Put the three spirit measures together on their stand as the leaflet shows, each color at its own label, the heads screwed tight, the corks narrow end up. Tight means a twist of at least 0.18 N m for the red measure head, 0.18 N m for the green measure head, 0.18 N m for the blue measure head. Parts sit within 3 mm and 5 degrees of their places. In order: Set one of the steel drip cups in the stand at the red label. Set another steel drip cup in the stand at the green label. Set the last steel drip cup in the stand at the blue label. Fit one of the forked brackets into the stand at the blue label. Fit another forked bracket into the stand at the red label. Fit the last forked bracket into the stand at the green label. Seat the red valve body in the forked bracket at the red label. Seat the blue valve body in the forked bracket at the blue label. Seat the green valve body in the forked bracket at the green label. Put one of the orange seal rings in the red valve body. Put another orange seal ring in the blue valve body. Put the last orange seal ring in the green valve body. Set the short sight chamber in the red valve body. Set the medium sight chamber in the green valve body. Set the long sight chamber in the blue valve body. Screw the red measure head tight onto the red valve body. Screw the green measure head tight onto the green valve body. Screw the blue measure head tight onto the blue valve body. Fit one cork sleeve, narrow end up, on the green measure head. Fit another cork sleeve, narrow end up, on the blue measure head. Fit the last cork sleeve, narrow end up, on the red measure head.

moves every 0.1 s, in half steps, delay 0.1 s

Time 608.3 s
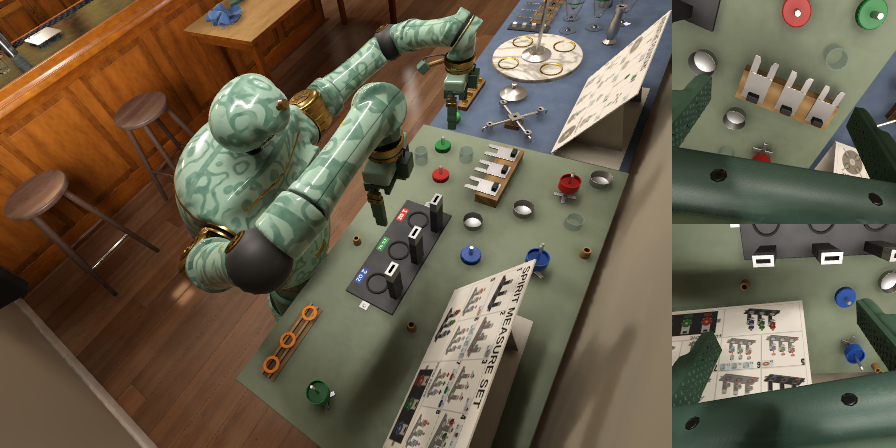C551 R499650375499600500540500592110e453607321 L548673462500600500540500592110e510646516

hold
R497494500 L498494501
R496480501e493480504 L498480501e493470504
R496462501499500498500e488460507 L496462501499500498500e487446503
R494448502e485448513 L496446501e486434501
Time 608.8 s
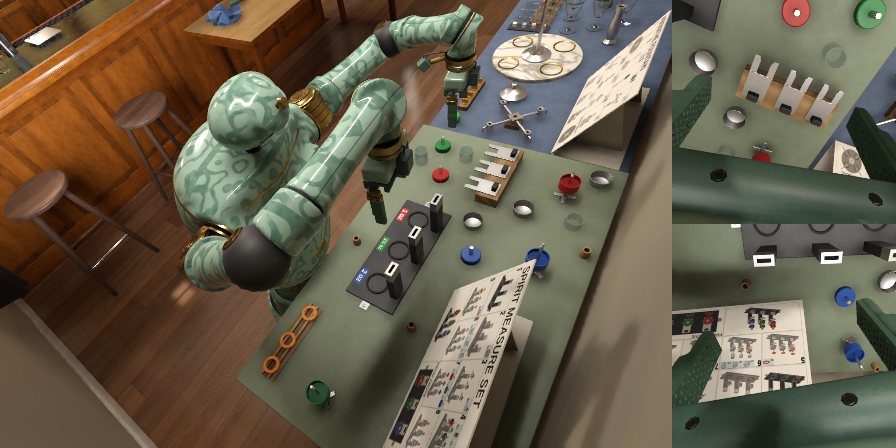C551 R499647375499600500540500592110e452605321 L548670462500600500540500592110e509643516

R496444501e486450514 L496444501e489436499
R500450500e487454513 L500450500e492442496
R503458500e489458509 L502458499e493450498
R500460500e491458508 L500460500e493452498
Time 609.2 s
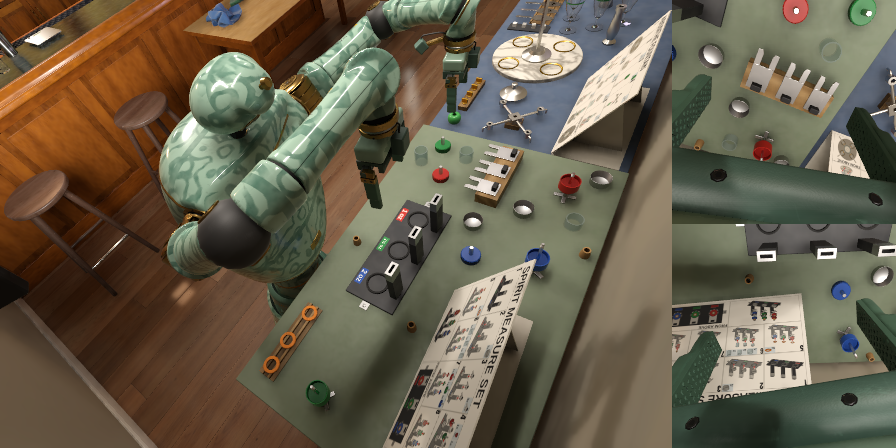C551 R498636375500600499540501592110e449594324 L547659462500600499540501592110e507629516

R500458500e491456508 L498456501e493448498
R500460500e491456508 L500458500e493446498
R502472499e495464504 L502470499e493454498
R502488499501500502500e498482501 Le497472500
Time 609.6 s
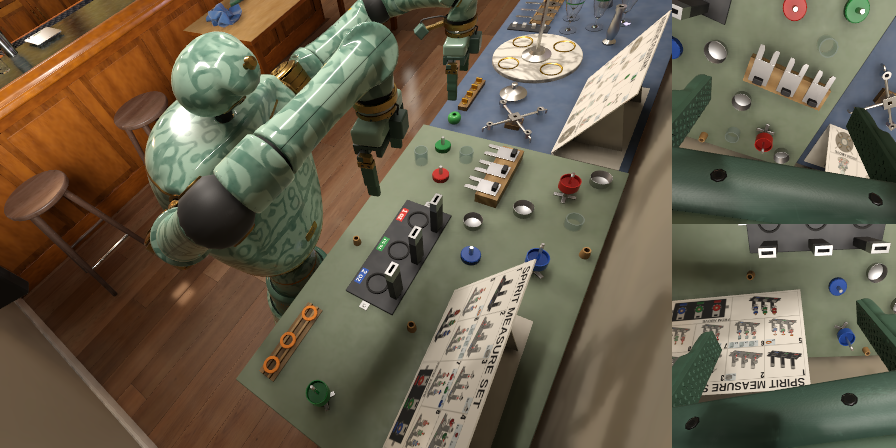C551 R499628375500600499540501592110e447585326 L548650462500600499540501592110e505618516

R502498499
hold
L500498500500500500500
hold
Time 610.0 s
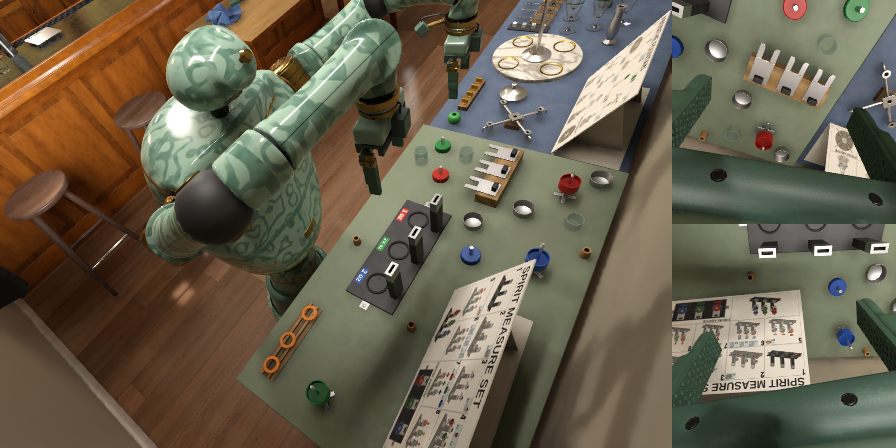C551 R499627375499600500540500592110e447583326 L548650462500600499540501592110e504615516

hold
hold
R500498503503502500500
R499498508507504499500
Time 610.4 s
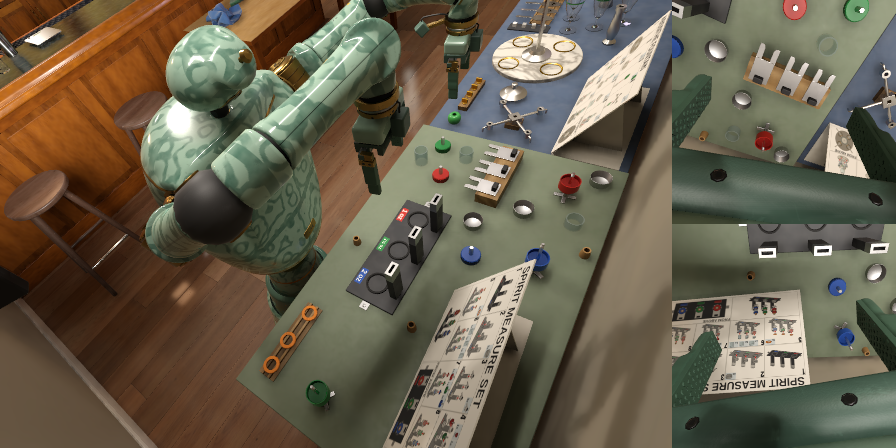C551 R499627375499600500540500592110e447583326 L548650462500600499540501592110e504615516

R497500513512506498500e498502491
R495500519516508500500e494500489
R498498525521510501500e495502488
R497498531527512501500e496506485
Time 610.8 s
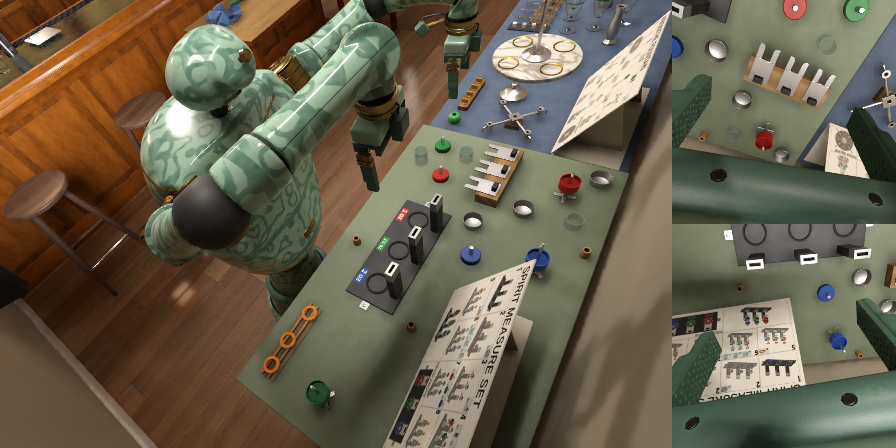C551 R499627378500600510545492589110e447583324 L548650462500600499540501592110e504615516

R496494537531516503500e495510481
R495488541536520506500e493510479
R497480547542524507500e491510476
R498472551547530510500e490512472
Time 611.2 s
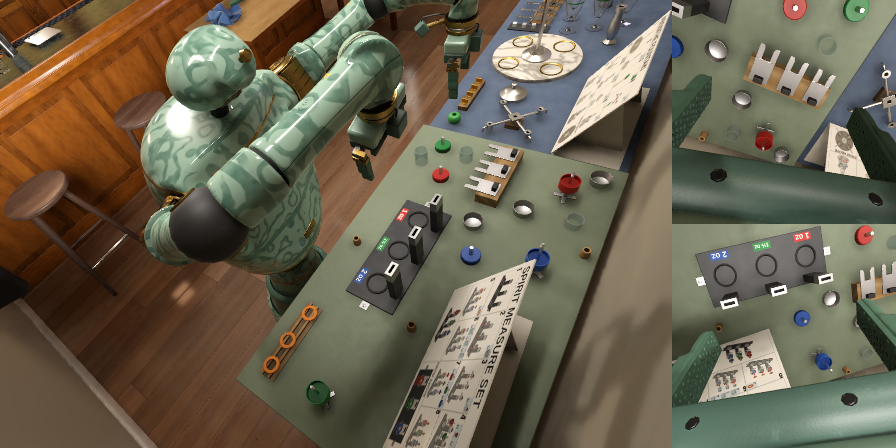C551 R498626387499594533557473578110e446585321 L548650462500600499540501592110e504615516

R499462552551534515500e490514472
R502450553558538520500e487516469
R507438549563542526500e486518467
R512424542565546532500e485520466
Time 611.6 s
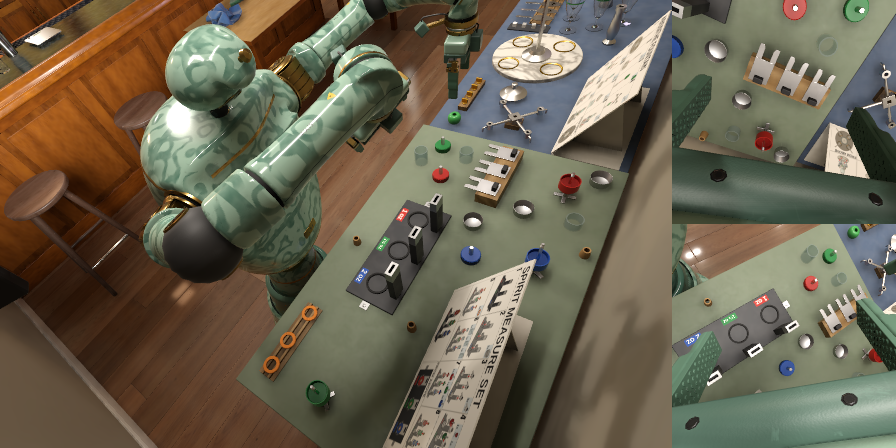C551 R499617398502575566578458546110e444587316 L548650462500600499540501592110e504615516

R518412532570550538500e484522464
R527404517575552547500e481522464
R539398497580554556500e481524464
R549400475581554563500e481526464
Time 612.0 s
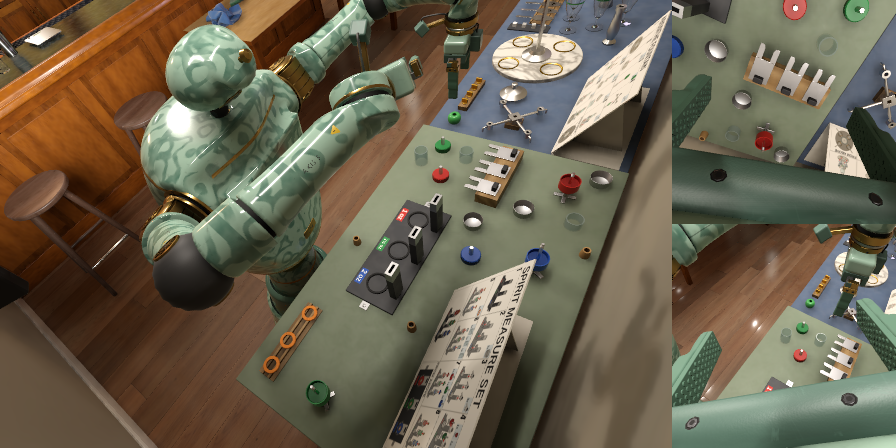C551 R504598403515536592597477494110e440591309 L548650462500600499540501592110e504615516

R560406453583554569500e478526464
R568416431588554575500e476526465
R574436408589552580500
R578460387593550584500
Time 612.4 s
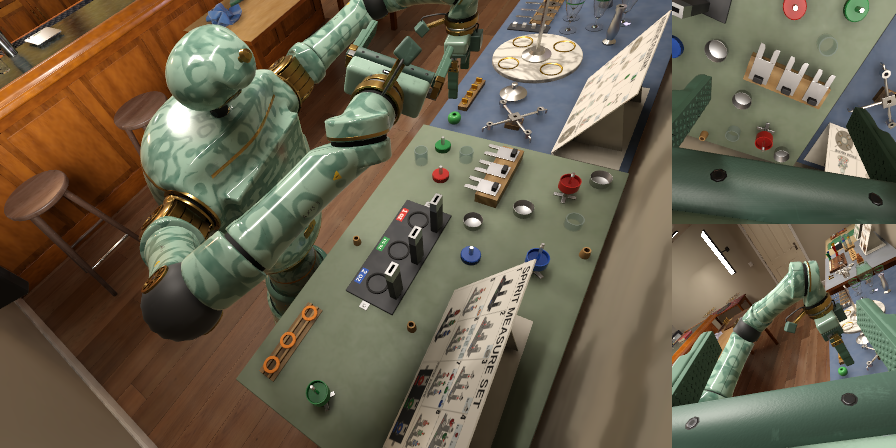C551 R517580392545495589581543461110e436595302 L548650462500600499540501592110e504615516

R572490373594550586500
R566522363595550590500
R553554363594548589500
R539582362592550590500e473530473
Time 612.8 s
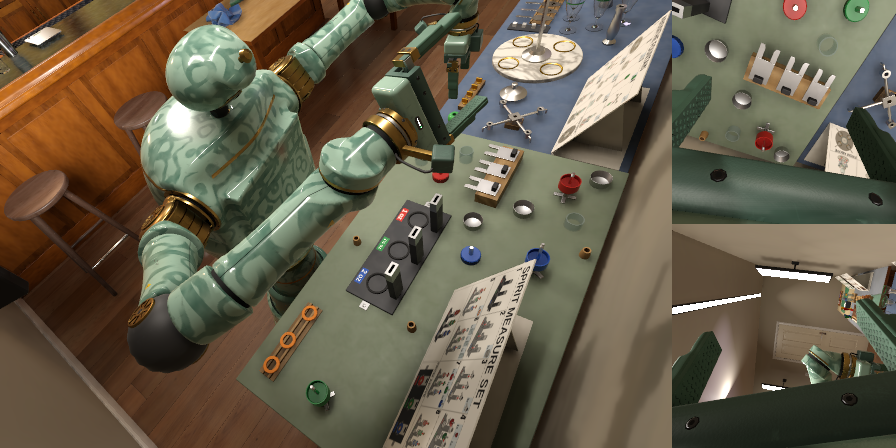C551 R533580365581486557521597493110e430601295 L548650462500600499540501592110e504615516

R521602359587554587500
R502612351582558580500
R480614350571562574500e465520480
R461618356564564572500e462522479
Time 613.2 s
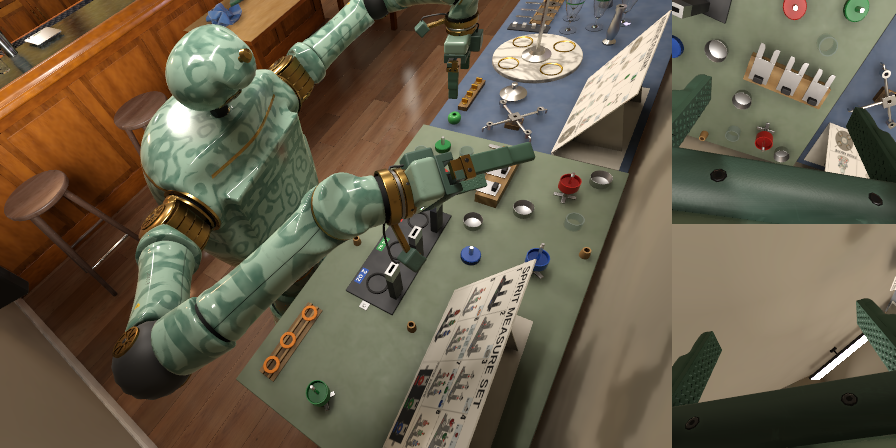C551 R536602335596519520473579555110e423607289 L548650462500600499540501592110e504615516

R441618372558562567500e466518484
R422616390553562565500e464516485
R409606409548558561500e467512488
R399596425543554558500e471512490
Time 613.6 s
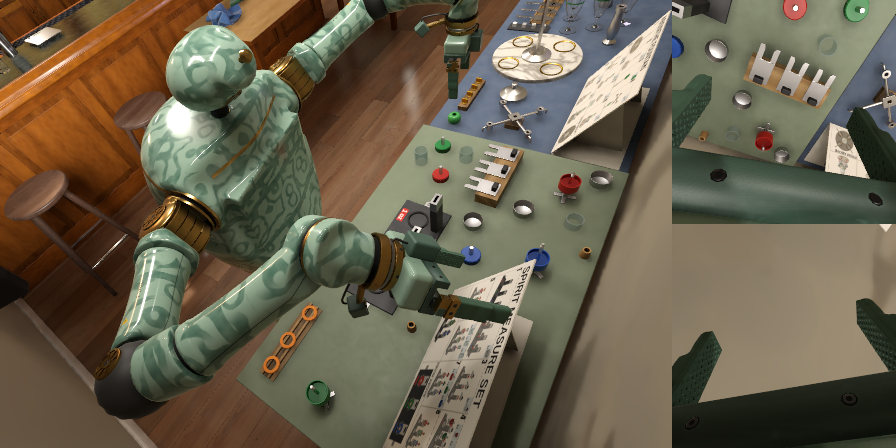C551 R523627309580560496478535591110e415611285 L548650462500600499540501592110e504615516

R394586440537550555500e472512492
R392574451532546551500e470514491
R396560462527542548500e476514493
R399548469523536546500e478510495
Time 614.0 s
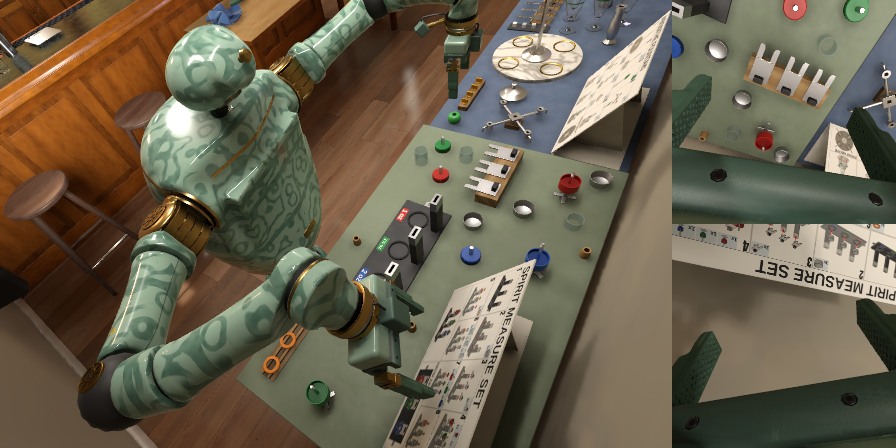C551 R501644297549587492505506600110e407615283 L548650462500600499540501592110e504615516

R407538475519530542500e479506497
R415528479515526537500e479508497
R422524481511524532500e482510497
R432518483510520528500e485510497
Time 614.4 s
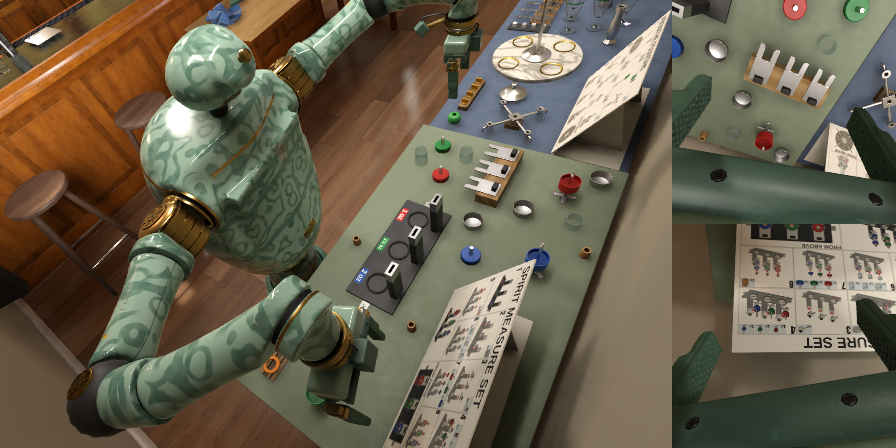C551 R482652291522598496526498596110e402617281 L548650462500600499540501592110e504615516

R442512486506516523500e486504499
R450510489505512519500e489504499
R460506492504510517500e492504499
R468504493503506513500e494504499
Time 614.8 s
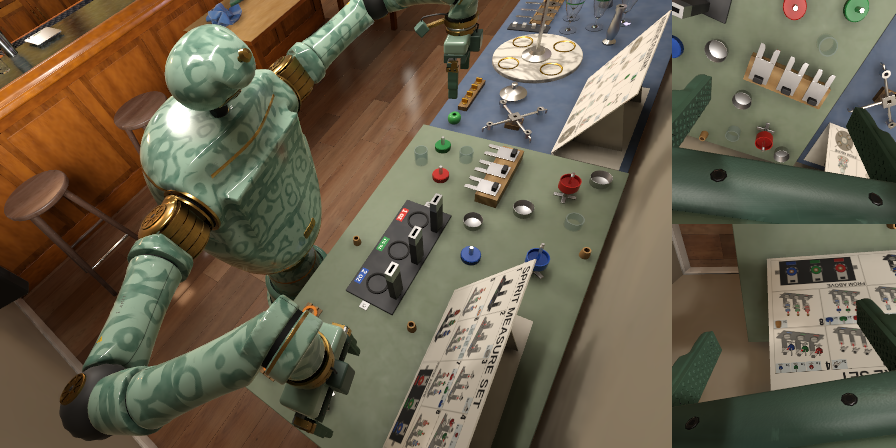C551 R470654288506600499537499593110e398619281 L548650462500600499540501592110e504615516

R478502495502504509500
R487502497
R493500498500502503500
hold
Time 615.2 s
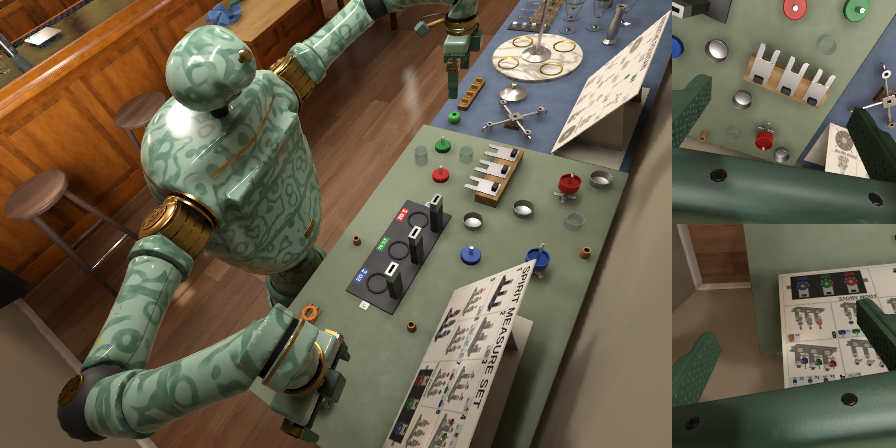C551 R466655287501600500540500592110e396620281 L548650462500600499540501592110e504615516

hold
L499502498
L500516490500506500500
L502536480497516500494
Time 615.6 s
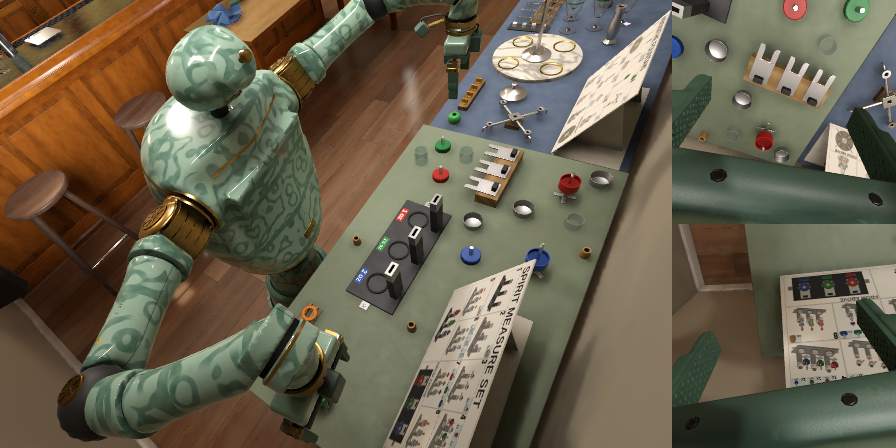C551 R466655287500600500540500592110e396619281 L548650461500600499540501592110e505615516

L505560468496524498500
L504578458494530499495
L502586452493536498500
L503590451493538498496
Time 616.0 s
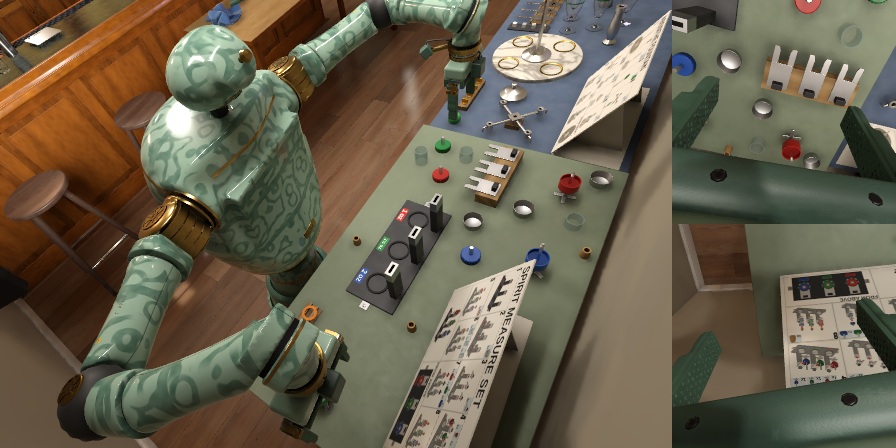C551 R466655287500600500540500592110e396619281 L549664454500600497557503582099e507621514

L502592449495538497500
L502592449493536495496
L502590449493536495500
L503592451493538495495
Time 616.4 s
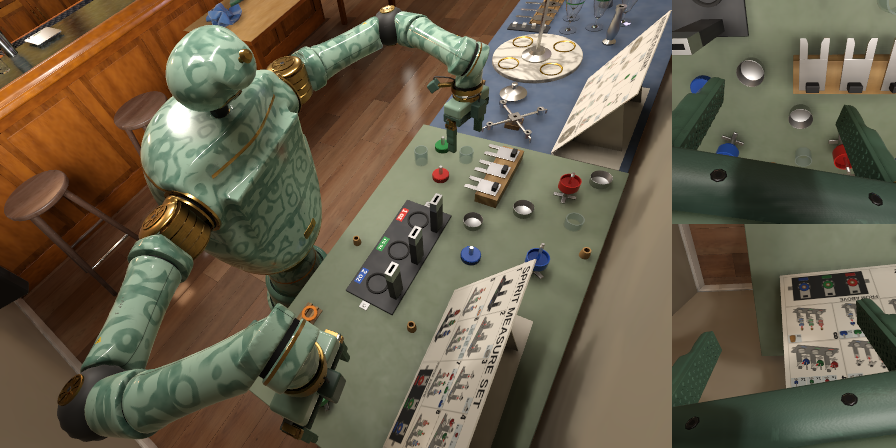C551 R466655287500600500540500592110e396619281 L550684443500600493577504564091e511631509

L505592449492538494500
L504590448492538494496
L504590448493536495500
L503590451492536494496
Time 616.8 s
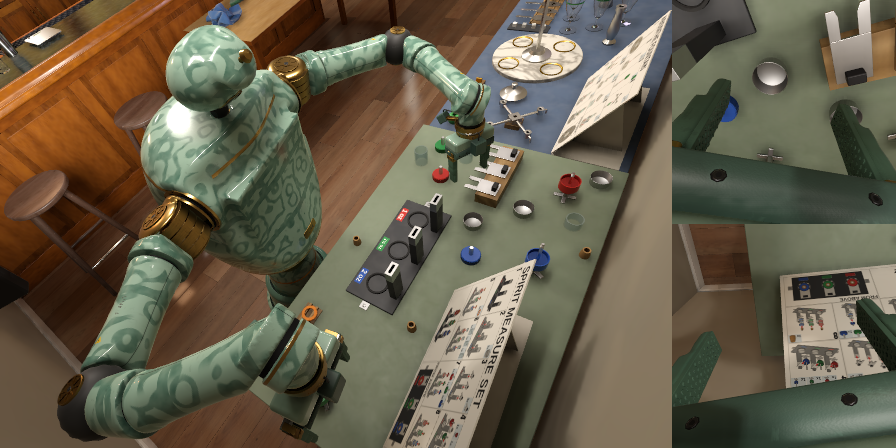C551 R466655287500600500540500592110e396619281 L551704432501599489592504540082e514641502

L503588451494536492500
L504582455494534492500
L504564463495526494500
L502542477496516495500
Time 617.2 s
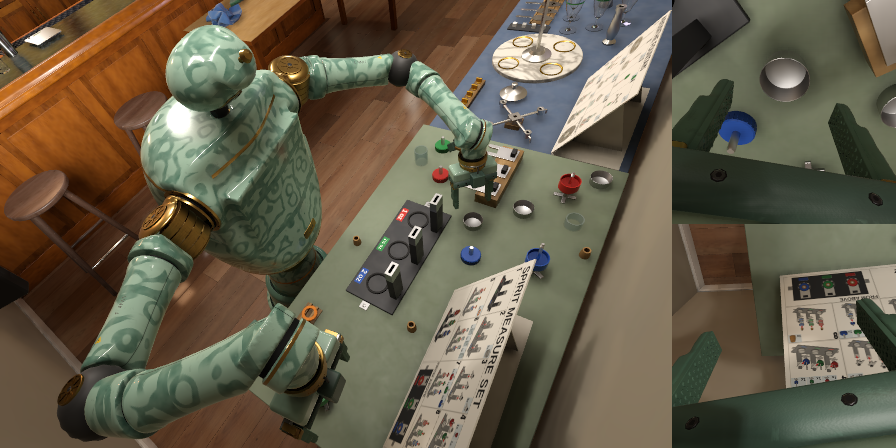C551 R466655287500600500540500592110e396619281 L552722422501599484599502515078e516653493

L500520487497508497500
L499506496499502498497
L500500500499500498497
hold
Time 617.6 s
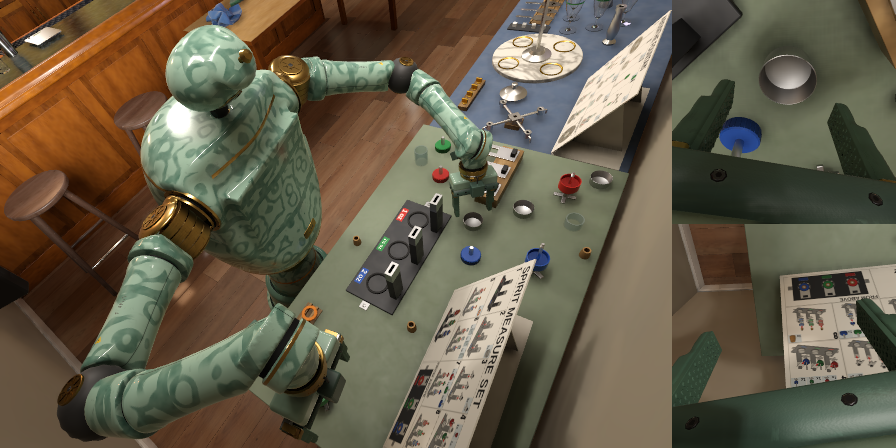C551 R466655287500600500540500592110e396619281 L552726420501599483599500510075e515656490

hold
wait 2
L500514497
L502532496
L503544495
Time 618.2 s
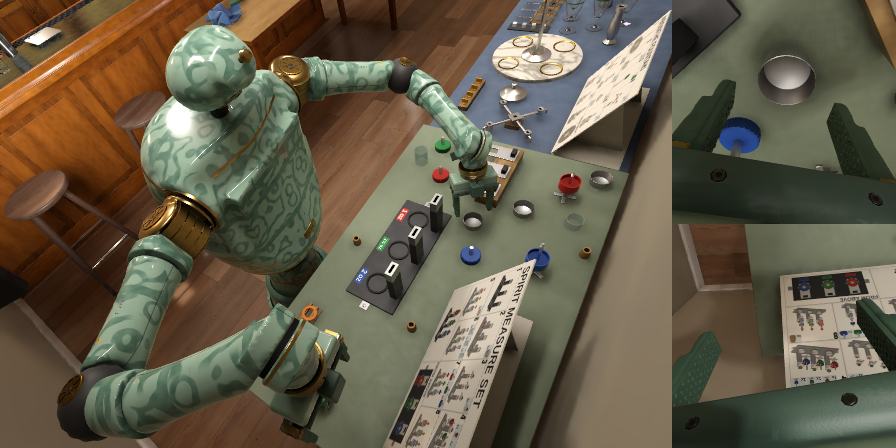C551 R466655287500600500540500592110e396619281 L552728420502598483599500510075e515657489

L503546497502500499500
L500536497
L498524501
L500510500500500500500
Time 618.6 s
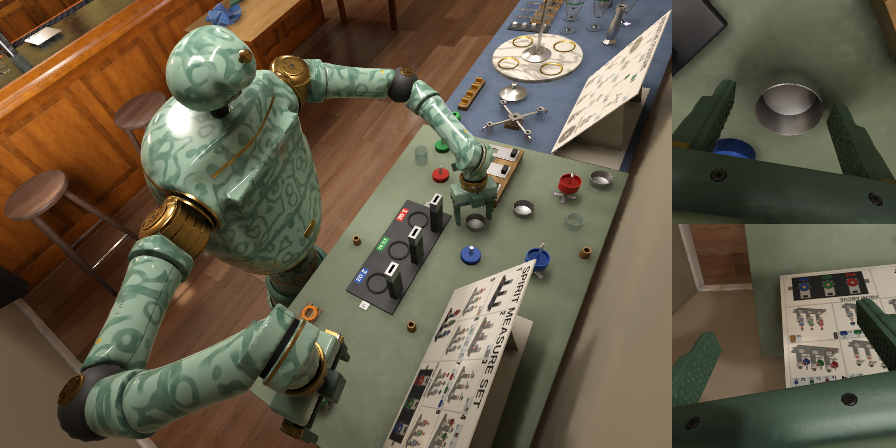C551 R466655287500600500540500592110e396619281 L553737419502599483599500510075e514662486

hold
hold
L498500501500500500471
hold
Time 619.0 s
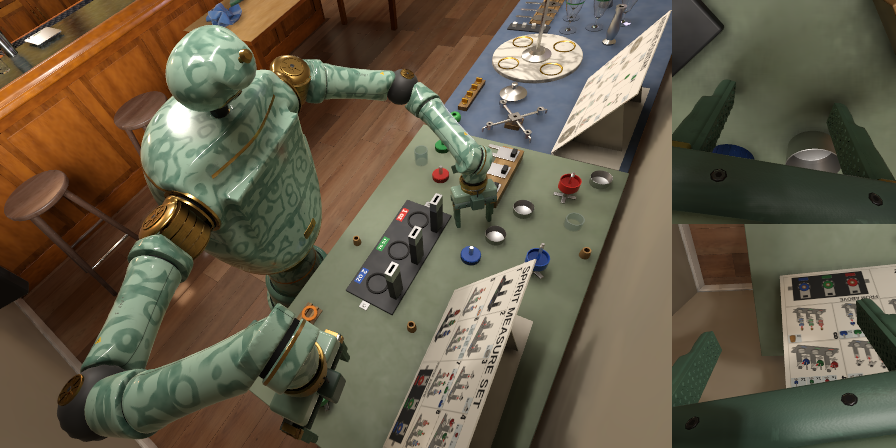C551 R466655287500600500540500592110e396619281 L553738419502599483599500510075e514662485

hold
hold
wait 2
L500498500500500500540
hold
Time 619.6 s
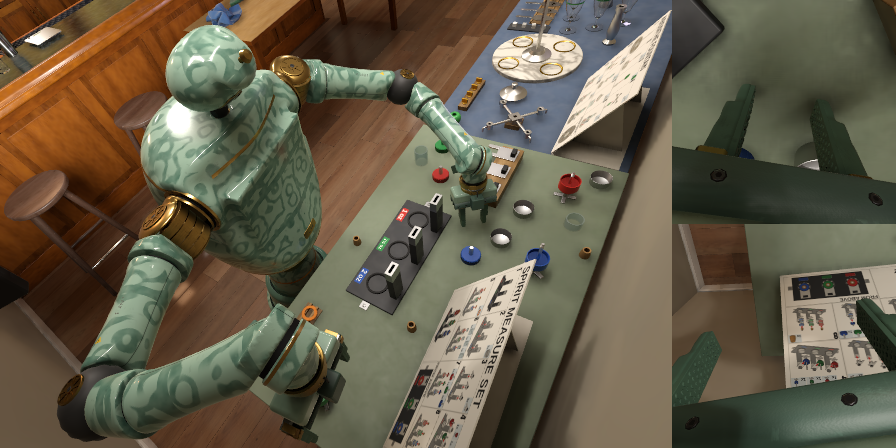C551 R466655287500600500540500592110e396619281 L553738419502599483599500510046e514662485

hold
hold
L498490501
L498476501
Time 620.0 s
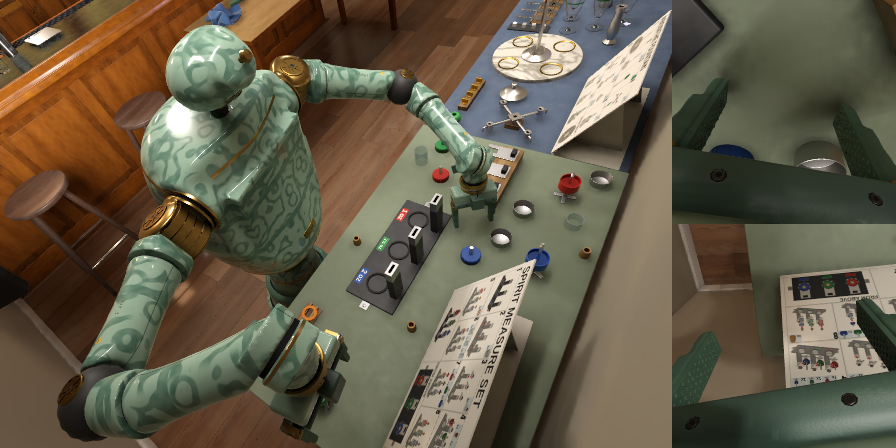C551 R466655287500600500540500592110e396619281 L553738419501599484599500510086e514662485

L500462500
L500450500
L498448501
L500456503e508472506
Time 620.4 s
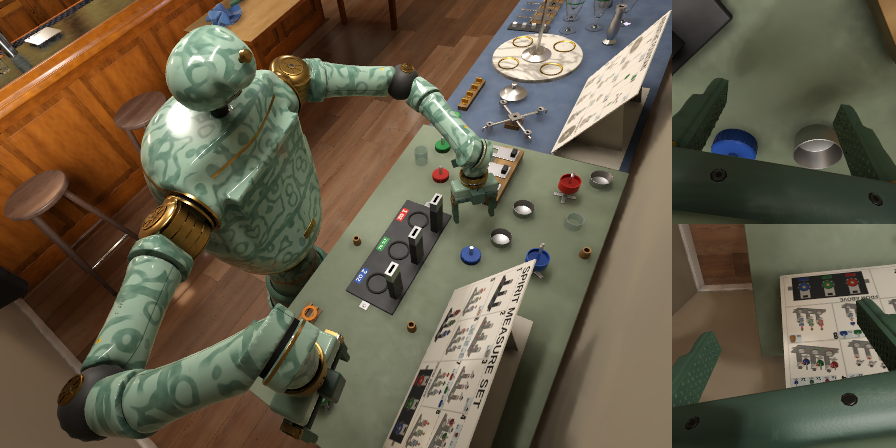C551 R466655287500600500540500592110e396619281 L553731419502599483599500510086e515659487

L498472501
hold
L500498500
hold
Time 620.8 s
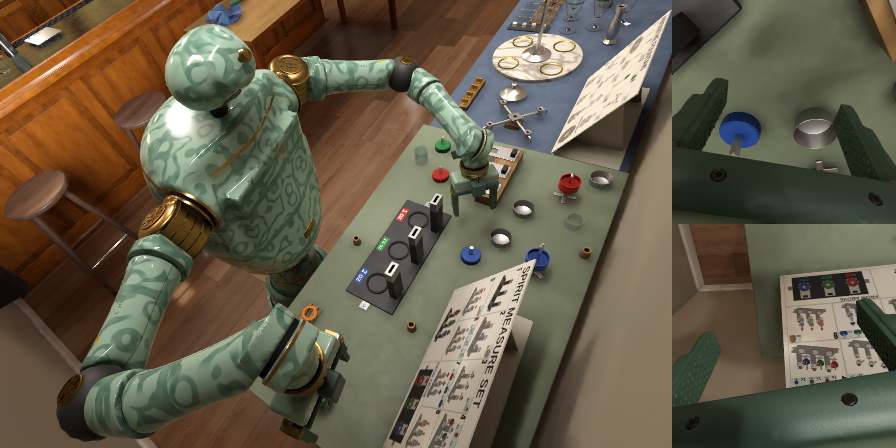C551 R466655287500600500540500592110e396619281 L553725419502599483599500510086e516655489

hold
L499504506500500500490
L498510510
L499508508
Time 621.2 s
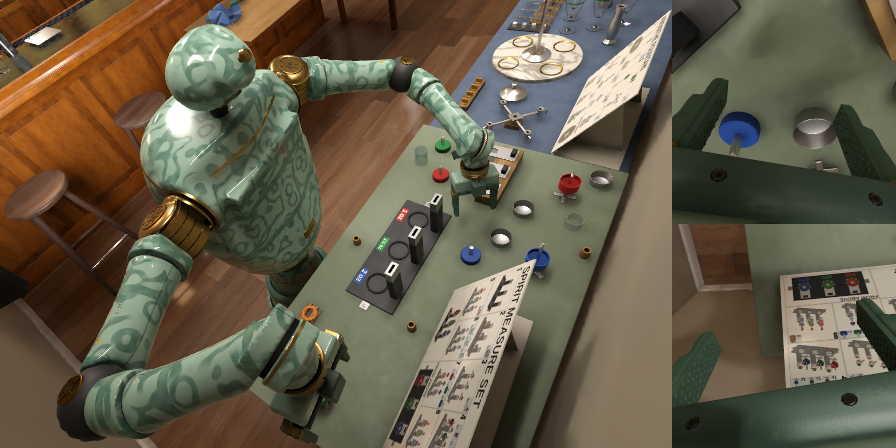C551 R466655287500600500540500592110e396619281 L553725419502599483599500510077e516655489

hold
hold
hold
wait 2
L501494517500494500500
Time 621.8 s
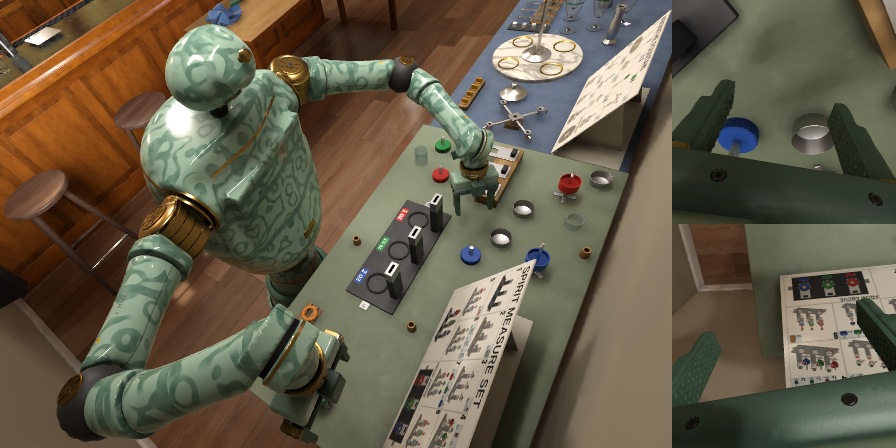C551 R466655287500600500540500592110e396619281 L553726420502599483599500510076e516656489

L505486537500484500500
L508476560501474502500
L511472579503468503500
L512470584503466503500
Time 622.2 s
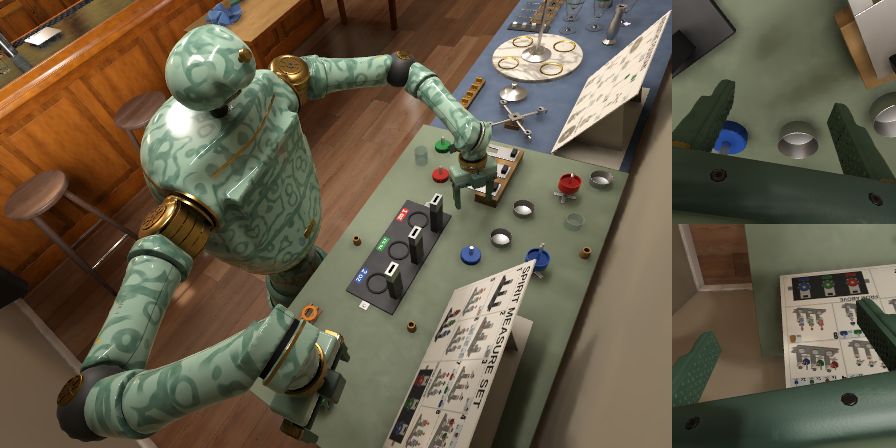C551 R466655287500600500540500592110e396619281 L554723428503599484598500521076e514653496

L512470581503466503500
L509476565504472502500
L507484546503480500500
L503492523
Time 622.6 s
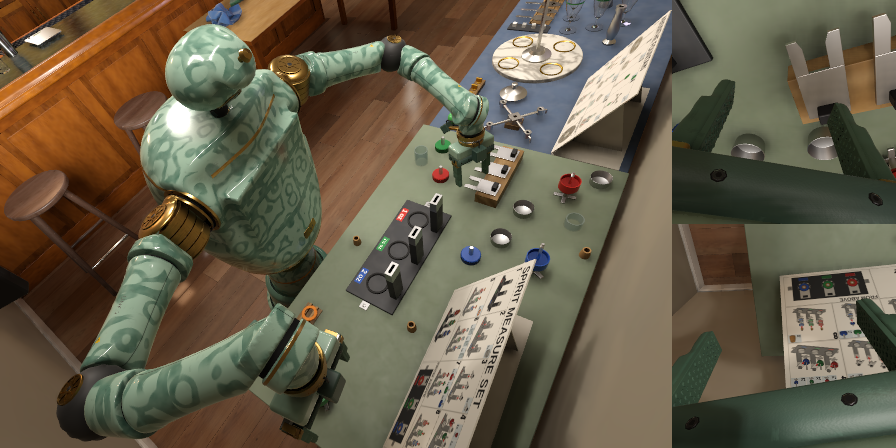C551 R466655287500600500540500592110e396619281 L556717444505599487590501544076e510648507

L501496507
hold
hold
hold
B500504494
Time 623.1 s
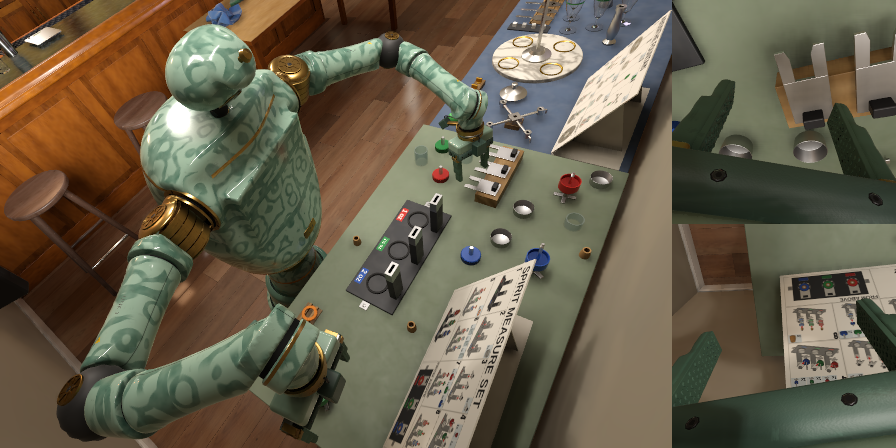C551 R466655287500600500540500592110e396619281 L556716447506599488588501547076e509648509

B500511483
B501519470
B502527458
B503533448
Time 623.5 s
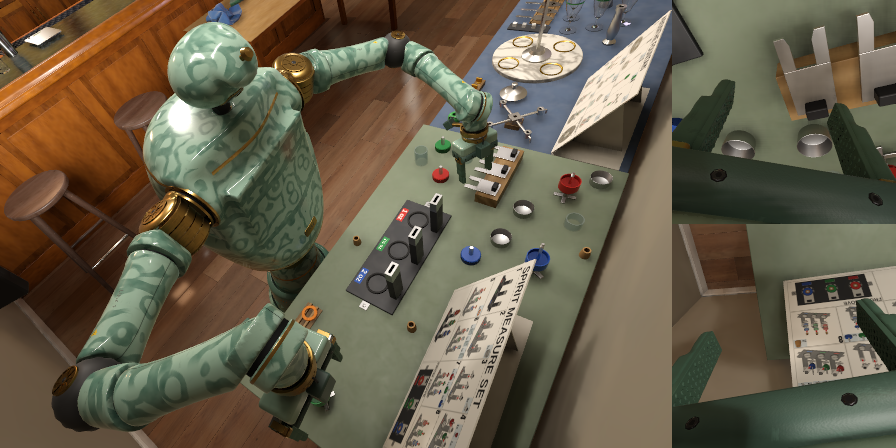C551 R461655288500600500544500590110e392619286 L559716444505599488590500543076e515648508

B503539439
B503544432
B504547427
B505549423
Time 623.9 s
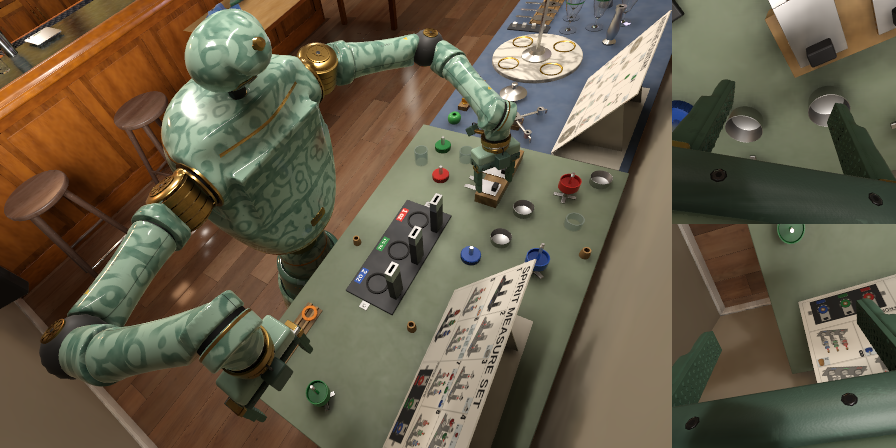C551 R446655295500600500559500580110e377619304 L570716431503599487596501526076e537648501

B505550421
L500500500 B505550423
B504548425
B504545431
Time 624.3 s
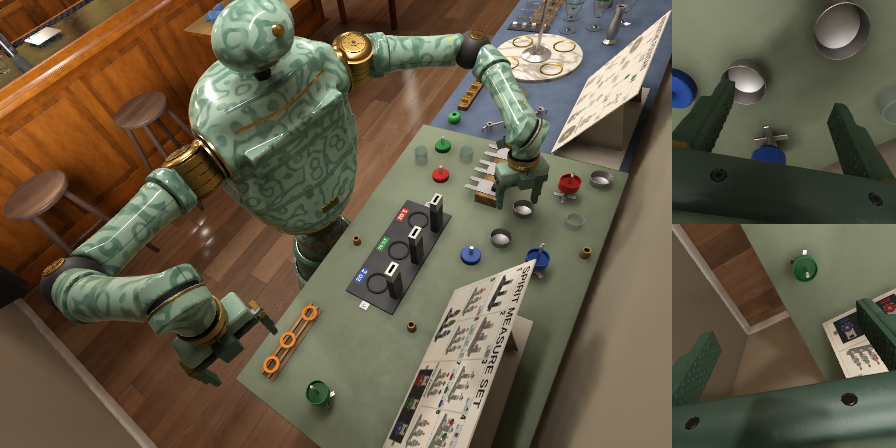C551 R428655307500600500576500565110e362619332 L579716411500599487600501503076e564648487

B503540438
B503534447
B502527457
B501520468
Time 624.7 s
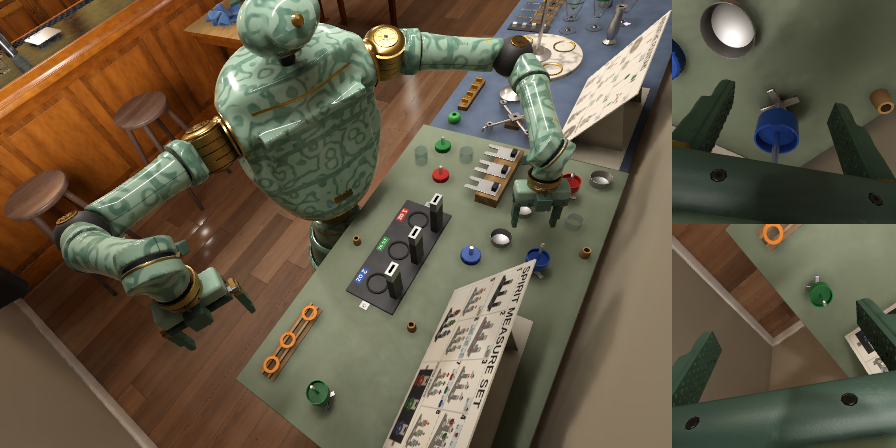C551 R416655320500600500587500549110e356619357 L584717394497599487599501485076e583648472

B500512482
hold
hold
hold
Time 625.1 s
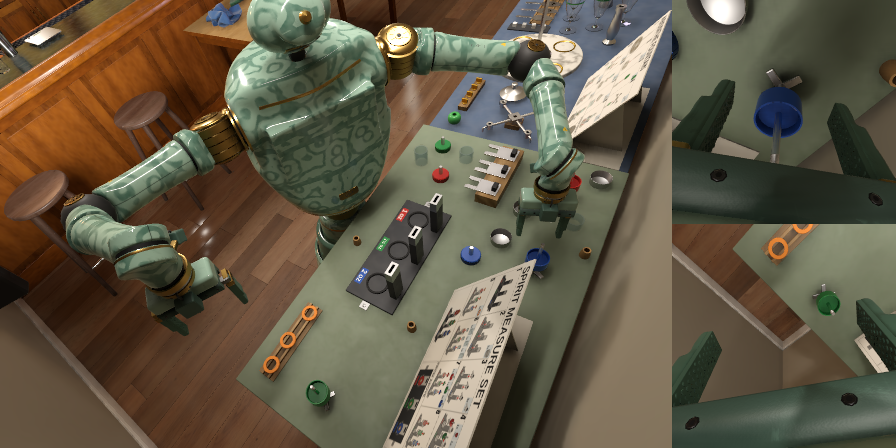C551 R412655325500600500590500544110e354619365 L584716388496599487598501479076e588648466

hold
hold
L513494513500492500500
L530490527500484500500
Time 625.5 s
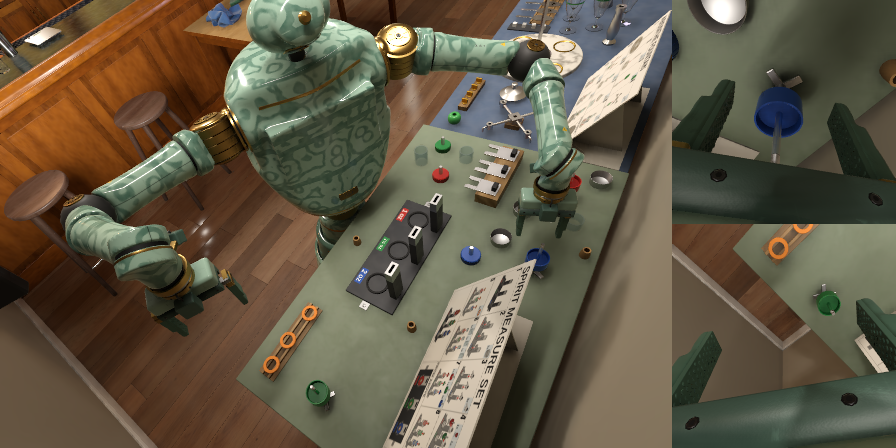C551 R412655325500600500590500544110e355619365 L584716388497599487598501479076e588648466

L550484545502474499500
L563482557502466499500
L572484565502460499500
L576488567501458502500
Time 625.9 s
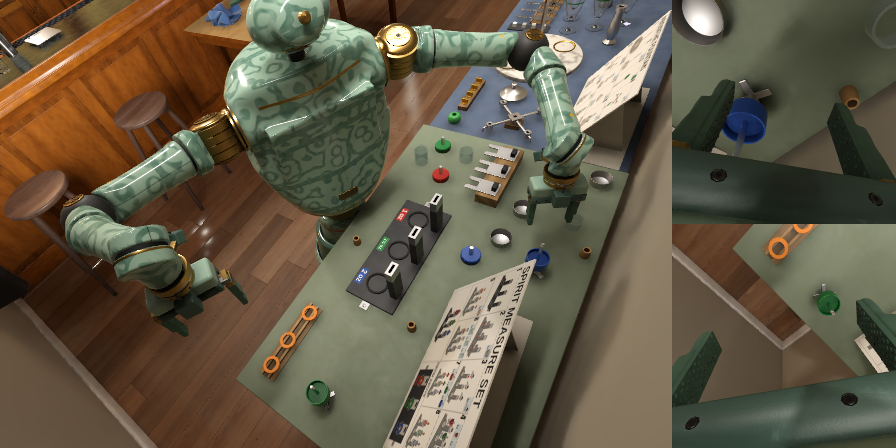C551 R412655325500600500590500544110e355619365 L594713397500599487600500497076e590645474

L579490567500458500500
L577494569502460499500
L578498570502460499500
L577502569499460498500
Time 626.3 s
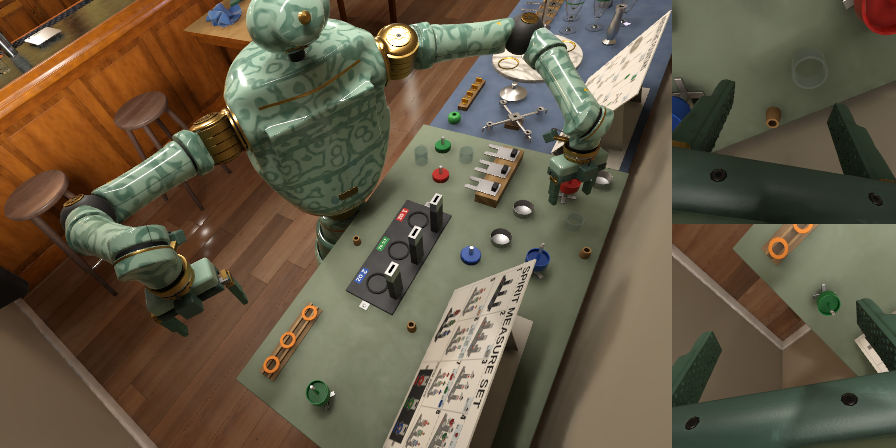C551 R412655325500600500590500544110e355619365 L610711412504599488596500527076e590641486

L576508567497458497500
L577518569497458497500
L575528565499458498500
L572536565499456498500
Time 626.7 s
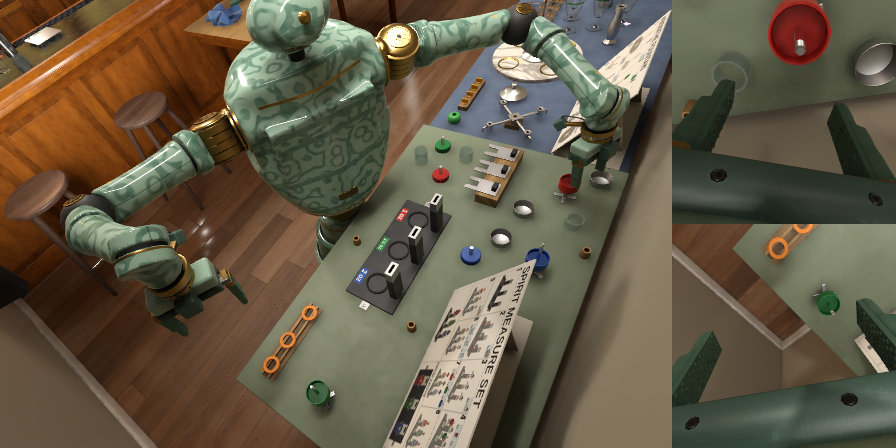C551 R412655325500600500590500544110e355619365 L626713426508599489583499556076e589639494

L566544557497458497500
L558548551496464495500
L543540540497472497500
L530528527499480498500
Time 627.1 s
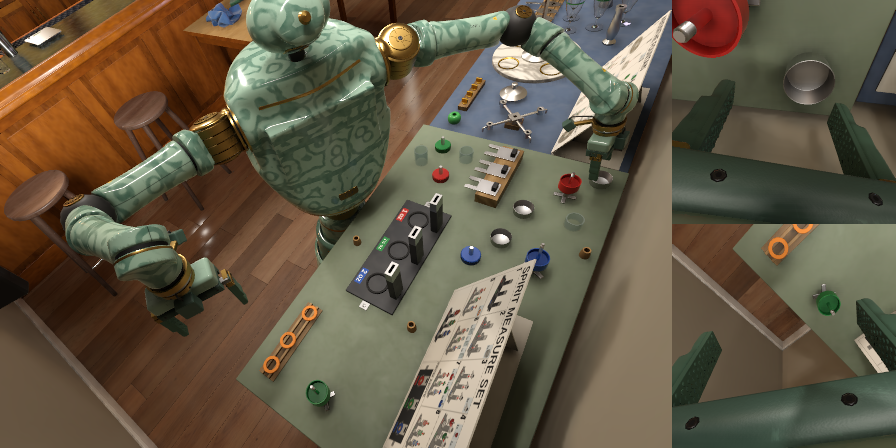C551 R412655325500600500590500544110e355619365 L640722439513599490563500578076e588641494

L515514511
L504504505499498498500
hold
hold
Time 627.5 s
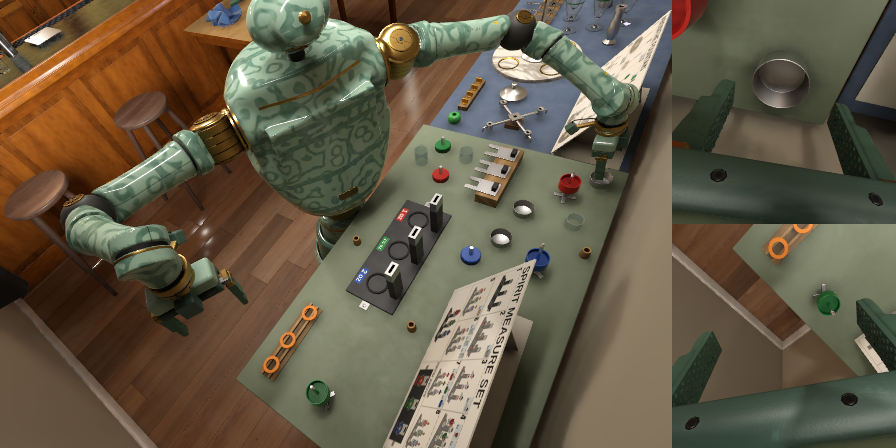C551 R412655325500600500590500544110e355619365 L644726443514599491555500583076e588643493

L499500498
hold
L499500498
L499498498
hold
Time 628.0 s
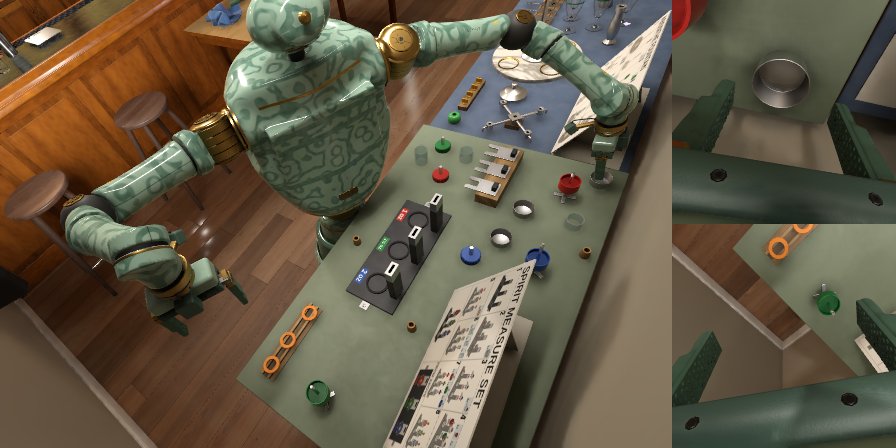C551 R412655325500600500590500544110e355619365 L644726443515598490555500583076e588643493

L499500498
hold
hold
L503514497
L508530494
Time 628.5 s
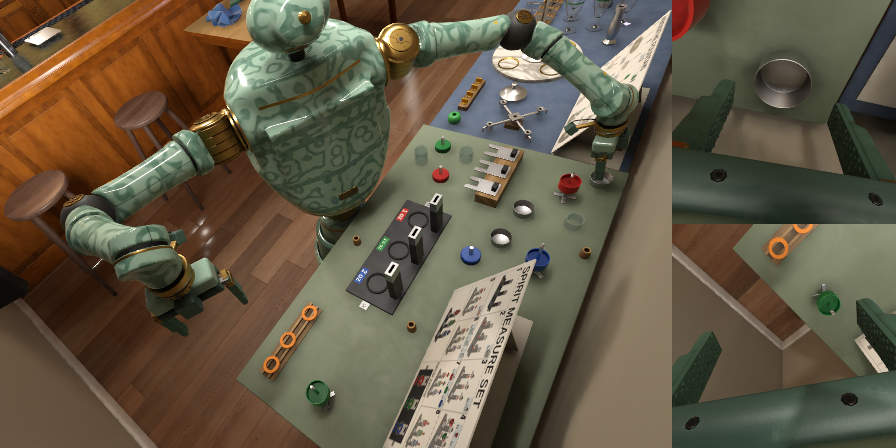C551 R412655325500600500590500544110e355619365 L644726443515598490555500583076e588643493

L508542494e501518470
L506544495
L503534497
L498524501
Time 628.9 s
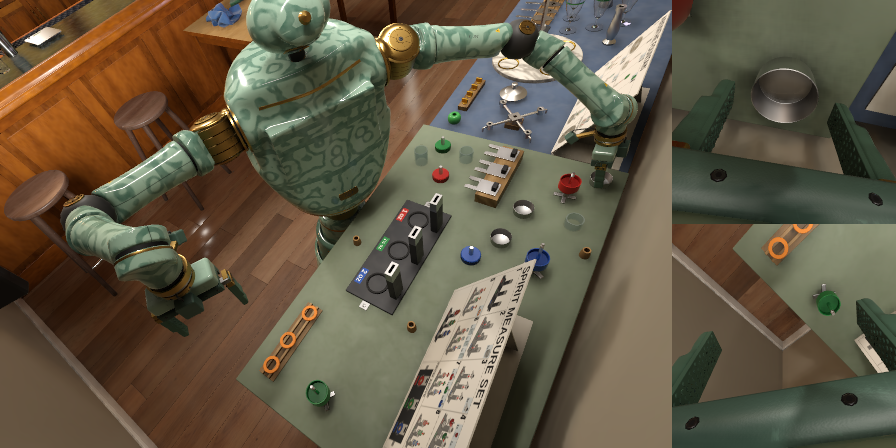C551 R412655325500600500590500544110e355619365 L646735441514598490555500583076e589647487

hold
hold
hold
L500500500
L500500500500500500470
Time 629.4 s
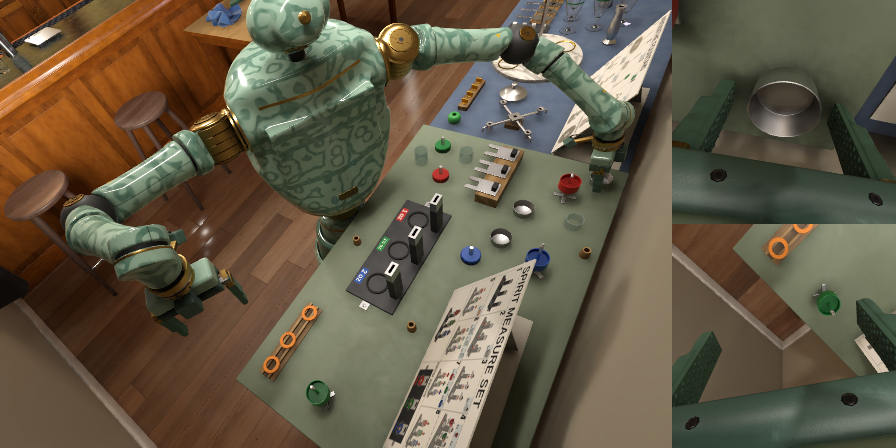C551 R412655325500600500590500544110e355619365 L646738441514598490555500583076e588649486

hold
hold
hold
hold
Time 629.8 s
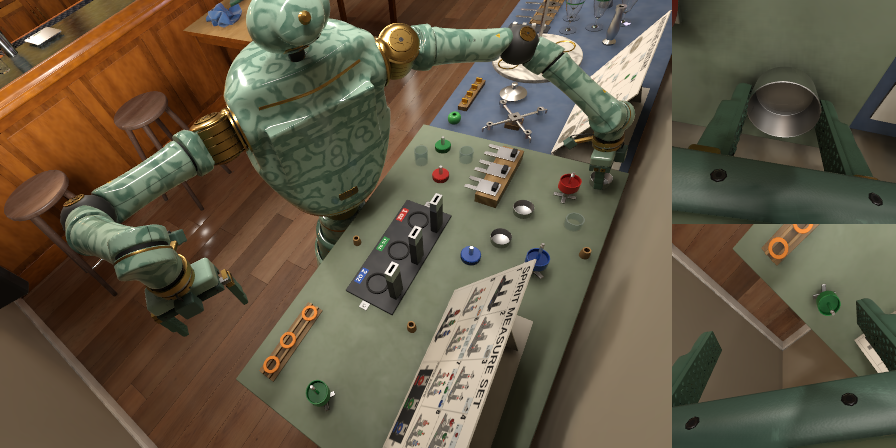C551 R412655325500600500590500544110e355619365 L646738441514598490555500583051e588649486

hold
L500498500500500500490
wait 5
L500498503
hold
hold
hold
L498480501
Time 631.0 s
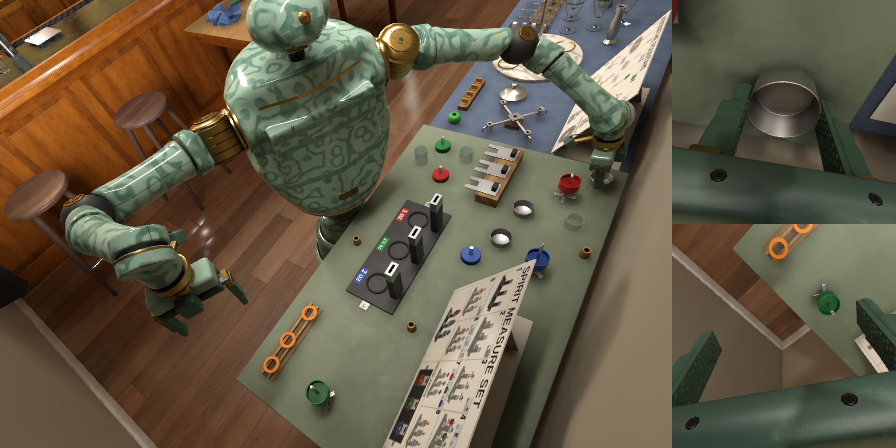C551 R412655325500600500590500544110e355619365 L646738441514598490555500583051e588649486

L497458500
L485436494501504502500
L472420484503506503500
L463410481504508502500
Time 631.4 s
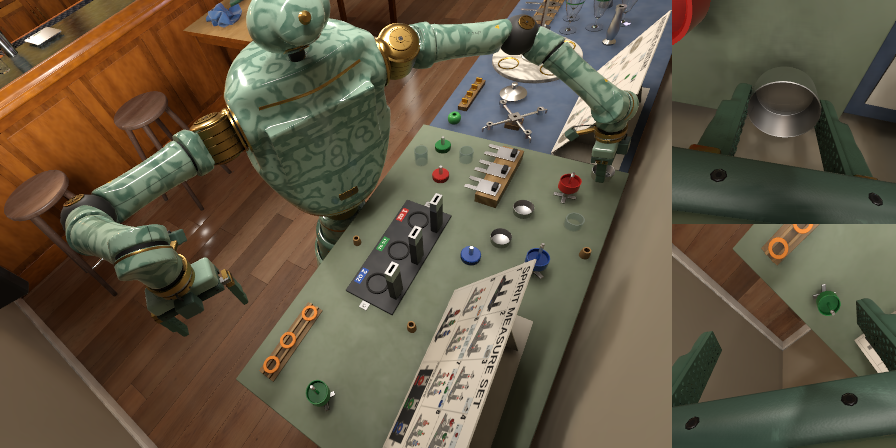C551 R412655325500600500590500544110e355619365 L644728440514599491557500582051e589644490

L457408479503510503500
L448416475503510503500
L439426470503510503500
L428442463504512505500
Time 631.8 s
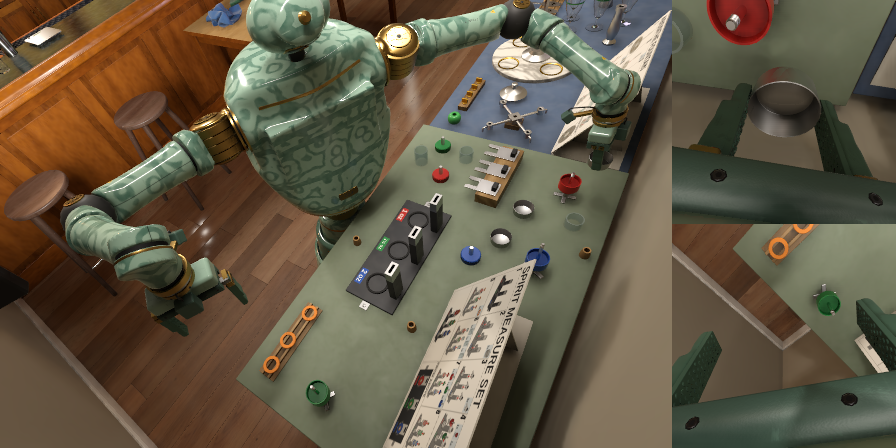C551 R412655325500600500590500544110e355619365 L634709435513599492562499578051e588637497

L416460458504512505500
L411482454503510503500
L407502453503510503500
L409522453504510505500
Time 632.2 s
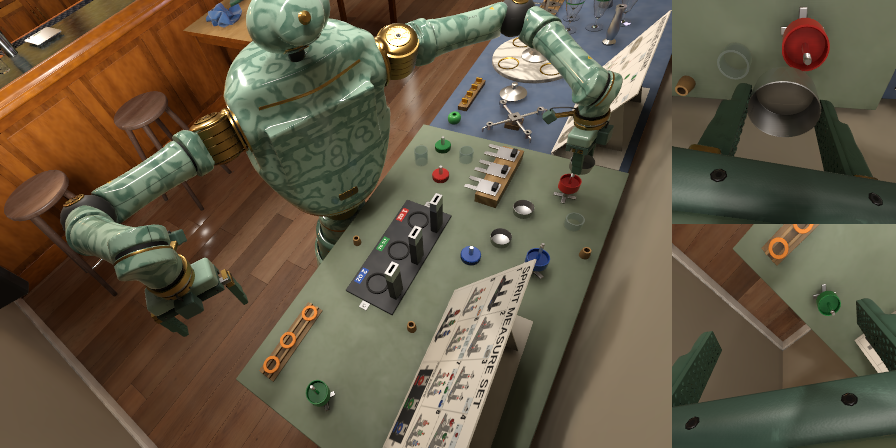C551 R412655325500600500590500544110e355619365 L617703426511599493568498573051e588636498

L415536456504510505500
L424548461503510503500e505516462
L432552468501510502500
L450542477501506502500
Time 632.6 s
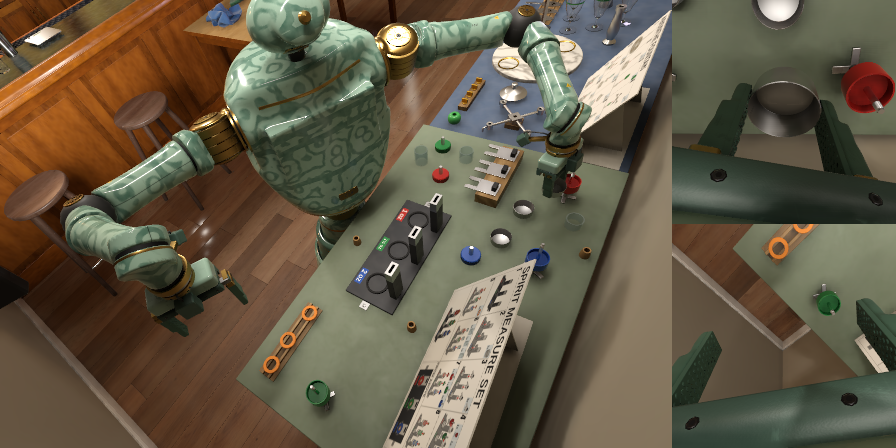C551 R412655325500600500590500544110e355619365 L600711416508600495573497568051e589639490

L467532485501504502500
L484516493
hold
hold
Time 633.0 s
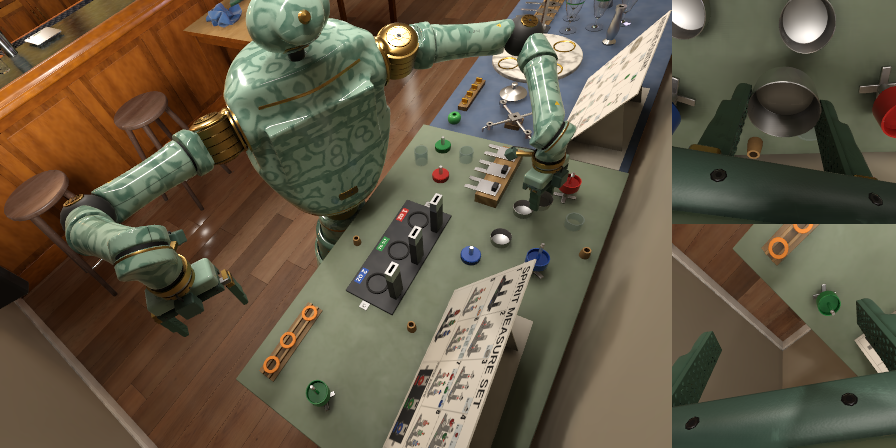C551 R412655325500600500590500544110e355619365 L594717413507600496575497566051e590642485

hold
B499501500
B491502500
B476504501
B461506502
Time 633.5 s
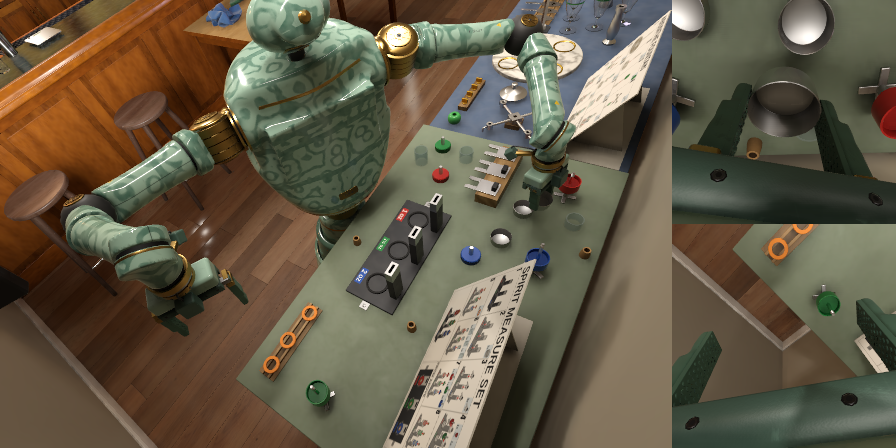C551 R412655325500600500590500544110e354619367 L594717414507600496575497566051e589642487

L496494508497500500500 B453508502
B454508503
B460507503
B474505501
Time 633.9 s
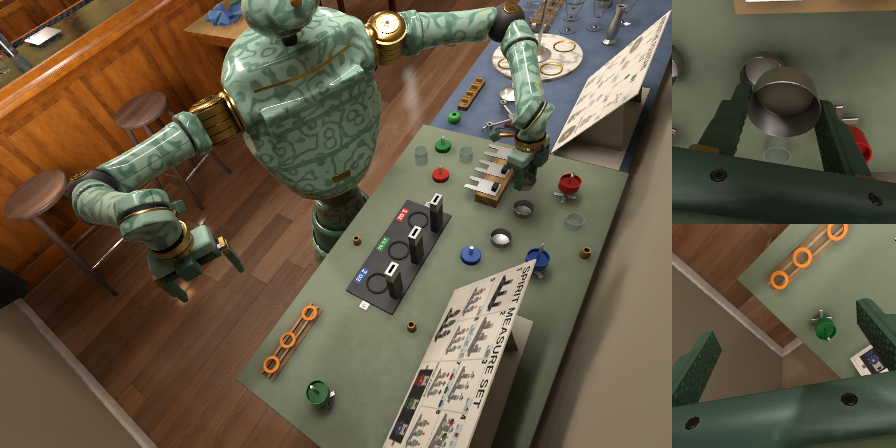C551 R407655344500600499590500544110e350619383 L589717434507600495575498567051e584642505

L500500497
hold
hold
hold
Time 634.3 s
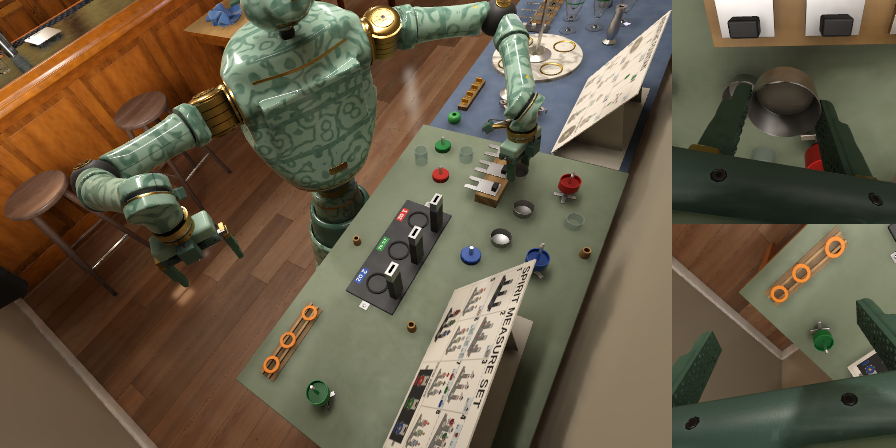C551 R406655350500600500590500545110e348619390 L587717440507600495575498567051e582642512

hold
L481500505500498500500
L460502505500496500500
L434504511499496498500
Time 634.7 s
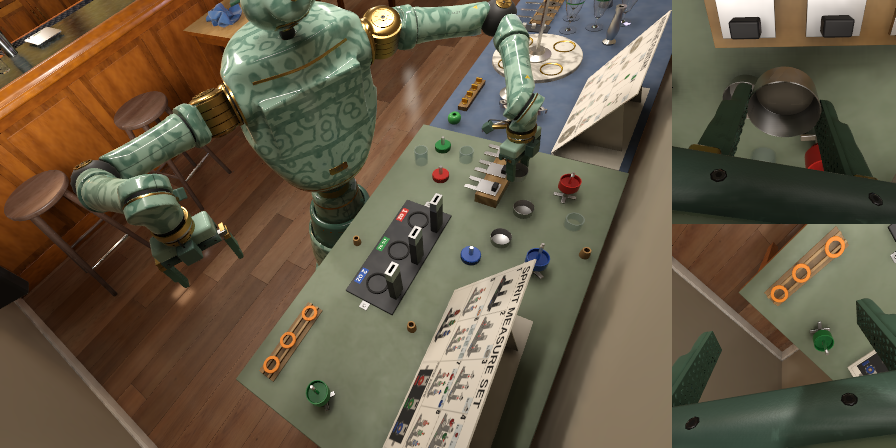C551 R406655350500600500590500545110e348619390 L586717441507600495574498567051e582642512

L416504517497494500500
L404506519497492500500
L400506517497492500500
L400506517497492500500
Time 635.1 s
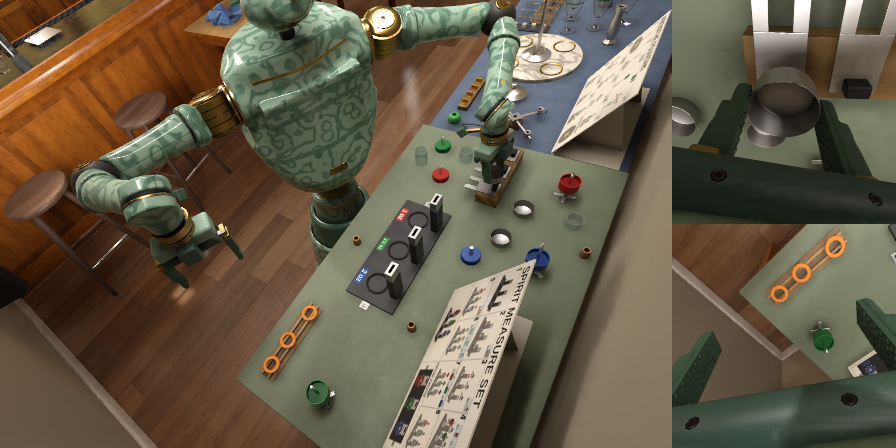C551 R406655350500600500590500545110e348619390 L569718443509599494571498570051e582643513

L399506519497492500500
L399504519499492498500
L399506516500492500500
L400508507498490501500
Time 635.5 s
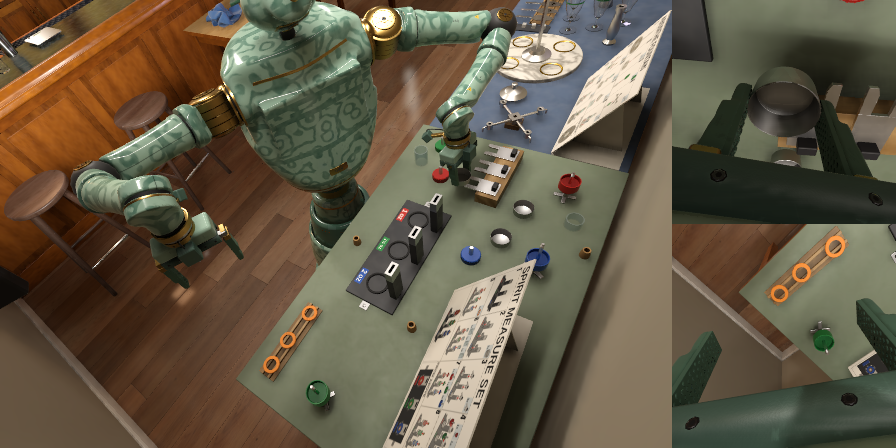C551 R406655350500600500590500545110e348619390 L548720446511599492567498575051e582648507

L404510496497490500500e483540416
L407510475497490497500
L415512453499490498500
L432516437497492500500
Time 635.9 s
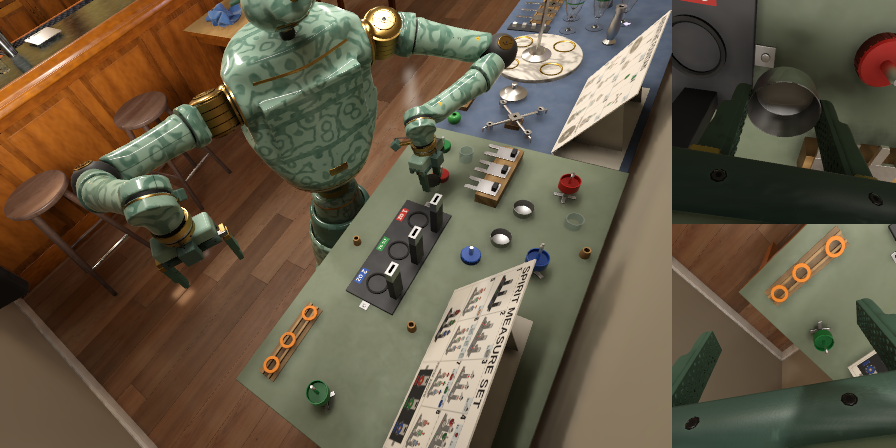C551 R406655350500600500590500545110e348619390 L527722444513599491561499579051e578657490

L450514430497492500500
L464510441497494500500
L478506458497496500500
L491504479
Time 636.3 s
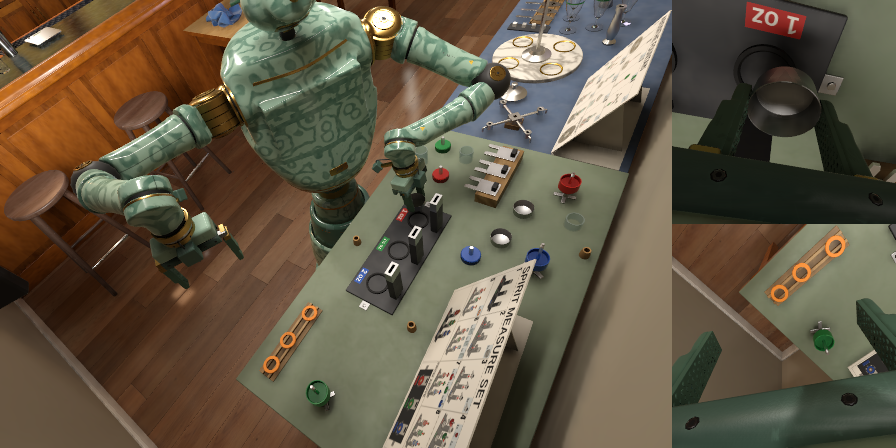C551 R406655350500600500590500545110e348619390 L515725431514599491557499582051e569662471

L498500494
hold
hold
hold
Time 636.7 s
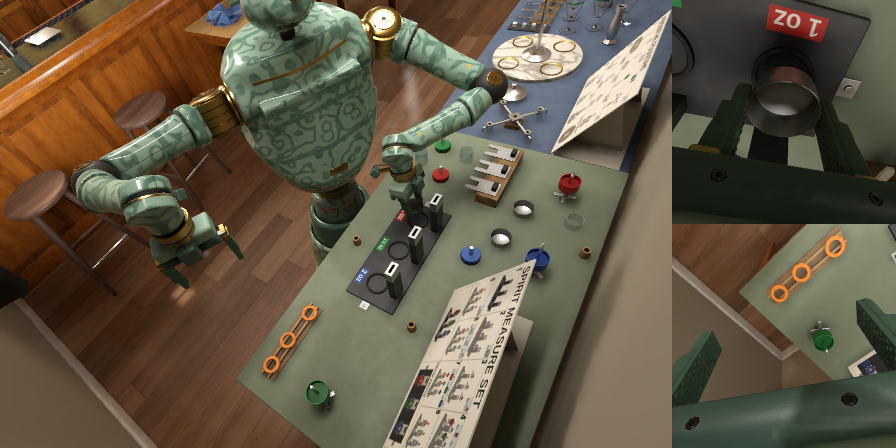C551 R406655350500600500589500545110e348619390 L514726428514599490556500583051e568663469

hold
L500500503
hold
L500500503
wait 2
L506516495499500498500
L511532491
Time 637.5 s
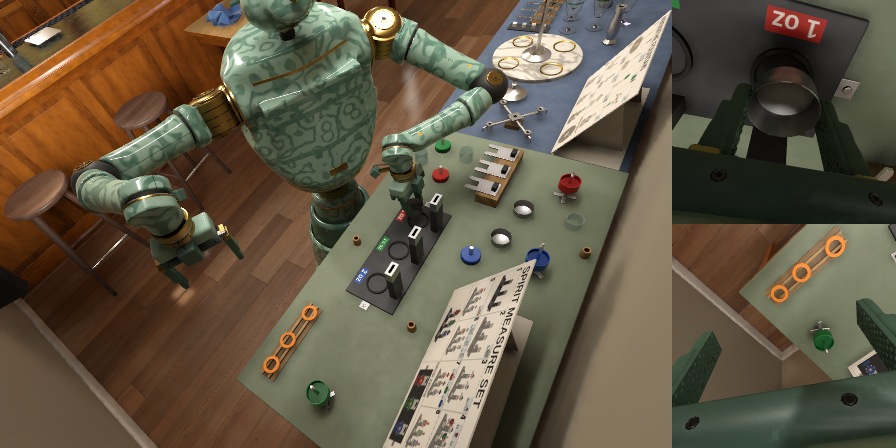C551 R406655350500600500590500545110e348619390 L514726428514599490556500583051e568663469

L510542490
L508540491
L505530496
L500518500
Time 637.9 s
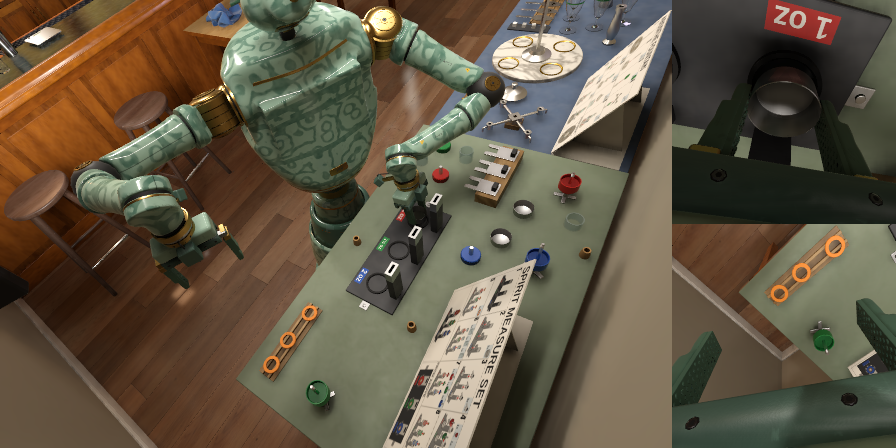C551 R406655350500600500590500545110e348619390 L516734426515598491556499583051e567667471

L498508501
L500502500
hold
hold
L500502500500500500521
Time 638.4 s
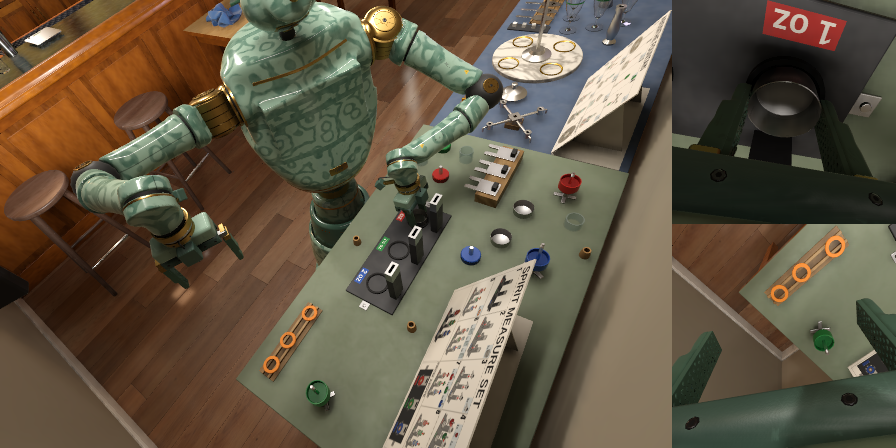C551 R406655350500600500590500545110e348619390 L516736426515598490556500583051e566668471

hold
hold
hold
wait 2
L501480502
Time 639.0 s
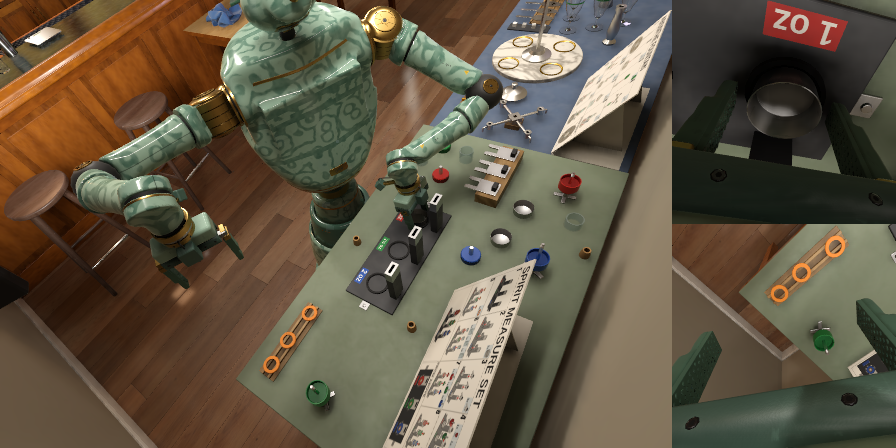C551 R406655350500600500590500545110e348619390 L516737426515598490556499583072e566669471

L502458506
L507438521
L515430540
L525448565
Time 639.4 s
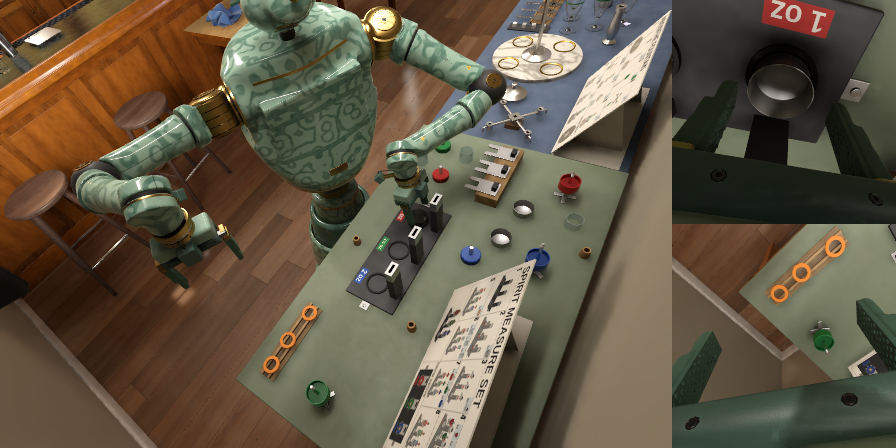C551 R406655350500600500590500545110e348619390 L517729428515598490556500583072e569664471

L541472578
L564490556
L587496524
L599500494
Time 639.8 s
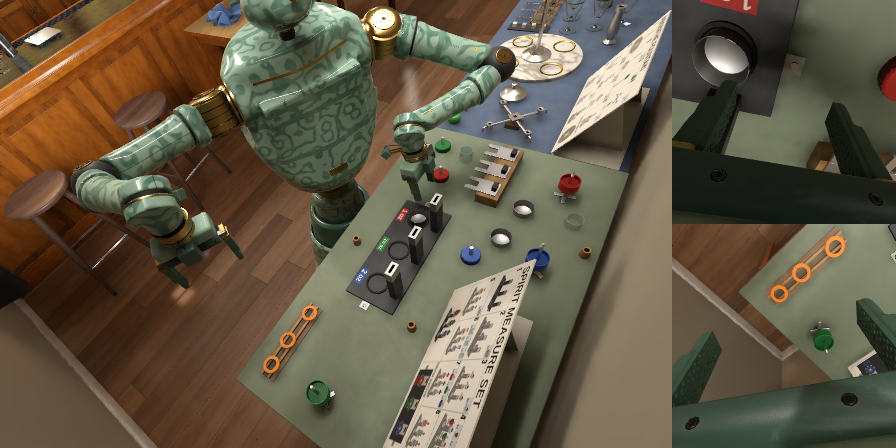C551 R406655350500600500589500545110e348619390 L526721441515598490556500583072e577657486

L600500477500498500500
L601500469
L600498467499500498503
L600500467
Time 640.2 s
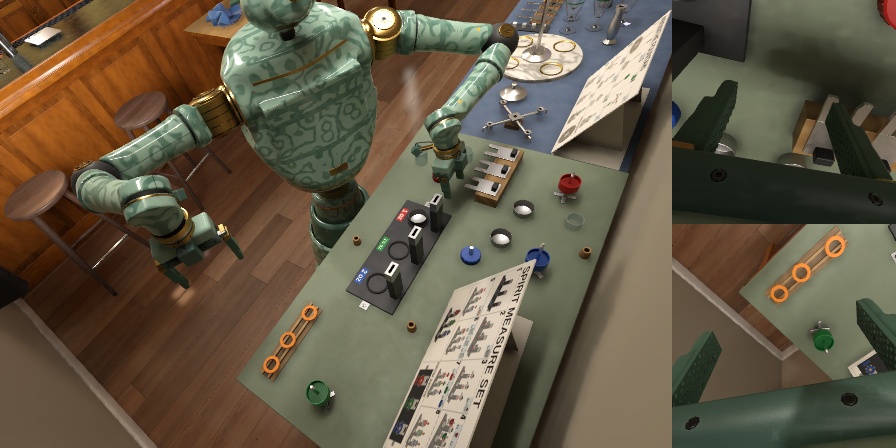C551 R406655350500600500590500545110e348619390 L547721438515598490555500583072e581651499

L598502468
L597506467
L597510467
L594516469
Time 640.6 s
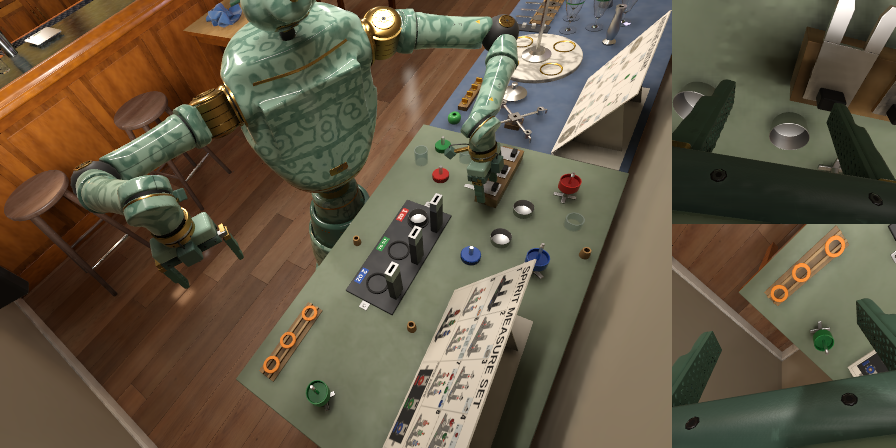C551 R406655350500600500590500545110e348619390 L568722431515598490556500583075e582649502

L586518473
L565516478
L544512484
L522506492
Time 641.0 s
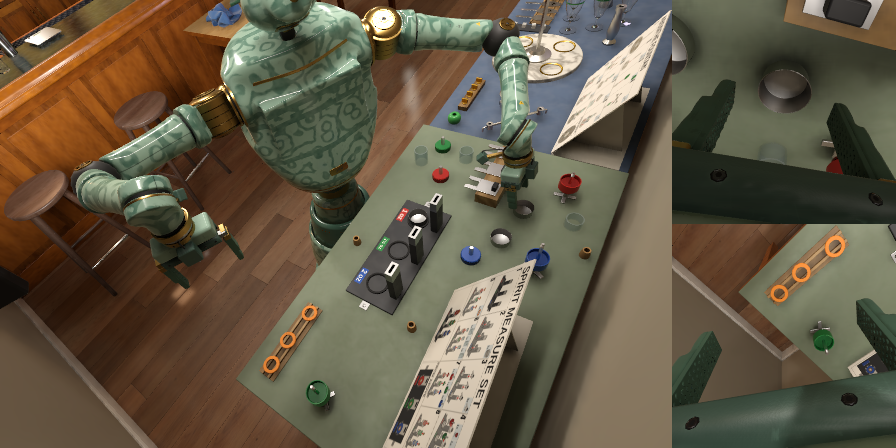C551 R406655350500600500590500545110e348619390 L586725426514599490556500583075e581650500

hold
hold
hold
hold
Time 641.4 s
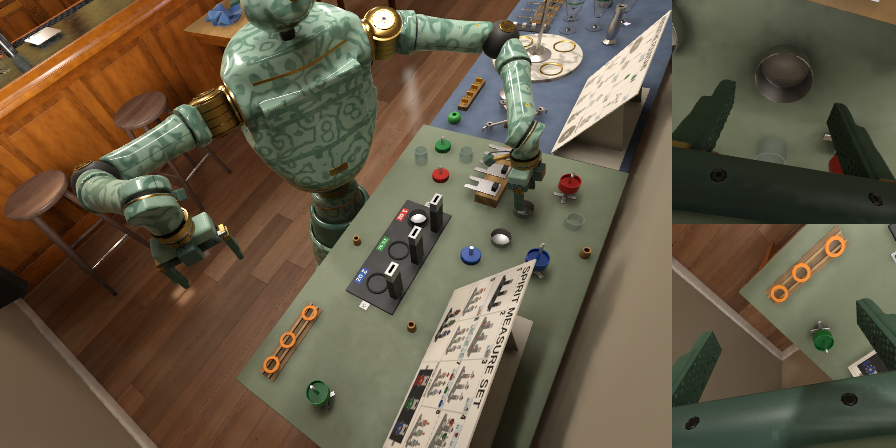C551 R406655350500600500590500545110e348619390 L589726425514598490556500583075e581650499

hold
L502516499
L503534497
L503546497
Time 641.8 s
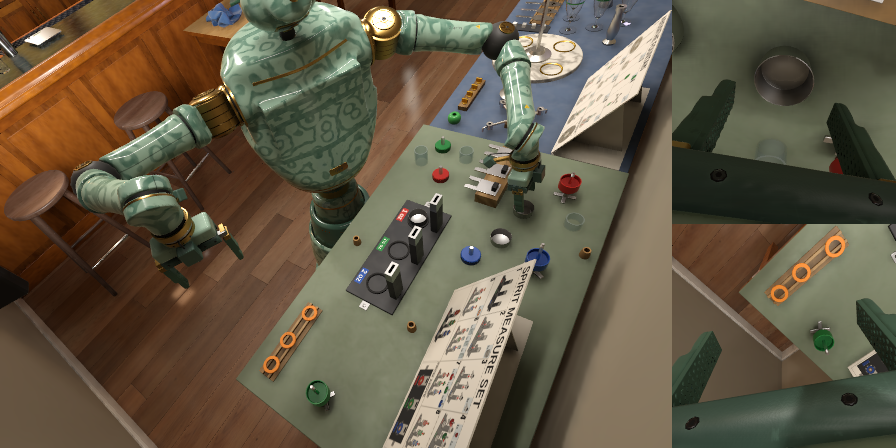C551 R406655350500600500590500545110e348619390 L589729424515598490556500583075e581651498

L503546497
L502536499500500497500
L500524500
hold
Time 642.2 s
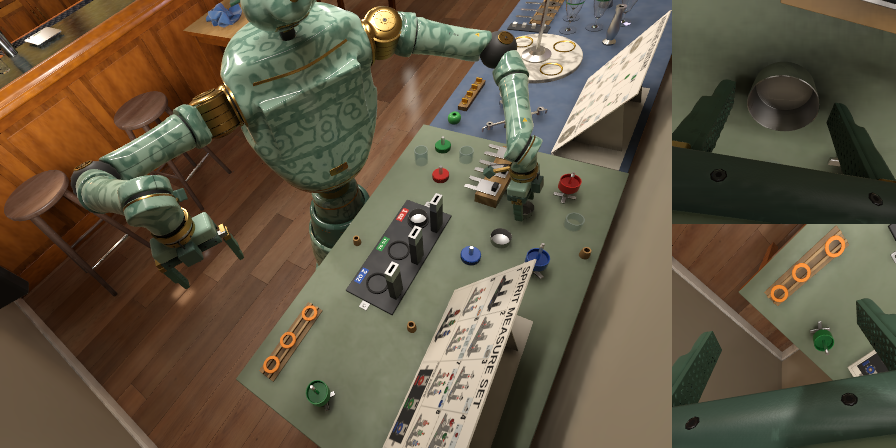C551 R406655350500600500590500545110e348619390 L590737424515598491555499583075e579655496

hold
hold
L498500501500500500471
hold
hold
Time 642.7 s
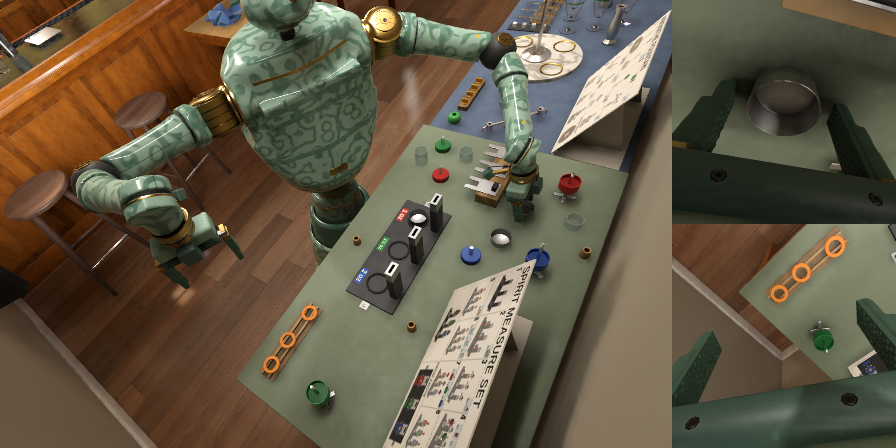C551 R406655350500600500590500545110e348619390 L590738424516598491555499583075e579656495

hold
L501498502500500500492
hold
hold
hold
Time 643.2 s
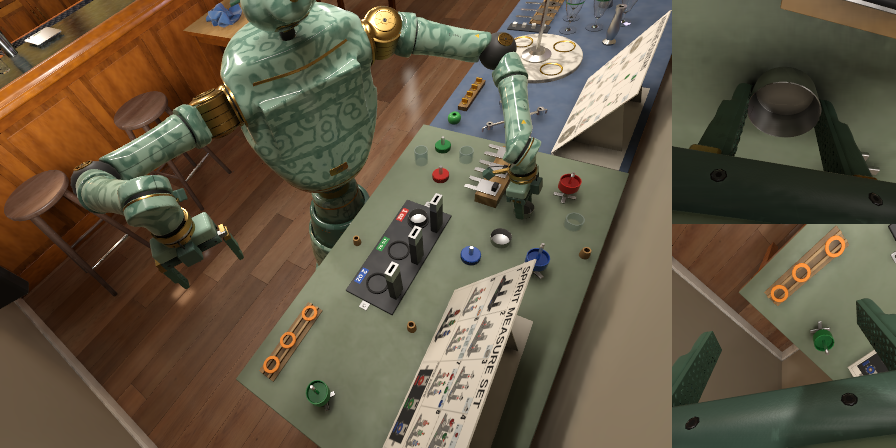C551 R406655350500600500590500545110e348619390 L590738424515598491555499583051e579656495

L498480501
L493458504
L473438512e511466520
L451426519
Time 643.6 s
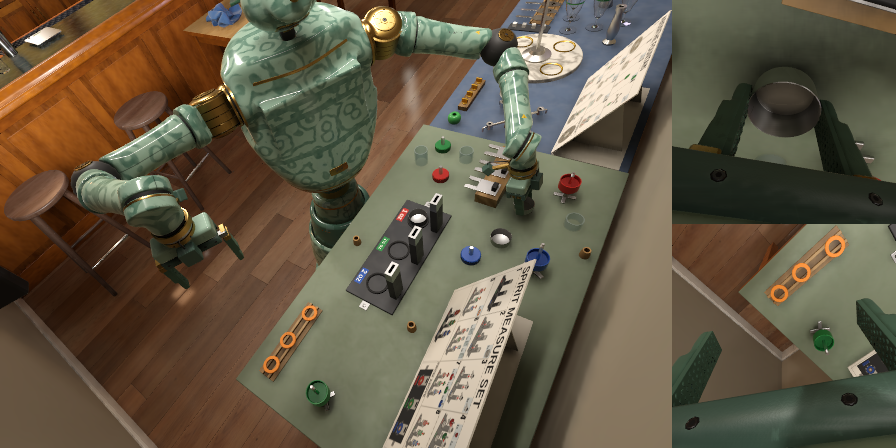C551 R406655350500600500590500545110e348619390 L589732424516598490555499583051e580654497

L436426527
L426430530
L417444535
L408460539501500502500
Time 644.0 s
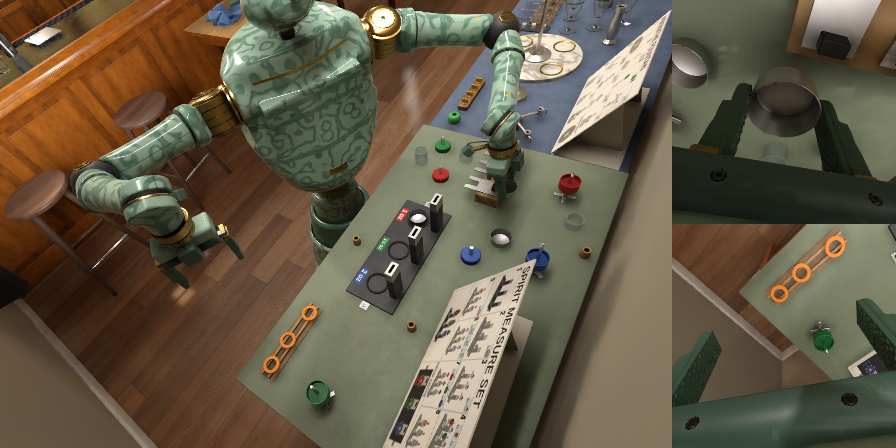C551 R406655350500600500590500545110e348619390 L575717430516598490556499583051e582647503

L402476542
L399488541
L398496540501500504500
L398500540
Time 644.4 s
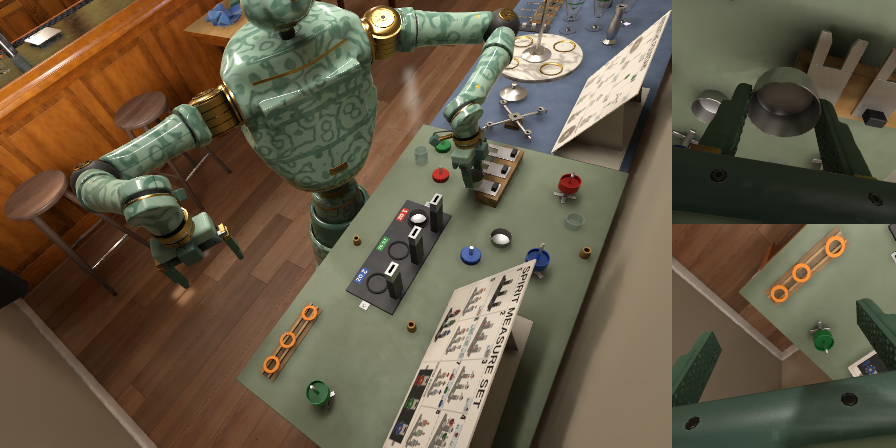C551 R406655350500600500590500545110e348619390 L554713438516598490556500583051e582646504

L397500538501500502500
L398500530
L397500504e481524404
L401500478
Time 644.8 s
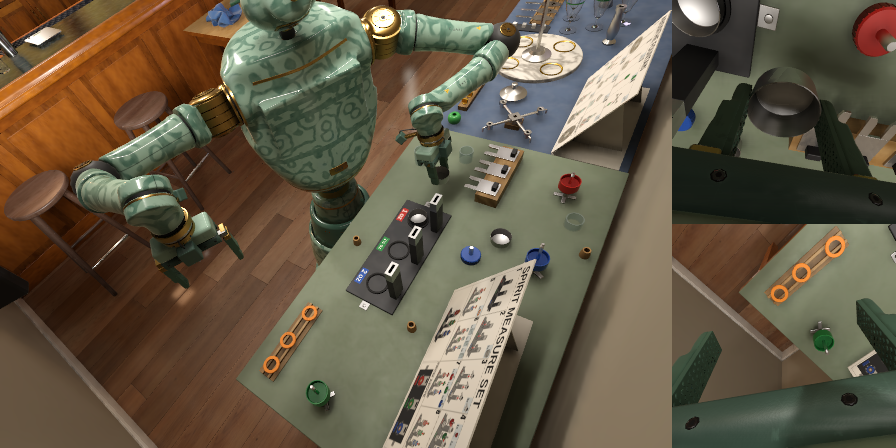C551 R406655350500600500590500545110e348619390 L532713444515598490556500583051e581650496

L414498449
L427500428
L438502416
L443506412
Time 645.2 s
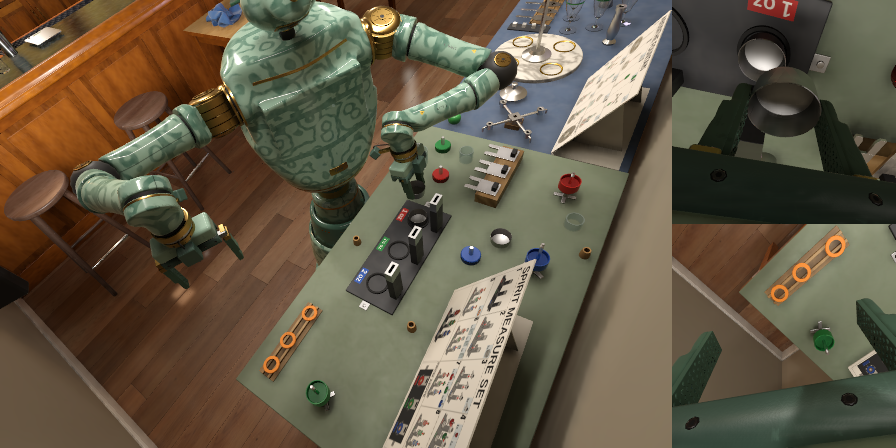C551 R406655350500600500590500545110e348619390 L515713431516598490556499583051e572654470

L447516411
L449528413
L452540420e439540454
L458546431
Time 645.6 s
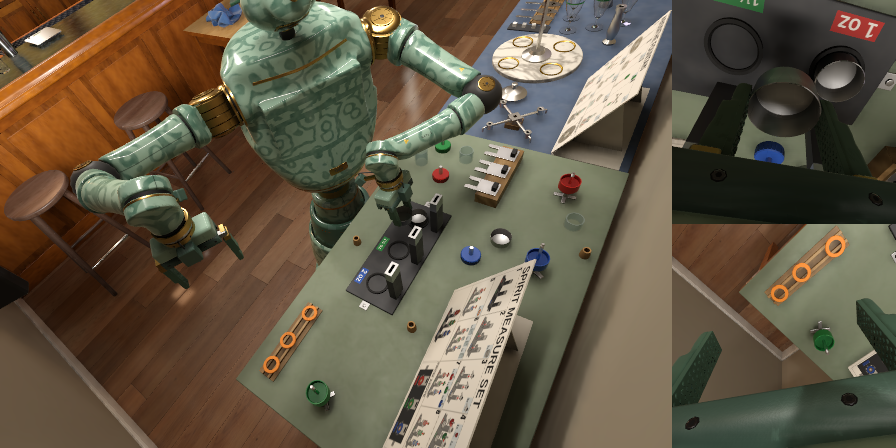C551 R406655350500600500590500545110e348619390 L504718412515598491555499583051e560656453

L470544447
L482532466
L492518484
hold
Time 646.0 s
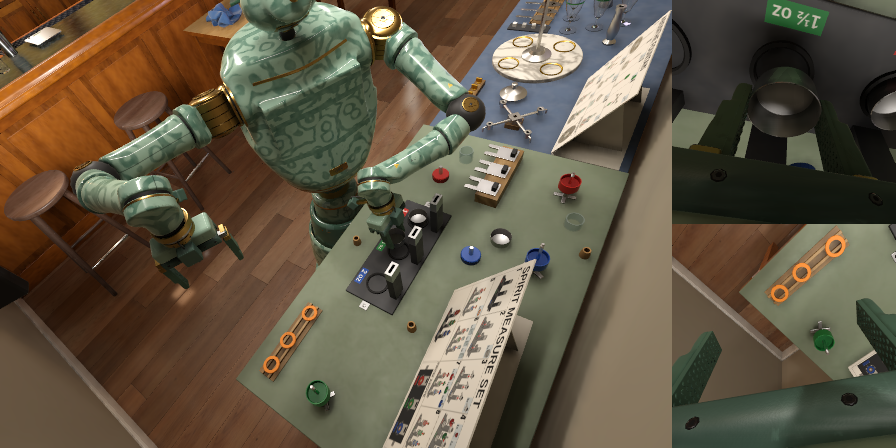C551 R406655350500600500590500545110e348619390 L498726402515598491555499583051e550664447

hold
hold
L503516497
L505532496
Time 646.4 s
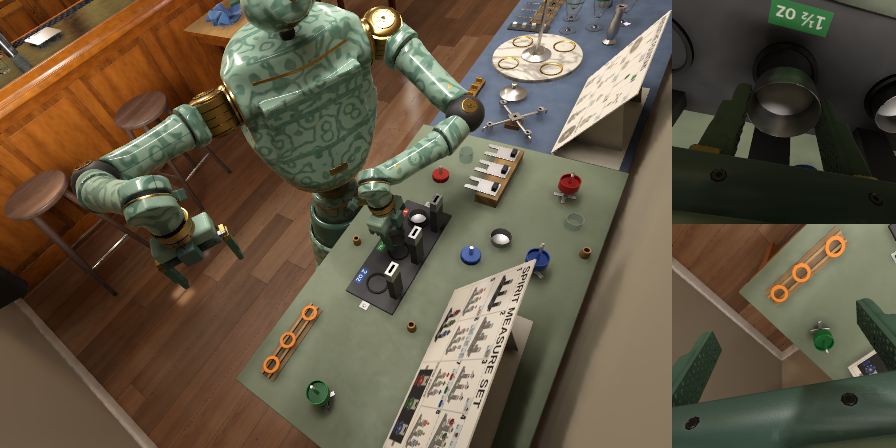C551 R406655350500600500590500545110e348619390 L498727402515598490555500583051e549664447

L505540496499500498500
L504536499499500498500
L503528500
L502518499
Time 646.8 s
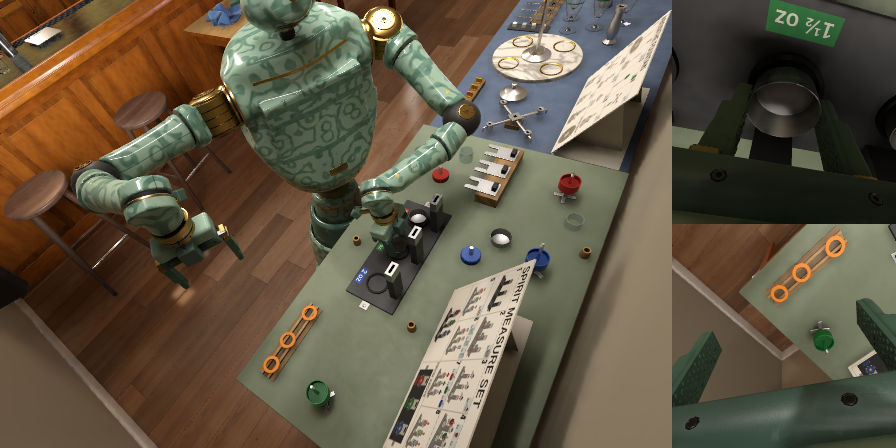C551 R406655350500600500590500545110e348619390 L499735401516598490555499583051e547669449

hold
hold
hold
L501500502500500500521
hold
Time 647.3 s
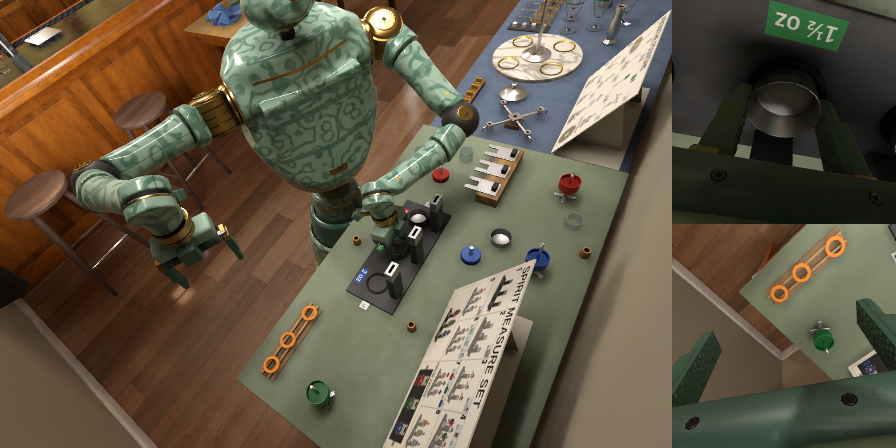C551 R406655350500600500590500545110e348619390 L499737401516598490555499583051e547670449

hold
hold
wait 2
L498478501
L498452501
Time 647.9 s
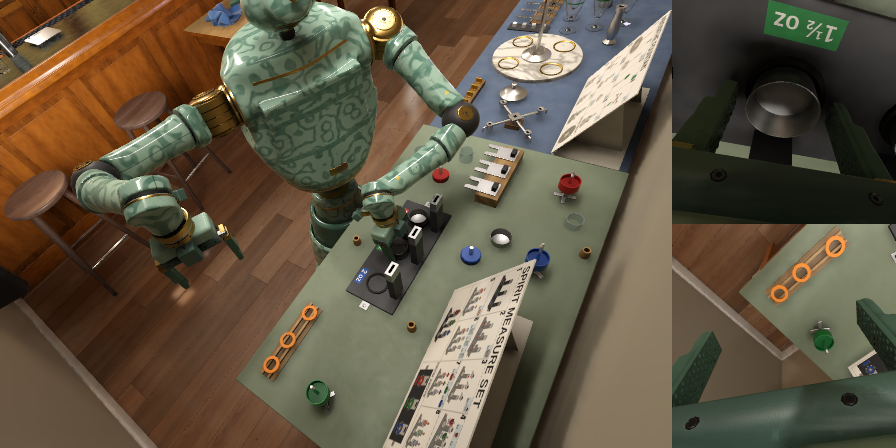C551 R406655350500600500590500545110e348619390 L499737401516598490555499583072e547670449

L498424504
L498404504
L495390504
L497390505
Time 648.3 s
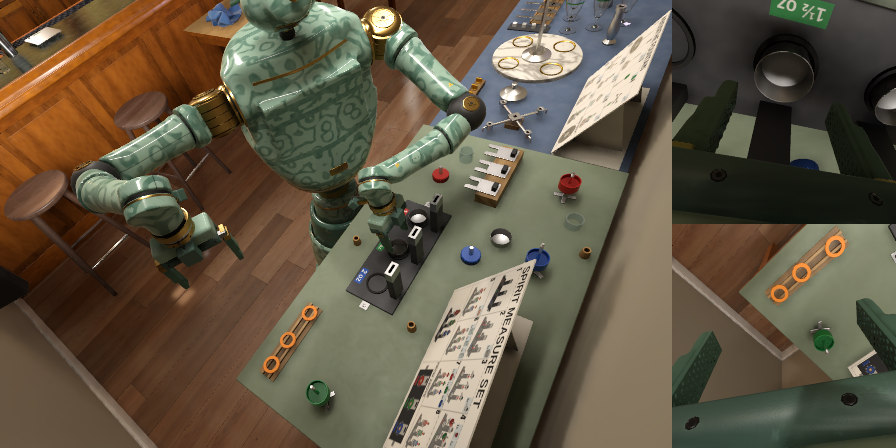C551 R406655350500600500590500545110e348619390 L499722402515598490556500583072e550661447

L510412512
L528436516503500500503e529454510
L564464512e548480536
L596486504e560500557
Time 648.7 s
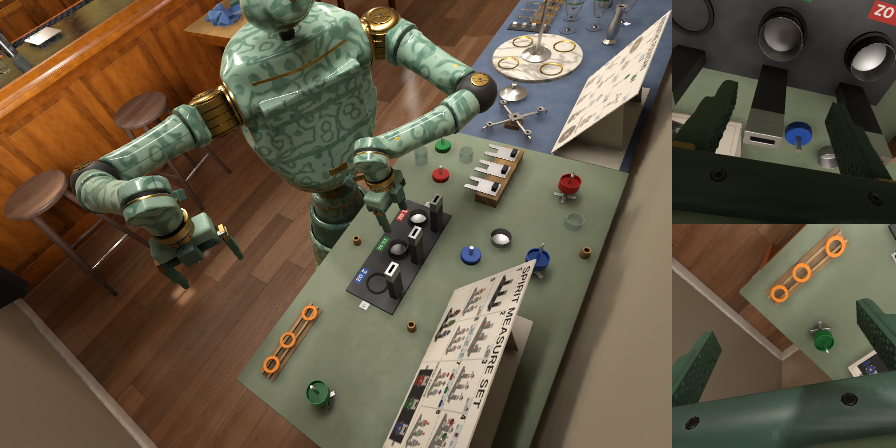C551 R406655350500600500590500545110e348619390 L501703404515598490556500583075e555647445

L611498497e559508565
L613502495e553508568
L613502495e548508567
L611504497
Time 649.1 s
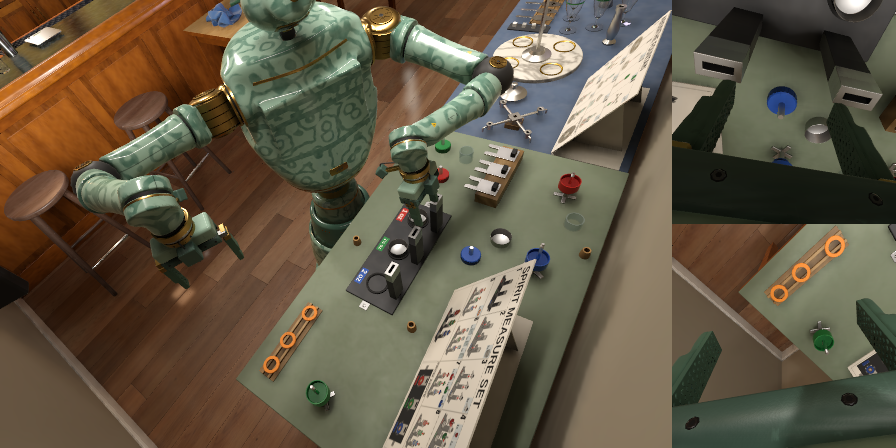C551 R406655350500600500590500545110e348619390 L523701404515598490556500583075e567648459

L608514496
L606530496
L598548497497500500500
L588564497
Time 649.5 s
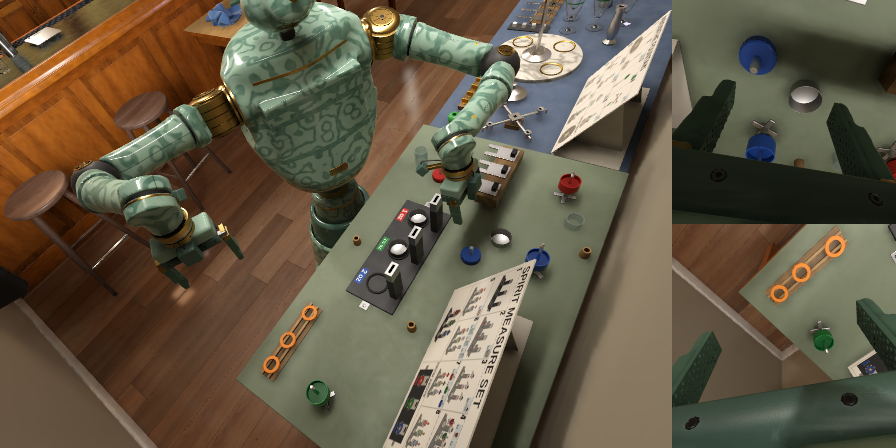C551 R406655350500600500590500545110e348619390 L547705403515599491556499583075e574651471

L577576496
L564578496
L547564497
L530544499
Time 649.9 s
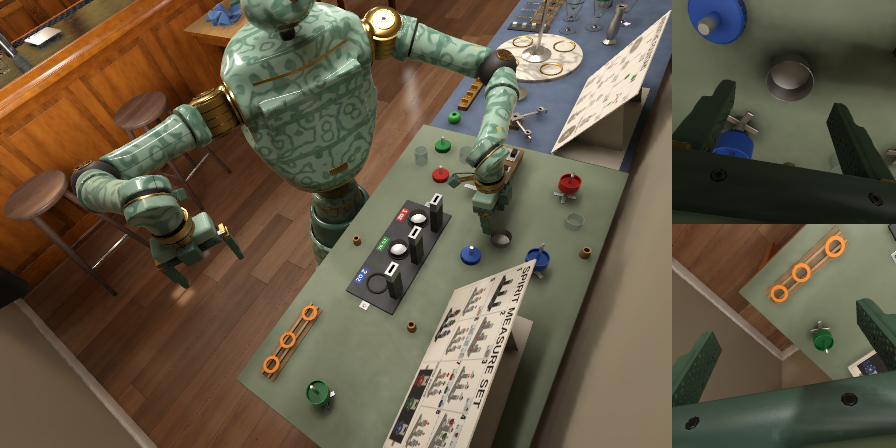C551 R406655350500600500590500545110e348619390 L564720403514599490556500583075e574658478

L514522499
hold
hold
L498500501
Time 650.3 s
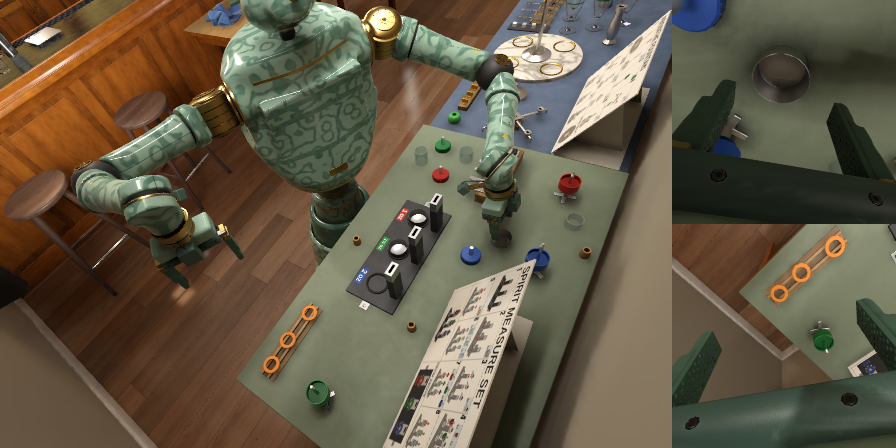C551 R406655350500600500590500545110e348619390 L568726403514598490556500583075e574660478

L500504500
L500516497
L502532493
L502544493502500499500
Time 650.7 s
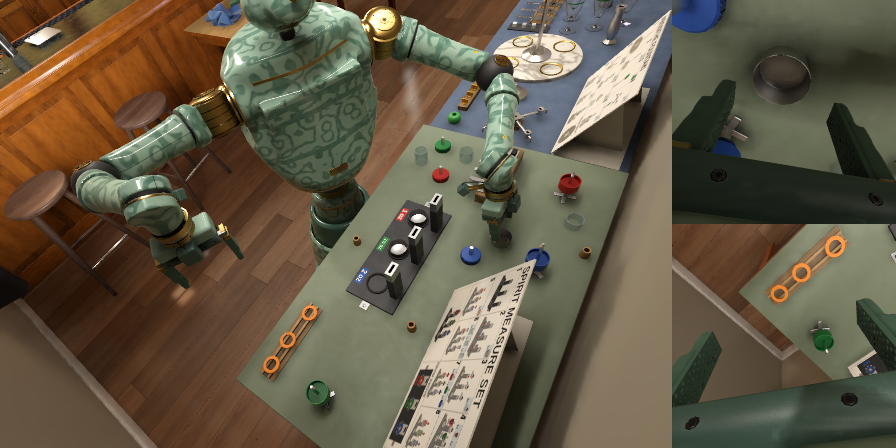C551 R406655350500600500590500545110e348619390 L569728403515598490556500583075e573661478

L503546495
L500538497
L500524500
L498510501
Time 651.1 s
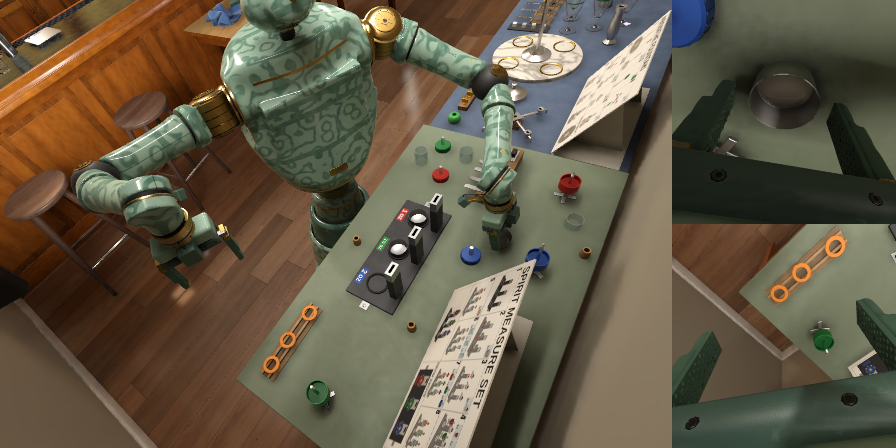C551 R406655350500600500590500545110e348619390 L569737402515598491555499583075e570665476

hold
hold
L500498500500500500471
hold
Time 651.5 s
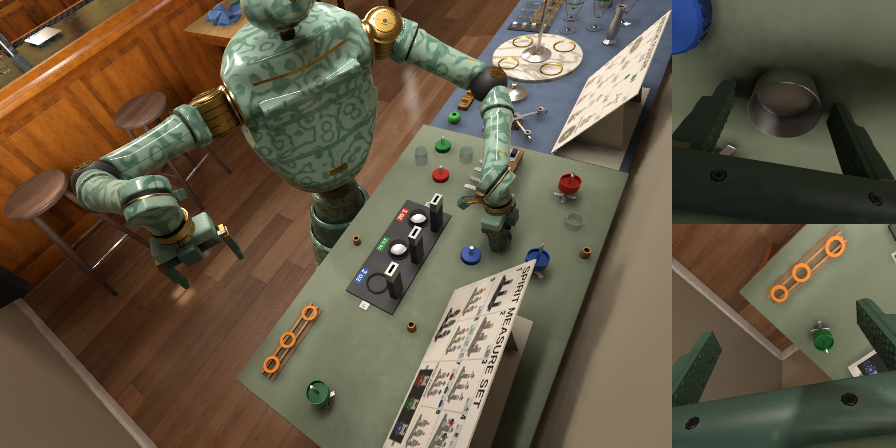C551 R406655350500600500590500545110e348619390 L569739402515598491556499583075e570666476

hold
hold
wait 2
L498478501500500500490
L493454501
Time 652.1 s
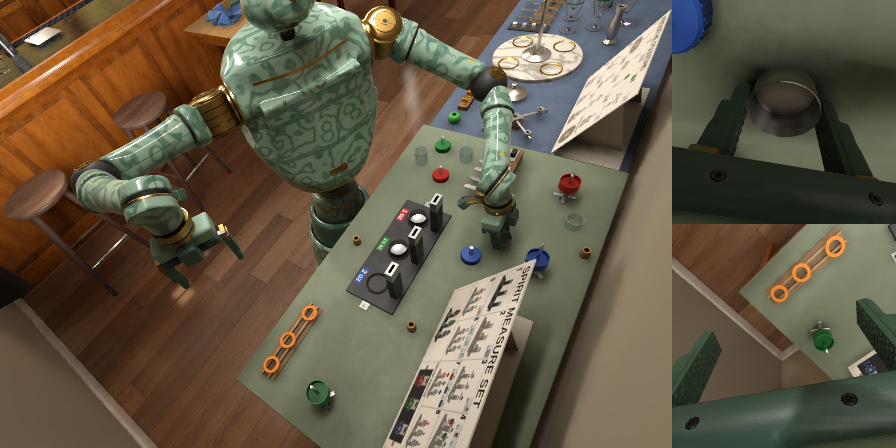C551 R406655350500600500590500545110e348619390 L569738402515598491556499583052e570666476

L473430496
L454416491
L444408489
L439406488
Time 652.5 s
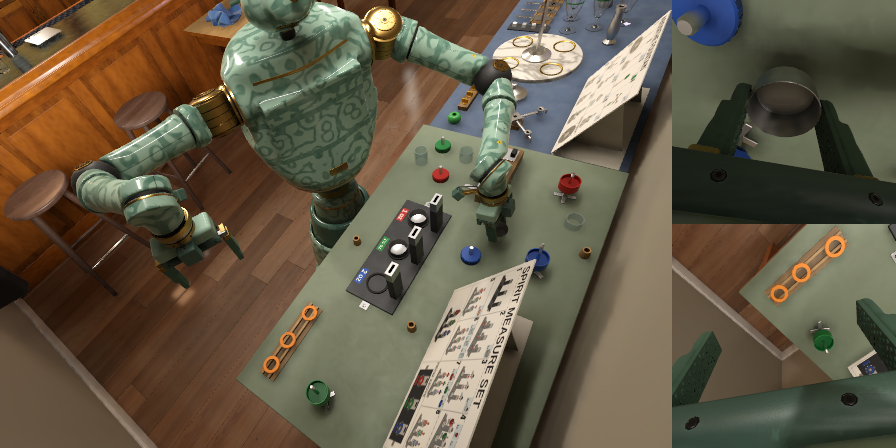C551 R406655350500600500590500545110e348619390 L564725400515598490556500583052e572661475

L432410486
L425416484
L415430482
L404446481
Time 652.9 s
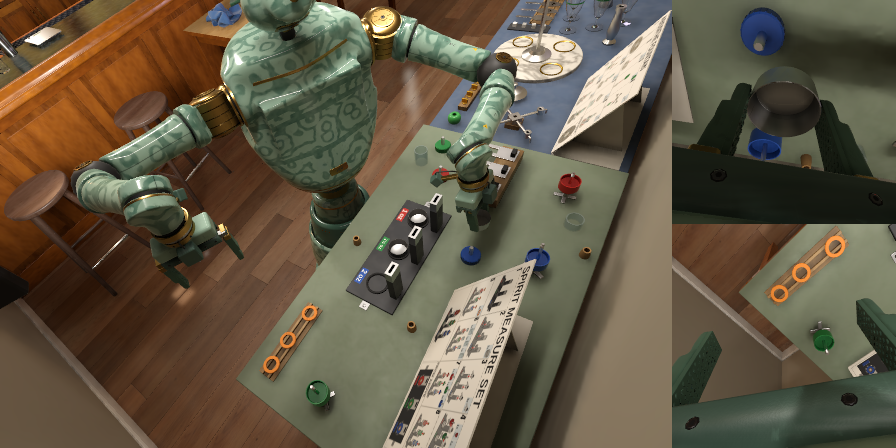C551 R406655350500600500590500545110e348619390 L550706397515598490556500583052e572653468

L396466477
L393482477
L390494477
L390498477
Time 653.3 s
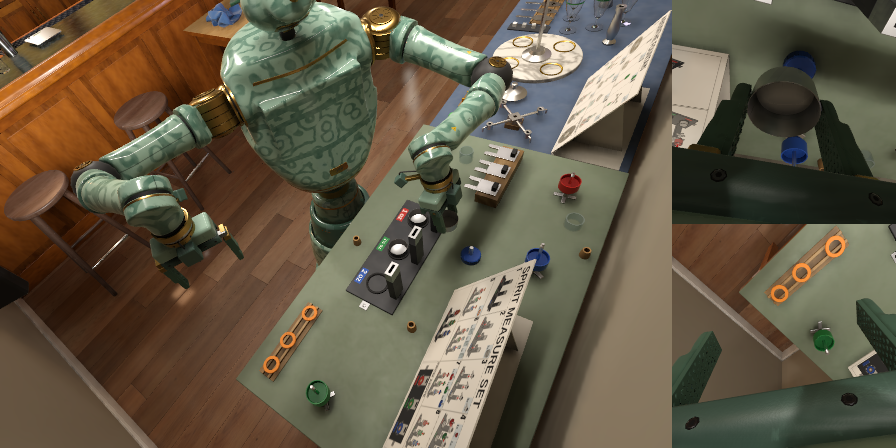C551 R406655350500600500590500545110e348619390 L528698392515598491556499583052e564647454

L390498477
L390496477498500501500e425500443
L390498477
L392500475
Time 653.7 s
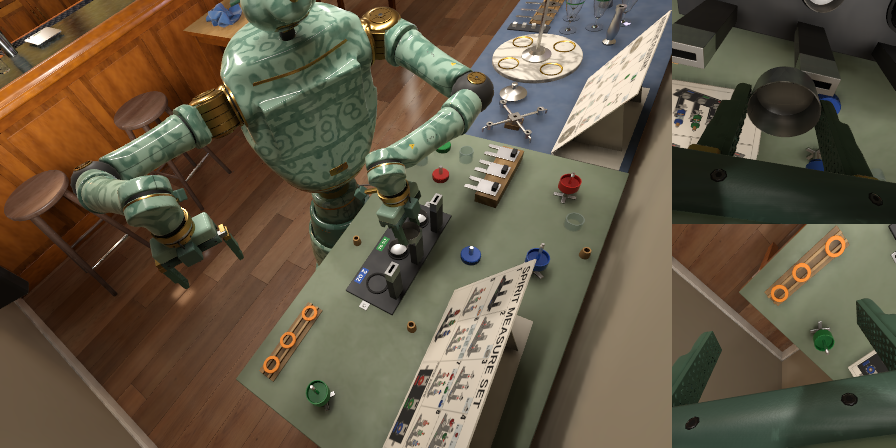C551 R406655350500600500590500545110e348619390 L504698386515598491556499583052e549645440

L392498473
L401506471
L443542477e440536487
L489584486497500503500
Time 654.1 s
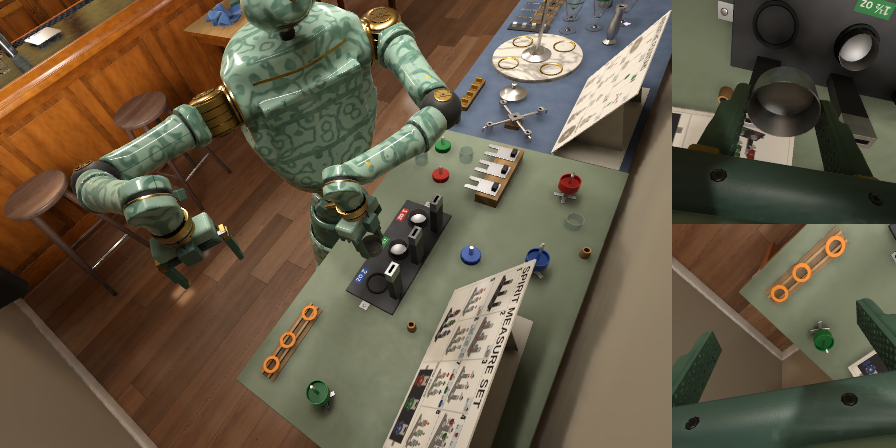C551 R406655350500600500590500545110e348619390 L482699380515598491555499583052e529644430

L509604492
L509604495
L504582499
L503558500
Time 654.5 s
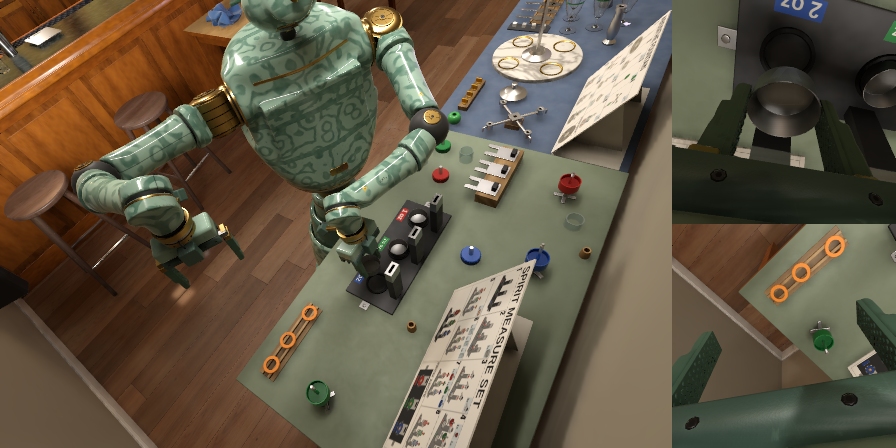C551 R406655350500600500589500545110e348619390 L481718377515599491555500584052e524658432

L503530500
hold
hold
hold
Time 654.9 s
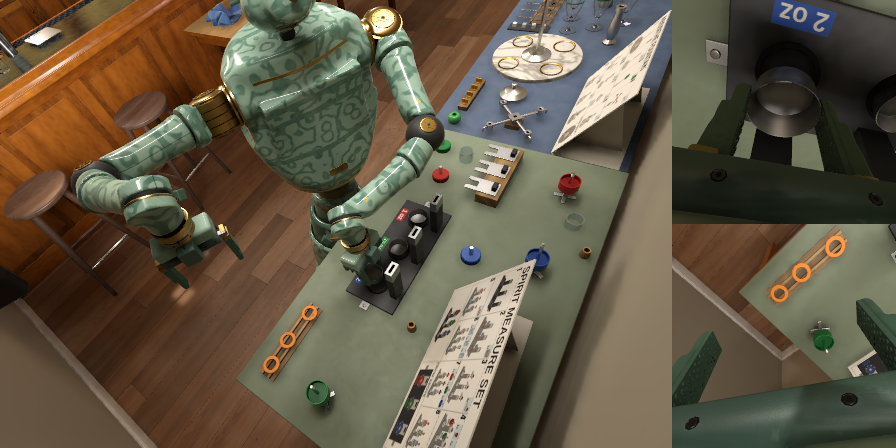C551 R406655350500600500590500545110e348619390 L481726377514598490555500583052e523662433

L503516500
L507532499502500499500
L506540498
L504538499
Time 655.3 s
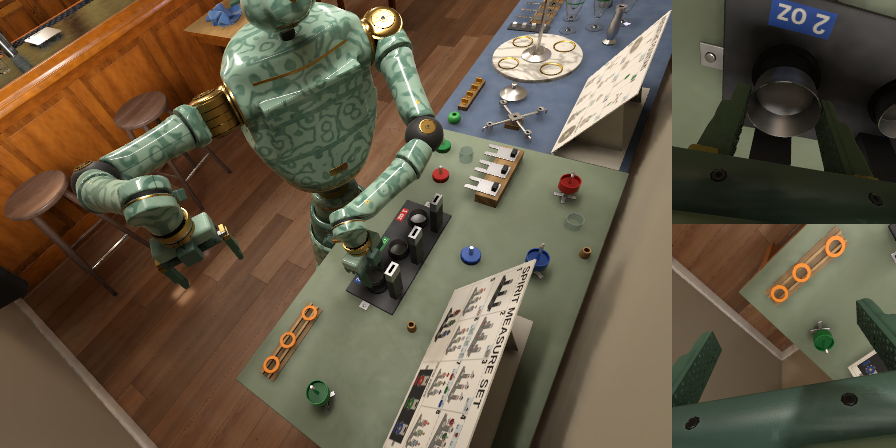C551 R406655350500600500590500545110e348619390 L481730377515598491555499583052e522664434

L500530500
L500516500
L500508500
hold
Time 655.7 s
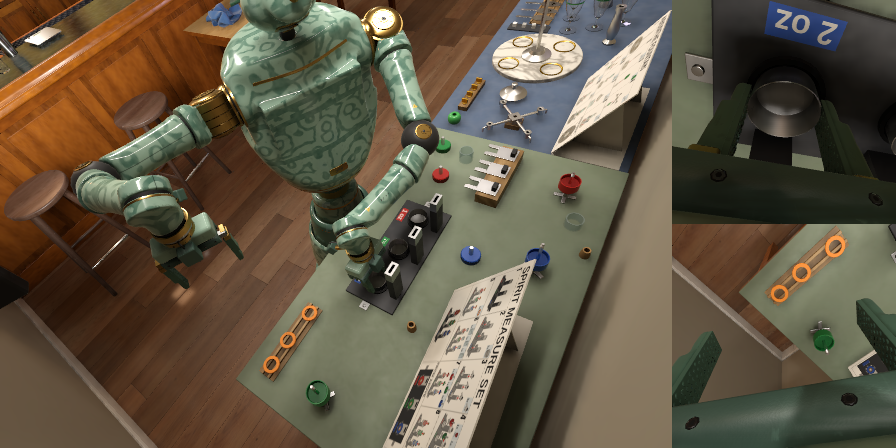C551 R406655350500600500590500545110e348619390 L482737377515598491555499583052e520667435

hold
L501500502500500500520
hold
hold
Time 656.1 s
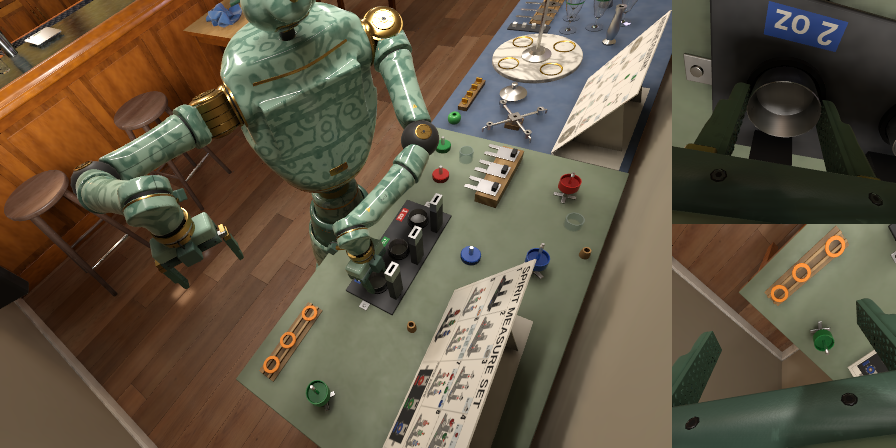C551 R406655350500600500590500545110e348619390 L482737377515598491555499583069e520667435

L498500501
hold
hold
hold
L501478502
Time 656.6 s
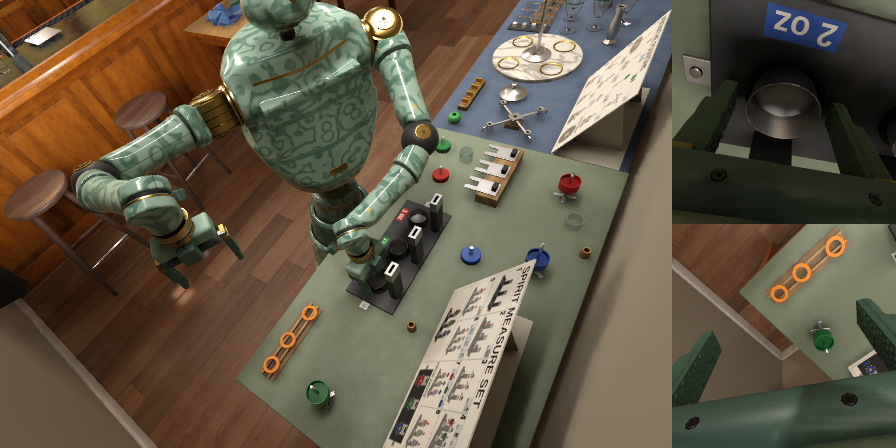C551 R406655350500600500590500545110e348619390 L482737377515598491555499583072e520667435

L507456505500500500497
L522436518501500502500
L540424532504500502497
L550418542504500502500
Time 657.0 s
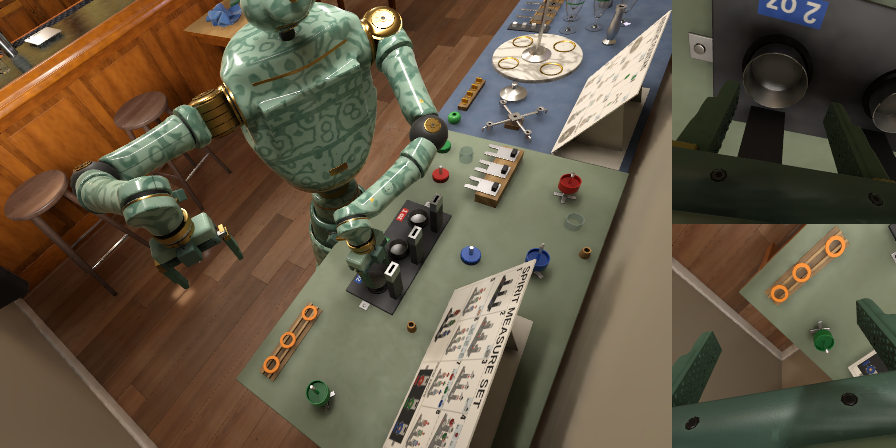C551 R406655350500600500590500545110e348619390 L485727379514599491555500583067e525664435

L553416542503498503500
L555416545505498503500
L557422547505500503495
L563432552505500503500
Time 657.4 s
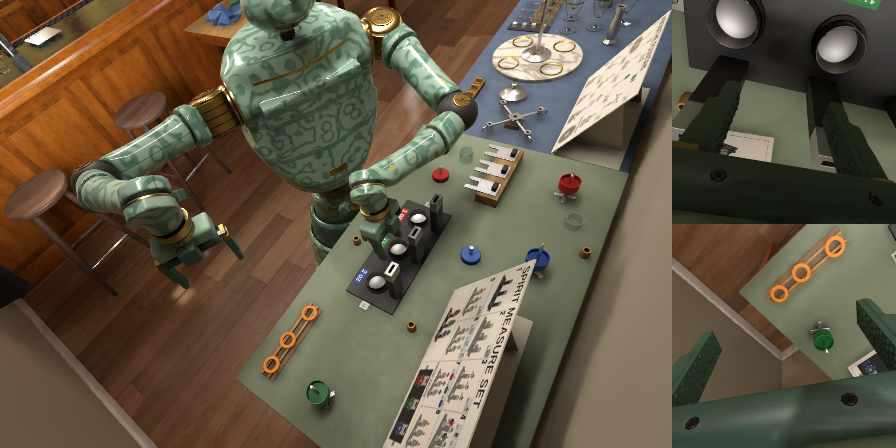C551 R406655350500600500590500545110e348619390 L496709388512599492555500583062e543654438

L571442558505500503500
L576458561505500503500
L582472565505500503496
L584486568505498503500e572494581
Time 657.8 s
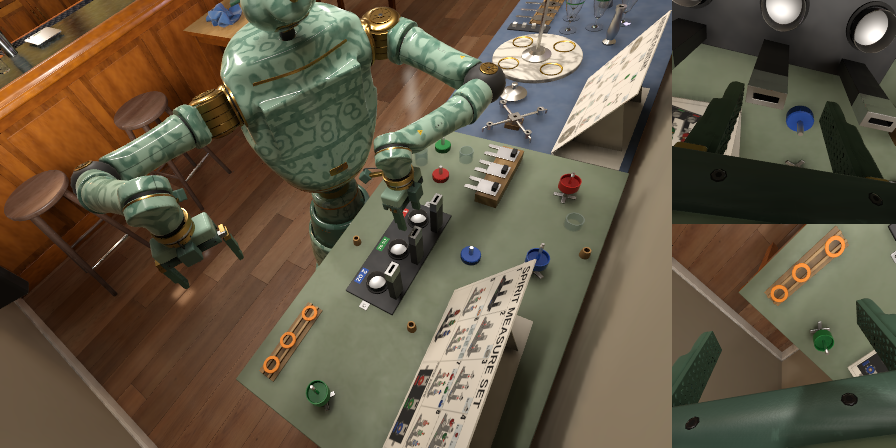C551 R406655350500600500590500545110e348619390 L511698400509599493556500583058e559645448

L587494568e565502589
L587500568504500502500
L586502567504500505495
L584508568504500505500
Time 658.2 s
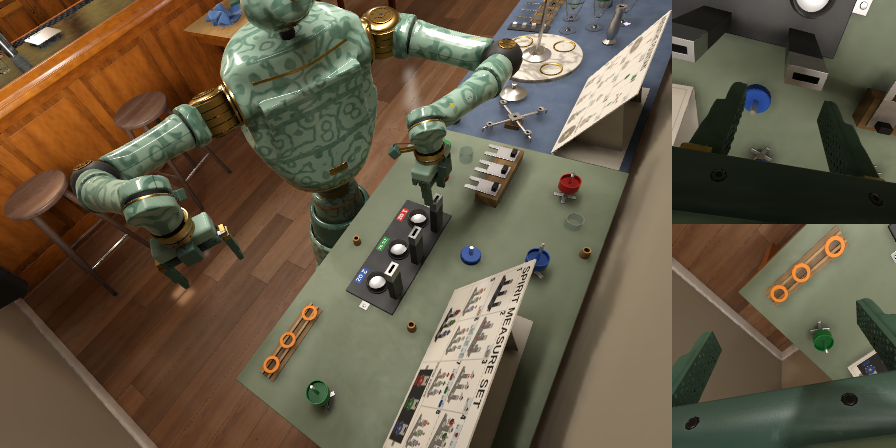C551 R406655350500600500589500545110e348619390 L529696415507600495555500583053e573645467

L583516566503500503500
L582528565504500502500
L579538562505500503496
L574550558
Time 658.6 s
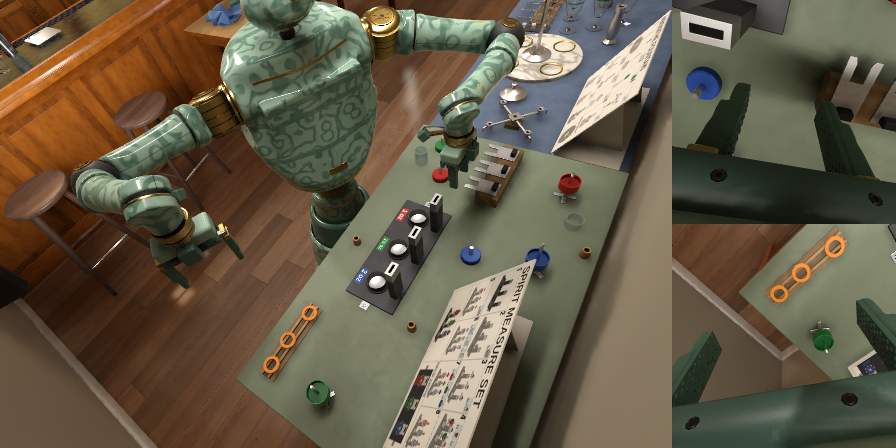C551 R406655350500600500590500545110e348619390 L546701429504600497556500583049e581645490

L570560554503500503500
L563564549
L558562545500500503497
L545548536501500502500
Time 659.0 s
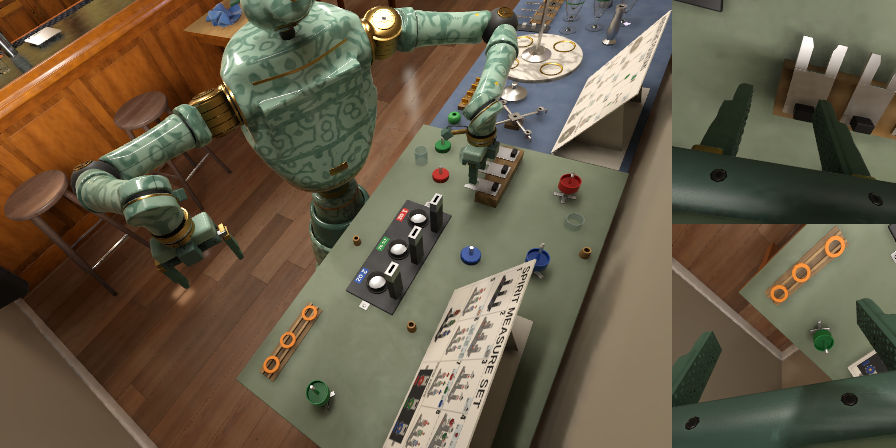C551 R406655350500600500590500545110e348619390 L561714441501600499556500583046e582646507

L532532526501500502500
L516516513
hold
L498500501
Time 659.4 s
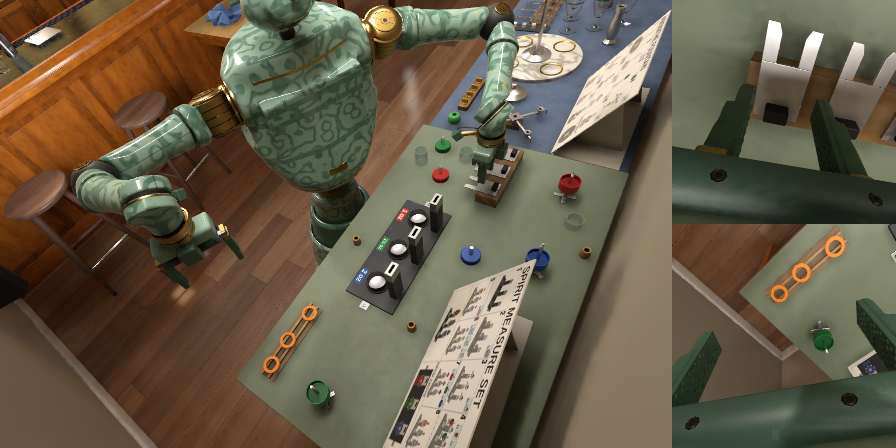C551 R406655350500600500590500545110e348619390 L567720445500600500556500583046e581646513

hold
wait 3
L499498498
hold
hold
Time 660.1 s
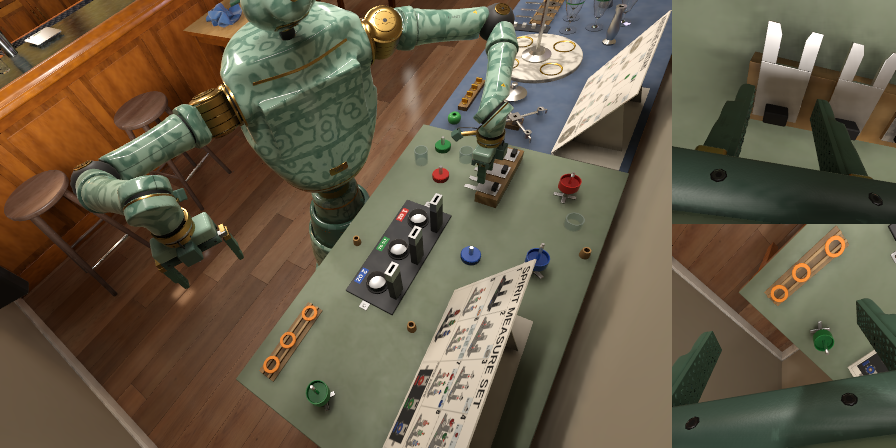C551 R406655350500600500590500545110e348619390 L566720445500600500556500583046e581646513

hold
L517506489
L532514479502500499500
L534530475
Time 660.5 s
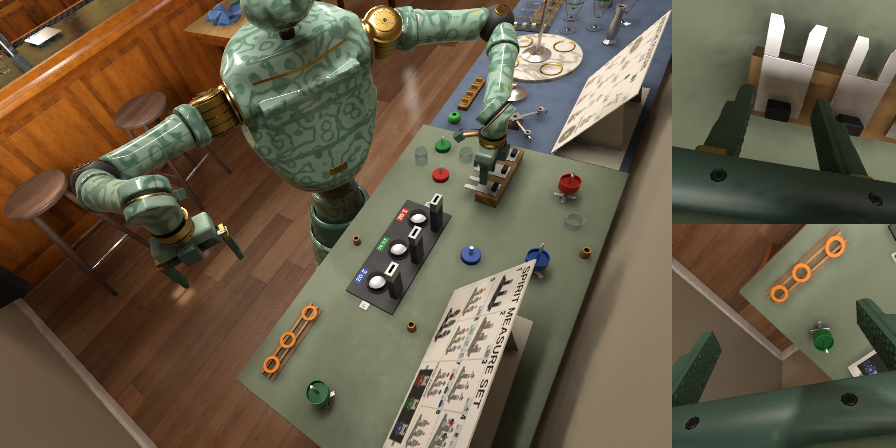C551 R406655350500600500590500545110e348619390 L569721444500600500556500583046e581647513

R500500500 L526542481502500499500
L514538491
L506526498
L500514500
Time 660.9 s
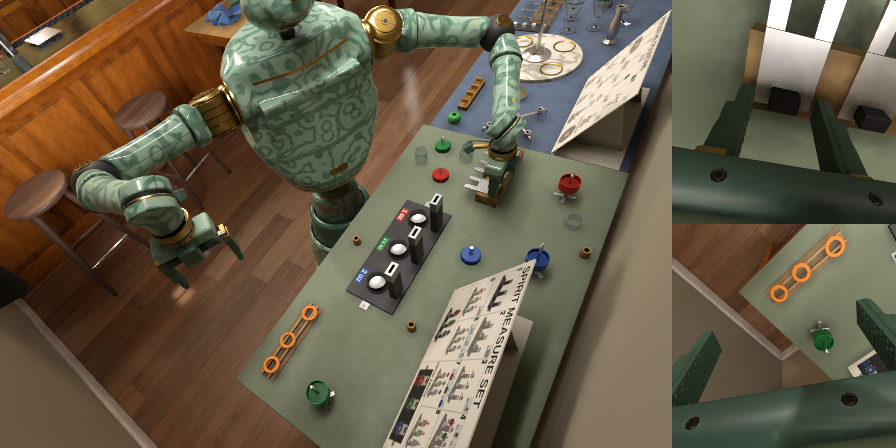C551 R406655350500600500589500545110e348619390 L573729440500600501556499583046e581651508

hold
hold
hold
L500498500500500500468
hold
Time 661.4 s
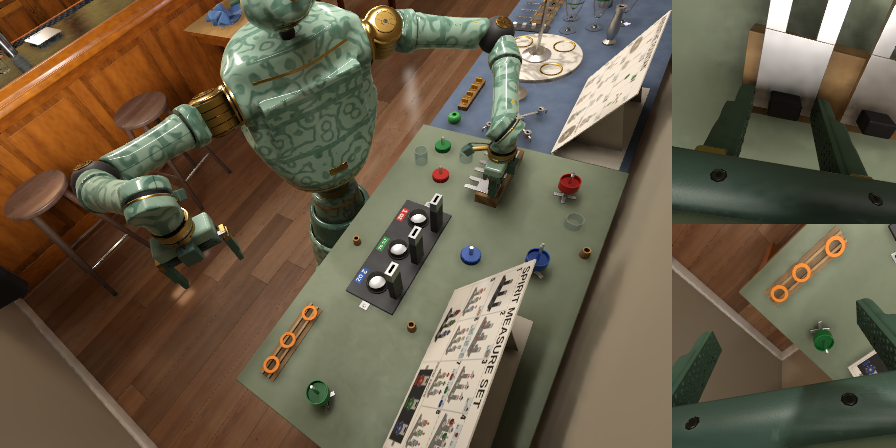C551 R406655350500600500590500545110e348619390 L573730440501600501556499583046e581652507

hold
hold
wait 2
L498482501
L498462501
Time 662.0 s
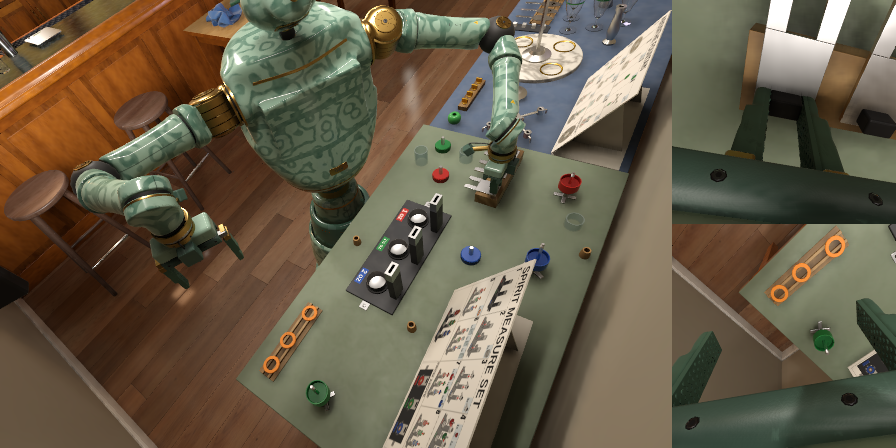C551 R406655350500600500590500545110e348619390 L574730440501600501556499583023e581652507

L497450500
L492446494
L482442484
L468440474
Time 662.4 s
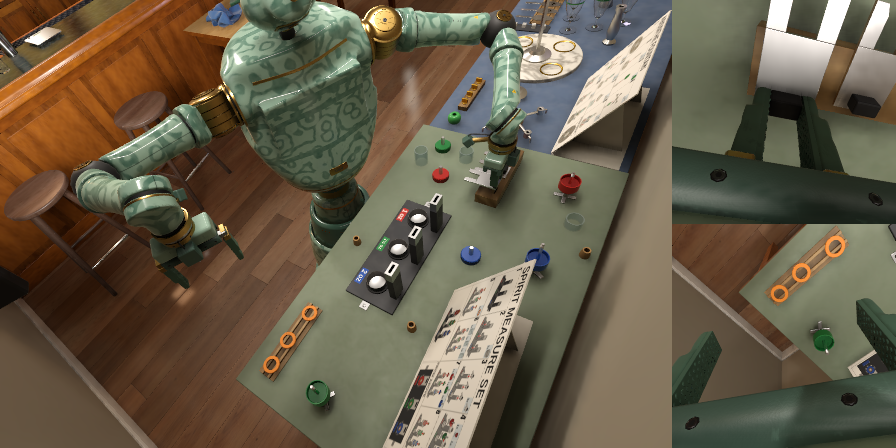C551 R406655350500600500590500545110e348619390 L573720440501600501556499583023e581648509

L455434464
L443426456
L438430450
L434438448
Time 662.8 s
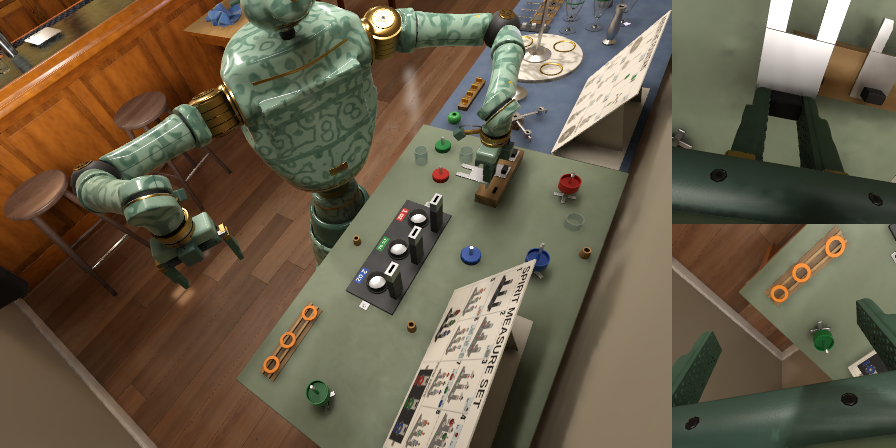C551 R406655350500600500590500545110e348619390 L564706432501600501556499583023e582646501

L429450442
L422462437
L419476437
L418486435
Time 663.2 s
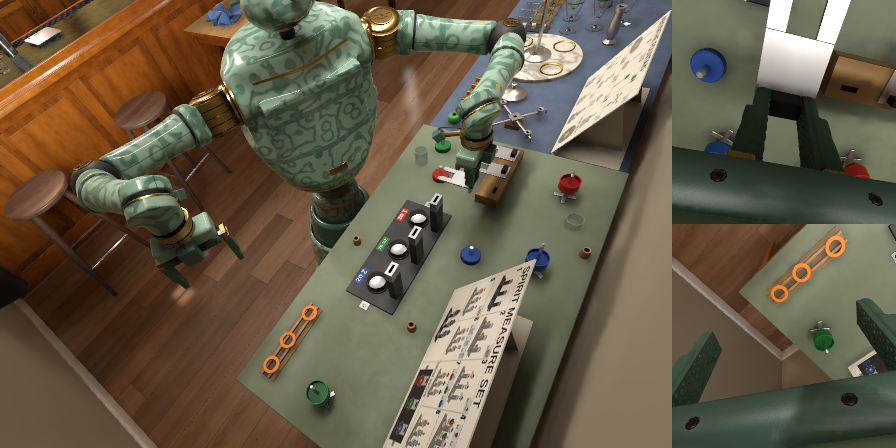C551 R406655350500600500590500545110e348619390 L549695419501600501556499583023e580643483

L418492435
L417494434
L417496434e447504417
L416496432e441504419
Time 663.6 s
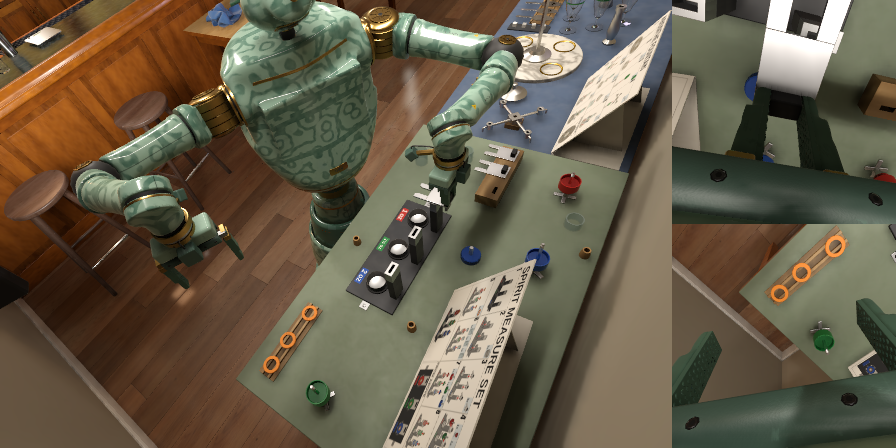C551 R406655350500600500590500545110e348619390 L531693405501600501556498583023e572642463

L418496432496500501500e436502426
L418494432e431498429
L421494436e425498435
L425496440e426498442
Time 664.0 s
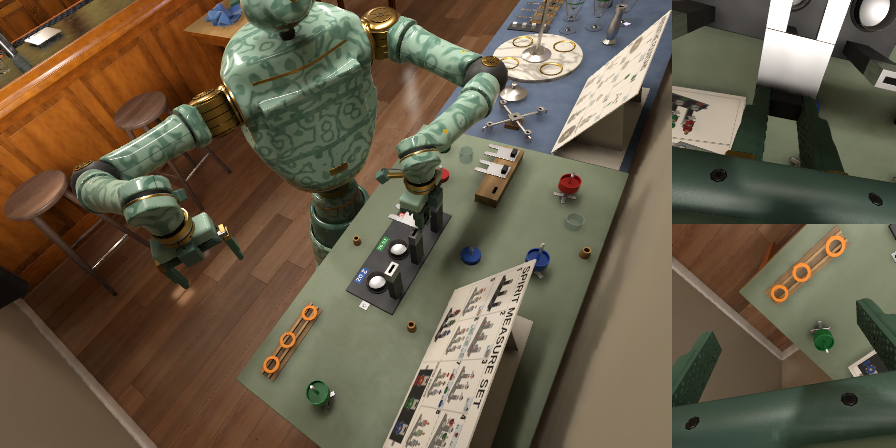C551 R406655350500600500590500545110e348619390 L514692390500600501556499583023e558642446

L442496452e440500459
L460500468
L482498484
hold
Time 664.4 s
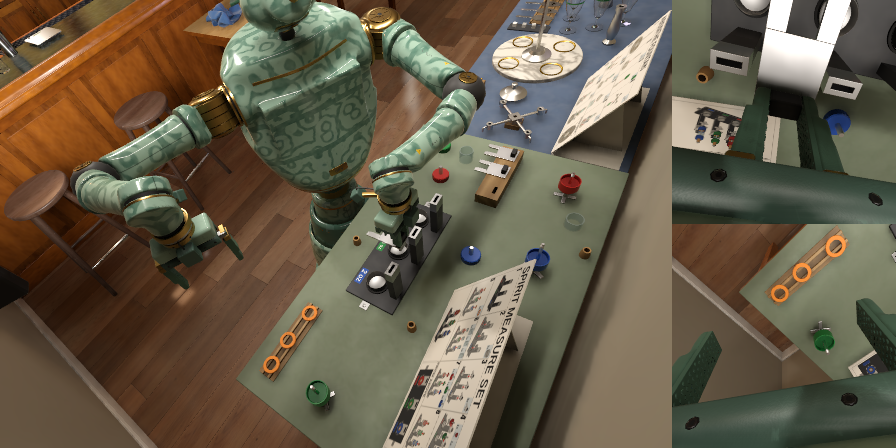C551 R406655350500600500590500545110e348619390 L501692379500600500556500583023e544641436

hold
hold
L489502483
L476506465
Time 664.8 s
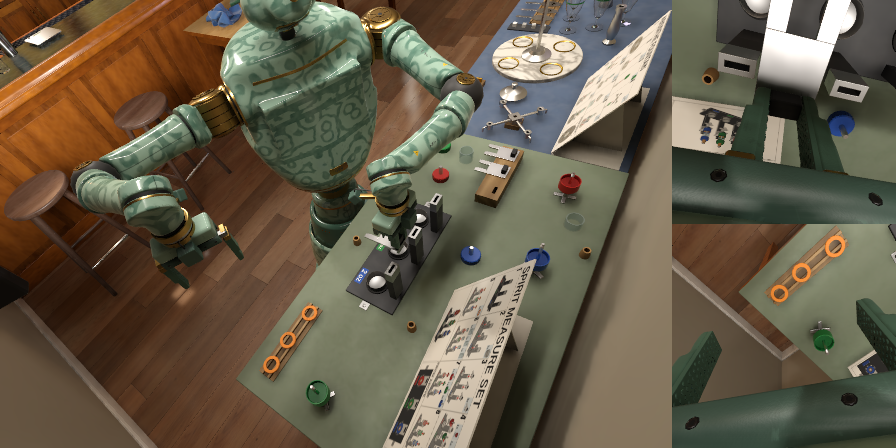C551 R406655350500600500589500545110e348619390 L500692379500600500556500583023e544641436

L470506457
L472506456500500500500
L480506470
L490506485
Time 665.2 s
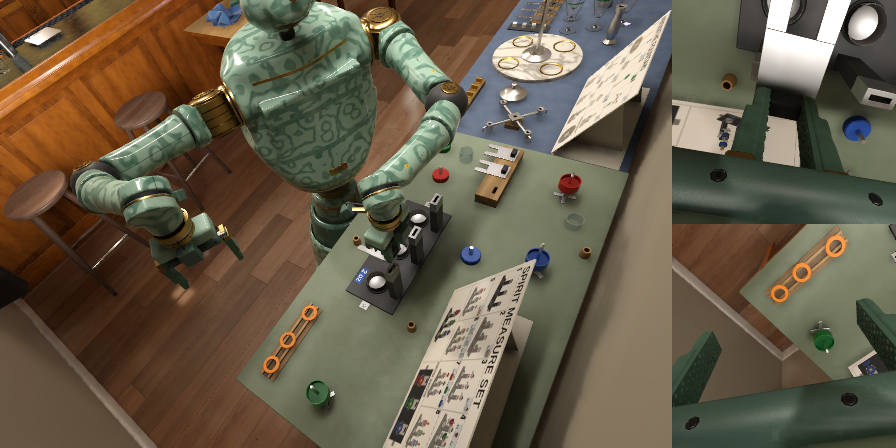C551 R406655350500600500590500545110e348619390 L495694370500600501556499583023e533642431

L499508496
L500510500500502500500
L498516501
L498520501
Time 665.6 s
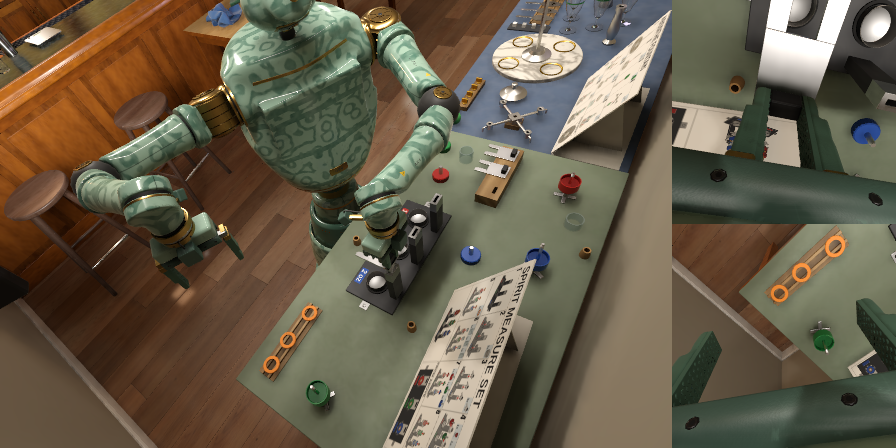C551 R406655350500600500589500545110e348619390 L494696368500600501556499583023e530643430

L500530500
L500538500
L500532500
L500518500
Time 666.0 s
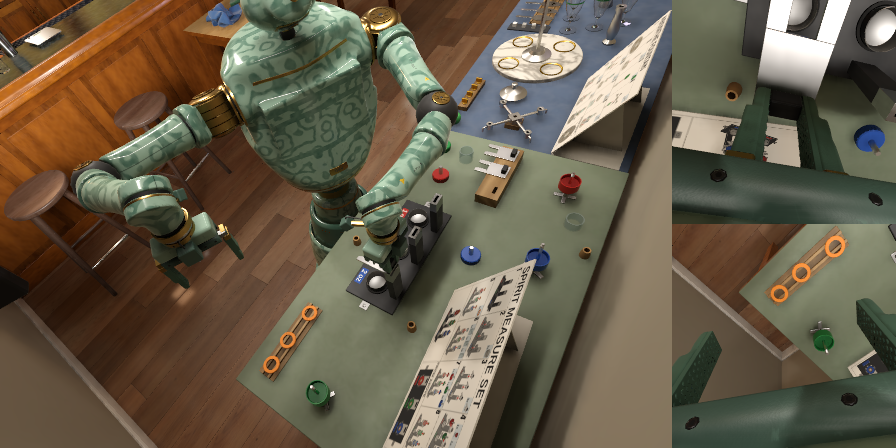C551 R406655350500600500589500545110e348619390 L494702369500600501556499583023e529646430

L500508500
hold
hold
L500504500500500500519
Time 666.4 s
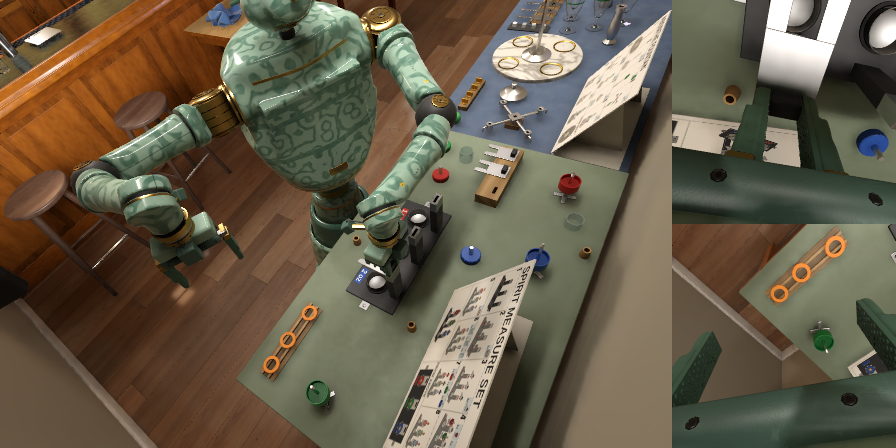C551 R406655350500600500590500545110e348619390 L494704369500600501556499583023e529648431

hold
hold
hold
hold
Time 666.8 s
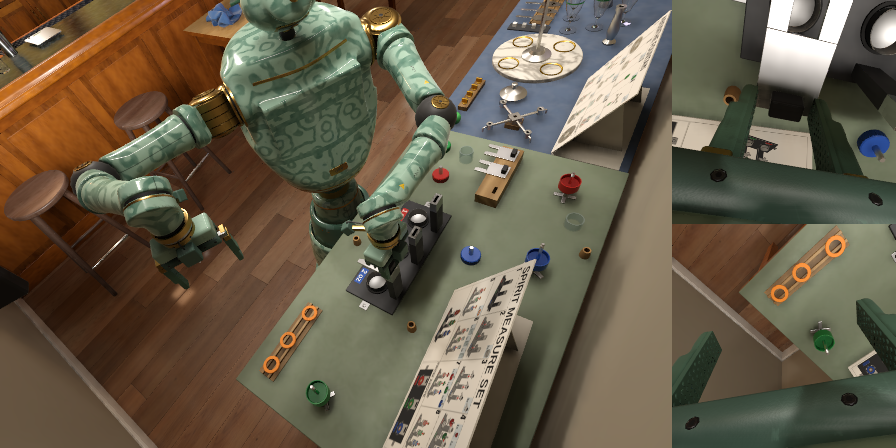C551 R406655350500600500590500545110e348619390 L494705368500600501556499583042e529648431

hold
hold
hold
hold
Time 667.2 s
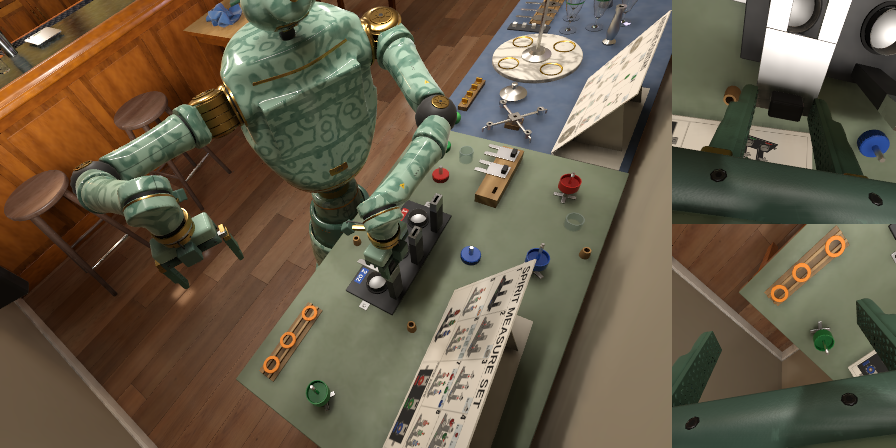C551 R406655350500600500590500545110e348619390 L494705368500600501556499583042e529648431

L501500502
hold
hold
hold
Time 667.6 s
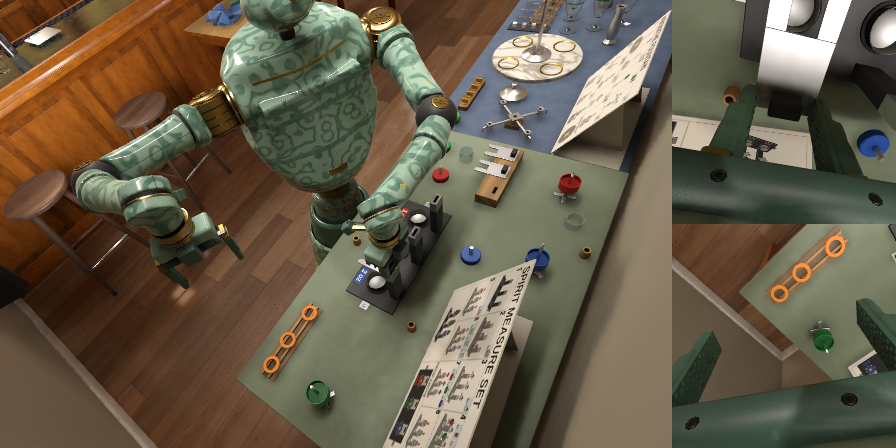C551 R406655350500600500590500545110e348619390 L494705368500600501556499583042e529648431

L503478503
L510458510
L531448531
L553448552
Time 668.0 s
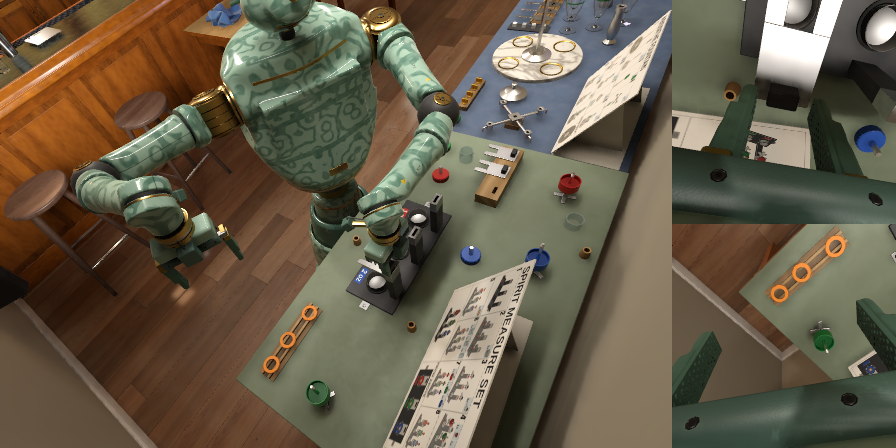C551 R406655350500600500589500545110e348619390 L495701369500600501556499583042e531646431

L570456566
L577468574
L579480577e591494563
L579490577503498500500e584500571
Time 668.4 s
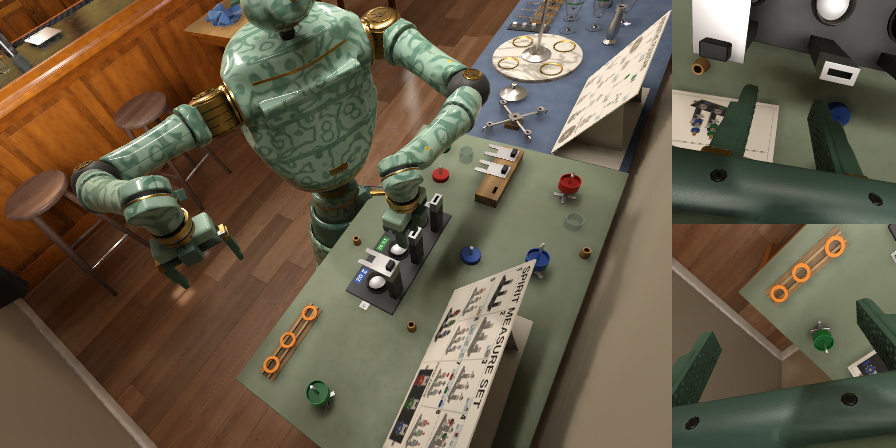C551 R406655350500600500589500545110e348619390 L508691382500600500556500583042e550641440

L580496579e578500576
L580498579e572498581
L580500579e564504587
L580500579503500500503e559502594
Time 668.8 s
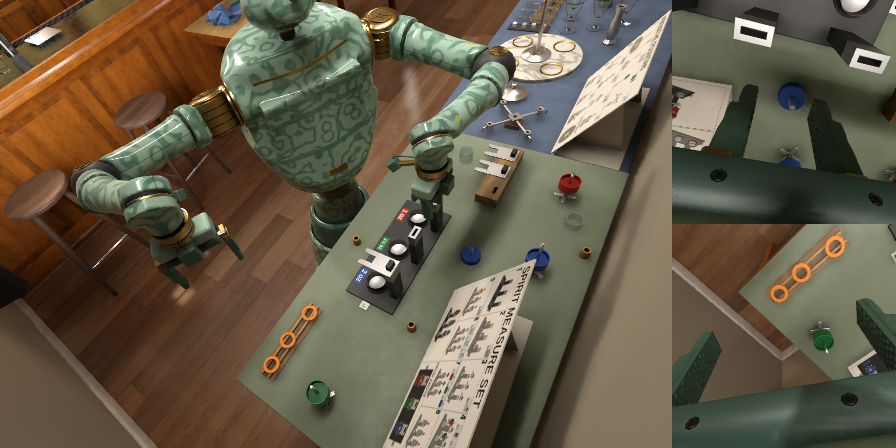C551 R406655350500600500590500545110e348619390 L525690398500600500556500583042e567641456

L579500580
L577500581
L574500584
L573500585
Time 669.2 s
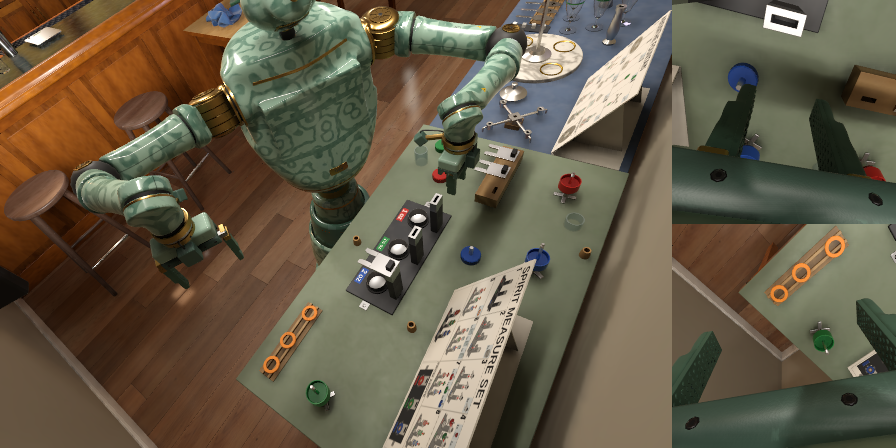C551 R406655350500600500589500545110e348619390 L542690415500600500556500583045e578641477

L571500586500500500500
L570500588
L568502589
L567502587
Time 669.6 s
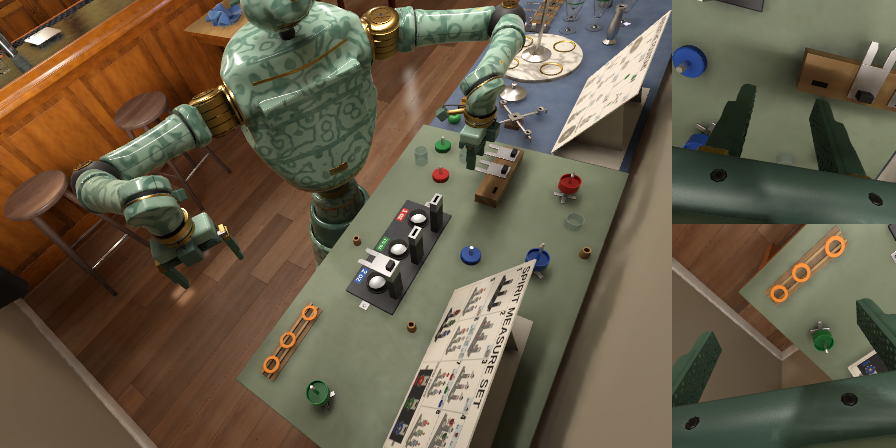C551 R406655350500600500590500545110e348619390 L557690434500600500556500583045e583639501

L565506589
L567512587
L563528583
L559546578500500500500
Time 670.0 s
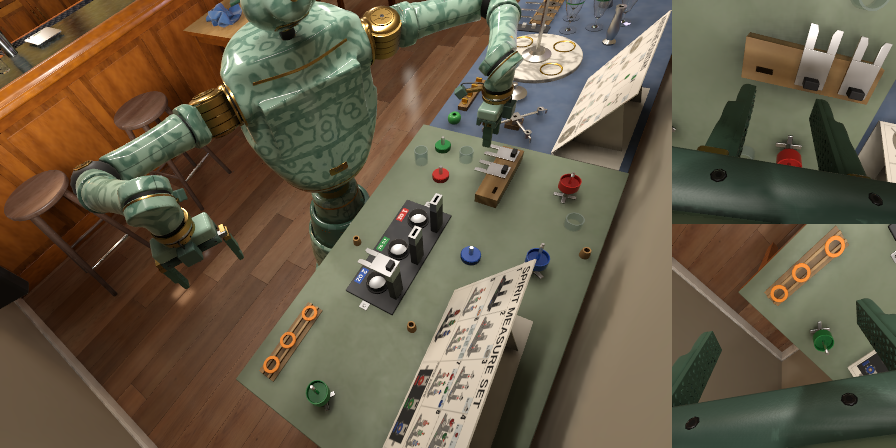C551 R406655350500600500590500545110e348619390 L570691453500600500556500583045e581634524

L552566566
L546580558
L538584549
L533582543
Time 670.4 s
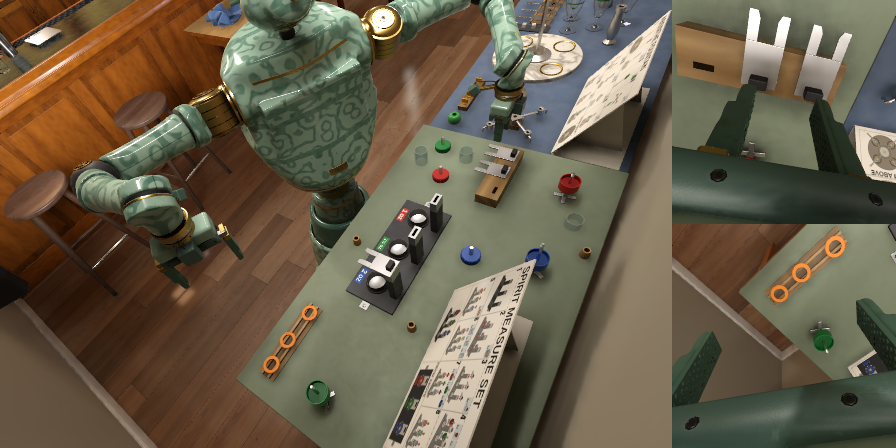C551 R406655350500600500590500545110e348619390 L582705468500600500556500583045e576630537

L525566534
L518546524
L507522512
hold
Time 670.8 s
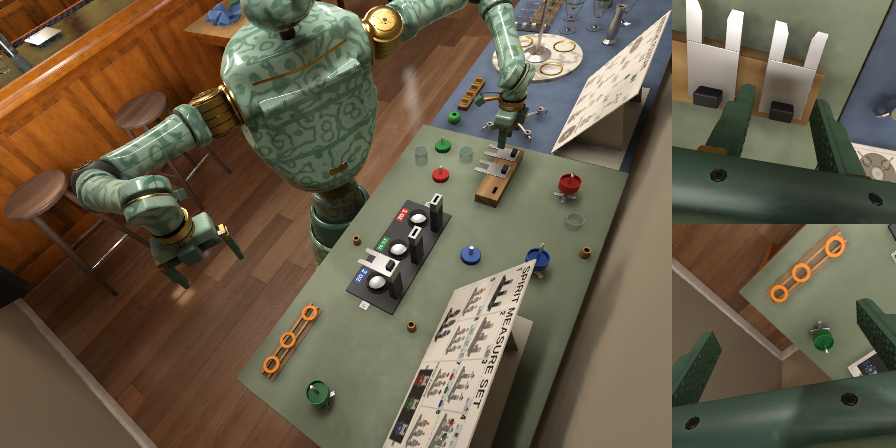C551 R406655350500600500590500545110e348619390 L587719476500600500556500583045e575631538

hold
hold
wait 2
L499500498
hold
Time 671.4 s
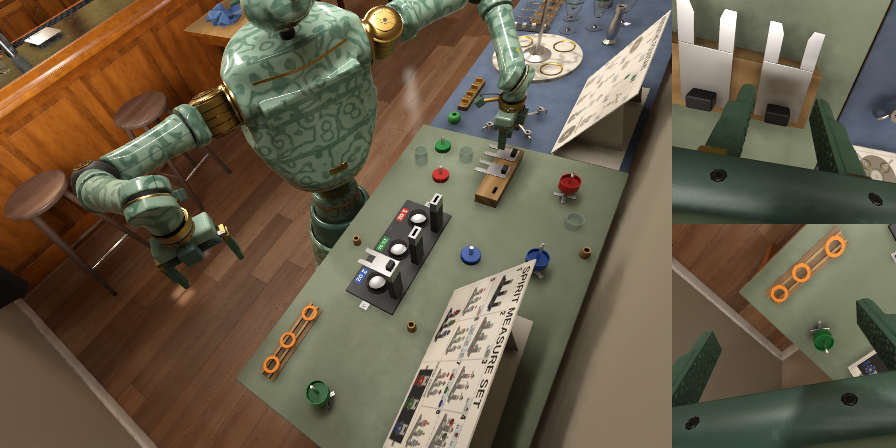C551 R406655350500600500590500545110e348619390 L588720476500600500556500583045e575631538

hold
hold
L515506490
L533514480
L536530478
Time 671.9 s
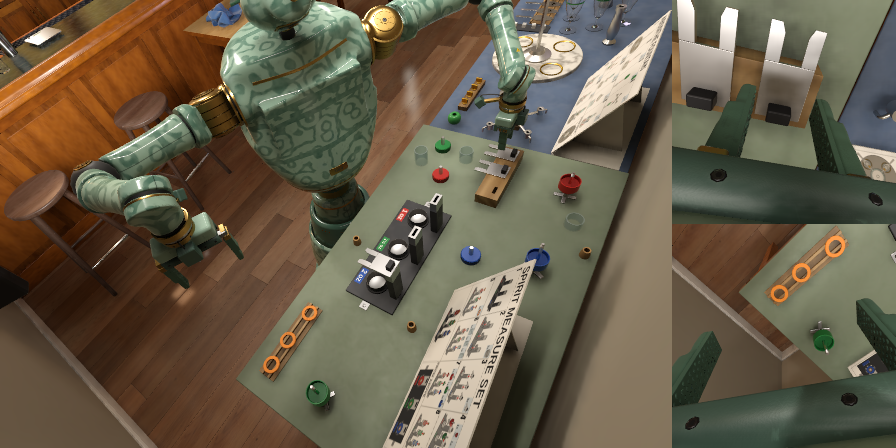C551 R406655350500600500590500545110e348619390 L589720475500600500556500583045e576631537

L527540483
L515538493502500499500
L504528499
L498514501
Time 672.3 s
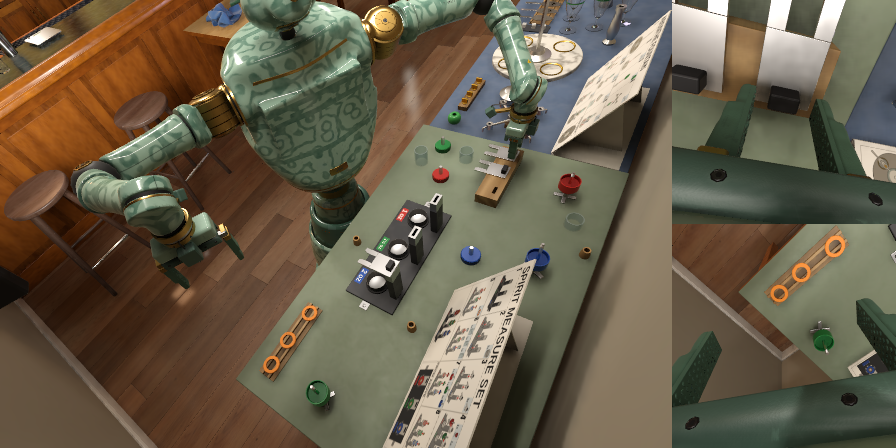C551 R406655350500600500589500545110e348619390 L595728472500600501556500583045e578636531

hold
hold
hold
L500500500500500500469
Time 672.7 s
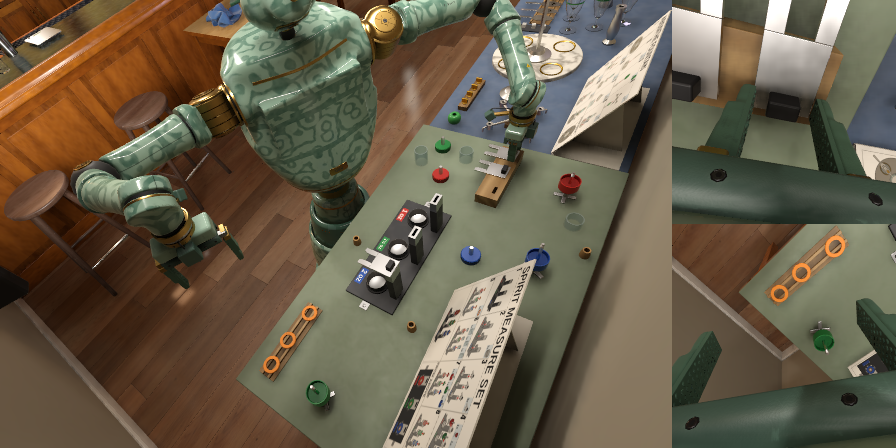C551 R406655350500600500590500545110e348619390 L595730472500600501556499583045e578637530

hold
hold
hold
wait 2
L501480502
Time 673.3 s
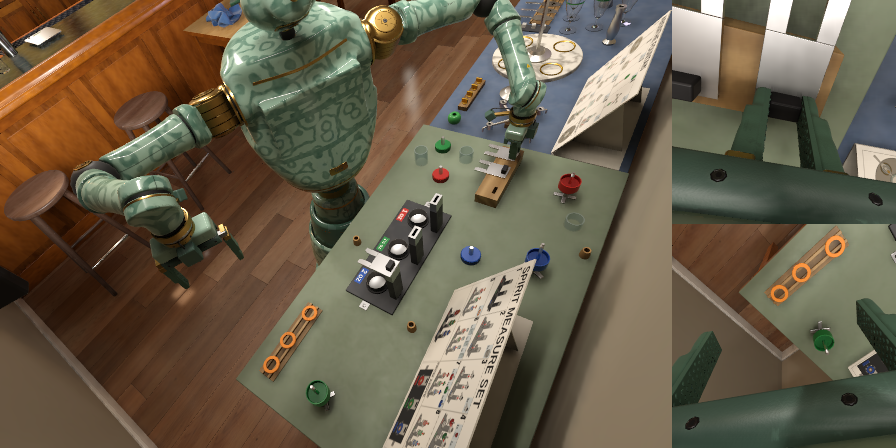C551 R406655350500600500590500545110e348619390 L595730472500600501556499583023e579637530

L500462500
L496450498
L491446495
L476446483
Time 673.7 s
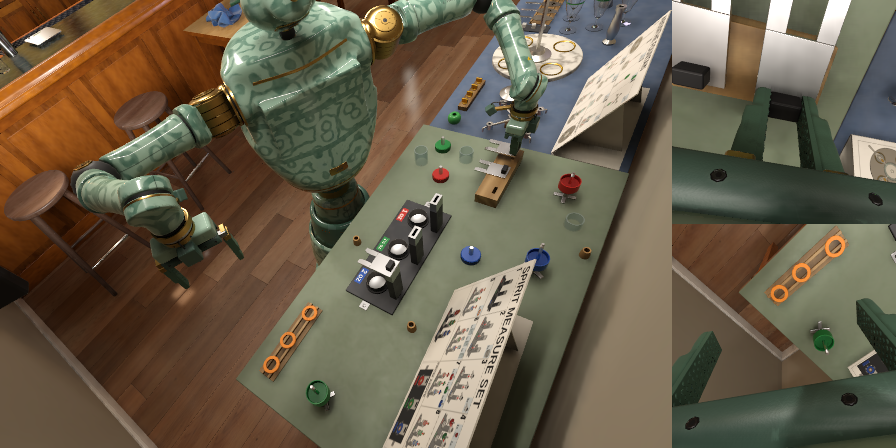C551 R406655350500600500590500545110e348619390 L594723471500600501556499583023e578635532

L461448472
L445444462
L432442455
L424448449
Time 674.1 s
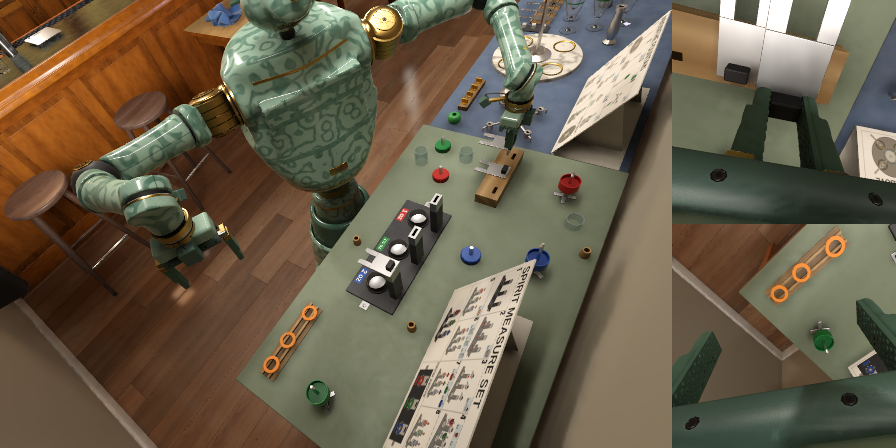C551 R406655350500600500590500545110e348619390 L587712466500600501556499583023e578633533

L419456445498500501500
L417464444
L415470443e517516432
L415474443e515516420
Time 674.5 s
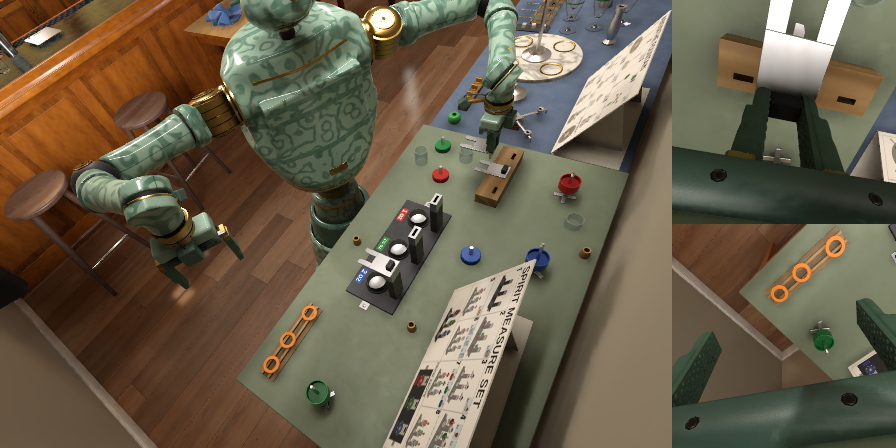C551 R406655350500600500590500545110e348619390 L570702454501600500556500583023e580636524

L416476442
L413478442
L415478443
L419478445
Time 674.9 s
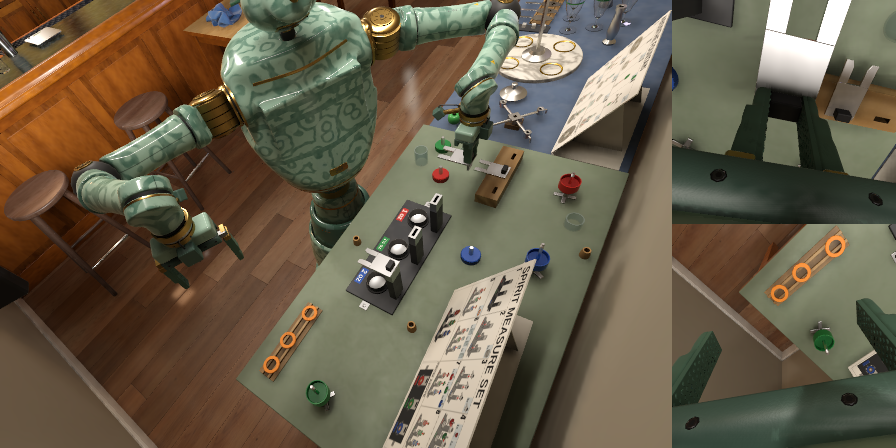C551 R406655350500600500590500545110e348619390 L552697441500600500556500583023e583640506

L424478449
L439482460
L457488473
L480494488
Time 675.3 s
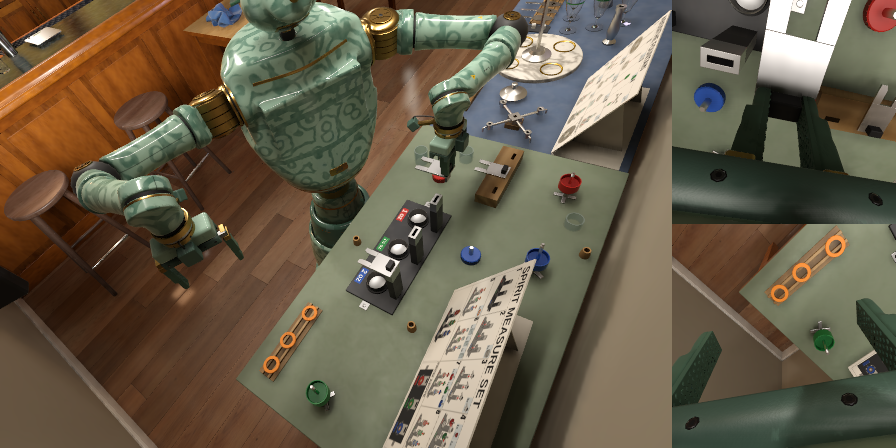C551 R406655350500600500590500545110e348619390 L536693430500600500556500583023e581640486

hold
hold
hold
L489504483
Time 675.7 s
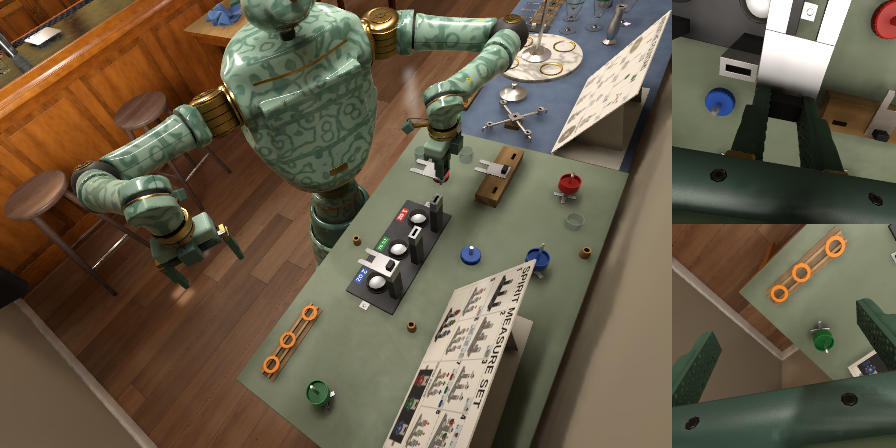C551 R406655350500600500589500545110e348619390 L534692428500600500556500583023e580640483

L479506465
L476508455502502499500
L477508457
L483508470
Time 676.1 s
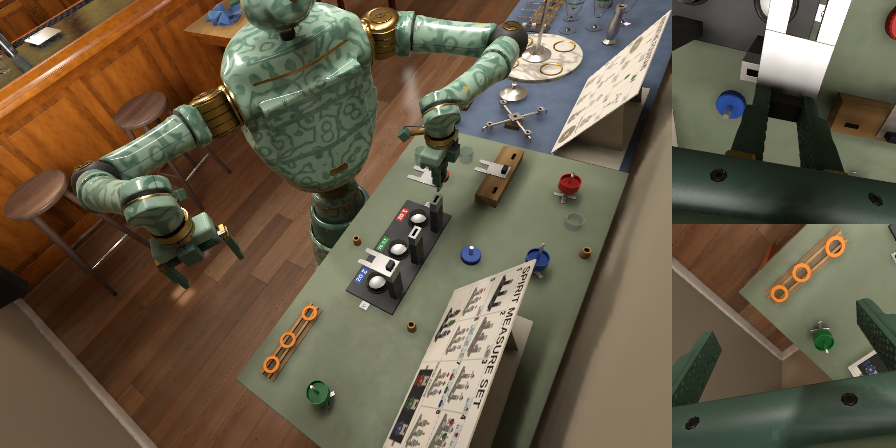C551 R406655350500600500590500545110e348619390 L530693422500600501556499583023e578641475

L491508486
L497508497
L498510501
L500516503
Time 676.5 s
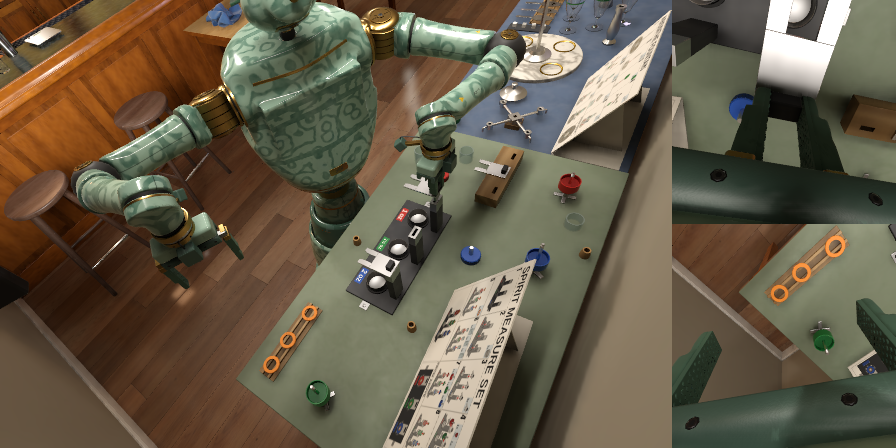C551 R406655350500600500589500545110e348619390 L528695417500600500556499583023e576642471

L500520503
L498538501501500502500
L498554501
L501560502
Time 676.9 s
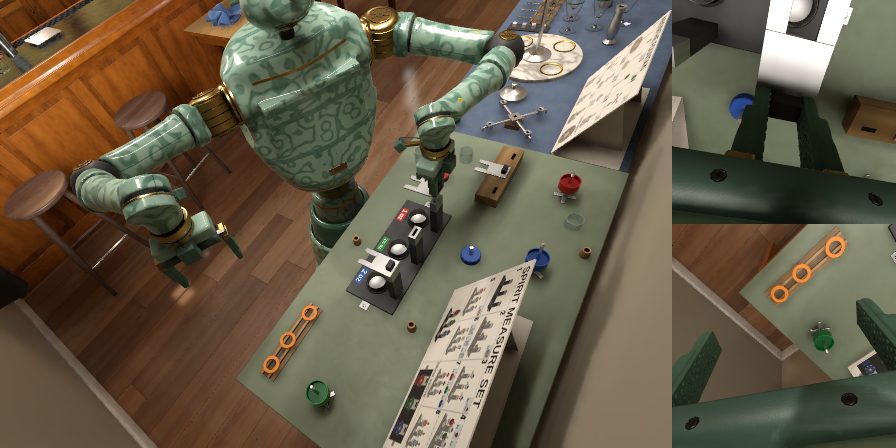C551 R405655350500600500589500545110e348619390 L528696418501600499556500583023e576643471

L503502495501500502500
L502502496500500500500
hold
hold
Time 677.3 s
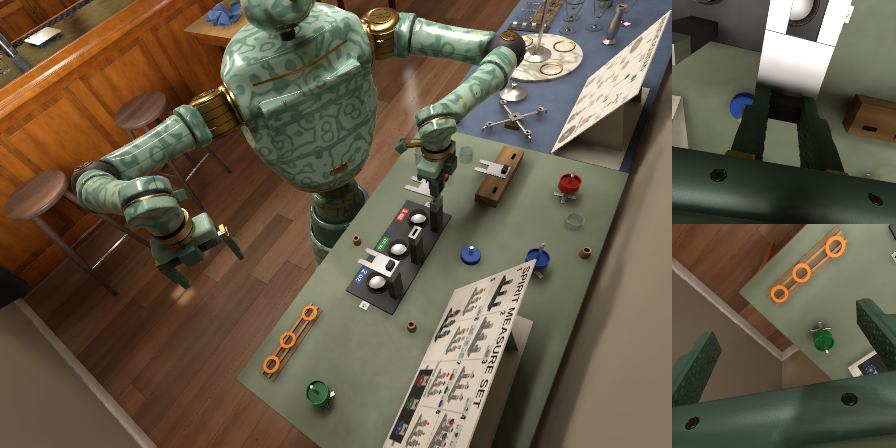C551 R406655349500600500590500545110e348619390 L528697417501600500556499583023e576642471

hold
L501490502
L502480506
L508478516
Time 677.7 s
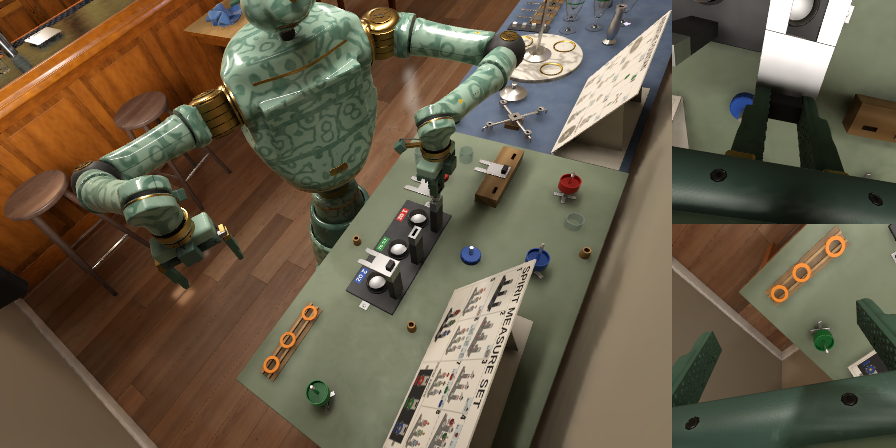C551 R406655350500600500590500545110e348619390 L528696417501600500556499583023e576642471

L516486529
L521494535
L521496535
L518496532
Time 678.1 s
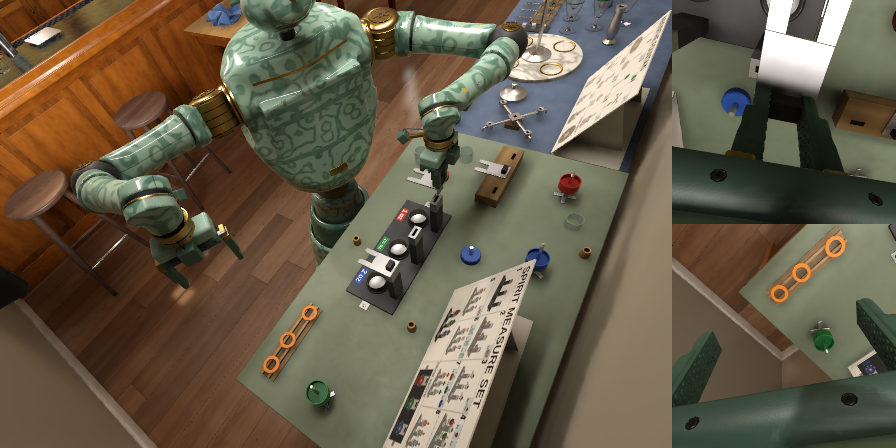C551 R406655350500600500590500545110e348619390 L531693422501600499556500583023e578640476

L516496526
L511498517
hold
hold
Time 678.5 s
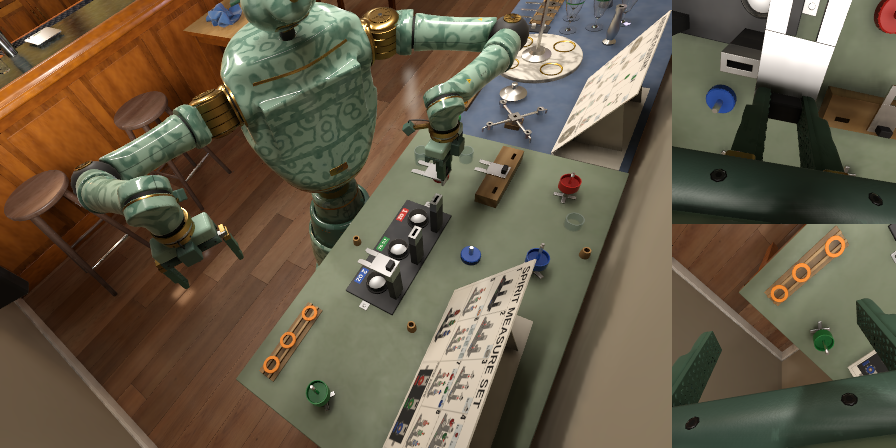C551 R406655350500600500590500545110e348619390 L535692427501600499556500583023e580639483

hold
L487502485501500502500
L475506469
L468508459500500503500
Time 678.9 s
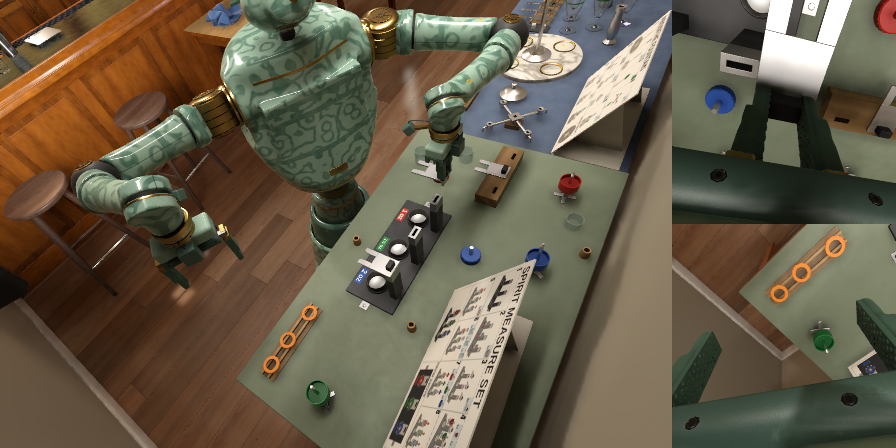C551 R406655350500600500590500545110e348619390 L534693426501600500556500583023e580639481

L470508460500500503500
L480508472500500503500
L490508488
L497508497
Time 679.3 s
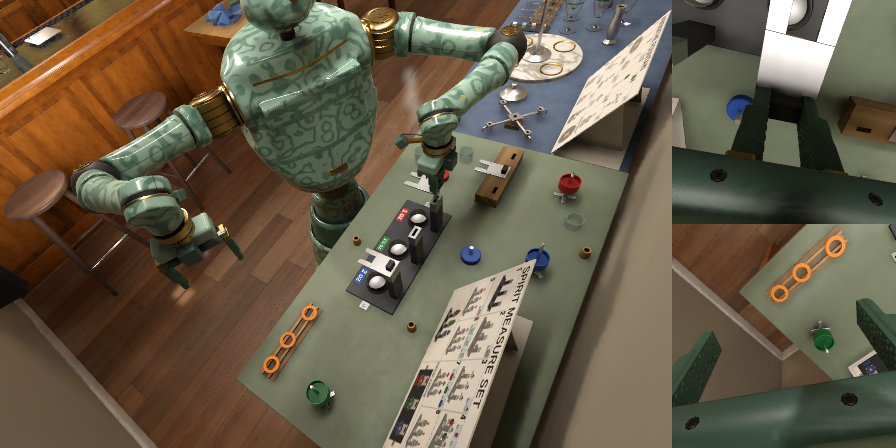C551 R406655350500600500590500545110e348619390 L528695418499600501556500583023e576641472

L500510500
L498516501
L498520501e497522503
L500530500
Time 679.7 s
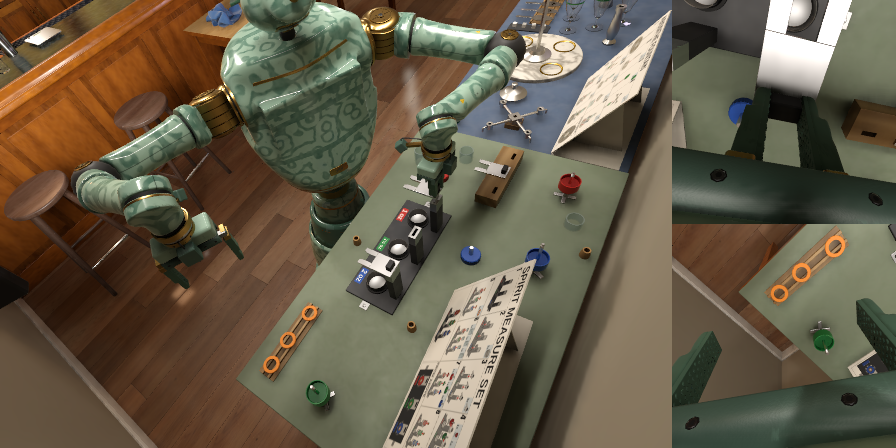C551 R406655350500600500589500545110e348619390 L528698418499600501556500583023e576642471

L500536500
L498530501
L500518500
L500508500
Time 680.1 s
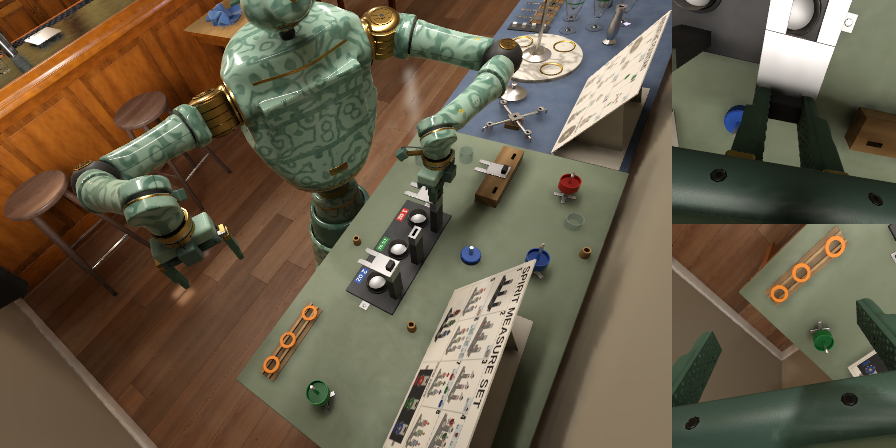C551 R406655350500600500589500545110e348619390 L528704418499600501556500583023e575648472

hold
hold
L500508500498500501519
hold
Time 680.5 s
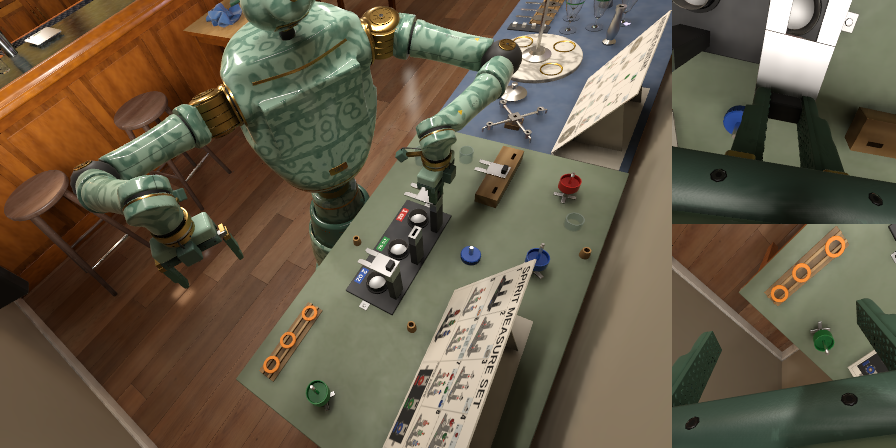C551 R406655350500600500590500545110e348619390 L528705418499600501556500583023e575648472

hold
hold
L500508503501500502500
hold
hold
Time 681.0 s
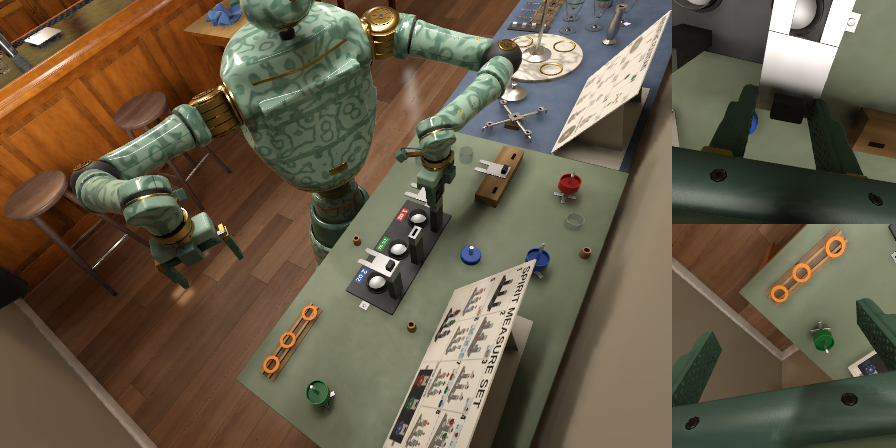C551 R406655350500600500590500545110e348619390 L528705417499600500556500583042e575648472

hold
L503488503
L507468505
L528444508
L551436515
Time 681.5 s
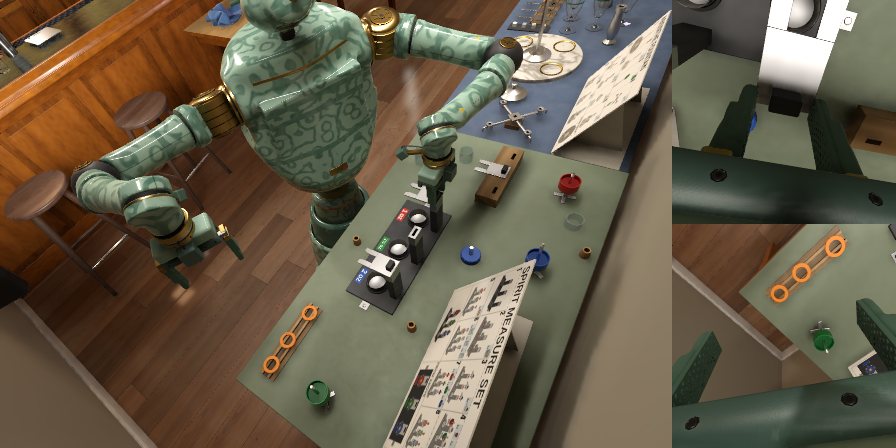C551 R406655350500600500589500545110e348619390 L528702418499600501556500583042e576646472

L573448520
L590466524
L595484528
L598494534
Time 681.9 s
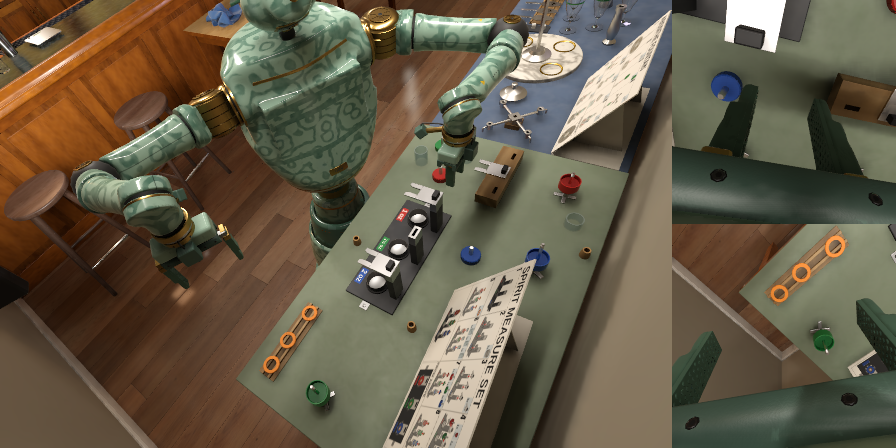C551 R406655350500600500590500545110e348619390 L543691422498600500556501583042e581639483

L591498547
L581500560500500497503
L568502573
L557506582
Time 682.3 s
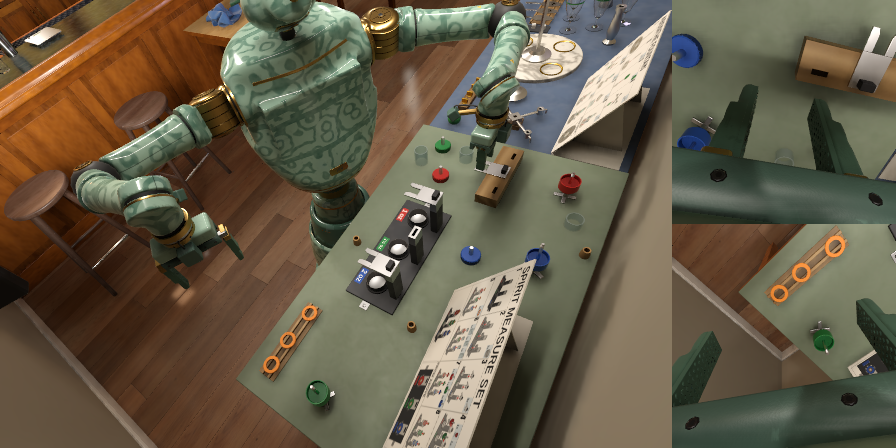C551 R406655350500600500590500545110e348619390 L562690432499600500556500583043e583637501

L547524583
L540546576
L531568563
L524582548
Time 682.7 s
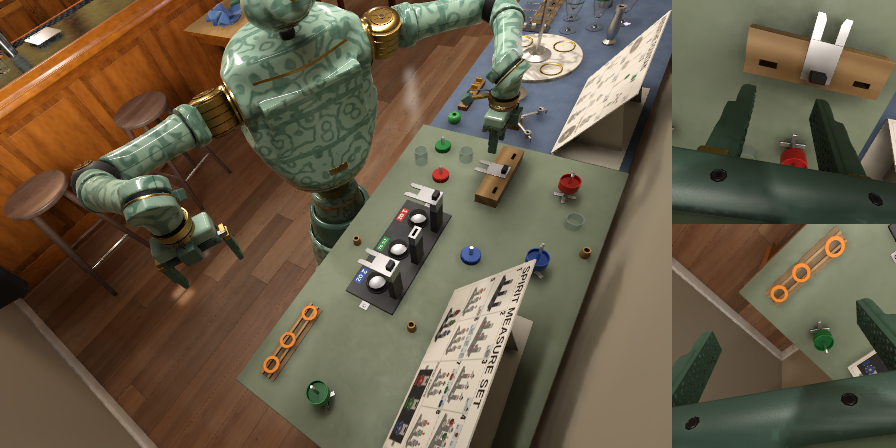C551 R406655350500600500590500545110e348619390 L573696449499600501556500583045e581636520

L516588536
L512584527
L508568519
L506546513497500500500
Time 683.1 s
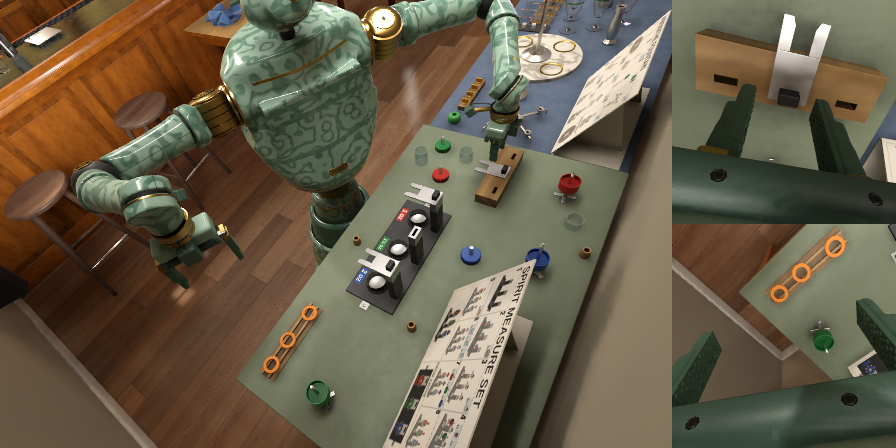C551 R406655350500600500590500545110e348619390 L577714458499600501556499583045e580637526

L504522507
hold
hold
hold
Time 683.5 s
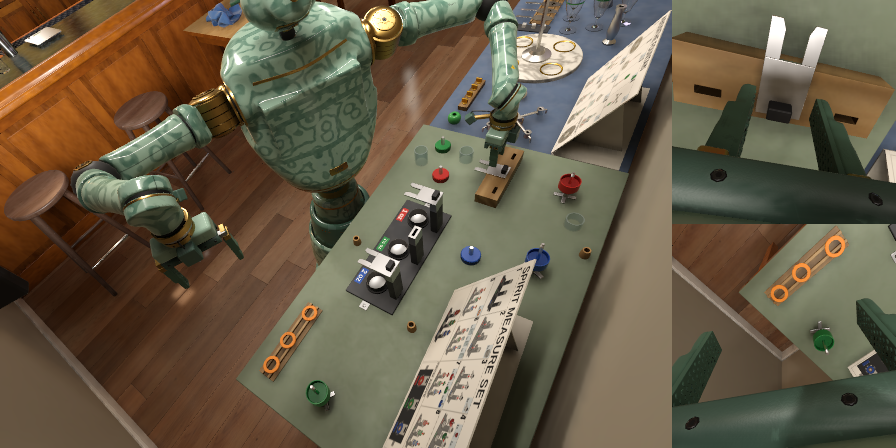C551 R406655350500600500590500545110e348619390 L578720460500600500556500583045e580638526

L515508490
L529516481502498499500
L530532480
L523542487
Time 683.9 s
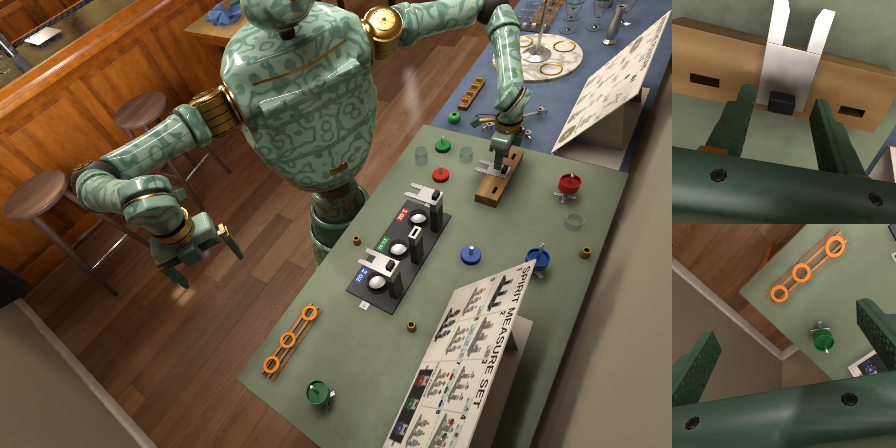C551 R406655350500600500590500545110e348619390 L582723457500600501555499583045e580639524

L513536494
L504524499
L498512501
L498504501
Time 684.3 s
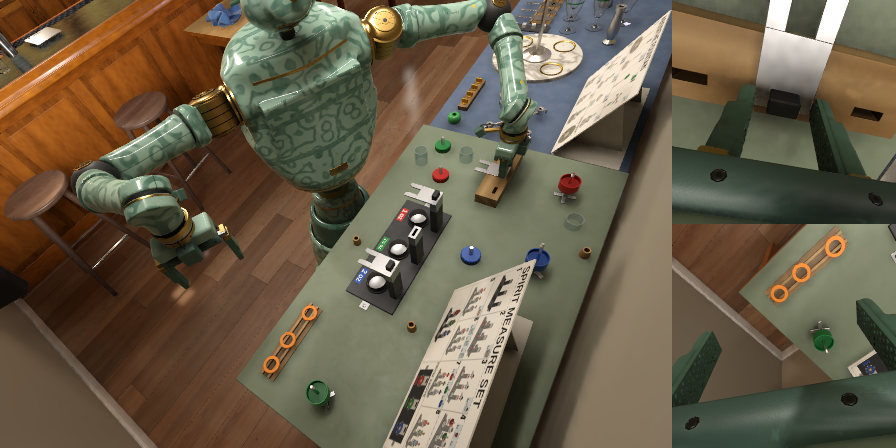C551 R406655350500600500589500545110e348619390 L584730456500600501555499583045e581643520

hold
hold
L500500500500500500469
hold
hold
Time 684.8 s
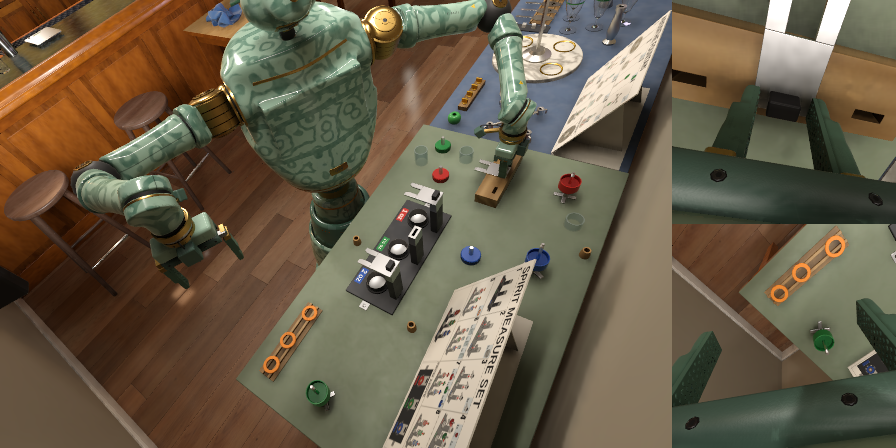C551 R406655350500600500590500545110e348619390 L584730456500600501555499583024e581643520

L498500501
hold
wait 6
L501482502
L501462502
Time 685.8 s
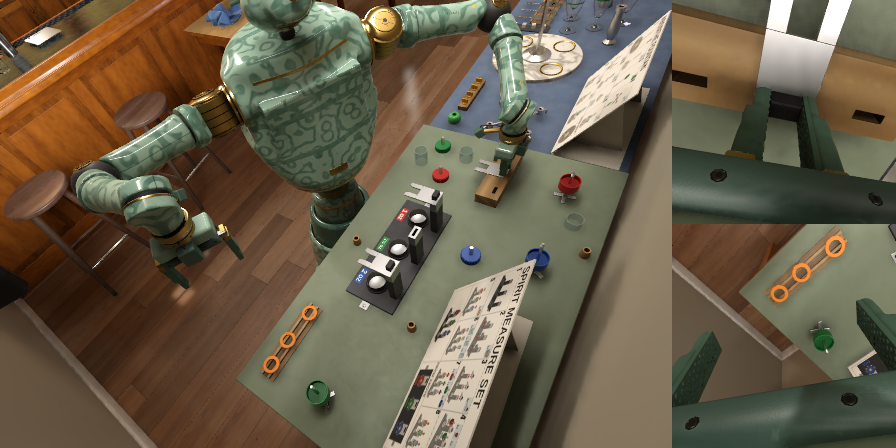C551 R406655350500600500590500545110e348619390 L584730456500600501555499583023e581643520

L499450498
L495446497
L485440489
L476434481
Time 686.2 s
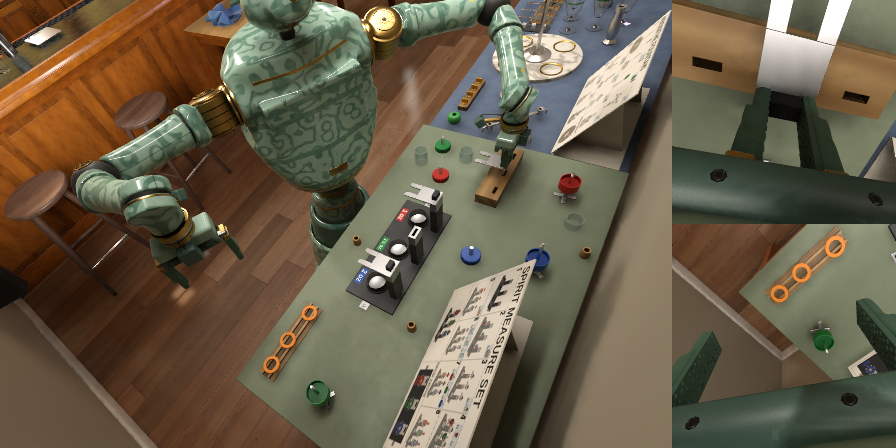C551 R406655350500600500590500545110e348619390 L583719455500600501555499583023e581640523

L466424474
L459414469
L456412466
L451414463
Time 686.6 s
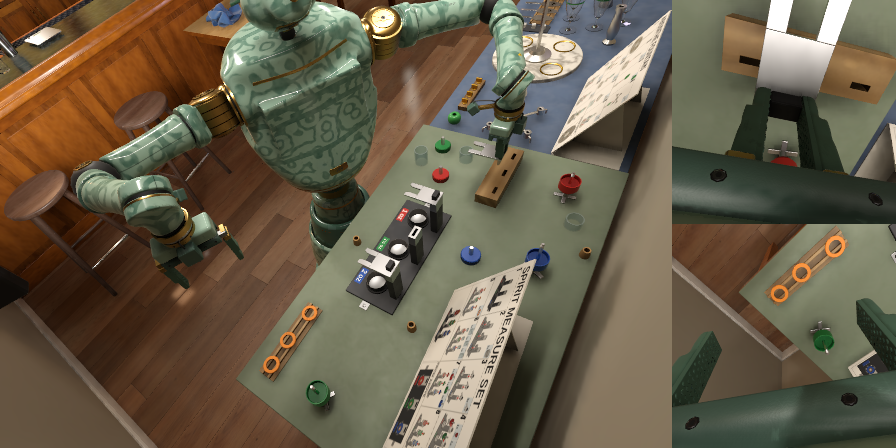C551 R406655350500600500590500545110e348619390 L576702449500600500555499583023e581638521

L443424456
L434436448
L426456442e505492415
L419470440
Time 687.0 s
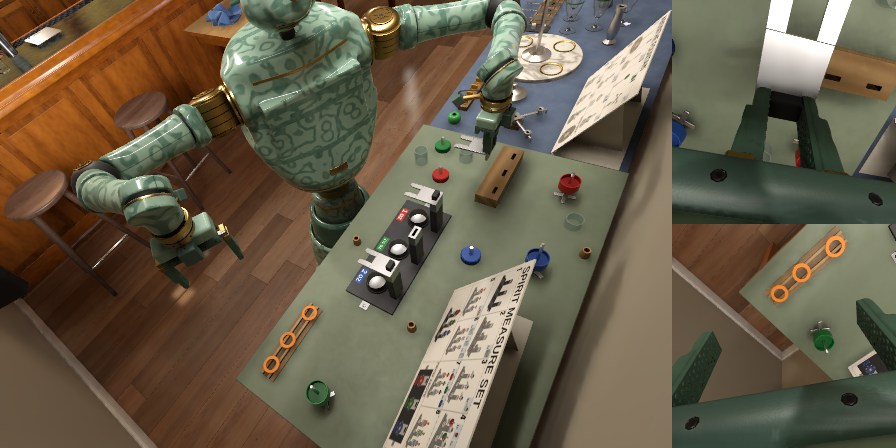C551 R406655350500600500590500545110e348619390 L563687439500600500555500583023e583637510

L416484439
L417496437
L417504437
L417506437
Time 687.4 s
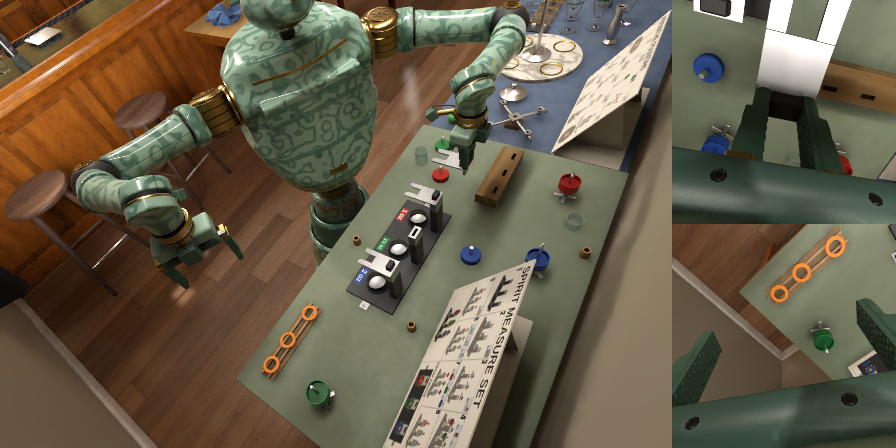C551 R406655350500600500590500545110e348619390 L546685425500600501556499583023e582636489

L417512437
L417518437
L422524440
L429526445e453524427
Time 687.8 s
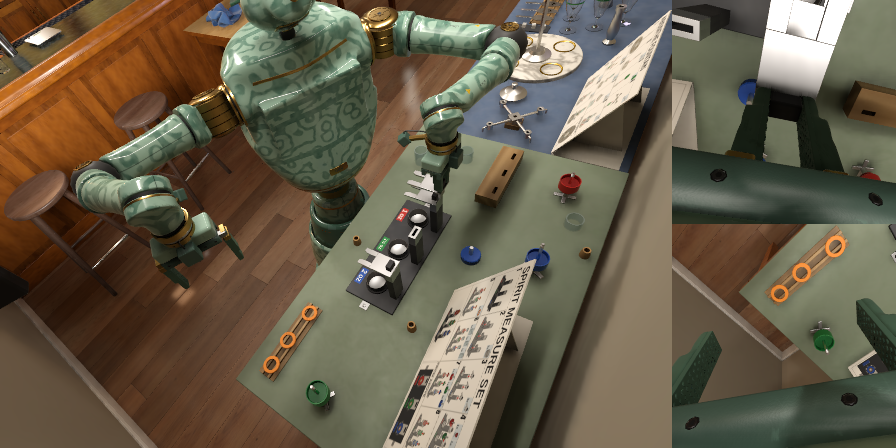C551 R406655350500600500590500545110e348619390 L528688411500600501555499583023e575636468

L444524458498502501500
L461516472
L481510487
hold
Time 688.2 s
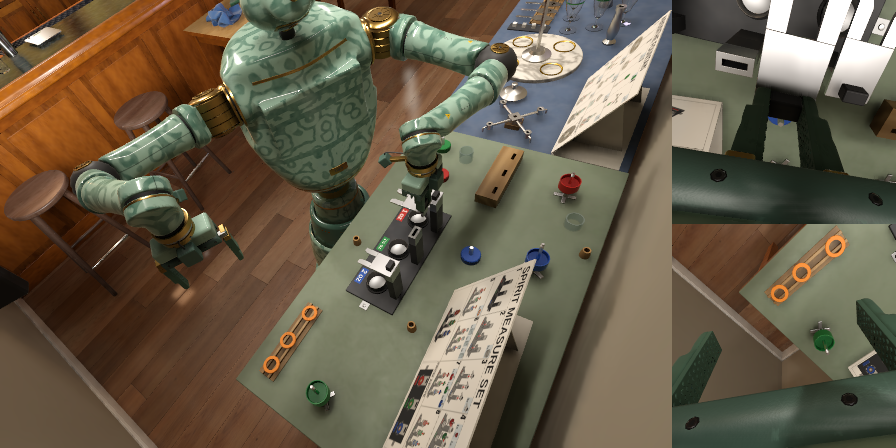C551 R406655350500600500589500545110e348619390 L518692403500600501556499583023e567640456

L500500500
hold
L497498497
L487500485
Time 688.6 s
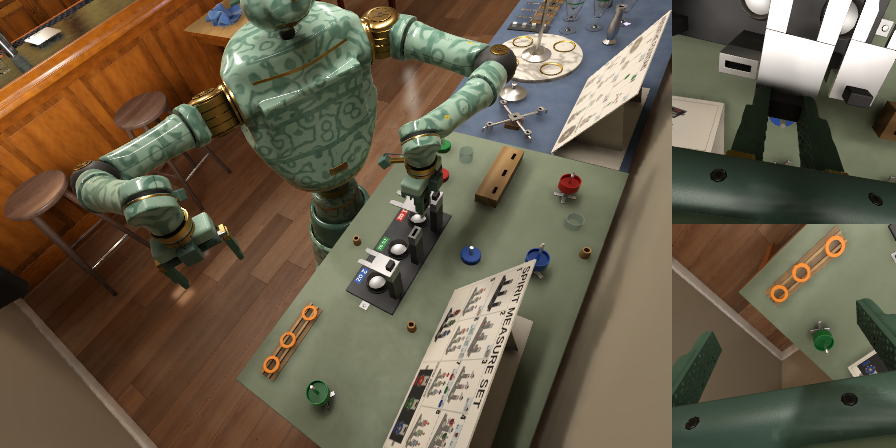C551 R406655350500600500589500545110e348619390 L518693402500600501556500583023e566640455

L477502469
L471504462
L471504462
L481504474
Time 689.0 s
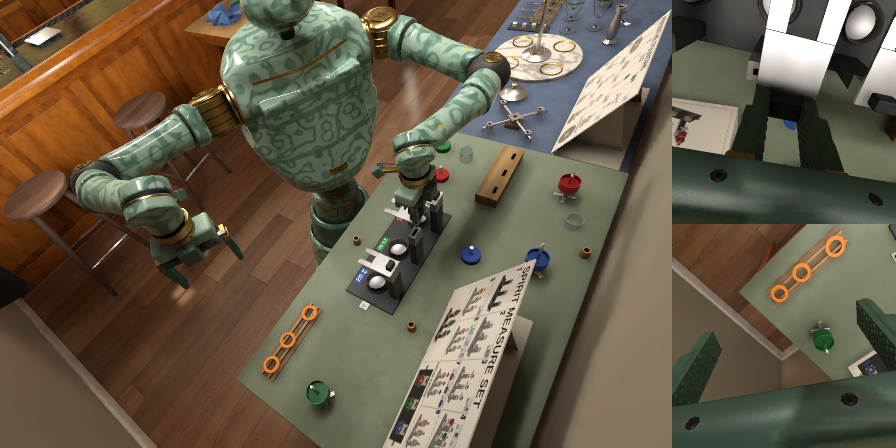C551 R406655350500600500590500545110e348619390 L513694396500600501556499583023e562641450

L491506489
L497508497
L500510500
L498516501
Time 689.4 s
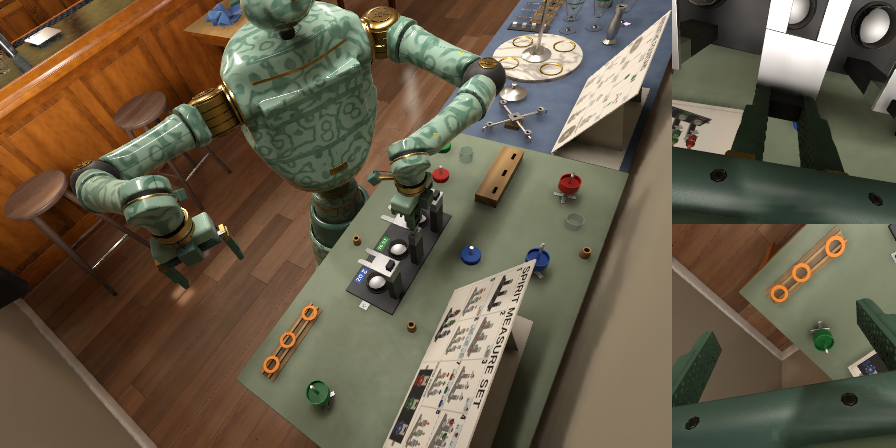C551 R406655350500600500589500545110e348619390 L511695393500600501556500583023e558642447

L498522501
L498530501
L500534503e498530504
L501528502
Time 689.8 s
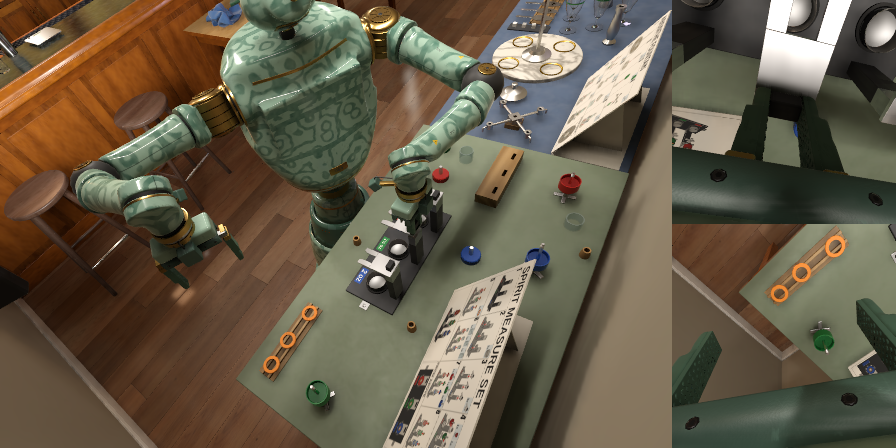C551 R406655350500600500590500545110e348619390 L511701393500600501556499583023e558645447

L500518500
L498508501
hold
hold
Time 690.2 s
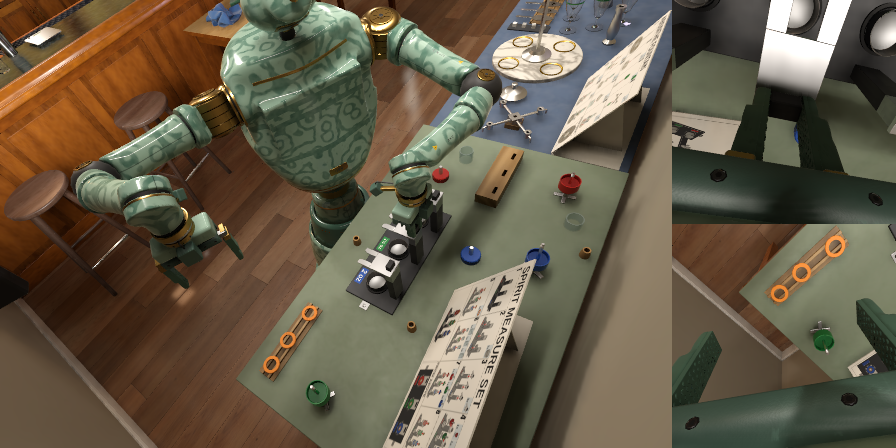C551 R406655350500600500590500545110e348619390 L511704393500600500556500583023e557649448

L501502502501500502519
hold
hold
hold
hold
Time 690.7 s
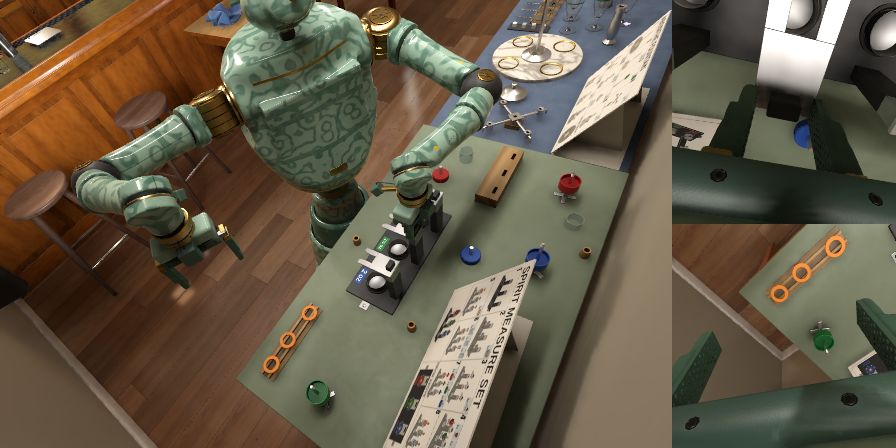C551 R406655350500600500590500545110e348619390 L511705393499600501556500583042e558649448

hold
L501480502
L507460502500500500503
L529442510499498498500
L555436520499498498504
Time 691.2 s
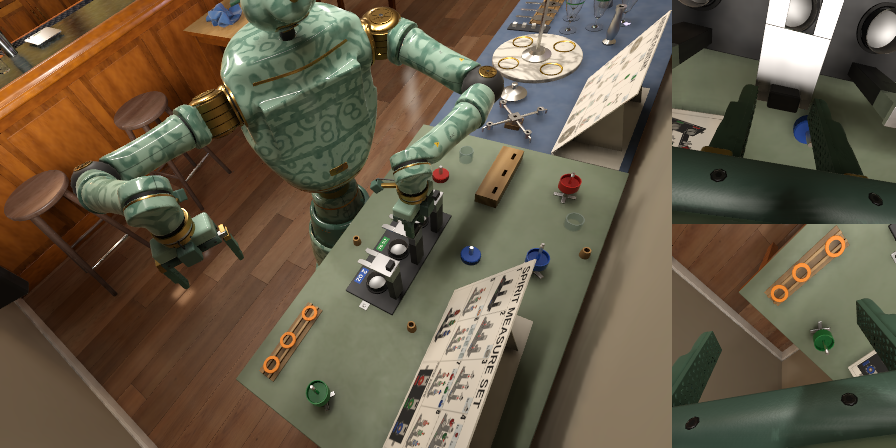C551 R406655350500600500590500545110e348619390 L511700393499600501556500583043e558646448

L577442524500498500500
L590456527503498500503e546476553
L595470528503496500500e544488557
L601482531502496499503e543498565
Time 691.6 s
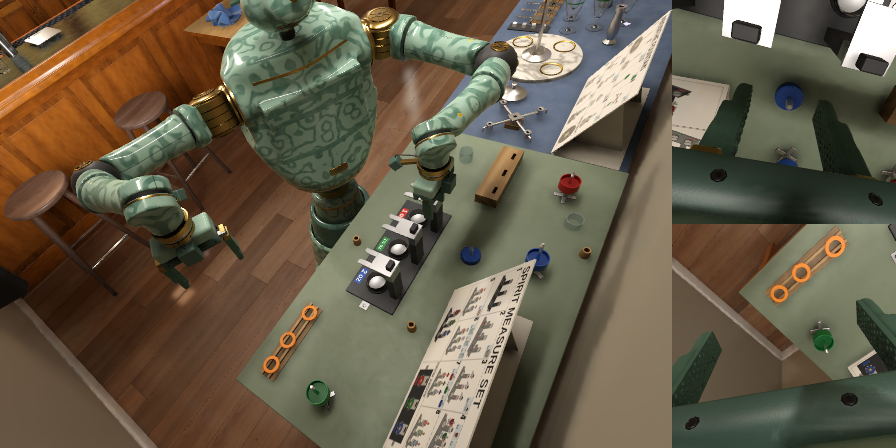C551 R406655350500600500590500545110e348619390 L526689398499600500555500584050e568638457

L602494533e540502568
L602498533500498500503
L600500534
L597498536500498497503
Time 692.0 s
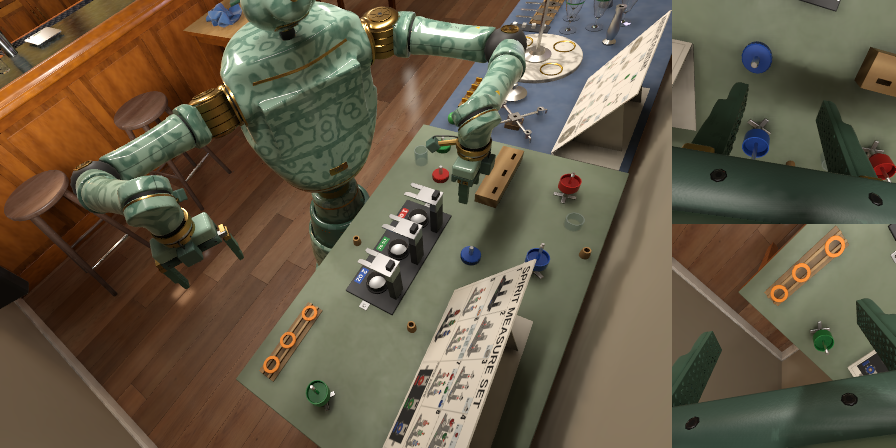C551 R406655350500600500590500545110e348619390 L548687405499600501553500585056e576638471

L597500542500496497500
L595500546500496500503
L593500553
L590500556502498499503
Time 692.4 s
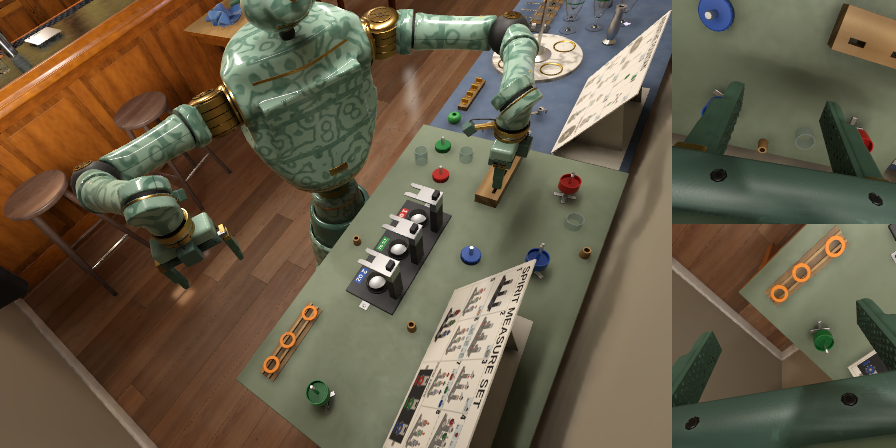C551 R406655350500600500590500545110e348619390 L568686414499600500551500586062e581638485

L588504557500498497500
L585512557499498498504
L580528553500496500500
L575544550500496500503
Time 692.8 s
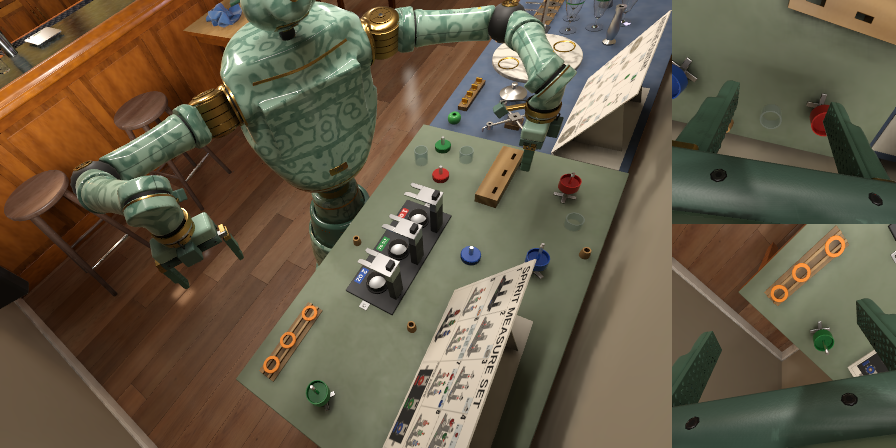C551 R406655350500600500590500545110e348619390 L587688427499600500550500586069e583638498

L564566543
L553580536500498497500
L541586528
L533584522499498498504
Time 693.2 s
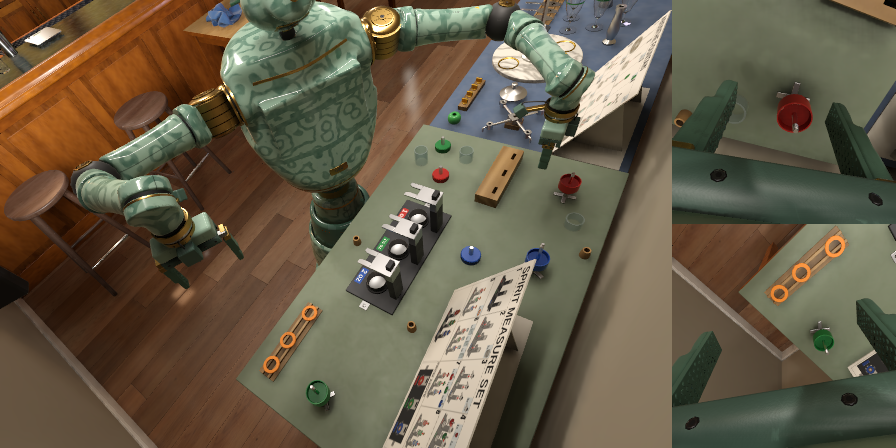C551 R406655350500600500590500545110e348619390 L601701436499600501548500588072e583642505

L524568517
L516546510499498498500
L507522505
hold
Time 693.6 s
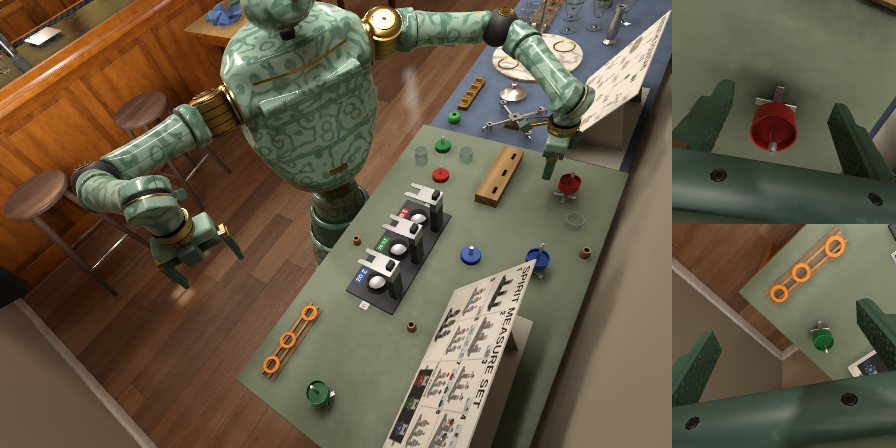C551 R406655350500600500590500545110e348619390 L607716440500600500547500588076e582646506

hold
L500500500
L503500497
L518502490
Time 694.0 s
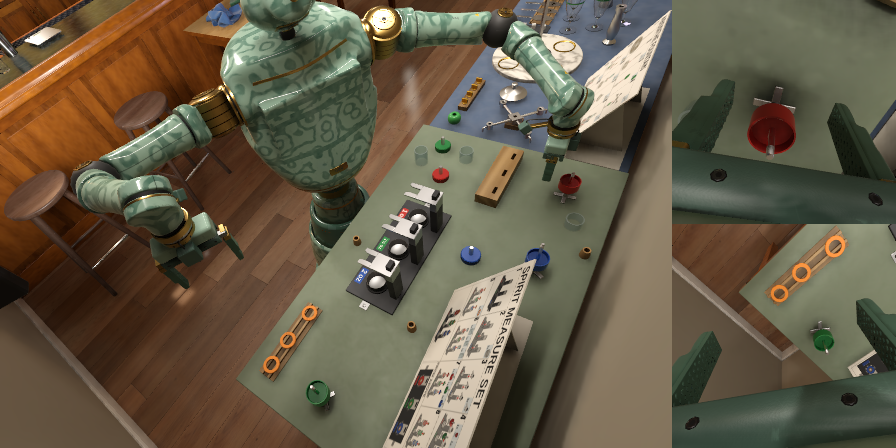C551 R406655350500600500590500545110e348619390 L607716440500600500547500588076e582647506

L536504481500502500500
L552512472500504500500
L559520467502504499500
L542536476
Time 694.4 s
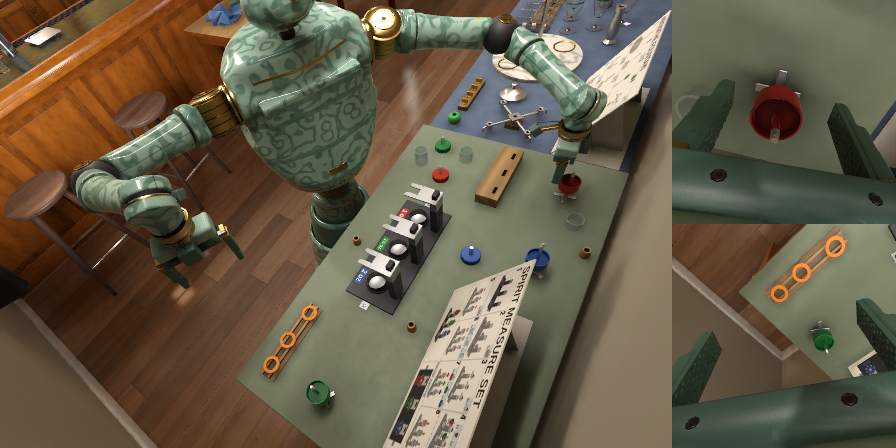C551 R406655350500600500590500545110e348619390 L614718437499600500548500588076e581649499

L520546489
L507542499
L503528500
L500514500
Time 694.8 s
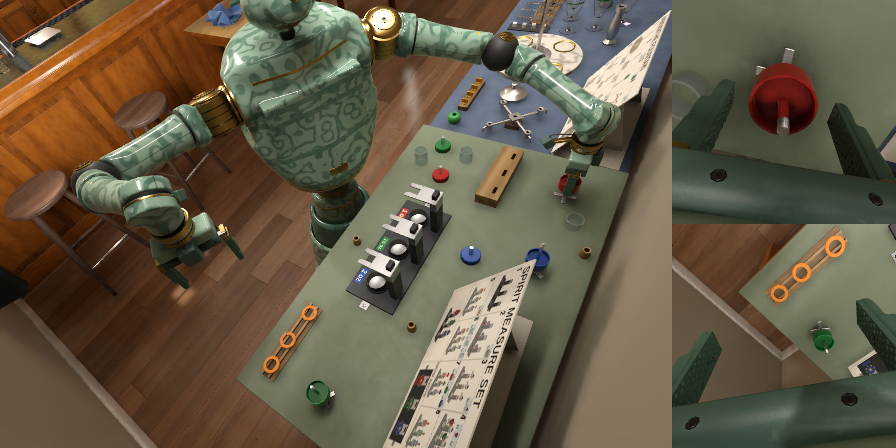C551 R406655350500600500589500545110e348619390 L620727434499600501549500587076e579654489

L500504500
hold
hold
L500498500500502500466
hold
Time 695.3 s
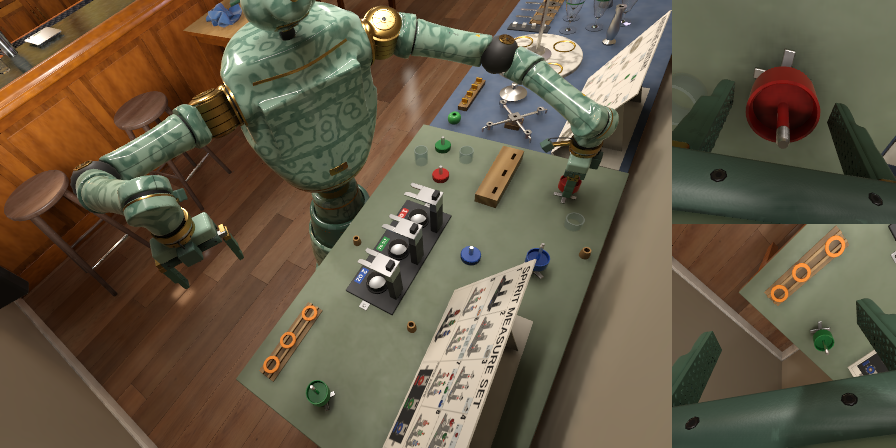C551 R406655350500600500590500545110e348619390 L620729434500600501549499587076e579655489

hold
L498500501
hold
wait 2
L498478501
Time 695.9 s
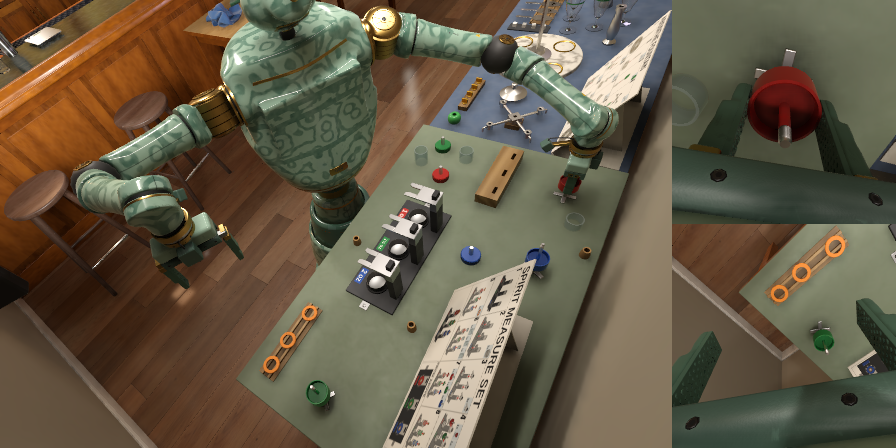C551 R406655350500600500590500545110e348619390 L620728434500600501550499587051e579655489

L493456501
L474432503
L454416504
L444408505
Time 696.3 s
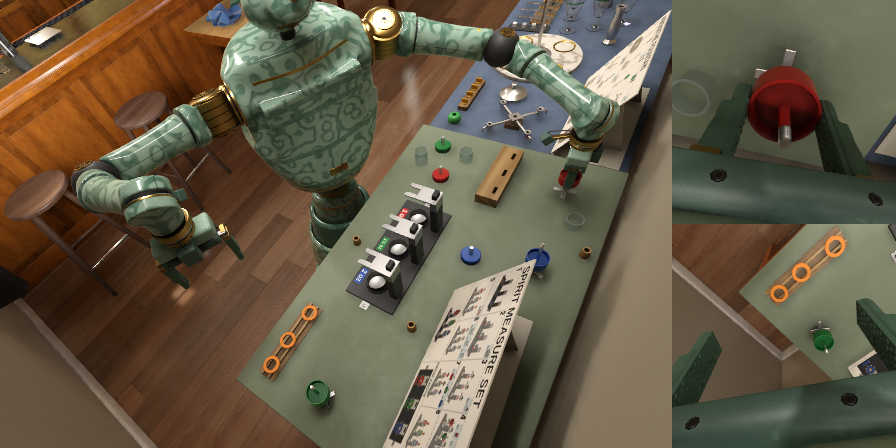C551 R406655350500600500590500545110e348619390 L618720434500600501550499587051e580651493

L439408504500502503500
L437408502
L437408502
L433410503
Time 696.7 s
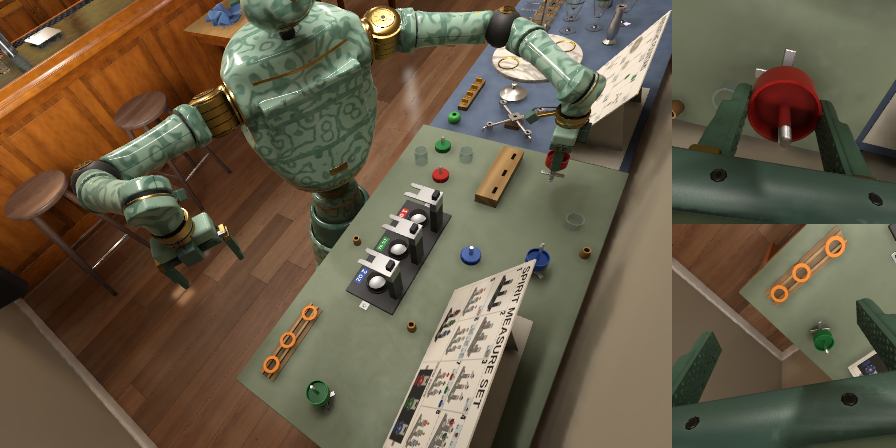C551 R406655350500600500590500545110e348619390 L605701434501600500551500586051e583643502

L427416506501502502500
L417428506
L406442505
L397462504
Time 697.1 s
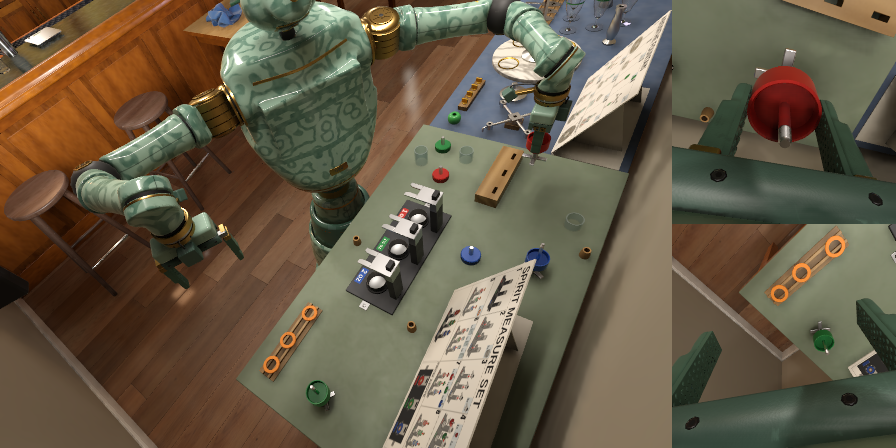C551 R406655350500600500590500545110e348619390 L590683434501600500551500586051e583637506

L392480504503502503500
L387490505
L386496506500502503500
L389498506500502503500
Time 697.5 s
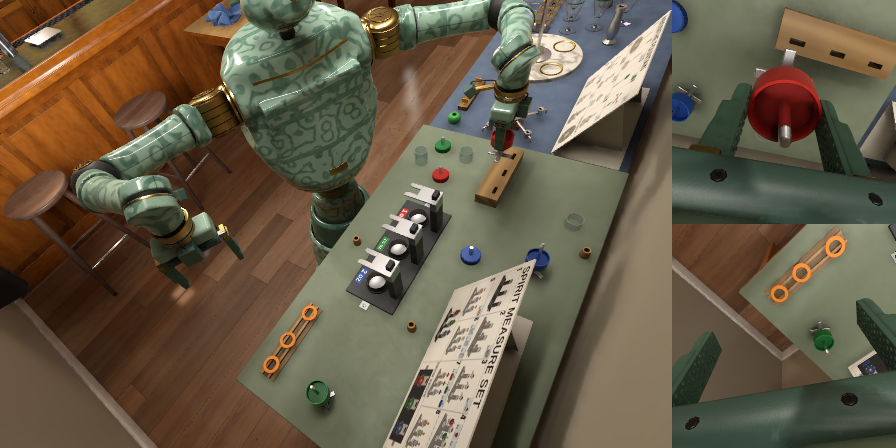C551 R406655350500600500590500545110e348619390 L568678435501600501552499585051e583634504

L387498505
L387498505501502502500
L389500506
L386500506
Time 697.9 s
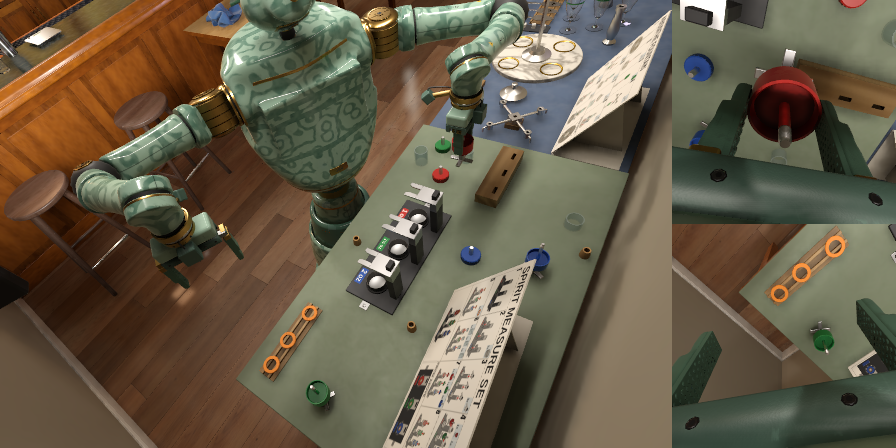C551 R406655350500600500590500545110e348619390 L544678435501600500553499585051e583633495

L386498506500502503500
L390500505
L392508504
L397528504501502502500e455494405
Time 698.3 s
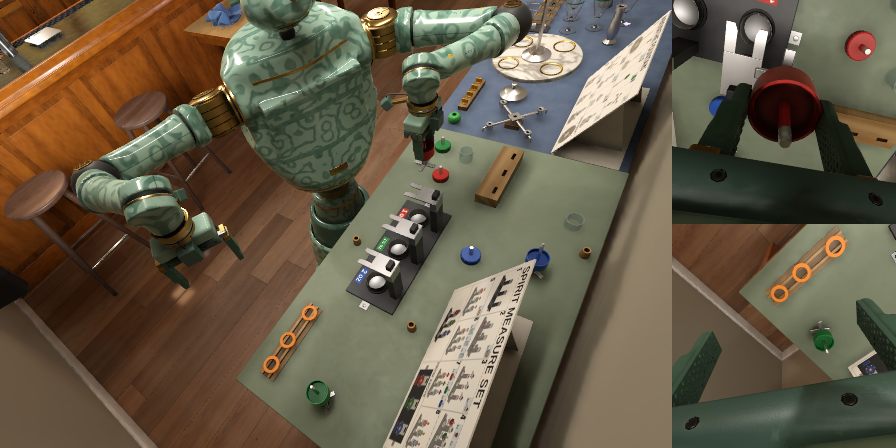C551 R406655350500600500590500545110e348619390 L521678436500600500554500584051e579630477

L413552504501504502500e457514419
L440574503e470548447
L467588501498502501500e481572474
L487576500
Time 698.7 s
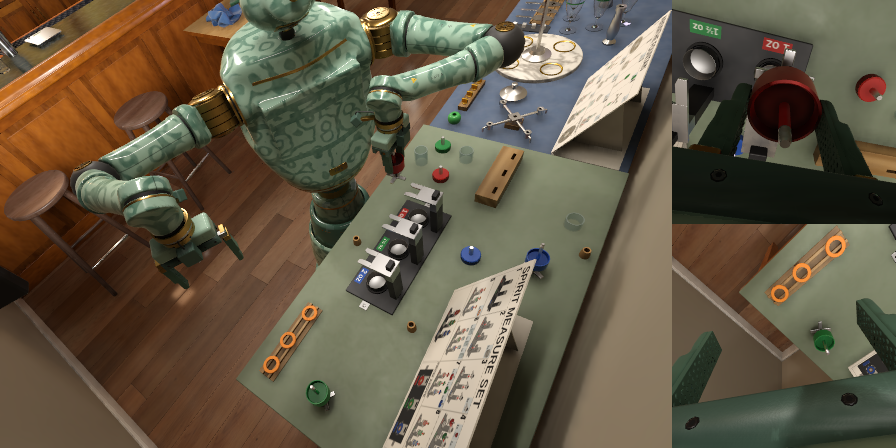C551 R406655350500600500590500545110e348619390 L503689436500600501556499583051e570633460

L496554501498502501500
L497526500
hold
hold
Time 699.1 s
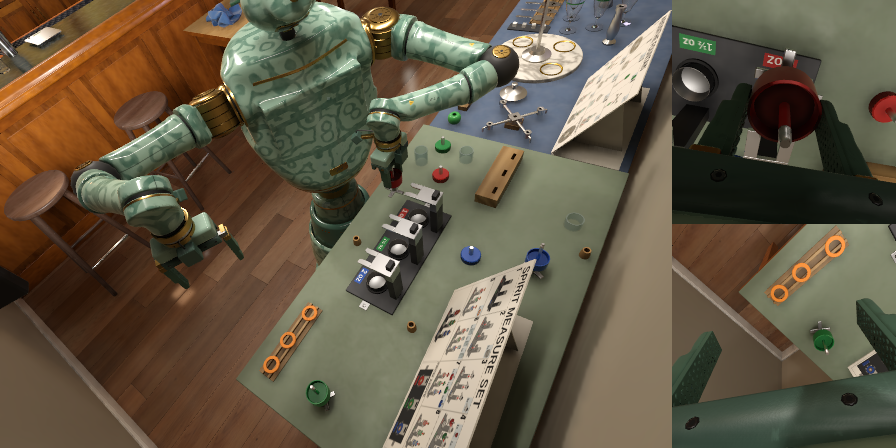C551 R406655350500600500589500545110e348619390 L501701436500600500556500583051e569644460

hold
L514504491499500498500
L526508481497502497500
L528506480
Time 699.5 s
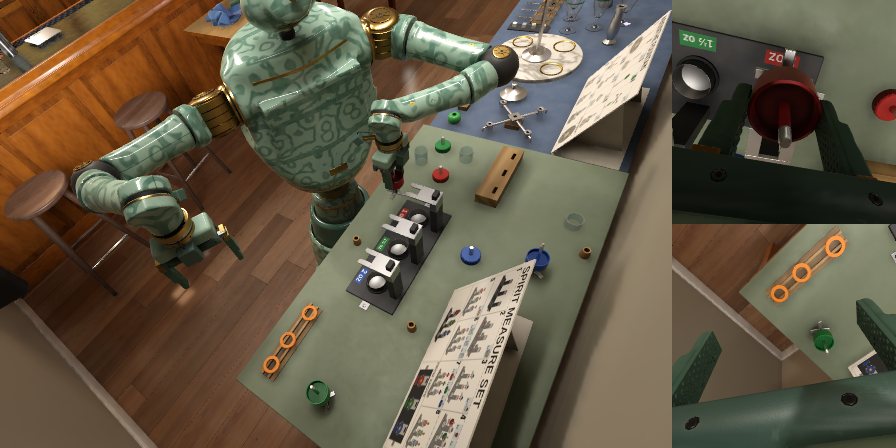C551 R406655350500600500590500545110e348619390 L503702435501600500557500582051e569644460

L524502482
L521500485
L520500486499500498500
L523500484
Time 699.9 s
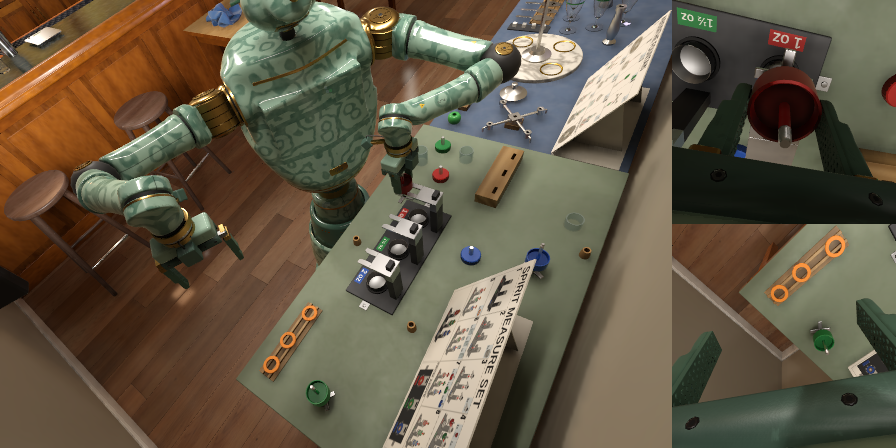C551 R406655350500600500590500545110e348619390 L508703431501600499557500582051e571644464

L526498481
L527498483
L524498482
L518500488e502508509
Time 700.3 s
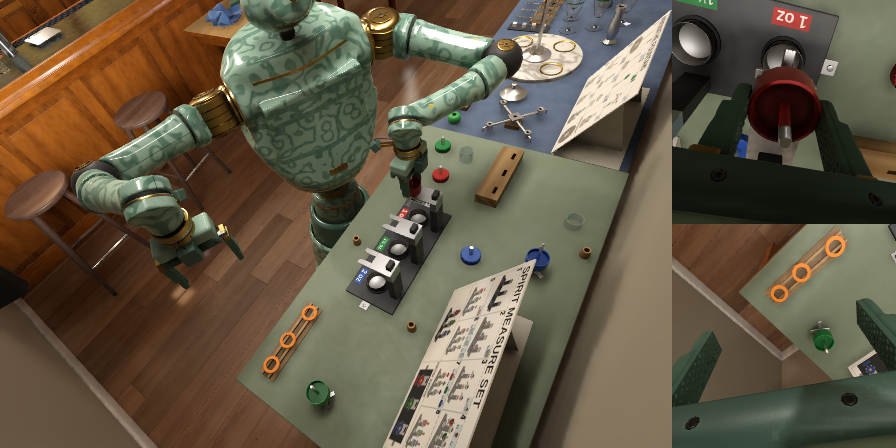C551 R406655350500600500590500545110e348619390 L514703427502600499557500582051e573644466

L514500491
L507500496
hold
hold
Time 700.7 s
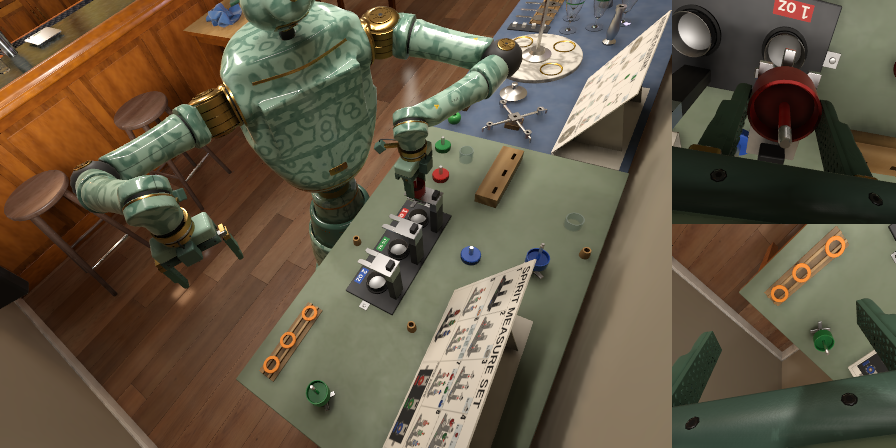C551 R406655350500600500590500545110e348619390 L516703426501600500557500582051e574645468

L503502497499500498519
hold
hold
hold
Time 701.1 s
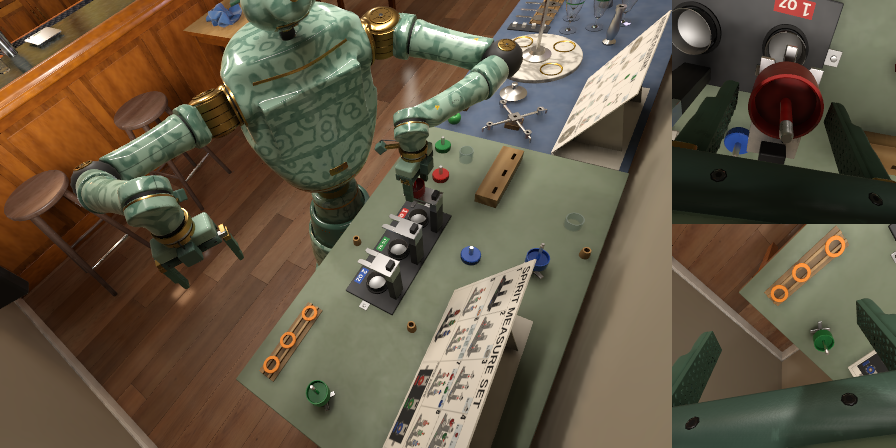C551 R406655350500600500590500545110e348619390 L516703425502600499557500582070e574645468

hold
hold
hold
L500480500
L506460498500502500500
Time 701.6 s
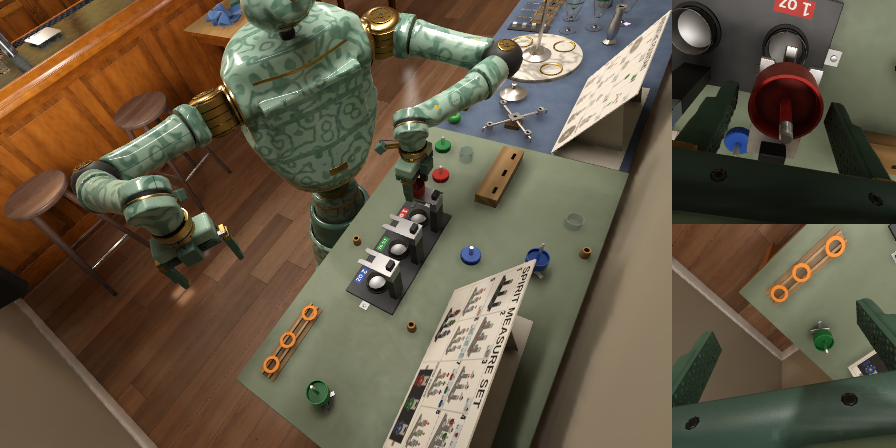C551 R406655350500600500590500545110e348619390 L516703425502600499557500582070e574645468

L529450481500506500500
L556452464502512499500
L576466450501516502500
L582490445501518502500
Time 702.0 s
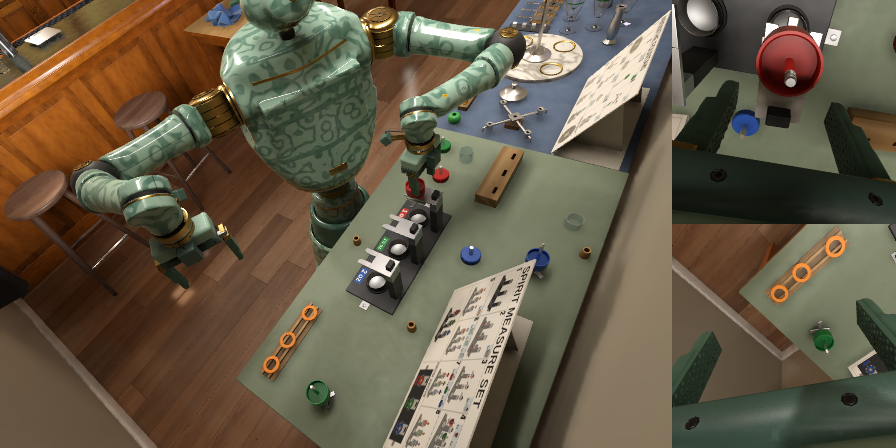C551 R406655350500600500590500545110e348619390 L522693421502600499561499579070e575639469

L579520448500520500500
L570548453499520498500e498548510
L556570461499518498500
L543578470499518498500
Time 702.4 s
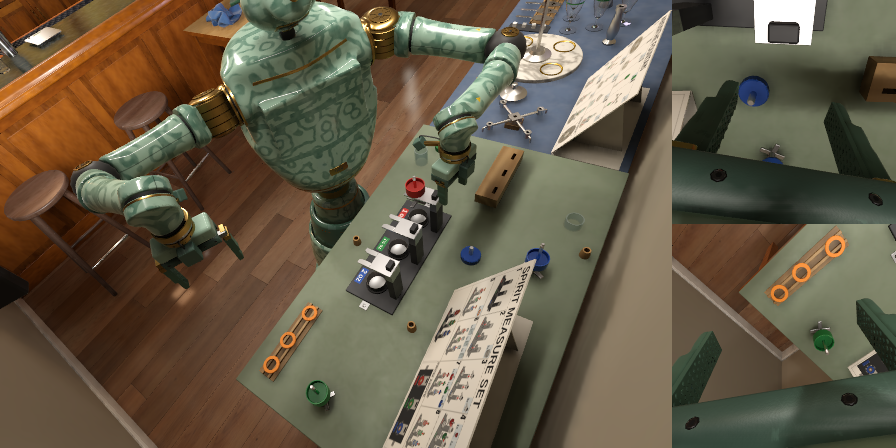C551 R406655350500600500590500545110e348619390 L539697411500600500572500570070e576643472

L530566480497514500500
L518546488497508500500
L508524494499504498500
L502508499
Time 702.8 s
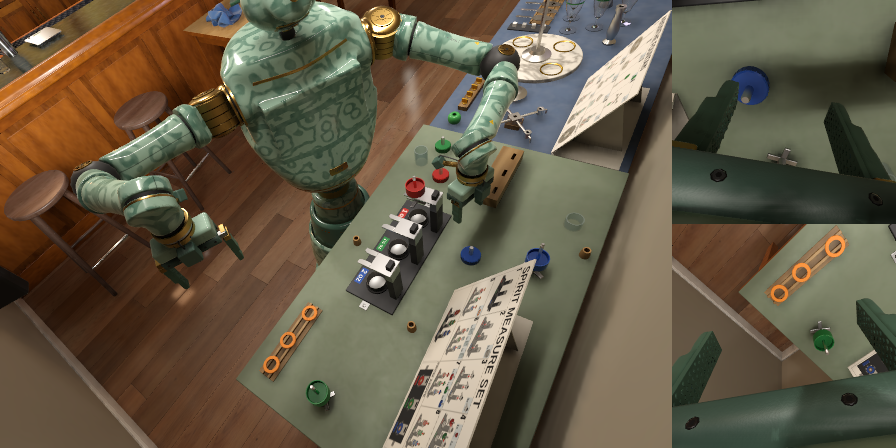C551 R406655350500600500590500545110e348619390 L547710406500600500578500562070e574652473

hold
hold
hold
B503502500
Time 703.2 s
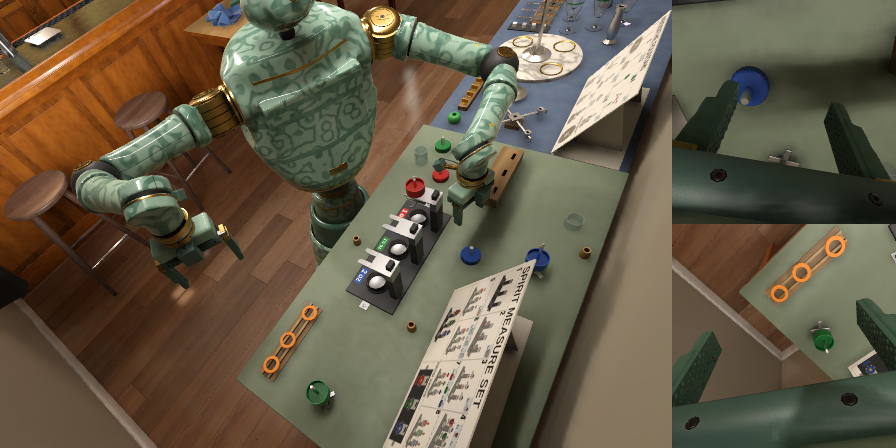C551 R406655350500600500590500545110e348619390 L547711406501600500579499562070e574652473

B508506500
B514509500
B518512500
B521514500
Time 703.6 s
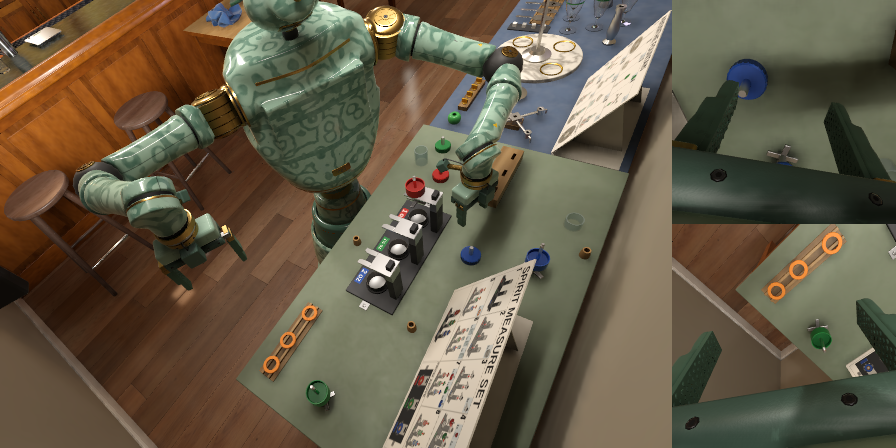C551 R409655348500600500590500545110e351619388 L550711404501600500579499562070e577652471

B523515499
B523515499
B521514500
B517512500
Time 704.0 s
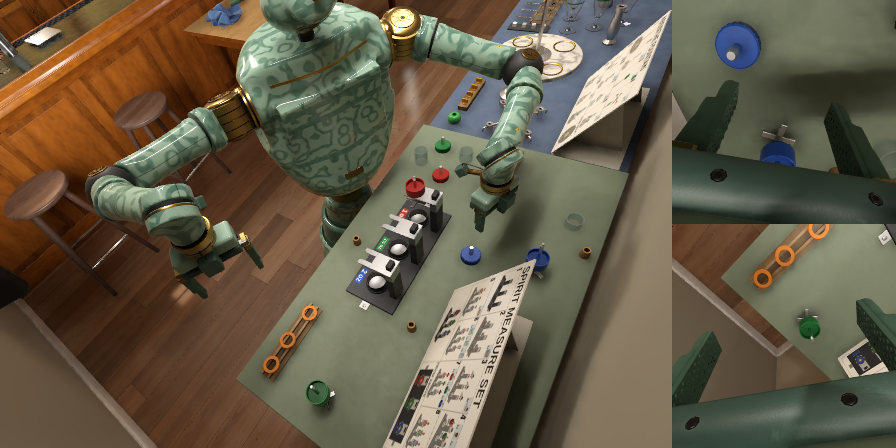C551 R419655342500600500590500544110e361619382 L560711398501600500579499562070e587652465

B513508500
B508505500
hold
hold
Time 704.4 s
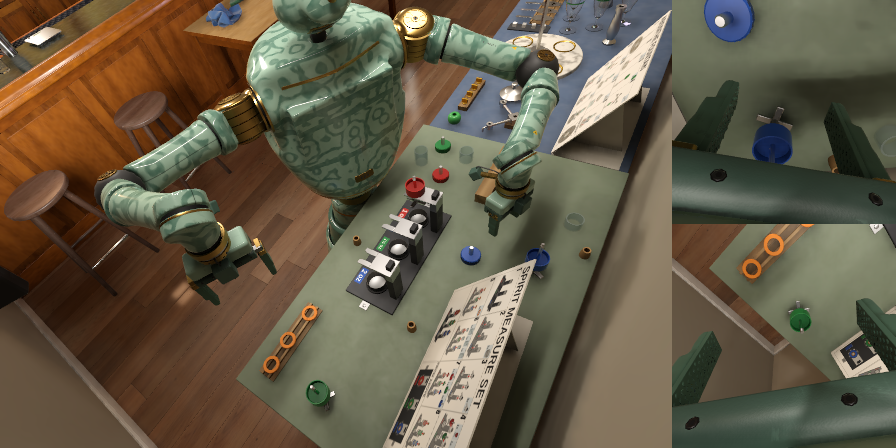C551 R425655339500600500590500544110e367619379 L566712395501600500579500562070e593652461

hold
L511504494500504500500
L521510485500506500504
L532516479500510500500
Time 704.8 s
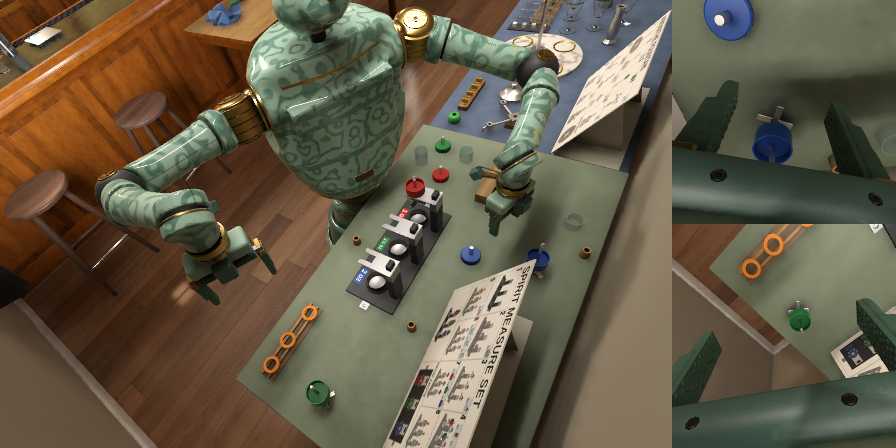C551 R425655339500600500590500544110e367619379 L567712394501600500579499561070e593653461

L535518476500512500500
L532516479498510501500
L523510484498508501500
L514504491
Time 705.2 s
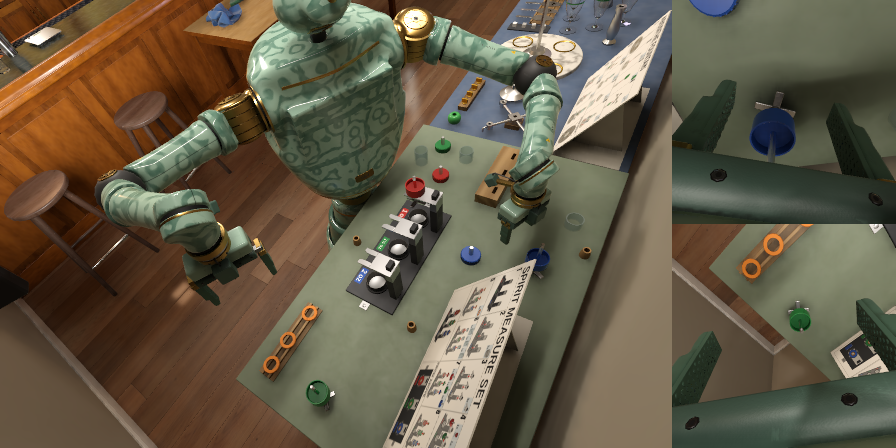C551 R425655339500600500590500544110e367619379 L573715390500600500584500555074e591655459

hold
hold
hold
hold
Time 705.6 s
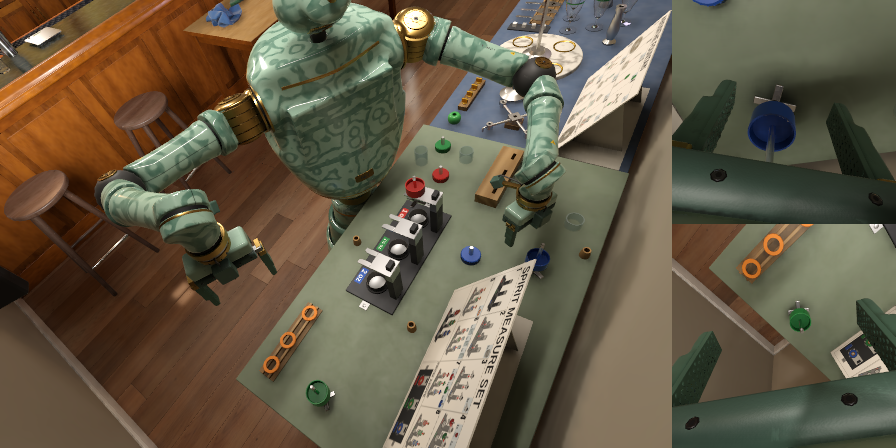C551 R425655339500600500590500544110e367619379 L575716389500600500585500553074e591655459

hold
hold
L499498498
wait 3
L510502484
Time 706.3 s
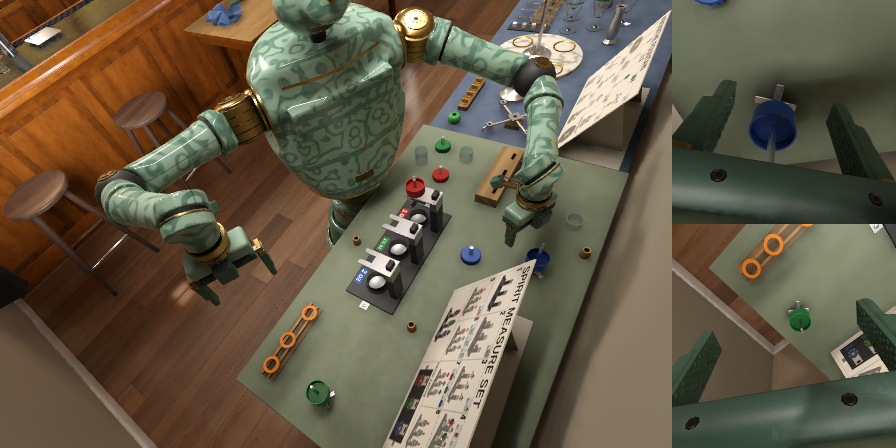C551 R425655339500600500590500544110e367619379 L575716388500600500585500553074e591655459

L523506465502502499500
L534514446502504499500
L535522442
L524538460499502498500
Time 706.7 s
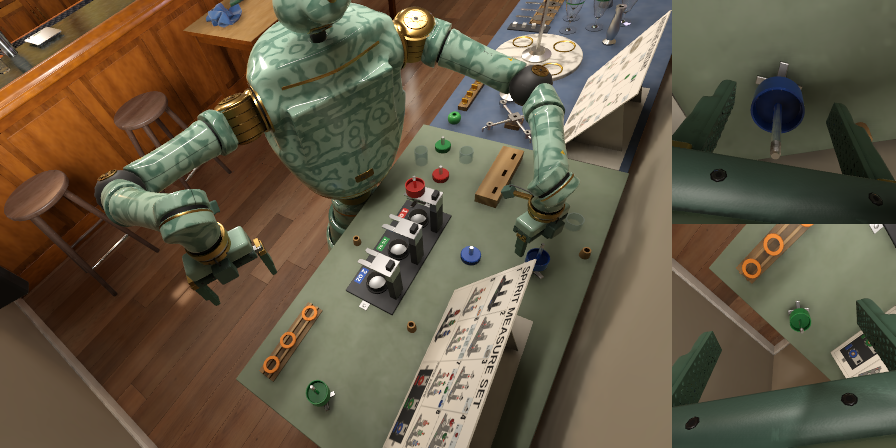C551 R425655339500600500590500544110e367619379 L580719380499600501586500552074e587656453

L512548483
L503544497
L501530502
L500514500
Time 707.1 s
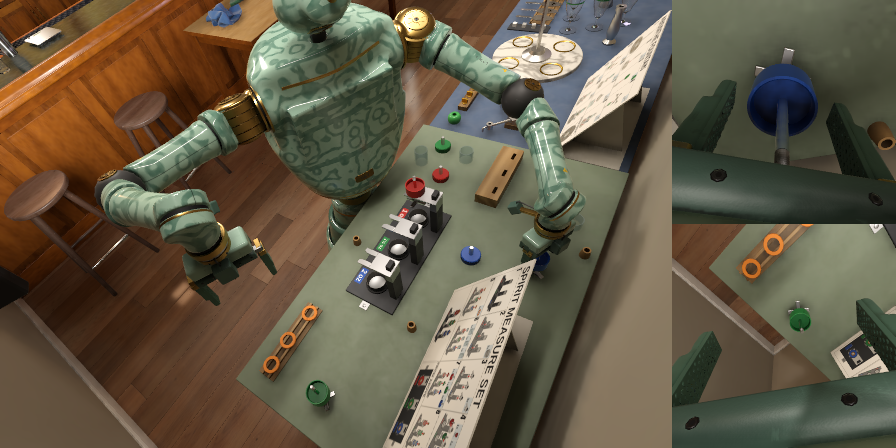C551 R425655339500600500590500544110e367619379 L583728377500600501586500551074e582660447

hold
hold
L501498502500500500468
hold
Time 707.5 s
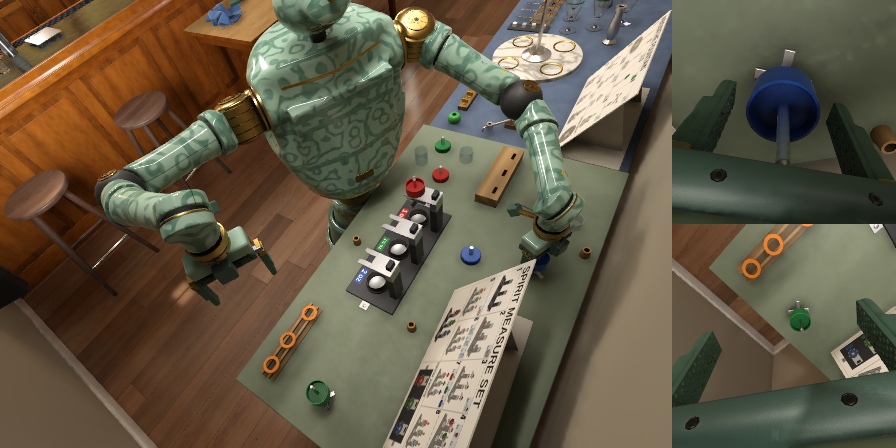C551 R425655339500600500590500544110e367619379 L583729377500600501586500551074e581661447

hold
hold
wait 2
L496478501
L491454502
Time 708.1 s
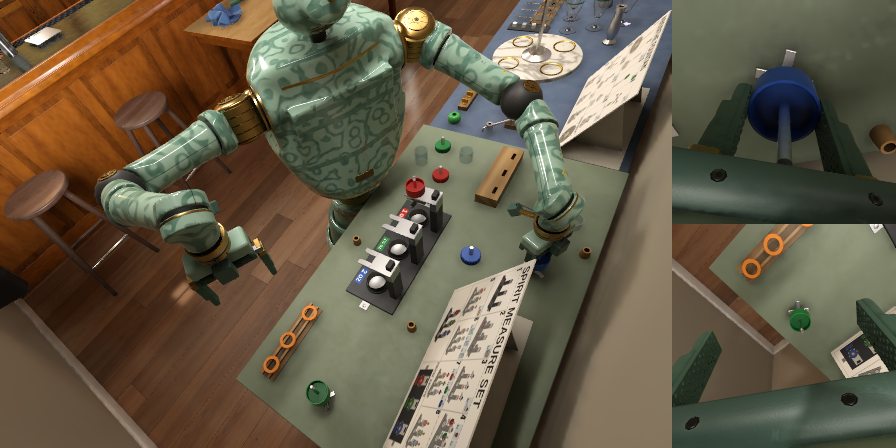C551 R425655339500600500590500544110e367619379 L583729377500600501586500551051e581661447

L475426505500496500500
L458410506500492500500
L447402508500492500500
L444402507501492502500
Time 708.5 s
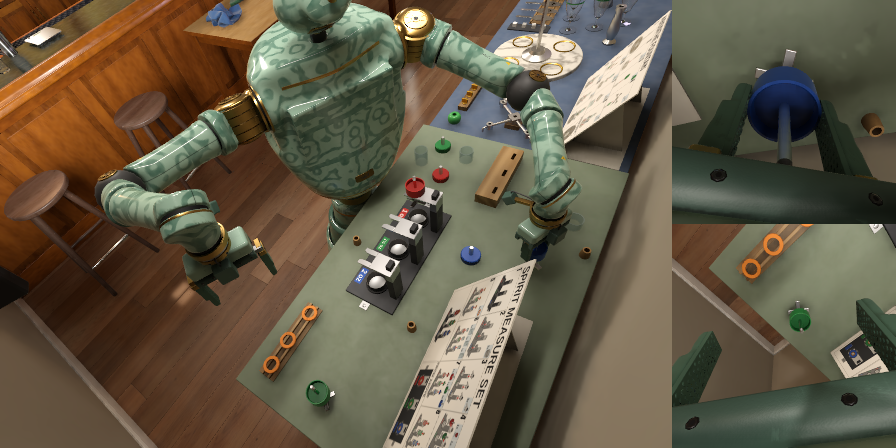C551 R425655339500600500590500544110e367619379 L578715377501600500584500554051e585655449

L441402507501492502500
L441400507503492500500
L440402508503490500500
L434406508501490502500
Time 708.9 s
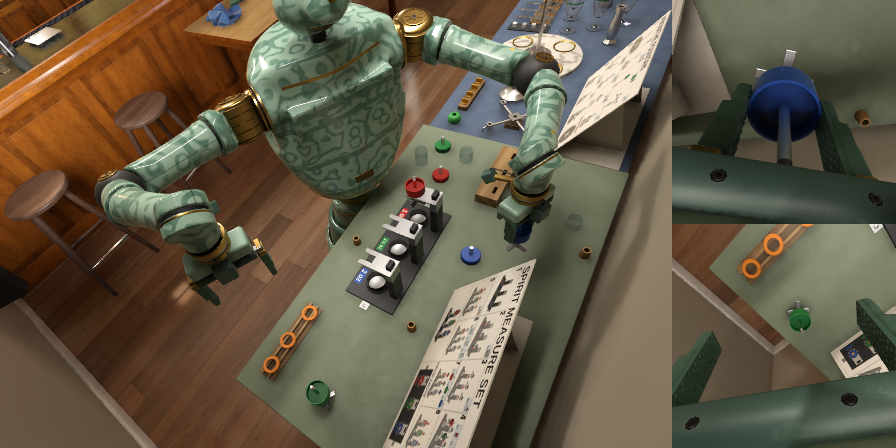C551 R425655339500600500590500544110e367619379 L566694378501600500581499558051e587644447

L422418510501490502500
L411434511501490502500
L398454511501492502500
L391472512501492502500
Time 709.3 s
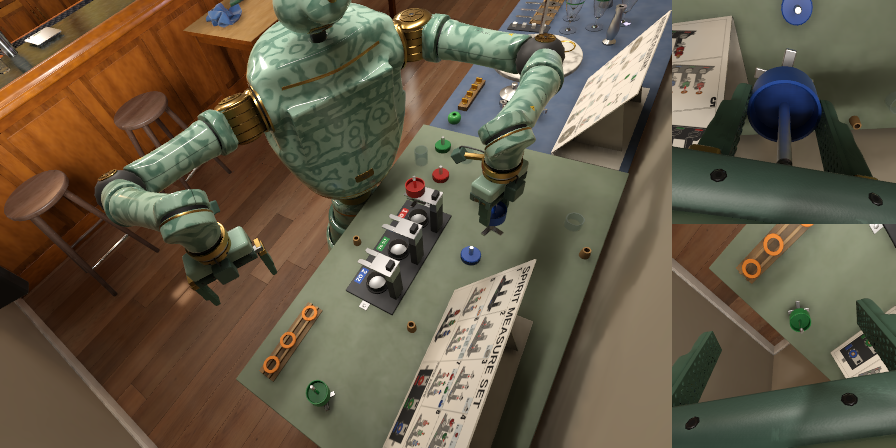C551 R425655339500600500590500544110e367619379 L550677379501600500577500564051e584631442

L386486513500492500500
L386496513500492500500e452486457
L386498513501490502500
L388498512500492503500
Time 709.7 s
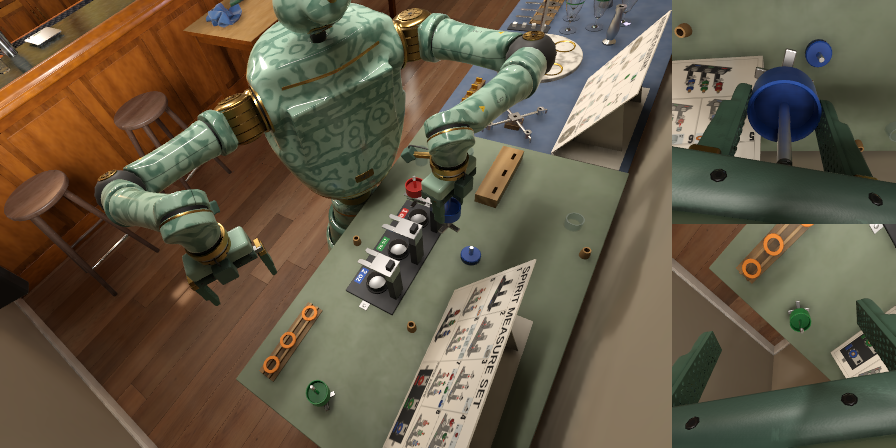C551 R425655339500600500590500544110e367619379 L526673381501600500573499568051e575625433

L387498510498492501500
L388500512498492501500
L388500512498492501500e423490463
L388500512498492501500e417496465
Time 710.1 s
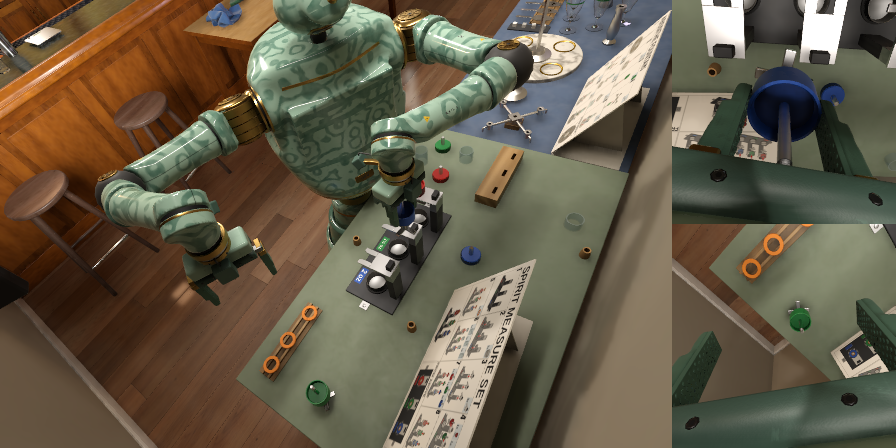C551 R425655339500600500590500544110e367619379 L501673383500600500568499573051e561621424

L388506512500492500500
L392516511498490501500
L408542508498490501500
L428570507500490503500
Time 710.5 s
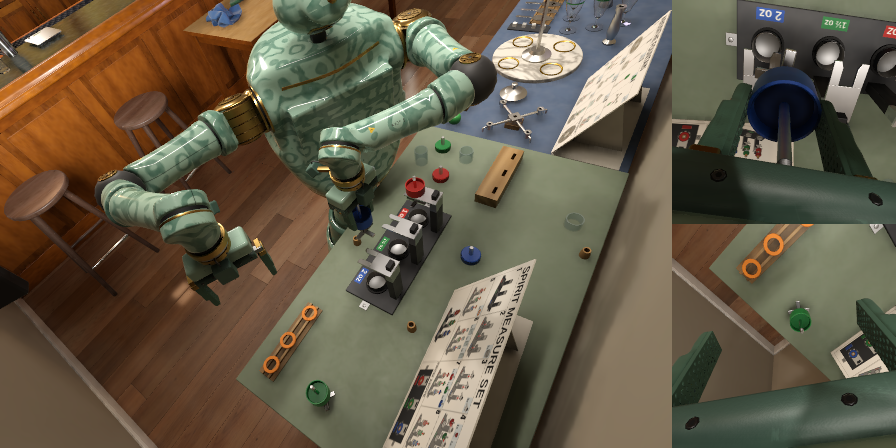C551 R425655339500600500590500544110e367619379 L478675385501600500563499577051e542619417

L458592503500490503500e465568490
L483598501497492503500
L497580500498494501500
L503556500498496501500
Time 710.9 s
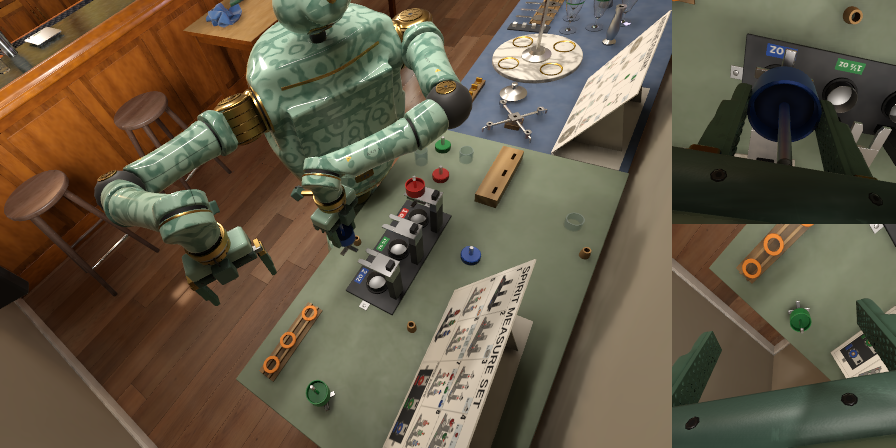C551 R425655339500600500590500544110e367619379 L467693386500600500557499582051e533631414

L503528500
hold
hold
hold
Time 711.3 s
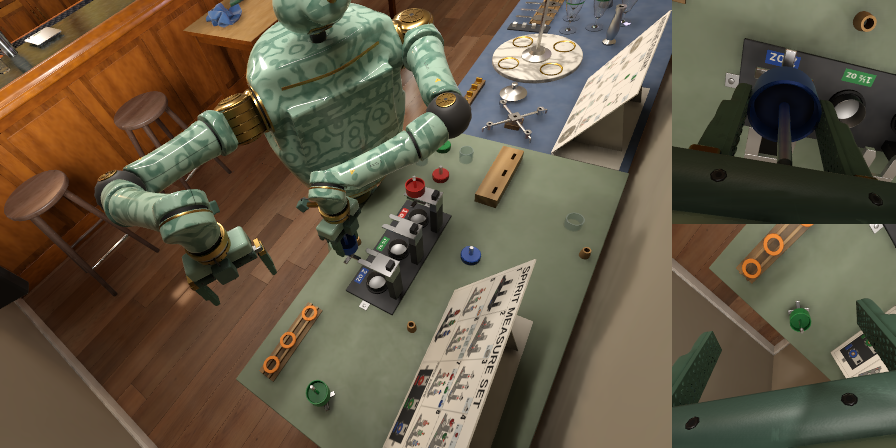C551 R425655339500600500590500544110e367619379 L467701386500600500556500583051e533636414

L511504491500500497500
L523508484
L526506484500500497500
L523502487
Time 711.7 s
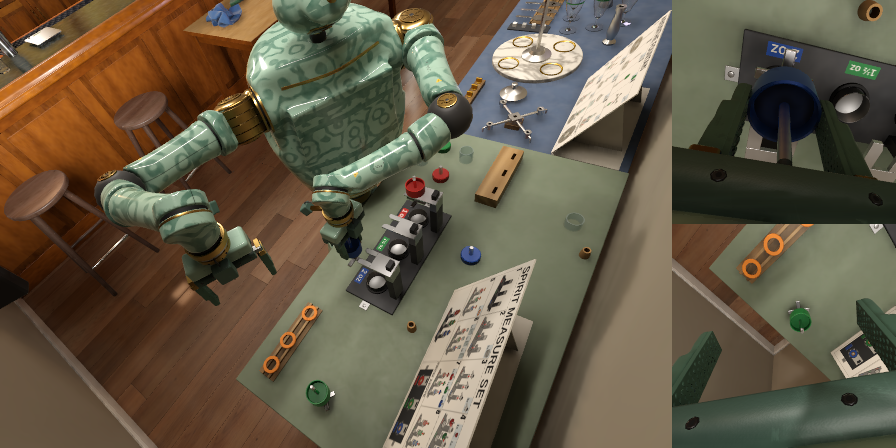C551 R425655339500600500590500544110e367619379 L471702384501600500556499583051e534637415

L520500486499500498500
L520498486
L523498484
L527498483
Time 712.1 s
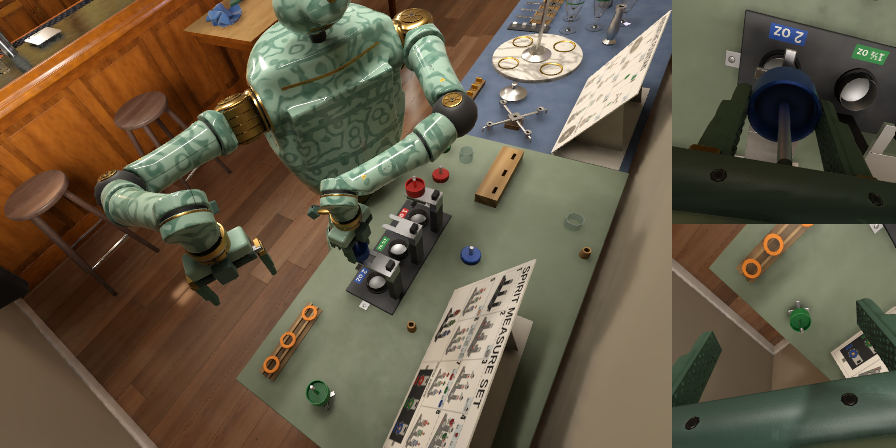C551 R425655339500600500590500544110e367619379 L475702380502600500556499583051e536637415

L526498484
L521498485
L517500489
L512500493
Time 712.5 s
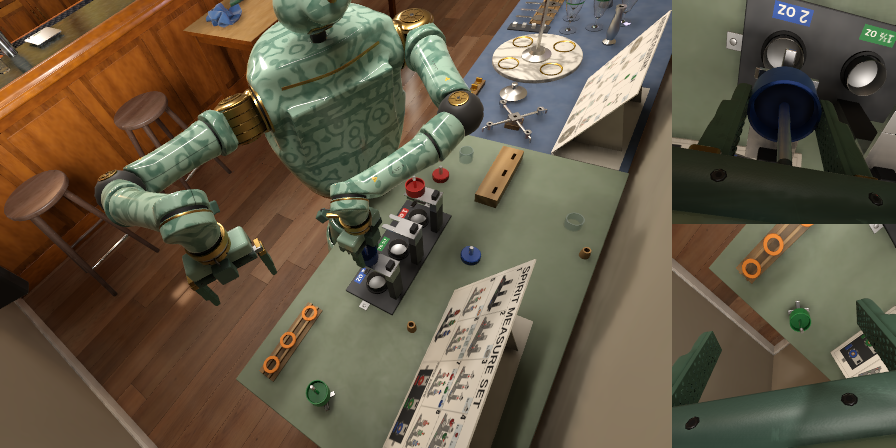C551 R425655339500600500590500544110e367619379 L480703377502600500556499583051e539637415

L507500496
hold
hold
hold
L504500499499500498519
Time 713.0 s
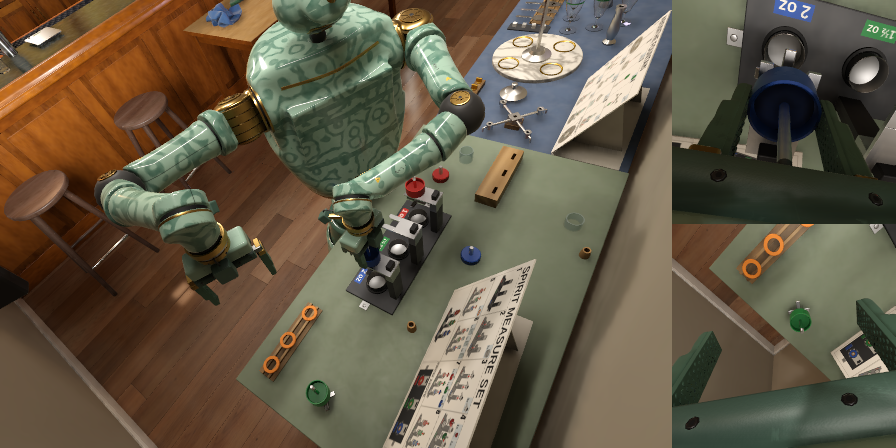C551 R425655339500600500590500544110e367619379 L481702376502600500556499583051e540637416

hold
L500500500
L498500501
hold
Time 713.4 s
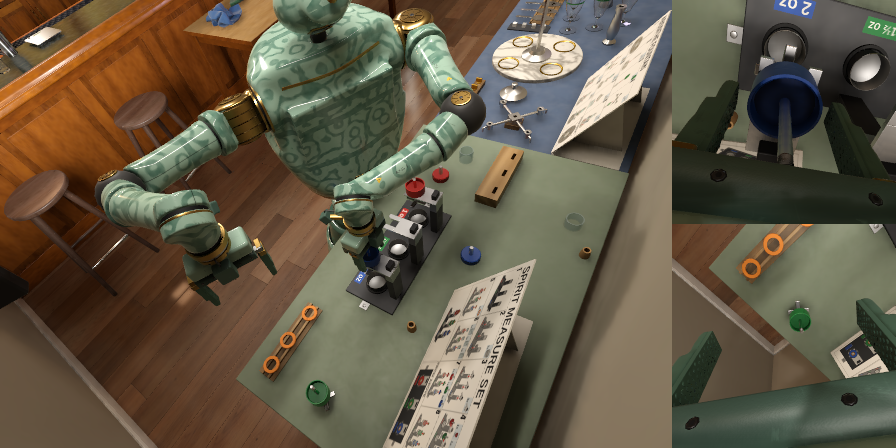C551 R425655339500600500590500544110e367619379 L482703376502600500556499583070e540637416

hold
hold
R503518495500500500497 L501478502
R507540489500502500492 L507456502
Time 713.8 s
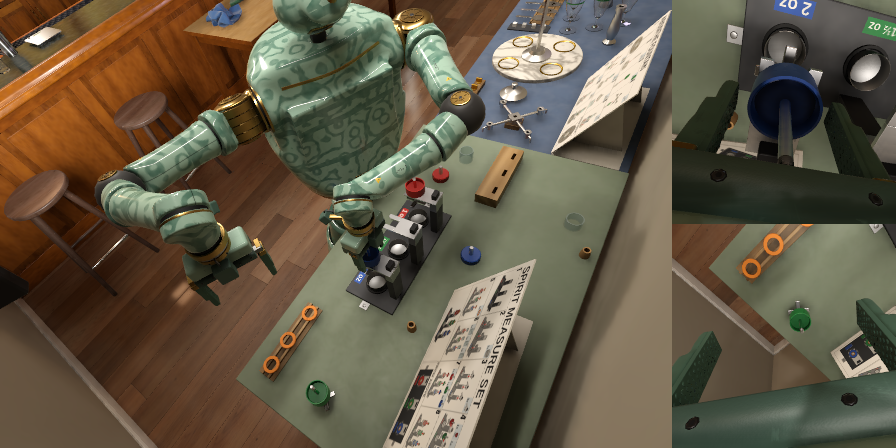C551 R425655339500600500590500544110e367619379 L482702376502600500556499583070e540637416

R512566480 L537442504500502500500
R515584474500502500494 L572440508501506502500
R520596471500504500500 L596448509501506502500e585476528
R520600471497504500494 L605462512502506499500e589488536
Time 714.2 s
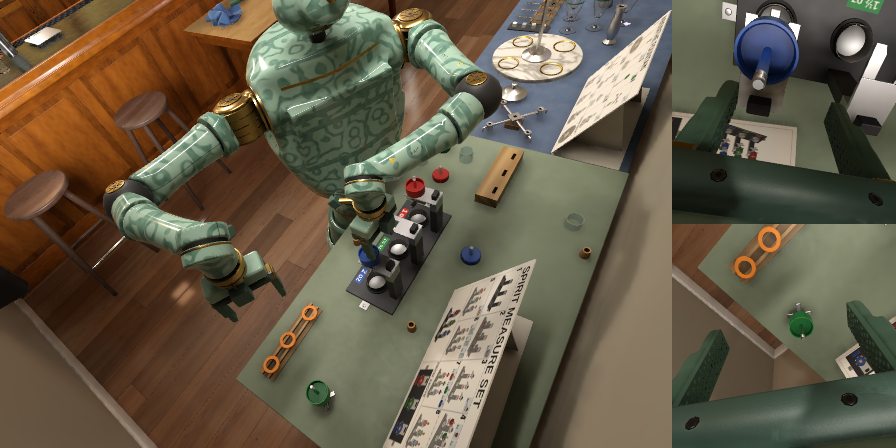C551 R427671334500600501590500543096e369624376 L492690377501600499558500581070e548630418

R517602470497504500500 L610478513502506499500
R516600469499504498494 L610490513502506499500
R517600468 L614496512503506500500
R519600469497502500494 L615498514503506500500
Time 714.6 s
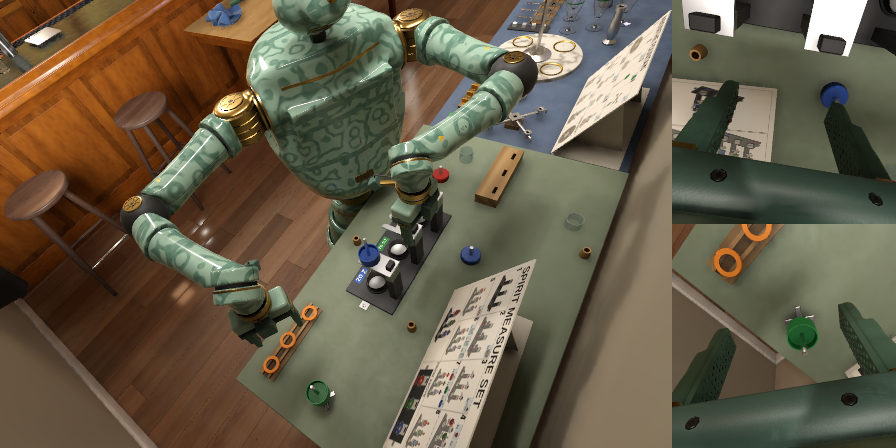C551 R431693327500600501592500540084e374632373 L515686380501600499562500579070e566628426

R517598470497504500500 L613496518502506499500
R517590473 L609492522500506500500e564508562
R513572479 L608486530500506500500e563508567
R509548485497502500500 L604482541502506499500e559500571
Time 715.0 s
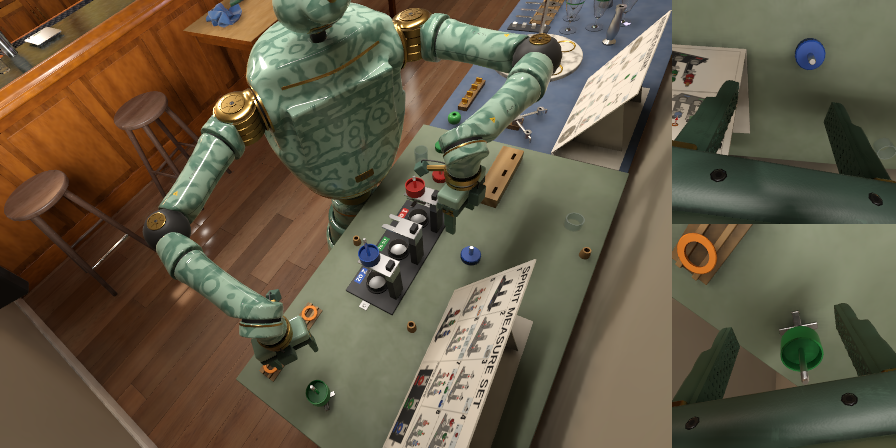C551 R435713321500600501592500539078e382641369 L539685384500600499565500576070e582630439

R505524493 L598474549502506499500
R500504497499500498497 L591466554502506499500
R498500501500500500497 L588464560502506499500
L588462562502506499500
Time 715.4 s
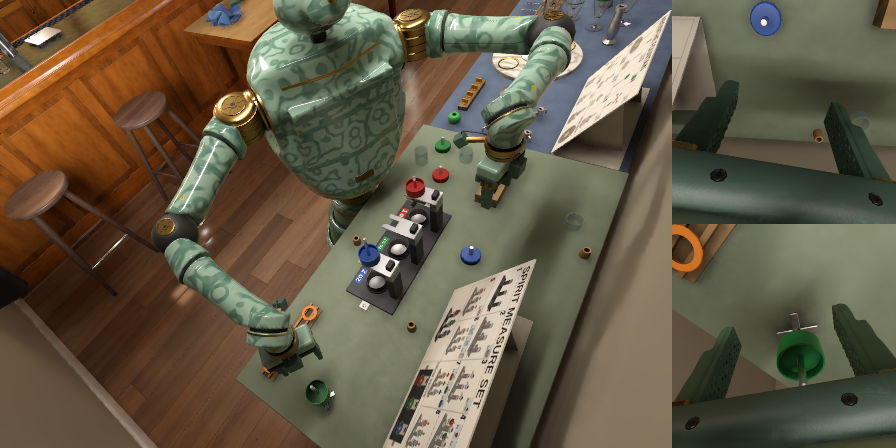C551 R436718320500600500593500538075e385644368 L559679395501600499569500572070e594628456

L586464564503506500500
L588462562503506500500
L585462562
L585462562500504500500
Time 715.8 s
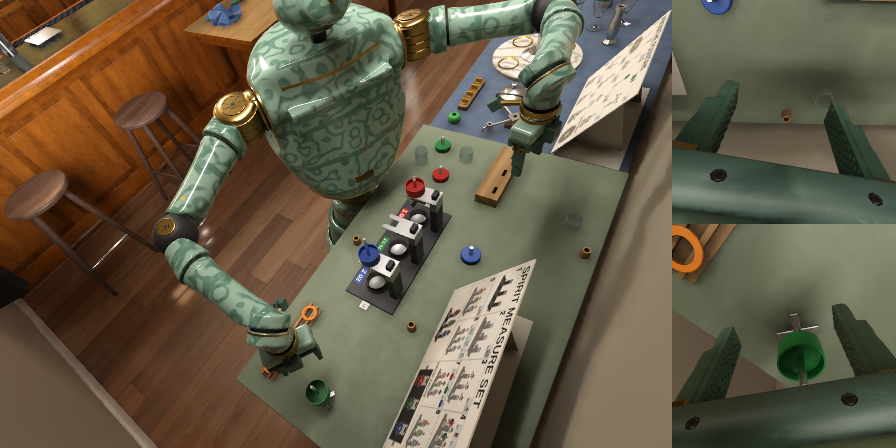C551 R436718320500600500593500538075e385644368 L578671409500600500572500569070e600626475

L584464561500506500500
L580464556502506499500
L562472544503504500500
L544480531
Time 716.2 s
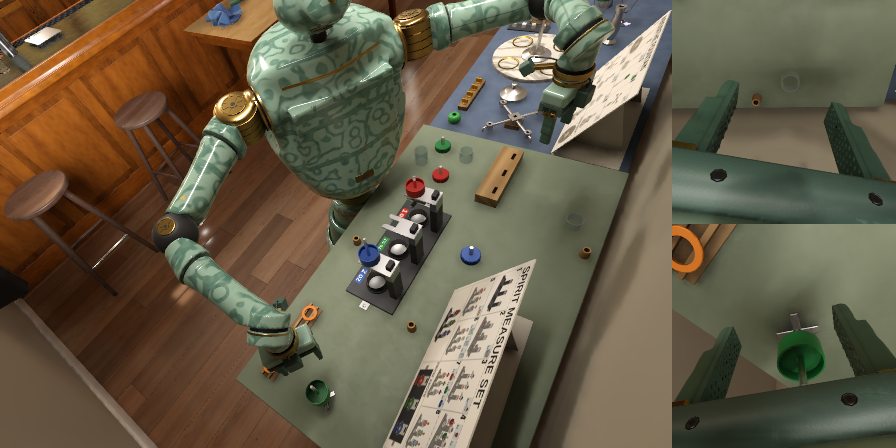C551 R436718320500600500593500538075e385644368 L595664422500600499575501566070e602625491

L523490515502502499500
hold
hold
hold
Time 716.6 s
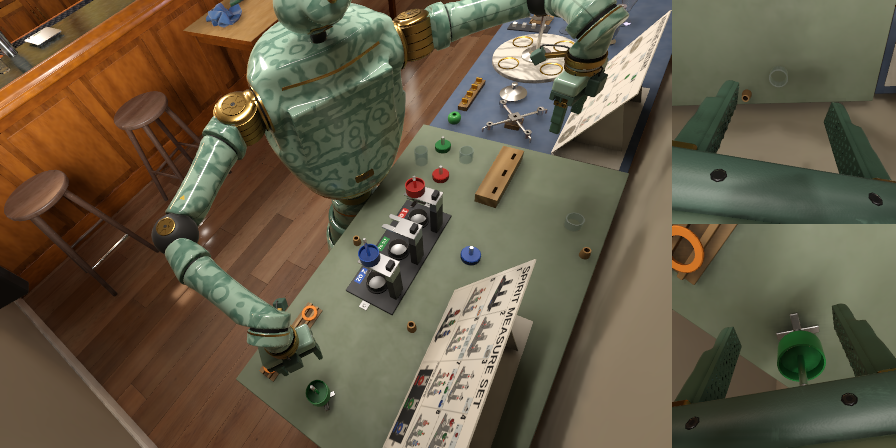C551 R436718320500600500593500538075e385644368 L599662425500600500576500566070e602624495

R509500482
R519504461 L500500503
R528512443 L501500502
R530518436500502500500
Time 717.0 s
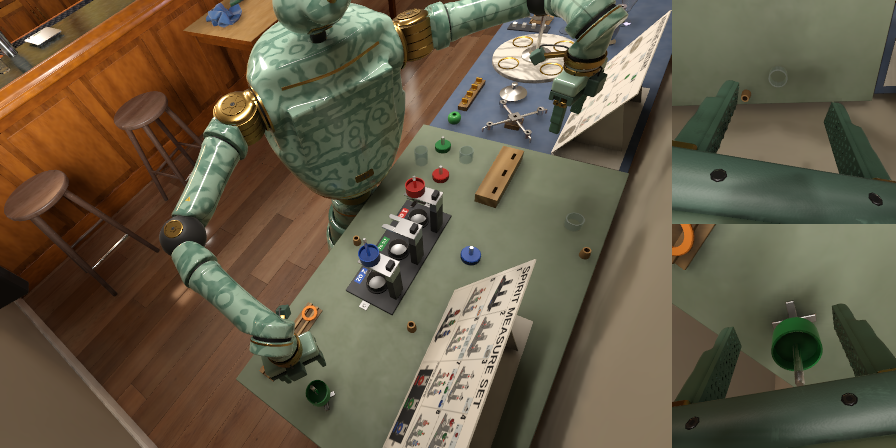C551 R439719314500600500593500538075e389645366 L599662425500600500576500566070e602624495

R522534454
R511546475
R502542490
R500528497
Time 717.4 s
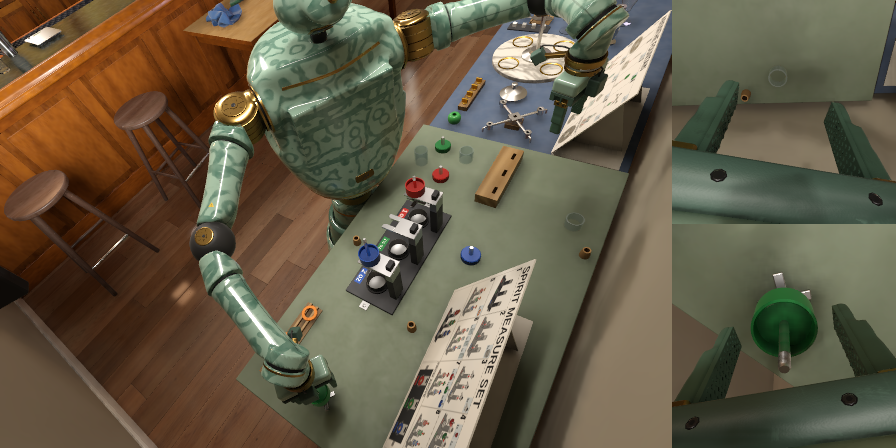C551 R443727306500600501593500537075e404650364 L599662425500600500576500566070e602624495

R500514500
hold
hold
hold
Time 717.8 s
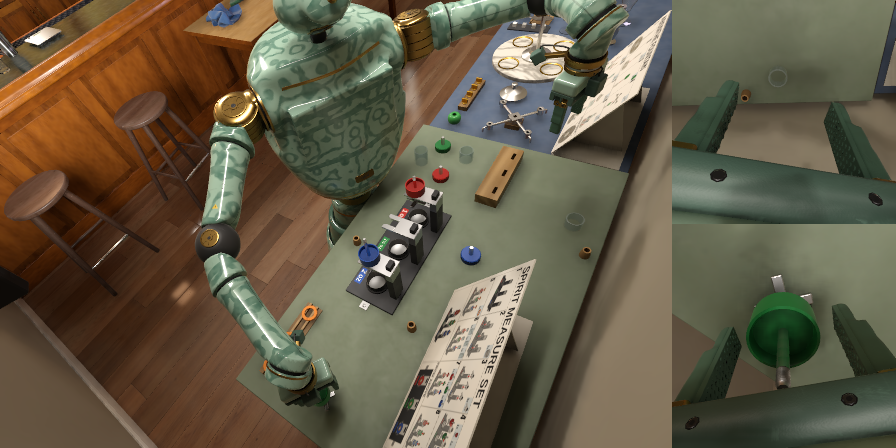C551 R443729306500600500593500537075e406653364 L599662425500600500576500566070e602624495

hold
R498500501500500500467
hold
hold
R500498500
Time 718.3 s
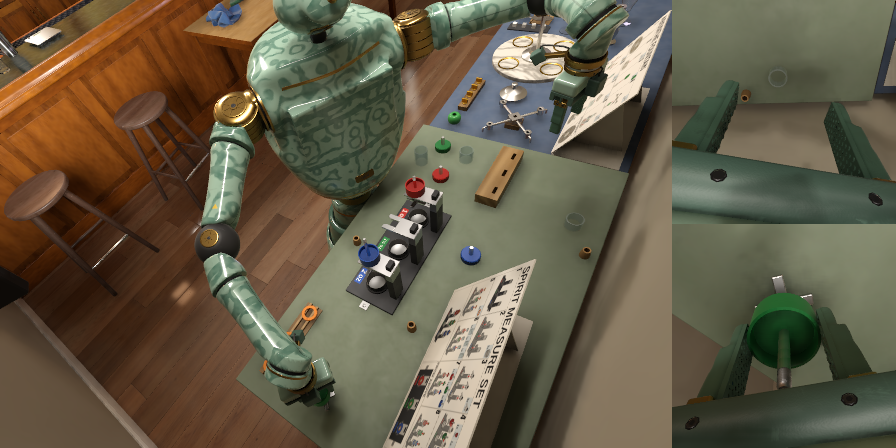C551 R443729306500600500593500537051e406653364 L599662425500600500576500566070e602624495

hold
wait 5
R501486502
R501474502
R498470501
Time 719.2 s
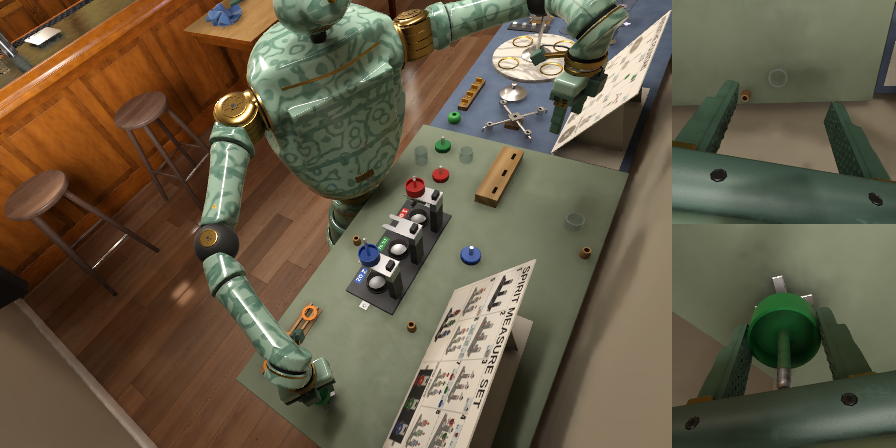C551 R443728306500600500593500537051e405652364 L599662425500600500576500566070e602624495

R498474501
R498484501
hold
hold
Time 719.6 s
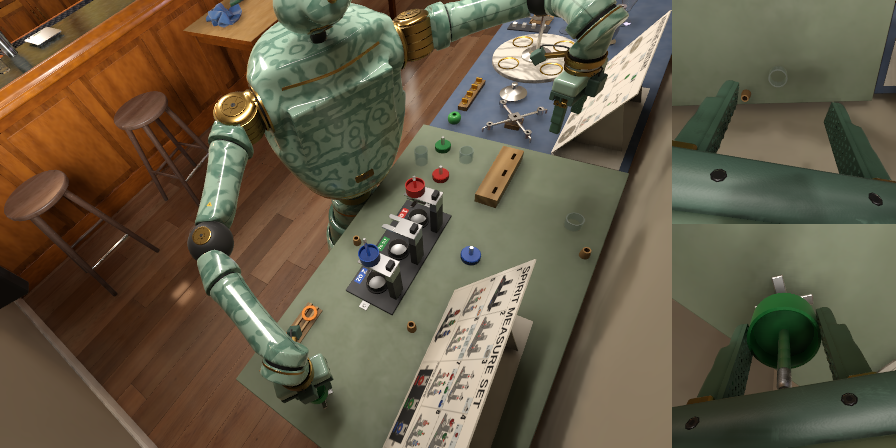C551 R443724306500600500593500537051e403650364 L599662425500600500576500566070e602624495

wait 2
R500498500 B496500500
B484501499
B471502499
B466502499
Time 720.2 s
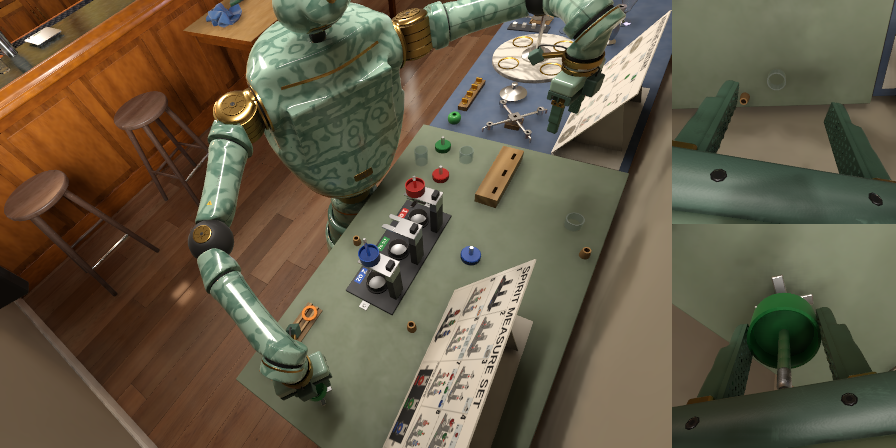C551 R441724309500600501593500537051e402650366 L598663427500600501576500565070e601624497

B471501499
hold
hold
hold
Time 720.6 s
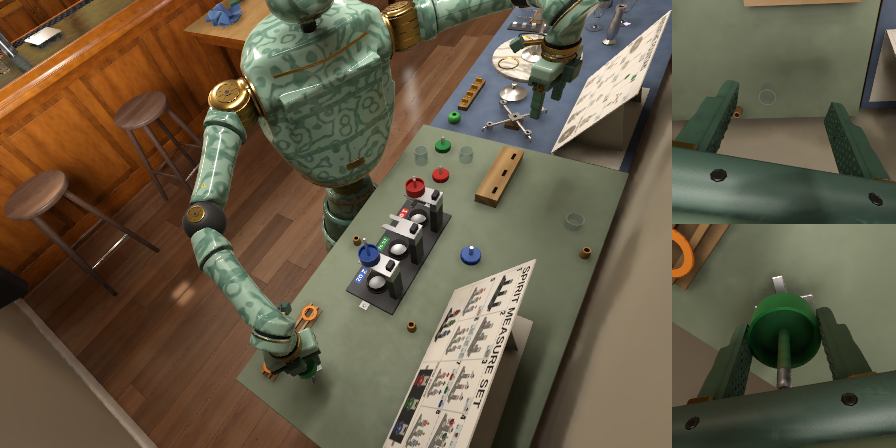C551 R437723319500600500593500537051e397650377 L593662438500600499576500565070e597624507

hold
hold
hold
hold
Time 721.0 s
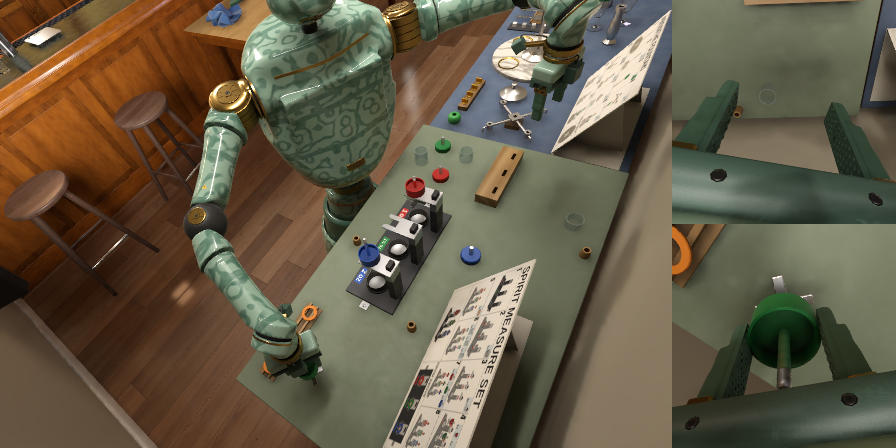C551 R437723319500600500593500537051e398650376 L593662437500600500576500565070e597624507

hold
hold
hold
R501478507500498500500
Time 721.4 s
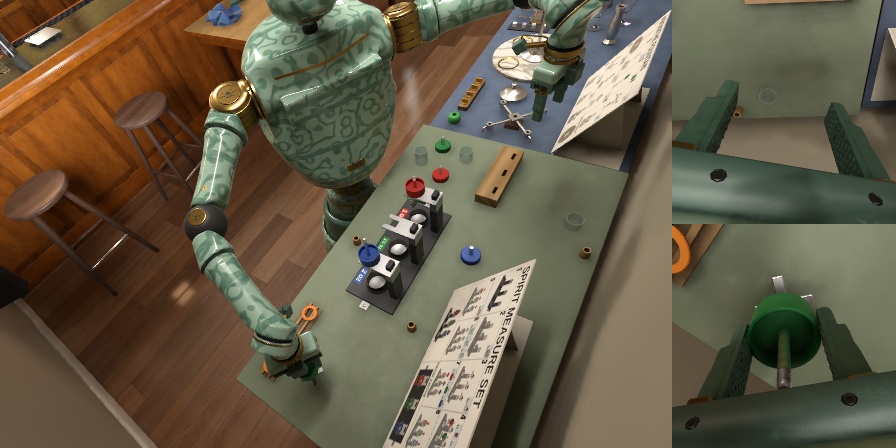C551 R437724319500600500593500537051e398650376 L593662437500600500576500565070e597624507

R504456515500494500500
R506430523500492500500
R507410531500490500500
R508400535502488499500
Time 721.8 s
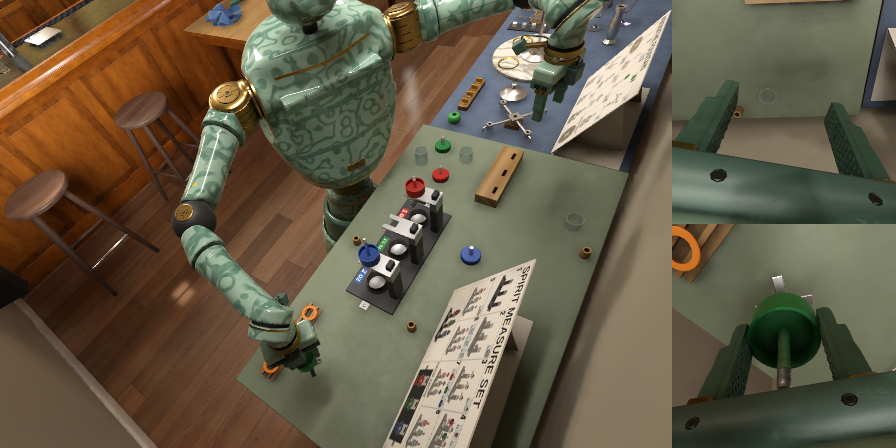C551 R438713322500600500591500541051e393646377 L594662437500600500576500565070e597624507

R511398538503486500500
R514402548503486500500
R517412561501484502500
R521432579501484502500
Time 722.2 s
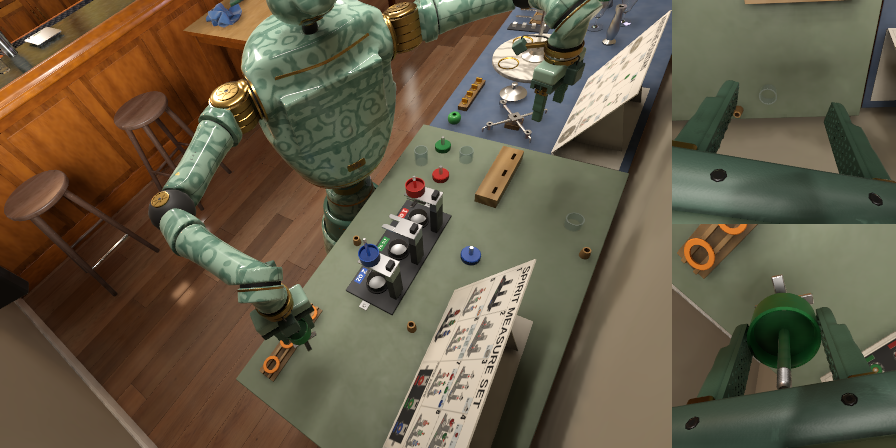C551 R440692331500600500587500550051e385636377 L594662437500600500576500565070e597624507

R527452592503484500500
R531474601503486500500
R531490604503488500500
R534498604502486499500
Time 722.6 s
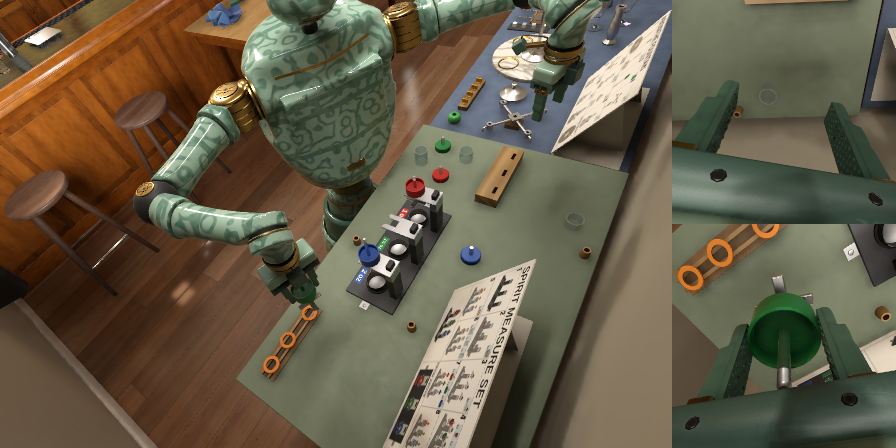C551 R446684351499600499581501559051e380631379 L594662437500600500576500565070e597624507

R537498604502486499500
R543498602503488500500
R549500600503488500500
R555500598503486500500
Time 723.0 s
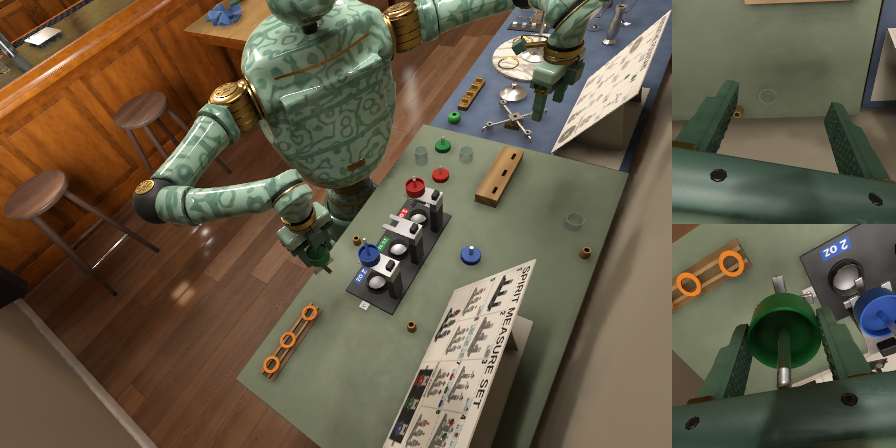C551 R454684372500600500575500566051e381629379 L593662437500600500576500565070e597624507

R559500594500486500500
R562504591500486500500
R563512588502486499500
R560526585502486499500
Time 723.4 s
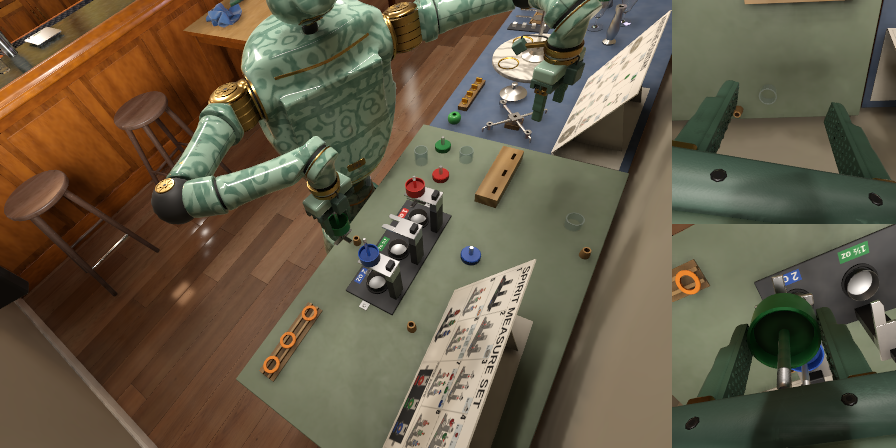C551 R466684392499600499568501574051e394627375 L594662437500600500576500565070e597624507

R556542581502486499500
R549558571502486499500
R542566561502486499500
R531558544500490500500
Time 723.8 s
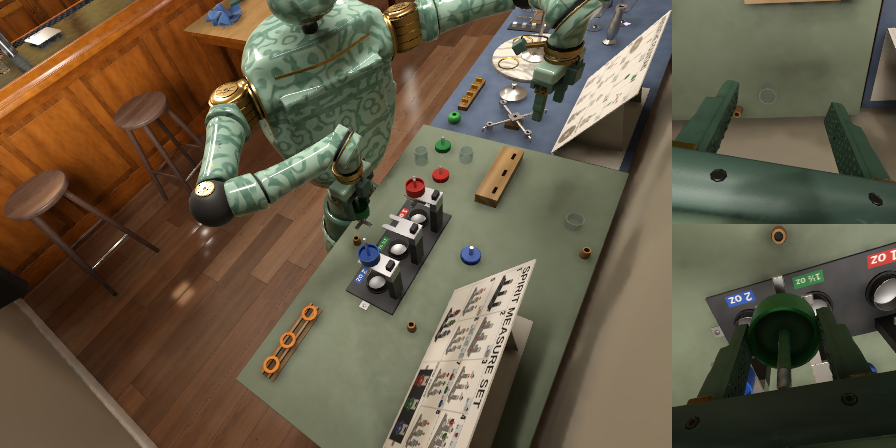C551 R477695408499600500560500580051e412631373 L594662437500600500576500565070e597624507

R520542528500494500500
R509522514
R502506506500498497500
hold
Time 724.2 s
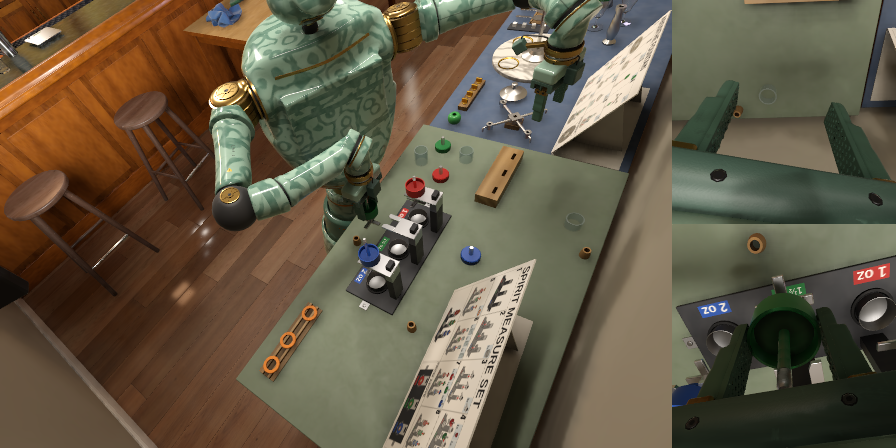C551 R481702413499600500556500583051e421638374 L594662437500600500576500565070e597624507

hold
R511502491
R522504482499500498500
R528504480
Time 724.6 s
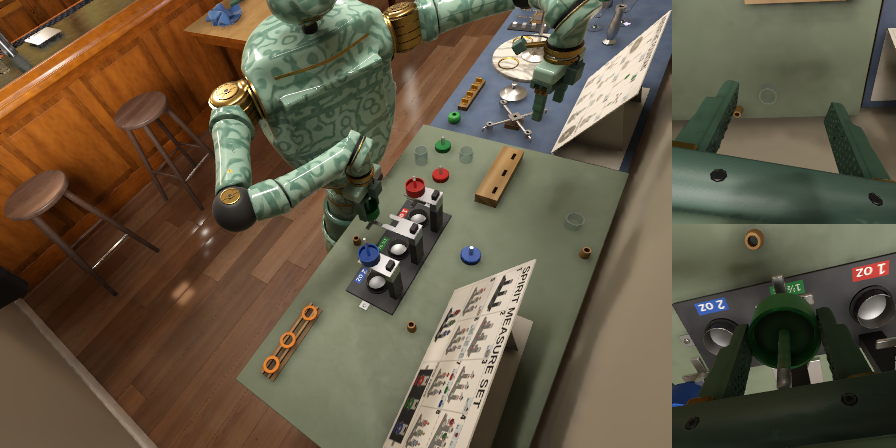C551 R482703412500600500556500583051e421638374 L594662437500600500576500565070e597624507

R527504483
R523502484499500498500
R520500486
R517498489
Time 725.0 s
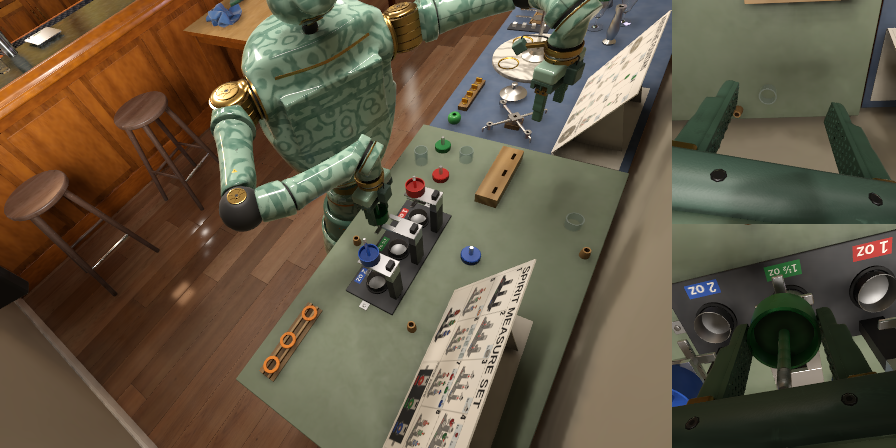C551 R488704408501600499556500583051e424640375 L594662437500600500576500565070e597624507

R518498488
R523498484e513508503
R526498481
R523498484
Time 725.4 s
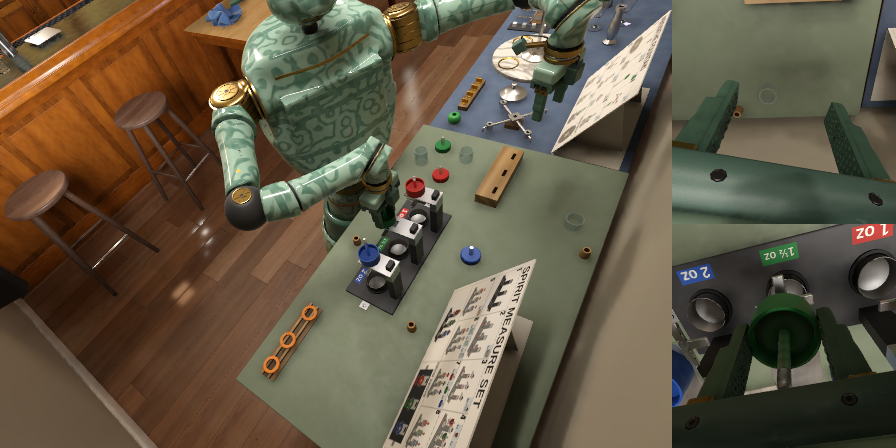C551 R493704405501600500556500583051e426640375 L594662437500600500576500565070e597624507

R518498488
R515500490
R512500493
hold
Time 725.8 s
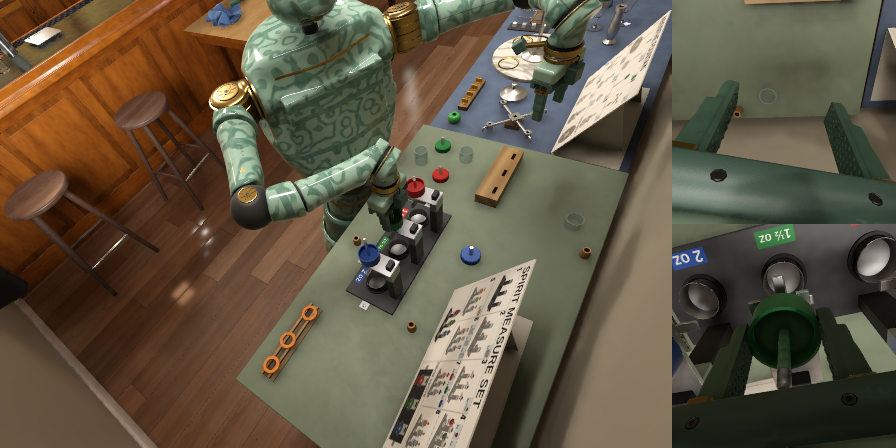C551 R497704402501600499556500583051e429641376 L594662437500600500576500565070e597624507

hold
hold
R502502499500500500519
hold
hold
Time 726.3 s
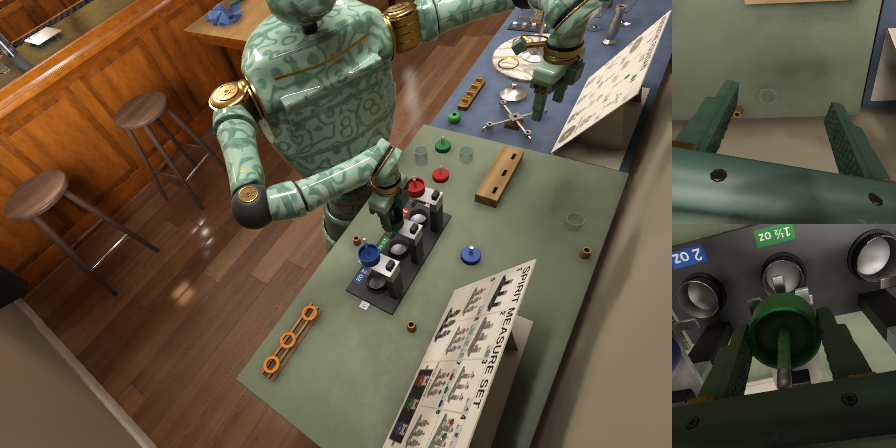C551 R497703402501600499556500583063e429641376 L593662437500600500576500565070e597625507

hold
hold
hold
hold
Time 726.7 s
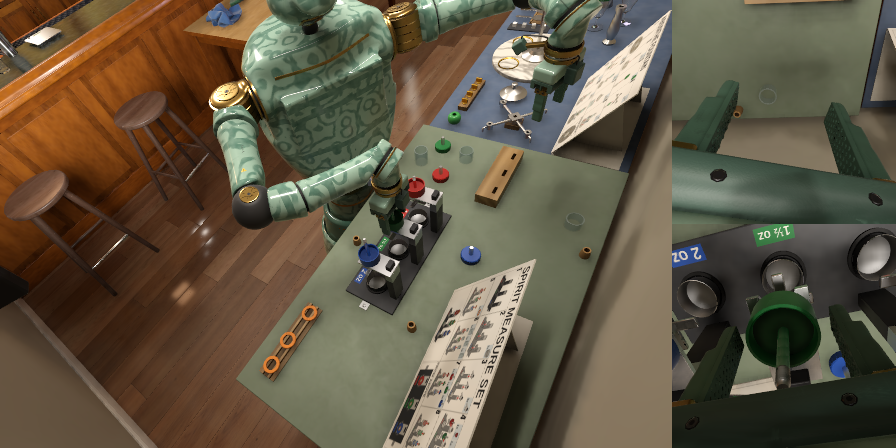C551 R497704402501600499556500583070e430641376 L594662437500600500576500565070e597625507

hold
hold
hold
R497500500
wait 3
R500476500
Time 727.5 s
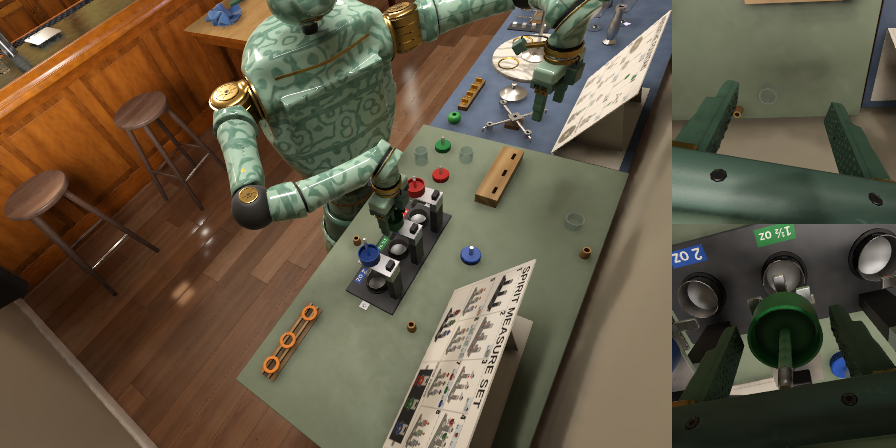C551 R497704402501600499556500583070e429641376 L594662437500600500576500565070e597625507

R496454501
R472448507
R444454507
R419472484
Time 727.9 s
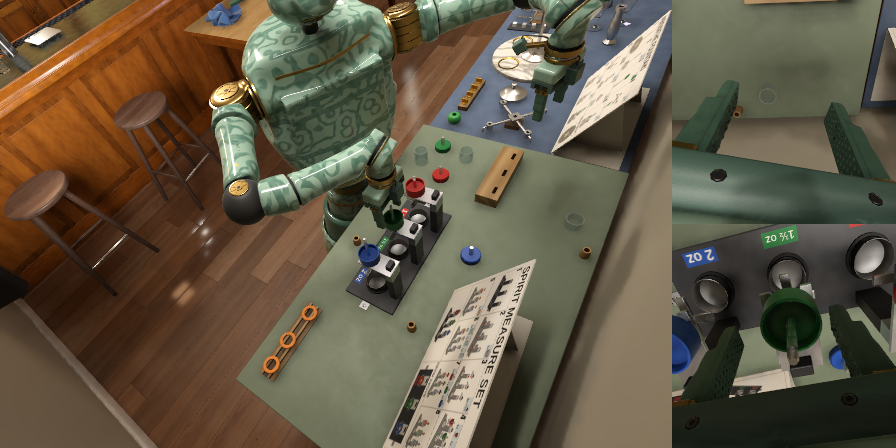C551 R493695403501600499556500583070e427635375 L594662437500600500576500565070e597625507

R408490454500500500497e398502493
R404500437501500502500e385512499
R404502434e387508508
R407500434e393506515
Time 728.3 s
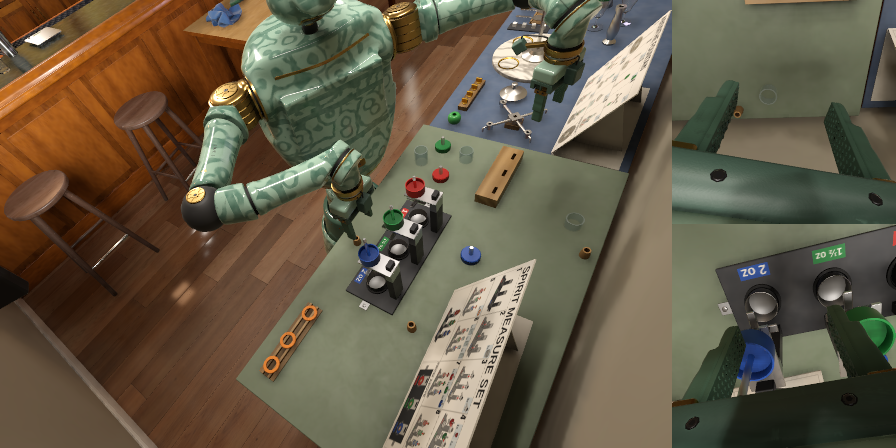C551 R474693392501600500556500583067e406634373 L593662437500600500576500565070e597624507

R407500434
R406510433
R410522434
R415542438500502503500
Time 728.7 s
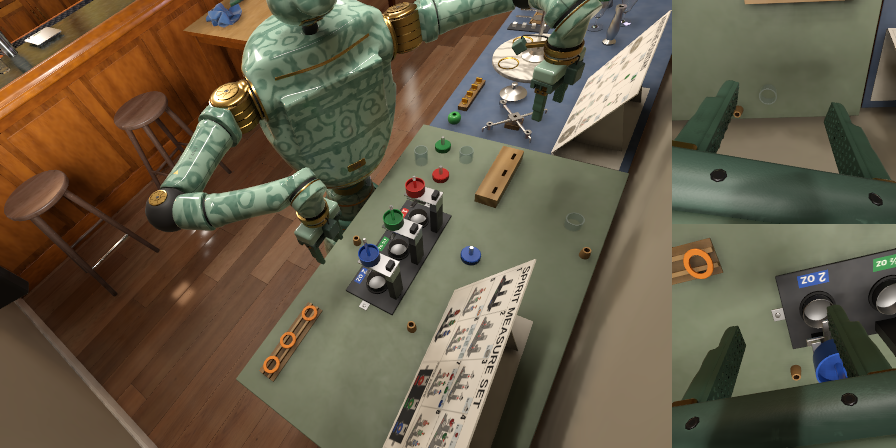C551 R455694378501600500556499583067e384635378 L594662437500600500576500565070e597625507

R424562446500502503497
R438580456
R447590461
R454594466
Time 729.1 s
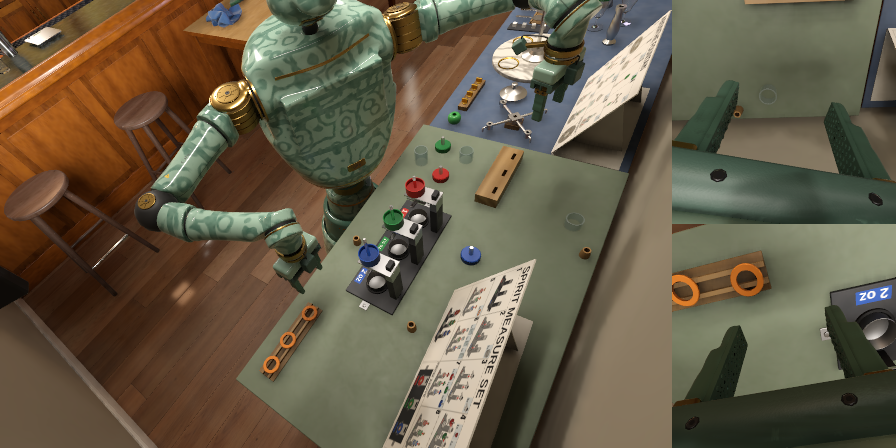C551 R440709367500600501556499583064e371641384 L594662437500600500576500565070e597625507

R457590470
R467572478
R477550485
R489526493
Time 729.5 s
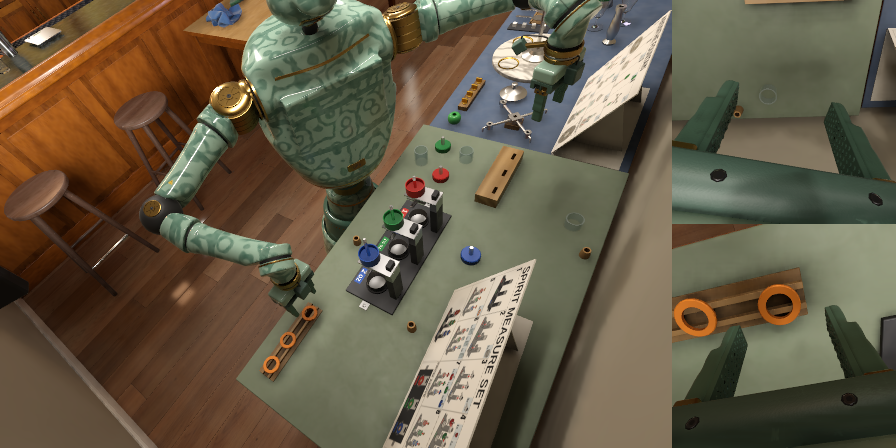C551 R432726361500600501556499583064e368648387 L593662437500600500576500565070e597625507

hold
R500500500
hold
R500502500
R504514499
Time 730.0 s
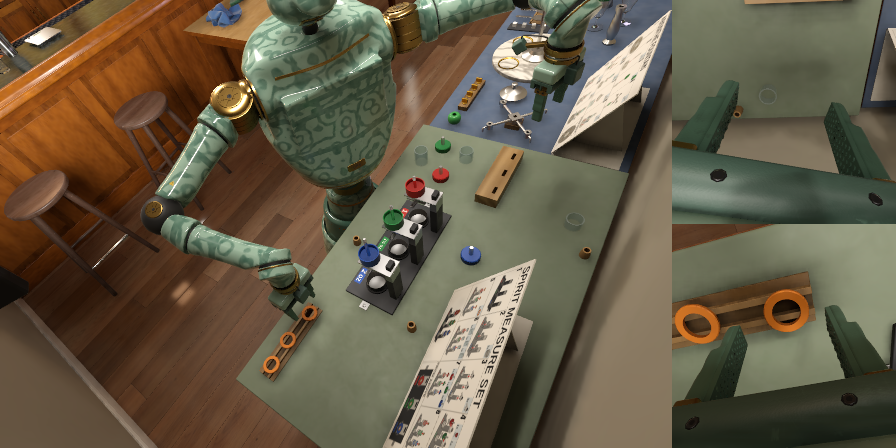C551 R431728360500600500556500583064e368649388 L594662437500600500576500565070e597625507

R506526498
R506536498500500503500
R504540499
R502532499500500500500
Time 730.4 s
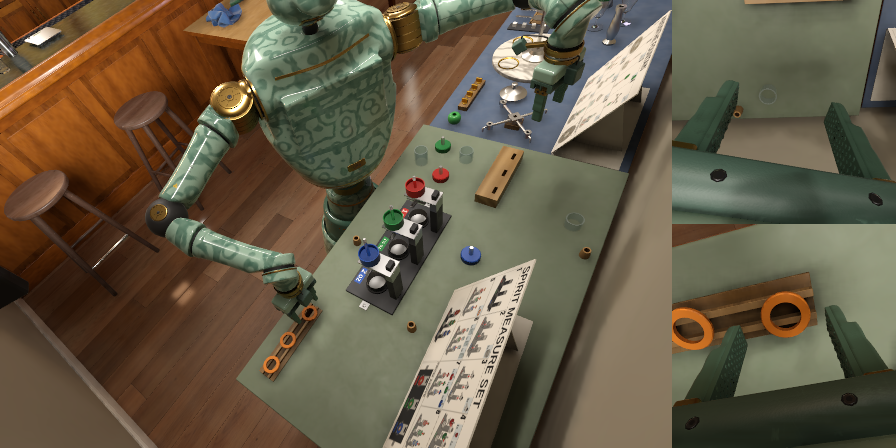C551 R432733360499600500556500583064e370652387 L594662437500600500576500565070e597625507

R500522500
hold
hold
hold
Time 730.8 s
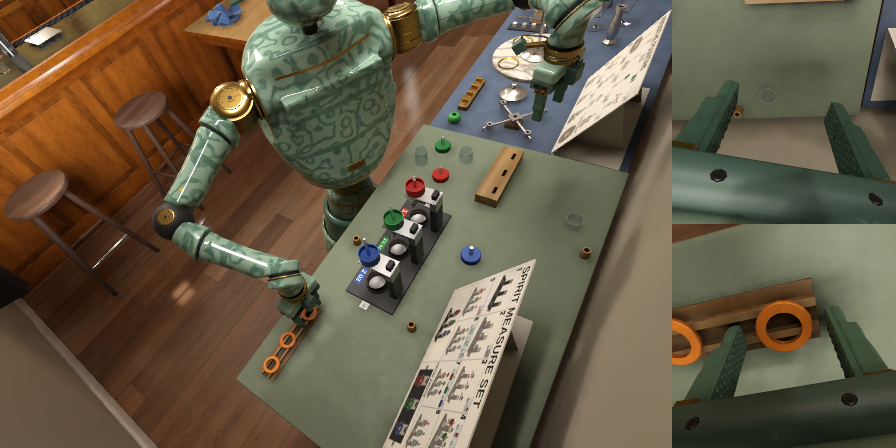C551 R433738360499600500556500583064e372655387 L593662437500600500576500565070e597625507

R500500500500500500473
hold
hold
hold
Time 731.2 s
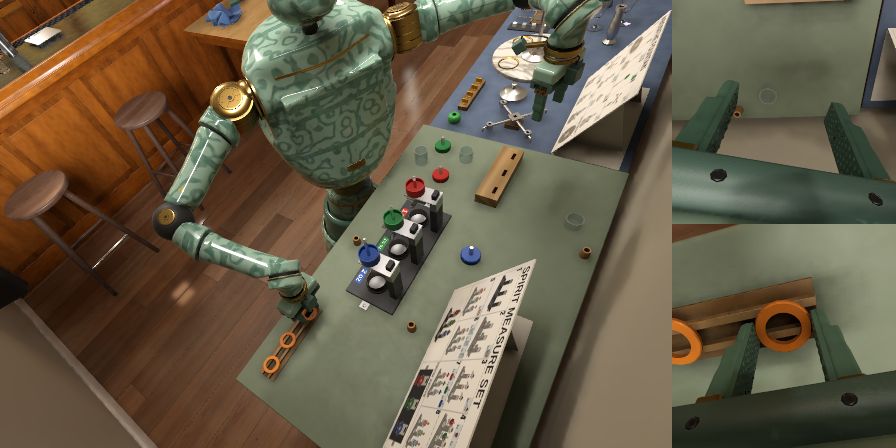C551 R433738360499600500556500583043e372655387 L594662437500600500576500565070e597625507

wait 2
R503478503500500500490
R506456508
R517430514
R529414523
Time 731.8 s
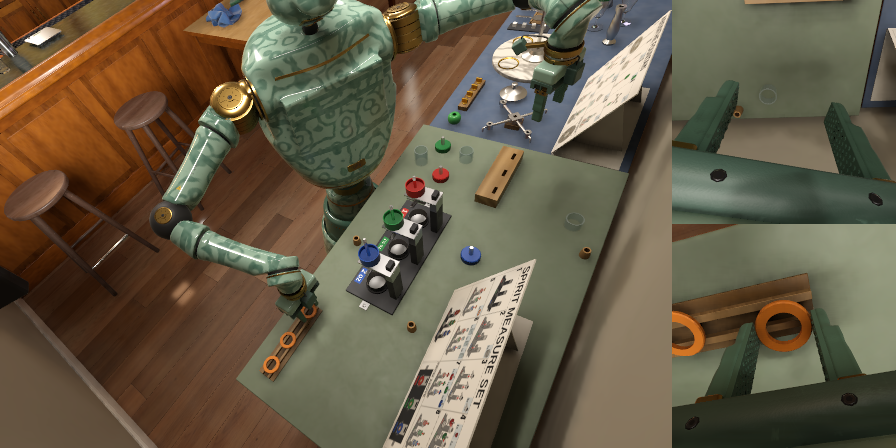C551 R433734360500600500556500583043e371653387 L594662437500600500576500565070e597625507

R533404527
R535402530
R535402530
R538400531
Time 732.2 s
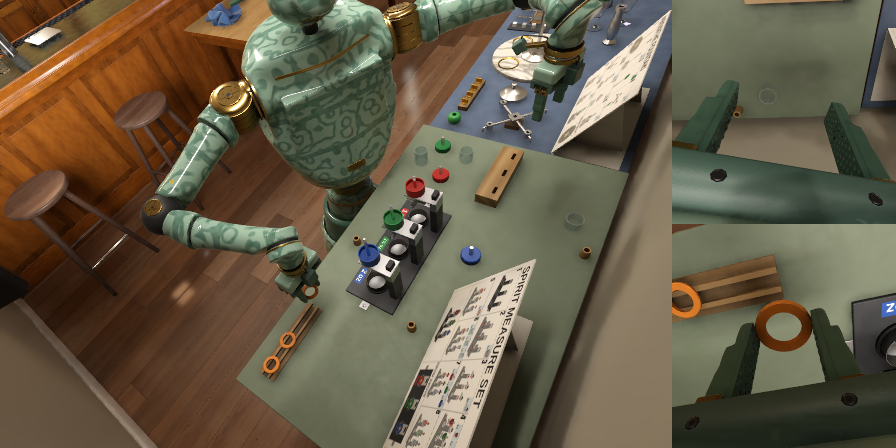C551 R440714366500600500556501583043e371646385 L594662437500600500576500565070e597625507

R538400531
R541402534
R549410540
R559422547
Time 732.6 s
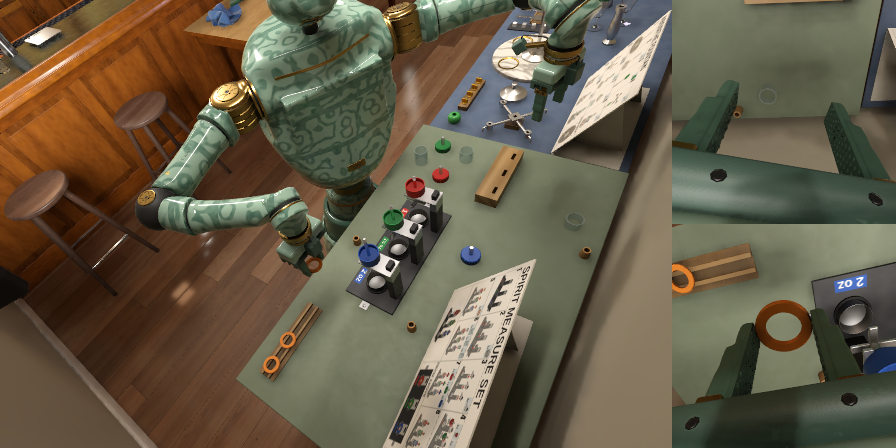C551 R448693372499600500556501583043e376636381 L594662437500600500576500565070e597625507

R573442557502500499500
R581462563
R584480568
R584492568
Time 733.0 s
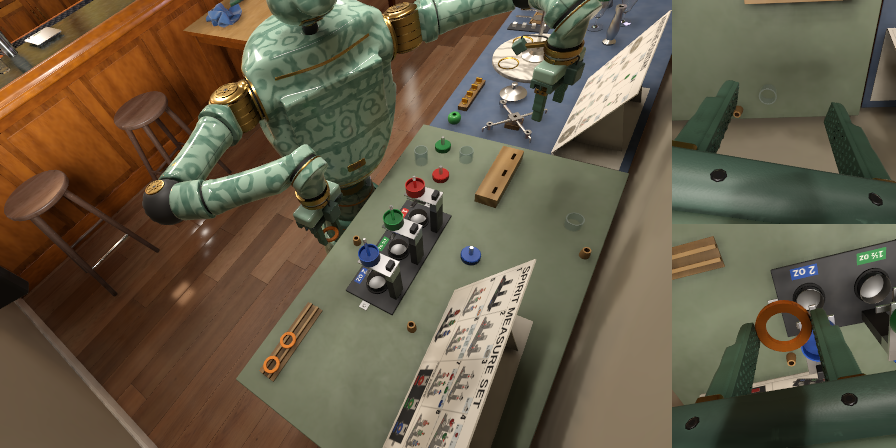C551 R462681384499600500556501583043e390627376 L594662437500600500576500565070e597625507

R586498569
R586500569
R586504569
R587508568
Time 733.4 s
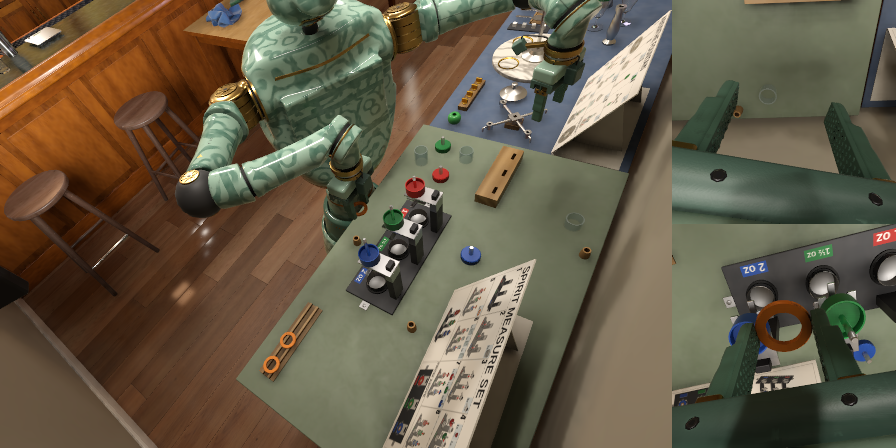C551 R480680398499600500556501583043e412623374 L594662437500600500576500565070e597625507

R587512568
R586516567e605510527
R582520565e599520532
R576522561
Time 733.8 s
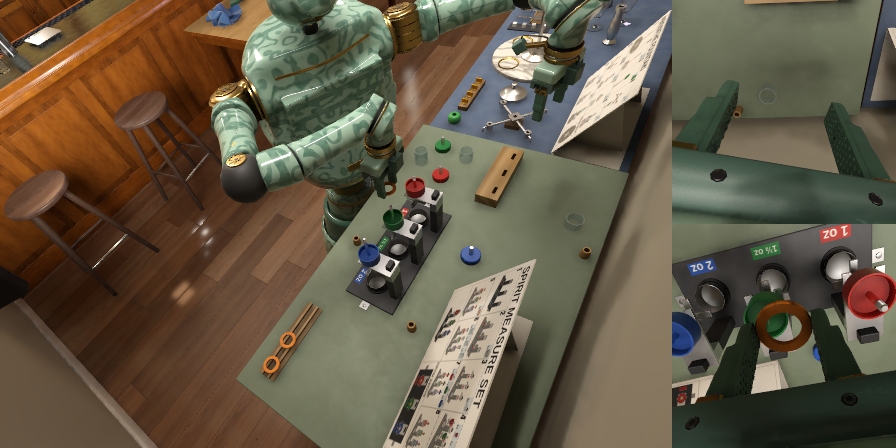C551 R498682413499600500556501583043e436622378 L594662437500600500576500565070e597624507

R561520548
R541514534
R521508516
hold
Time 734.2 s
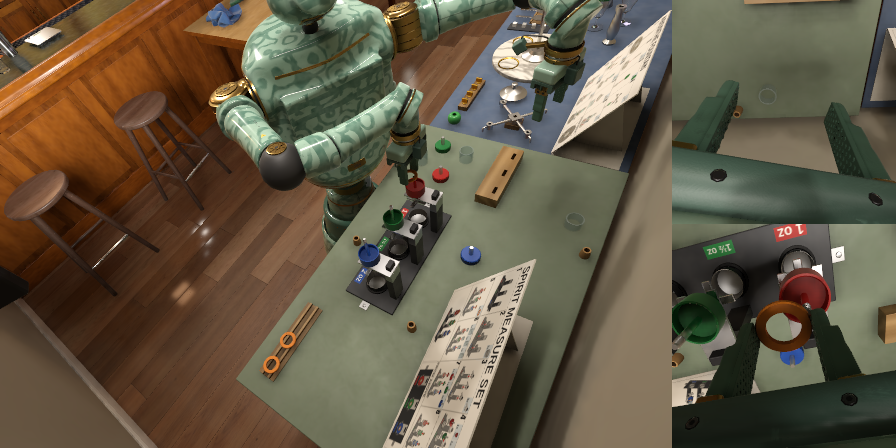C551 R511686424499600500556501583043e451625385 L594662437500600500576500565070e597624507

hold
hold
R506514511499500498500
R511530520497500497500
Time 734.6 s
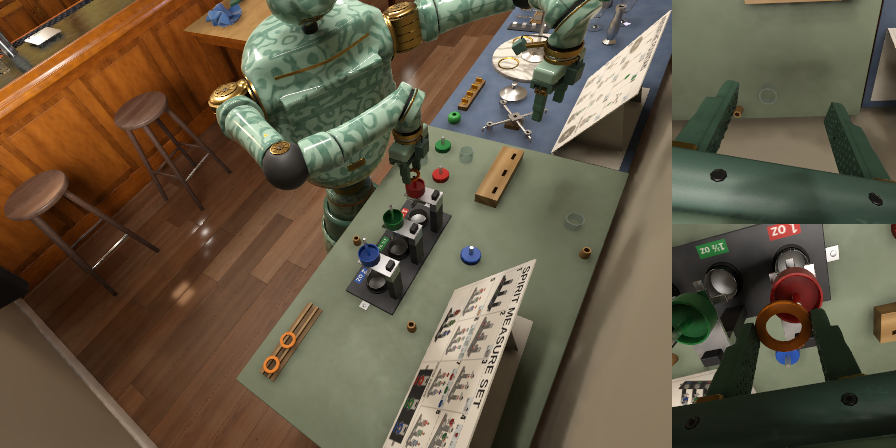C551 R512687424500600500556500583043e451625385 L594662437500600500576500565070e597624507

R508542516
R502548506
R499540498
R499526498e500526500
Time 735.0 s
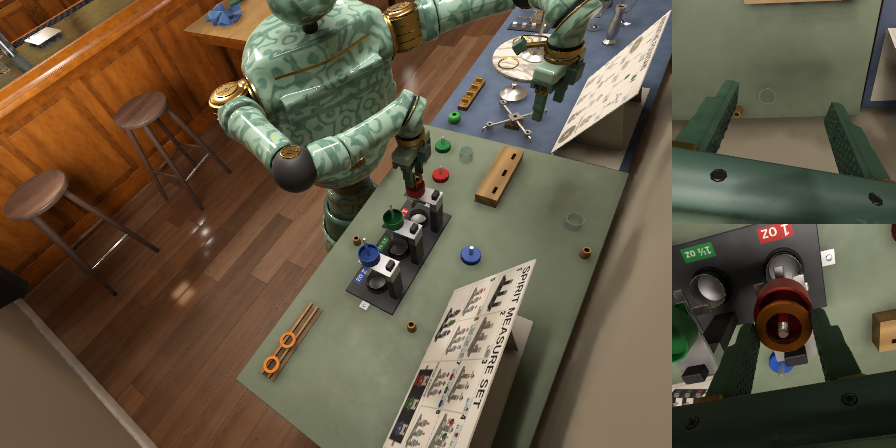C551 R514695427501600499556500583043e454631387 L594662437500600500576500565070e597624507

R500512500e500516500
hold
hold
R500500500500500500519
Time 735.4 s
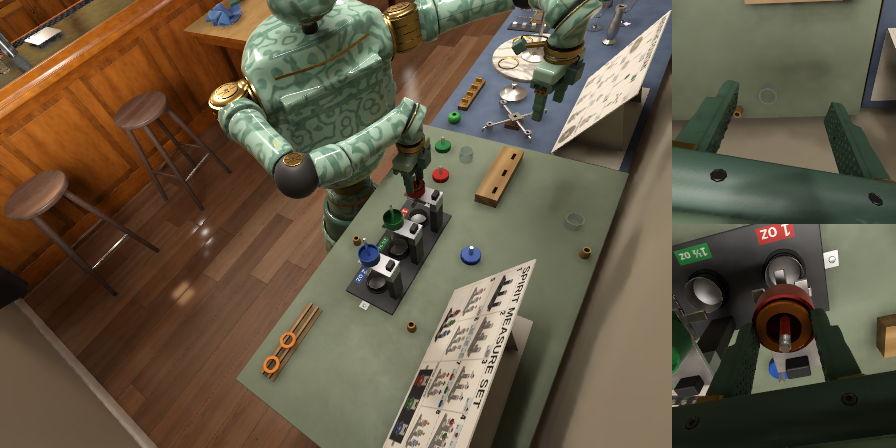C551 R514699427501600499556500583043e454634386 L594662437500600500576500565070e597624507

hold
hold
hold
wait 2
R497478503500502500500
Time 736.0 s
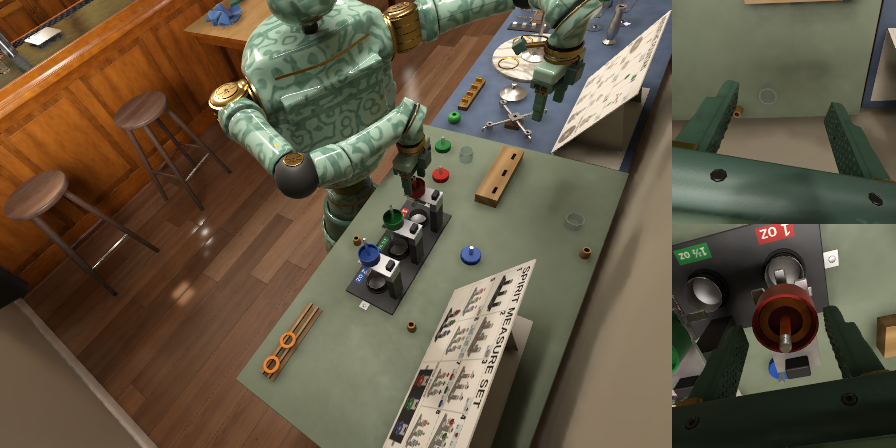C551 R514699427501600499556500583062e454634386 L594662437500600500576500565070e597624507

R493458504500504500500
R473448504500510500500
R450450499500514500500
R432468474500516500500
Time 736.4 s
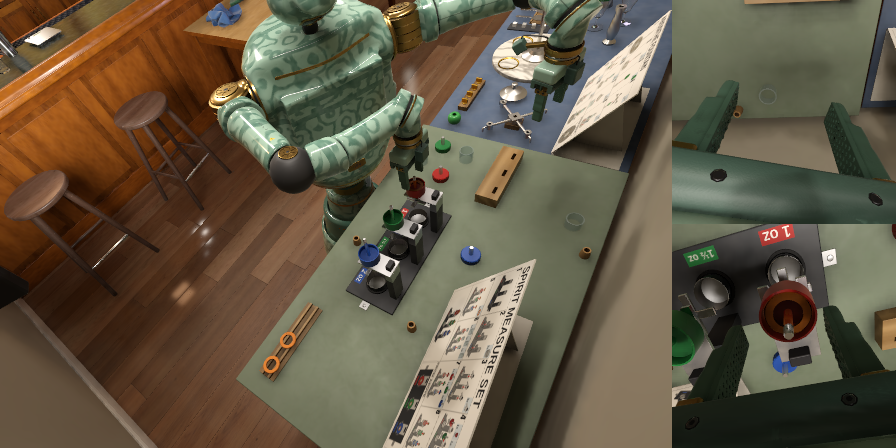C551 R511692427501600499559500580062e452628385 L594662437500600500576500565070e597624507

R421490446501516502500e416492461
R419500427501516502500e399506459
R419500424501516502500e394508466
R421500423501516502500
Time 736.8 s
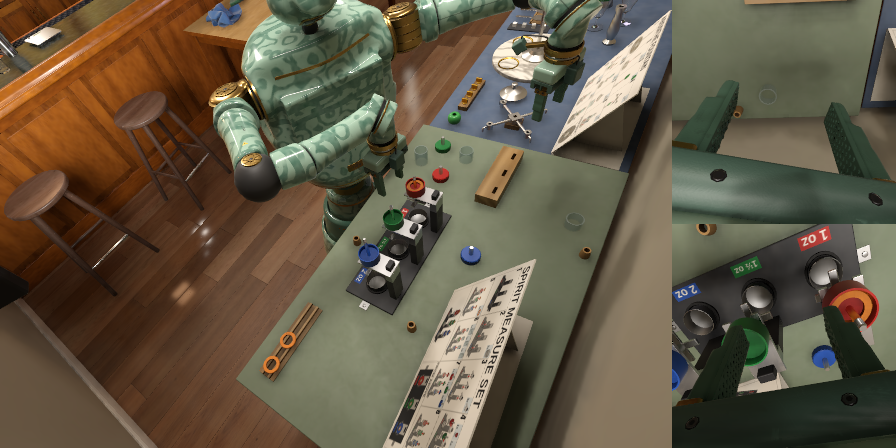C551 R496688417502600499569500573062e435624378 L594662437500600500576500565070e597624507

R421500423500516503500
R420500421500516503500
R420500421498516501500
R420500421500516500500
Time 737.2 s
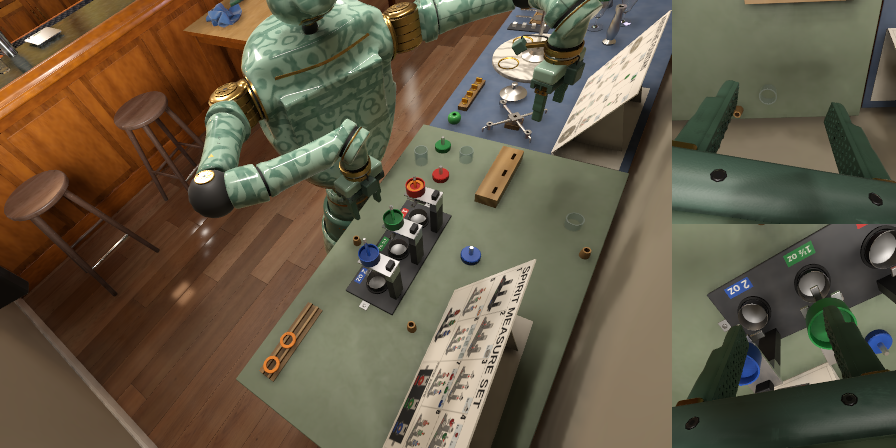C551 R480688401501600499577500564062e412625374 L594662437500600500576500565070e597624507

R421500423501516502500
R421500423500516503500
R421500423498516501500
R421500423498516501500
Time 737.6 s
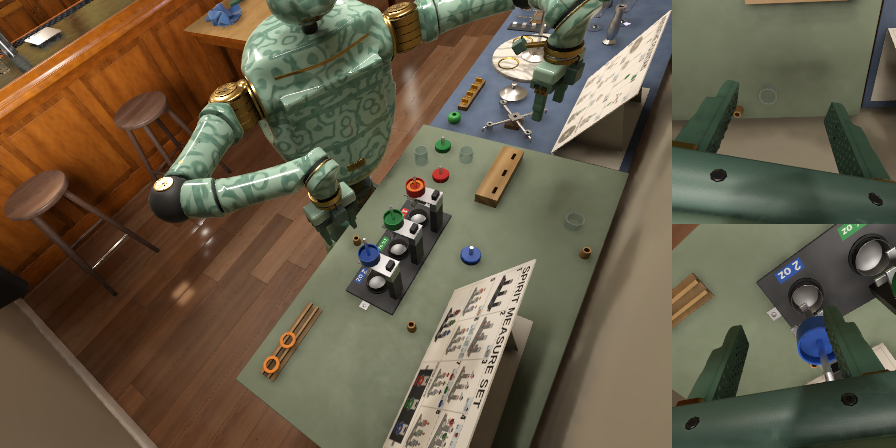C551 R463688384501600500584499555062e391626376 L594662437500600500576500565070e597624507

R419500424500516503500
R421502423500516503500
R422506424500516500500
R423516426500516500500
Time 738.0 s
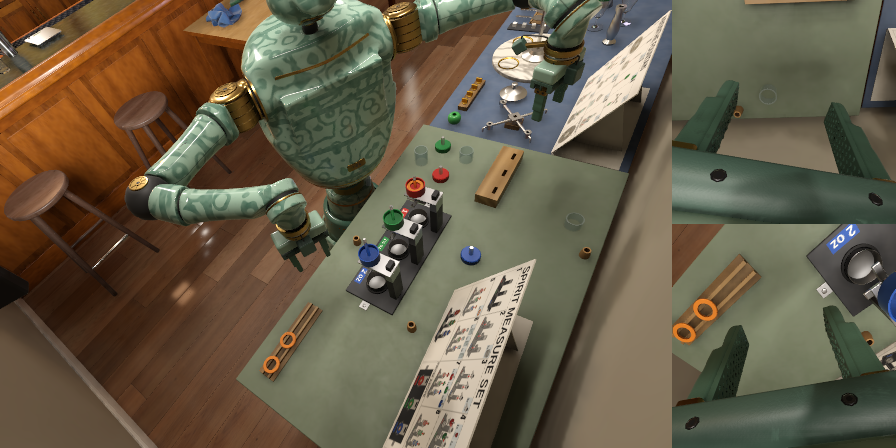C551 R447688367500600500590500545062e376628381 L594662437500600500576500565070e597624507

R425528427498516501500
R430544431498518501500
R437558436498518501503
R442570442498516501500
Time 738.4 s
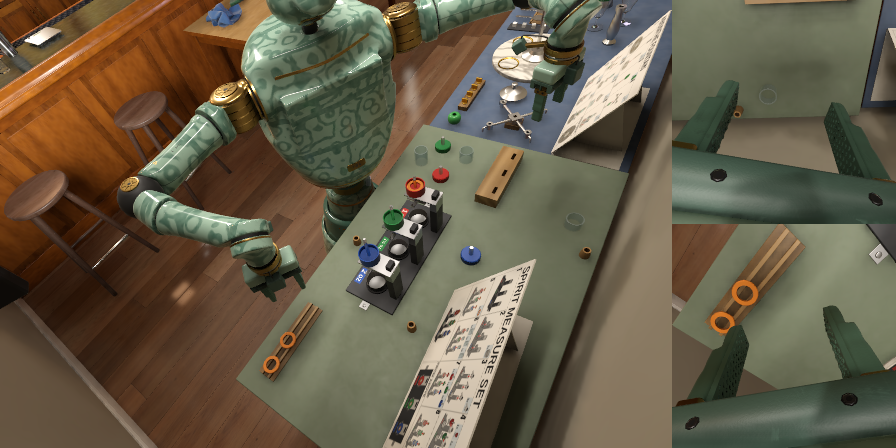C551 R431694351501600500594499533062e368631386 L593662437500600500576500565070e597624507

R445578446498516501500
R448580450498516501500
R451580450497516500500
R452578451497514500500
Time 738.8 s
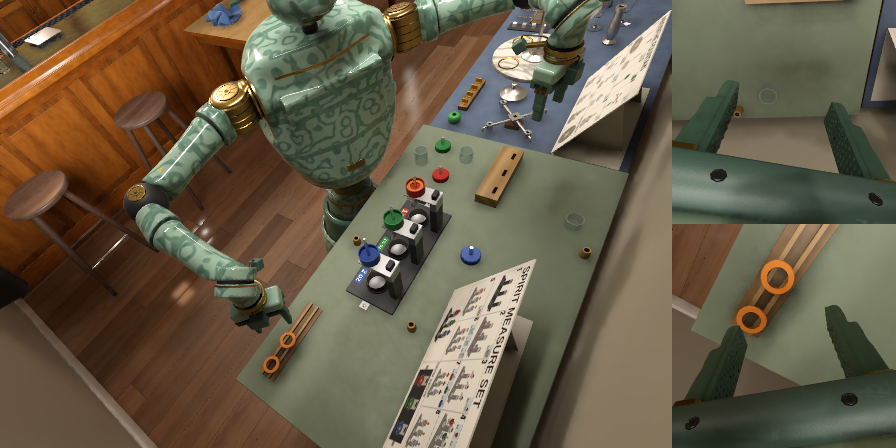C551 R419710339500600501598500521065e367638386 L594662437500600500576500565070e597624507

R455574454498514501500
R465558464500512500500
R477538475497508500500
R490520488
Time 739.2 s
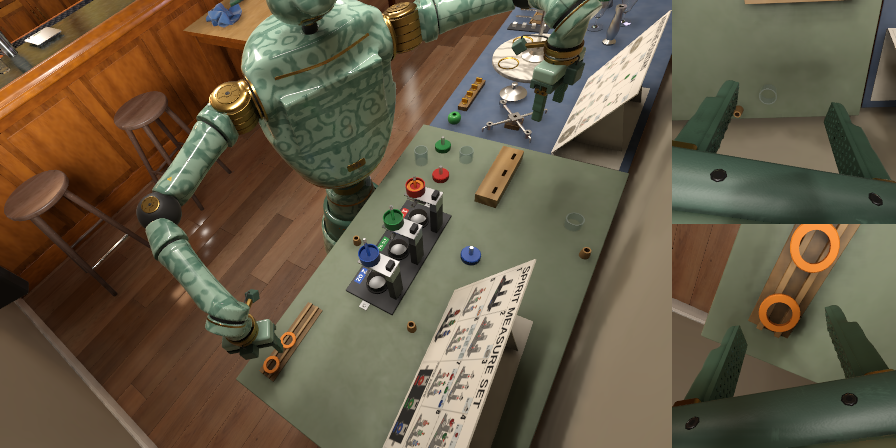C551 R410725330500600501599500511065e371644385 L593662437500600500576500565070e597624507

hold
hold
R500498500500500500500
hold
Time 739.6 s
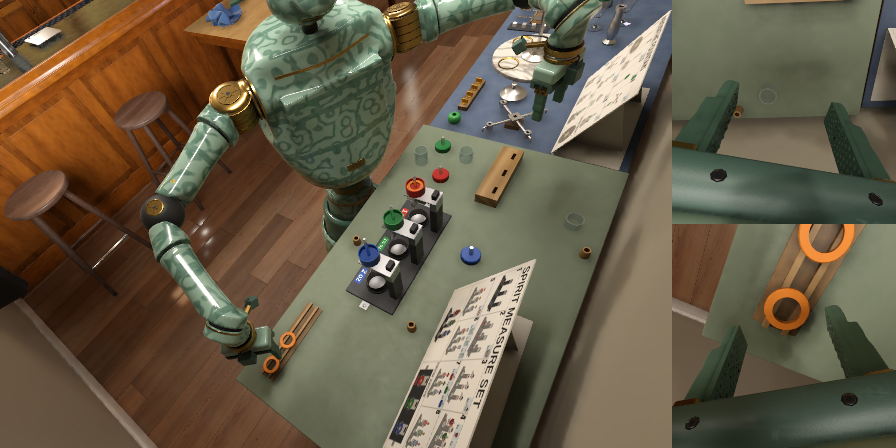C551 R408728328500600500600500510065e372646385 L594662437500600500576500565070e597624507

hold
hold
hold
R502516499
R503530497
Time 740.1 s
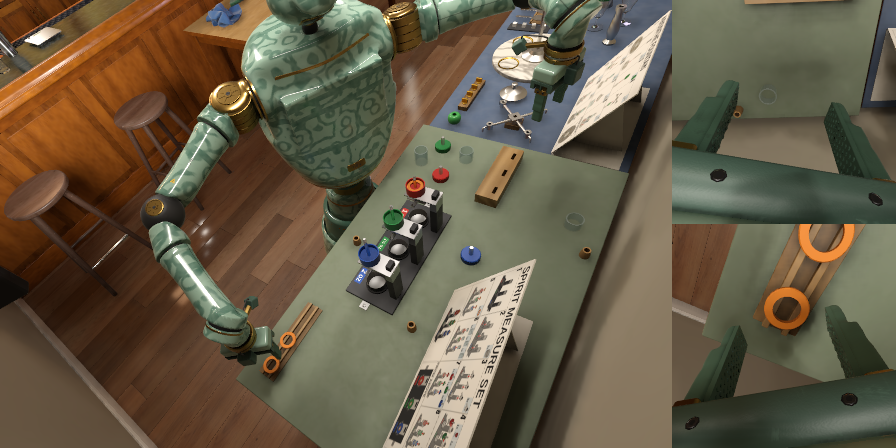C551 R408728328500600500600500510065e372645385 L594662437500600500576500565070e597624507

R503540495
R502542496
R502534499
R500520500
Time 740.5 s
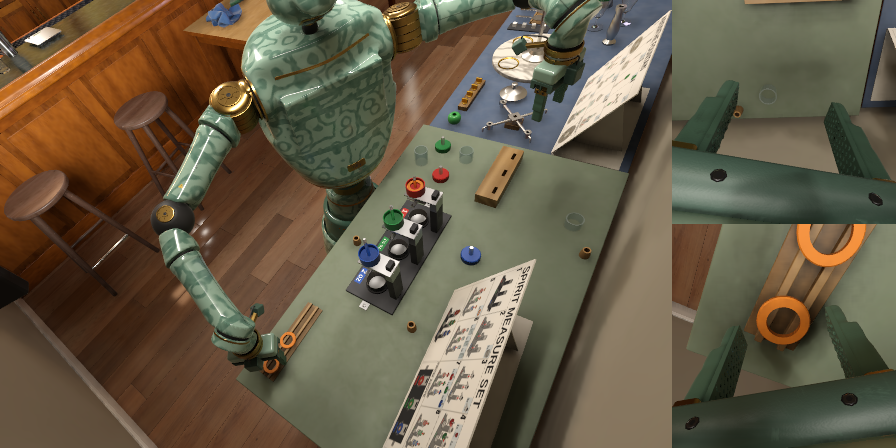C551 R409737327500600500600500510065e376650384 L594662437500600500576500565070e597624507

R500510500
hold
hold
R498498501501500502472
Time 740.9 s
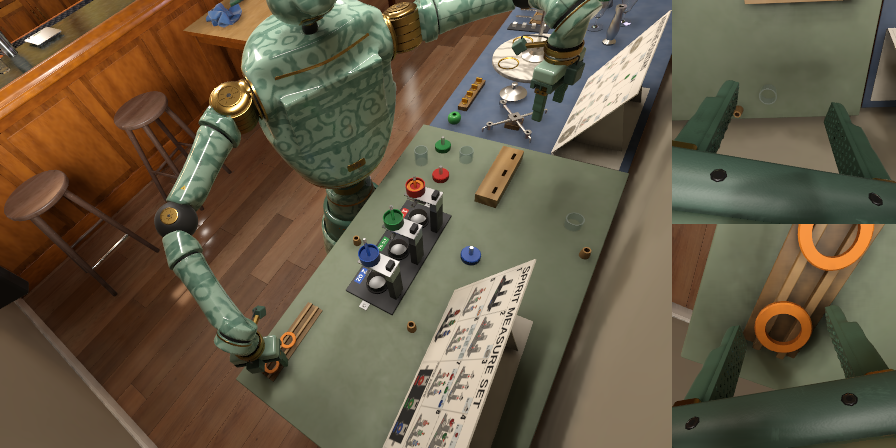C551 R409739327500600500600500510065e377651383 L594662437500600500576500565070e597624507

hold
R501498502
hold
hold
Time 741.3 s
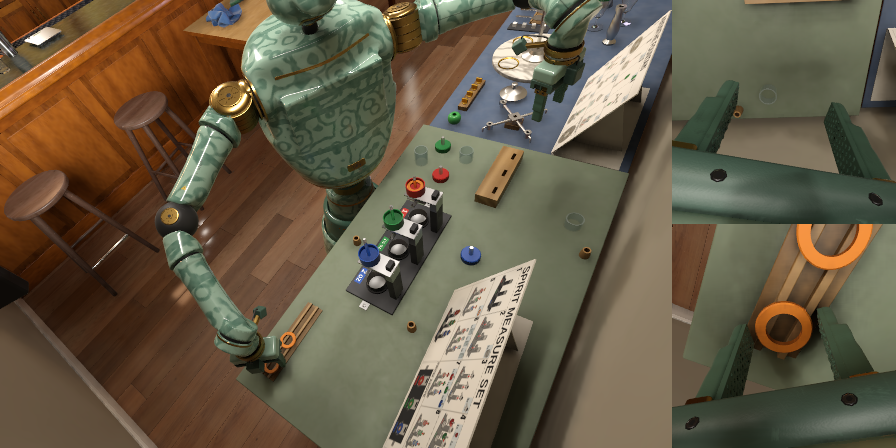C551 R409739327499600501600501508053e377651383 L594662437500600500576500565070e597624507

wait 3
R501498502
hold
hold
R501498502500494500511
hold
hold
R500498500
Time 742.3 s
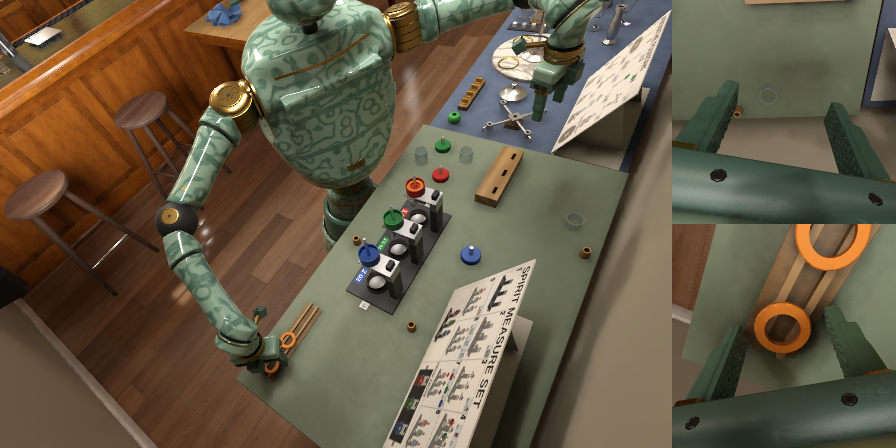C551 R409739327499600501600501509064e377651383 L594662437500600500576500565070e597624507

R500494500
R500488500
R498492501
R498502501
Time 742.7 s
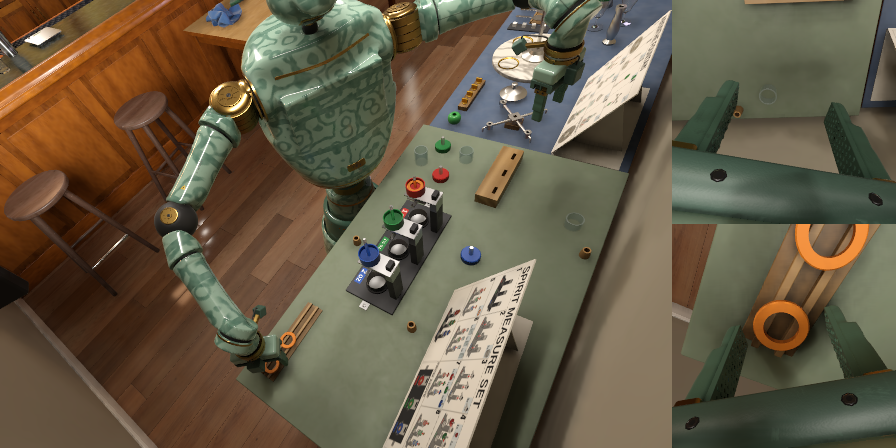C551 R409737327499600501599501510064e377651383 L594662437500600500576500565070e597624507

R498508501
hold
hold
R500498500500502500473
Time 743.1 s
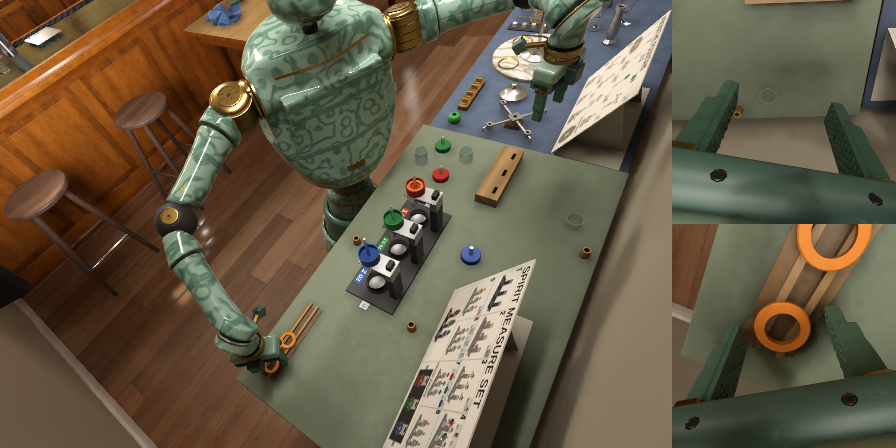C551 R409738327499600501599501510064e377651383 L594662437500600500576500565070e597624507

hold
hold
hold
hold
R500500503497498500492
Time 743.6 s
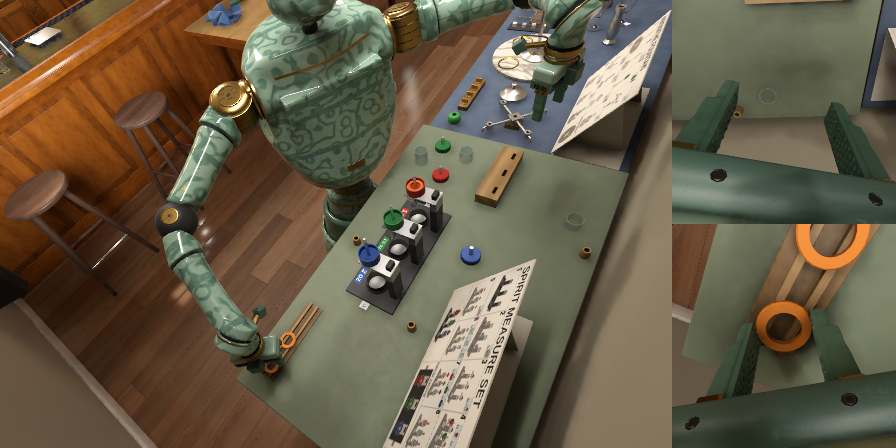C551 R409738327499600501600501509042e377651383 L594662437500600500576500565070e597624507

hold
R498500501500500500500
hold
hold
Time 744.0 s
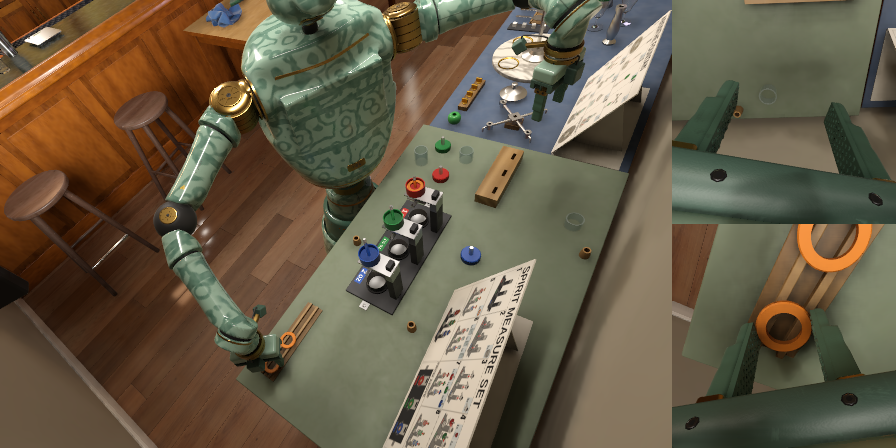C551 R409738327499600500600501510042e377651384 L594662437500600500576500565070e597624507

R503478500500498500500
R508456504500496500500
R519430513500488500500
R529414523500482500500
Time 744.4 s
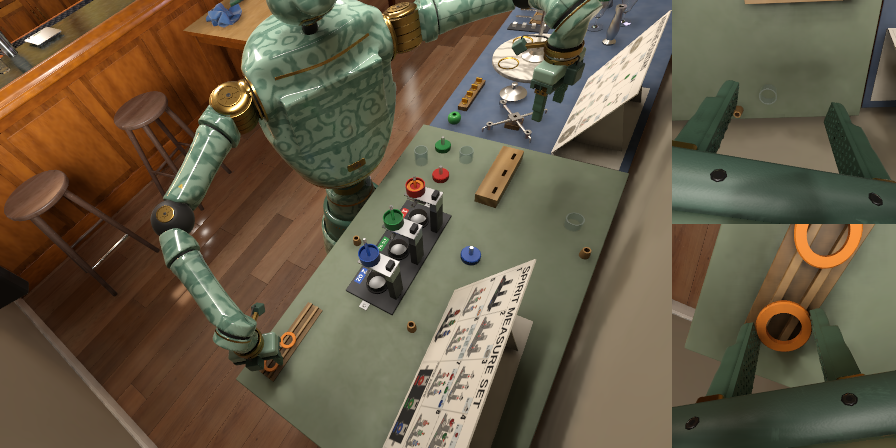C551 R410734327499600500599501511042e375649384 L594662437500600500576500565070e597624507

R534404526502478499500
R537402526502476499500e486456501
R540400527503476500500
R541402528503476500500
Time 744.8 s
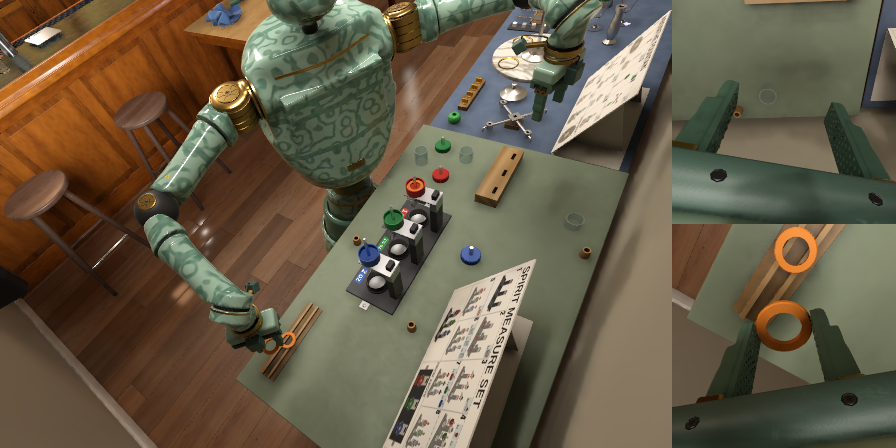C551 R417714332500600499596500527042e370640385 L594662437500600500576500565070e597624507

R548408533503474500500
R557416538500474500500
R569432546500474500500
R577446553503472500500
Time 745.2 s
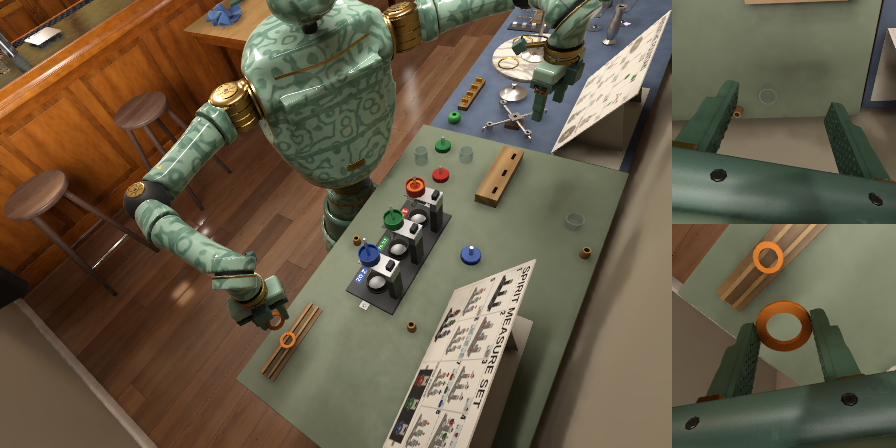C551 R427695339500600499590500544042e370633384 L593662437500600500576500565070e597624507

R584462558503474500500
R588472560502474499500
R589480561500476500500
R591480560500476500500
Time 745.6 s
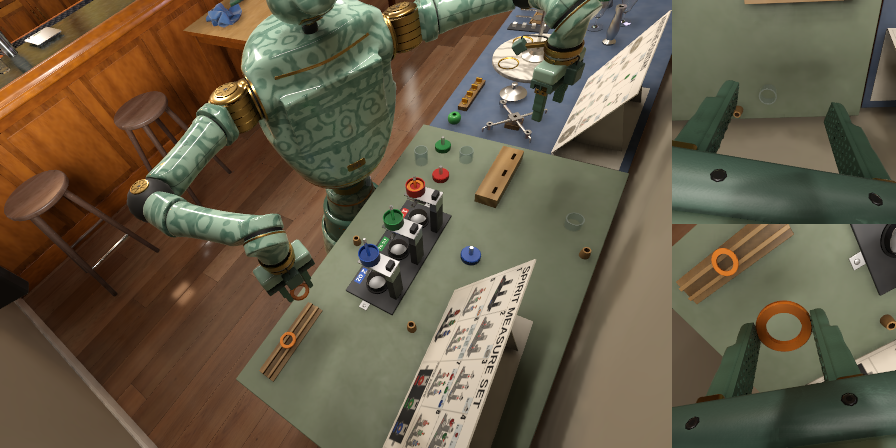C551 R444686351500600500580500561042e378629380 L594662437500600500576500565070e597624507

R591482560502476499500
R589482561502476499500
R586482561502476499500
R581484555499478498500
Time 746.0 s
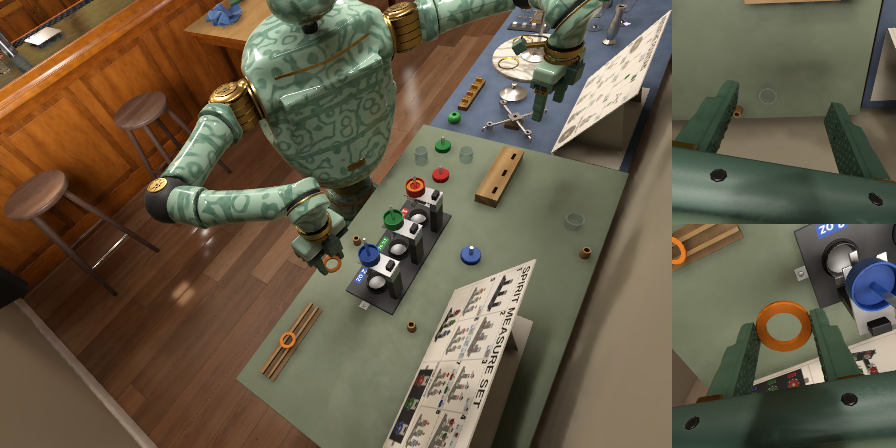C551 R463682364499600500568500574042e392626376 L594662437500600500576500565070e597624507

R564486543499482498500
R543490530502488499500
R521494516502494499500
hold
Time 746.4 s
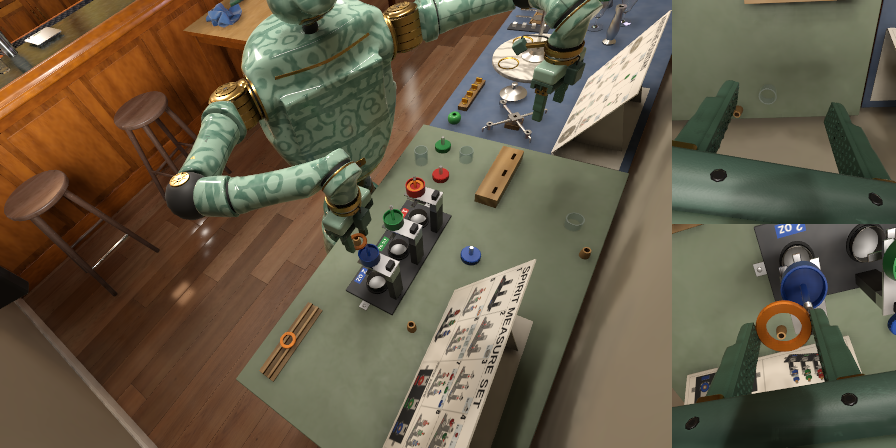C551 R477679374500600500557500582042e404624374 L594662437500600500576500565070e597624507

hold
hold
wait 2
R497502500
hold
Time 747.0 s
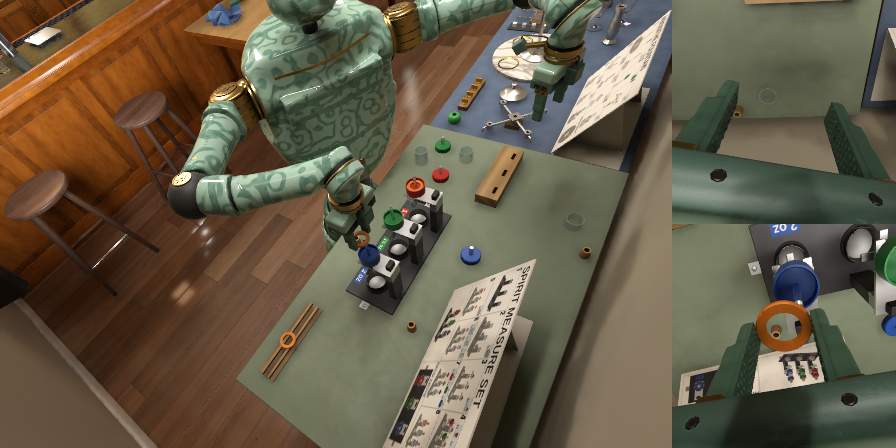C551 R478679374500600500557500582042e405624374 L594662437500600500576500565070e597624507

hold
R500498500
hold
R501502502
R504518507
R507536515499500498500
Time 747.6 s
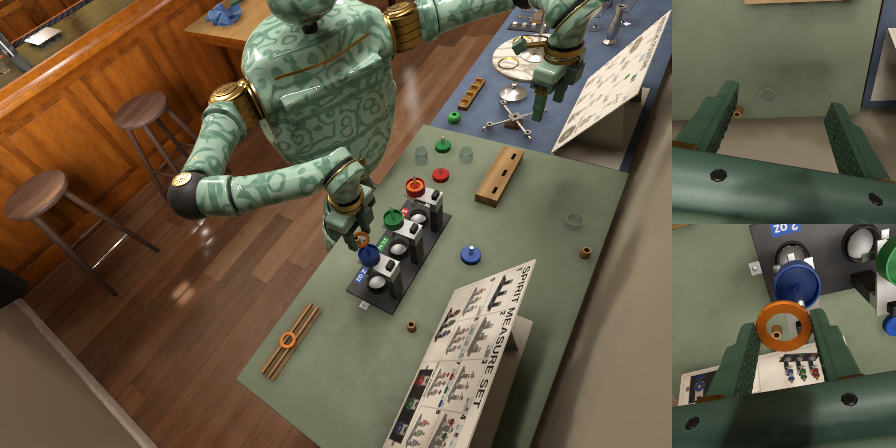C551 R478680374500600500557500582042e405624374 L594662437500600500576500565070e597624507

R508548516497500497500
R507554515
R502556509499500498500
R500554503
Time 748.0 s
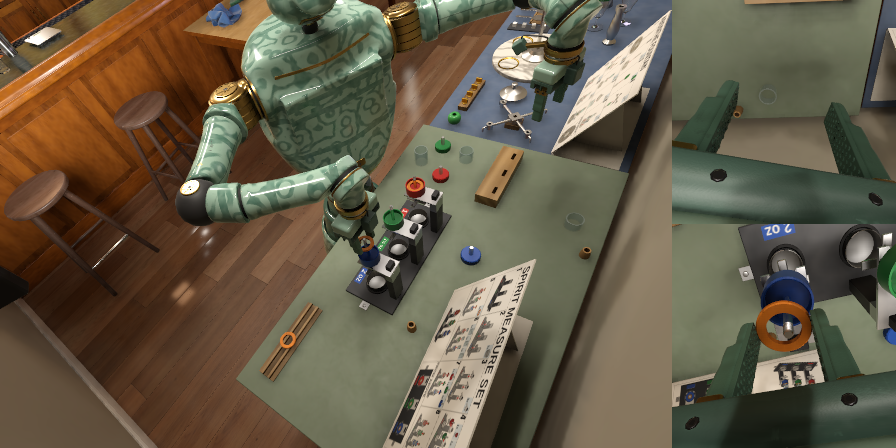C551 R479689377501600499557500582042e406630373 L594662437500600500576500565070e597624507

R500540500
R500524500
hold
hold
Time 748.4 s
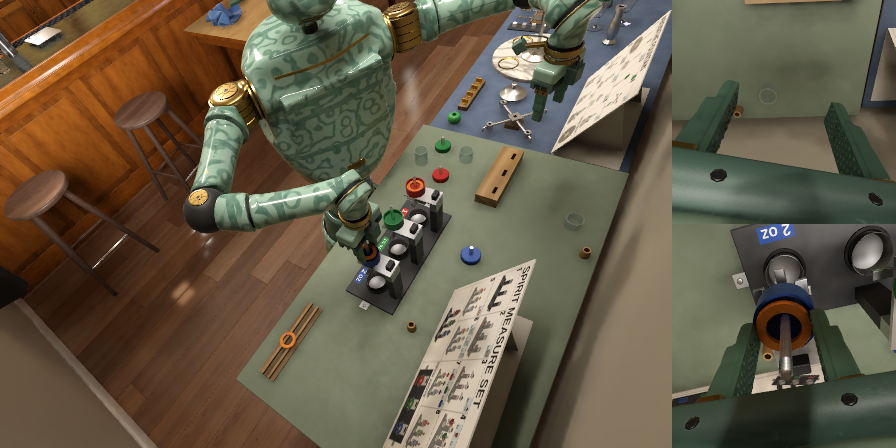C551 R480698377501600499557500582042e407636373 L594662437500600500576500565070e597624507

hold
R500500500500500500520
hold
hold
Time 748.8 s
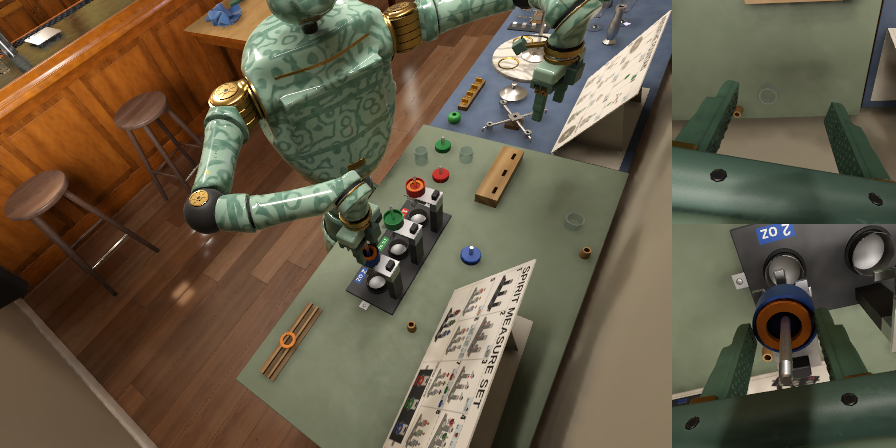C551 R480699377502600499557500582061e407636373 L594662437500600500576500565070e597624507

hold
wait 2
R497480503
R488464505
R460468502
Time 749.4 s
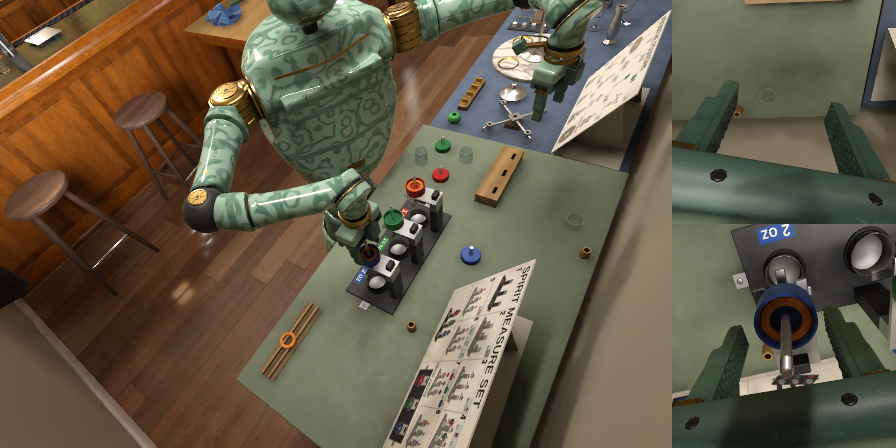C551 R479696378502600499557500582062e406635373 L594662437500600500576500565070e597624507

R431482495
R414492475
R409498456501500502500
R410502447
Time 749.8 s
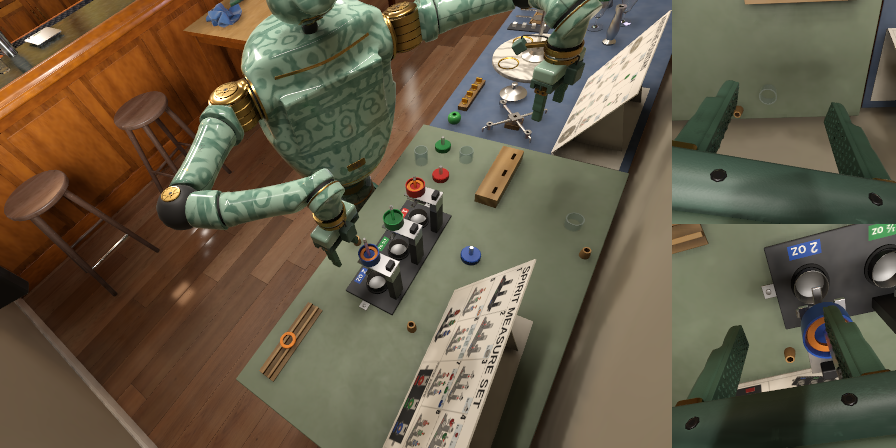C551 R465693374502600499557500582062e394632375 L593662437500600500576500565070e597624507

R413500445
R413500445
R413504445
R414516446500500503500
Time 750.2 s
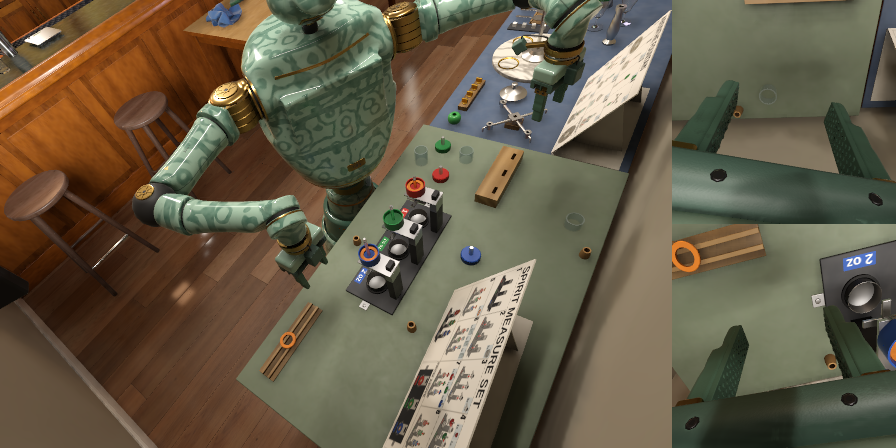C551 R446693362502600499557500582062e377633381 L594662437500600500576500565070e597624507

R417532449
R426550455
R437566461
R446580466
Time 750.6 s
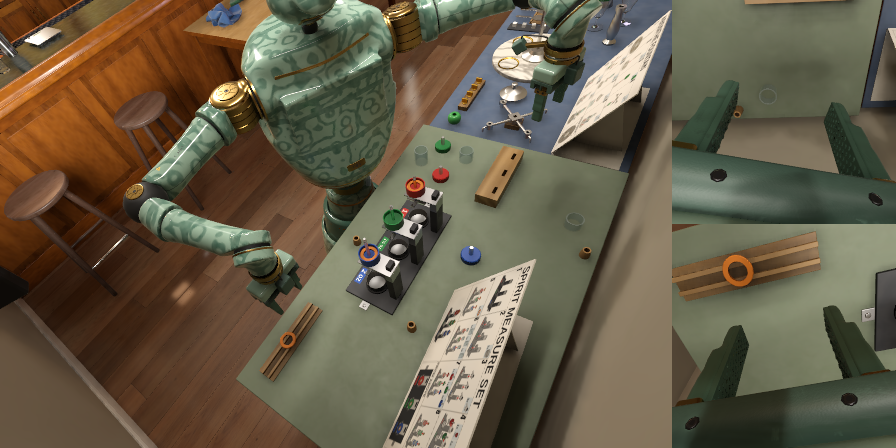C551 R430701351501600500557500582062e367636386 L594662437500600500576500565070e597624507

R456586472498500501503
R462586476
R467582478
R473566483500500500500
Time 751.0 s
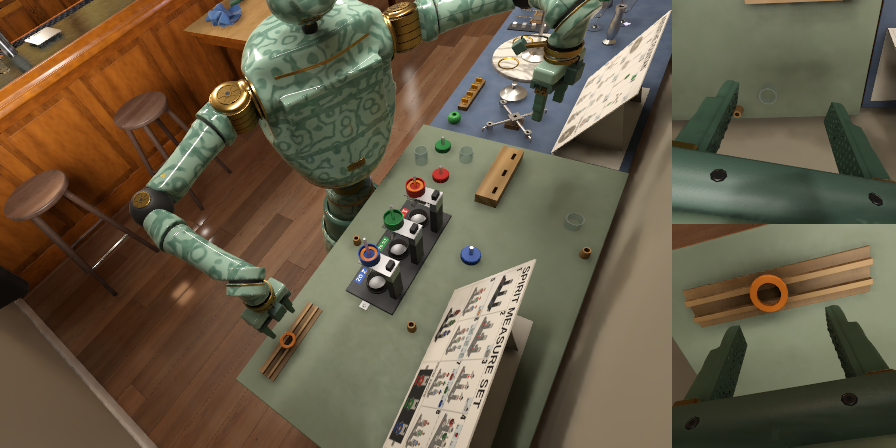C551 R420720345500600500557500583065e366643388 L594662437500600500576500565070e597624507

R484544490
R493522495
hold
hold
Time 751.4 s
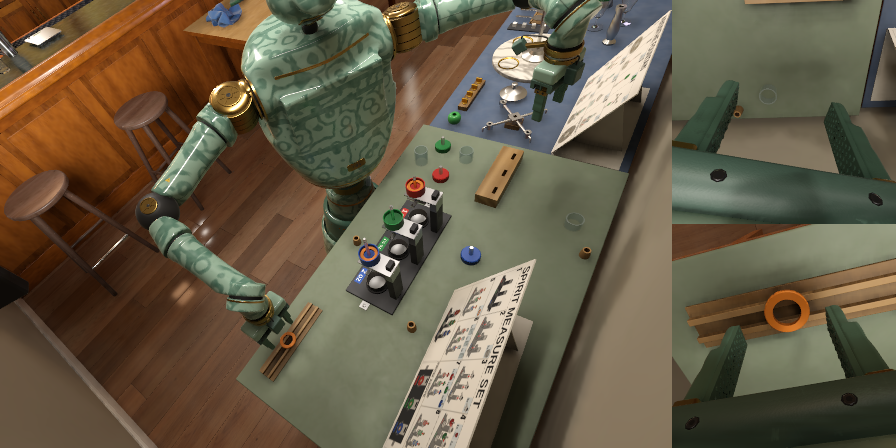C551 R417728343500600500556500583065e367647388 L594662437500600500576500565070e597624507

hold
R504514499
R506528498
R506540498500500503500
R507540499
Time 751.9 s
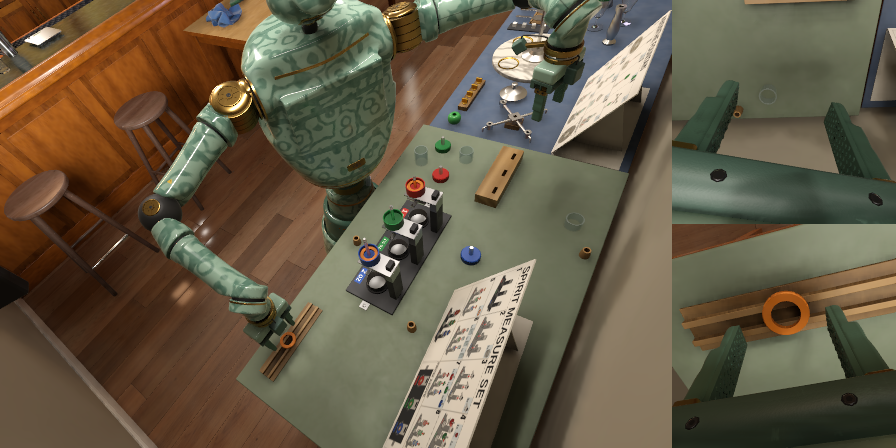C551 R418731343500600500556500583065e368648388 L594662437500600500576500565070e597624507

R504532499
R502520499
hold
R498502501
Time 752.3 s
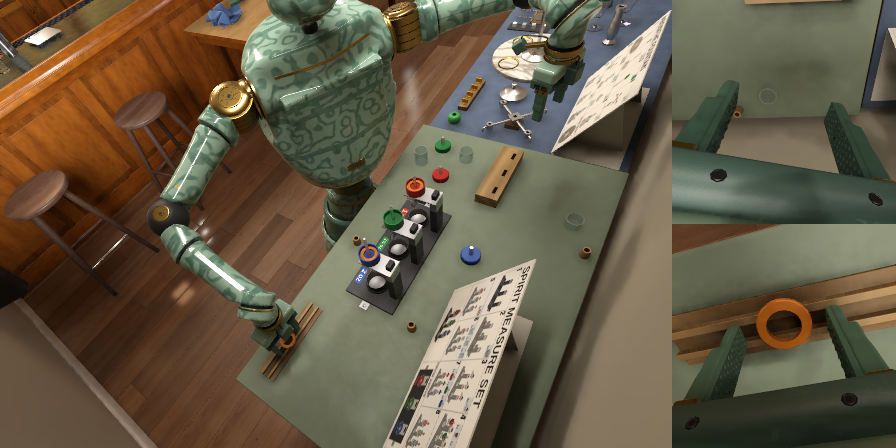C551 R419738342499600500557500582065e371652387 L594662437500600500576500565070e597624507

hold
R500500500500500500472
hold
hold
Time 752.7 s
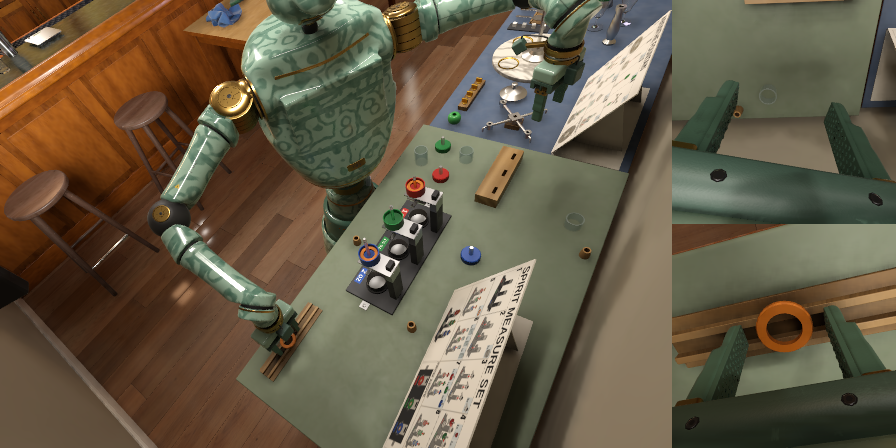C551 R419738342499600500557500583047e371652387 L594662437500600500576500565070e597624507

hold
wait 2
R503478503500500500490
R508454506
R518428516
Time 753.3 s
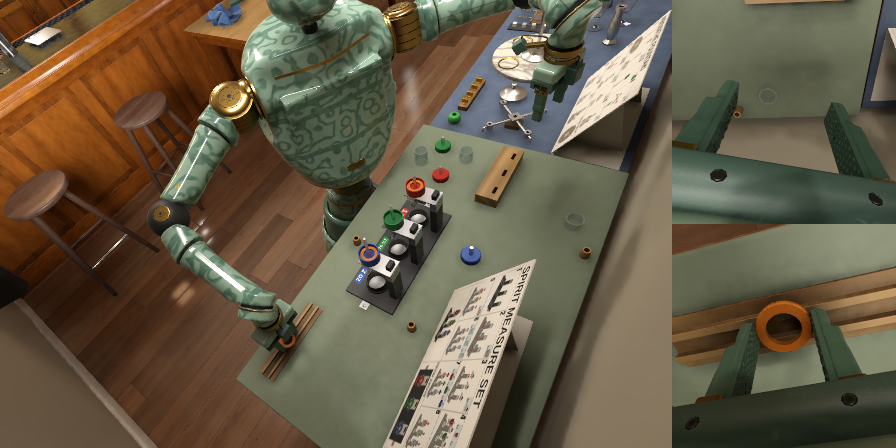C551 R419737342499600500557500582043e371651387 L594662437500600500576500565070e597624507

R529412526
R534402532e489458499
R535398533502500499500e490454498
R537398532
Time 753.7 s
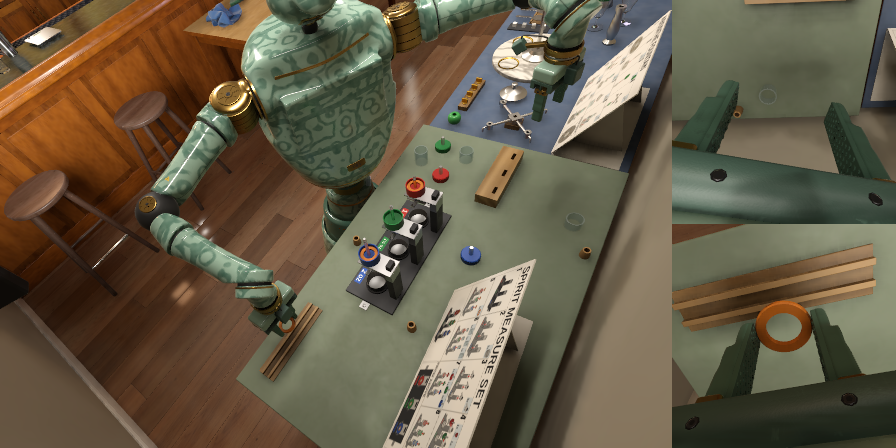C551 R424719347499600499557501582043e367644387 L594662437500600500576500565070e597624507

R537400532
R543402537
R550408542
R560424551
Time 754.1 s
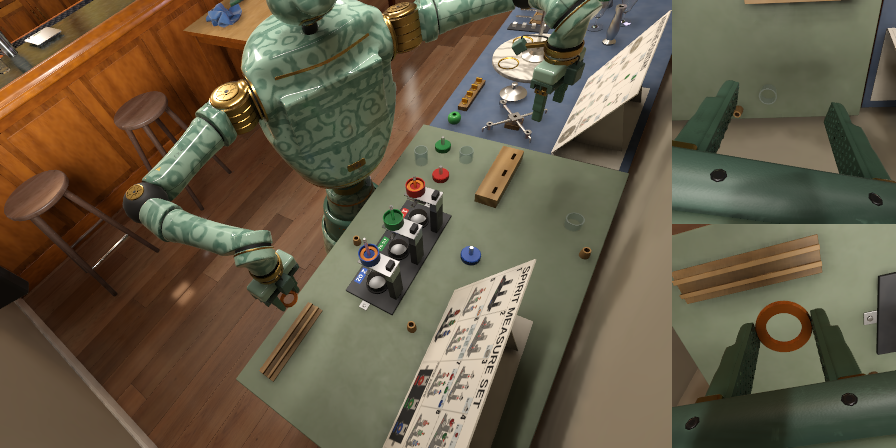C551 R432698354500600499557501582043e367636386 L594662437500600500576500565070e597624507

R571442561
R580464566
R586482569
R587494574
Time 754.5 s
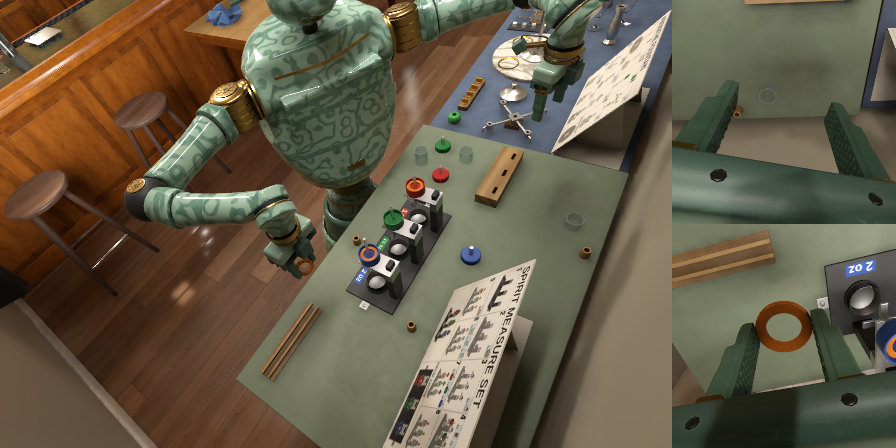C551 R446685366499600499557501582043e376629381 L593662437500600500576500565070e597624507

R587498574
R585498572
R585500572
R587500574
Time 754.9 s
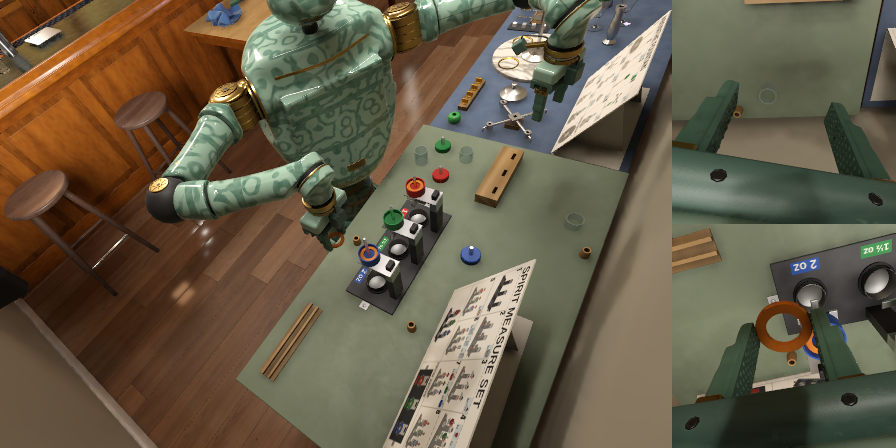C551 R465685381499600500557501582043e393626375 L594662437500600500576500565070e597624507

R588498570
R589496561
R588494550
R571492527
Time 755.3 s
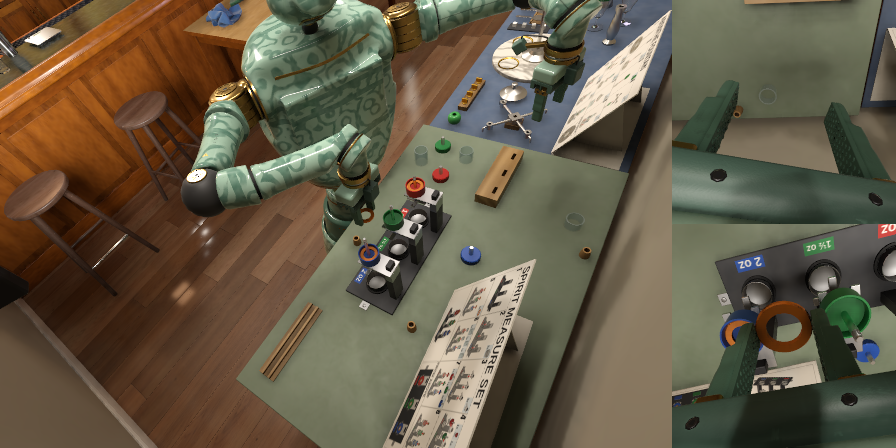C551 R483684396499600500557501582043e415623374 L594662437500600500576500565070e597624507

R552492506
R527494498
R509498498500500497500
hold
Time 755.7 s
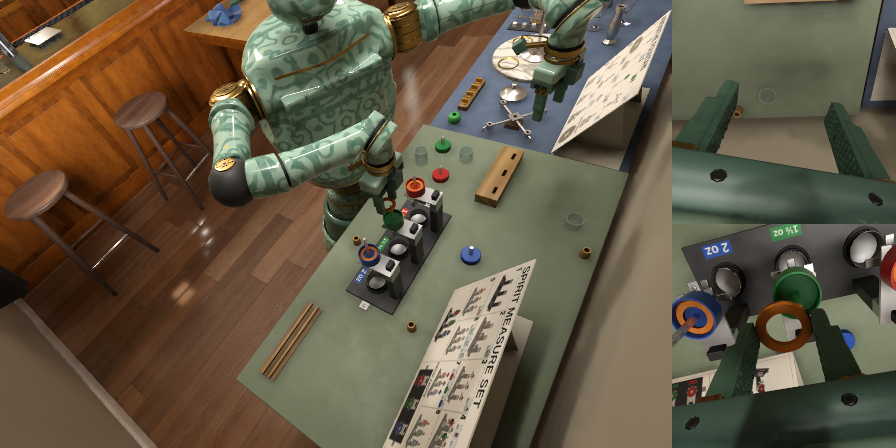C551 R495683400499600500557501582043e427622376 L594662437500600500576500565070e597624507

hold
R504514507
R507528515499500498500e510526500
R507540515
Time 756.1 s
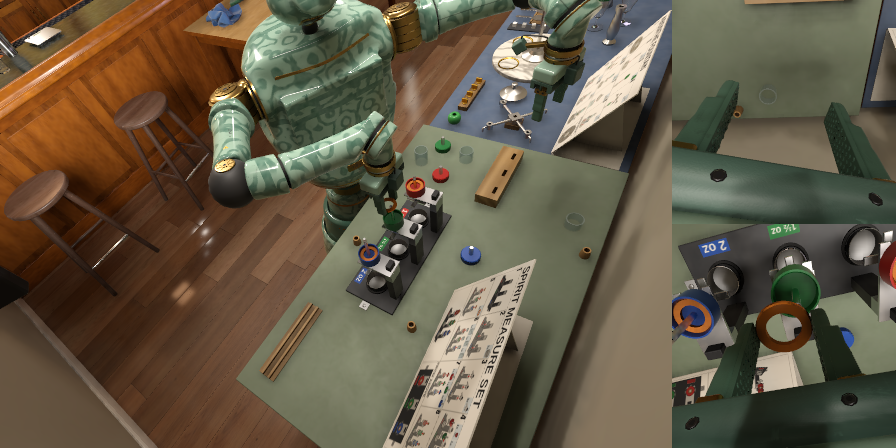C551 R495684400500600500557500582043e427623376 L594662437500600500576500565070e597624507

R506546511497500497500
R502548506
R501544502
R500532500500500500500
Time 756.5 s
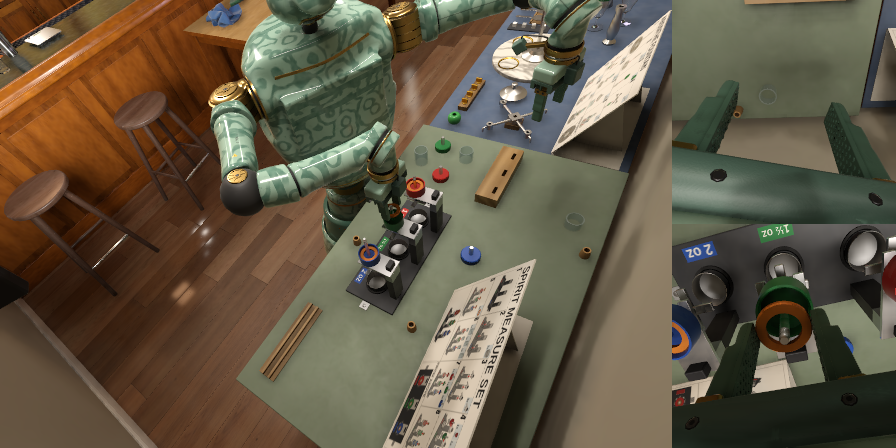C551 R497694402501600499557500582043e429630376 L594662437500600500576500565070e597624507

R500520500
hold
hold
hold
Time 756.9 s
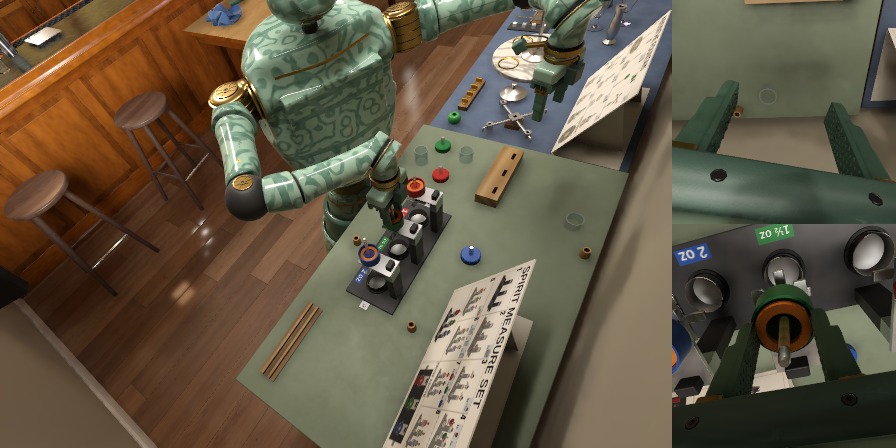C551 R497699402501600499557500582043e430633376 L594662437500600500576500565070e597624507

R498500501500500500519
hold
hold
hold
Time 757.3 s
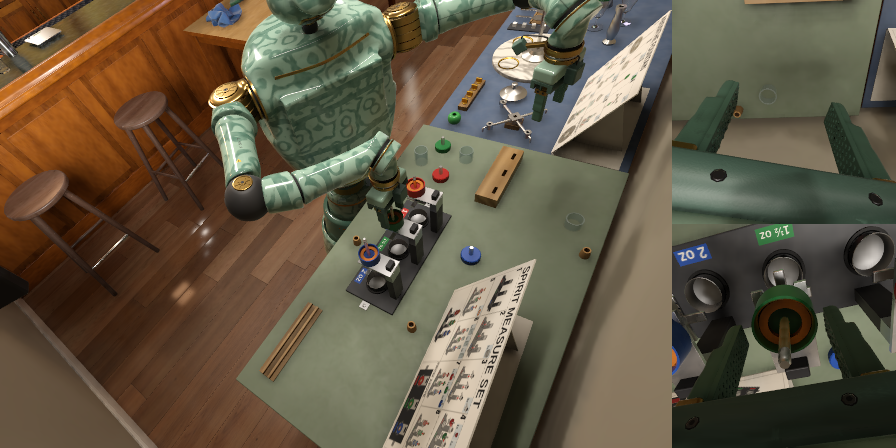C551 R497699402501600499557500582062e429633376 L594662437500600500576500565070e597624507

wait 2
R496478501500502500500 L505516493500498500500
R488458502500506500500 L513534484500496500500
R460454499500514500500 L520556473500494500500
R431460492501522502500 L526572466500492500500
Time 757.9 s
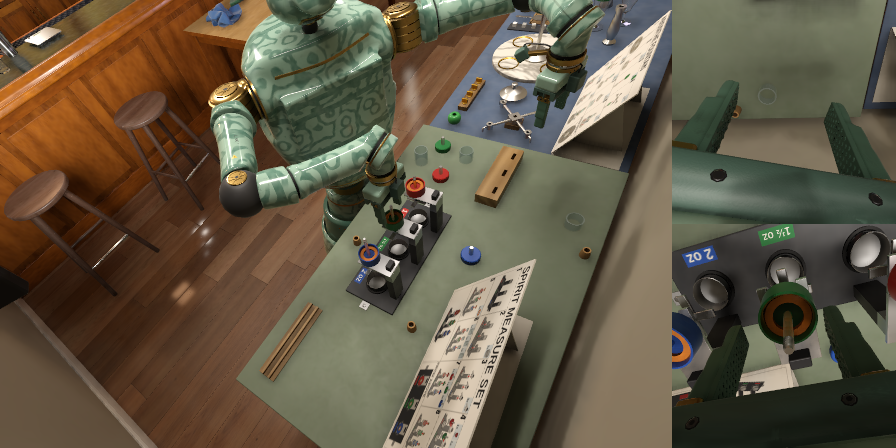C551 R495693402501600499559500580062e428630375 L596667434500600500574500567070e597626505

R413464470501526502500 L528582461499490498500
R410466450501524502500e392480495 L529584460497490500500
R412466440501524502500e390490502 L531586459497490500500
R412466438501524502500e392488511 L532586458499488498500
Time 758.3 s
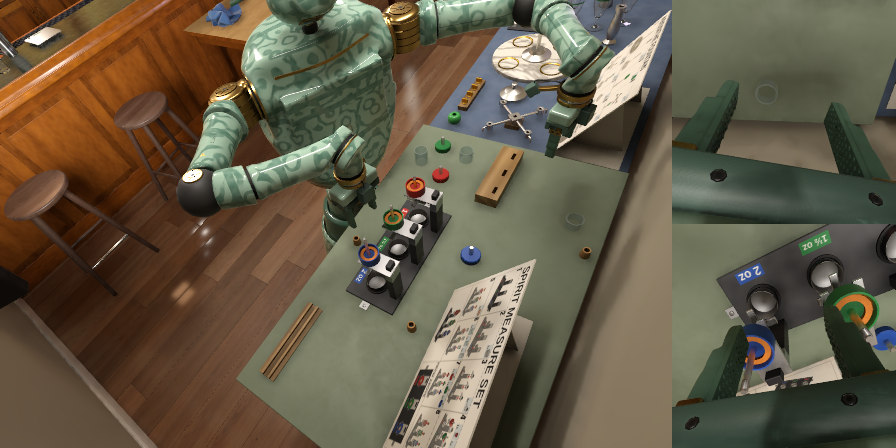C551 R477686395501600499573500569062e410623374 L602685426499600501569500572070e597632499

R412466438501524502500e397482520 L532586458499488498500
R411466436501524502500e402486526 L532586458499490498500
R411466436501524502500 L532586458496490498500
R411468436501524502500 L531588459497490497497
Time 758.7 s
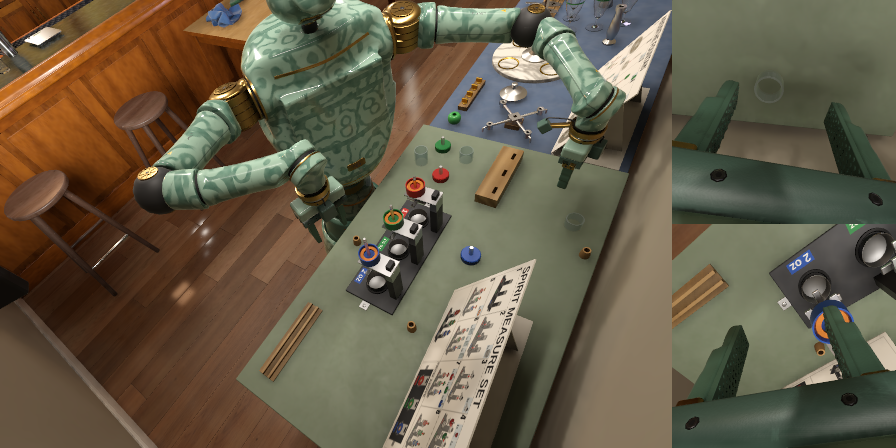C551 R459678381501600500584499555062e388620377 L609704417499600501563500577070e595639488

R412466438500524503500 L531582459497490497500
R412466438500524503500 L529576463499490498500
R411466436500524500500 L526560471499492498500
R411468436500524500500 L516540479497494497500
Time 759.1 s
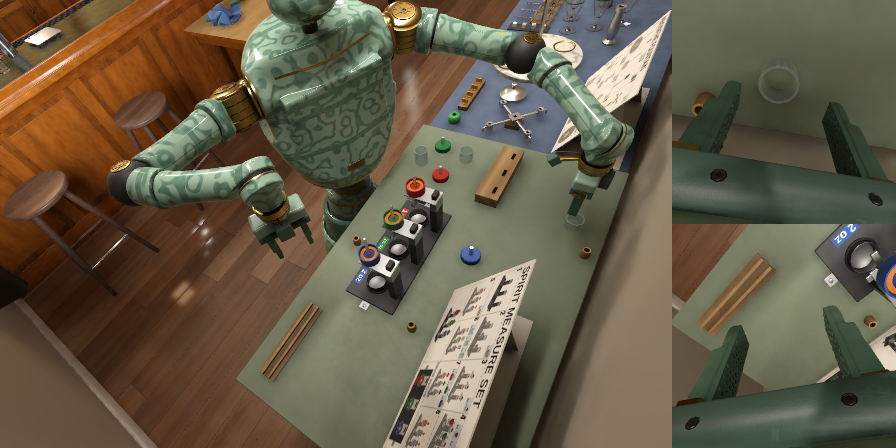C551 R440671367501600500592499539062e371619385 L615721410499600501557500582067e590649475

R414468439500524503500 L508520491
R419468442500522503500 L503504497
R435476455500518503500
R453484469501512502500
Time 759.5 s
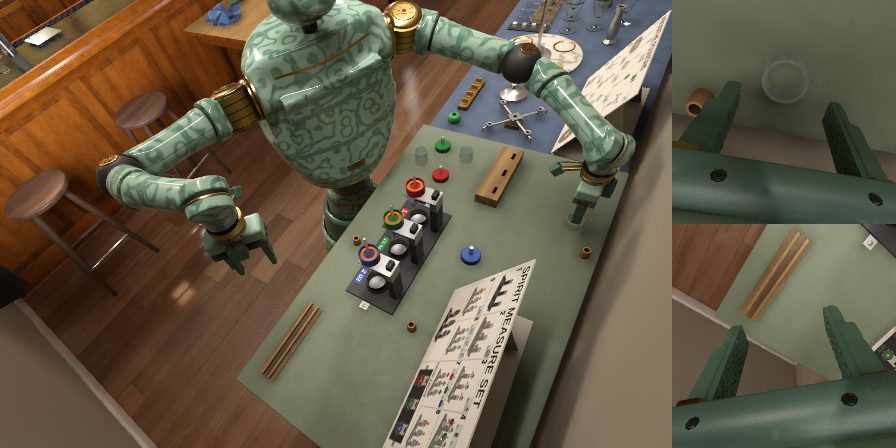C551 R423664354501600500597499523062e362620391 L617725408500600500556500583067e586652470

R475492482
R492496494498502501500
hold
hold
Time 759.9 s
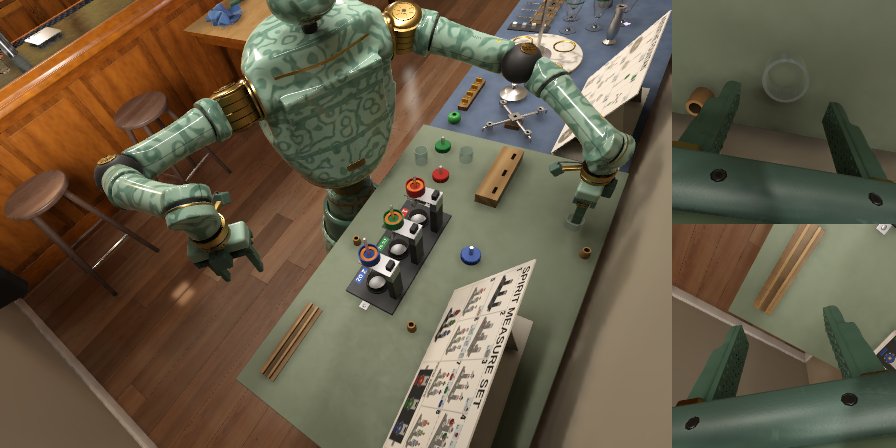C551 R419663351500600500598500519062e360620392 L617725408500600500556500583067e587652471

L498518501
L497538503501500502500
L497550505
L497550503
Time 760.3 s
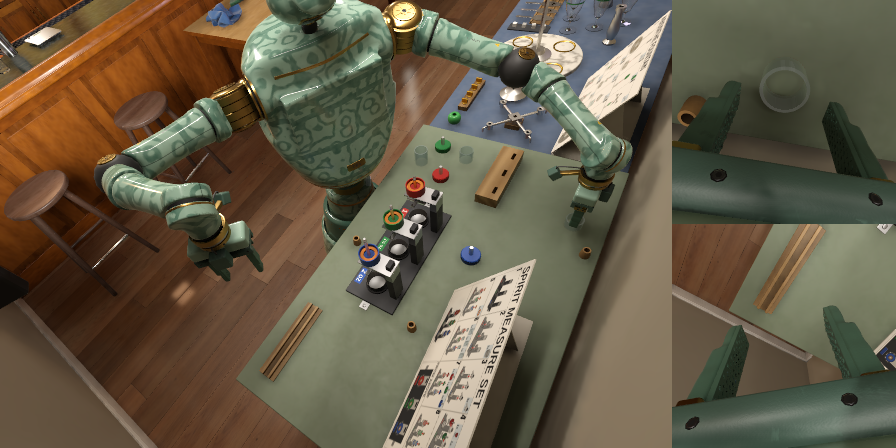C551 R419663351500600500598500519062e360620392 L616731408499600501556500583067e585654469

L500540503
L500526500
L500512500
hold
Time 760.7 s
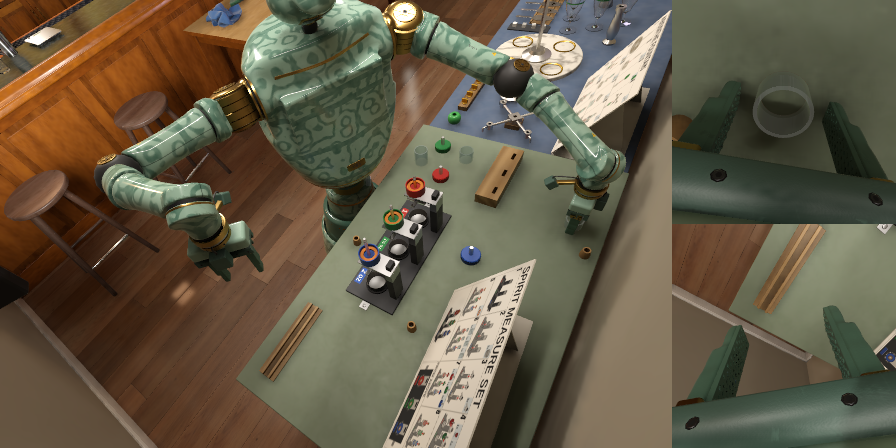C551 R419663351500600500598500519062e360620392 L616738408499600501556500583067e582658466

hold
hold
L500498500500500500469
hold
hold
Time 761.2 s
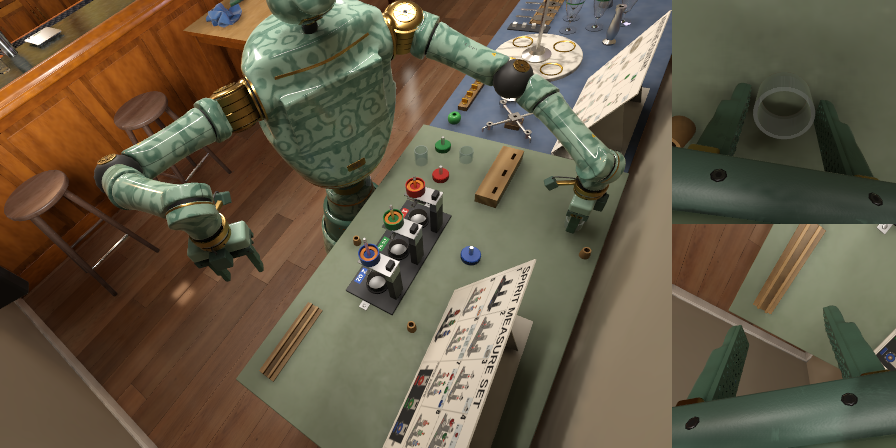C551 R419663351500600500598500519062e360620392 L616738408499600501556500583043e581658466

hold
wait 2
L498482501500500500490
L493462501500502500500
L467446501500506500500
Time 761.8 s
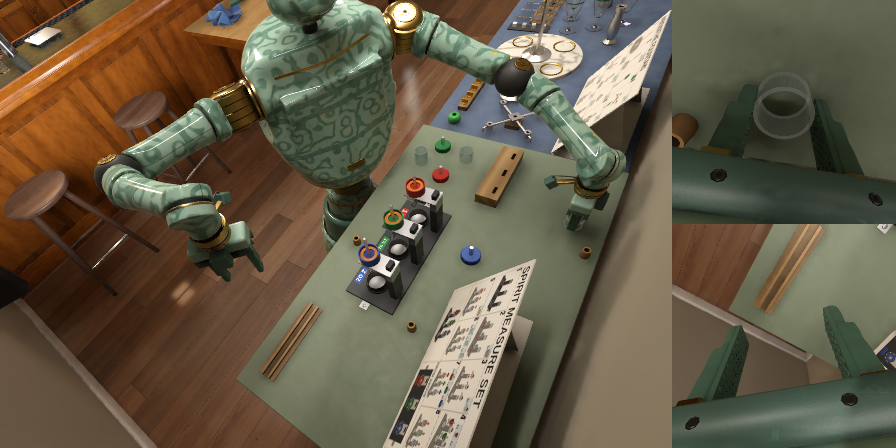C551 R419663351500600500598500519062e360620392 L616736408500600501556499583042e582658467

L441440504500510500500e537464545
L427438503501514502500e530460540
L426444504501514504500
L440456503501512502500
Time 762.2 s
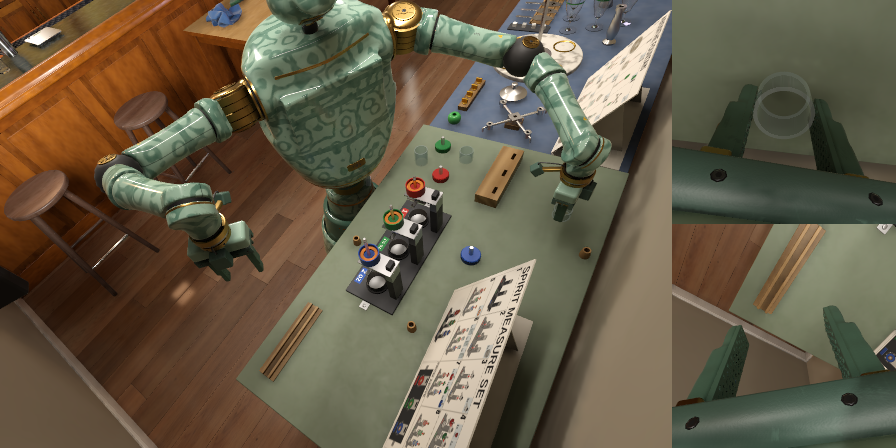C551 R419663351500600500598500519062e360620392 L604723408501600500563499578042e589651475

L460470502501508502500
L480484501
hold
hold
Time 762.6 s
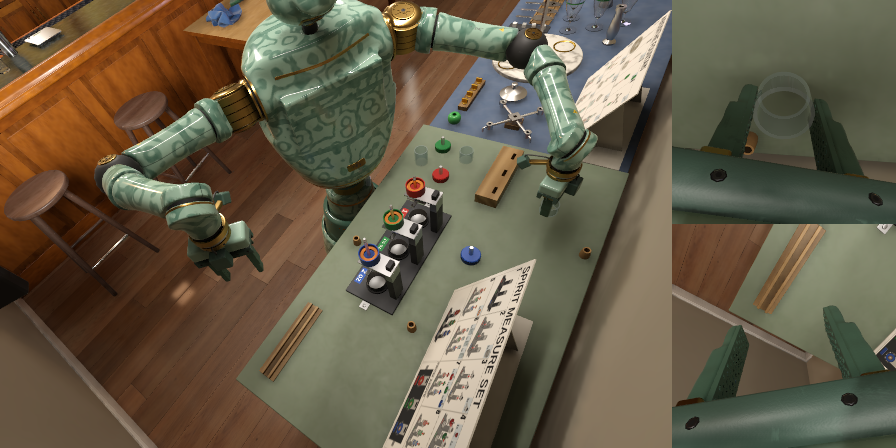C551 R419663351500600500598500519062e360620392 L597718408500600501566500575042e591647478

hold
hold
B499495506
B498488516
B496479527
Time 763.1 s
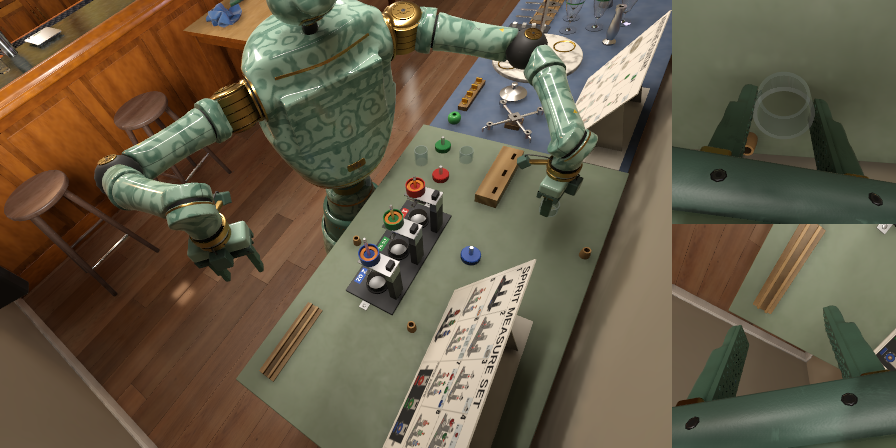C551 R419663351500600500598500520062e360620392 L597718409500600501566500575042e590647478

B495471537
B494464547
B493457555
B493453560
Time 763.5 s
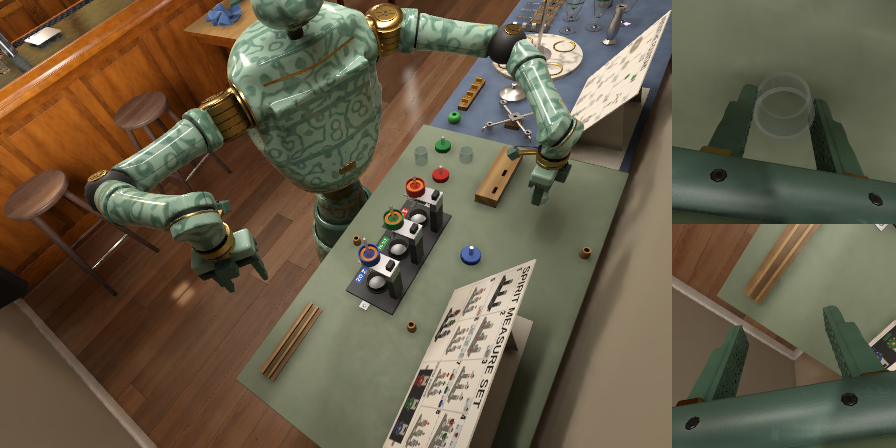C551 R423663344500600500595500530062e360620378 L594718420500600501557500582042e579647489

B493451563
B492449565
B492451563
B493453560
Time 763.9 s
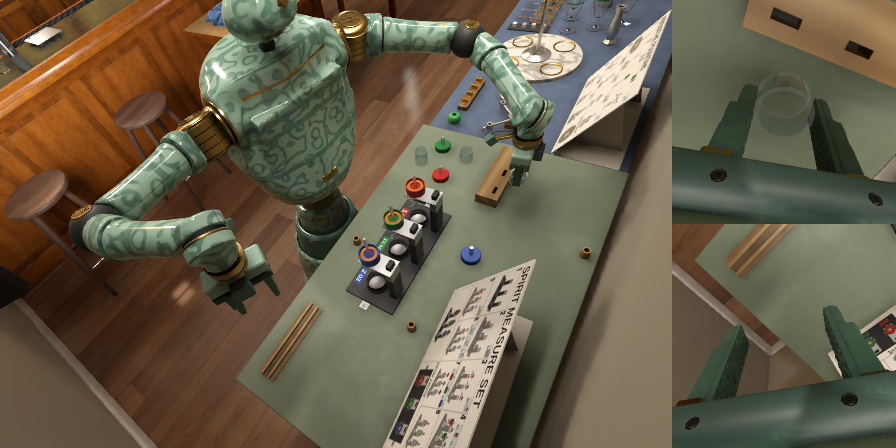C551 R431663333500600500588500547062e363620355 L584718439500600501541500591042e558647504

B493457555
B494463547
B495470538
B496479527
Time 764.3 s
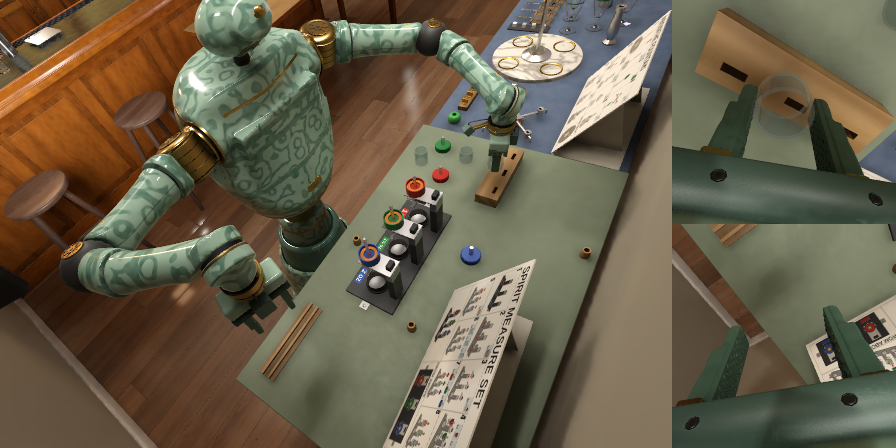C551 R439663324500600500579500561062e369620335 L573718455500600501526500597042e537647514

B498488517
hold
hold
hold
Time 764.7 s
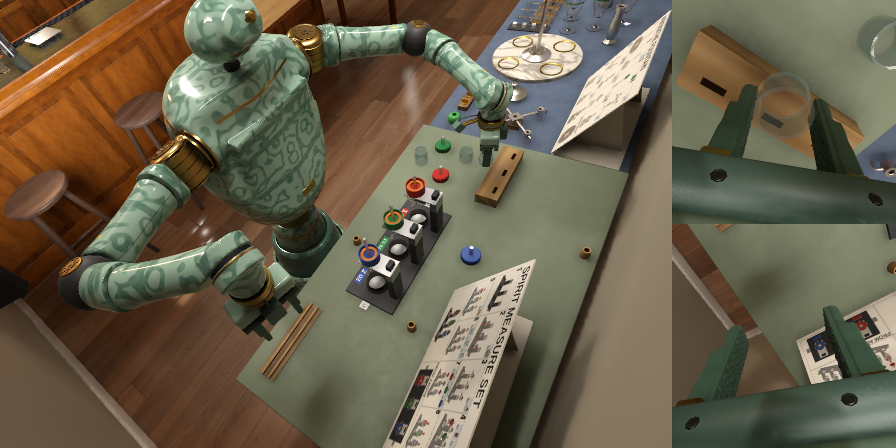C551 R443663322500600500576500565062e372620329 L569718460500600500520500598042e529647517

L497498500
hold
hold
hold
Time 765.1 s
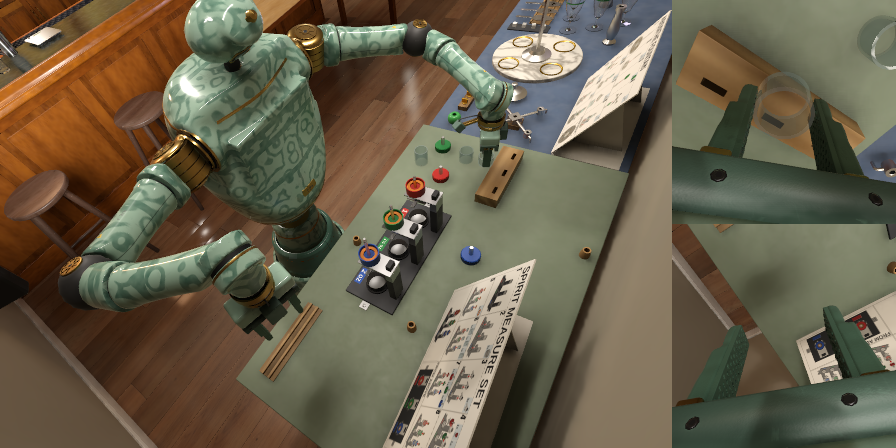C551 R443663322500600500576500565062e371620329 L569718459499600501520500598042e530647517

L492480496500502500500
L484458493500506500500
L474432488500510500500
L468416483500512500500
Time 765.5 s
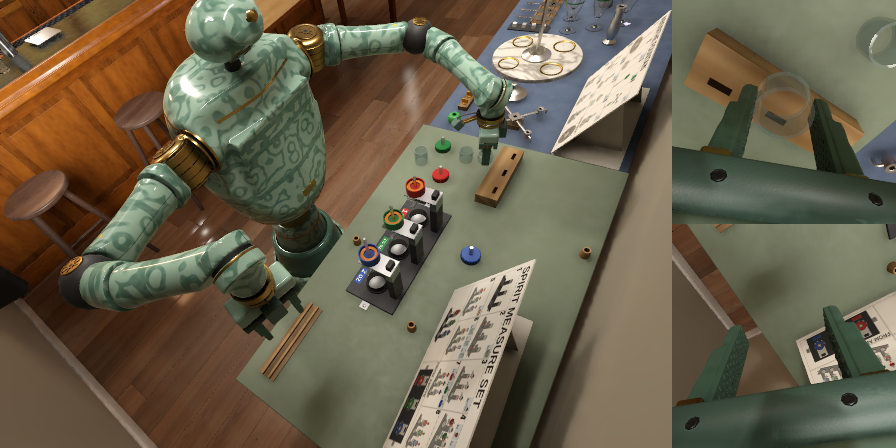C551 R443663322500600500576500565062e371620329 L568714459500600500522500597042e530646518

L462406479501514502500
L457406476501516502500
L443414469501516502500
L431428464501518502500
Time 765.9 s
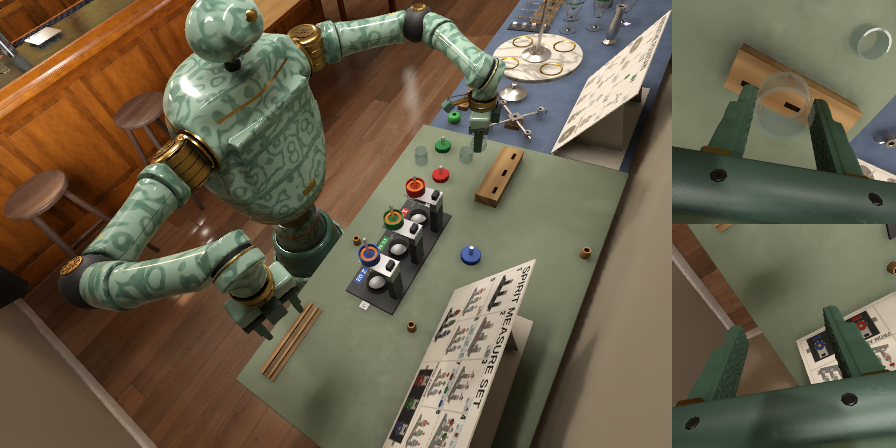C551 R443663322500600500576500565062e371620329 L560695454500600500532500595042e531637520

L419450455501518502500
L411470449500516503500
L407486447500516503500
L404496447500516500500
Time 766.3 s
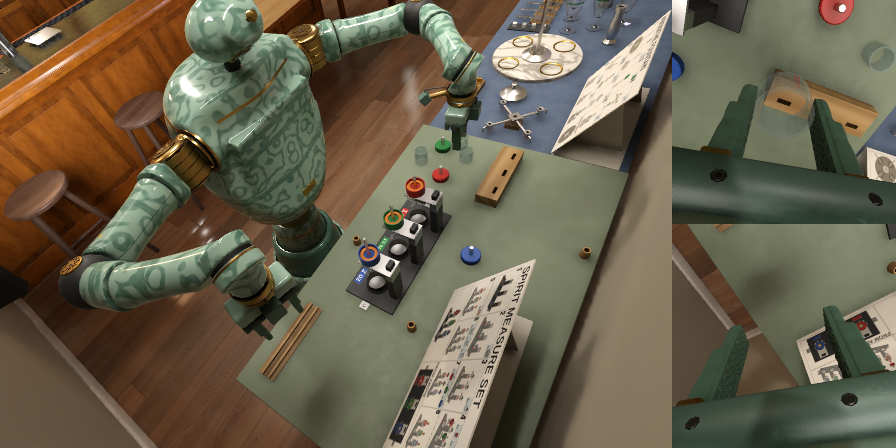C551 R443663322500600500576500565062e371620329 L544684444500600500544500590042e532631515

L408500449500514500500
L414502452498514501500
L433502462498512501500
L454500476498508501500
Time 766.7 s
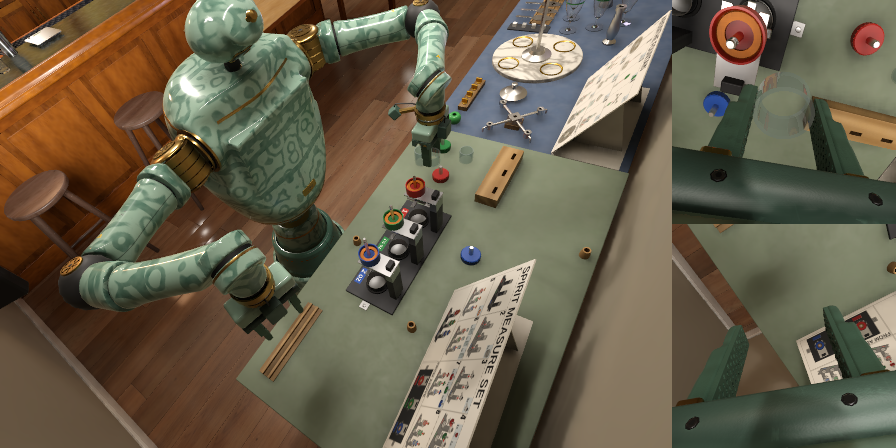C551 R443663322500600500576500565062e371620329 L525684433500600500554500584042e532629504

L477498488
L492498496
hold
hold
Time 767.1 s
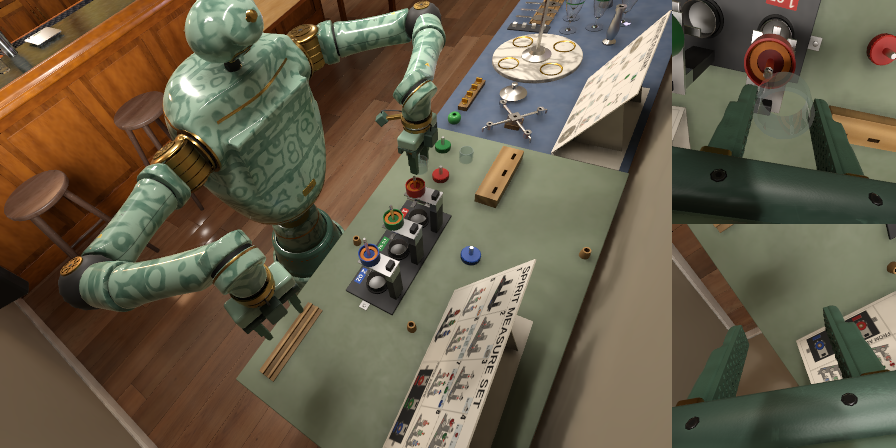C551 R443663322500600500576500565062e371620329 L519684429500600500556500583042e532629500

L486506496500500497500
L474516490499500496500
L475532489
L488542495
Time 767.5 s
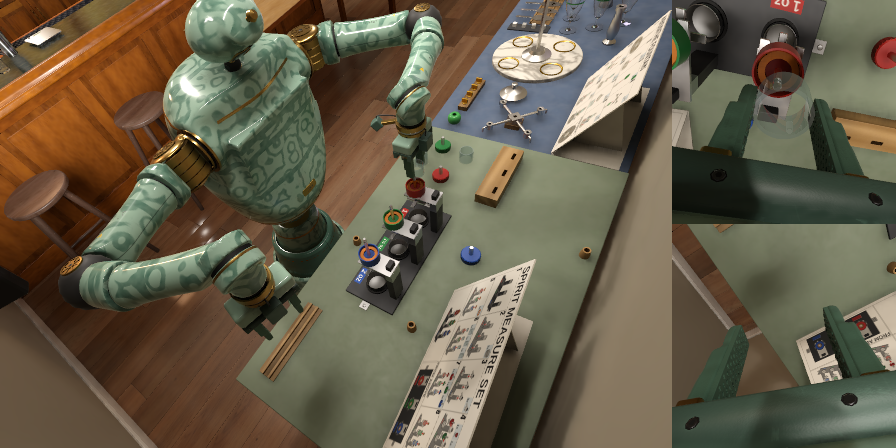C551 R443663322500600500576500565062e371620329 L516686428502600499556499583042e532629498

L496546498
L500542500
L500530500
L498518501
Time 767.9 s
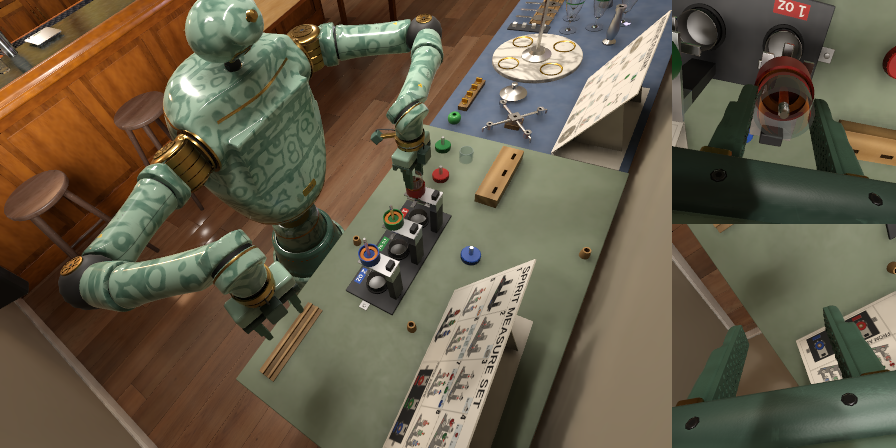C551 R443663322500600500576500565062e371620329 L515696427501600500556499583042e532635497

L498508501
hold
hold
L500500500500500500519
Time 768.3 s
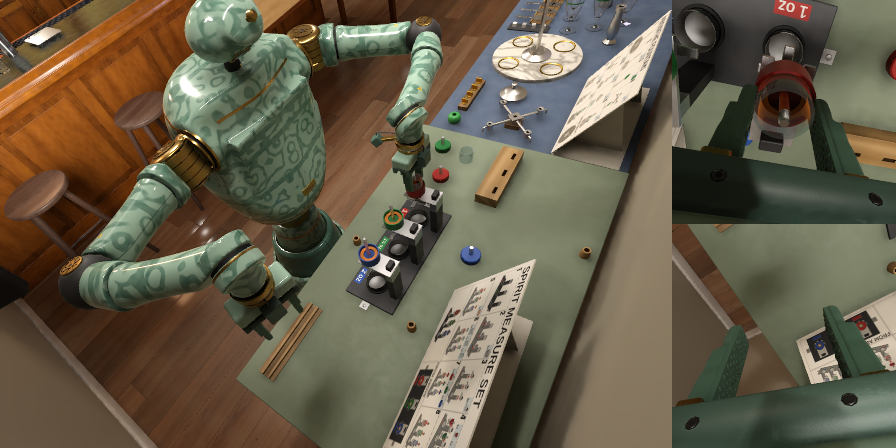C551 R443663322500600500576500565062e371620329 L515697427502600499556500583042e532637497

hold
hold
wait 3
L498480501
L497458503
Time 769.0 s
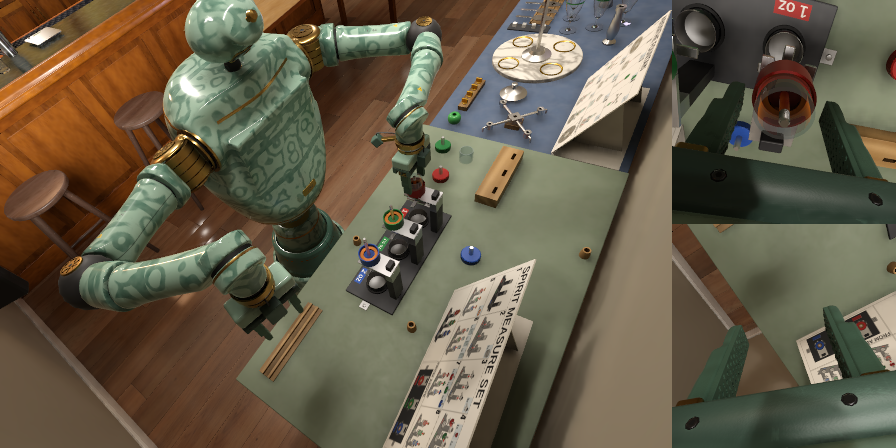C551 R443663322500600500576500565062e371620329 L515697427502600499556500583061e532637497

L488436510
L482428522
L505450550e502474550
L540482576501500502503e502502584
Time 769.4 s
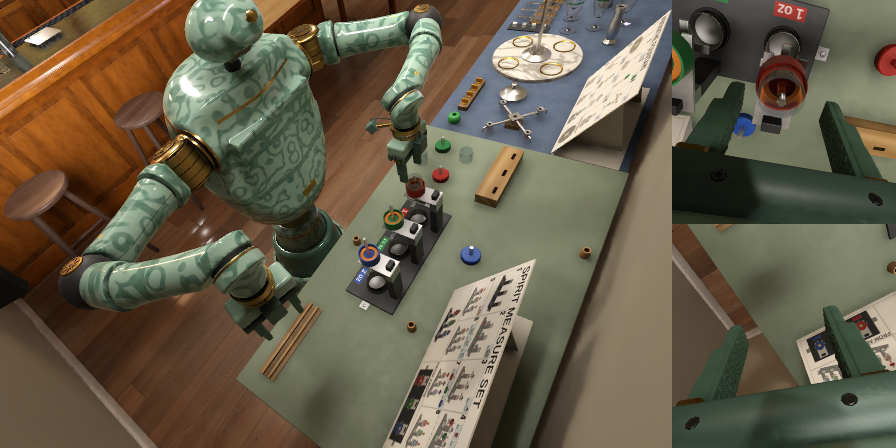C551 R443663322500600500576500565062e371620329 L513685429502600499557500582061e532628499

L563498586
L572500584
L572500581
L571500579
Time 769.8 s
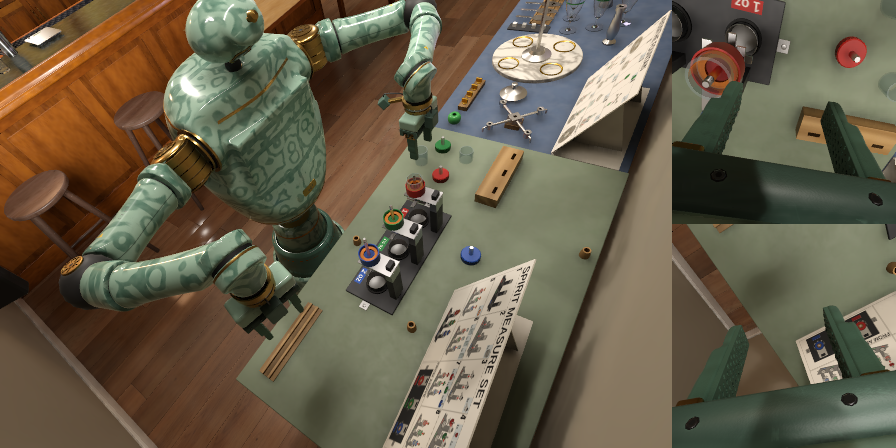C551 R443663322500600500576500565062e371620329 L524683446501600499557500582064e531629518

L572504578
L573510580
L571526576501498502500
L564542569501498502503
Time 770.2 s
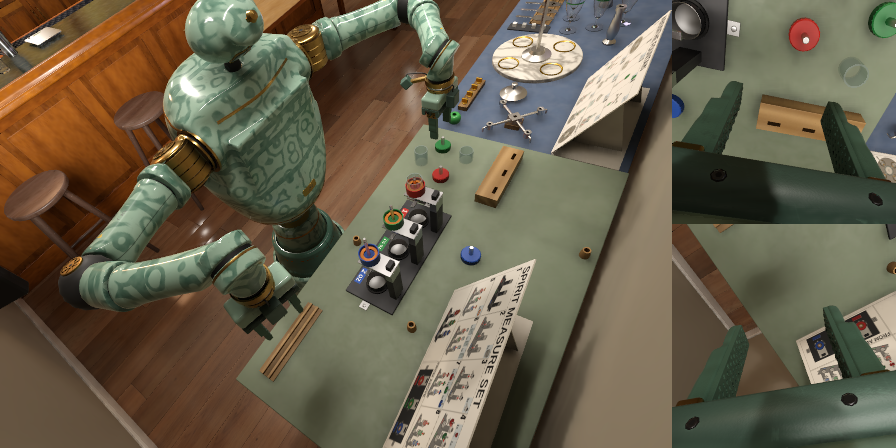C551 R443663322500600500576500565062e371620329 L539684463501600499557500582064e526631535

L556562558
L546578550
L537590542
L531594534
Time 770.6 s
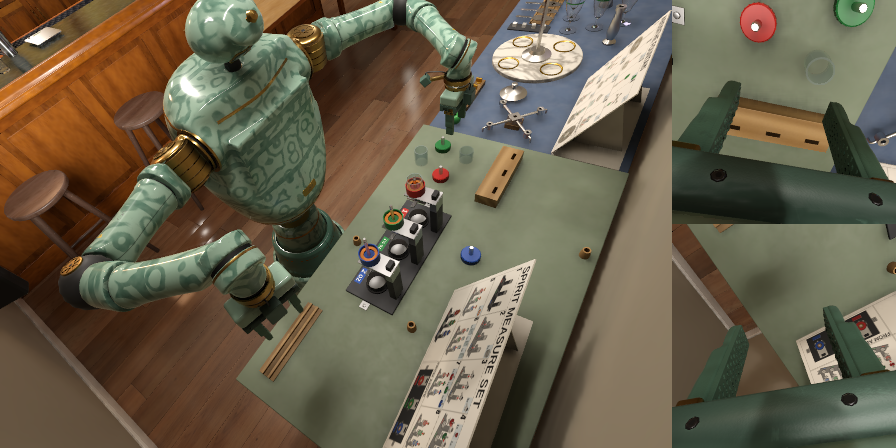C551 R443663322500600500576500565062e371620329 L551696476500600500556500583067e522637542

L528594531
L526588528
L521568522
L514548514
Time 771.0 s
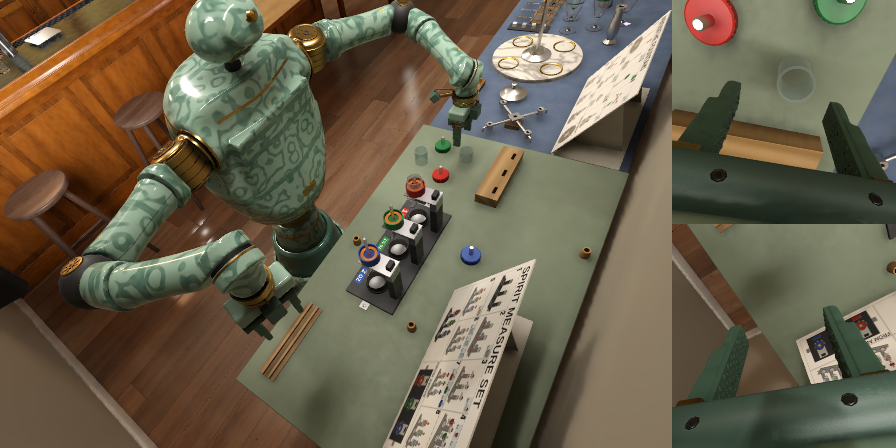C551 R443663322500600500576500565062e371620329 L558716484499600500556500583067e521643543

L506524508
hold
hold
hold
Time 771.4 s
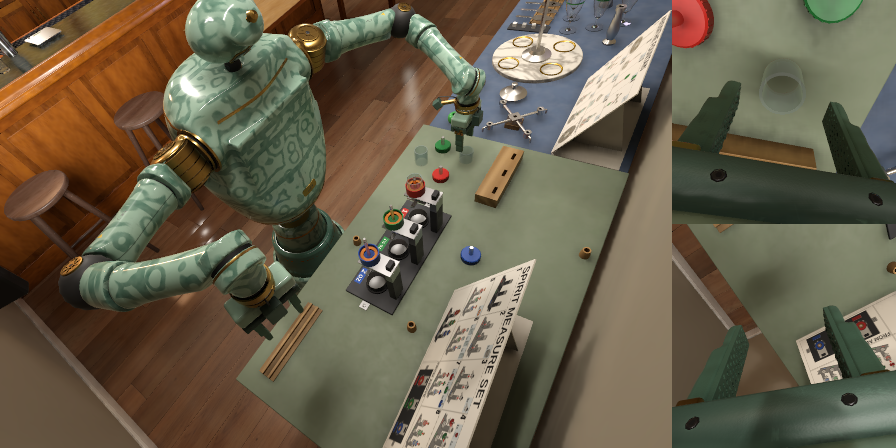C551 R443663322500600500576500565062e371620329 L560723486500600500556500583067e521645543

L505516496
L511536494
L509550495501500502500
L505550496
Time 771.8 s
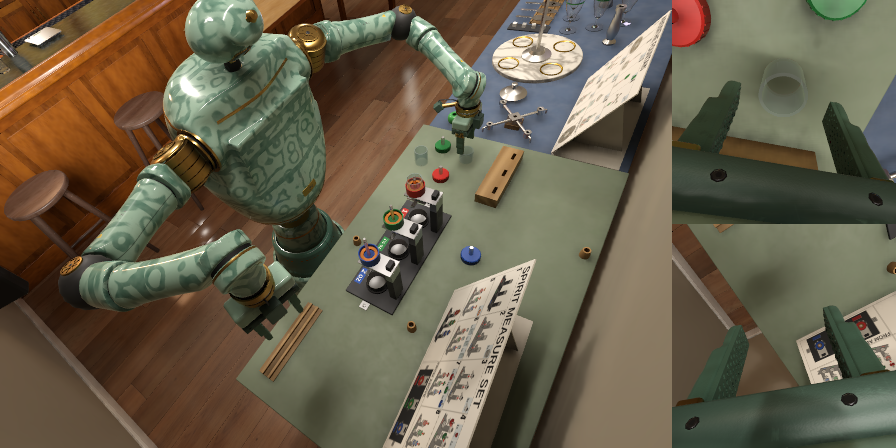C551 R443663322500600500576500565062e371620329 L561727485500600500556500583067e522647541

L500540497
L498526501
L498512501
hold
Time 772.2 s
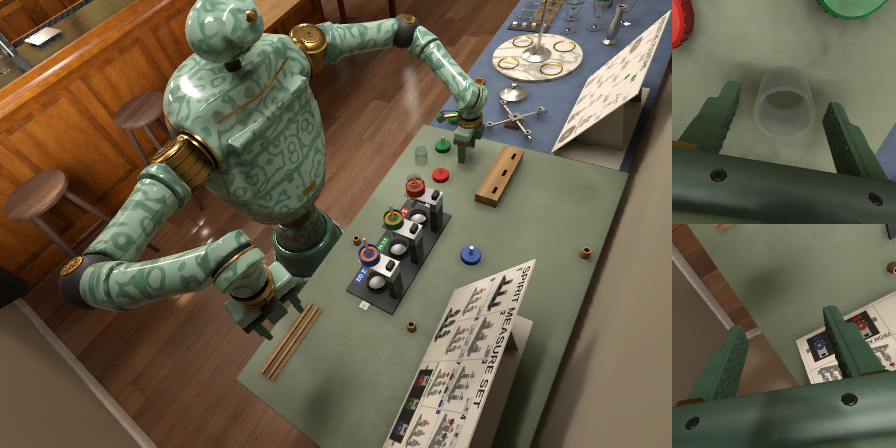C551 R443663322500600500576500565062e371620329 L561735485499600501556500583067e522651538

hold
L500498500502500499468
hold
hold
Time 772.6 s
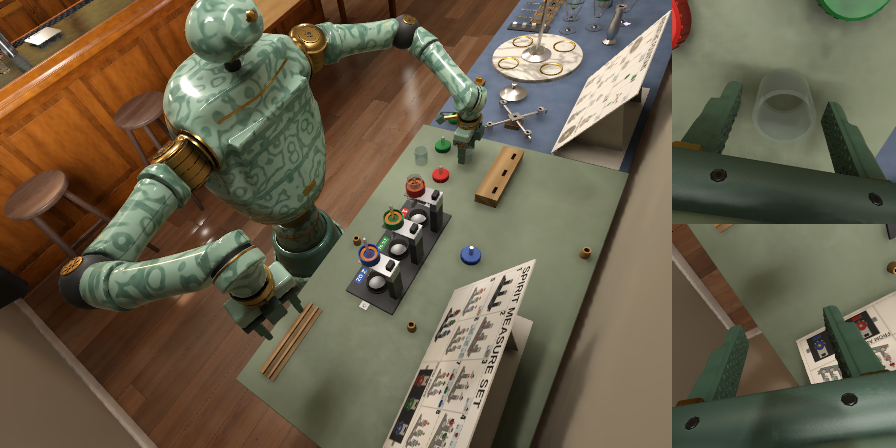C551 R443663322500600500576500565062e371620329 L561736485500600501556499583049e522652537

hold
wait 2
L499478498500500500490
L496454495
L484428484
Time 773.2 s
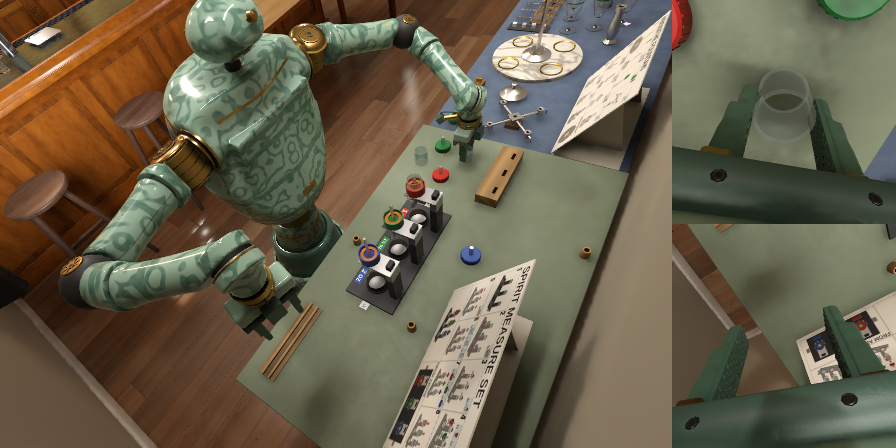C551 R443663322500600500576500565062e371620329 L561734485500600501556499583042e522651538

L473412470
L468404461
L467404460
L466402458
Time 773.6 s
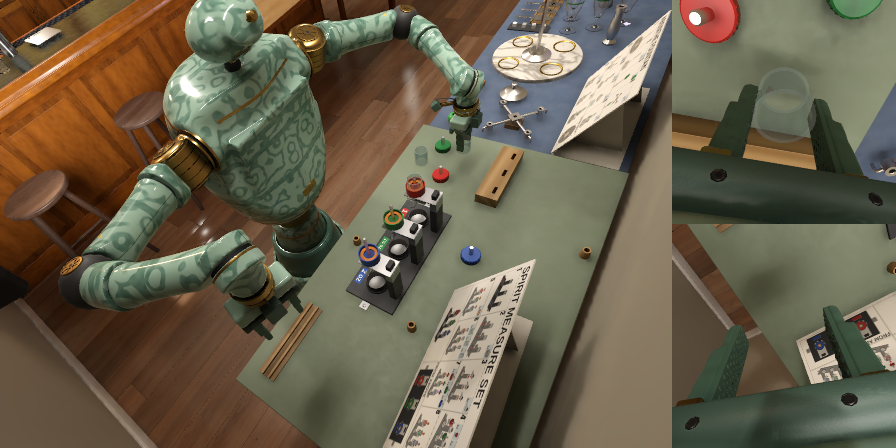C551 R443663322500600500576500565062e371620329 L557717479500600501556499583042e523645540

L464404457e511460485
L461408452
L454414444
L447428435
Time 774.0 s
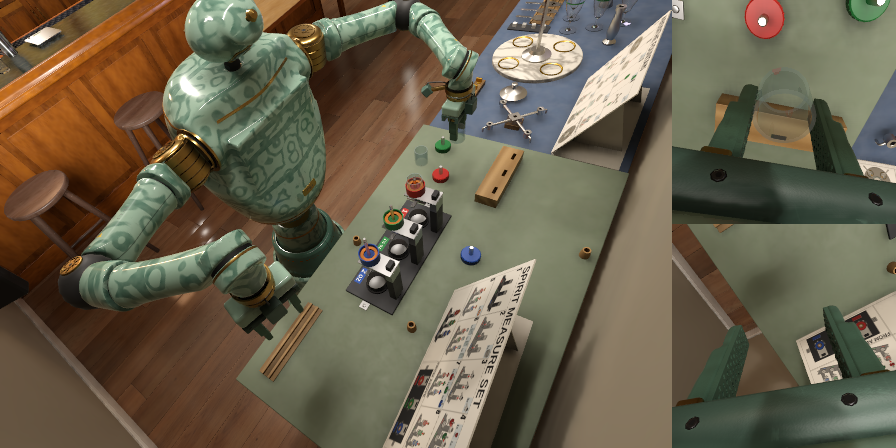C551 R443663322500600500576500565062e371620329 L550697470500600501556499583042e525637537

L439444426
L434462420
L434476417498500501500
L430484412
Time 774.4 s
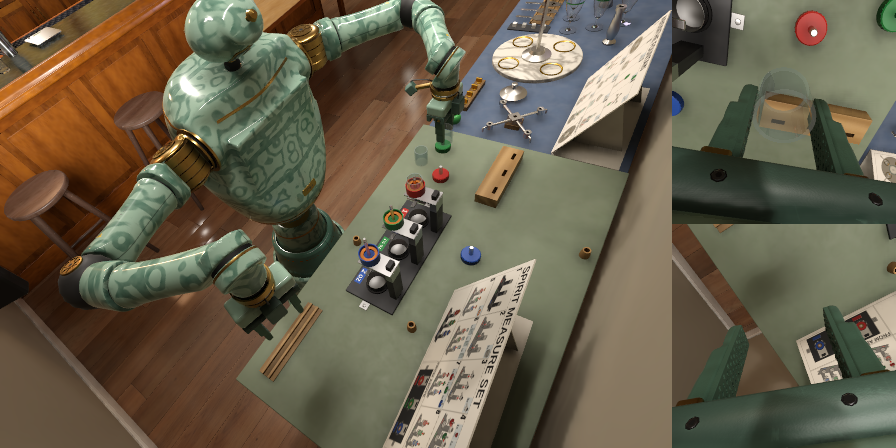C551 R443663322500600500576500565062e371620329 L538684454500600501556499583042e530631525

L429488414
L430488415
L432486414
L432488414
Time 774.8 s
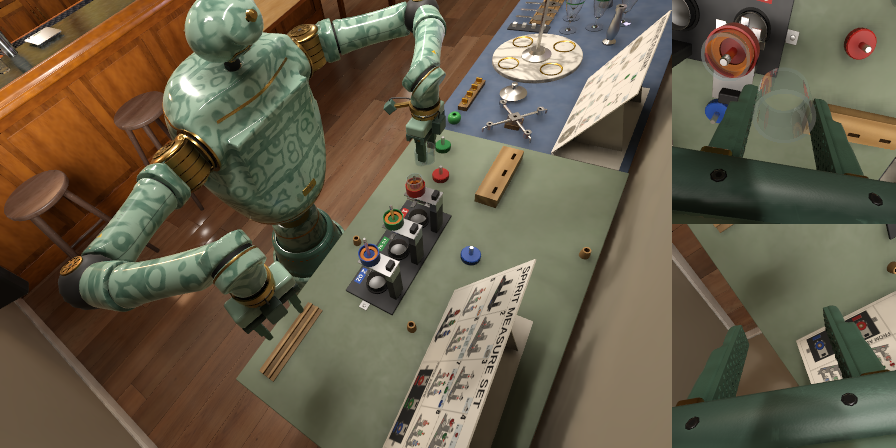C551 R443663322500600500576500565062e371620329 L523681435500600501556499583042e532627506

L432488414
L433488418
L436488423e474492412
L452492439
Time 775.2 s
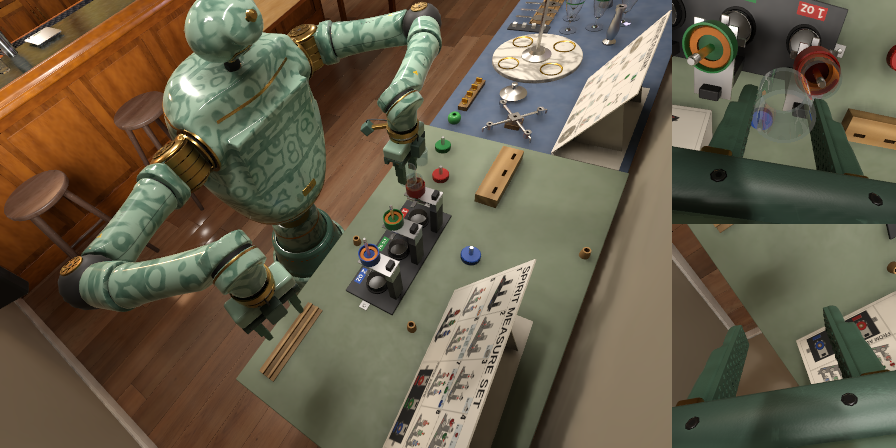C551 R443663322500600500576500565062e371620329 L509679416500600501556499583042e529623485

L467494457
L482496478
hold
hold
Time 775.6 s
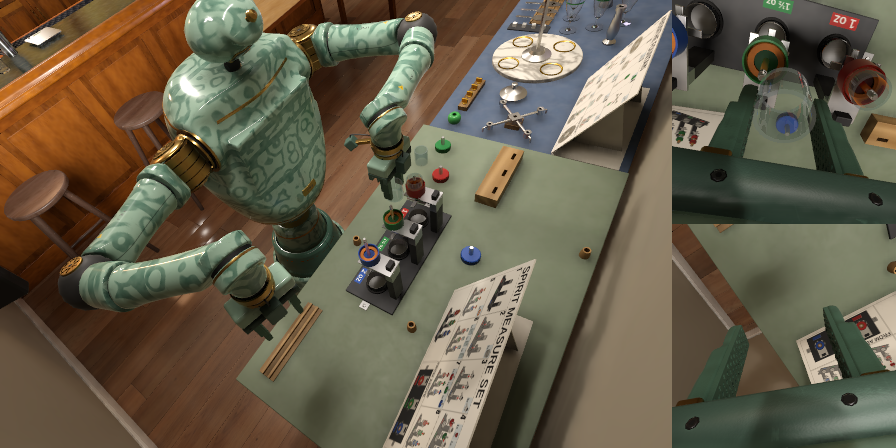C551 R443663322500600500576500565062e371620329 L501678406500600500556500583042e525622474

hold
L491506489499500498500
L483514480497500497500
L482526481
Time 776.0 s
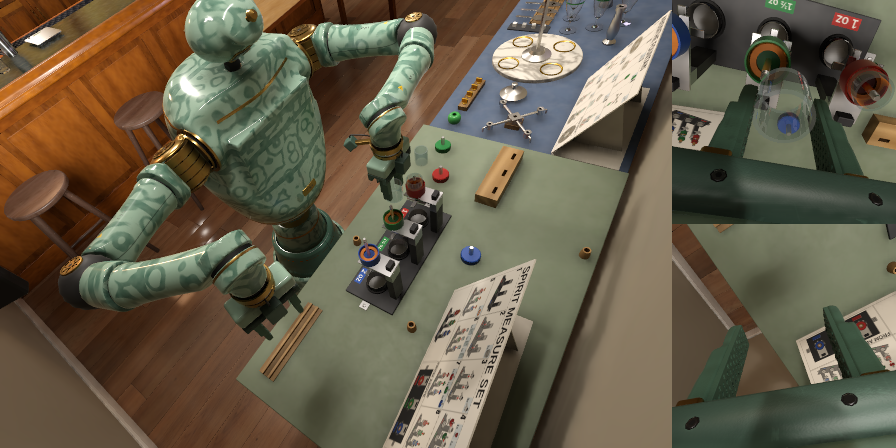C551 R443663322500600500576500565062e371620329 L500678405500600500556500583042e525622473

L488538489499500498500
L496544495
L499546498
L500542500
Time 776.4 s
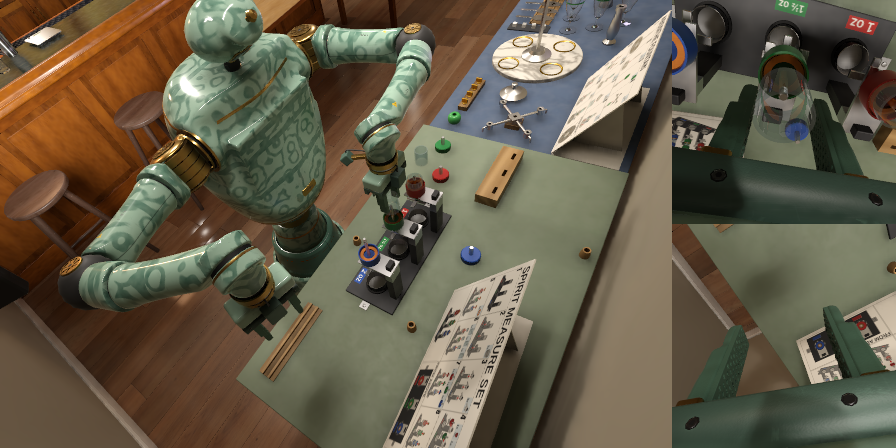C551 R443663322500600500576500565062e371620329 L498686402501600499556500583042e524627469

L500536500
L500526500
L498516501
hold
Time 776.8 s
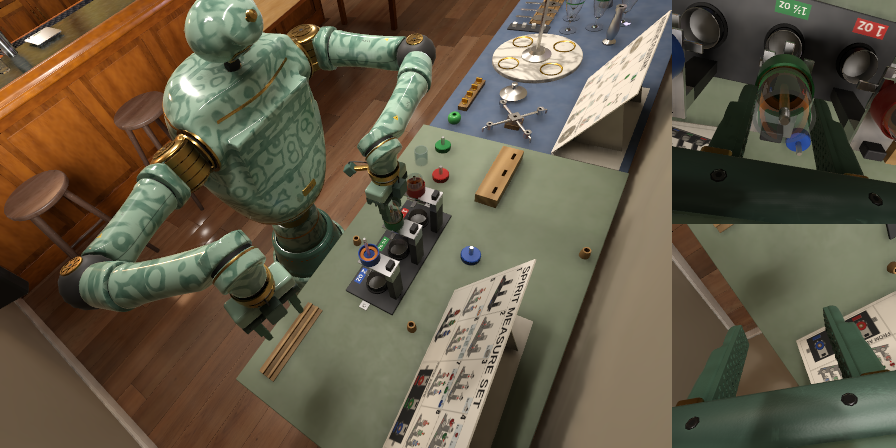C551 R443663322500600500576500565062e371620329 L498694402501600499556500583042e524632469

L498502501
hold
hold
L501500502500500500520
hold
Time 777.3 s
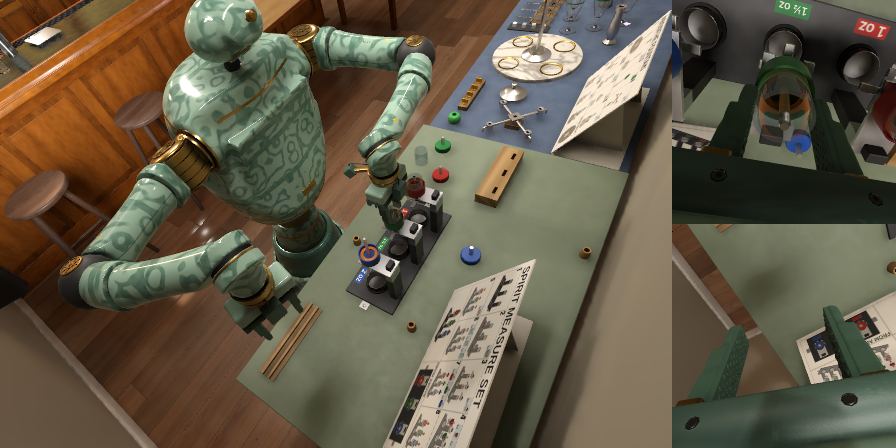C551 R443663322500600500576500565062e371620329 L498695402502600499556500583042e524633469

hold
L498500501
hold
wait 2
L500478500e501494502
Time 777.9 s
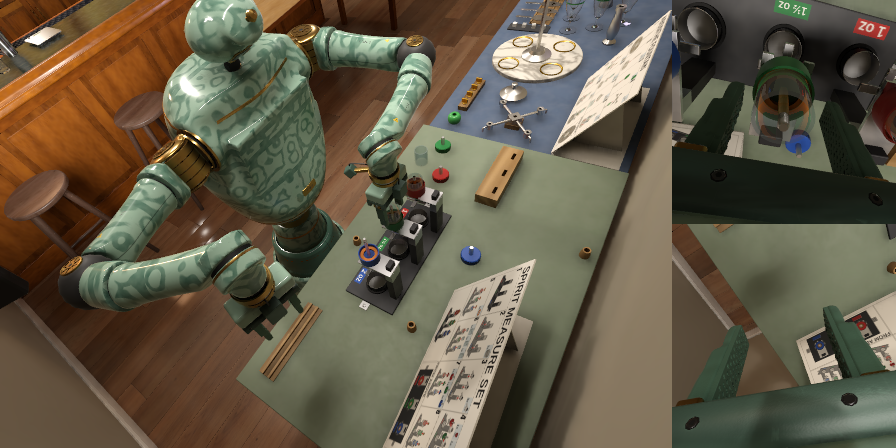C551 R443663322500600500576500565062e371620329 L498695402502600499556500583062e524633469

L495458504
L471450521
L448454543
L449470568
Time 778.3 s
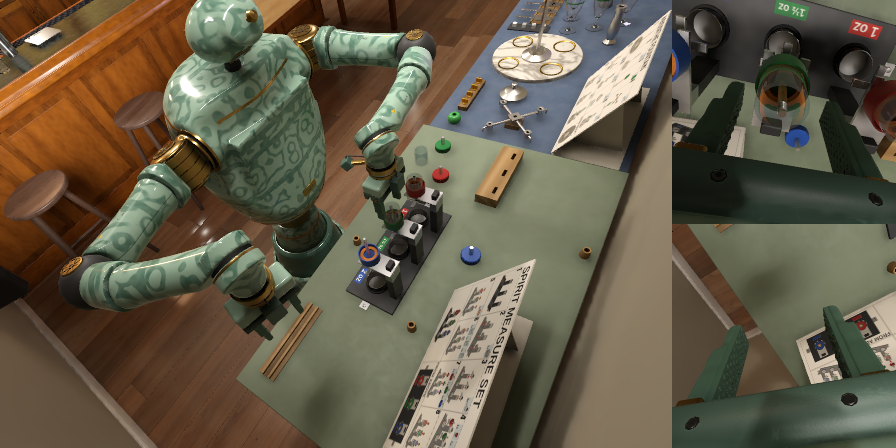C551 R443663322500600500576500565062e371620329 L496688404501600499556500583062e524628470

L469488588501500502500
L502500600
L530502602501500502503e530508597
L543500602
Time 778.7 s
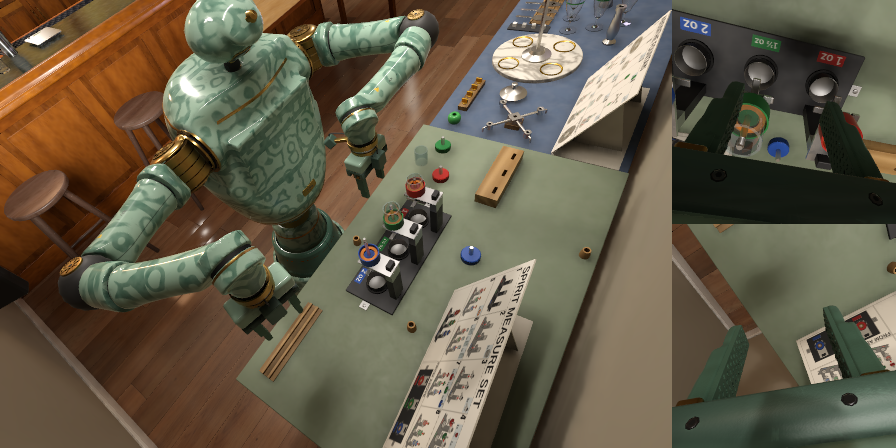C551 R443663322500600500576500565062e371620329 L489684420502600498556500583062e528623481

L547500601
L550500599504500502500
L550500599
L550502599
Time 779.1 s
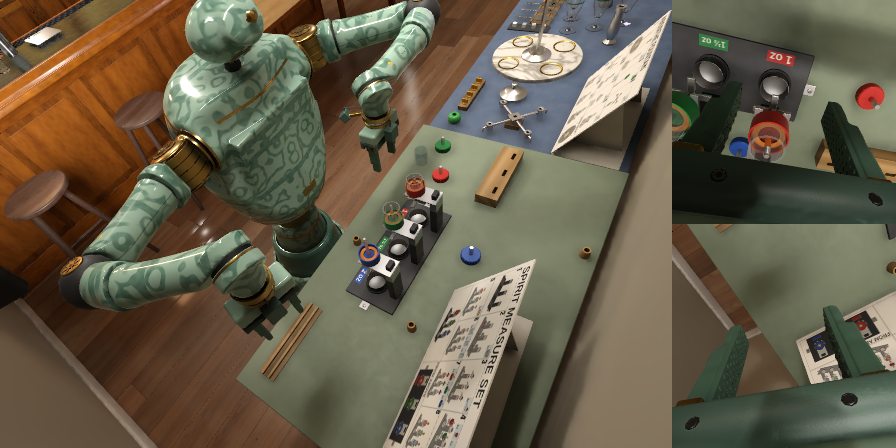C551 R443663322500600500576500565062e371620329 L499684442501600499556500583065e532625506

L552504597
L552516597
L548530593500500500500
L543550584
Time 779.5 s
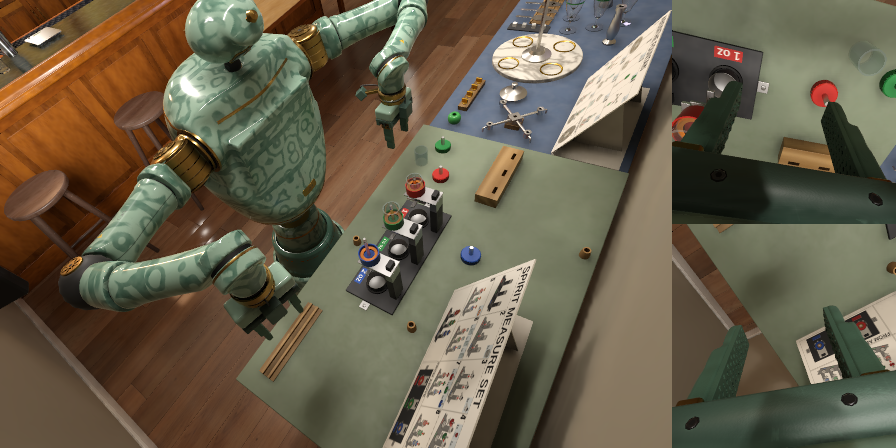C551 R443663322500600500576500565062e371620329 L509686462501600499556500583065e527628533

L540566576501500502503
L535578564
L530586558
L528588552
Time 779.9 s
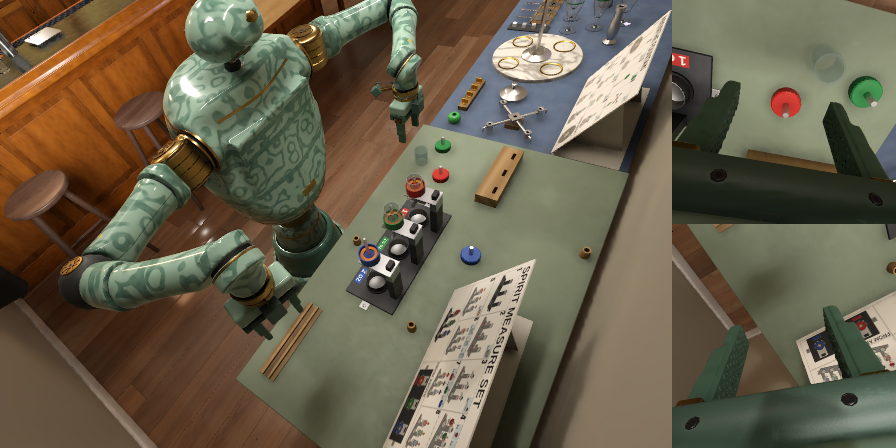C551 R443663322500600500576500565062e371620329 L518699479499600499556501583068e517635551

L524584548
L519566539
L513546525
L507522512
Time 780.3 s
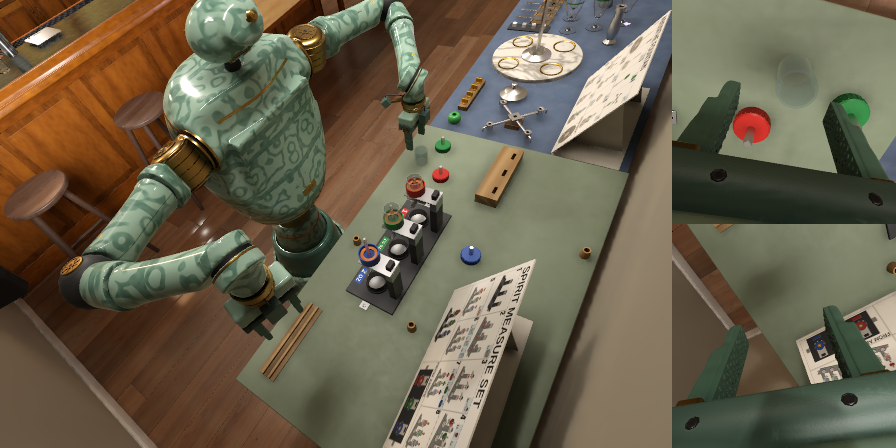C551 R443663322500600500576500565062e371620329 L523716489500600500556500583068e512638556

L501506504
hold
hold
L507518499
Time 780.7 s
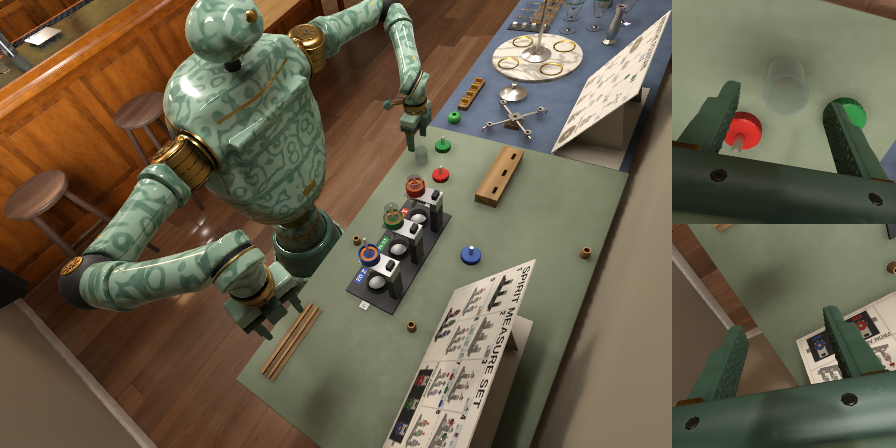C551 R443663322500600500576500565062e371620329 L524719491500600500556500583068e512639557

L513536497
L512548498
L507550499
L503542500500500500500
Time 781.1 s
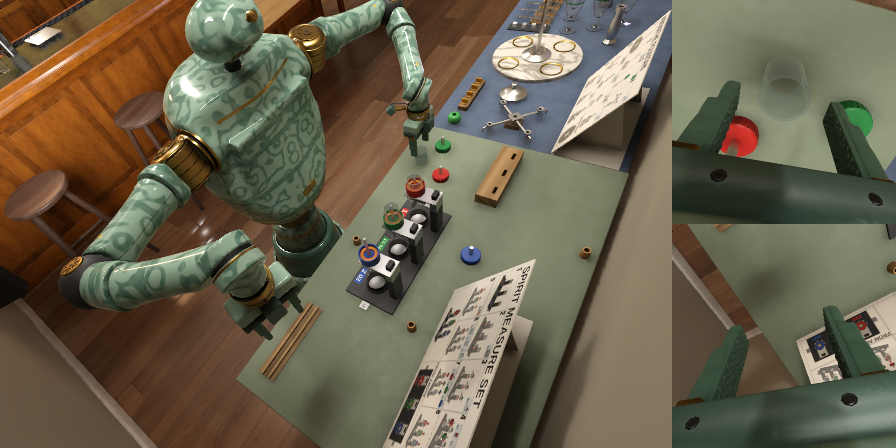C551 R443663322500600500576500565062e371620329 L526726491500600500556500583068e513641555

L500526500
L500512500
hold
hold
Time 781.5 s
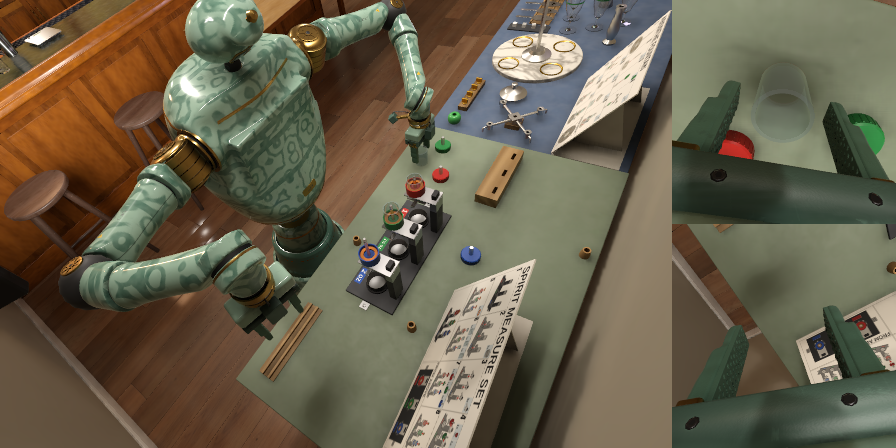C551 R443663322500600500576500565062e371620329 L526733491500600500556500583068e515643553

L498498501500500500468
hold
hold
hold
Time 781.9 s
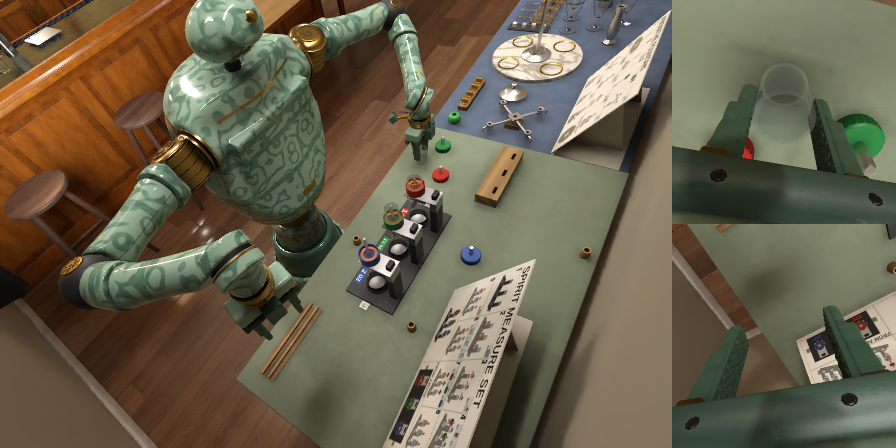C551 R443663322500600500576500565062e371620329 L526733491500600500556500583043e515643553

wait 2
L499480498500500500490
L498458494
L491436479
L485420463
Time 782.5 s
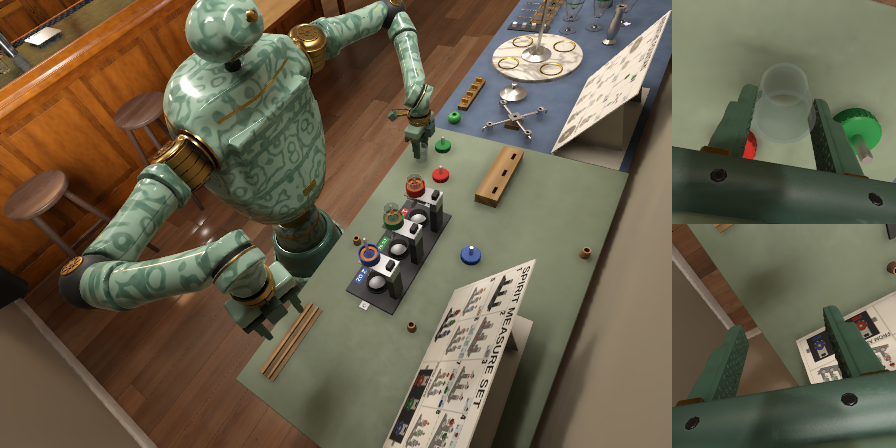C551 R443663322500600500576500565062e371620329 L526728490500600500556500583042e514642554

L481412451
L478412448
L478412448
L477410447e530472457
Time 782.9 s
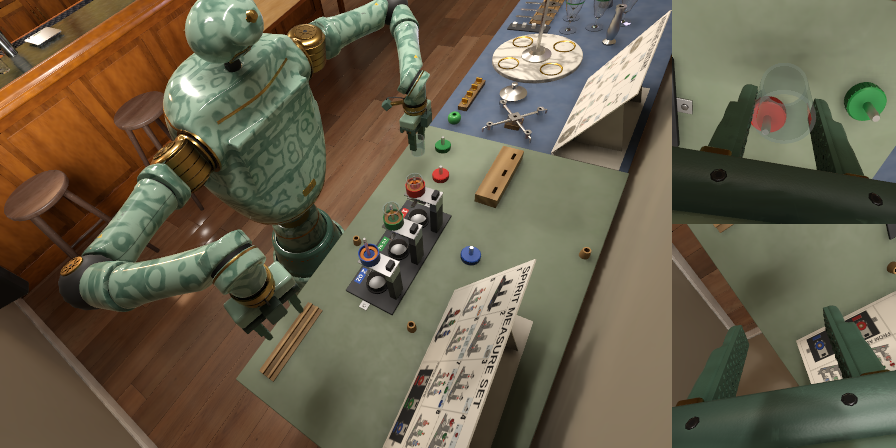C551 R443663322500600500576500565062e371620329 L522711481500600500556500583042e517639550

L476412442e534464446
L476416439
L471426433
L468436423502500499500
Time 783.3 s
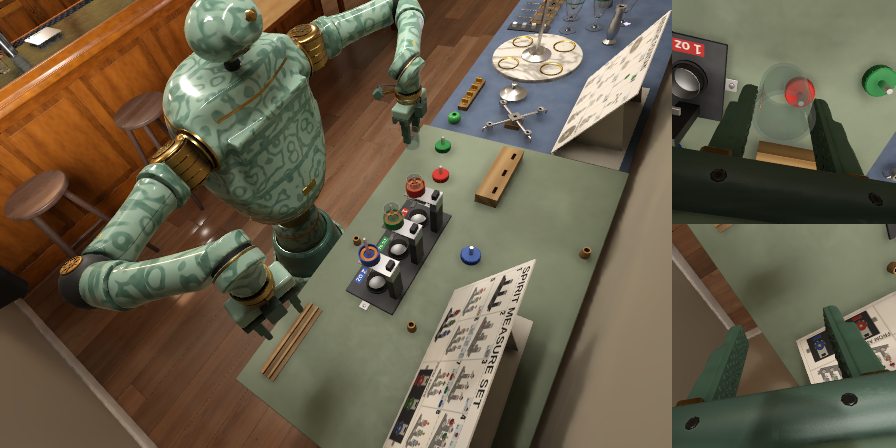C551 R443663322500600500576500565062e371620329 L518692468500600500556500583042e524632540

L466450414
L463464408
L462476407
L460482404
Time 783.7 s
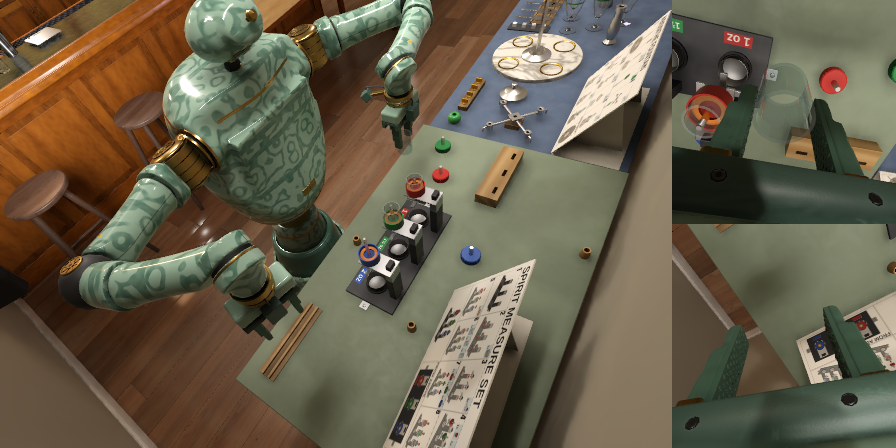C551 R443663322500600500576500565062e371620329 L511681450500600501556499583042e531624519

L458484402
L461486402
L461486402
L460486404e476496398
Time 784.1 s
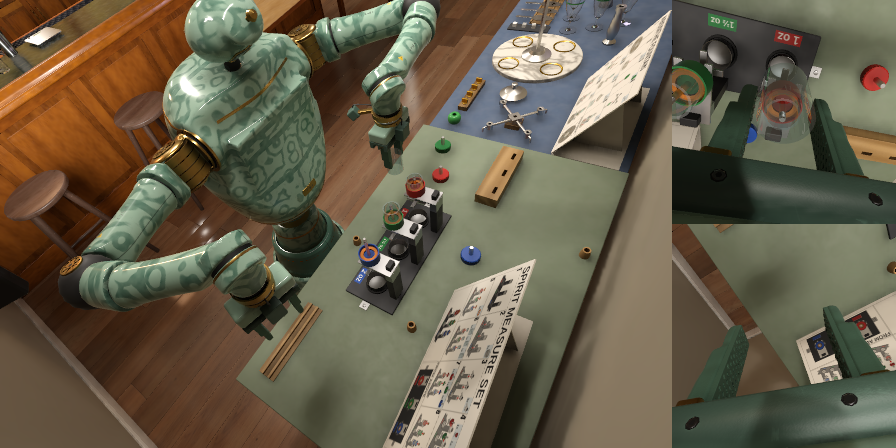C551 R443663322500600500576500565062e371620329 L502677429500600501556499583042e530619495

L460486401
L461488402
L461486402
L461486402
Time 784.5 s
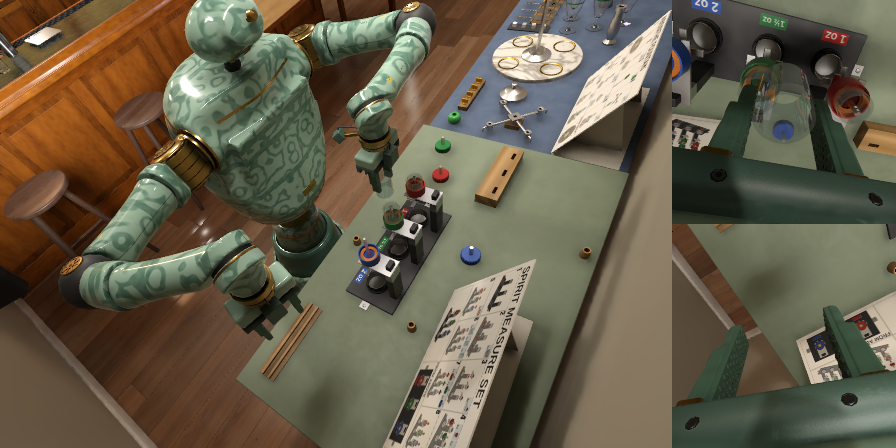C551 R443663322500600500576500565062e371620329 L494674408500600501556499583042e524617473

L462486404
L466488411496500498500
L474490431
L482494453
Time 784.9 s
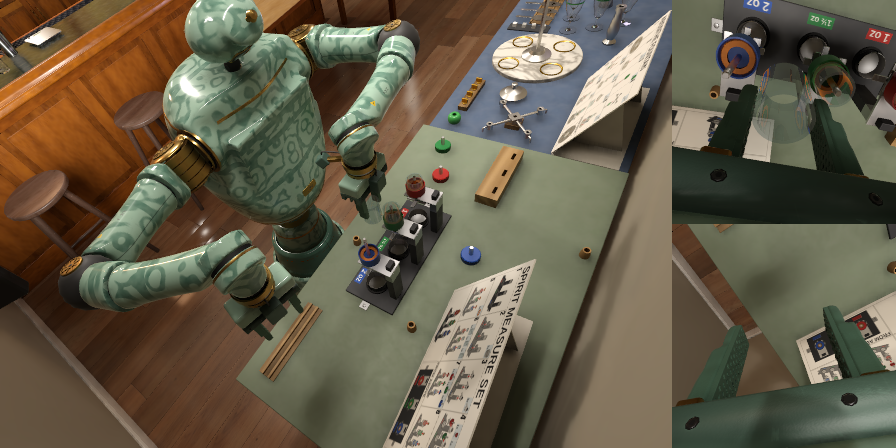C551 R443663322500600500576500565062e371620329 L486671388500600501556499583042e512615455

L494496477
hold
L503500500
hold
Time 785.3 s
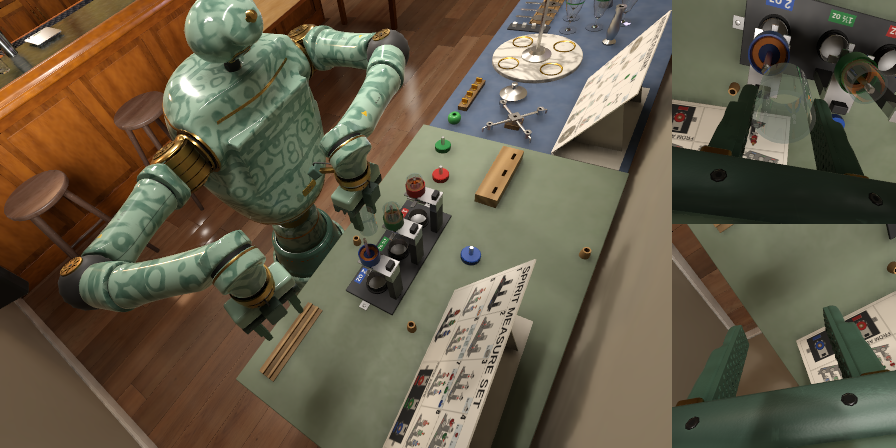C551 R443663322500600500576500565062e371620329 L484670381500600500556500583042e507616450

L499500498
L488508489
L479518481499500498500
L480532482
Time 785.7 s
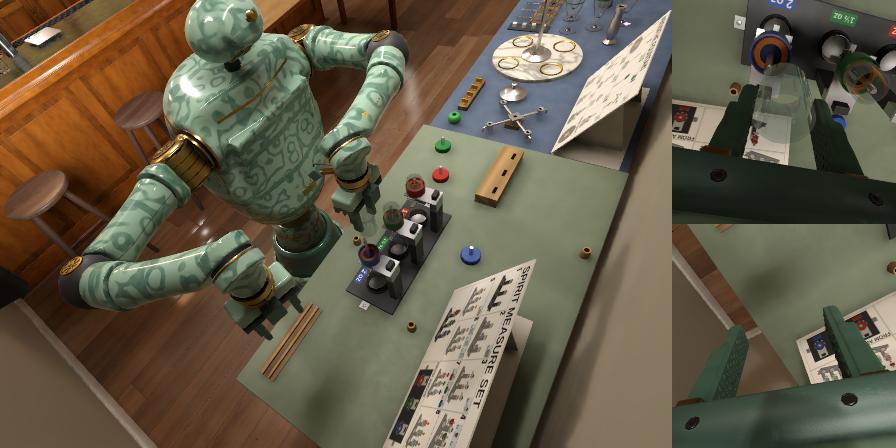C551 R443663322500600500576500565062e371620329 L483671380500600500556500583042e506616449

L490544490497500500500
L497552497497500500500e505542496
L500554500
L500550500
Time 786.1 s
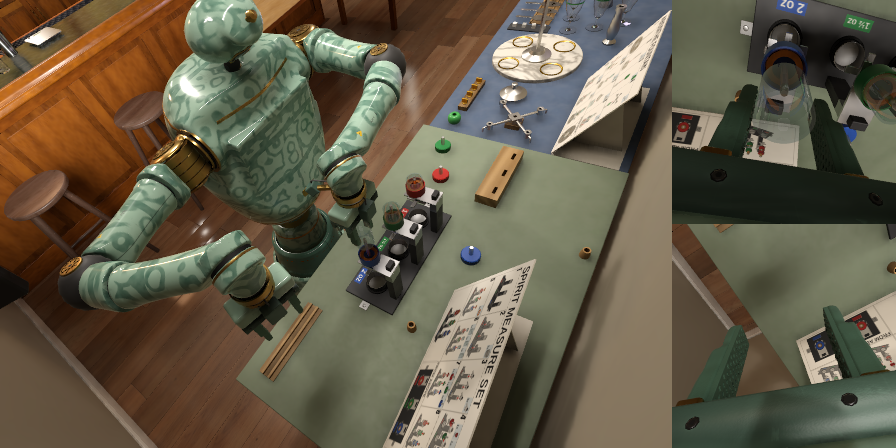C551 R443663322500600500576500565062e371620329 L480680378501600499556501583042e505622446

L498546501
L500532500
L500520500
hold
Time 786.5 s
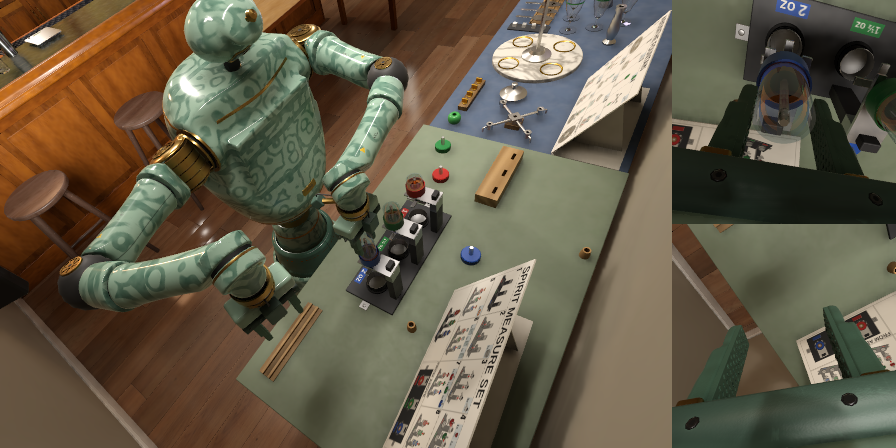C551 R443663322500600500576500565062e371620329 L480690377501600499556500583042e505629445

hold
hold
L501500502500500500520
hold
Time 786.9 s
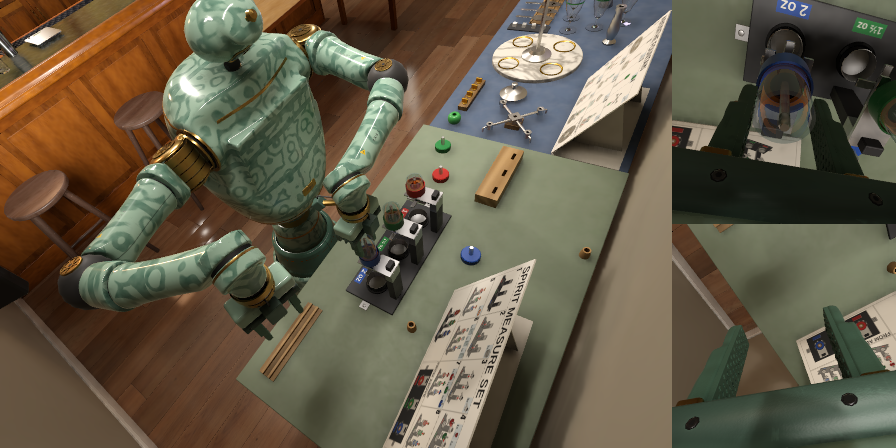C551 R443663322500600500576500565062e371620329 L480691377501600499556500583042e505629445

L498500501
hold
hold
hold
L501478502
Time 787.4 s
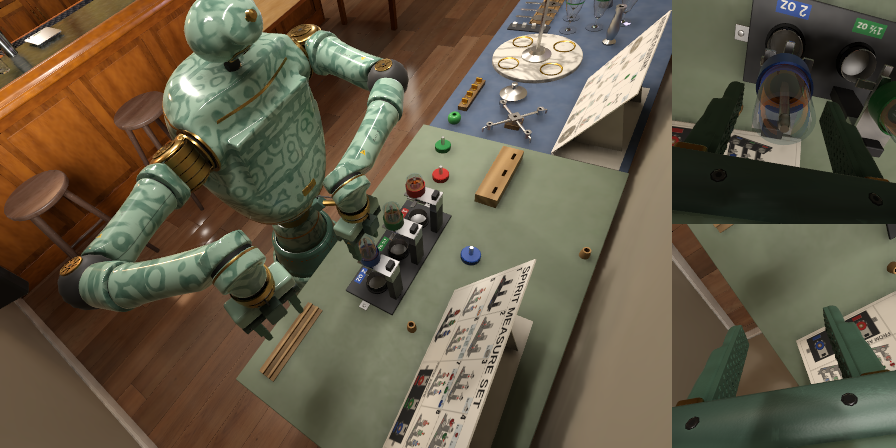C551 R443663322500600500576500565062e371620329 L480691377501600499556500583062e505630445

L500458503
L487440513
L480438529
L503458557
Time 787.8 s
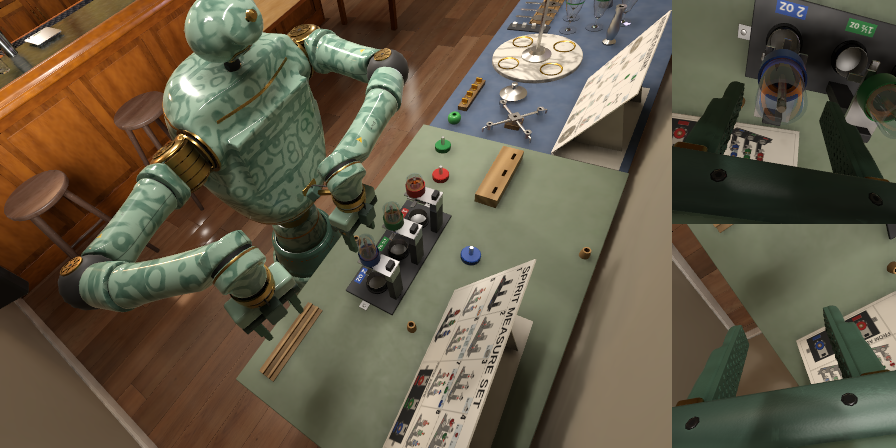C551 R443663322500600500576500565062e371620329 L479682379501600498556501583062e505624446

L533484581501500502503
L554498593
L559500594
L559500591e556504586
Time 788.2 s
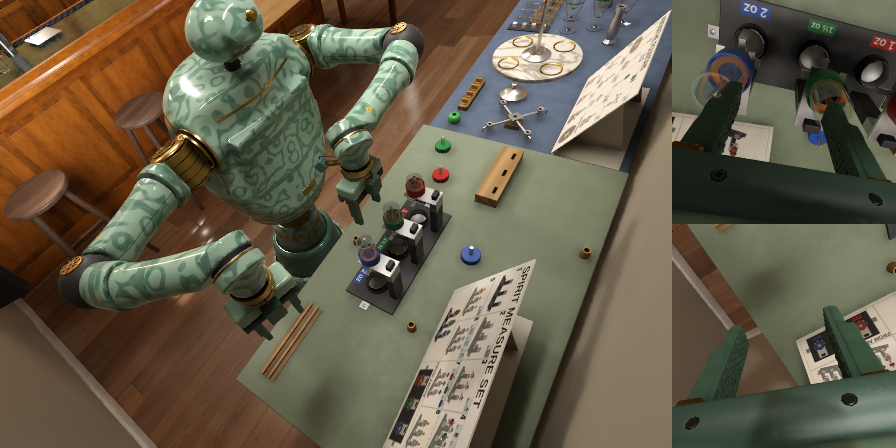C551 R443663322500600500576500565062e371620329 L486678396501600498556501583065e516619459

L559500591e551508593
L561500590e542508592
L563500588504500502503
L561500590
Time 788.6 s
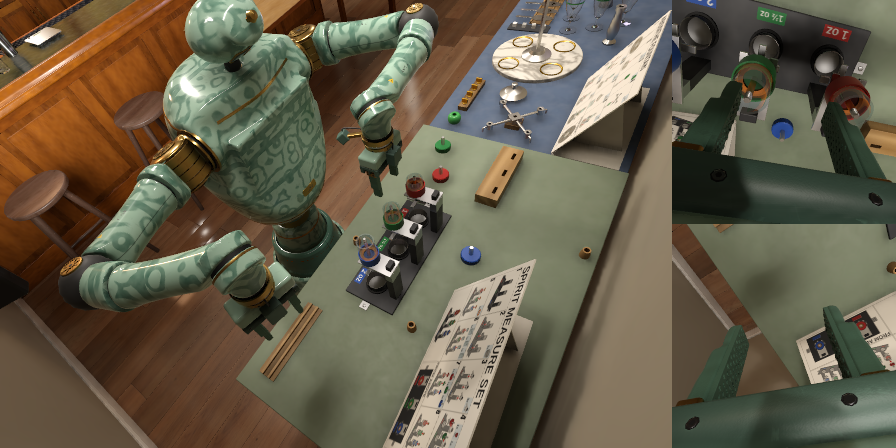C551 R443663322500600500576500565062e371620329 L499678415501600498556501583065e527620479

L561500590
L561502590
L560506588
L558518587
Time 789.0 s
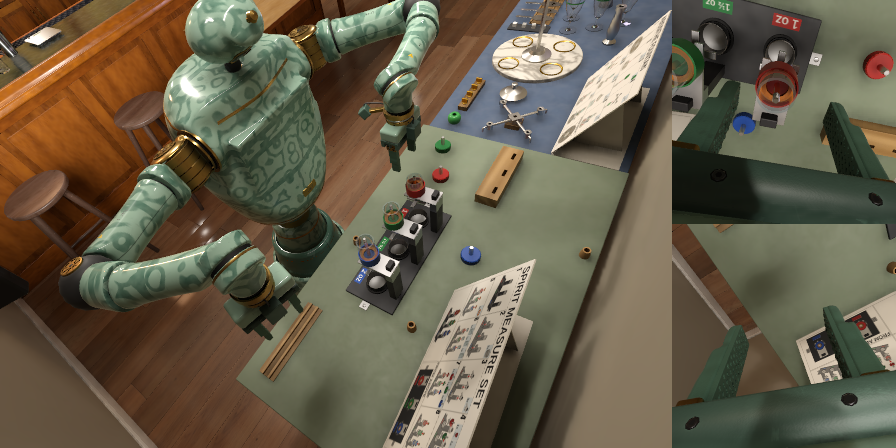C551 R443663322500600500576500565062e371620329 L512678434500600498556501583068e531621501

L557534582503500500504
L551552575
L545568567
L539580556500500500500
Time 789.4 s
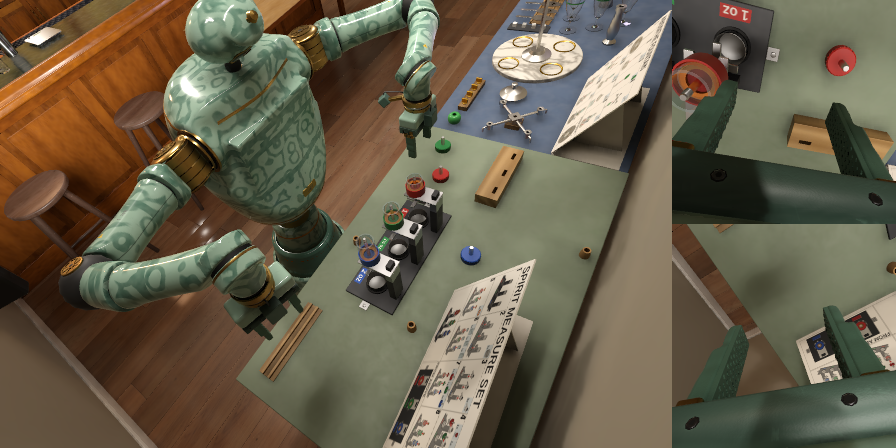C551 R443663322500600500576500565062e371620329 L523687451500600499556500583072e531627521

L535586549
L533588546
L531588544500500500503
L528586544
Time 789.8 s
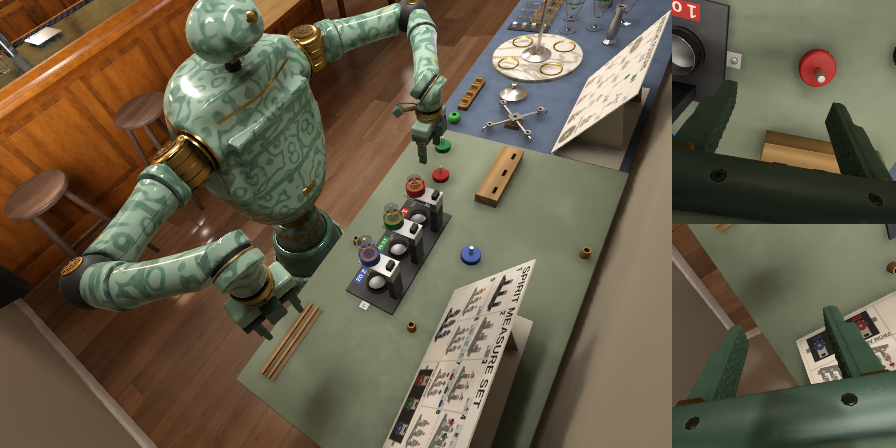C551 R443663322500600500576500565062e371620329 L530706461500600500556500583074e527637531

L527580540
L521564532
L515542521
L506520511
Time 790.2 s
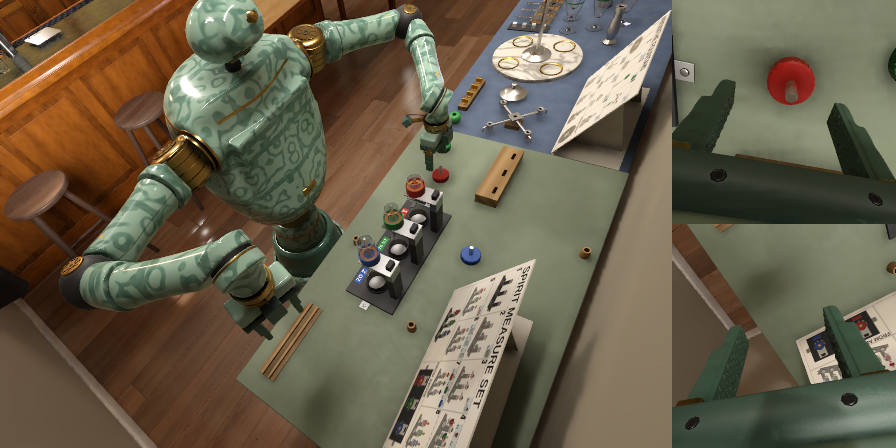C551 R443663322500600500576500565062e371620329 L535722469499600500556500583075e524644537

hold
hold
hold
hold
L504514499
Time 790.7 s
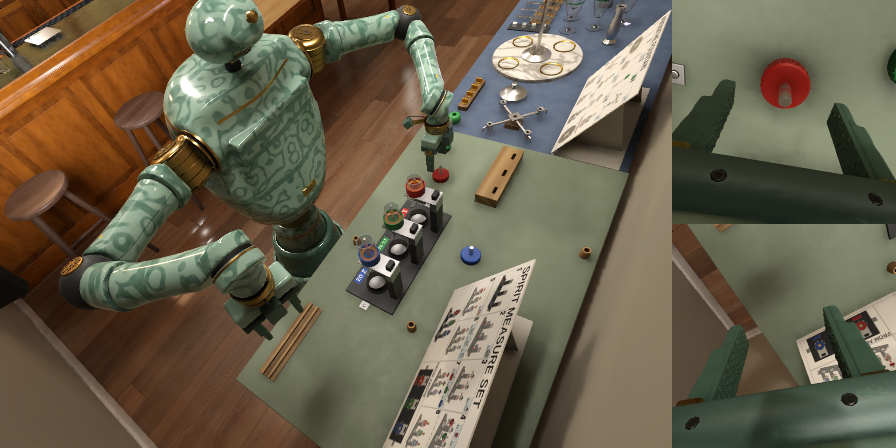C551 R443663322500600500576500565062e371620329 L536723470500600500556500583075e524645537

L509530498
L510544497
L510552497
L506552498502500499500
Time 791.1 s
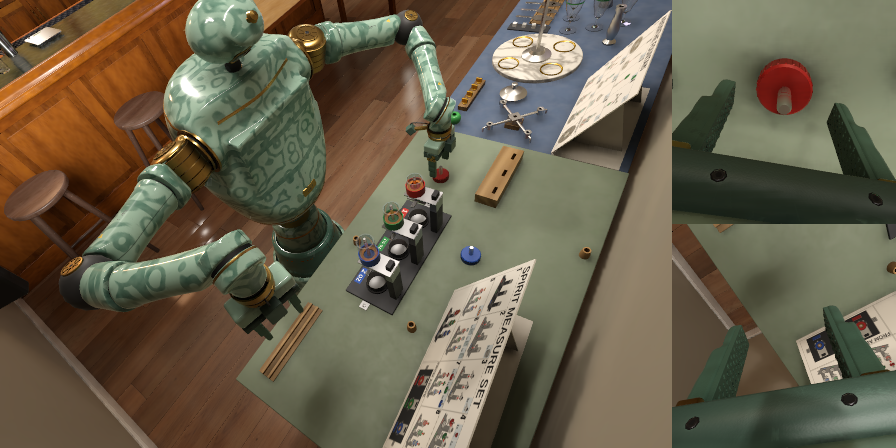C551 R443663322500600500576500565062e371620329 L538731470499600500556500583075e524648535

L503544500
L500532500
L500520500
hold
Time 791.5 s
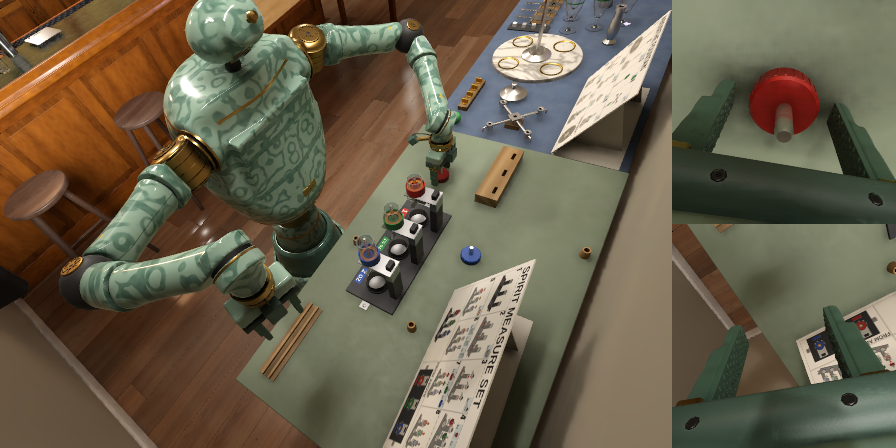C551 R443663322500600500576500565062e372620329 L539739469500600501556499583075e524652532

L500502500
hold
L498500501500500500466
hold
hold
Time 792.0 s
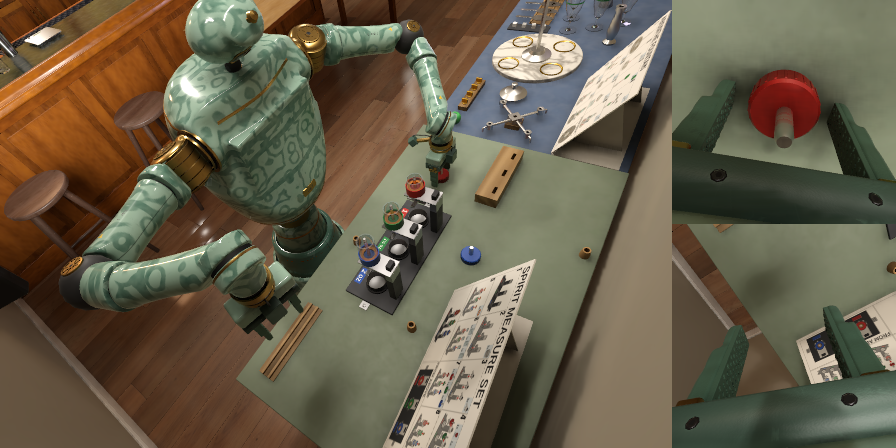C551 R443663322500600500576500565062e371620329 L539740469500600501556499583075e524653532

L500498500
hold
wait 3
L500480500
L499458498500496500500
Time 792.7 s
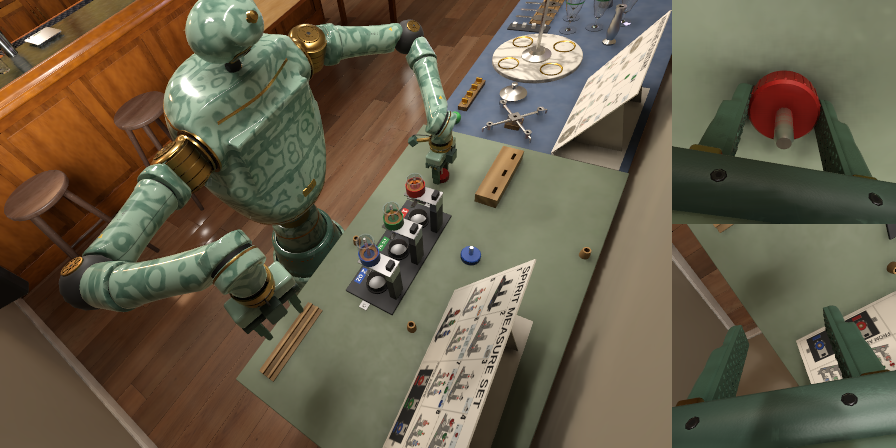C551 R443663322500600500576500565062e371620329 L539740469500600501556499583050e524653532

L494432492500482500500
L487416485500470500500
L485406479500462500500
L482402476501456502500
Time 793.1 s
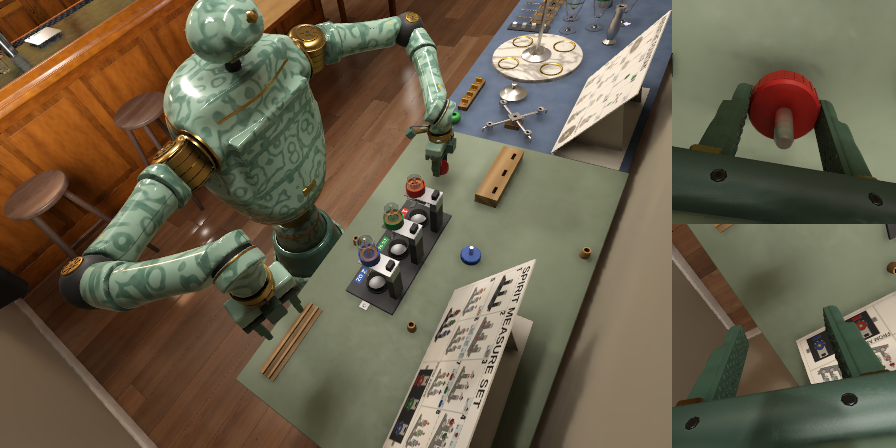C551 R443663322500600500576500565062e371620329 L537727468500600500546500589050e525648534

L480402470501454502500
L475406464501452502500
L469414453501452502500
L460422442500452500500
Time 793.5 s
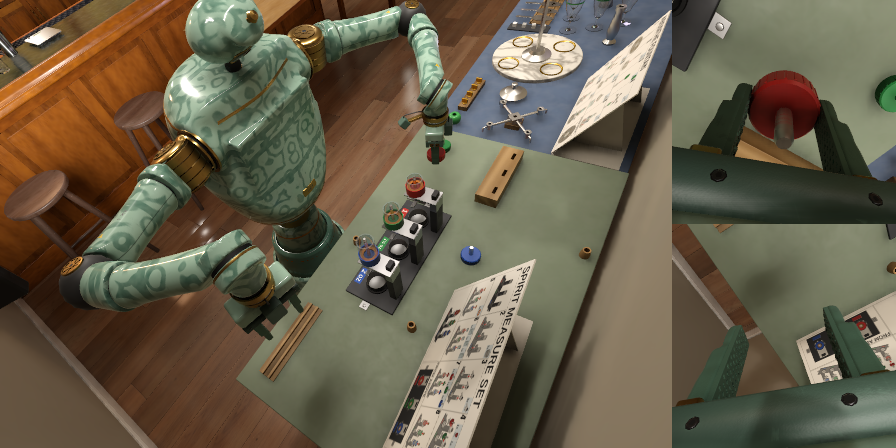C551 R443663322500600500576500565062e372620329 L533707461500600500514500599050e527639531

L455434433500452500500
L451444429500454500500
L453454427500456500500
L456460430498460501500
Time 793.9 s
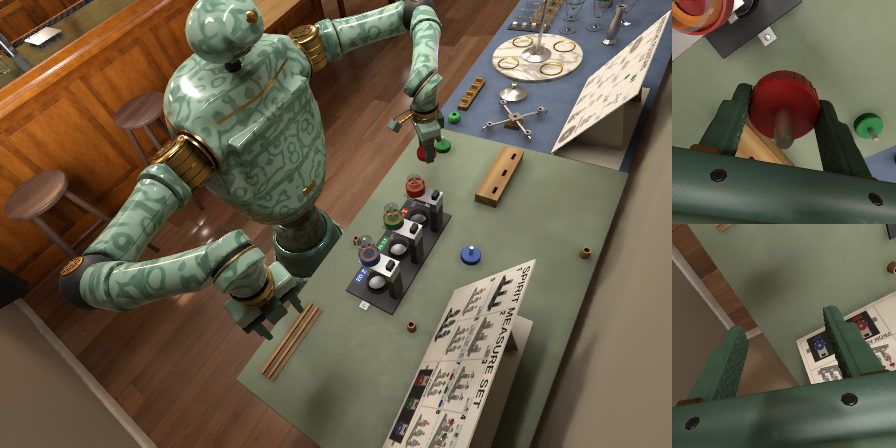C551 R443663322500600500576500565062e372620329 L525692447501600500479500598050e531630518

L464468447498468501500
L475478464500478500500
L488488482
hold
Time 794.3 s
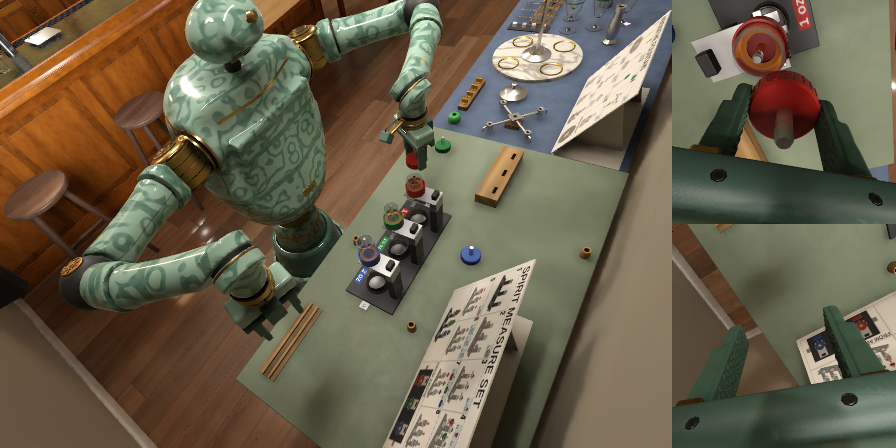C551 R443663322500600500576500565062e372620329 L517685435500600501456499590050e532623505

L498498501497500500500
hold
hold
L496506485
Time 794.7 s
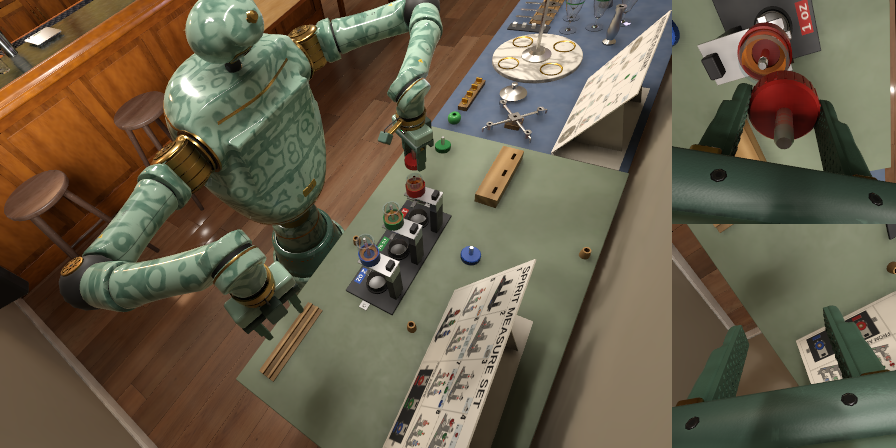C551 R443663322500600500576500565062e372620329 L516685434500600500456500590050e532623504

L494514471499500498500
L490520466
L491520471496500498500
L494518484
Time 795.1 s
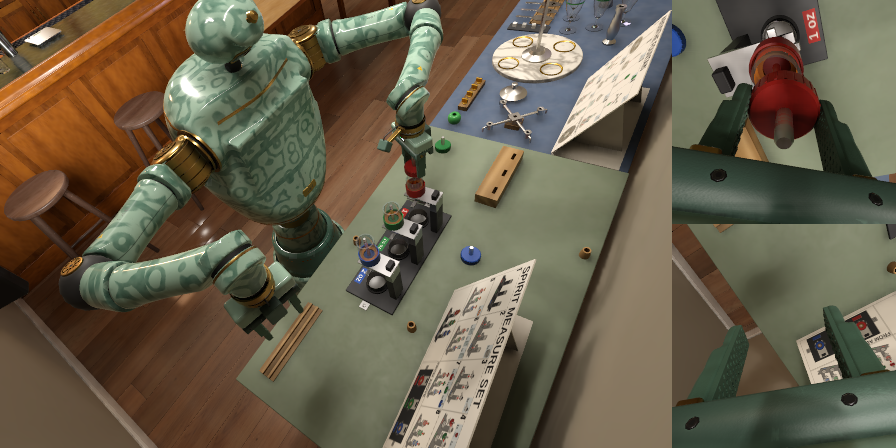C551 R443663322500600500576500565062e371620329 L515688429501600500455501590050e532624499

L499516496
L500512500
L498510501
L498506501
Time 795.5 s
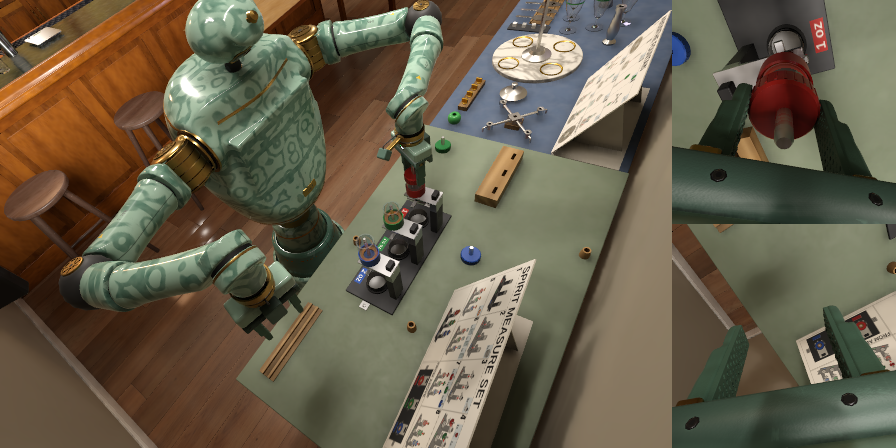C551 R443663322500600500576500565062e372620329 L515691427501600498455502589050e532627497

hold
hold
L500500500500546500500
L500500500502592499500
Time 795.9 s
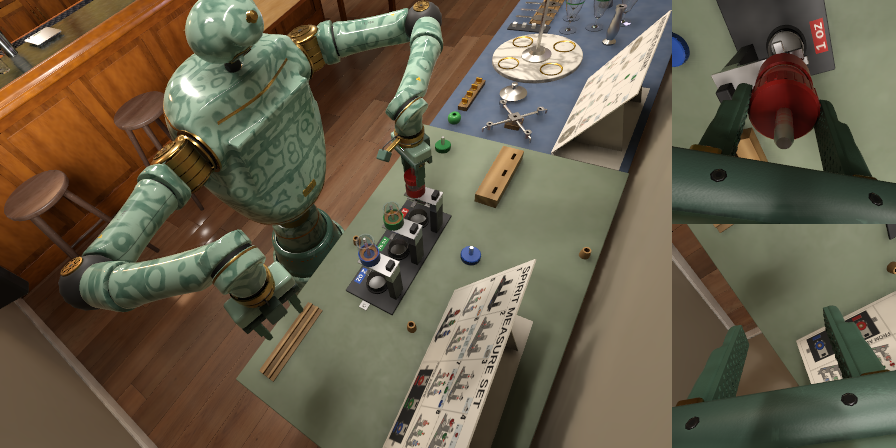C551 R443663322500600500576500565062e371620329 L515692427501600498459502591050e532627497

L500500500500612497500
L500500500500612497500
L500500500502612499500e500534503
L502500499502612499500
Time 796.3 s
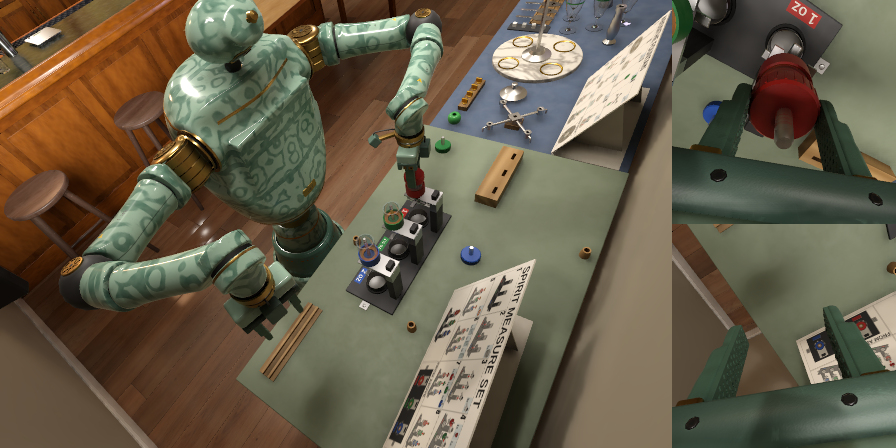C551 R443663322500600500576500565062e372620329 L515692427501600498538501593050e532632498

L502500499500612497500
L500500500500610497500
L499500498500612497500
L500500497500612497500e496536498
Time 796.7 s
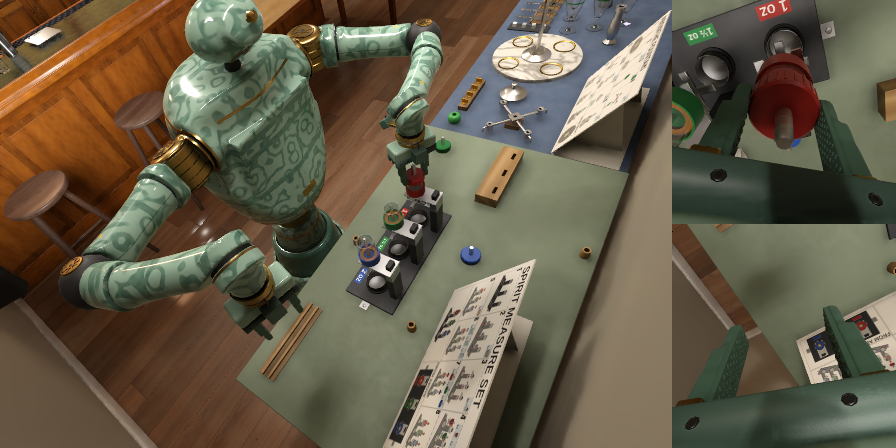C551 R443663322500600500576500565062e371620329 L515692427501600499594500534050e532638498

L500500497500612497500
L500500500500612497500
L500500500500612497500
L500500497500612497500e492536496
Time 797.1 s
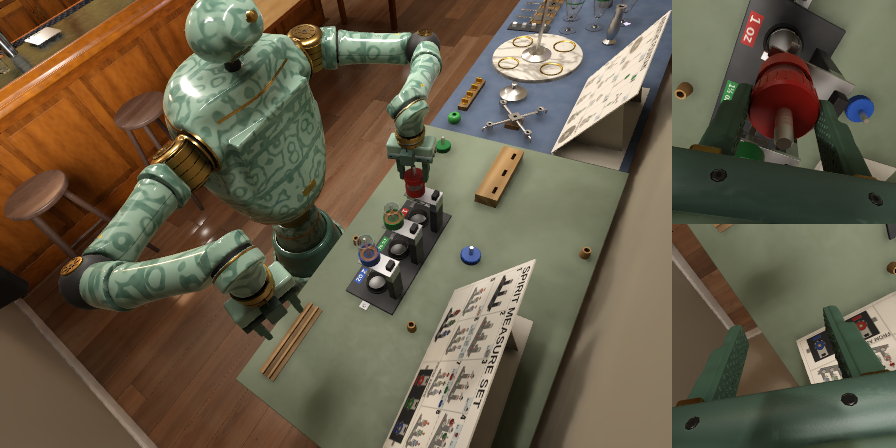C551 R443663322500600500576500565062e371620329 L515692427501600499588499453050e531645497

L500500497500612497500
L499500498500612497500
L499498498500612497500e491534495
L499498498500612497500
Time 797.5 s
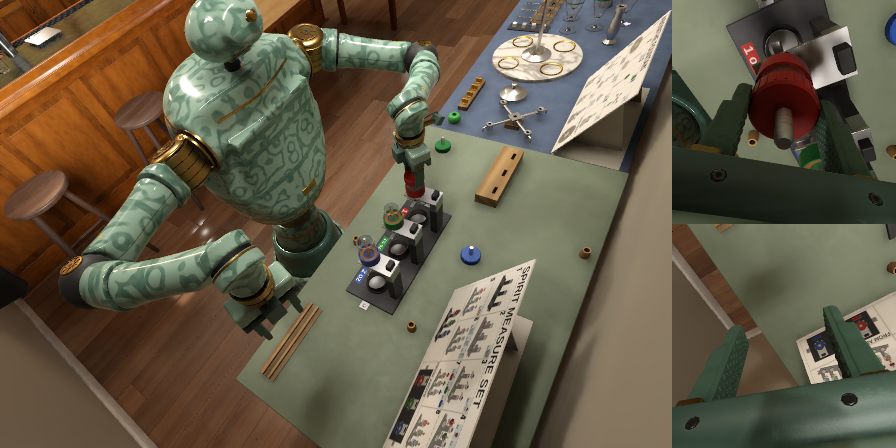C551 R443663322500600500576500565062e371620329 L515692427501600500525499403050e529651496

L500498500500612497500
L499498498499612498500e486536496
L499500498499612498500e489528496
L500500500499612496500e496512498
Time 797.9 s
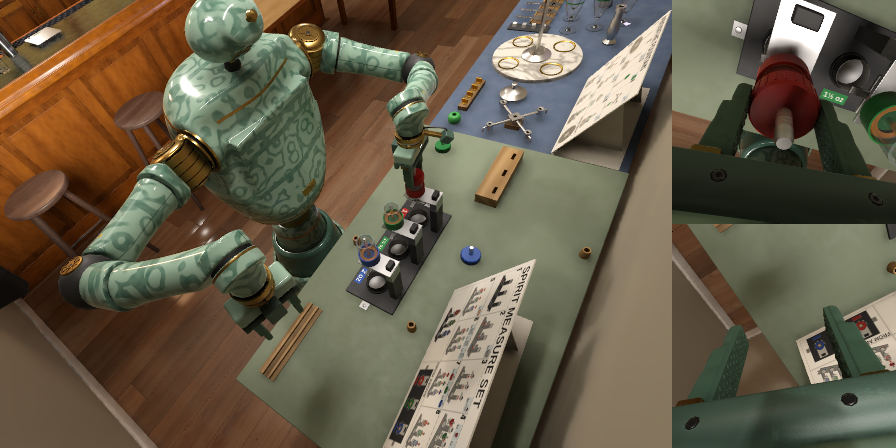C551 R443663322500600500576500565062e371620329 L515692427501600499445500416050e527658495

L500500500499612496500e501500502
L500498500500610497500e500500503
L500498500500612497500e498504501
L497500500500612497500e498502501
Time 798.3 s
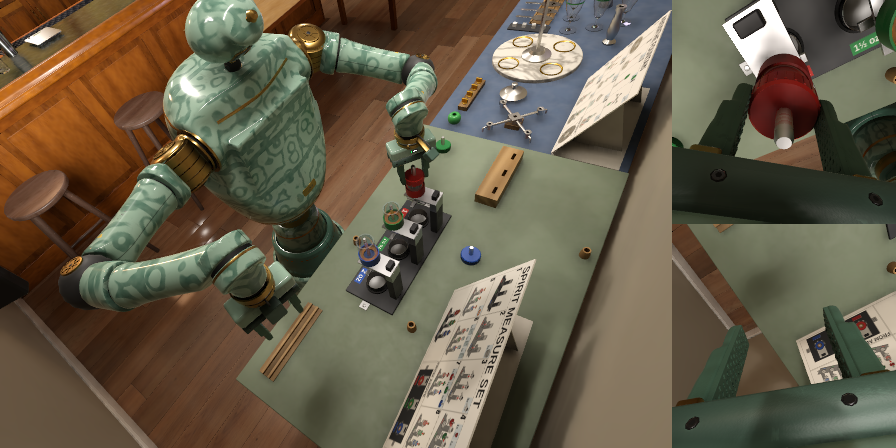C551 R443663322500600500576500565062e371620329 L515692427502600499401501484050e527659495

L497500500500612497500
L500498500502612499500
L500498500502612499500
L500498500500604497500
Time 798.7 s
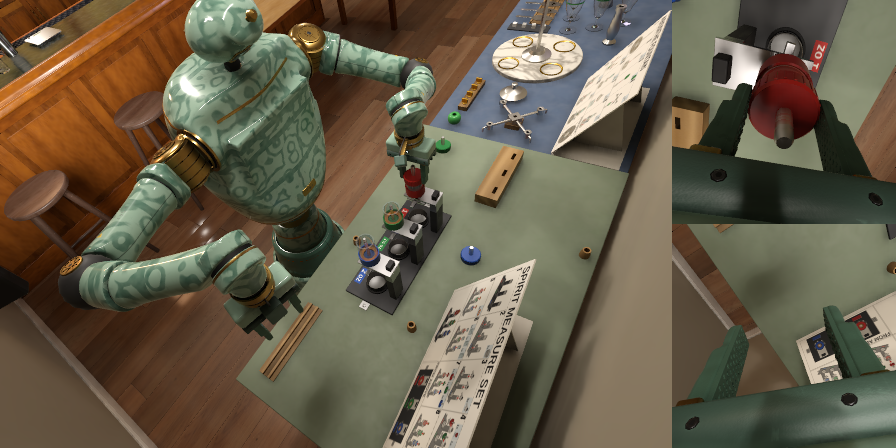C551 R443663322500600500576500565062e371620329 L515692427501600499422502563050e525662494

L500498500499564498500
L500498500500524500510
hold
hold
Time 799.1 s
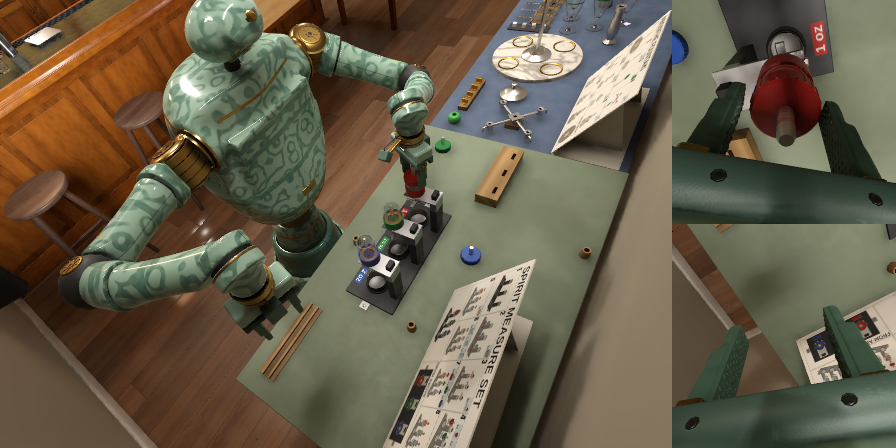C551 R443663322500600500576500565062e371620329 L515692427501600498453502588060e524665493

hold
L498500501500492500500
L498500501500454500500e504496502
L500502500498412501500
L500502500498392501500
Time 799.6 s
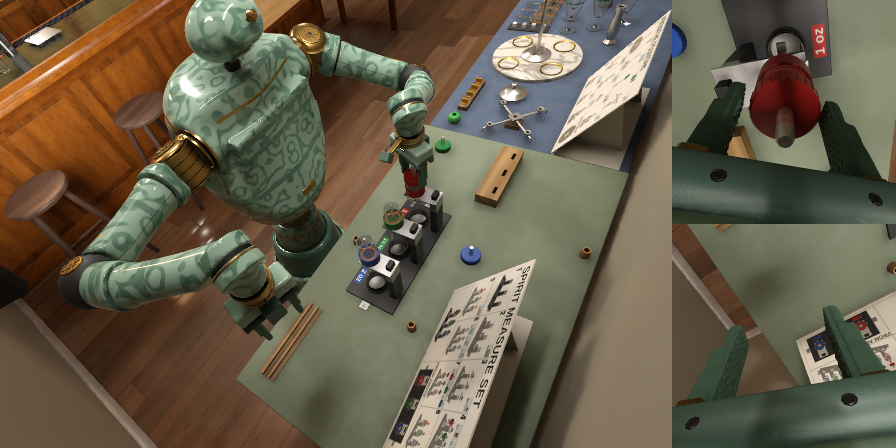C551 R443663322500600500576500565062e371620329 L515692427501600499441502581060e524665493

L501498502498388501500
L501498502497388503500
L500498500497388503500e509472508
L498500501498390504500
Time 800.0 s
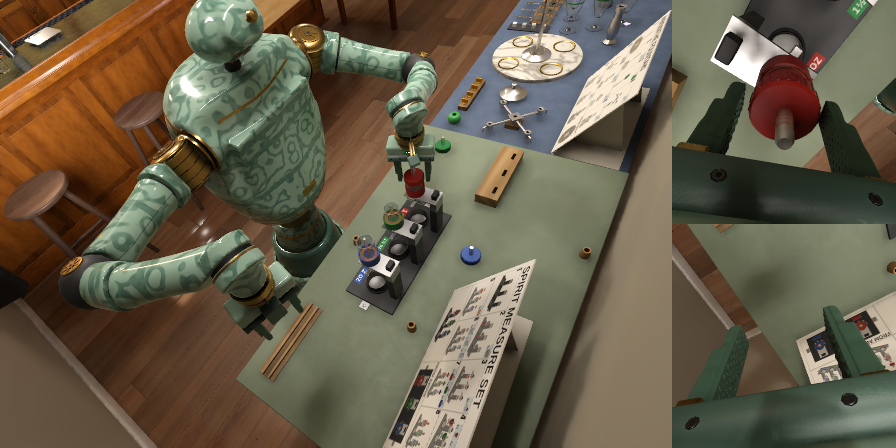C551 R443663322500600500576500565062e371620329 L515693427502600498401502512060e527658495

L498500501498388504500
L500500500500388503500
L501498502498390501500
L500498500498390501500e508472504
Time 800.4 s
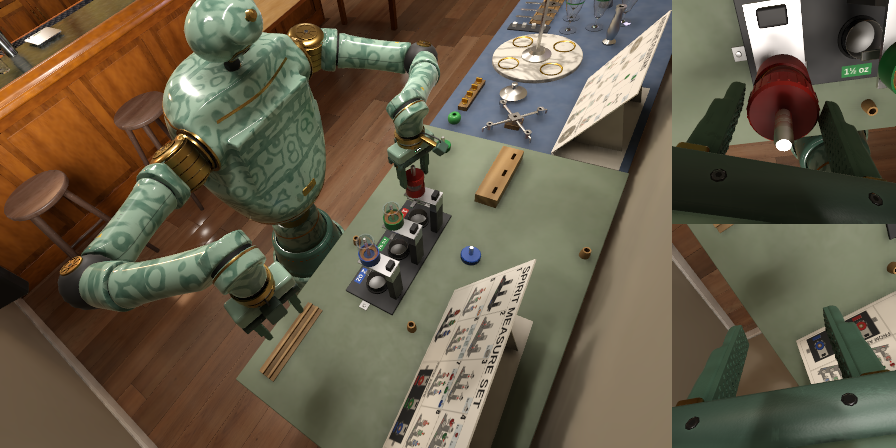C551 R443663322500600500576500565062e371620329 L515693427501600499424500434060e529651497

L498498501498388501500
L498498501500388503500
L501498502498390504500
L501498502497388503500
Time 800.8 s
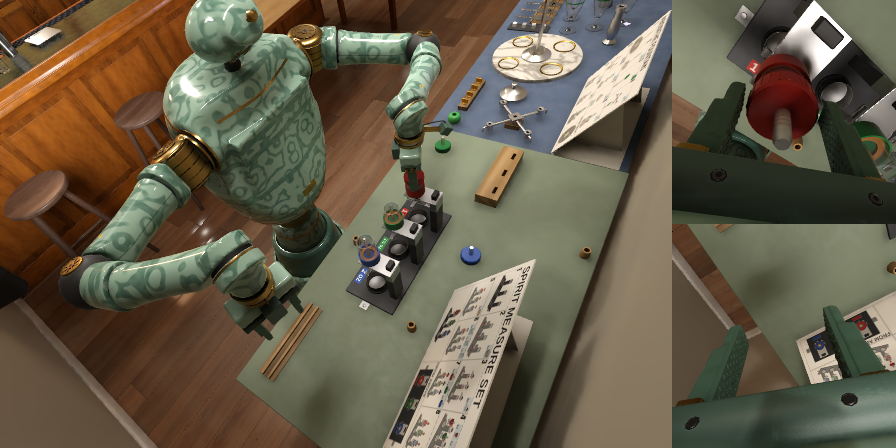C551 R443663322500600500576500565062e371620329 L515693427502600499497499400060e531644497

L498498501498388501500e503476500
L498500501500388503500
L500500500498390504500
L500498500498388501500
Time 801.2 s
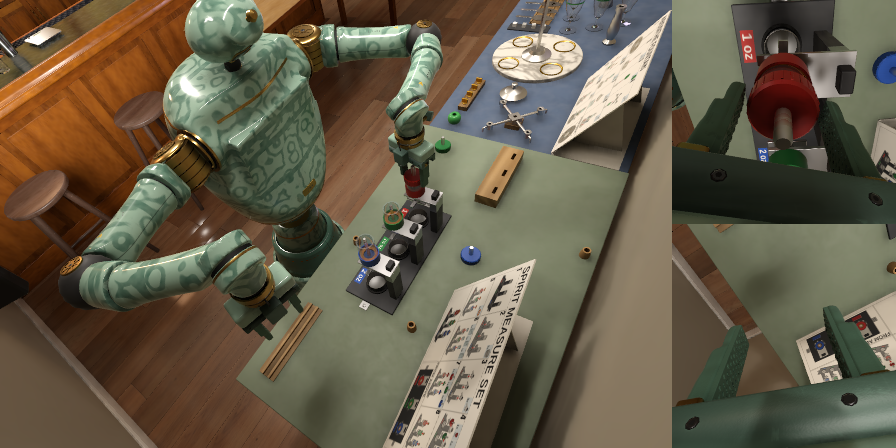C551 R443663322500600500576500565062e371620329 L515693427501600499572498431060e532638497

L498498501498390501500
L498498501498390504500
L501498502498396504500
L501500502498434501500
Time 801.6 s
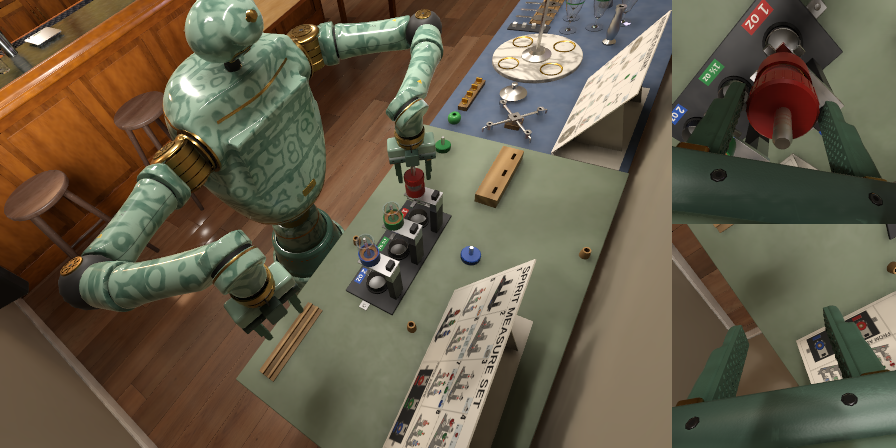C551 R443663322500600500576500565062e371620329 L515692427501600498600499506060e532632497

L498500501500476500500
hold
hold
L497498500
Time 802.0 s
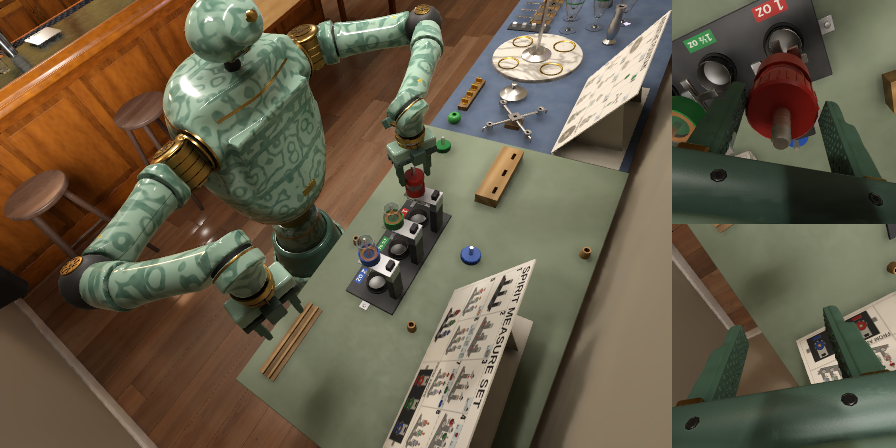C551 R443663322500600500576500565062e371620329 L515693427501600499594499535060e532629497

L497500500500500500481
hold
hold
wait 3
L500500500500508500500
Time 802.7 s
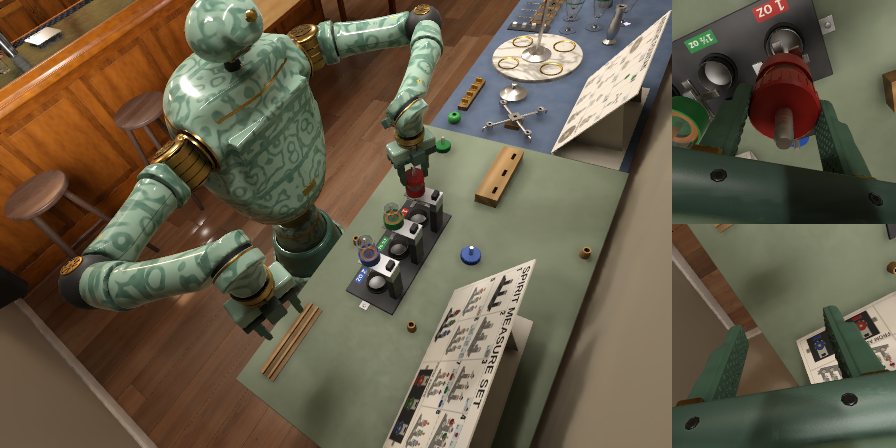C551 R443663322500600500576500565062e371620329 L515692427501600499594499535050e532629497

L500500500500548500500
L500500500502588499500
L500500500500606497500
L499500498500610497500e500536503
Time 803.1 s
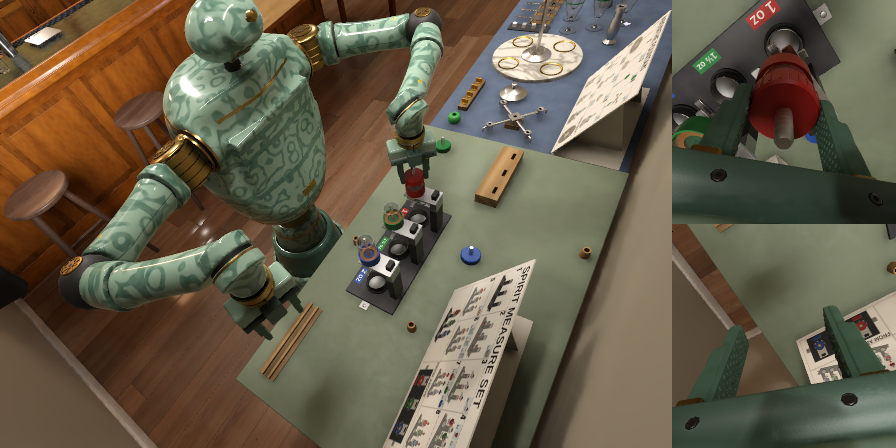C551 R443663322500600500576500565062e371620329 L515692427501600499600499502050e532632497

L500500500500612497500
L500500500500612497500
L500500500500610497500
L500500500500612497500
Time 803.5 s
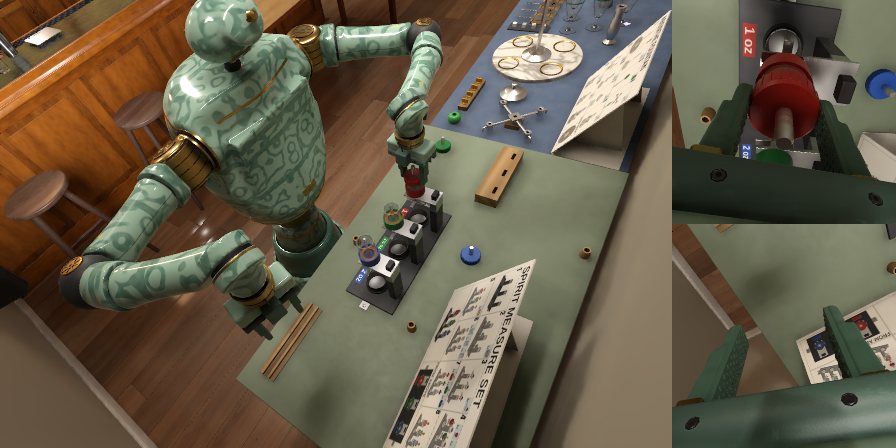C551 R443663322500600500576500565062e371620329 L515693427501600499570499428050e532638497

L502500499500612497500
L500500497500612497500e494536499
L499500498500612497500
L500500500499612498500
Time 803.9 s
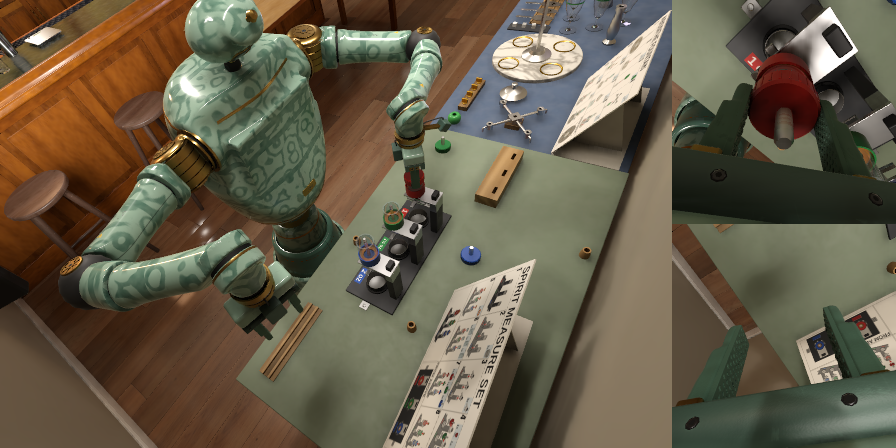C551 R443663322500600500576500565062e371620329 L515693427501600499494499400050e531644497

L500500500499612498500
L499500498499612498500e490538498
L499500498500612497500
L499500498500610497500
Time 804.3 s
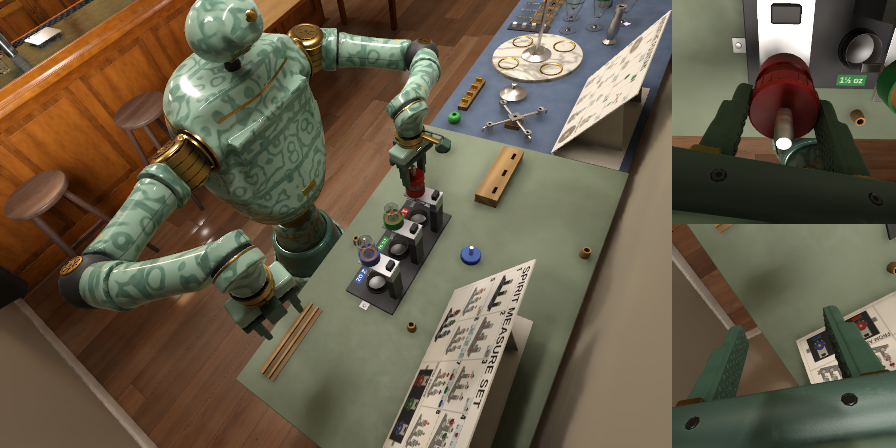C551 R443663322500600500576500565062e371620329 L515693427501600499422500438050e529651497

L499498498499610498500
L499498498499612498500e486540496
L499500498499612498500
L499500498500612497500
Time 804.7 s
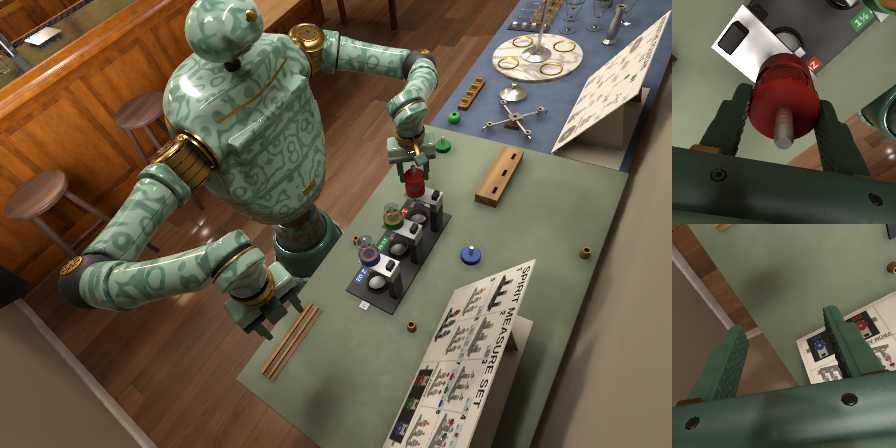C551 R443663322500600500576500565062e371620329 L515693427501600499401501516050e527658495

L499500498500612497500e484534490
L499500498502604499500
L500500500500564500500
L500498500500524500511
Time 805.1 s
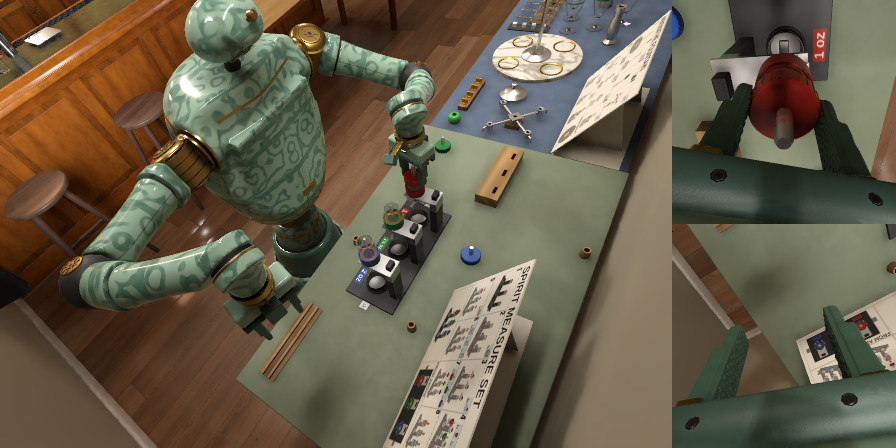C551 R443663322500600500576500565062e371620329 L515693427501600499443502582050e524665493

hold
hold
L497500500
L497500500498492501500
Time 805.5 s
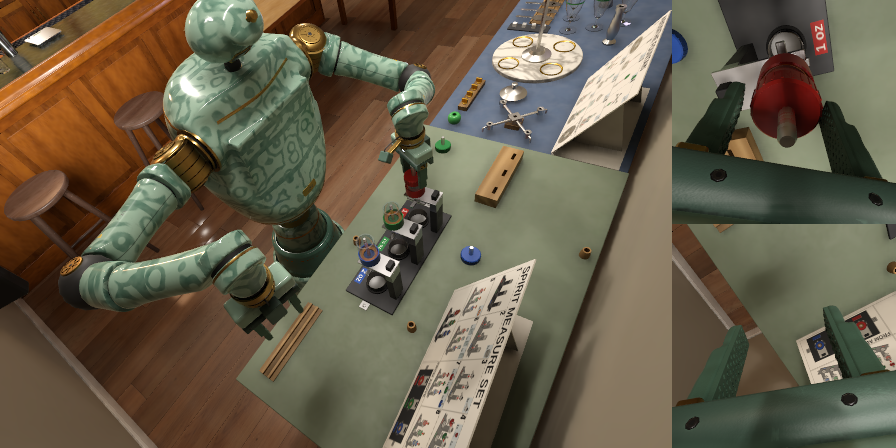C551 R443663322500600500576500565062e371620329 L515693427501600499452501588061e524665493

L498500501498454501500
L500500503498412501500e511480507
L500498500498392501500
L500498500498388501500
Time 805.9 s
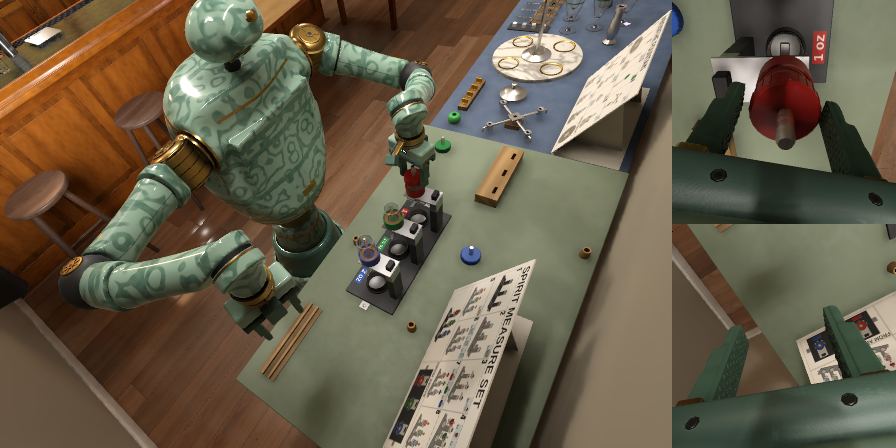C551 R443663322500600500576500565062e371620329 L515693427501600499426502568061e525663494

L500498500498390501500e512468508
L500500503497390503500
L500500503498390504500
L500500500498388504500
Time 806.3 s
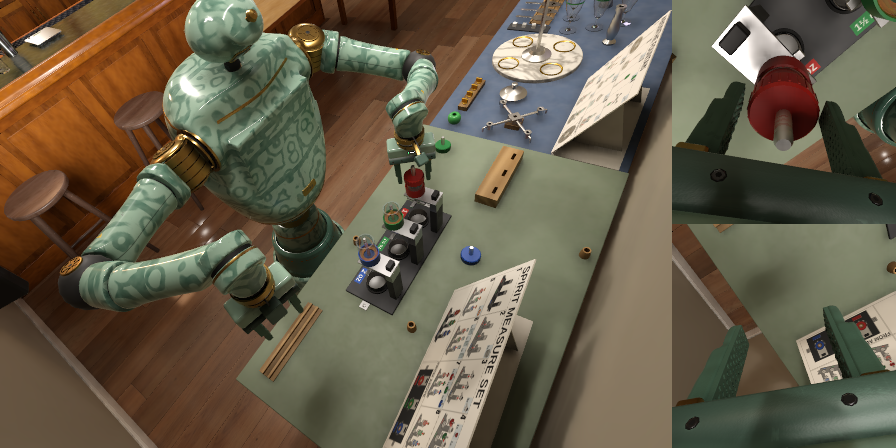C551 R443663322500600500576500565062e371620329 L515693427502600498400501491061e528656496

L500498500498388501500
L498498501498390501500e508474504
L498498501500390503500
L501500502498388504500
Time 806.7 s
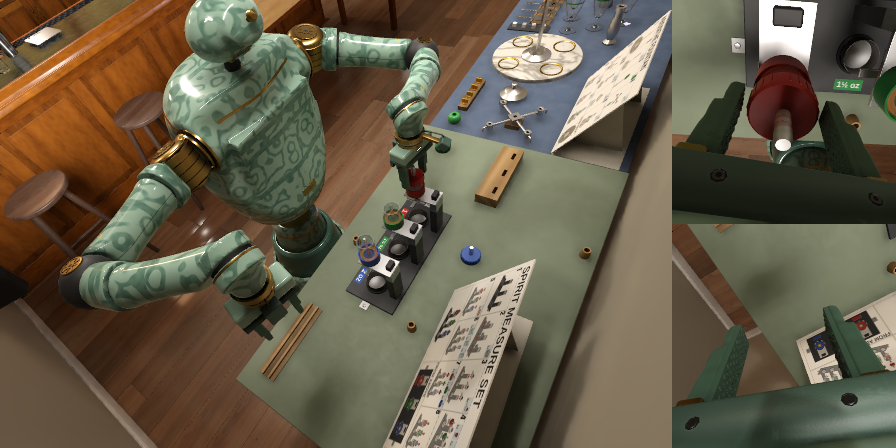C551 R443663322500600500576500565062e371620329 L515693427502600498439500420061e530649497

L501498502498388501500
L498498501498390501500
L500498500500390503500
L500500500498388504500e503476500
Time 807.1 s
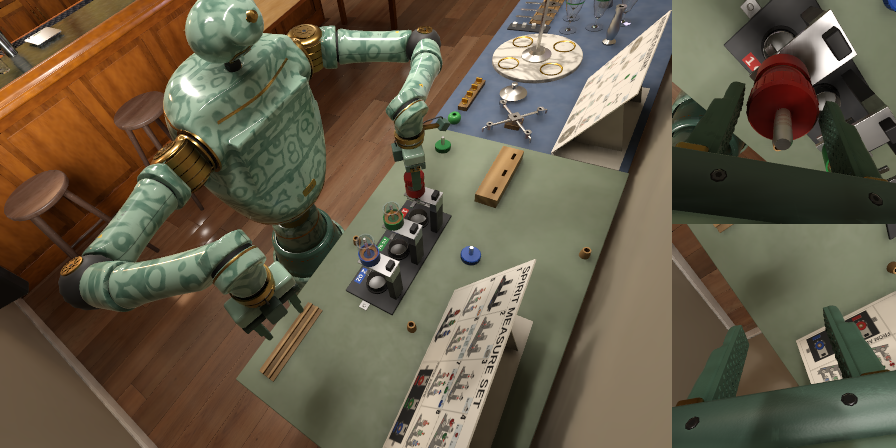C551 R443663322500600500576500565062e371620329 L515693427502600498518498402061e531642497

L500500500498388501500
L500498503498390501500
L498498501498388501500
L498500501498388504500
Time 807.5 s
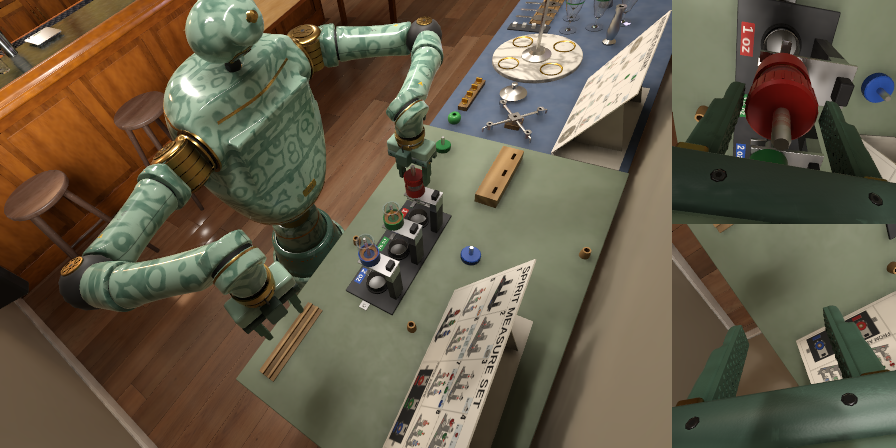C551 R443663322500600500576500565062e371620329 L515693427502600498585498447061e532636497

L500498500498390504500
L501498502500396503500
L500498503498434501500
L498498501500476500500
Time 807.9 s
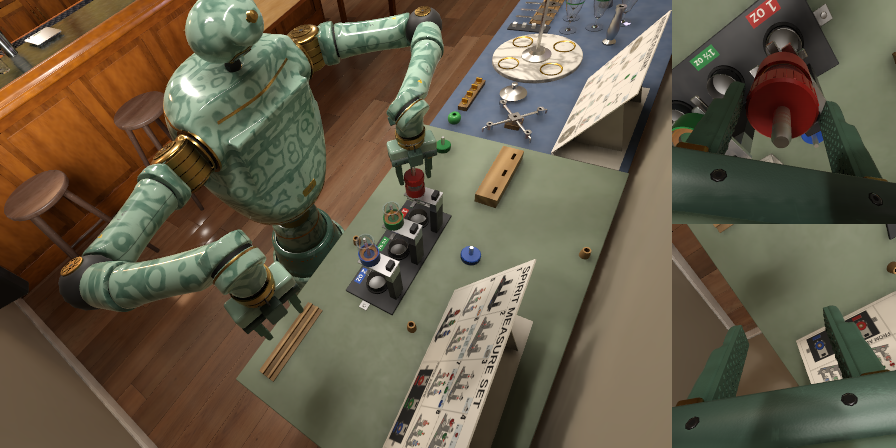C551 R443663322500600500576500565062e371620329 L515693427501600499597499525061e532630497

hold
L500500500
hold
hold
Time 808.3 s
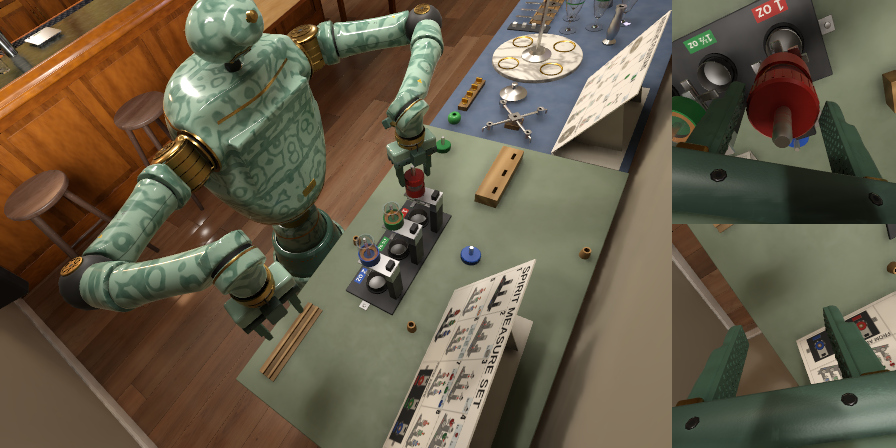C551 R443663322500600500576500565062e371620329 L515693427501600499594499535061e532629497

hold
L498500501
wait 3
L498500501
L498500501500500500481
hold
hold
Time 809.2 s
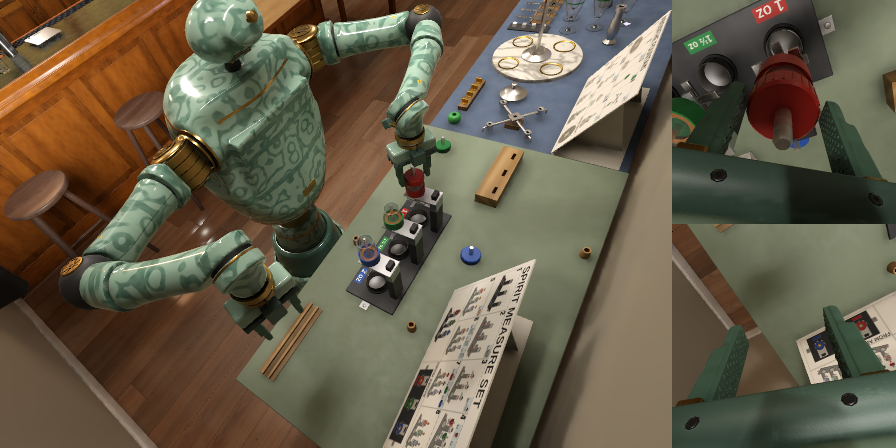C551 R443663322500600500576500565062e371620329 L515693427501600499594499535051e532629497

hold
L498498501
hold
L498498501500508500500
L500498500500546500500e501520504
L500498500500588497500
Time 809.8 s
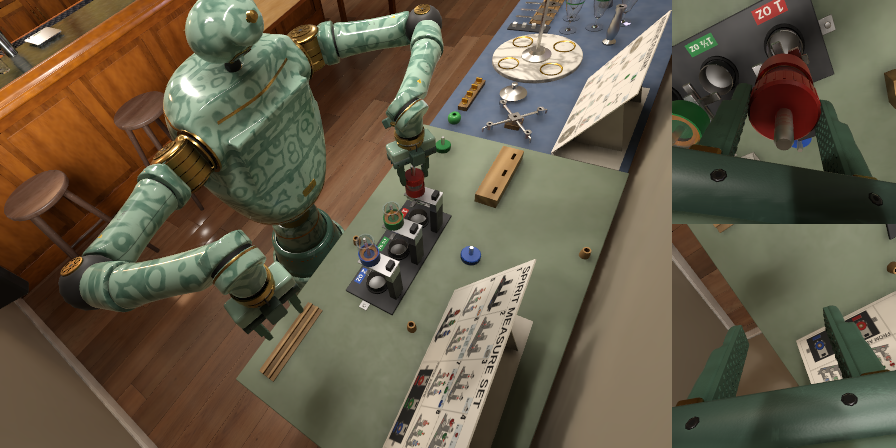C551 R443663322500600500576500565062e371620329 L515693427501600499596499529051e532629497

L500500500500608497500
L499500498500610497500
L499498498500610497500
L500498500500612497500
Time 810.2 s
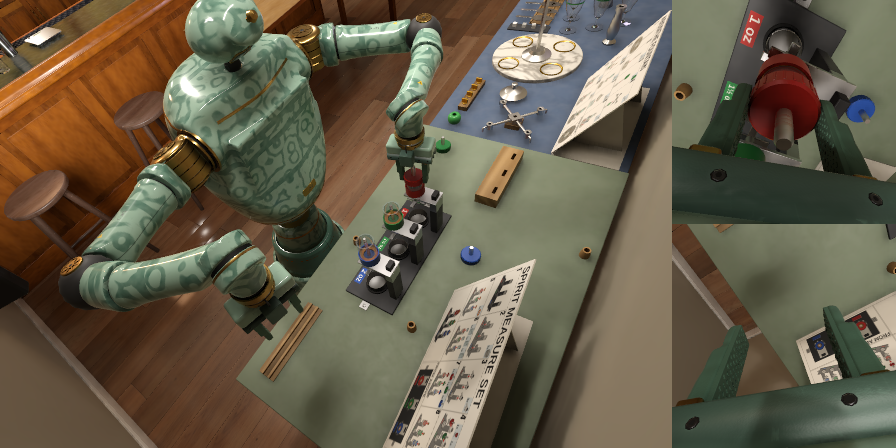C551 R443663322500600500576500565062e371620329 L515693427501600499588498453051e532635497

L498500501500612497500
L498500501500612497500e496534501
L498498501500612497500
L500498500502612499500
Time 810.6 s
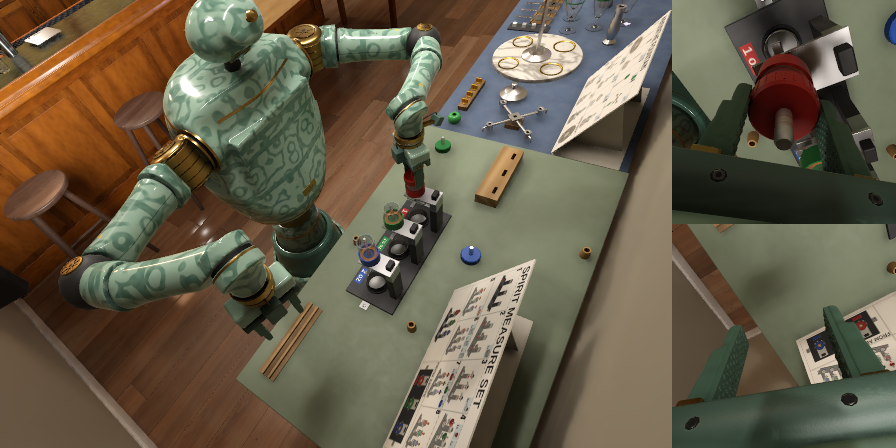C551 R443663322500600500576500565062e371620329 L515693427501600498524498403051e531641498

L499498498502610499500
L497500500500612497500e493534498
L498500501500612497500
L498498501500610497500
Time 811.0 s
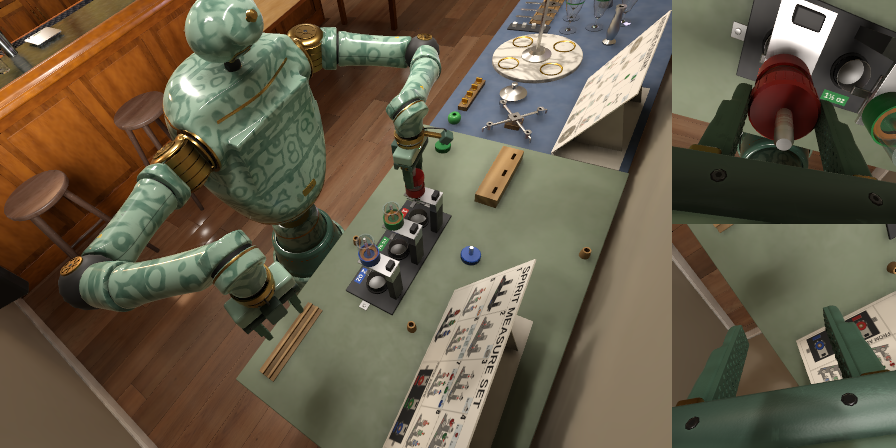C551 R443663322500600500576500565062e371620329 L515693427502600499445500417051e530648497

L498498501502610499500e492534496
L498498501502612499500
L499500498502612499500
L500498500500610497500
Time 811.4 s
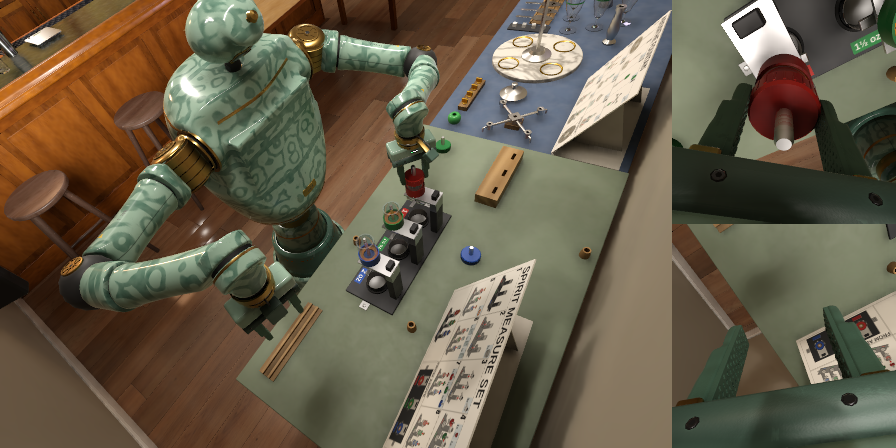C551 R443663322500600500576500565062e371620329 L515693427501600499401501485051e528655497

L500498500500610497500e485536494
L498498501502612499500
L498498501502612499500
L499500498500604497500
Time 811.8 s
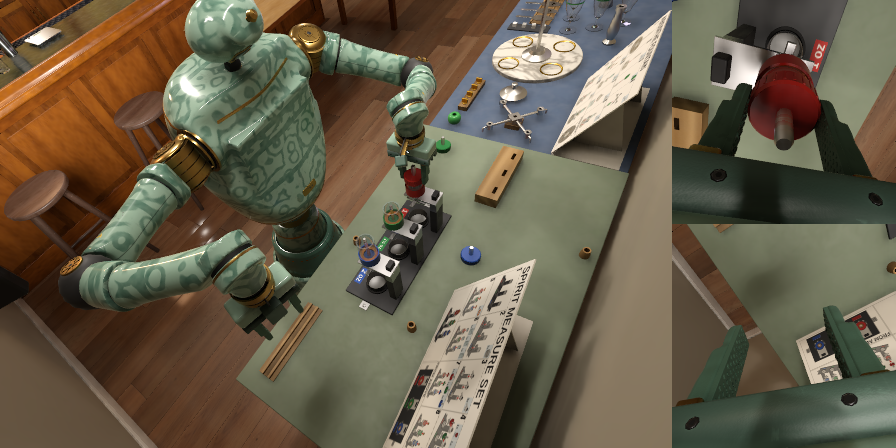C551 R443663322500600500576500565062e371620329 L515693427501600499422502563051e526662495

L499500498500566497500
L500498500502524499510
hold
hold
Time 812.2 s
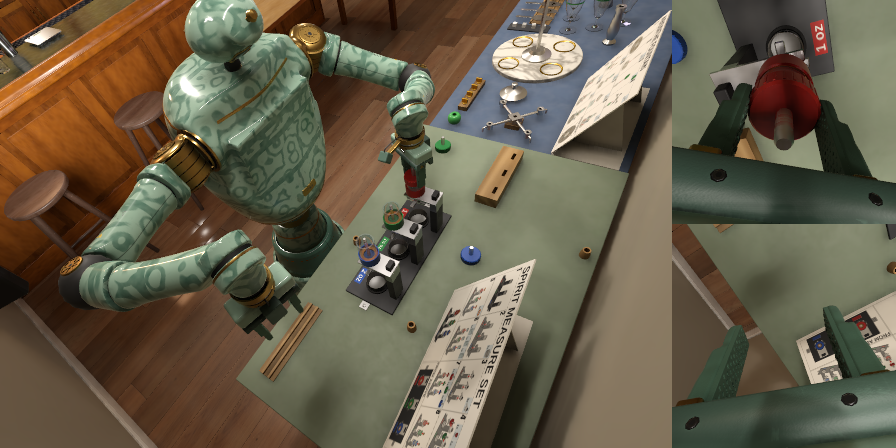C551 R443663322500600500576500565062e371620329 L515693427501600499453502588061e524665494

hold
L498500501498492501500e497506500
L498500501498454501500e503496503
L497500500498412501500
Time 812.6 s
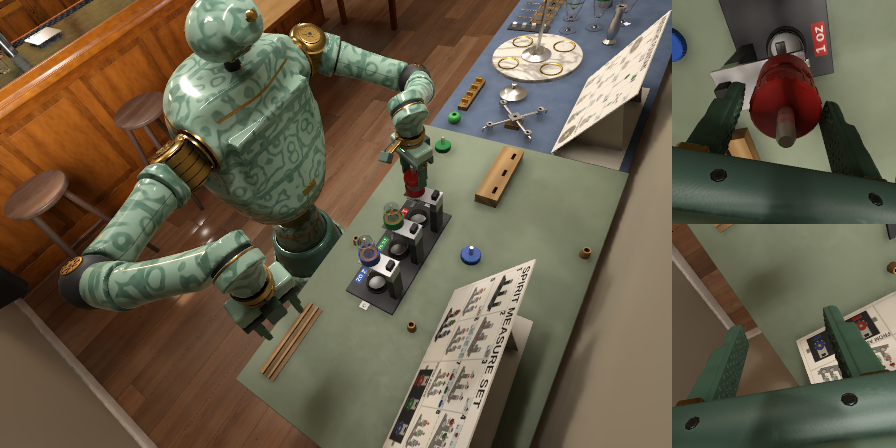C551 R443663322500600500576500565062e371620329 L515693427501600498447502585061e524665494

L498498501498392501500
L501498502498388501500
L501498502498388504500e512470508
L500498500498388504500
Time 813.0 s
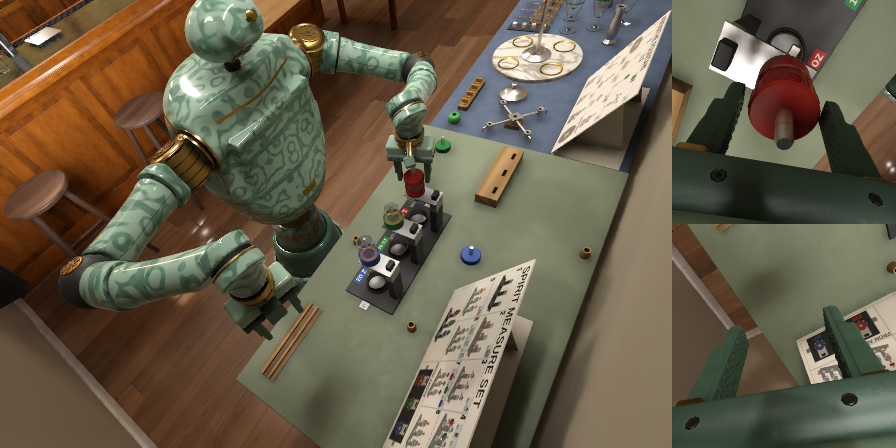C551 R443663322500600500576500565062e371620329 L515693427502600499403502522061e527659495

L498500501498388501500
L498500501498390501500
L500498500497390503500e508474506
L500498500498390504500
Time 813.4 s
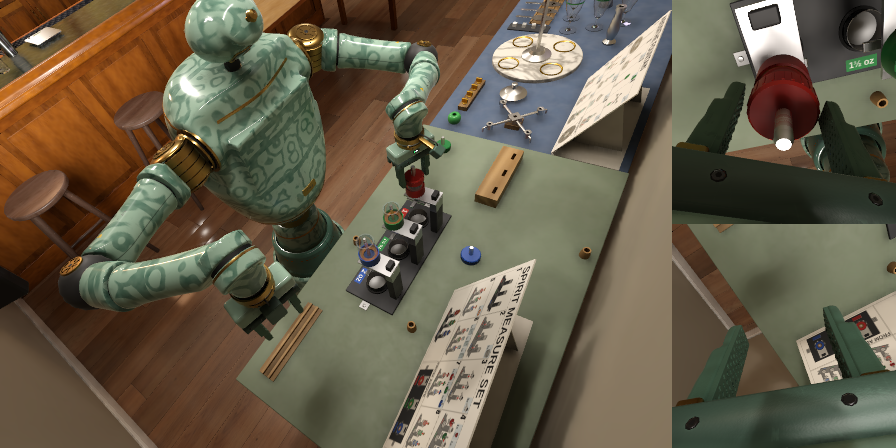C551 R443663322500600500576500565062e371620329 L515693427502600498418500443061e529652497

L500500503500388503500
L500498503498388501500
L500498500498388501500
L500498500498390504500
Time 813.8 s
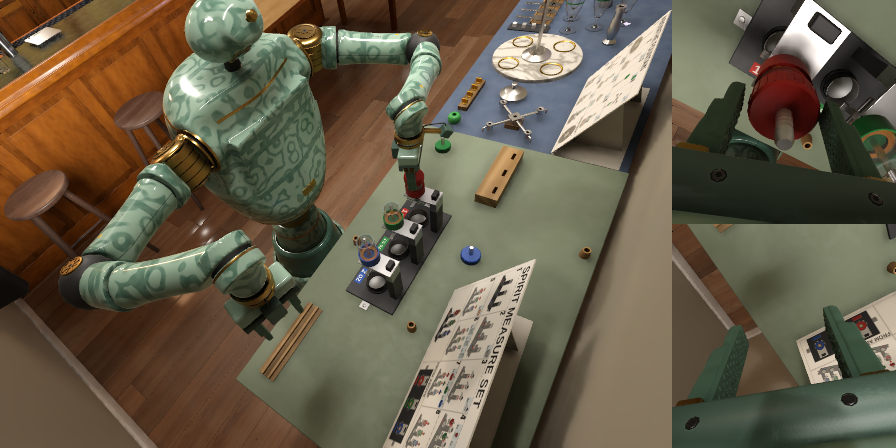C551 R443663322500600500576500565062e371620329 L515693427502600498487499401061e531645498

L500500500498388504500e503478500
L498500501500390503500
L498498501500388503500
L498498501498388501500
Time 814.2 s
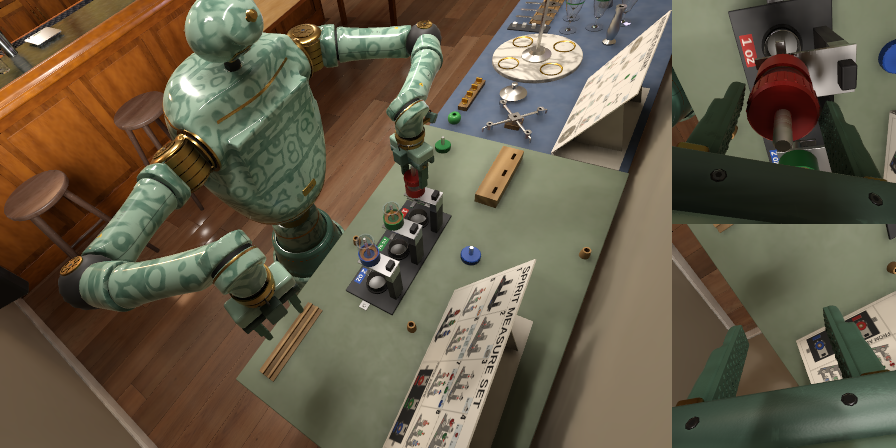C551 R443663322500600500576500565062e371620329 L515693427501600499564498423061e531640498

L500498503498388501500
L501498502500388503500
L501500502498390504500
L500500500497398503500
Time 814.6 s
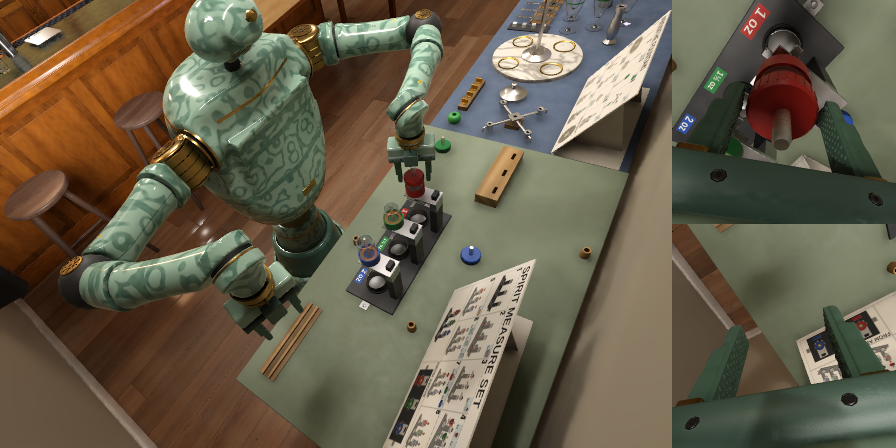C551 R443663322500600500576500565062e371620329 L515693427501600499600499497061e532633497

L498498501498436501500
L498498501500476500500
hold
hold
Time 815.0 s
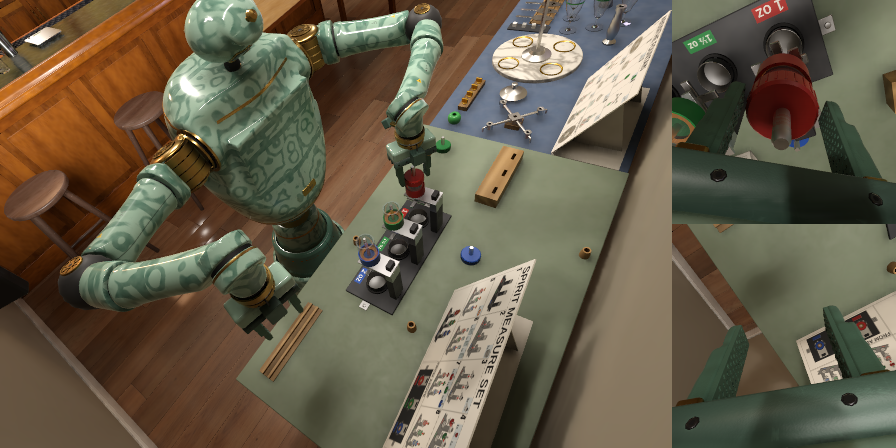C551 R443663322500600500576500565062e371620329 L515693427502600498594499535061e532629497

hold
L497500500500500500496
hold
L498500501500500500496
L498498501
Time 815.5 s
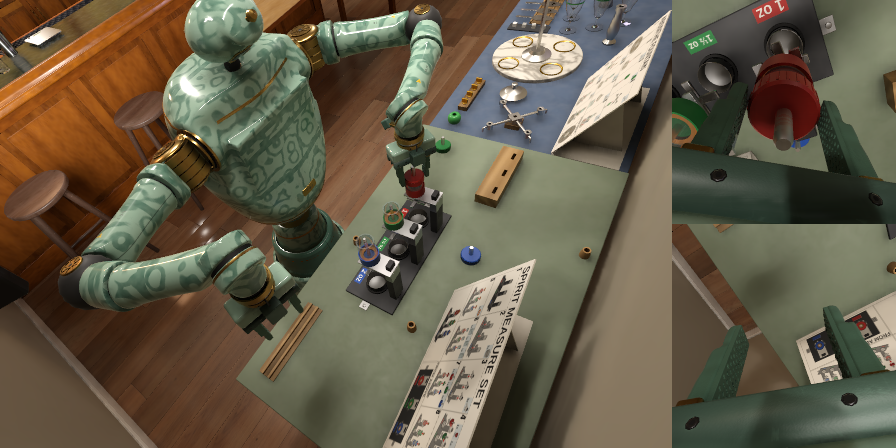C551 R443663322500600500576500565062e371620329 L515693427501600498594499535053e532629497

L498498501500500500496
hold
L500498500500500500496
hold
L500498500500508500500
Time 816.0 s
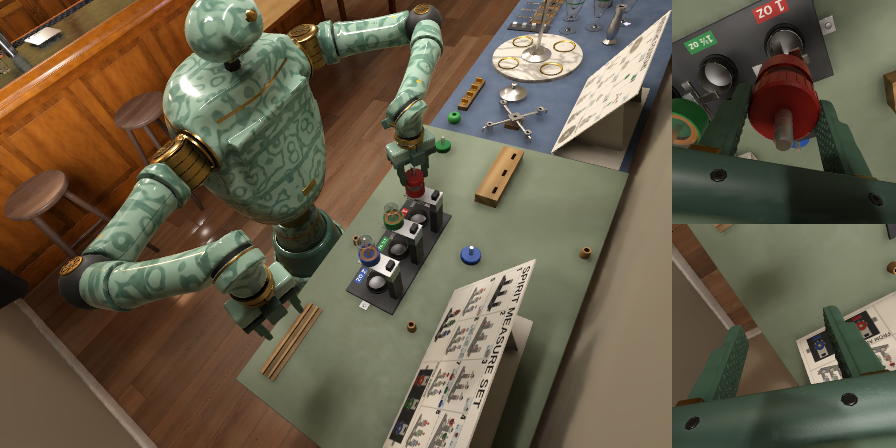C551 R443663322500600500576500565062e371620329 L515693427501600498594499535051e532629497

L498498501500544500500
L498498501502582499500e501528504
L500498500502602499500
L500500500502604499500
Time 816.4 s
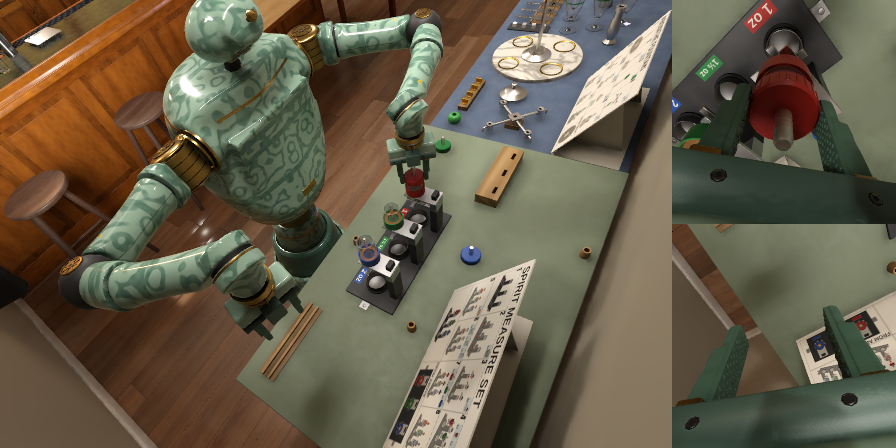C551 R443663322500600500576500565062e371620329 L515693427501600498600499494051e532632497

L500500500500606497500
L500500500500606497500
L500498500500604497500
L500498500500606497500
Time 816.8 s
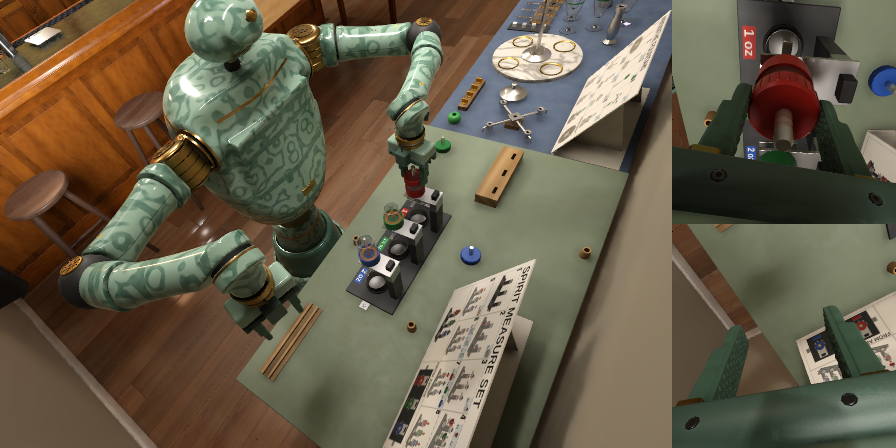C551 R443663322500600500576500565062e371620329 L515693427501600499567499425051e532638498

L499498498500606497500
L499498498500606497500e496534498
L500498500500604497500
L500500500500604497500
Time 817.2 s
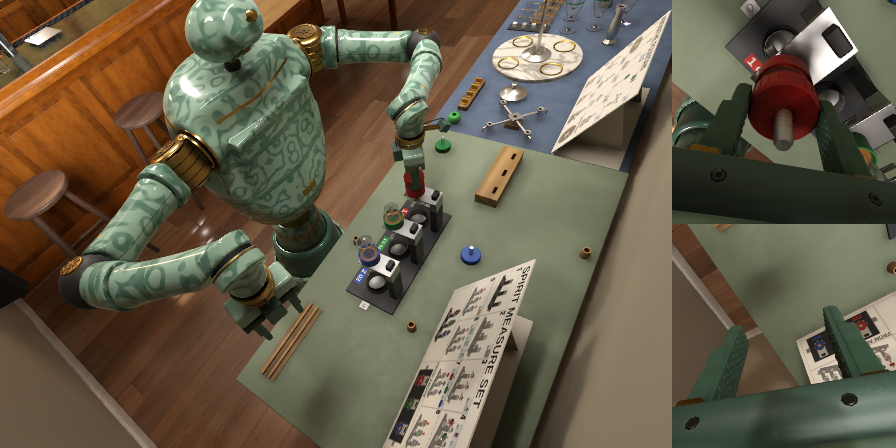C551 R443663322500600500576500565062e371620329 L515693427501600499494499400051e531644497

L499498498500606497500
L499498498499606498500
L500500500499606498500e492534499
L500500500500604497500
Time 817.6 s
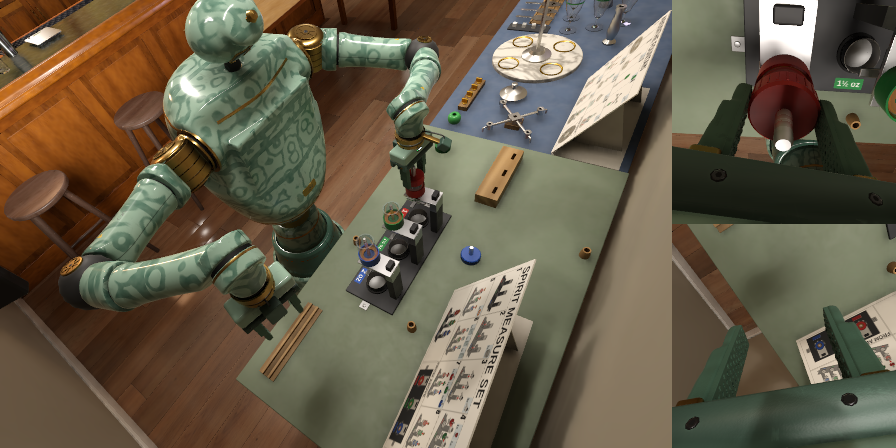C551 R443663322500600500576500565062e371620329 L515693427501600499425500434051e530649497

L499498498500604497500
L499498498500604497500e488534495
L498500501500598497500
L498500501500588497500
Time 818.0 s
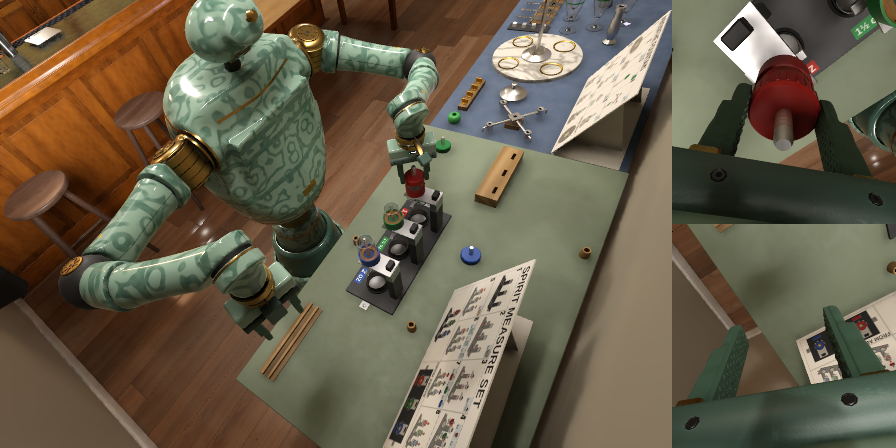C551 R443663322500600500576500565062e371620329 L515693427501600499400501505051e528656496

L497500500500574500500
L496500498501558502500
L497498500500534500500
L498498501500514500500
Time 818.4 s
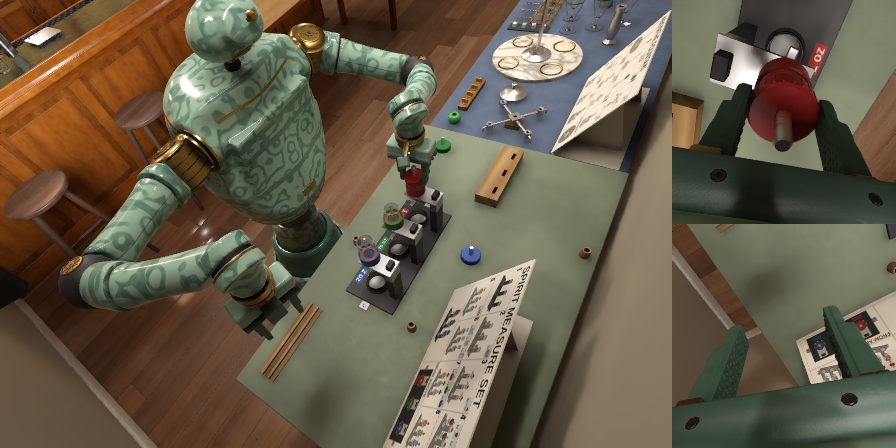C551 R443663322500600500576500565062e371620329 L515693427501600499414502551050e526660495

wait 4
L497498500
hold
hold
L497498500497488500490
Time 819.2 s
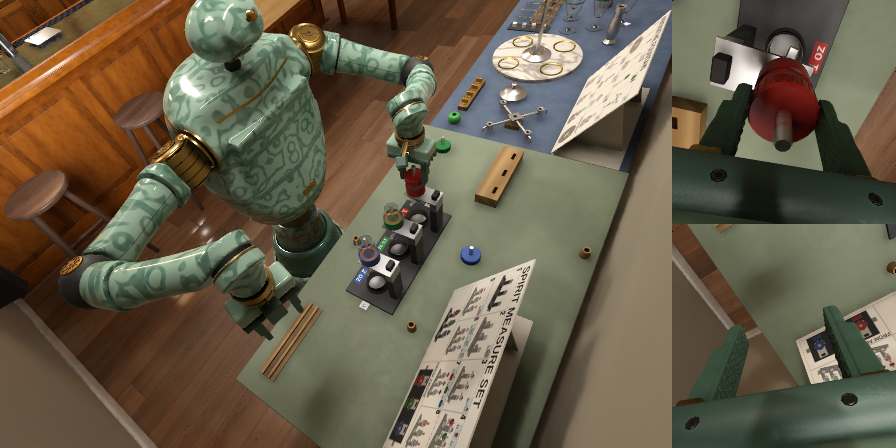C551 R443663322500600500576500565062e371620329 L515693427501600498415502553050e526661495

L499500498496474501500e499506506
L502500499496480501500
L504498499
L504498499
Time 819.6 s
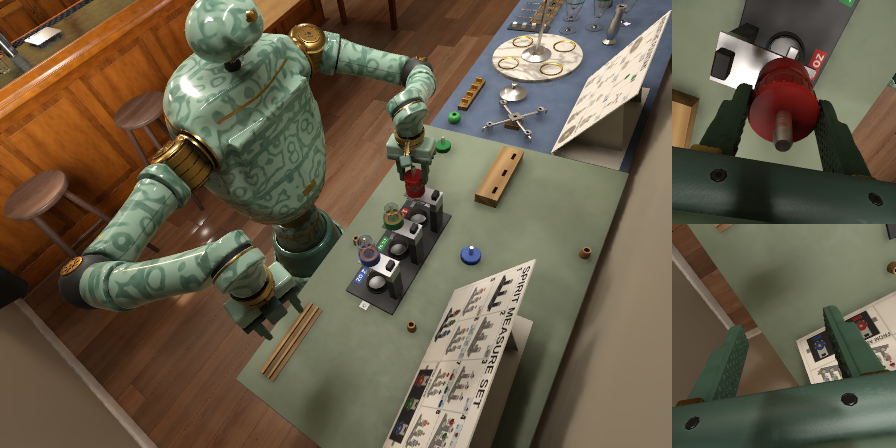C551 R443663322500600500576500565062e371620329 L515693427501600496409502542050e526662496

hold
hold
L502500499499500498518
hold
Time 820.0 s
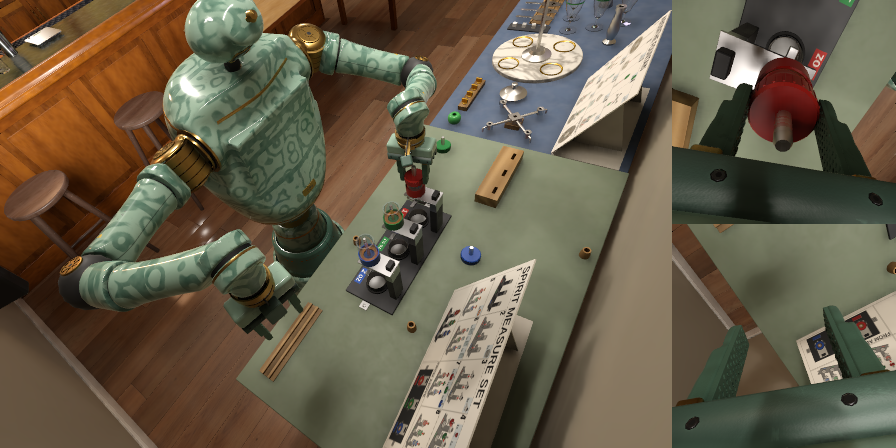C551 R443663322500600500576500565062e371620329 L515693427500600497409502542050e526661496

hold
hold
hold
hold
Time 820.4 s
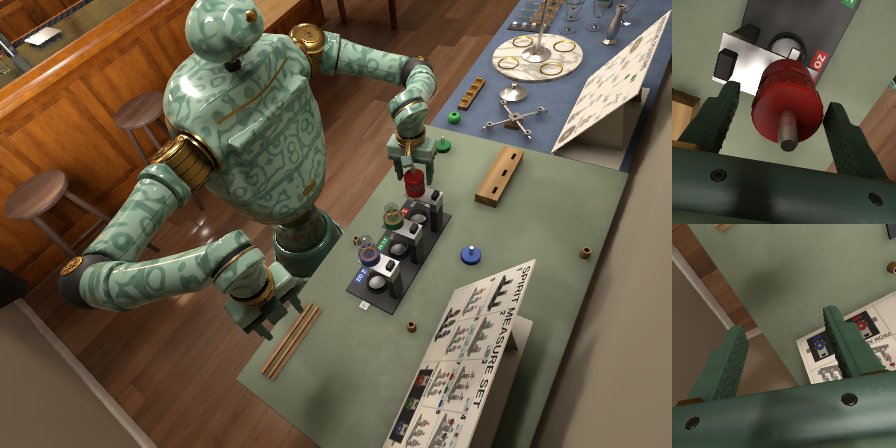C551 R443663322500600500576500565062e371620329 L515693426501600496409503542068e526662496

L501478504500496500500
L505460512500484500500
L513454538501452502500
L524458563501418504500
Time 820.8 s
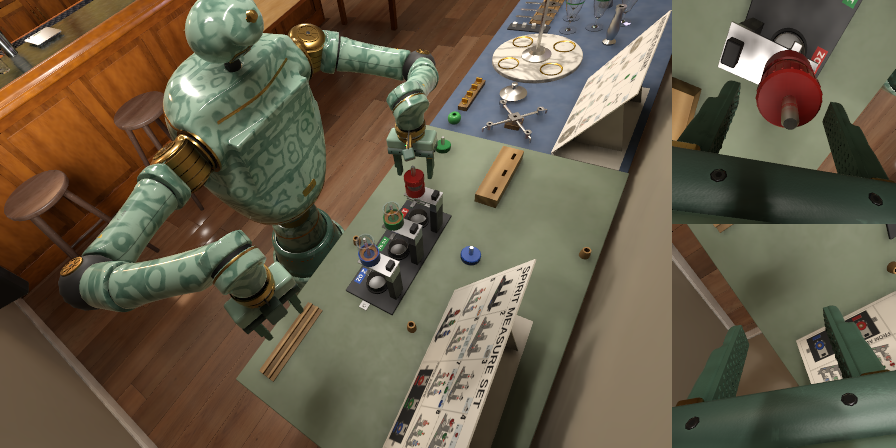C551 R443663322500600500576500565062e371620329 L516688428501600496406503533068e527657496

L530462577499398506500
L531468581499392506503
L530476584501392504500e498454592
L532484585501392504500e489464590
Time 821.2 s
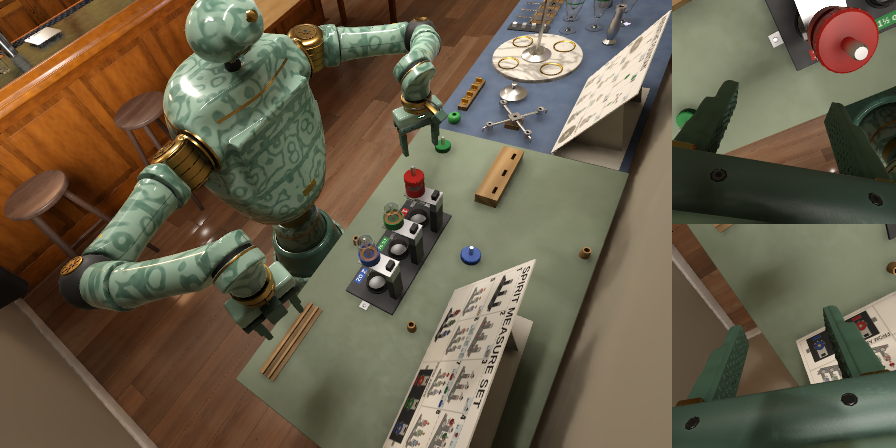C551 R443663322500600500576500565062e371620329 L522680444501600496408500461071e531644513

L533490587501392504500
L534496586501394504500
L533498584501394504500
L532500585501394504500
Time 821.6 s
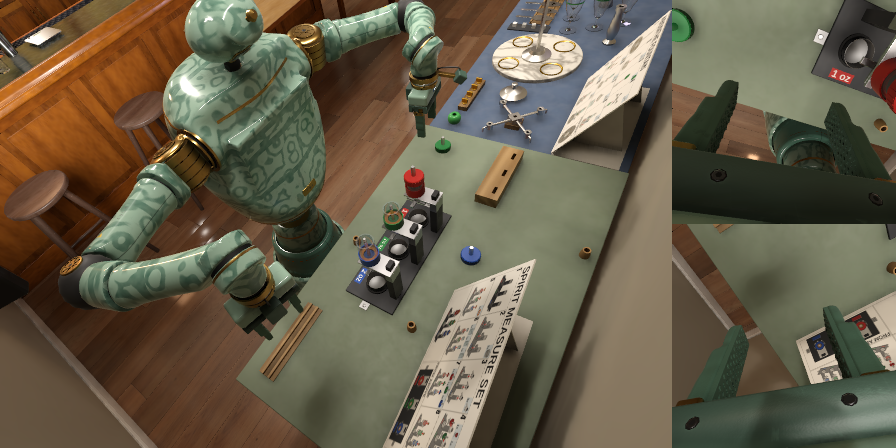C551 R443663322500600500576500565062e371620329 L529679463501600497464498407071e527637533

L531506581501394504500
L530516577503392503500
L526528569501394502500
L524542561501394502503
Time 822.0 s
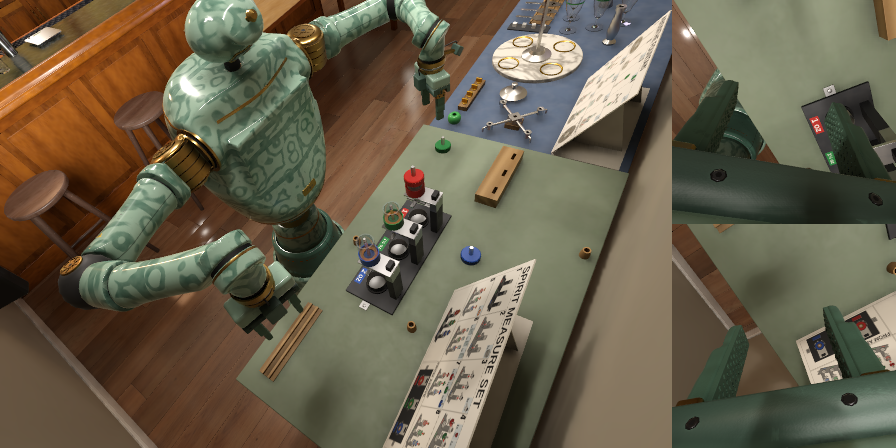C551 R443663322500600500576500565062e371620329 L535681480500600498542498409071e519634549

L519556552501394502500
L516568544501394502500
L513576538500394503500
L514580535500394503500
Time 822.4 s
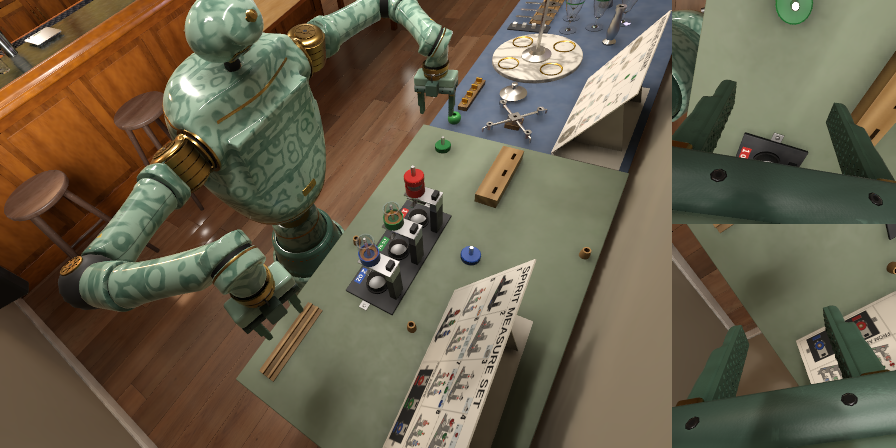C551 R443663322500600500576500565062e371620329 L539694491500600499594499467074e512635557

L514580535501394502500
L514582535500394500500
L512580534500398500500
L511574532500404500503
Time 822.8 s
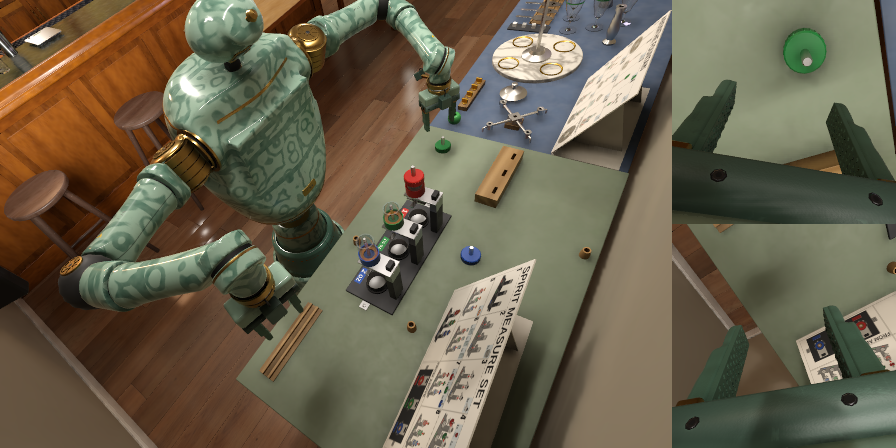C551 R443663322500600500576500565062e371620329 L542712498500600500590500544074e510637559

L509558526500422500500
L507538518500446500500
L502518509500474500500
L500506503
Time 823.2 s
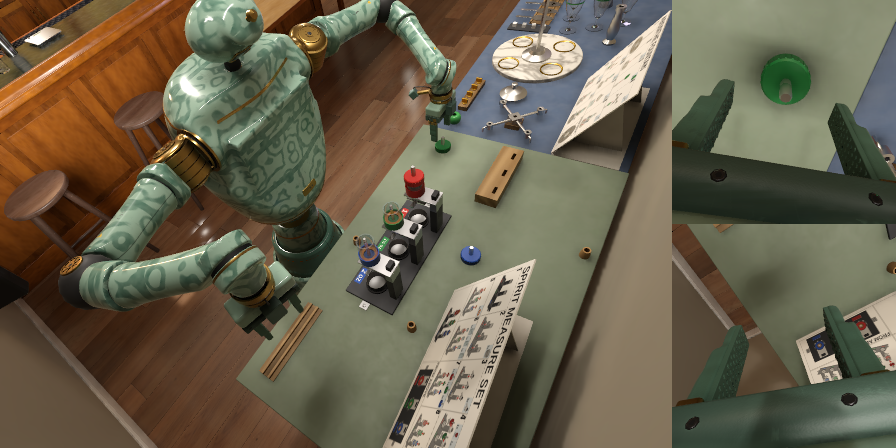C551 R443663322500600500576500565062e371620329 L544723503500600500557500582077e509639560

hold
L500498500500500500500
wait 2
L502514499
L504530499
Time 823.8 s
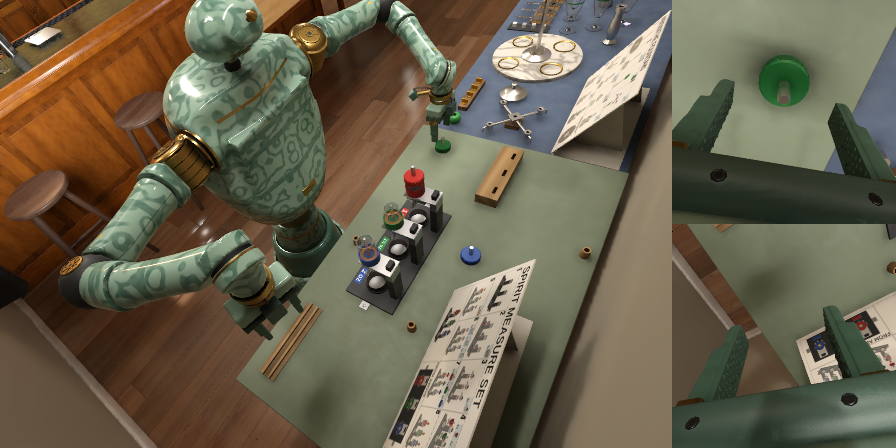C551 R443663322500600500576500565062e371620329 L544724504500600500556500583077e509640559

L506544498
L506550498502500499500
L504548499e515514480
L502542499
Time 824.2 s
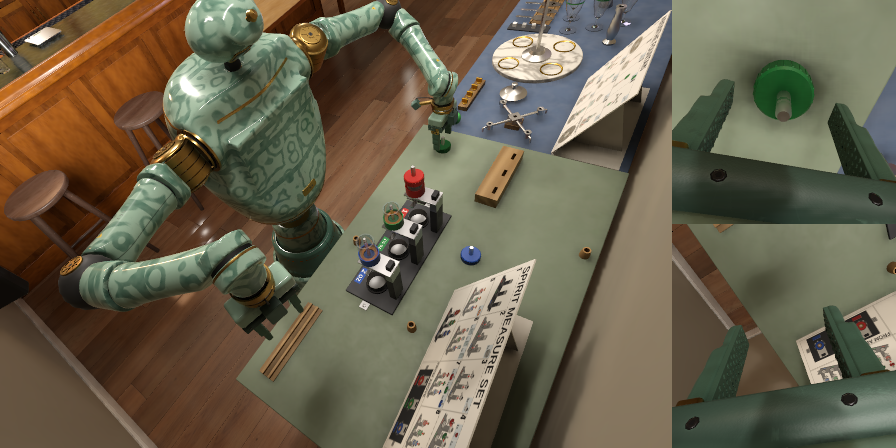C551 R443663322500600500576500565062e371620329 L545734503500600501556499583077e512643556

L502530499
L498520501
hold
hold
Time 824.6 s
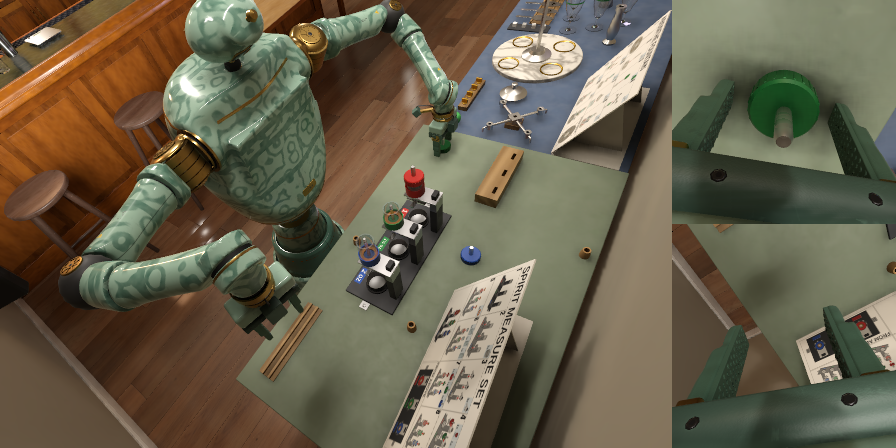C551 R443663322500600500576500565062e371620329 L546740503500600501556499583077e514645554

hold
L500500500500500500465
hold
hold
hold
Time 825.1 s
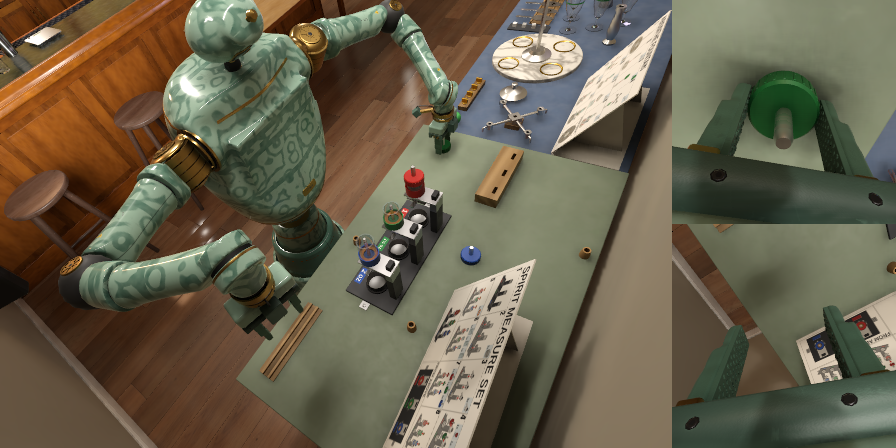C551 R443663322500600500576500565062e371620329 L546740503500600501556499583051e514646554

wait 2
L499478498
L496456495500498500500
L489434486500492500500
L480418472500486500500
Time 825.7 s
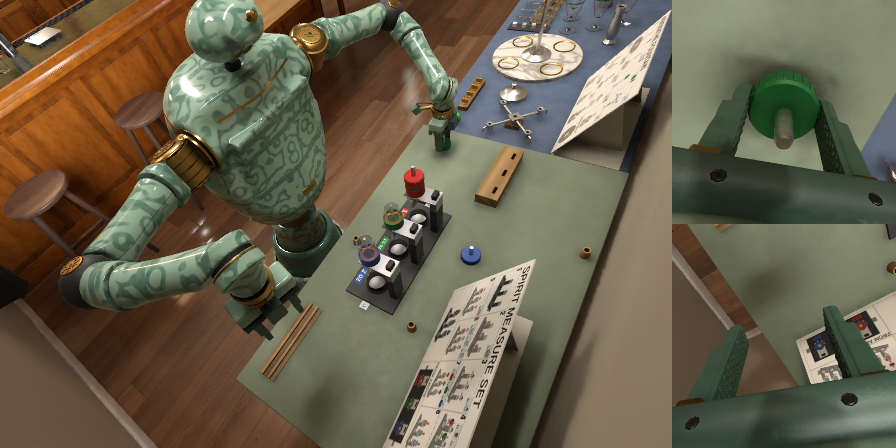C551 R443663322500600500576500565062e371620329 L545736503500600501555499583051e513644555

L474408465501484502500
L471404462501482502500
L471404462501482502500
L471404459498482501500
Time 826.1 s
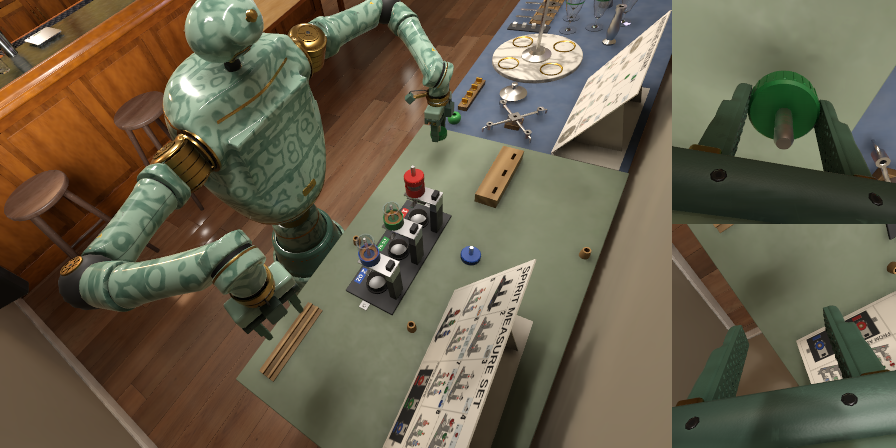C551 R443663322500600500576500565062e371620329 L541717496501600501545499589051e512639557

L470406457498480501500
L469410456501480502500
L462418448501480502500
L456428438501480502500
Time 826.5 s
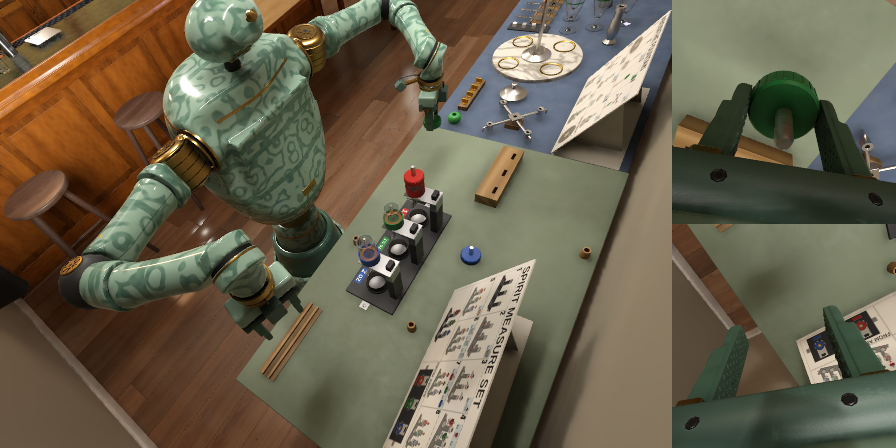C551 R443663322500600500576500565062e371620329 L534697487501600500532499595051e514636555

L447446427501480502500e544484438
L442464421500480500500
L440482415498480501500
L439494413498480501500
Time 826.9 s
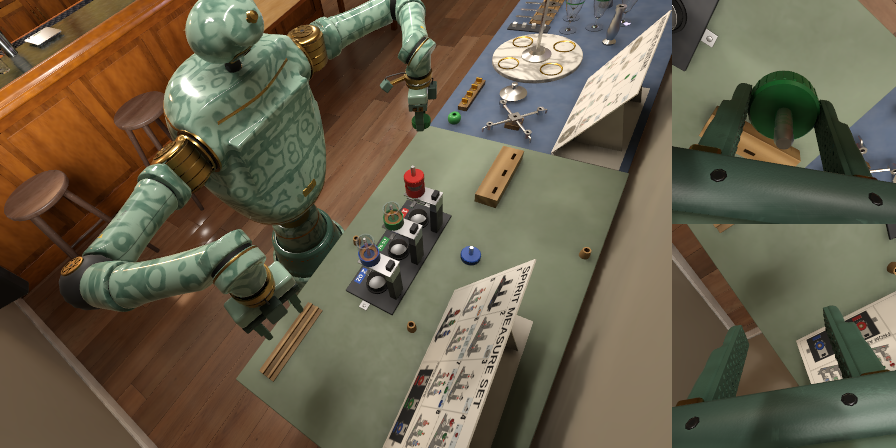C551 R443663322500600500576500565062e372620329 L524685471501600501518499598051e522633543

L436498413498480501500
L437498414498482501500
L437500412498482501500
L439500413498482501500
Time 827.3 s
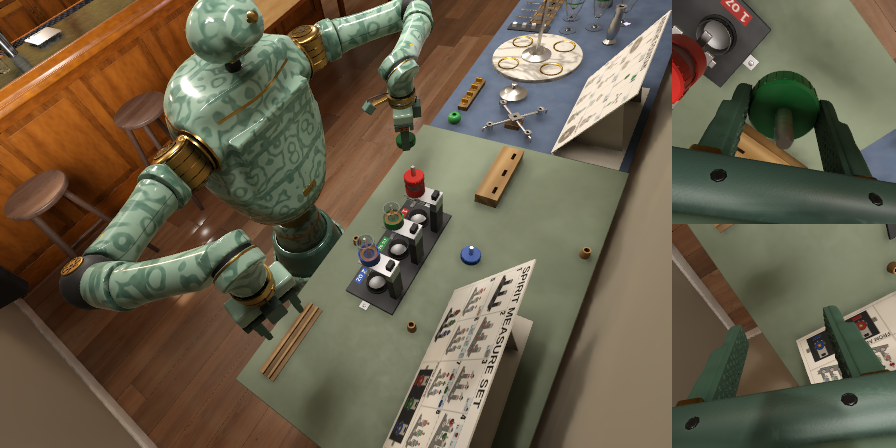C551 R443663322500600500576500565062e372620329 L511684452500600501503499600051e531630521

L439498413498482501500
L440500412497482500500e494492389
L449498407497480500500
L462496404498478501500e476474395
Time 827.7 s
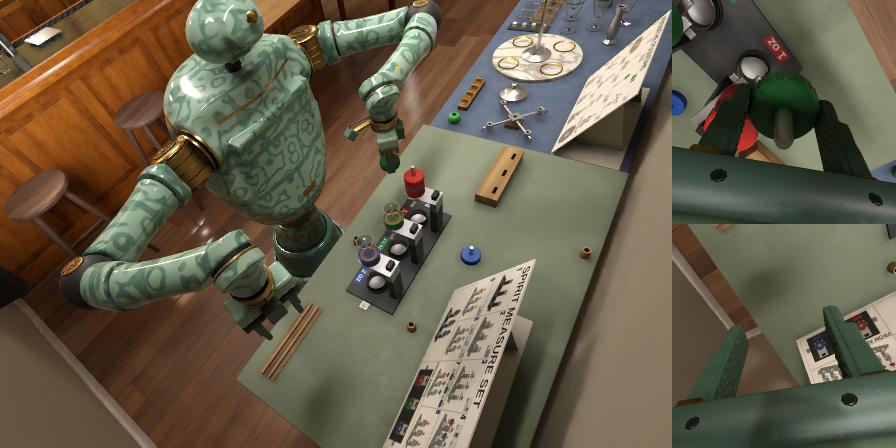C551 R443663322500600500576500565062e372620329 L499684433500600501490499599051e532627497

L494492404497478500500e475470417
L523490411497478500500
L536490437497482500500
L535492461497490500500
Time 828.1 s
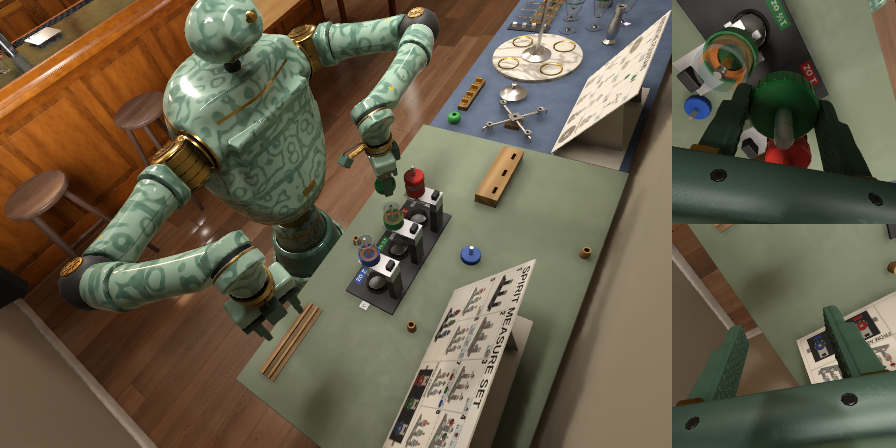C551 R443663322500600500576500565062e372620329 L497683414500600501474499596051e527622478

L522494482497496500500
hold
hold
L500500500
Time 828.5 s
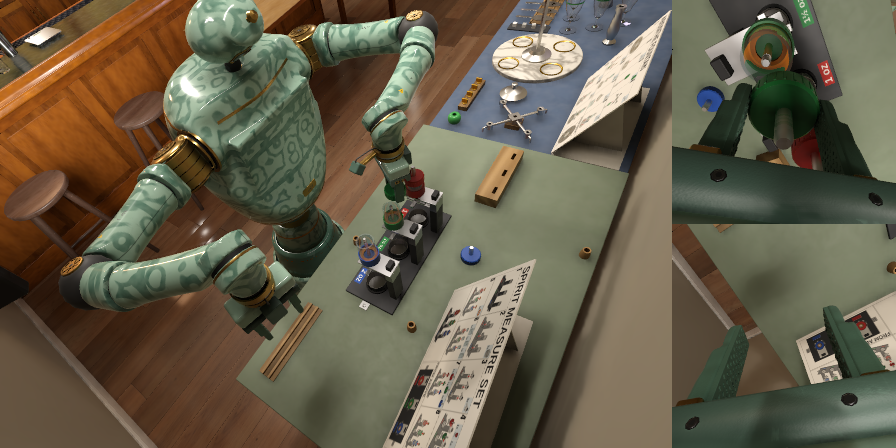C551 R443663322500600500576500565062e371620329 L501682409500600500469500595051e526622476

hold
hold
hold
L500500500
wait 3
L491504489499500498500
L482508476
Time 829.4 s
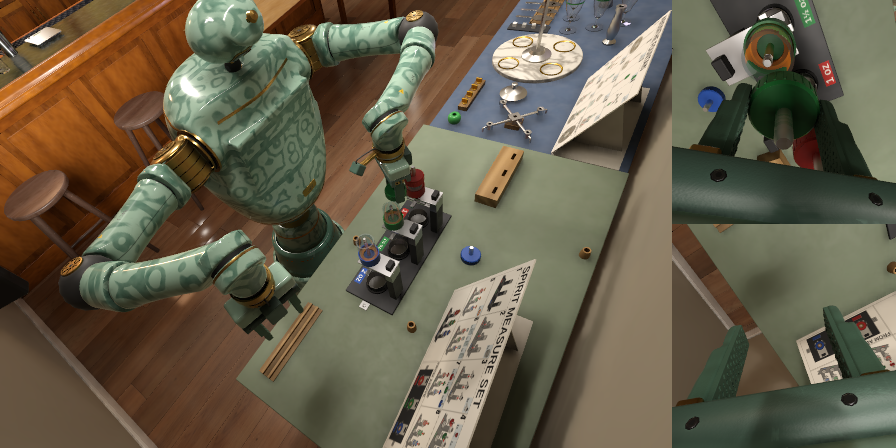C551 R443663322500600500576500565062e371620329 L502682408500600500469500595051e526622476

L479514471497500497500
L481518474
L489518486499500498500
L497514497
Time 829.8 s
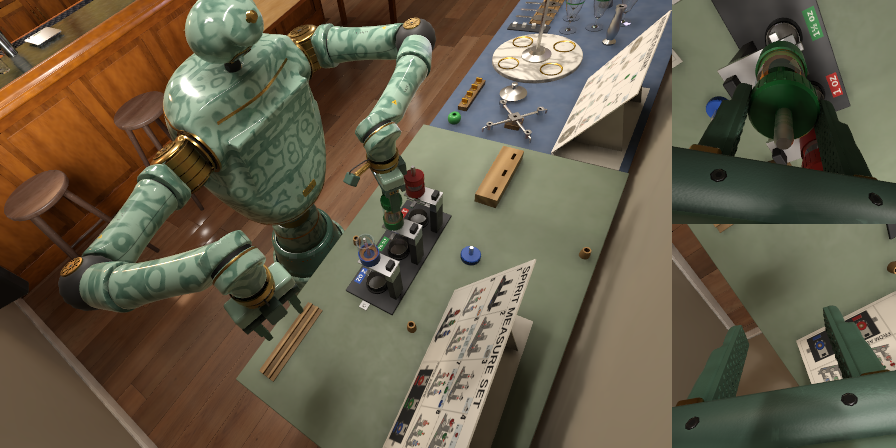C551 R443663322500600500576500565062e371620329 L498685403502600499469501595051e524624470

L500512500
L500510500
L498506501
hold
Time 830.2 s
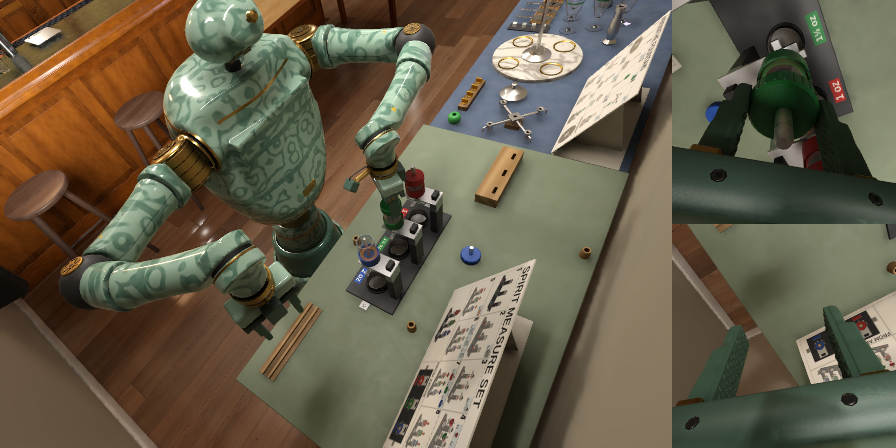C551 R443663322500600500576500565062e371620329 L498688402502600499469501595051e523626469

hold
L500502500502546499500e503524503
L500502500502592499500
L501502502502612499500
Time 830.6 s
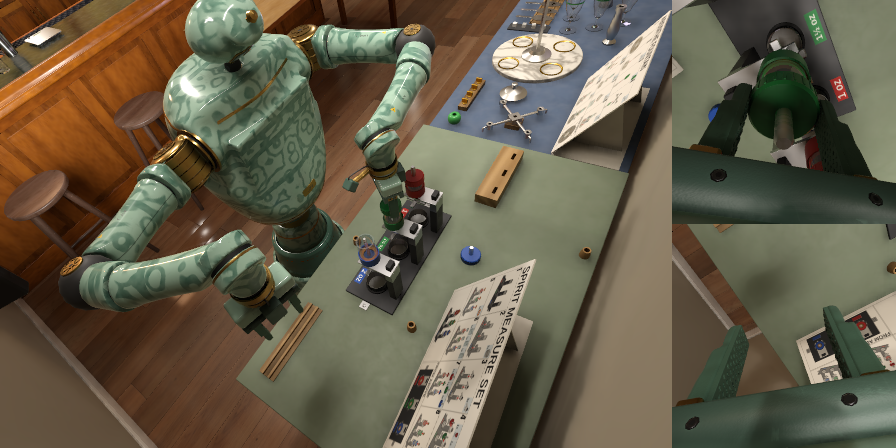C551 R443663322500600500576500565062e371620329 L498688402502600499481501598051e524627469

L500502500502614499500
L500500500502614499500e500546503
L500500500502612499500
L500500500502612499500
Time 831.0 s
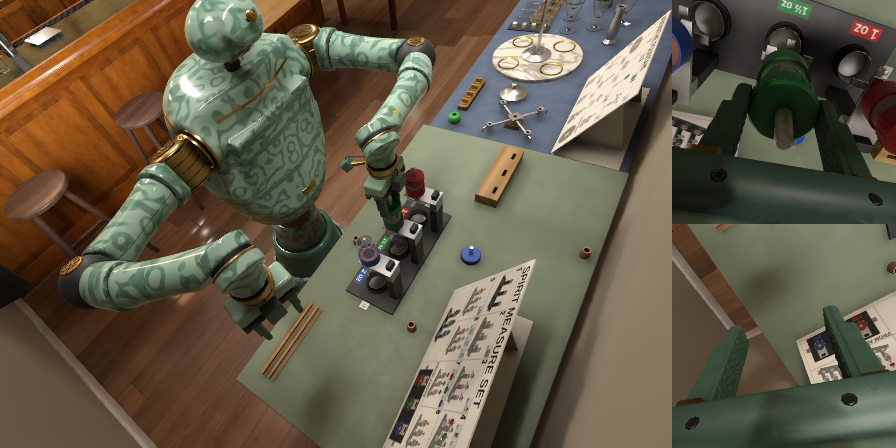C551 R443663322500600500576500565062e371620329 L498689402502600499560500580051e524635470

L500500500502612499500
L500500500502612499500e493540498
L500500500502612499500
L499500498500612497500e489542496
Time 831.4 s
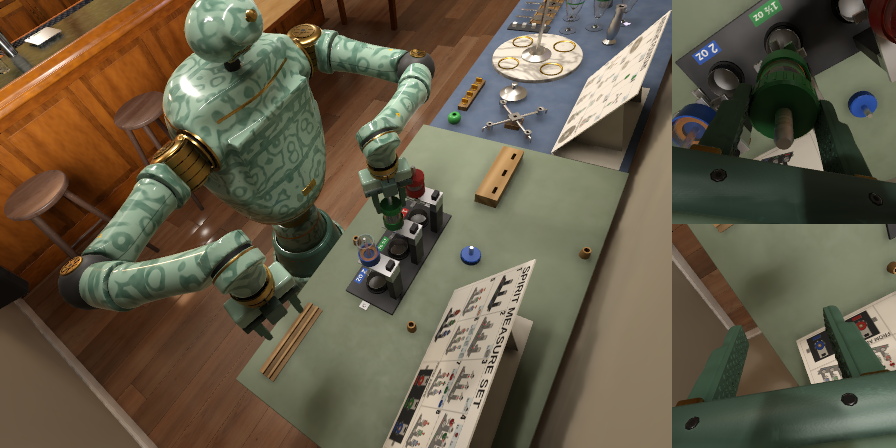C551 R443663322500600500576500565062e371620329 L498689402501600499599499510051e523643469

L499500498500612497500
L499498498502612499500e486538493
L500498497502612499500
L499498498500612497500
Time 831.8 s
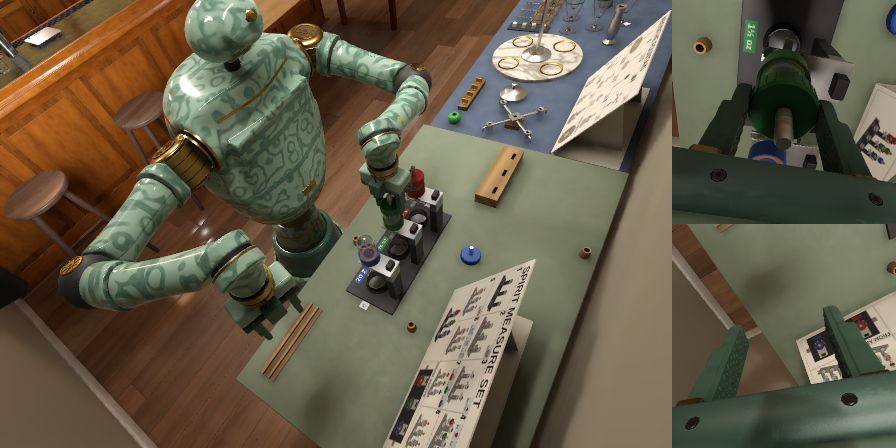C551 R443663322500600500576500565062e371620329 L498689402501600499574499433051e520651468

L500498500500612497500e492516496
L499498498500612497500e496506498
L499498498502612499500e499500498
L500500500500610497500e499500498
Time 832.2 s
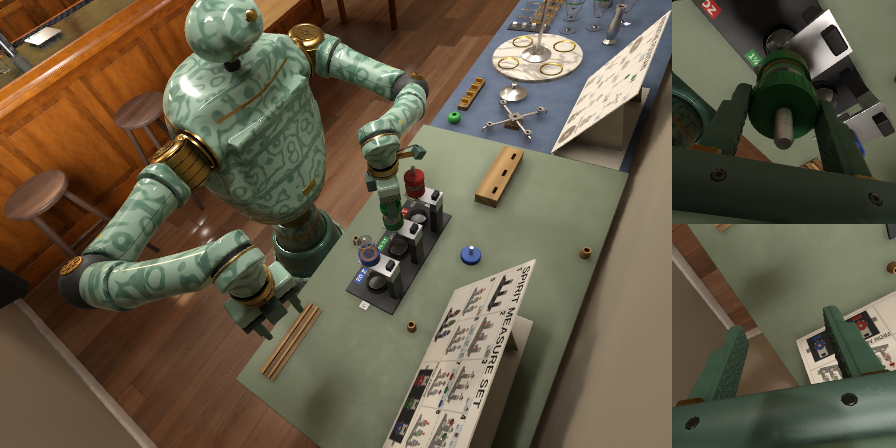C551 R443663322500600500576500565062e371620329 L498689402501600499500499400051e519655468

L500500500500612497500e502496499
L498498501500612497500
L499498498502612499500e499504498
L499498498502610499500e500498500
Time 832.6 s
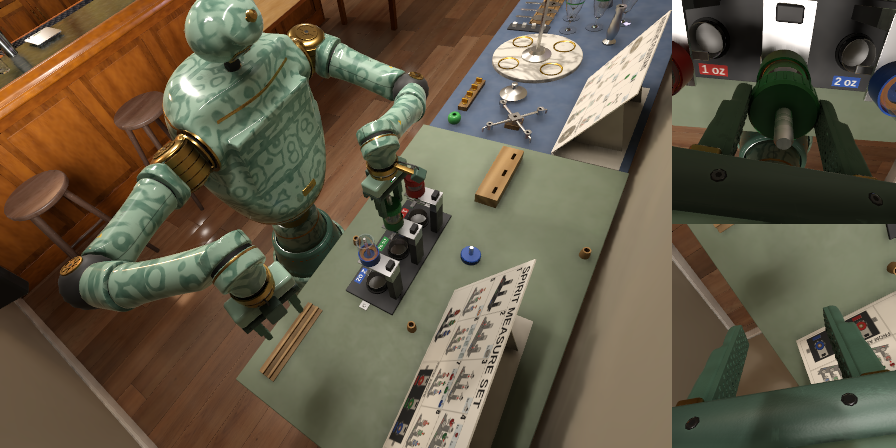C551 R443663322500600500576500565062e371620329 L498689402502600500426501433051e519656467

L498498501500610497500e501496502
L498498501500612497500e501500502
L498500501502612499500e500504500
L500498500502612499500e497506500
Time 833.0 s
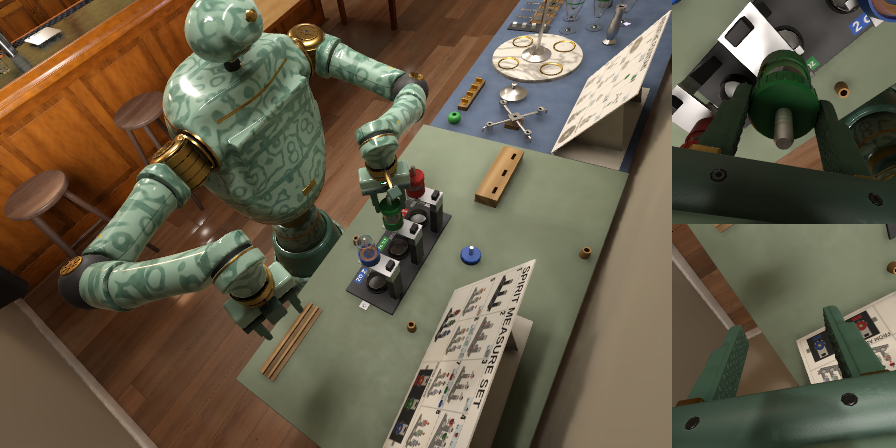C551 R443663322500600500576500565062e371620329 L498689402502600499400502509051e519655467

L498498501502612499500
L498498501502612499500
L498498501502604499500
L498498501502564499500
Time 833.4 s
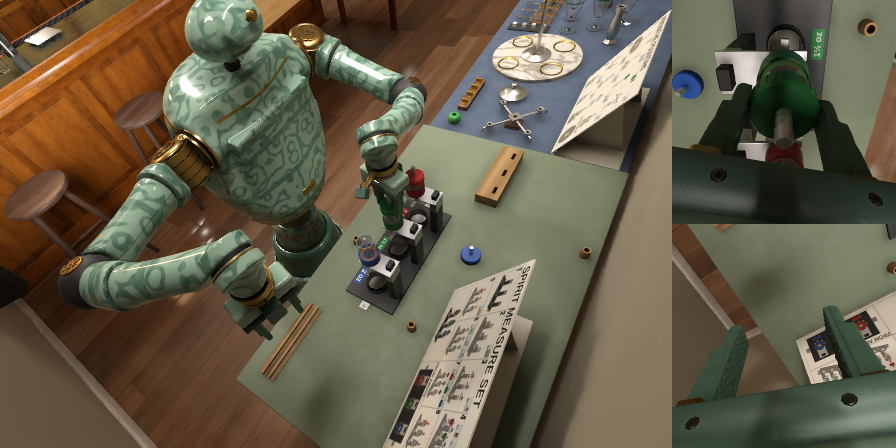C551 R443663322500600500576500565062e371620329 L498689402502600499440502580051e517659467

L498498501500524500510
L500498500500504500500
hold
hold
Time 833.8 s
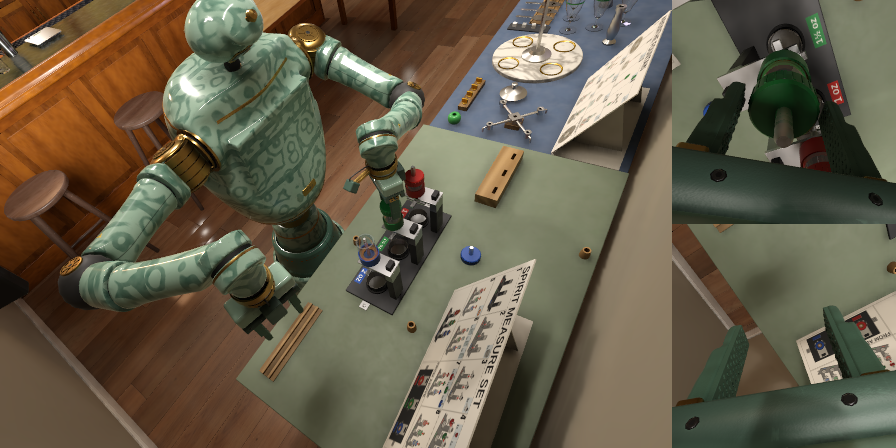C551 R443663322500600500576500565062e371620329 L498689402502600499466502594061e516660467

L498500501500492500500
L498502501498454501500
L500502500498412501500e512482505
L503500500498392501500
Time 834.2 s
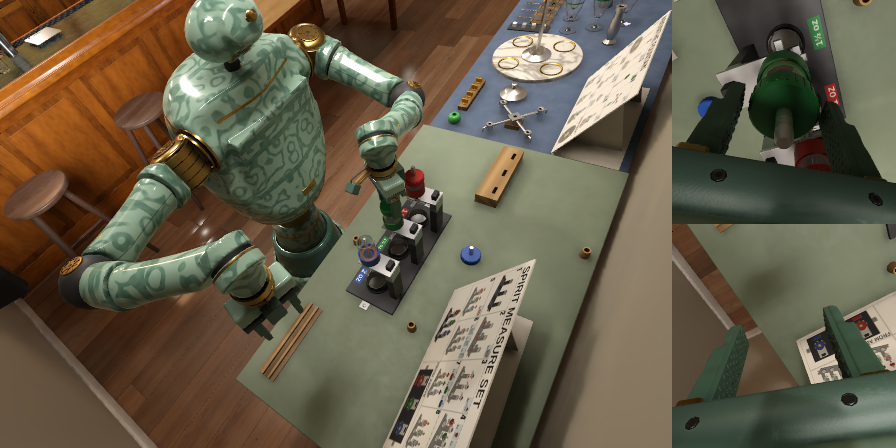C551 R443663322500600500576500565062e371620329 L498689402502600499453502588061e517659467

L501500502497390503500
L500500500497388503500
L498498501497388503500e512468505
L501498502498388501500
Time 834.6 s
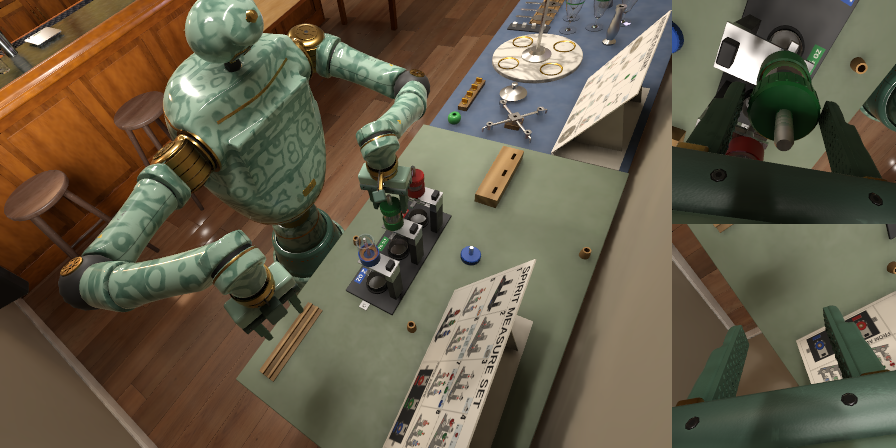C551 R443663322500600500576500565062e371620329 L498689402501600499404502526061e520652468

L501500502498388501500
L500500500498388501500
L498498501497390503500
L500498503496388501500e508468504
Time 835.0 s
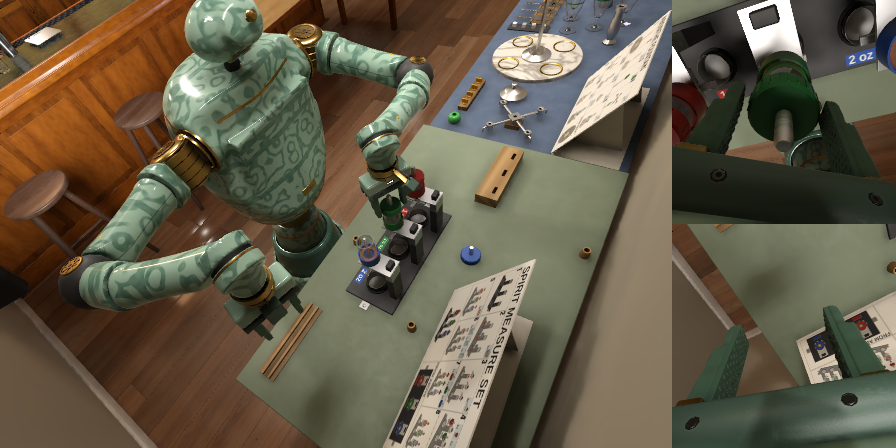C551 R443663322500600500576500565062e371620329 L498689402502600500416501446061e522644469

L500498503498390501500
L500500500498390501500
L500498500498388501500
L498498501497390503500
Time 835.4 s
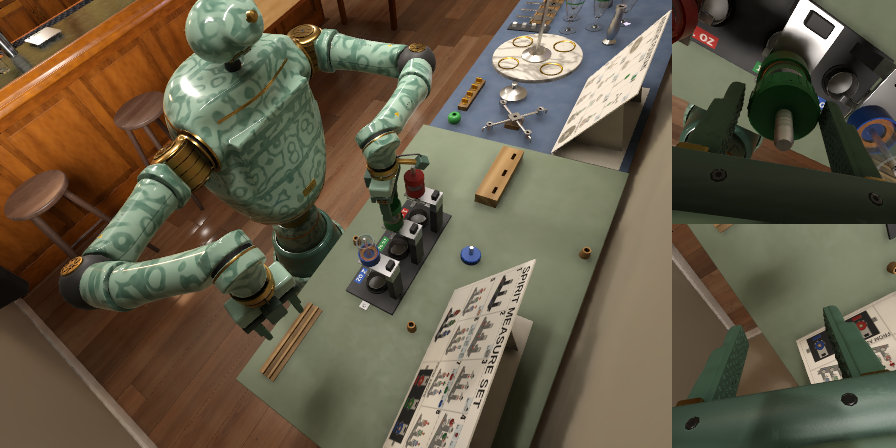C551 R443663322500600500576500565062e371620329 L498689402502600499483499401061e524637469

L501498502497388503500
L501500502498390501500
L500500500498388501500
L498498501497390503500e497468500
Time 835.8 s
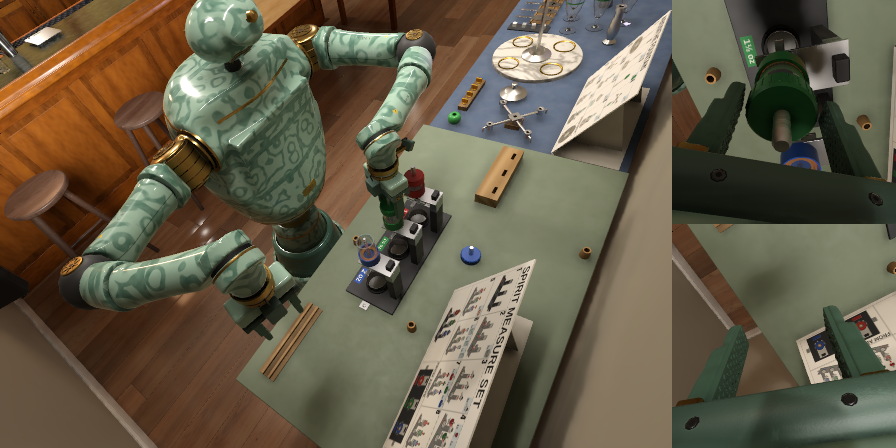C551 R443663322500600500576500565062e371620329 L498689402502600499561498421061e524628469

L500498503497388503500
L500498503498390501500
L500498500498396501500
L500498500498434501500
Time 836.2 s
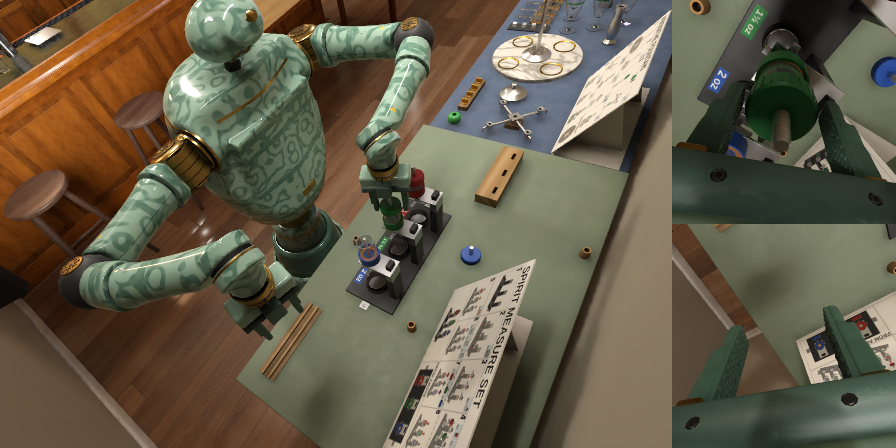C551 R443663322500600500576500565062e371620329 L498689402502600499600498492061e523621469

hold
hold
L500500500500500500500
hold
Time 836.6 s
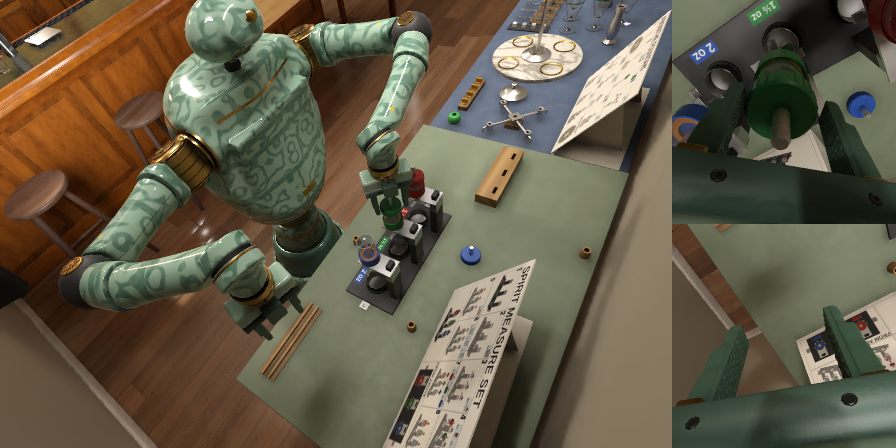C551 R443663322500600500576500565062e371620329 L498689402502600499598498521061e522618468

hold
L496498501
L496498501500500500481
hold
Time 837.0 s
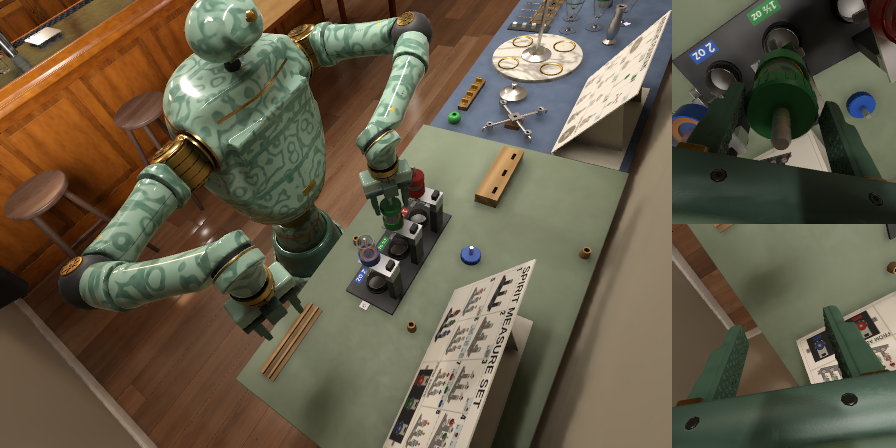C551 R443663322500600500576500565062e371620329 L498689402502600499598498521061e522618468

L498500501
hold
hold
hold
L498500501500508500500
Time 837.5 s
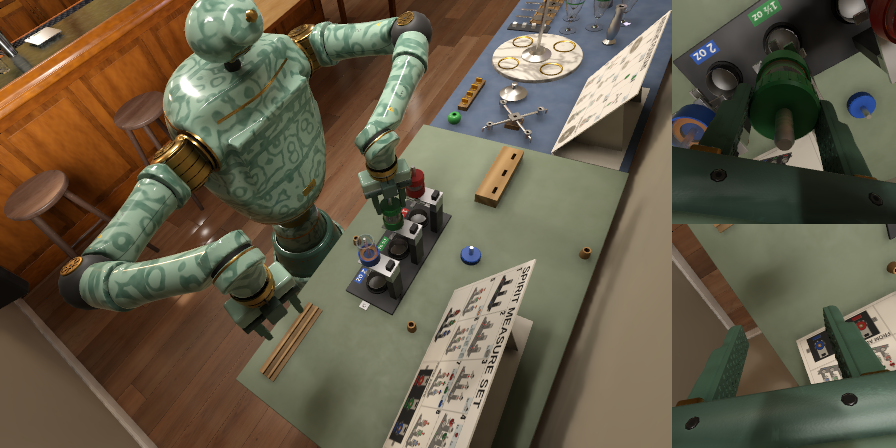C551 R443663322500600500576500565062e371620329 L497689402502600499598498521051e522618468

L500500500500548500500
L500500500503588500500
L500500500503606500500
L500500500502610499500
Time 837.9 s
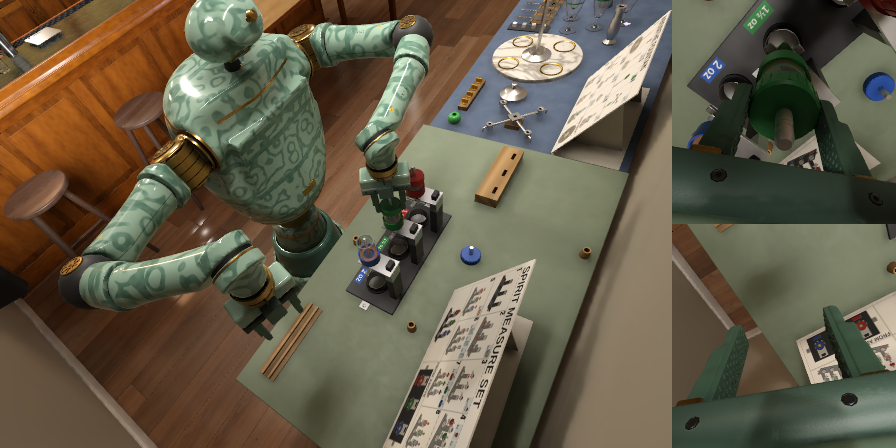C551 R443663322500600500576500565062e371620329 L498689402502600499599498488051e522621468

L498500501502612499500
L500500500502612499500
L500500500502612499500
L500500500502610499500e500544500
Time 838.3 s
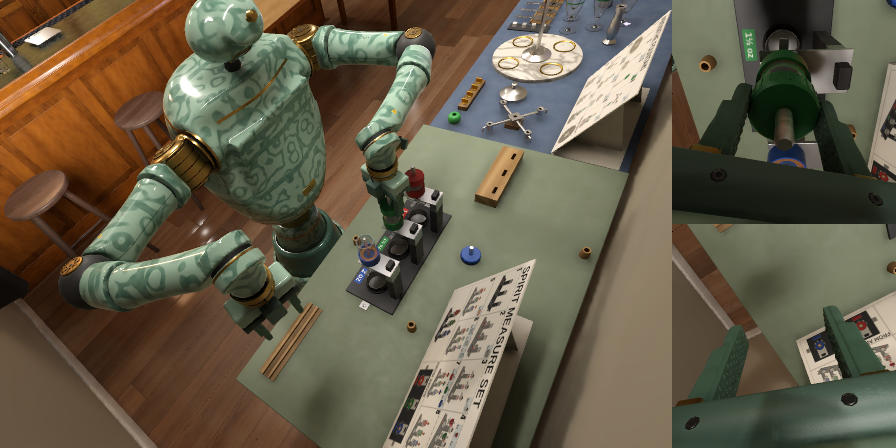C551 R443663322500600500576500565062e371620329 L498689402502600499558498418051e524629469

L500500500502610499500
L500500500502612499500
L498498501502612499500
L498498501500612497500
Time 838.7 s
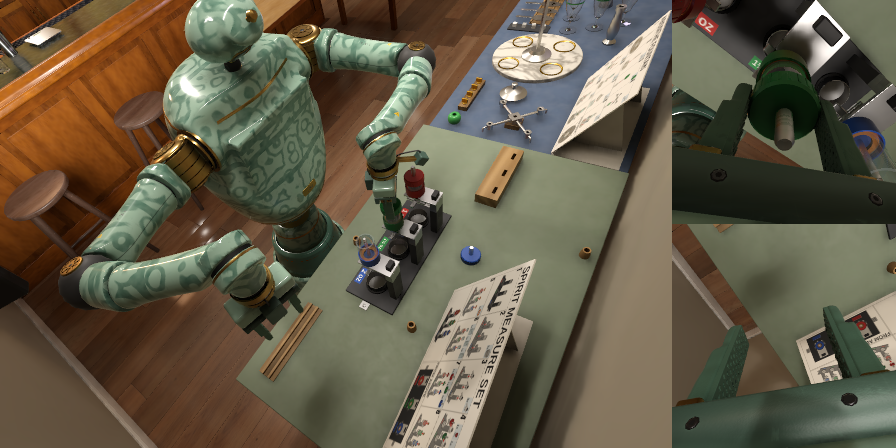C551 R443663322500600500576500565062e371620329 L498689402501600499479499402051e524638469

L498500501500612497500e493540498
L500498500503612497500
L500498500503610497500
L500498500502610499500
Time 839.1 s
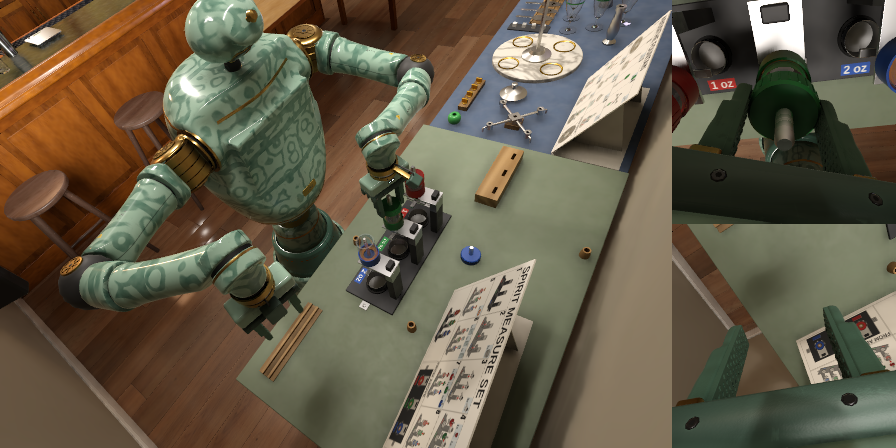C551 R443663322500600500576500565062e371620329 L498689402502600499413501450051e522645469

L500498500502610499500e487542497
L500498500502612499500
L497500500502612499500
L499500498502612499500
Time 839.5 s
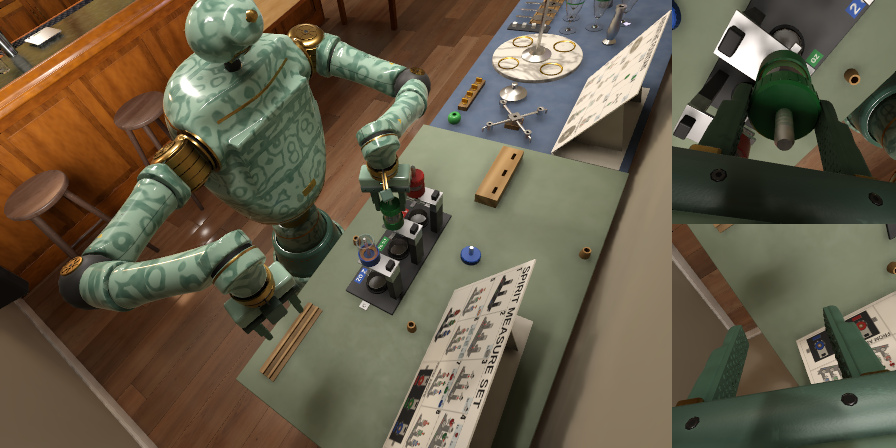C551 R443663322500600500576500565062e371620329 L498689402501600499405501530051e520653468

L500498500500610497500e482536494
L500498500500602497500
L500498500502564499500
L500498500500524500510
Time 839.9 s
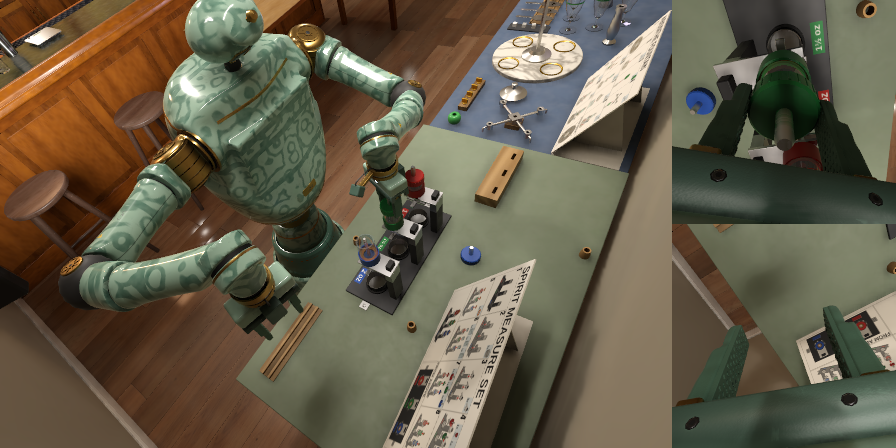C551 R443663322500600500576500565062e371620329 L498690402501600499456501590051e516660467

hold
L500498500499500498500
hold
L498500501500492500500
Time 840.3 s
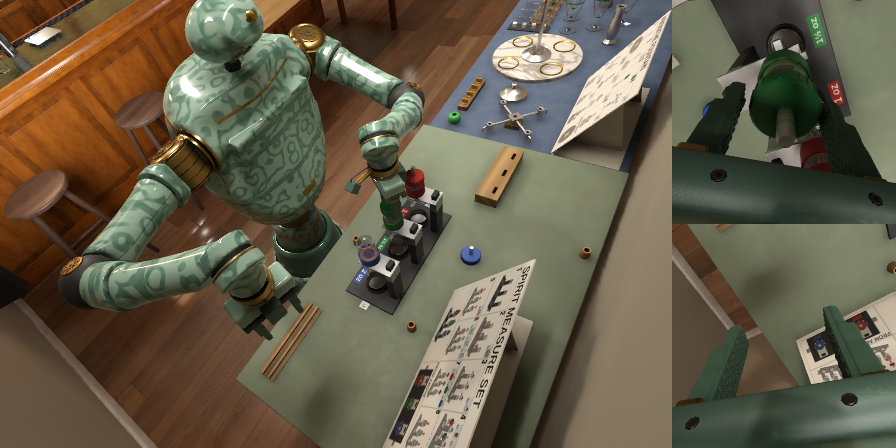C551 R443663322500600500576500565062e371620329 L498689402502600499466501594061e516661467

L498500501498454501500
L498498501498412501500e512476505
L498498501498392501500
L500498500498388501500
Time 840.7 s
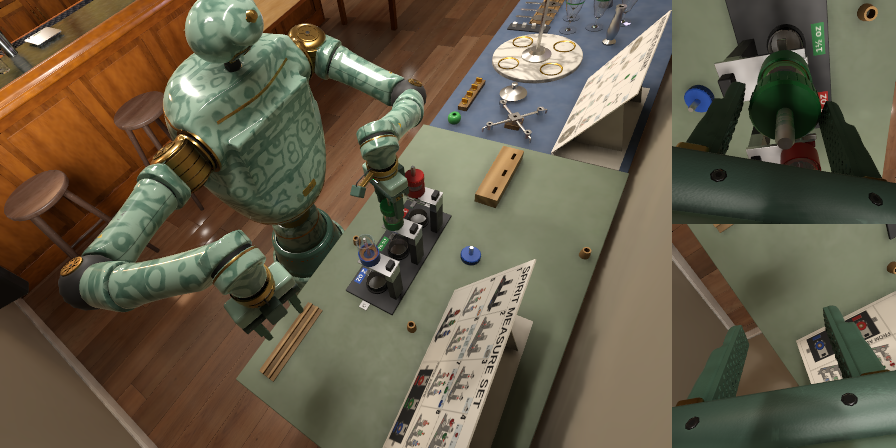C551 R443663322500600500576500565062e371620329 L498689402502600499437502578061e517658467

L500500500497388503500
L501498502496390501500e515468506
L500498503498388501500
L498500501498388501500
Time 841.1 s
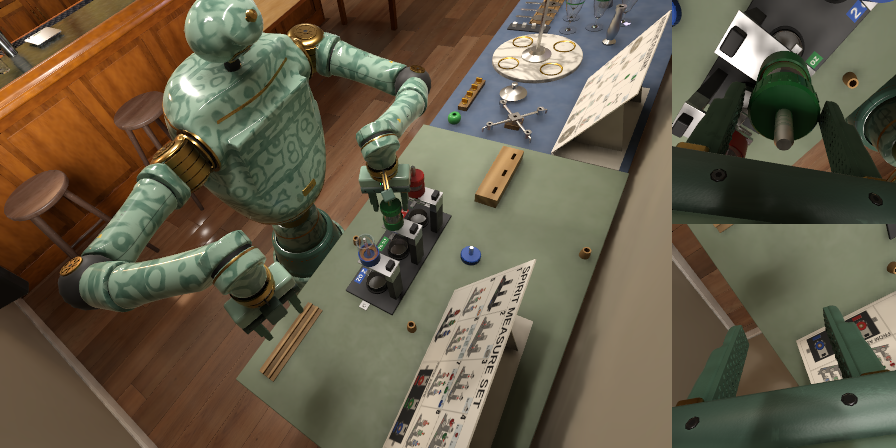C551 R443663322500600500576500565062e371620329 L498689402502600499400502506061e521650468

L500498500497388503500
L500498500497390503500e507470505
L501498502498390501500
L500500503498390501500
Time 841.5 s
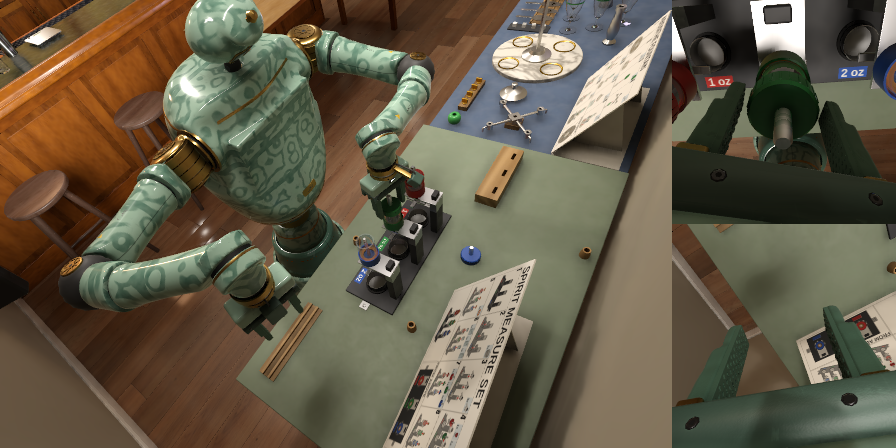C551 R443663322500600500576500565062e371620329 L498689402501600499429500430061e523642469

L500500503498388501500
L500500500498388501500
L500498500498388501500
L498498501497390503500
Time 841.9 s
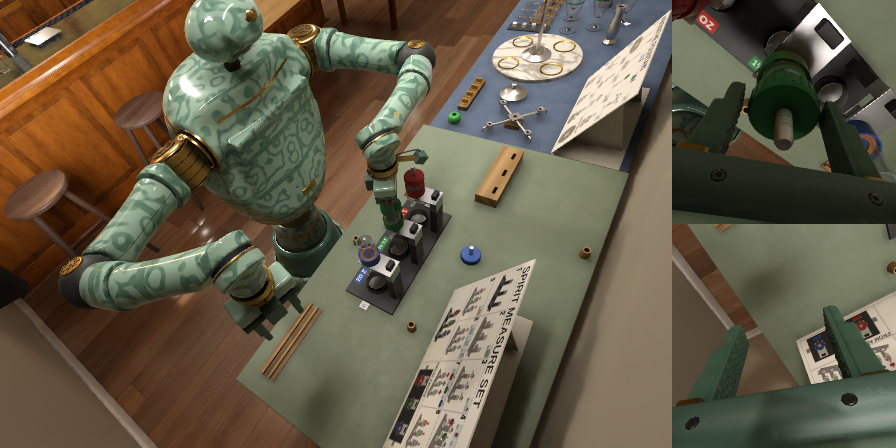C551 R443663322500600500576500565062e371620329 L498689402502600499504499400061e524634469

L498498501497390503500
L501498502498388501500
L501498502498388501500e497466500
L501500502498390501500
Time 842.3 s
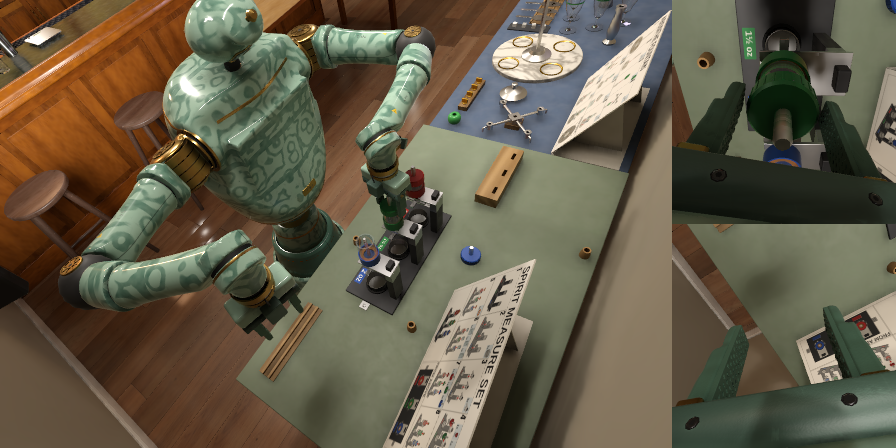C551 R443663322500600500576500565062e371620329 L498689402502600499577498436061e523626469

L500500503498390501500
L498498501498396501500
L498498501498434501500
hold
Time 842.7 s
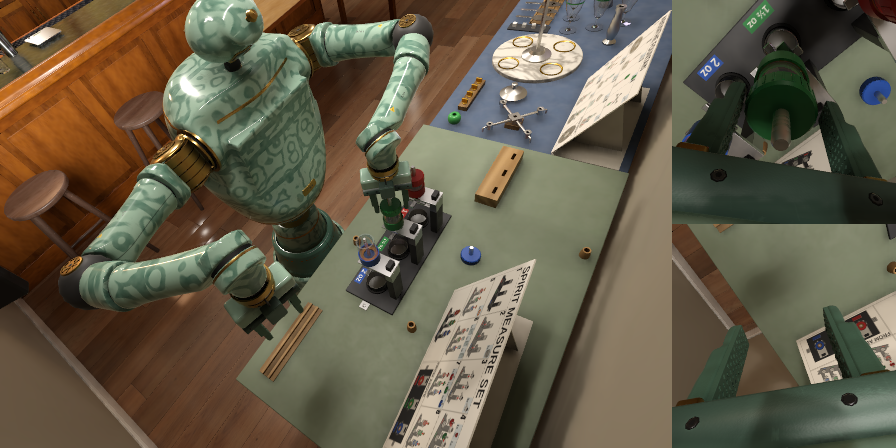C551 R443663322500600500576500565062e371620329 L498689402502600499599498511061e522619468

hold
hold
hold
L497500500500500500481
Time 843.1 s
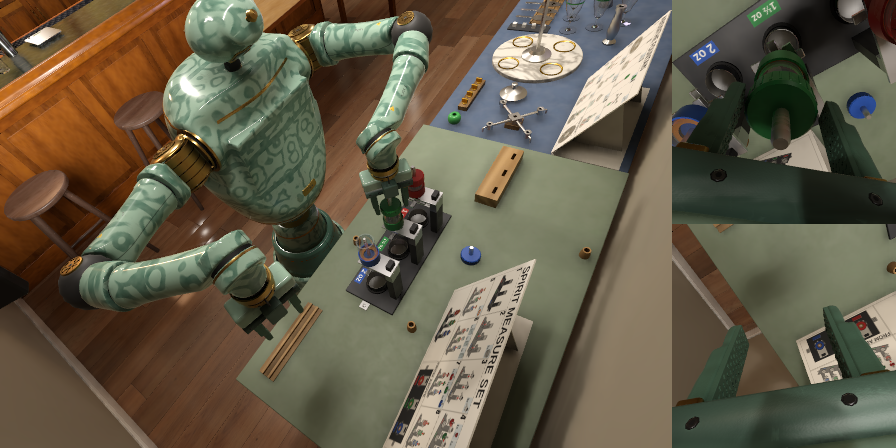C551 R443663322500600500576500565062e371620329 L498689402501600499598499521061e522618468

hold
hold
L498500501
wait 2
L498498501500508500500
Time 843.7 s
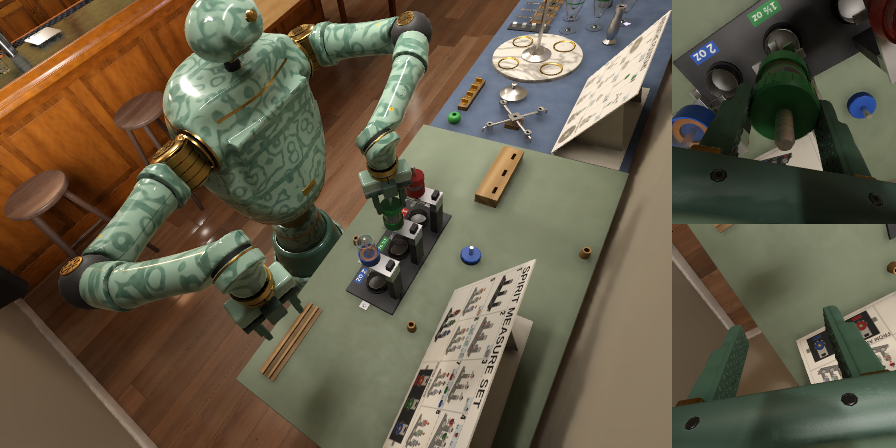C551 R443663322500600500576500565062e371620329 L498689402502600499598498521050e522618468

L498498501500546500500
L500498500502588499500
L500498500502608499500
L500498500502610499500
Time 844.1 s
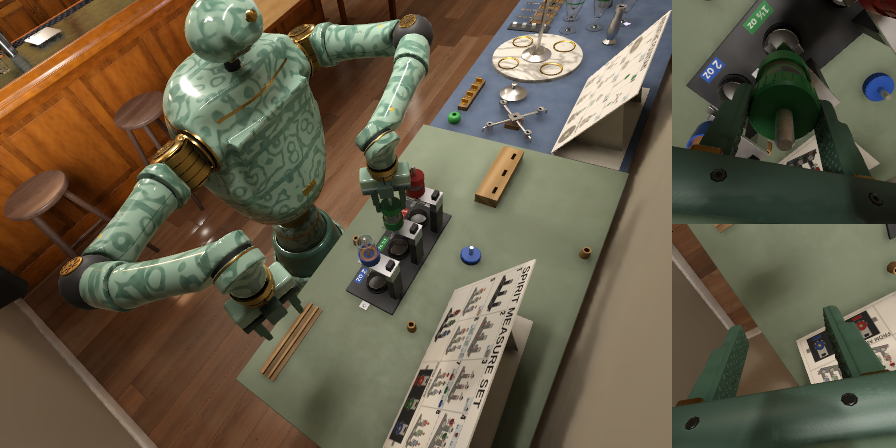C551 R443663322500600500576500565062e371620329 L498689402502600499599498488050e523621469

L500500500502612499500
L500500500502612499500
L500498500503612497500
L500498500503610497500e500542500
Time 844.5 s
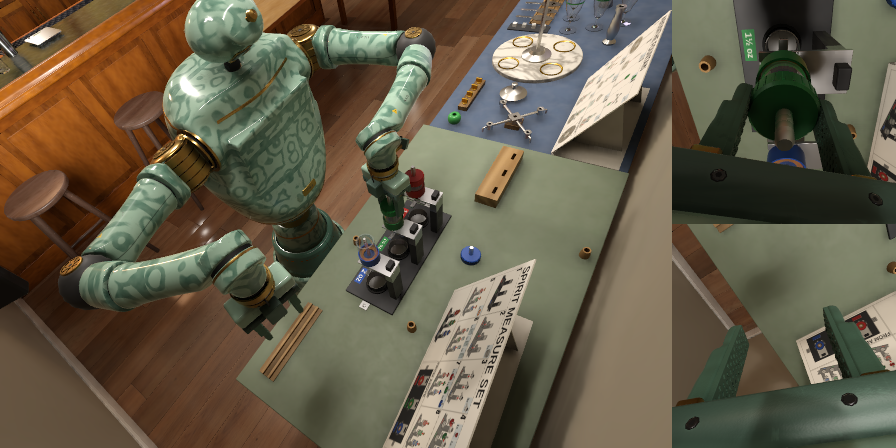C551 R443663322500600500576500565062e371620329 L498689402501600499558498418050e524629469

L499500498502610499500
L500500500502612499500
L498498501502612499500
L497498500500612497500
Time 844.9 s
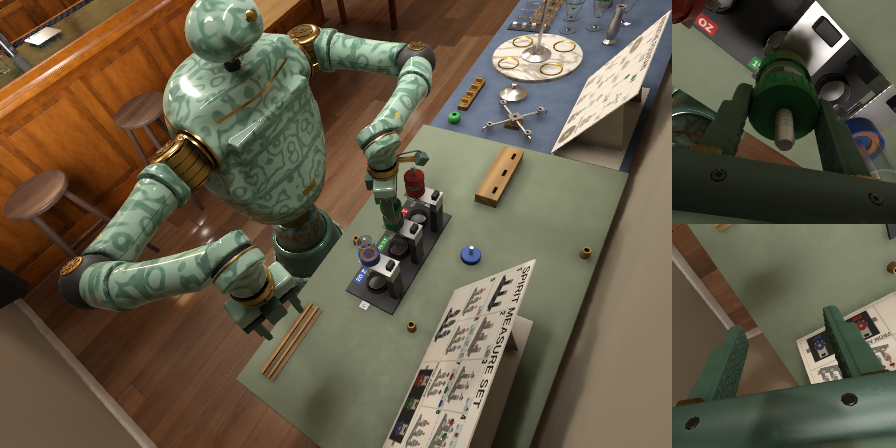C551 R443663322500600500576500565062e371620329 L498689402501600499479500402050e524637469

L499498498500610497500
L499498498502612499500e492538496
L500498500502612499500
L498498501500610497500
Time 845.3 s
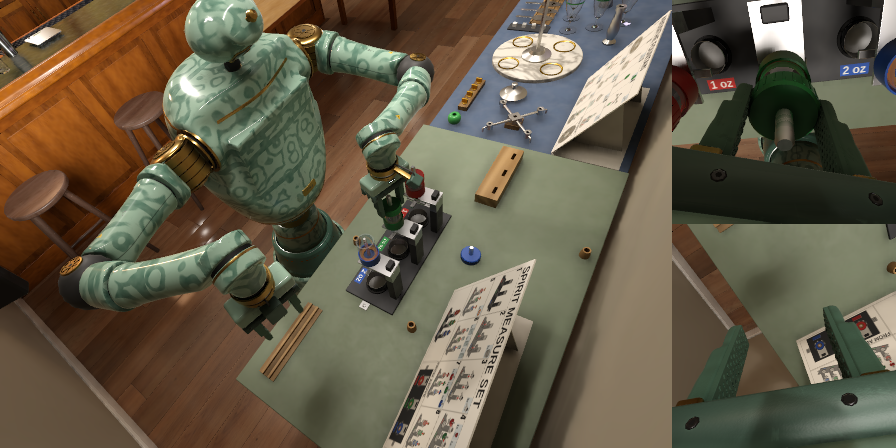C551 R443663322500600500576500565062e371620329 L498689402501600499413501450050e522645469

L498498501500610497500e488538495
L499498498503612497500
L499498498503612497500
L500498500500612497500
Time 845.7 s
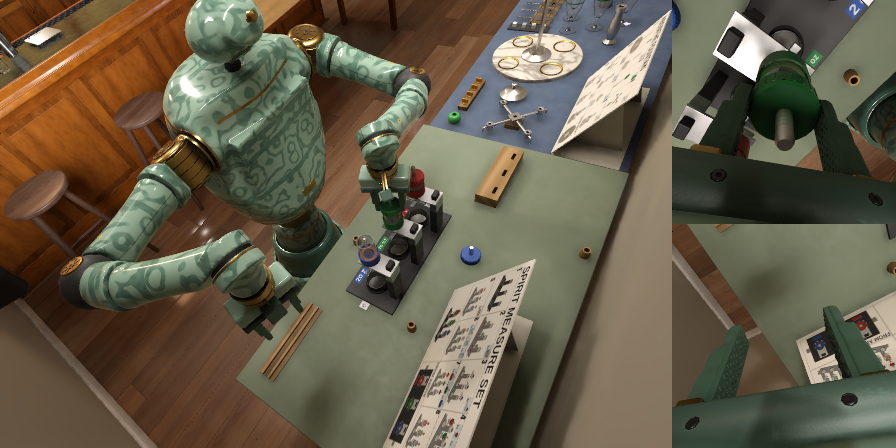C551 R443663322500600500576500565062e371620329 L498689402501600500405501530050e520653468

L498498501499612498500e482540497
L500498500500604497500
L499498498500564497500
L499498498499524498511
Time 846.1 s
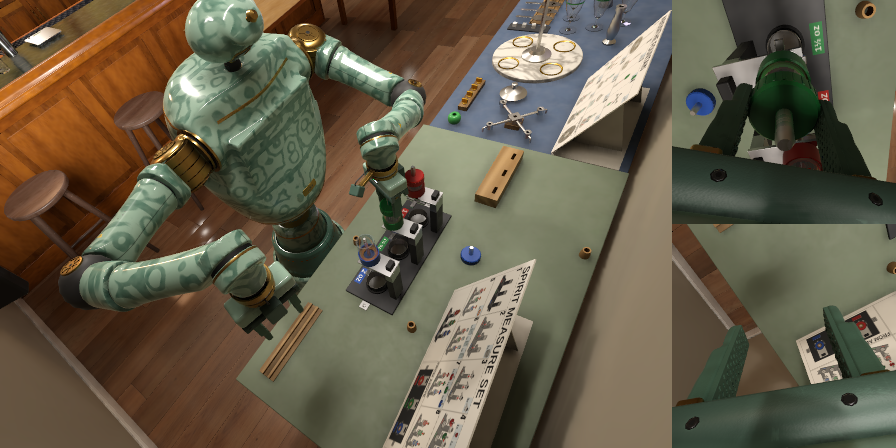C551 R443663322500600500576500565062e371620329 L498690402501600499456501590050e516660467

L500498500
hold
hold
L498500501500492500500
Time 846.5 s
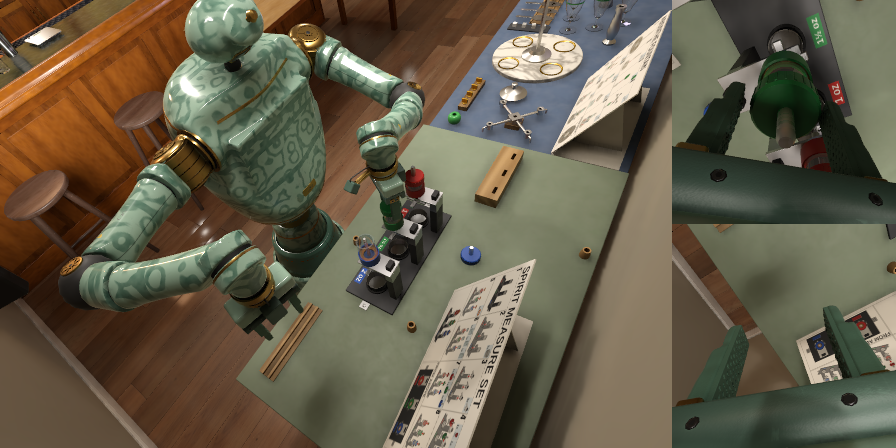C551 R443663322500600500576500565062e371620329 L498689402502600499466502594061e516661467

L498500501500454500500
L501500502498412501500e512476505
L501500502497392503500
L501500502497388503500
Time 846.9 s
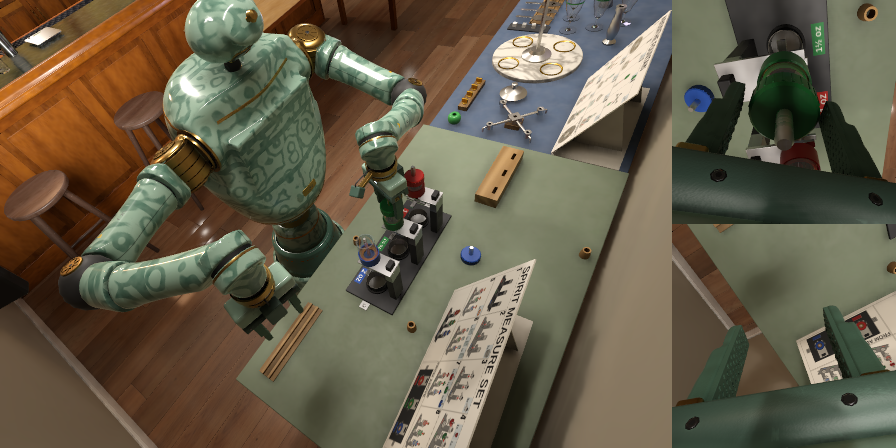C551 R443663322500600500576500565062e371620329 L498689402502600499437502578061e517658467

L500498500497388503500
L500498500498390501500e514468504
L498498501498390501500
L498500501497388503500
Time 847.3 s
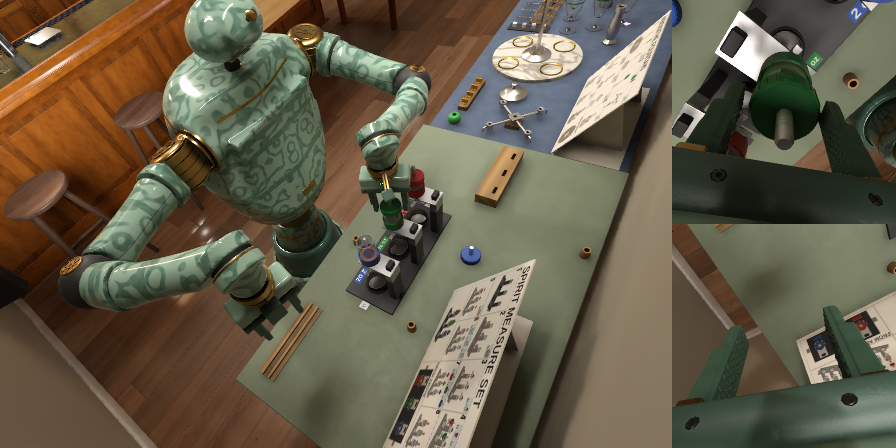C551 R443663322500600500576500565062e371620329 L498689402502600499400502506061e521650468

L501498502497390503500
L501500502498390501500
L500500503498390501500
L498498501498388501500e504468502
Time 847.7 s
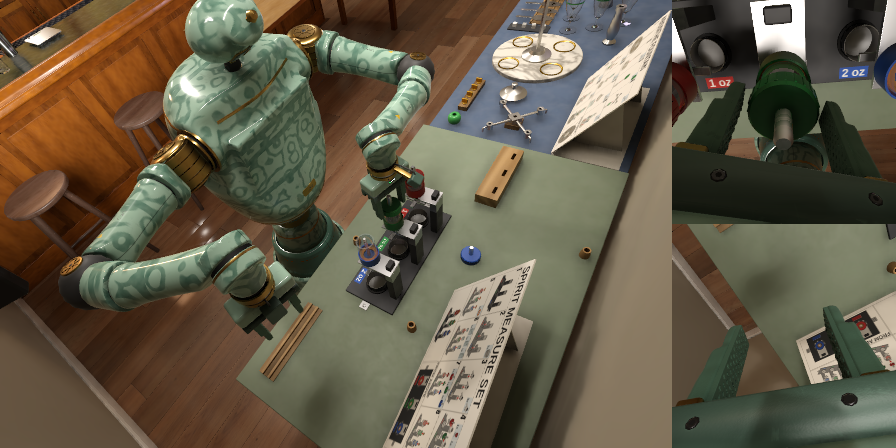C551 R443663322500600500576500565062e371620329 L498689402502600499428501430061e523642469

L498498501497388503500
L500500500497388503500
L501500502498390501500
L501498502498388501500
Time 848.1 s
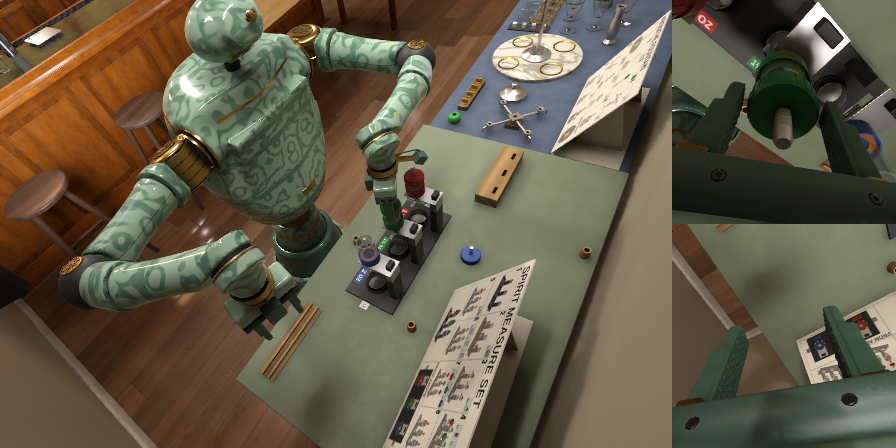C551 R443663322500600500576500565062e371620329 L498690402502600499503499400061e524635469

L498498501498388501500
L498498501497388503500
L500498500497390503500
L501498502498390501500
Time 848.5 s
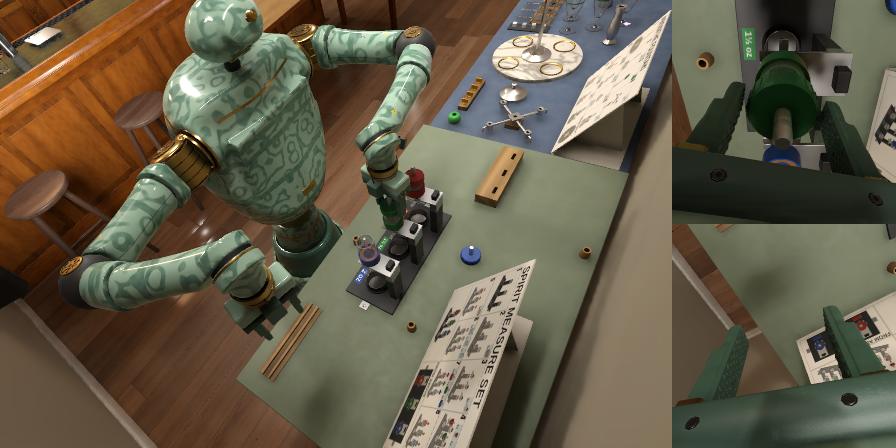C551 R443663322500600500576500565062e371620329 L498689402502600499577498436061e523626469

L500500503498388501500
L500500503498396501500
L501498502498436501500
L500498500498476501500
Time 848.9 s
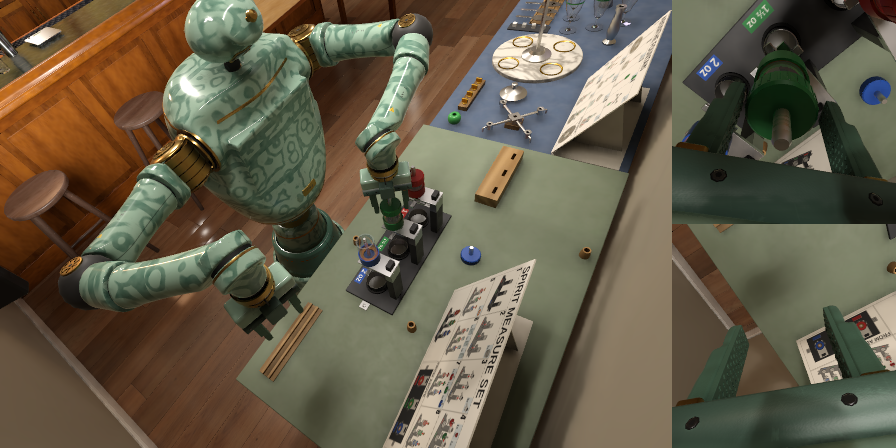C551 R443663322500600500576500565062e371620329 L498689402502600499599498511061e522618468

hold
hold
L498500501
L496500501500500500496
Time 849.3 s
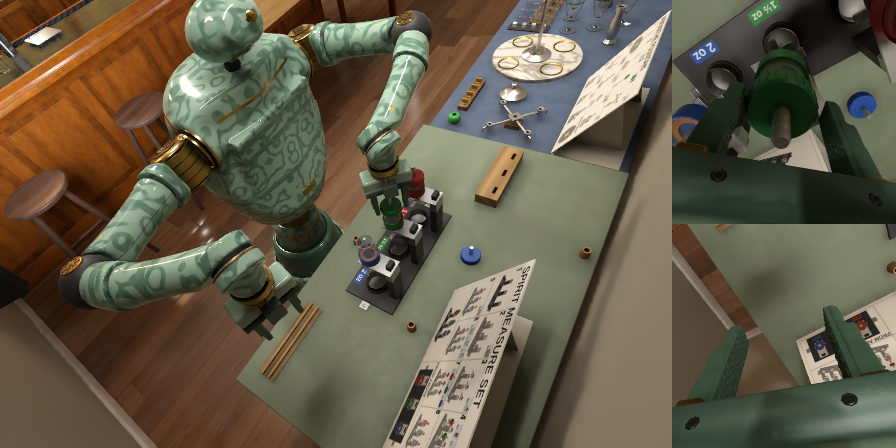C551 R443663322500600500576500565062e371620329 L498689402502600499598499521061e522617468

hold
L498498501500500500496
L500498500
L500498500500502500496
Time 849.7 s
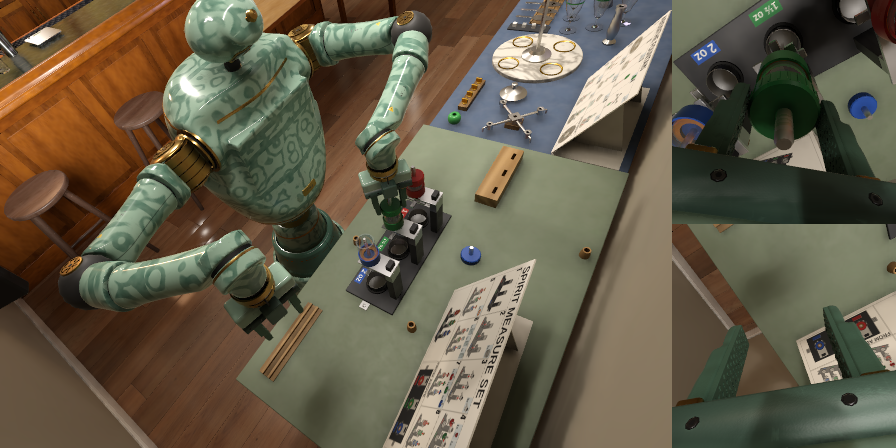C551 R443663322500600500576500565062e371620329 L497689402501600499598499521054e522617468

hold
L498500501500500500496
hold
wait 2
L500500500500508500500
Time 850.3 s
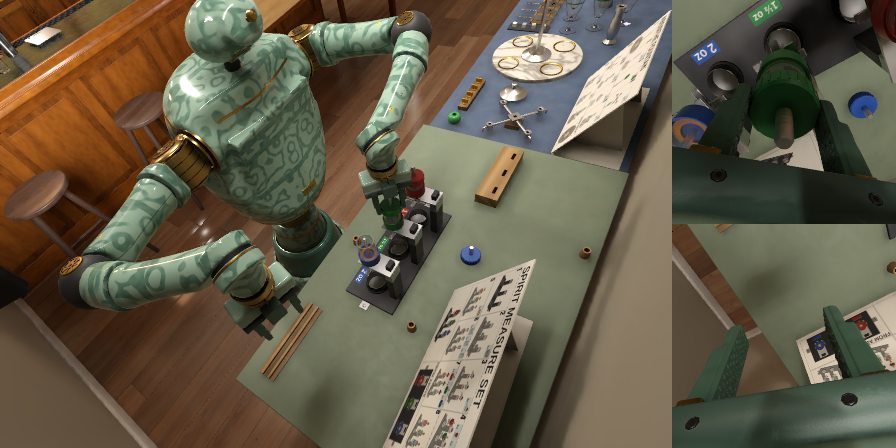C551 R443663322500600500576500565062e371620329 L497689402502600499598499521051e522617468

L500500500502544499500
L500500500502582499500
L500500500502602499500
L500500500502604499500
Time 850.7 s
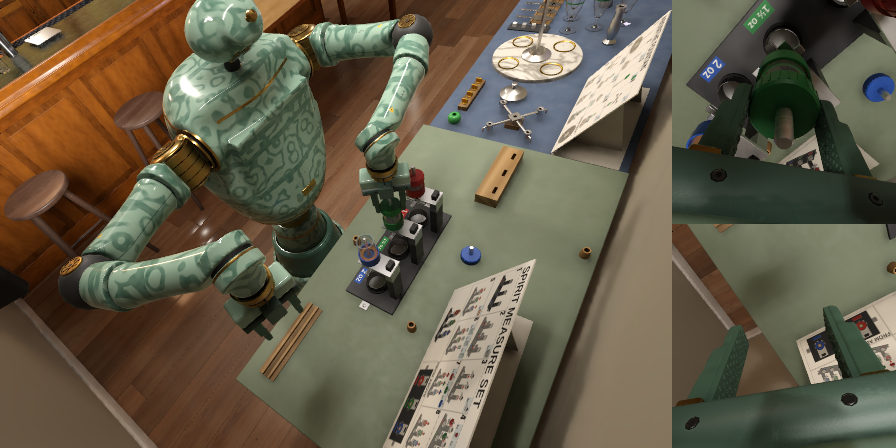C551 R443663322500600500576500565062e371620329 L497689402502600499599498489051e522621468

L500498500502604499500
L500498500502606499500e504542502
L500498500502606499500
L500500500502606499500
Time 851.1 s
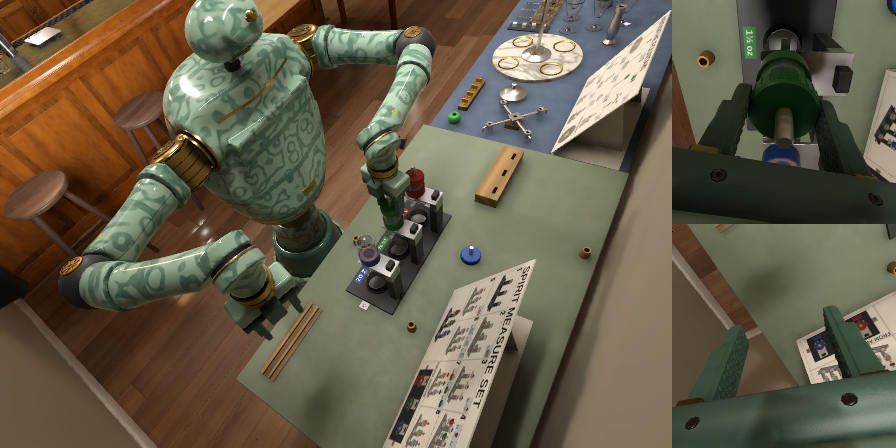C551 R443663322500600500576500565062e371620329 L498689402501600499563499422051e524629469

L498500501502606499500
L498498501500604497500
L498498501500606497500
L500498500502606499500
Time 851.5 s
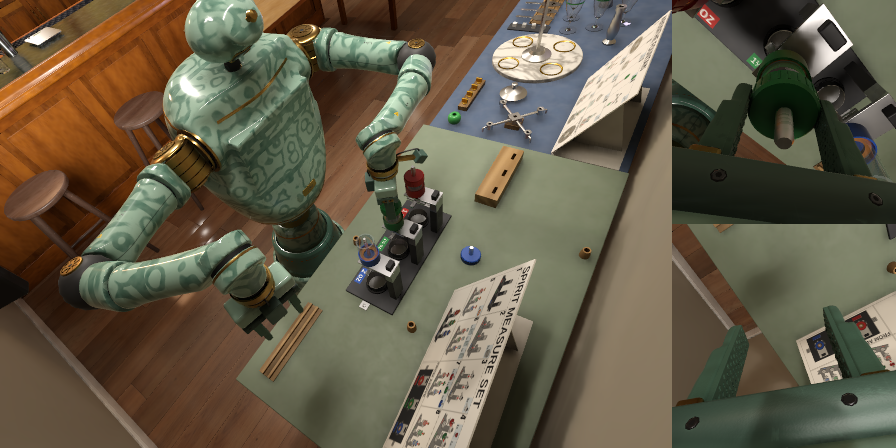C551 R443663322500600500576500565062e371620329 L498689402501600499489499401051e524636469

L500498500502604499500e493538495
L498498501502604499500
L498500501502606499500
L497498500502606499500
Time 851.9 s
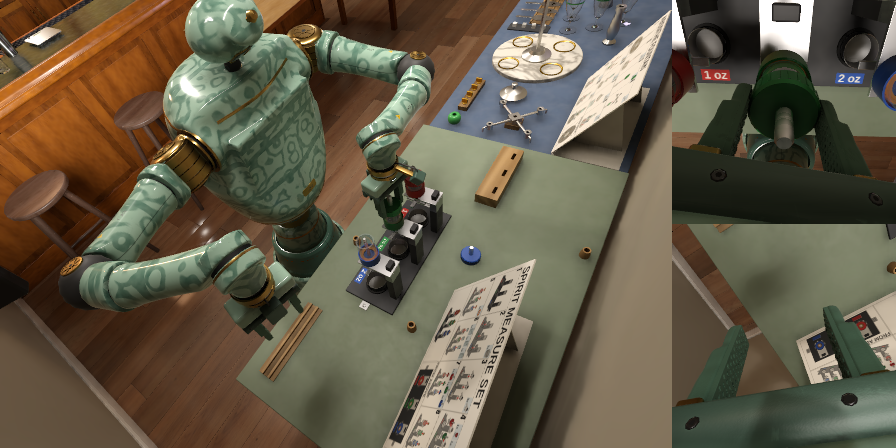C551 R443663322500600500576500565062e371620329 L498689402501600499422501437051e523644469

L498498501502606499500
L500498500502604499500e487538497
L500498500502596499500
L497498500502586499500
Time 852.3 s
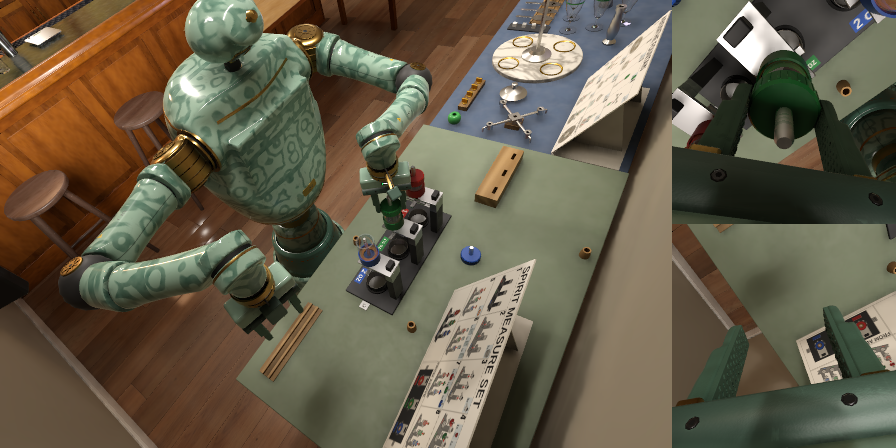C551 R443663322500600500576500565062e371620329 L498690402502600499401502511051e521651469

L497498500500574500500
L499498498500560500500
L499498498500536500500
hold
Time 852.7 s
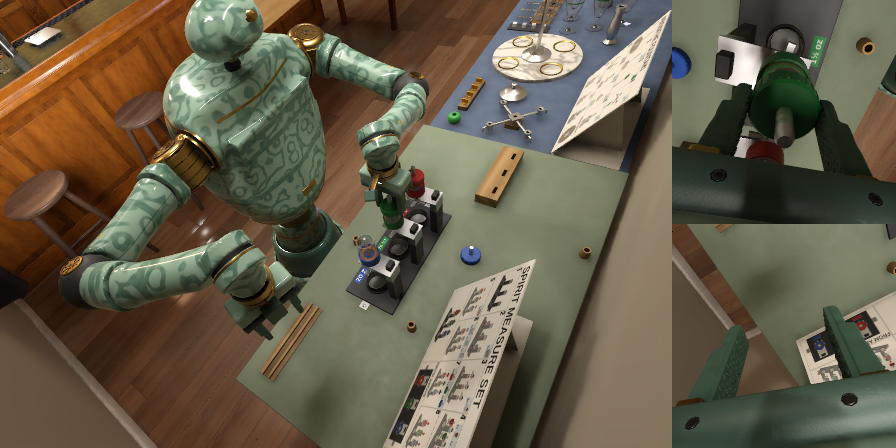C551 R443663322500600500576500565062e371620329 L498689402501600499420502561051e519655468

L498500501
hold
L498500501499500498490
L500500500497488500500
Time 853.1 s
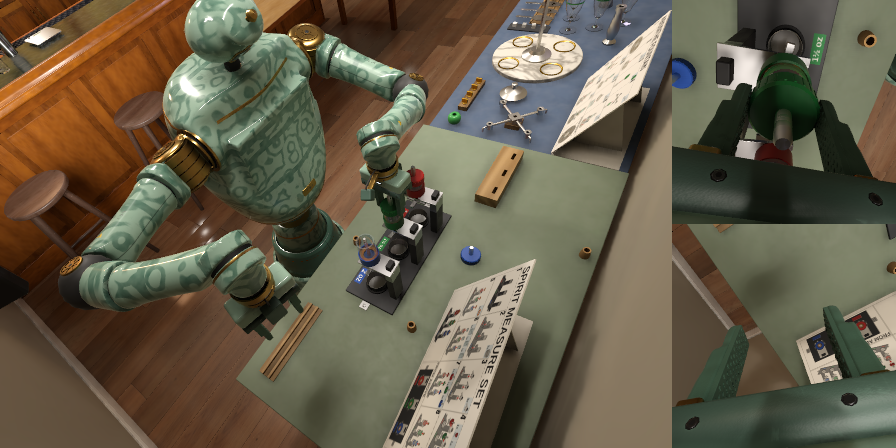C551 R443663322500600500576500565062e371620329 L498690402501600499424502564051e519656468

L500502500496476501500
L503500500497480500500
L504500499e497506500
hold
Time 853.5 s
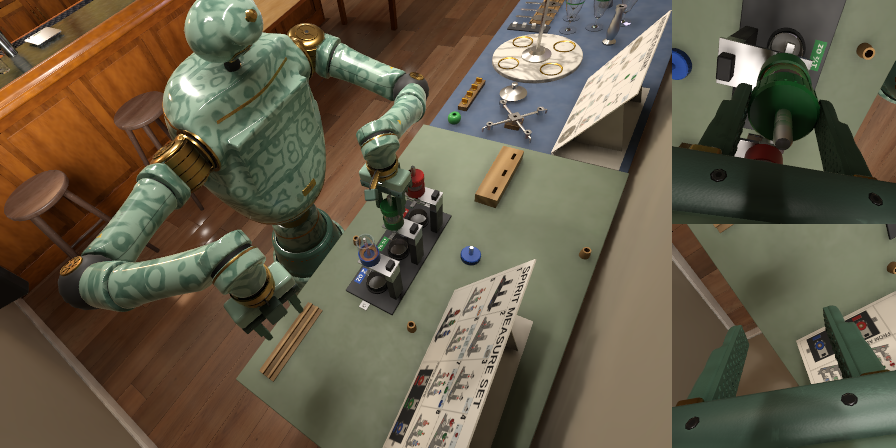C551 R443663322500600500576500565062e371620329 L498690402501600497416503555051e519656469

hold
hold
L504500499499500498517
hold
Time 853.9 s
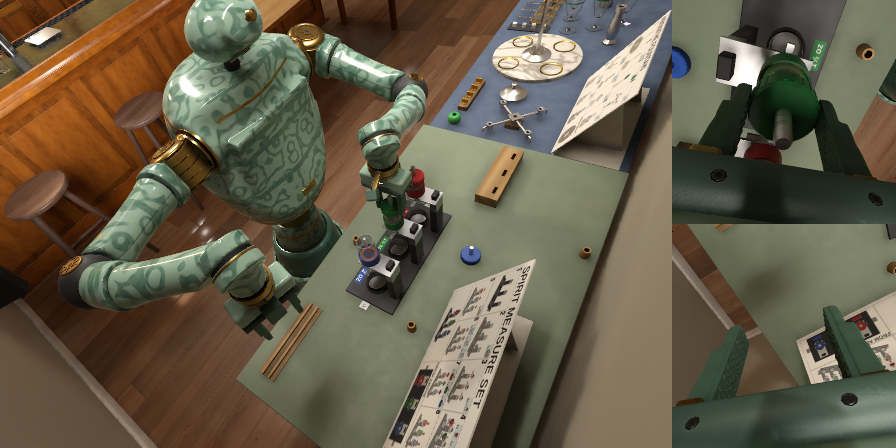C551 R443663322500600500576500565062e371620329 L498690402501600498416502554051e519656468

hold
hold
hold
hold
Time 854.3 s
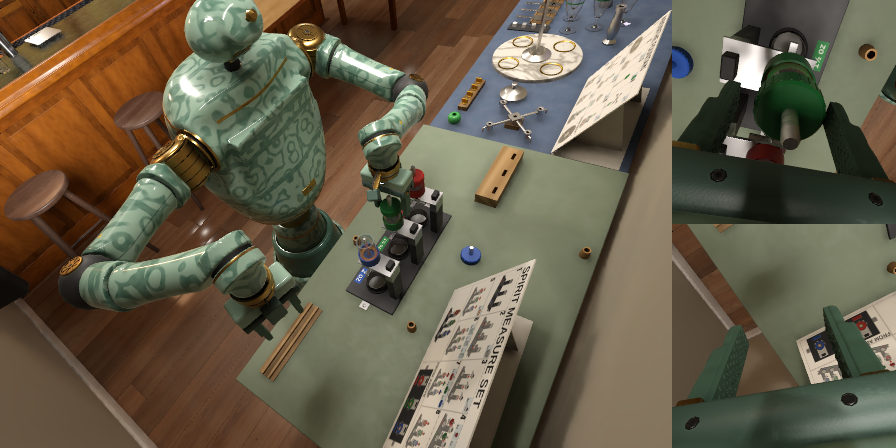C551 R443663322500600500576500565062e371620329 L499690402502600497416503554068e519657469

hold
L498478501500494500500
L500458503500484500500
L505456506498450501500
L508462509500416503500
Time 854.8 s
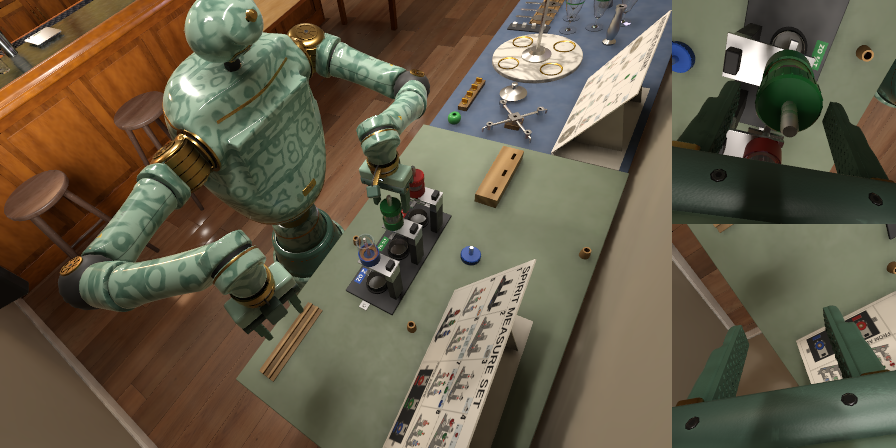C551 R443663322500600500576500565062e371620329 L499686402502600497413503550068e520652468

L510466512498398504500
L513468513498392504500
L511474514498392504500e514444517
L514478517500392503500e513450523
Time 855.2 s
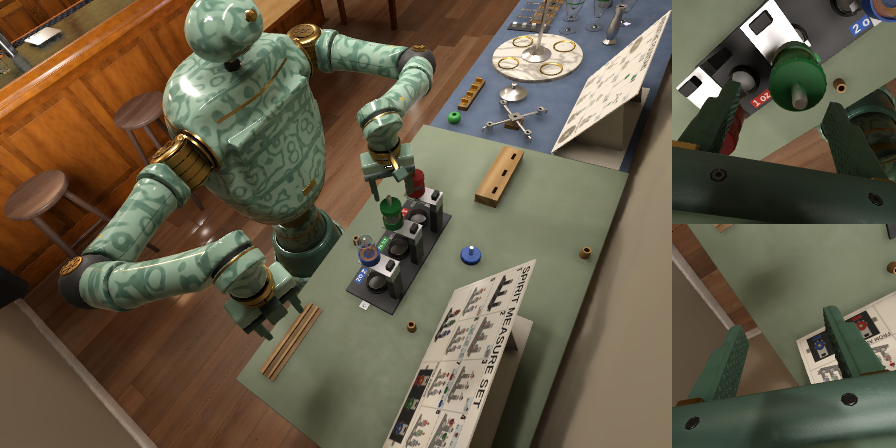C551 R443663322500600500576500565062e371620329 L501678404502600497402501482068e524638471

L517484520500392503500
L521488522500390503500
L522492523498392504500
L523496525498394504500
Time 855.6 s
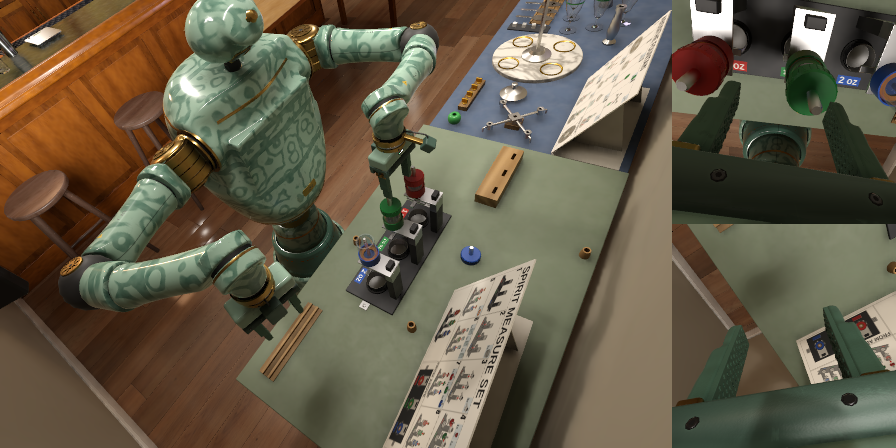C551 R443663322500600500576500565062e371620329 L504675408502600498446499416068e527627476

L524498527500396503500
L523498525500400503500
L515498519501422502500
L511498514501446502500
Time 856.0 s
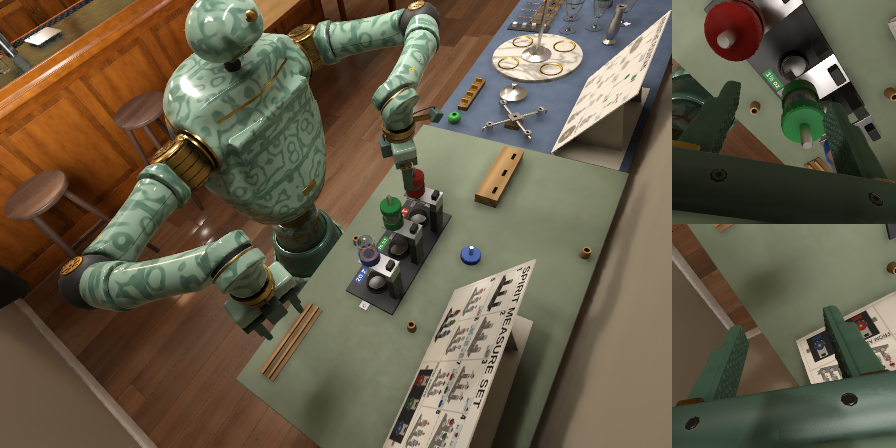C551 R443663322500600500576500565062e371620329 L509674413501600498520498402068e528619483

L506498508500472500500
hold
hold
hold
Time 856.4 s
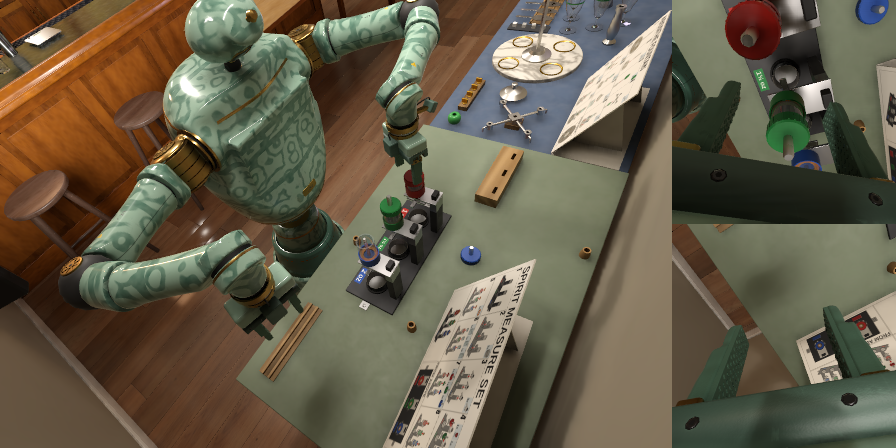C551 R443663322500600500576500565062e371620329 L511674415501600499544498410068e528617485

L500500500500500500500 B501502497
B504509486
B510520472
B515530458
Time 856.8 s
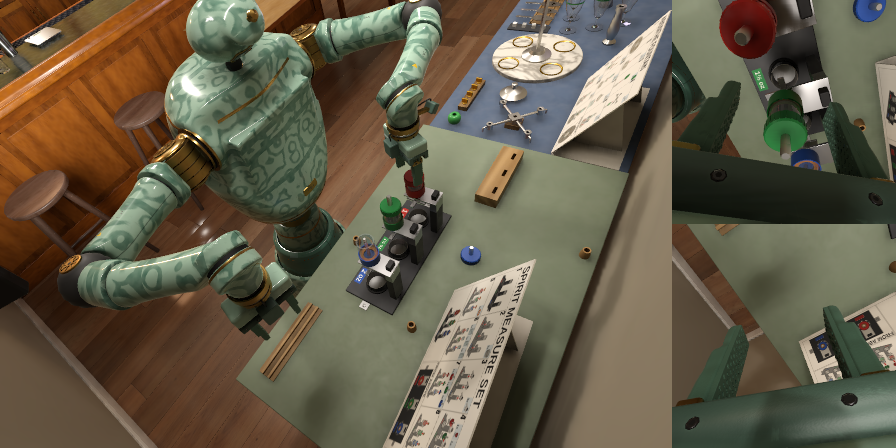C551 R441663322500600500578500563062e371620330 L511674413501600499542498409068e530617484

B519538446
B523545435
B526549429
L500500500 B528551426
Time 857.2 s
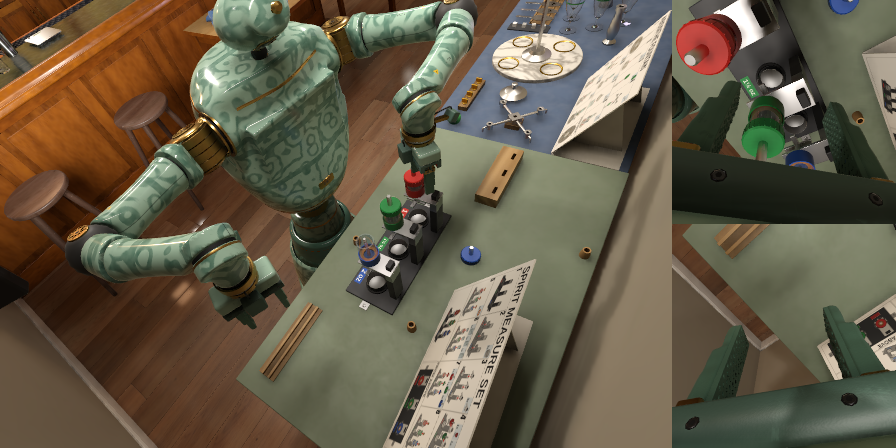C551 R434663328500600500587500549062e366620346 L519674405501600498526498403068e547617473

L500500500 B527551427
B526549431
B523544438
B519536448
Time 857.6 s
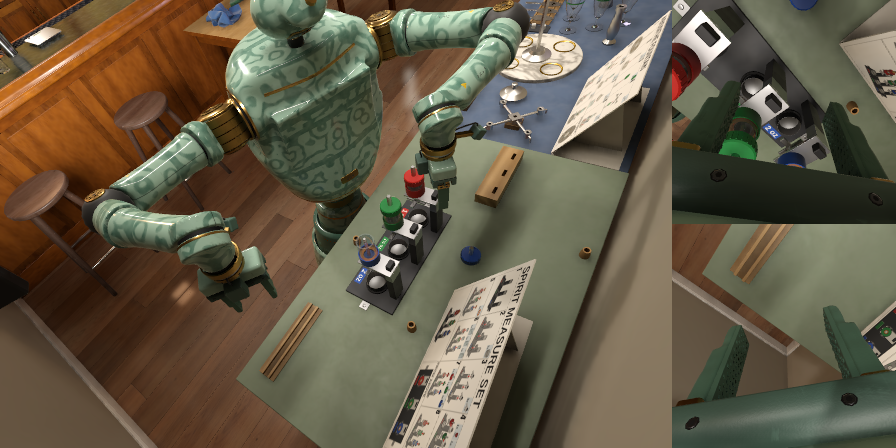C551 R427663335500600500595500530062e364620367 L527674393500600498505498400068e568617453

B513527461
B508517475
hold
hold
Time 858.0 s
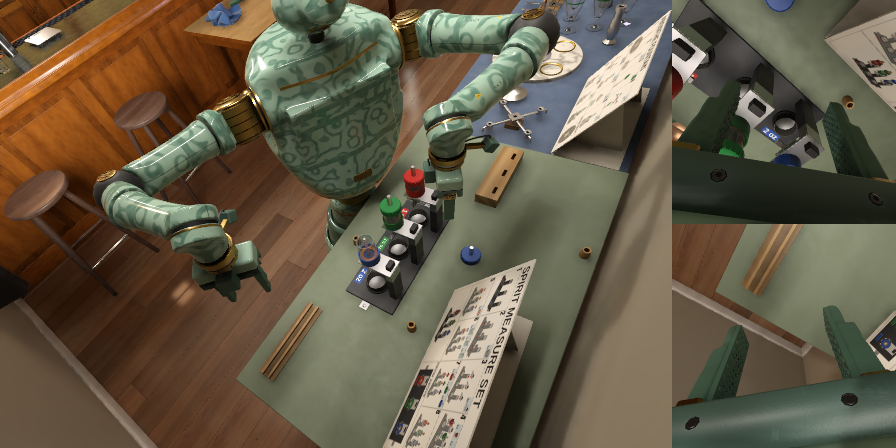C551 R424663339500600500598500520062e365620380 L529674387500600498495498400068e578617440

L498500501500496500500 B500500500
L504512502500480500500
L511526504500460500503
L515544506501434502500
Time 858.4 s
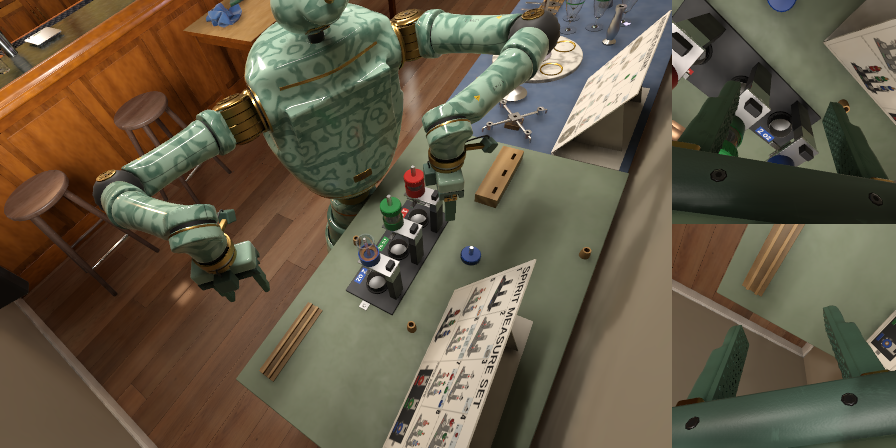C551 R424663339500600500598500520062e365620380 L529676387500600498505498400068e578617440

L518556506500414503500
L519564508500402503500
L522566508498398501500
L522566508500396500500
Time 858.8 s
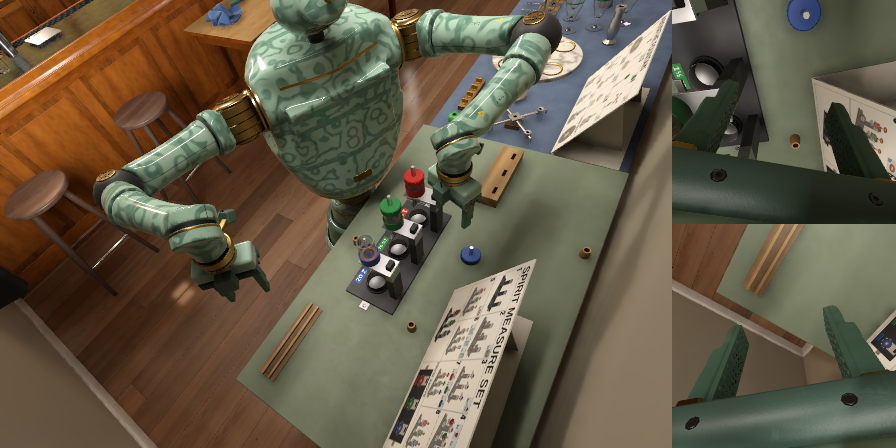C551 R424663339500600500598500520062e365620380 L533688388500600499564499423071e580619441

L522566508501396502503
L522566508500398503500
L522566508498398501500
L522566508500398500500
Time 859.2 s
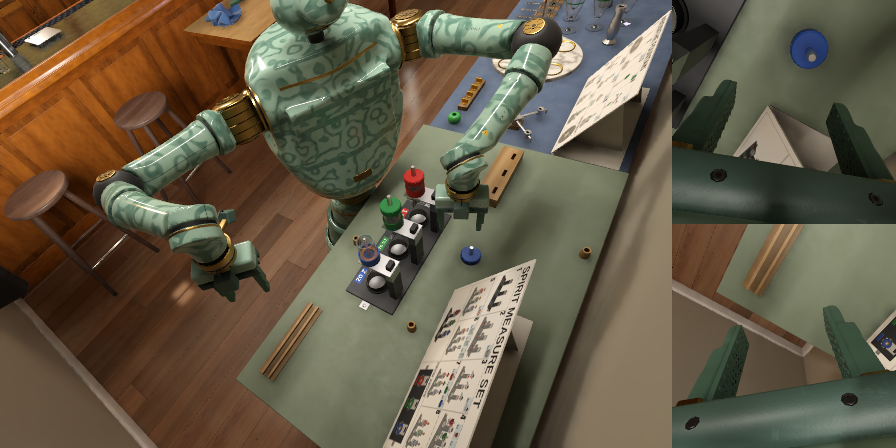C551 R424663339500600500598500520062e365620380 L538703390500600499599500490074e581622442

L521566506500398500500
L521564506498400501500
L521560506498406501500
L518546506500426500500
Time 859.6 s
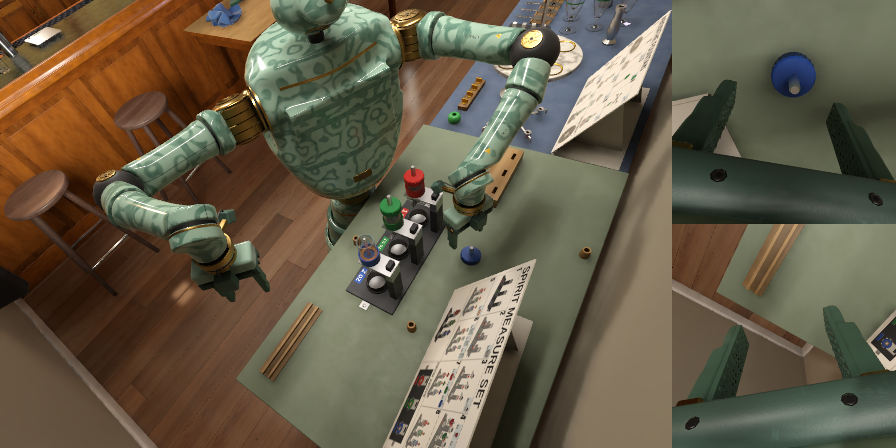C551 R424663339500600500598500520062e365620380 L542718391500600500579500561074e581626441

L509530505500450500500
L504514502498474501500
hold
hold
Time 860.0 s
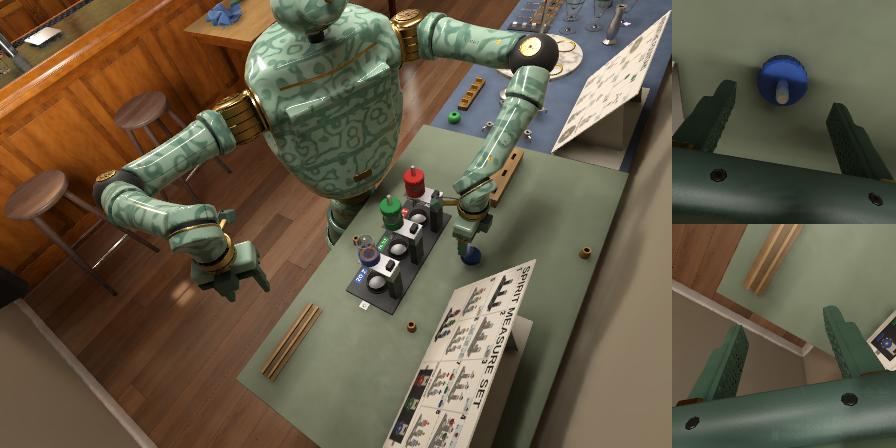C551 R424663339500600500598500520062e365620380 L544724392500600500556500583074e581629440

hold
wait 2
L502514499
L503530497
L505544496502500499500
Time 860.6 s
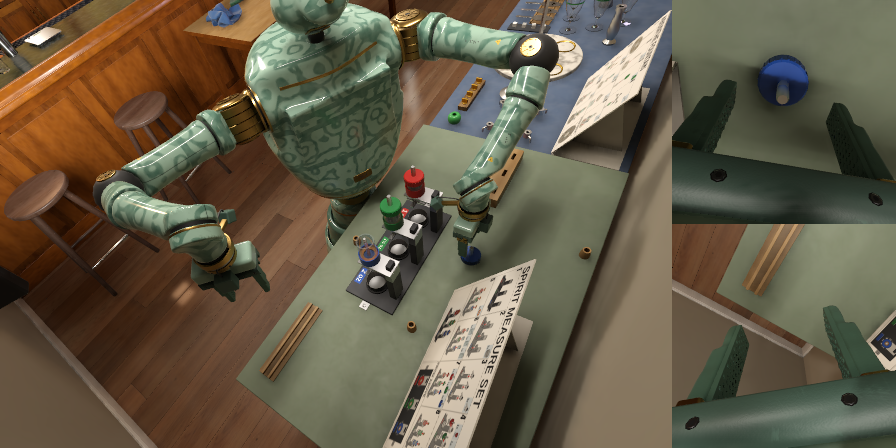C551 R424663339500600500598500520062e365620380 L544724391500600500556500583074e581630440

L506552495
L505550496500500500500
L502542499
L500530500
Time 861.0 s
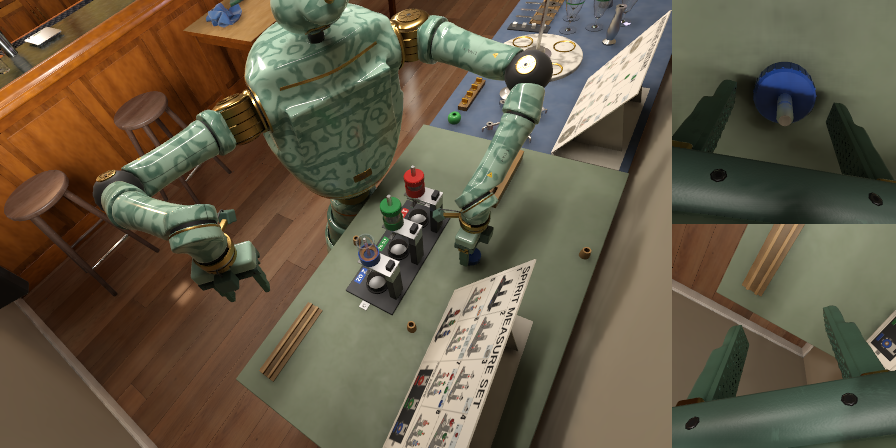C551 R424663339500600500598500520062e365620380 L546735391500600501556499583074e579638438

L498520501
L501508502e497500497
L501502502
hold
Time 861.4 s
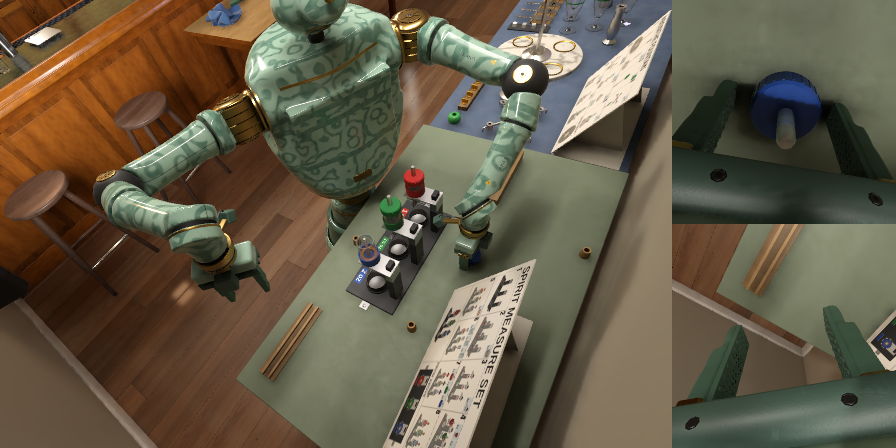C551 R424663339500600500598500520062e365620380 L546740391500600501556499583074e578641438

hold
L500500500500500500468
hold
hold
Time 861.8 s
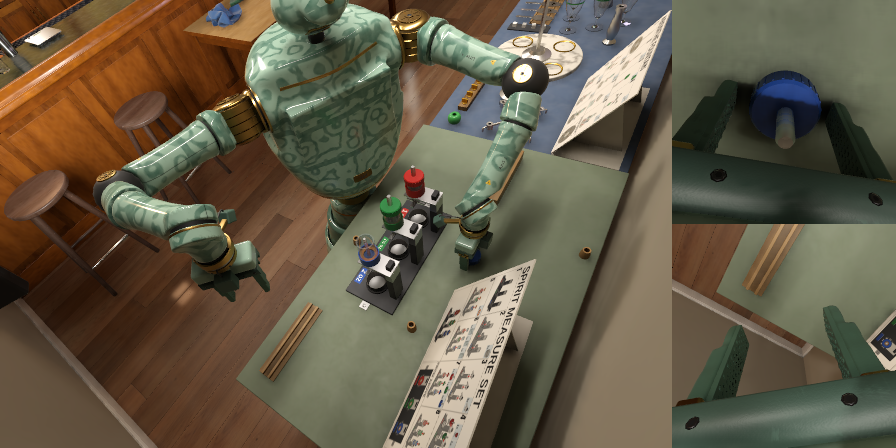C551 R424663339500600500598500520062e365620380 L546740390500600501556499583059e577641437

hold
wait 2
L498480501
L497458503
L489434499500498500500
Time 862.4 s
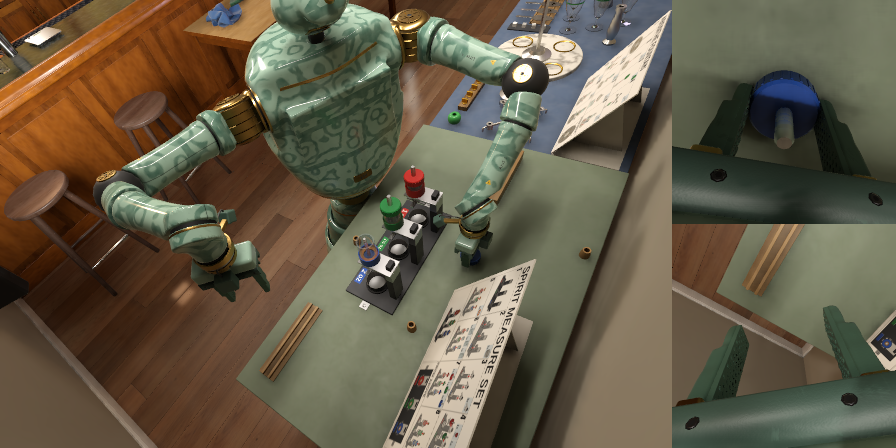C551 R424663339500600500598500520062e365620380 L546739390500600501556499583050e578640438

L479416497500494500500
L472406494500494500500
L469402497503494500500
L468402495503494500500
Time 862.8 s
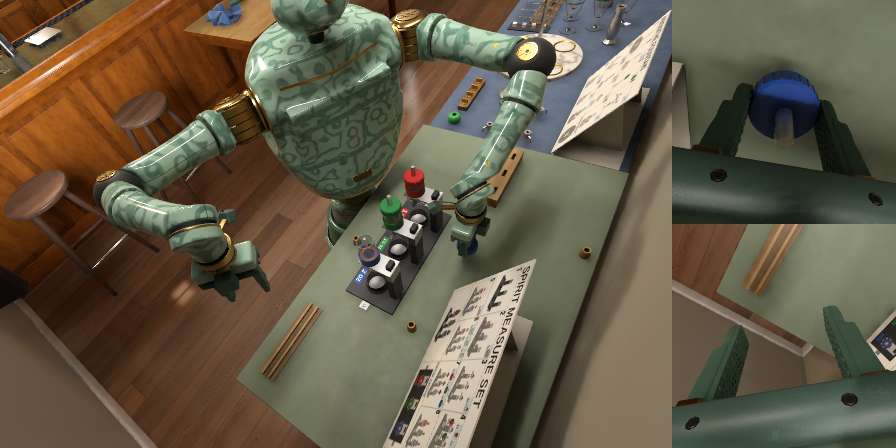C551 R424663339500600500598500520062e365620380 L542722390500600500554500584050e579628438

L465402495500492500500
L458406493500492500500
L450412492502494499500
L437422490502494499500
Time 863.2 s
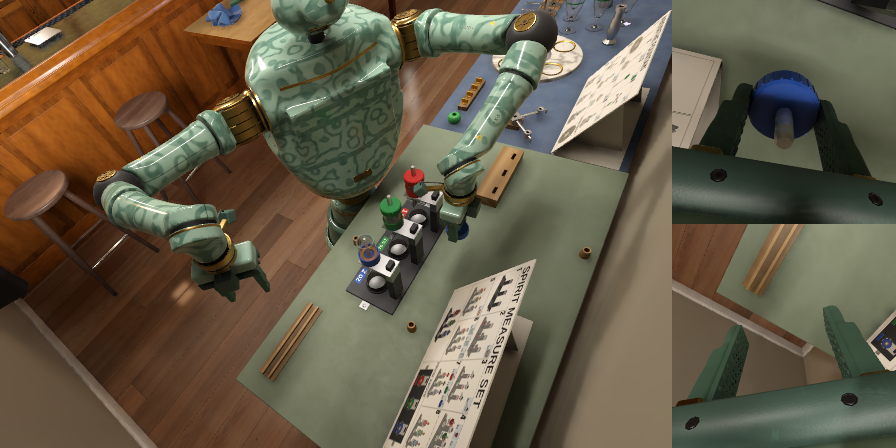C551 R424663339500600500598500520062e365620380 L534701388500600500549500587050e576614438

L427434487500492500500
L415450485500492500500
L408462485500494500500
L404470484498494501500
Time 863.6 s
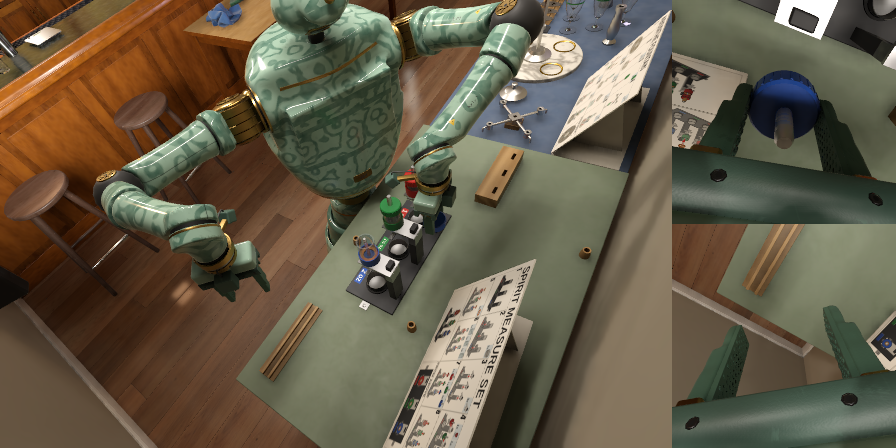C551 R424663339500600500598500520062e365620380 L519687385501600500545499589050e565605433

L404474484498494501500
L405474485498494501500
L412476484500494500500
L430482488
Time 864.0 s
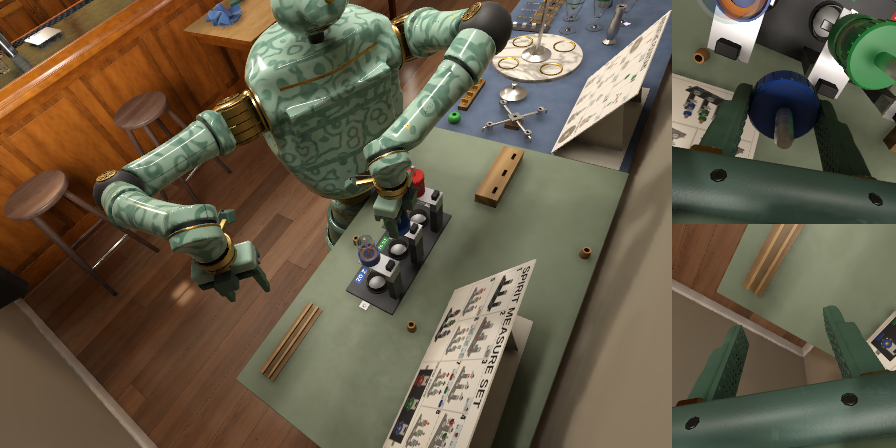C551 R424663339500600500598500520062e365620380 L498681382501600500541500591050e549601426

L452488493498498501500
L477494498
L494496499
hold
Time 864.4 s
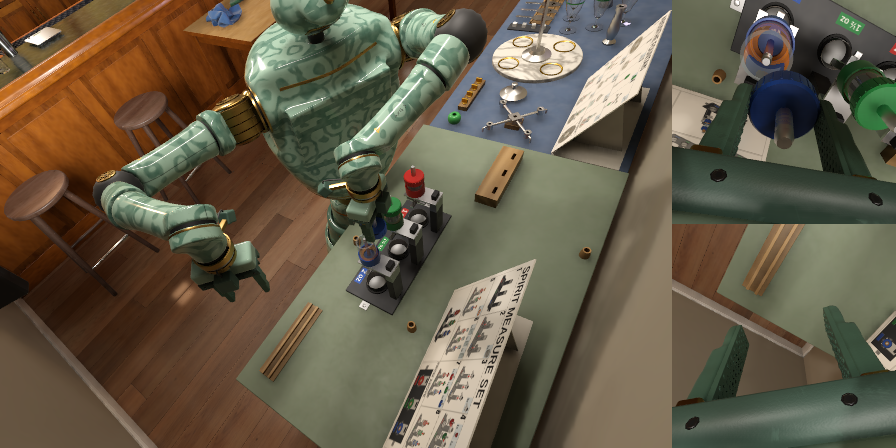C551 R424663339500600500598500520062e365620380 L487678379500600500539500592050e539600423

hold
L485506497
L471510493499500498500
L465516490
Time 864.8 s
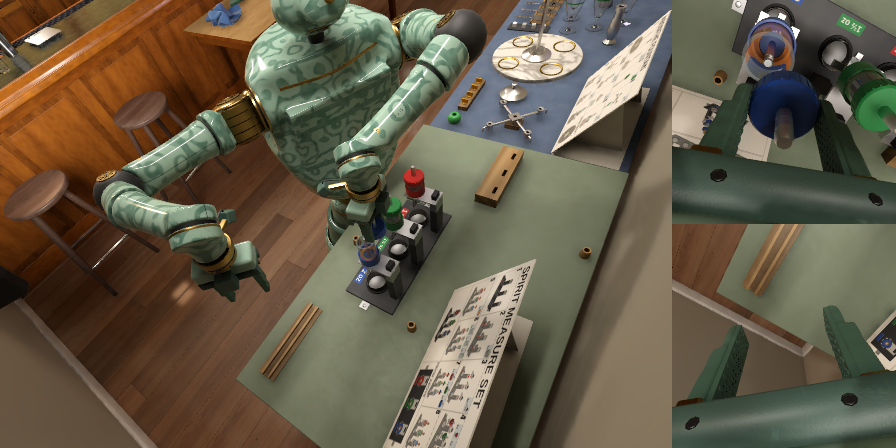C551 R424663339500600500598500520062e365620380 L486679379500600500539500592050e538601423

L470518491499500498500
L482518497
L494516499
L500514500
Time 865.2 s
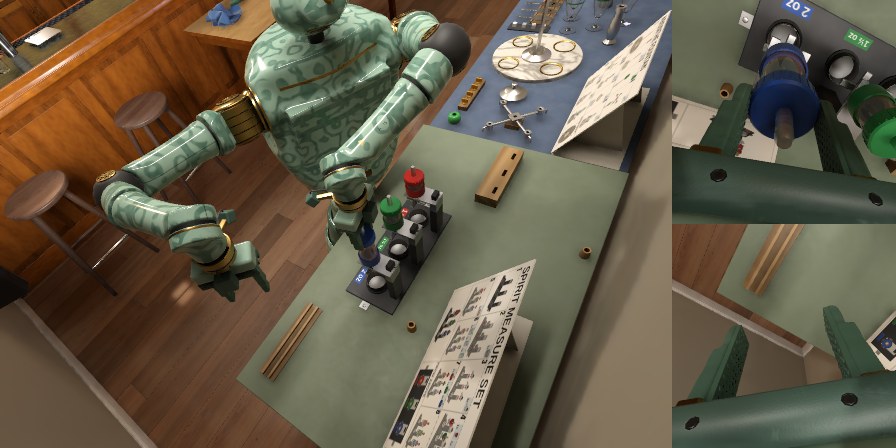C551 R424663339500600500598500520062e365620380 L480682377501600500539500592050e532604420

L501510502
hold
L501502502
hold
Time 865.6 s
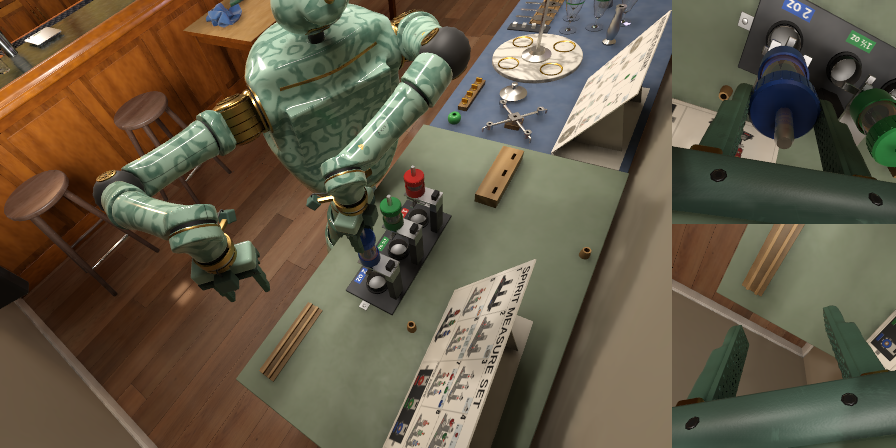C551 R424663339500600500598500520062e365620380 L480685377502600499539500592050e532605420

hold
L498502501500546500500
L498502501502592499500
L500502500502610499500
L500502500503612500500
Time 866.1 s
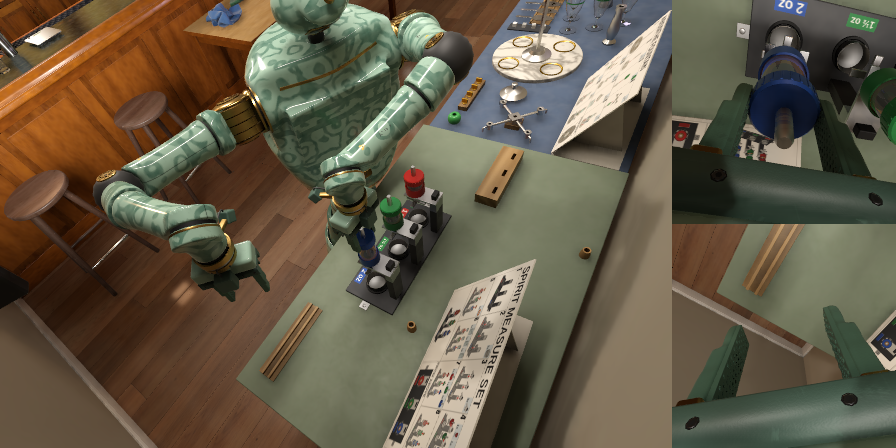C551 R424663339500600500598500520062e365620380 L480685377502600499566499575050e534608419

L500500500503614500500
L498500501502614499500
L498500501502614499500
L498500501503614500500
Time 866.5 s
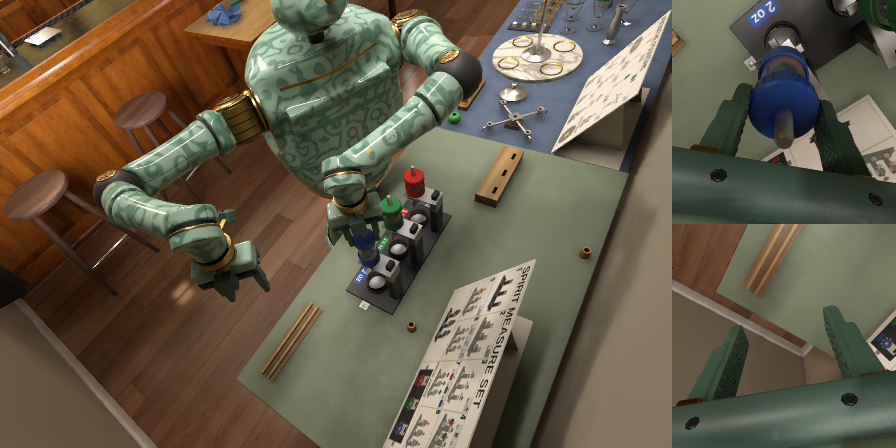C551 R424663339500600500598500520062e365620380 L480685377502600499600498502050e537617418

L497500500503612500500
L497500500502612499500
L497500500502612499500
L497500500501612502500
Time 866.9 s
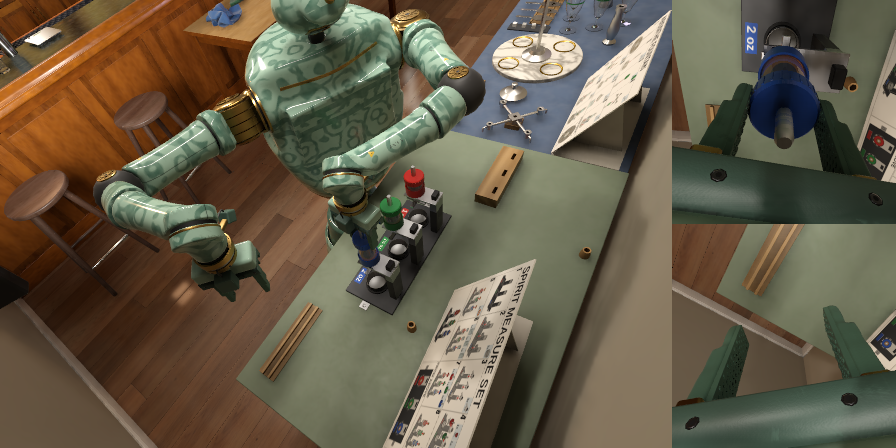C551 R424663339500600500598500520062e365620380 L480685377502600499568498427050e539626417

L497498500501610502500
L497498500500612500500
L497498500500612500500
L496498501502612499500
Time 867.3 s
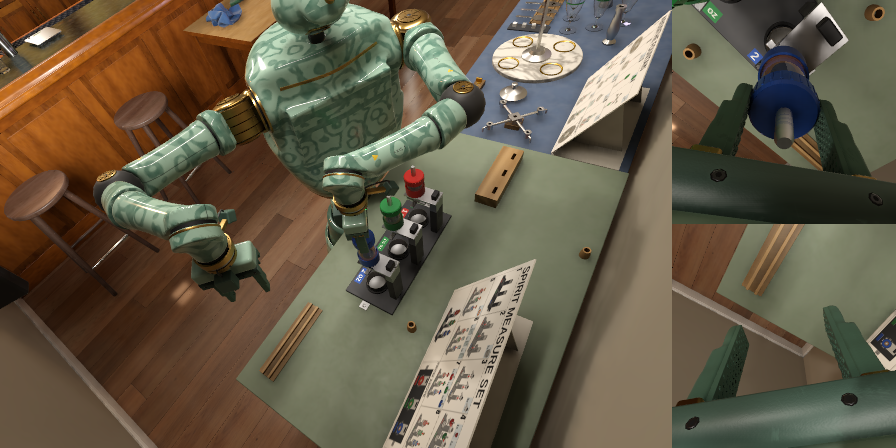C551 R424663339500600500598500520062e365620380 L480685377501600499491499400050e540634417

L496498501502612499500
L496498501500612500500
L498498501500612500500e491544505
L498498501500610500500
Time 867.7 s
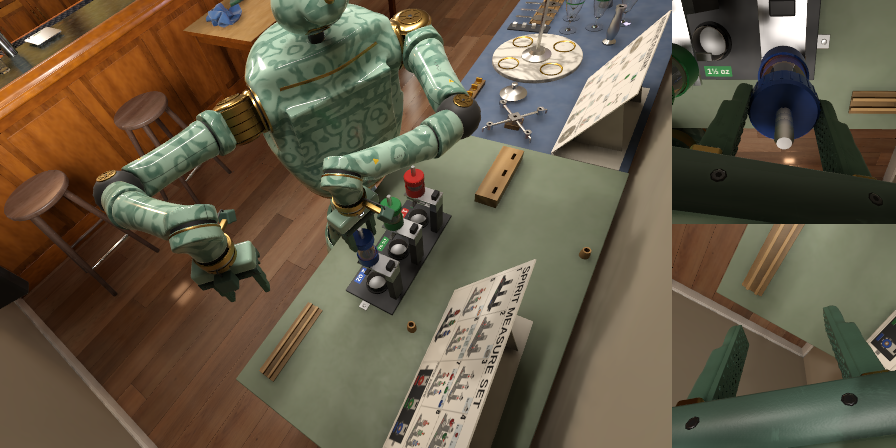C551 R424663339500600500598500520062e365620380 L480685377501600500420501440050e538641417

L498498501502612499500
L498498501502612499500
L498498501500610500500e496514501
L498498501500612500500e503500500
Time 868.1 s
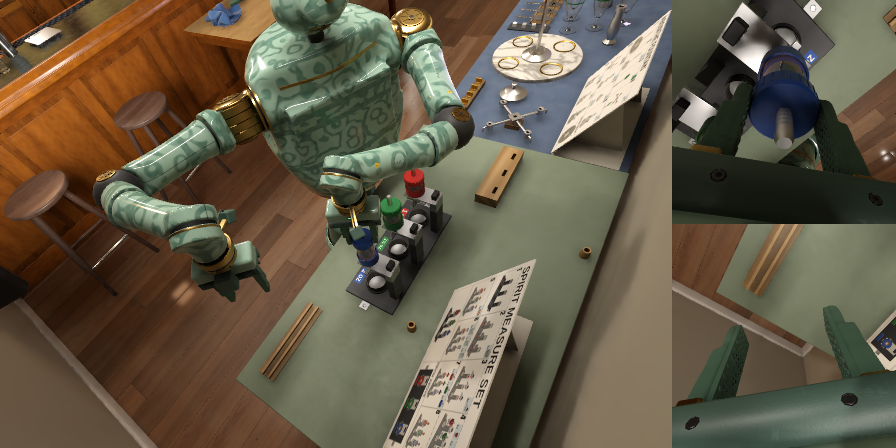C551 R424663339500600500598500520062e365620380 L480685377502600500402502518050e535648418

L498498501502612499500e503496500
L498498501502612499500e500500500
L498498501500612500500
L498498501500612500500
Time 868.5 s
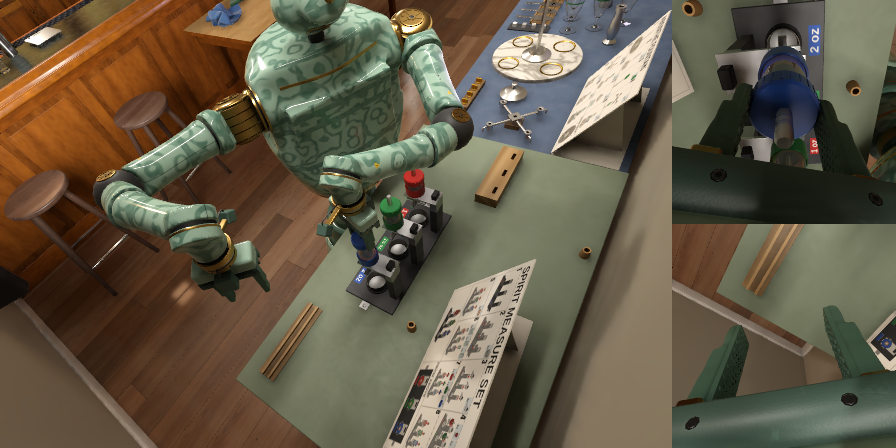C551 R424663339500600500598500520062e365620380 L480685377502600500447501585050e535648418

L498496501502612499500
L498496501502606499500
L498498501500566500500
L498498501500524500511
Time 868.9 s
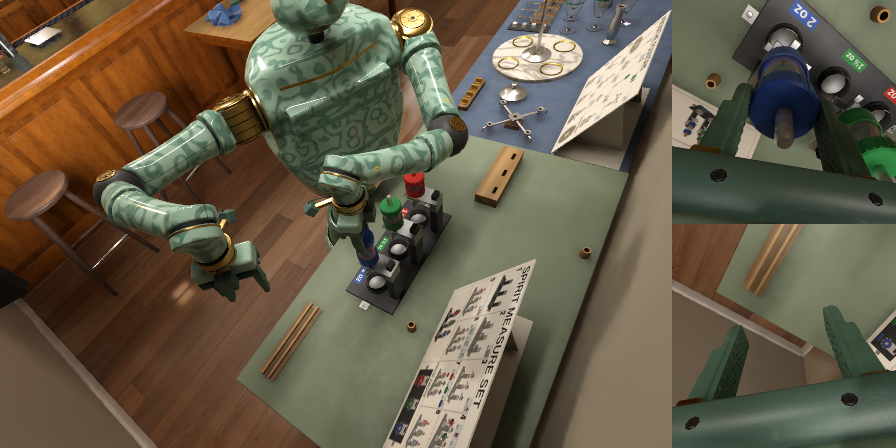C551 R424663339500600500598500520062e365620380 L480685377502600500526500597050e533654419

hold
hold
hold
L501500502498492501500
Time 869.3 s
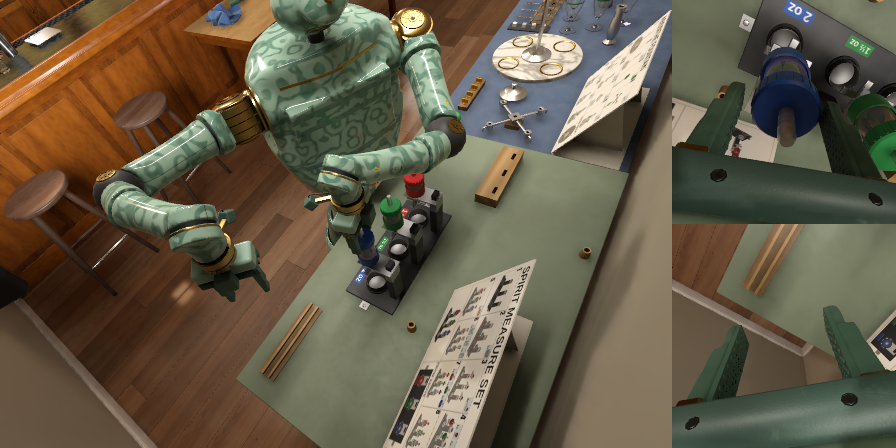C551 R424663339500600500598500520062e365620380 L480685377502600500536500593061e532655419

L501500502498454501500
L502502499498412501500
L502502499498392501500e515474496
L501500502498390504500
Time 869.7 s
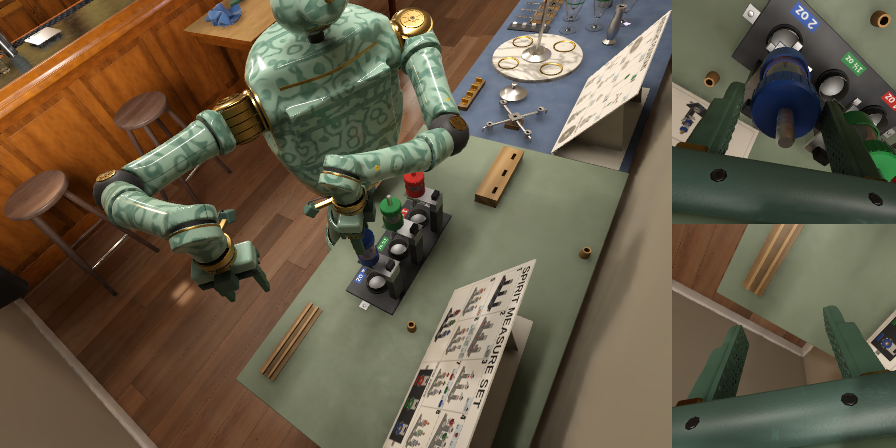C551 R424663339500600500598500520062e365620380 L480685377502600499503501600061e534652418

L501498502498388504500
L501498502498388501500
L500500500498388501500
L500500500498388501500
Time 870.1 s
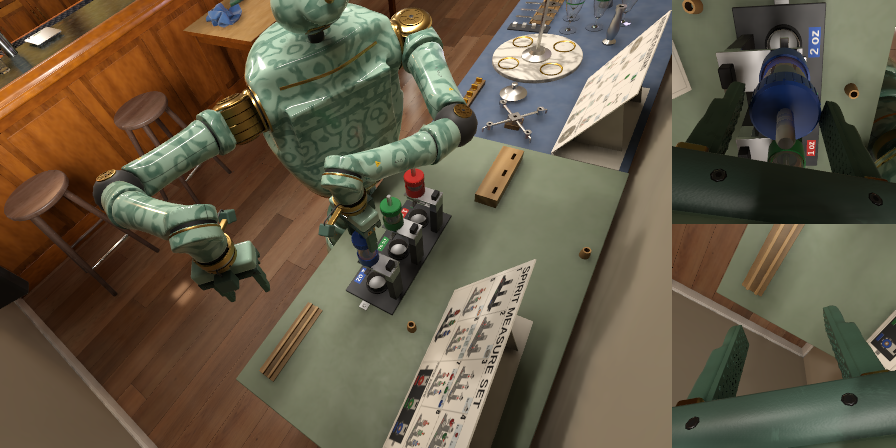C551 R424663339500600500598500520062e365620380 L480685377501600499428501570061e537645417

L501498502498390501500
L501498502498388501500
L501500502497388503500e503470497
L500500500497390503500
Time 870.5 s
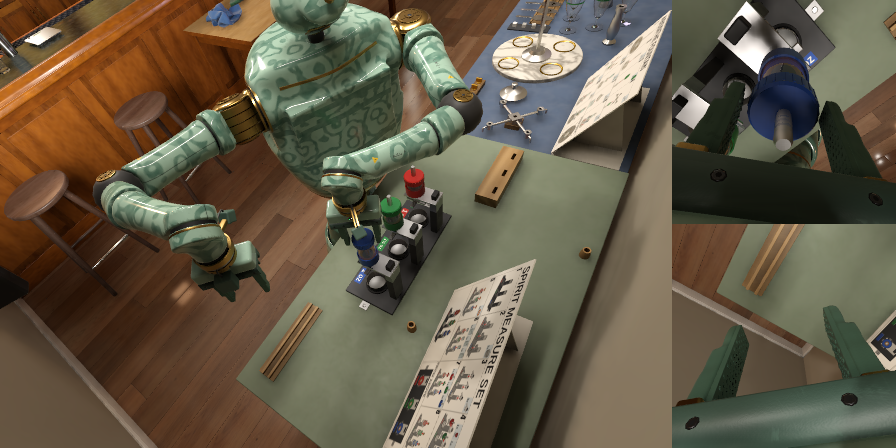C551 R424663339500600500598500520062e365620380 L480685377502600499400502493061e539636417

L500498500500390503500
L501498502500390503500
L501500502498388501500
L501500502498388501500
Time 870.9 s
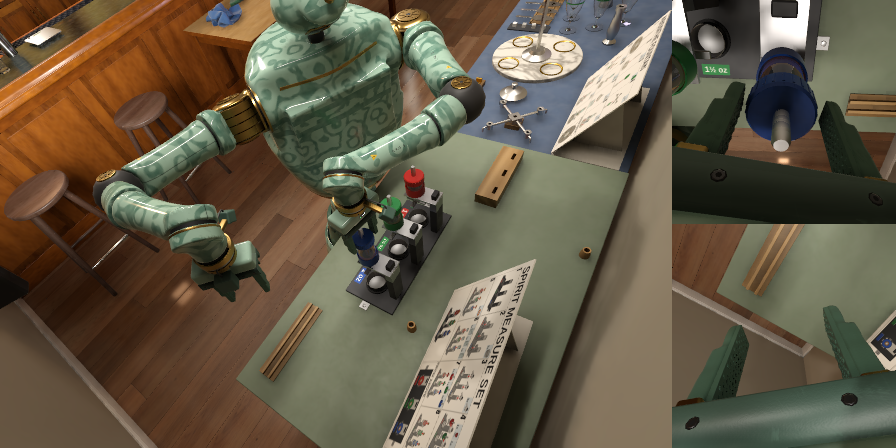C551 R424663339500600500598500520062e365620380 L480685377501600499437500422061e540629417

L501498502498388501500
L501498502498390501500
L498498501498388501500
L500500500498388501500
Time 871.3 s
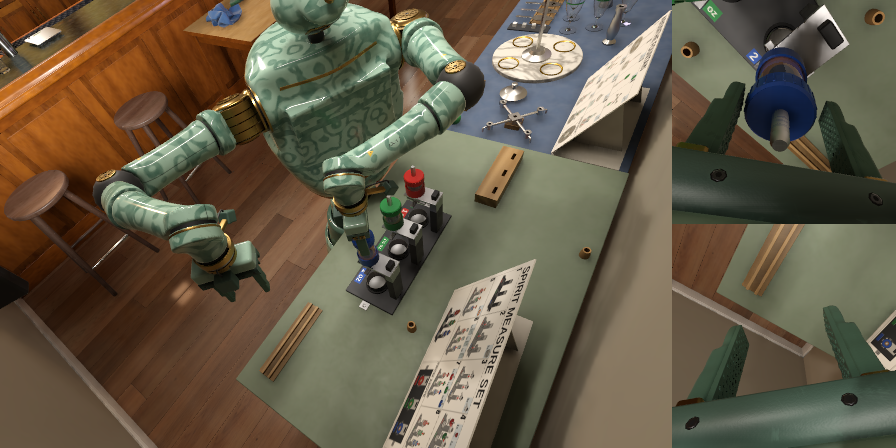C551 R424663339500600500598500520062e365620380 L480685377502600499515499401061e538621417

L501500502498390501500
L501498502498398501500
L501498502498434501500
hold
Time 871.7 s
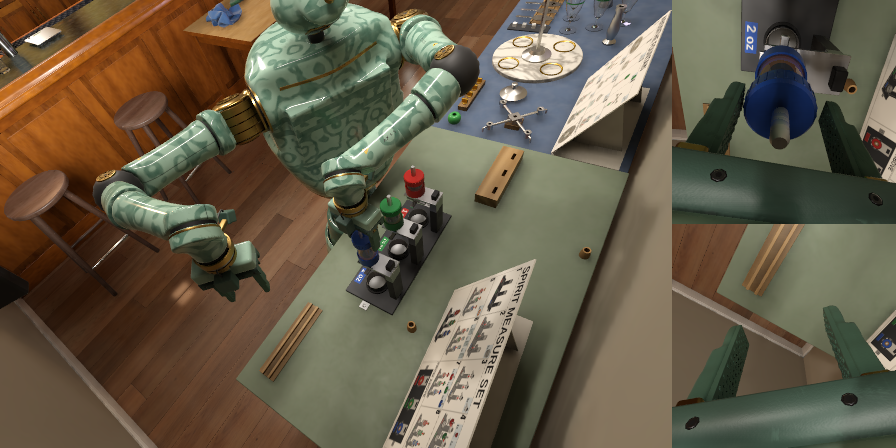C551 R424663339500600500598500520062e365620380 L480685377502600499582498443061e535613418

hold
hold
L497500503
L495500504
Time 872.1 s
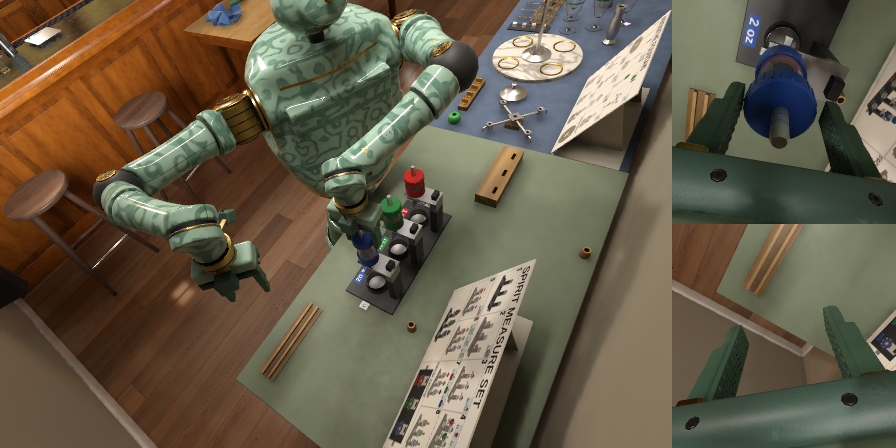C551 R424663339500600500598500520062e365620380 L480685377502600499588498452061e535612418

hold
L498498501500500500481
hold
hold
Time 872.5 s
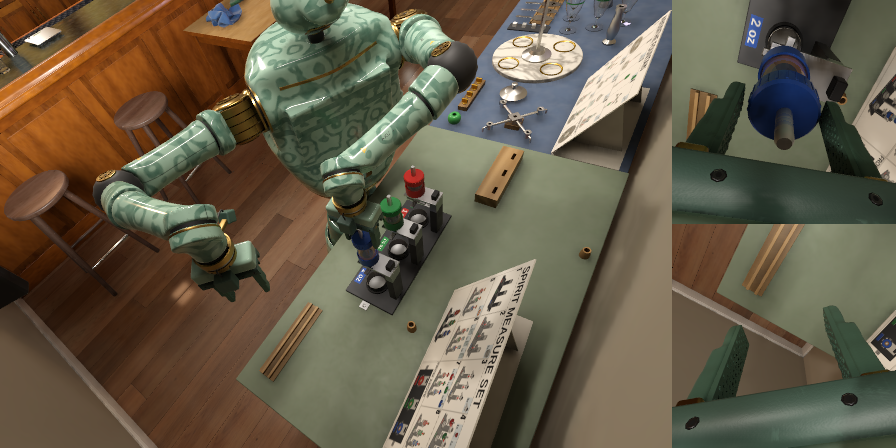C551 R424663339500600500598500520062e365620380 L479685377502600499588498452055e535612418

hold
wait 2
L501498502500506500500
L501498502500546500500
L500498500500588500500
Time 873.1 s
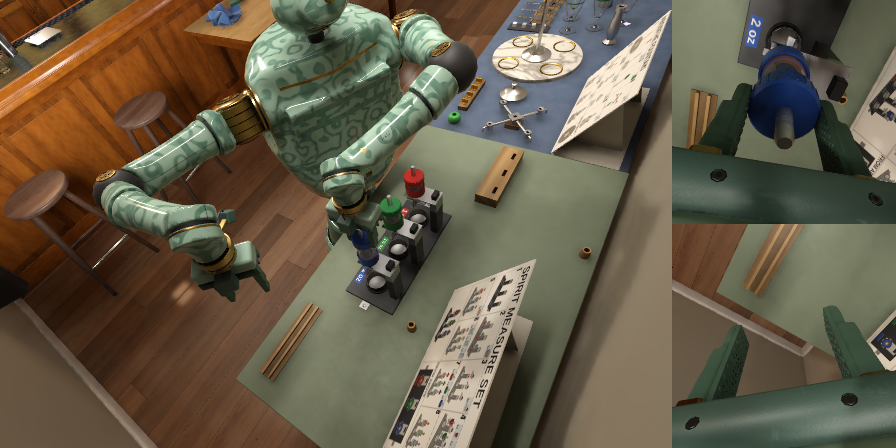C551 R424663339500600500598500520062e365620380 L479685377502600499587498450051e535612418

L500500500502608499500
L500500500502612499500
L500498500502612499500
L500498500502610499500
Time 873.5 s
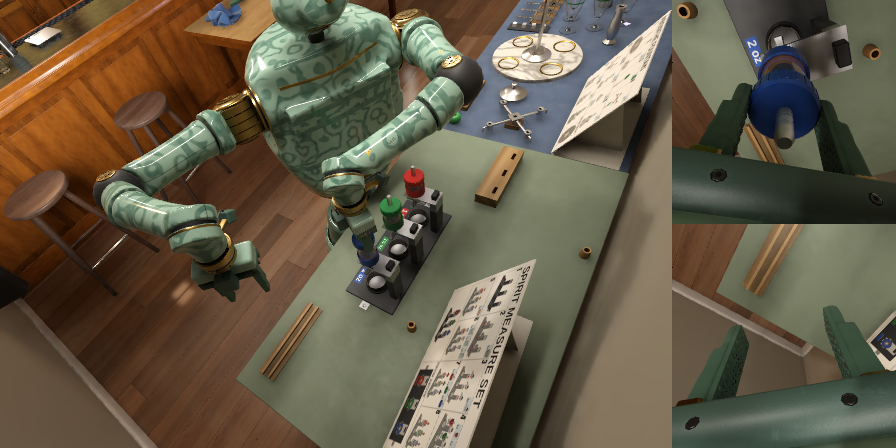C551 R424663339500600500598500520062e365620380 L479685377501600499531499405051e538620417

L500498500502610499500
L500498500502612499500
L500498500500612500500
L498500501500610500500
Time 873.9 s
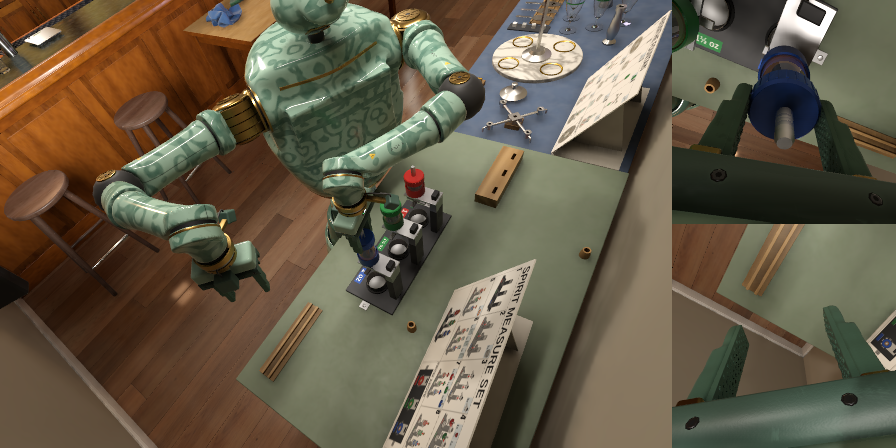C551 R424663339500600500598500520062e365620380 L480685377501600500451501413051e539629417

L500500503499612498500
L498498501500612497500
L500498500502612499500
L500498500502612499500
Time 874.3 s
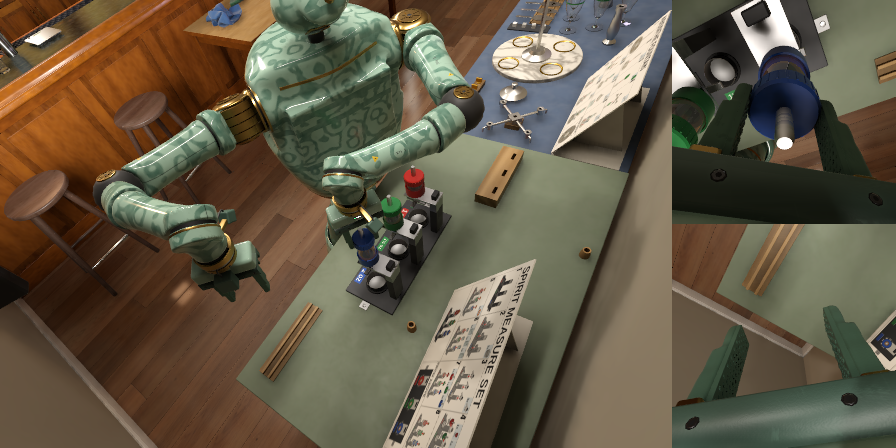C551 R424663339500600500598500520062e365620380 L480686377502600499403501477051e539636417

L498498501500610500500
L498498501500612500500
L498498501502612499500
L498498501502612499500
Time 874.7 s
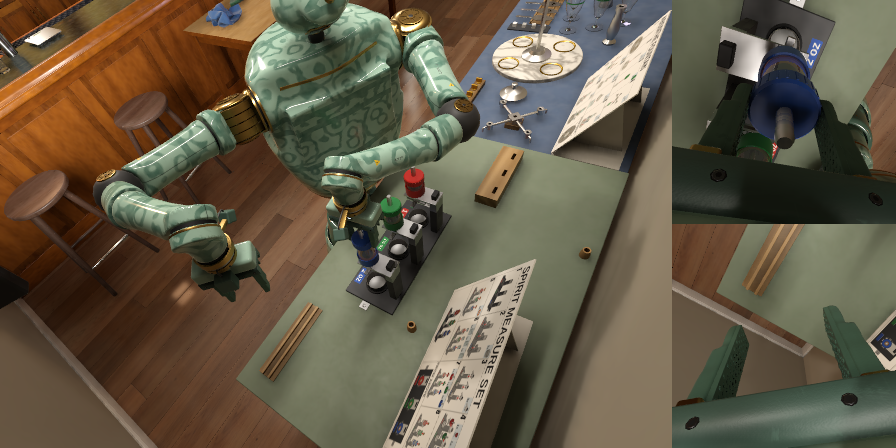C551 R424663339500600500598500520062e365620380 L480686377501600499417502556051e538644417

L500496500502612499500
L498496501500610500500e482540507
L498496501500610500500
L497496500502604499500
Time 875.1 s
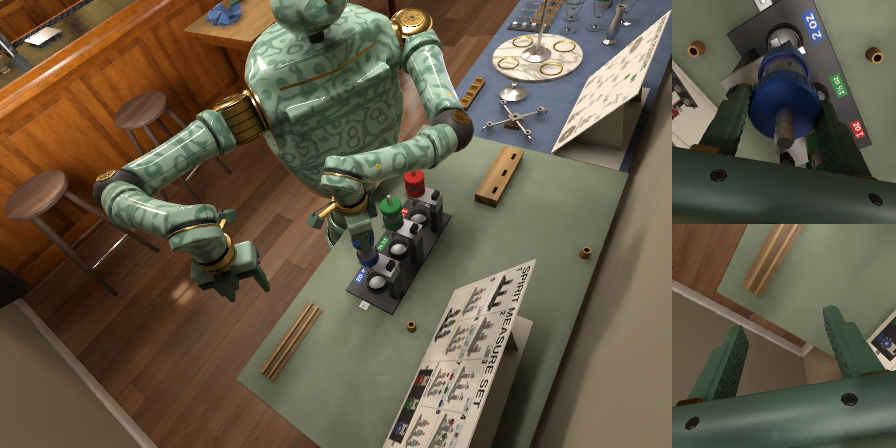C551 R424663339500600500598500520062e365620380 L480686377502600499486501599051e535651418

L497498500502566499500
L498498501500524500510
hold
hold
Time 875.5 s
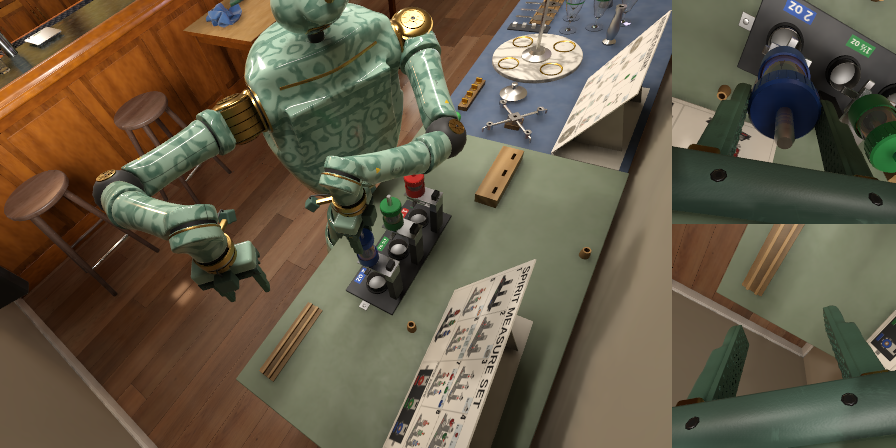C551 R424663339500600500598500520062e365620380 L480686377502600500536500593060e532655419

hold
L500500500498492501500
L498500501498454501500
L500500503500414503500
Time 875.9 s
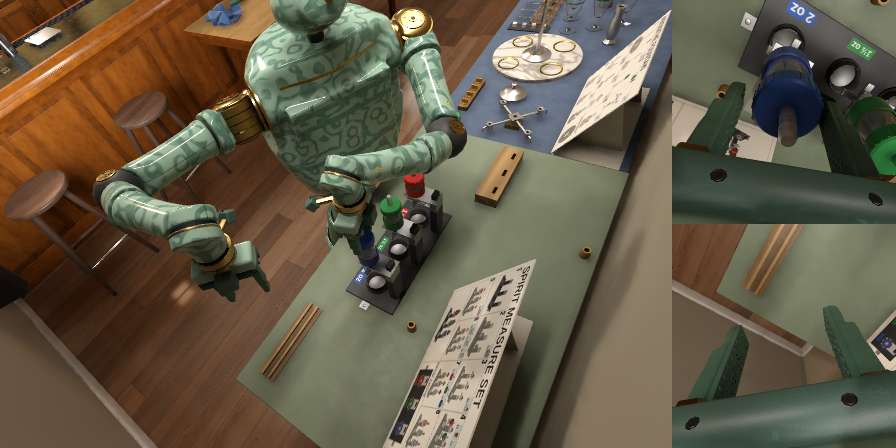C551 R424663339500600500598500520062e365620380 L480686377501600499529501596061e533655419

L500498500500392503500e515470493
L500498500498388501500
L501500502498388501500
L501500502498388501500
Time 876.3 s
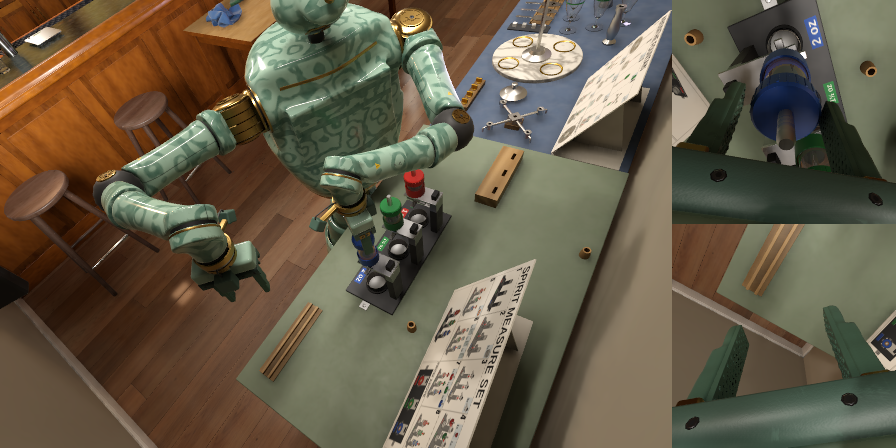C551 R424663339500600500598500520062e365620380 L480686377502600499453501588061e536649418

L501498502500388503500
L500498500498388504500
L500500500497388503500e509470498
L501500502498390501500
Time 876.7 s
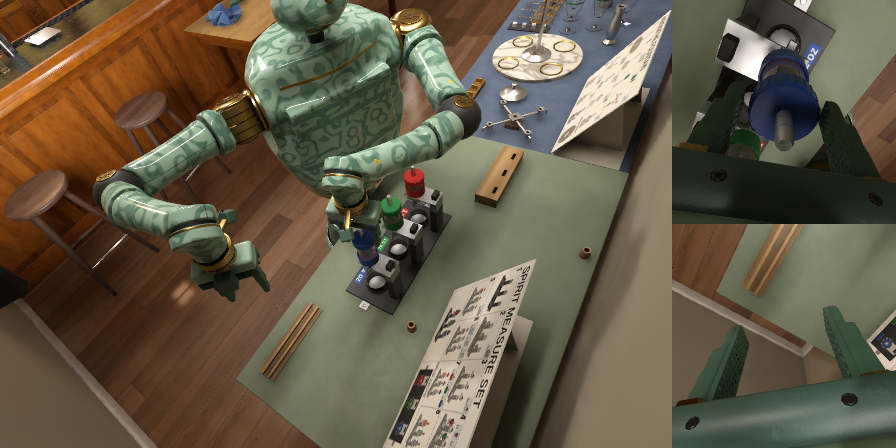C551 R424663339500600500598500520062e365620380 L480686377501600499403501524061e539641417

L500498503500390503500
L500498503500388503500
L501498502498388501500
L500500500498390501500
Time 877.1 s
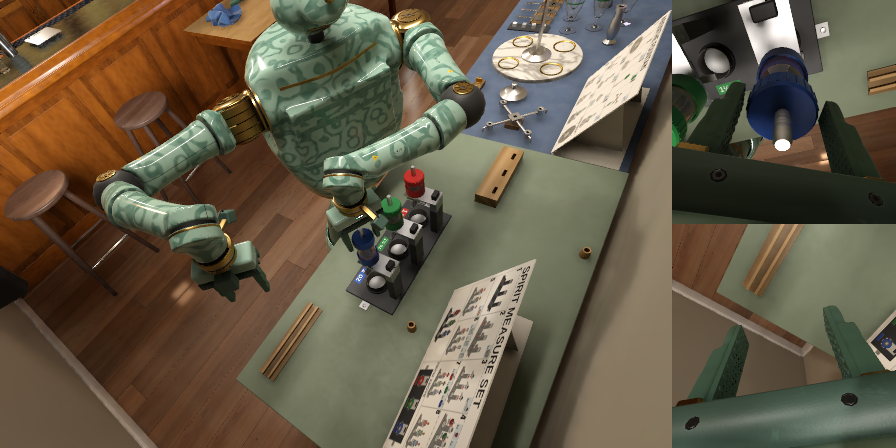C551 R424663339500600500598500520062e365620380 L480686377501600499417500445061e540633417

L500500500498388501500
L501498502498390501500
L501498502500390503500
L501500502500390503500
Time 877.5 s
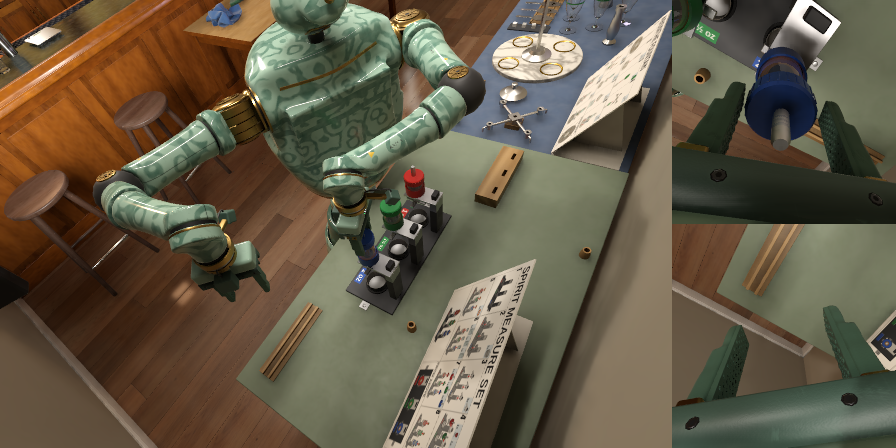C551 R424663339500600500598500520062e365620380 L480686377501600499484499401061e539625417

L501500502498388501500
L501498502498388501500
L501498502498388501500
L503498500498396501500
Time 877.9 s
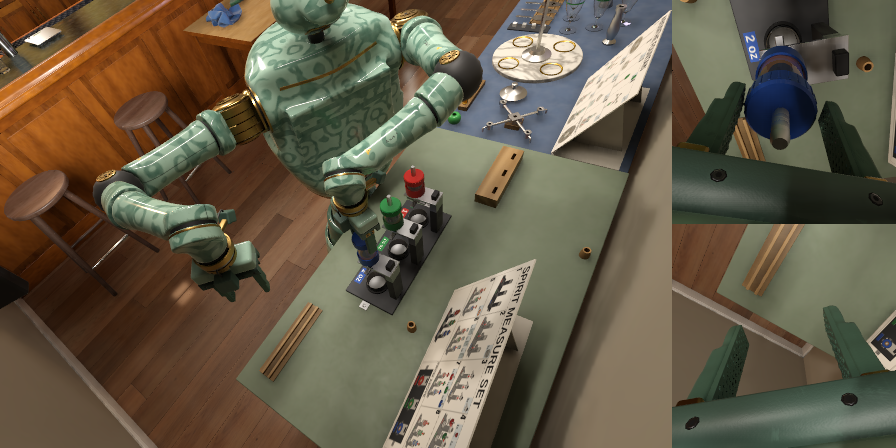C551 R424663339500600500598500520062e365620380 L480686377501600499562498422061e537616418

L500500500498436501500
L500500500501478502500
hold
L501498502500500500500
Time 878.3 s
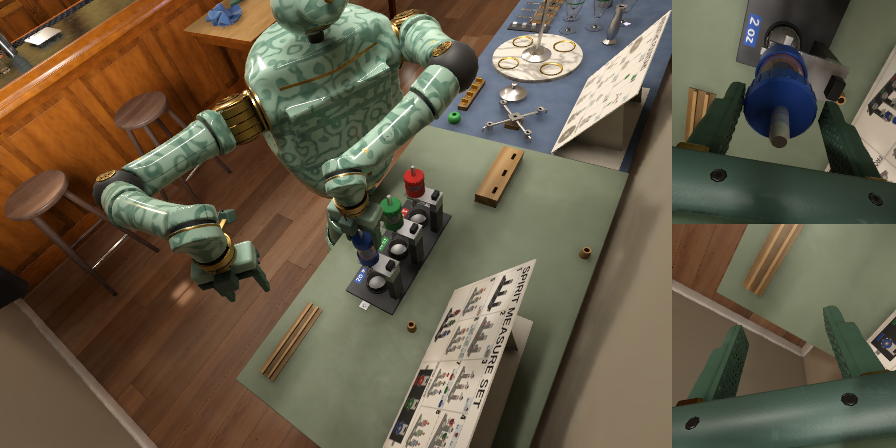C551 R424663339500600500598500520062e365620380 L480686377501600500588499452061e535612418

hold
hold
L497500503
L495500504
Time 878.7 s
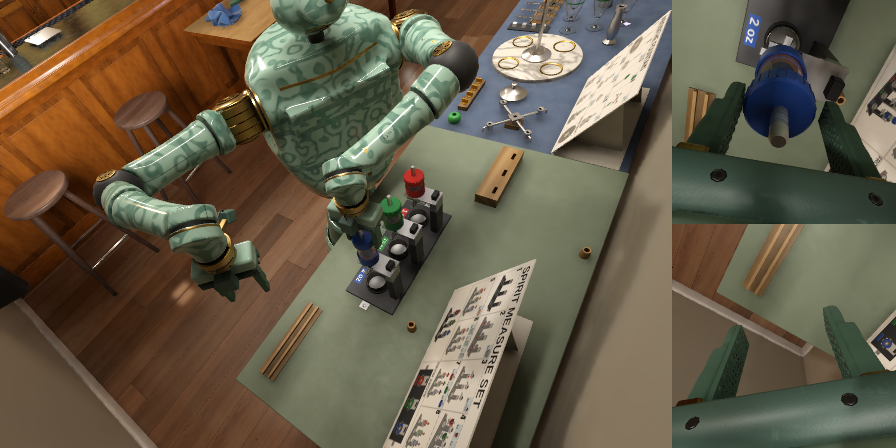C551 R424663339500600500598500520062e365620380 L480685377501600499588499452061e535612418

L495500504
L497498503500500500481
hold
hold
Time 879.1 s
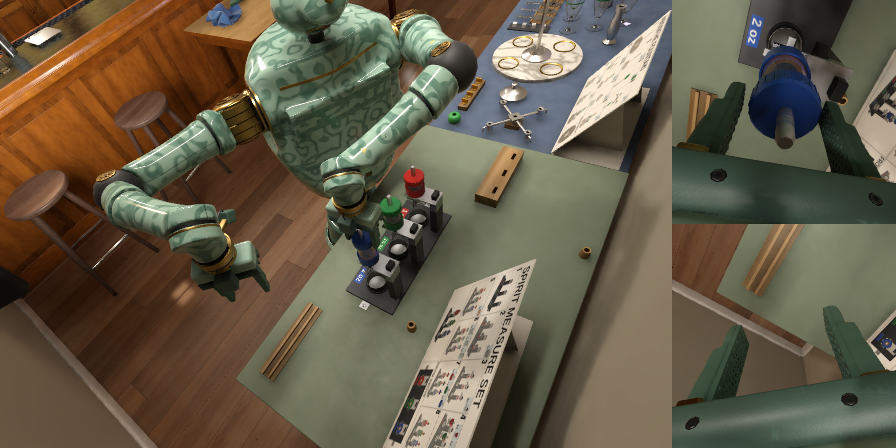C551 R424663339500600500598500520062e365620380 L479685377501600499588499452061e535612418

hold
hold
hold
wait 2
L501500502500508500500
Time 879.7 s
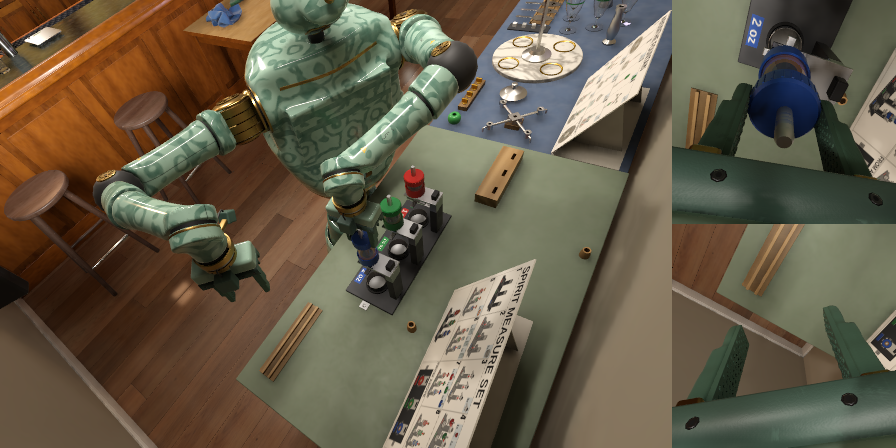C551 R424663339500600500598500520062e365620380 L479685377501600499588499452051e535611418

L500500500500546500500
L500500500502588499500
L500500500502608499500
L500500500502612499500
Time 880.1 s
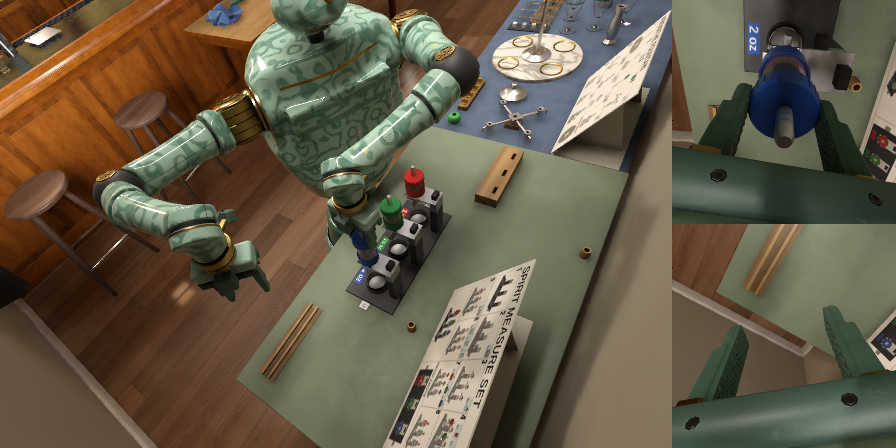C551 R424663339500600500598500520062e365620380 L479686377501600500567499426051e536615418

L500500500500612500500
L500498500500610500500
L500498500500610500500
L500500500502612499500
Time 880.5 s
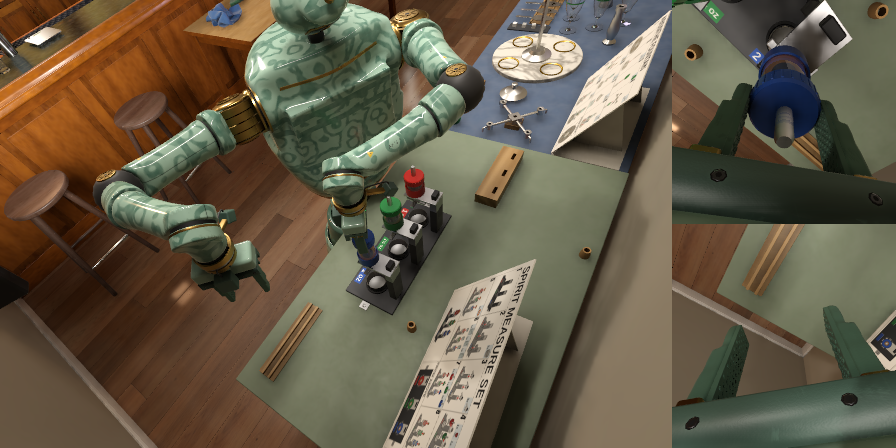C551 R424663339500600500598500520062e365620380 L479686377501600500491500400051e539624417

L500500500502612499500
L500498500500612500500
L500498500500610500500
L498498501500610500500
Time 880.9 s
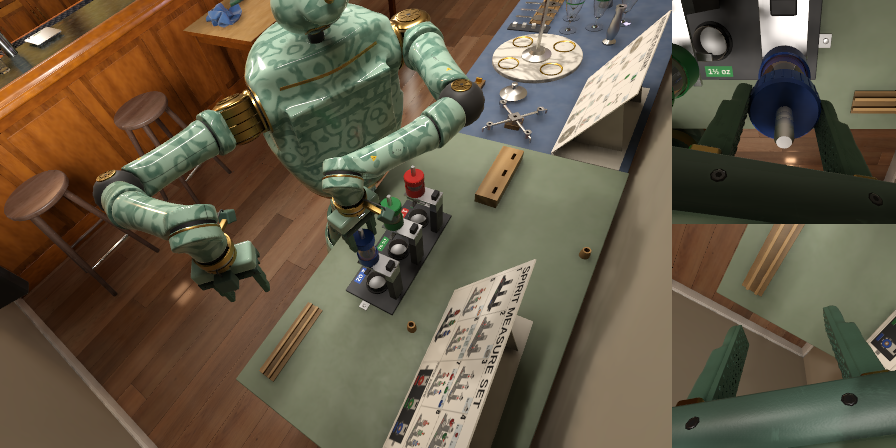C551 R424663339500600500598500520062e365620380 L480686377501600500420501440051e539633417

L498498501500612500500
L498498501500612500500
L498498501500612500500
L498498501502612499500
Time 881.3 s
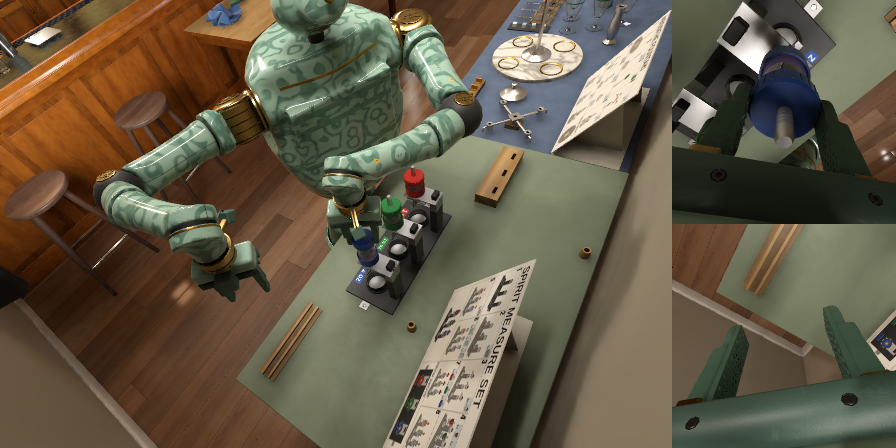C551 R424663339500600500598500520062e365620380 L480686377501600500402501518051e539640417

L498498501502612499500
L500498500500610500500
L500498500500610500500
L498498501502612499500e479540507
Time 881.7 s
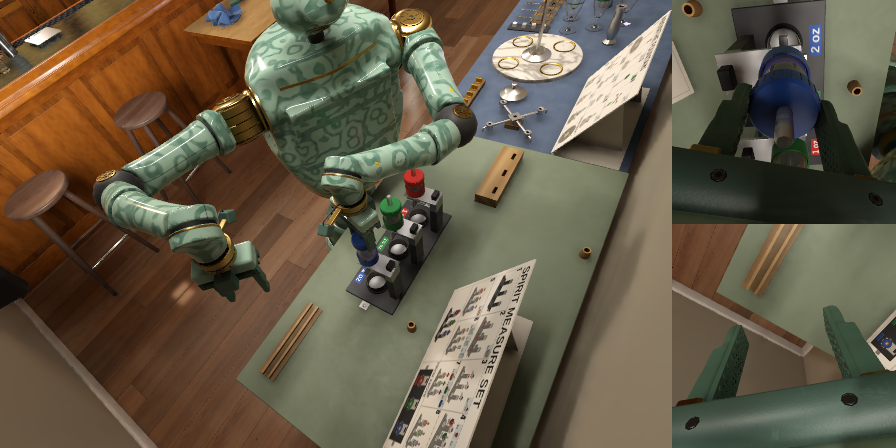C551 R424663339500600500598500520062e365620380 L480686377501600499447501585051e537647418

L497498500502612499500
L497498500502604499500
L498498501500566500500
L498498501500524500510
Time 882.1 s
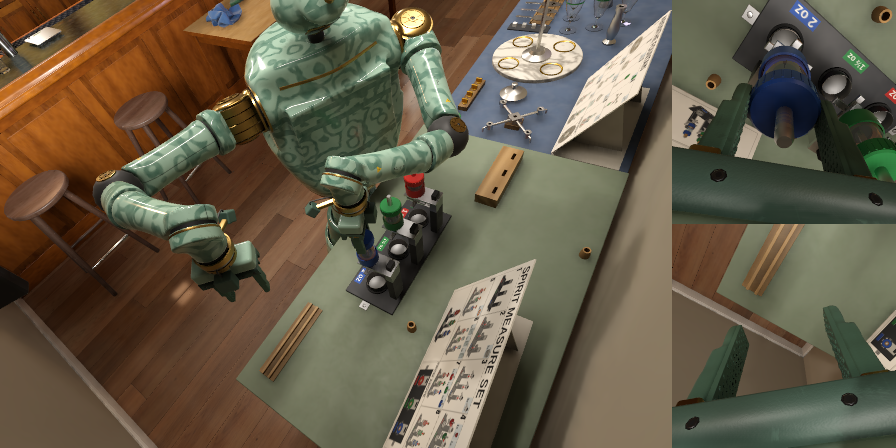C551 R424663339500600500598500520062e365620380 L480686377502600499526500597051e533655419

hold
hold
hold
L501498502498492501500
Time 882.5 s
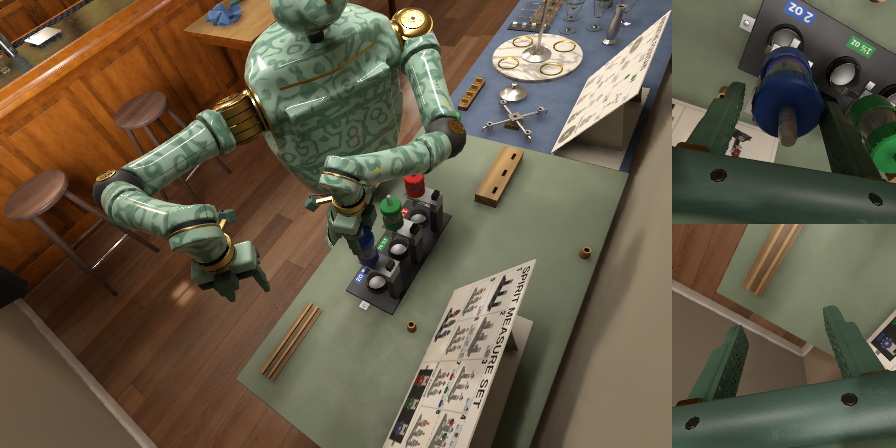C551 R424663339500600500598500520062e365620380 L480686377502600499536500593061e532655419

L501500502498454501500
L498500501500412503500
L498500501500392503500e515470493
L500498500498388501500
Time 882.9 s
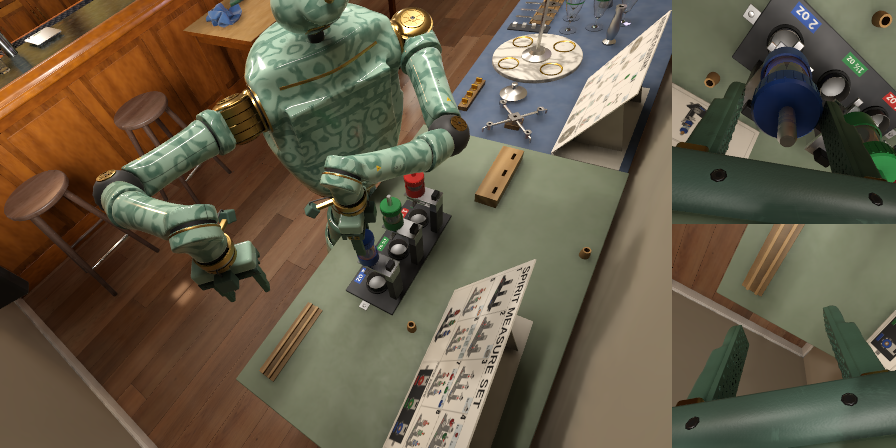C551 R424663339500600500598500520062e365620380 L480686377501600499503501600061e534652418

L501500502498388501500
L501500502498390501500
L501498502500390503500
L500498500498388504500e512470498
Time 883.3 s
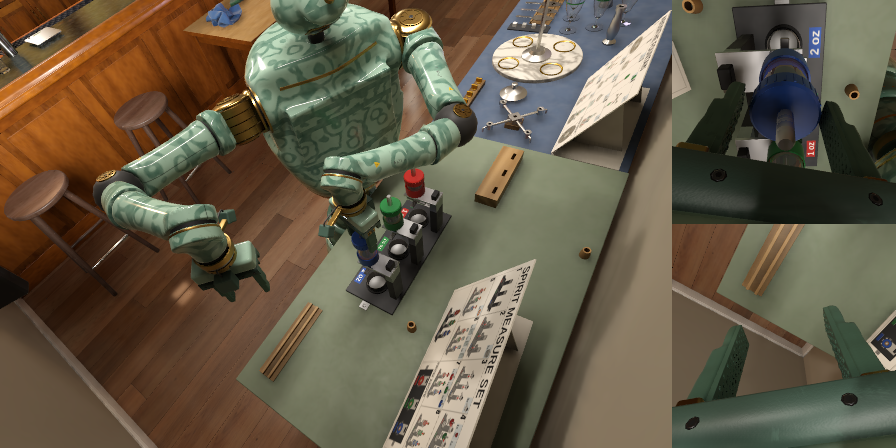C551 R424663339500600500598500520062e365620380 L480686377502600499428502569061e537645417

L500500500497388503500
L501500502498390501500
L501498502500390503500
L501498502500390503500
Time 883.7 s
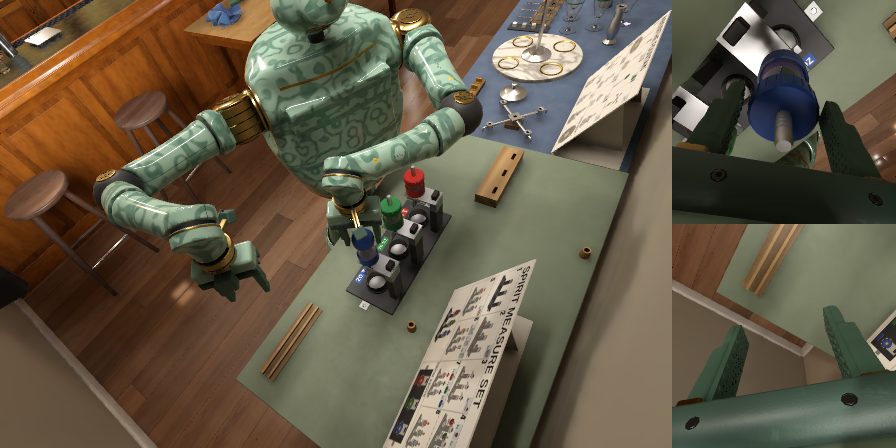C551 R424663339500600500598500520062e365620380 L480686377501600499400501493061e539637417

L501500502498388501500
L500500500498390501500
L498498501498388501500
L501498502498388501500
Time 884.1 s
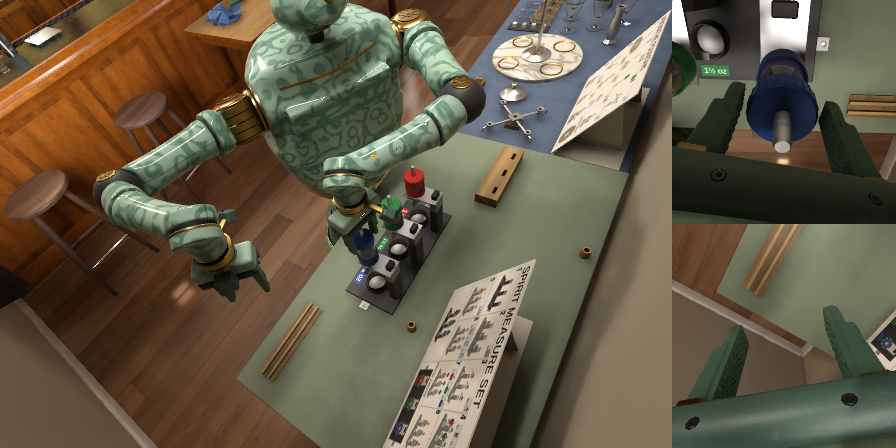C551 R424663339500600500598500520062e365620380 L480686377501600499437500422061e540629417

L501498502500388503500
L501500502500388503500
L501500502498388501500
L501498502498390501500
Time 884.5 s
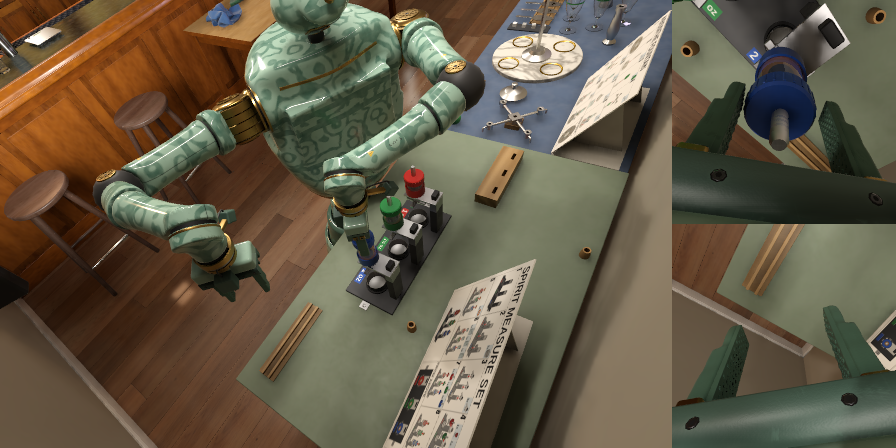C551 R424663339500600500598500520062e365620380 L480686377501600499516499401061e539621417

L501498502498390501500
L503500500498396501500
L500500500500434503500
hold
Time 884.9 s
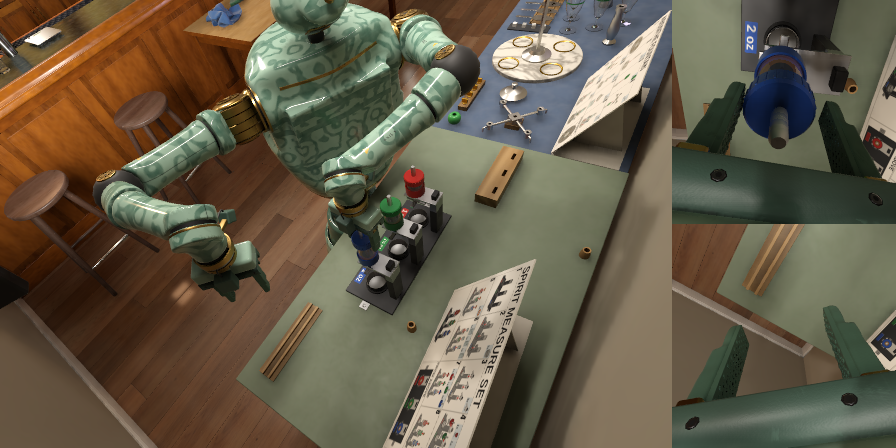C551 R424663339500600500598500520062e365620380 L480686377502600499582498443061e536613418

L501498502500496500500
L501498502
hold
L498500501500502500500
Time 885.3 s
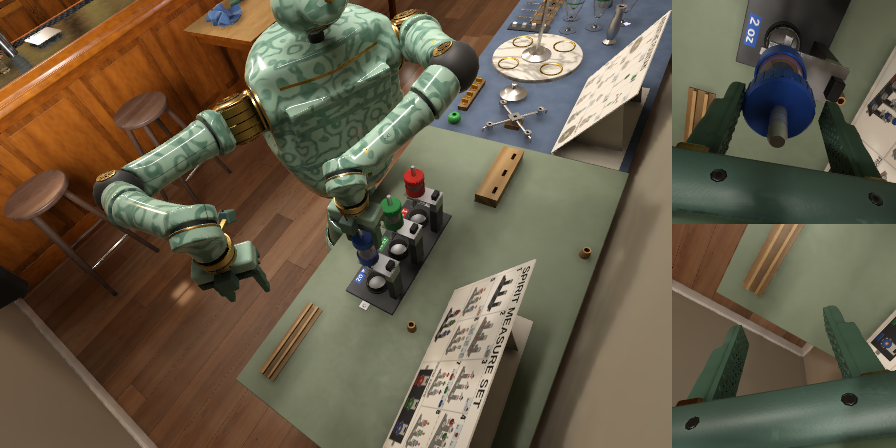C551 R424663339500600500598500520062e365620380 L480686377501600499588499453061e536612418

L497500503
L495500504
L495498504
L497498503500500500496
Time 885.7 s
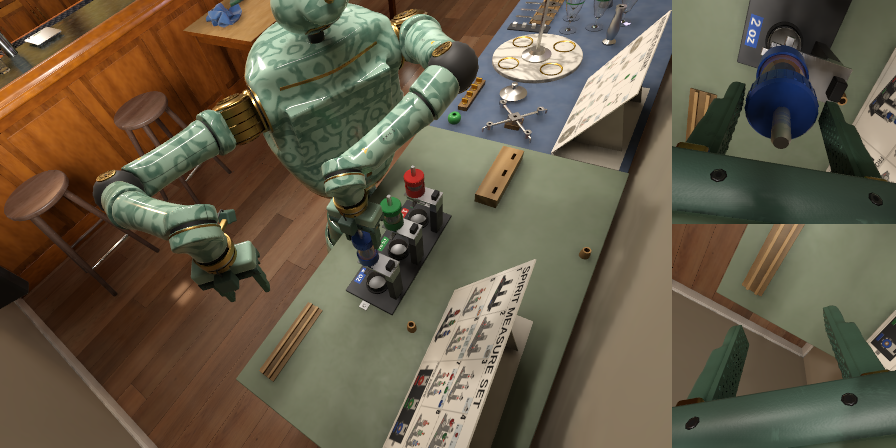C551 R424663339500600500598500520062e365620380 L479686377501600499588499452061e535612418

hold
L501500502500500500496
hold
L500500500500500500496
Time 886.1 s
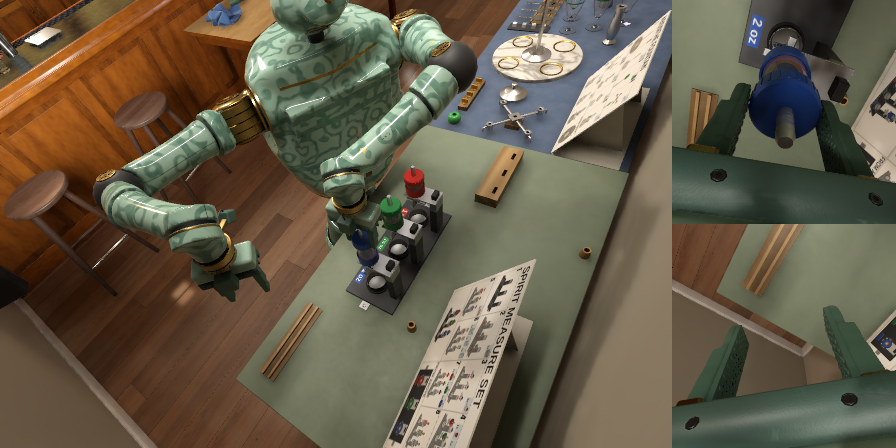C551 R424663339500600500598500520062e365620380 L479686377501600499588499452053e535612418

hold
L500500500500500500496
hold
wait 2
L501498502500506500500
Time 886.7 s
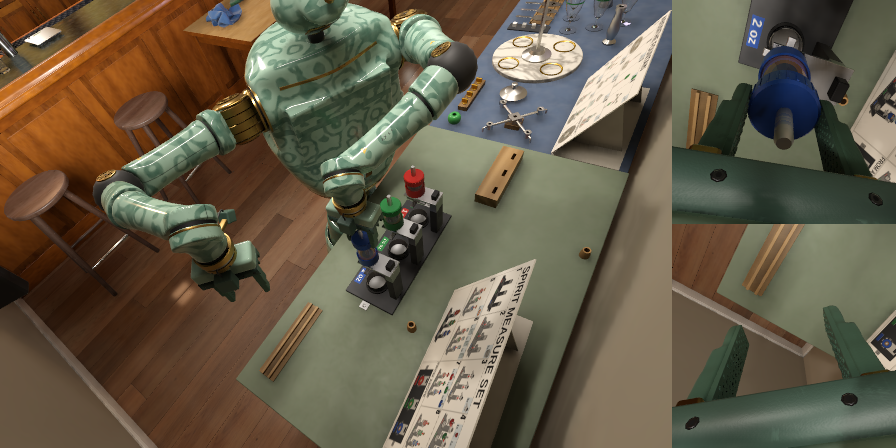C551 R424663339500600500598500520062e365620380 L479686377501600500588499452051e535612418

L500498500500544500500
L500500500502584499500
L500498500502602499500
L500498500500606500500
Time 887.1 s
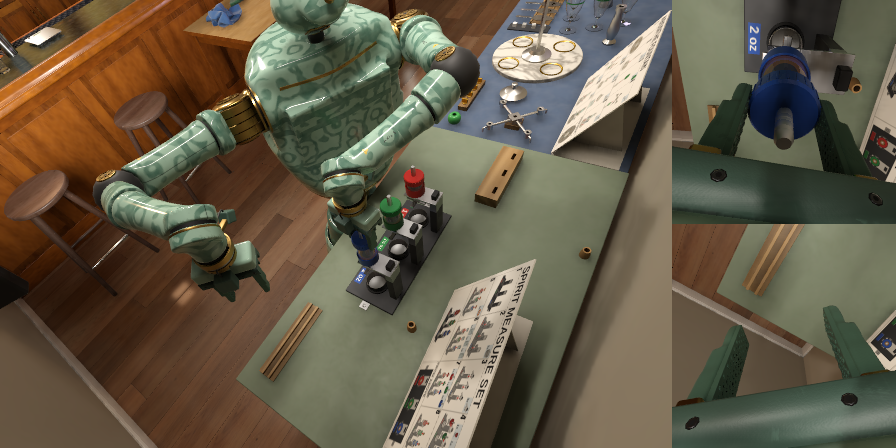C551 R424663339500600500598500520062e365620380 L479686377501600500569499427051e536615418

L500498500500606500500
L502500499502604499500
L502500499500604497500
L500498500499606498500
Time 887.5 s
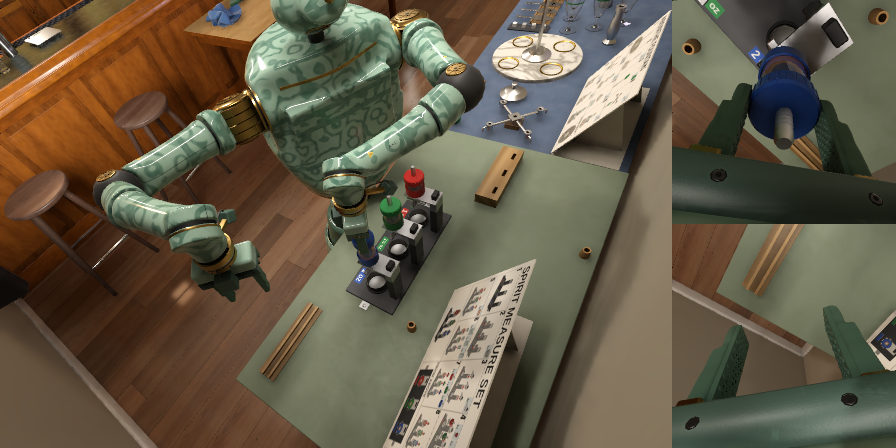C551 R424663339500600500598500520062e365620380 L480686377501600500497500400051e539624417

L500498500500606500500
L500500500500606500500
L498500501500606500500
L498498501502606499500
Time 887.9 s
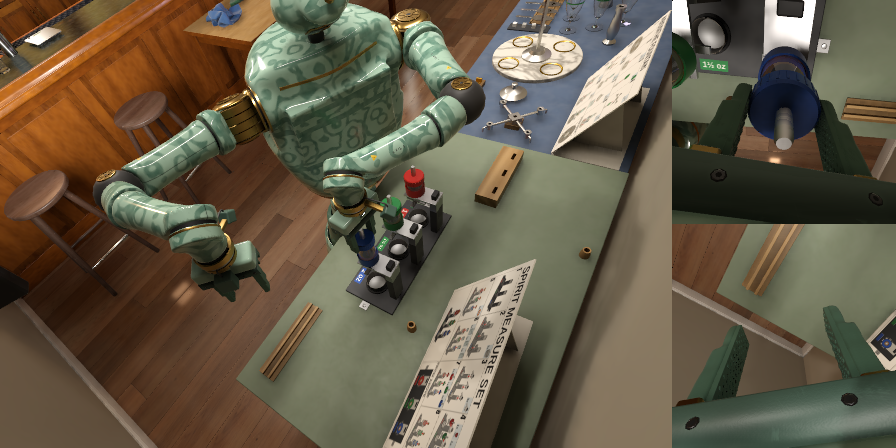C551 R424663339500600500598500520062e365620380 L480686377501600500427501432051e540632417

L498498501502606499500
L498498501500606500500
L498498501500604500500
L498498501502604499500
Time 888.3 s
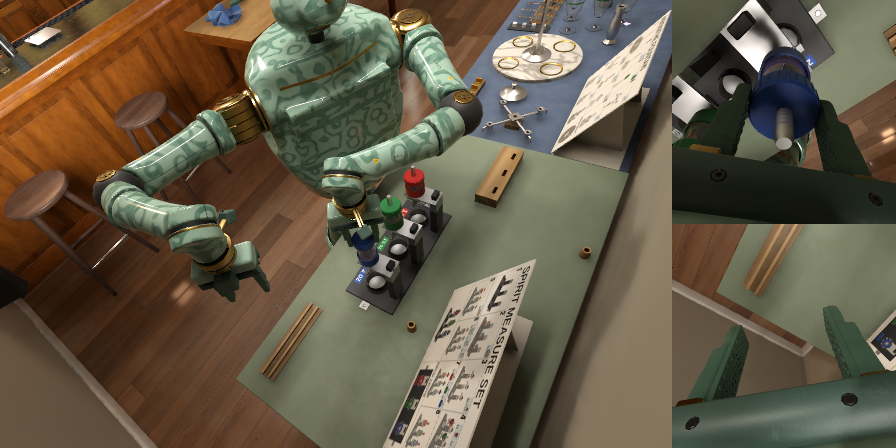C551 R424663339500600500598500520062e365620380 L480686377502600499400502504051e539639417

L498498501502606499500
L498498501502604499500
L498498501500598500500
L498498501501586502500
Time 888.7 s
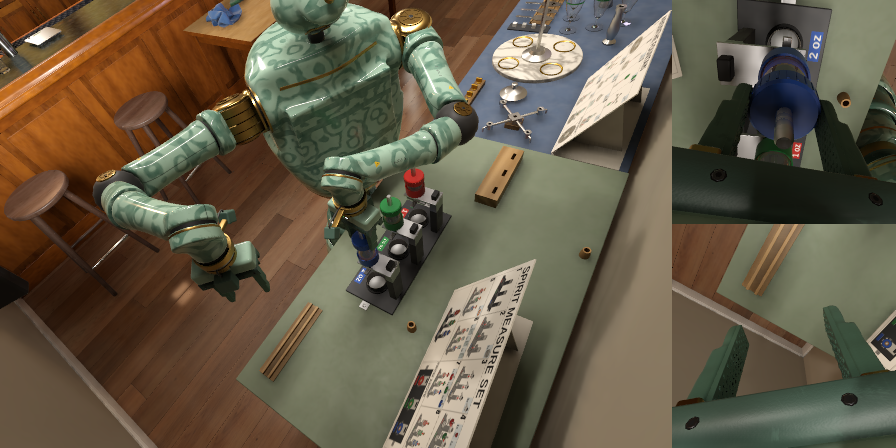C551 R424663339500600500598500520062e365620380 L480686377502600499432502573051e537645417

L500498500500574500500e488528505
L499498498500560500500
L500498500499536498500
hold
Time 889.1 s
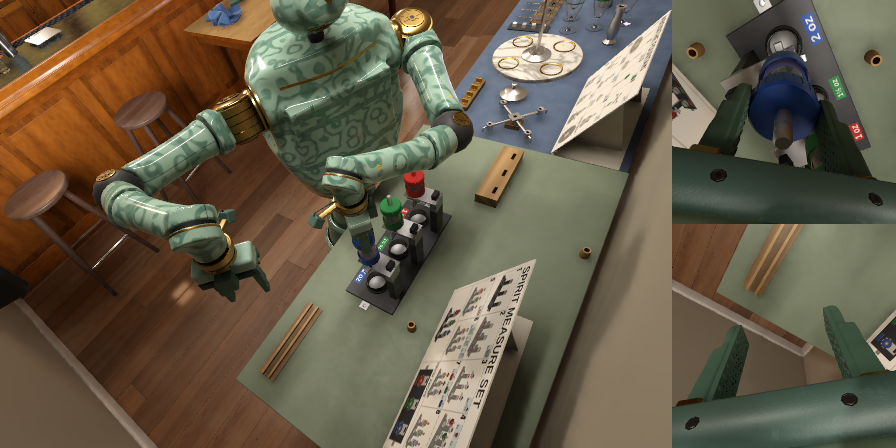C551 R424663339500600500598500520062e365620380 L480686377500600500480501598050e535651418

L500498500
hold
L500498500500500500490
L500498500498488501500
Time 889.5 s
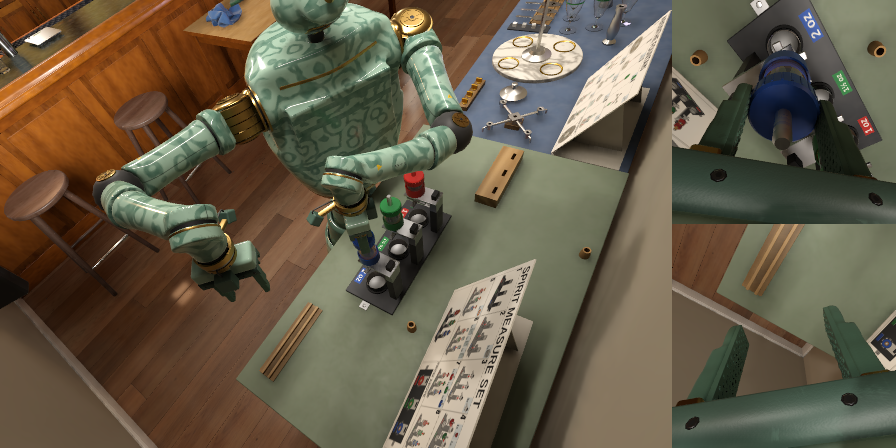C551 R424663339500600500598500520062e365620380 L480686377501600499484501599050e535651418

L500500500498476504500
L500500500498480504500
L502498499
L503498500
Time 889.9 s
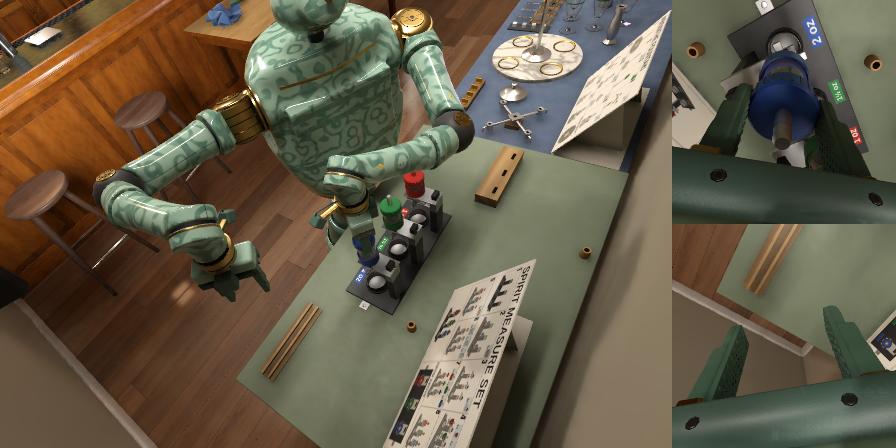C551 R424663339500600500598500520062e365620380 L480686377499600498472502596050e536651419

hold
hold
hold
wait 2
L501496502
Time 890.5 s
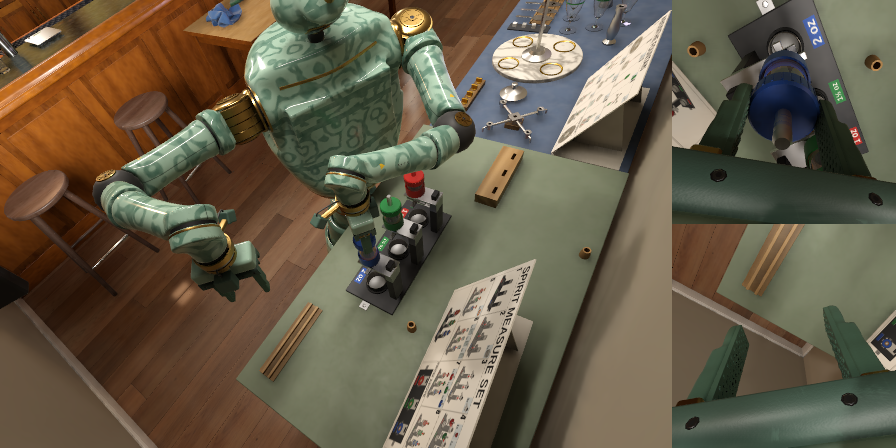C551 R424663339500600500598500520062e365620380 L481686377499600498472502596050e537651419

hold
hold
hold
L498496501500500500518
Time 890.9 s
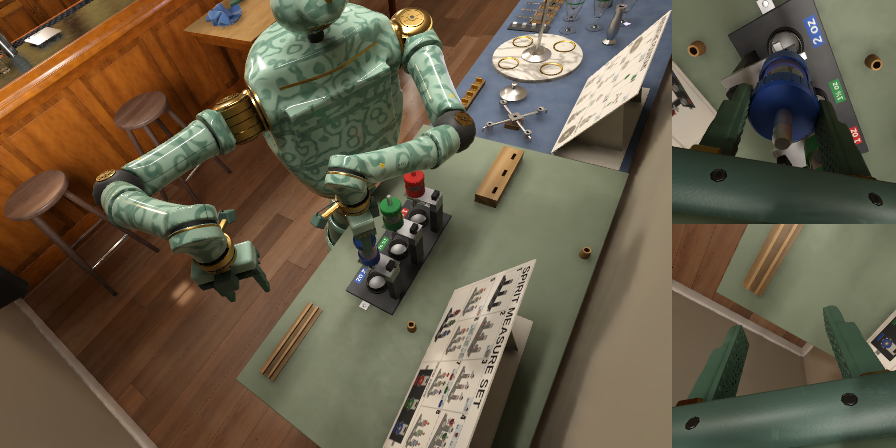C551 R424663339500600500598500520062e365620380 L481686377499600498472502596050e537651419

hold
hold
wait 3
L500500503500500497500
L500500503502500496474
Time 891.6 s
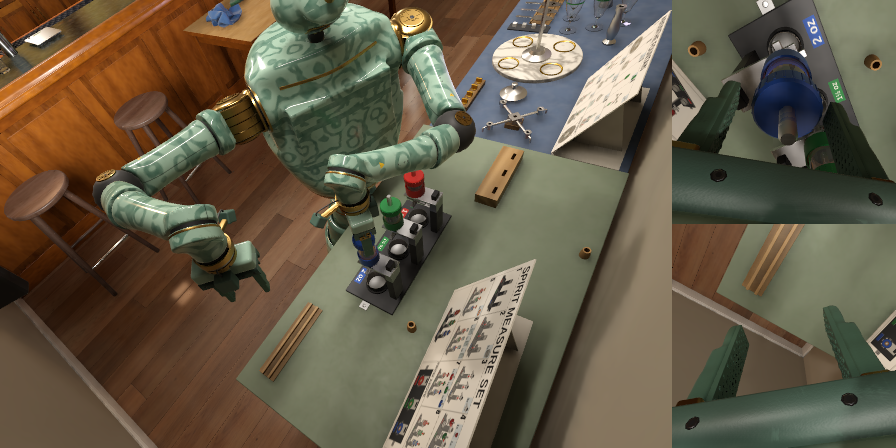C551 R424663339500600500598500520062e365620380 L481686377499600498472502596068e537651419

L500500503
L500500503502500499500
hold
hold
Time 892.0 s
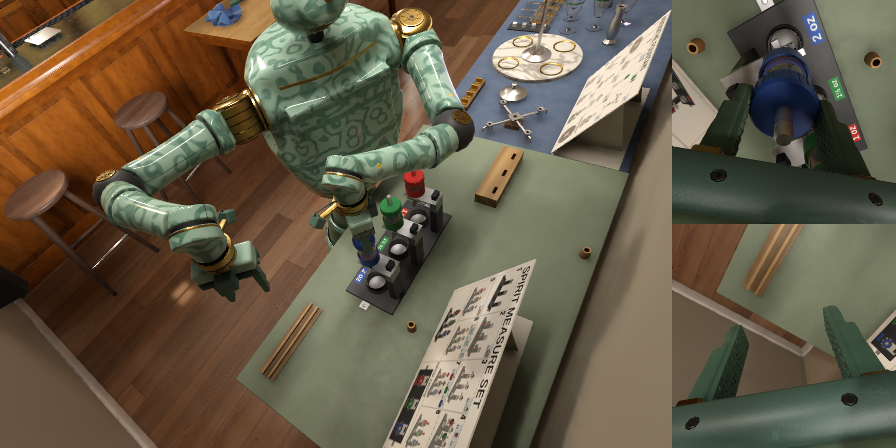C551 R424663339500600500598500520062e365620380 L480686377501600499472501596049e536650418

hold
L501498502500500500490
L503500500
L504500499
L506500498
L505500496
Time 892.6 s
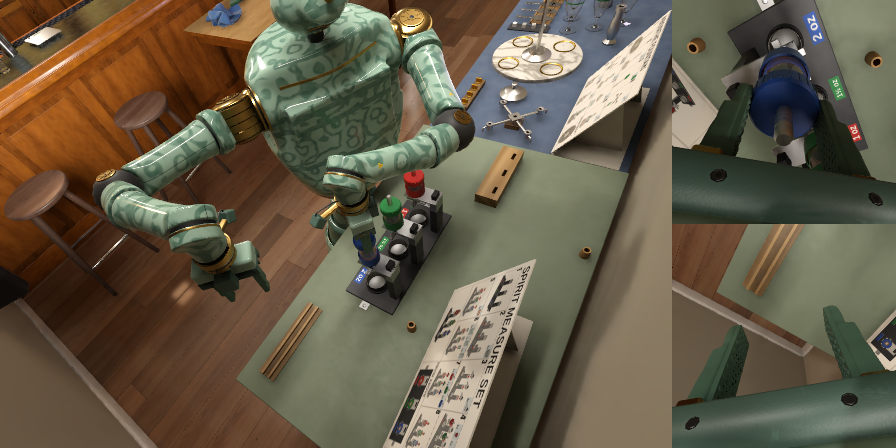C551 R424663339500600500598500520062e365620380 L481686377501600499472501596049e536650418

hold
L504500499
hold
hold
L503500497500500497518
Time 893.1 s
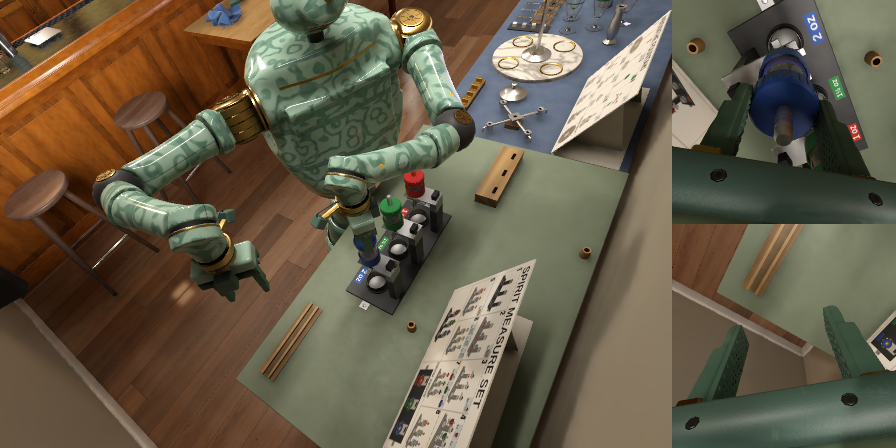C551 R424663339500600500598500520062e365620380 L481686377500600500472500596049e537650418

hold
L500500500499500498500
hold
L500498503
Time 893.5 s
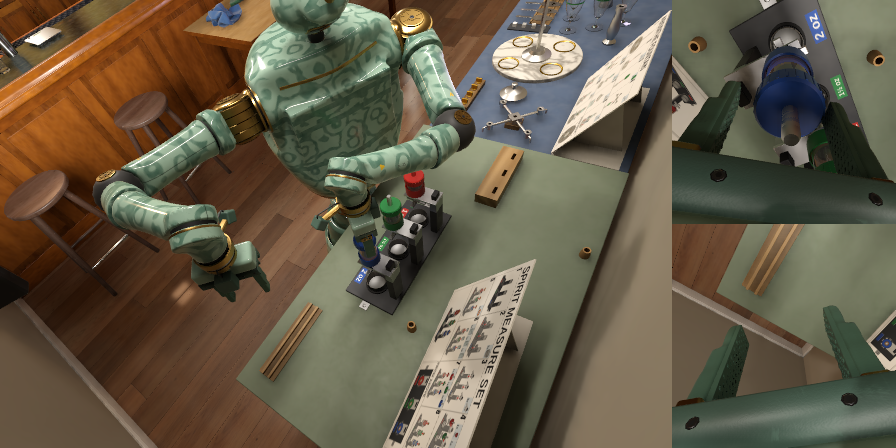C551 R424663339500600500598500520062e365620380 L482686376501600499472501596067e536650418

hold
hold
hold
L503480503500496500500
L511462507500488500500
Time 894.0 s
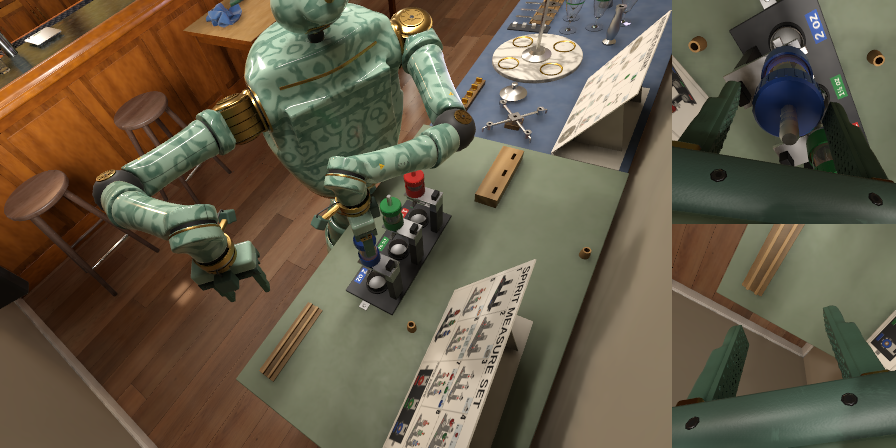C551 R424663339500600500598500520062e365620380 L482686376501600499472501596067e537650418

L528464516500466500500
L547476526500442500500
L558482533498430501500
L561486533500428503500
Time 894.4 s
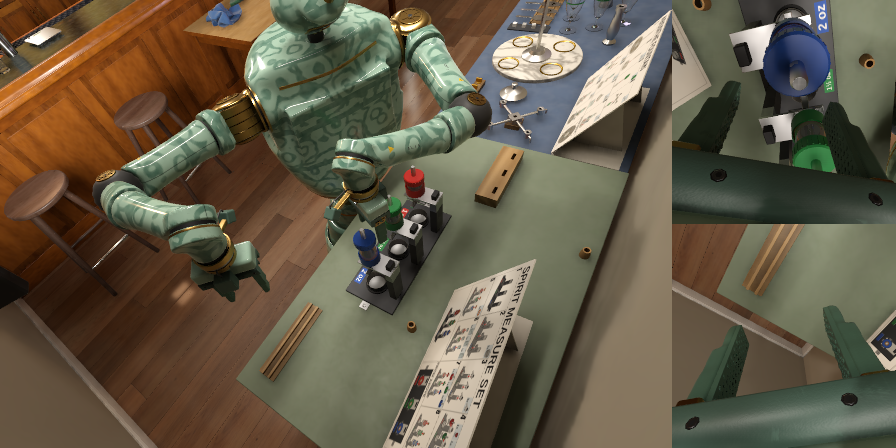C551 R424663339500600500598500520062e365620380 L489679380501600499444502583067e544642419

L561486533501426502500e570468525
L559486534501426502500
L558486533501428502500
L557486531503432500500
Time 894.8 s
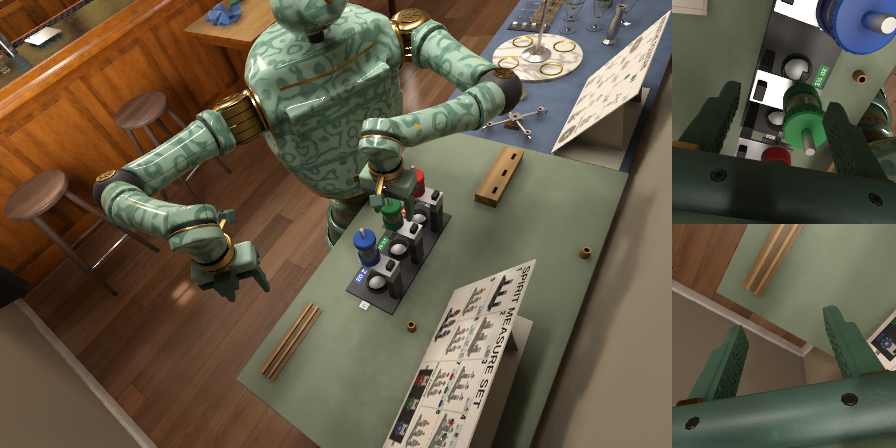C551 R424663339500600500598500520062e365620380 L501676387501600498409501542067e560635424

L544488526503446500500
L530492517500462500500
L515496509500480500500
hold
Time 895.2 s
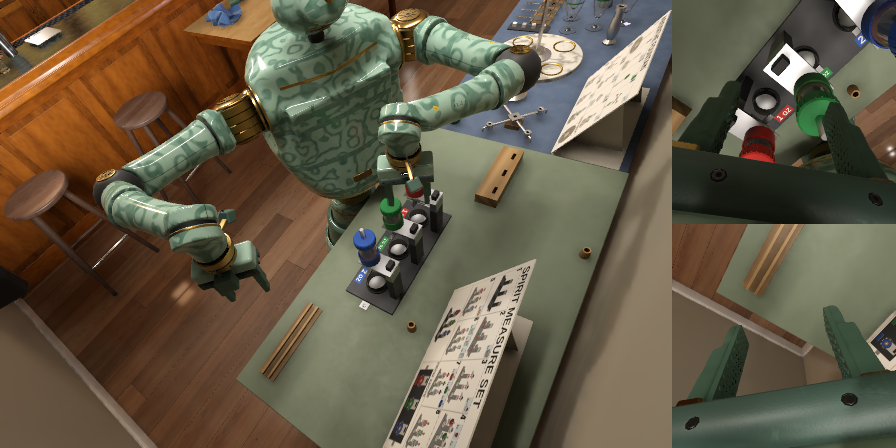C551 R424663339500600500598500520062e365620380 L509674392501600499400501508067e569628430

hold
hold
B501500500
B503500498
B505499497
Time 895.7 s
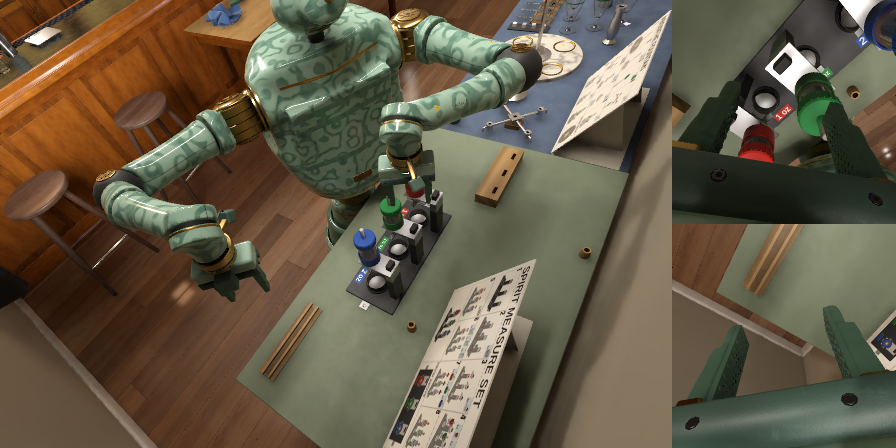C551 R424663339500600500598500520062e365620380 L510674392501600499400501507067e570627430

hold
hold
hold
hold
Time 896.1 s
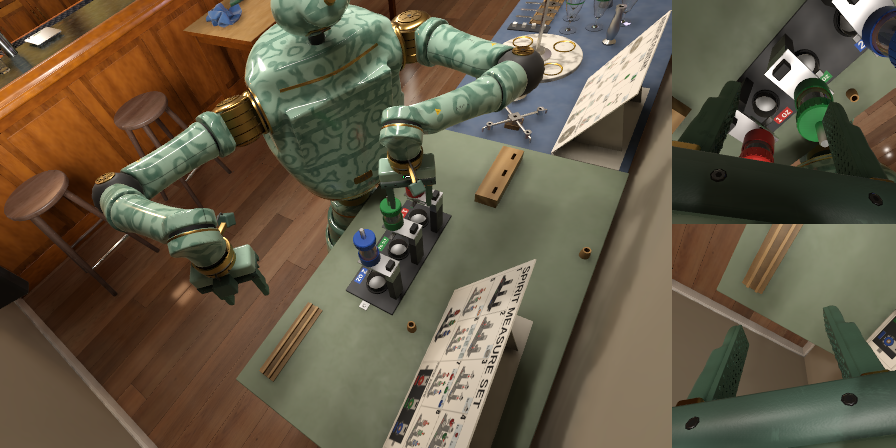C551 R423663338500600500598500519062e365620379 L509674390501600500400501507067e570627428

hold
hold
hold
hold
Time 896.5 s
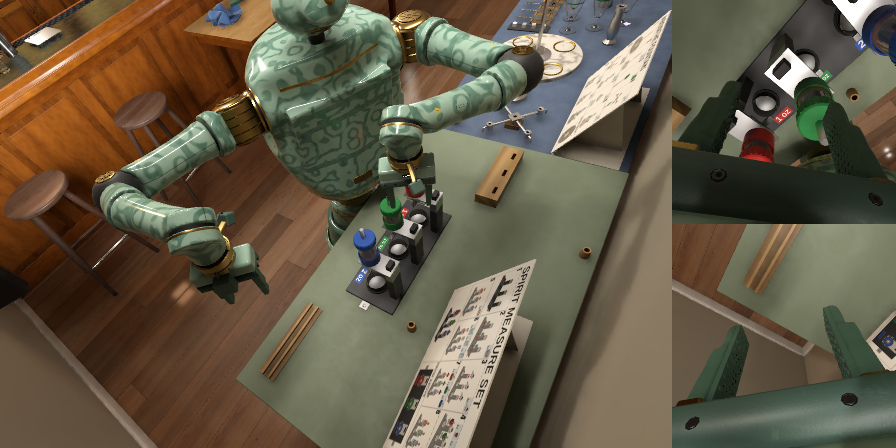C551 R423663338500600500598500519062e365620379 L509674390501600499400501507067e570627428

L518508500499480498500
L537518498499456498497
L560528497496432498500
L577536496493412498500
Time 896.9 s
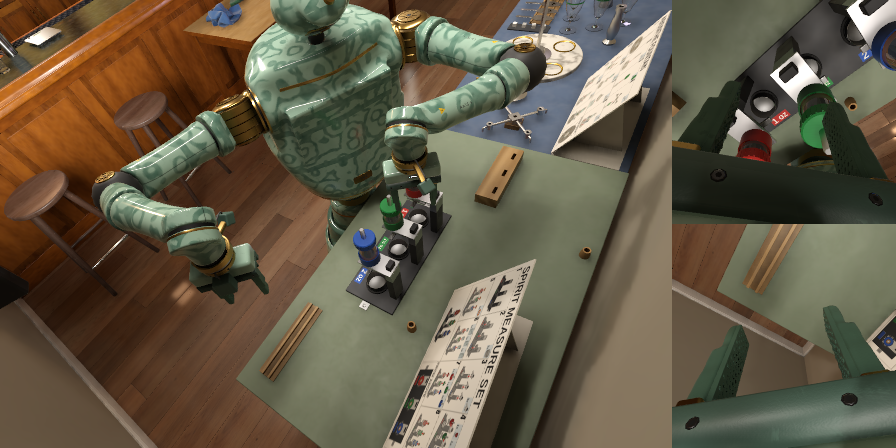C551 R423663338500600500598500519062e365620379 L513676390502600499400502492064e572627430

L586540494493400498500
L589542494492396499497
L590544496492396499500
L590544496490396500497
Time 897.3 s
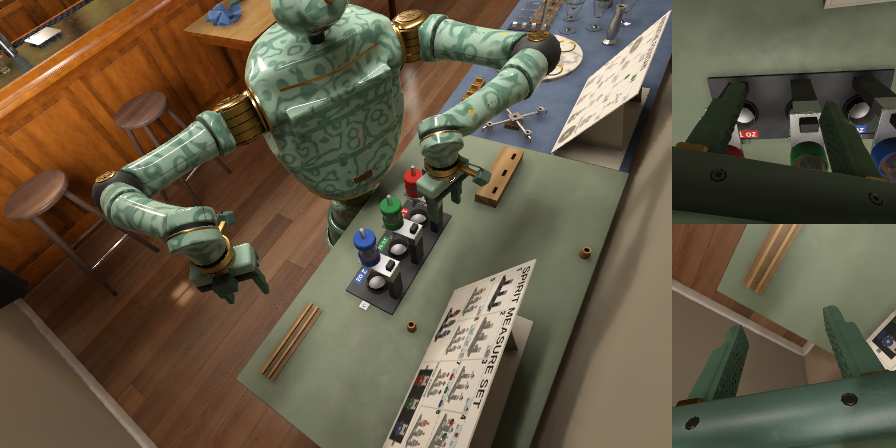C551 R423663338500600500598500519062e365620379 L531684389505600496430501428061e582627439

L590542493489396499500
L589542494487396500500
L589542494487396503500
L591544495487396503496
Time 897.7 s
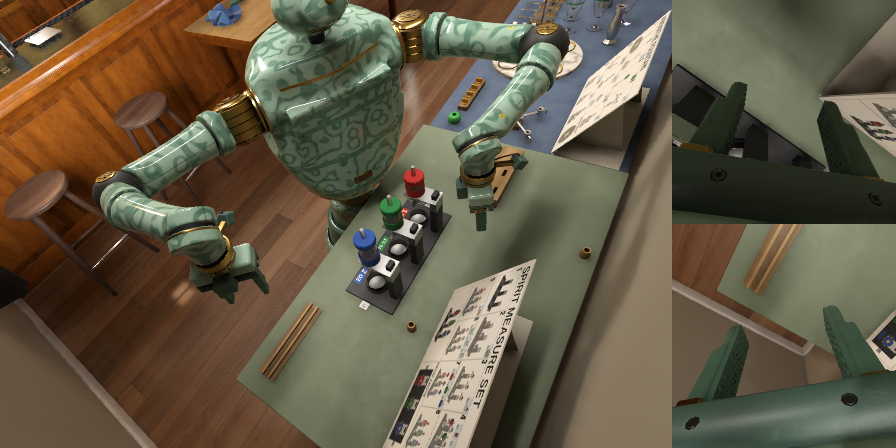C551 R423663338500600500598500519062e365620379 L550694388509599494501494400058e589629448

L591542495484396503500
L589542494483396504500
L589542494483398504500
L589542494483398504496
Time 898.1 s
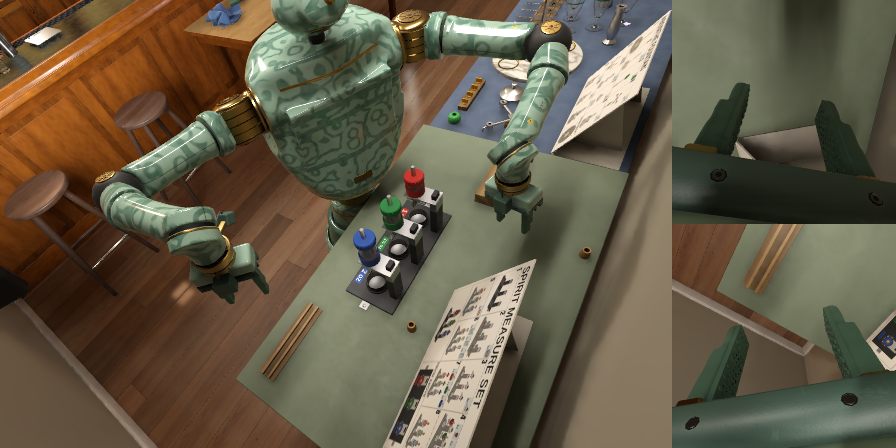C551 R423663338500600500598500519062e365620379 L570704387512599491571485431054e593633456

L589542494481396505500
L590542493478396508500
L590542493478398508500
L589542494478400508496
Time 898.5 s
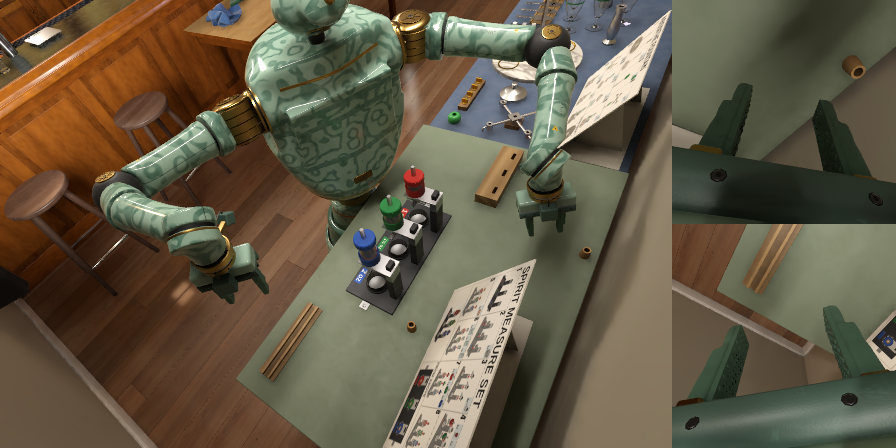C551 R423663338500600500598500519062e365620379 L589713386516598489599484503050e595637460

L586540494476402509500
L580538494476408509500
L560532494481432505500
L535524495488458502500
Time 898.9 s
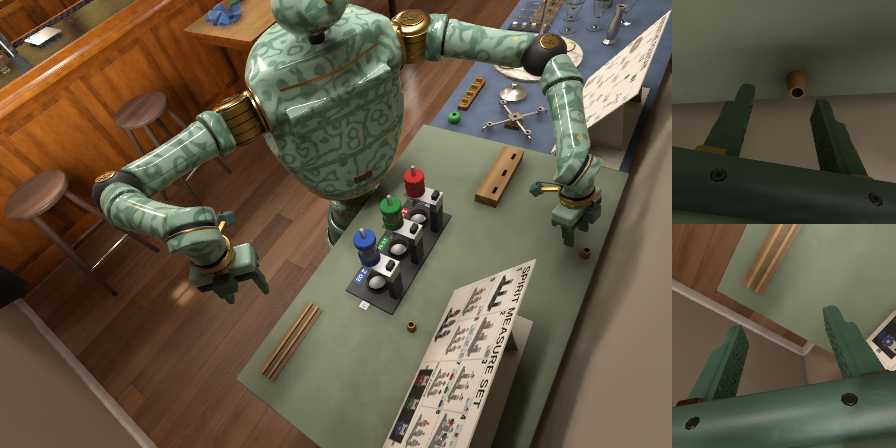C551 R423663338500600500598500519062e365620379 L608722386520597487571495570046e594643460

L516512497493480501500
hold
L498500501500500500500
hold
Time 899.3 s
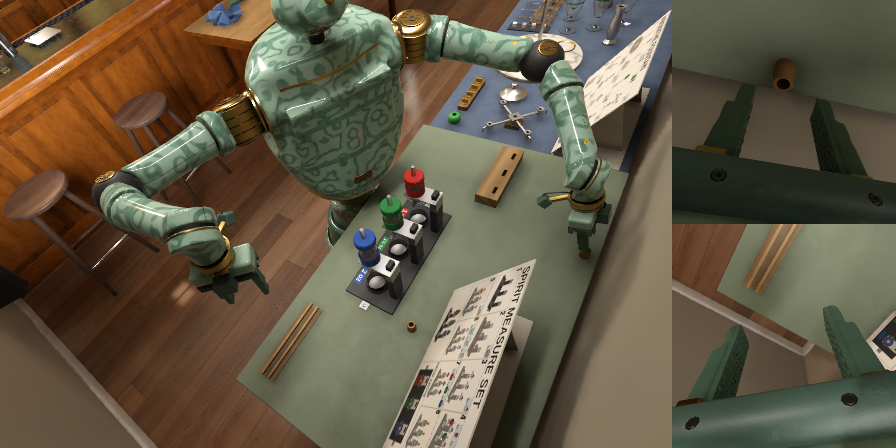C551 R423663338500600500598500519062e365620379 L613726385521597485556500583046e594645460

hold
L500498500
hold
L502508499
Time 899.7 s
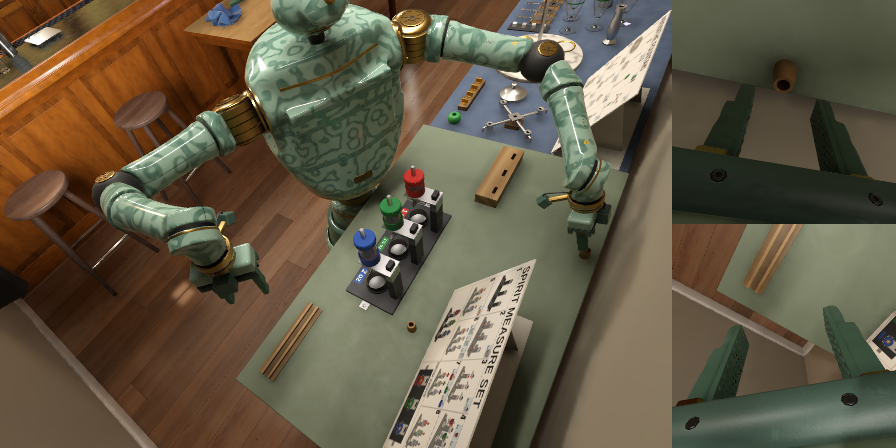C551 R423663338500600500598500519062e365620379 L613726385521597486556500583046e594645459

L505526496
L508544494
L509552492e481526474
L509548492500500500500
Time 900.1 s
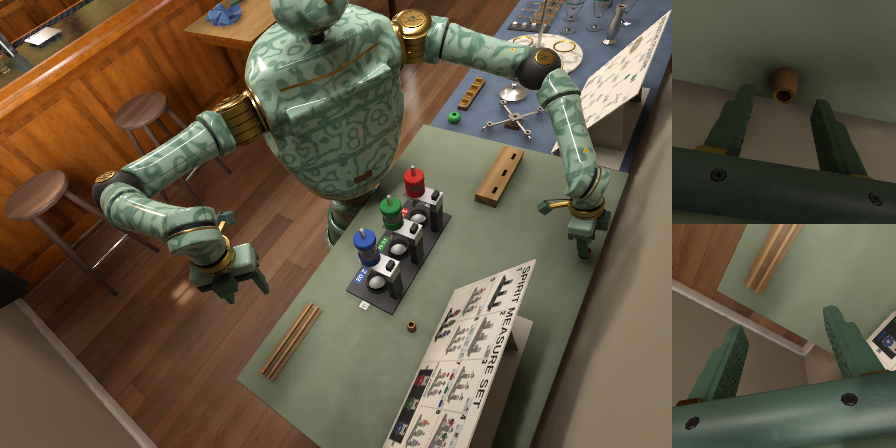C551 R423663338500600500598500519062e365620379 L615733384521597486556500583046e592649457

L508534494
L505518496
hold
L501500502
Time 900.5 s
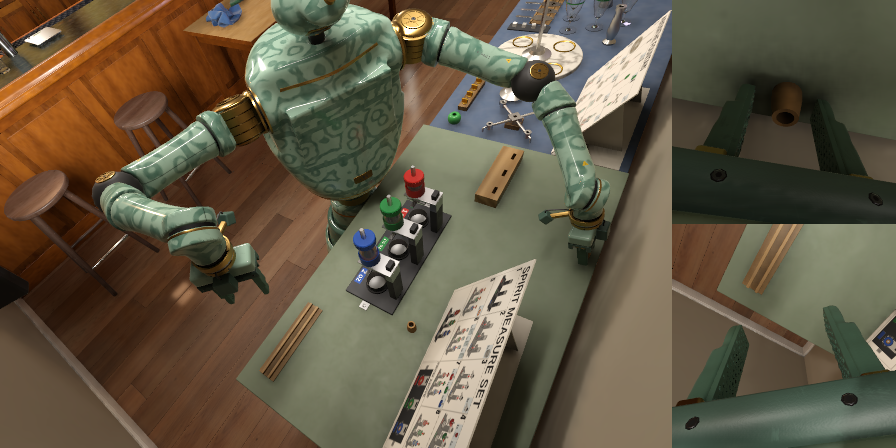C551 R423663338500600500598500519062e365620379 L616739383521597486556500583046e588653453

hold
hold
L500498503500500500468
hold
L500498500
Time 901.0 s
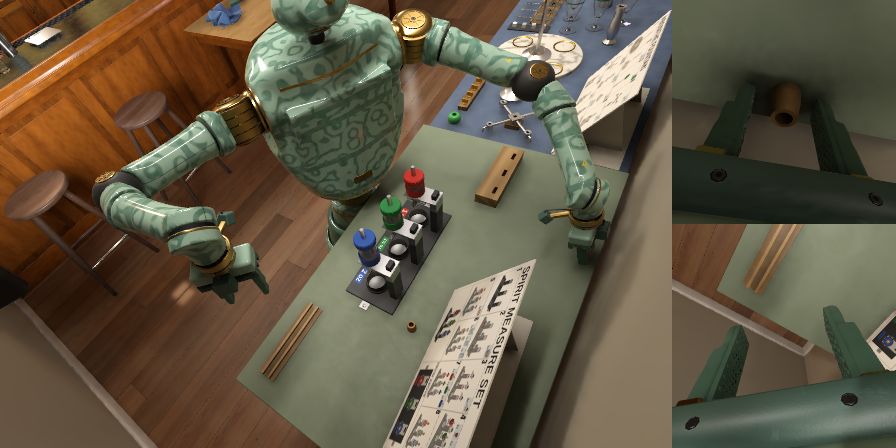C551 R423663338500600500598500519062e365620379 L616739383521597486556500583031e588653453

hold
hold
hold
L497484503500500500490
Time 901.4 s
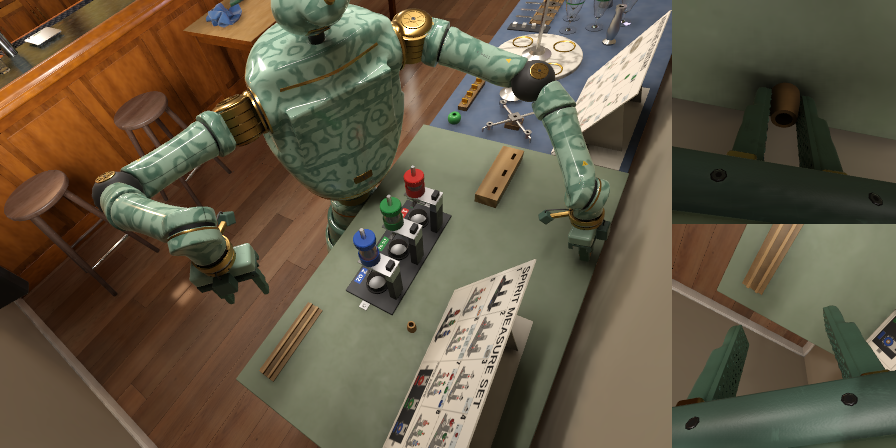C551 R423663338500600500598500519062e365620379 L616739383521597486556500583022e588653453

L495466504
L492452506
L488448510
L489448509
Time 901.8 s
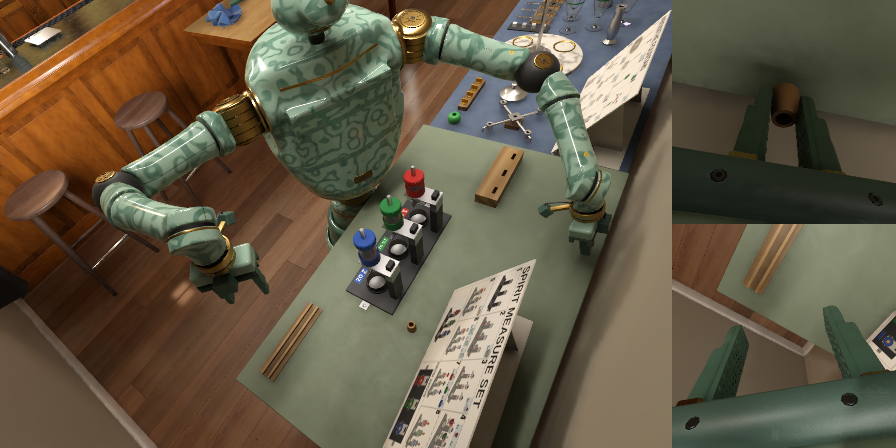C551 R423663338500600500598500519062e365620379 L615732384521597486556500583020e591649456

L492456506500500500500
L495476504
hold
hold
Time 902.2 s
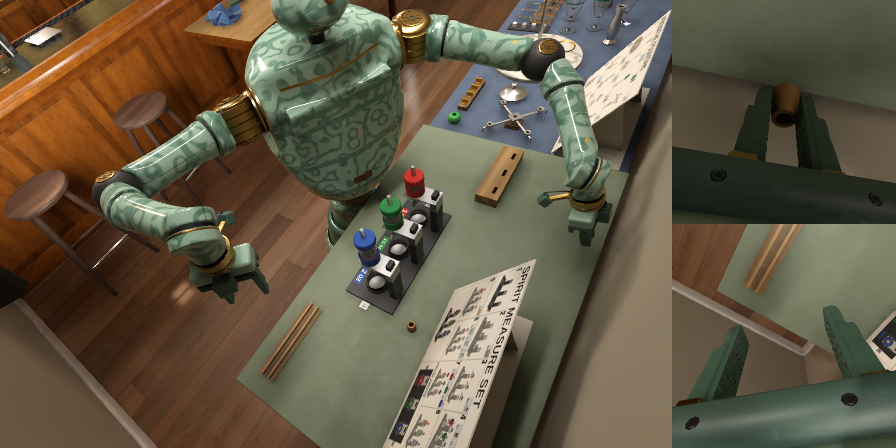C551 R423663338500600500598500519062e365620379 L613724385522597486556500583020e594645459

L500498500
L496500501
L484506506
L469514513
L447522520
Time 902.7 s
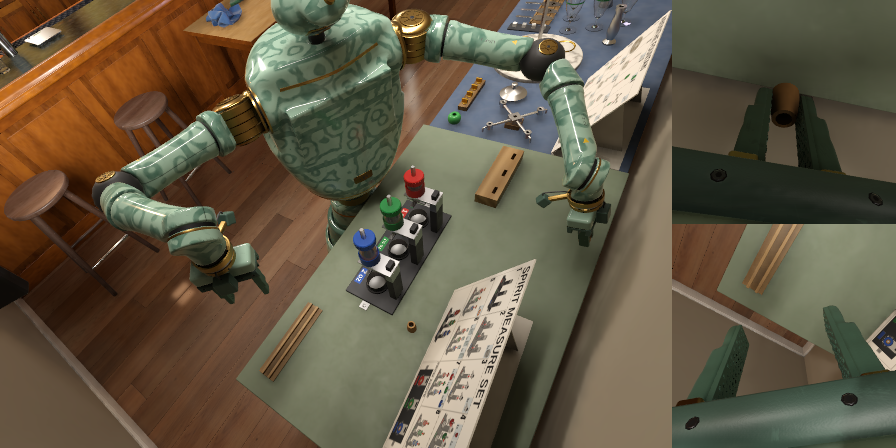C551 R423663338500600500598500519062e365620379 L612725385522597486556500583020e594645460

L431530526e503502510
L431534523e501504504
L441534520500500503500
L465536514
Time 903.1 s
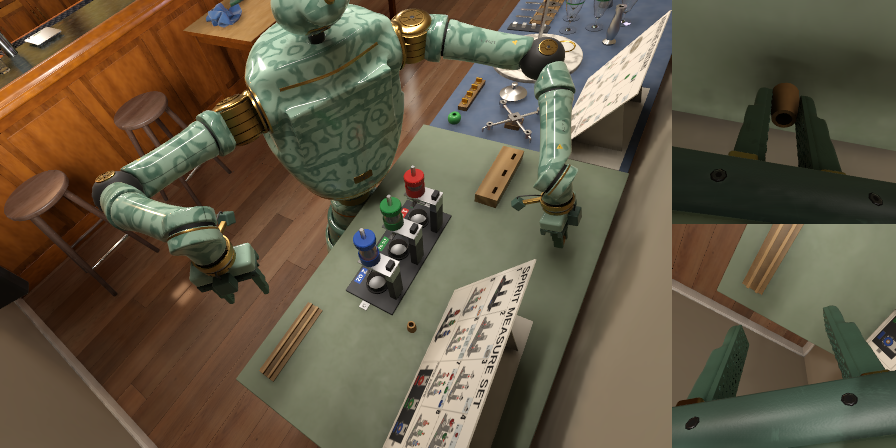C551 R423663338500600500598500519062e365620379 L599731389522596485556500583020e594645461

L487534506
L496526501
L500516500
L500508500
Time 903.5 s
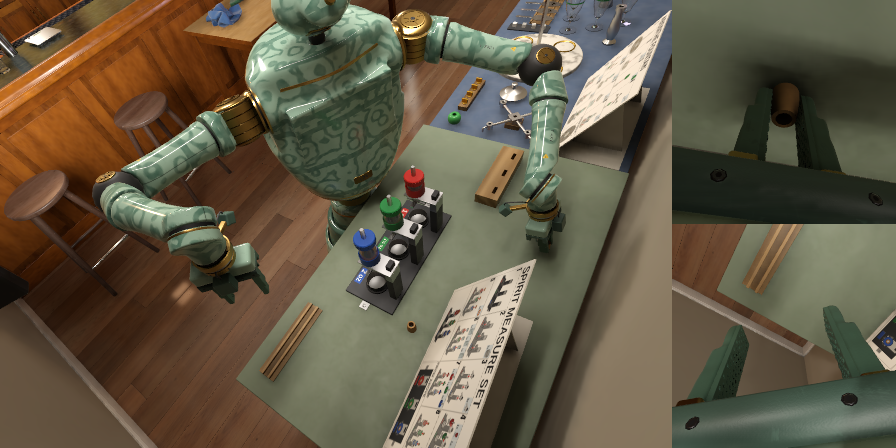C551 R423663338500600500598500519062e365620379 L594738391521597486556500583020e593649461

hold
hold
L500498500500500500526
hold
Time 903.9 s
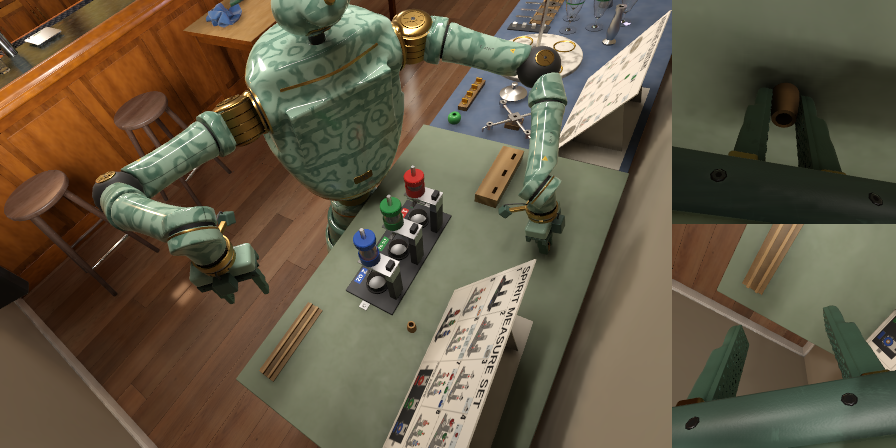C551 R423663338500600500598500519062e365620379 L595739391521597485556500583020e593650460

hold
L500500503
hold
hold
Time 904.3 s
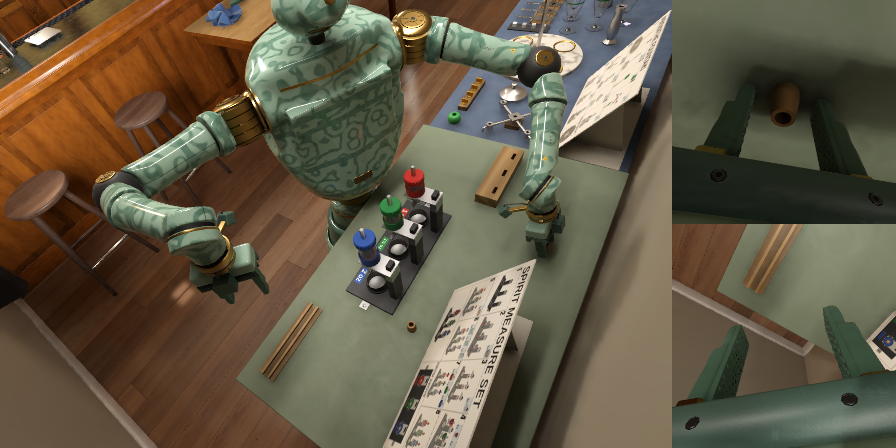C551 R423663338500600500598500519062e365620379 L595739391521597486556500583046e593650460

hold
L500480500
L500460500
L498450501505500506500
L495450504511500514500
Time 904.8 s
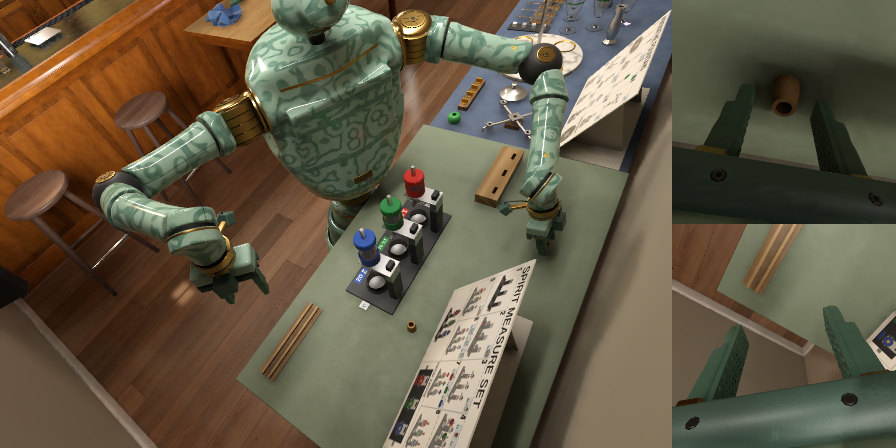C551 R423663338500600500598500519062e365620379 L595735391521597485556500583046e594648461

L495464507516500523500
L494482505518500524500
L494490505515500521500
L494492502511500514500
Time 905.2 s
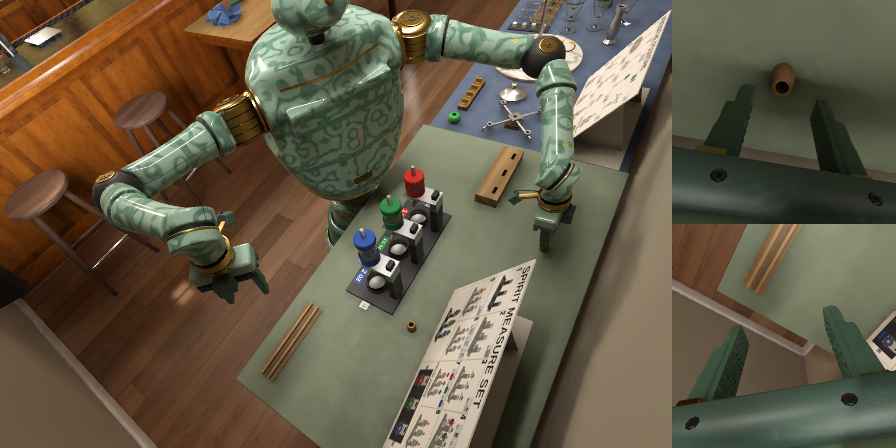C551 R423663338500600500598500519062e365620379 L593728392507600495556500583046e594644461

L497496503505500506500
hold
hold
hold
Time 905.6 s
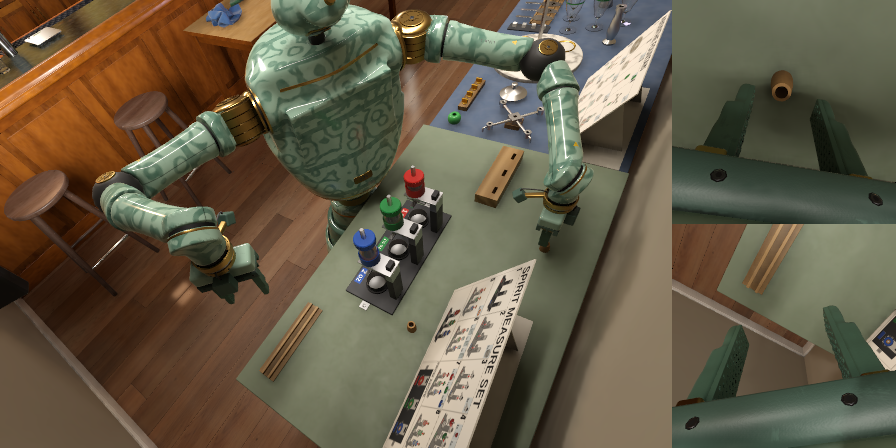C551 R423663338500600500598500519062e365620379 L592727392500600500556500583046e594644459

hold
hold
L500500500
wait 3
L505520496501500502500
L508540494
L506554495
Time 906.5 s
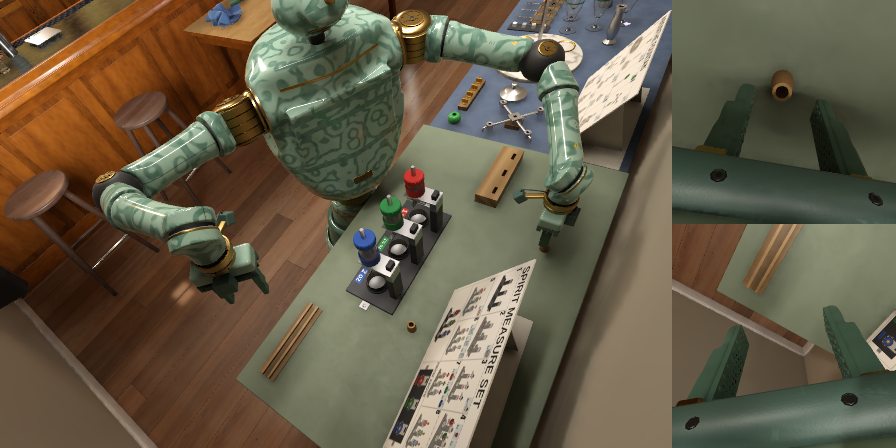C551 R423663338500600500598500519062e365620379 L593729392500600500556500583046e593646458

L505556496
L502546499
L500530500
hold
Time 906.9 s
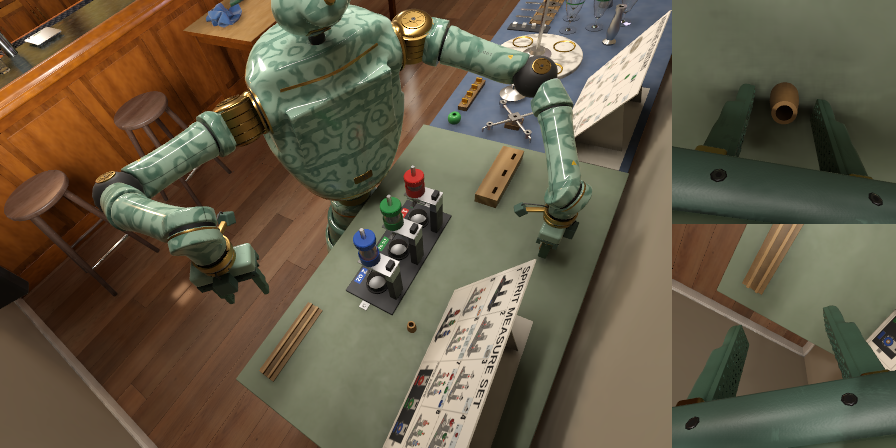C551 R423663338500600500598500519062e365620379 L594740391499600501556500583046e590652455

L500508500500500500468
Le498496494
hold
L503500497
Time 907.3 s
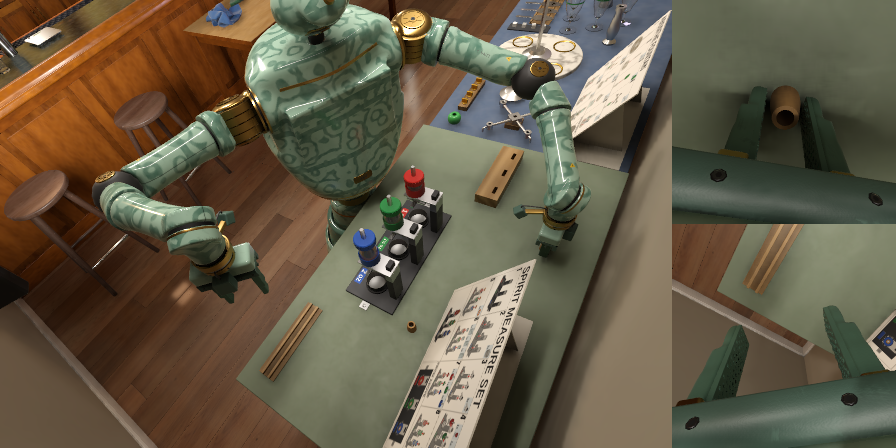C551 R423663338500600500598500519062e365620379 L594741391500600501556499583021e589653454

hold
hold
L498500501500500500490
hold
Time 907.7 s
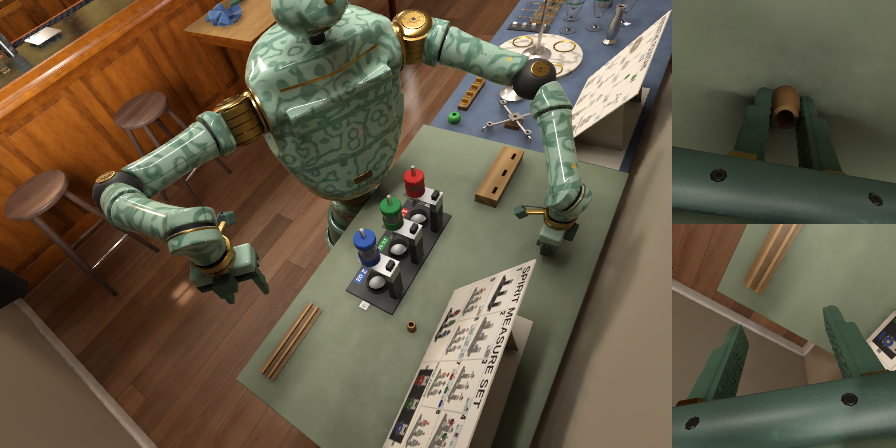C551 R423663338500600500598500519062e365620379 L594741391500600501556500583021e589653454

L498500501500500500535
hold
hold
L500500500
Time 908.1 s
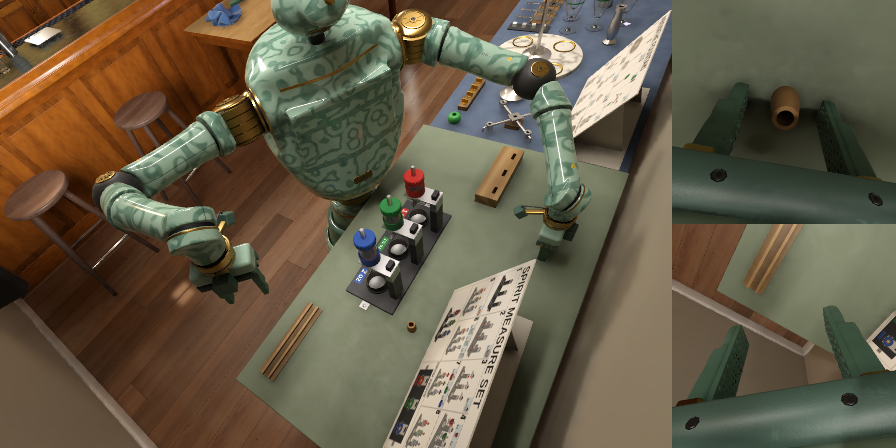C551 R423663338500600500598500519062e365620379 L594741391500600501556499583056e589653454

hold
L500488500
L500472500
L500456500
L500448503
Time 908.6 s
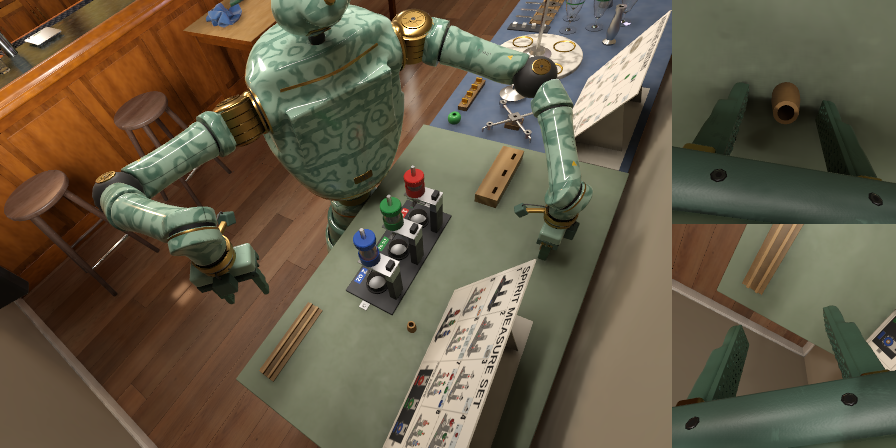C551 R423663338500600500598500519062e365620379 L594738391500600501556500583056e590651455

L500450503
L501460502
L500478500
hold
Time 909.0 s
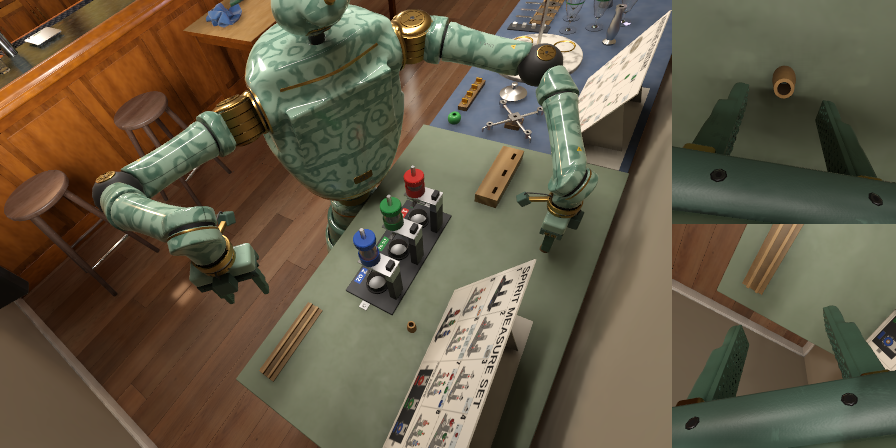C551 R423663338500600500598500519062e365620379 L594728391500600500556500583056e592646457

hold
L494498505500500500490
L488498510499500498500
hold
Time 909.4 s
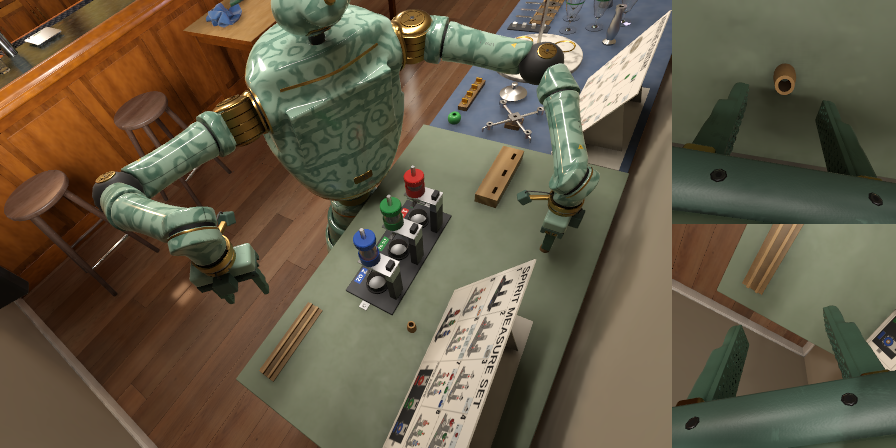C551 R423663338500600500598500519062e365620379 L594727391500600501556500583050e593645458

L495500504
hold
hold
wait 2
L506520498
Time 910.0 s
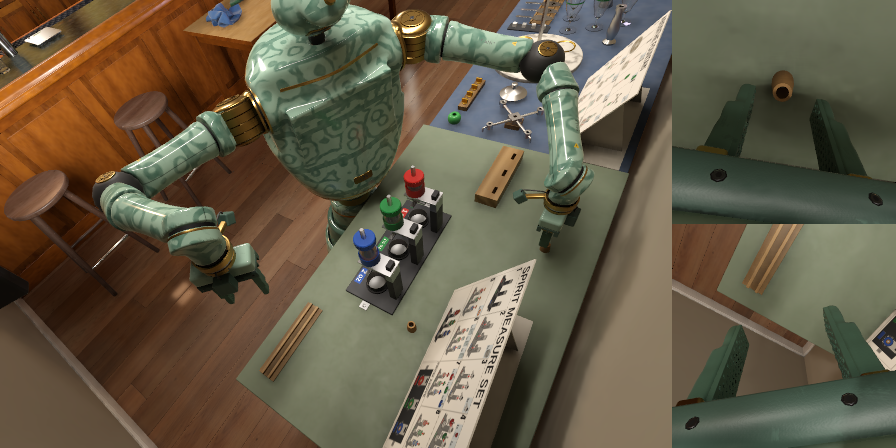C551 R423663338500600500598500519062e365620379 L593727392500600500556500583046e593645459

L511540494501500502500
L509554495
L506558498
L503546500
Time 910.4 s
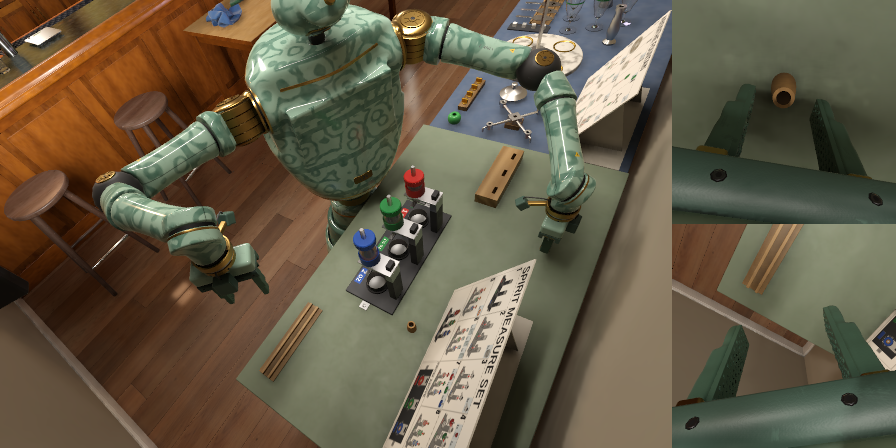C551 R423663338500600500598500519062e365620379 L594735391499600501556499583046e591650456

L500530500
L500514500
L500510500
L500510500500500500469
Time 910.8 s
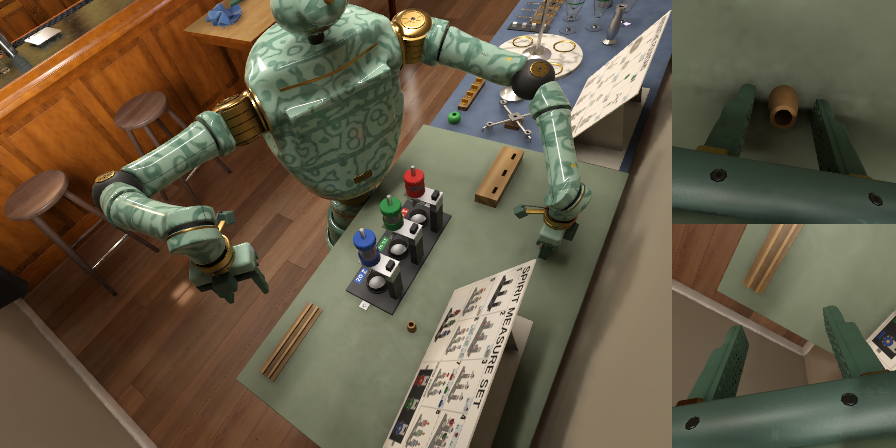C551 R423663338500600500598500519062e365620379 L594741391500600501556499583046e589653454

hold
hold
L503500497
hold
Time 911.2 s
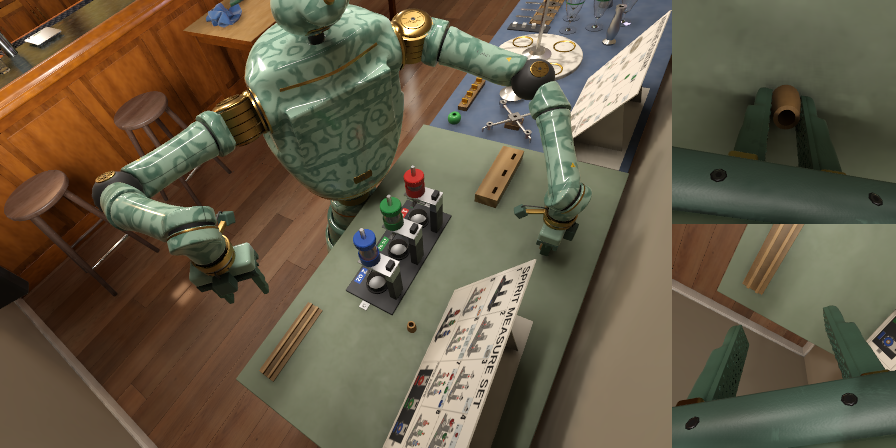C551 R423663338500600500598500519062e365620379 L594741391500600501556499583020e589653455

hold
L498500501500500500510
hold
L500500500500500500527
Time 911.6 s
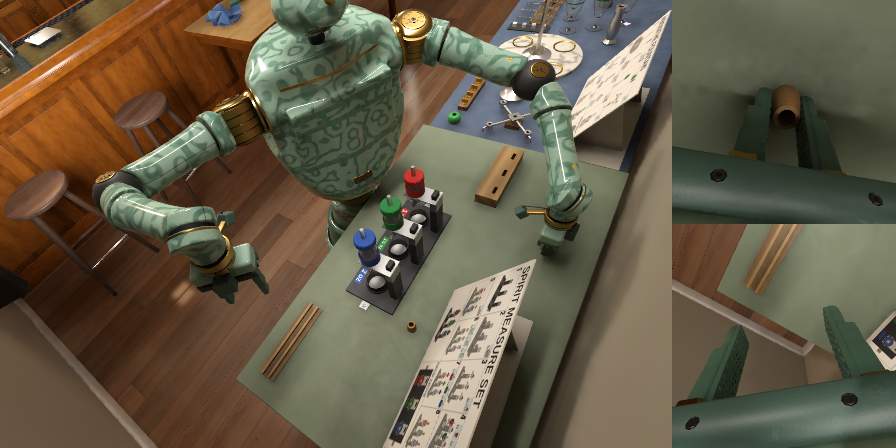C551 R423663338500600500598500519062e365620379 L595741391500600501556500583029e589653454

L500500500
hold
hold
L498496501
L500482503
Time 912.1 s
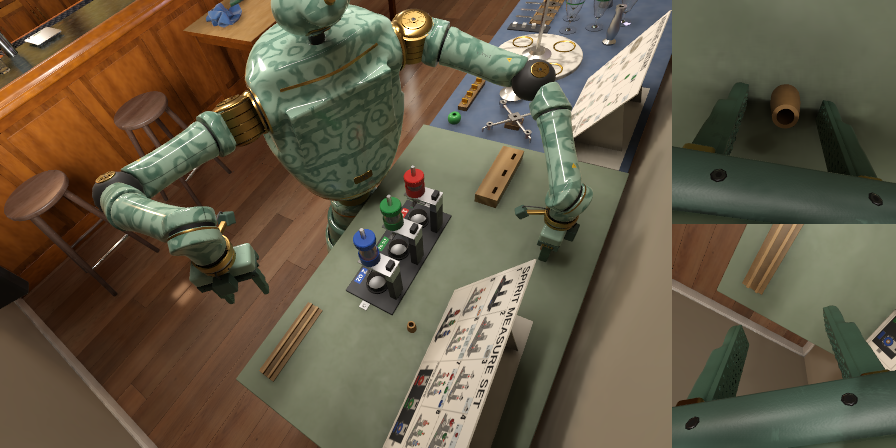C551 R423663338500600500598500519062e365620379 L595741391500600501556500583056e589653454

L501466502
L500452500
L498448501
L500454500
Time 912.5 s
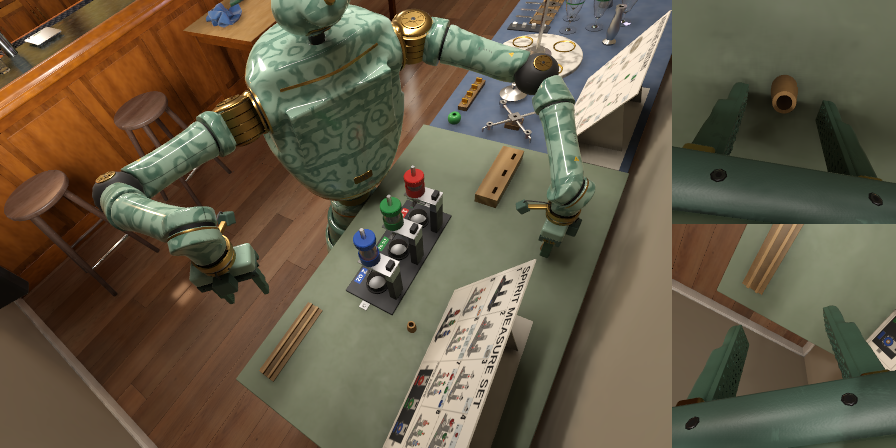C551 R423663338500600500598500519062e365620379 L595735391500600501556500583056e591650456

L501466502
hold
hold
hold
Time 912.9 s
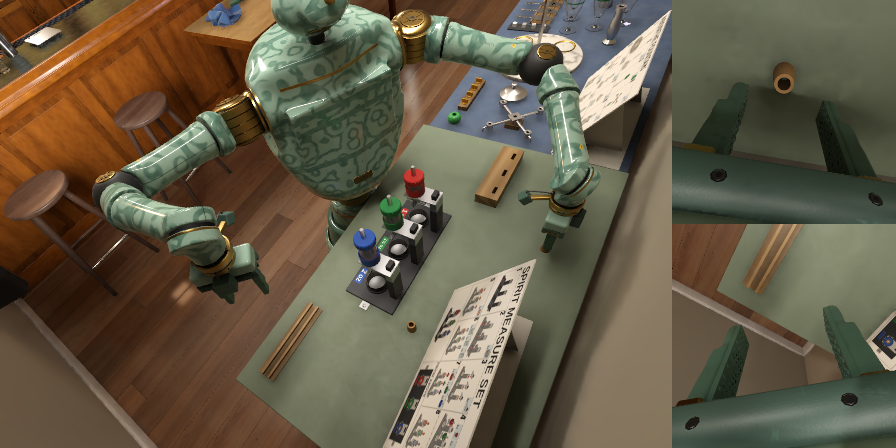C551 R423663338500600500598500519062e365620379 L595727391500600501556500583056e593646458

L500498500
L497498503500500500490
L488498507
L483498511499500498500
hold
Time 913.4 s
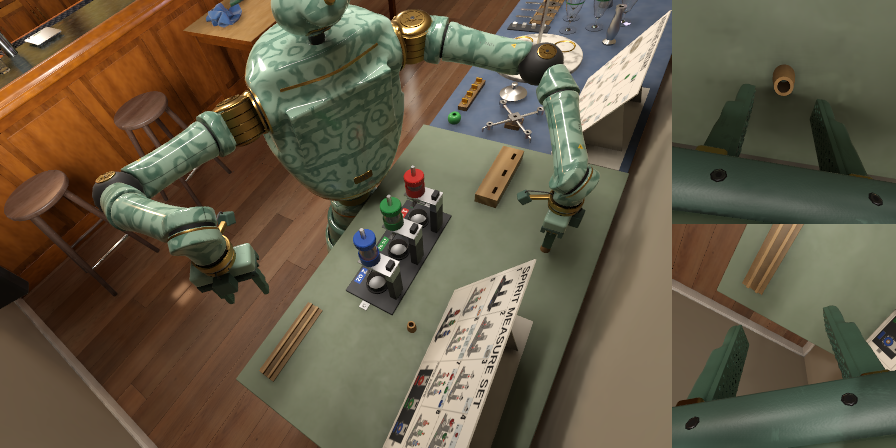C551 R423663338500600500598500519062e365620379 L594727391500600501556500583046e593646458

L497498503
hold
hold
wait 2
L505516496
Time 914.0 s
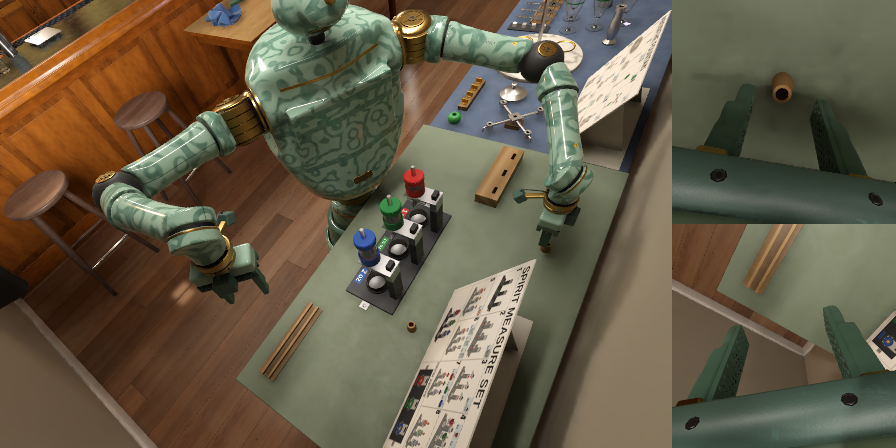C551 R423663338500600500598500519062e365620379 L592727392500600500556500583046e593646459

L508536494
L506550495501500502500
L504552499
L500542500
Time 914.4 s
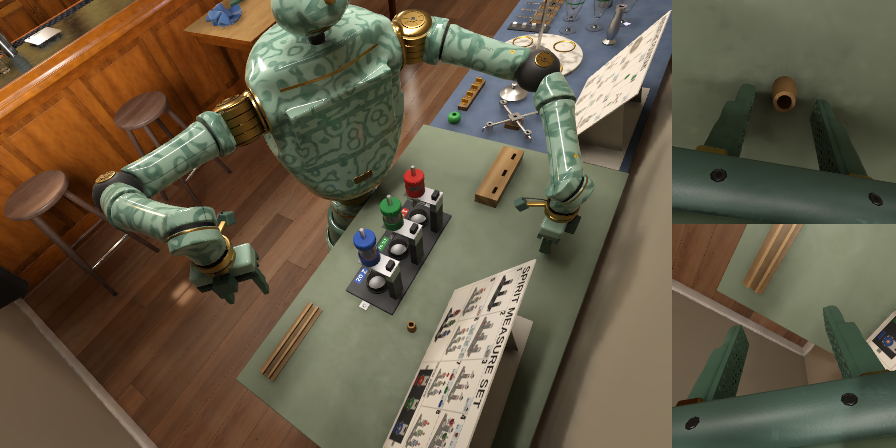C551 R423663338500600500598500519062e365620379 L594735391499600501556499583046e591650457

L500526500
L500510500
hold
hold
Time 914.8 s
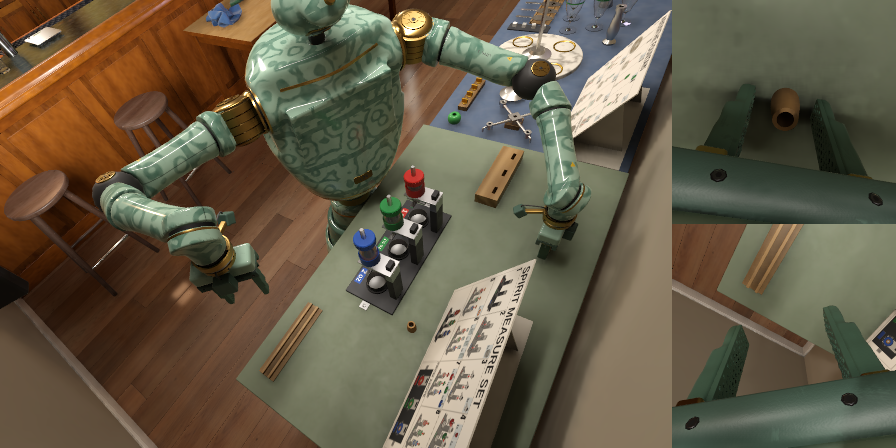C551 R423663338500600500598500519062e365620379 L594740391500600501556499583046e589653455

hold
L500500500500500500496
hold
L498500501500500500496
hold
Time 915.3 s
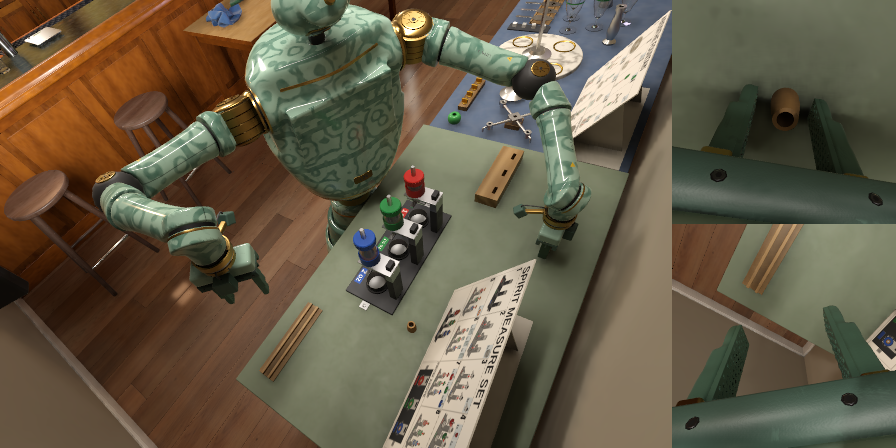C551 R423663338500600500598500519062e365620379 L594740391500600501556499583039e589654455

L501498502500500500496
hold
L500498500500500500496
hold
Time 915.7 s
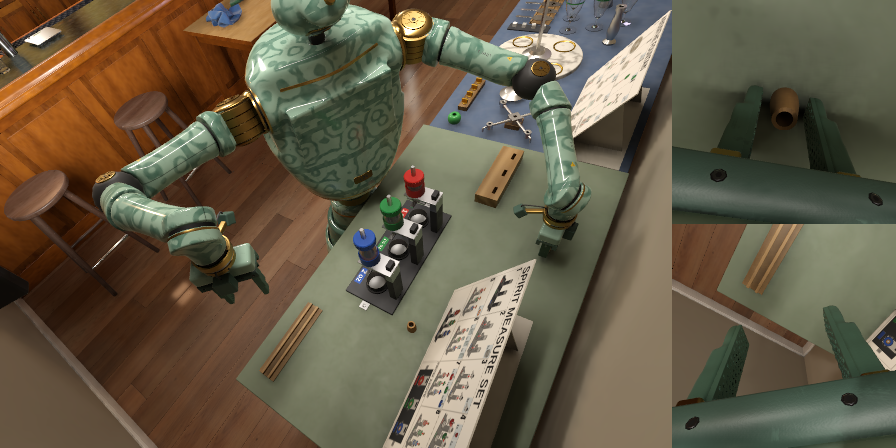C551 R423663338500600500598500519062e365620379 L594740391500600501556499583031e589653455

L498500501500500500496
hold
L498500501500500500496
L500498500
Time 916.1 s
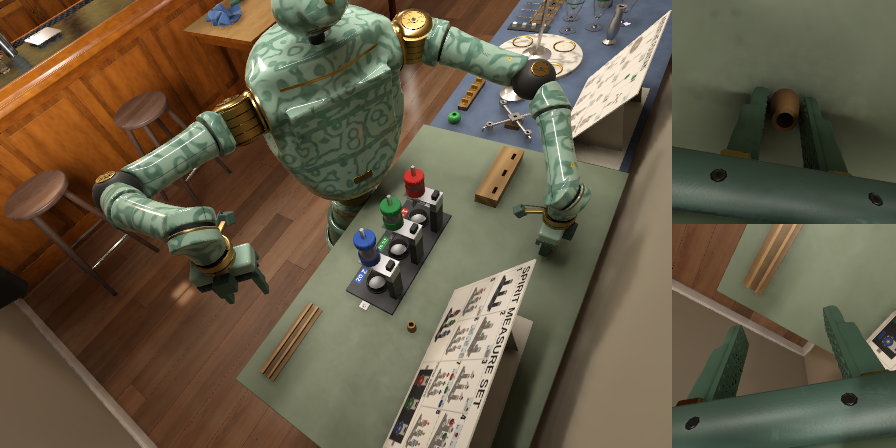C551 R423663338500600500598500519062e365620379 L594740391500600501556499583023e589654455

L500498500500500500496
hold
L501500502499500498496
hold
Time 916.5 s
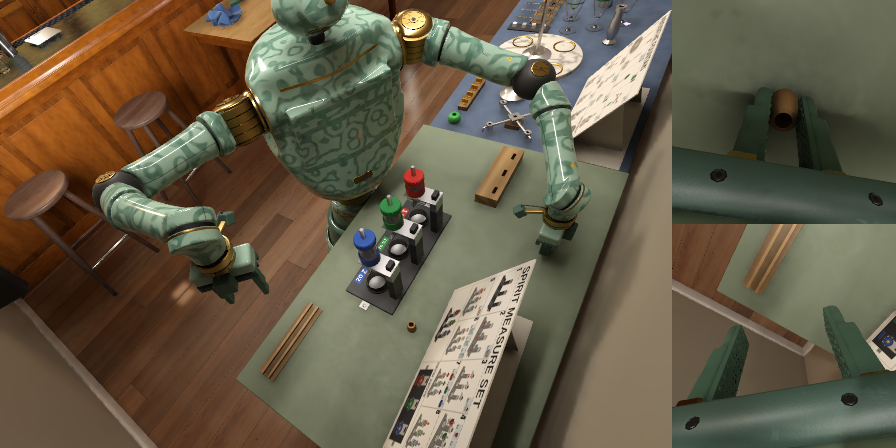C551 R423663338500600500598500519062e365620379 L594740391500600501556499583021e589653455

L498498501500500500500
hold
hold
L497480503
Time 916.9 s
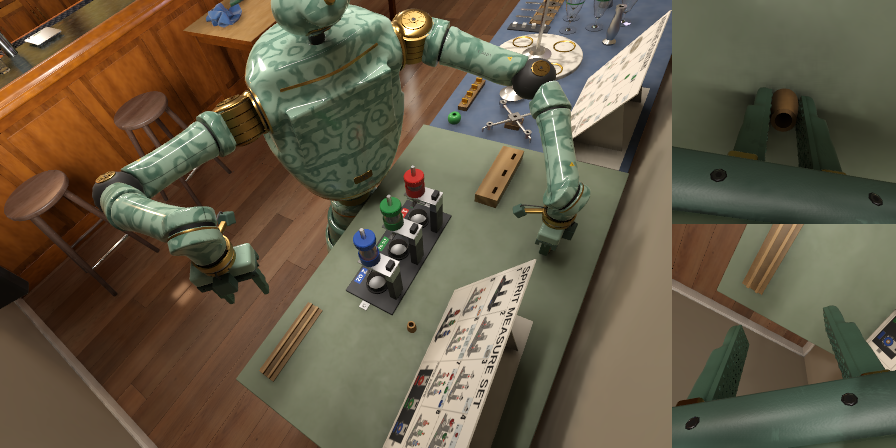C551 R423663338500600500598500519062e365620379 L594740391500600501556499583021e589653455

L490458503
L461444509500502500500e517460512
L431440513501504502500
L413436517501504502500
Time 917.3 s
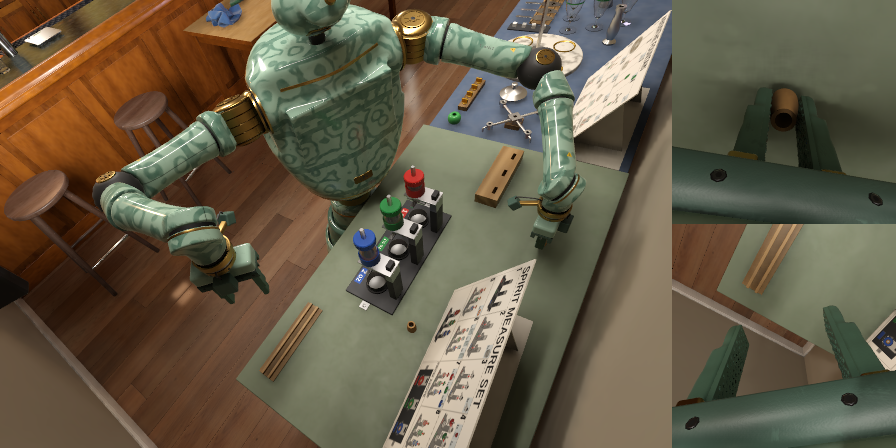C551 R423663338500600500598500519062e365620379 L588731392500600500557500582021e592649457

L409436518501504502500
L407438519501506502500
L407438519501506502500
L409438518501506502500
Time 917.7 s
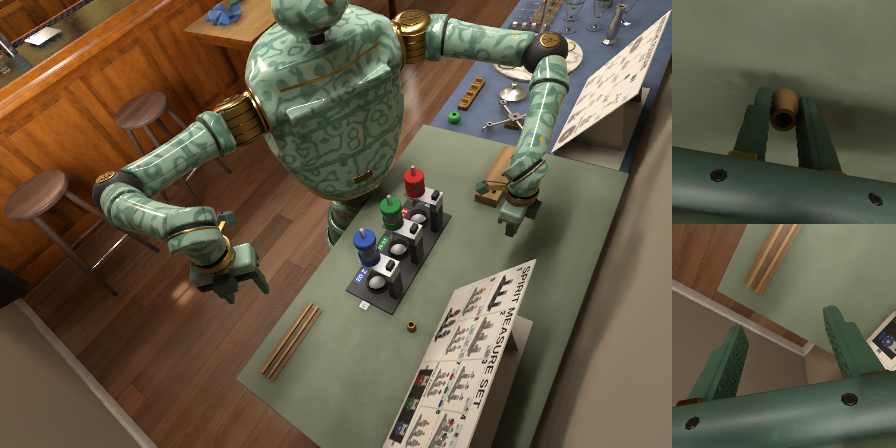C551 R423663338500600500598500519062e365620379 L569718395500600500560500580021e594640459

L406438518
L406438518501504502500
L406438518501506502500
L407438519
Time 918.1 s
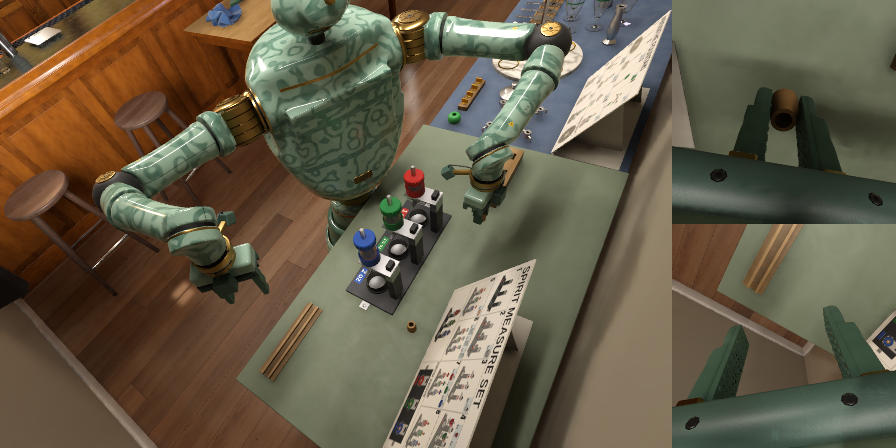C551 R423663338500600500598500519062e365620379 L549704398500600500563500578021e593633455

L409438518502504499500
L407438517502506499500
L407438517501506502500
L407438517501506502500
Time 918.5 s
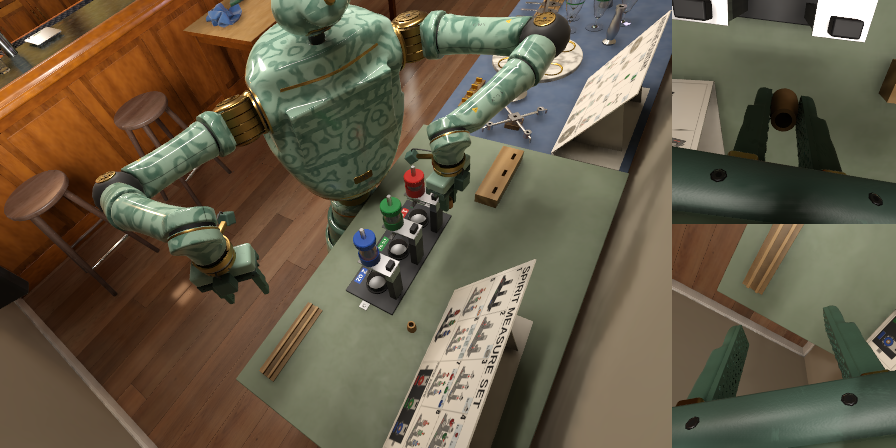C551 R423663338500600500598500519062e365620379 L530691401501600500566500576021e586623446

L407438517500506500500
L410440517
L416444517501504502500
L435456512501504502500
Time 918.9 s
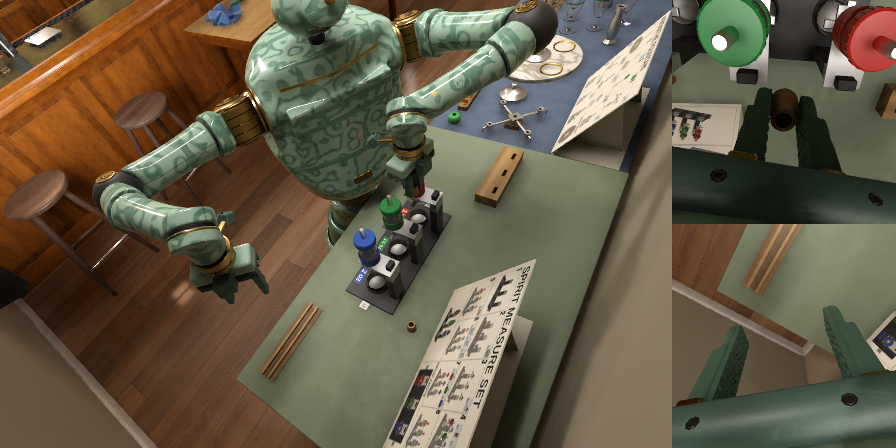C551 R423663338500600500598500519062e365620379 L510678405501600500568500573021e575610436

L455468508
L477484503
L491496502
hold
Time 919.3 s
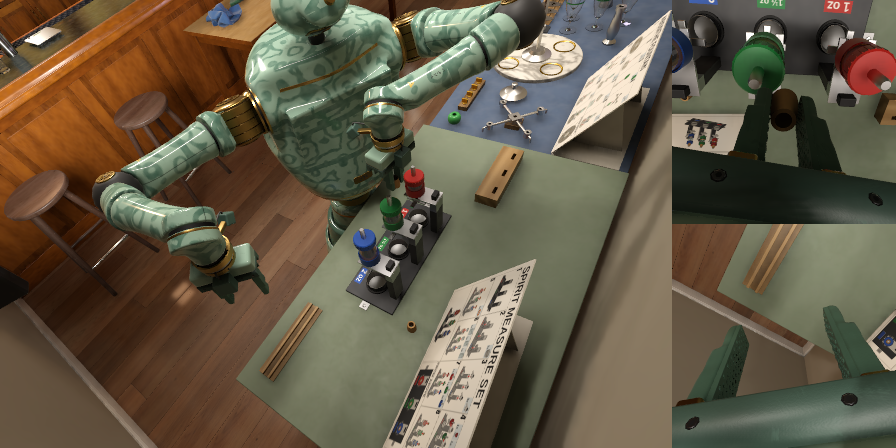C551 R423663338500600500598500519062e365620379 L502673406500600500569500572021e567604433

hold
L488504489497500500500
L475508479496500498500
L475510479
L483510486497500500500
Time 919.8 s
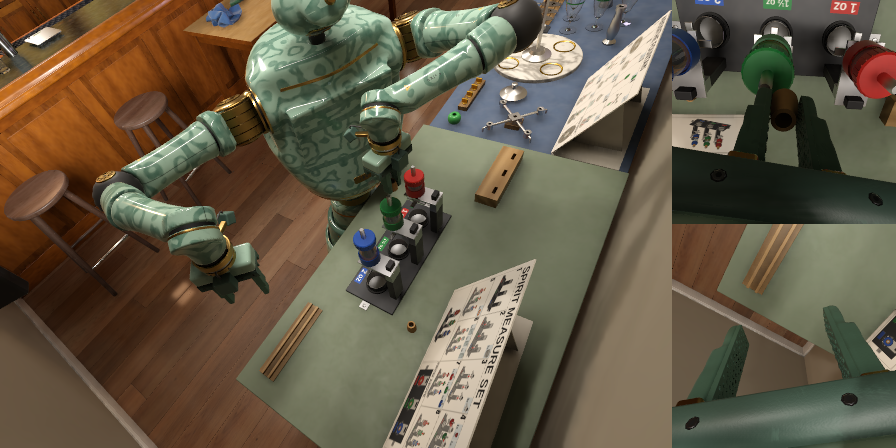C551 R423663338500600500598500519062e365620379 L499674404501600499569500572021e564604430

L494510492
L499510498
L501512502
L498516501
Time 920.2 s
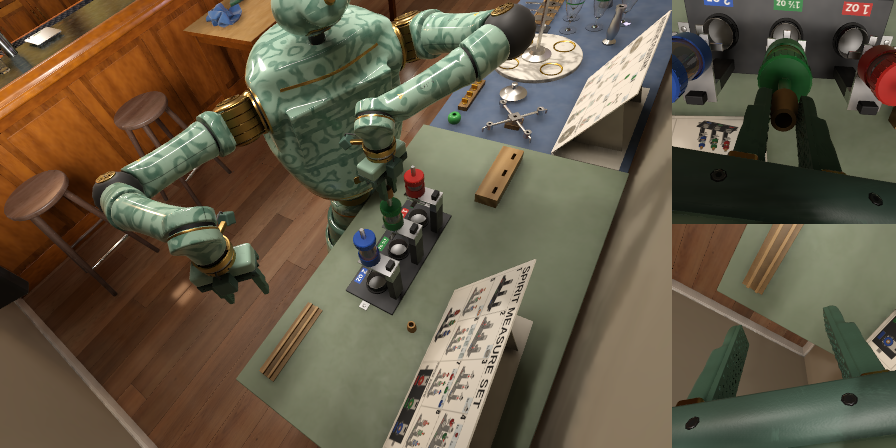C551 R423663338500600500598500519062e365620379 L497676401501600498569501572021e562606428

L500528500
L501538502e501534489
L503540500e505534491
L504534499
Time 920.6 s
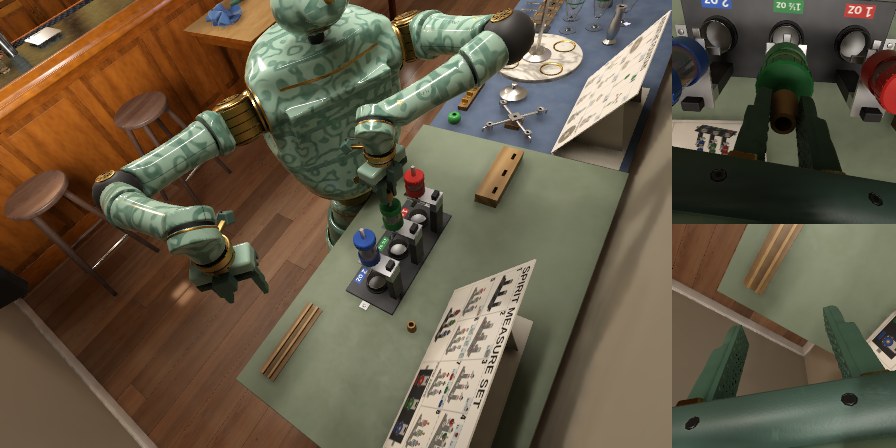C551 R423663338500600500598500519062e365620379 L497680402501600497569501572020e562609427

L504526499
hold
L503512500
hold
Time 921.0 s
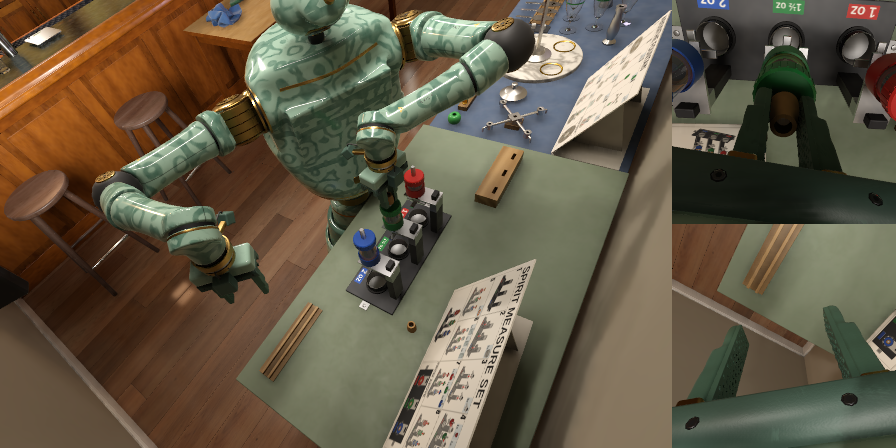C551 R423663338500600500598500519062e365620379 L497684402501600497569501572021e562612427

L503506500500500500505
L500500500
L500496500500500500510
L498496501500500500509
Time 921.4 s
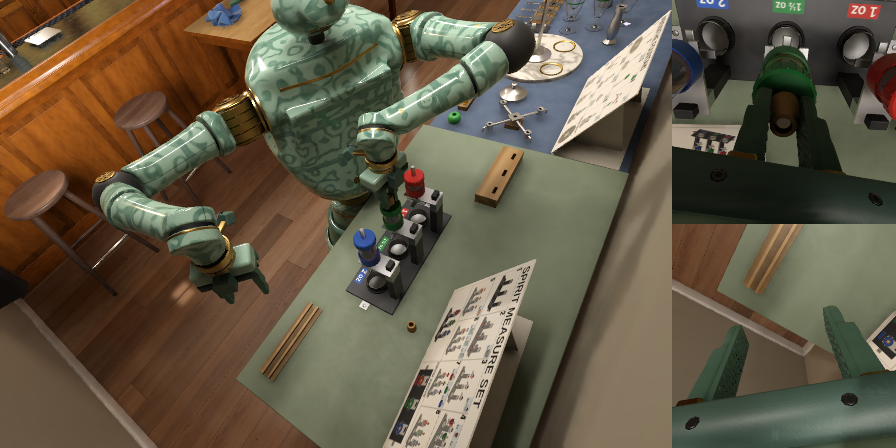C551 R423663338500600500598500519062e365620379 L497684401501600498569501572021e562612426

hold
hold
L501498502
L501490502502500499500
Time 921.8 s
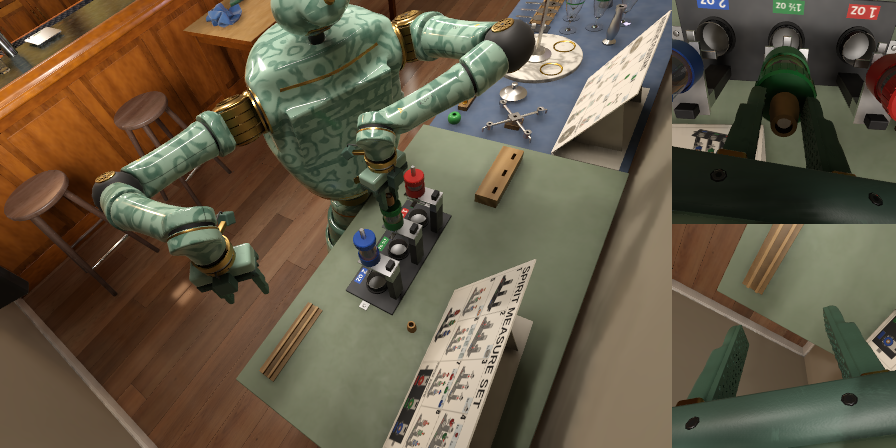C551 R423663338500600500598500519062e365620379 L497684402501600498569501572030e562611426

L500484500
L500488500502500499500
L500494500502500499495
hold
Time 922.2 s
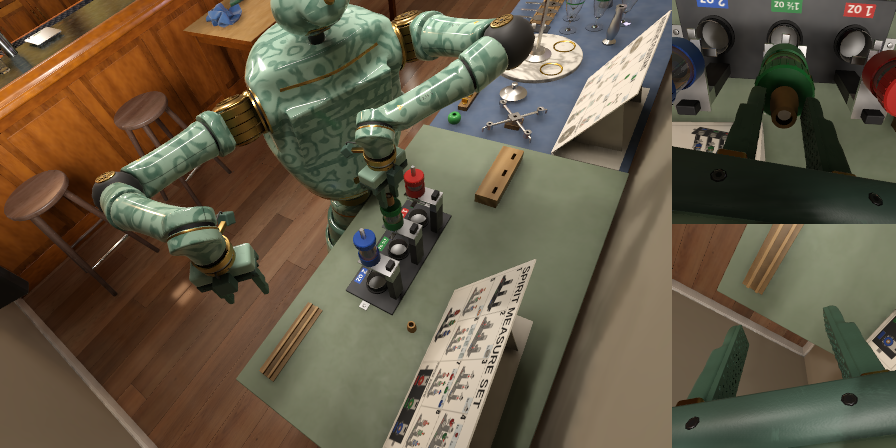C551 R423663338500600500598500519062e365620379 L497681401502600499569500572030e562610427

L498500501500500500495
hold
L498500501500500500495
L500500500
L500500500500506500495
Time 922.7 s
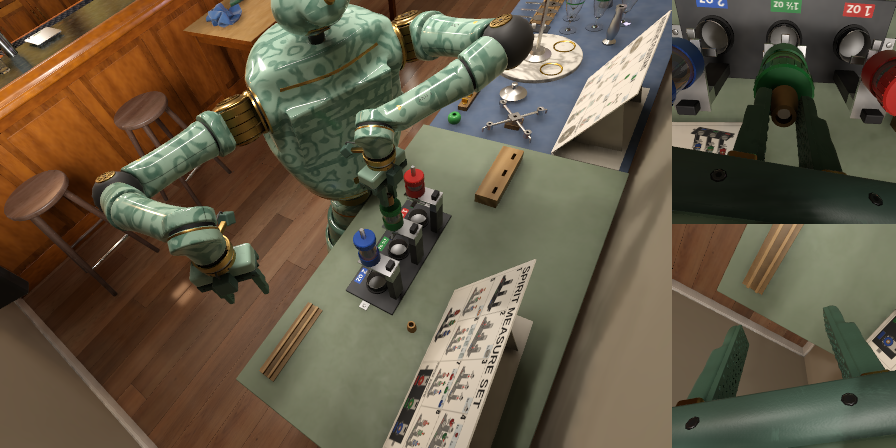C551 R423663338500600500598500519062e365620379 L497681401502600499569499572021e561609427

L500502500500532500500
L500504500500562500500
L500504500502576499500
L498504501502578499500e508542494
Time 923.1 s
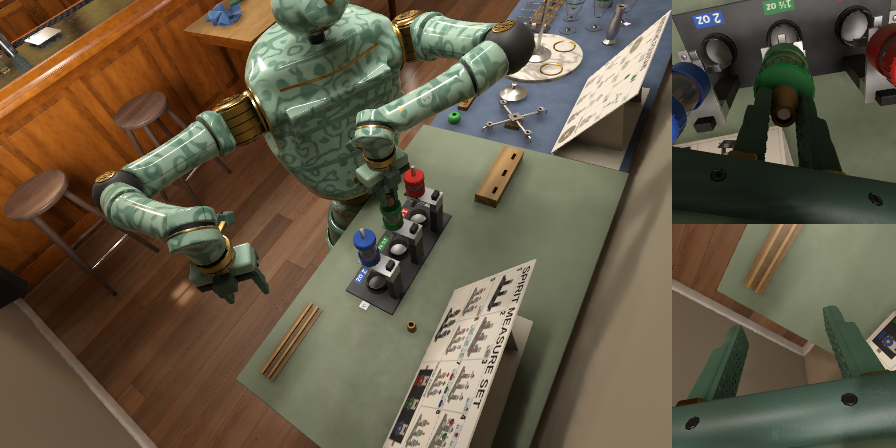C551 R423663338500600500598500519062e365620379 L497682401502600499588499548021e562612426

L498506501502578499500
L500506500502580499500
L500506500502580499500
L498506501502578499500e502542496
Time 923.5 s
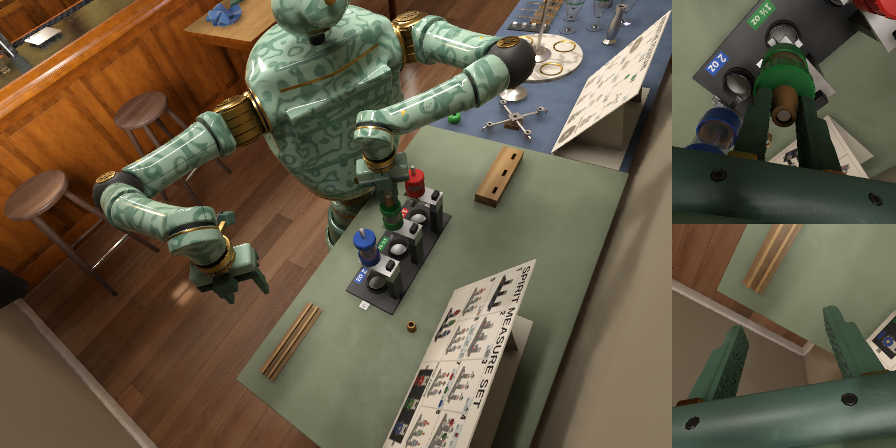C551 R423663338500600500598500519062e365620379 L497682401502600499600498492021e563620425

L498506501502578499500
L498508501502578499500
L498508501502580499500
L500508500502580499500e502544499
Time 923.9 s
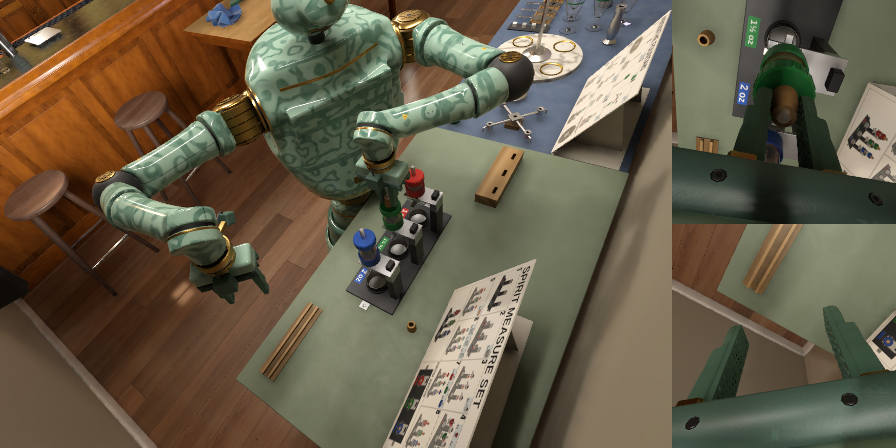C551 R423663338500600500598500519062e365620379 L497683401502600498579497439021e564627425

L500506500503578500500e500544500
L498506501502578499500
L498506501502580499500
L498508501502580499500e496544501
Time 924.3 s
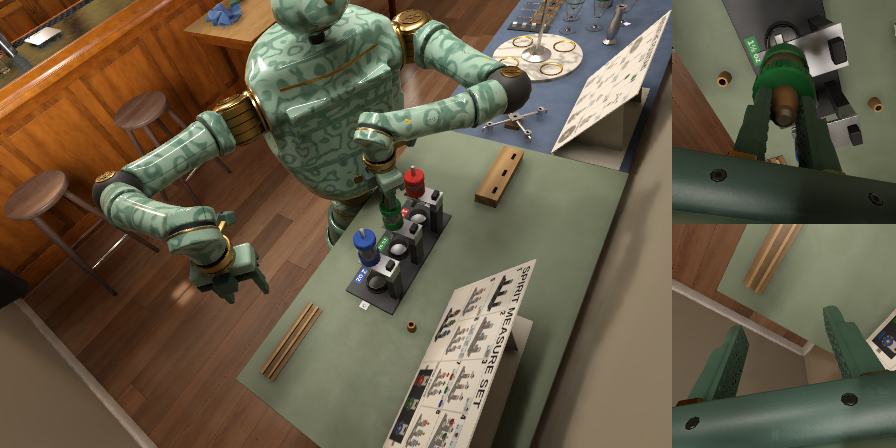C551 R423663338500600500598500519062e365620379 L497684401502600498532498405021e564635424

L500510500502578499500e494548502
L500510500502572499500e494540502
L500510500502546499500
L500510500500520500500
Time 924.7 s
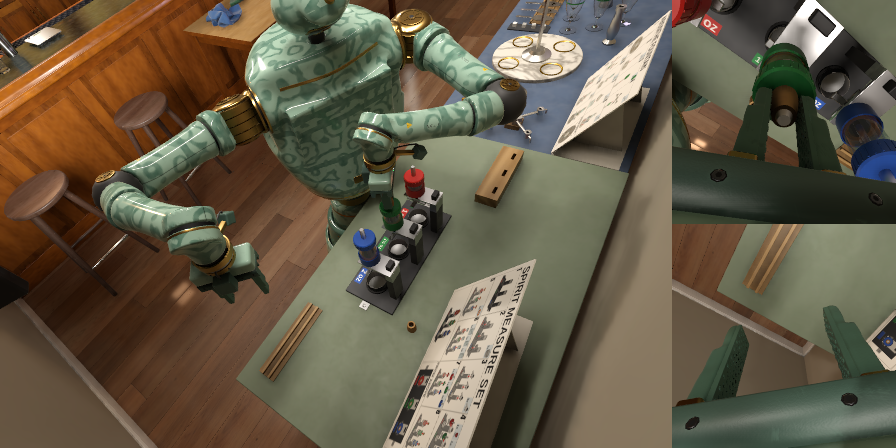C551 R423663338500600500598500519062e365620379 L497684402502600499480499402021e563642425

hold
L500510500500500500500
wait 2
L500504500500500500490
L500500500500500500540
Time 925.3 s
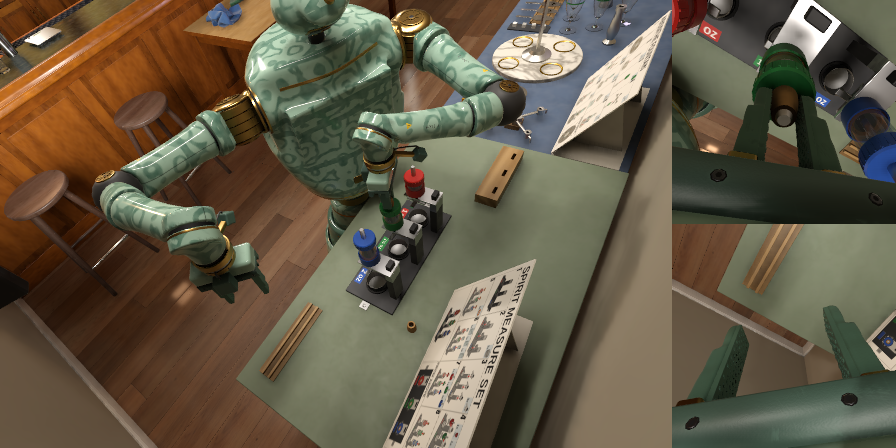C551 R423663338500600500598500519062e365620379 L497684402502600499476499403021e563643425

L500500500500500500540
L498500501498500501532
L500498503
hold
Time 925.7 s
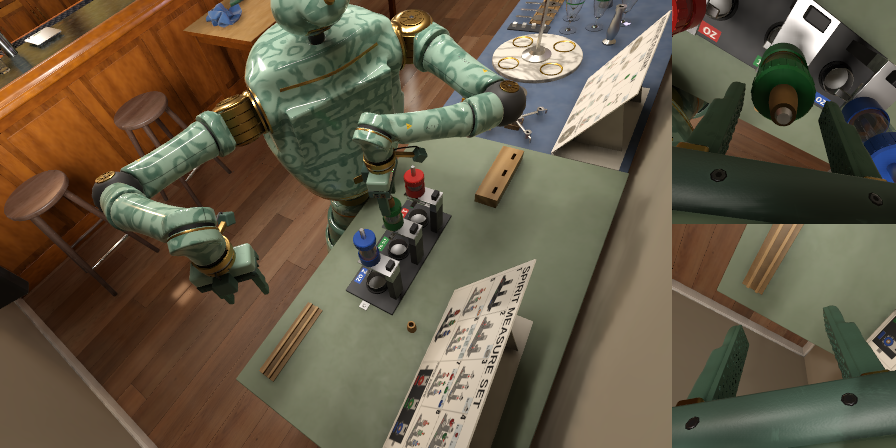C551 R423663338500600500598500519062e365620379 L497684401502600499476499403063e563643425

hold
hold
hold
L503510500
L503522500
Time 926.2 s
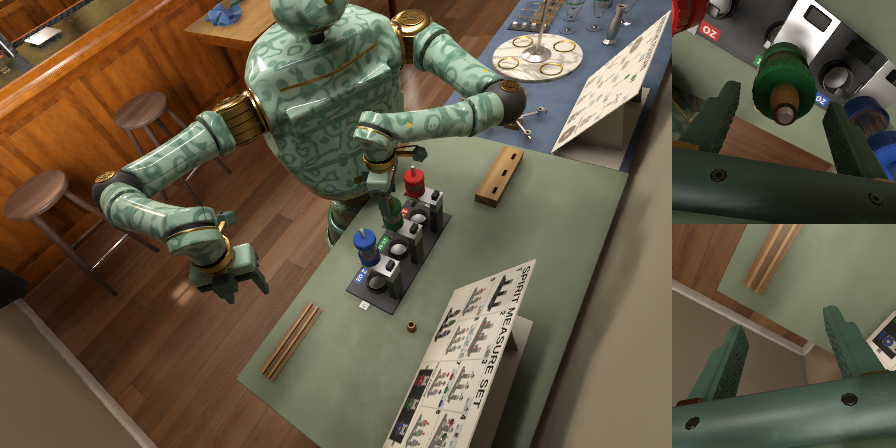C551 R423663338500600500598500519062e365620379 L497684401502600498476499403068e563643425

L503528500502500499500
L503524500
L500514500
hold
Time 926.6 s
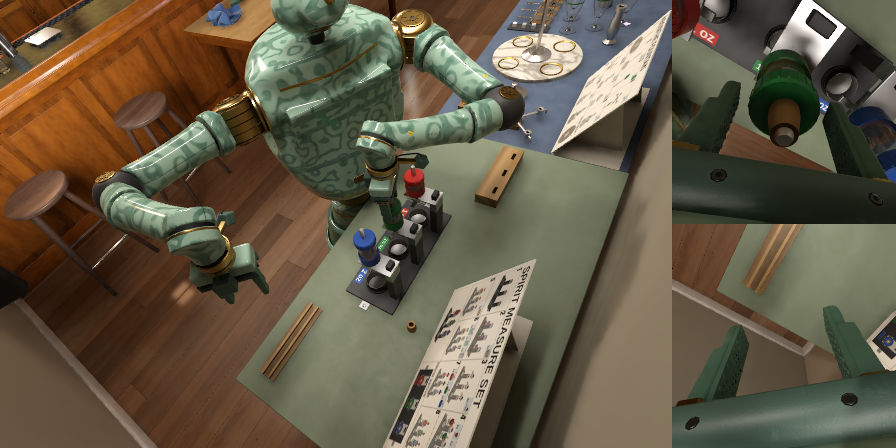C551 R423663338500600500598500519062e365620379 L498689401502600499476500403068e563647426

hold
hold
L501500502499500498474
hold
L500498500
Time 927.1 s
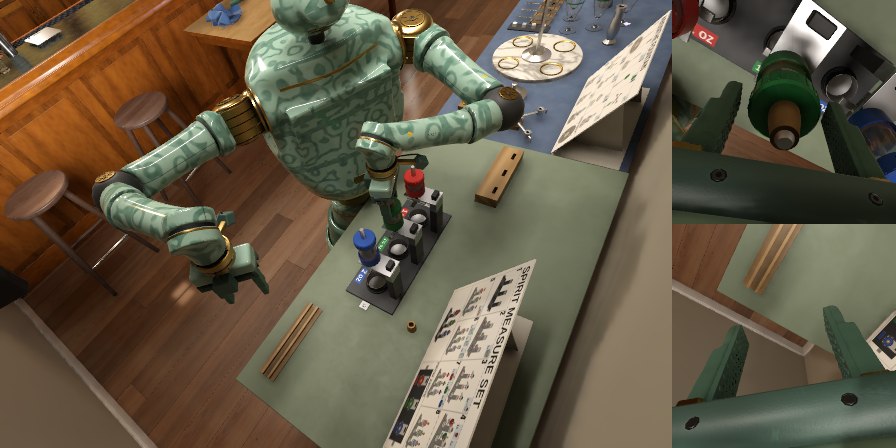C551 R423663338500600500598500519062e365620379 L498690401503600499476499403051e563647426

hold
L502498499
hold
L504498499
L506500498
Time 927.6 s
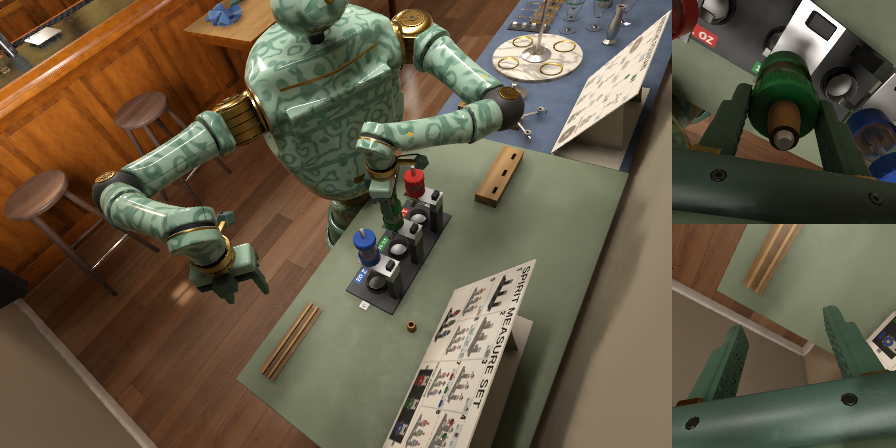C551 R423663338500600500598500519062e365620379 L498690401503600499476500403051e563647426

hold
L503500497
hold
hold
L502500499497500500517
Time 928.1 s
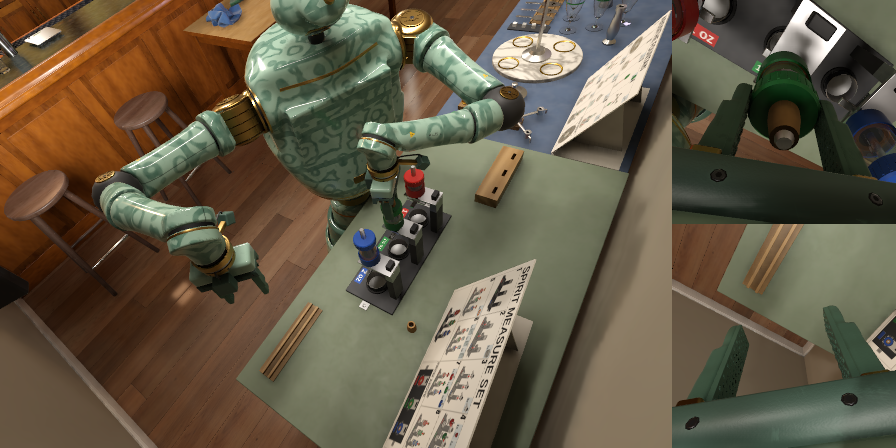C551 R423663338500600500598500519062e365620379 L498690401502600500476500403051e563647426

hold
hold
hold
hold
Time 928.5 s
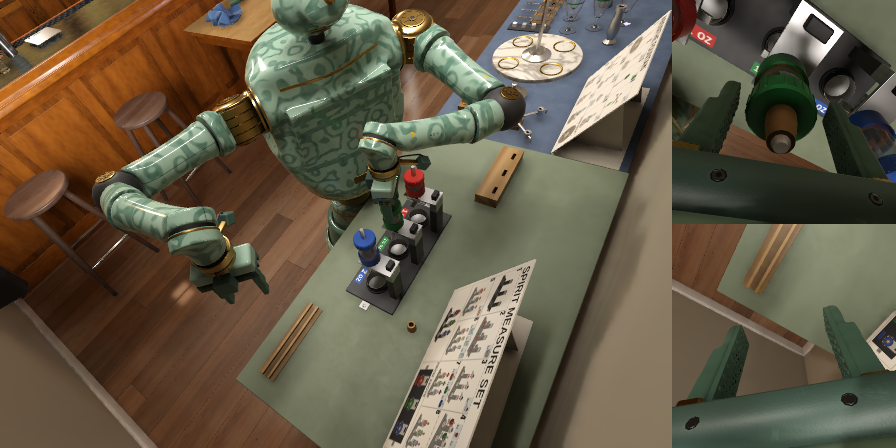C551 R423663338500600500598500519062e365620379 L498690401502600499476499403068e564647426

hold
hold
R506512513500490500500 L501480502
R514526530500480500497 L504458502500498500500e503466495
R523542546500468500500 L521440506500486500500e521448503
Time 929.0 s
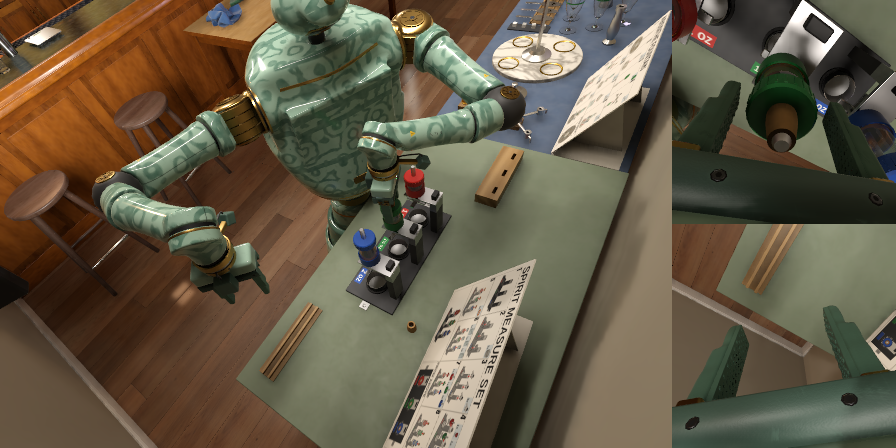C551 R424664339500600500598500522062e365620379 L498688401502600498476499403068e564646426

R531556560500458500500 L545438510500468500500e541438518
R535564567500452500500 L574452517500446500500e564442540
R537564570500452500500 L595472520501432502500e579456562
R537564570500450500500 L604482523500424503500e581466576
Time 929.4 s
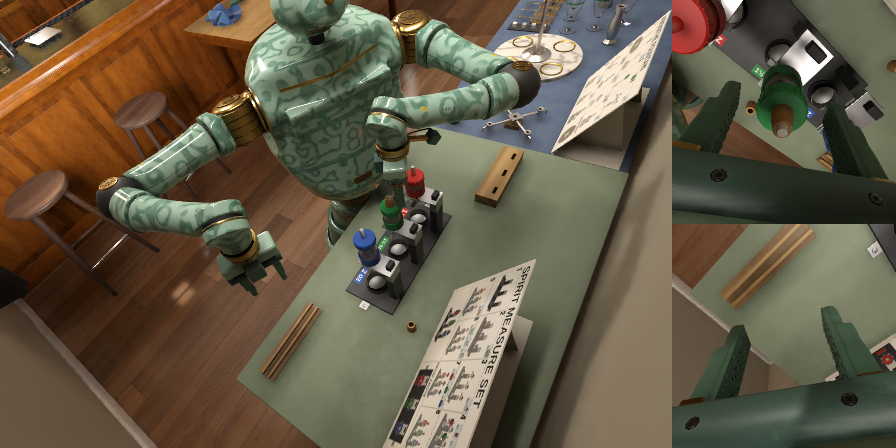C551 R430676351500600500587500549059e363625380 L507677403502600498498498400068e572634430

R537566570500450500496 L606484522500422503500e578472586
R534566570502450499500 L604482523501422502500e567470587
R534566570502450499500 L606482524500422500500e561474593
R536566572500450500500 L606484524500422500500
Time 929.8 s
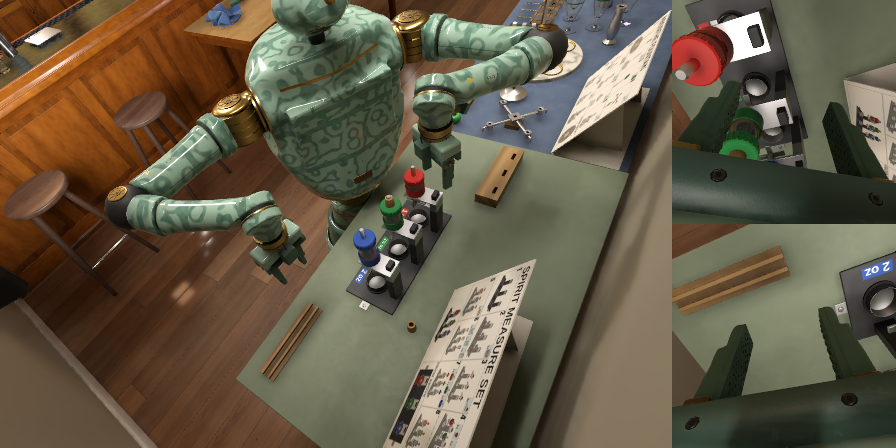C551 R437690366500600500563500578055e366630377 L530673408501600498552498415068e588628448

R536566572500450500497 L606484522501424502500
R537566570500450500500 L607482520501422502500
R536566569502450499500 L606484522500422500500
R536564572502450499500 L607484523500422500500
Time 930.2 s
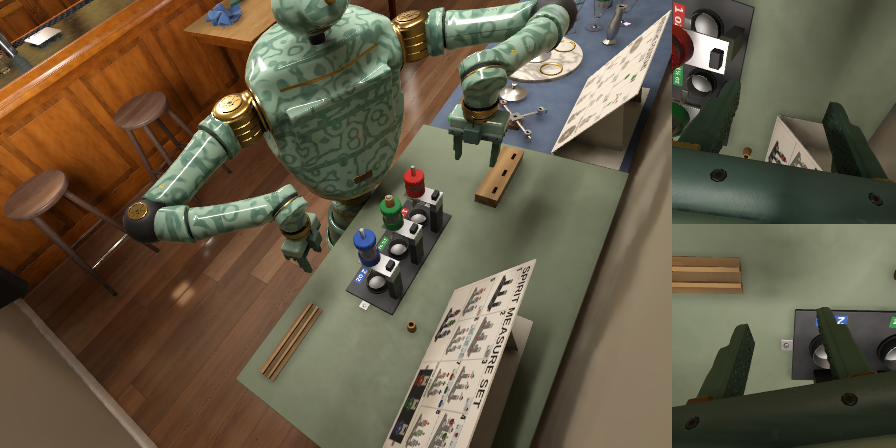C551 R445704381499600500530501595052e374637371 L552669413500600499590499456068e598624468

R537560576499452498496 L604484523500424500500
R538556578499450498500 L604482523502424499500
R540552576500450500500 L604482523502424499500
R540548576500452500500 L602484520500426500500
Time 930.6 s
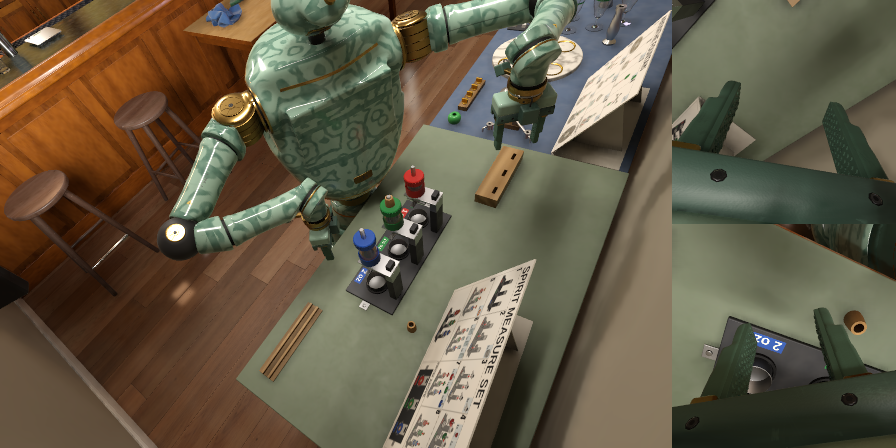C551 R453718397500600500493500600048e389648366 L574666418500600499599500513068e601622485

R537542573500456500500 L596486519500430500500
R528530560502466499500 L576488517500444500500
R519520539502476499500 L551490512502462499500
R509510521 L525494505502480499500
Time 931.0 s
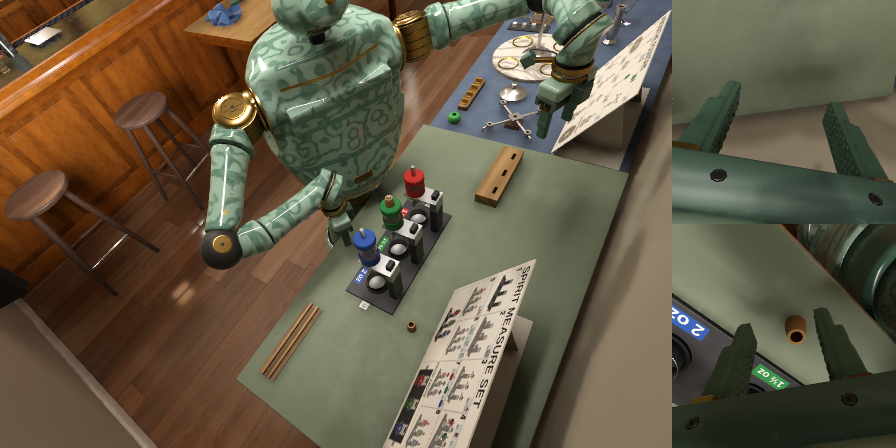C551 R460727412500600500462500593048e406659366 L594663423499600499581501558068e601622493

R502502506500496500500
L500500500
hold
R503500500
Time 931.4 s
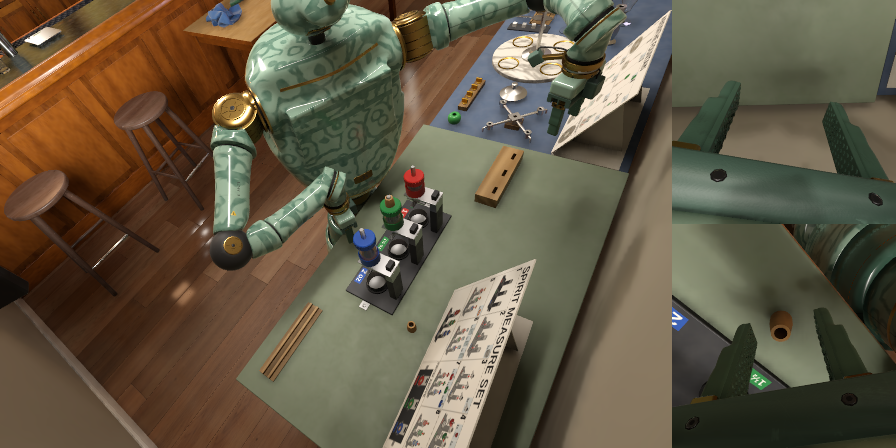C551 R461728415500600500456500590048e409661366 L597662423500600500575500566068e601621494

R517510502
R531522503
R525540502
R514552501
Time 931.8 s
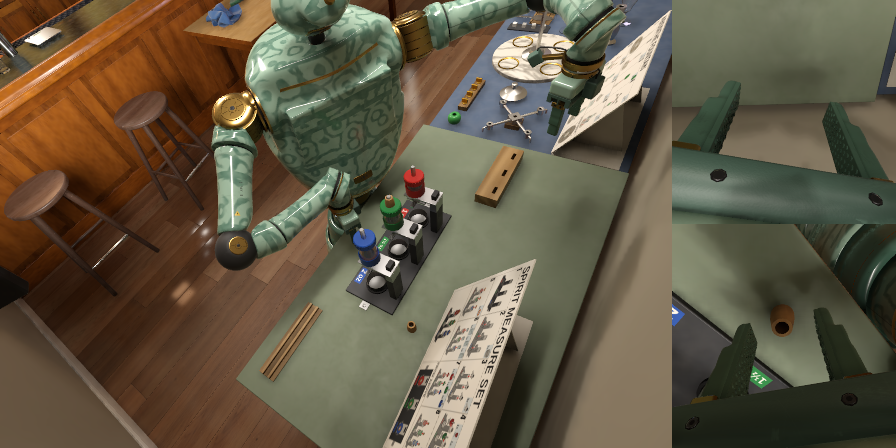C551 R465731415500600500457500590048e413663366 L597662423500600500576500565068e601621494

R503546500
R498530501
R498514501
hold
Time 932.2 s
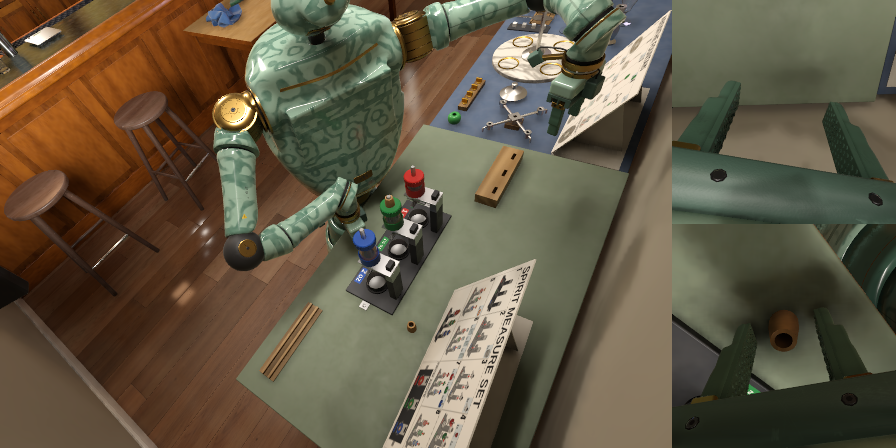C551 R467740415500600500457500590048e413668369 L597662423500600500576500565068e601621494

hold
R500500500500500500496
hold
R498500501500500500496
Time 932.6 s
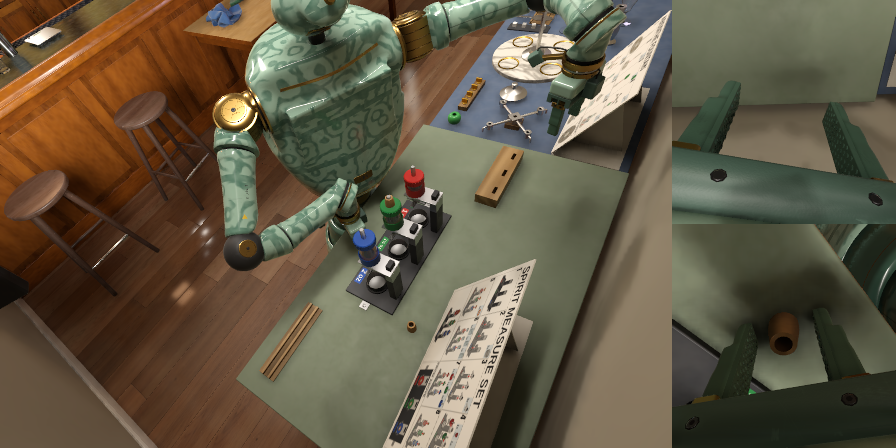C551 R467740415500600500457500590044e413669369 L597662423500600500576500565068e601621494

R498498501
R500498500500500500496
R500500500
R500500500500500500496
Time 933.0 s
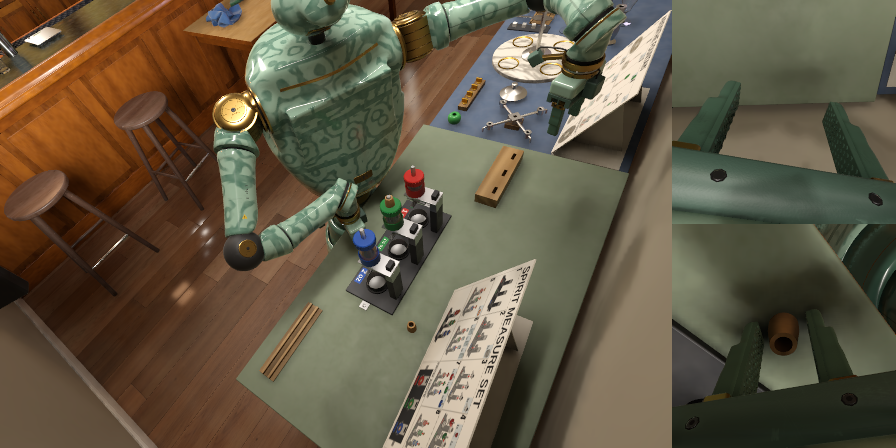C551 R467740415500600500457500590036e413669369 L597662423500600500576500565068e601621494

hold
R500498500500500500496
hold
R498500501500500500496
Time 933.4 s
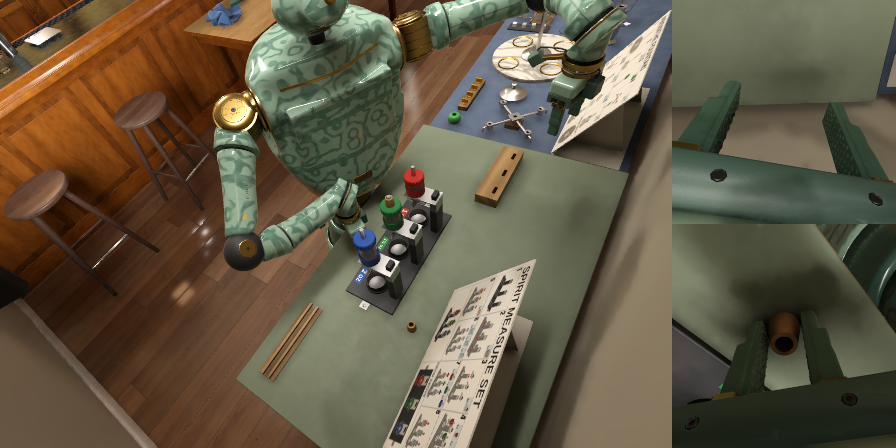C551 R467740415500600500457500590028e413669369 L597662423500600500576500565068e601621494

hold
R498500501500500500496
hold
hold
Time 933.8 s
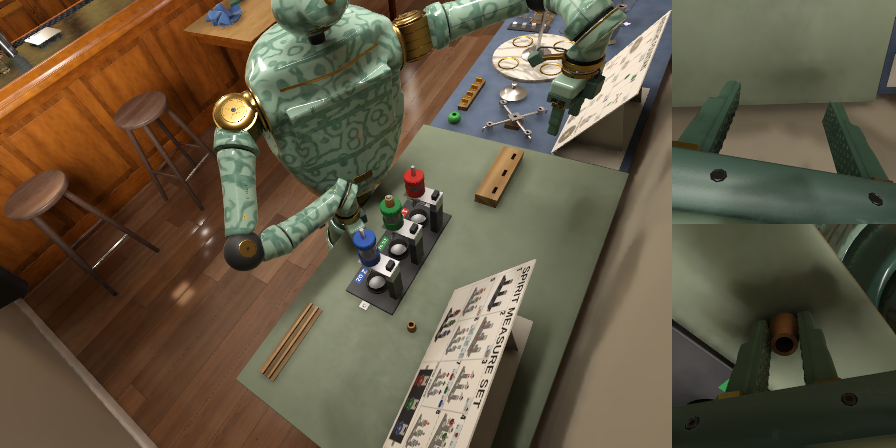C551 R467740415499600500457500590023e413669369 L597662423500600500576500565068e601621494

hold
R502478499500500500496
R503452497500502500500
R506424492500512500500
R511406485500520500500
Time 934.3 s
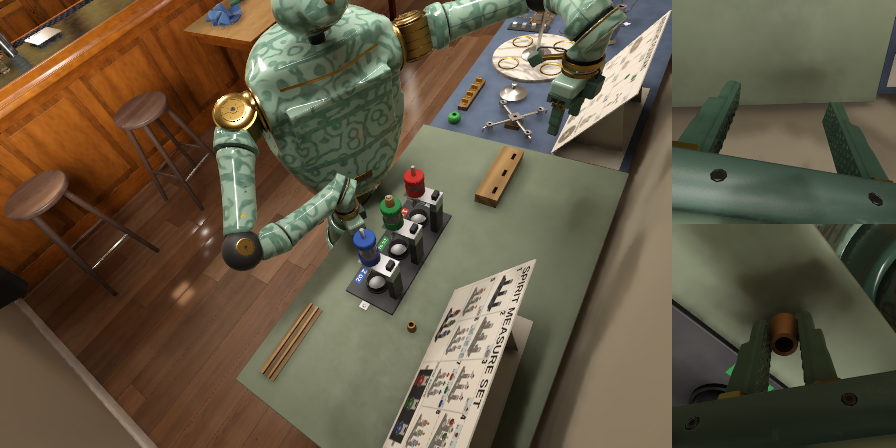C551 R467734415500600500458500591022e413666368 L597662423500600500576500565068e601621494

R514396483500524500500
R516392482500526500500
R516388482501526502500
R516390482501526502500
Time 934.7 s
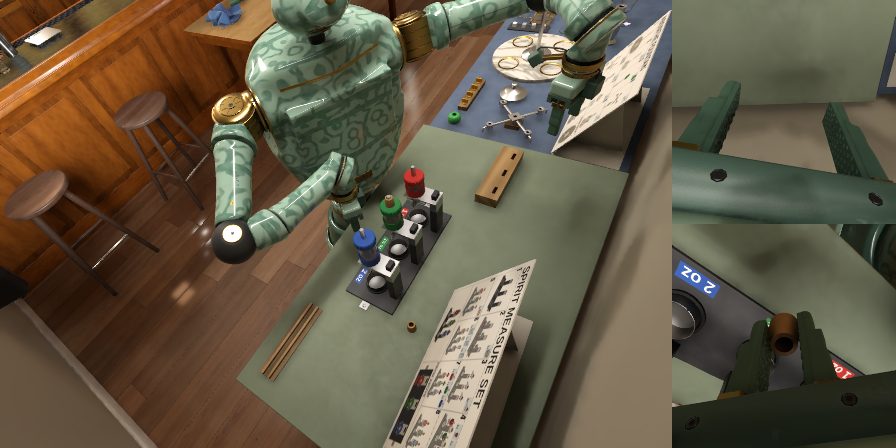C551 R470711411501600500475500597022e417650362 L597662423500600500576500565068e601621494

R516390482500526500500e508402494
R518390478500526500500e499406498
R525398467501528502500e495416504
R537408454501532502500
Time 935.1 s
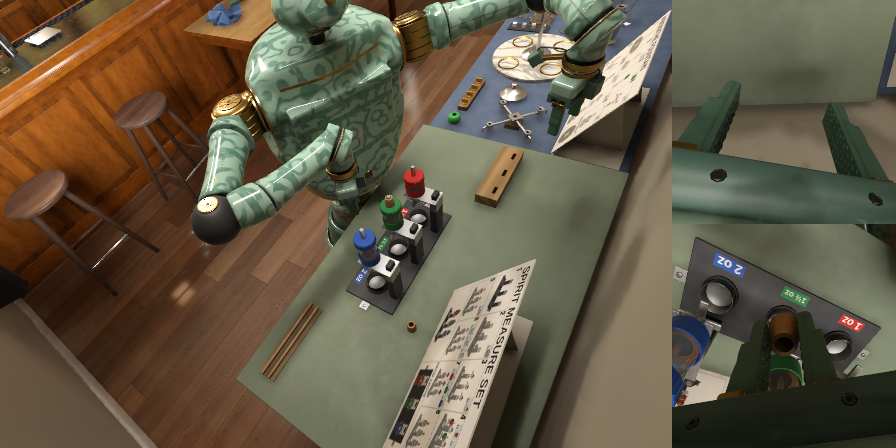C551 R474688406500600500494500600022e418629360 L597662423500600500576500565068e601621494

R549430437500532500500
R559454423500530500500
R565474415499528498500
R563488409499530498500
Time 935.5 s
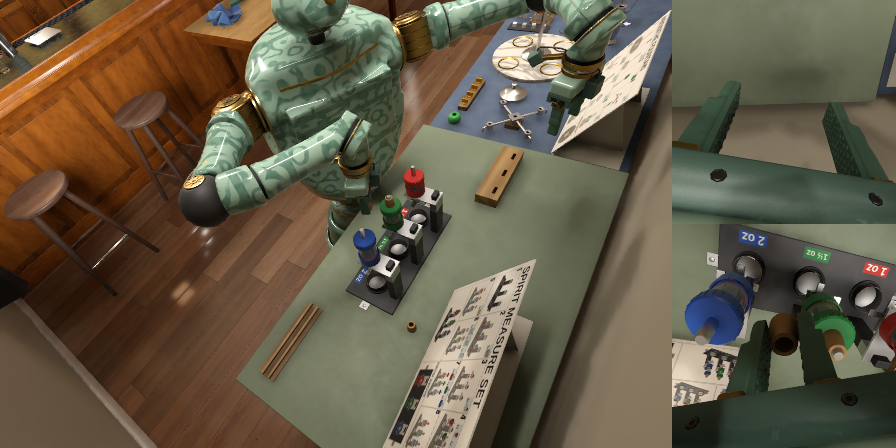C551 R485675392499600501517499599022e419617362 L597662423500600500576500565068e601621494

R539492409499536498500
R507488414499542498500
R457482448497540497500e446490500
R421480482499534498500e416490502
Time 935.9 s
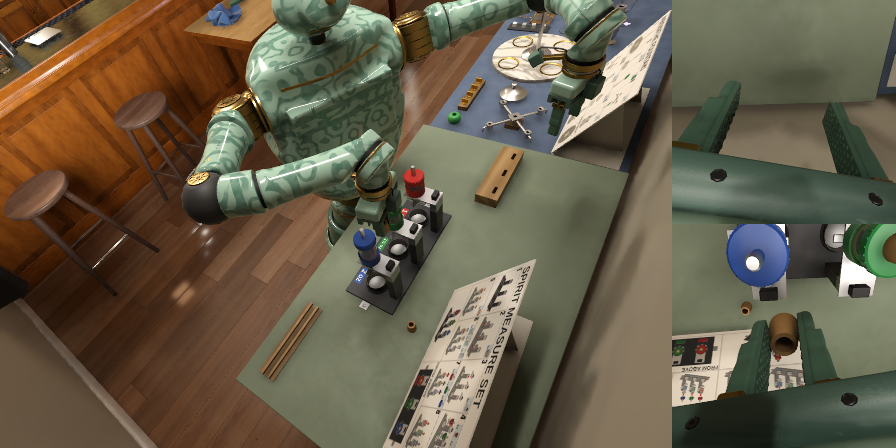C551 R491673374500600501543500590022e420615362 L598662423500600500576500565068e601621494

R422482502500522500500e423490507
R443488506501514502500e447490508
R471496503
hold
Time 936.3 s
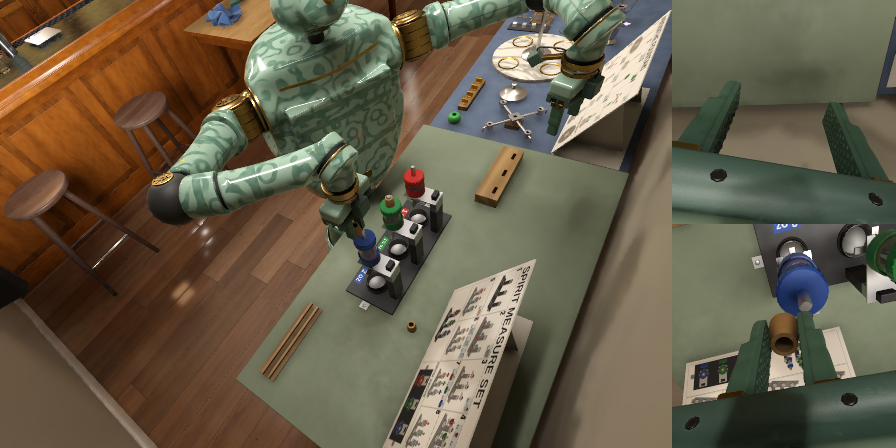C551 R477670373501600500556499583022e405613363 L597662423500600500576500565068e601621494

R498500501498500501500
hold
hold
R509506514
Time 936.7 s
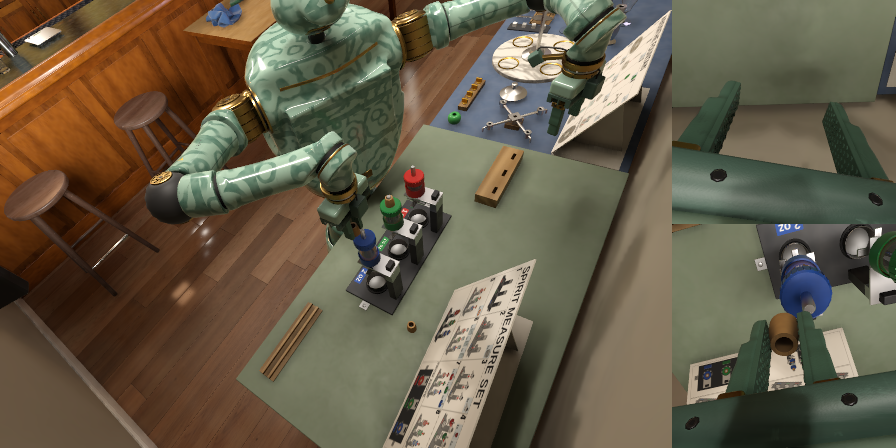C551 R476670373500600500557500582022e404613363 L597662423500600500576500565068e601621494

R516512526499500498500
R516514526
R510512518499500498500
R504510507
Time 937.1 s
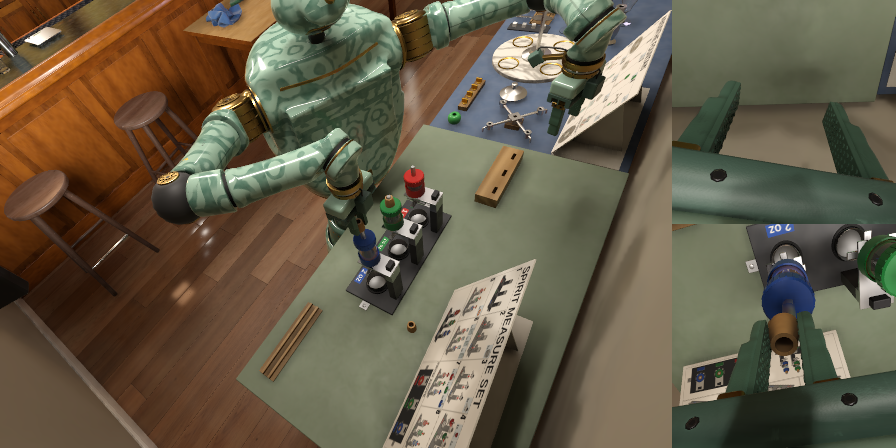C551 R479672377501600499557501582022e407613363 L598662423500600500576500565068e601621494

R501512502
R500514500
R498516501
R498526501
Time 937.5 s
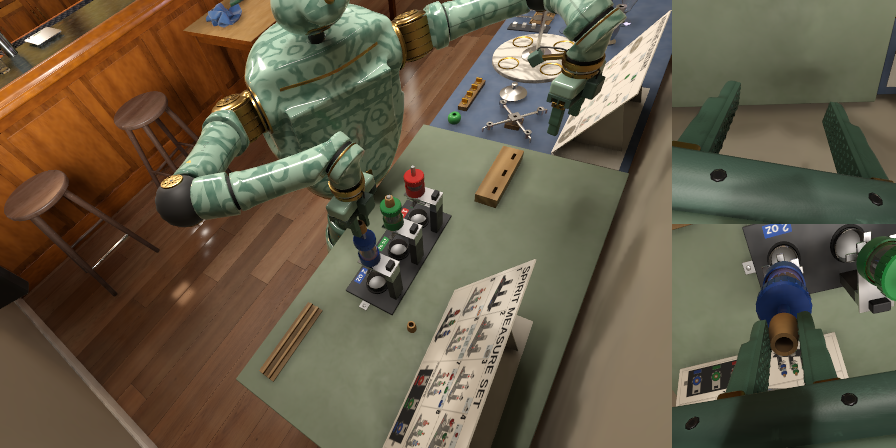C551 R479675378501600499557500582022e408615362 L597662423500600500576500565068e601621494

R500536500
R500534500
R500522500
hold
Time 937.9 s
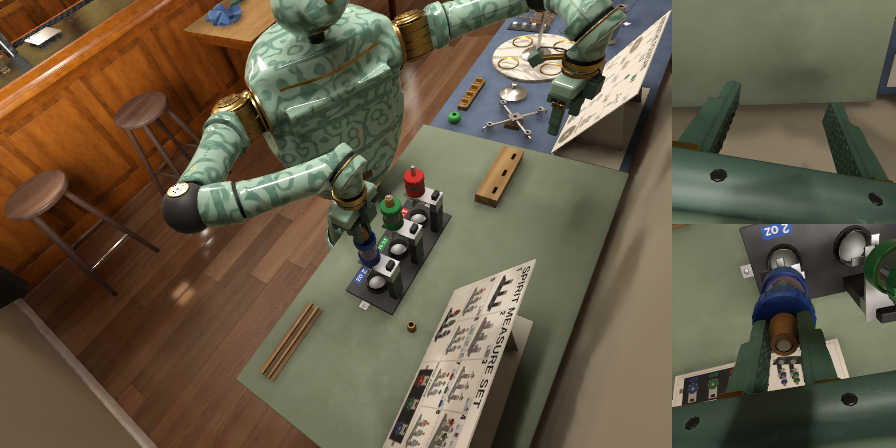C551 R479682378501600499556500583022e409619361 L597662423500600500576500565068e601621494

hold
R500502500
hold
R500502500500500500519
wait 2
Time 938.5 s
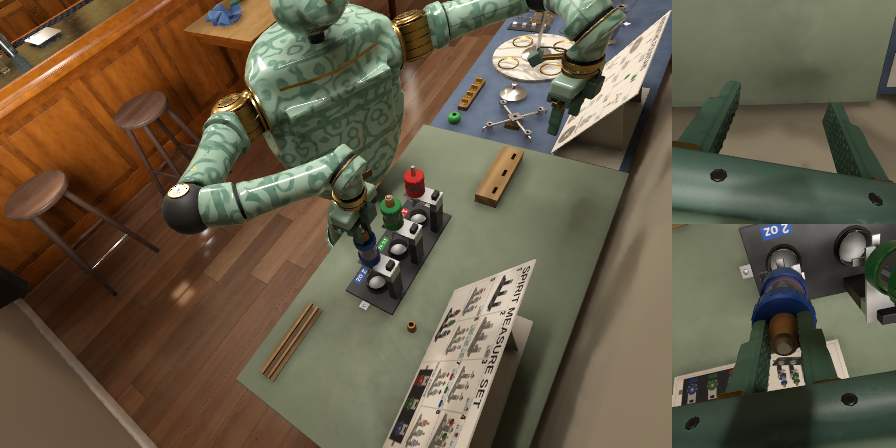C551 R479682378501600499557500583035e409620361 L597662423500600500576500565068e601621494

hold
hold
hold
R500478500
R497454503
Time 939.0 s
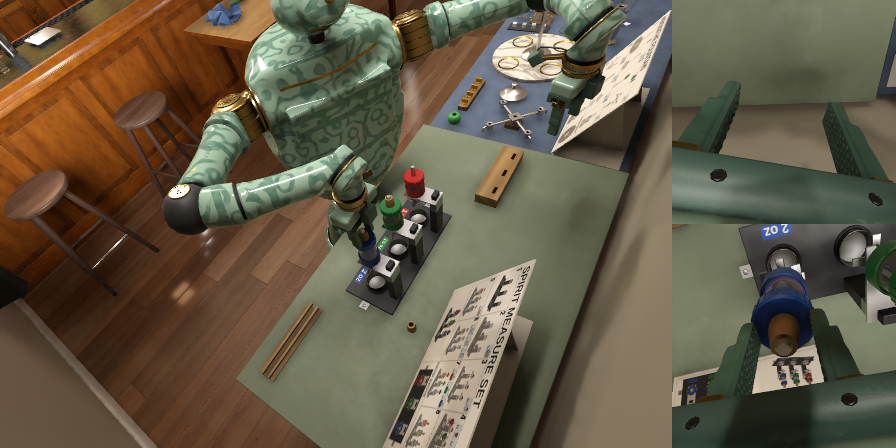C551 R479682378501600499557500583042e409620361 L597662423500600500576500565068e601621494

R486432509500496500500
R481426508500492500500
R503450472500490500500
R535482430501488502500
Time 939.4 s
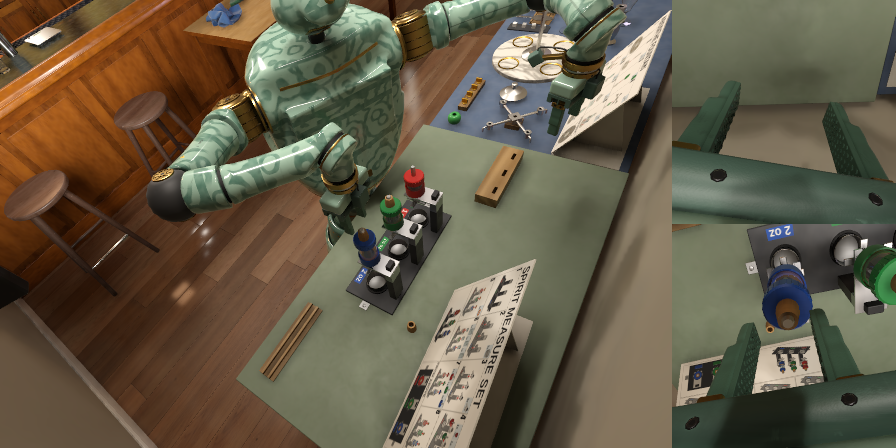C551 R477669378502600499553500585042e406612363 L597662423500600500576500565068e601621494

R553506407501488502500
R556518407498488501503
R549540421498488501500
R540566436498486501500e544566490
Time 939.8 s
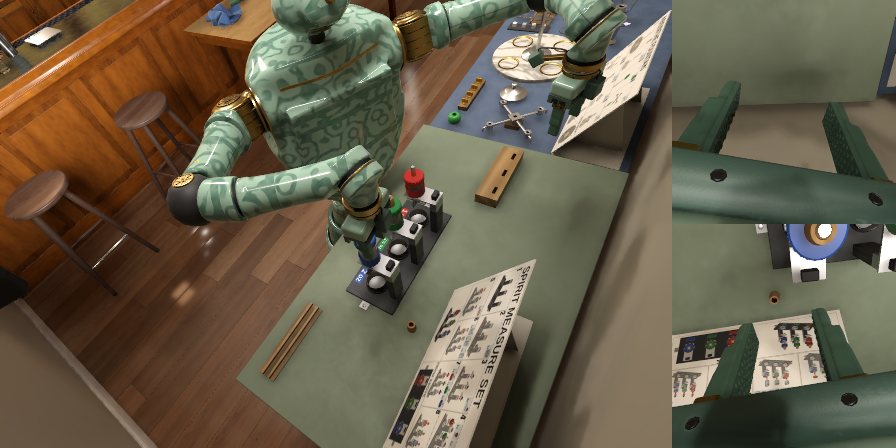C551 R488670360500600500546500589045e414615362 L598662423500600500576500565068e601621494

R529588450499488498500e529576491
R519602466499488498500
R513608479497488500500
R510610484497490500500
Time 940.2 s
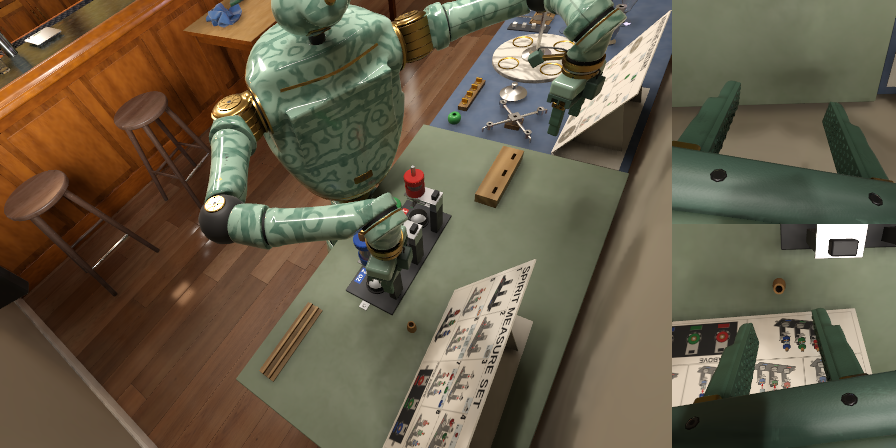C551 R494689350500600501537499593045e422629360 L597662423500600500576500565068e601621494

R510610484499490498500
R510610484499488498500
R510606484499490498500
R510598487499490498500
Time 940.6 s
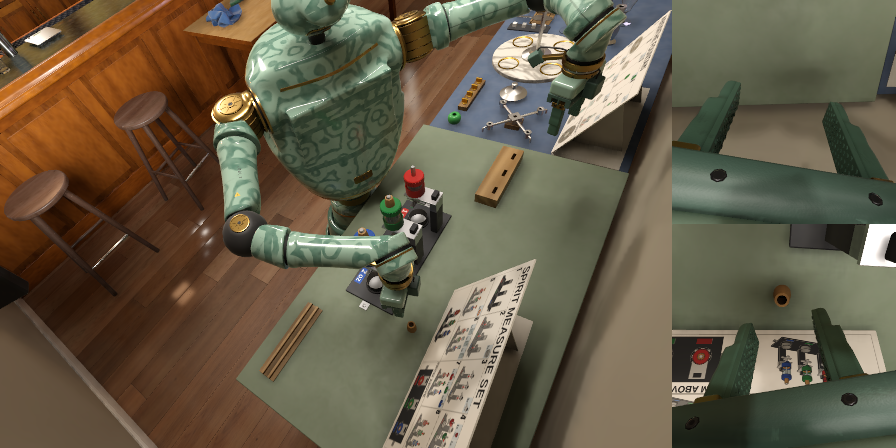C551 R496713347500600501530499596045e426644362 L597662423500600500576500565068e601621494

R507578489497492500500
R505556493497494500500
R502530499
hold
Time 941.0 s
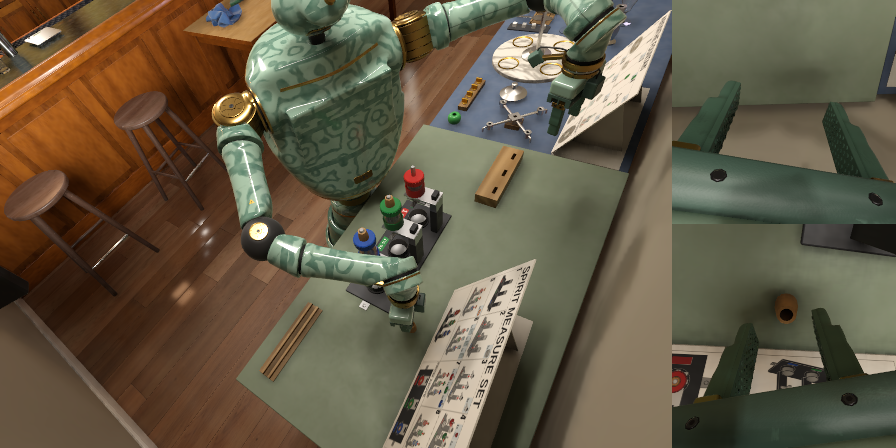C551 R498727345500600500525500597045e431654365 L597662423500600500576500565068e601621494

R500500500
hold
hold
hold
hold
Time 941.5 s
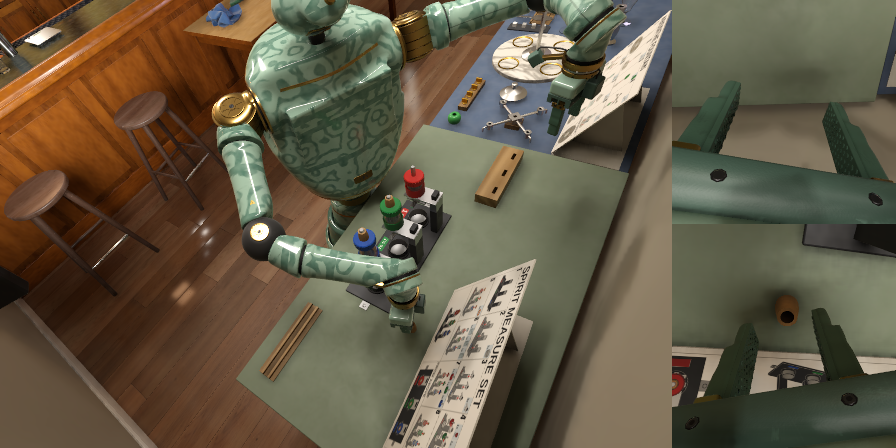C551 R498728345500600500525500597045e431655365 L597662423500600500576500565068e601621494

R504516502
R508534501
R507548502501500502500
R503552500
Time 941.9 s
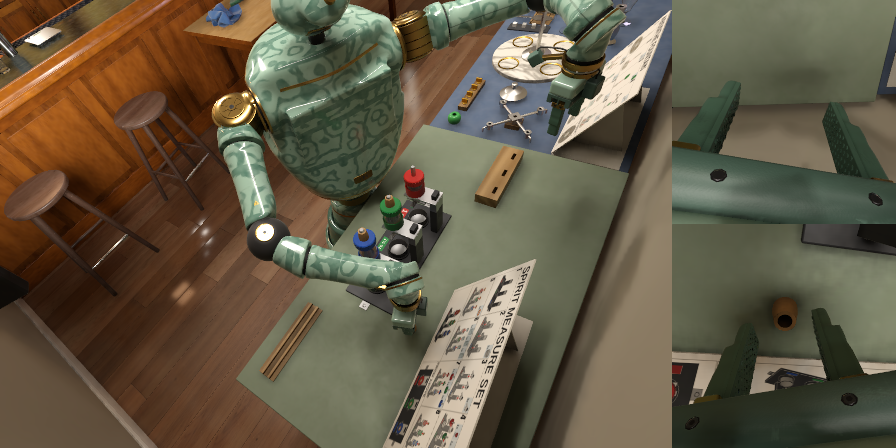C551 R499733345500600500525500597045e432657366 L597662423500600500576500565068e601621494

R501540502
R500524500
R500512500
hold
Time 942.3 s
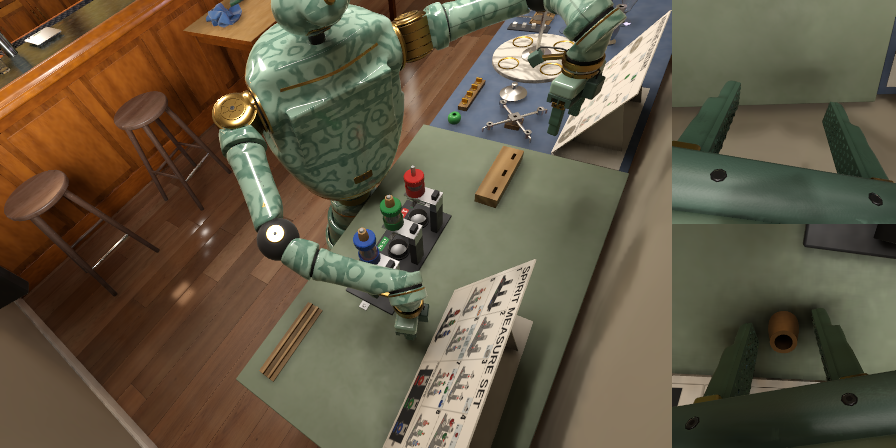C551 R499741345499600501525499597045e436662369 L597662423500600500576500565068e601621494

hold
R498498501499500498496
hold
R498498501500500500500
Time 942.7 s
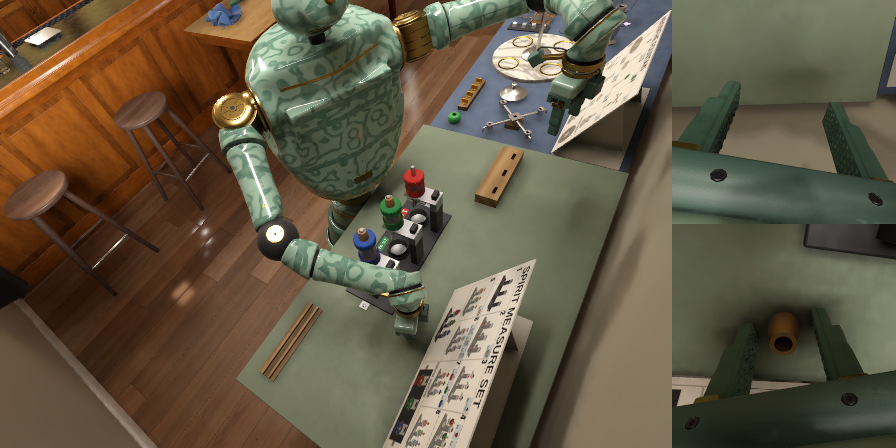C551 R499741345500600500525500597041e436662369 L597662423500600500576500565068e601621494

R500500500500500500496
hold
R500498500500500500496
R498498501
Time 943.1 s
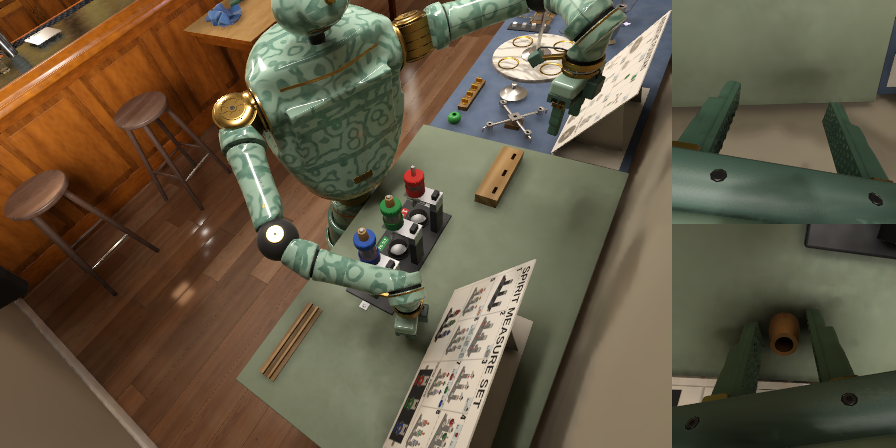C551 R499741345500600500525500597033e435662369 L597662423500600500576500565068e601621494

R498498501500500500496
hold
R500500500500500500496
hold
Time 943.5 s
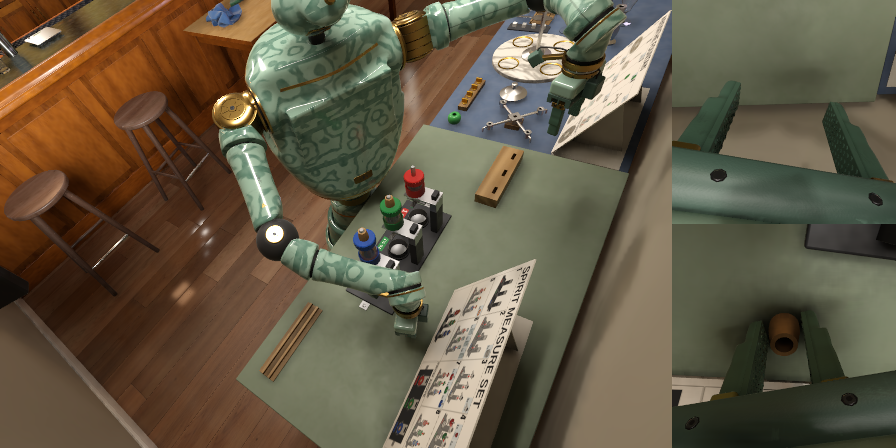C551 R499741345500600500525500597025e435662369 L597662423500600500576500565068e601621494

R501498502500500500496
hold
R498498501500500500496
R498500501
hold
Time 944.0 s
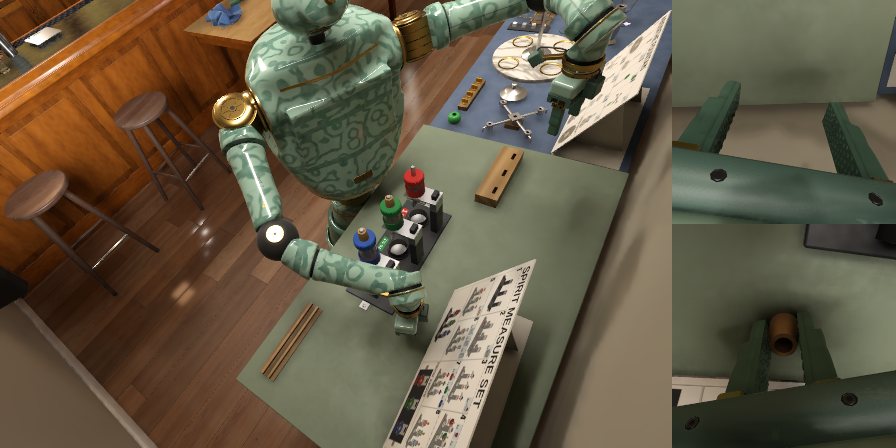C551 R499741345500600500525500597022e435662369 L597662423500600500576500565068e601621494

hold
hold
R501478502
R501454504
R503428516500498500500
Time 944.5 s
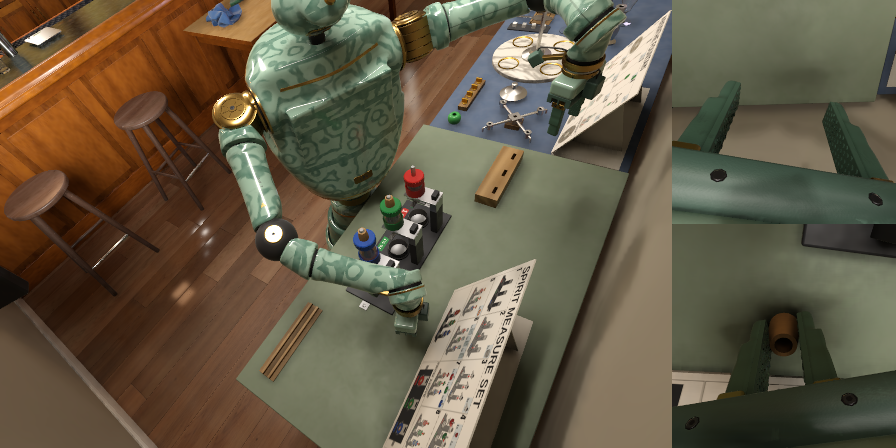C551 R500738345500600500525500597022e435661369 L597662423500600500576500565068e601621494

R503412529500496500500
R506402536501496502500e485442479
R506398539501496502500e490436482
R507396541501494502500
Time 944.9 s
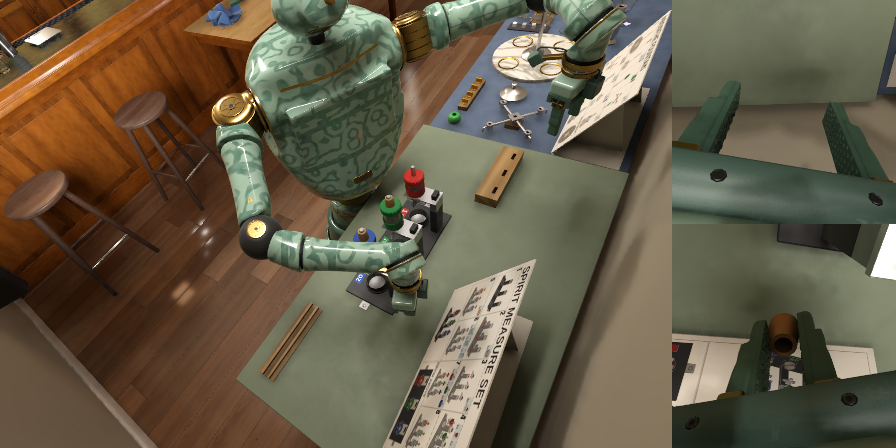C551 R501719351500600499522501597022e431652364 L597662423500600500576500565068e601621494

R506396542503494500500
R507400546503496500500
R509404552501496502500
R513416567501494502500
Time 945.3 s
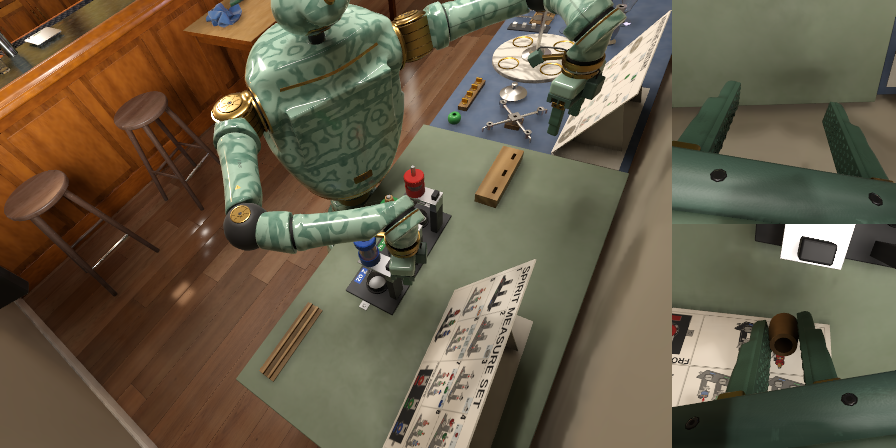C551 R502697360500600500519500598022e429638362 L597662423500600500576500565068e601621494

R515428581501494502500
R516448595501494502500
R518464604502494499500
R521476607502494499500
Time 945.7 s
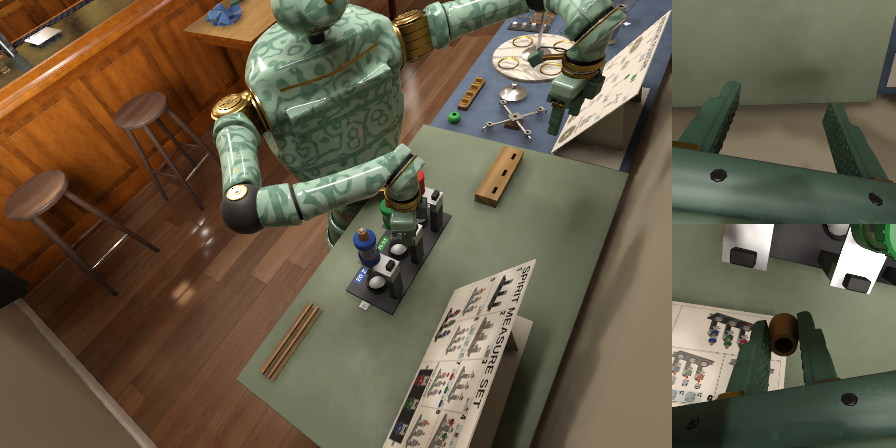C551 R505684378500600499515501599022e433627362 L597662423500600500576500565068e601621494

R521480607
R519484608501496502500
R519484608501494502500
R520484606502494499500
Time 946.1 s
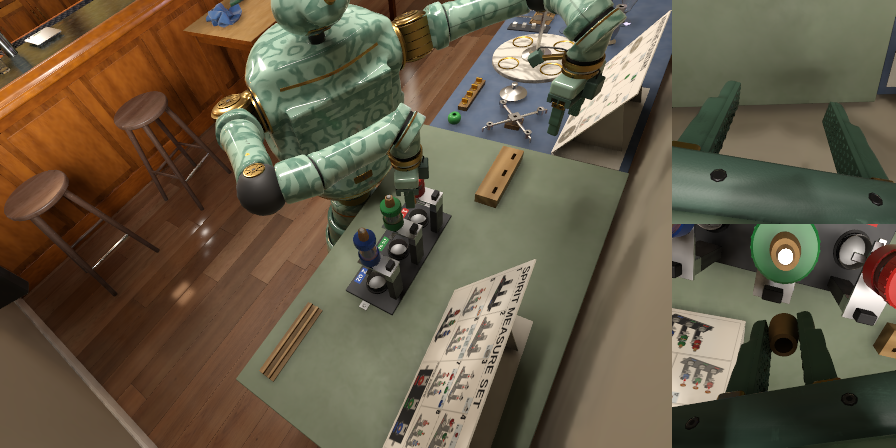C551 R509680401500600499511501599022e443620367 L597662423500600500576500565068e601621494

R519486598502496499500e558486533
R515488578502496499500
R509492555
R503496529
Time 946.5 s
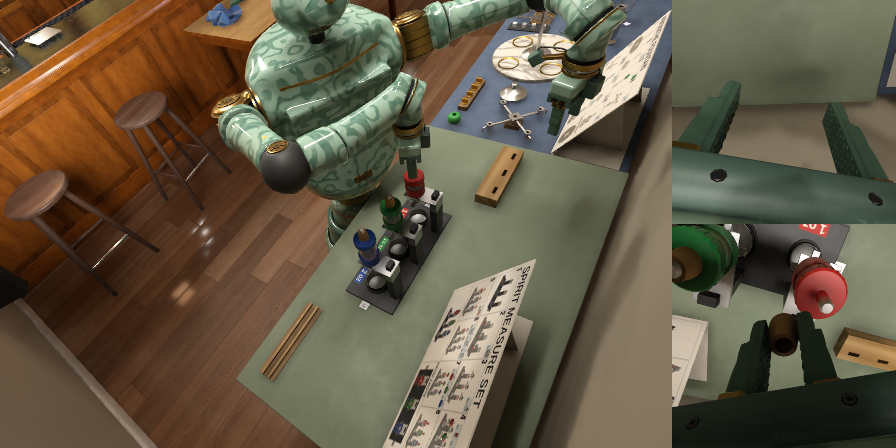C551 R513677419500600500508500600022e455615373 L598662423500600500576500565068e601621494

hold
hold
hold
R500506516497500500500
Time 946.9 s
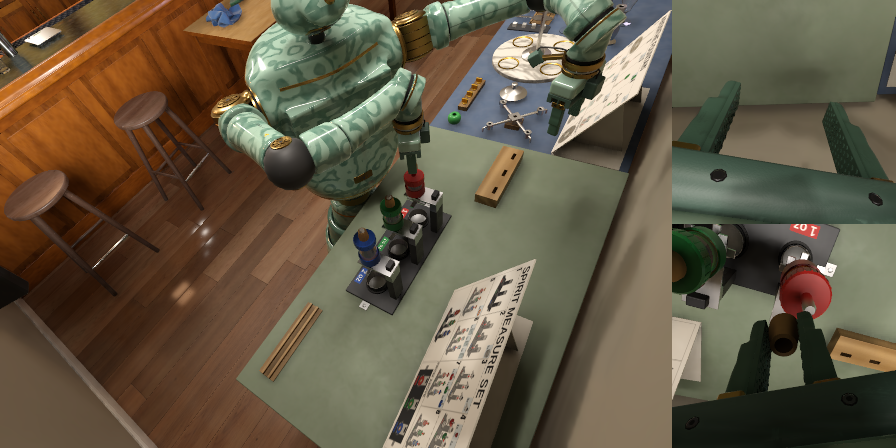C551 R513677421501600500508500600022e457615375 L597662423500600500576500565068e601621494

R501512530494500499500
R503512529493500498500
R502508519
R500510510
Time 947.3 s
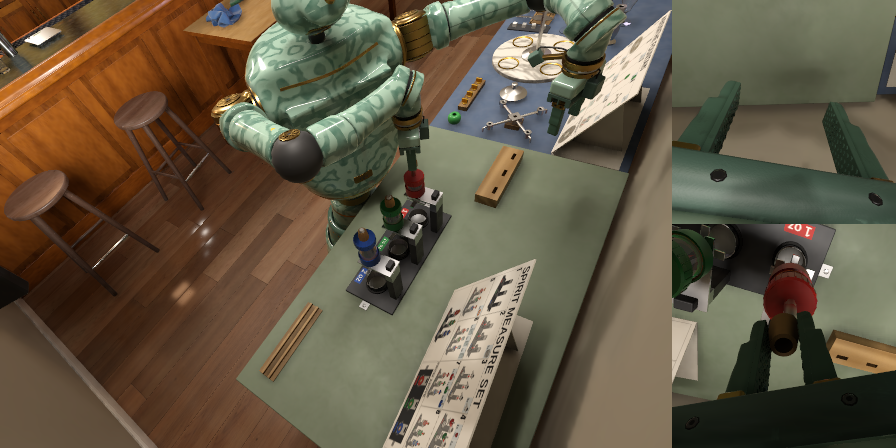C551 R513679426501600496508504600022e461614378 L598662424500600500576500565068e601621494

R500512503
R500512500
R500516500
R498528501
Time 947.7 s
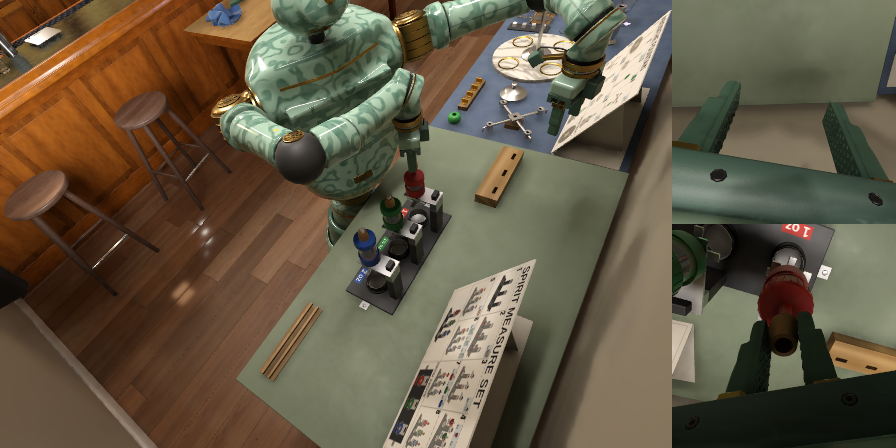C551 R513682427501600496508503600022e462615378 L597662423500600500576500565068e601621494

R500538500
R499532498
R500520500
R500510500
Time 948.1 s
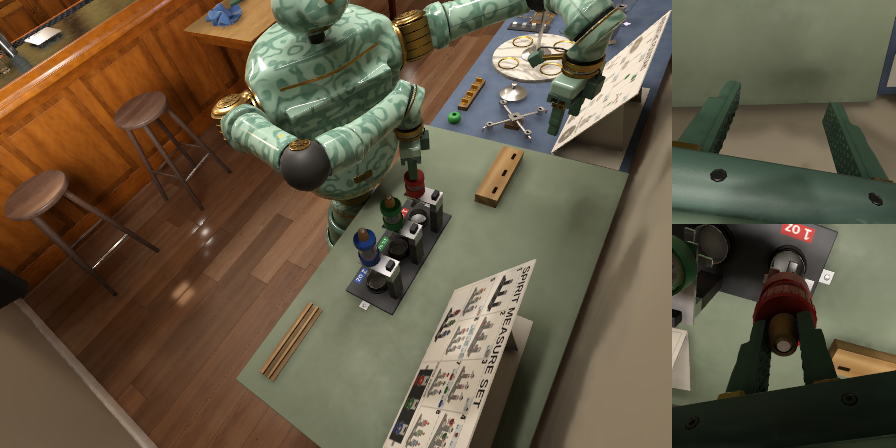C551 R513689427501600497508503600022e463620378 L597662423500600500576500565068e601621494

hold
hold
hold
R500502500500500500520
hold
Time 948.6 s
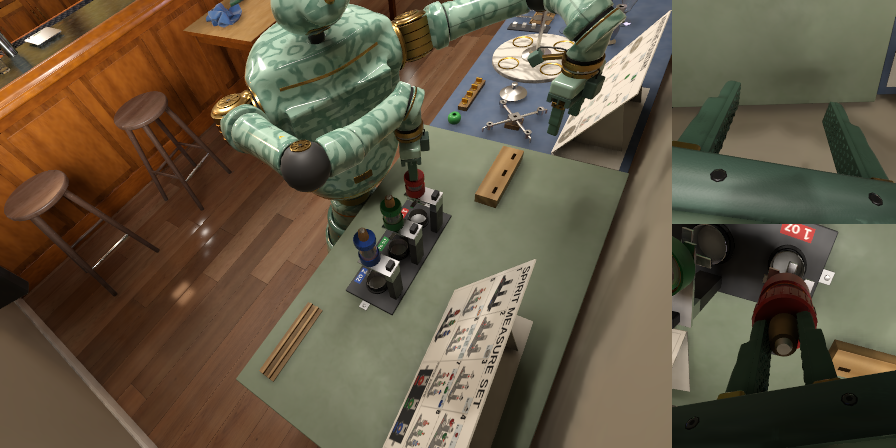C551 R513689427501600497508503600022e463621378 L597662423500600500576500565068e601621494

hold
hold
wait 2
R498478501
R496456498500500500509
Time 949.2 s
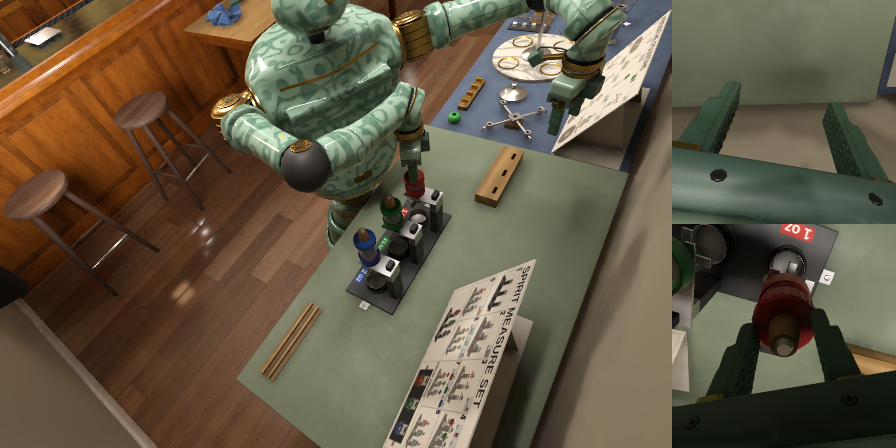C551 R513689427501600497508503600042e463621378 L597662423500600500576500565068e601621494

R481432490e475456492
R464418478500500500512e453450484
R442422465501500502500
R429436455501500502512
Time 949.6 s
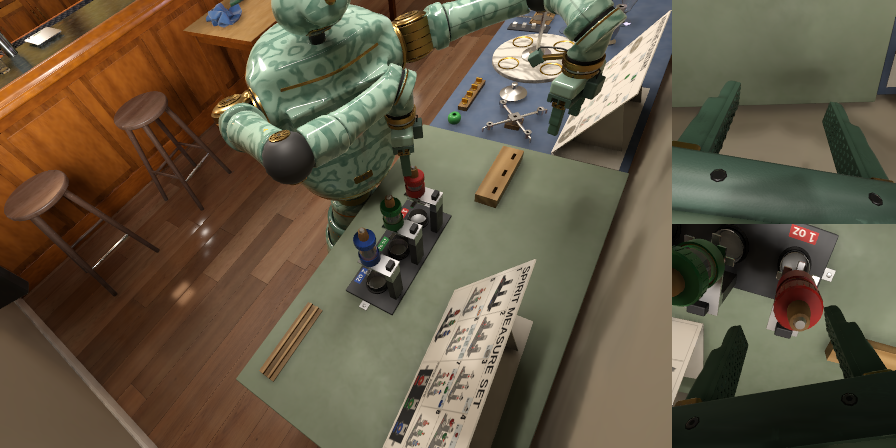C551 R508674423502600497508503600063e457612376 L598662423500600500576500565068e601621494

R417456449504500502500
R409474443503500503510
R409486443503500503500e392506467
R414492446503500503505e396514474
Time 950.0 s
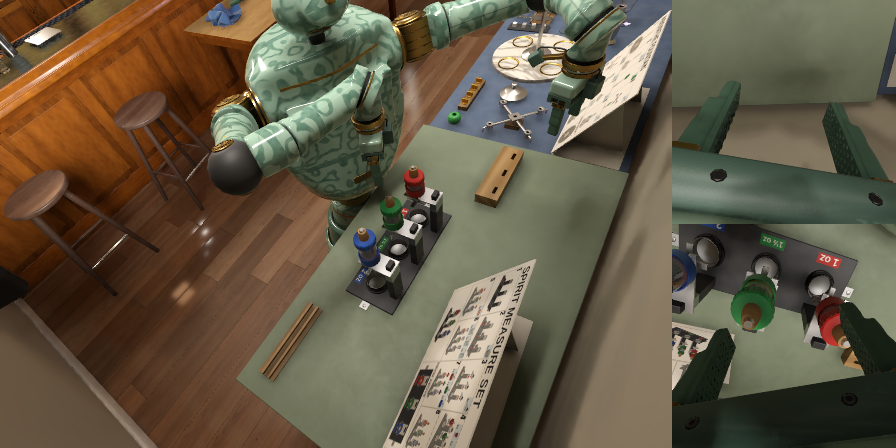C551 R491666412501600499508501600085e437606368 L597662423500600500576500565068e601621494

R432496458e415512485
R453498471
R477498485
hold
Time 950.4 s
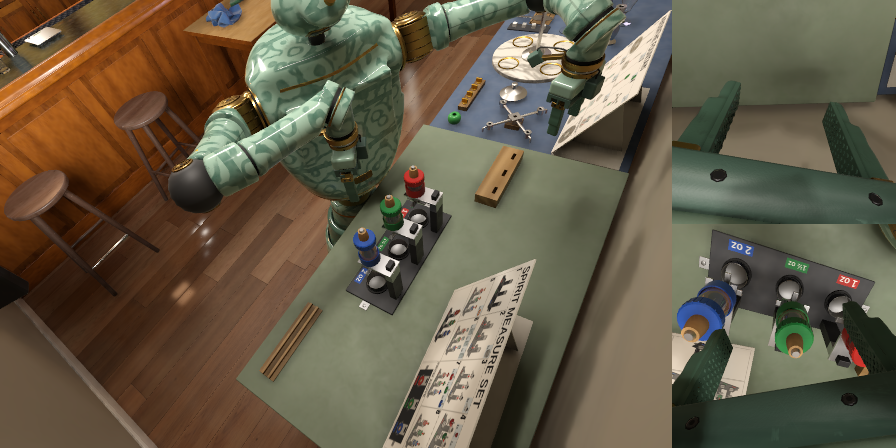C551 R478665404501600500508500600090e418609364 L597662423500600500576500565068e601622494

R497500500
hold
hold
hold
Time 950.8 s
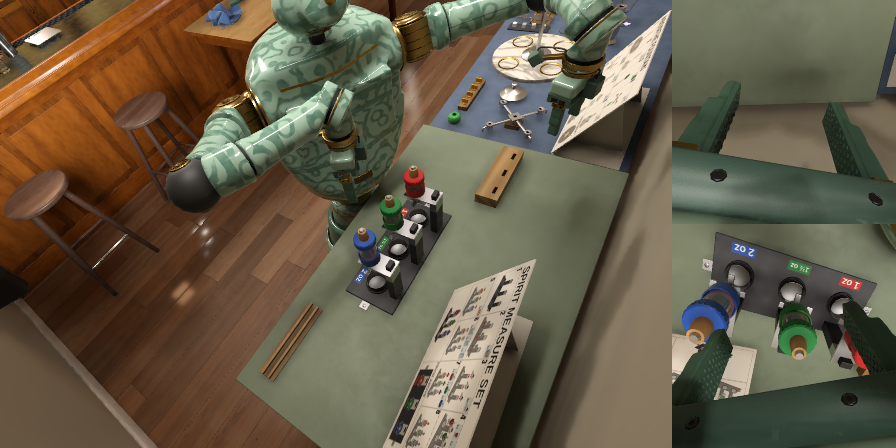C551 R478665403500600500508500600090e417608364 L597662423500600500576500565068e601621494

hold
hold
hold
hold
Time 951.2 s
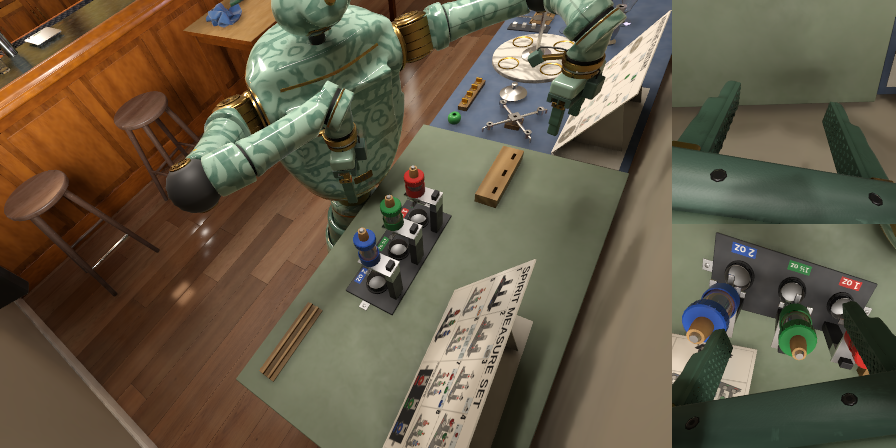C551 R478665403500600500508500600090e417608364 L597662423500600500576500565068e601621494

hold
hold
hold
hold
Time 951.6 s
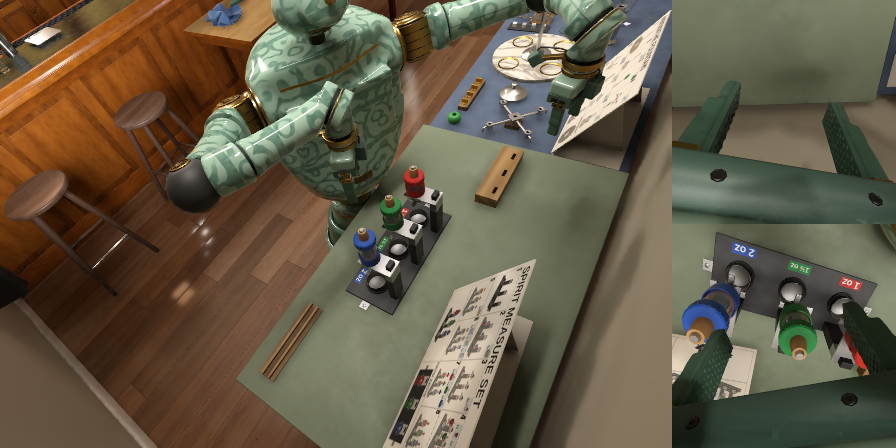C551 R478665403500600500508500600090e417608364 L597662423500600500576500565068e601621494

done
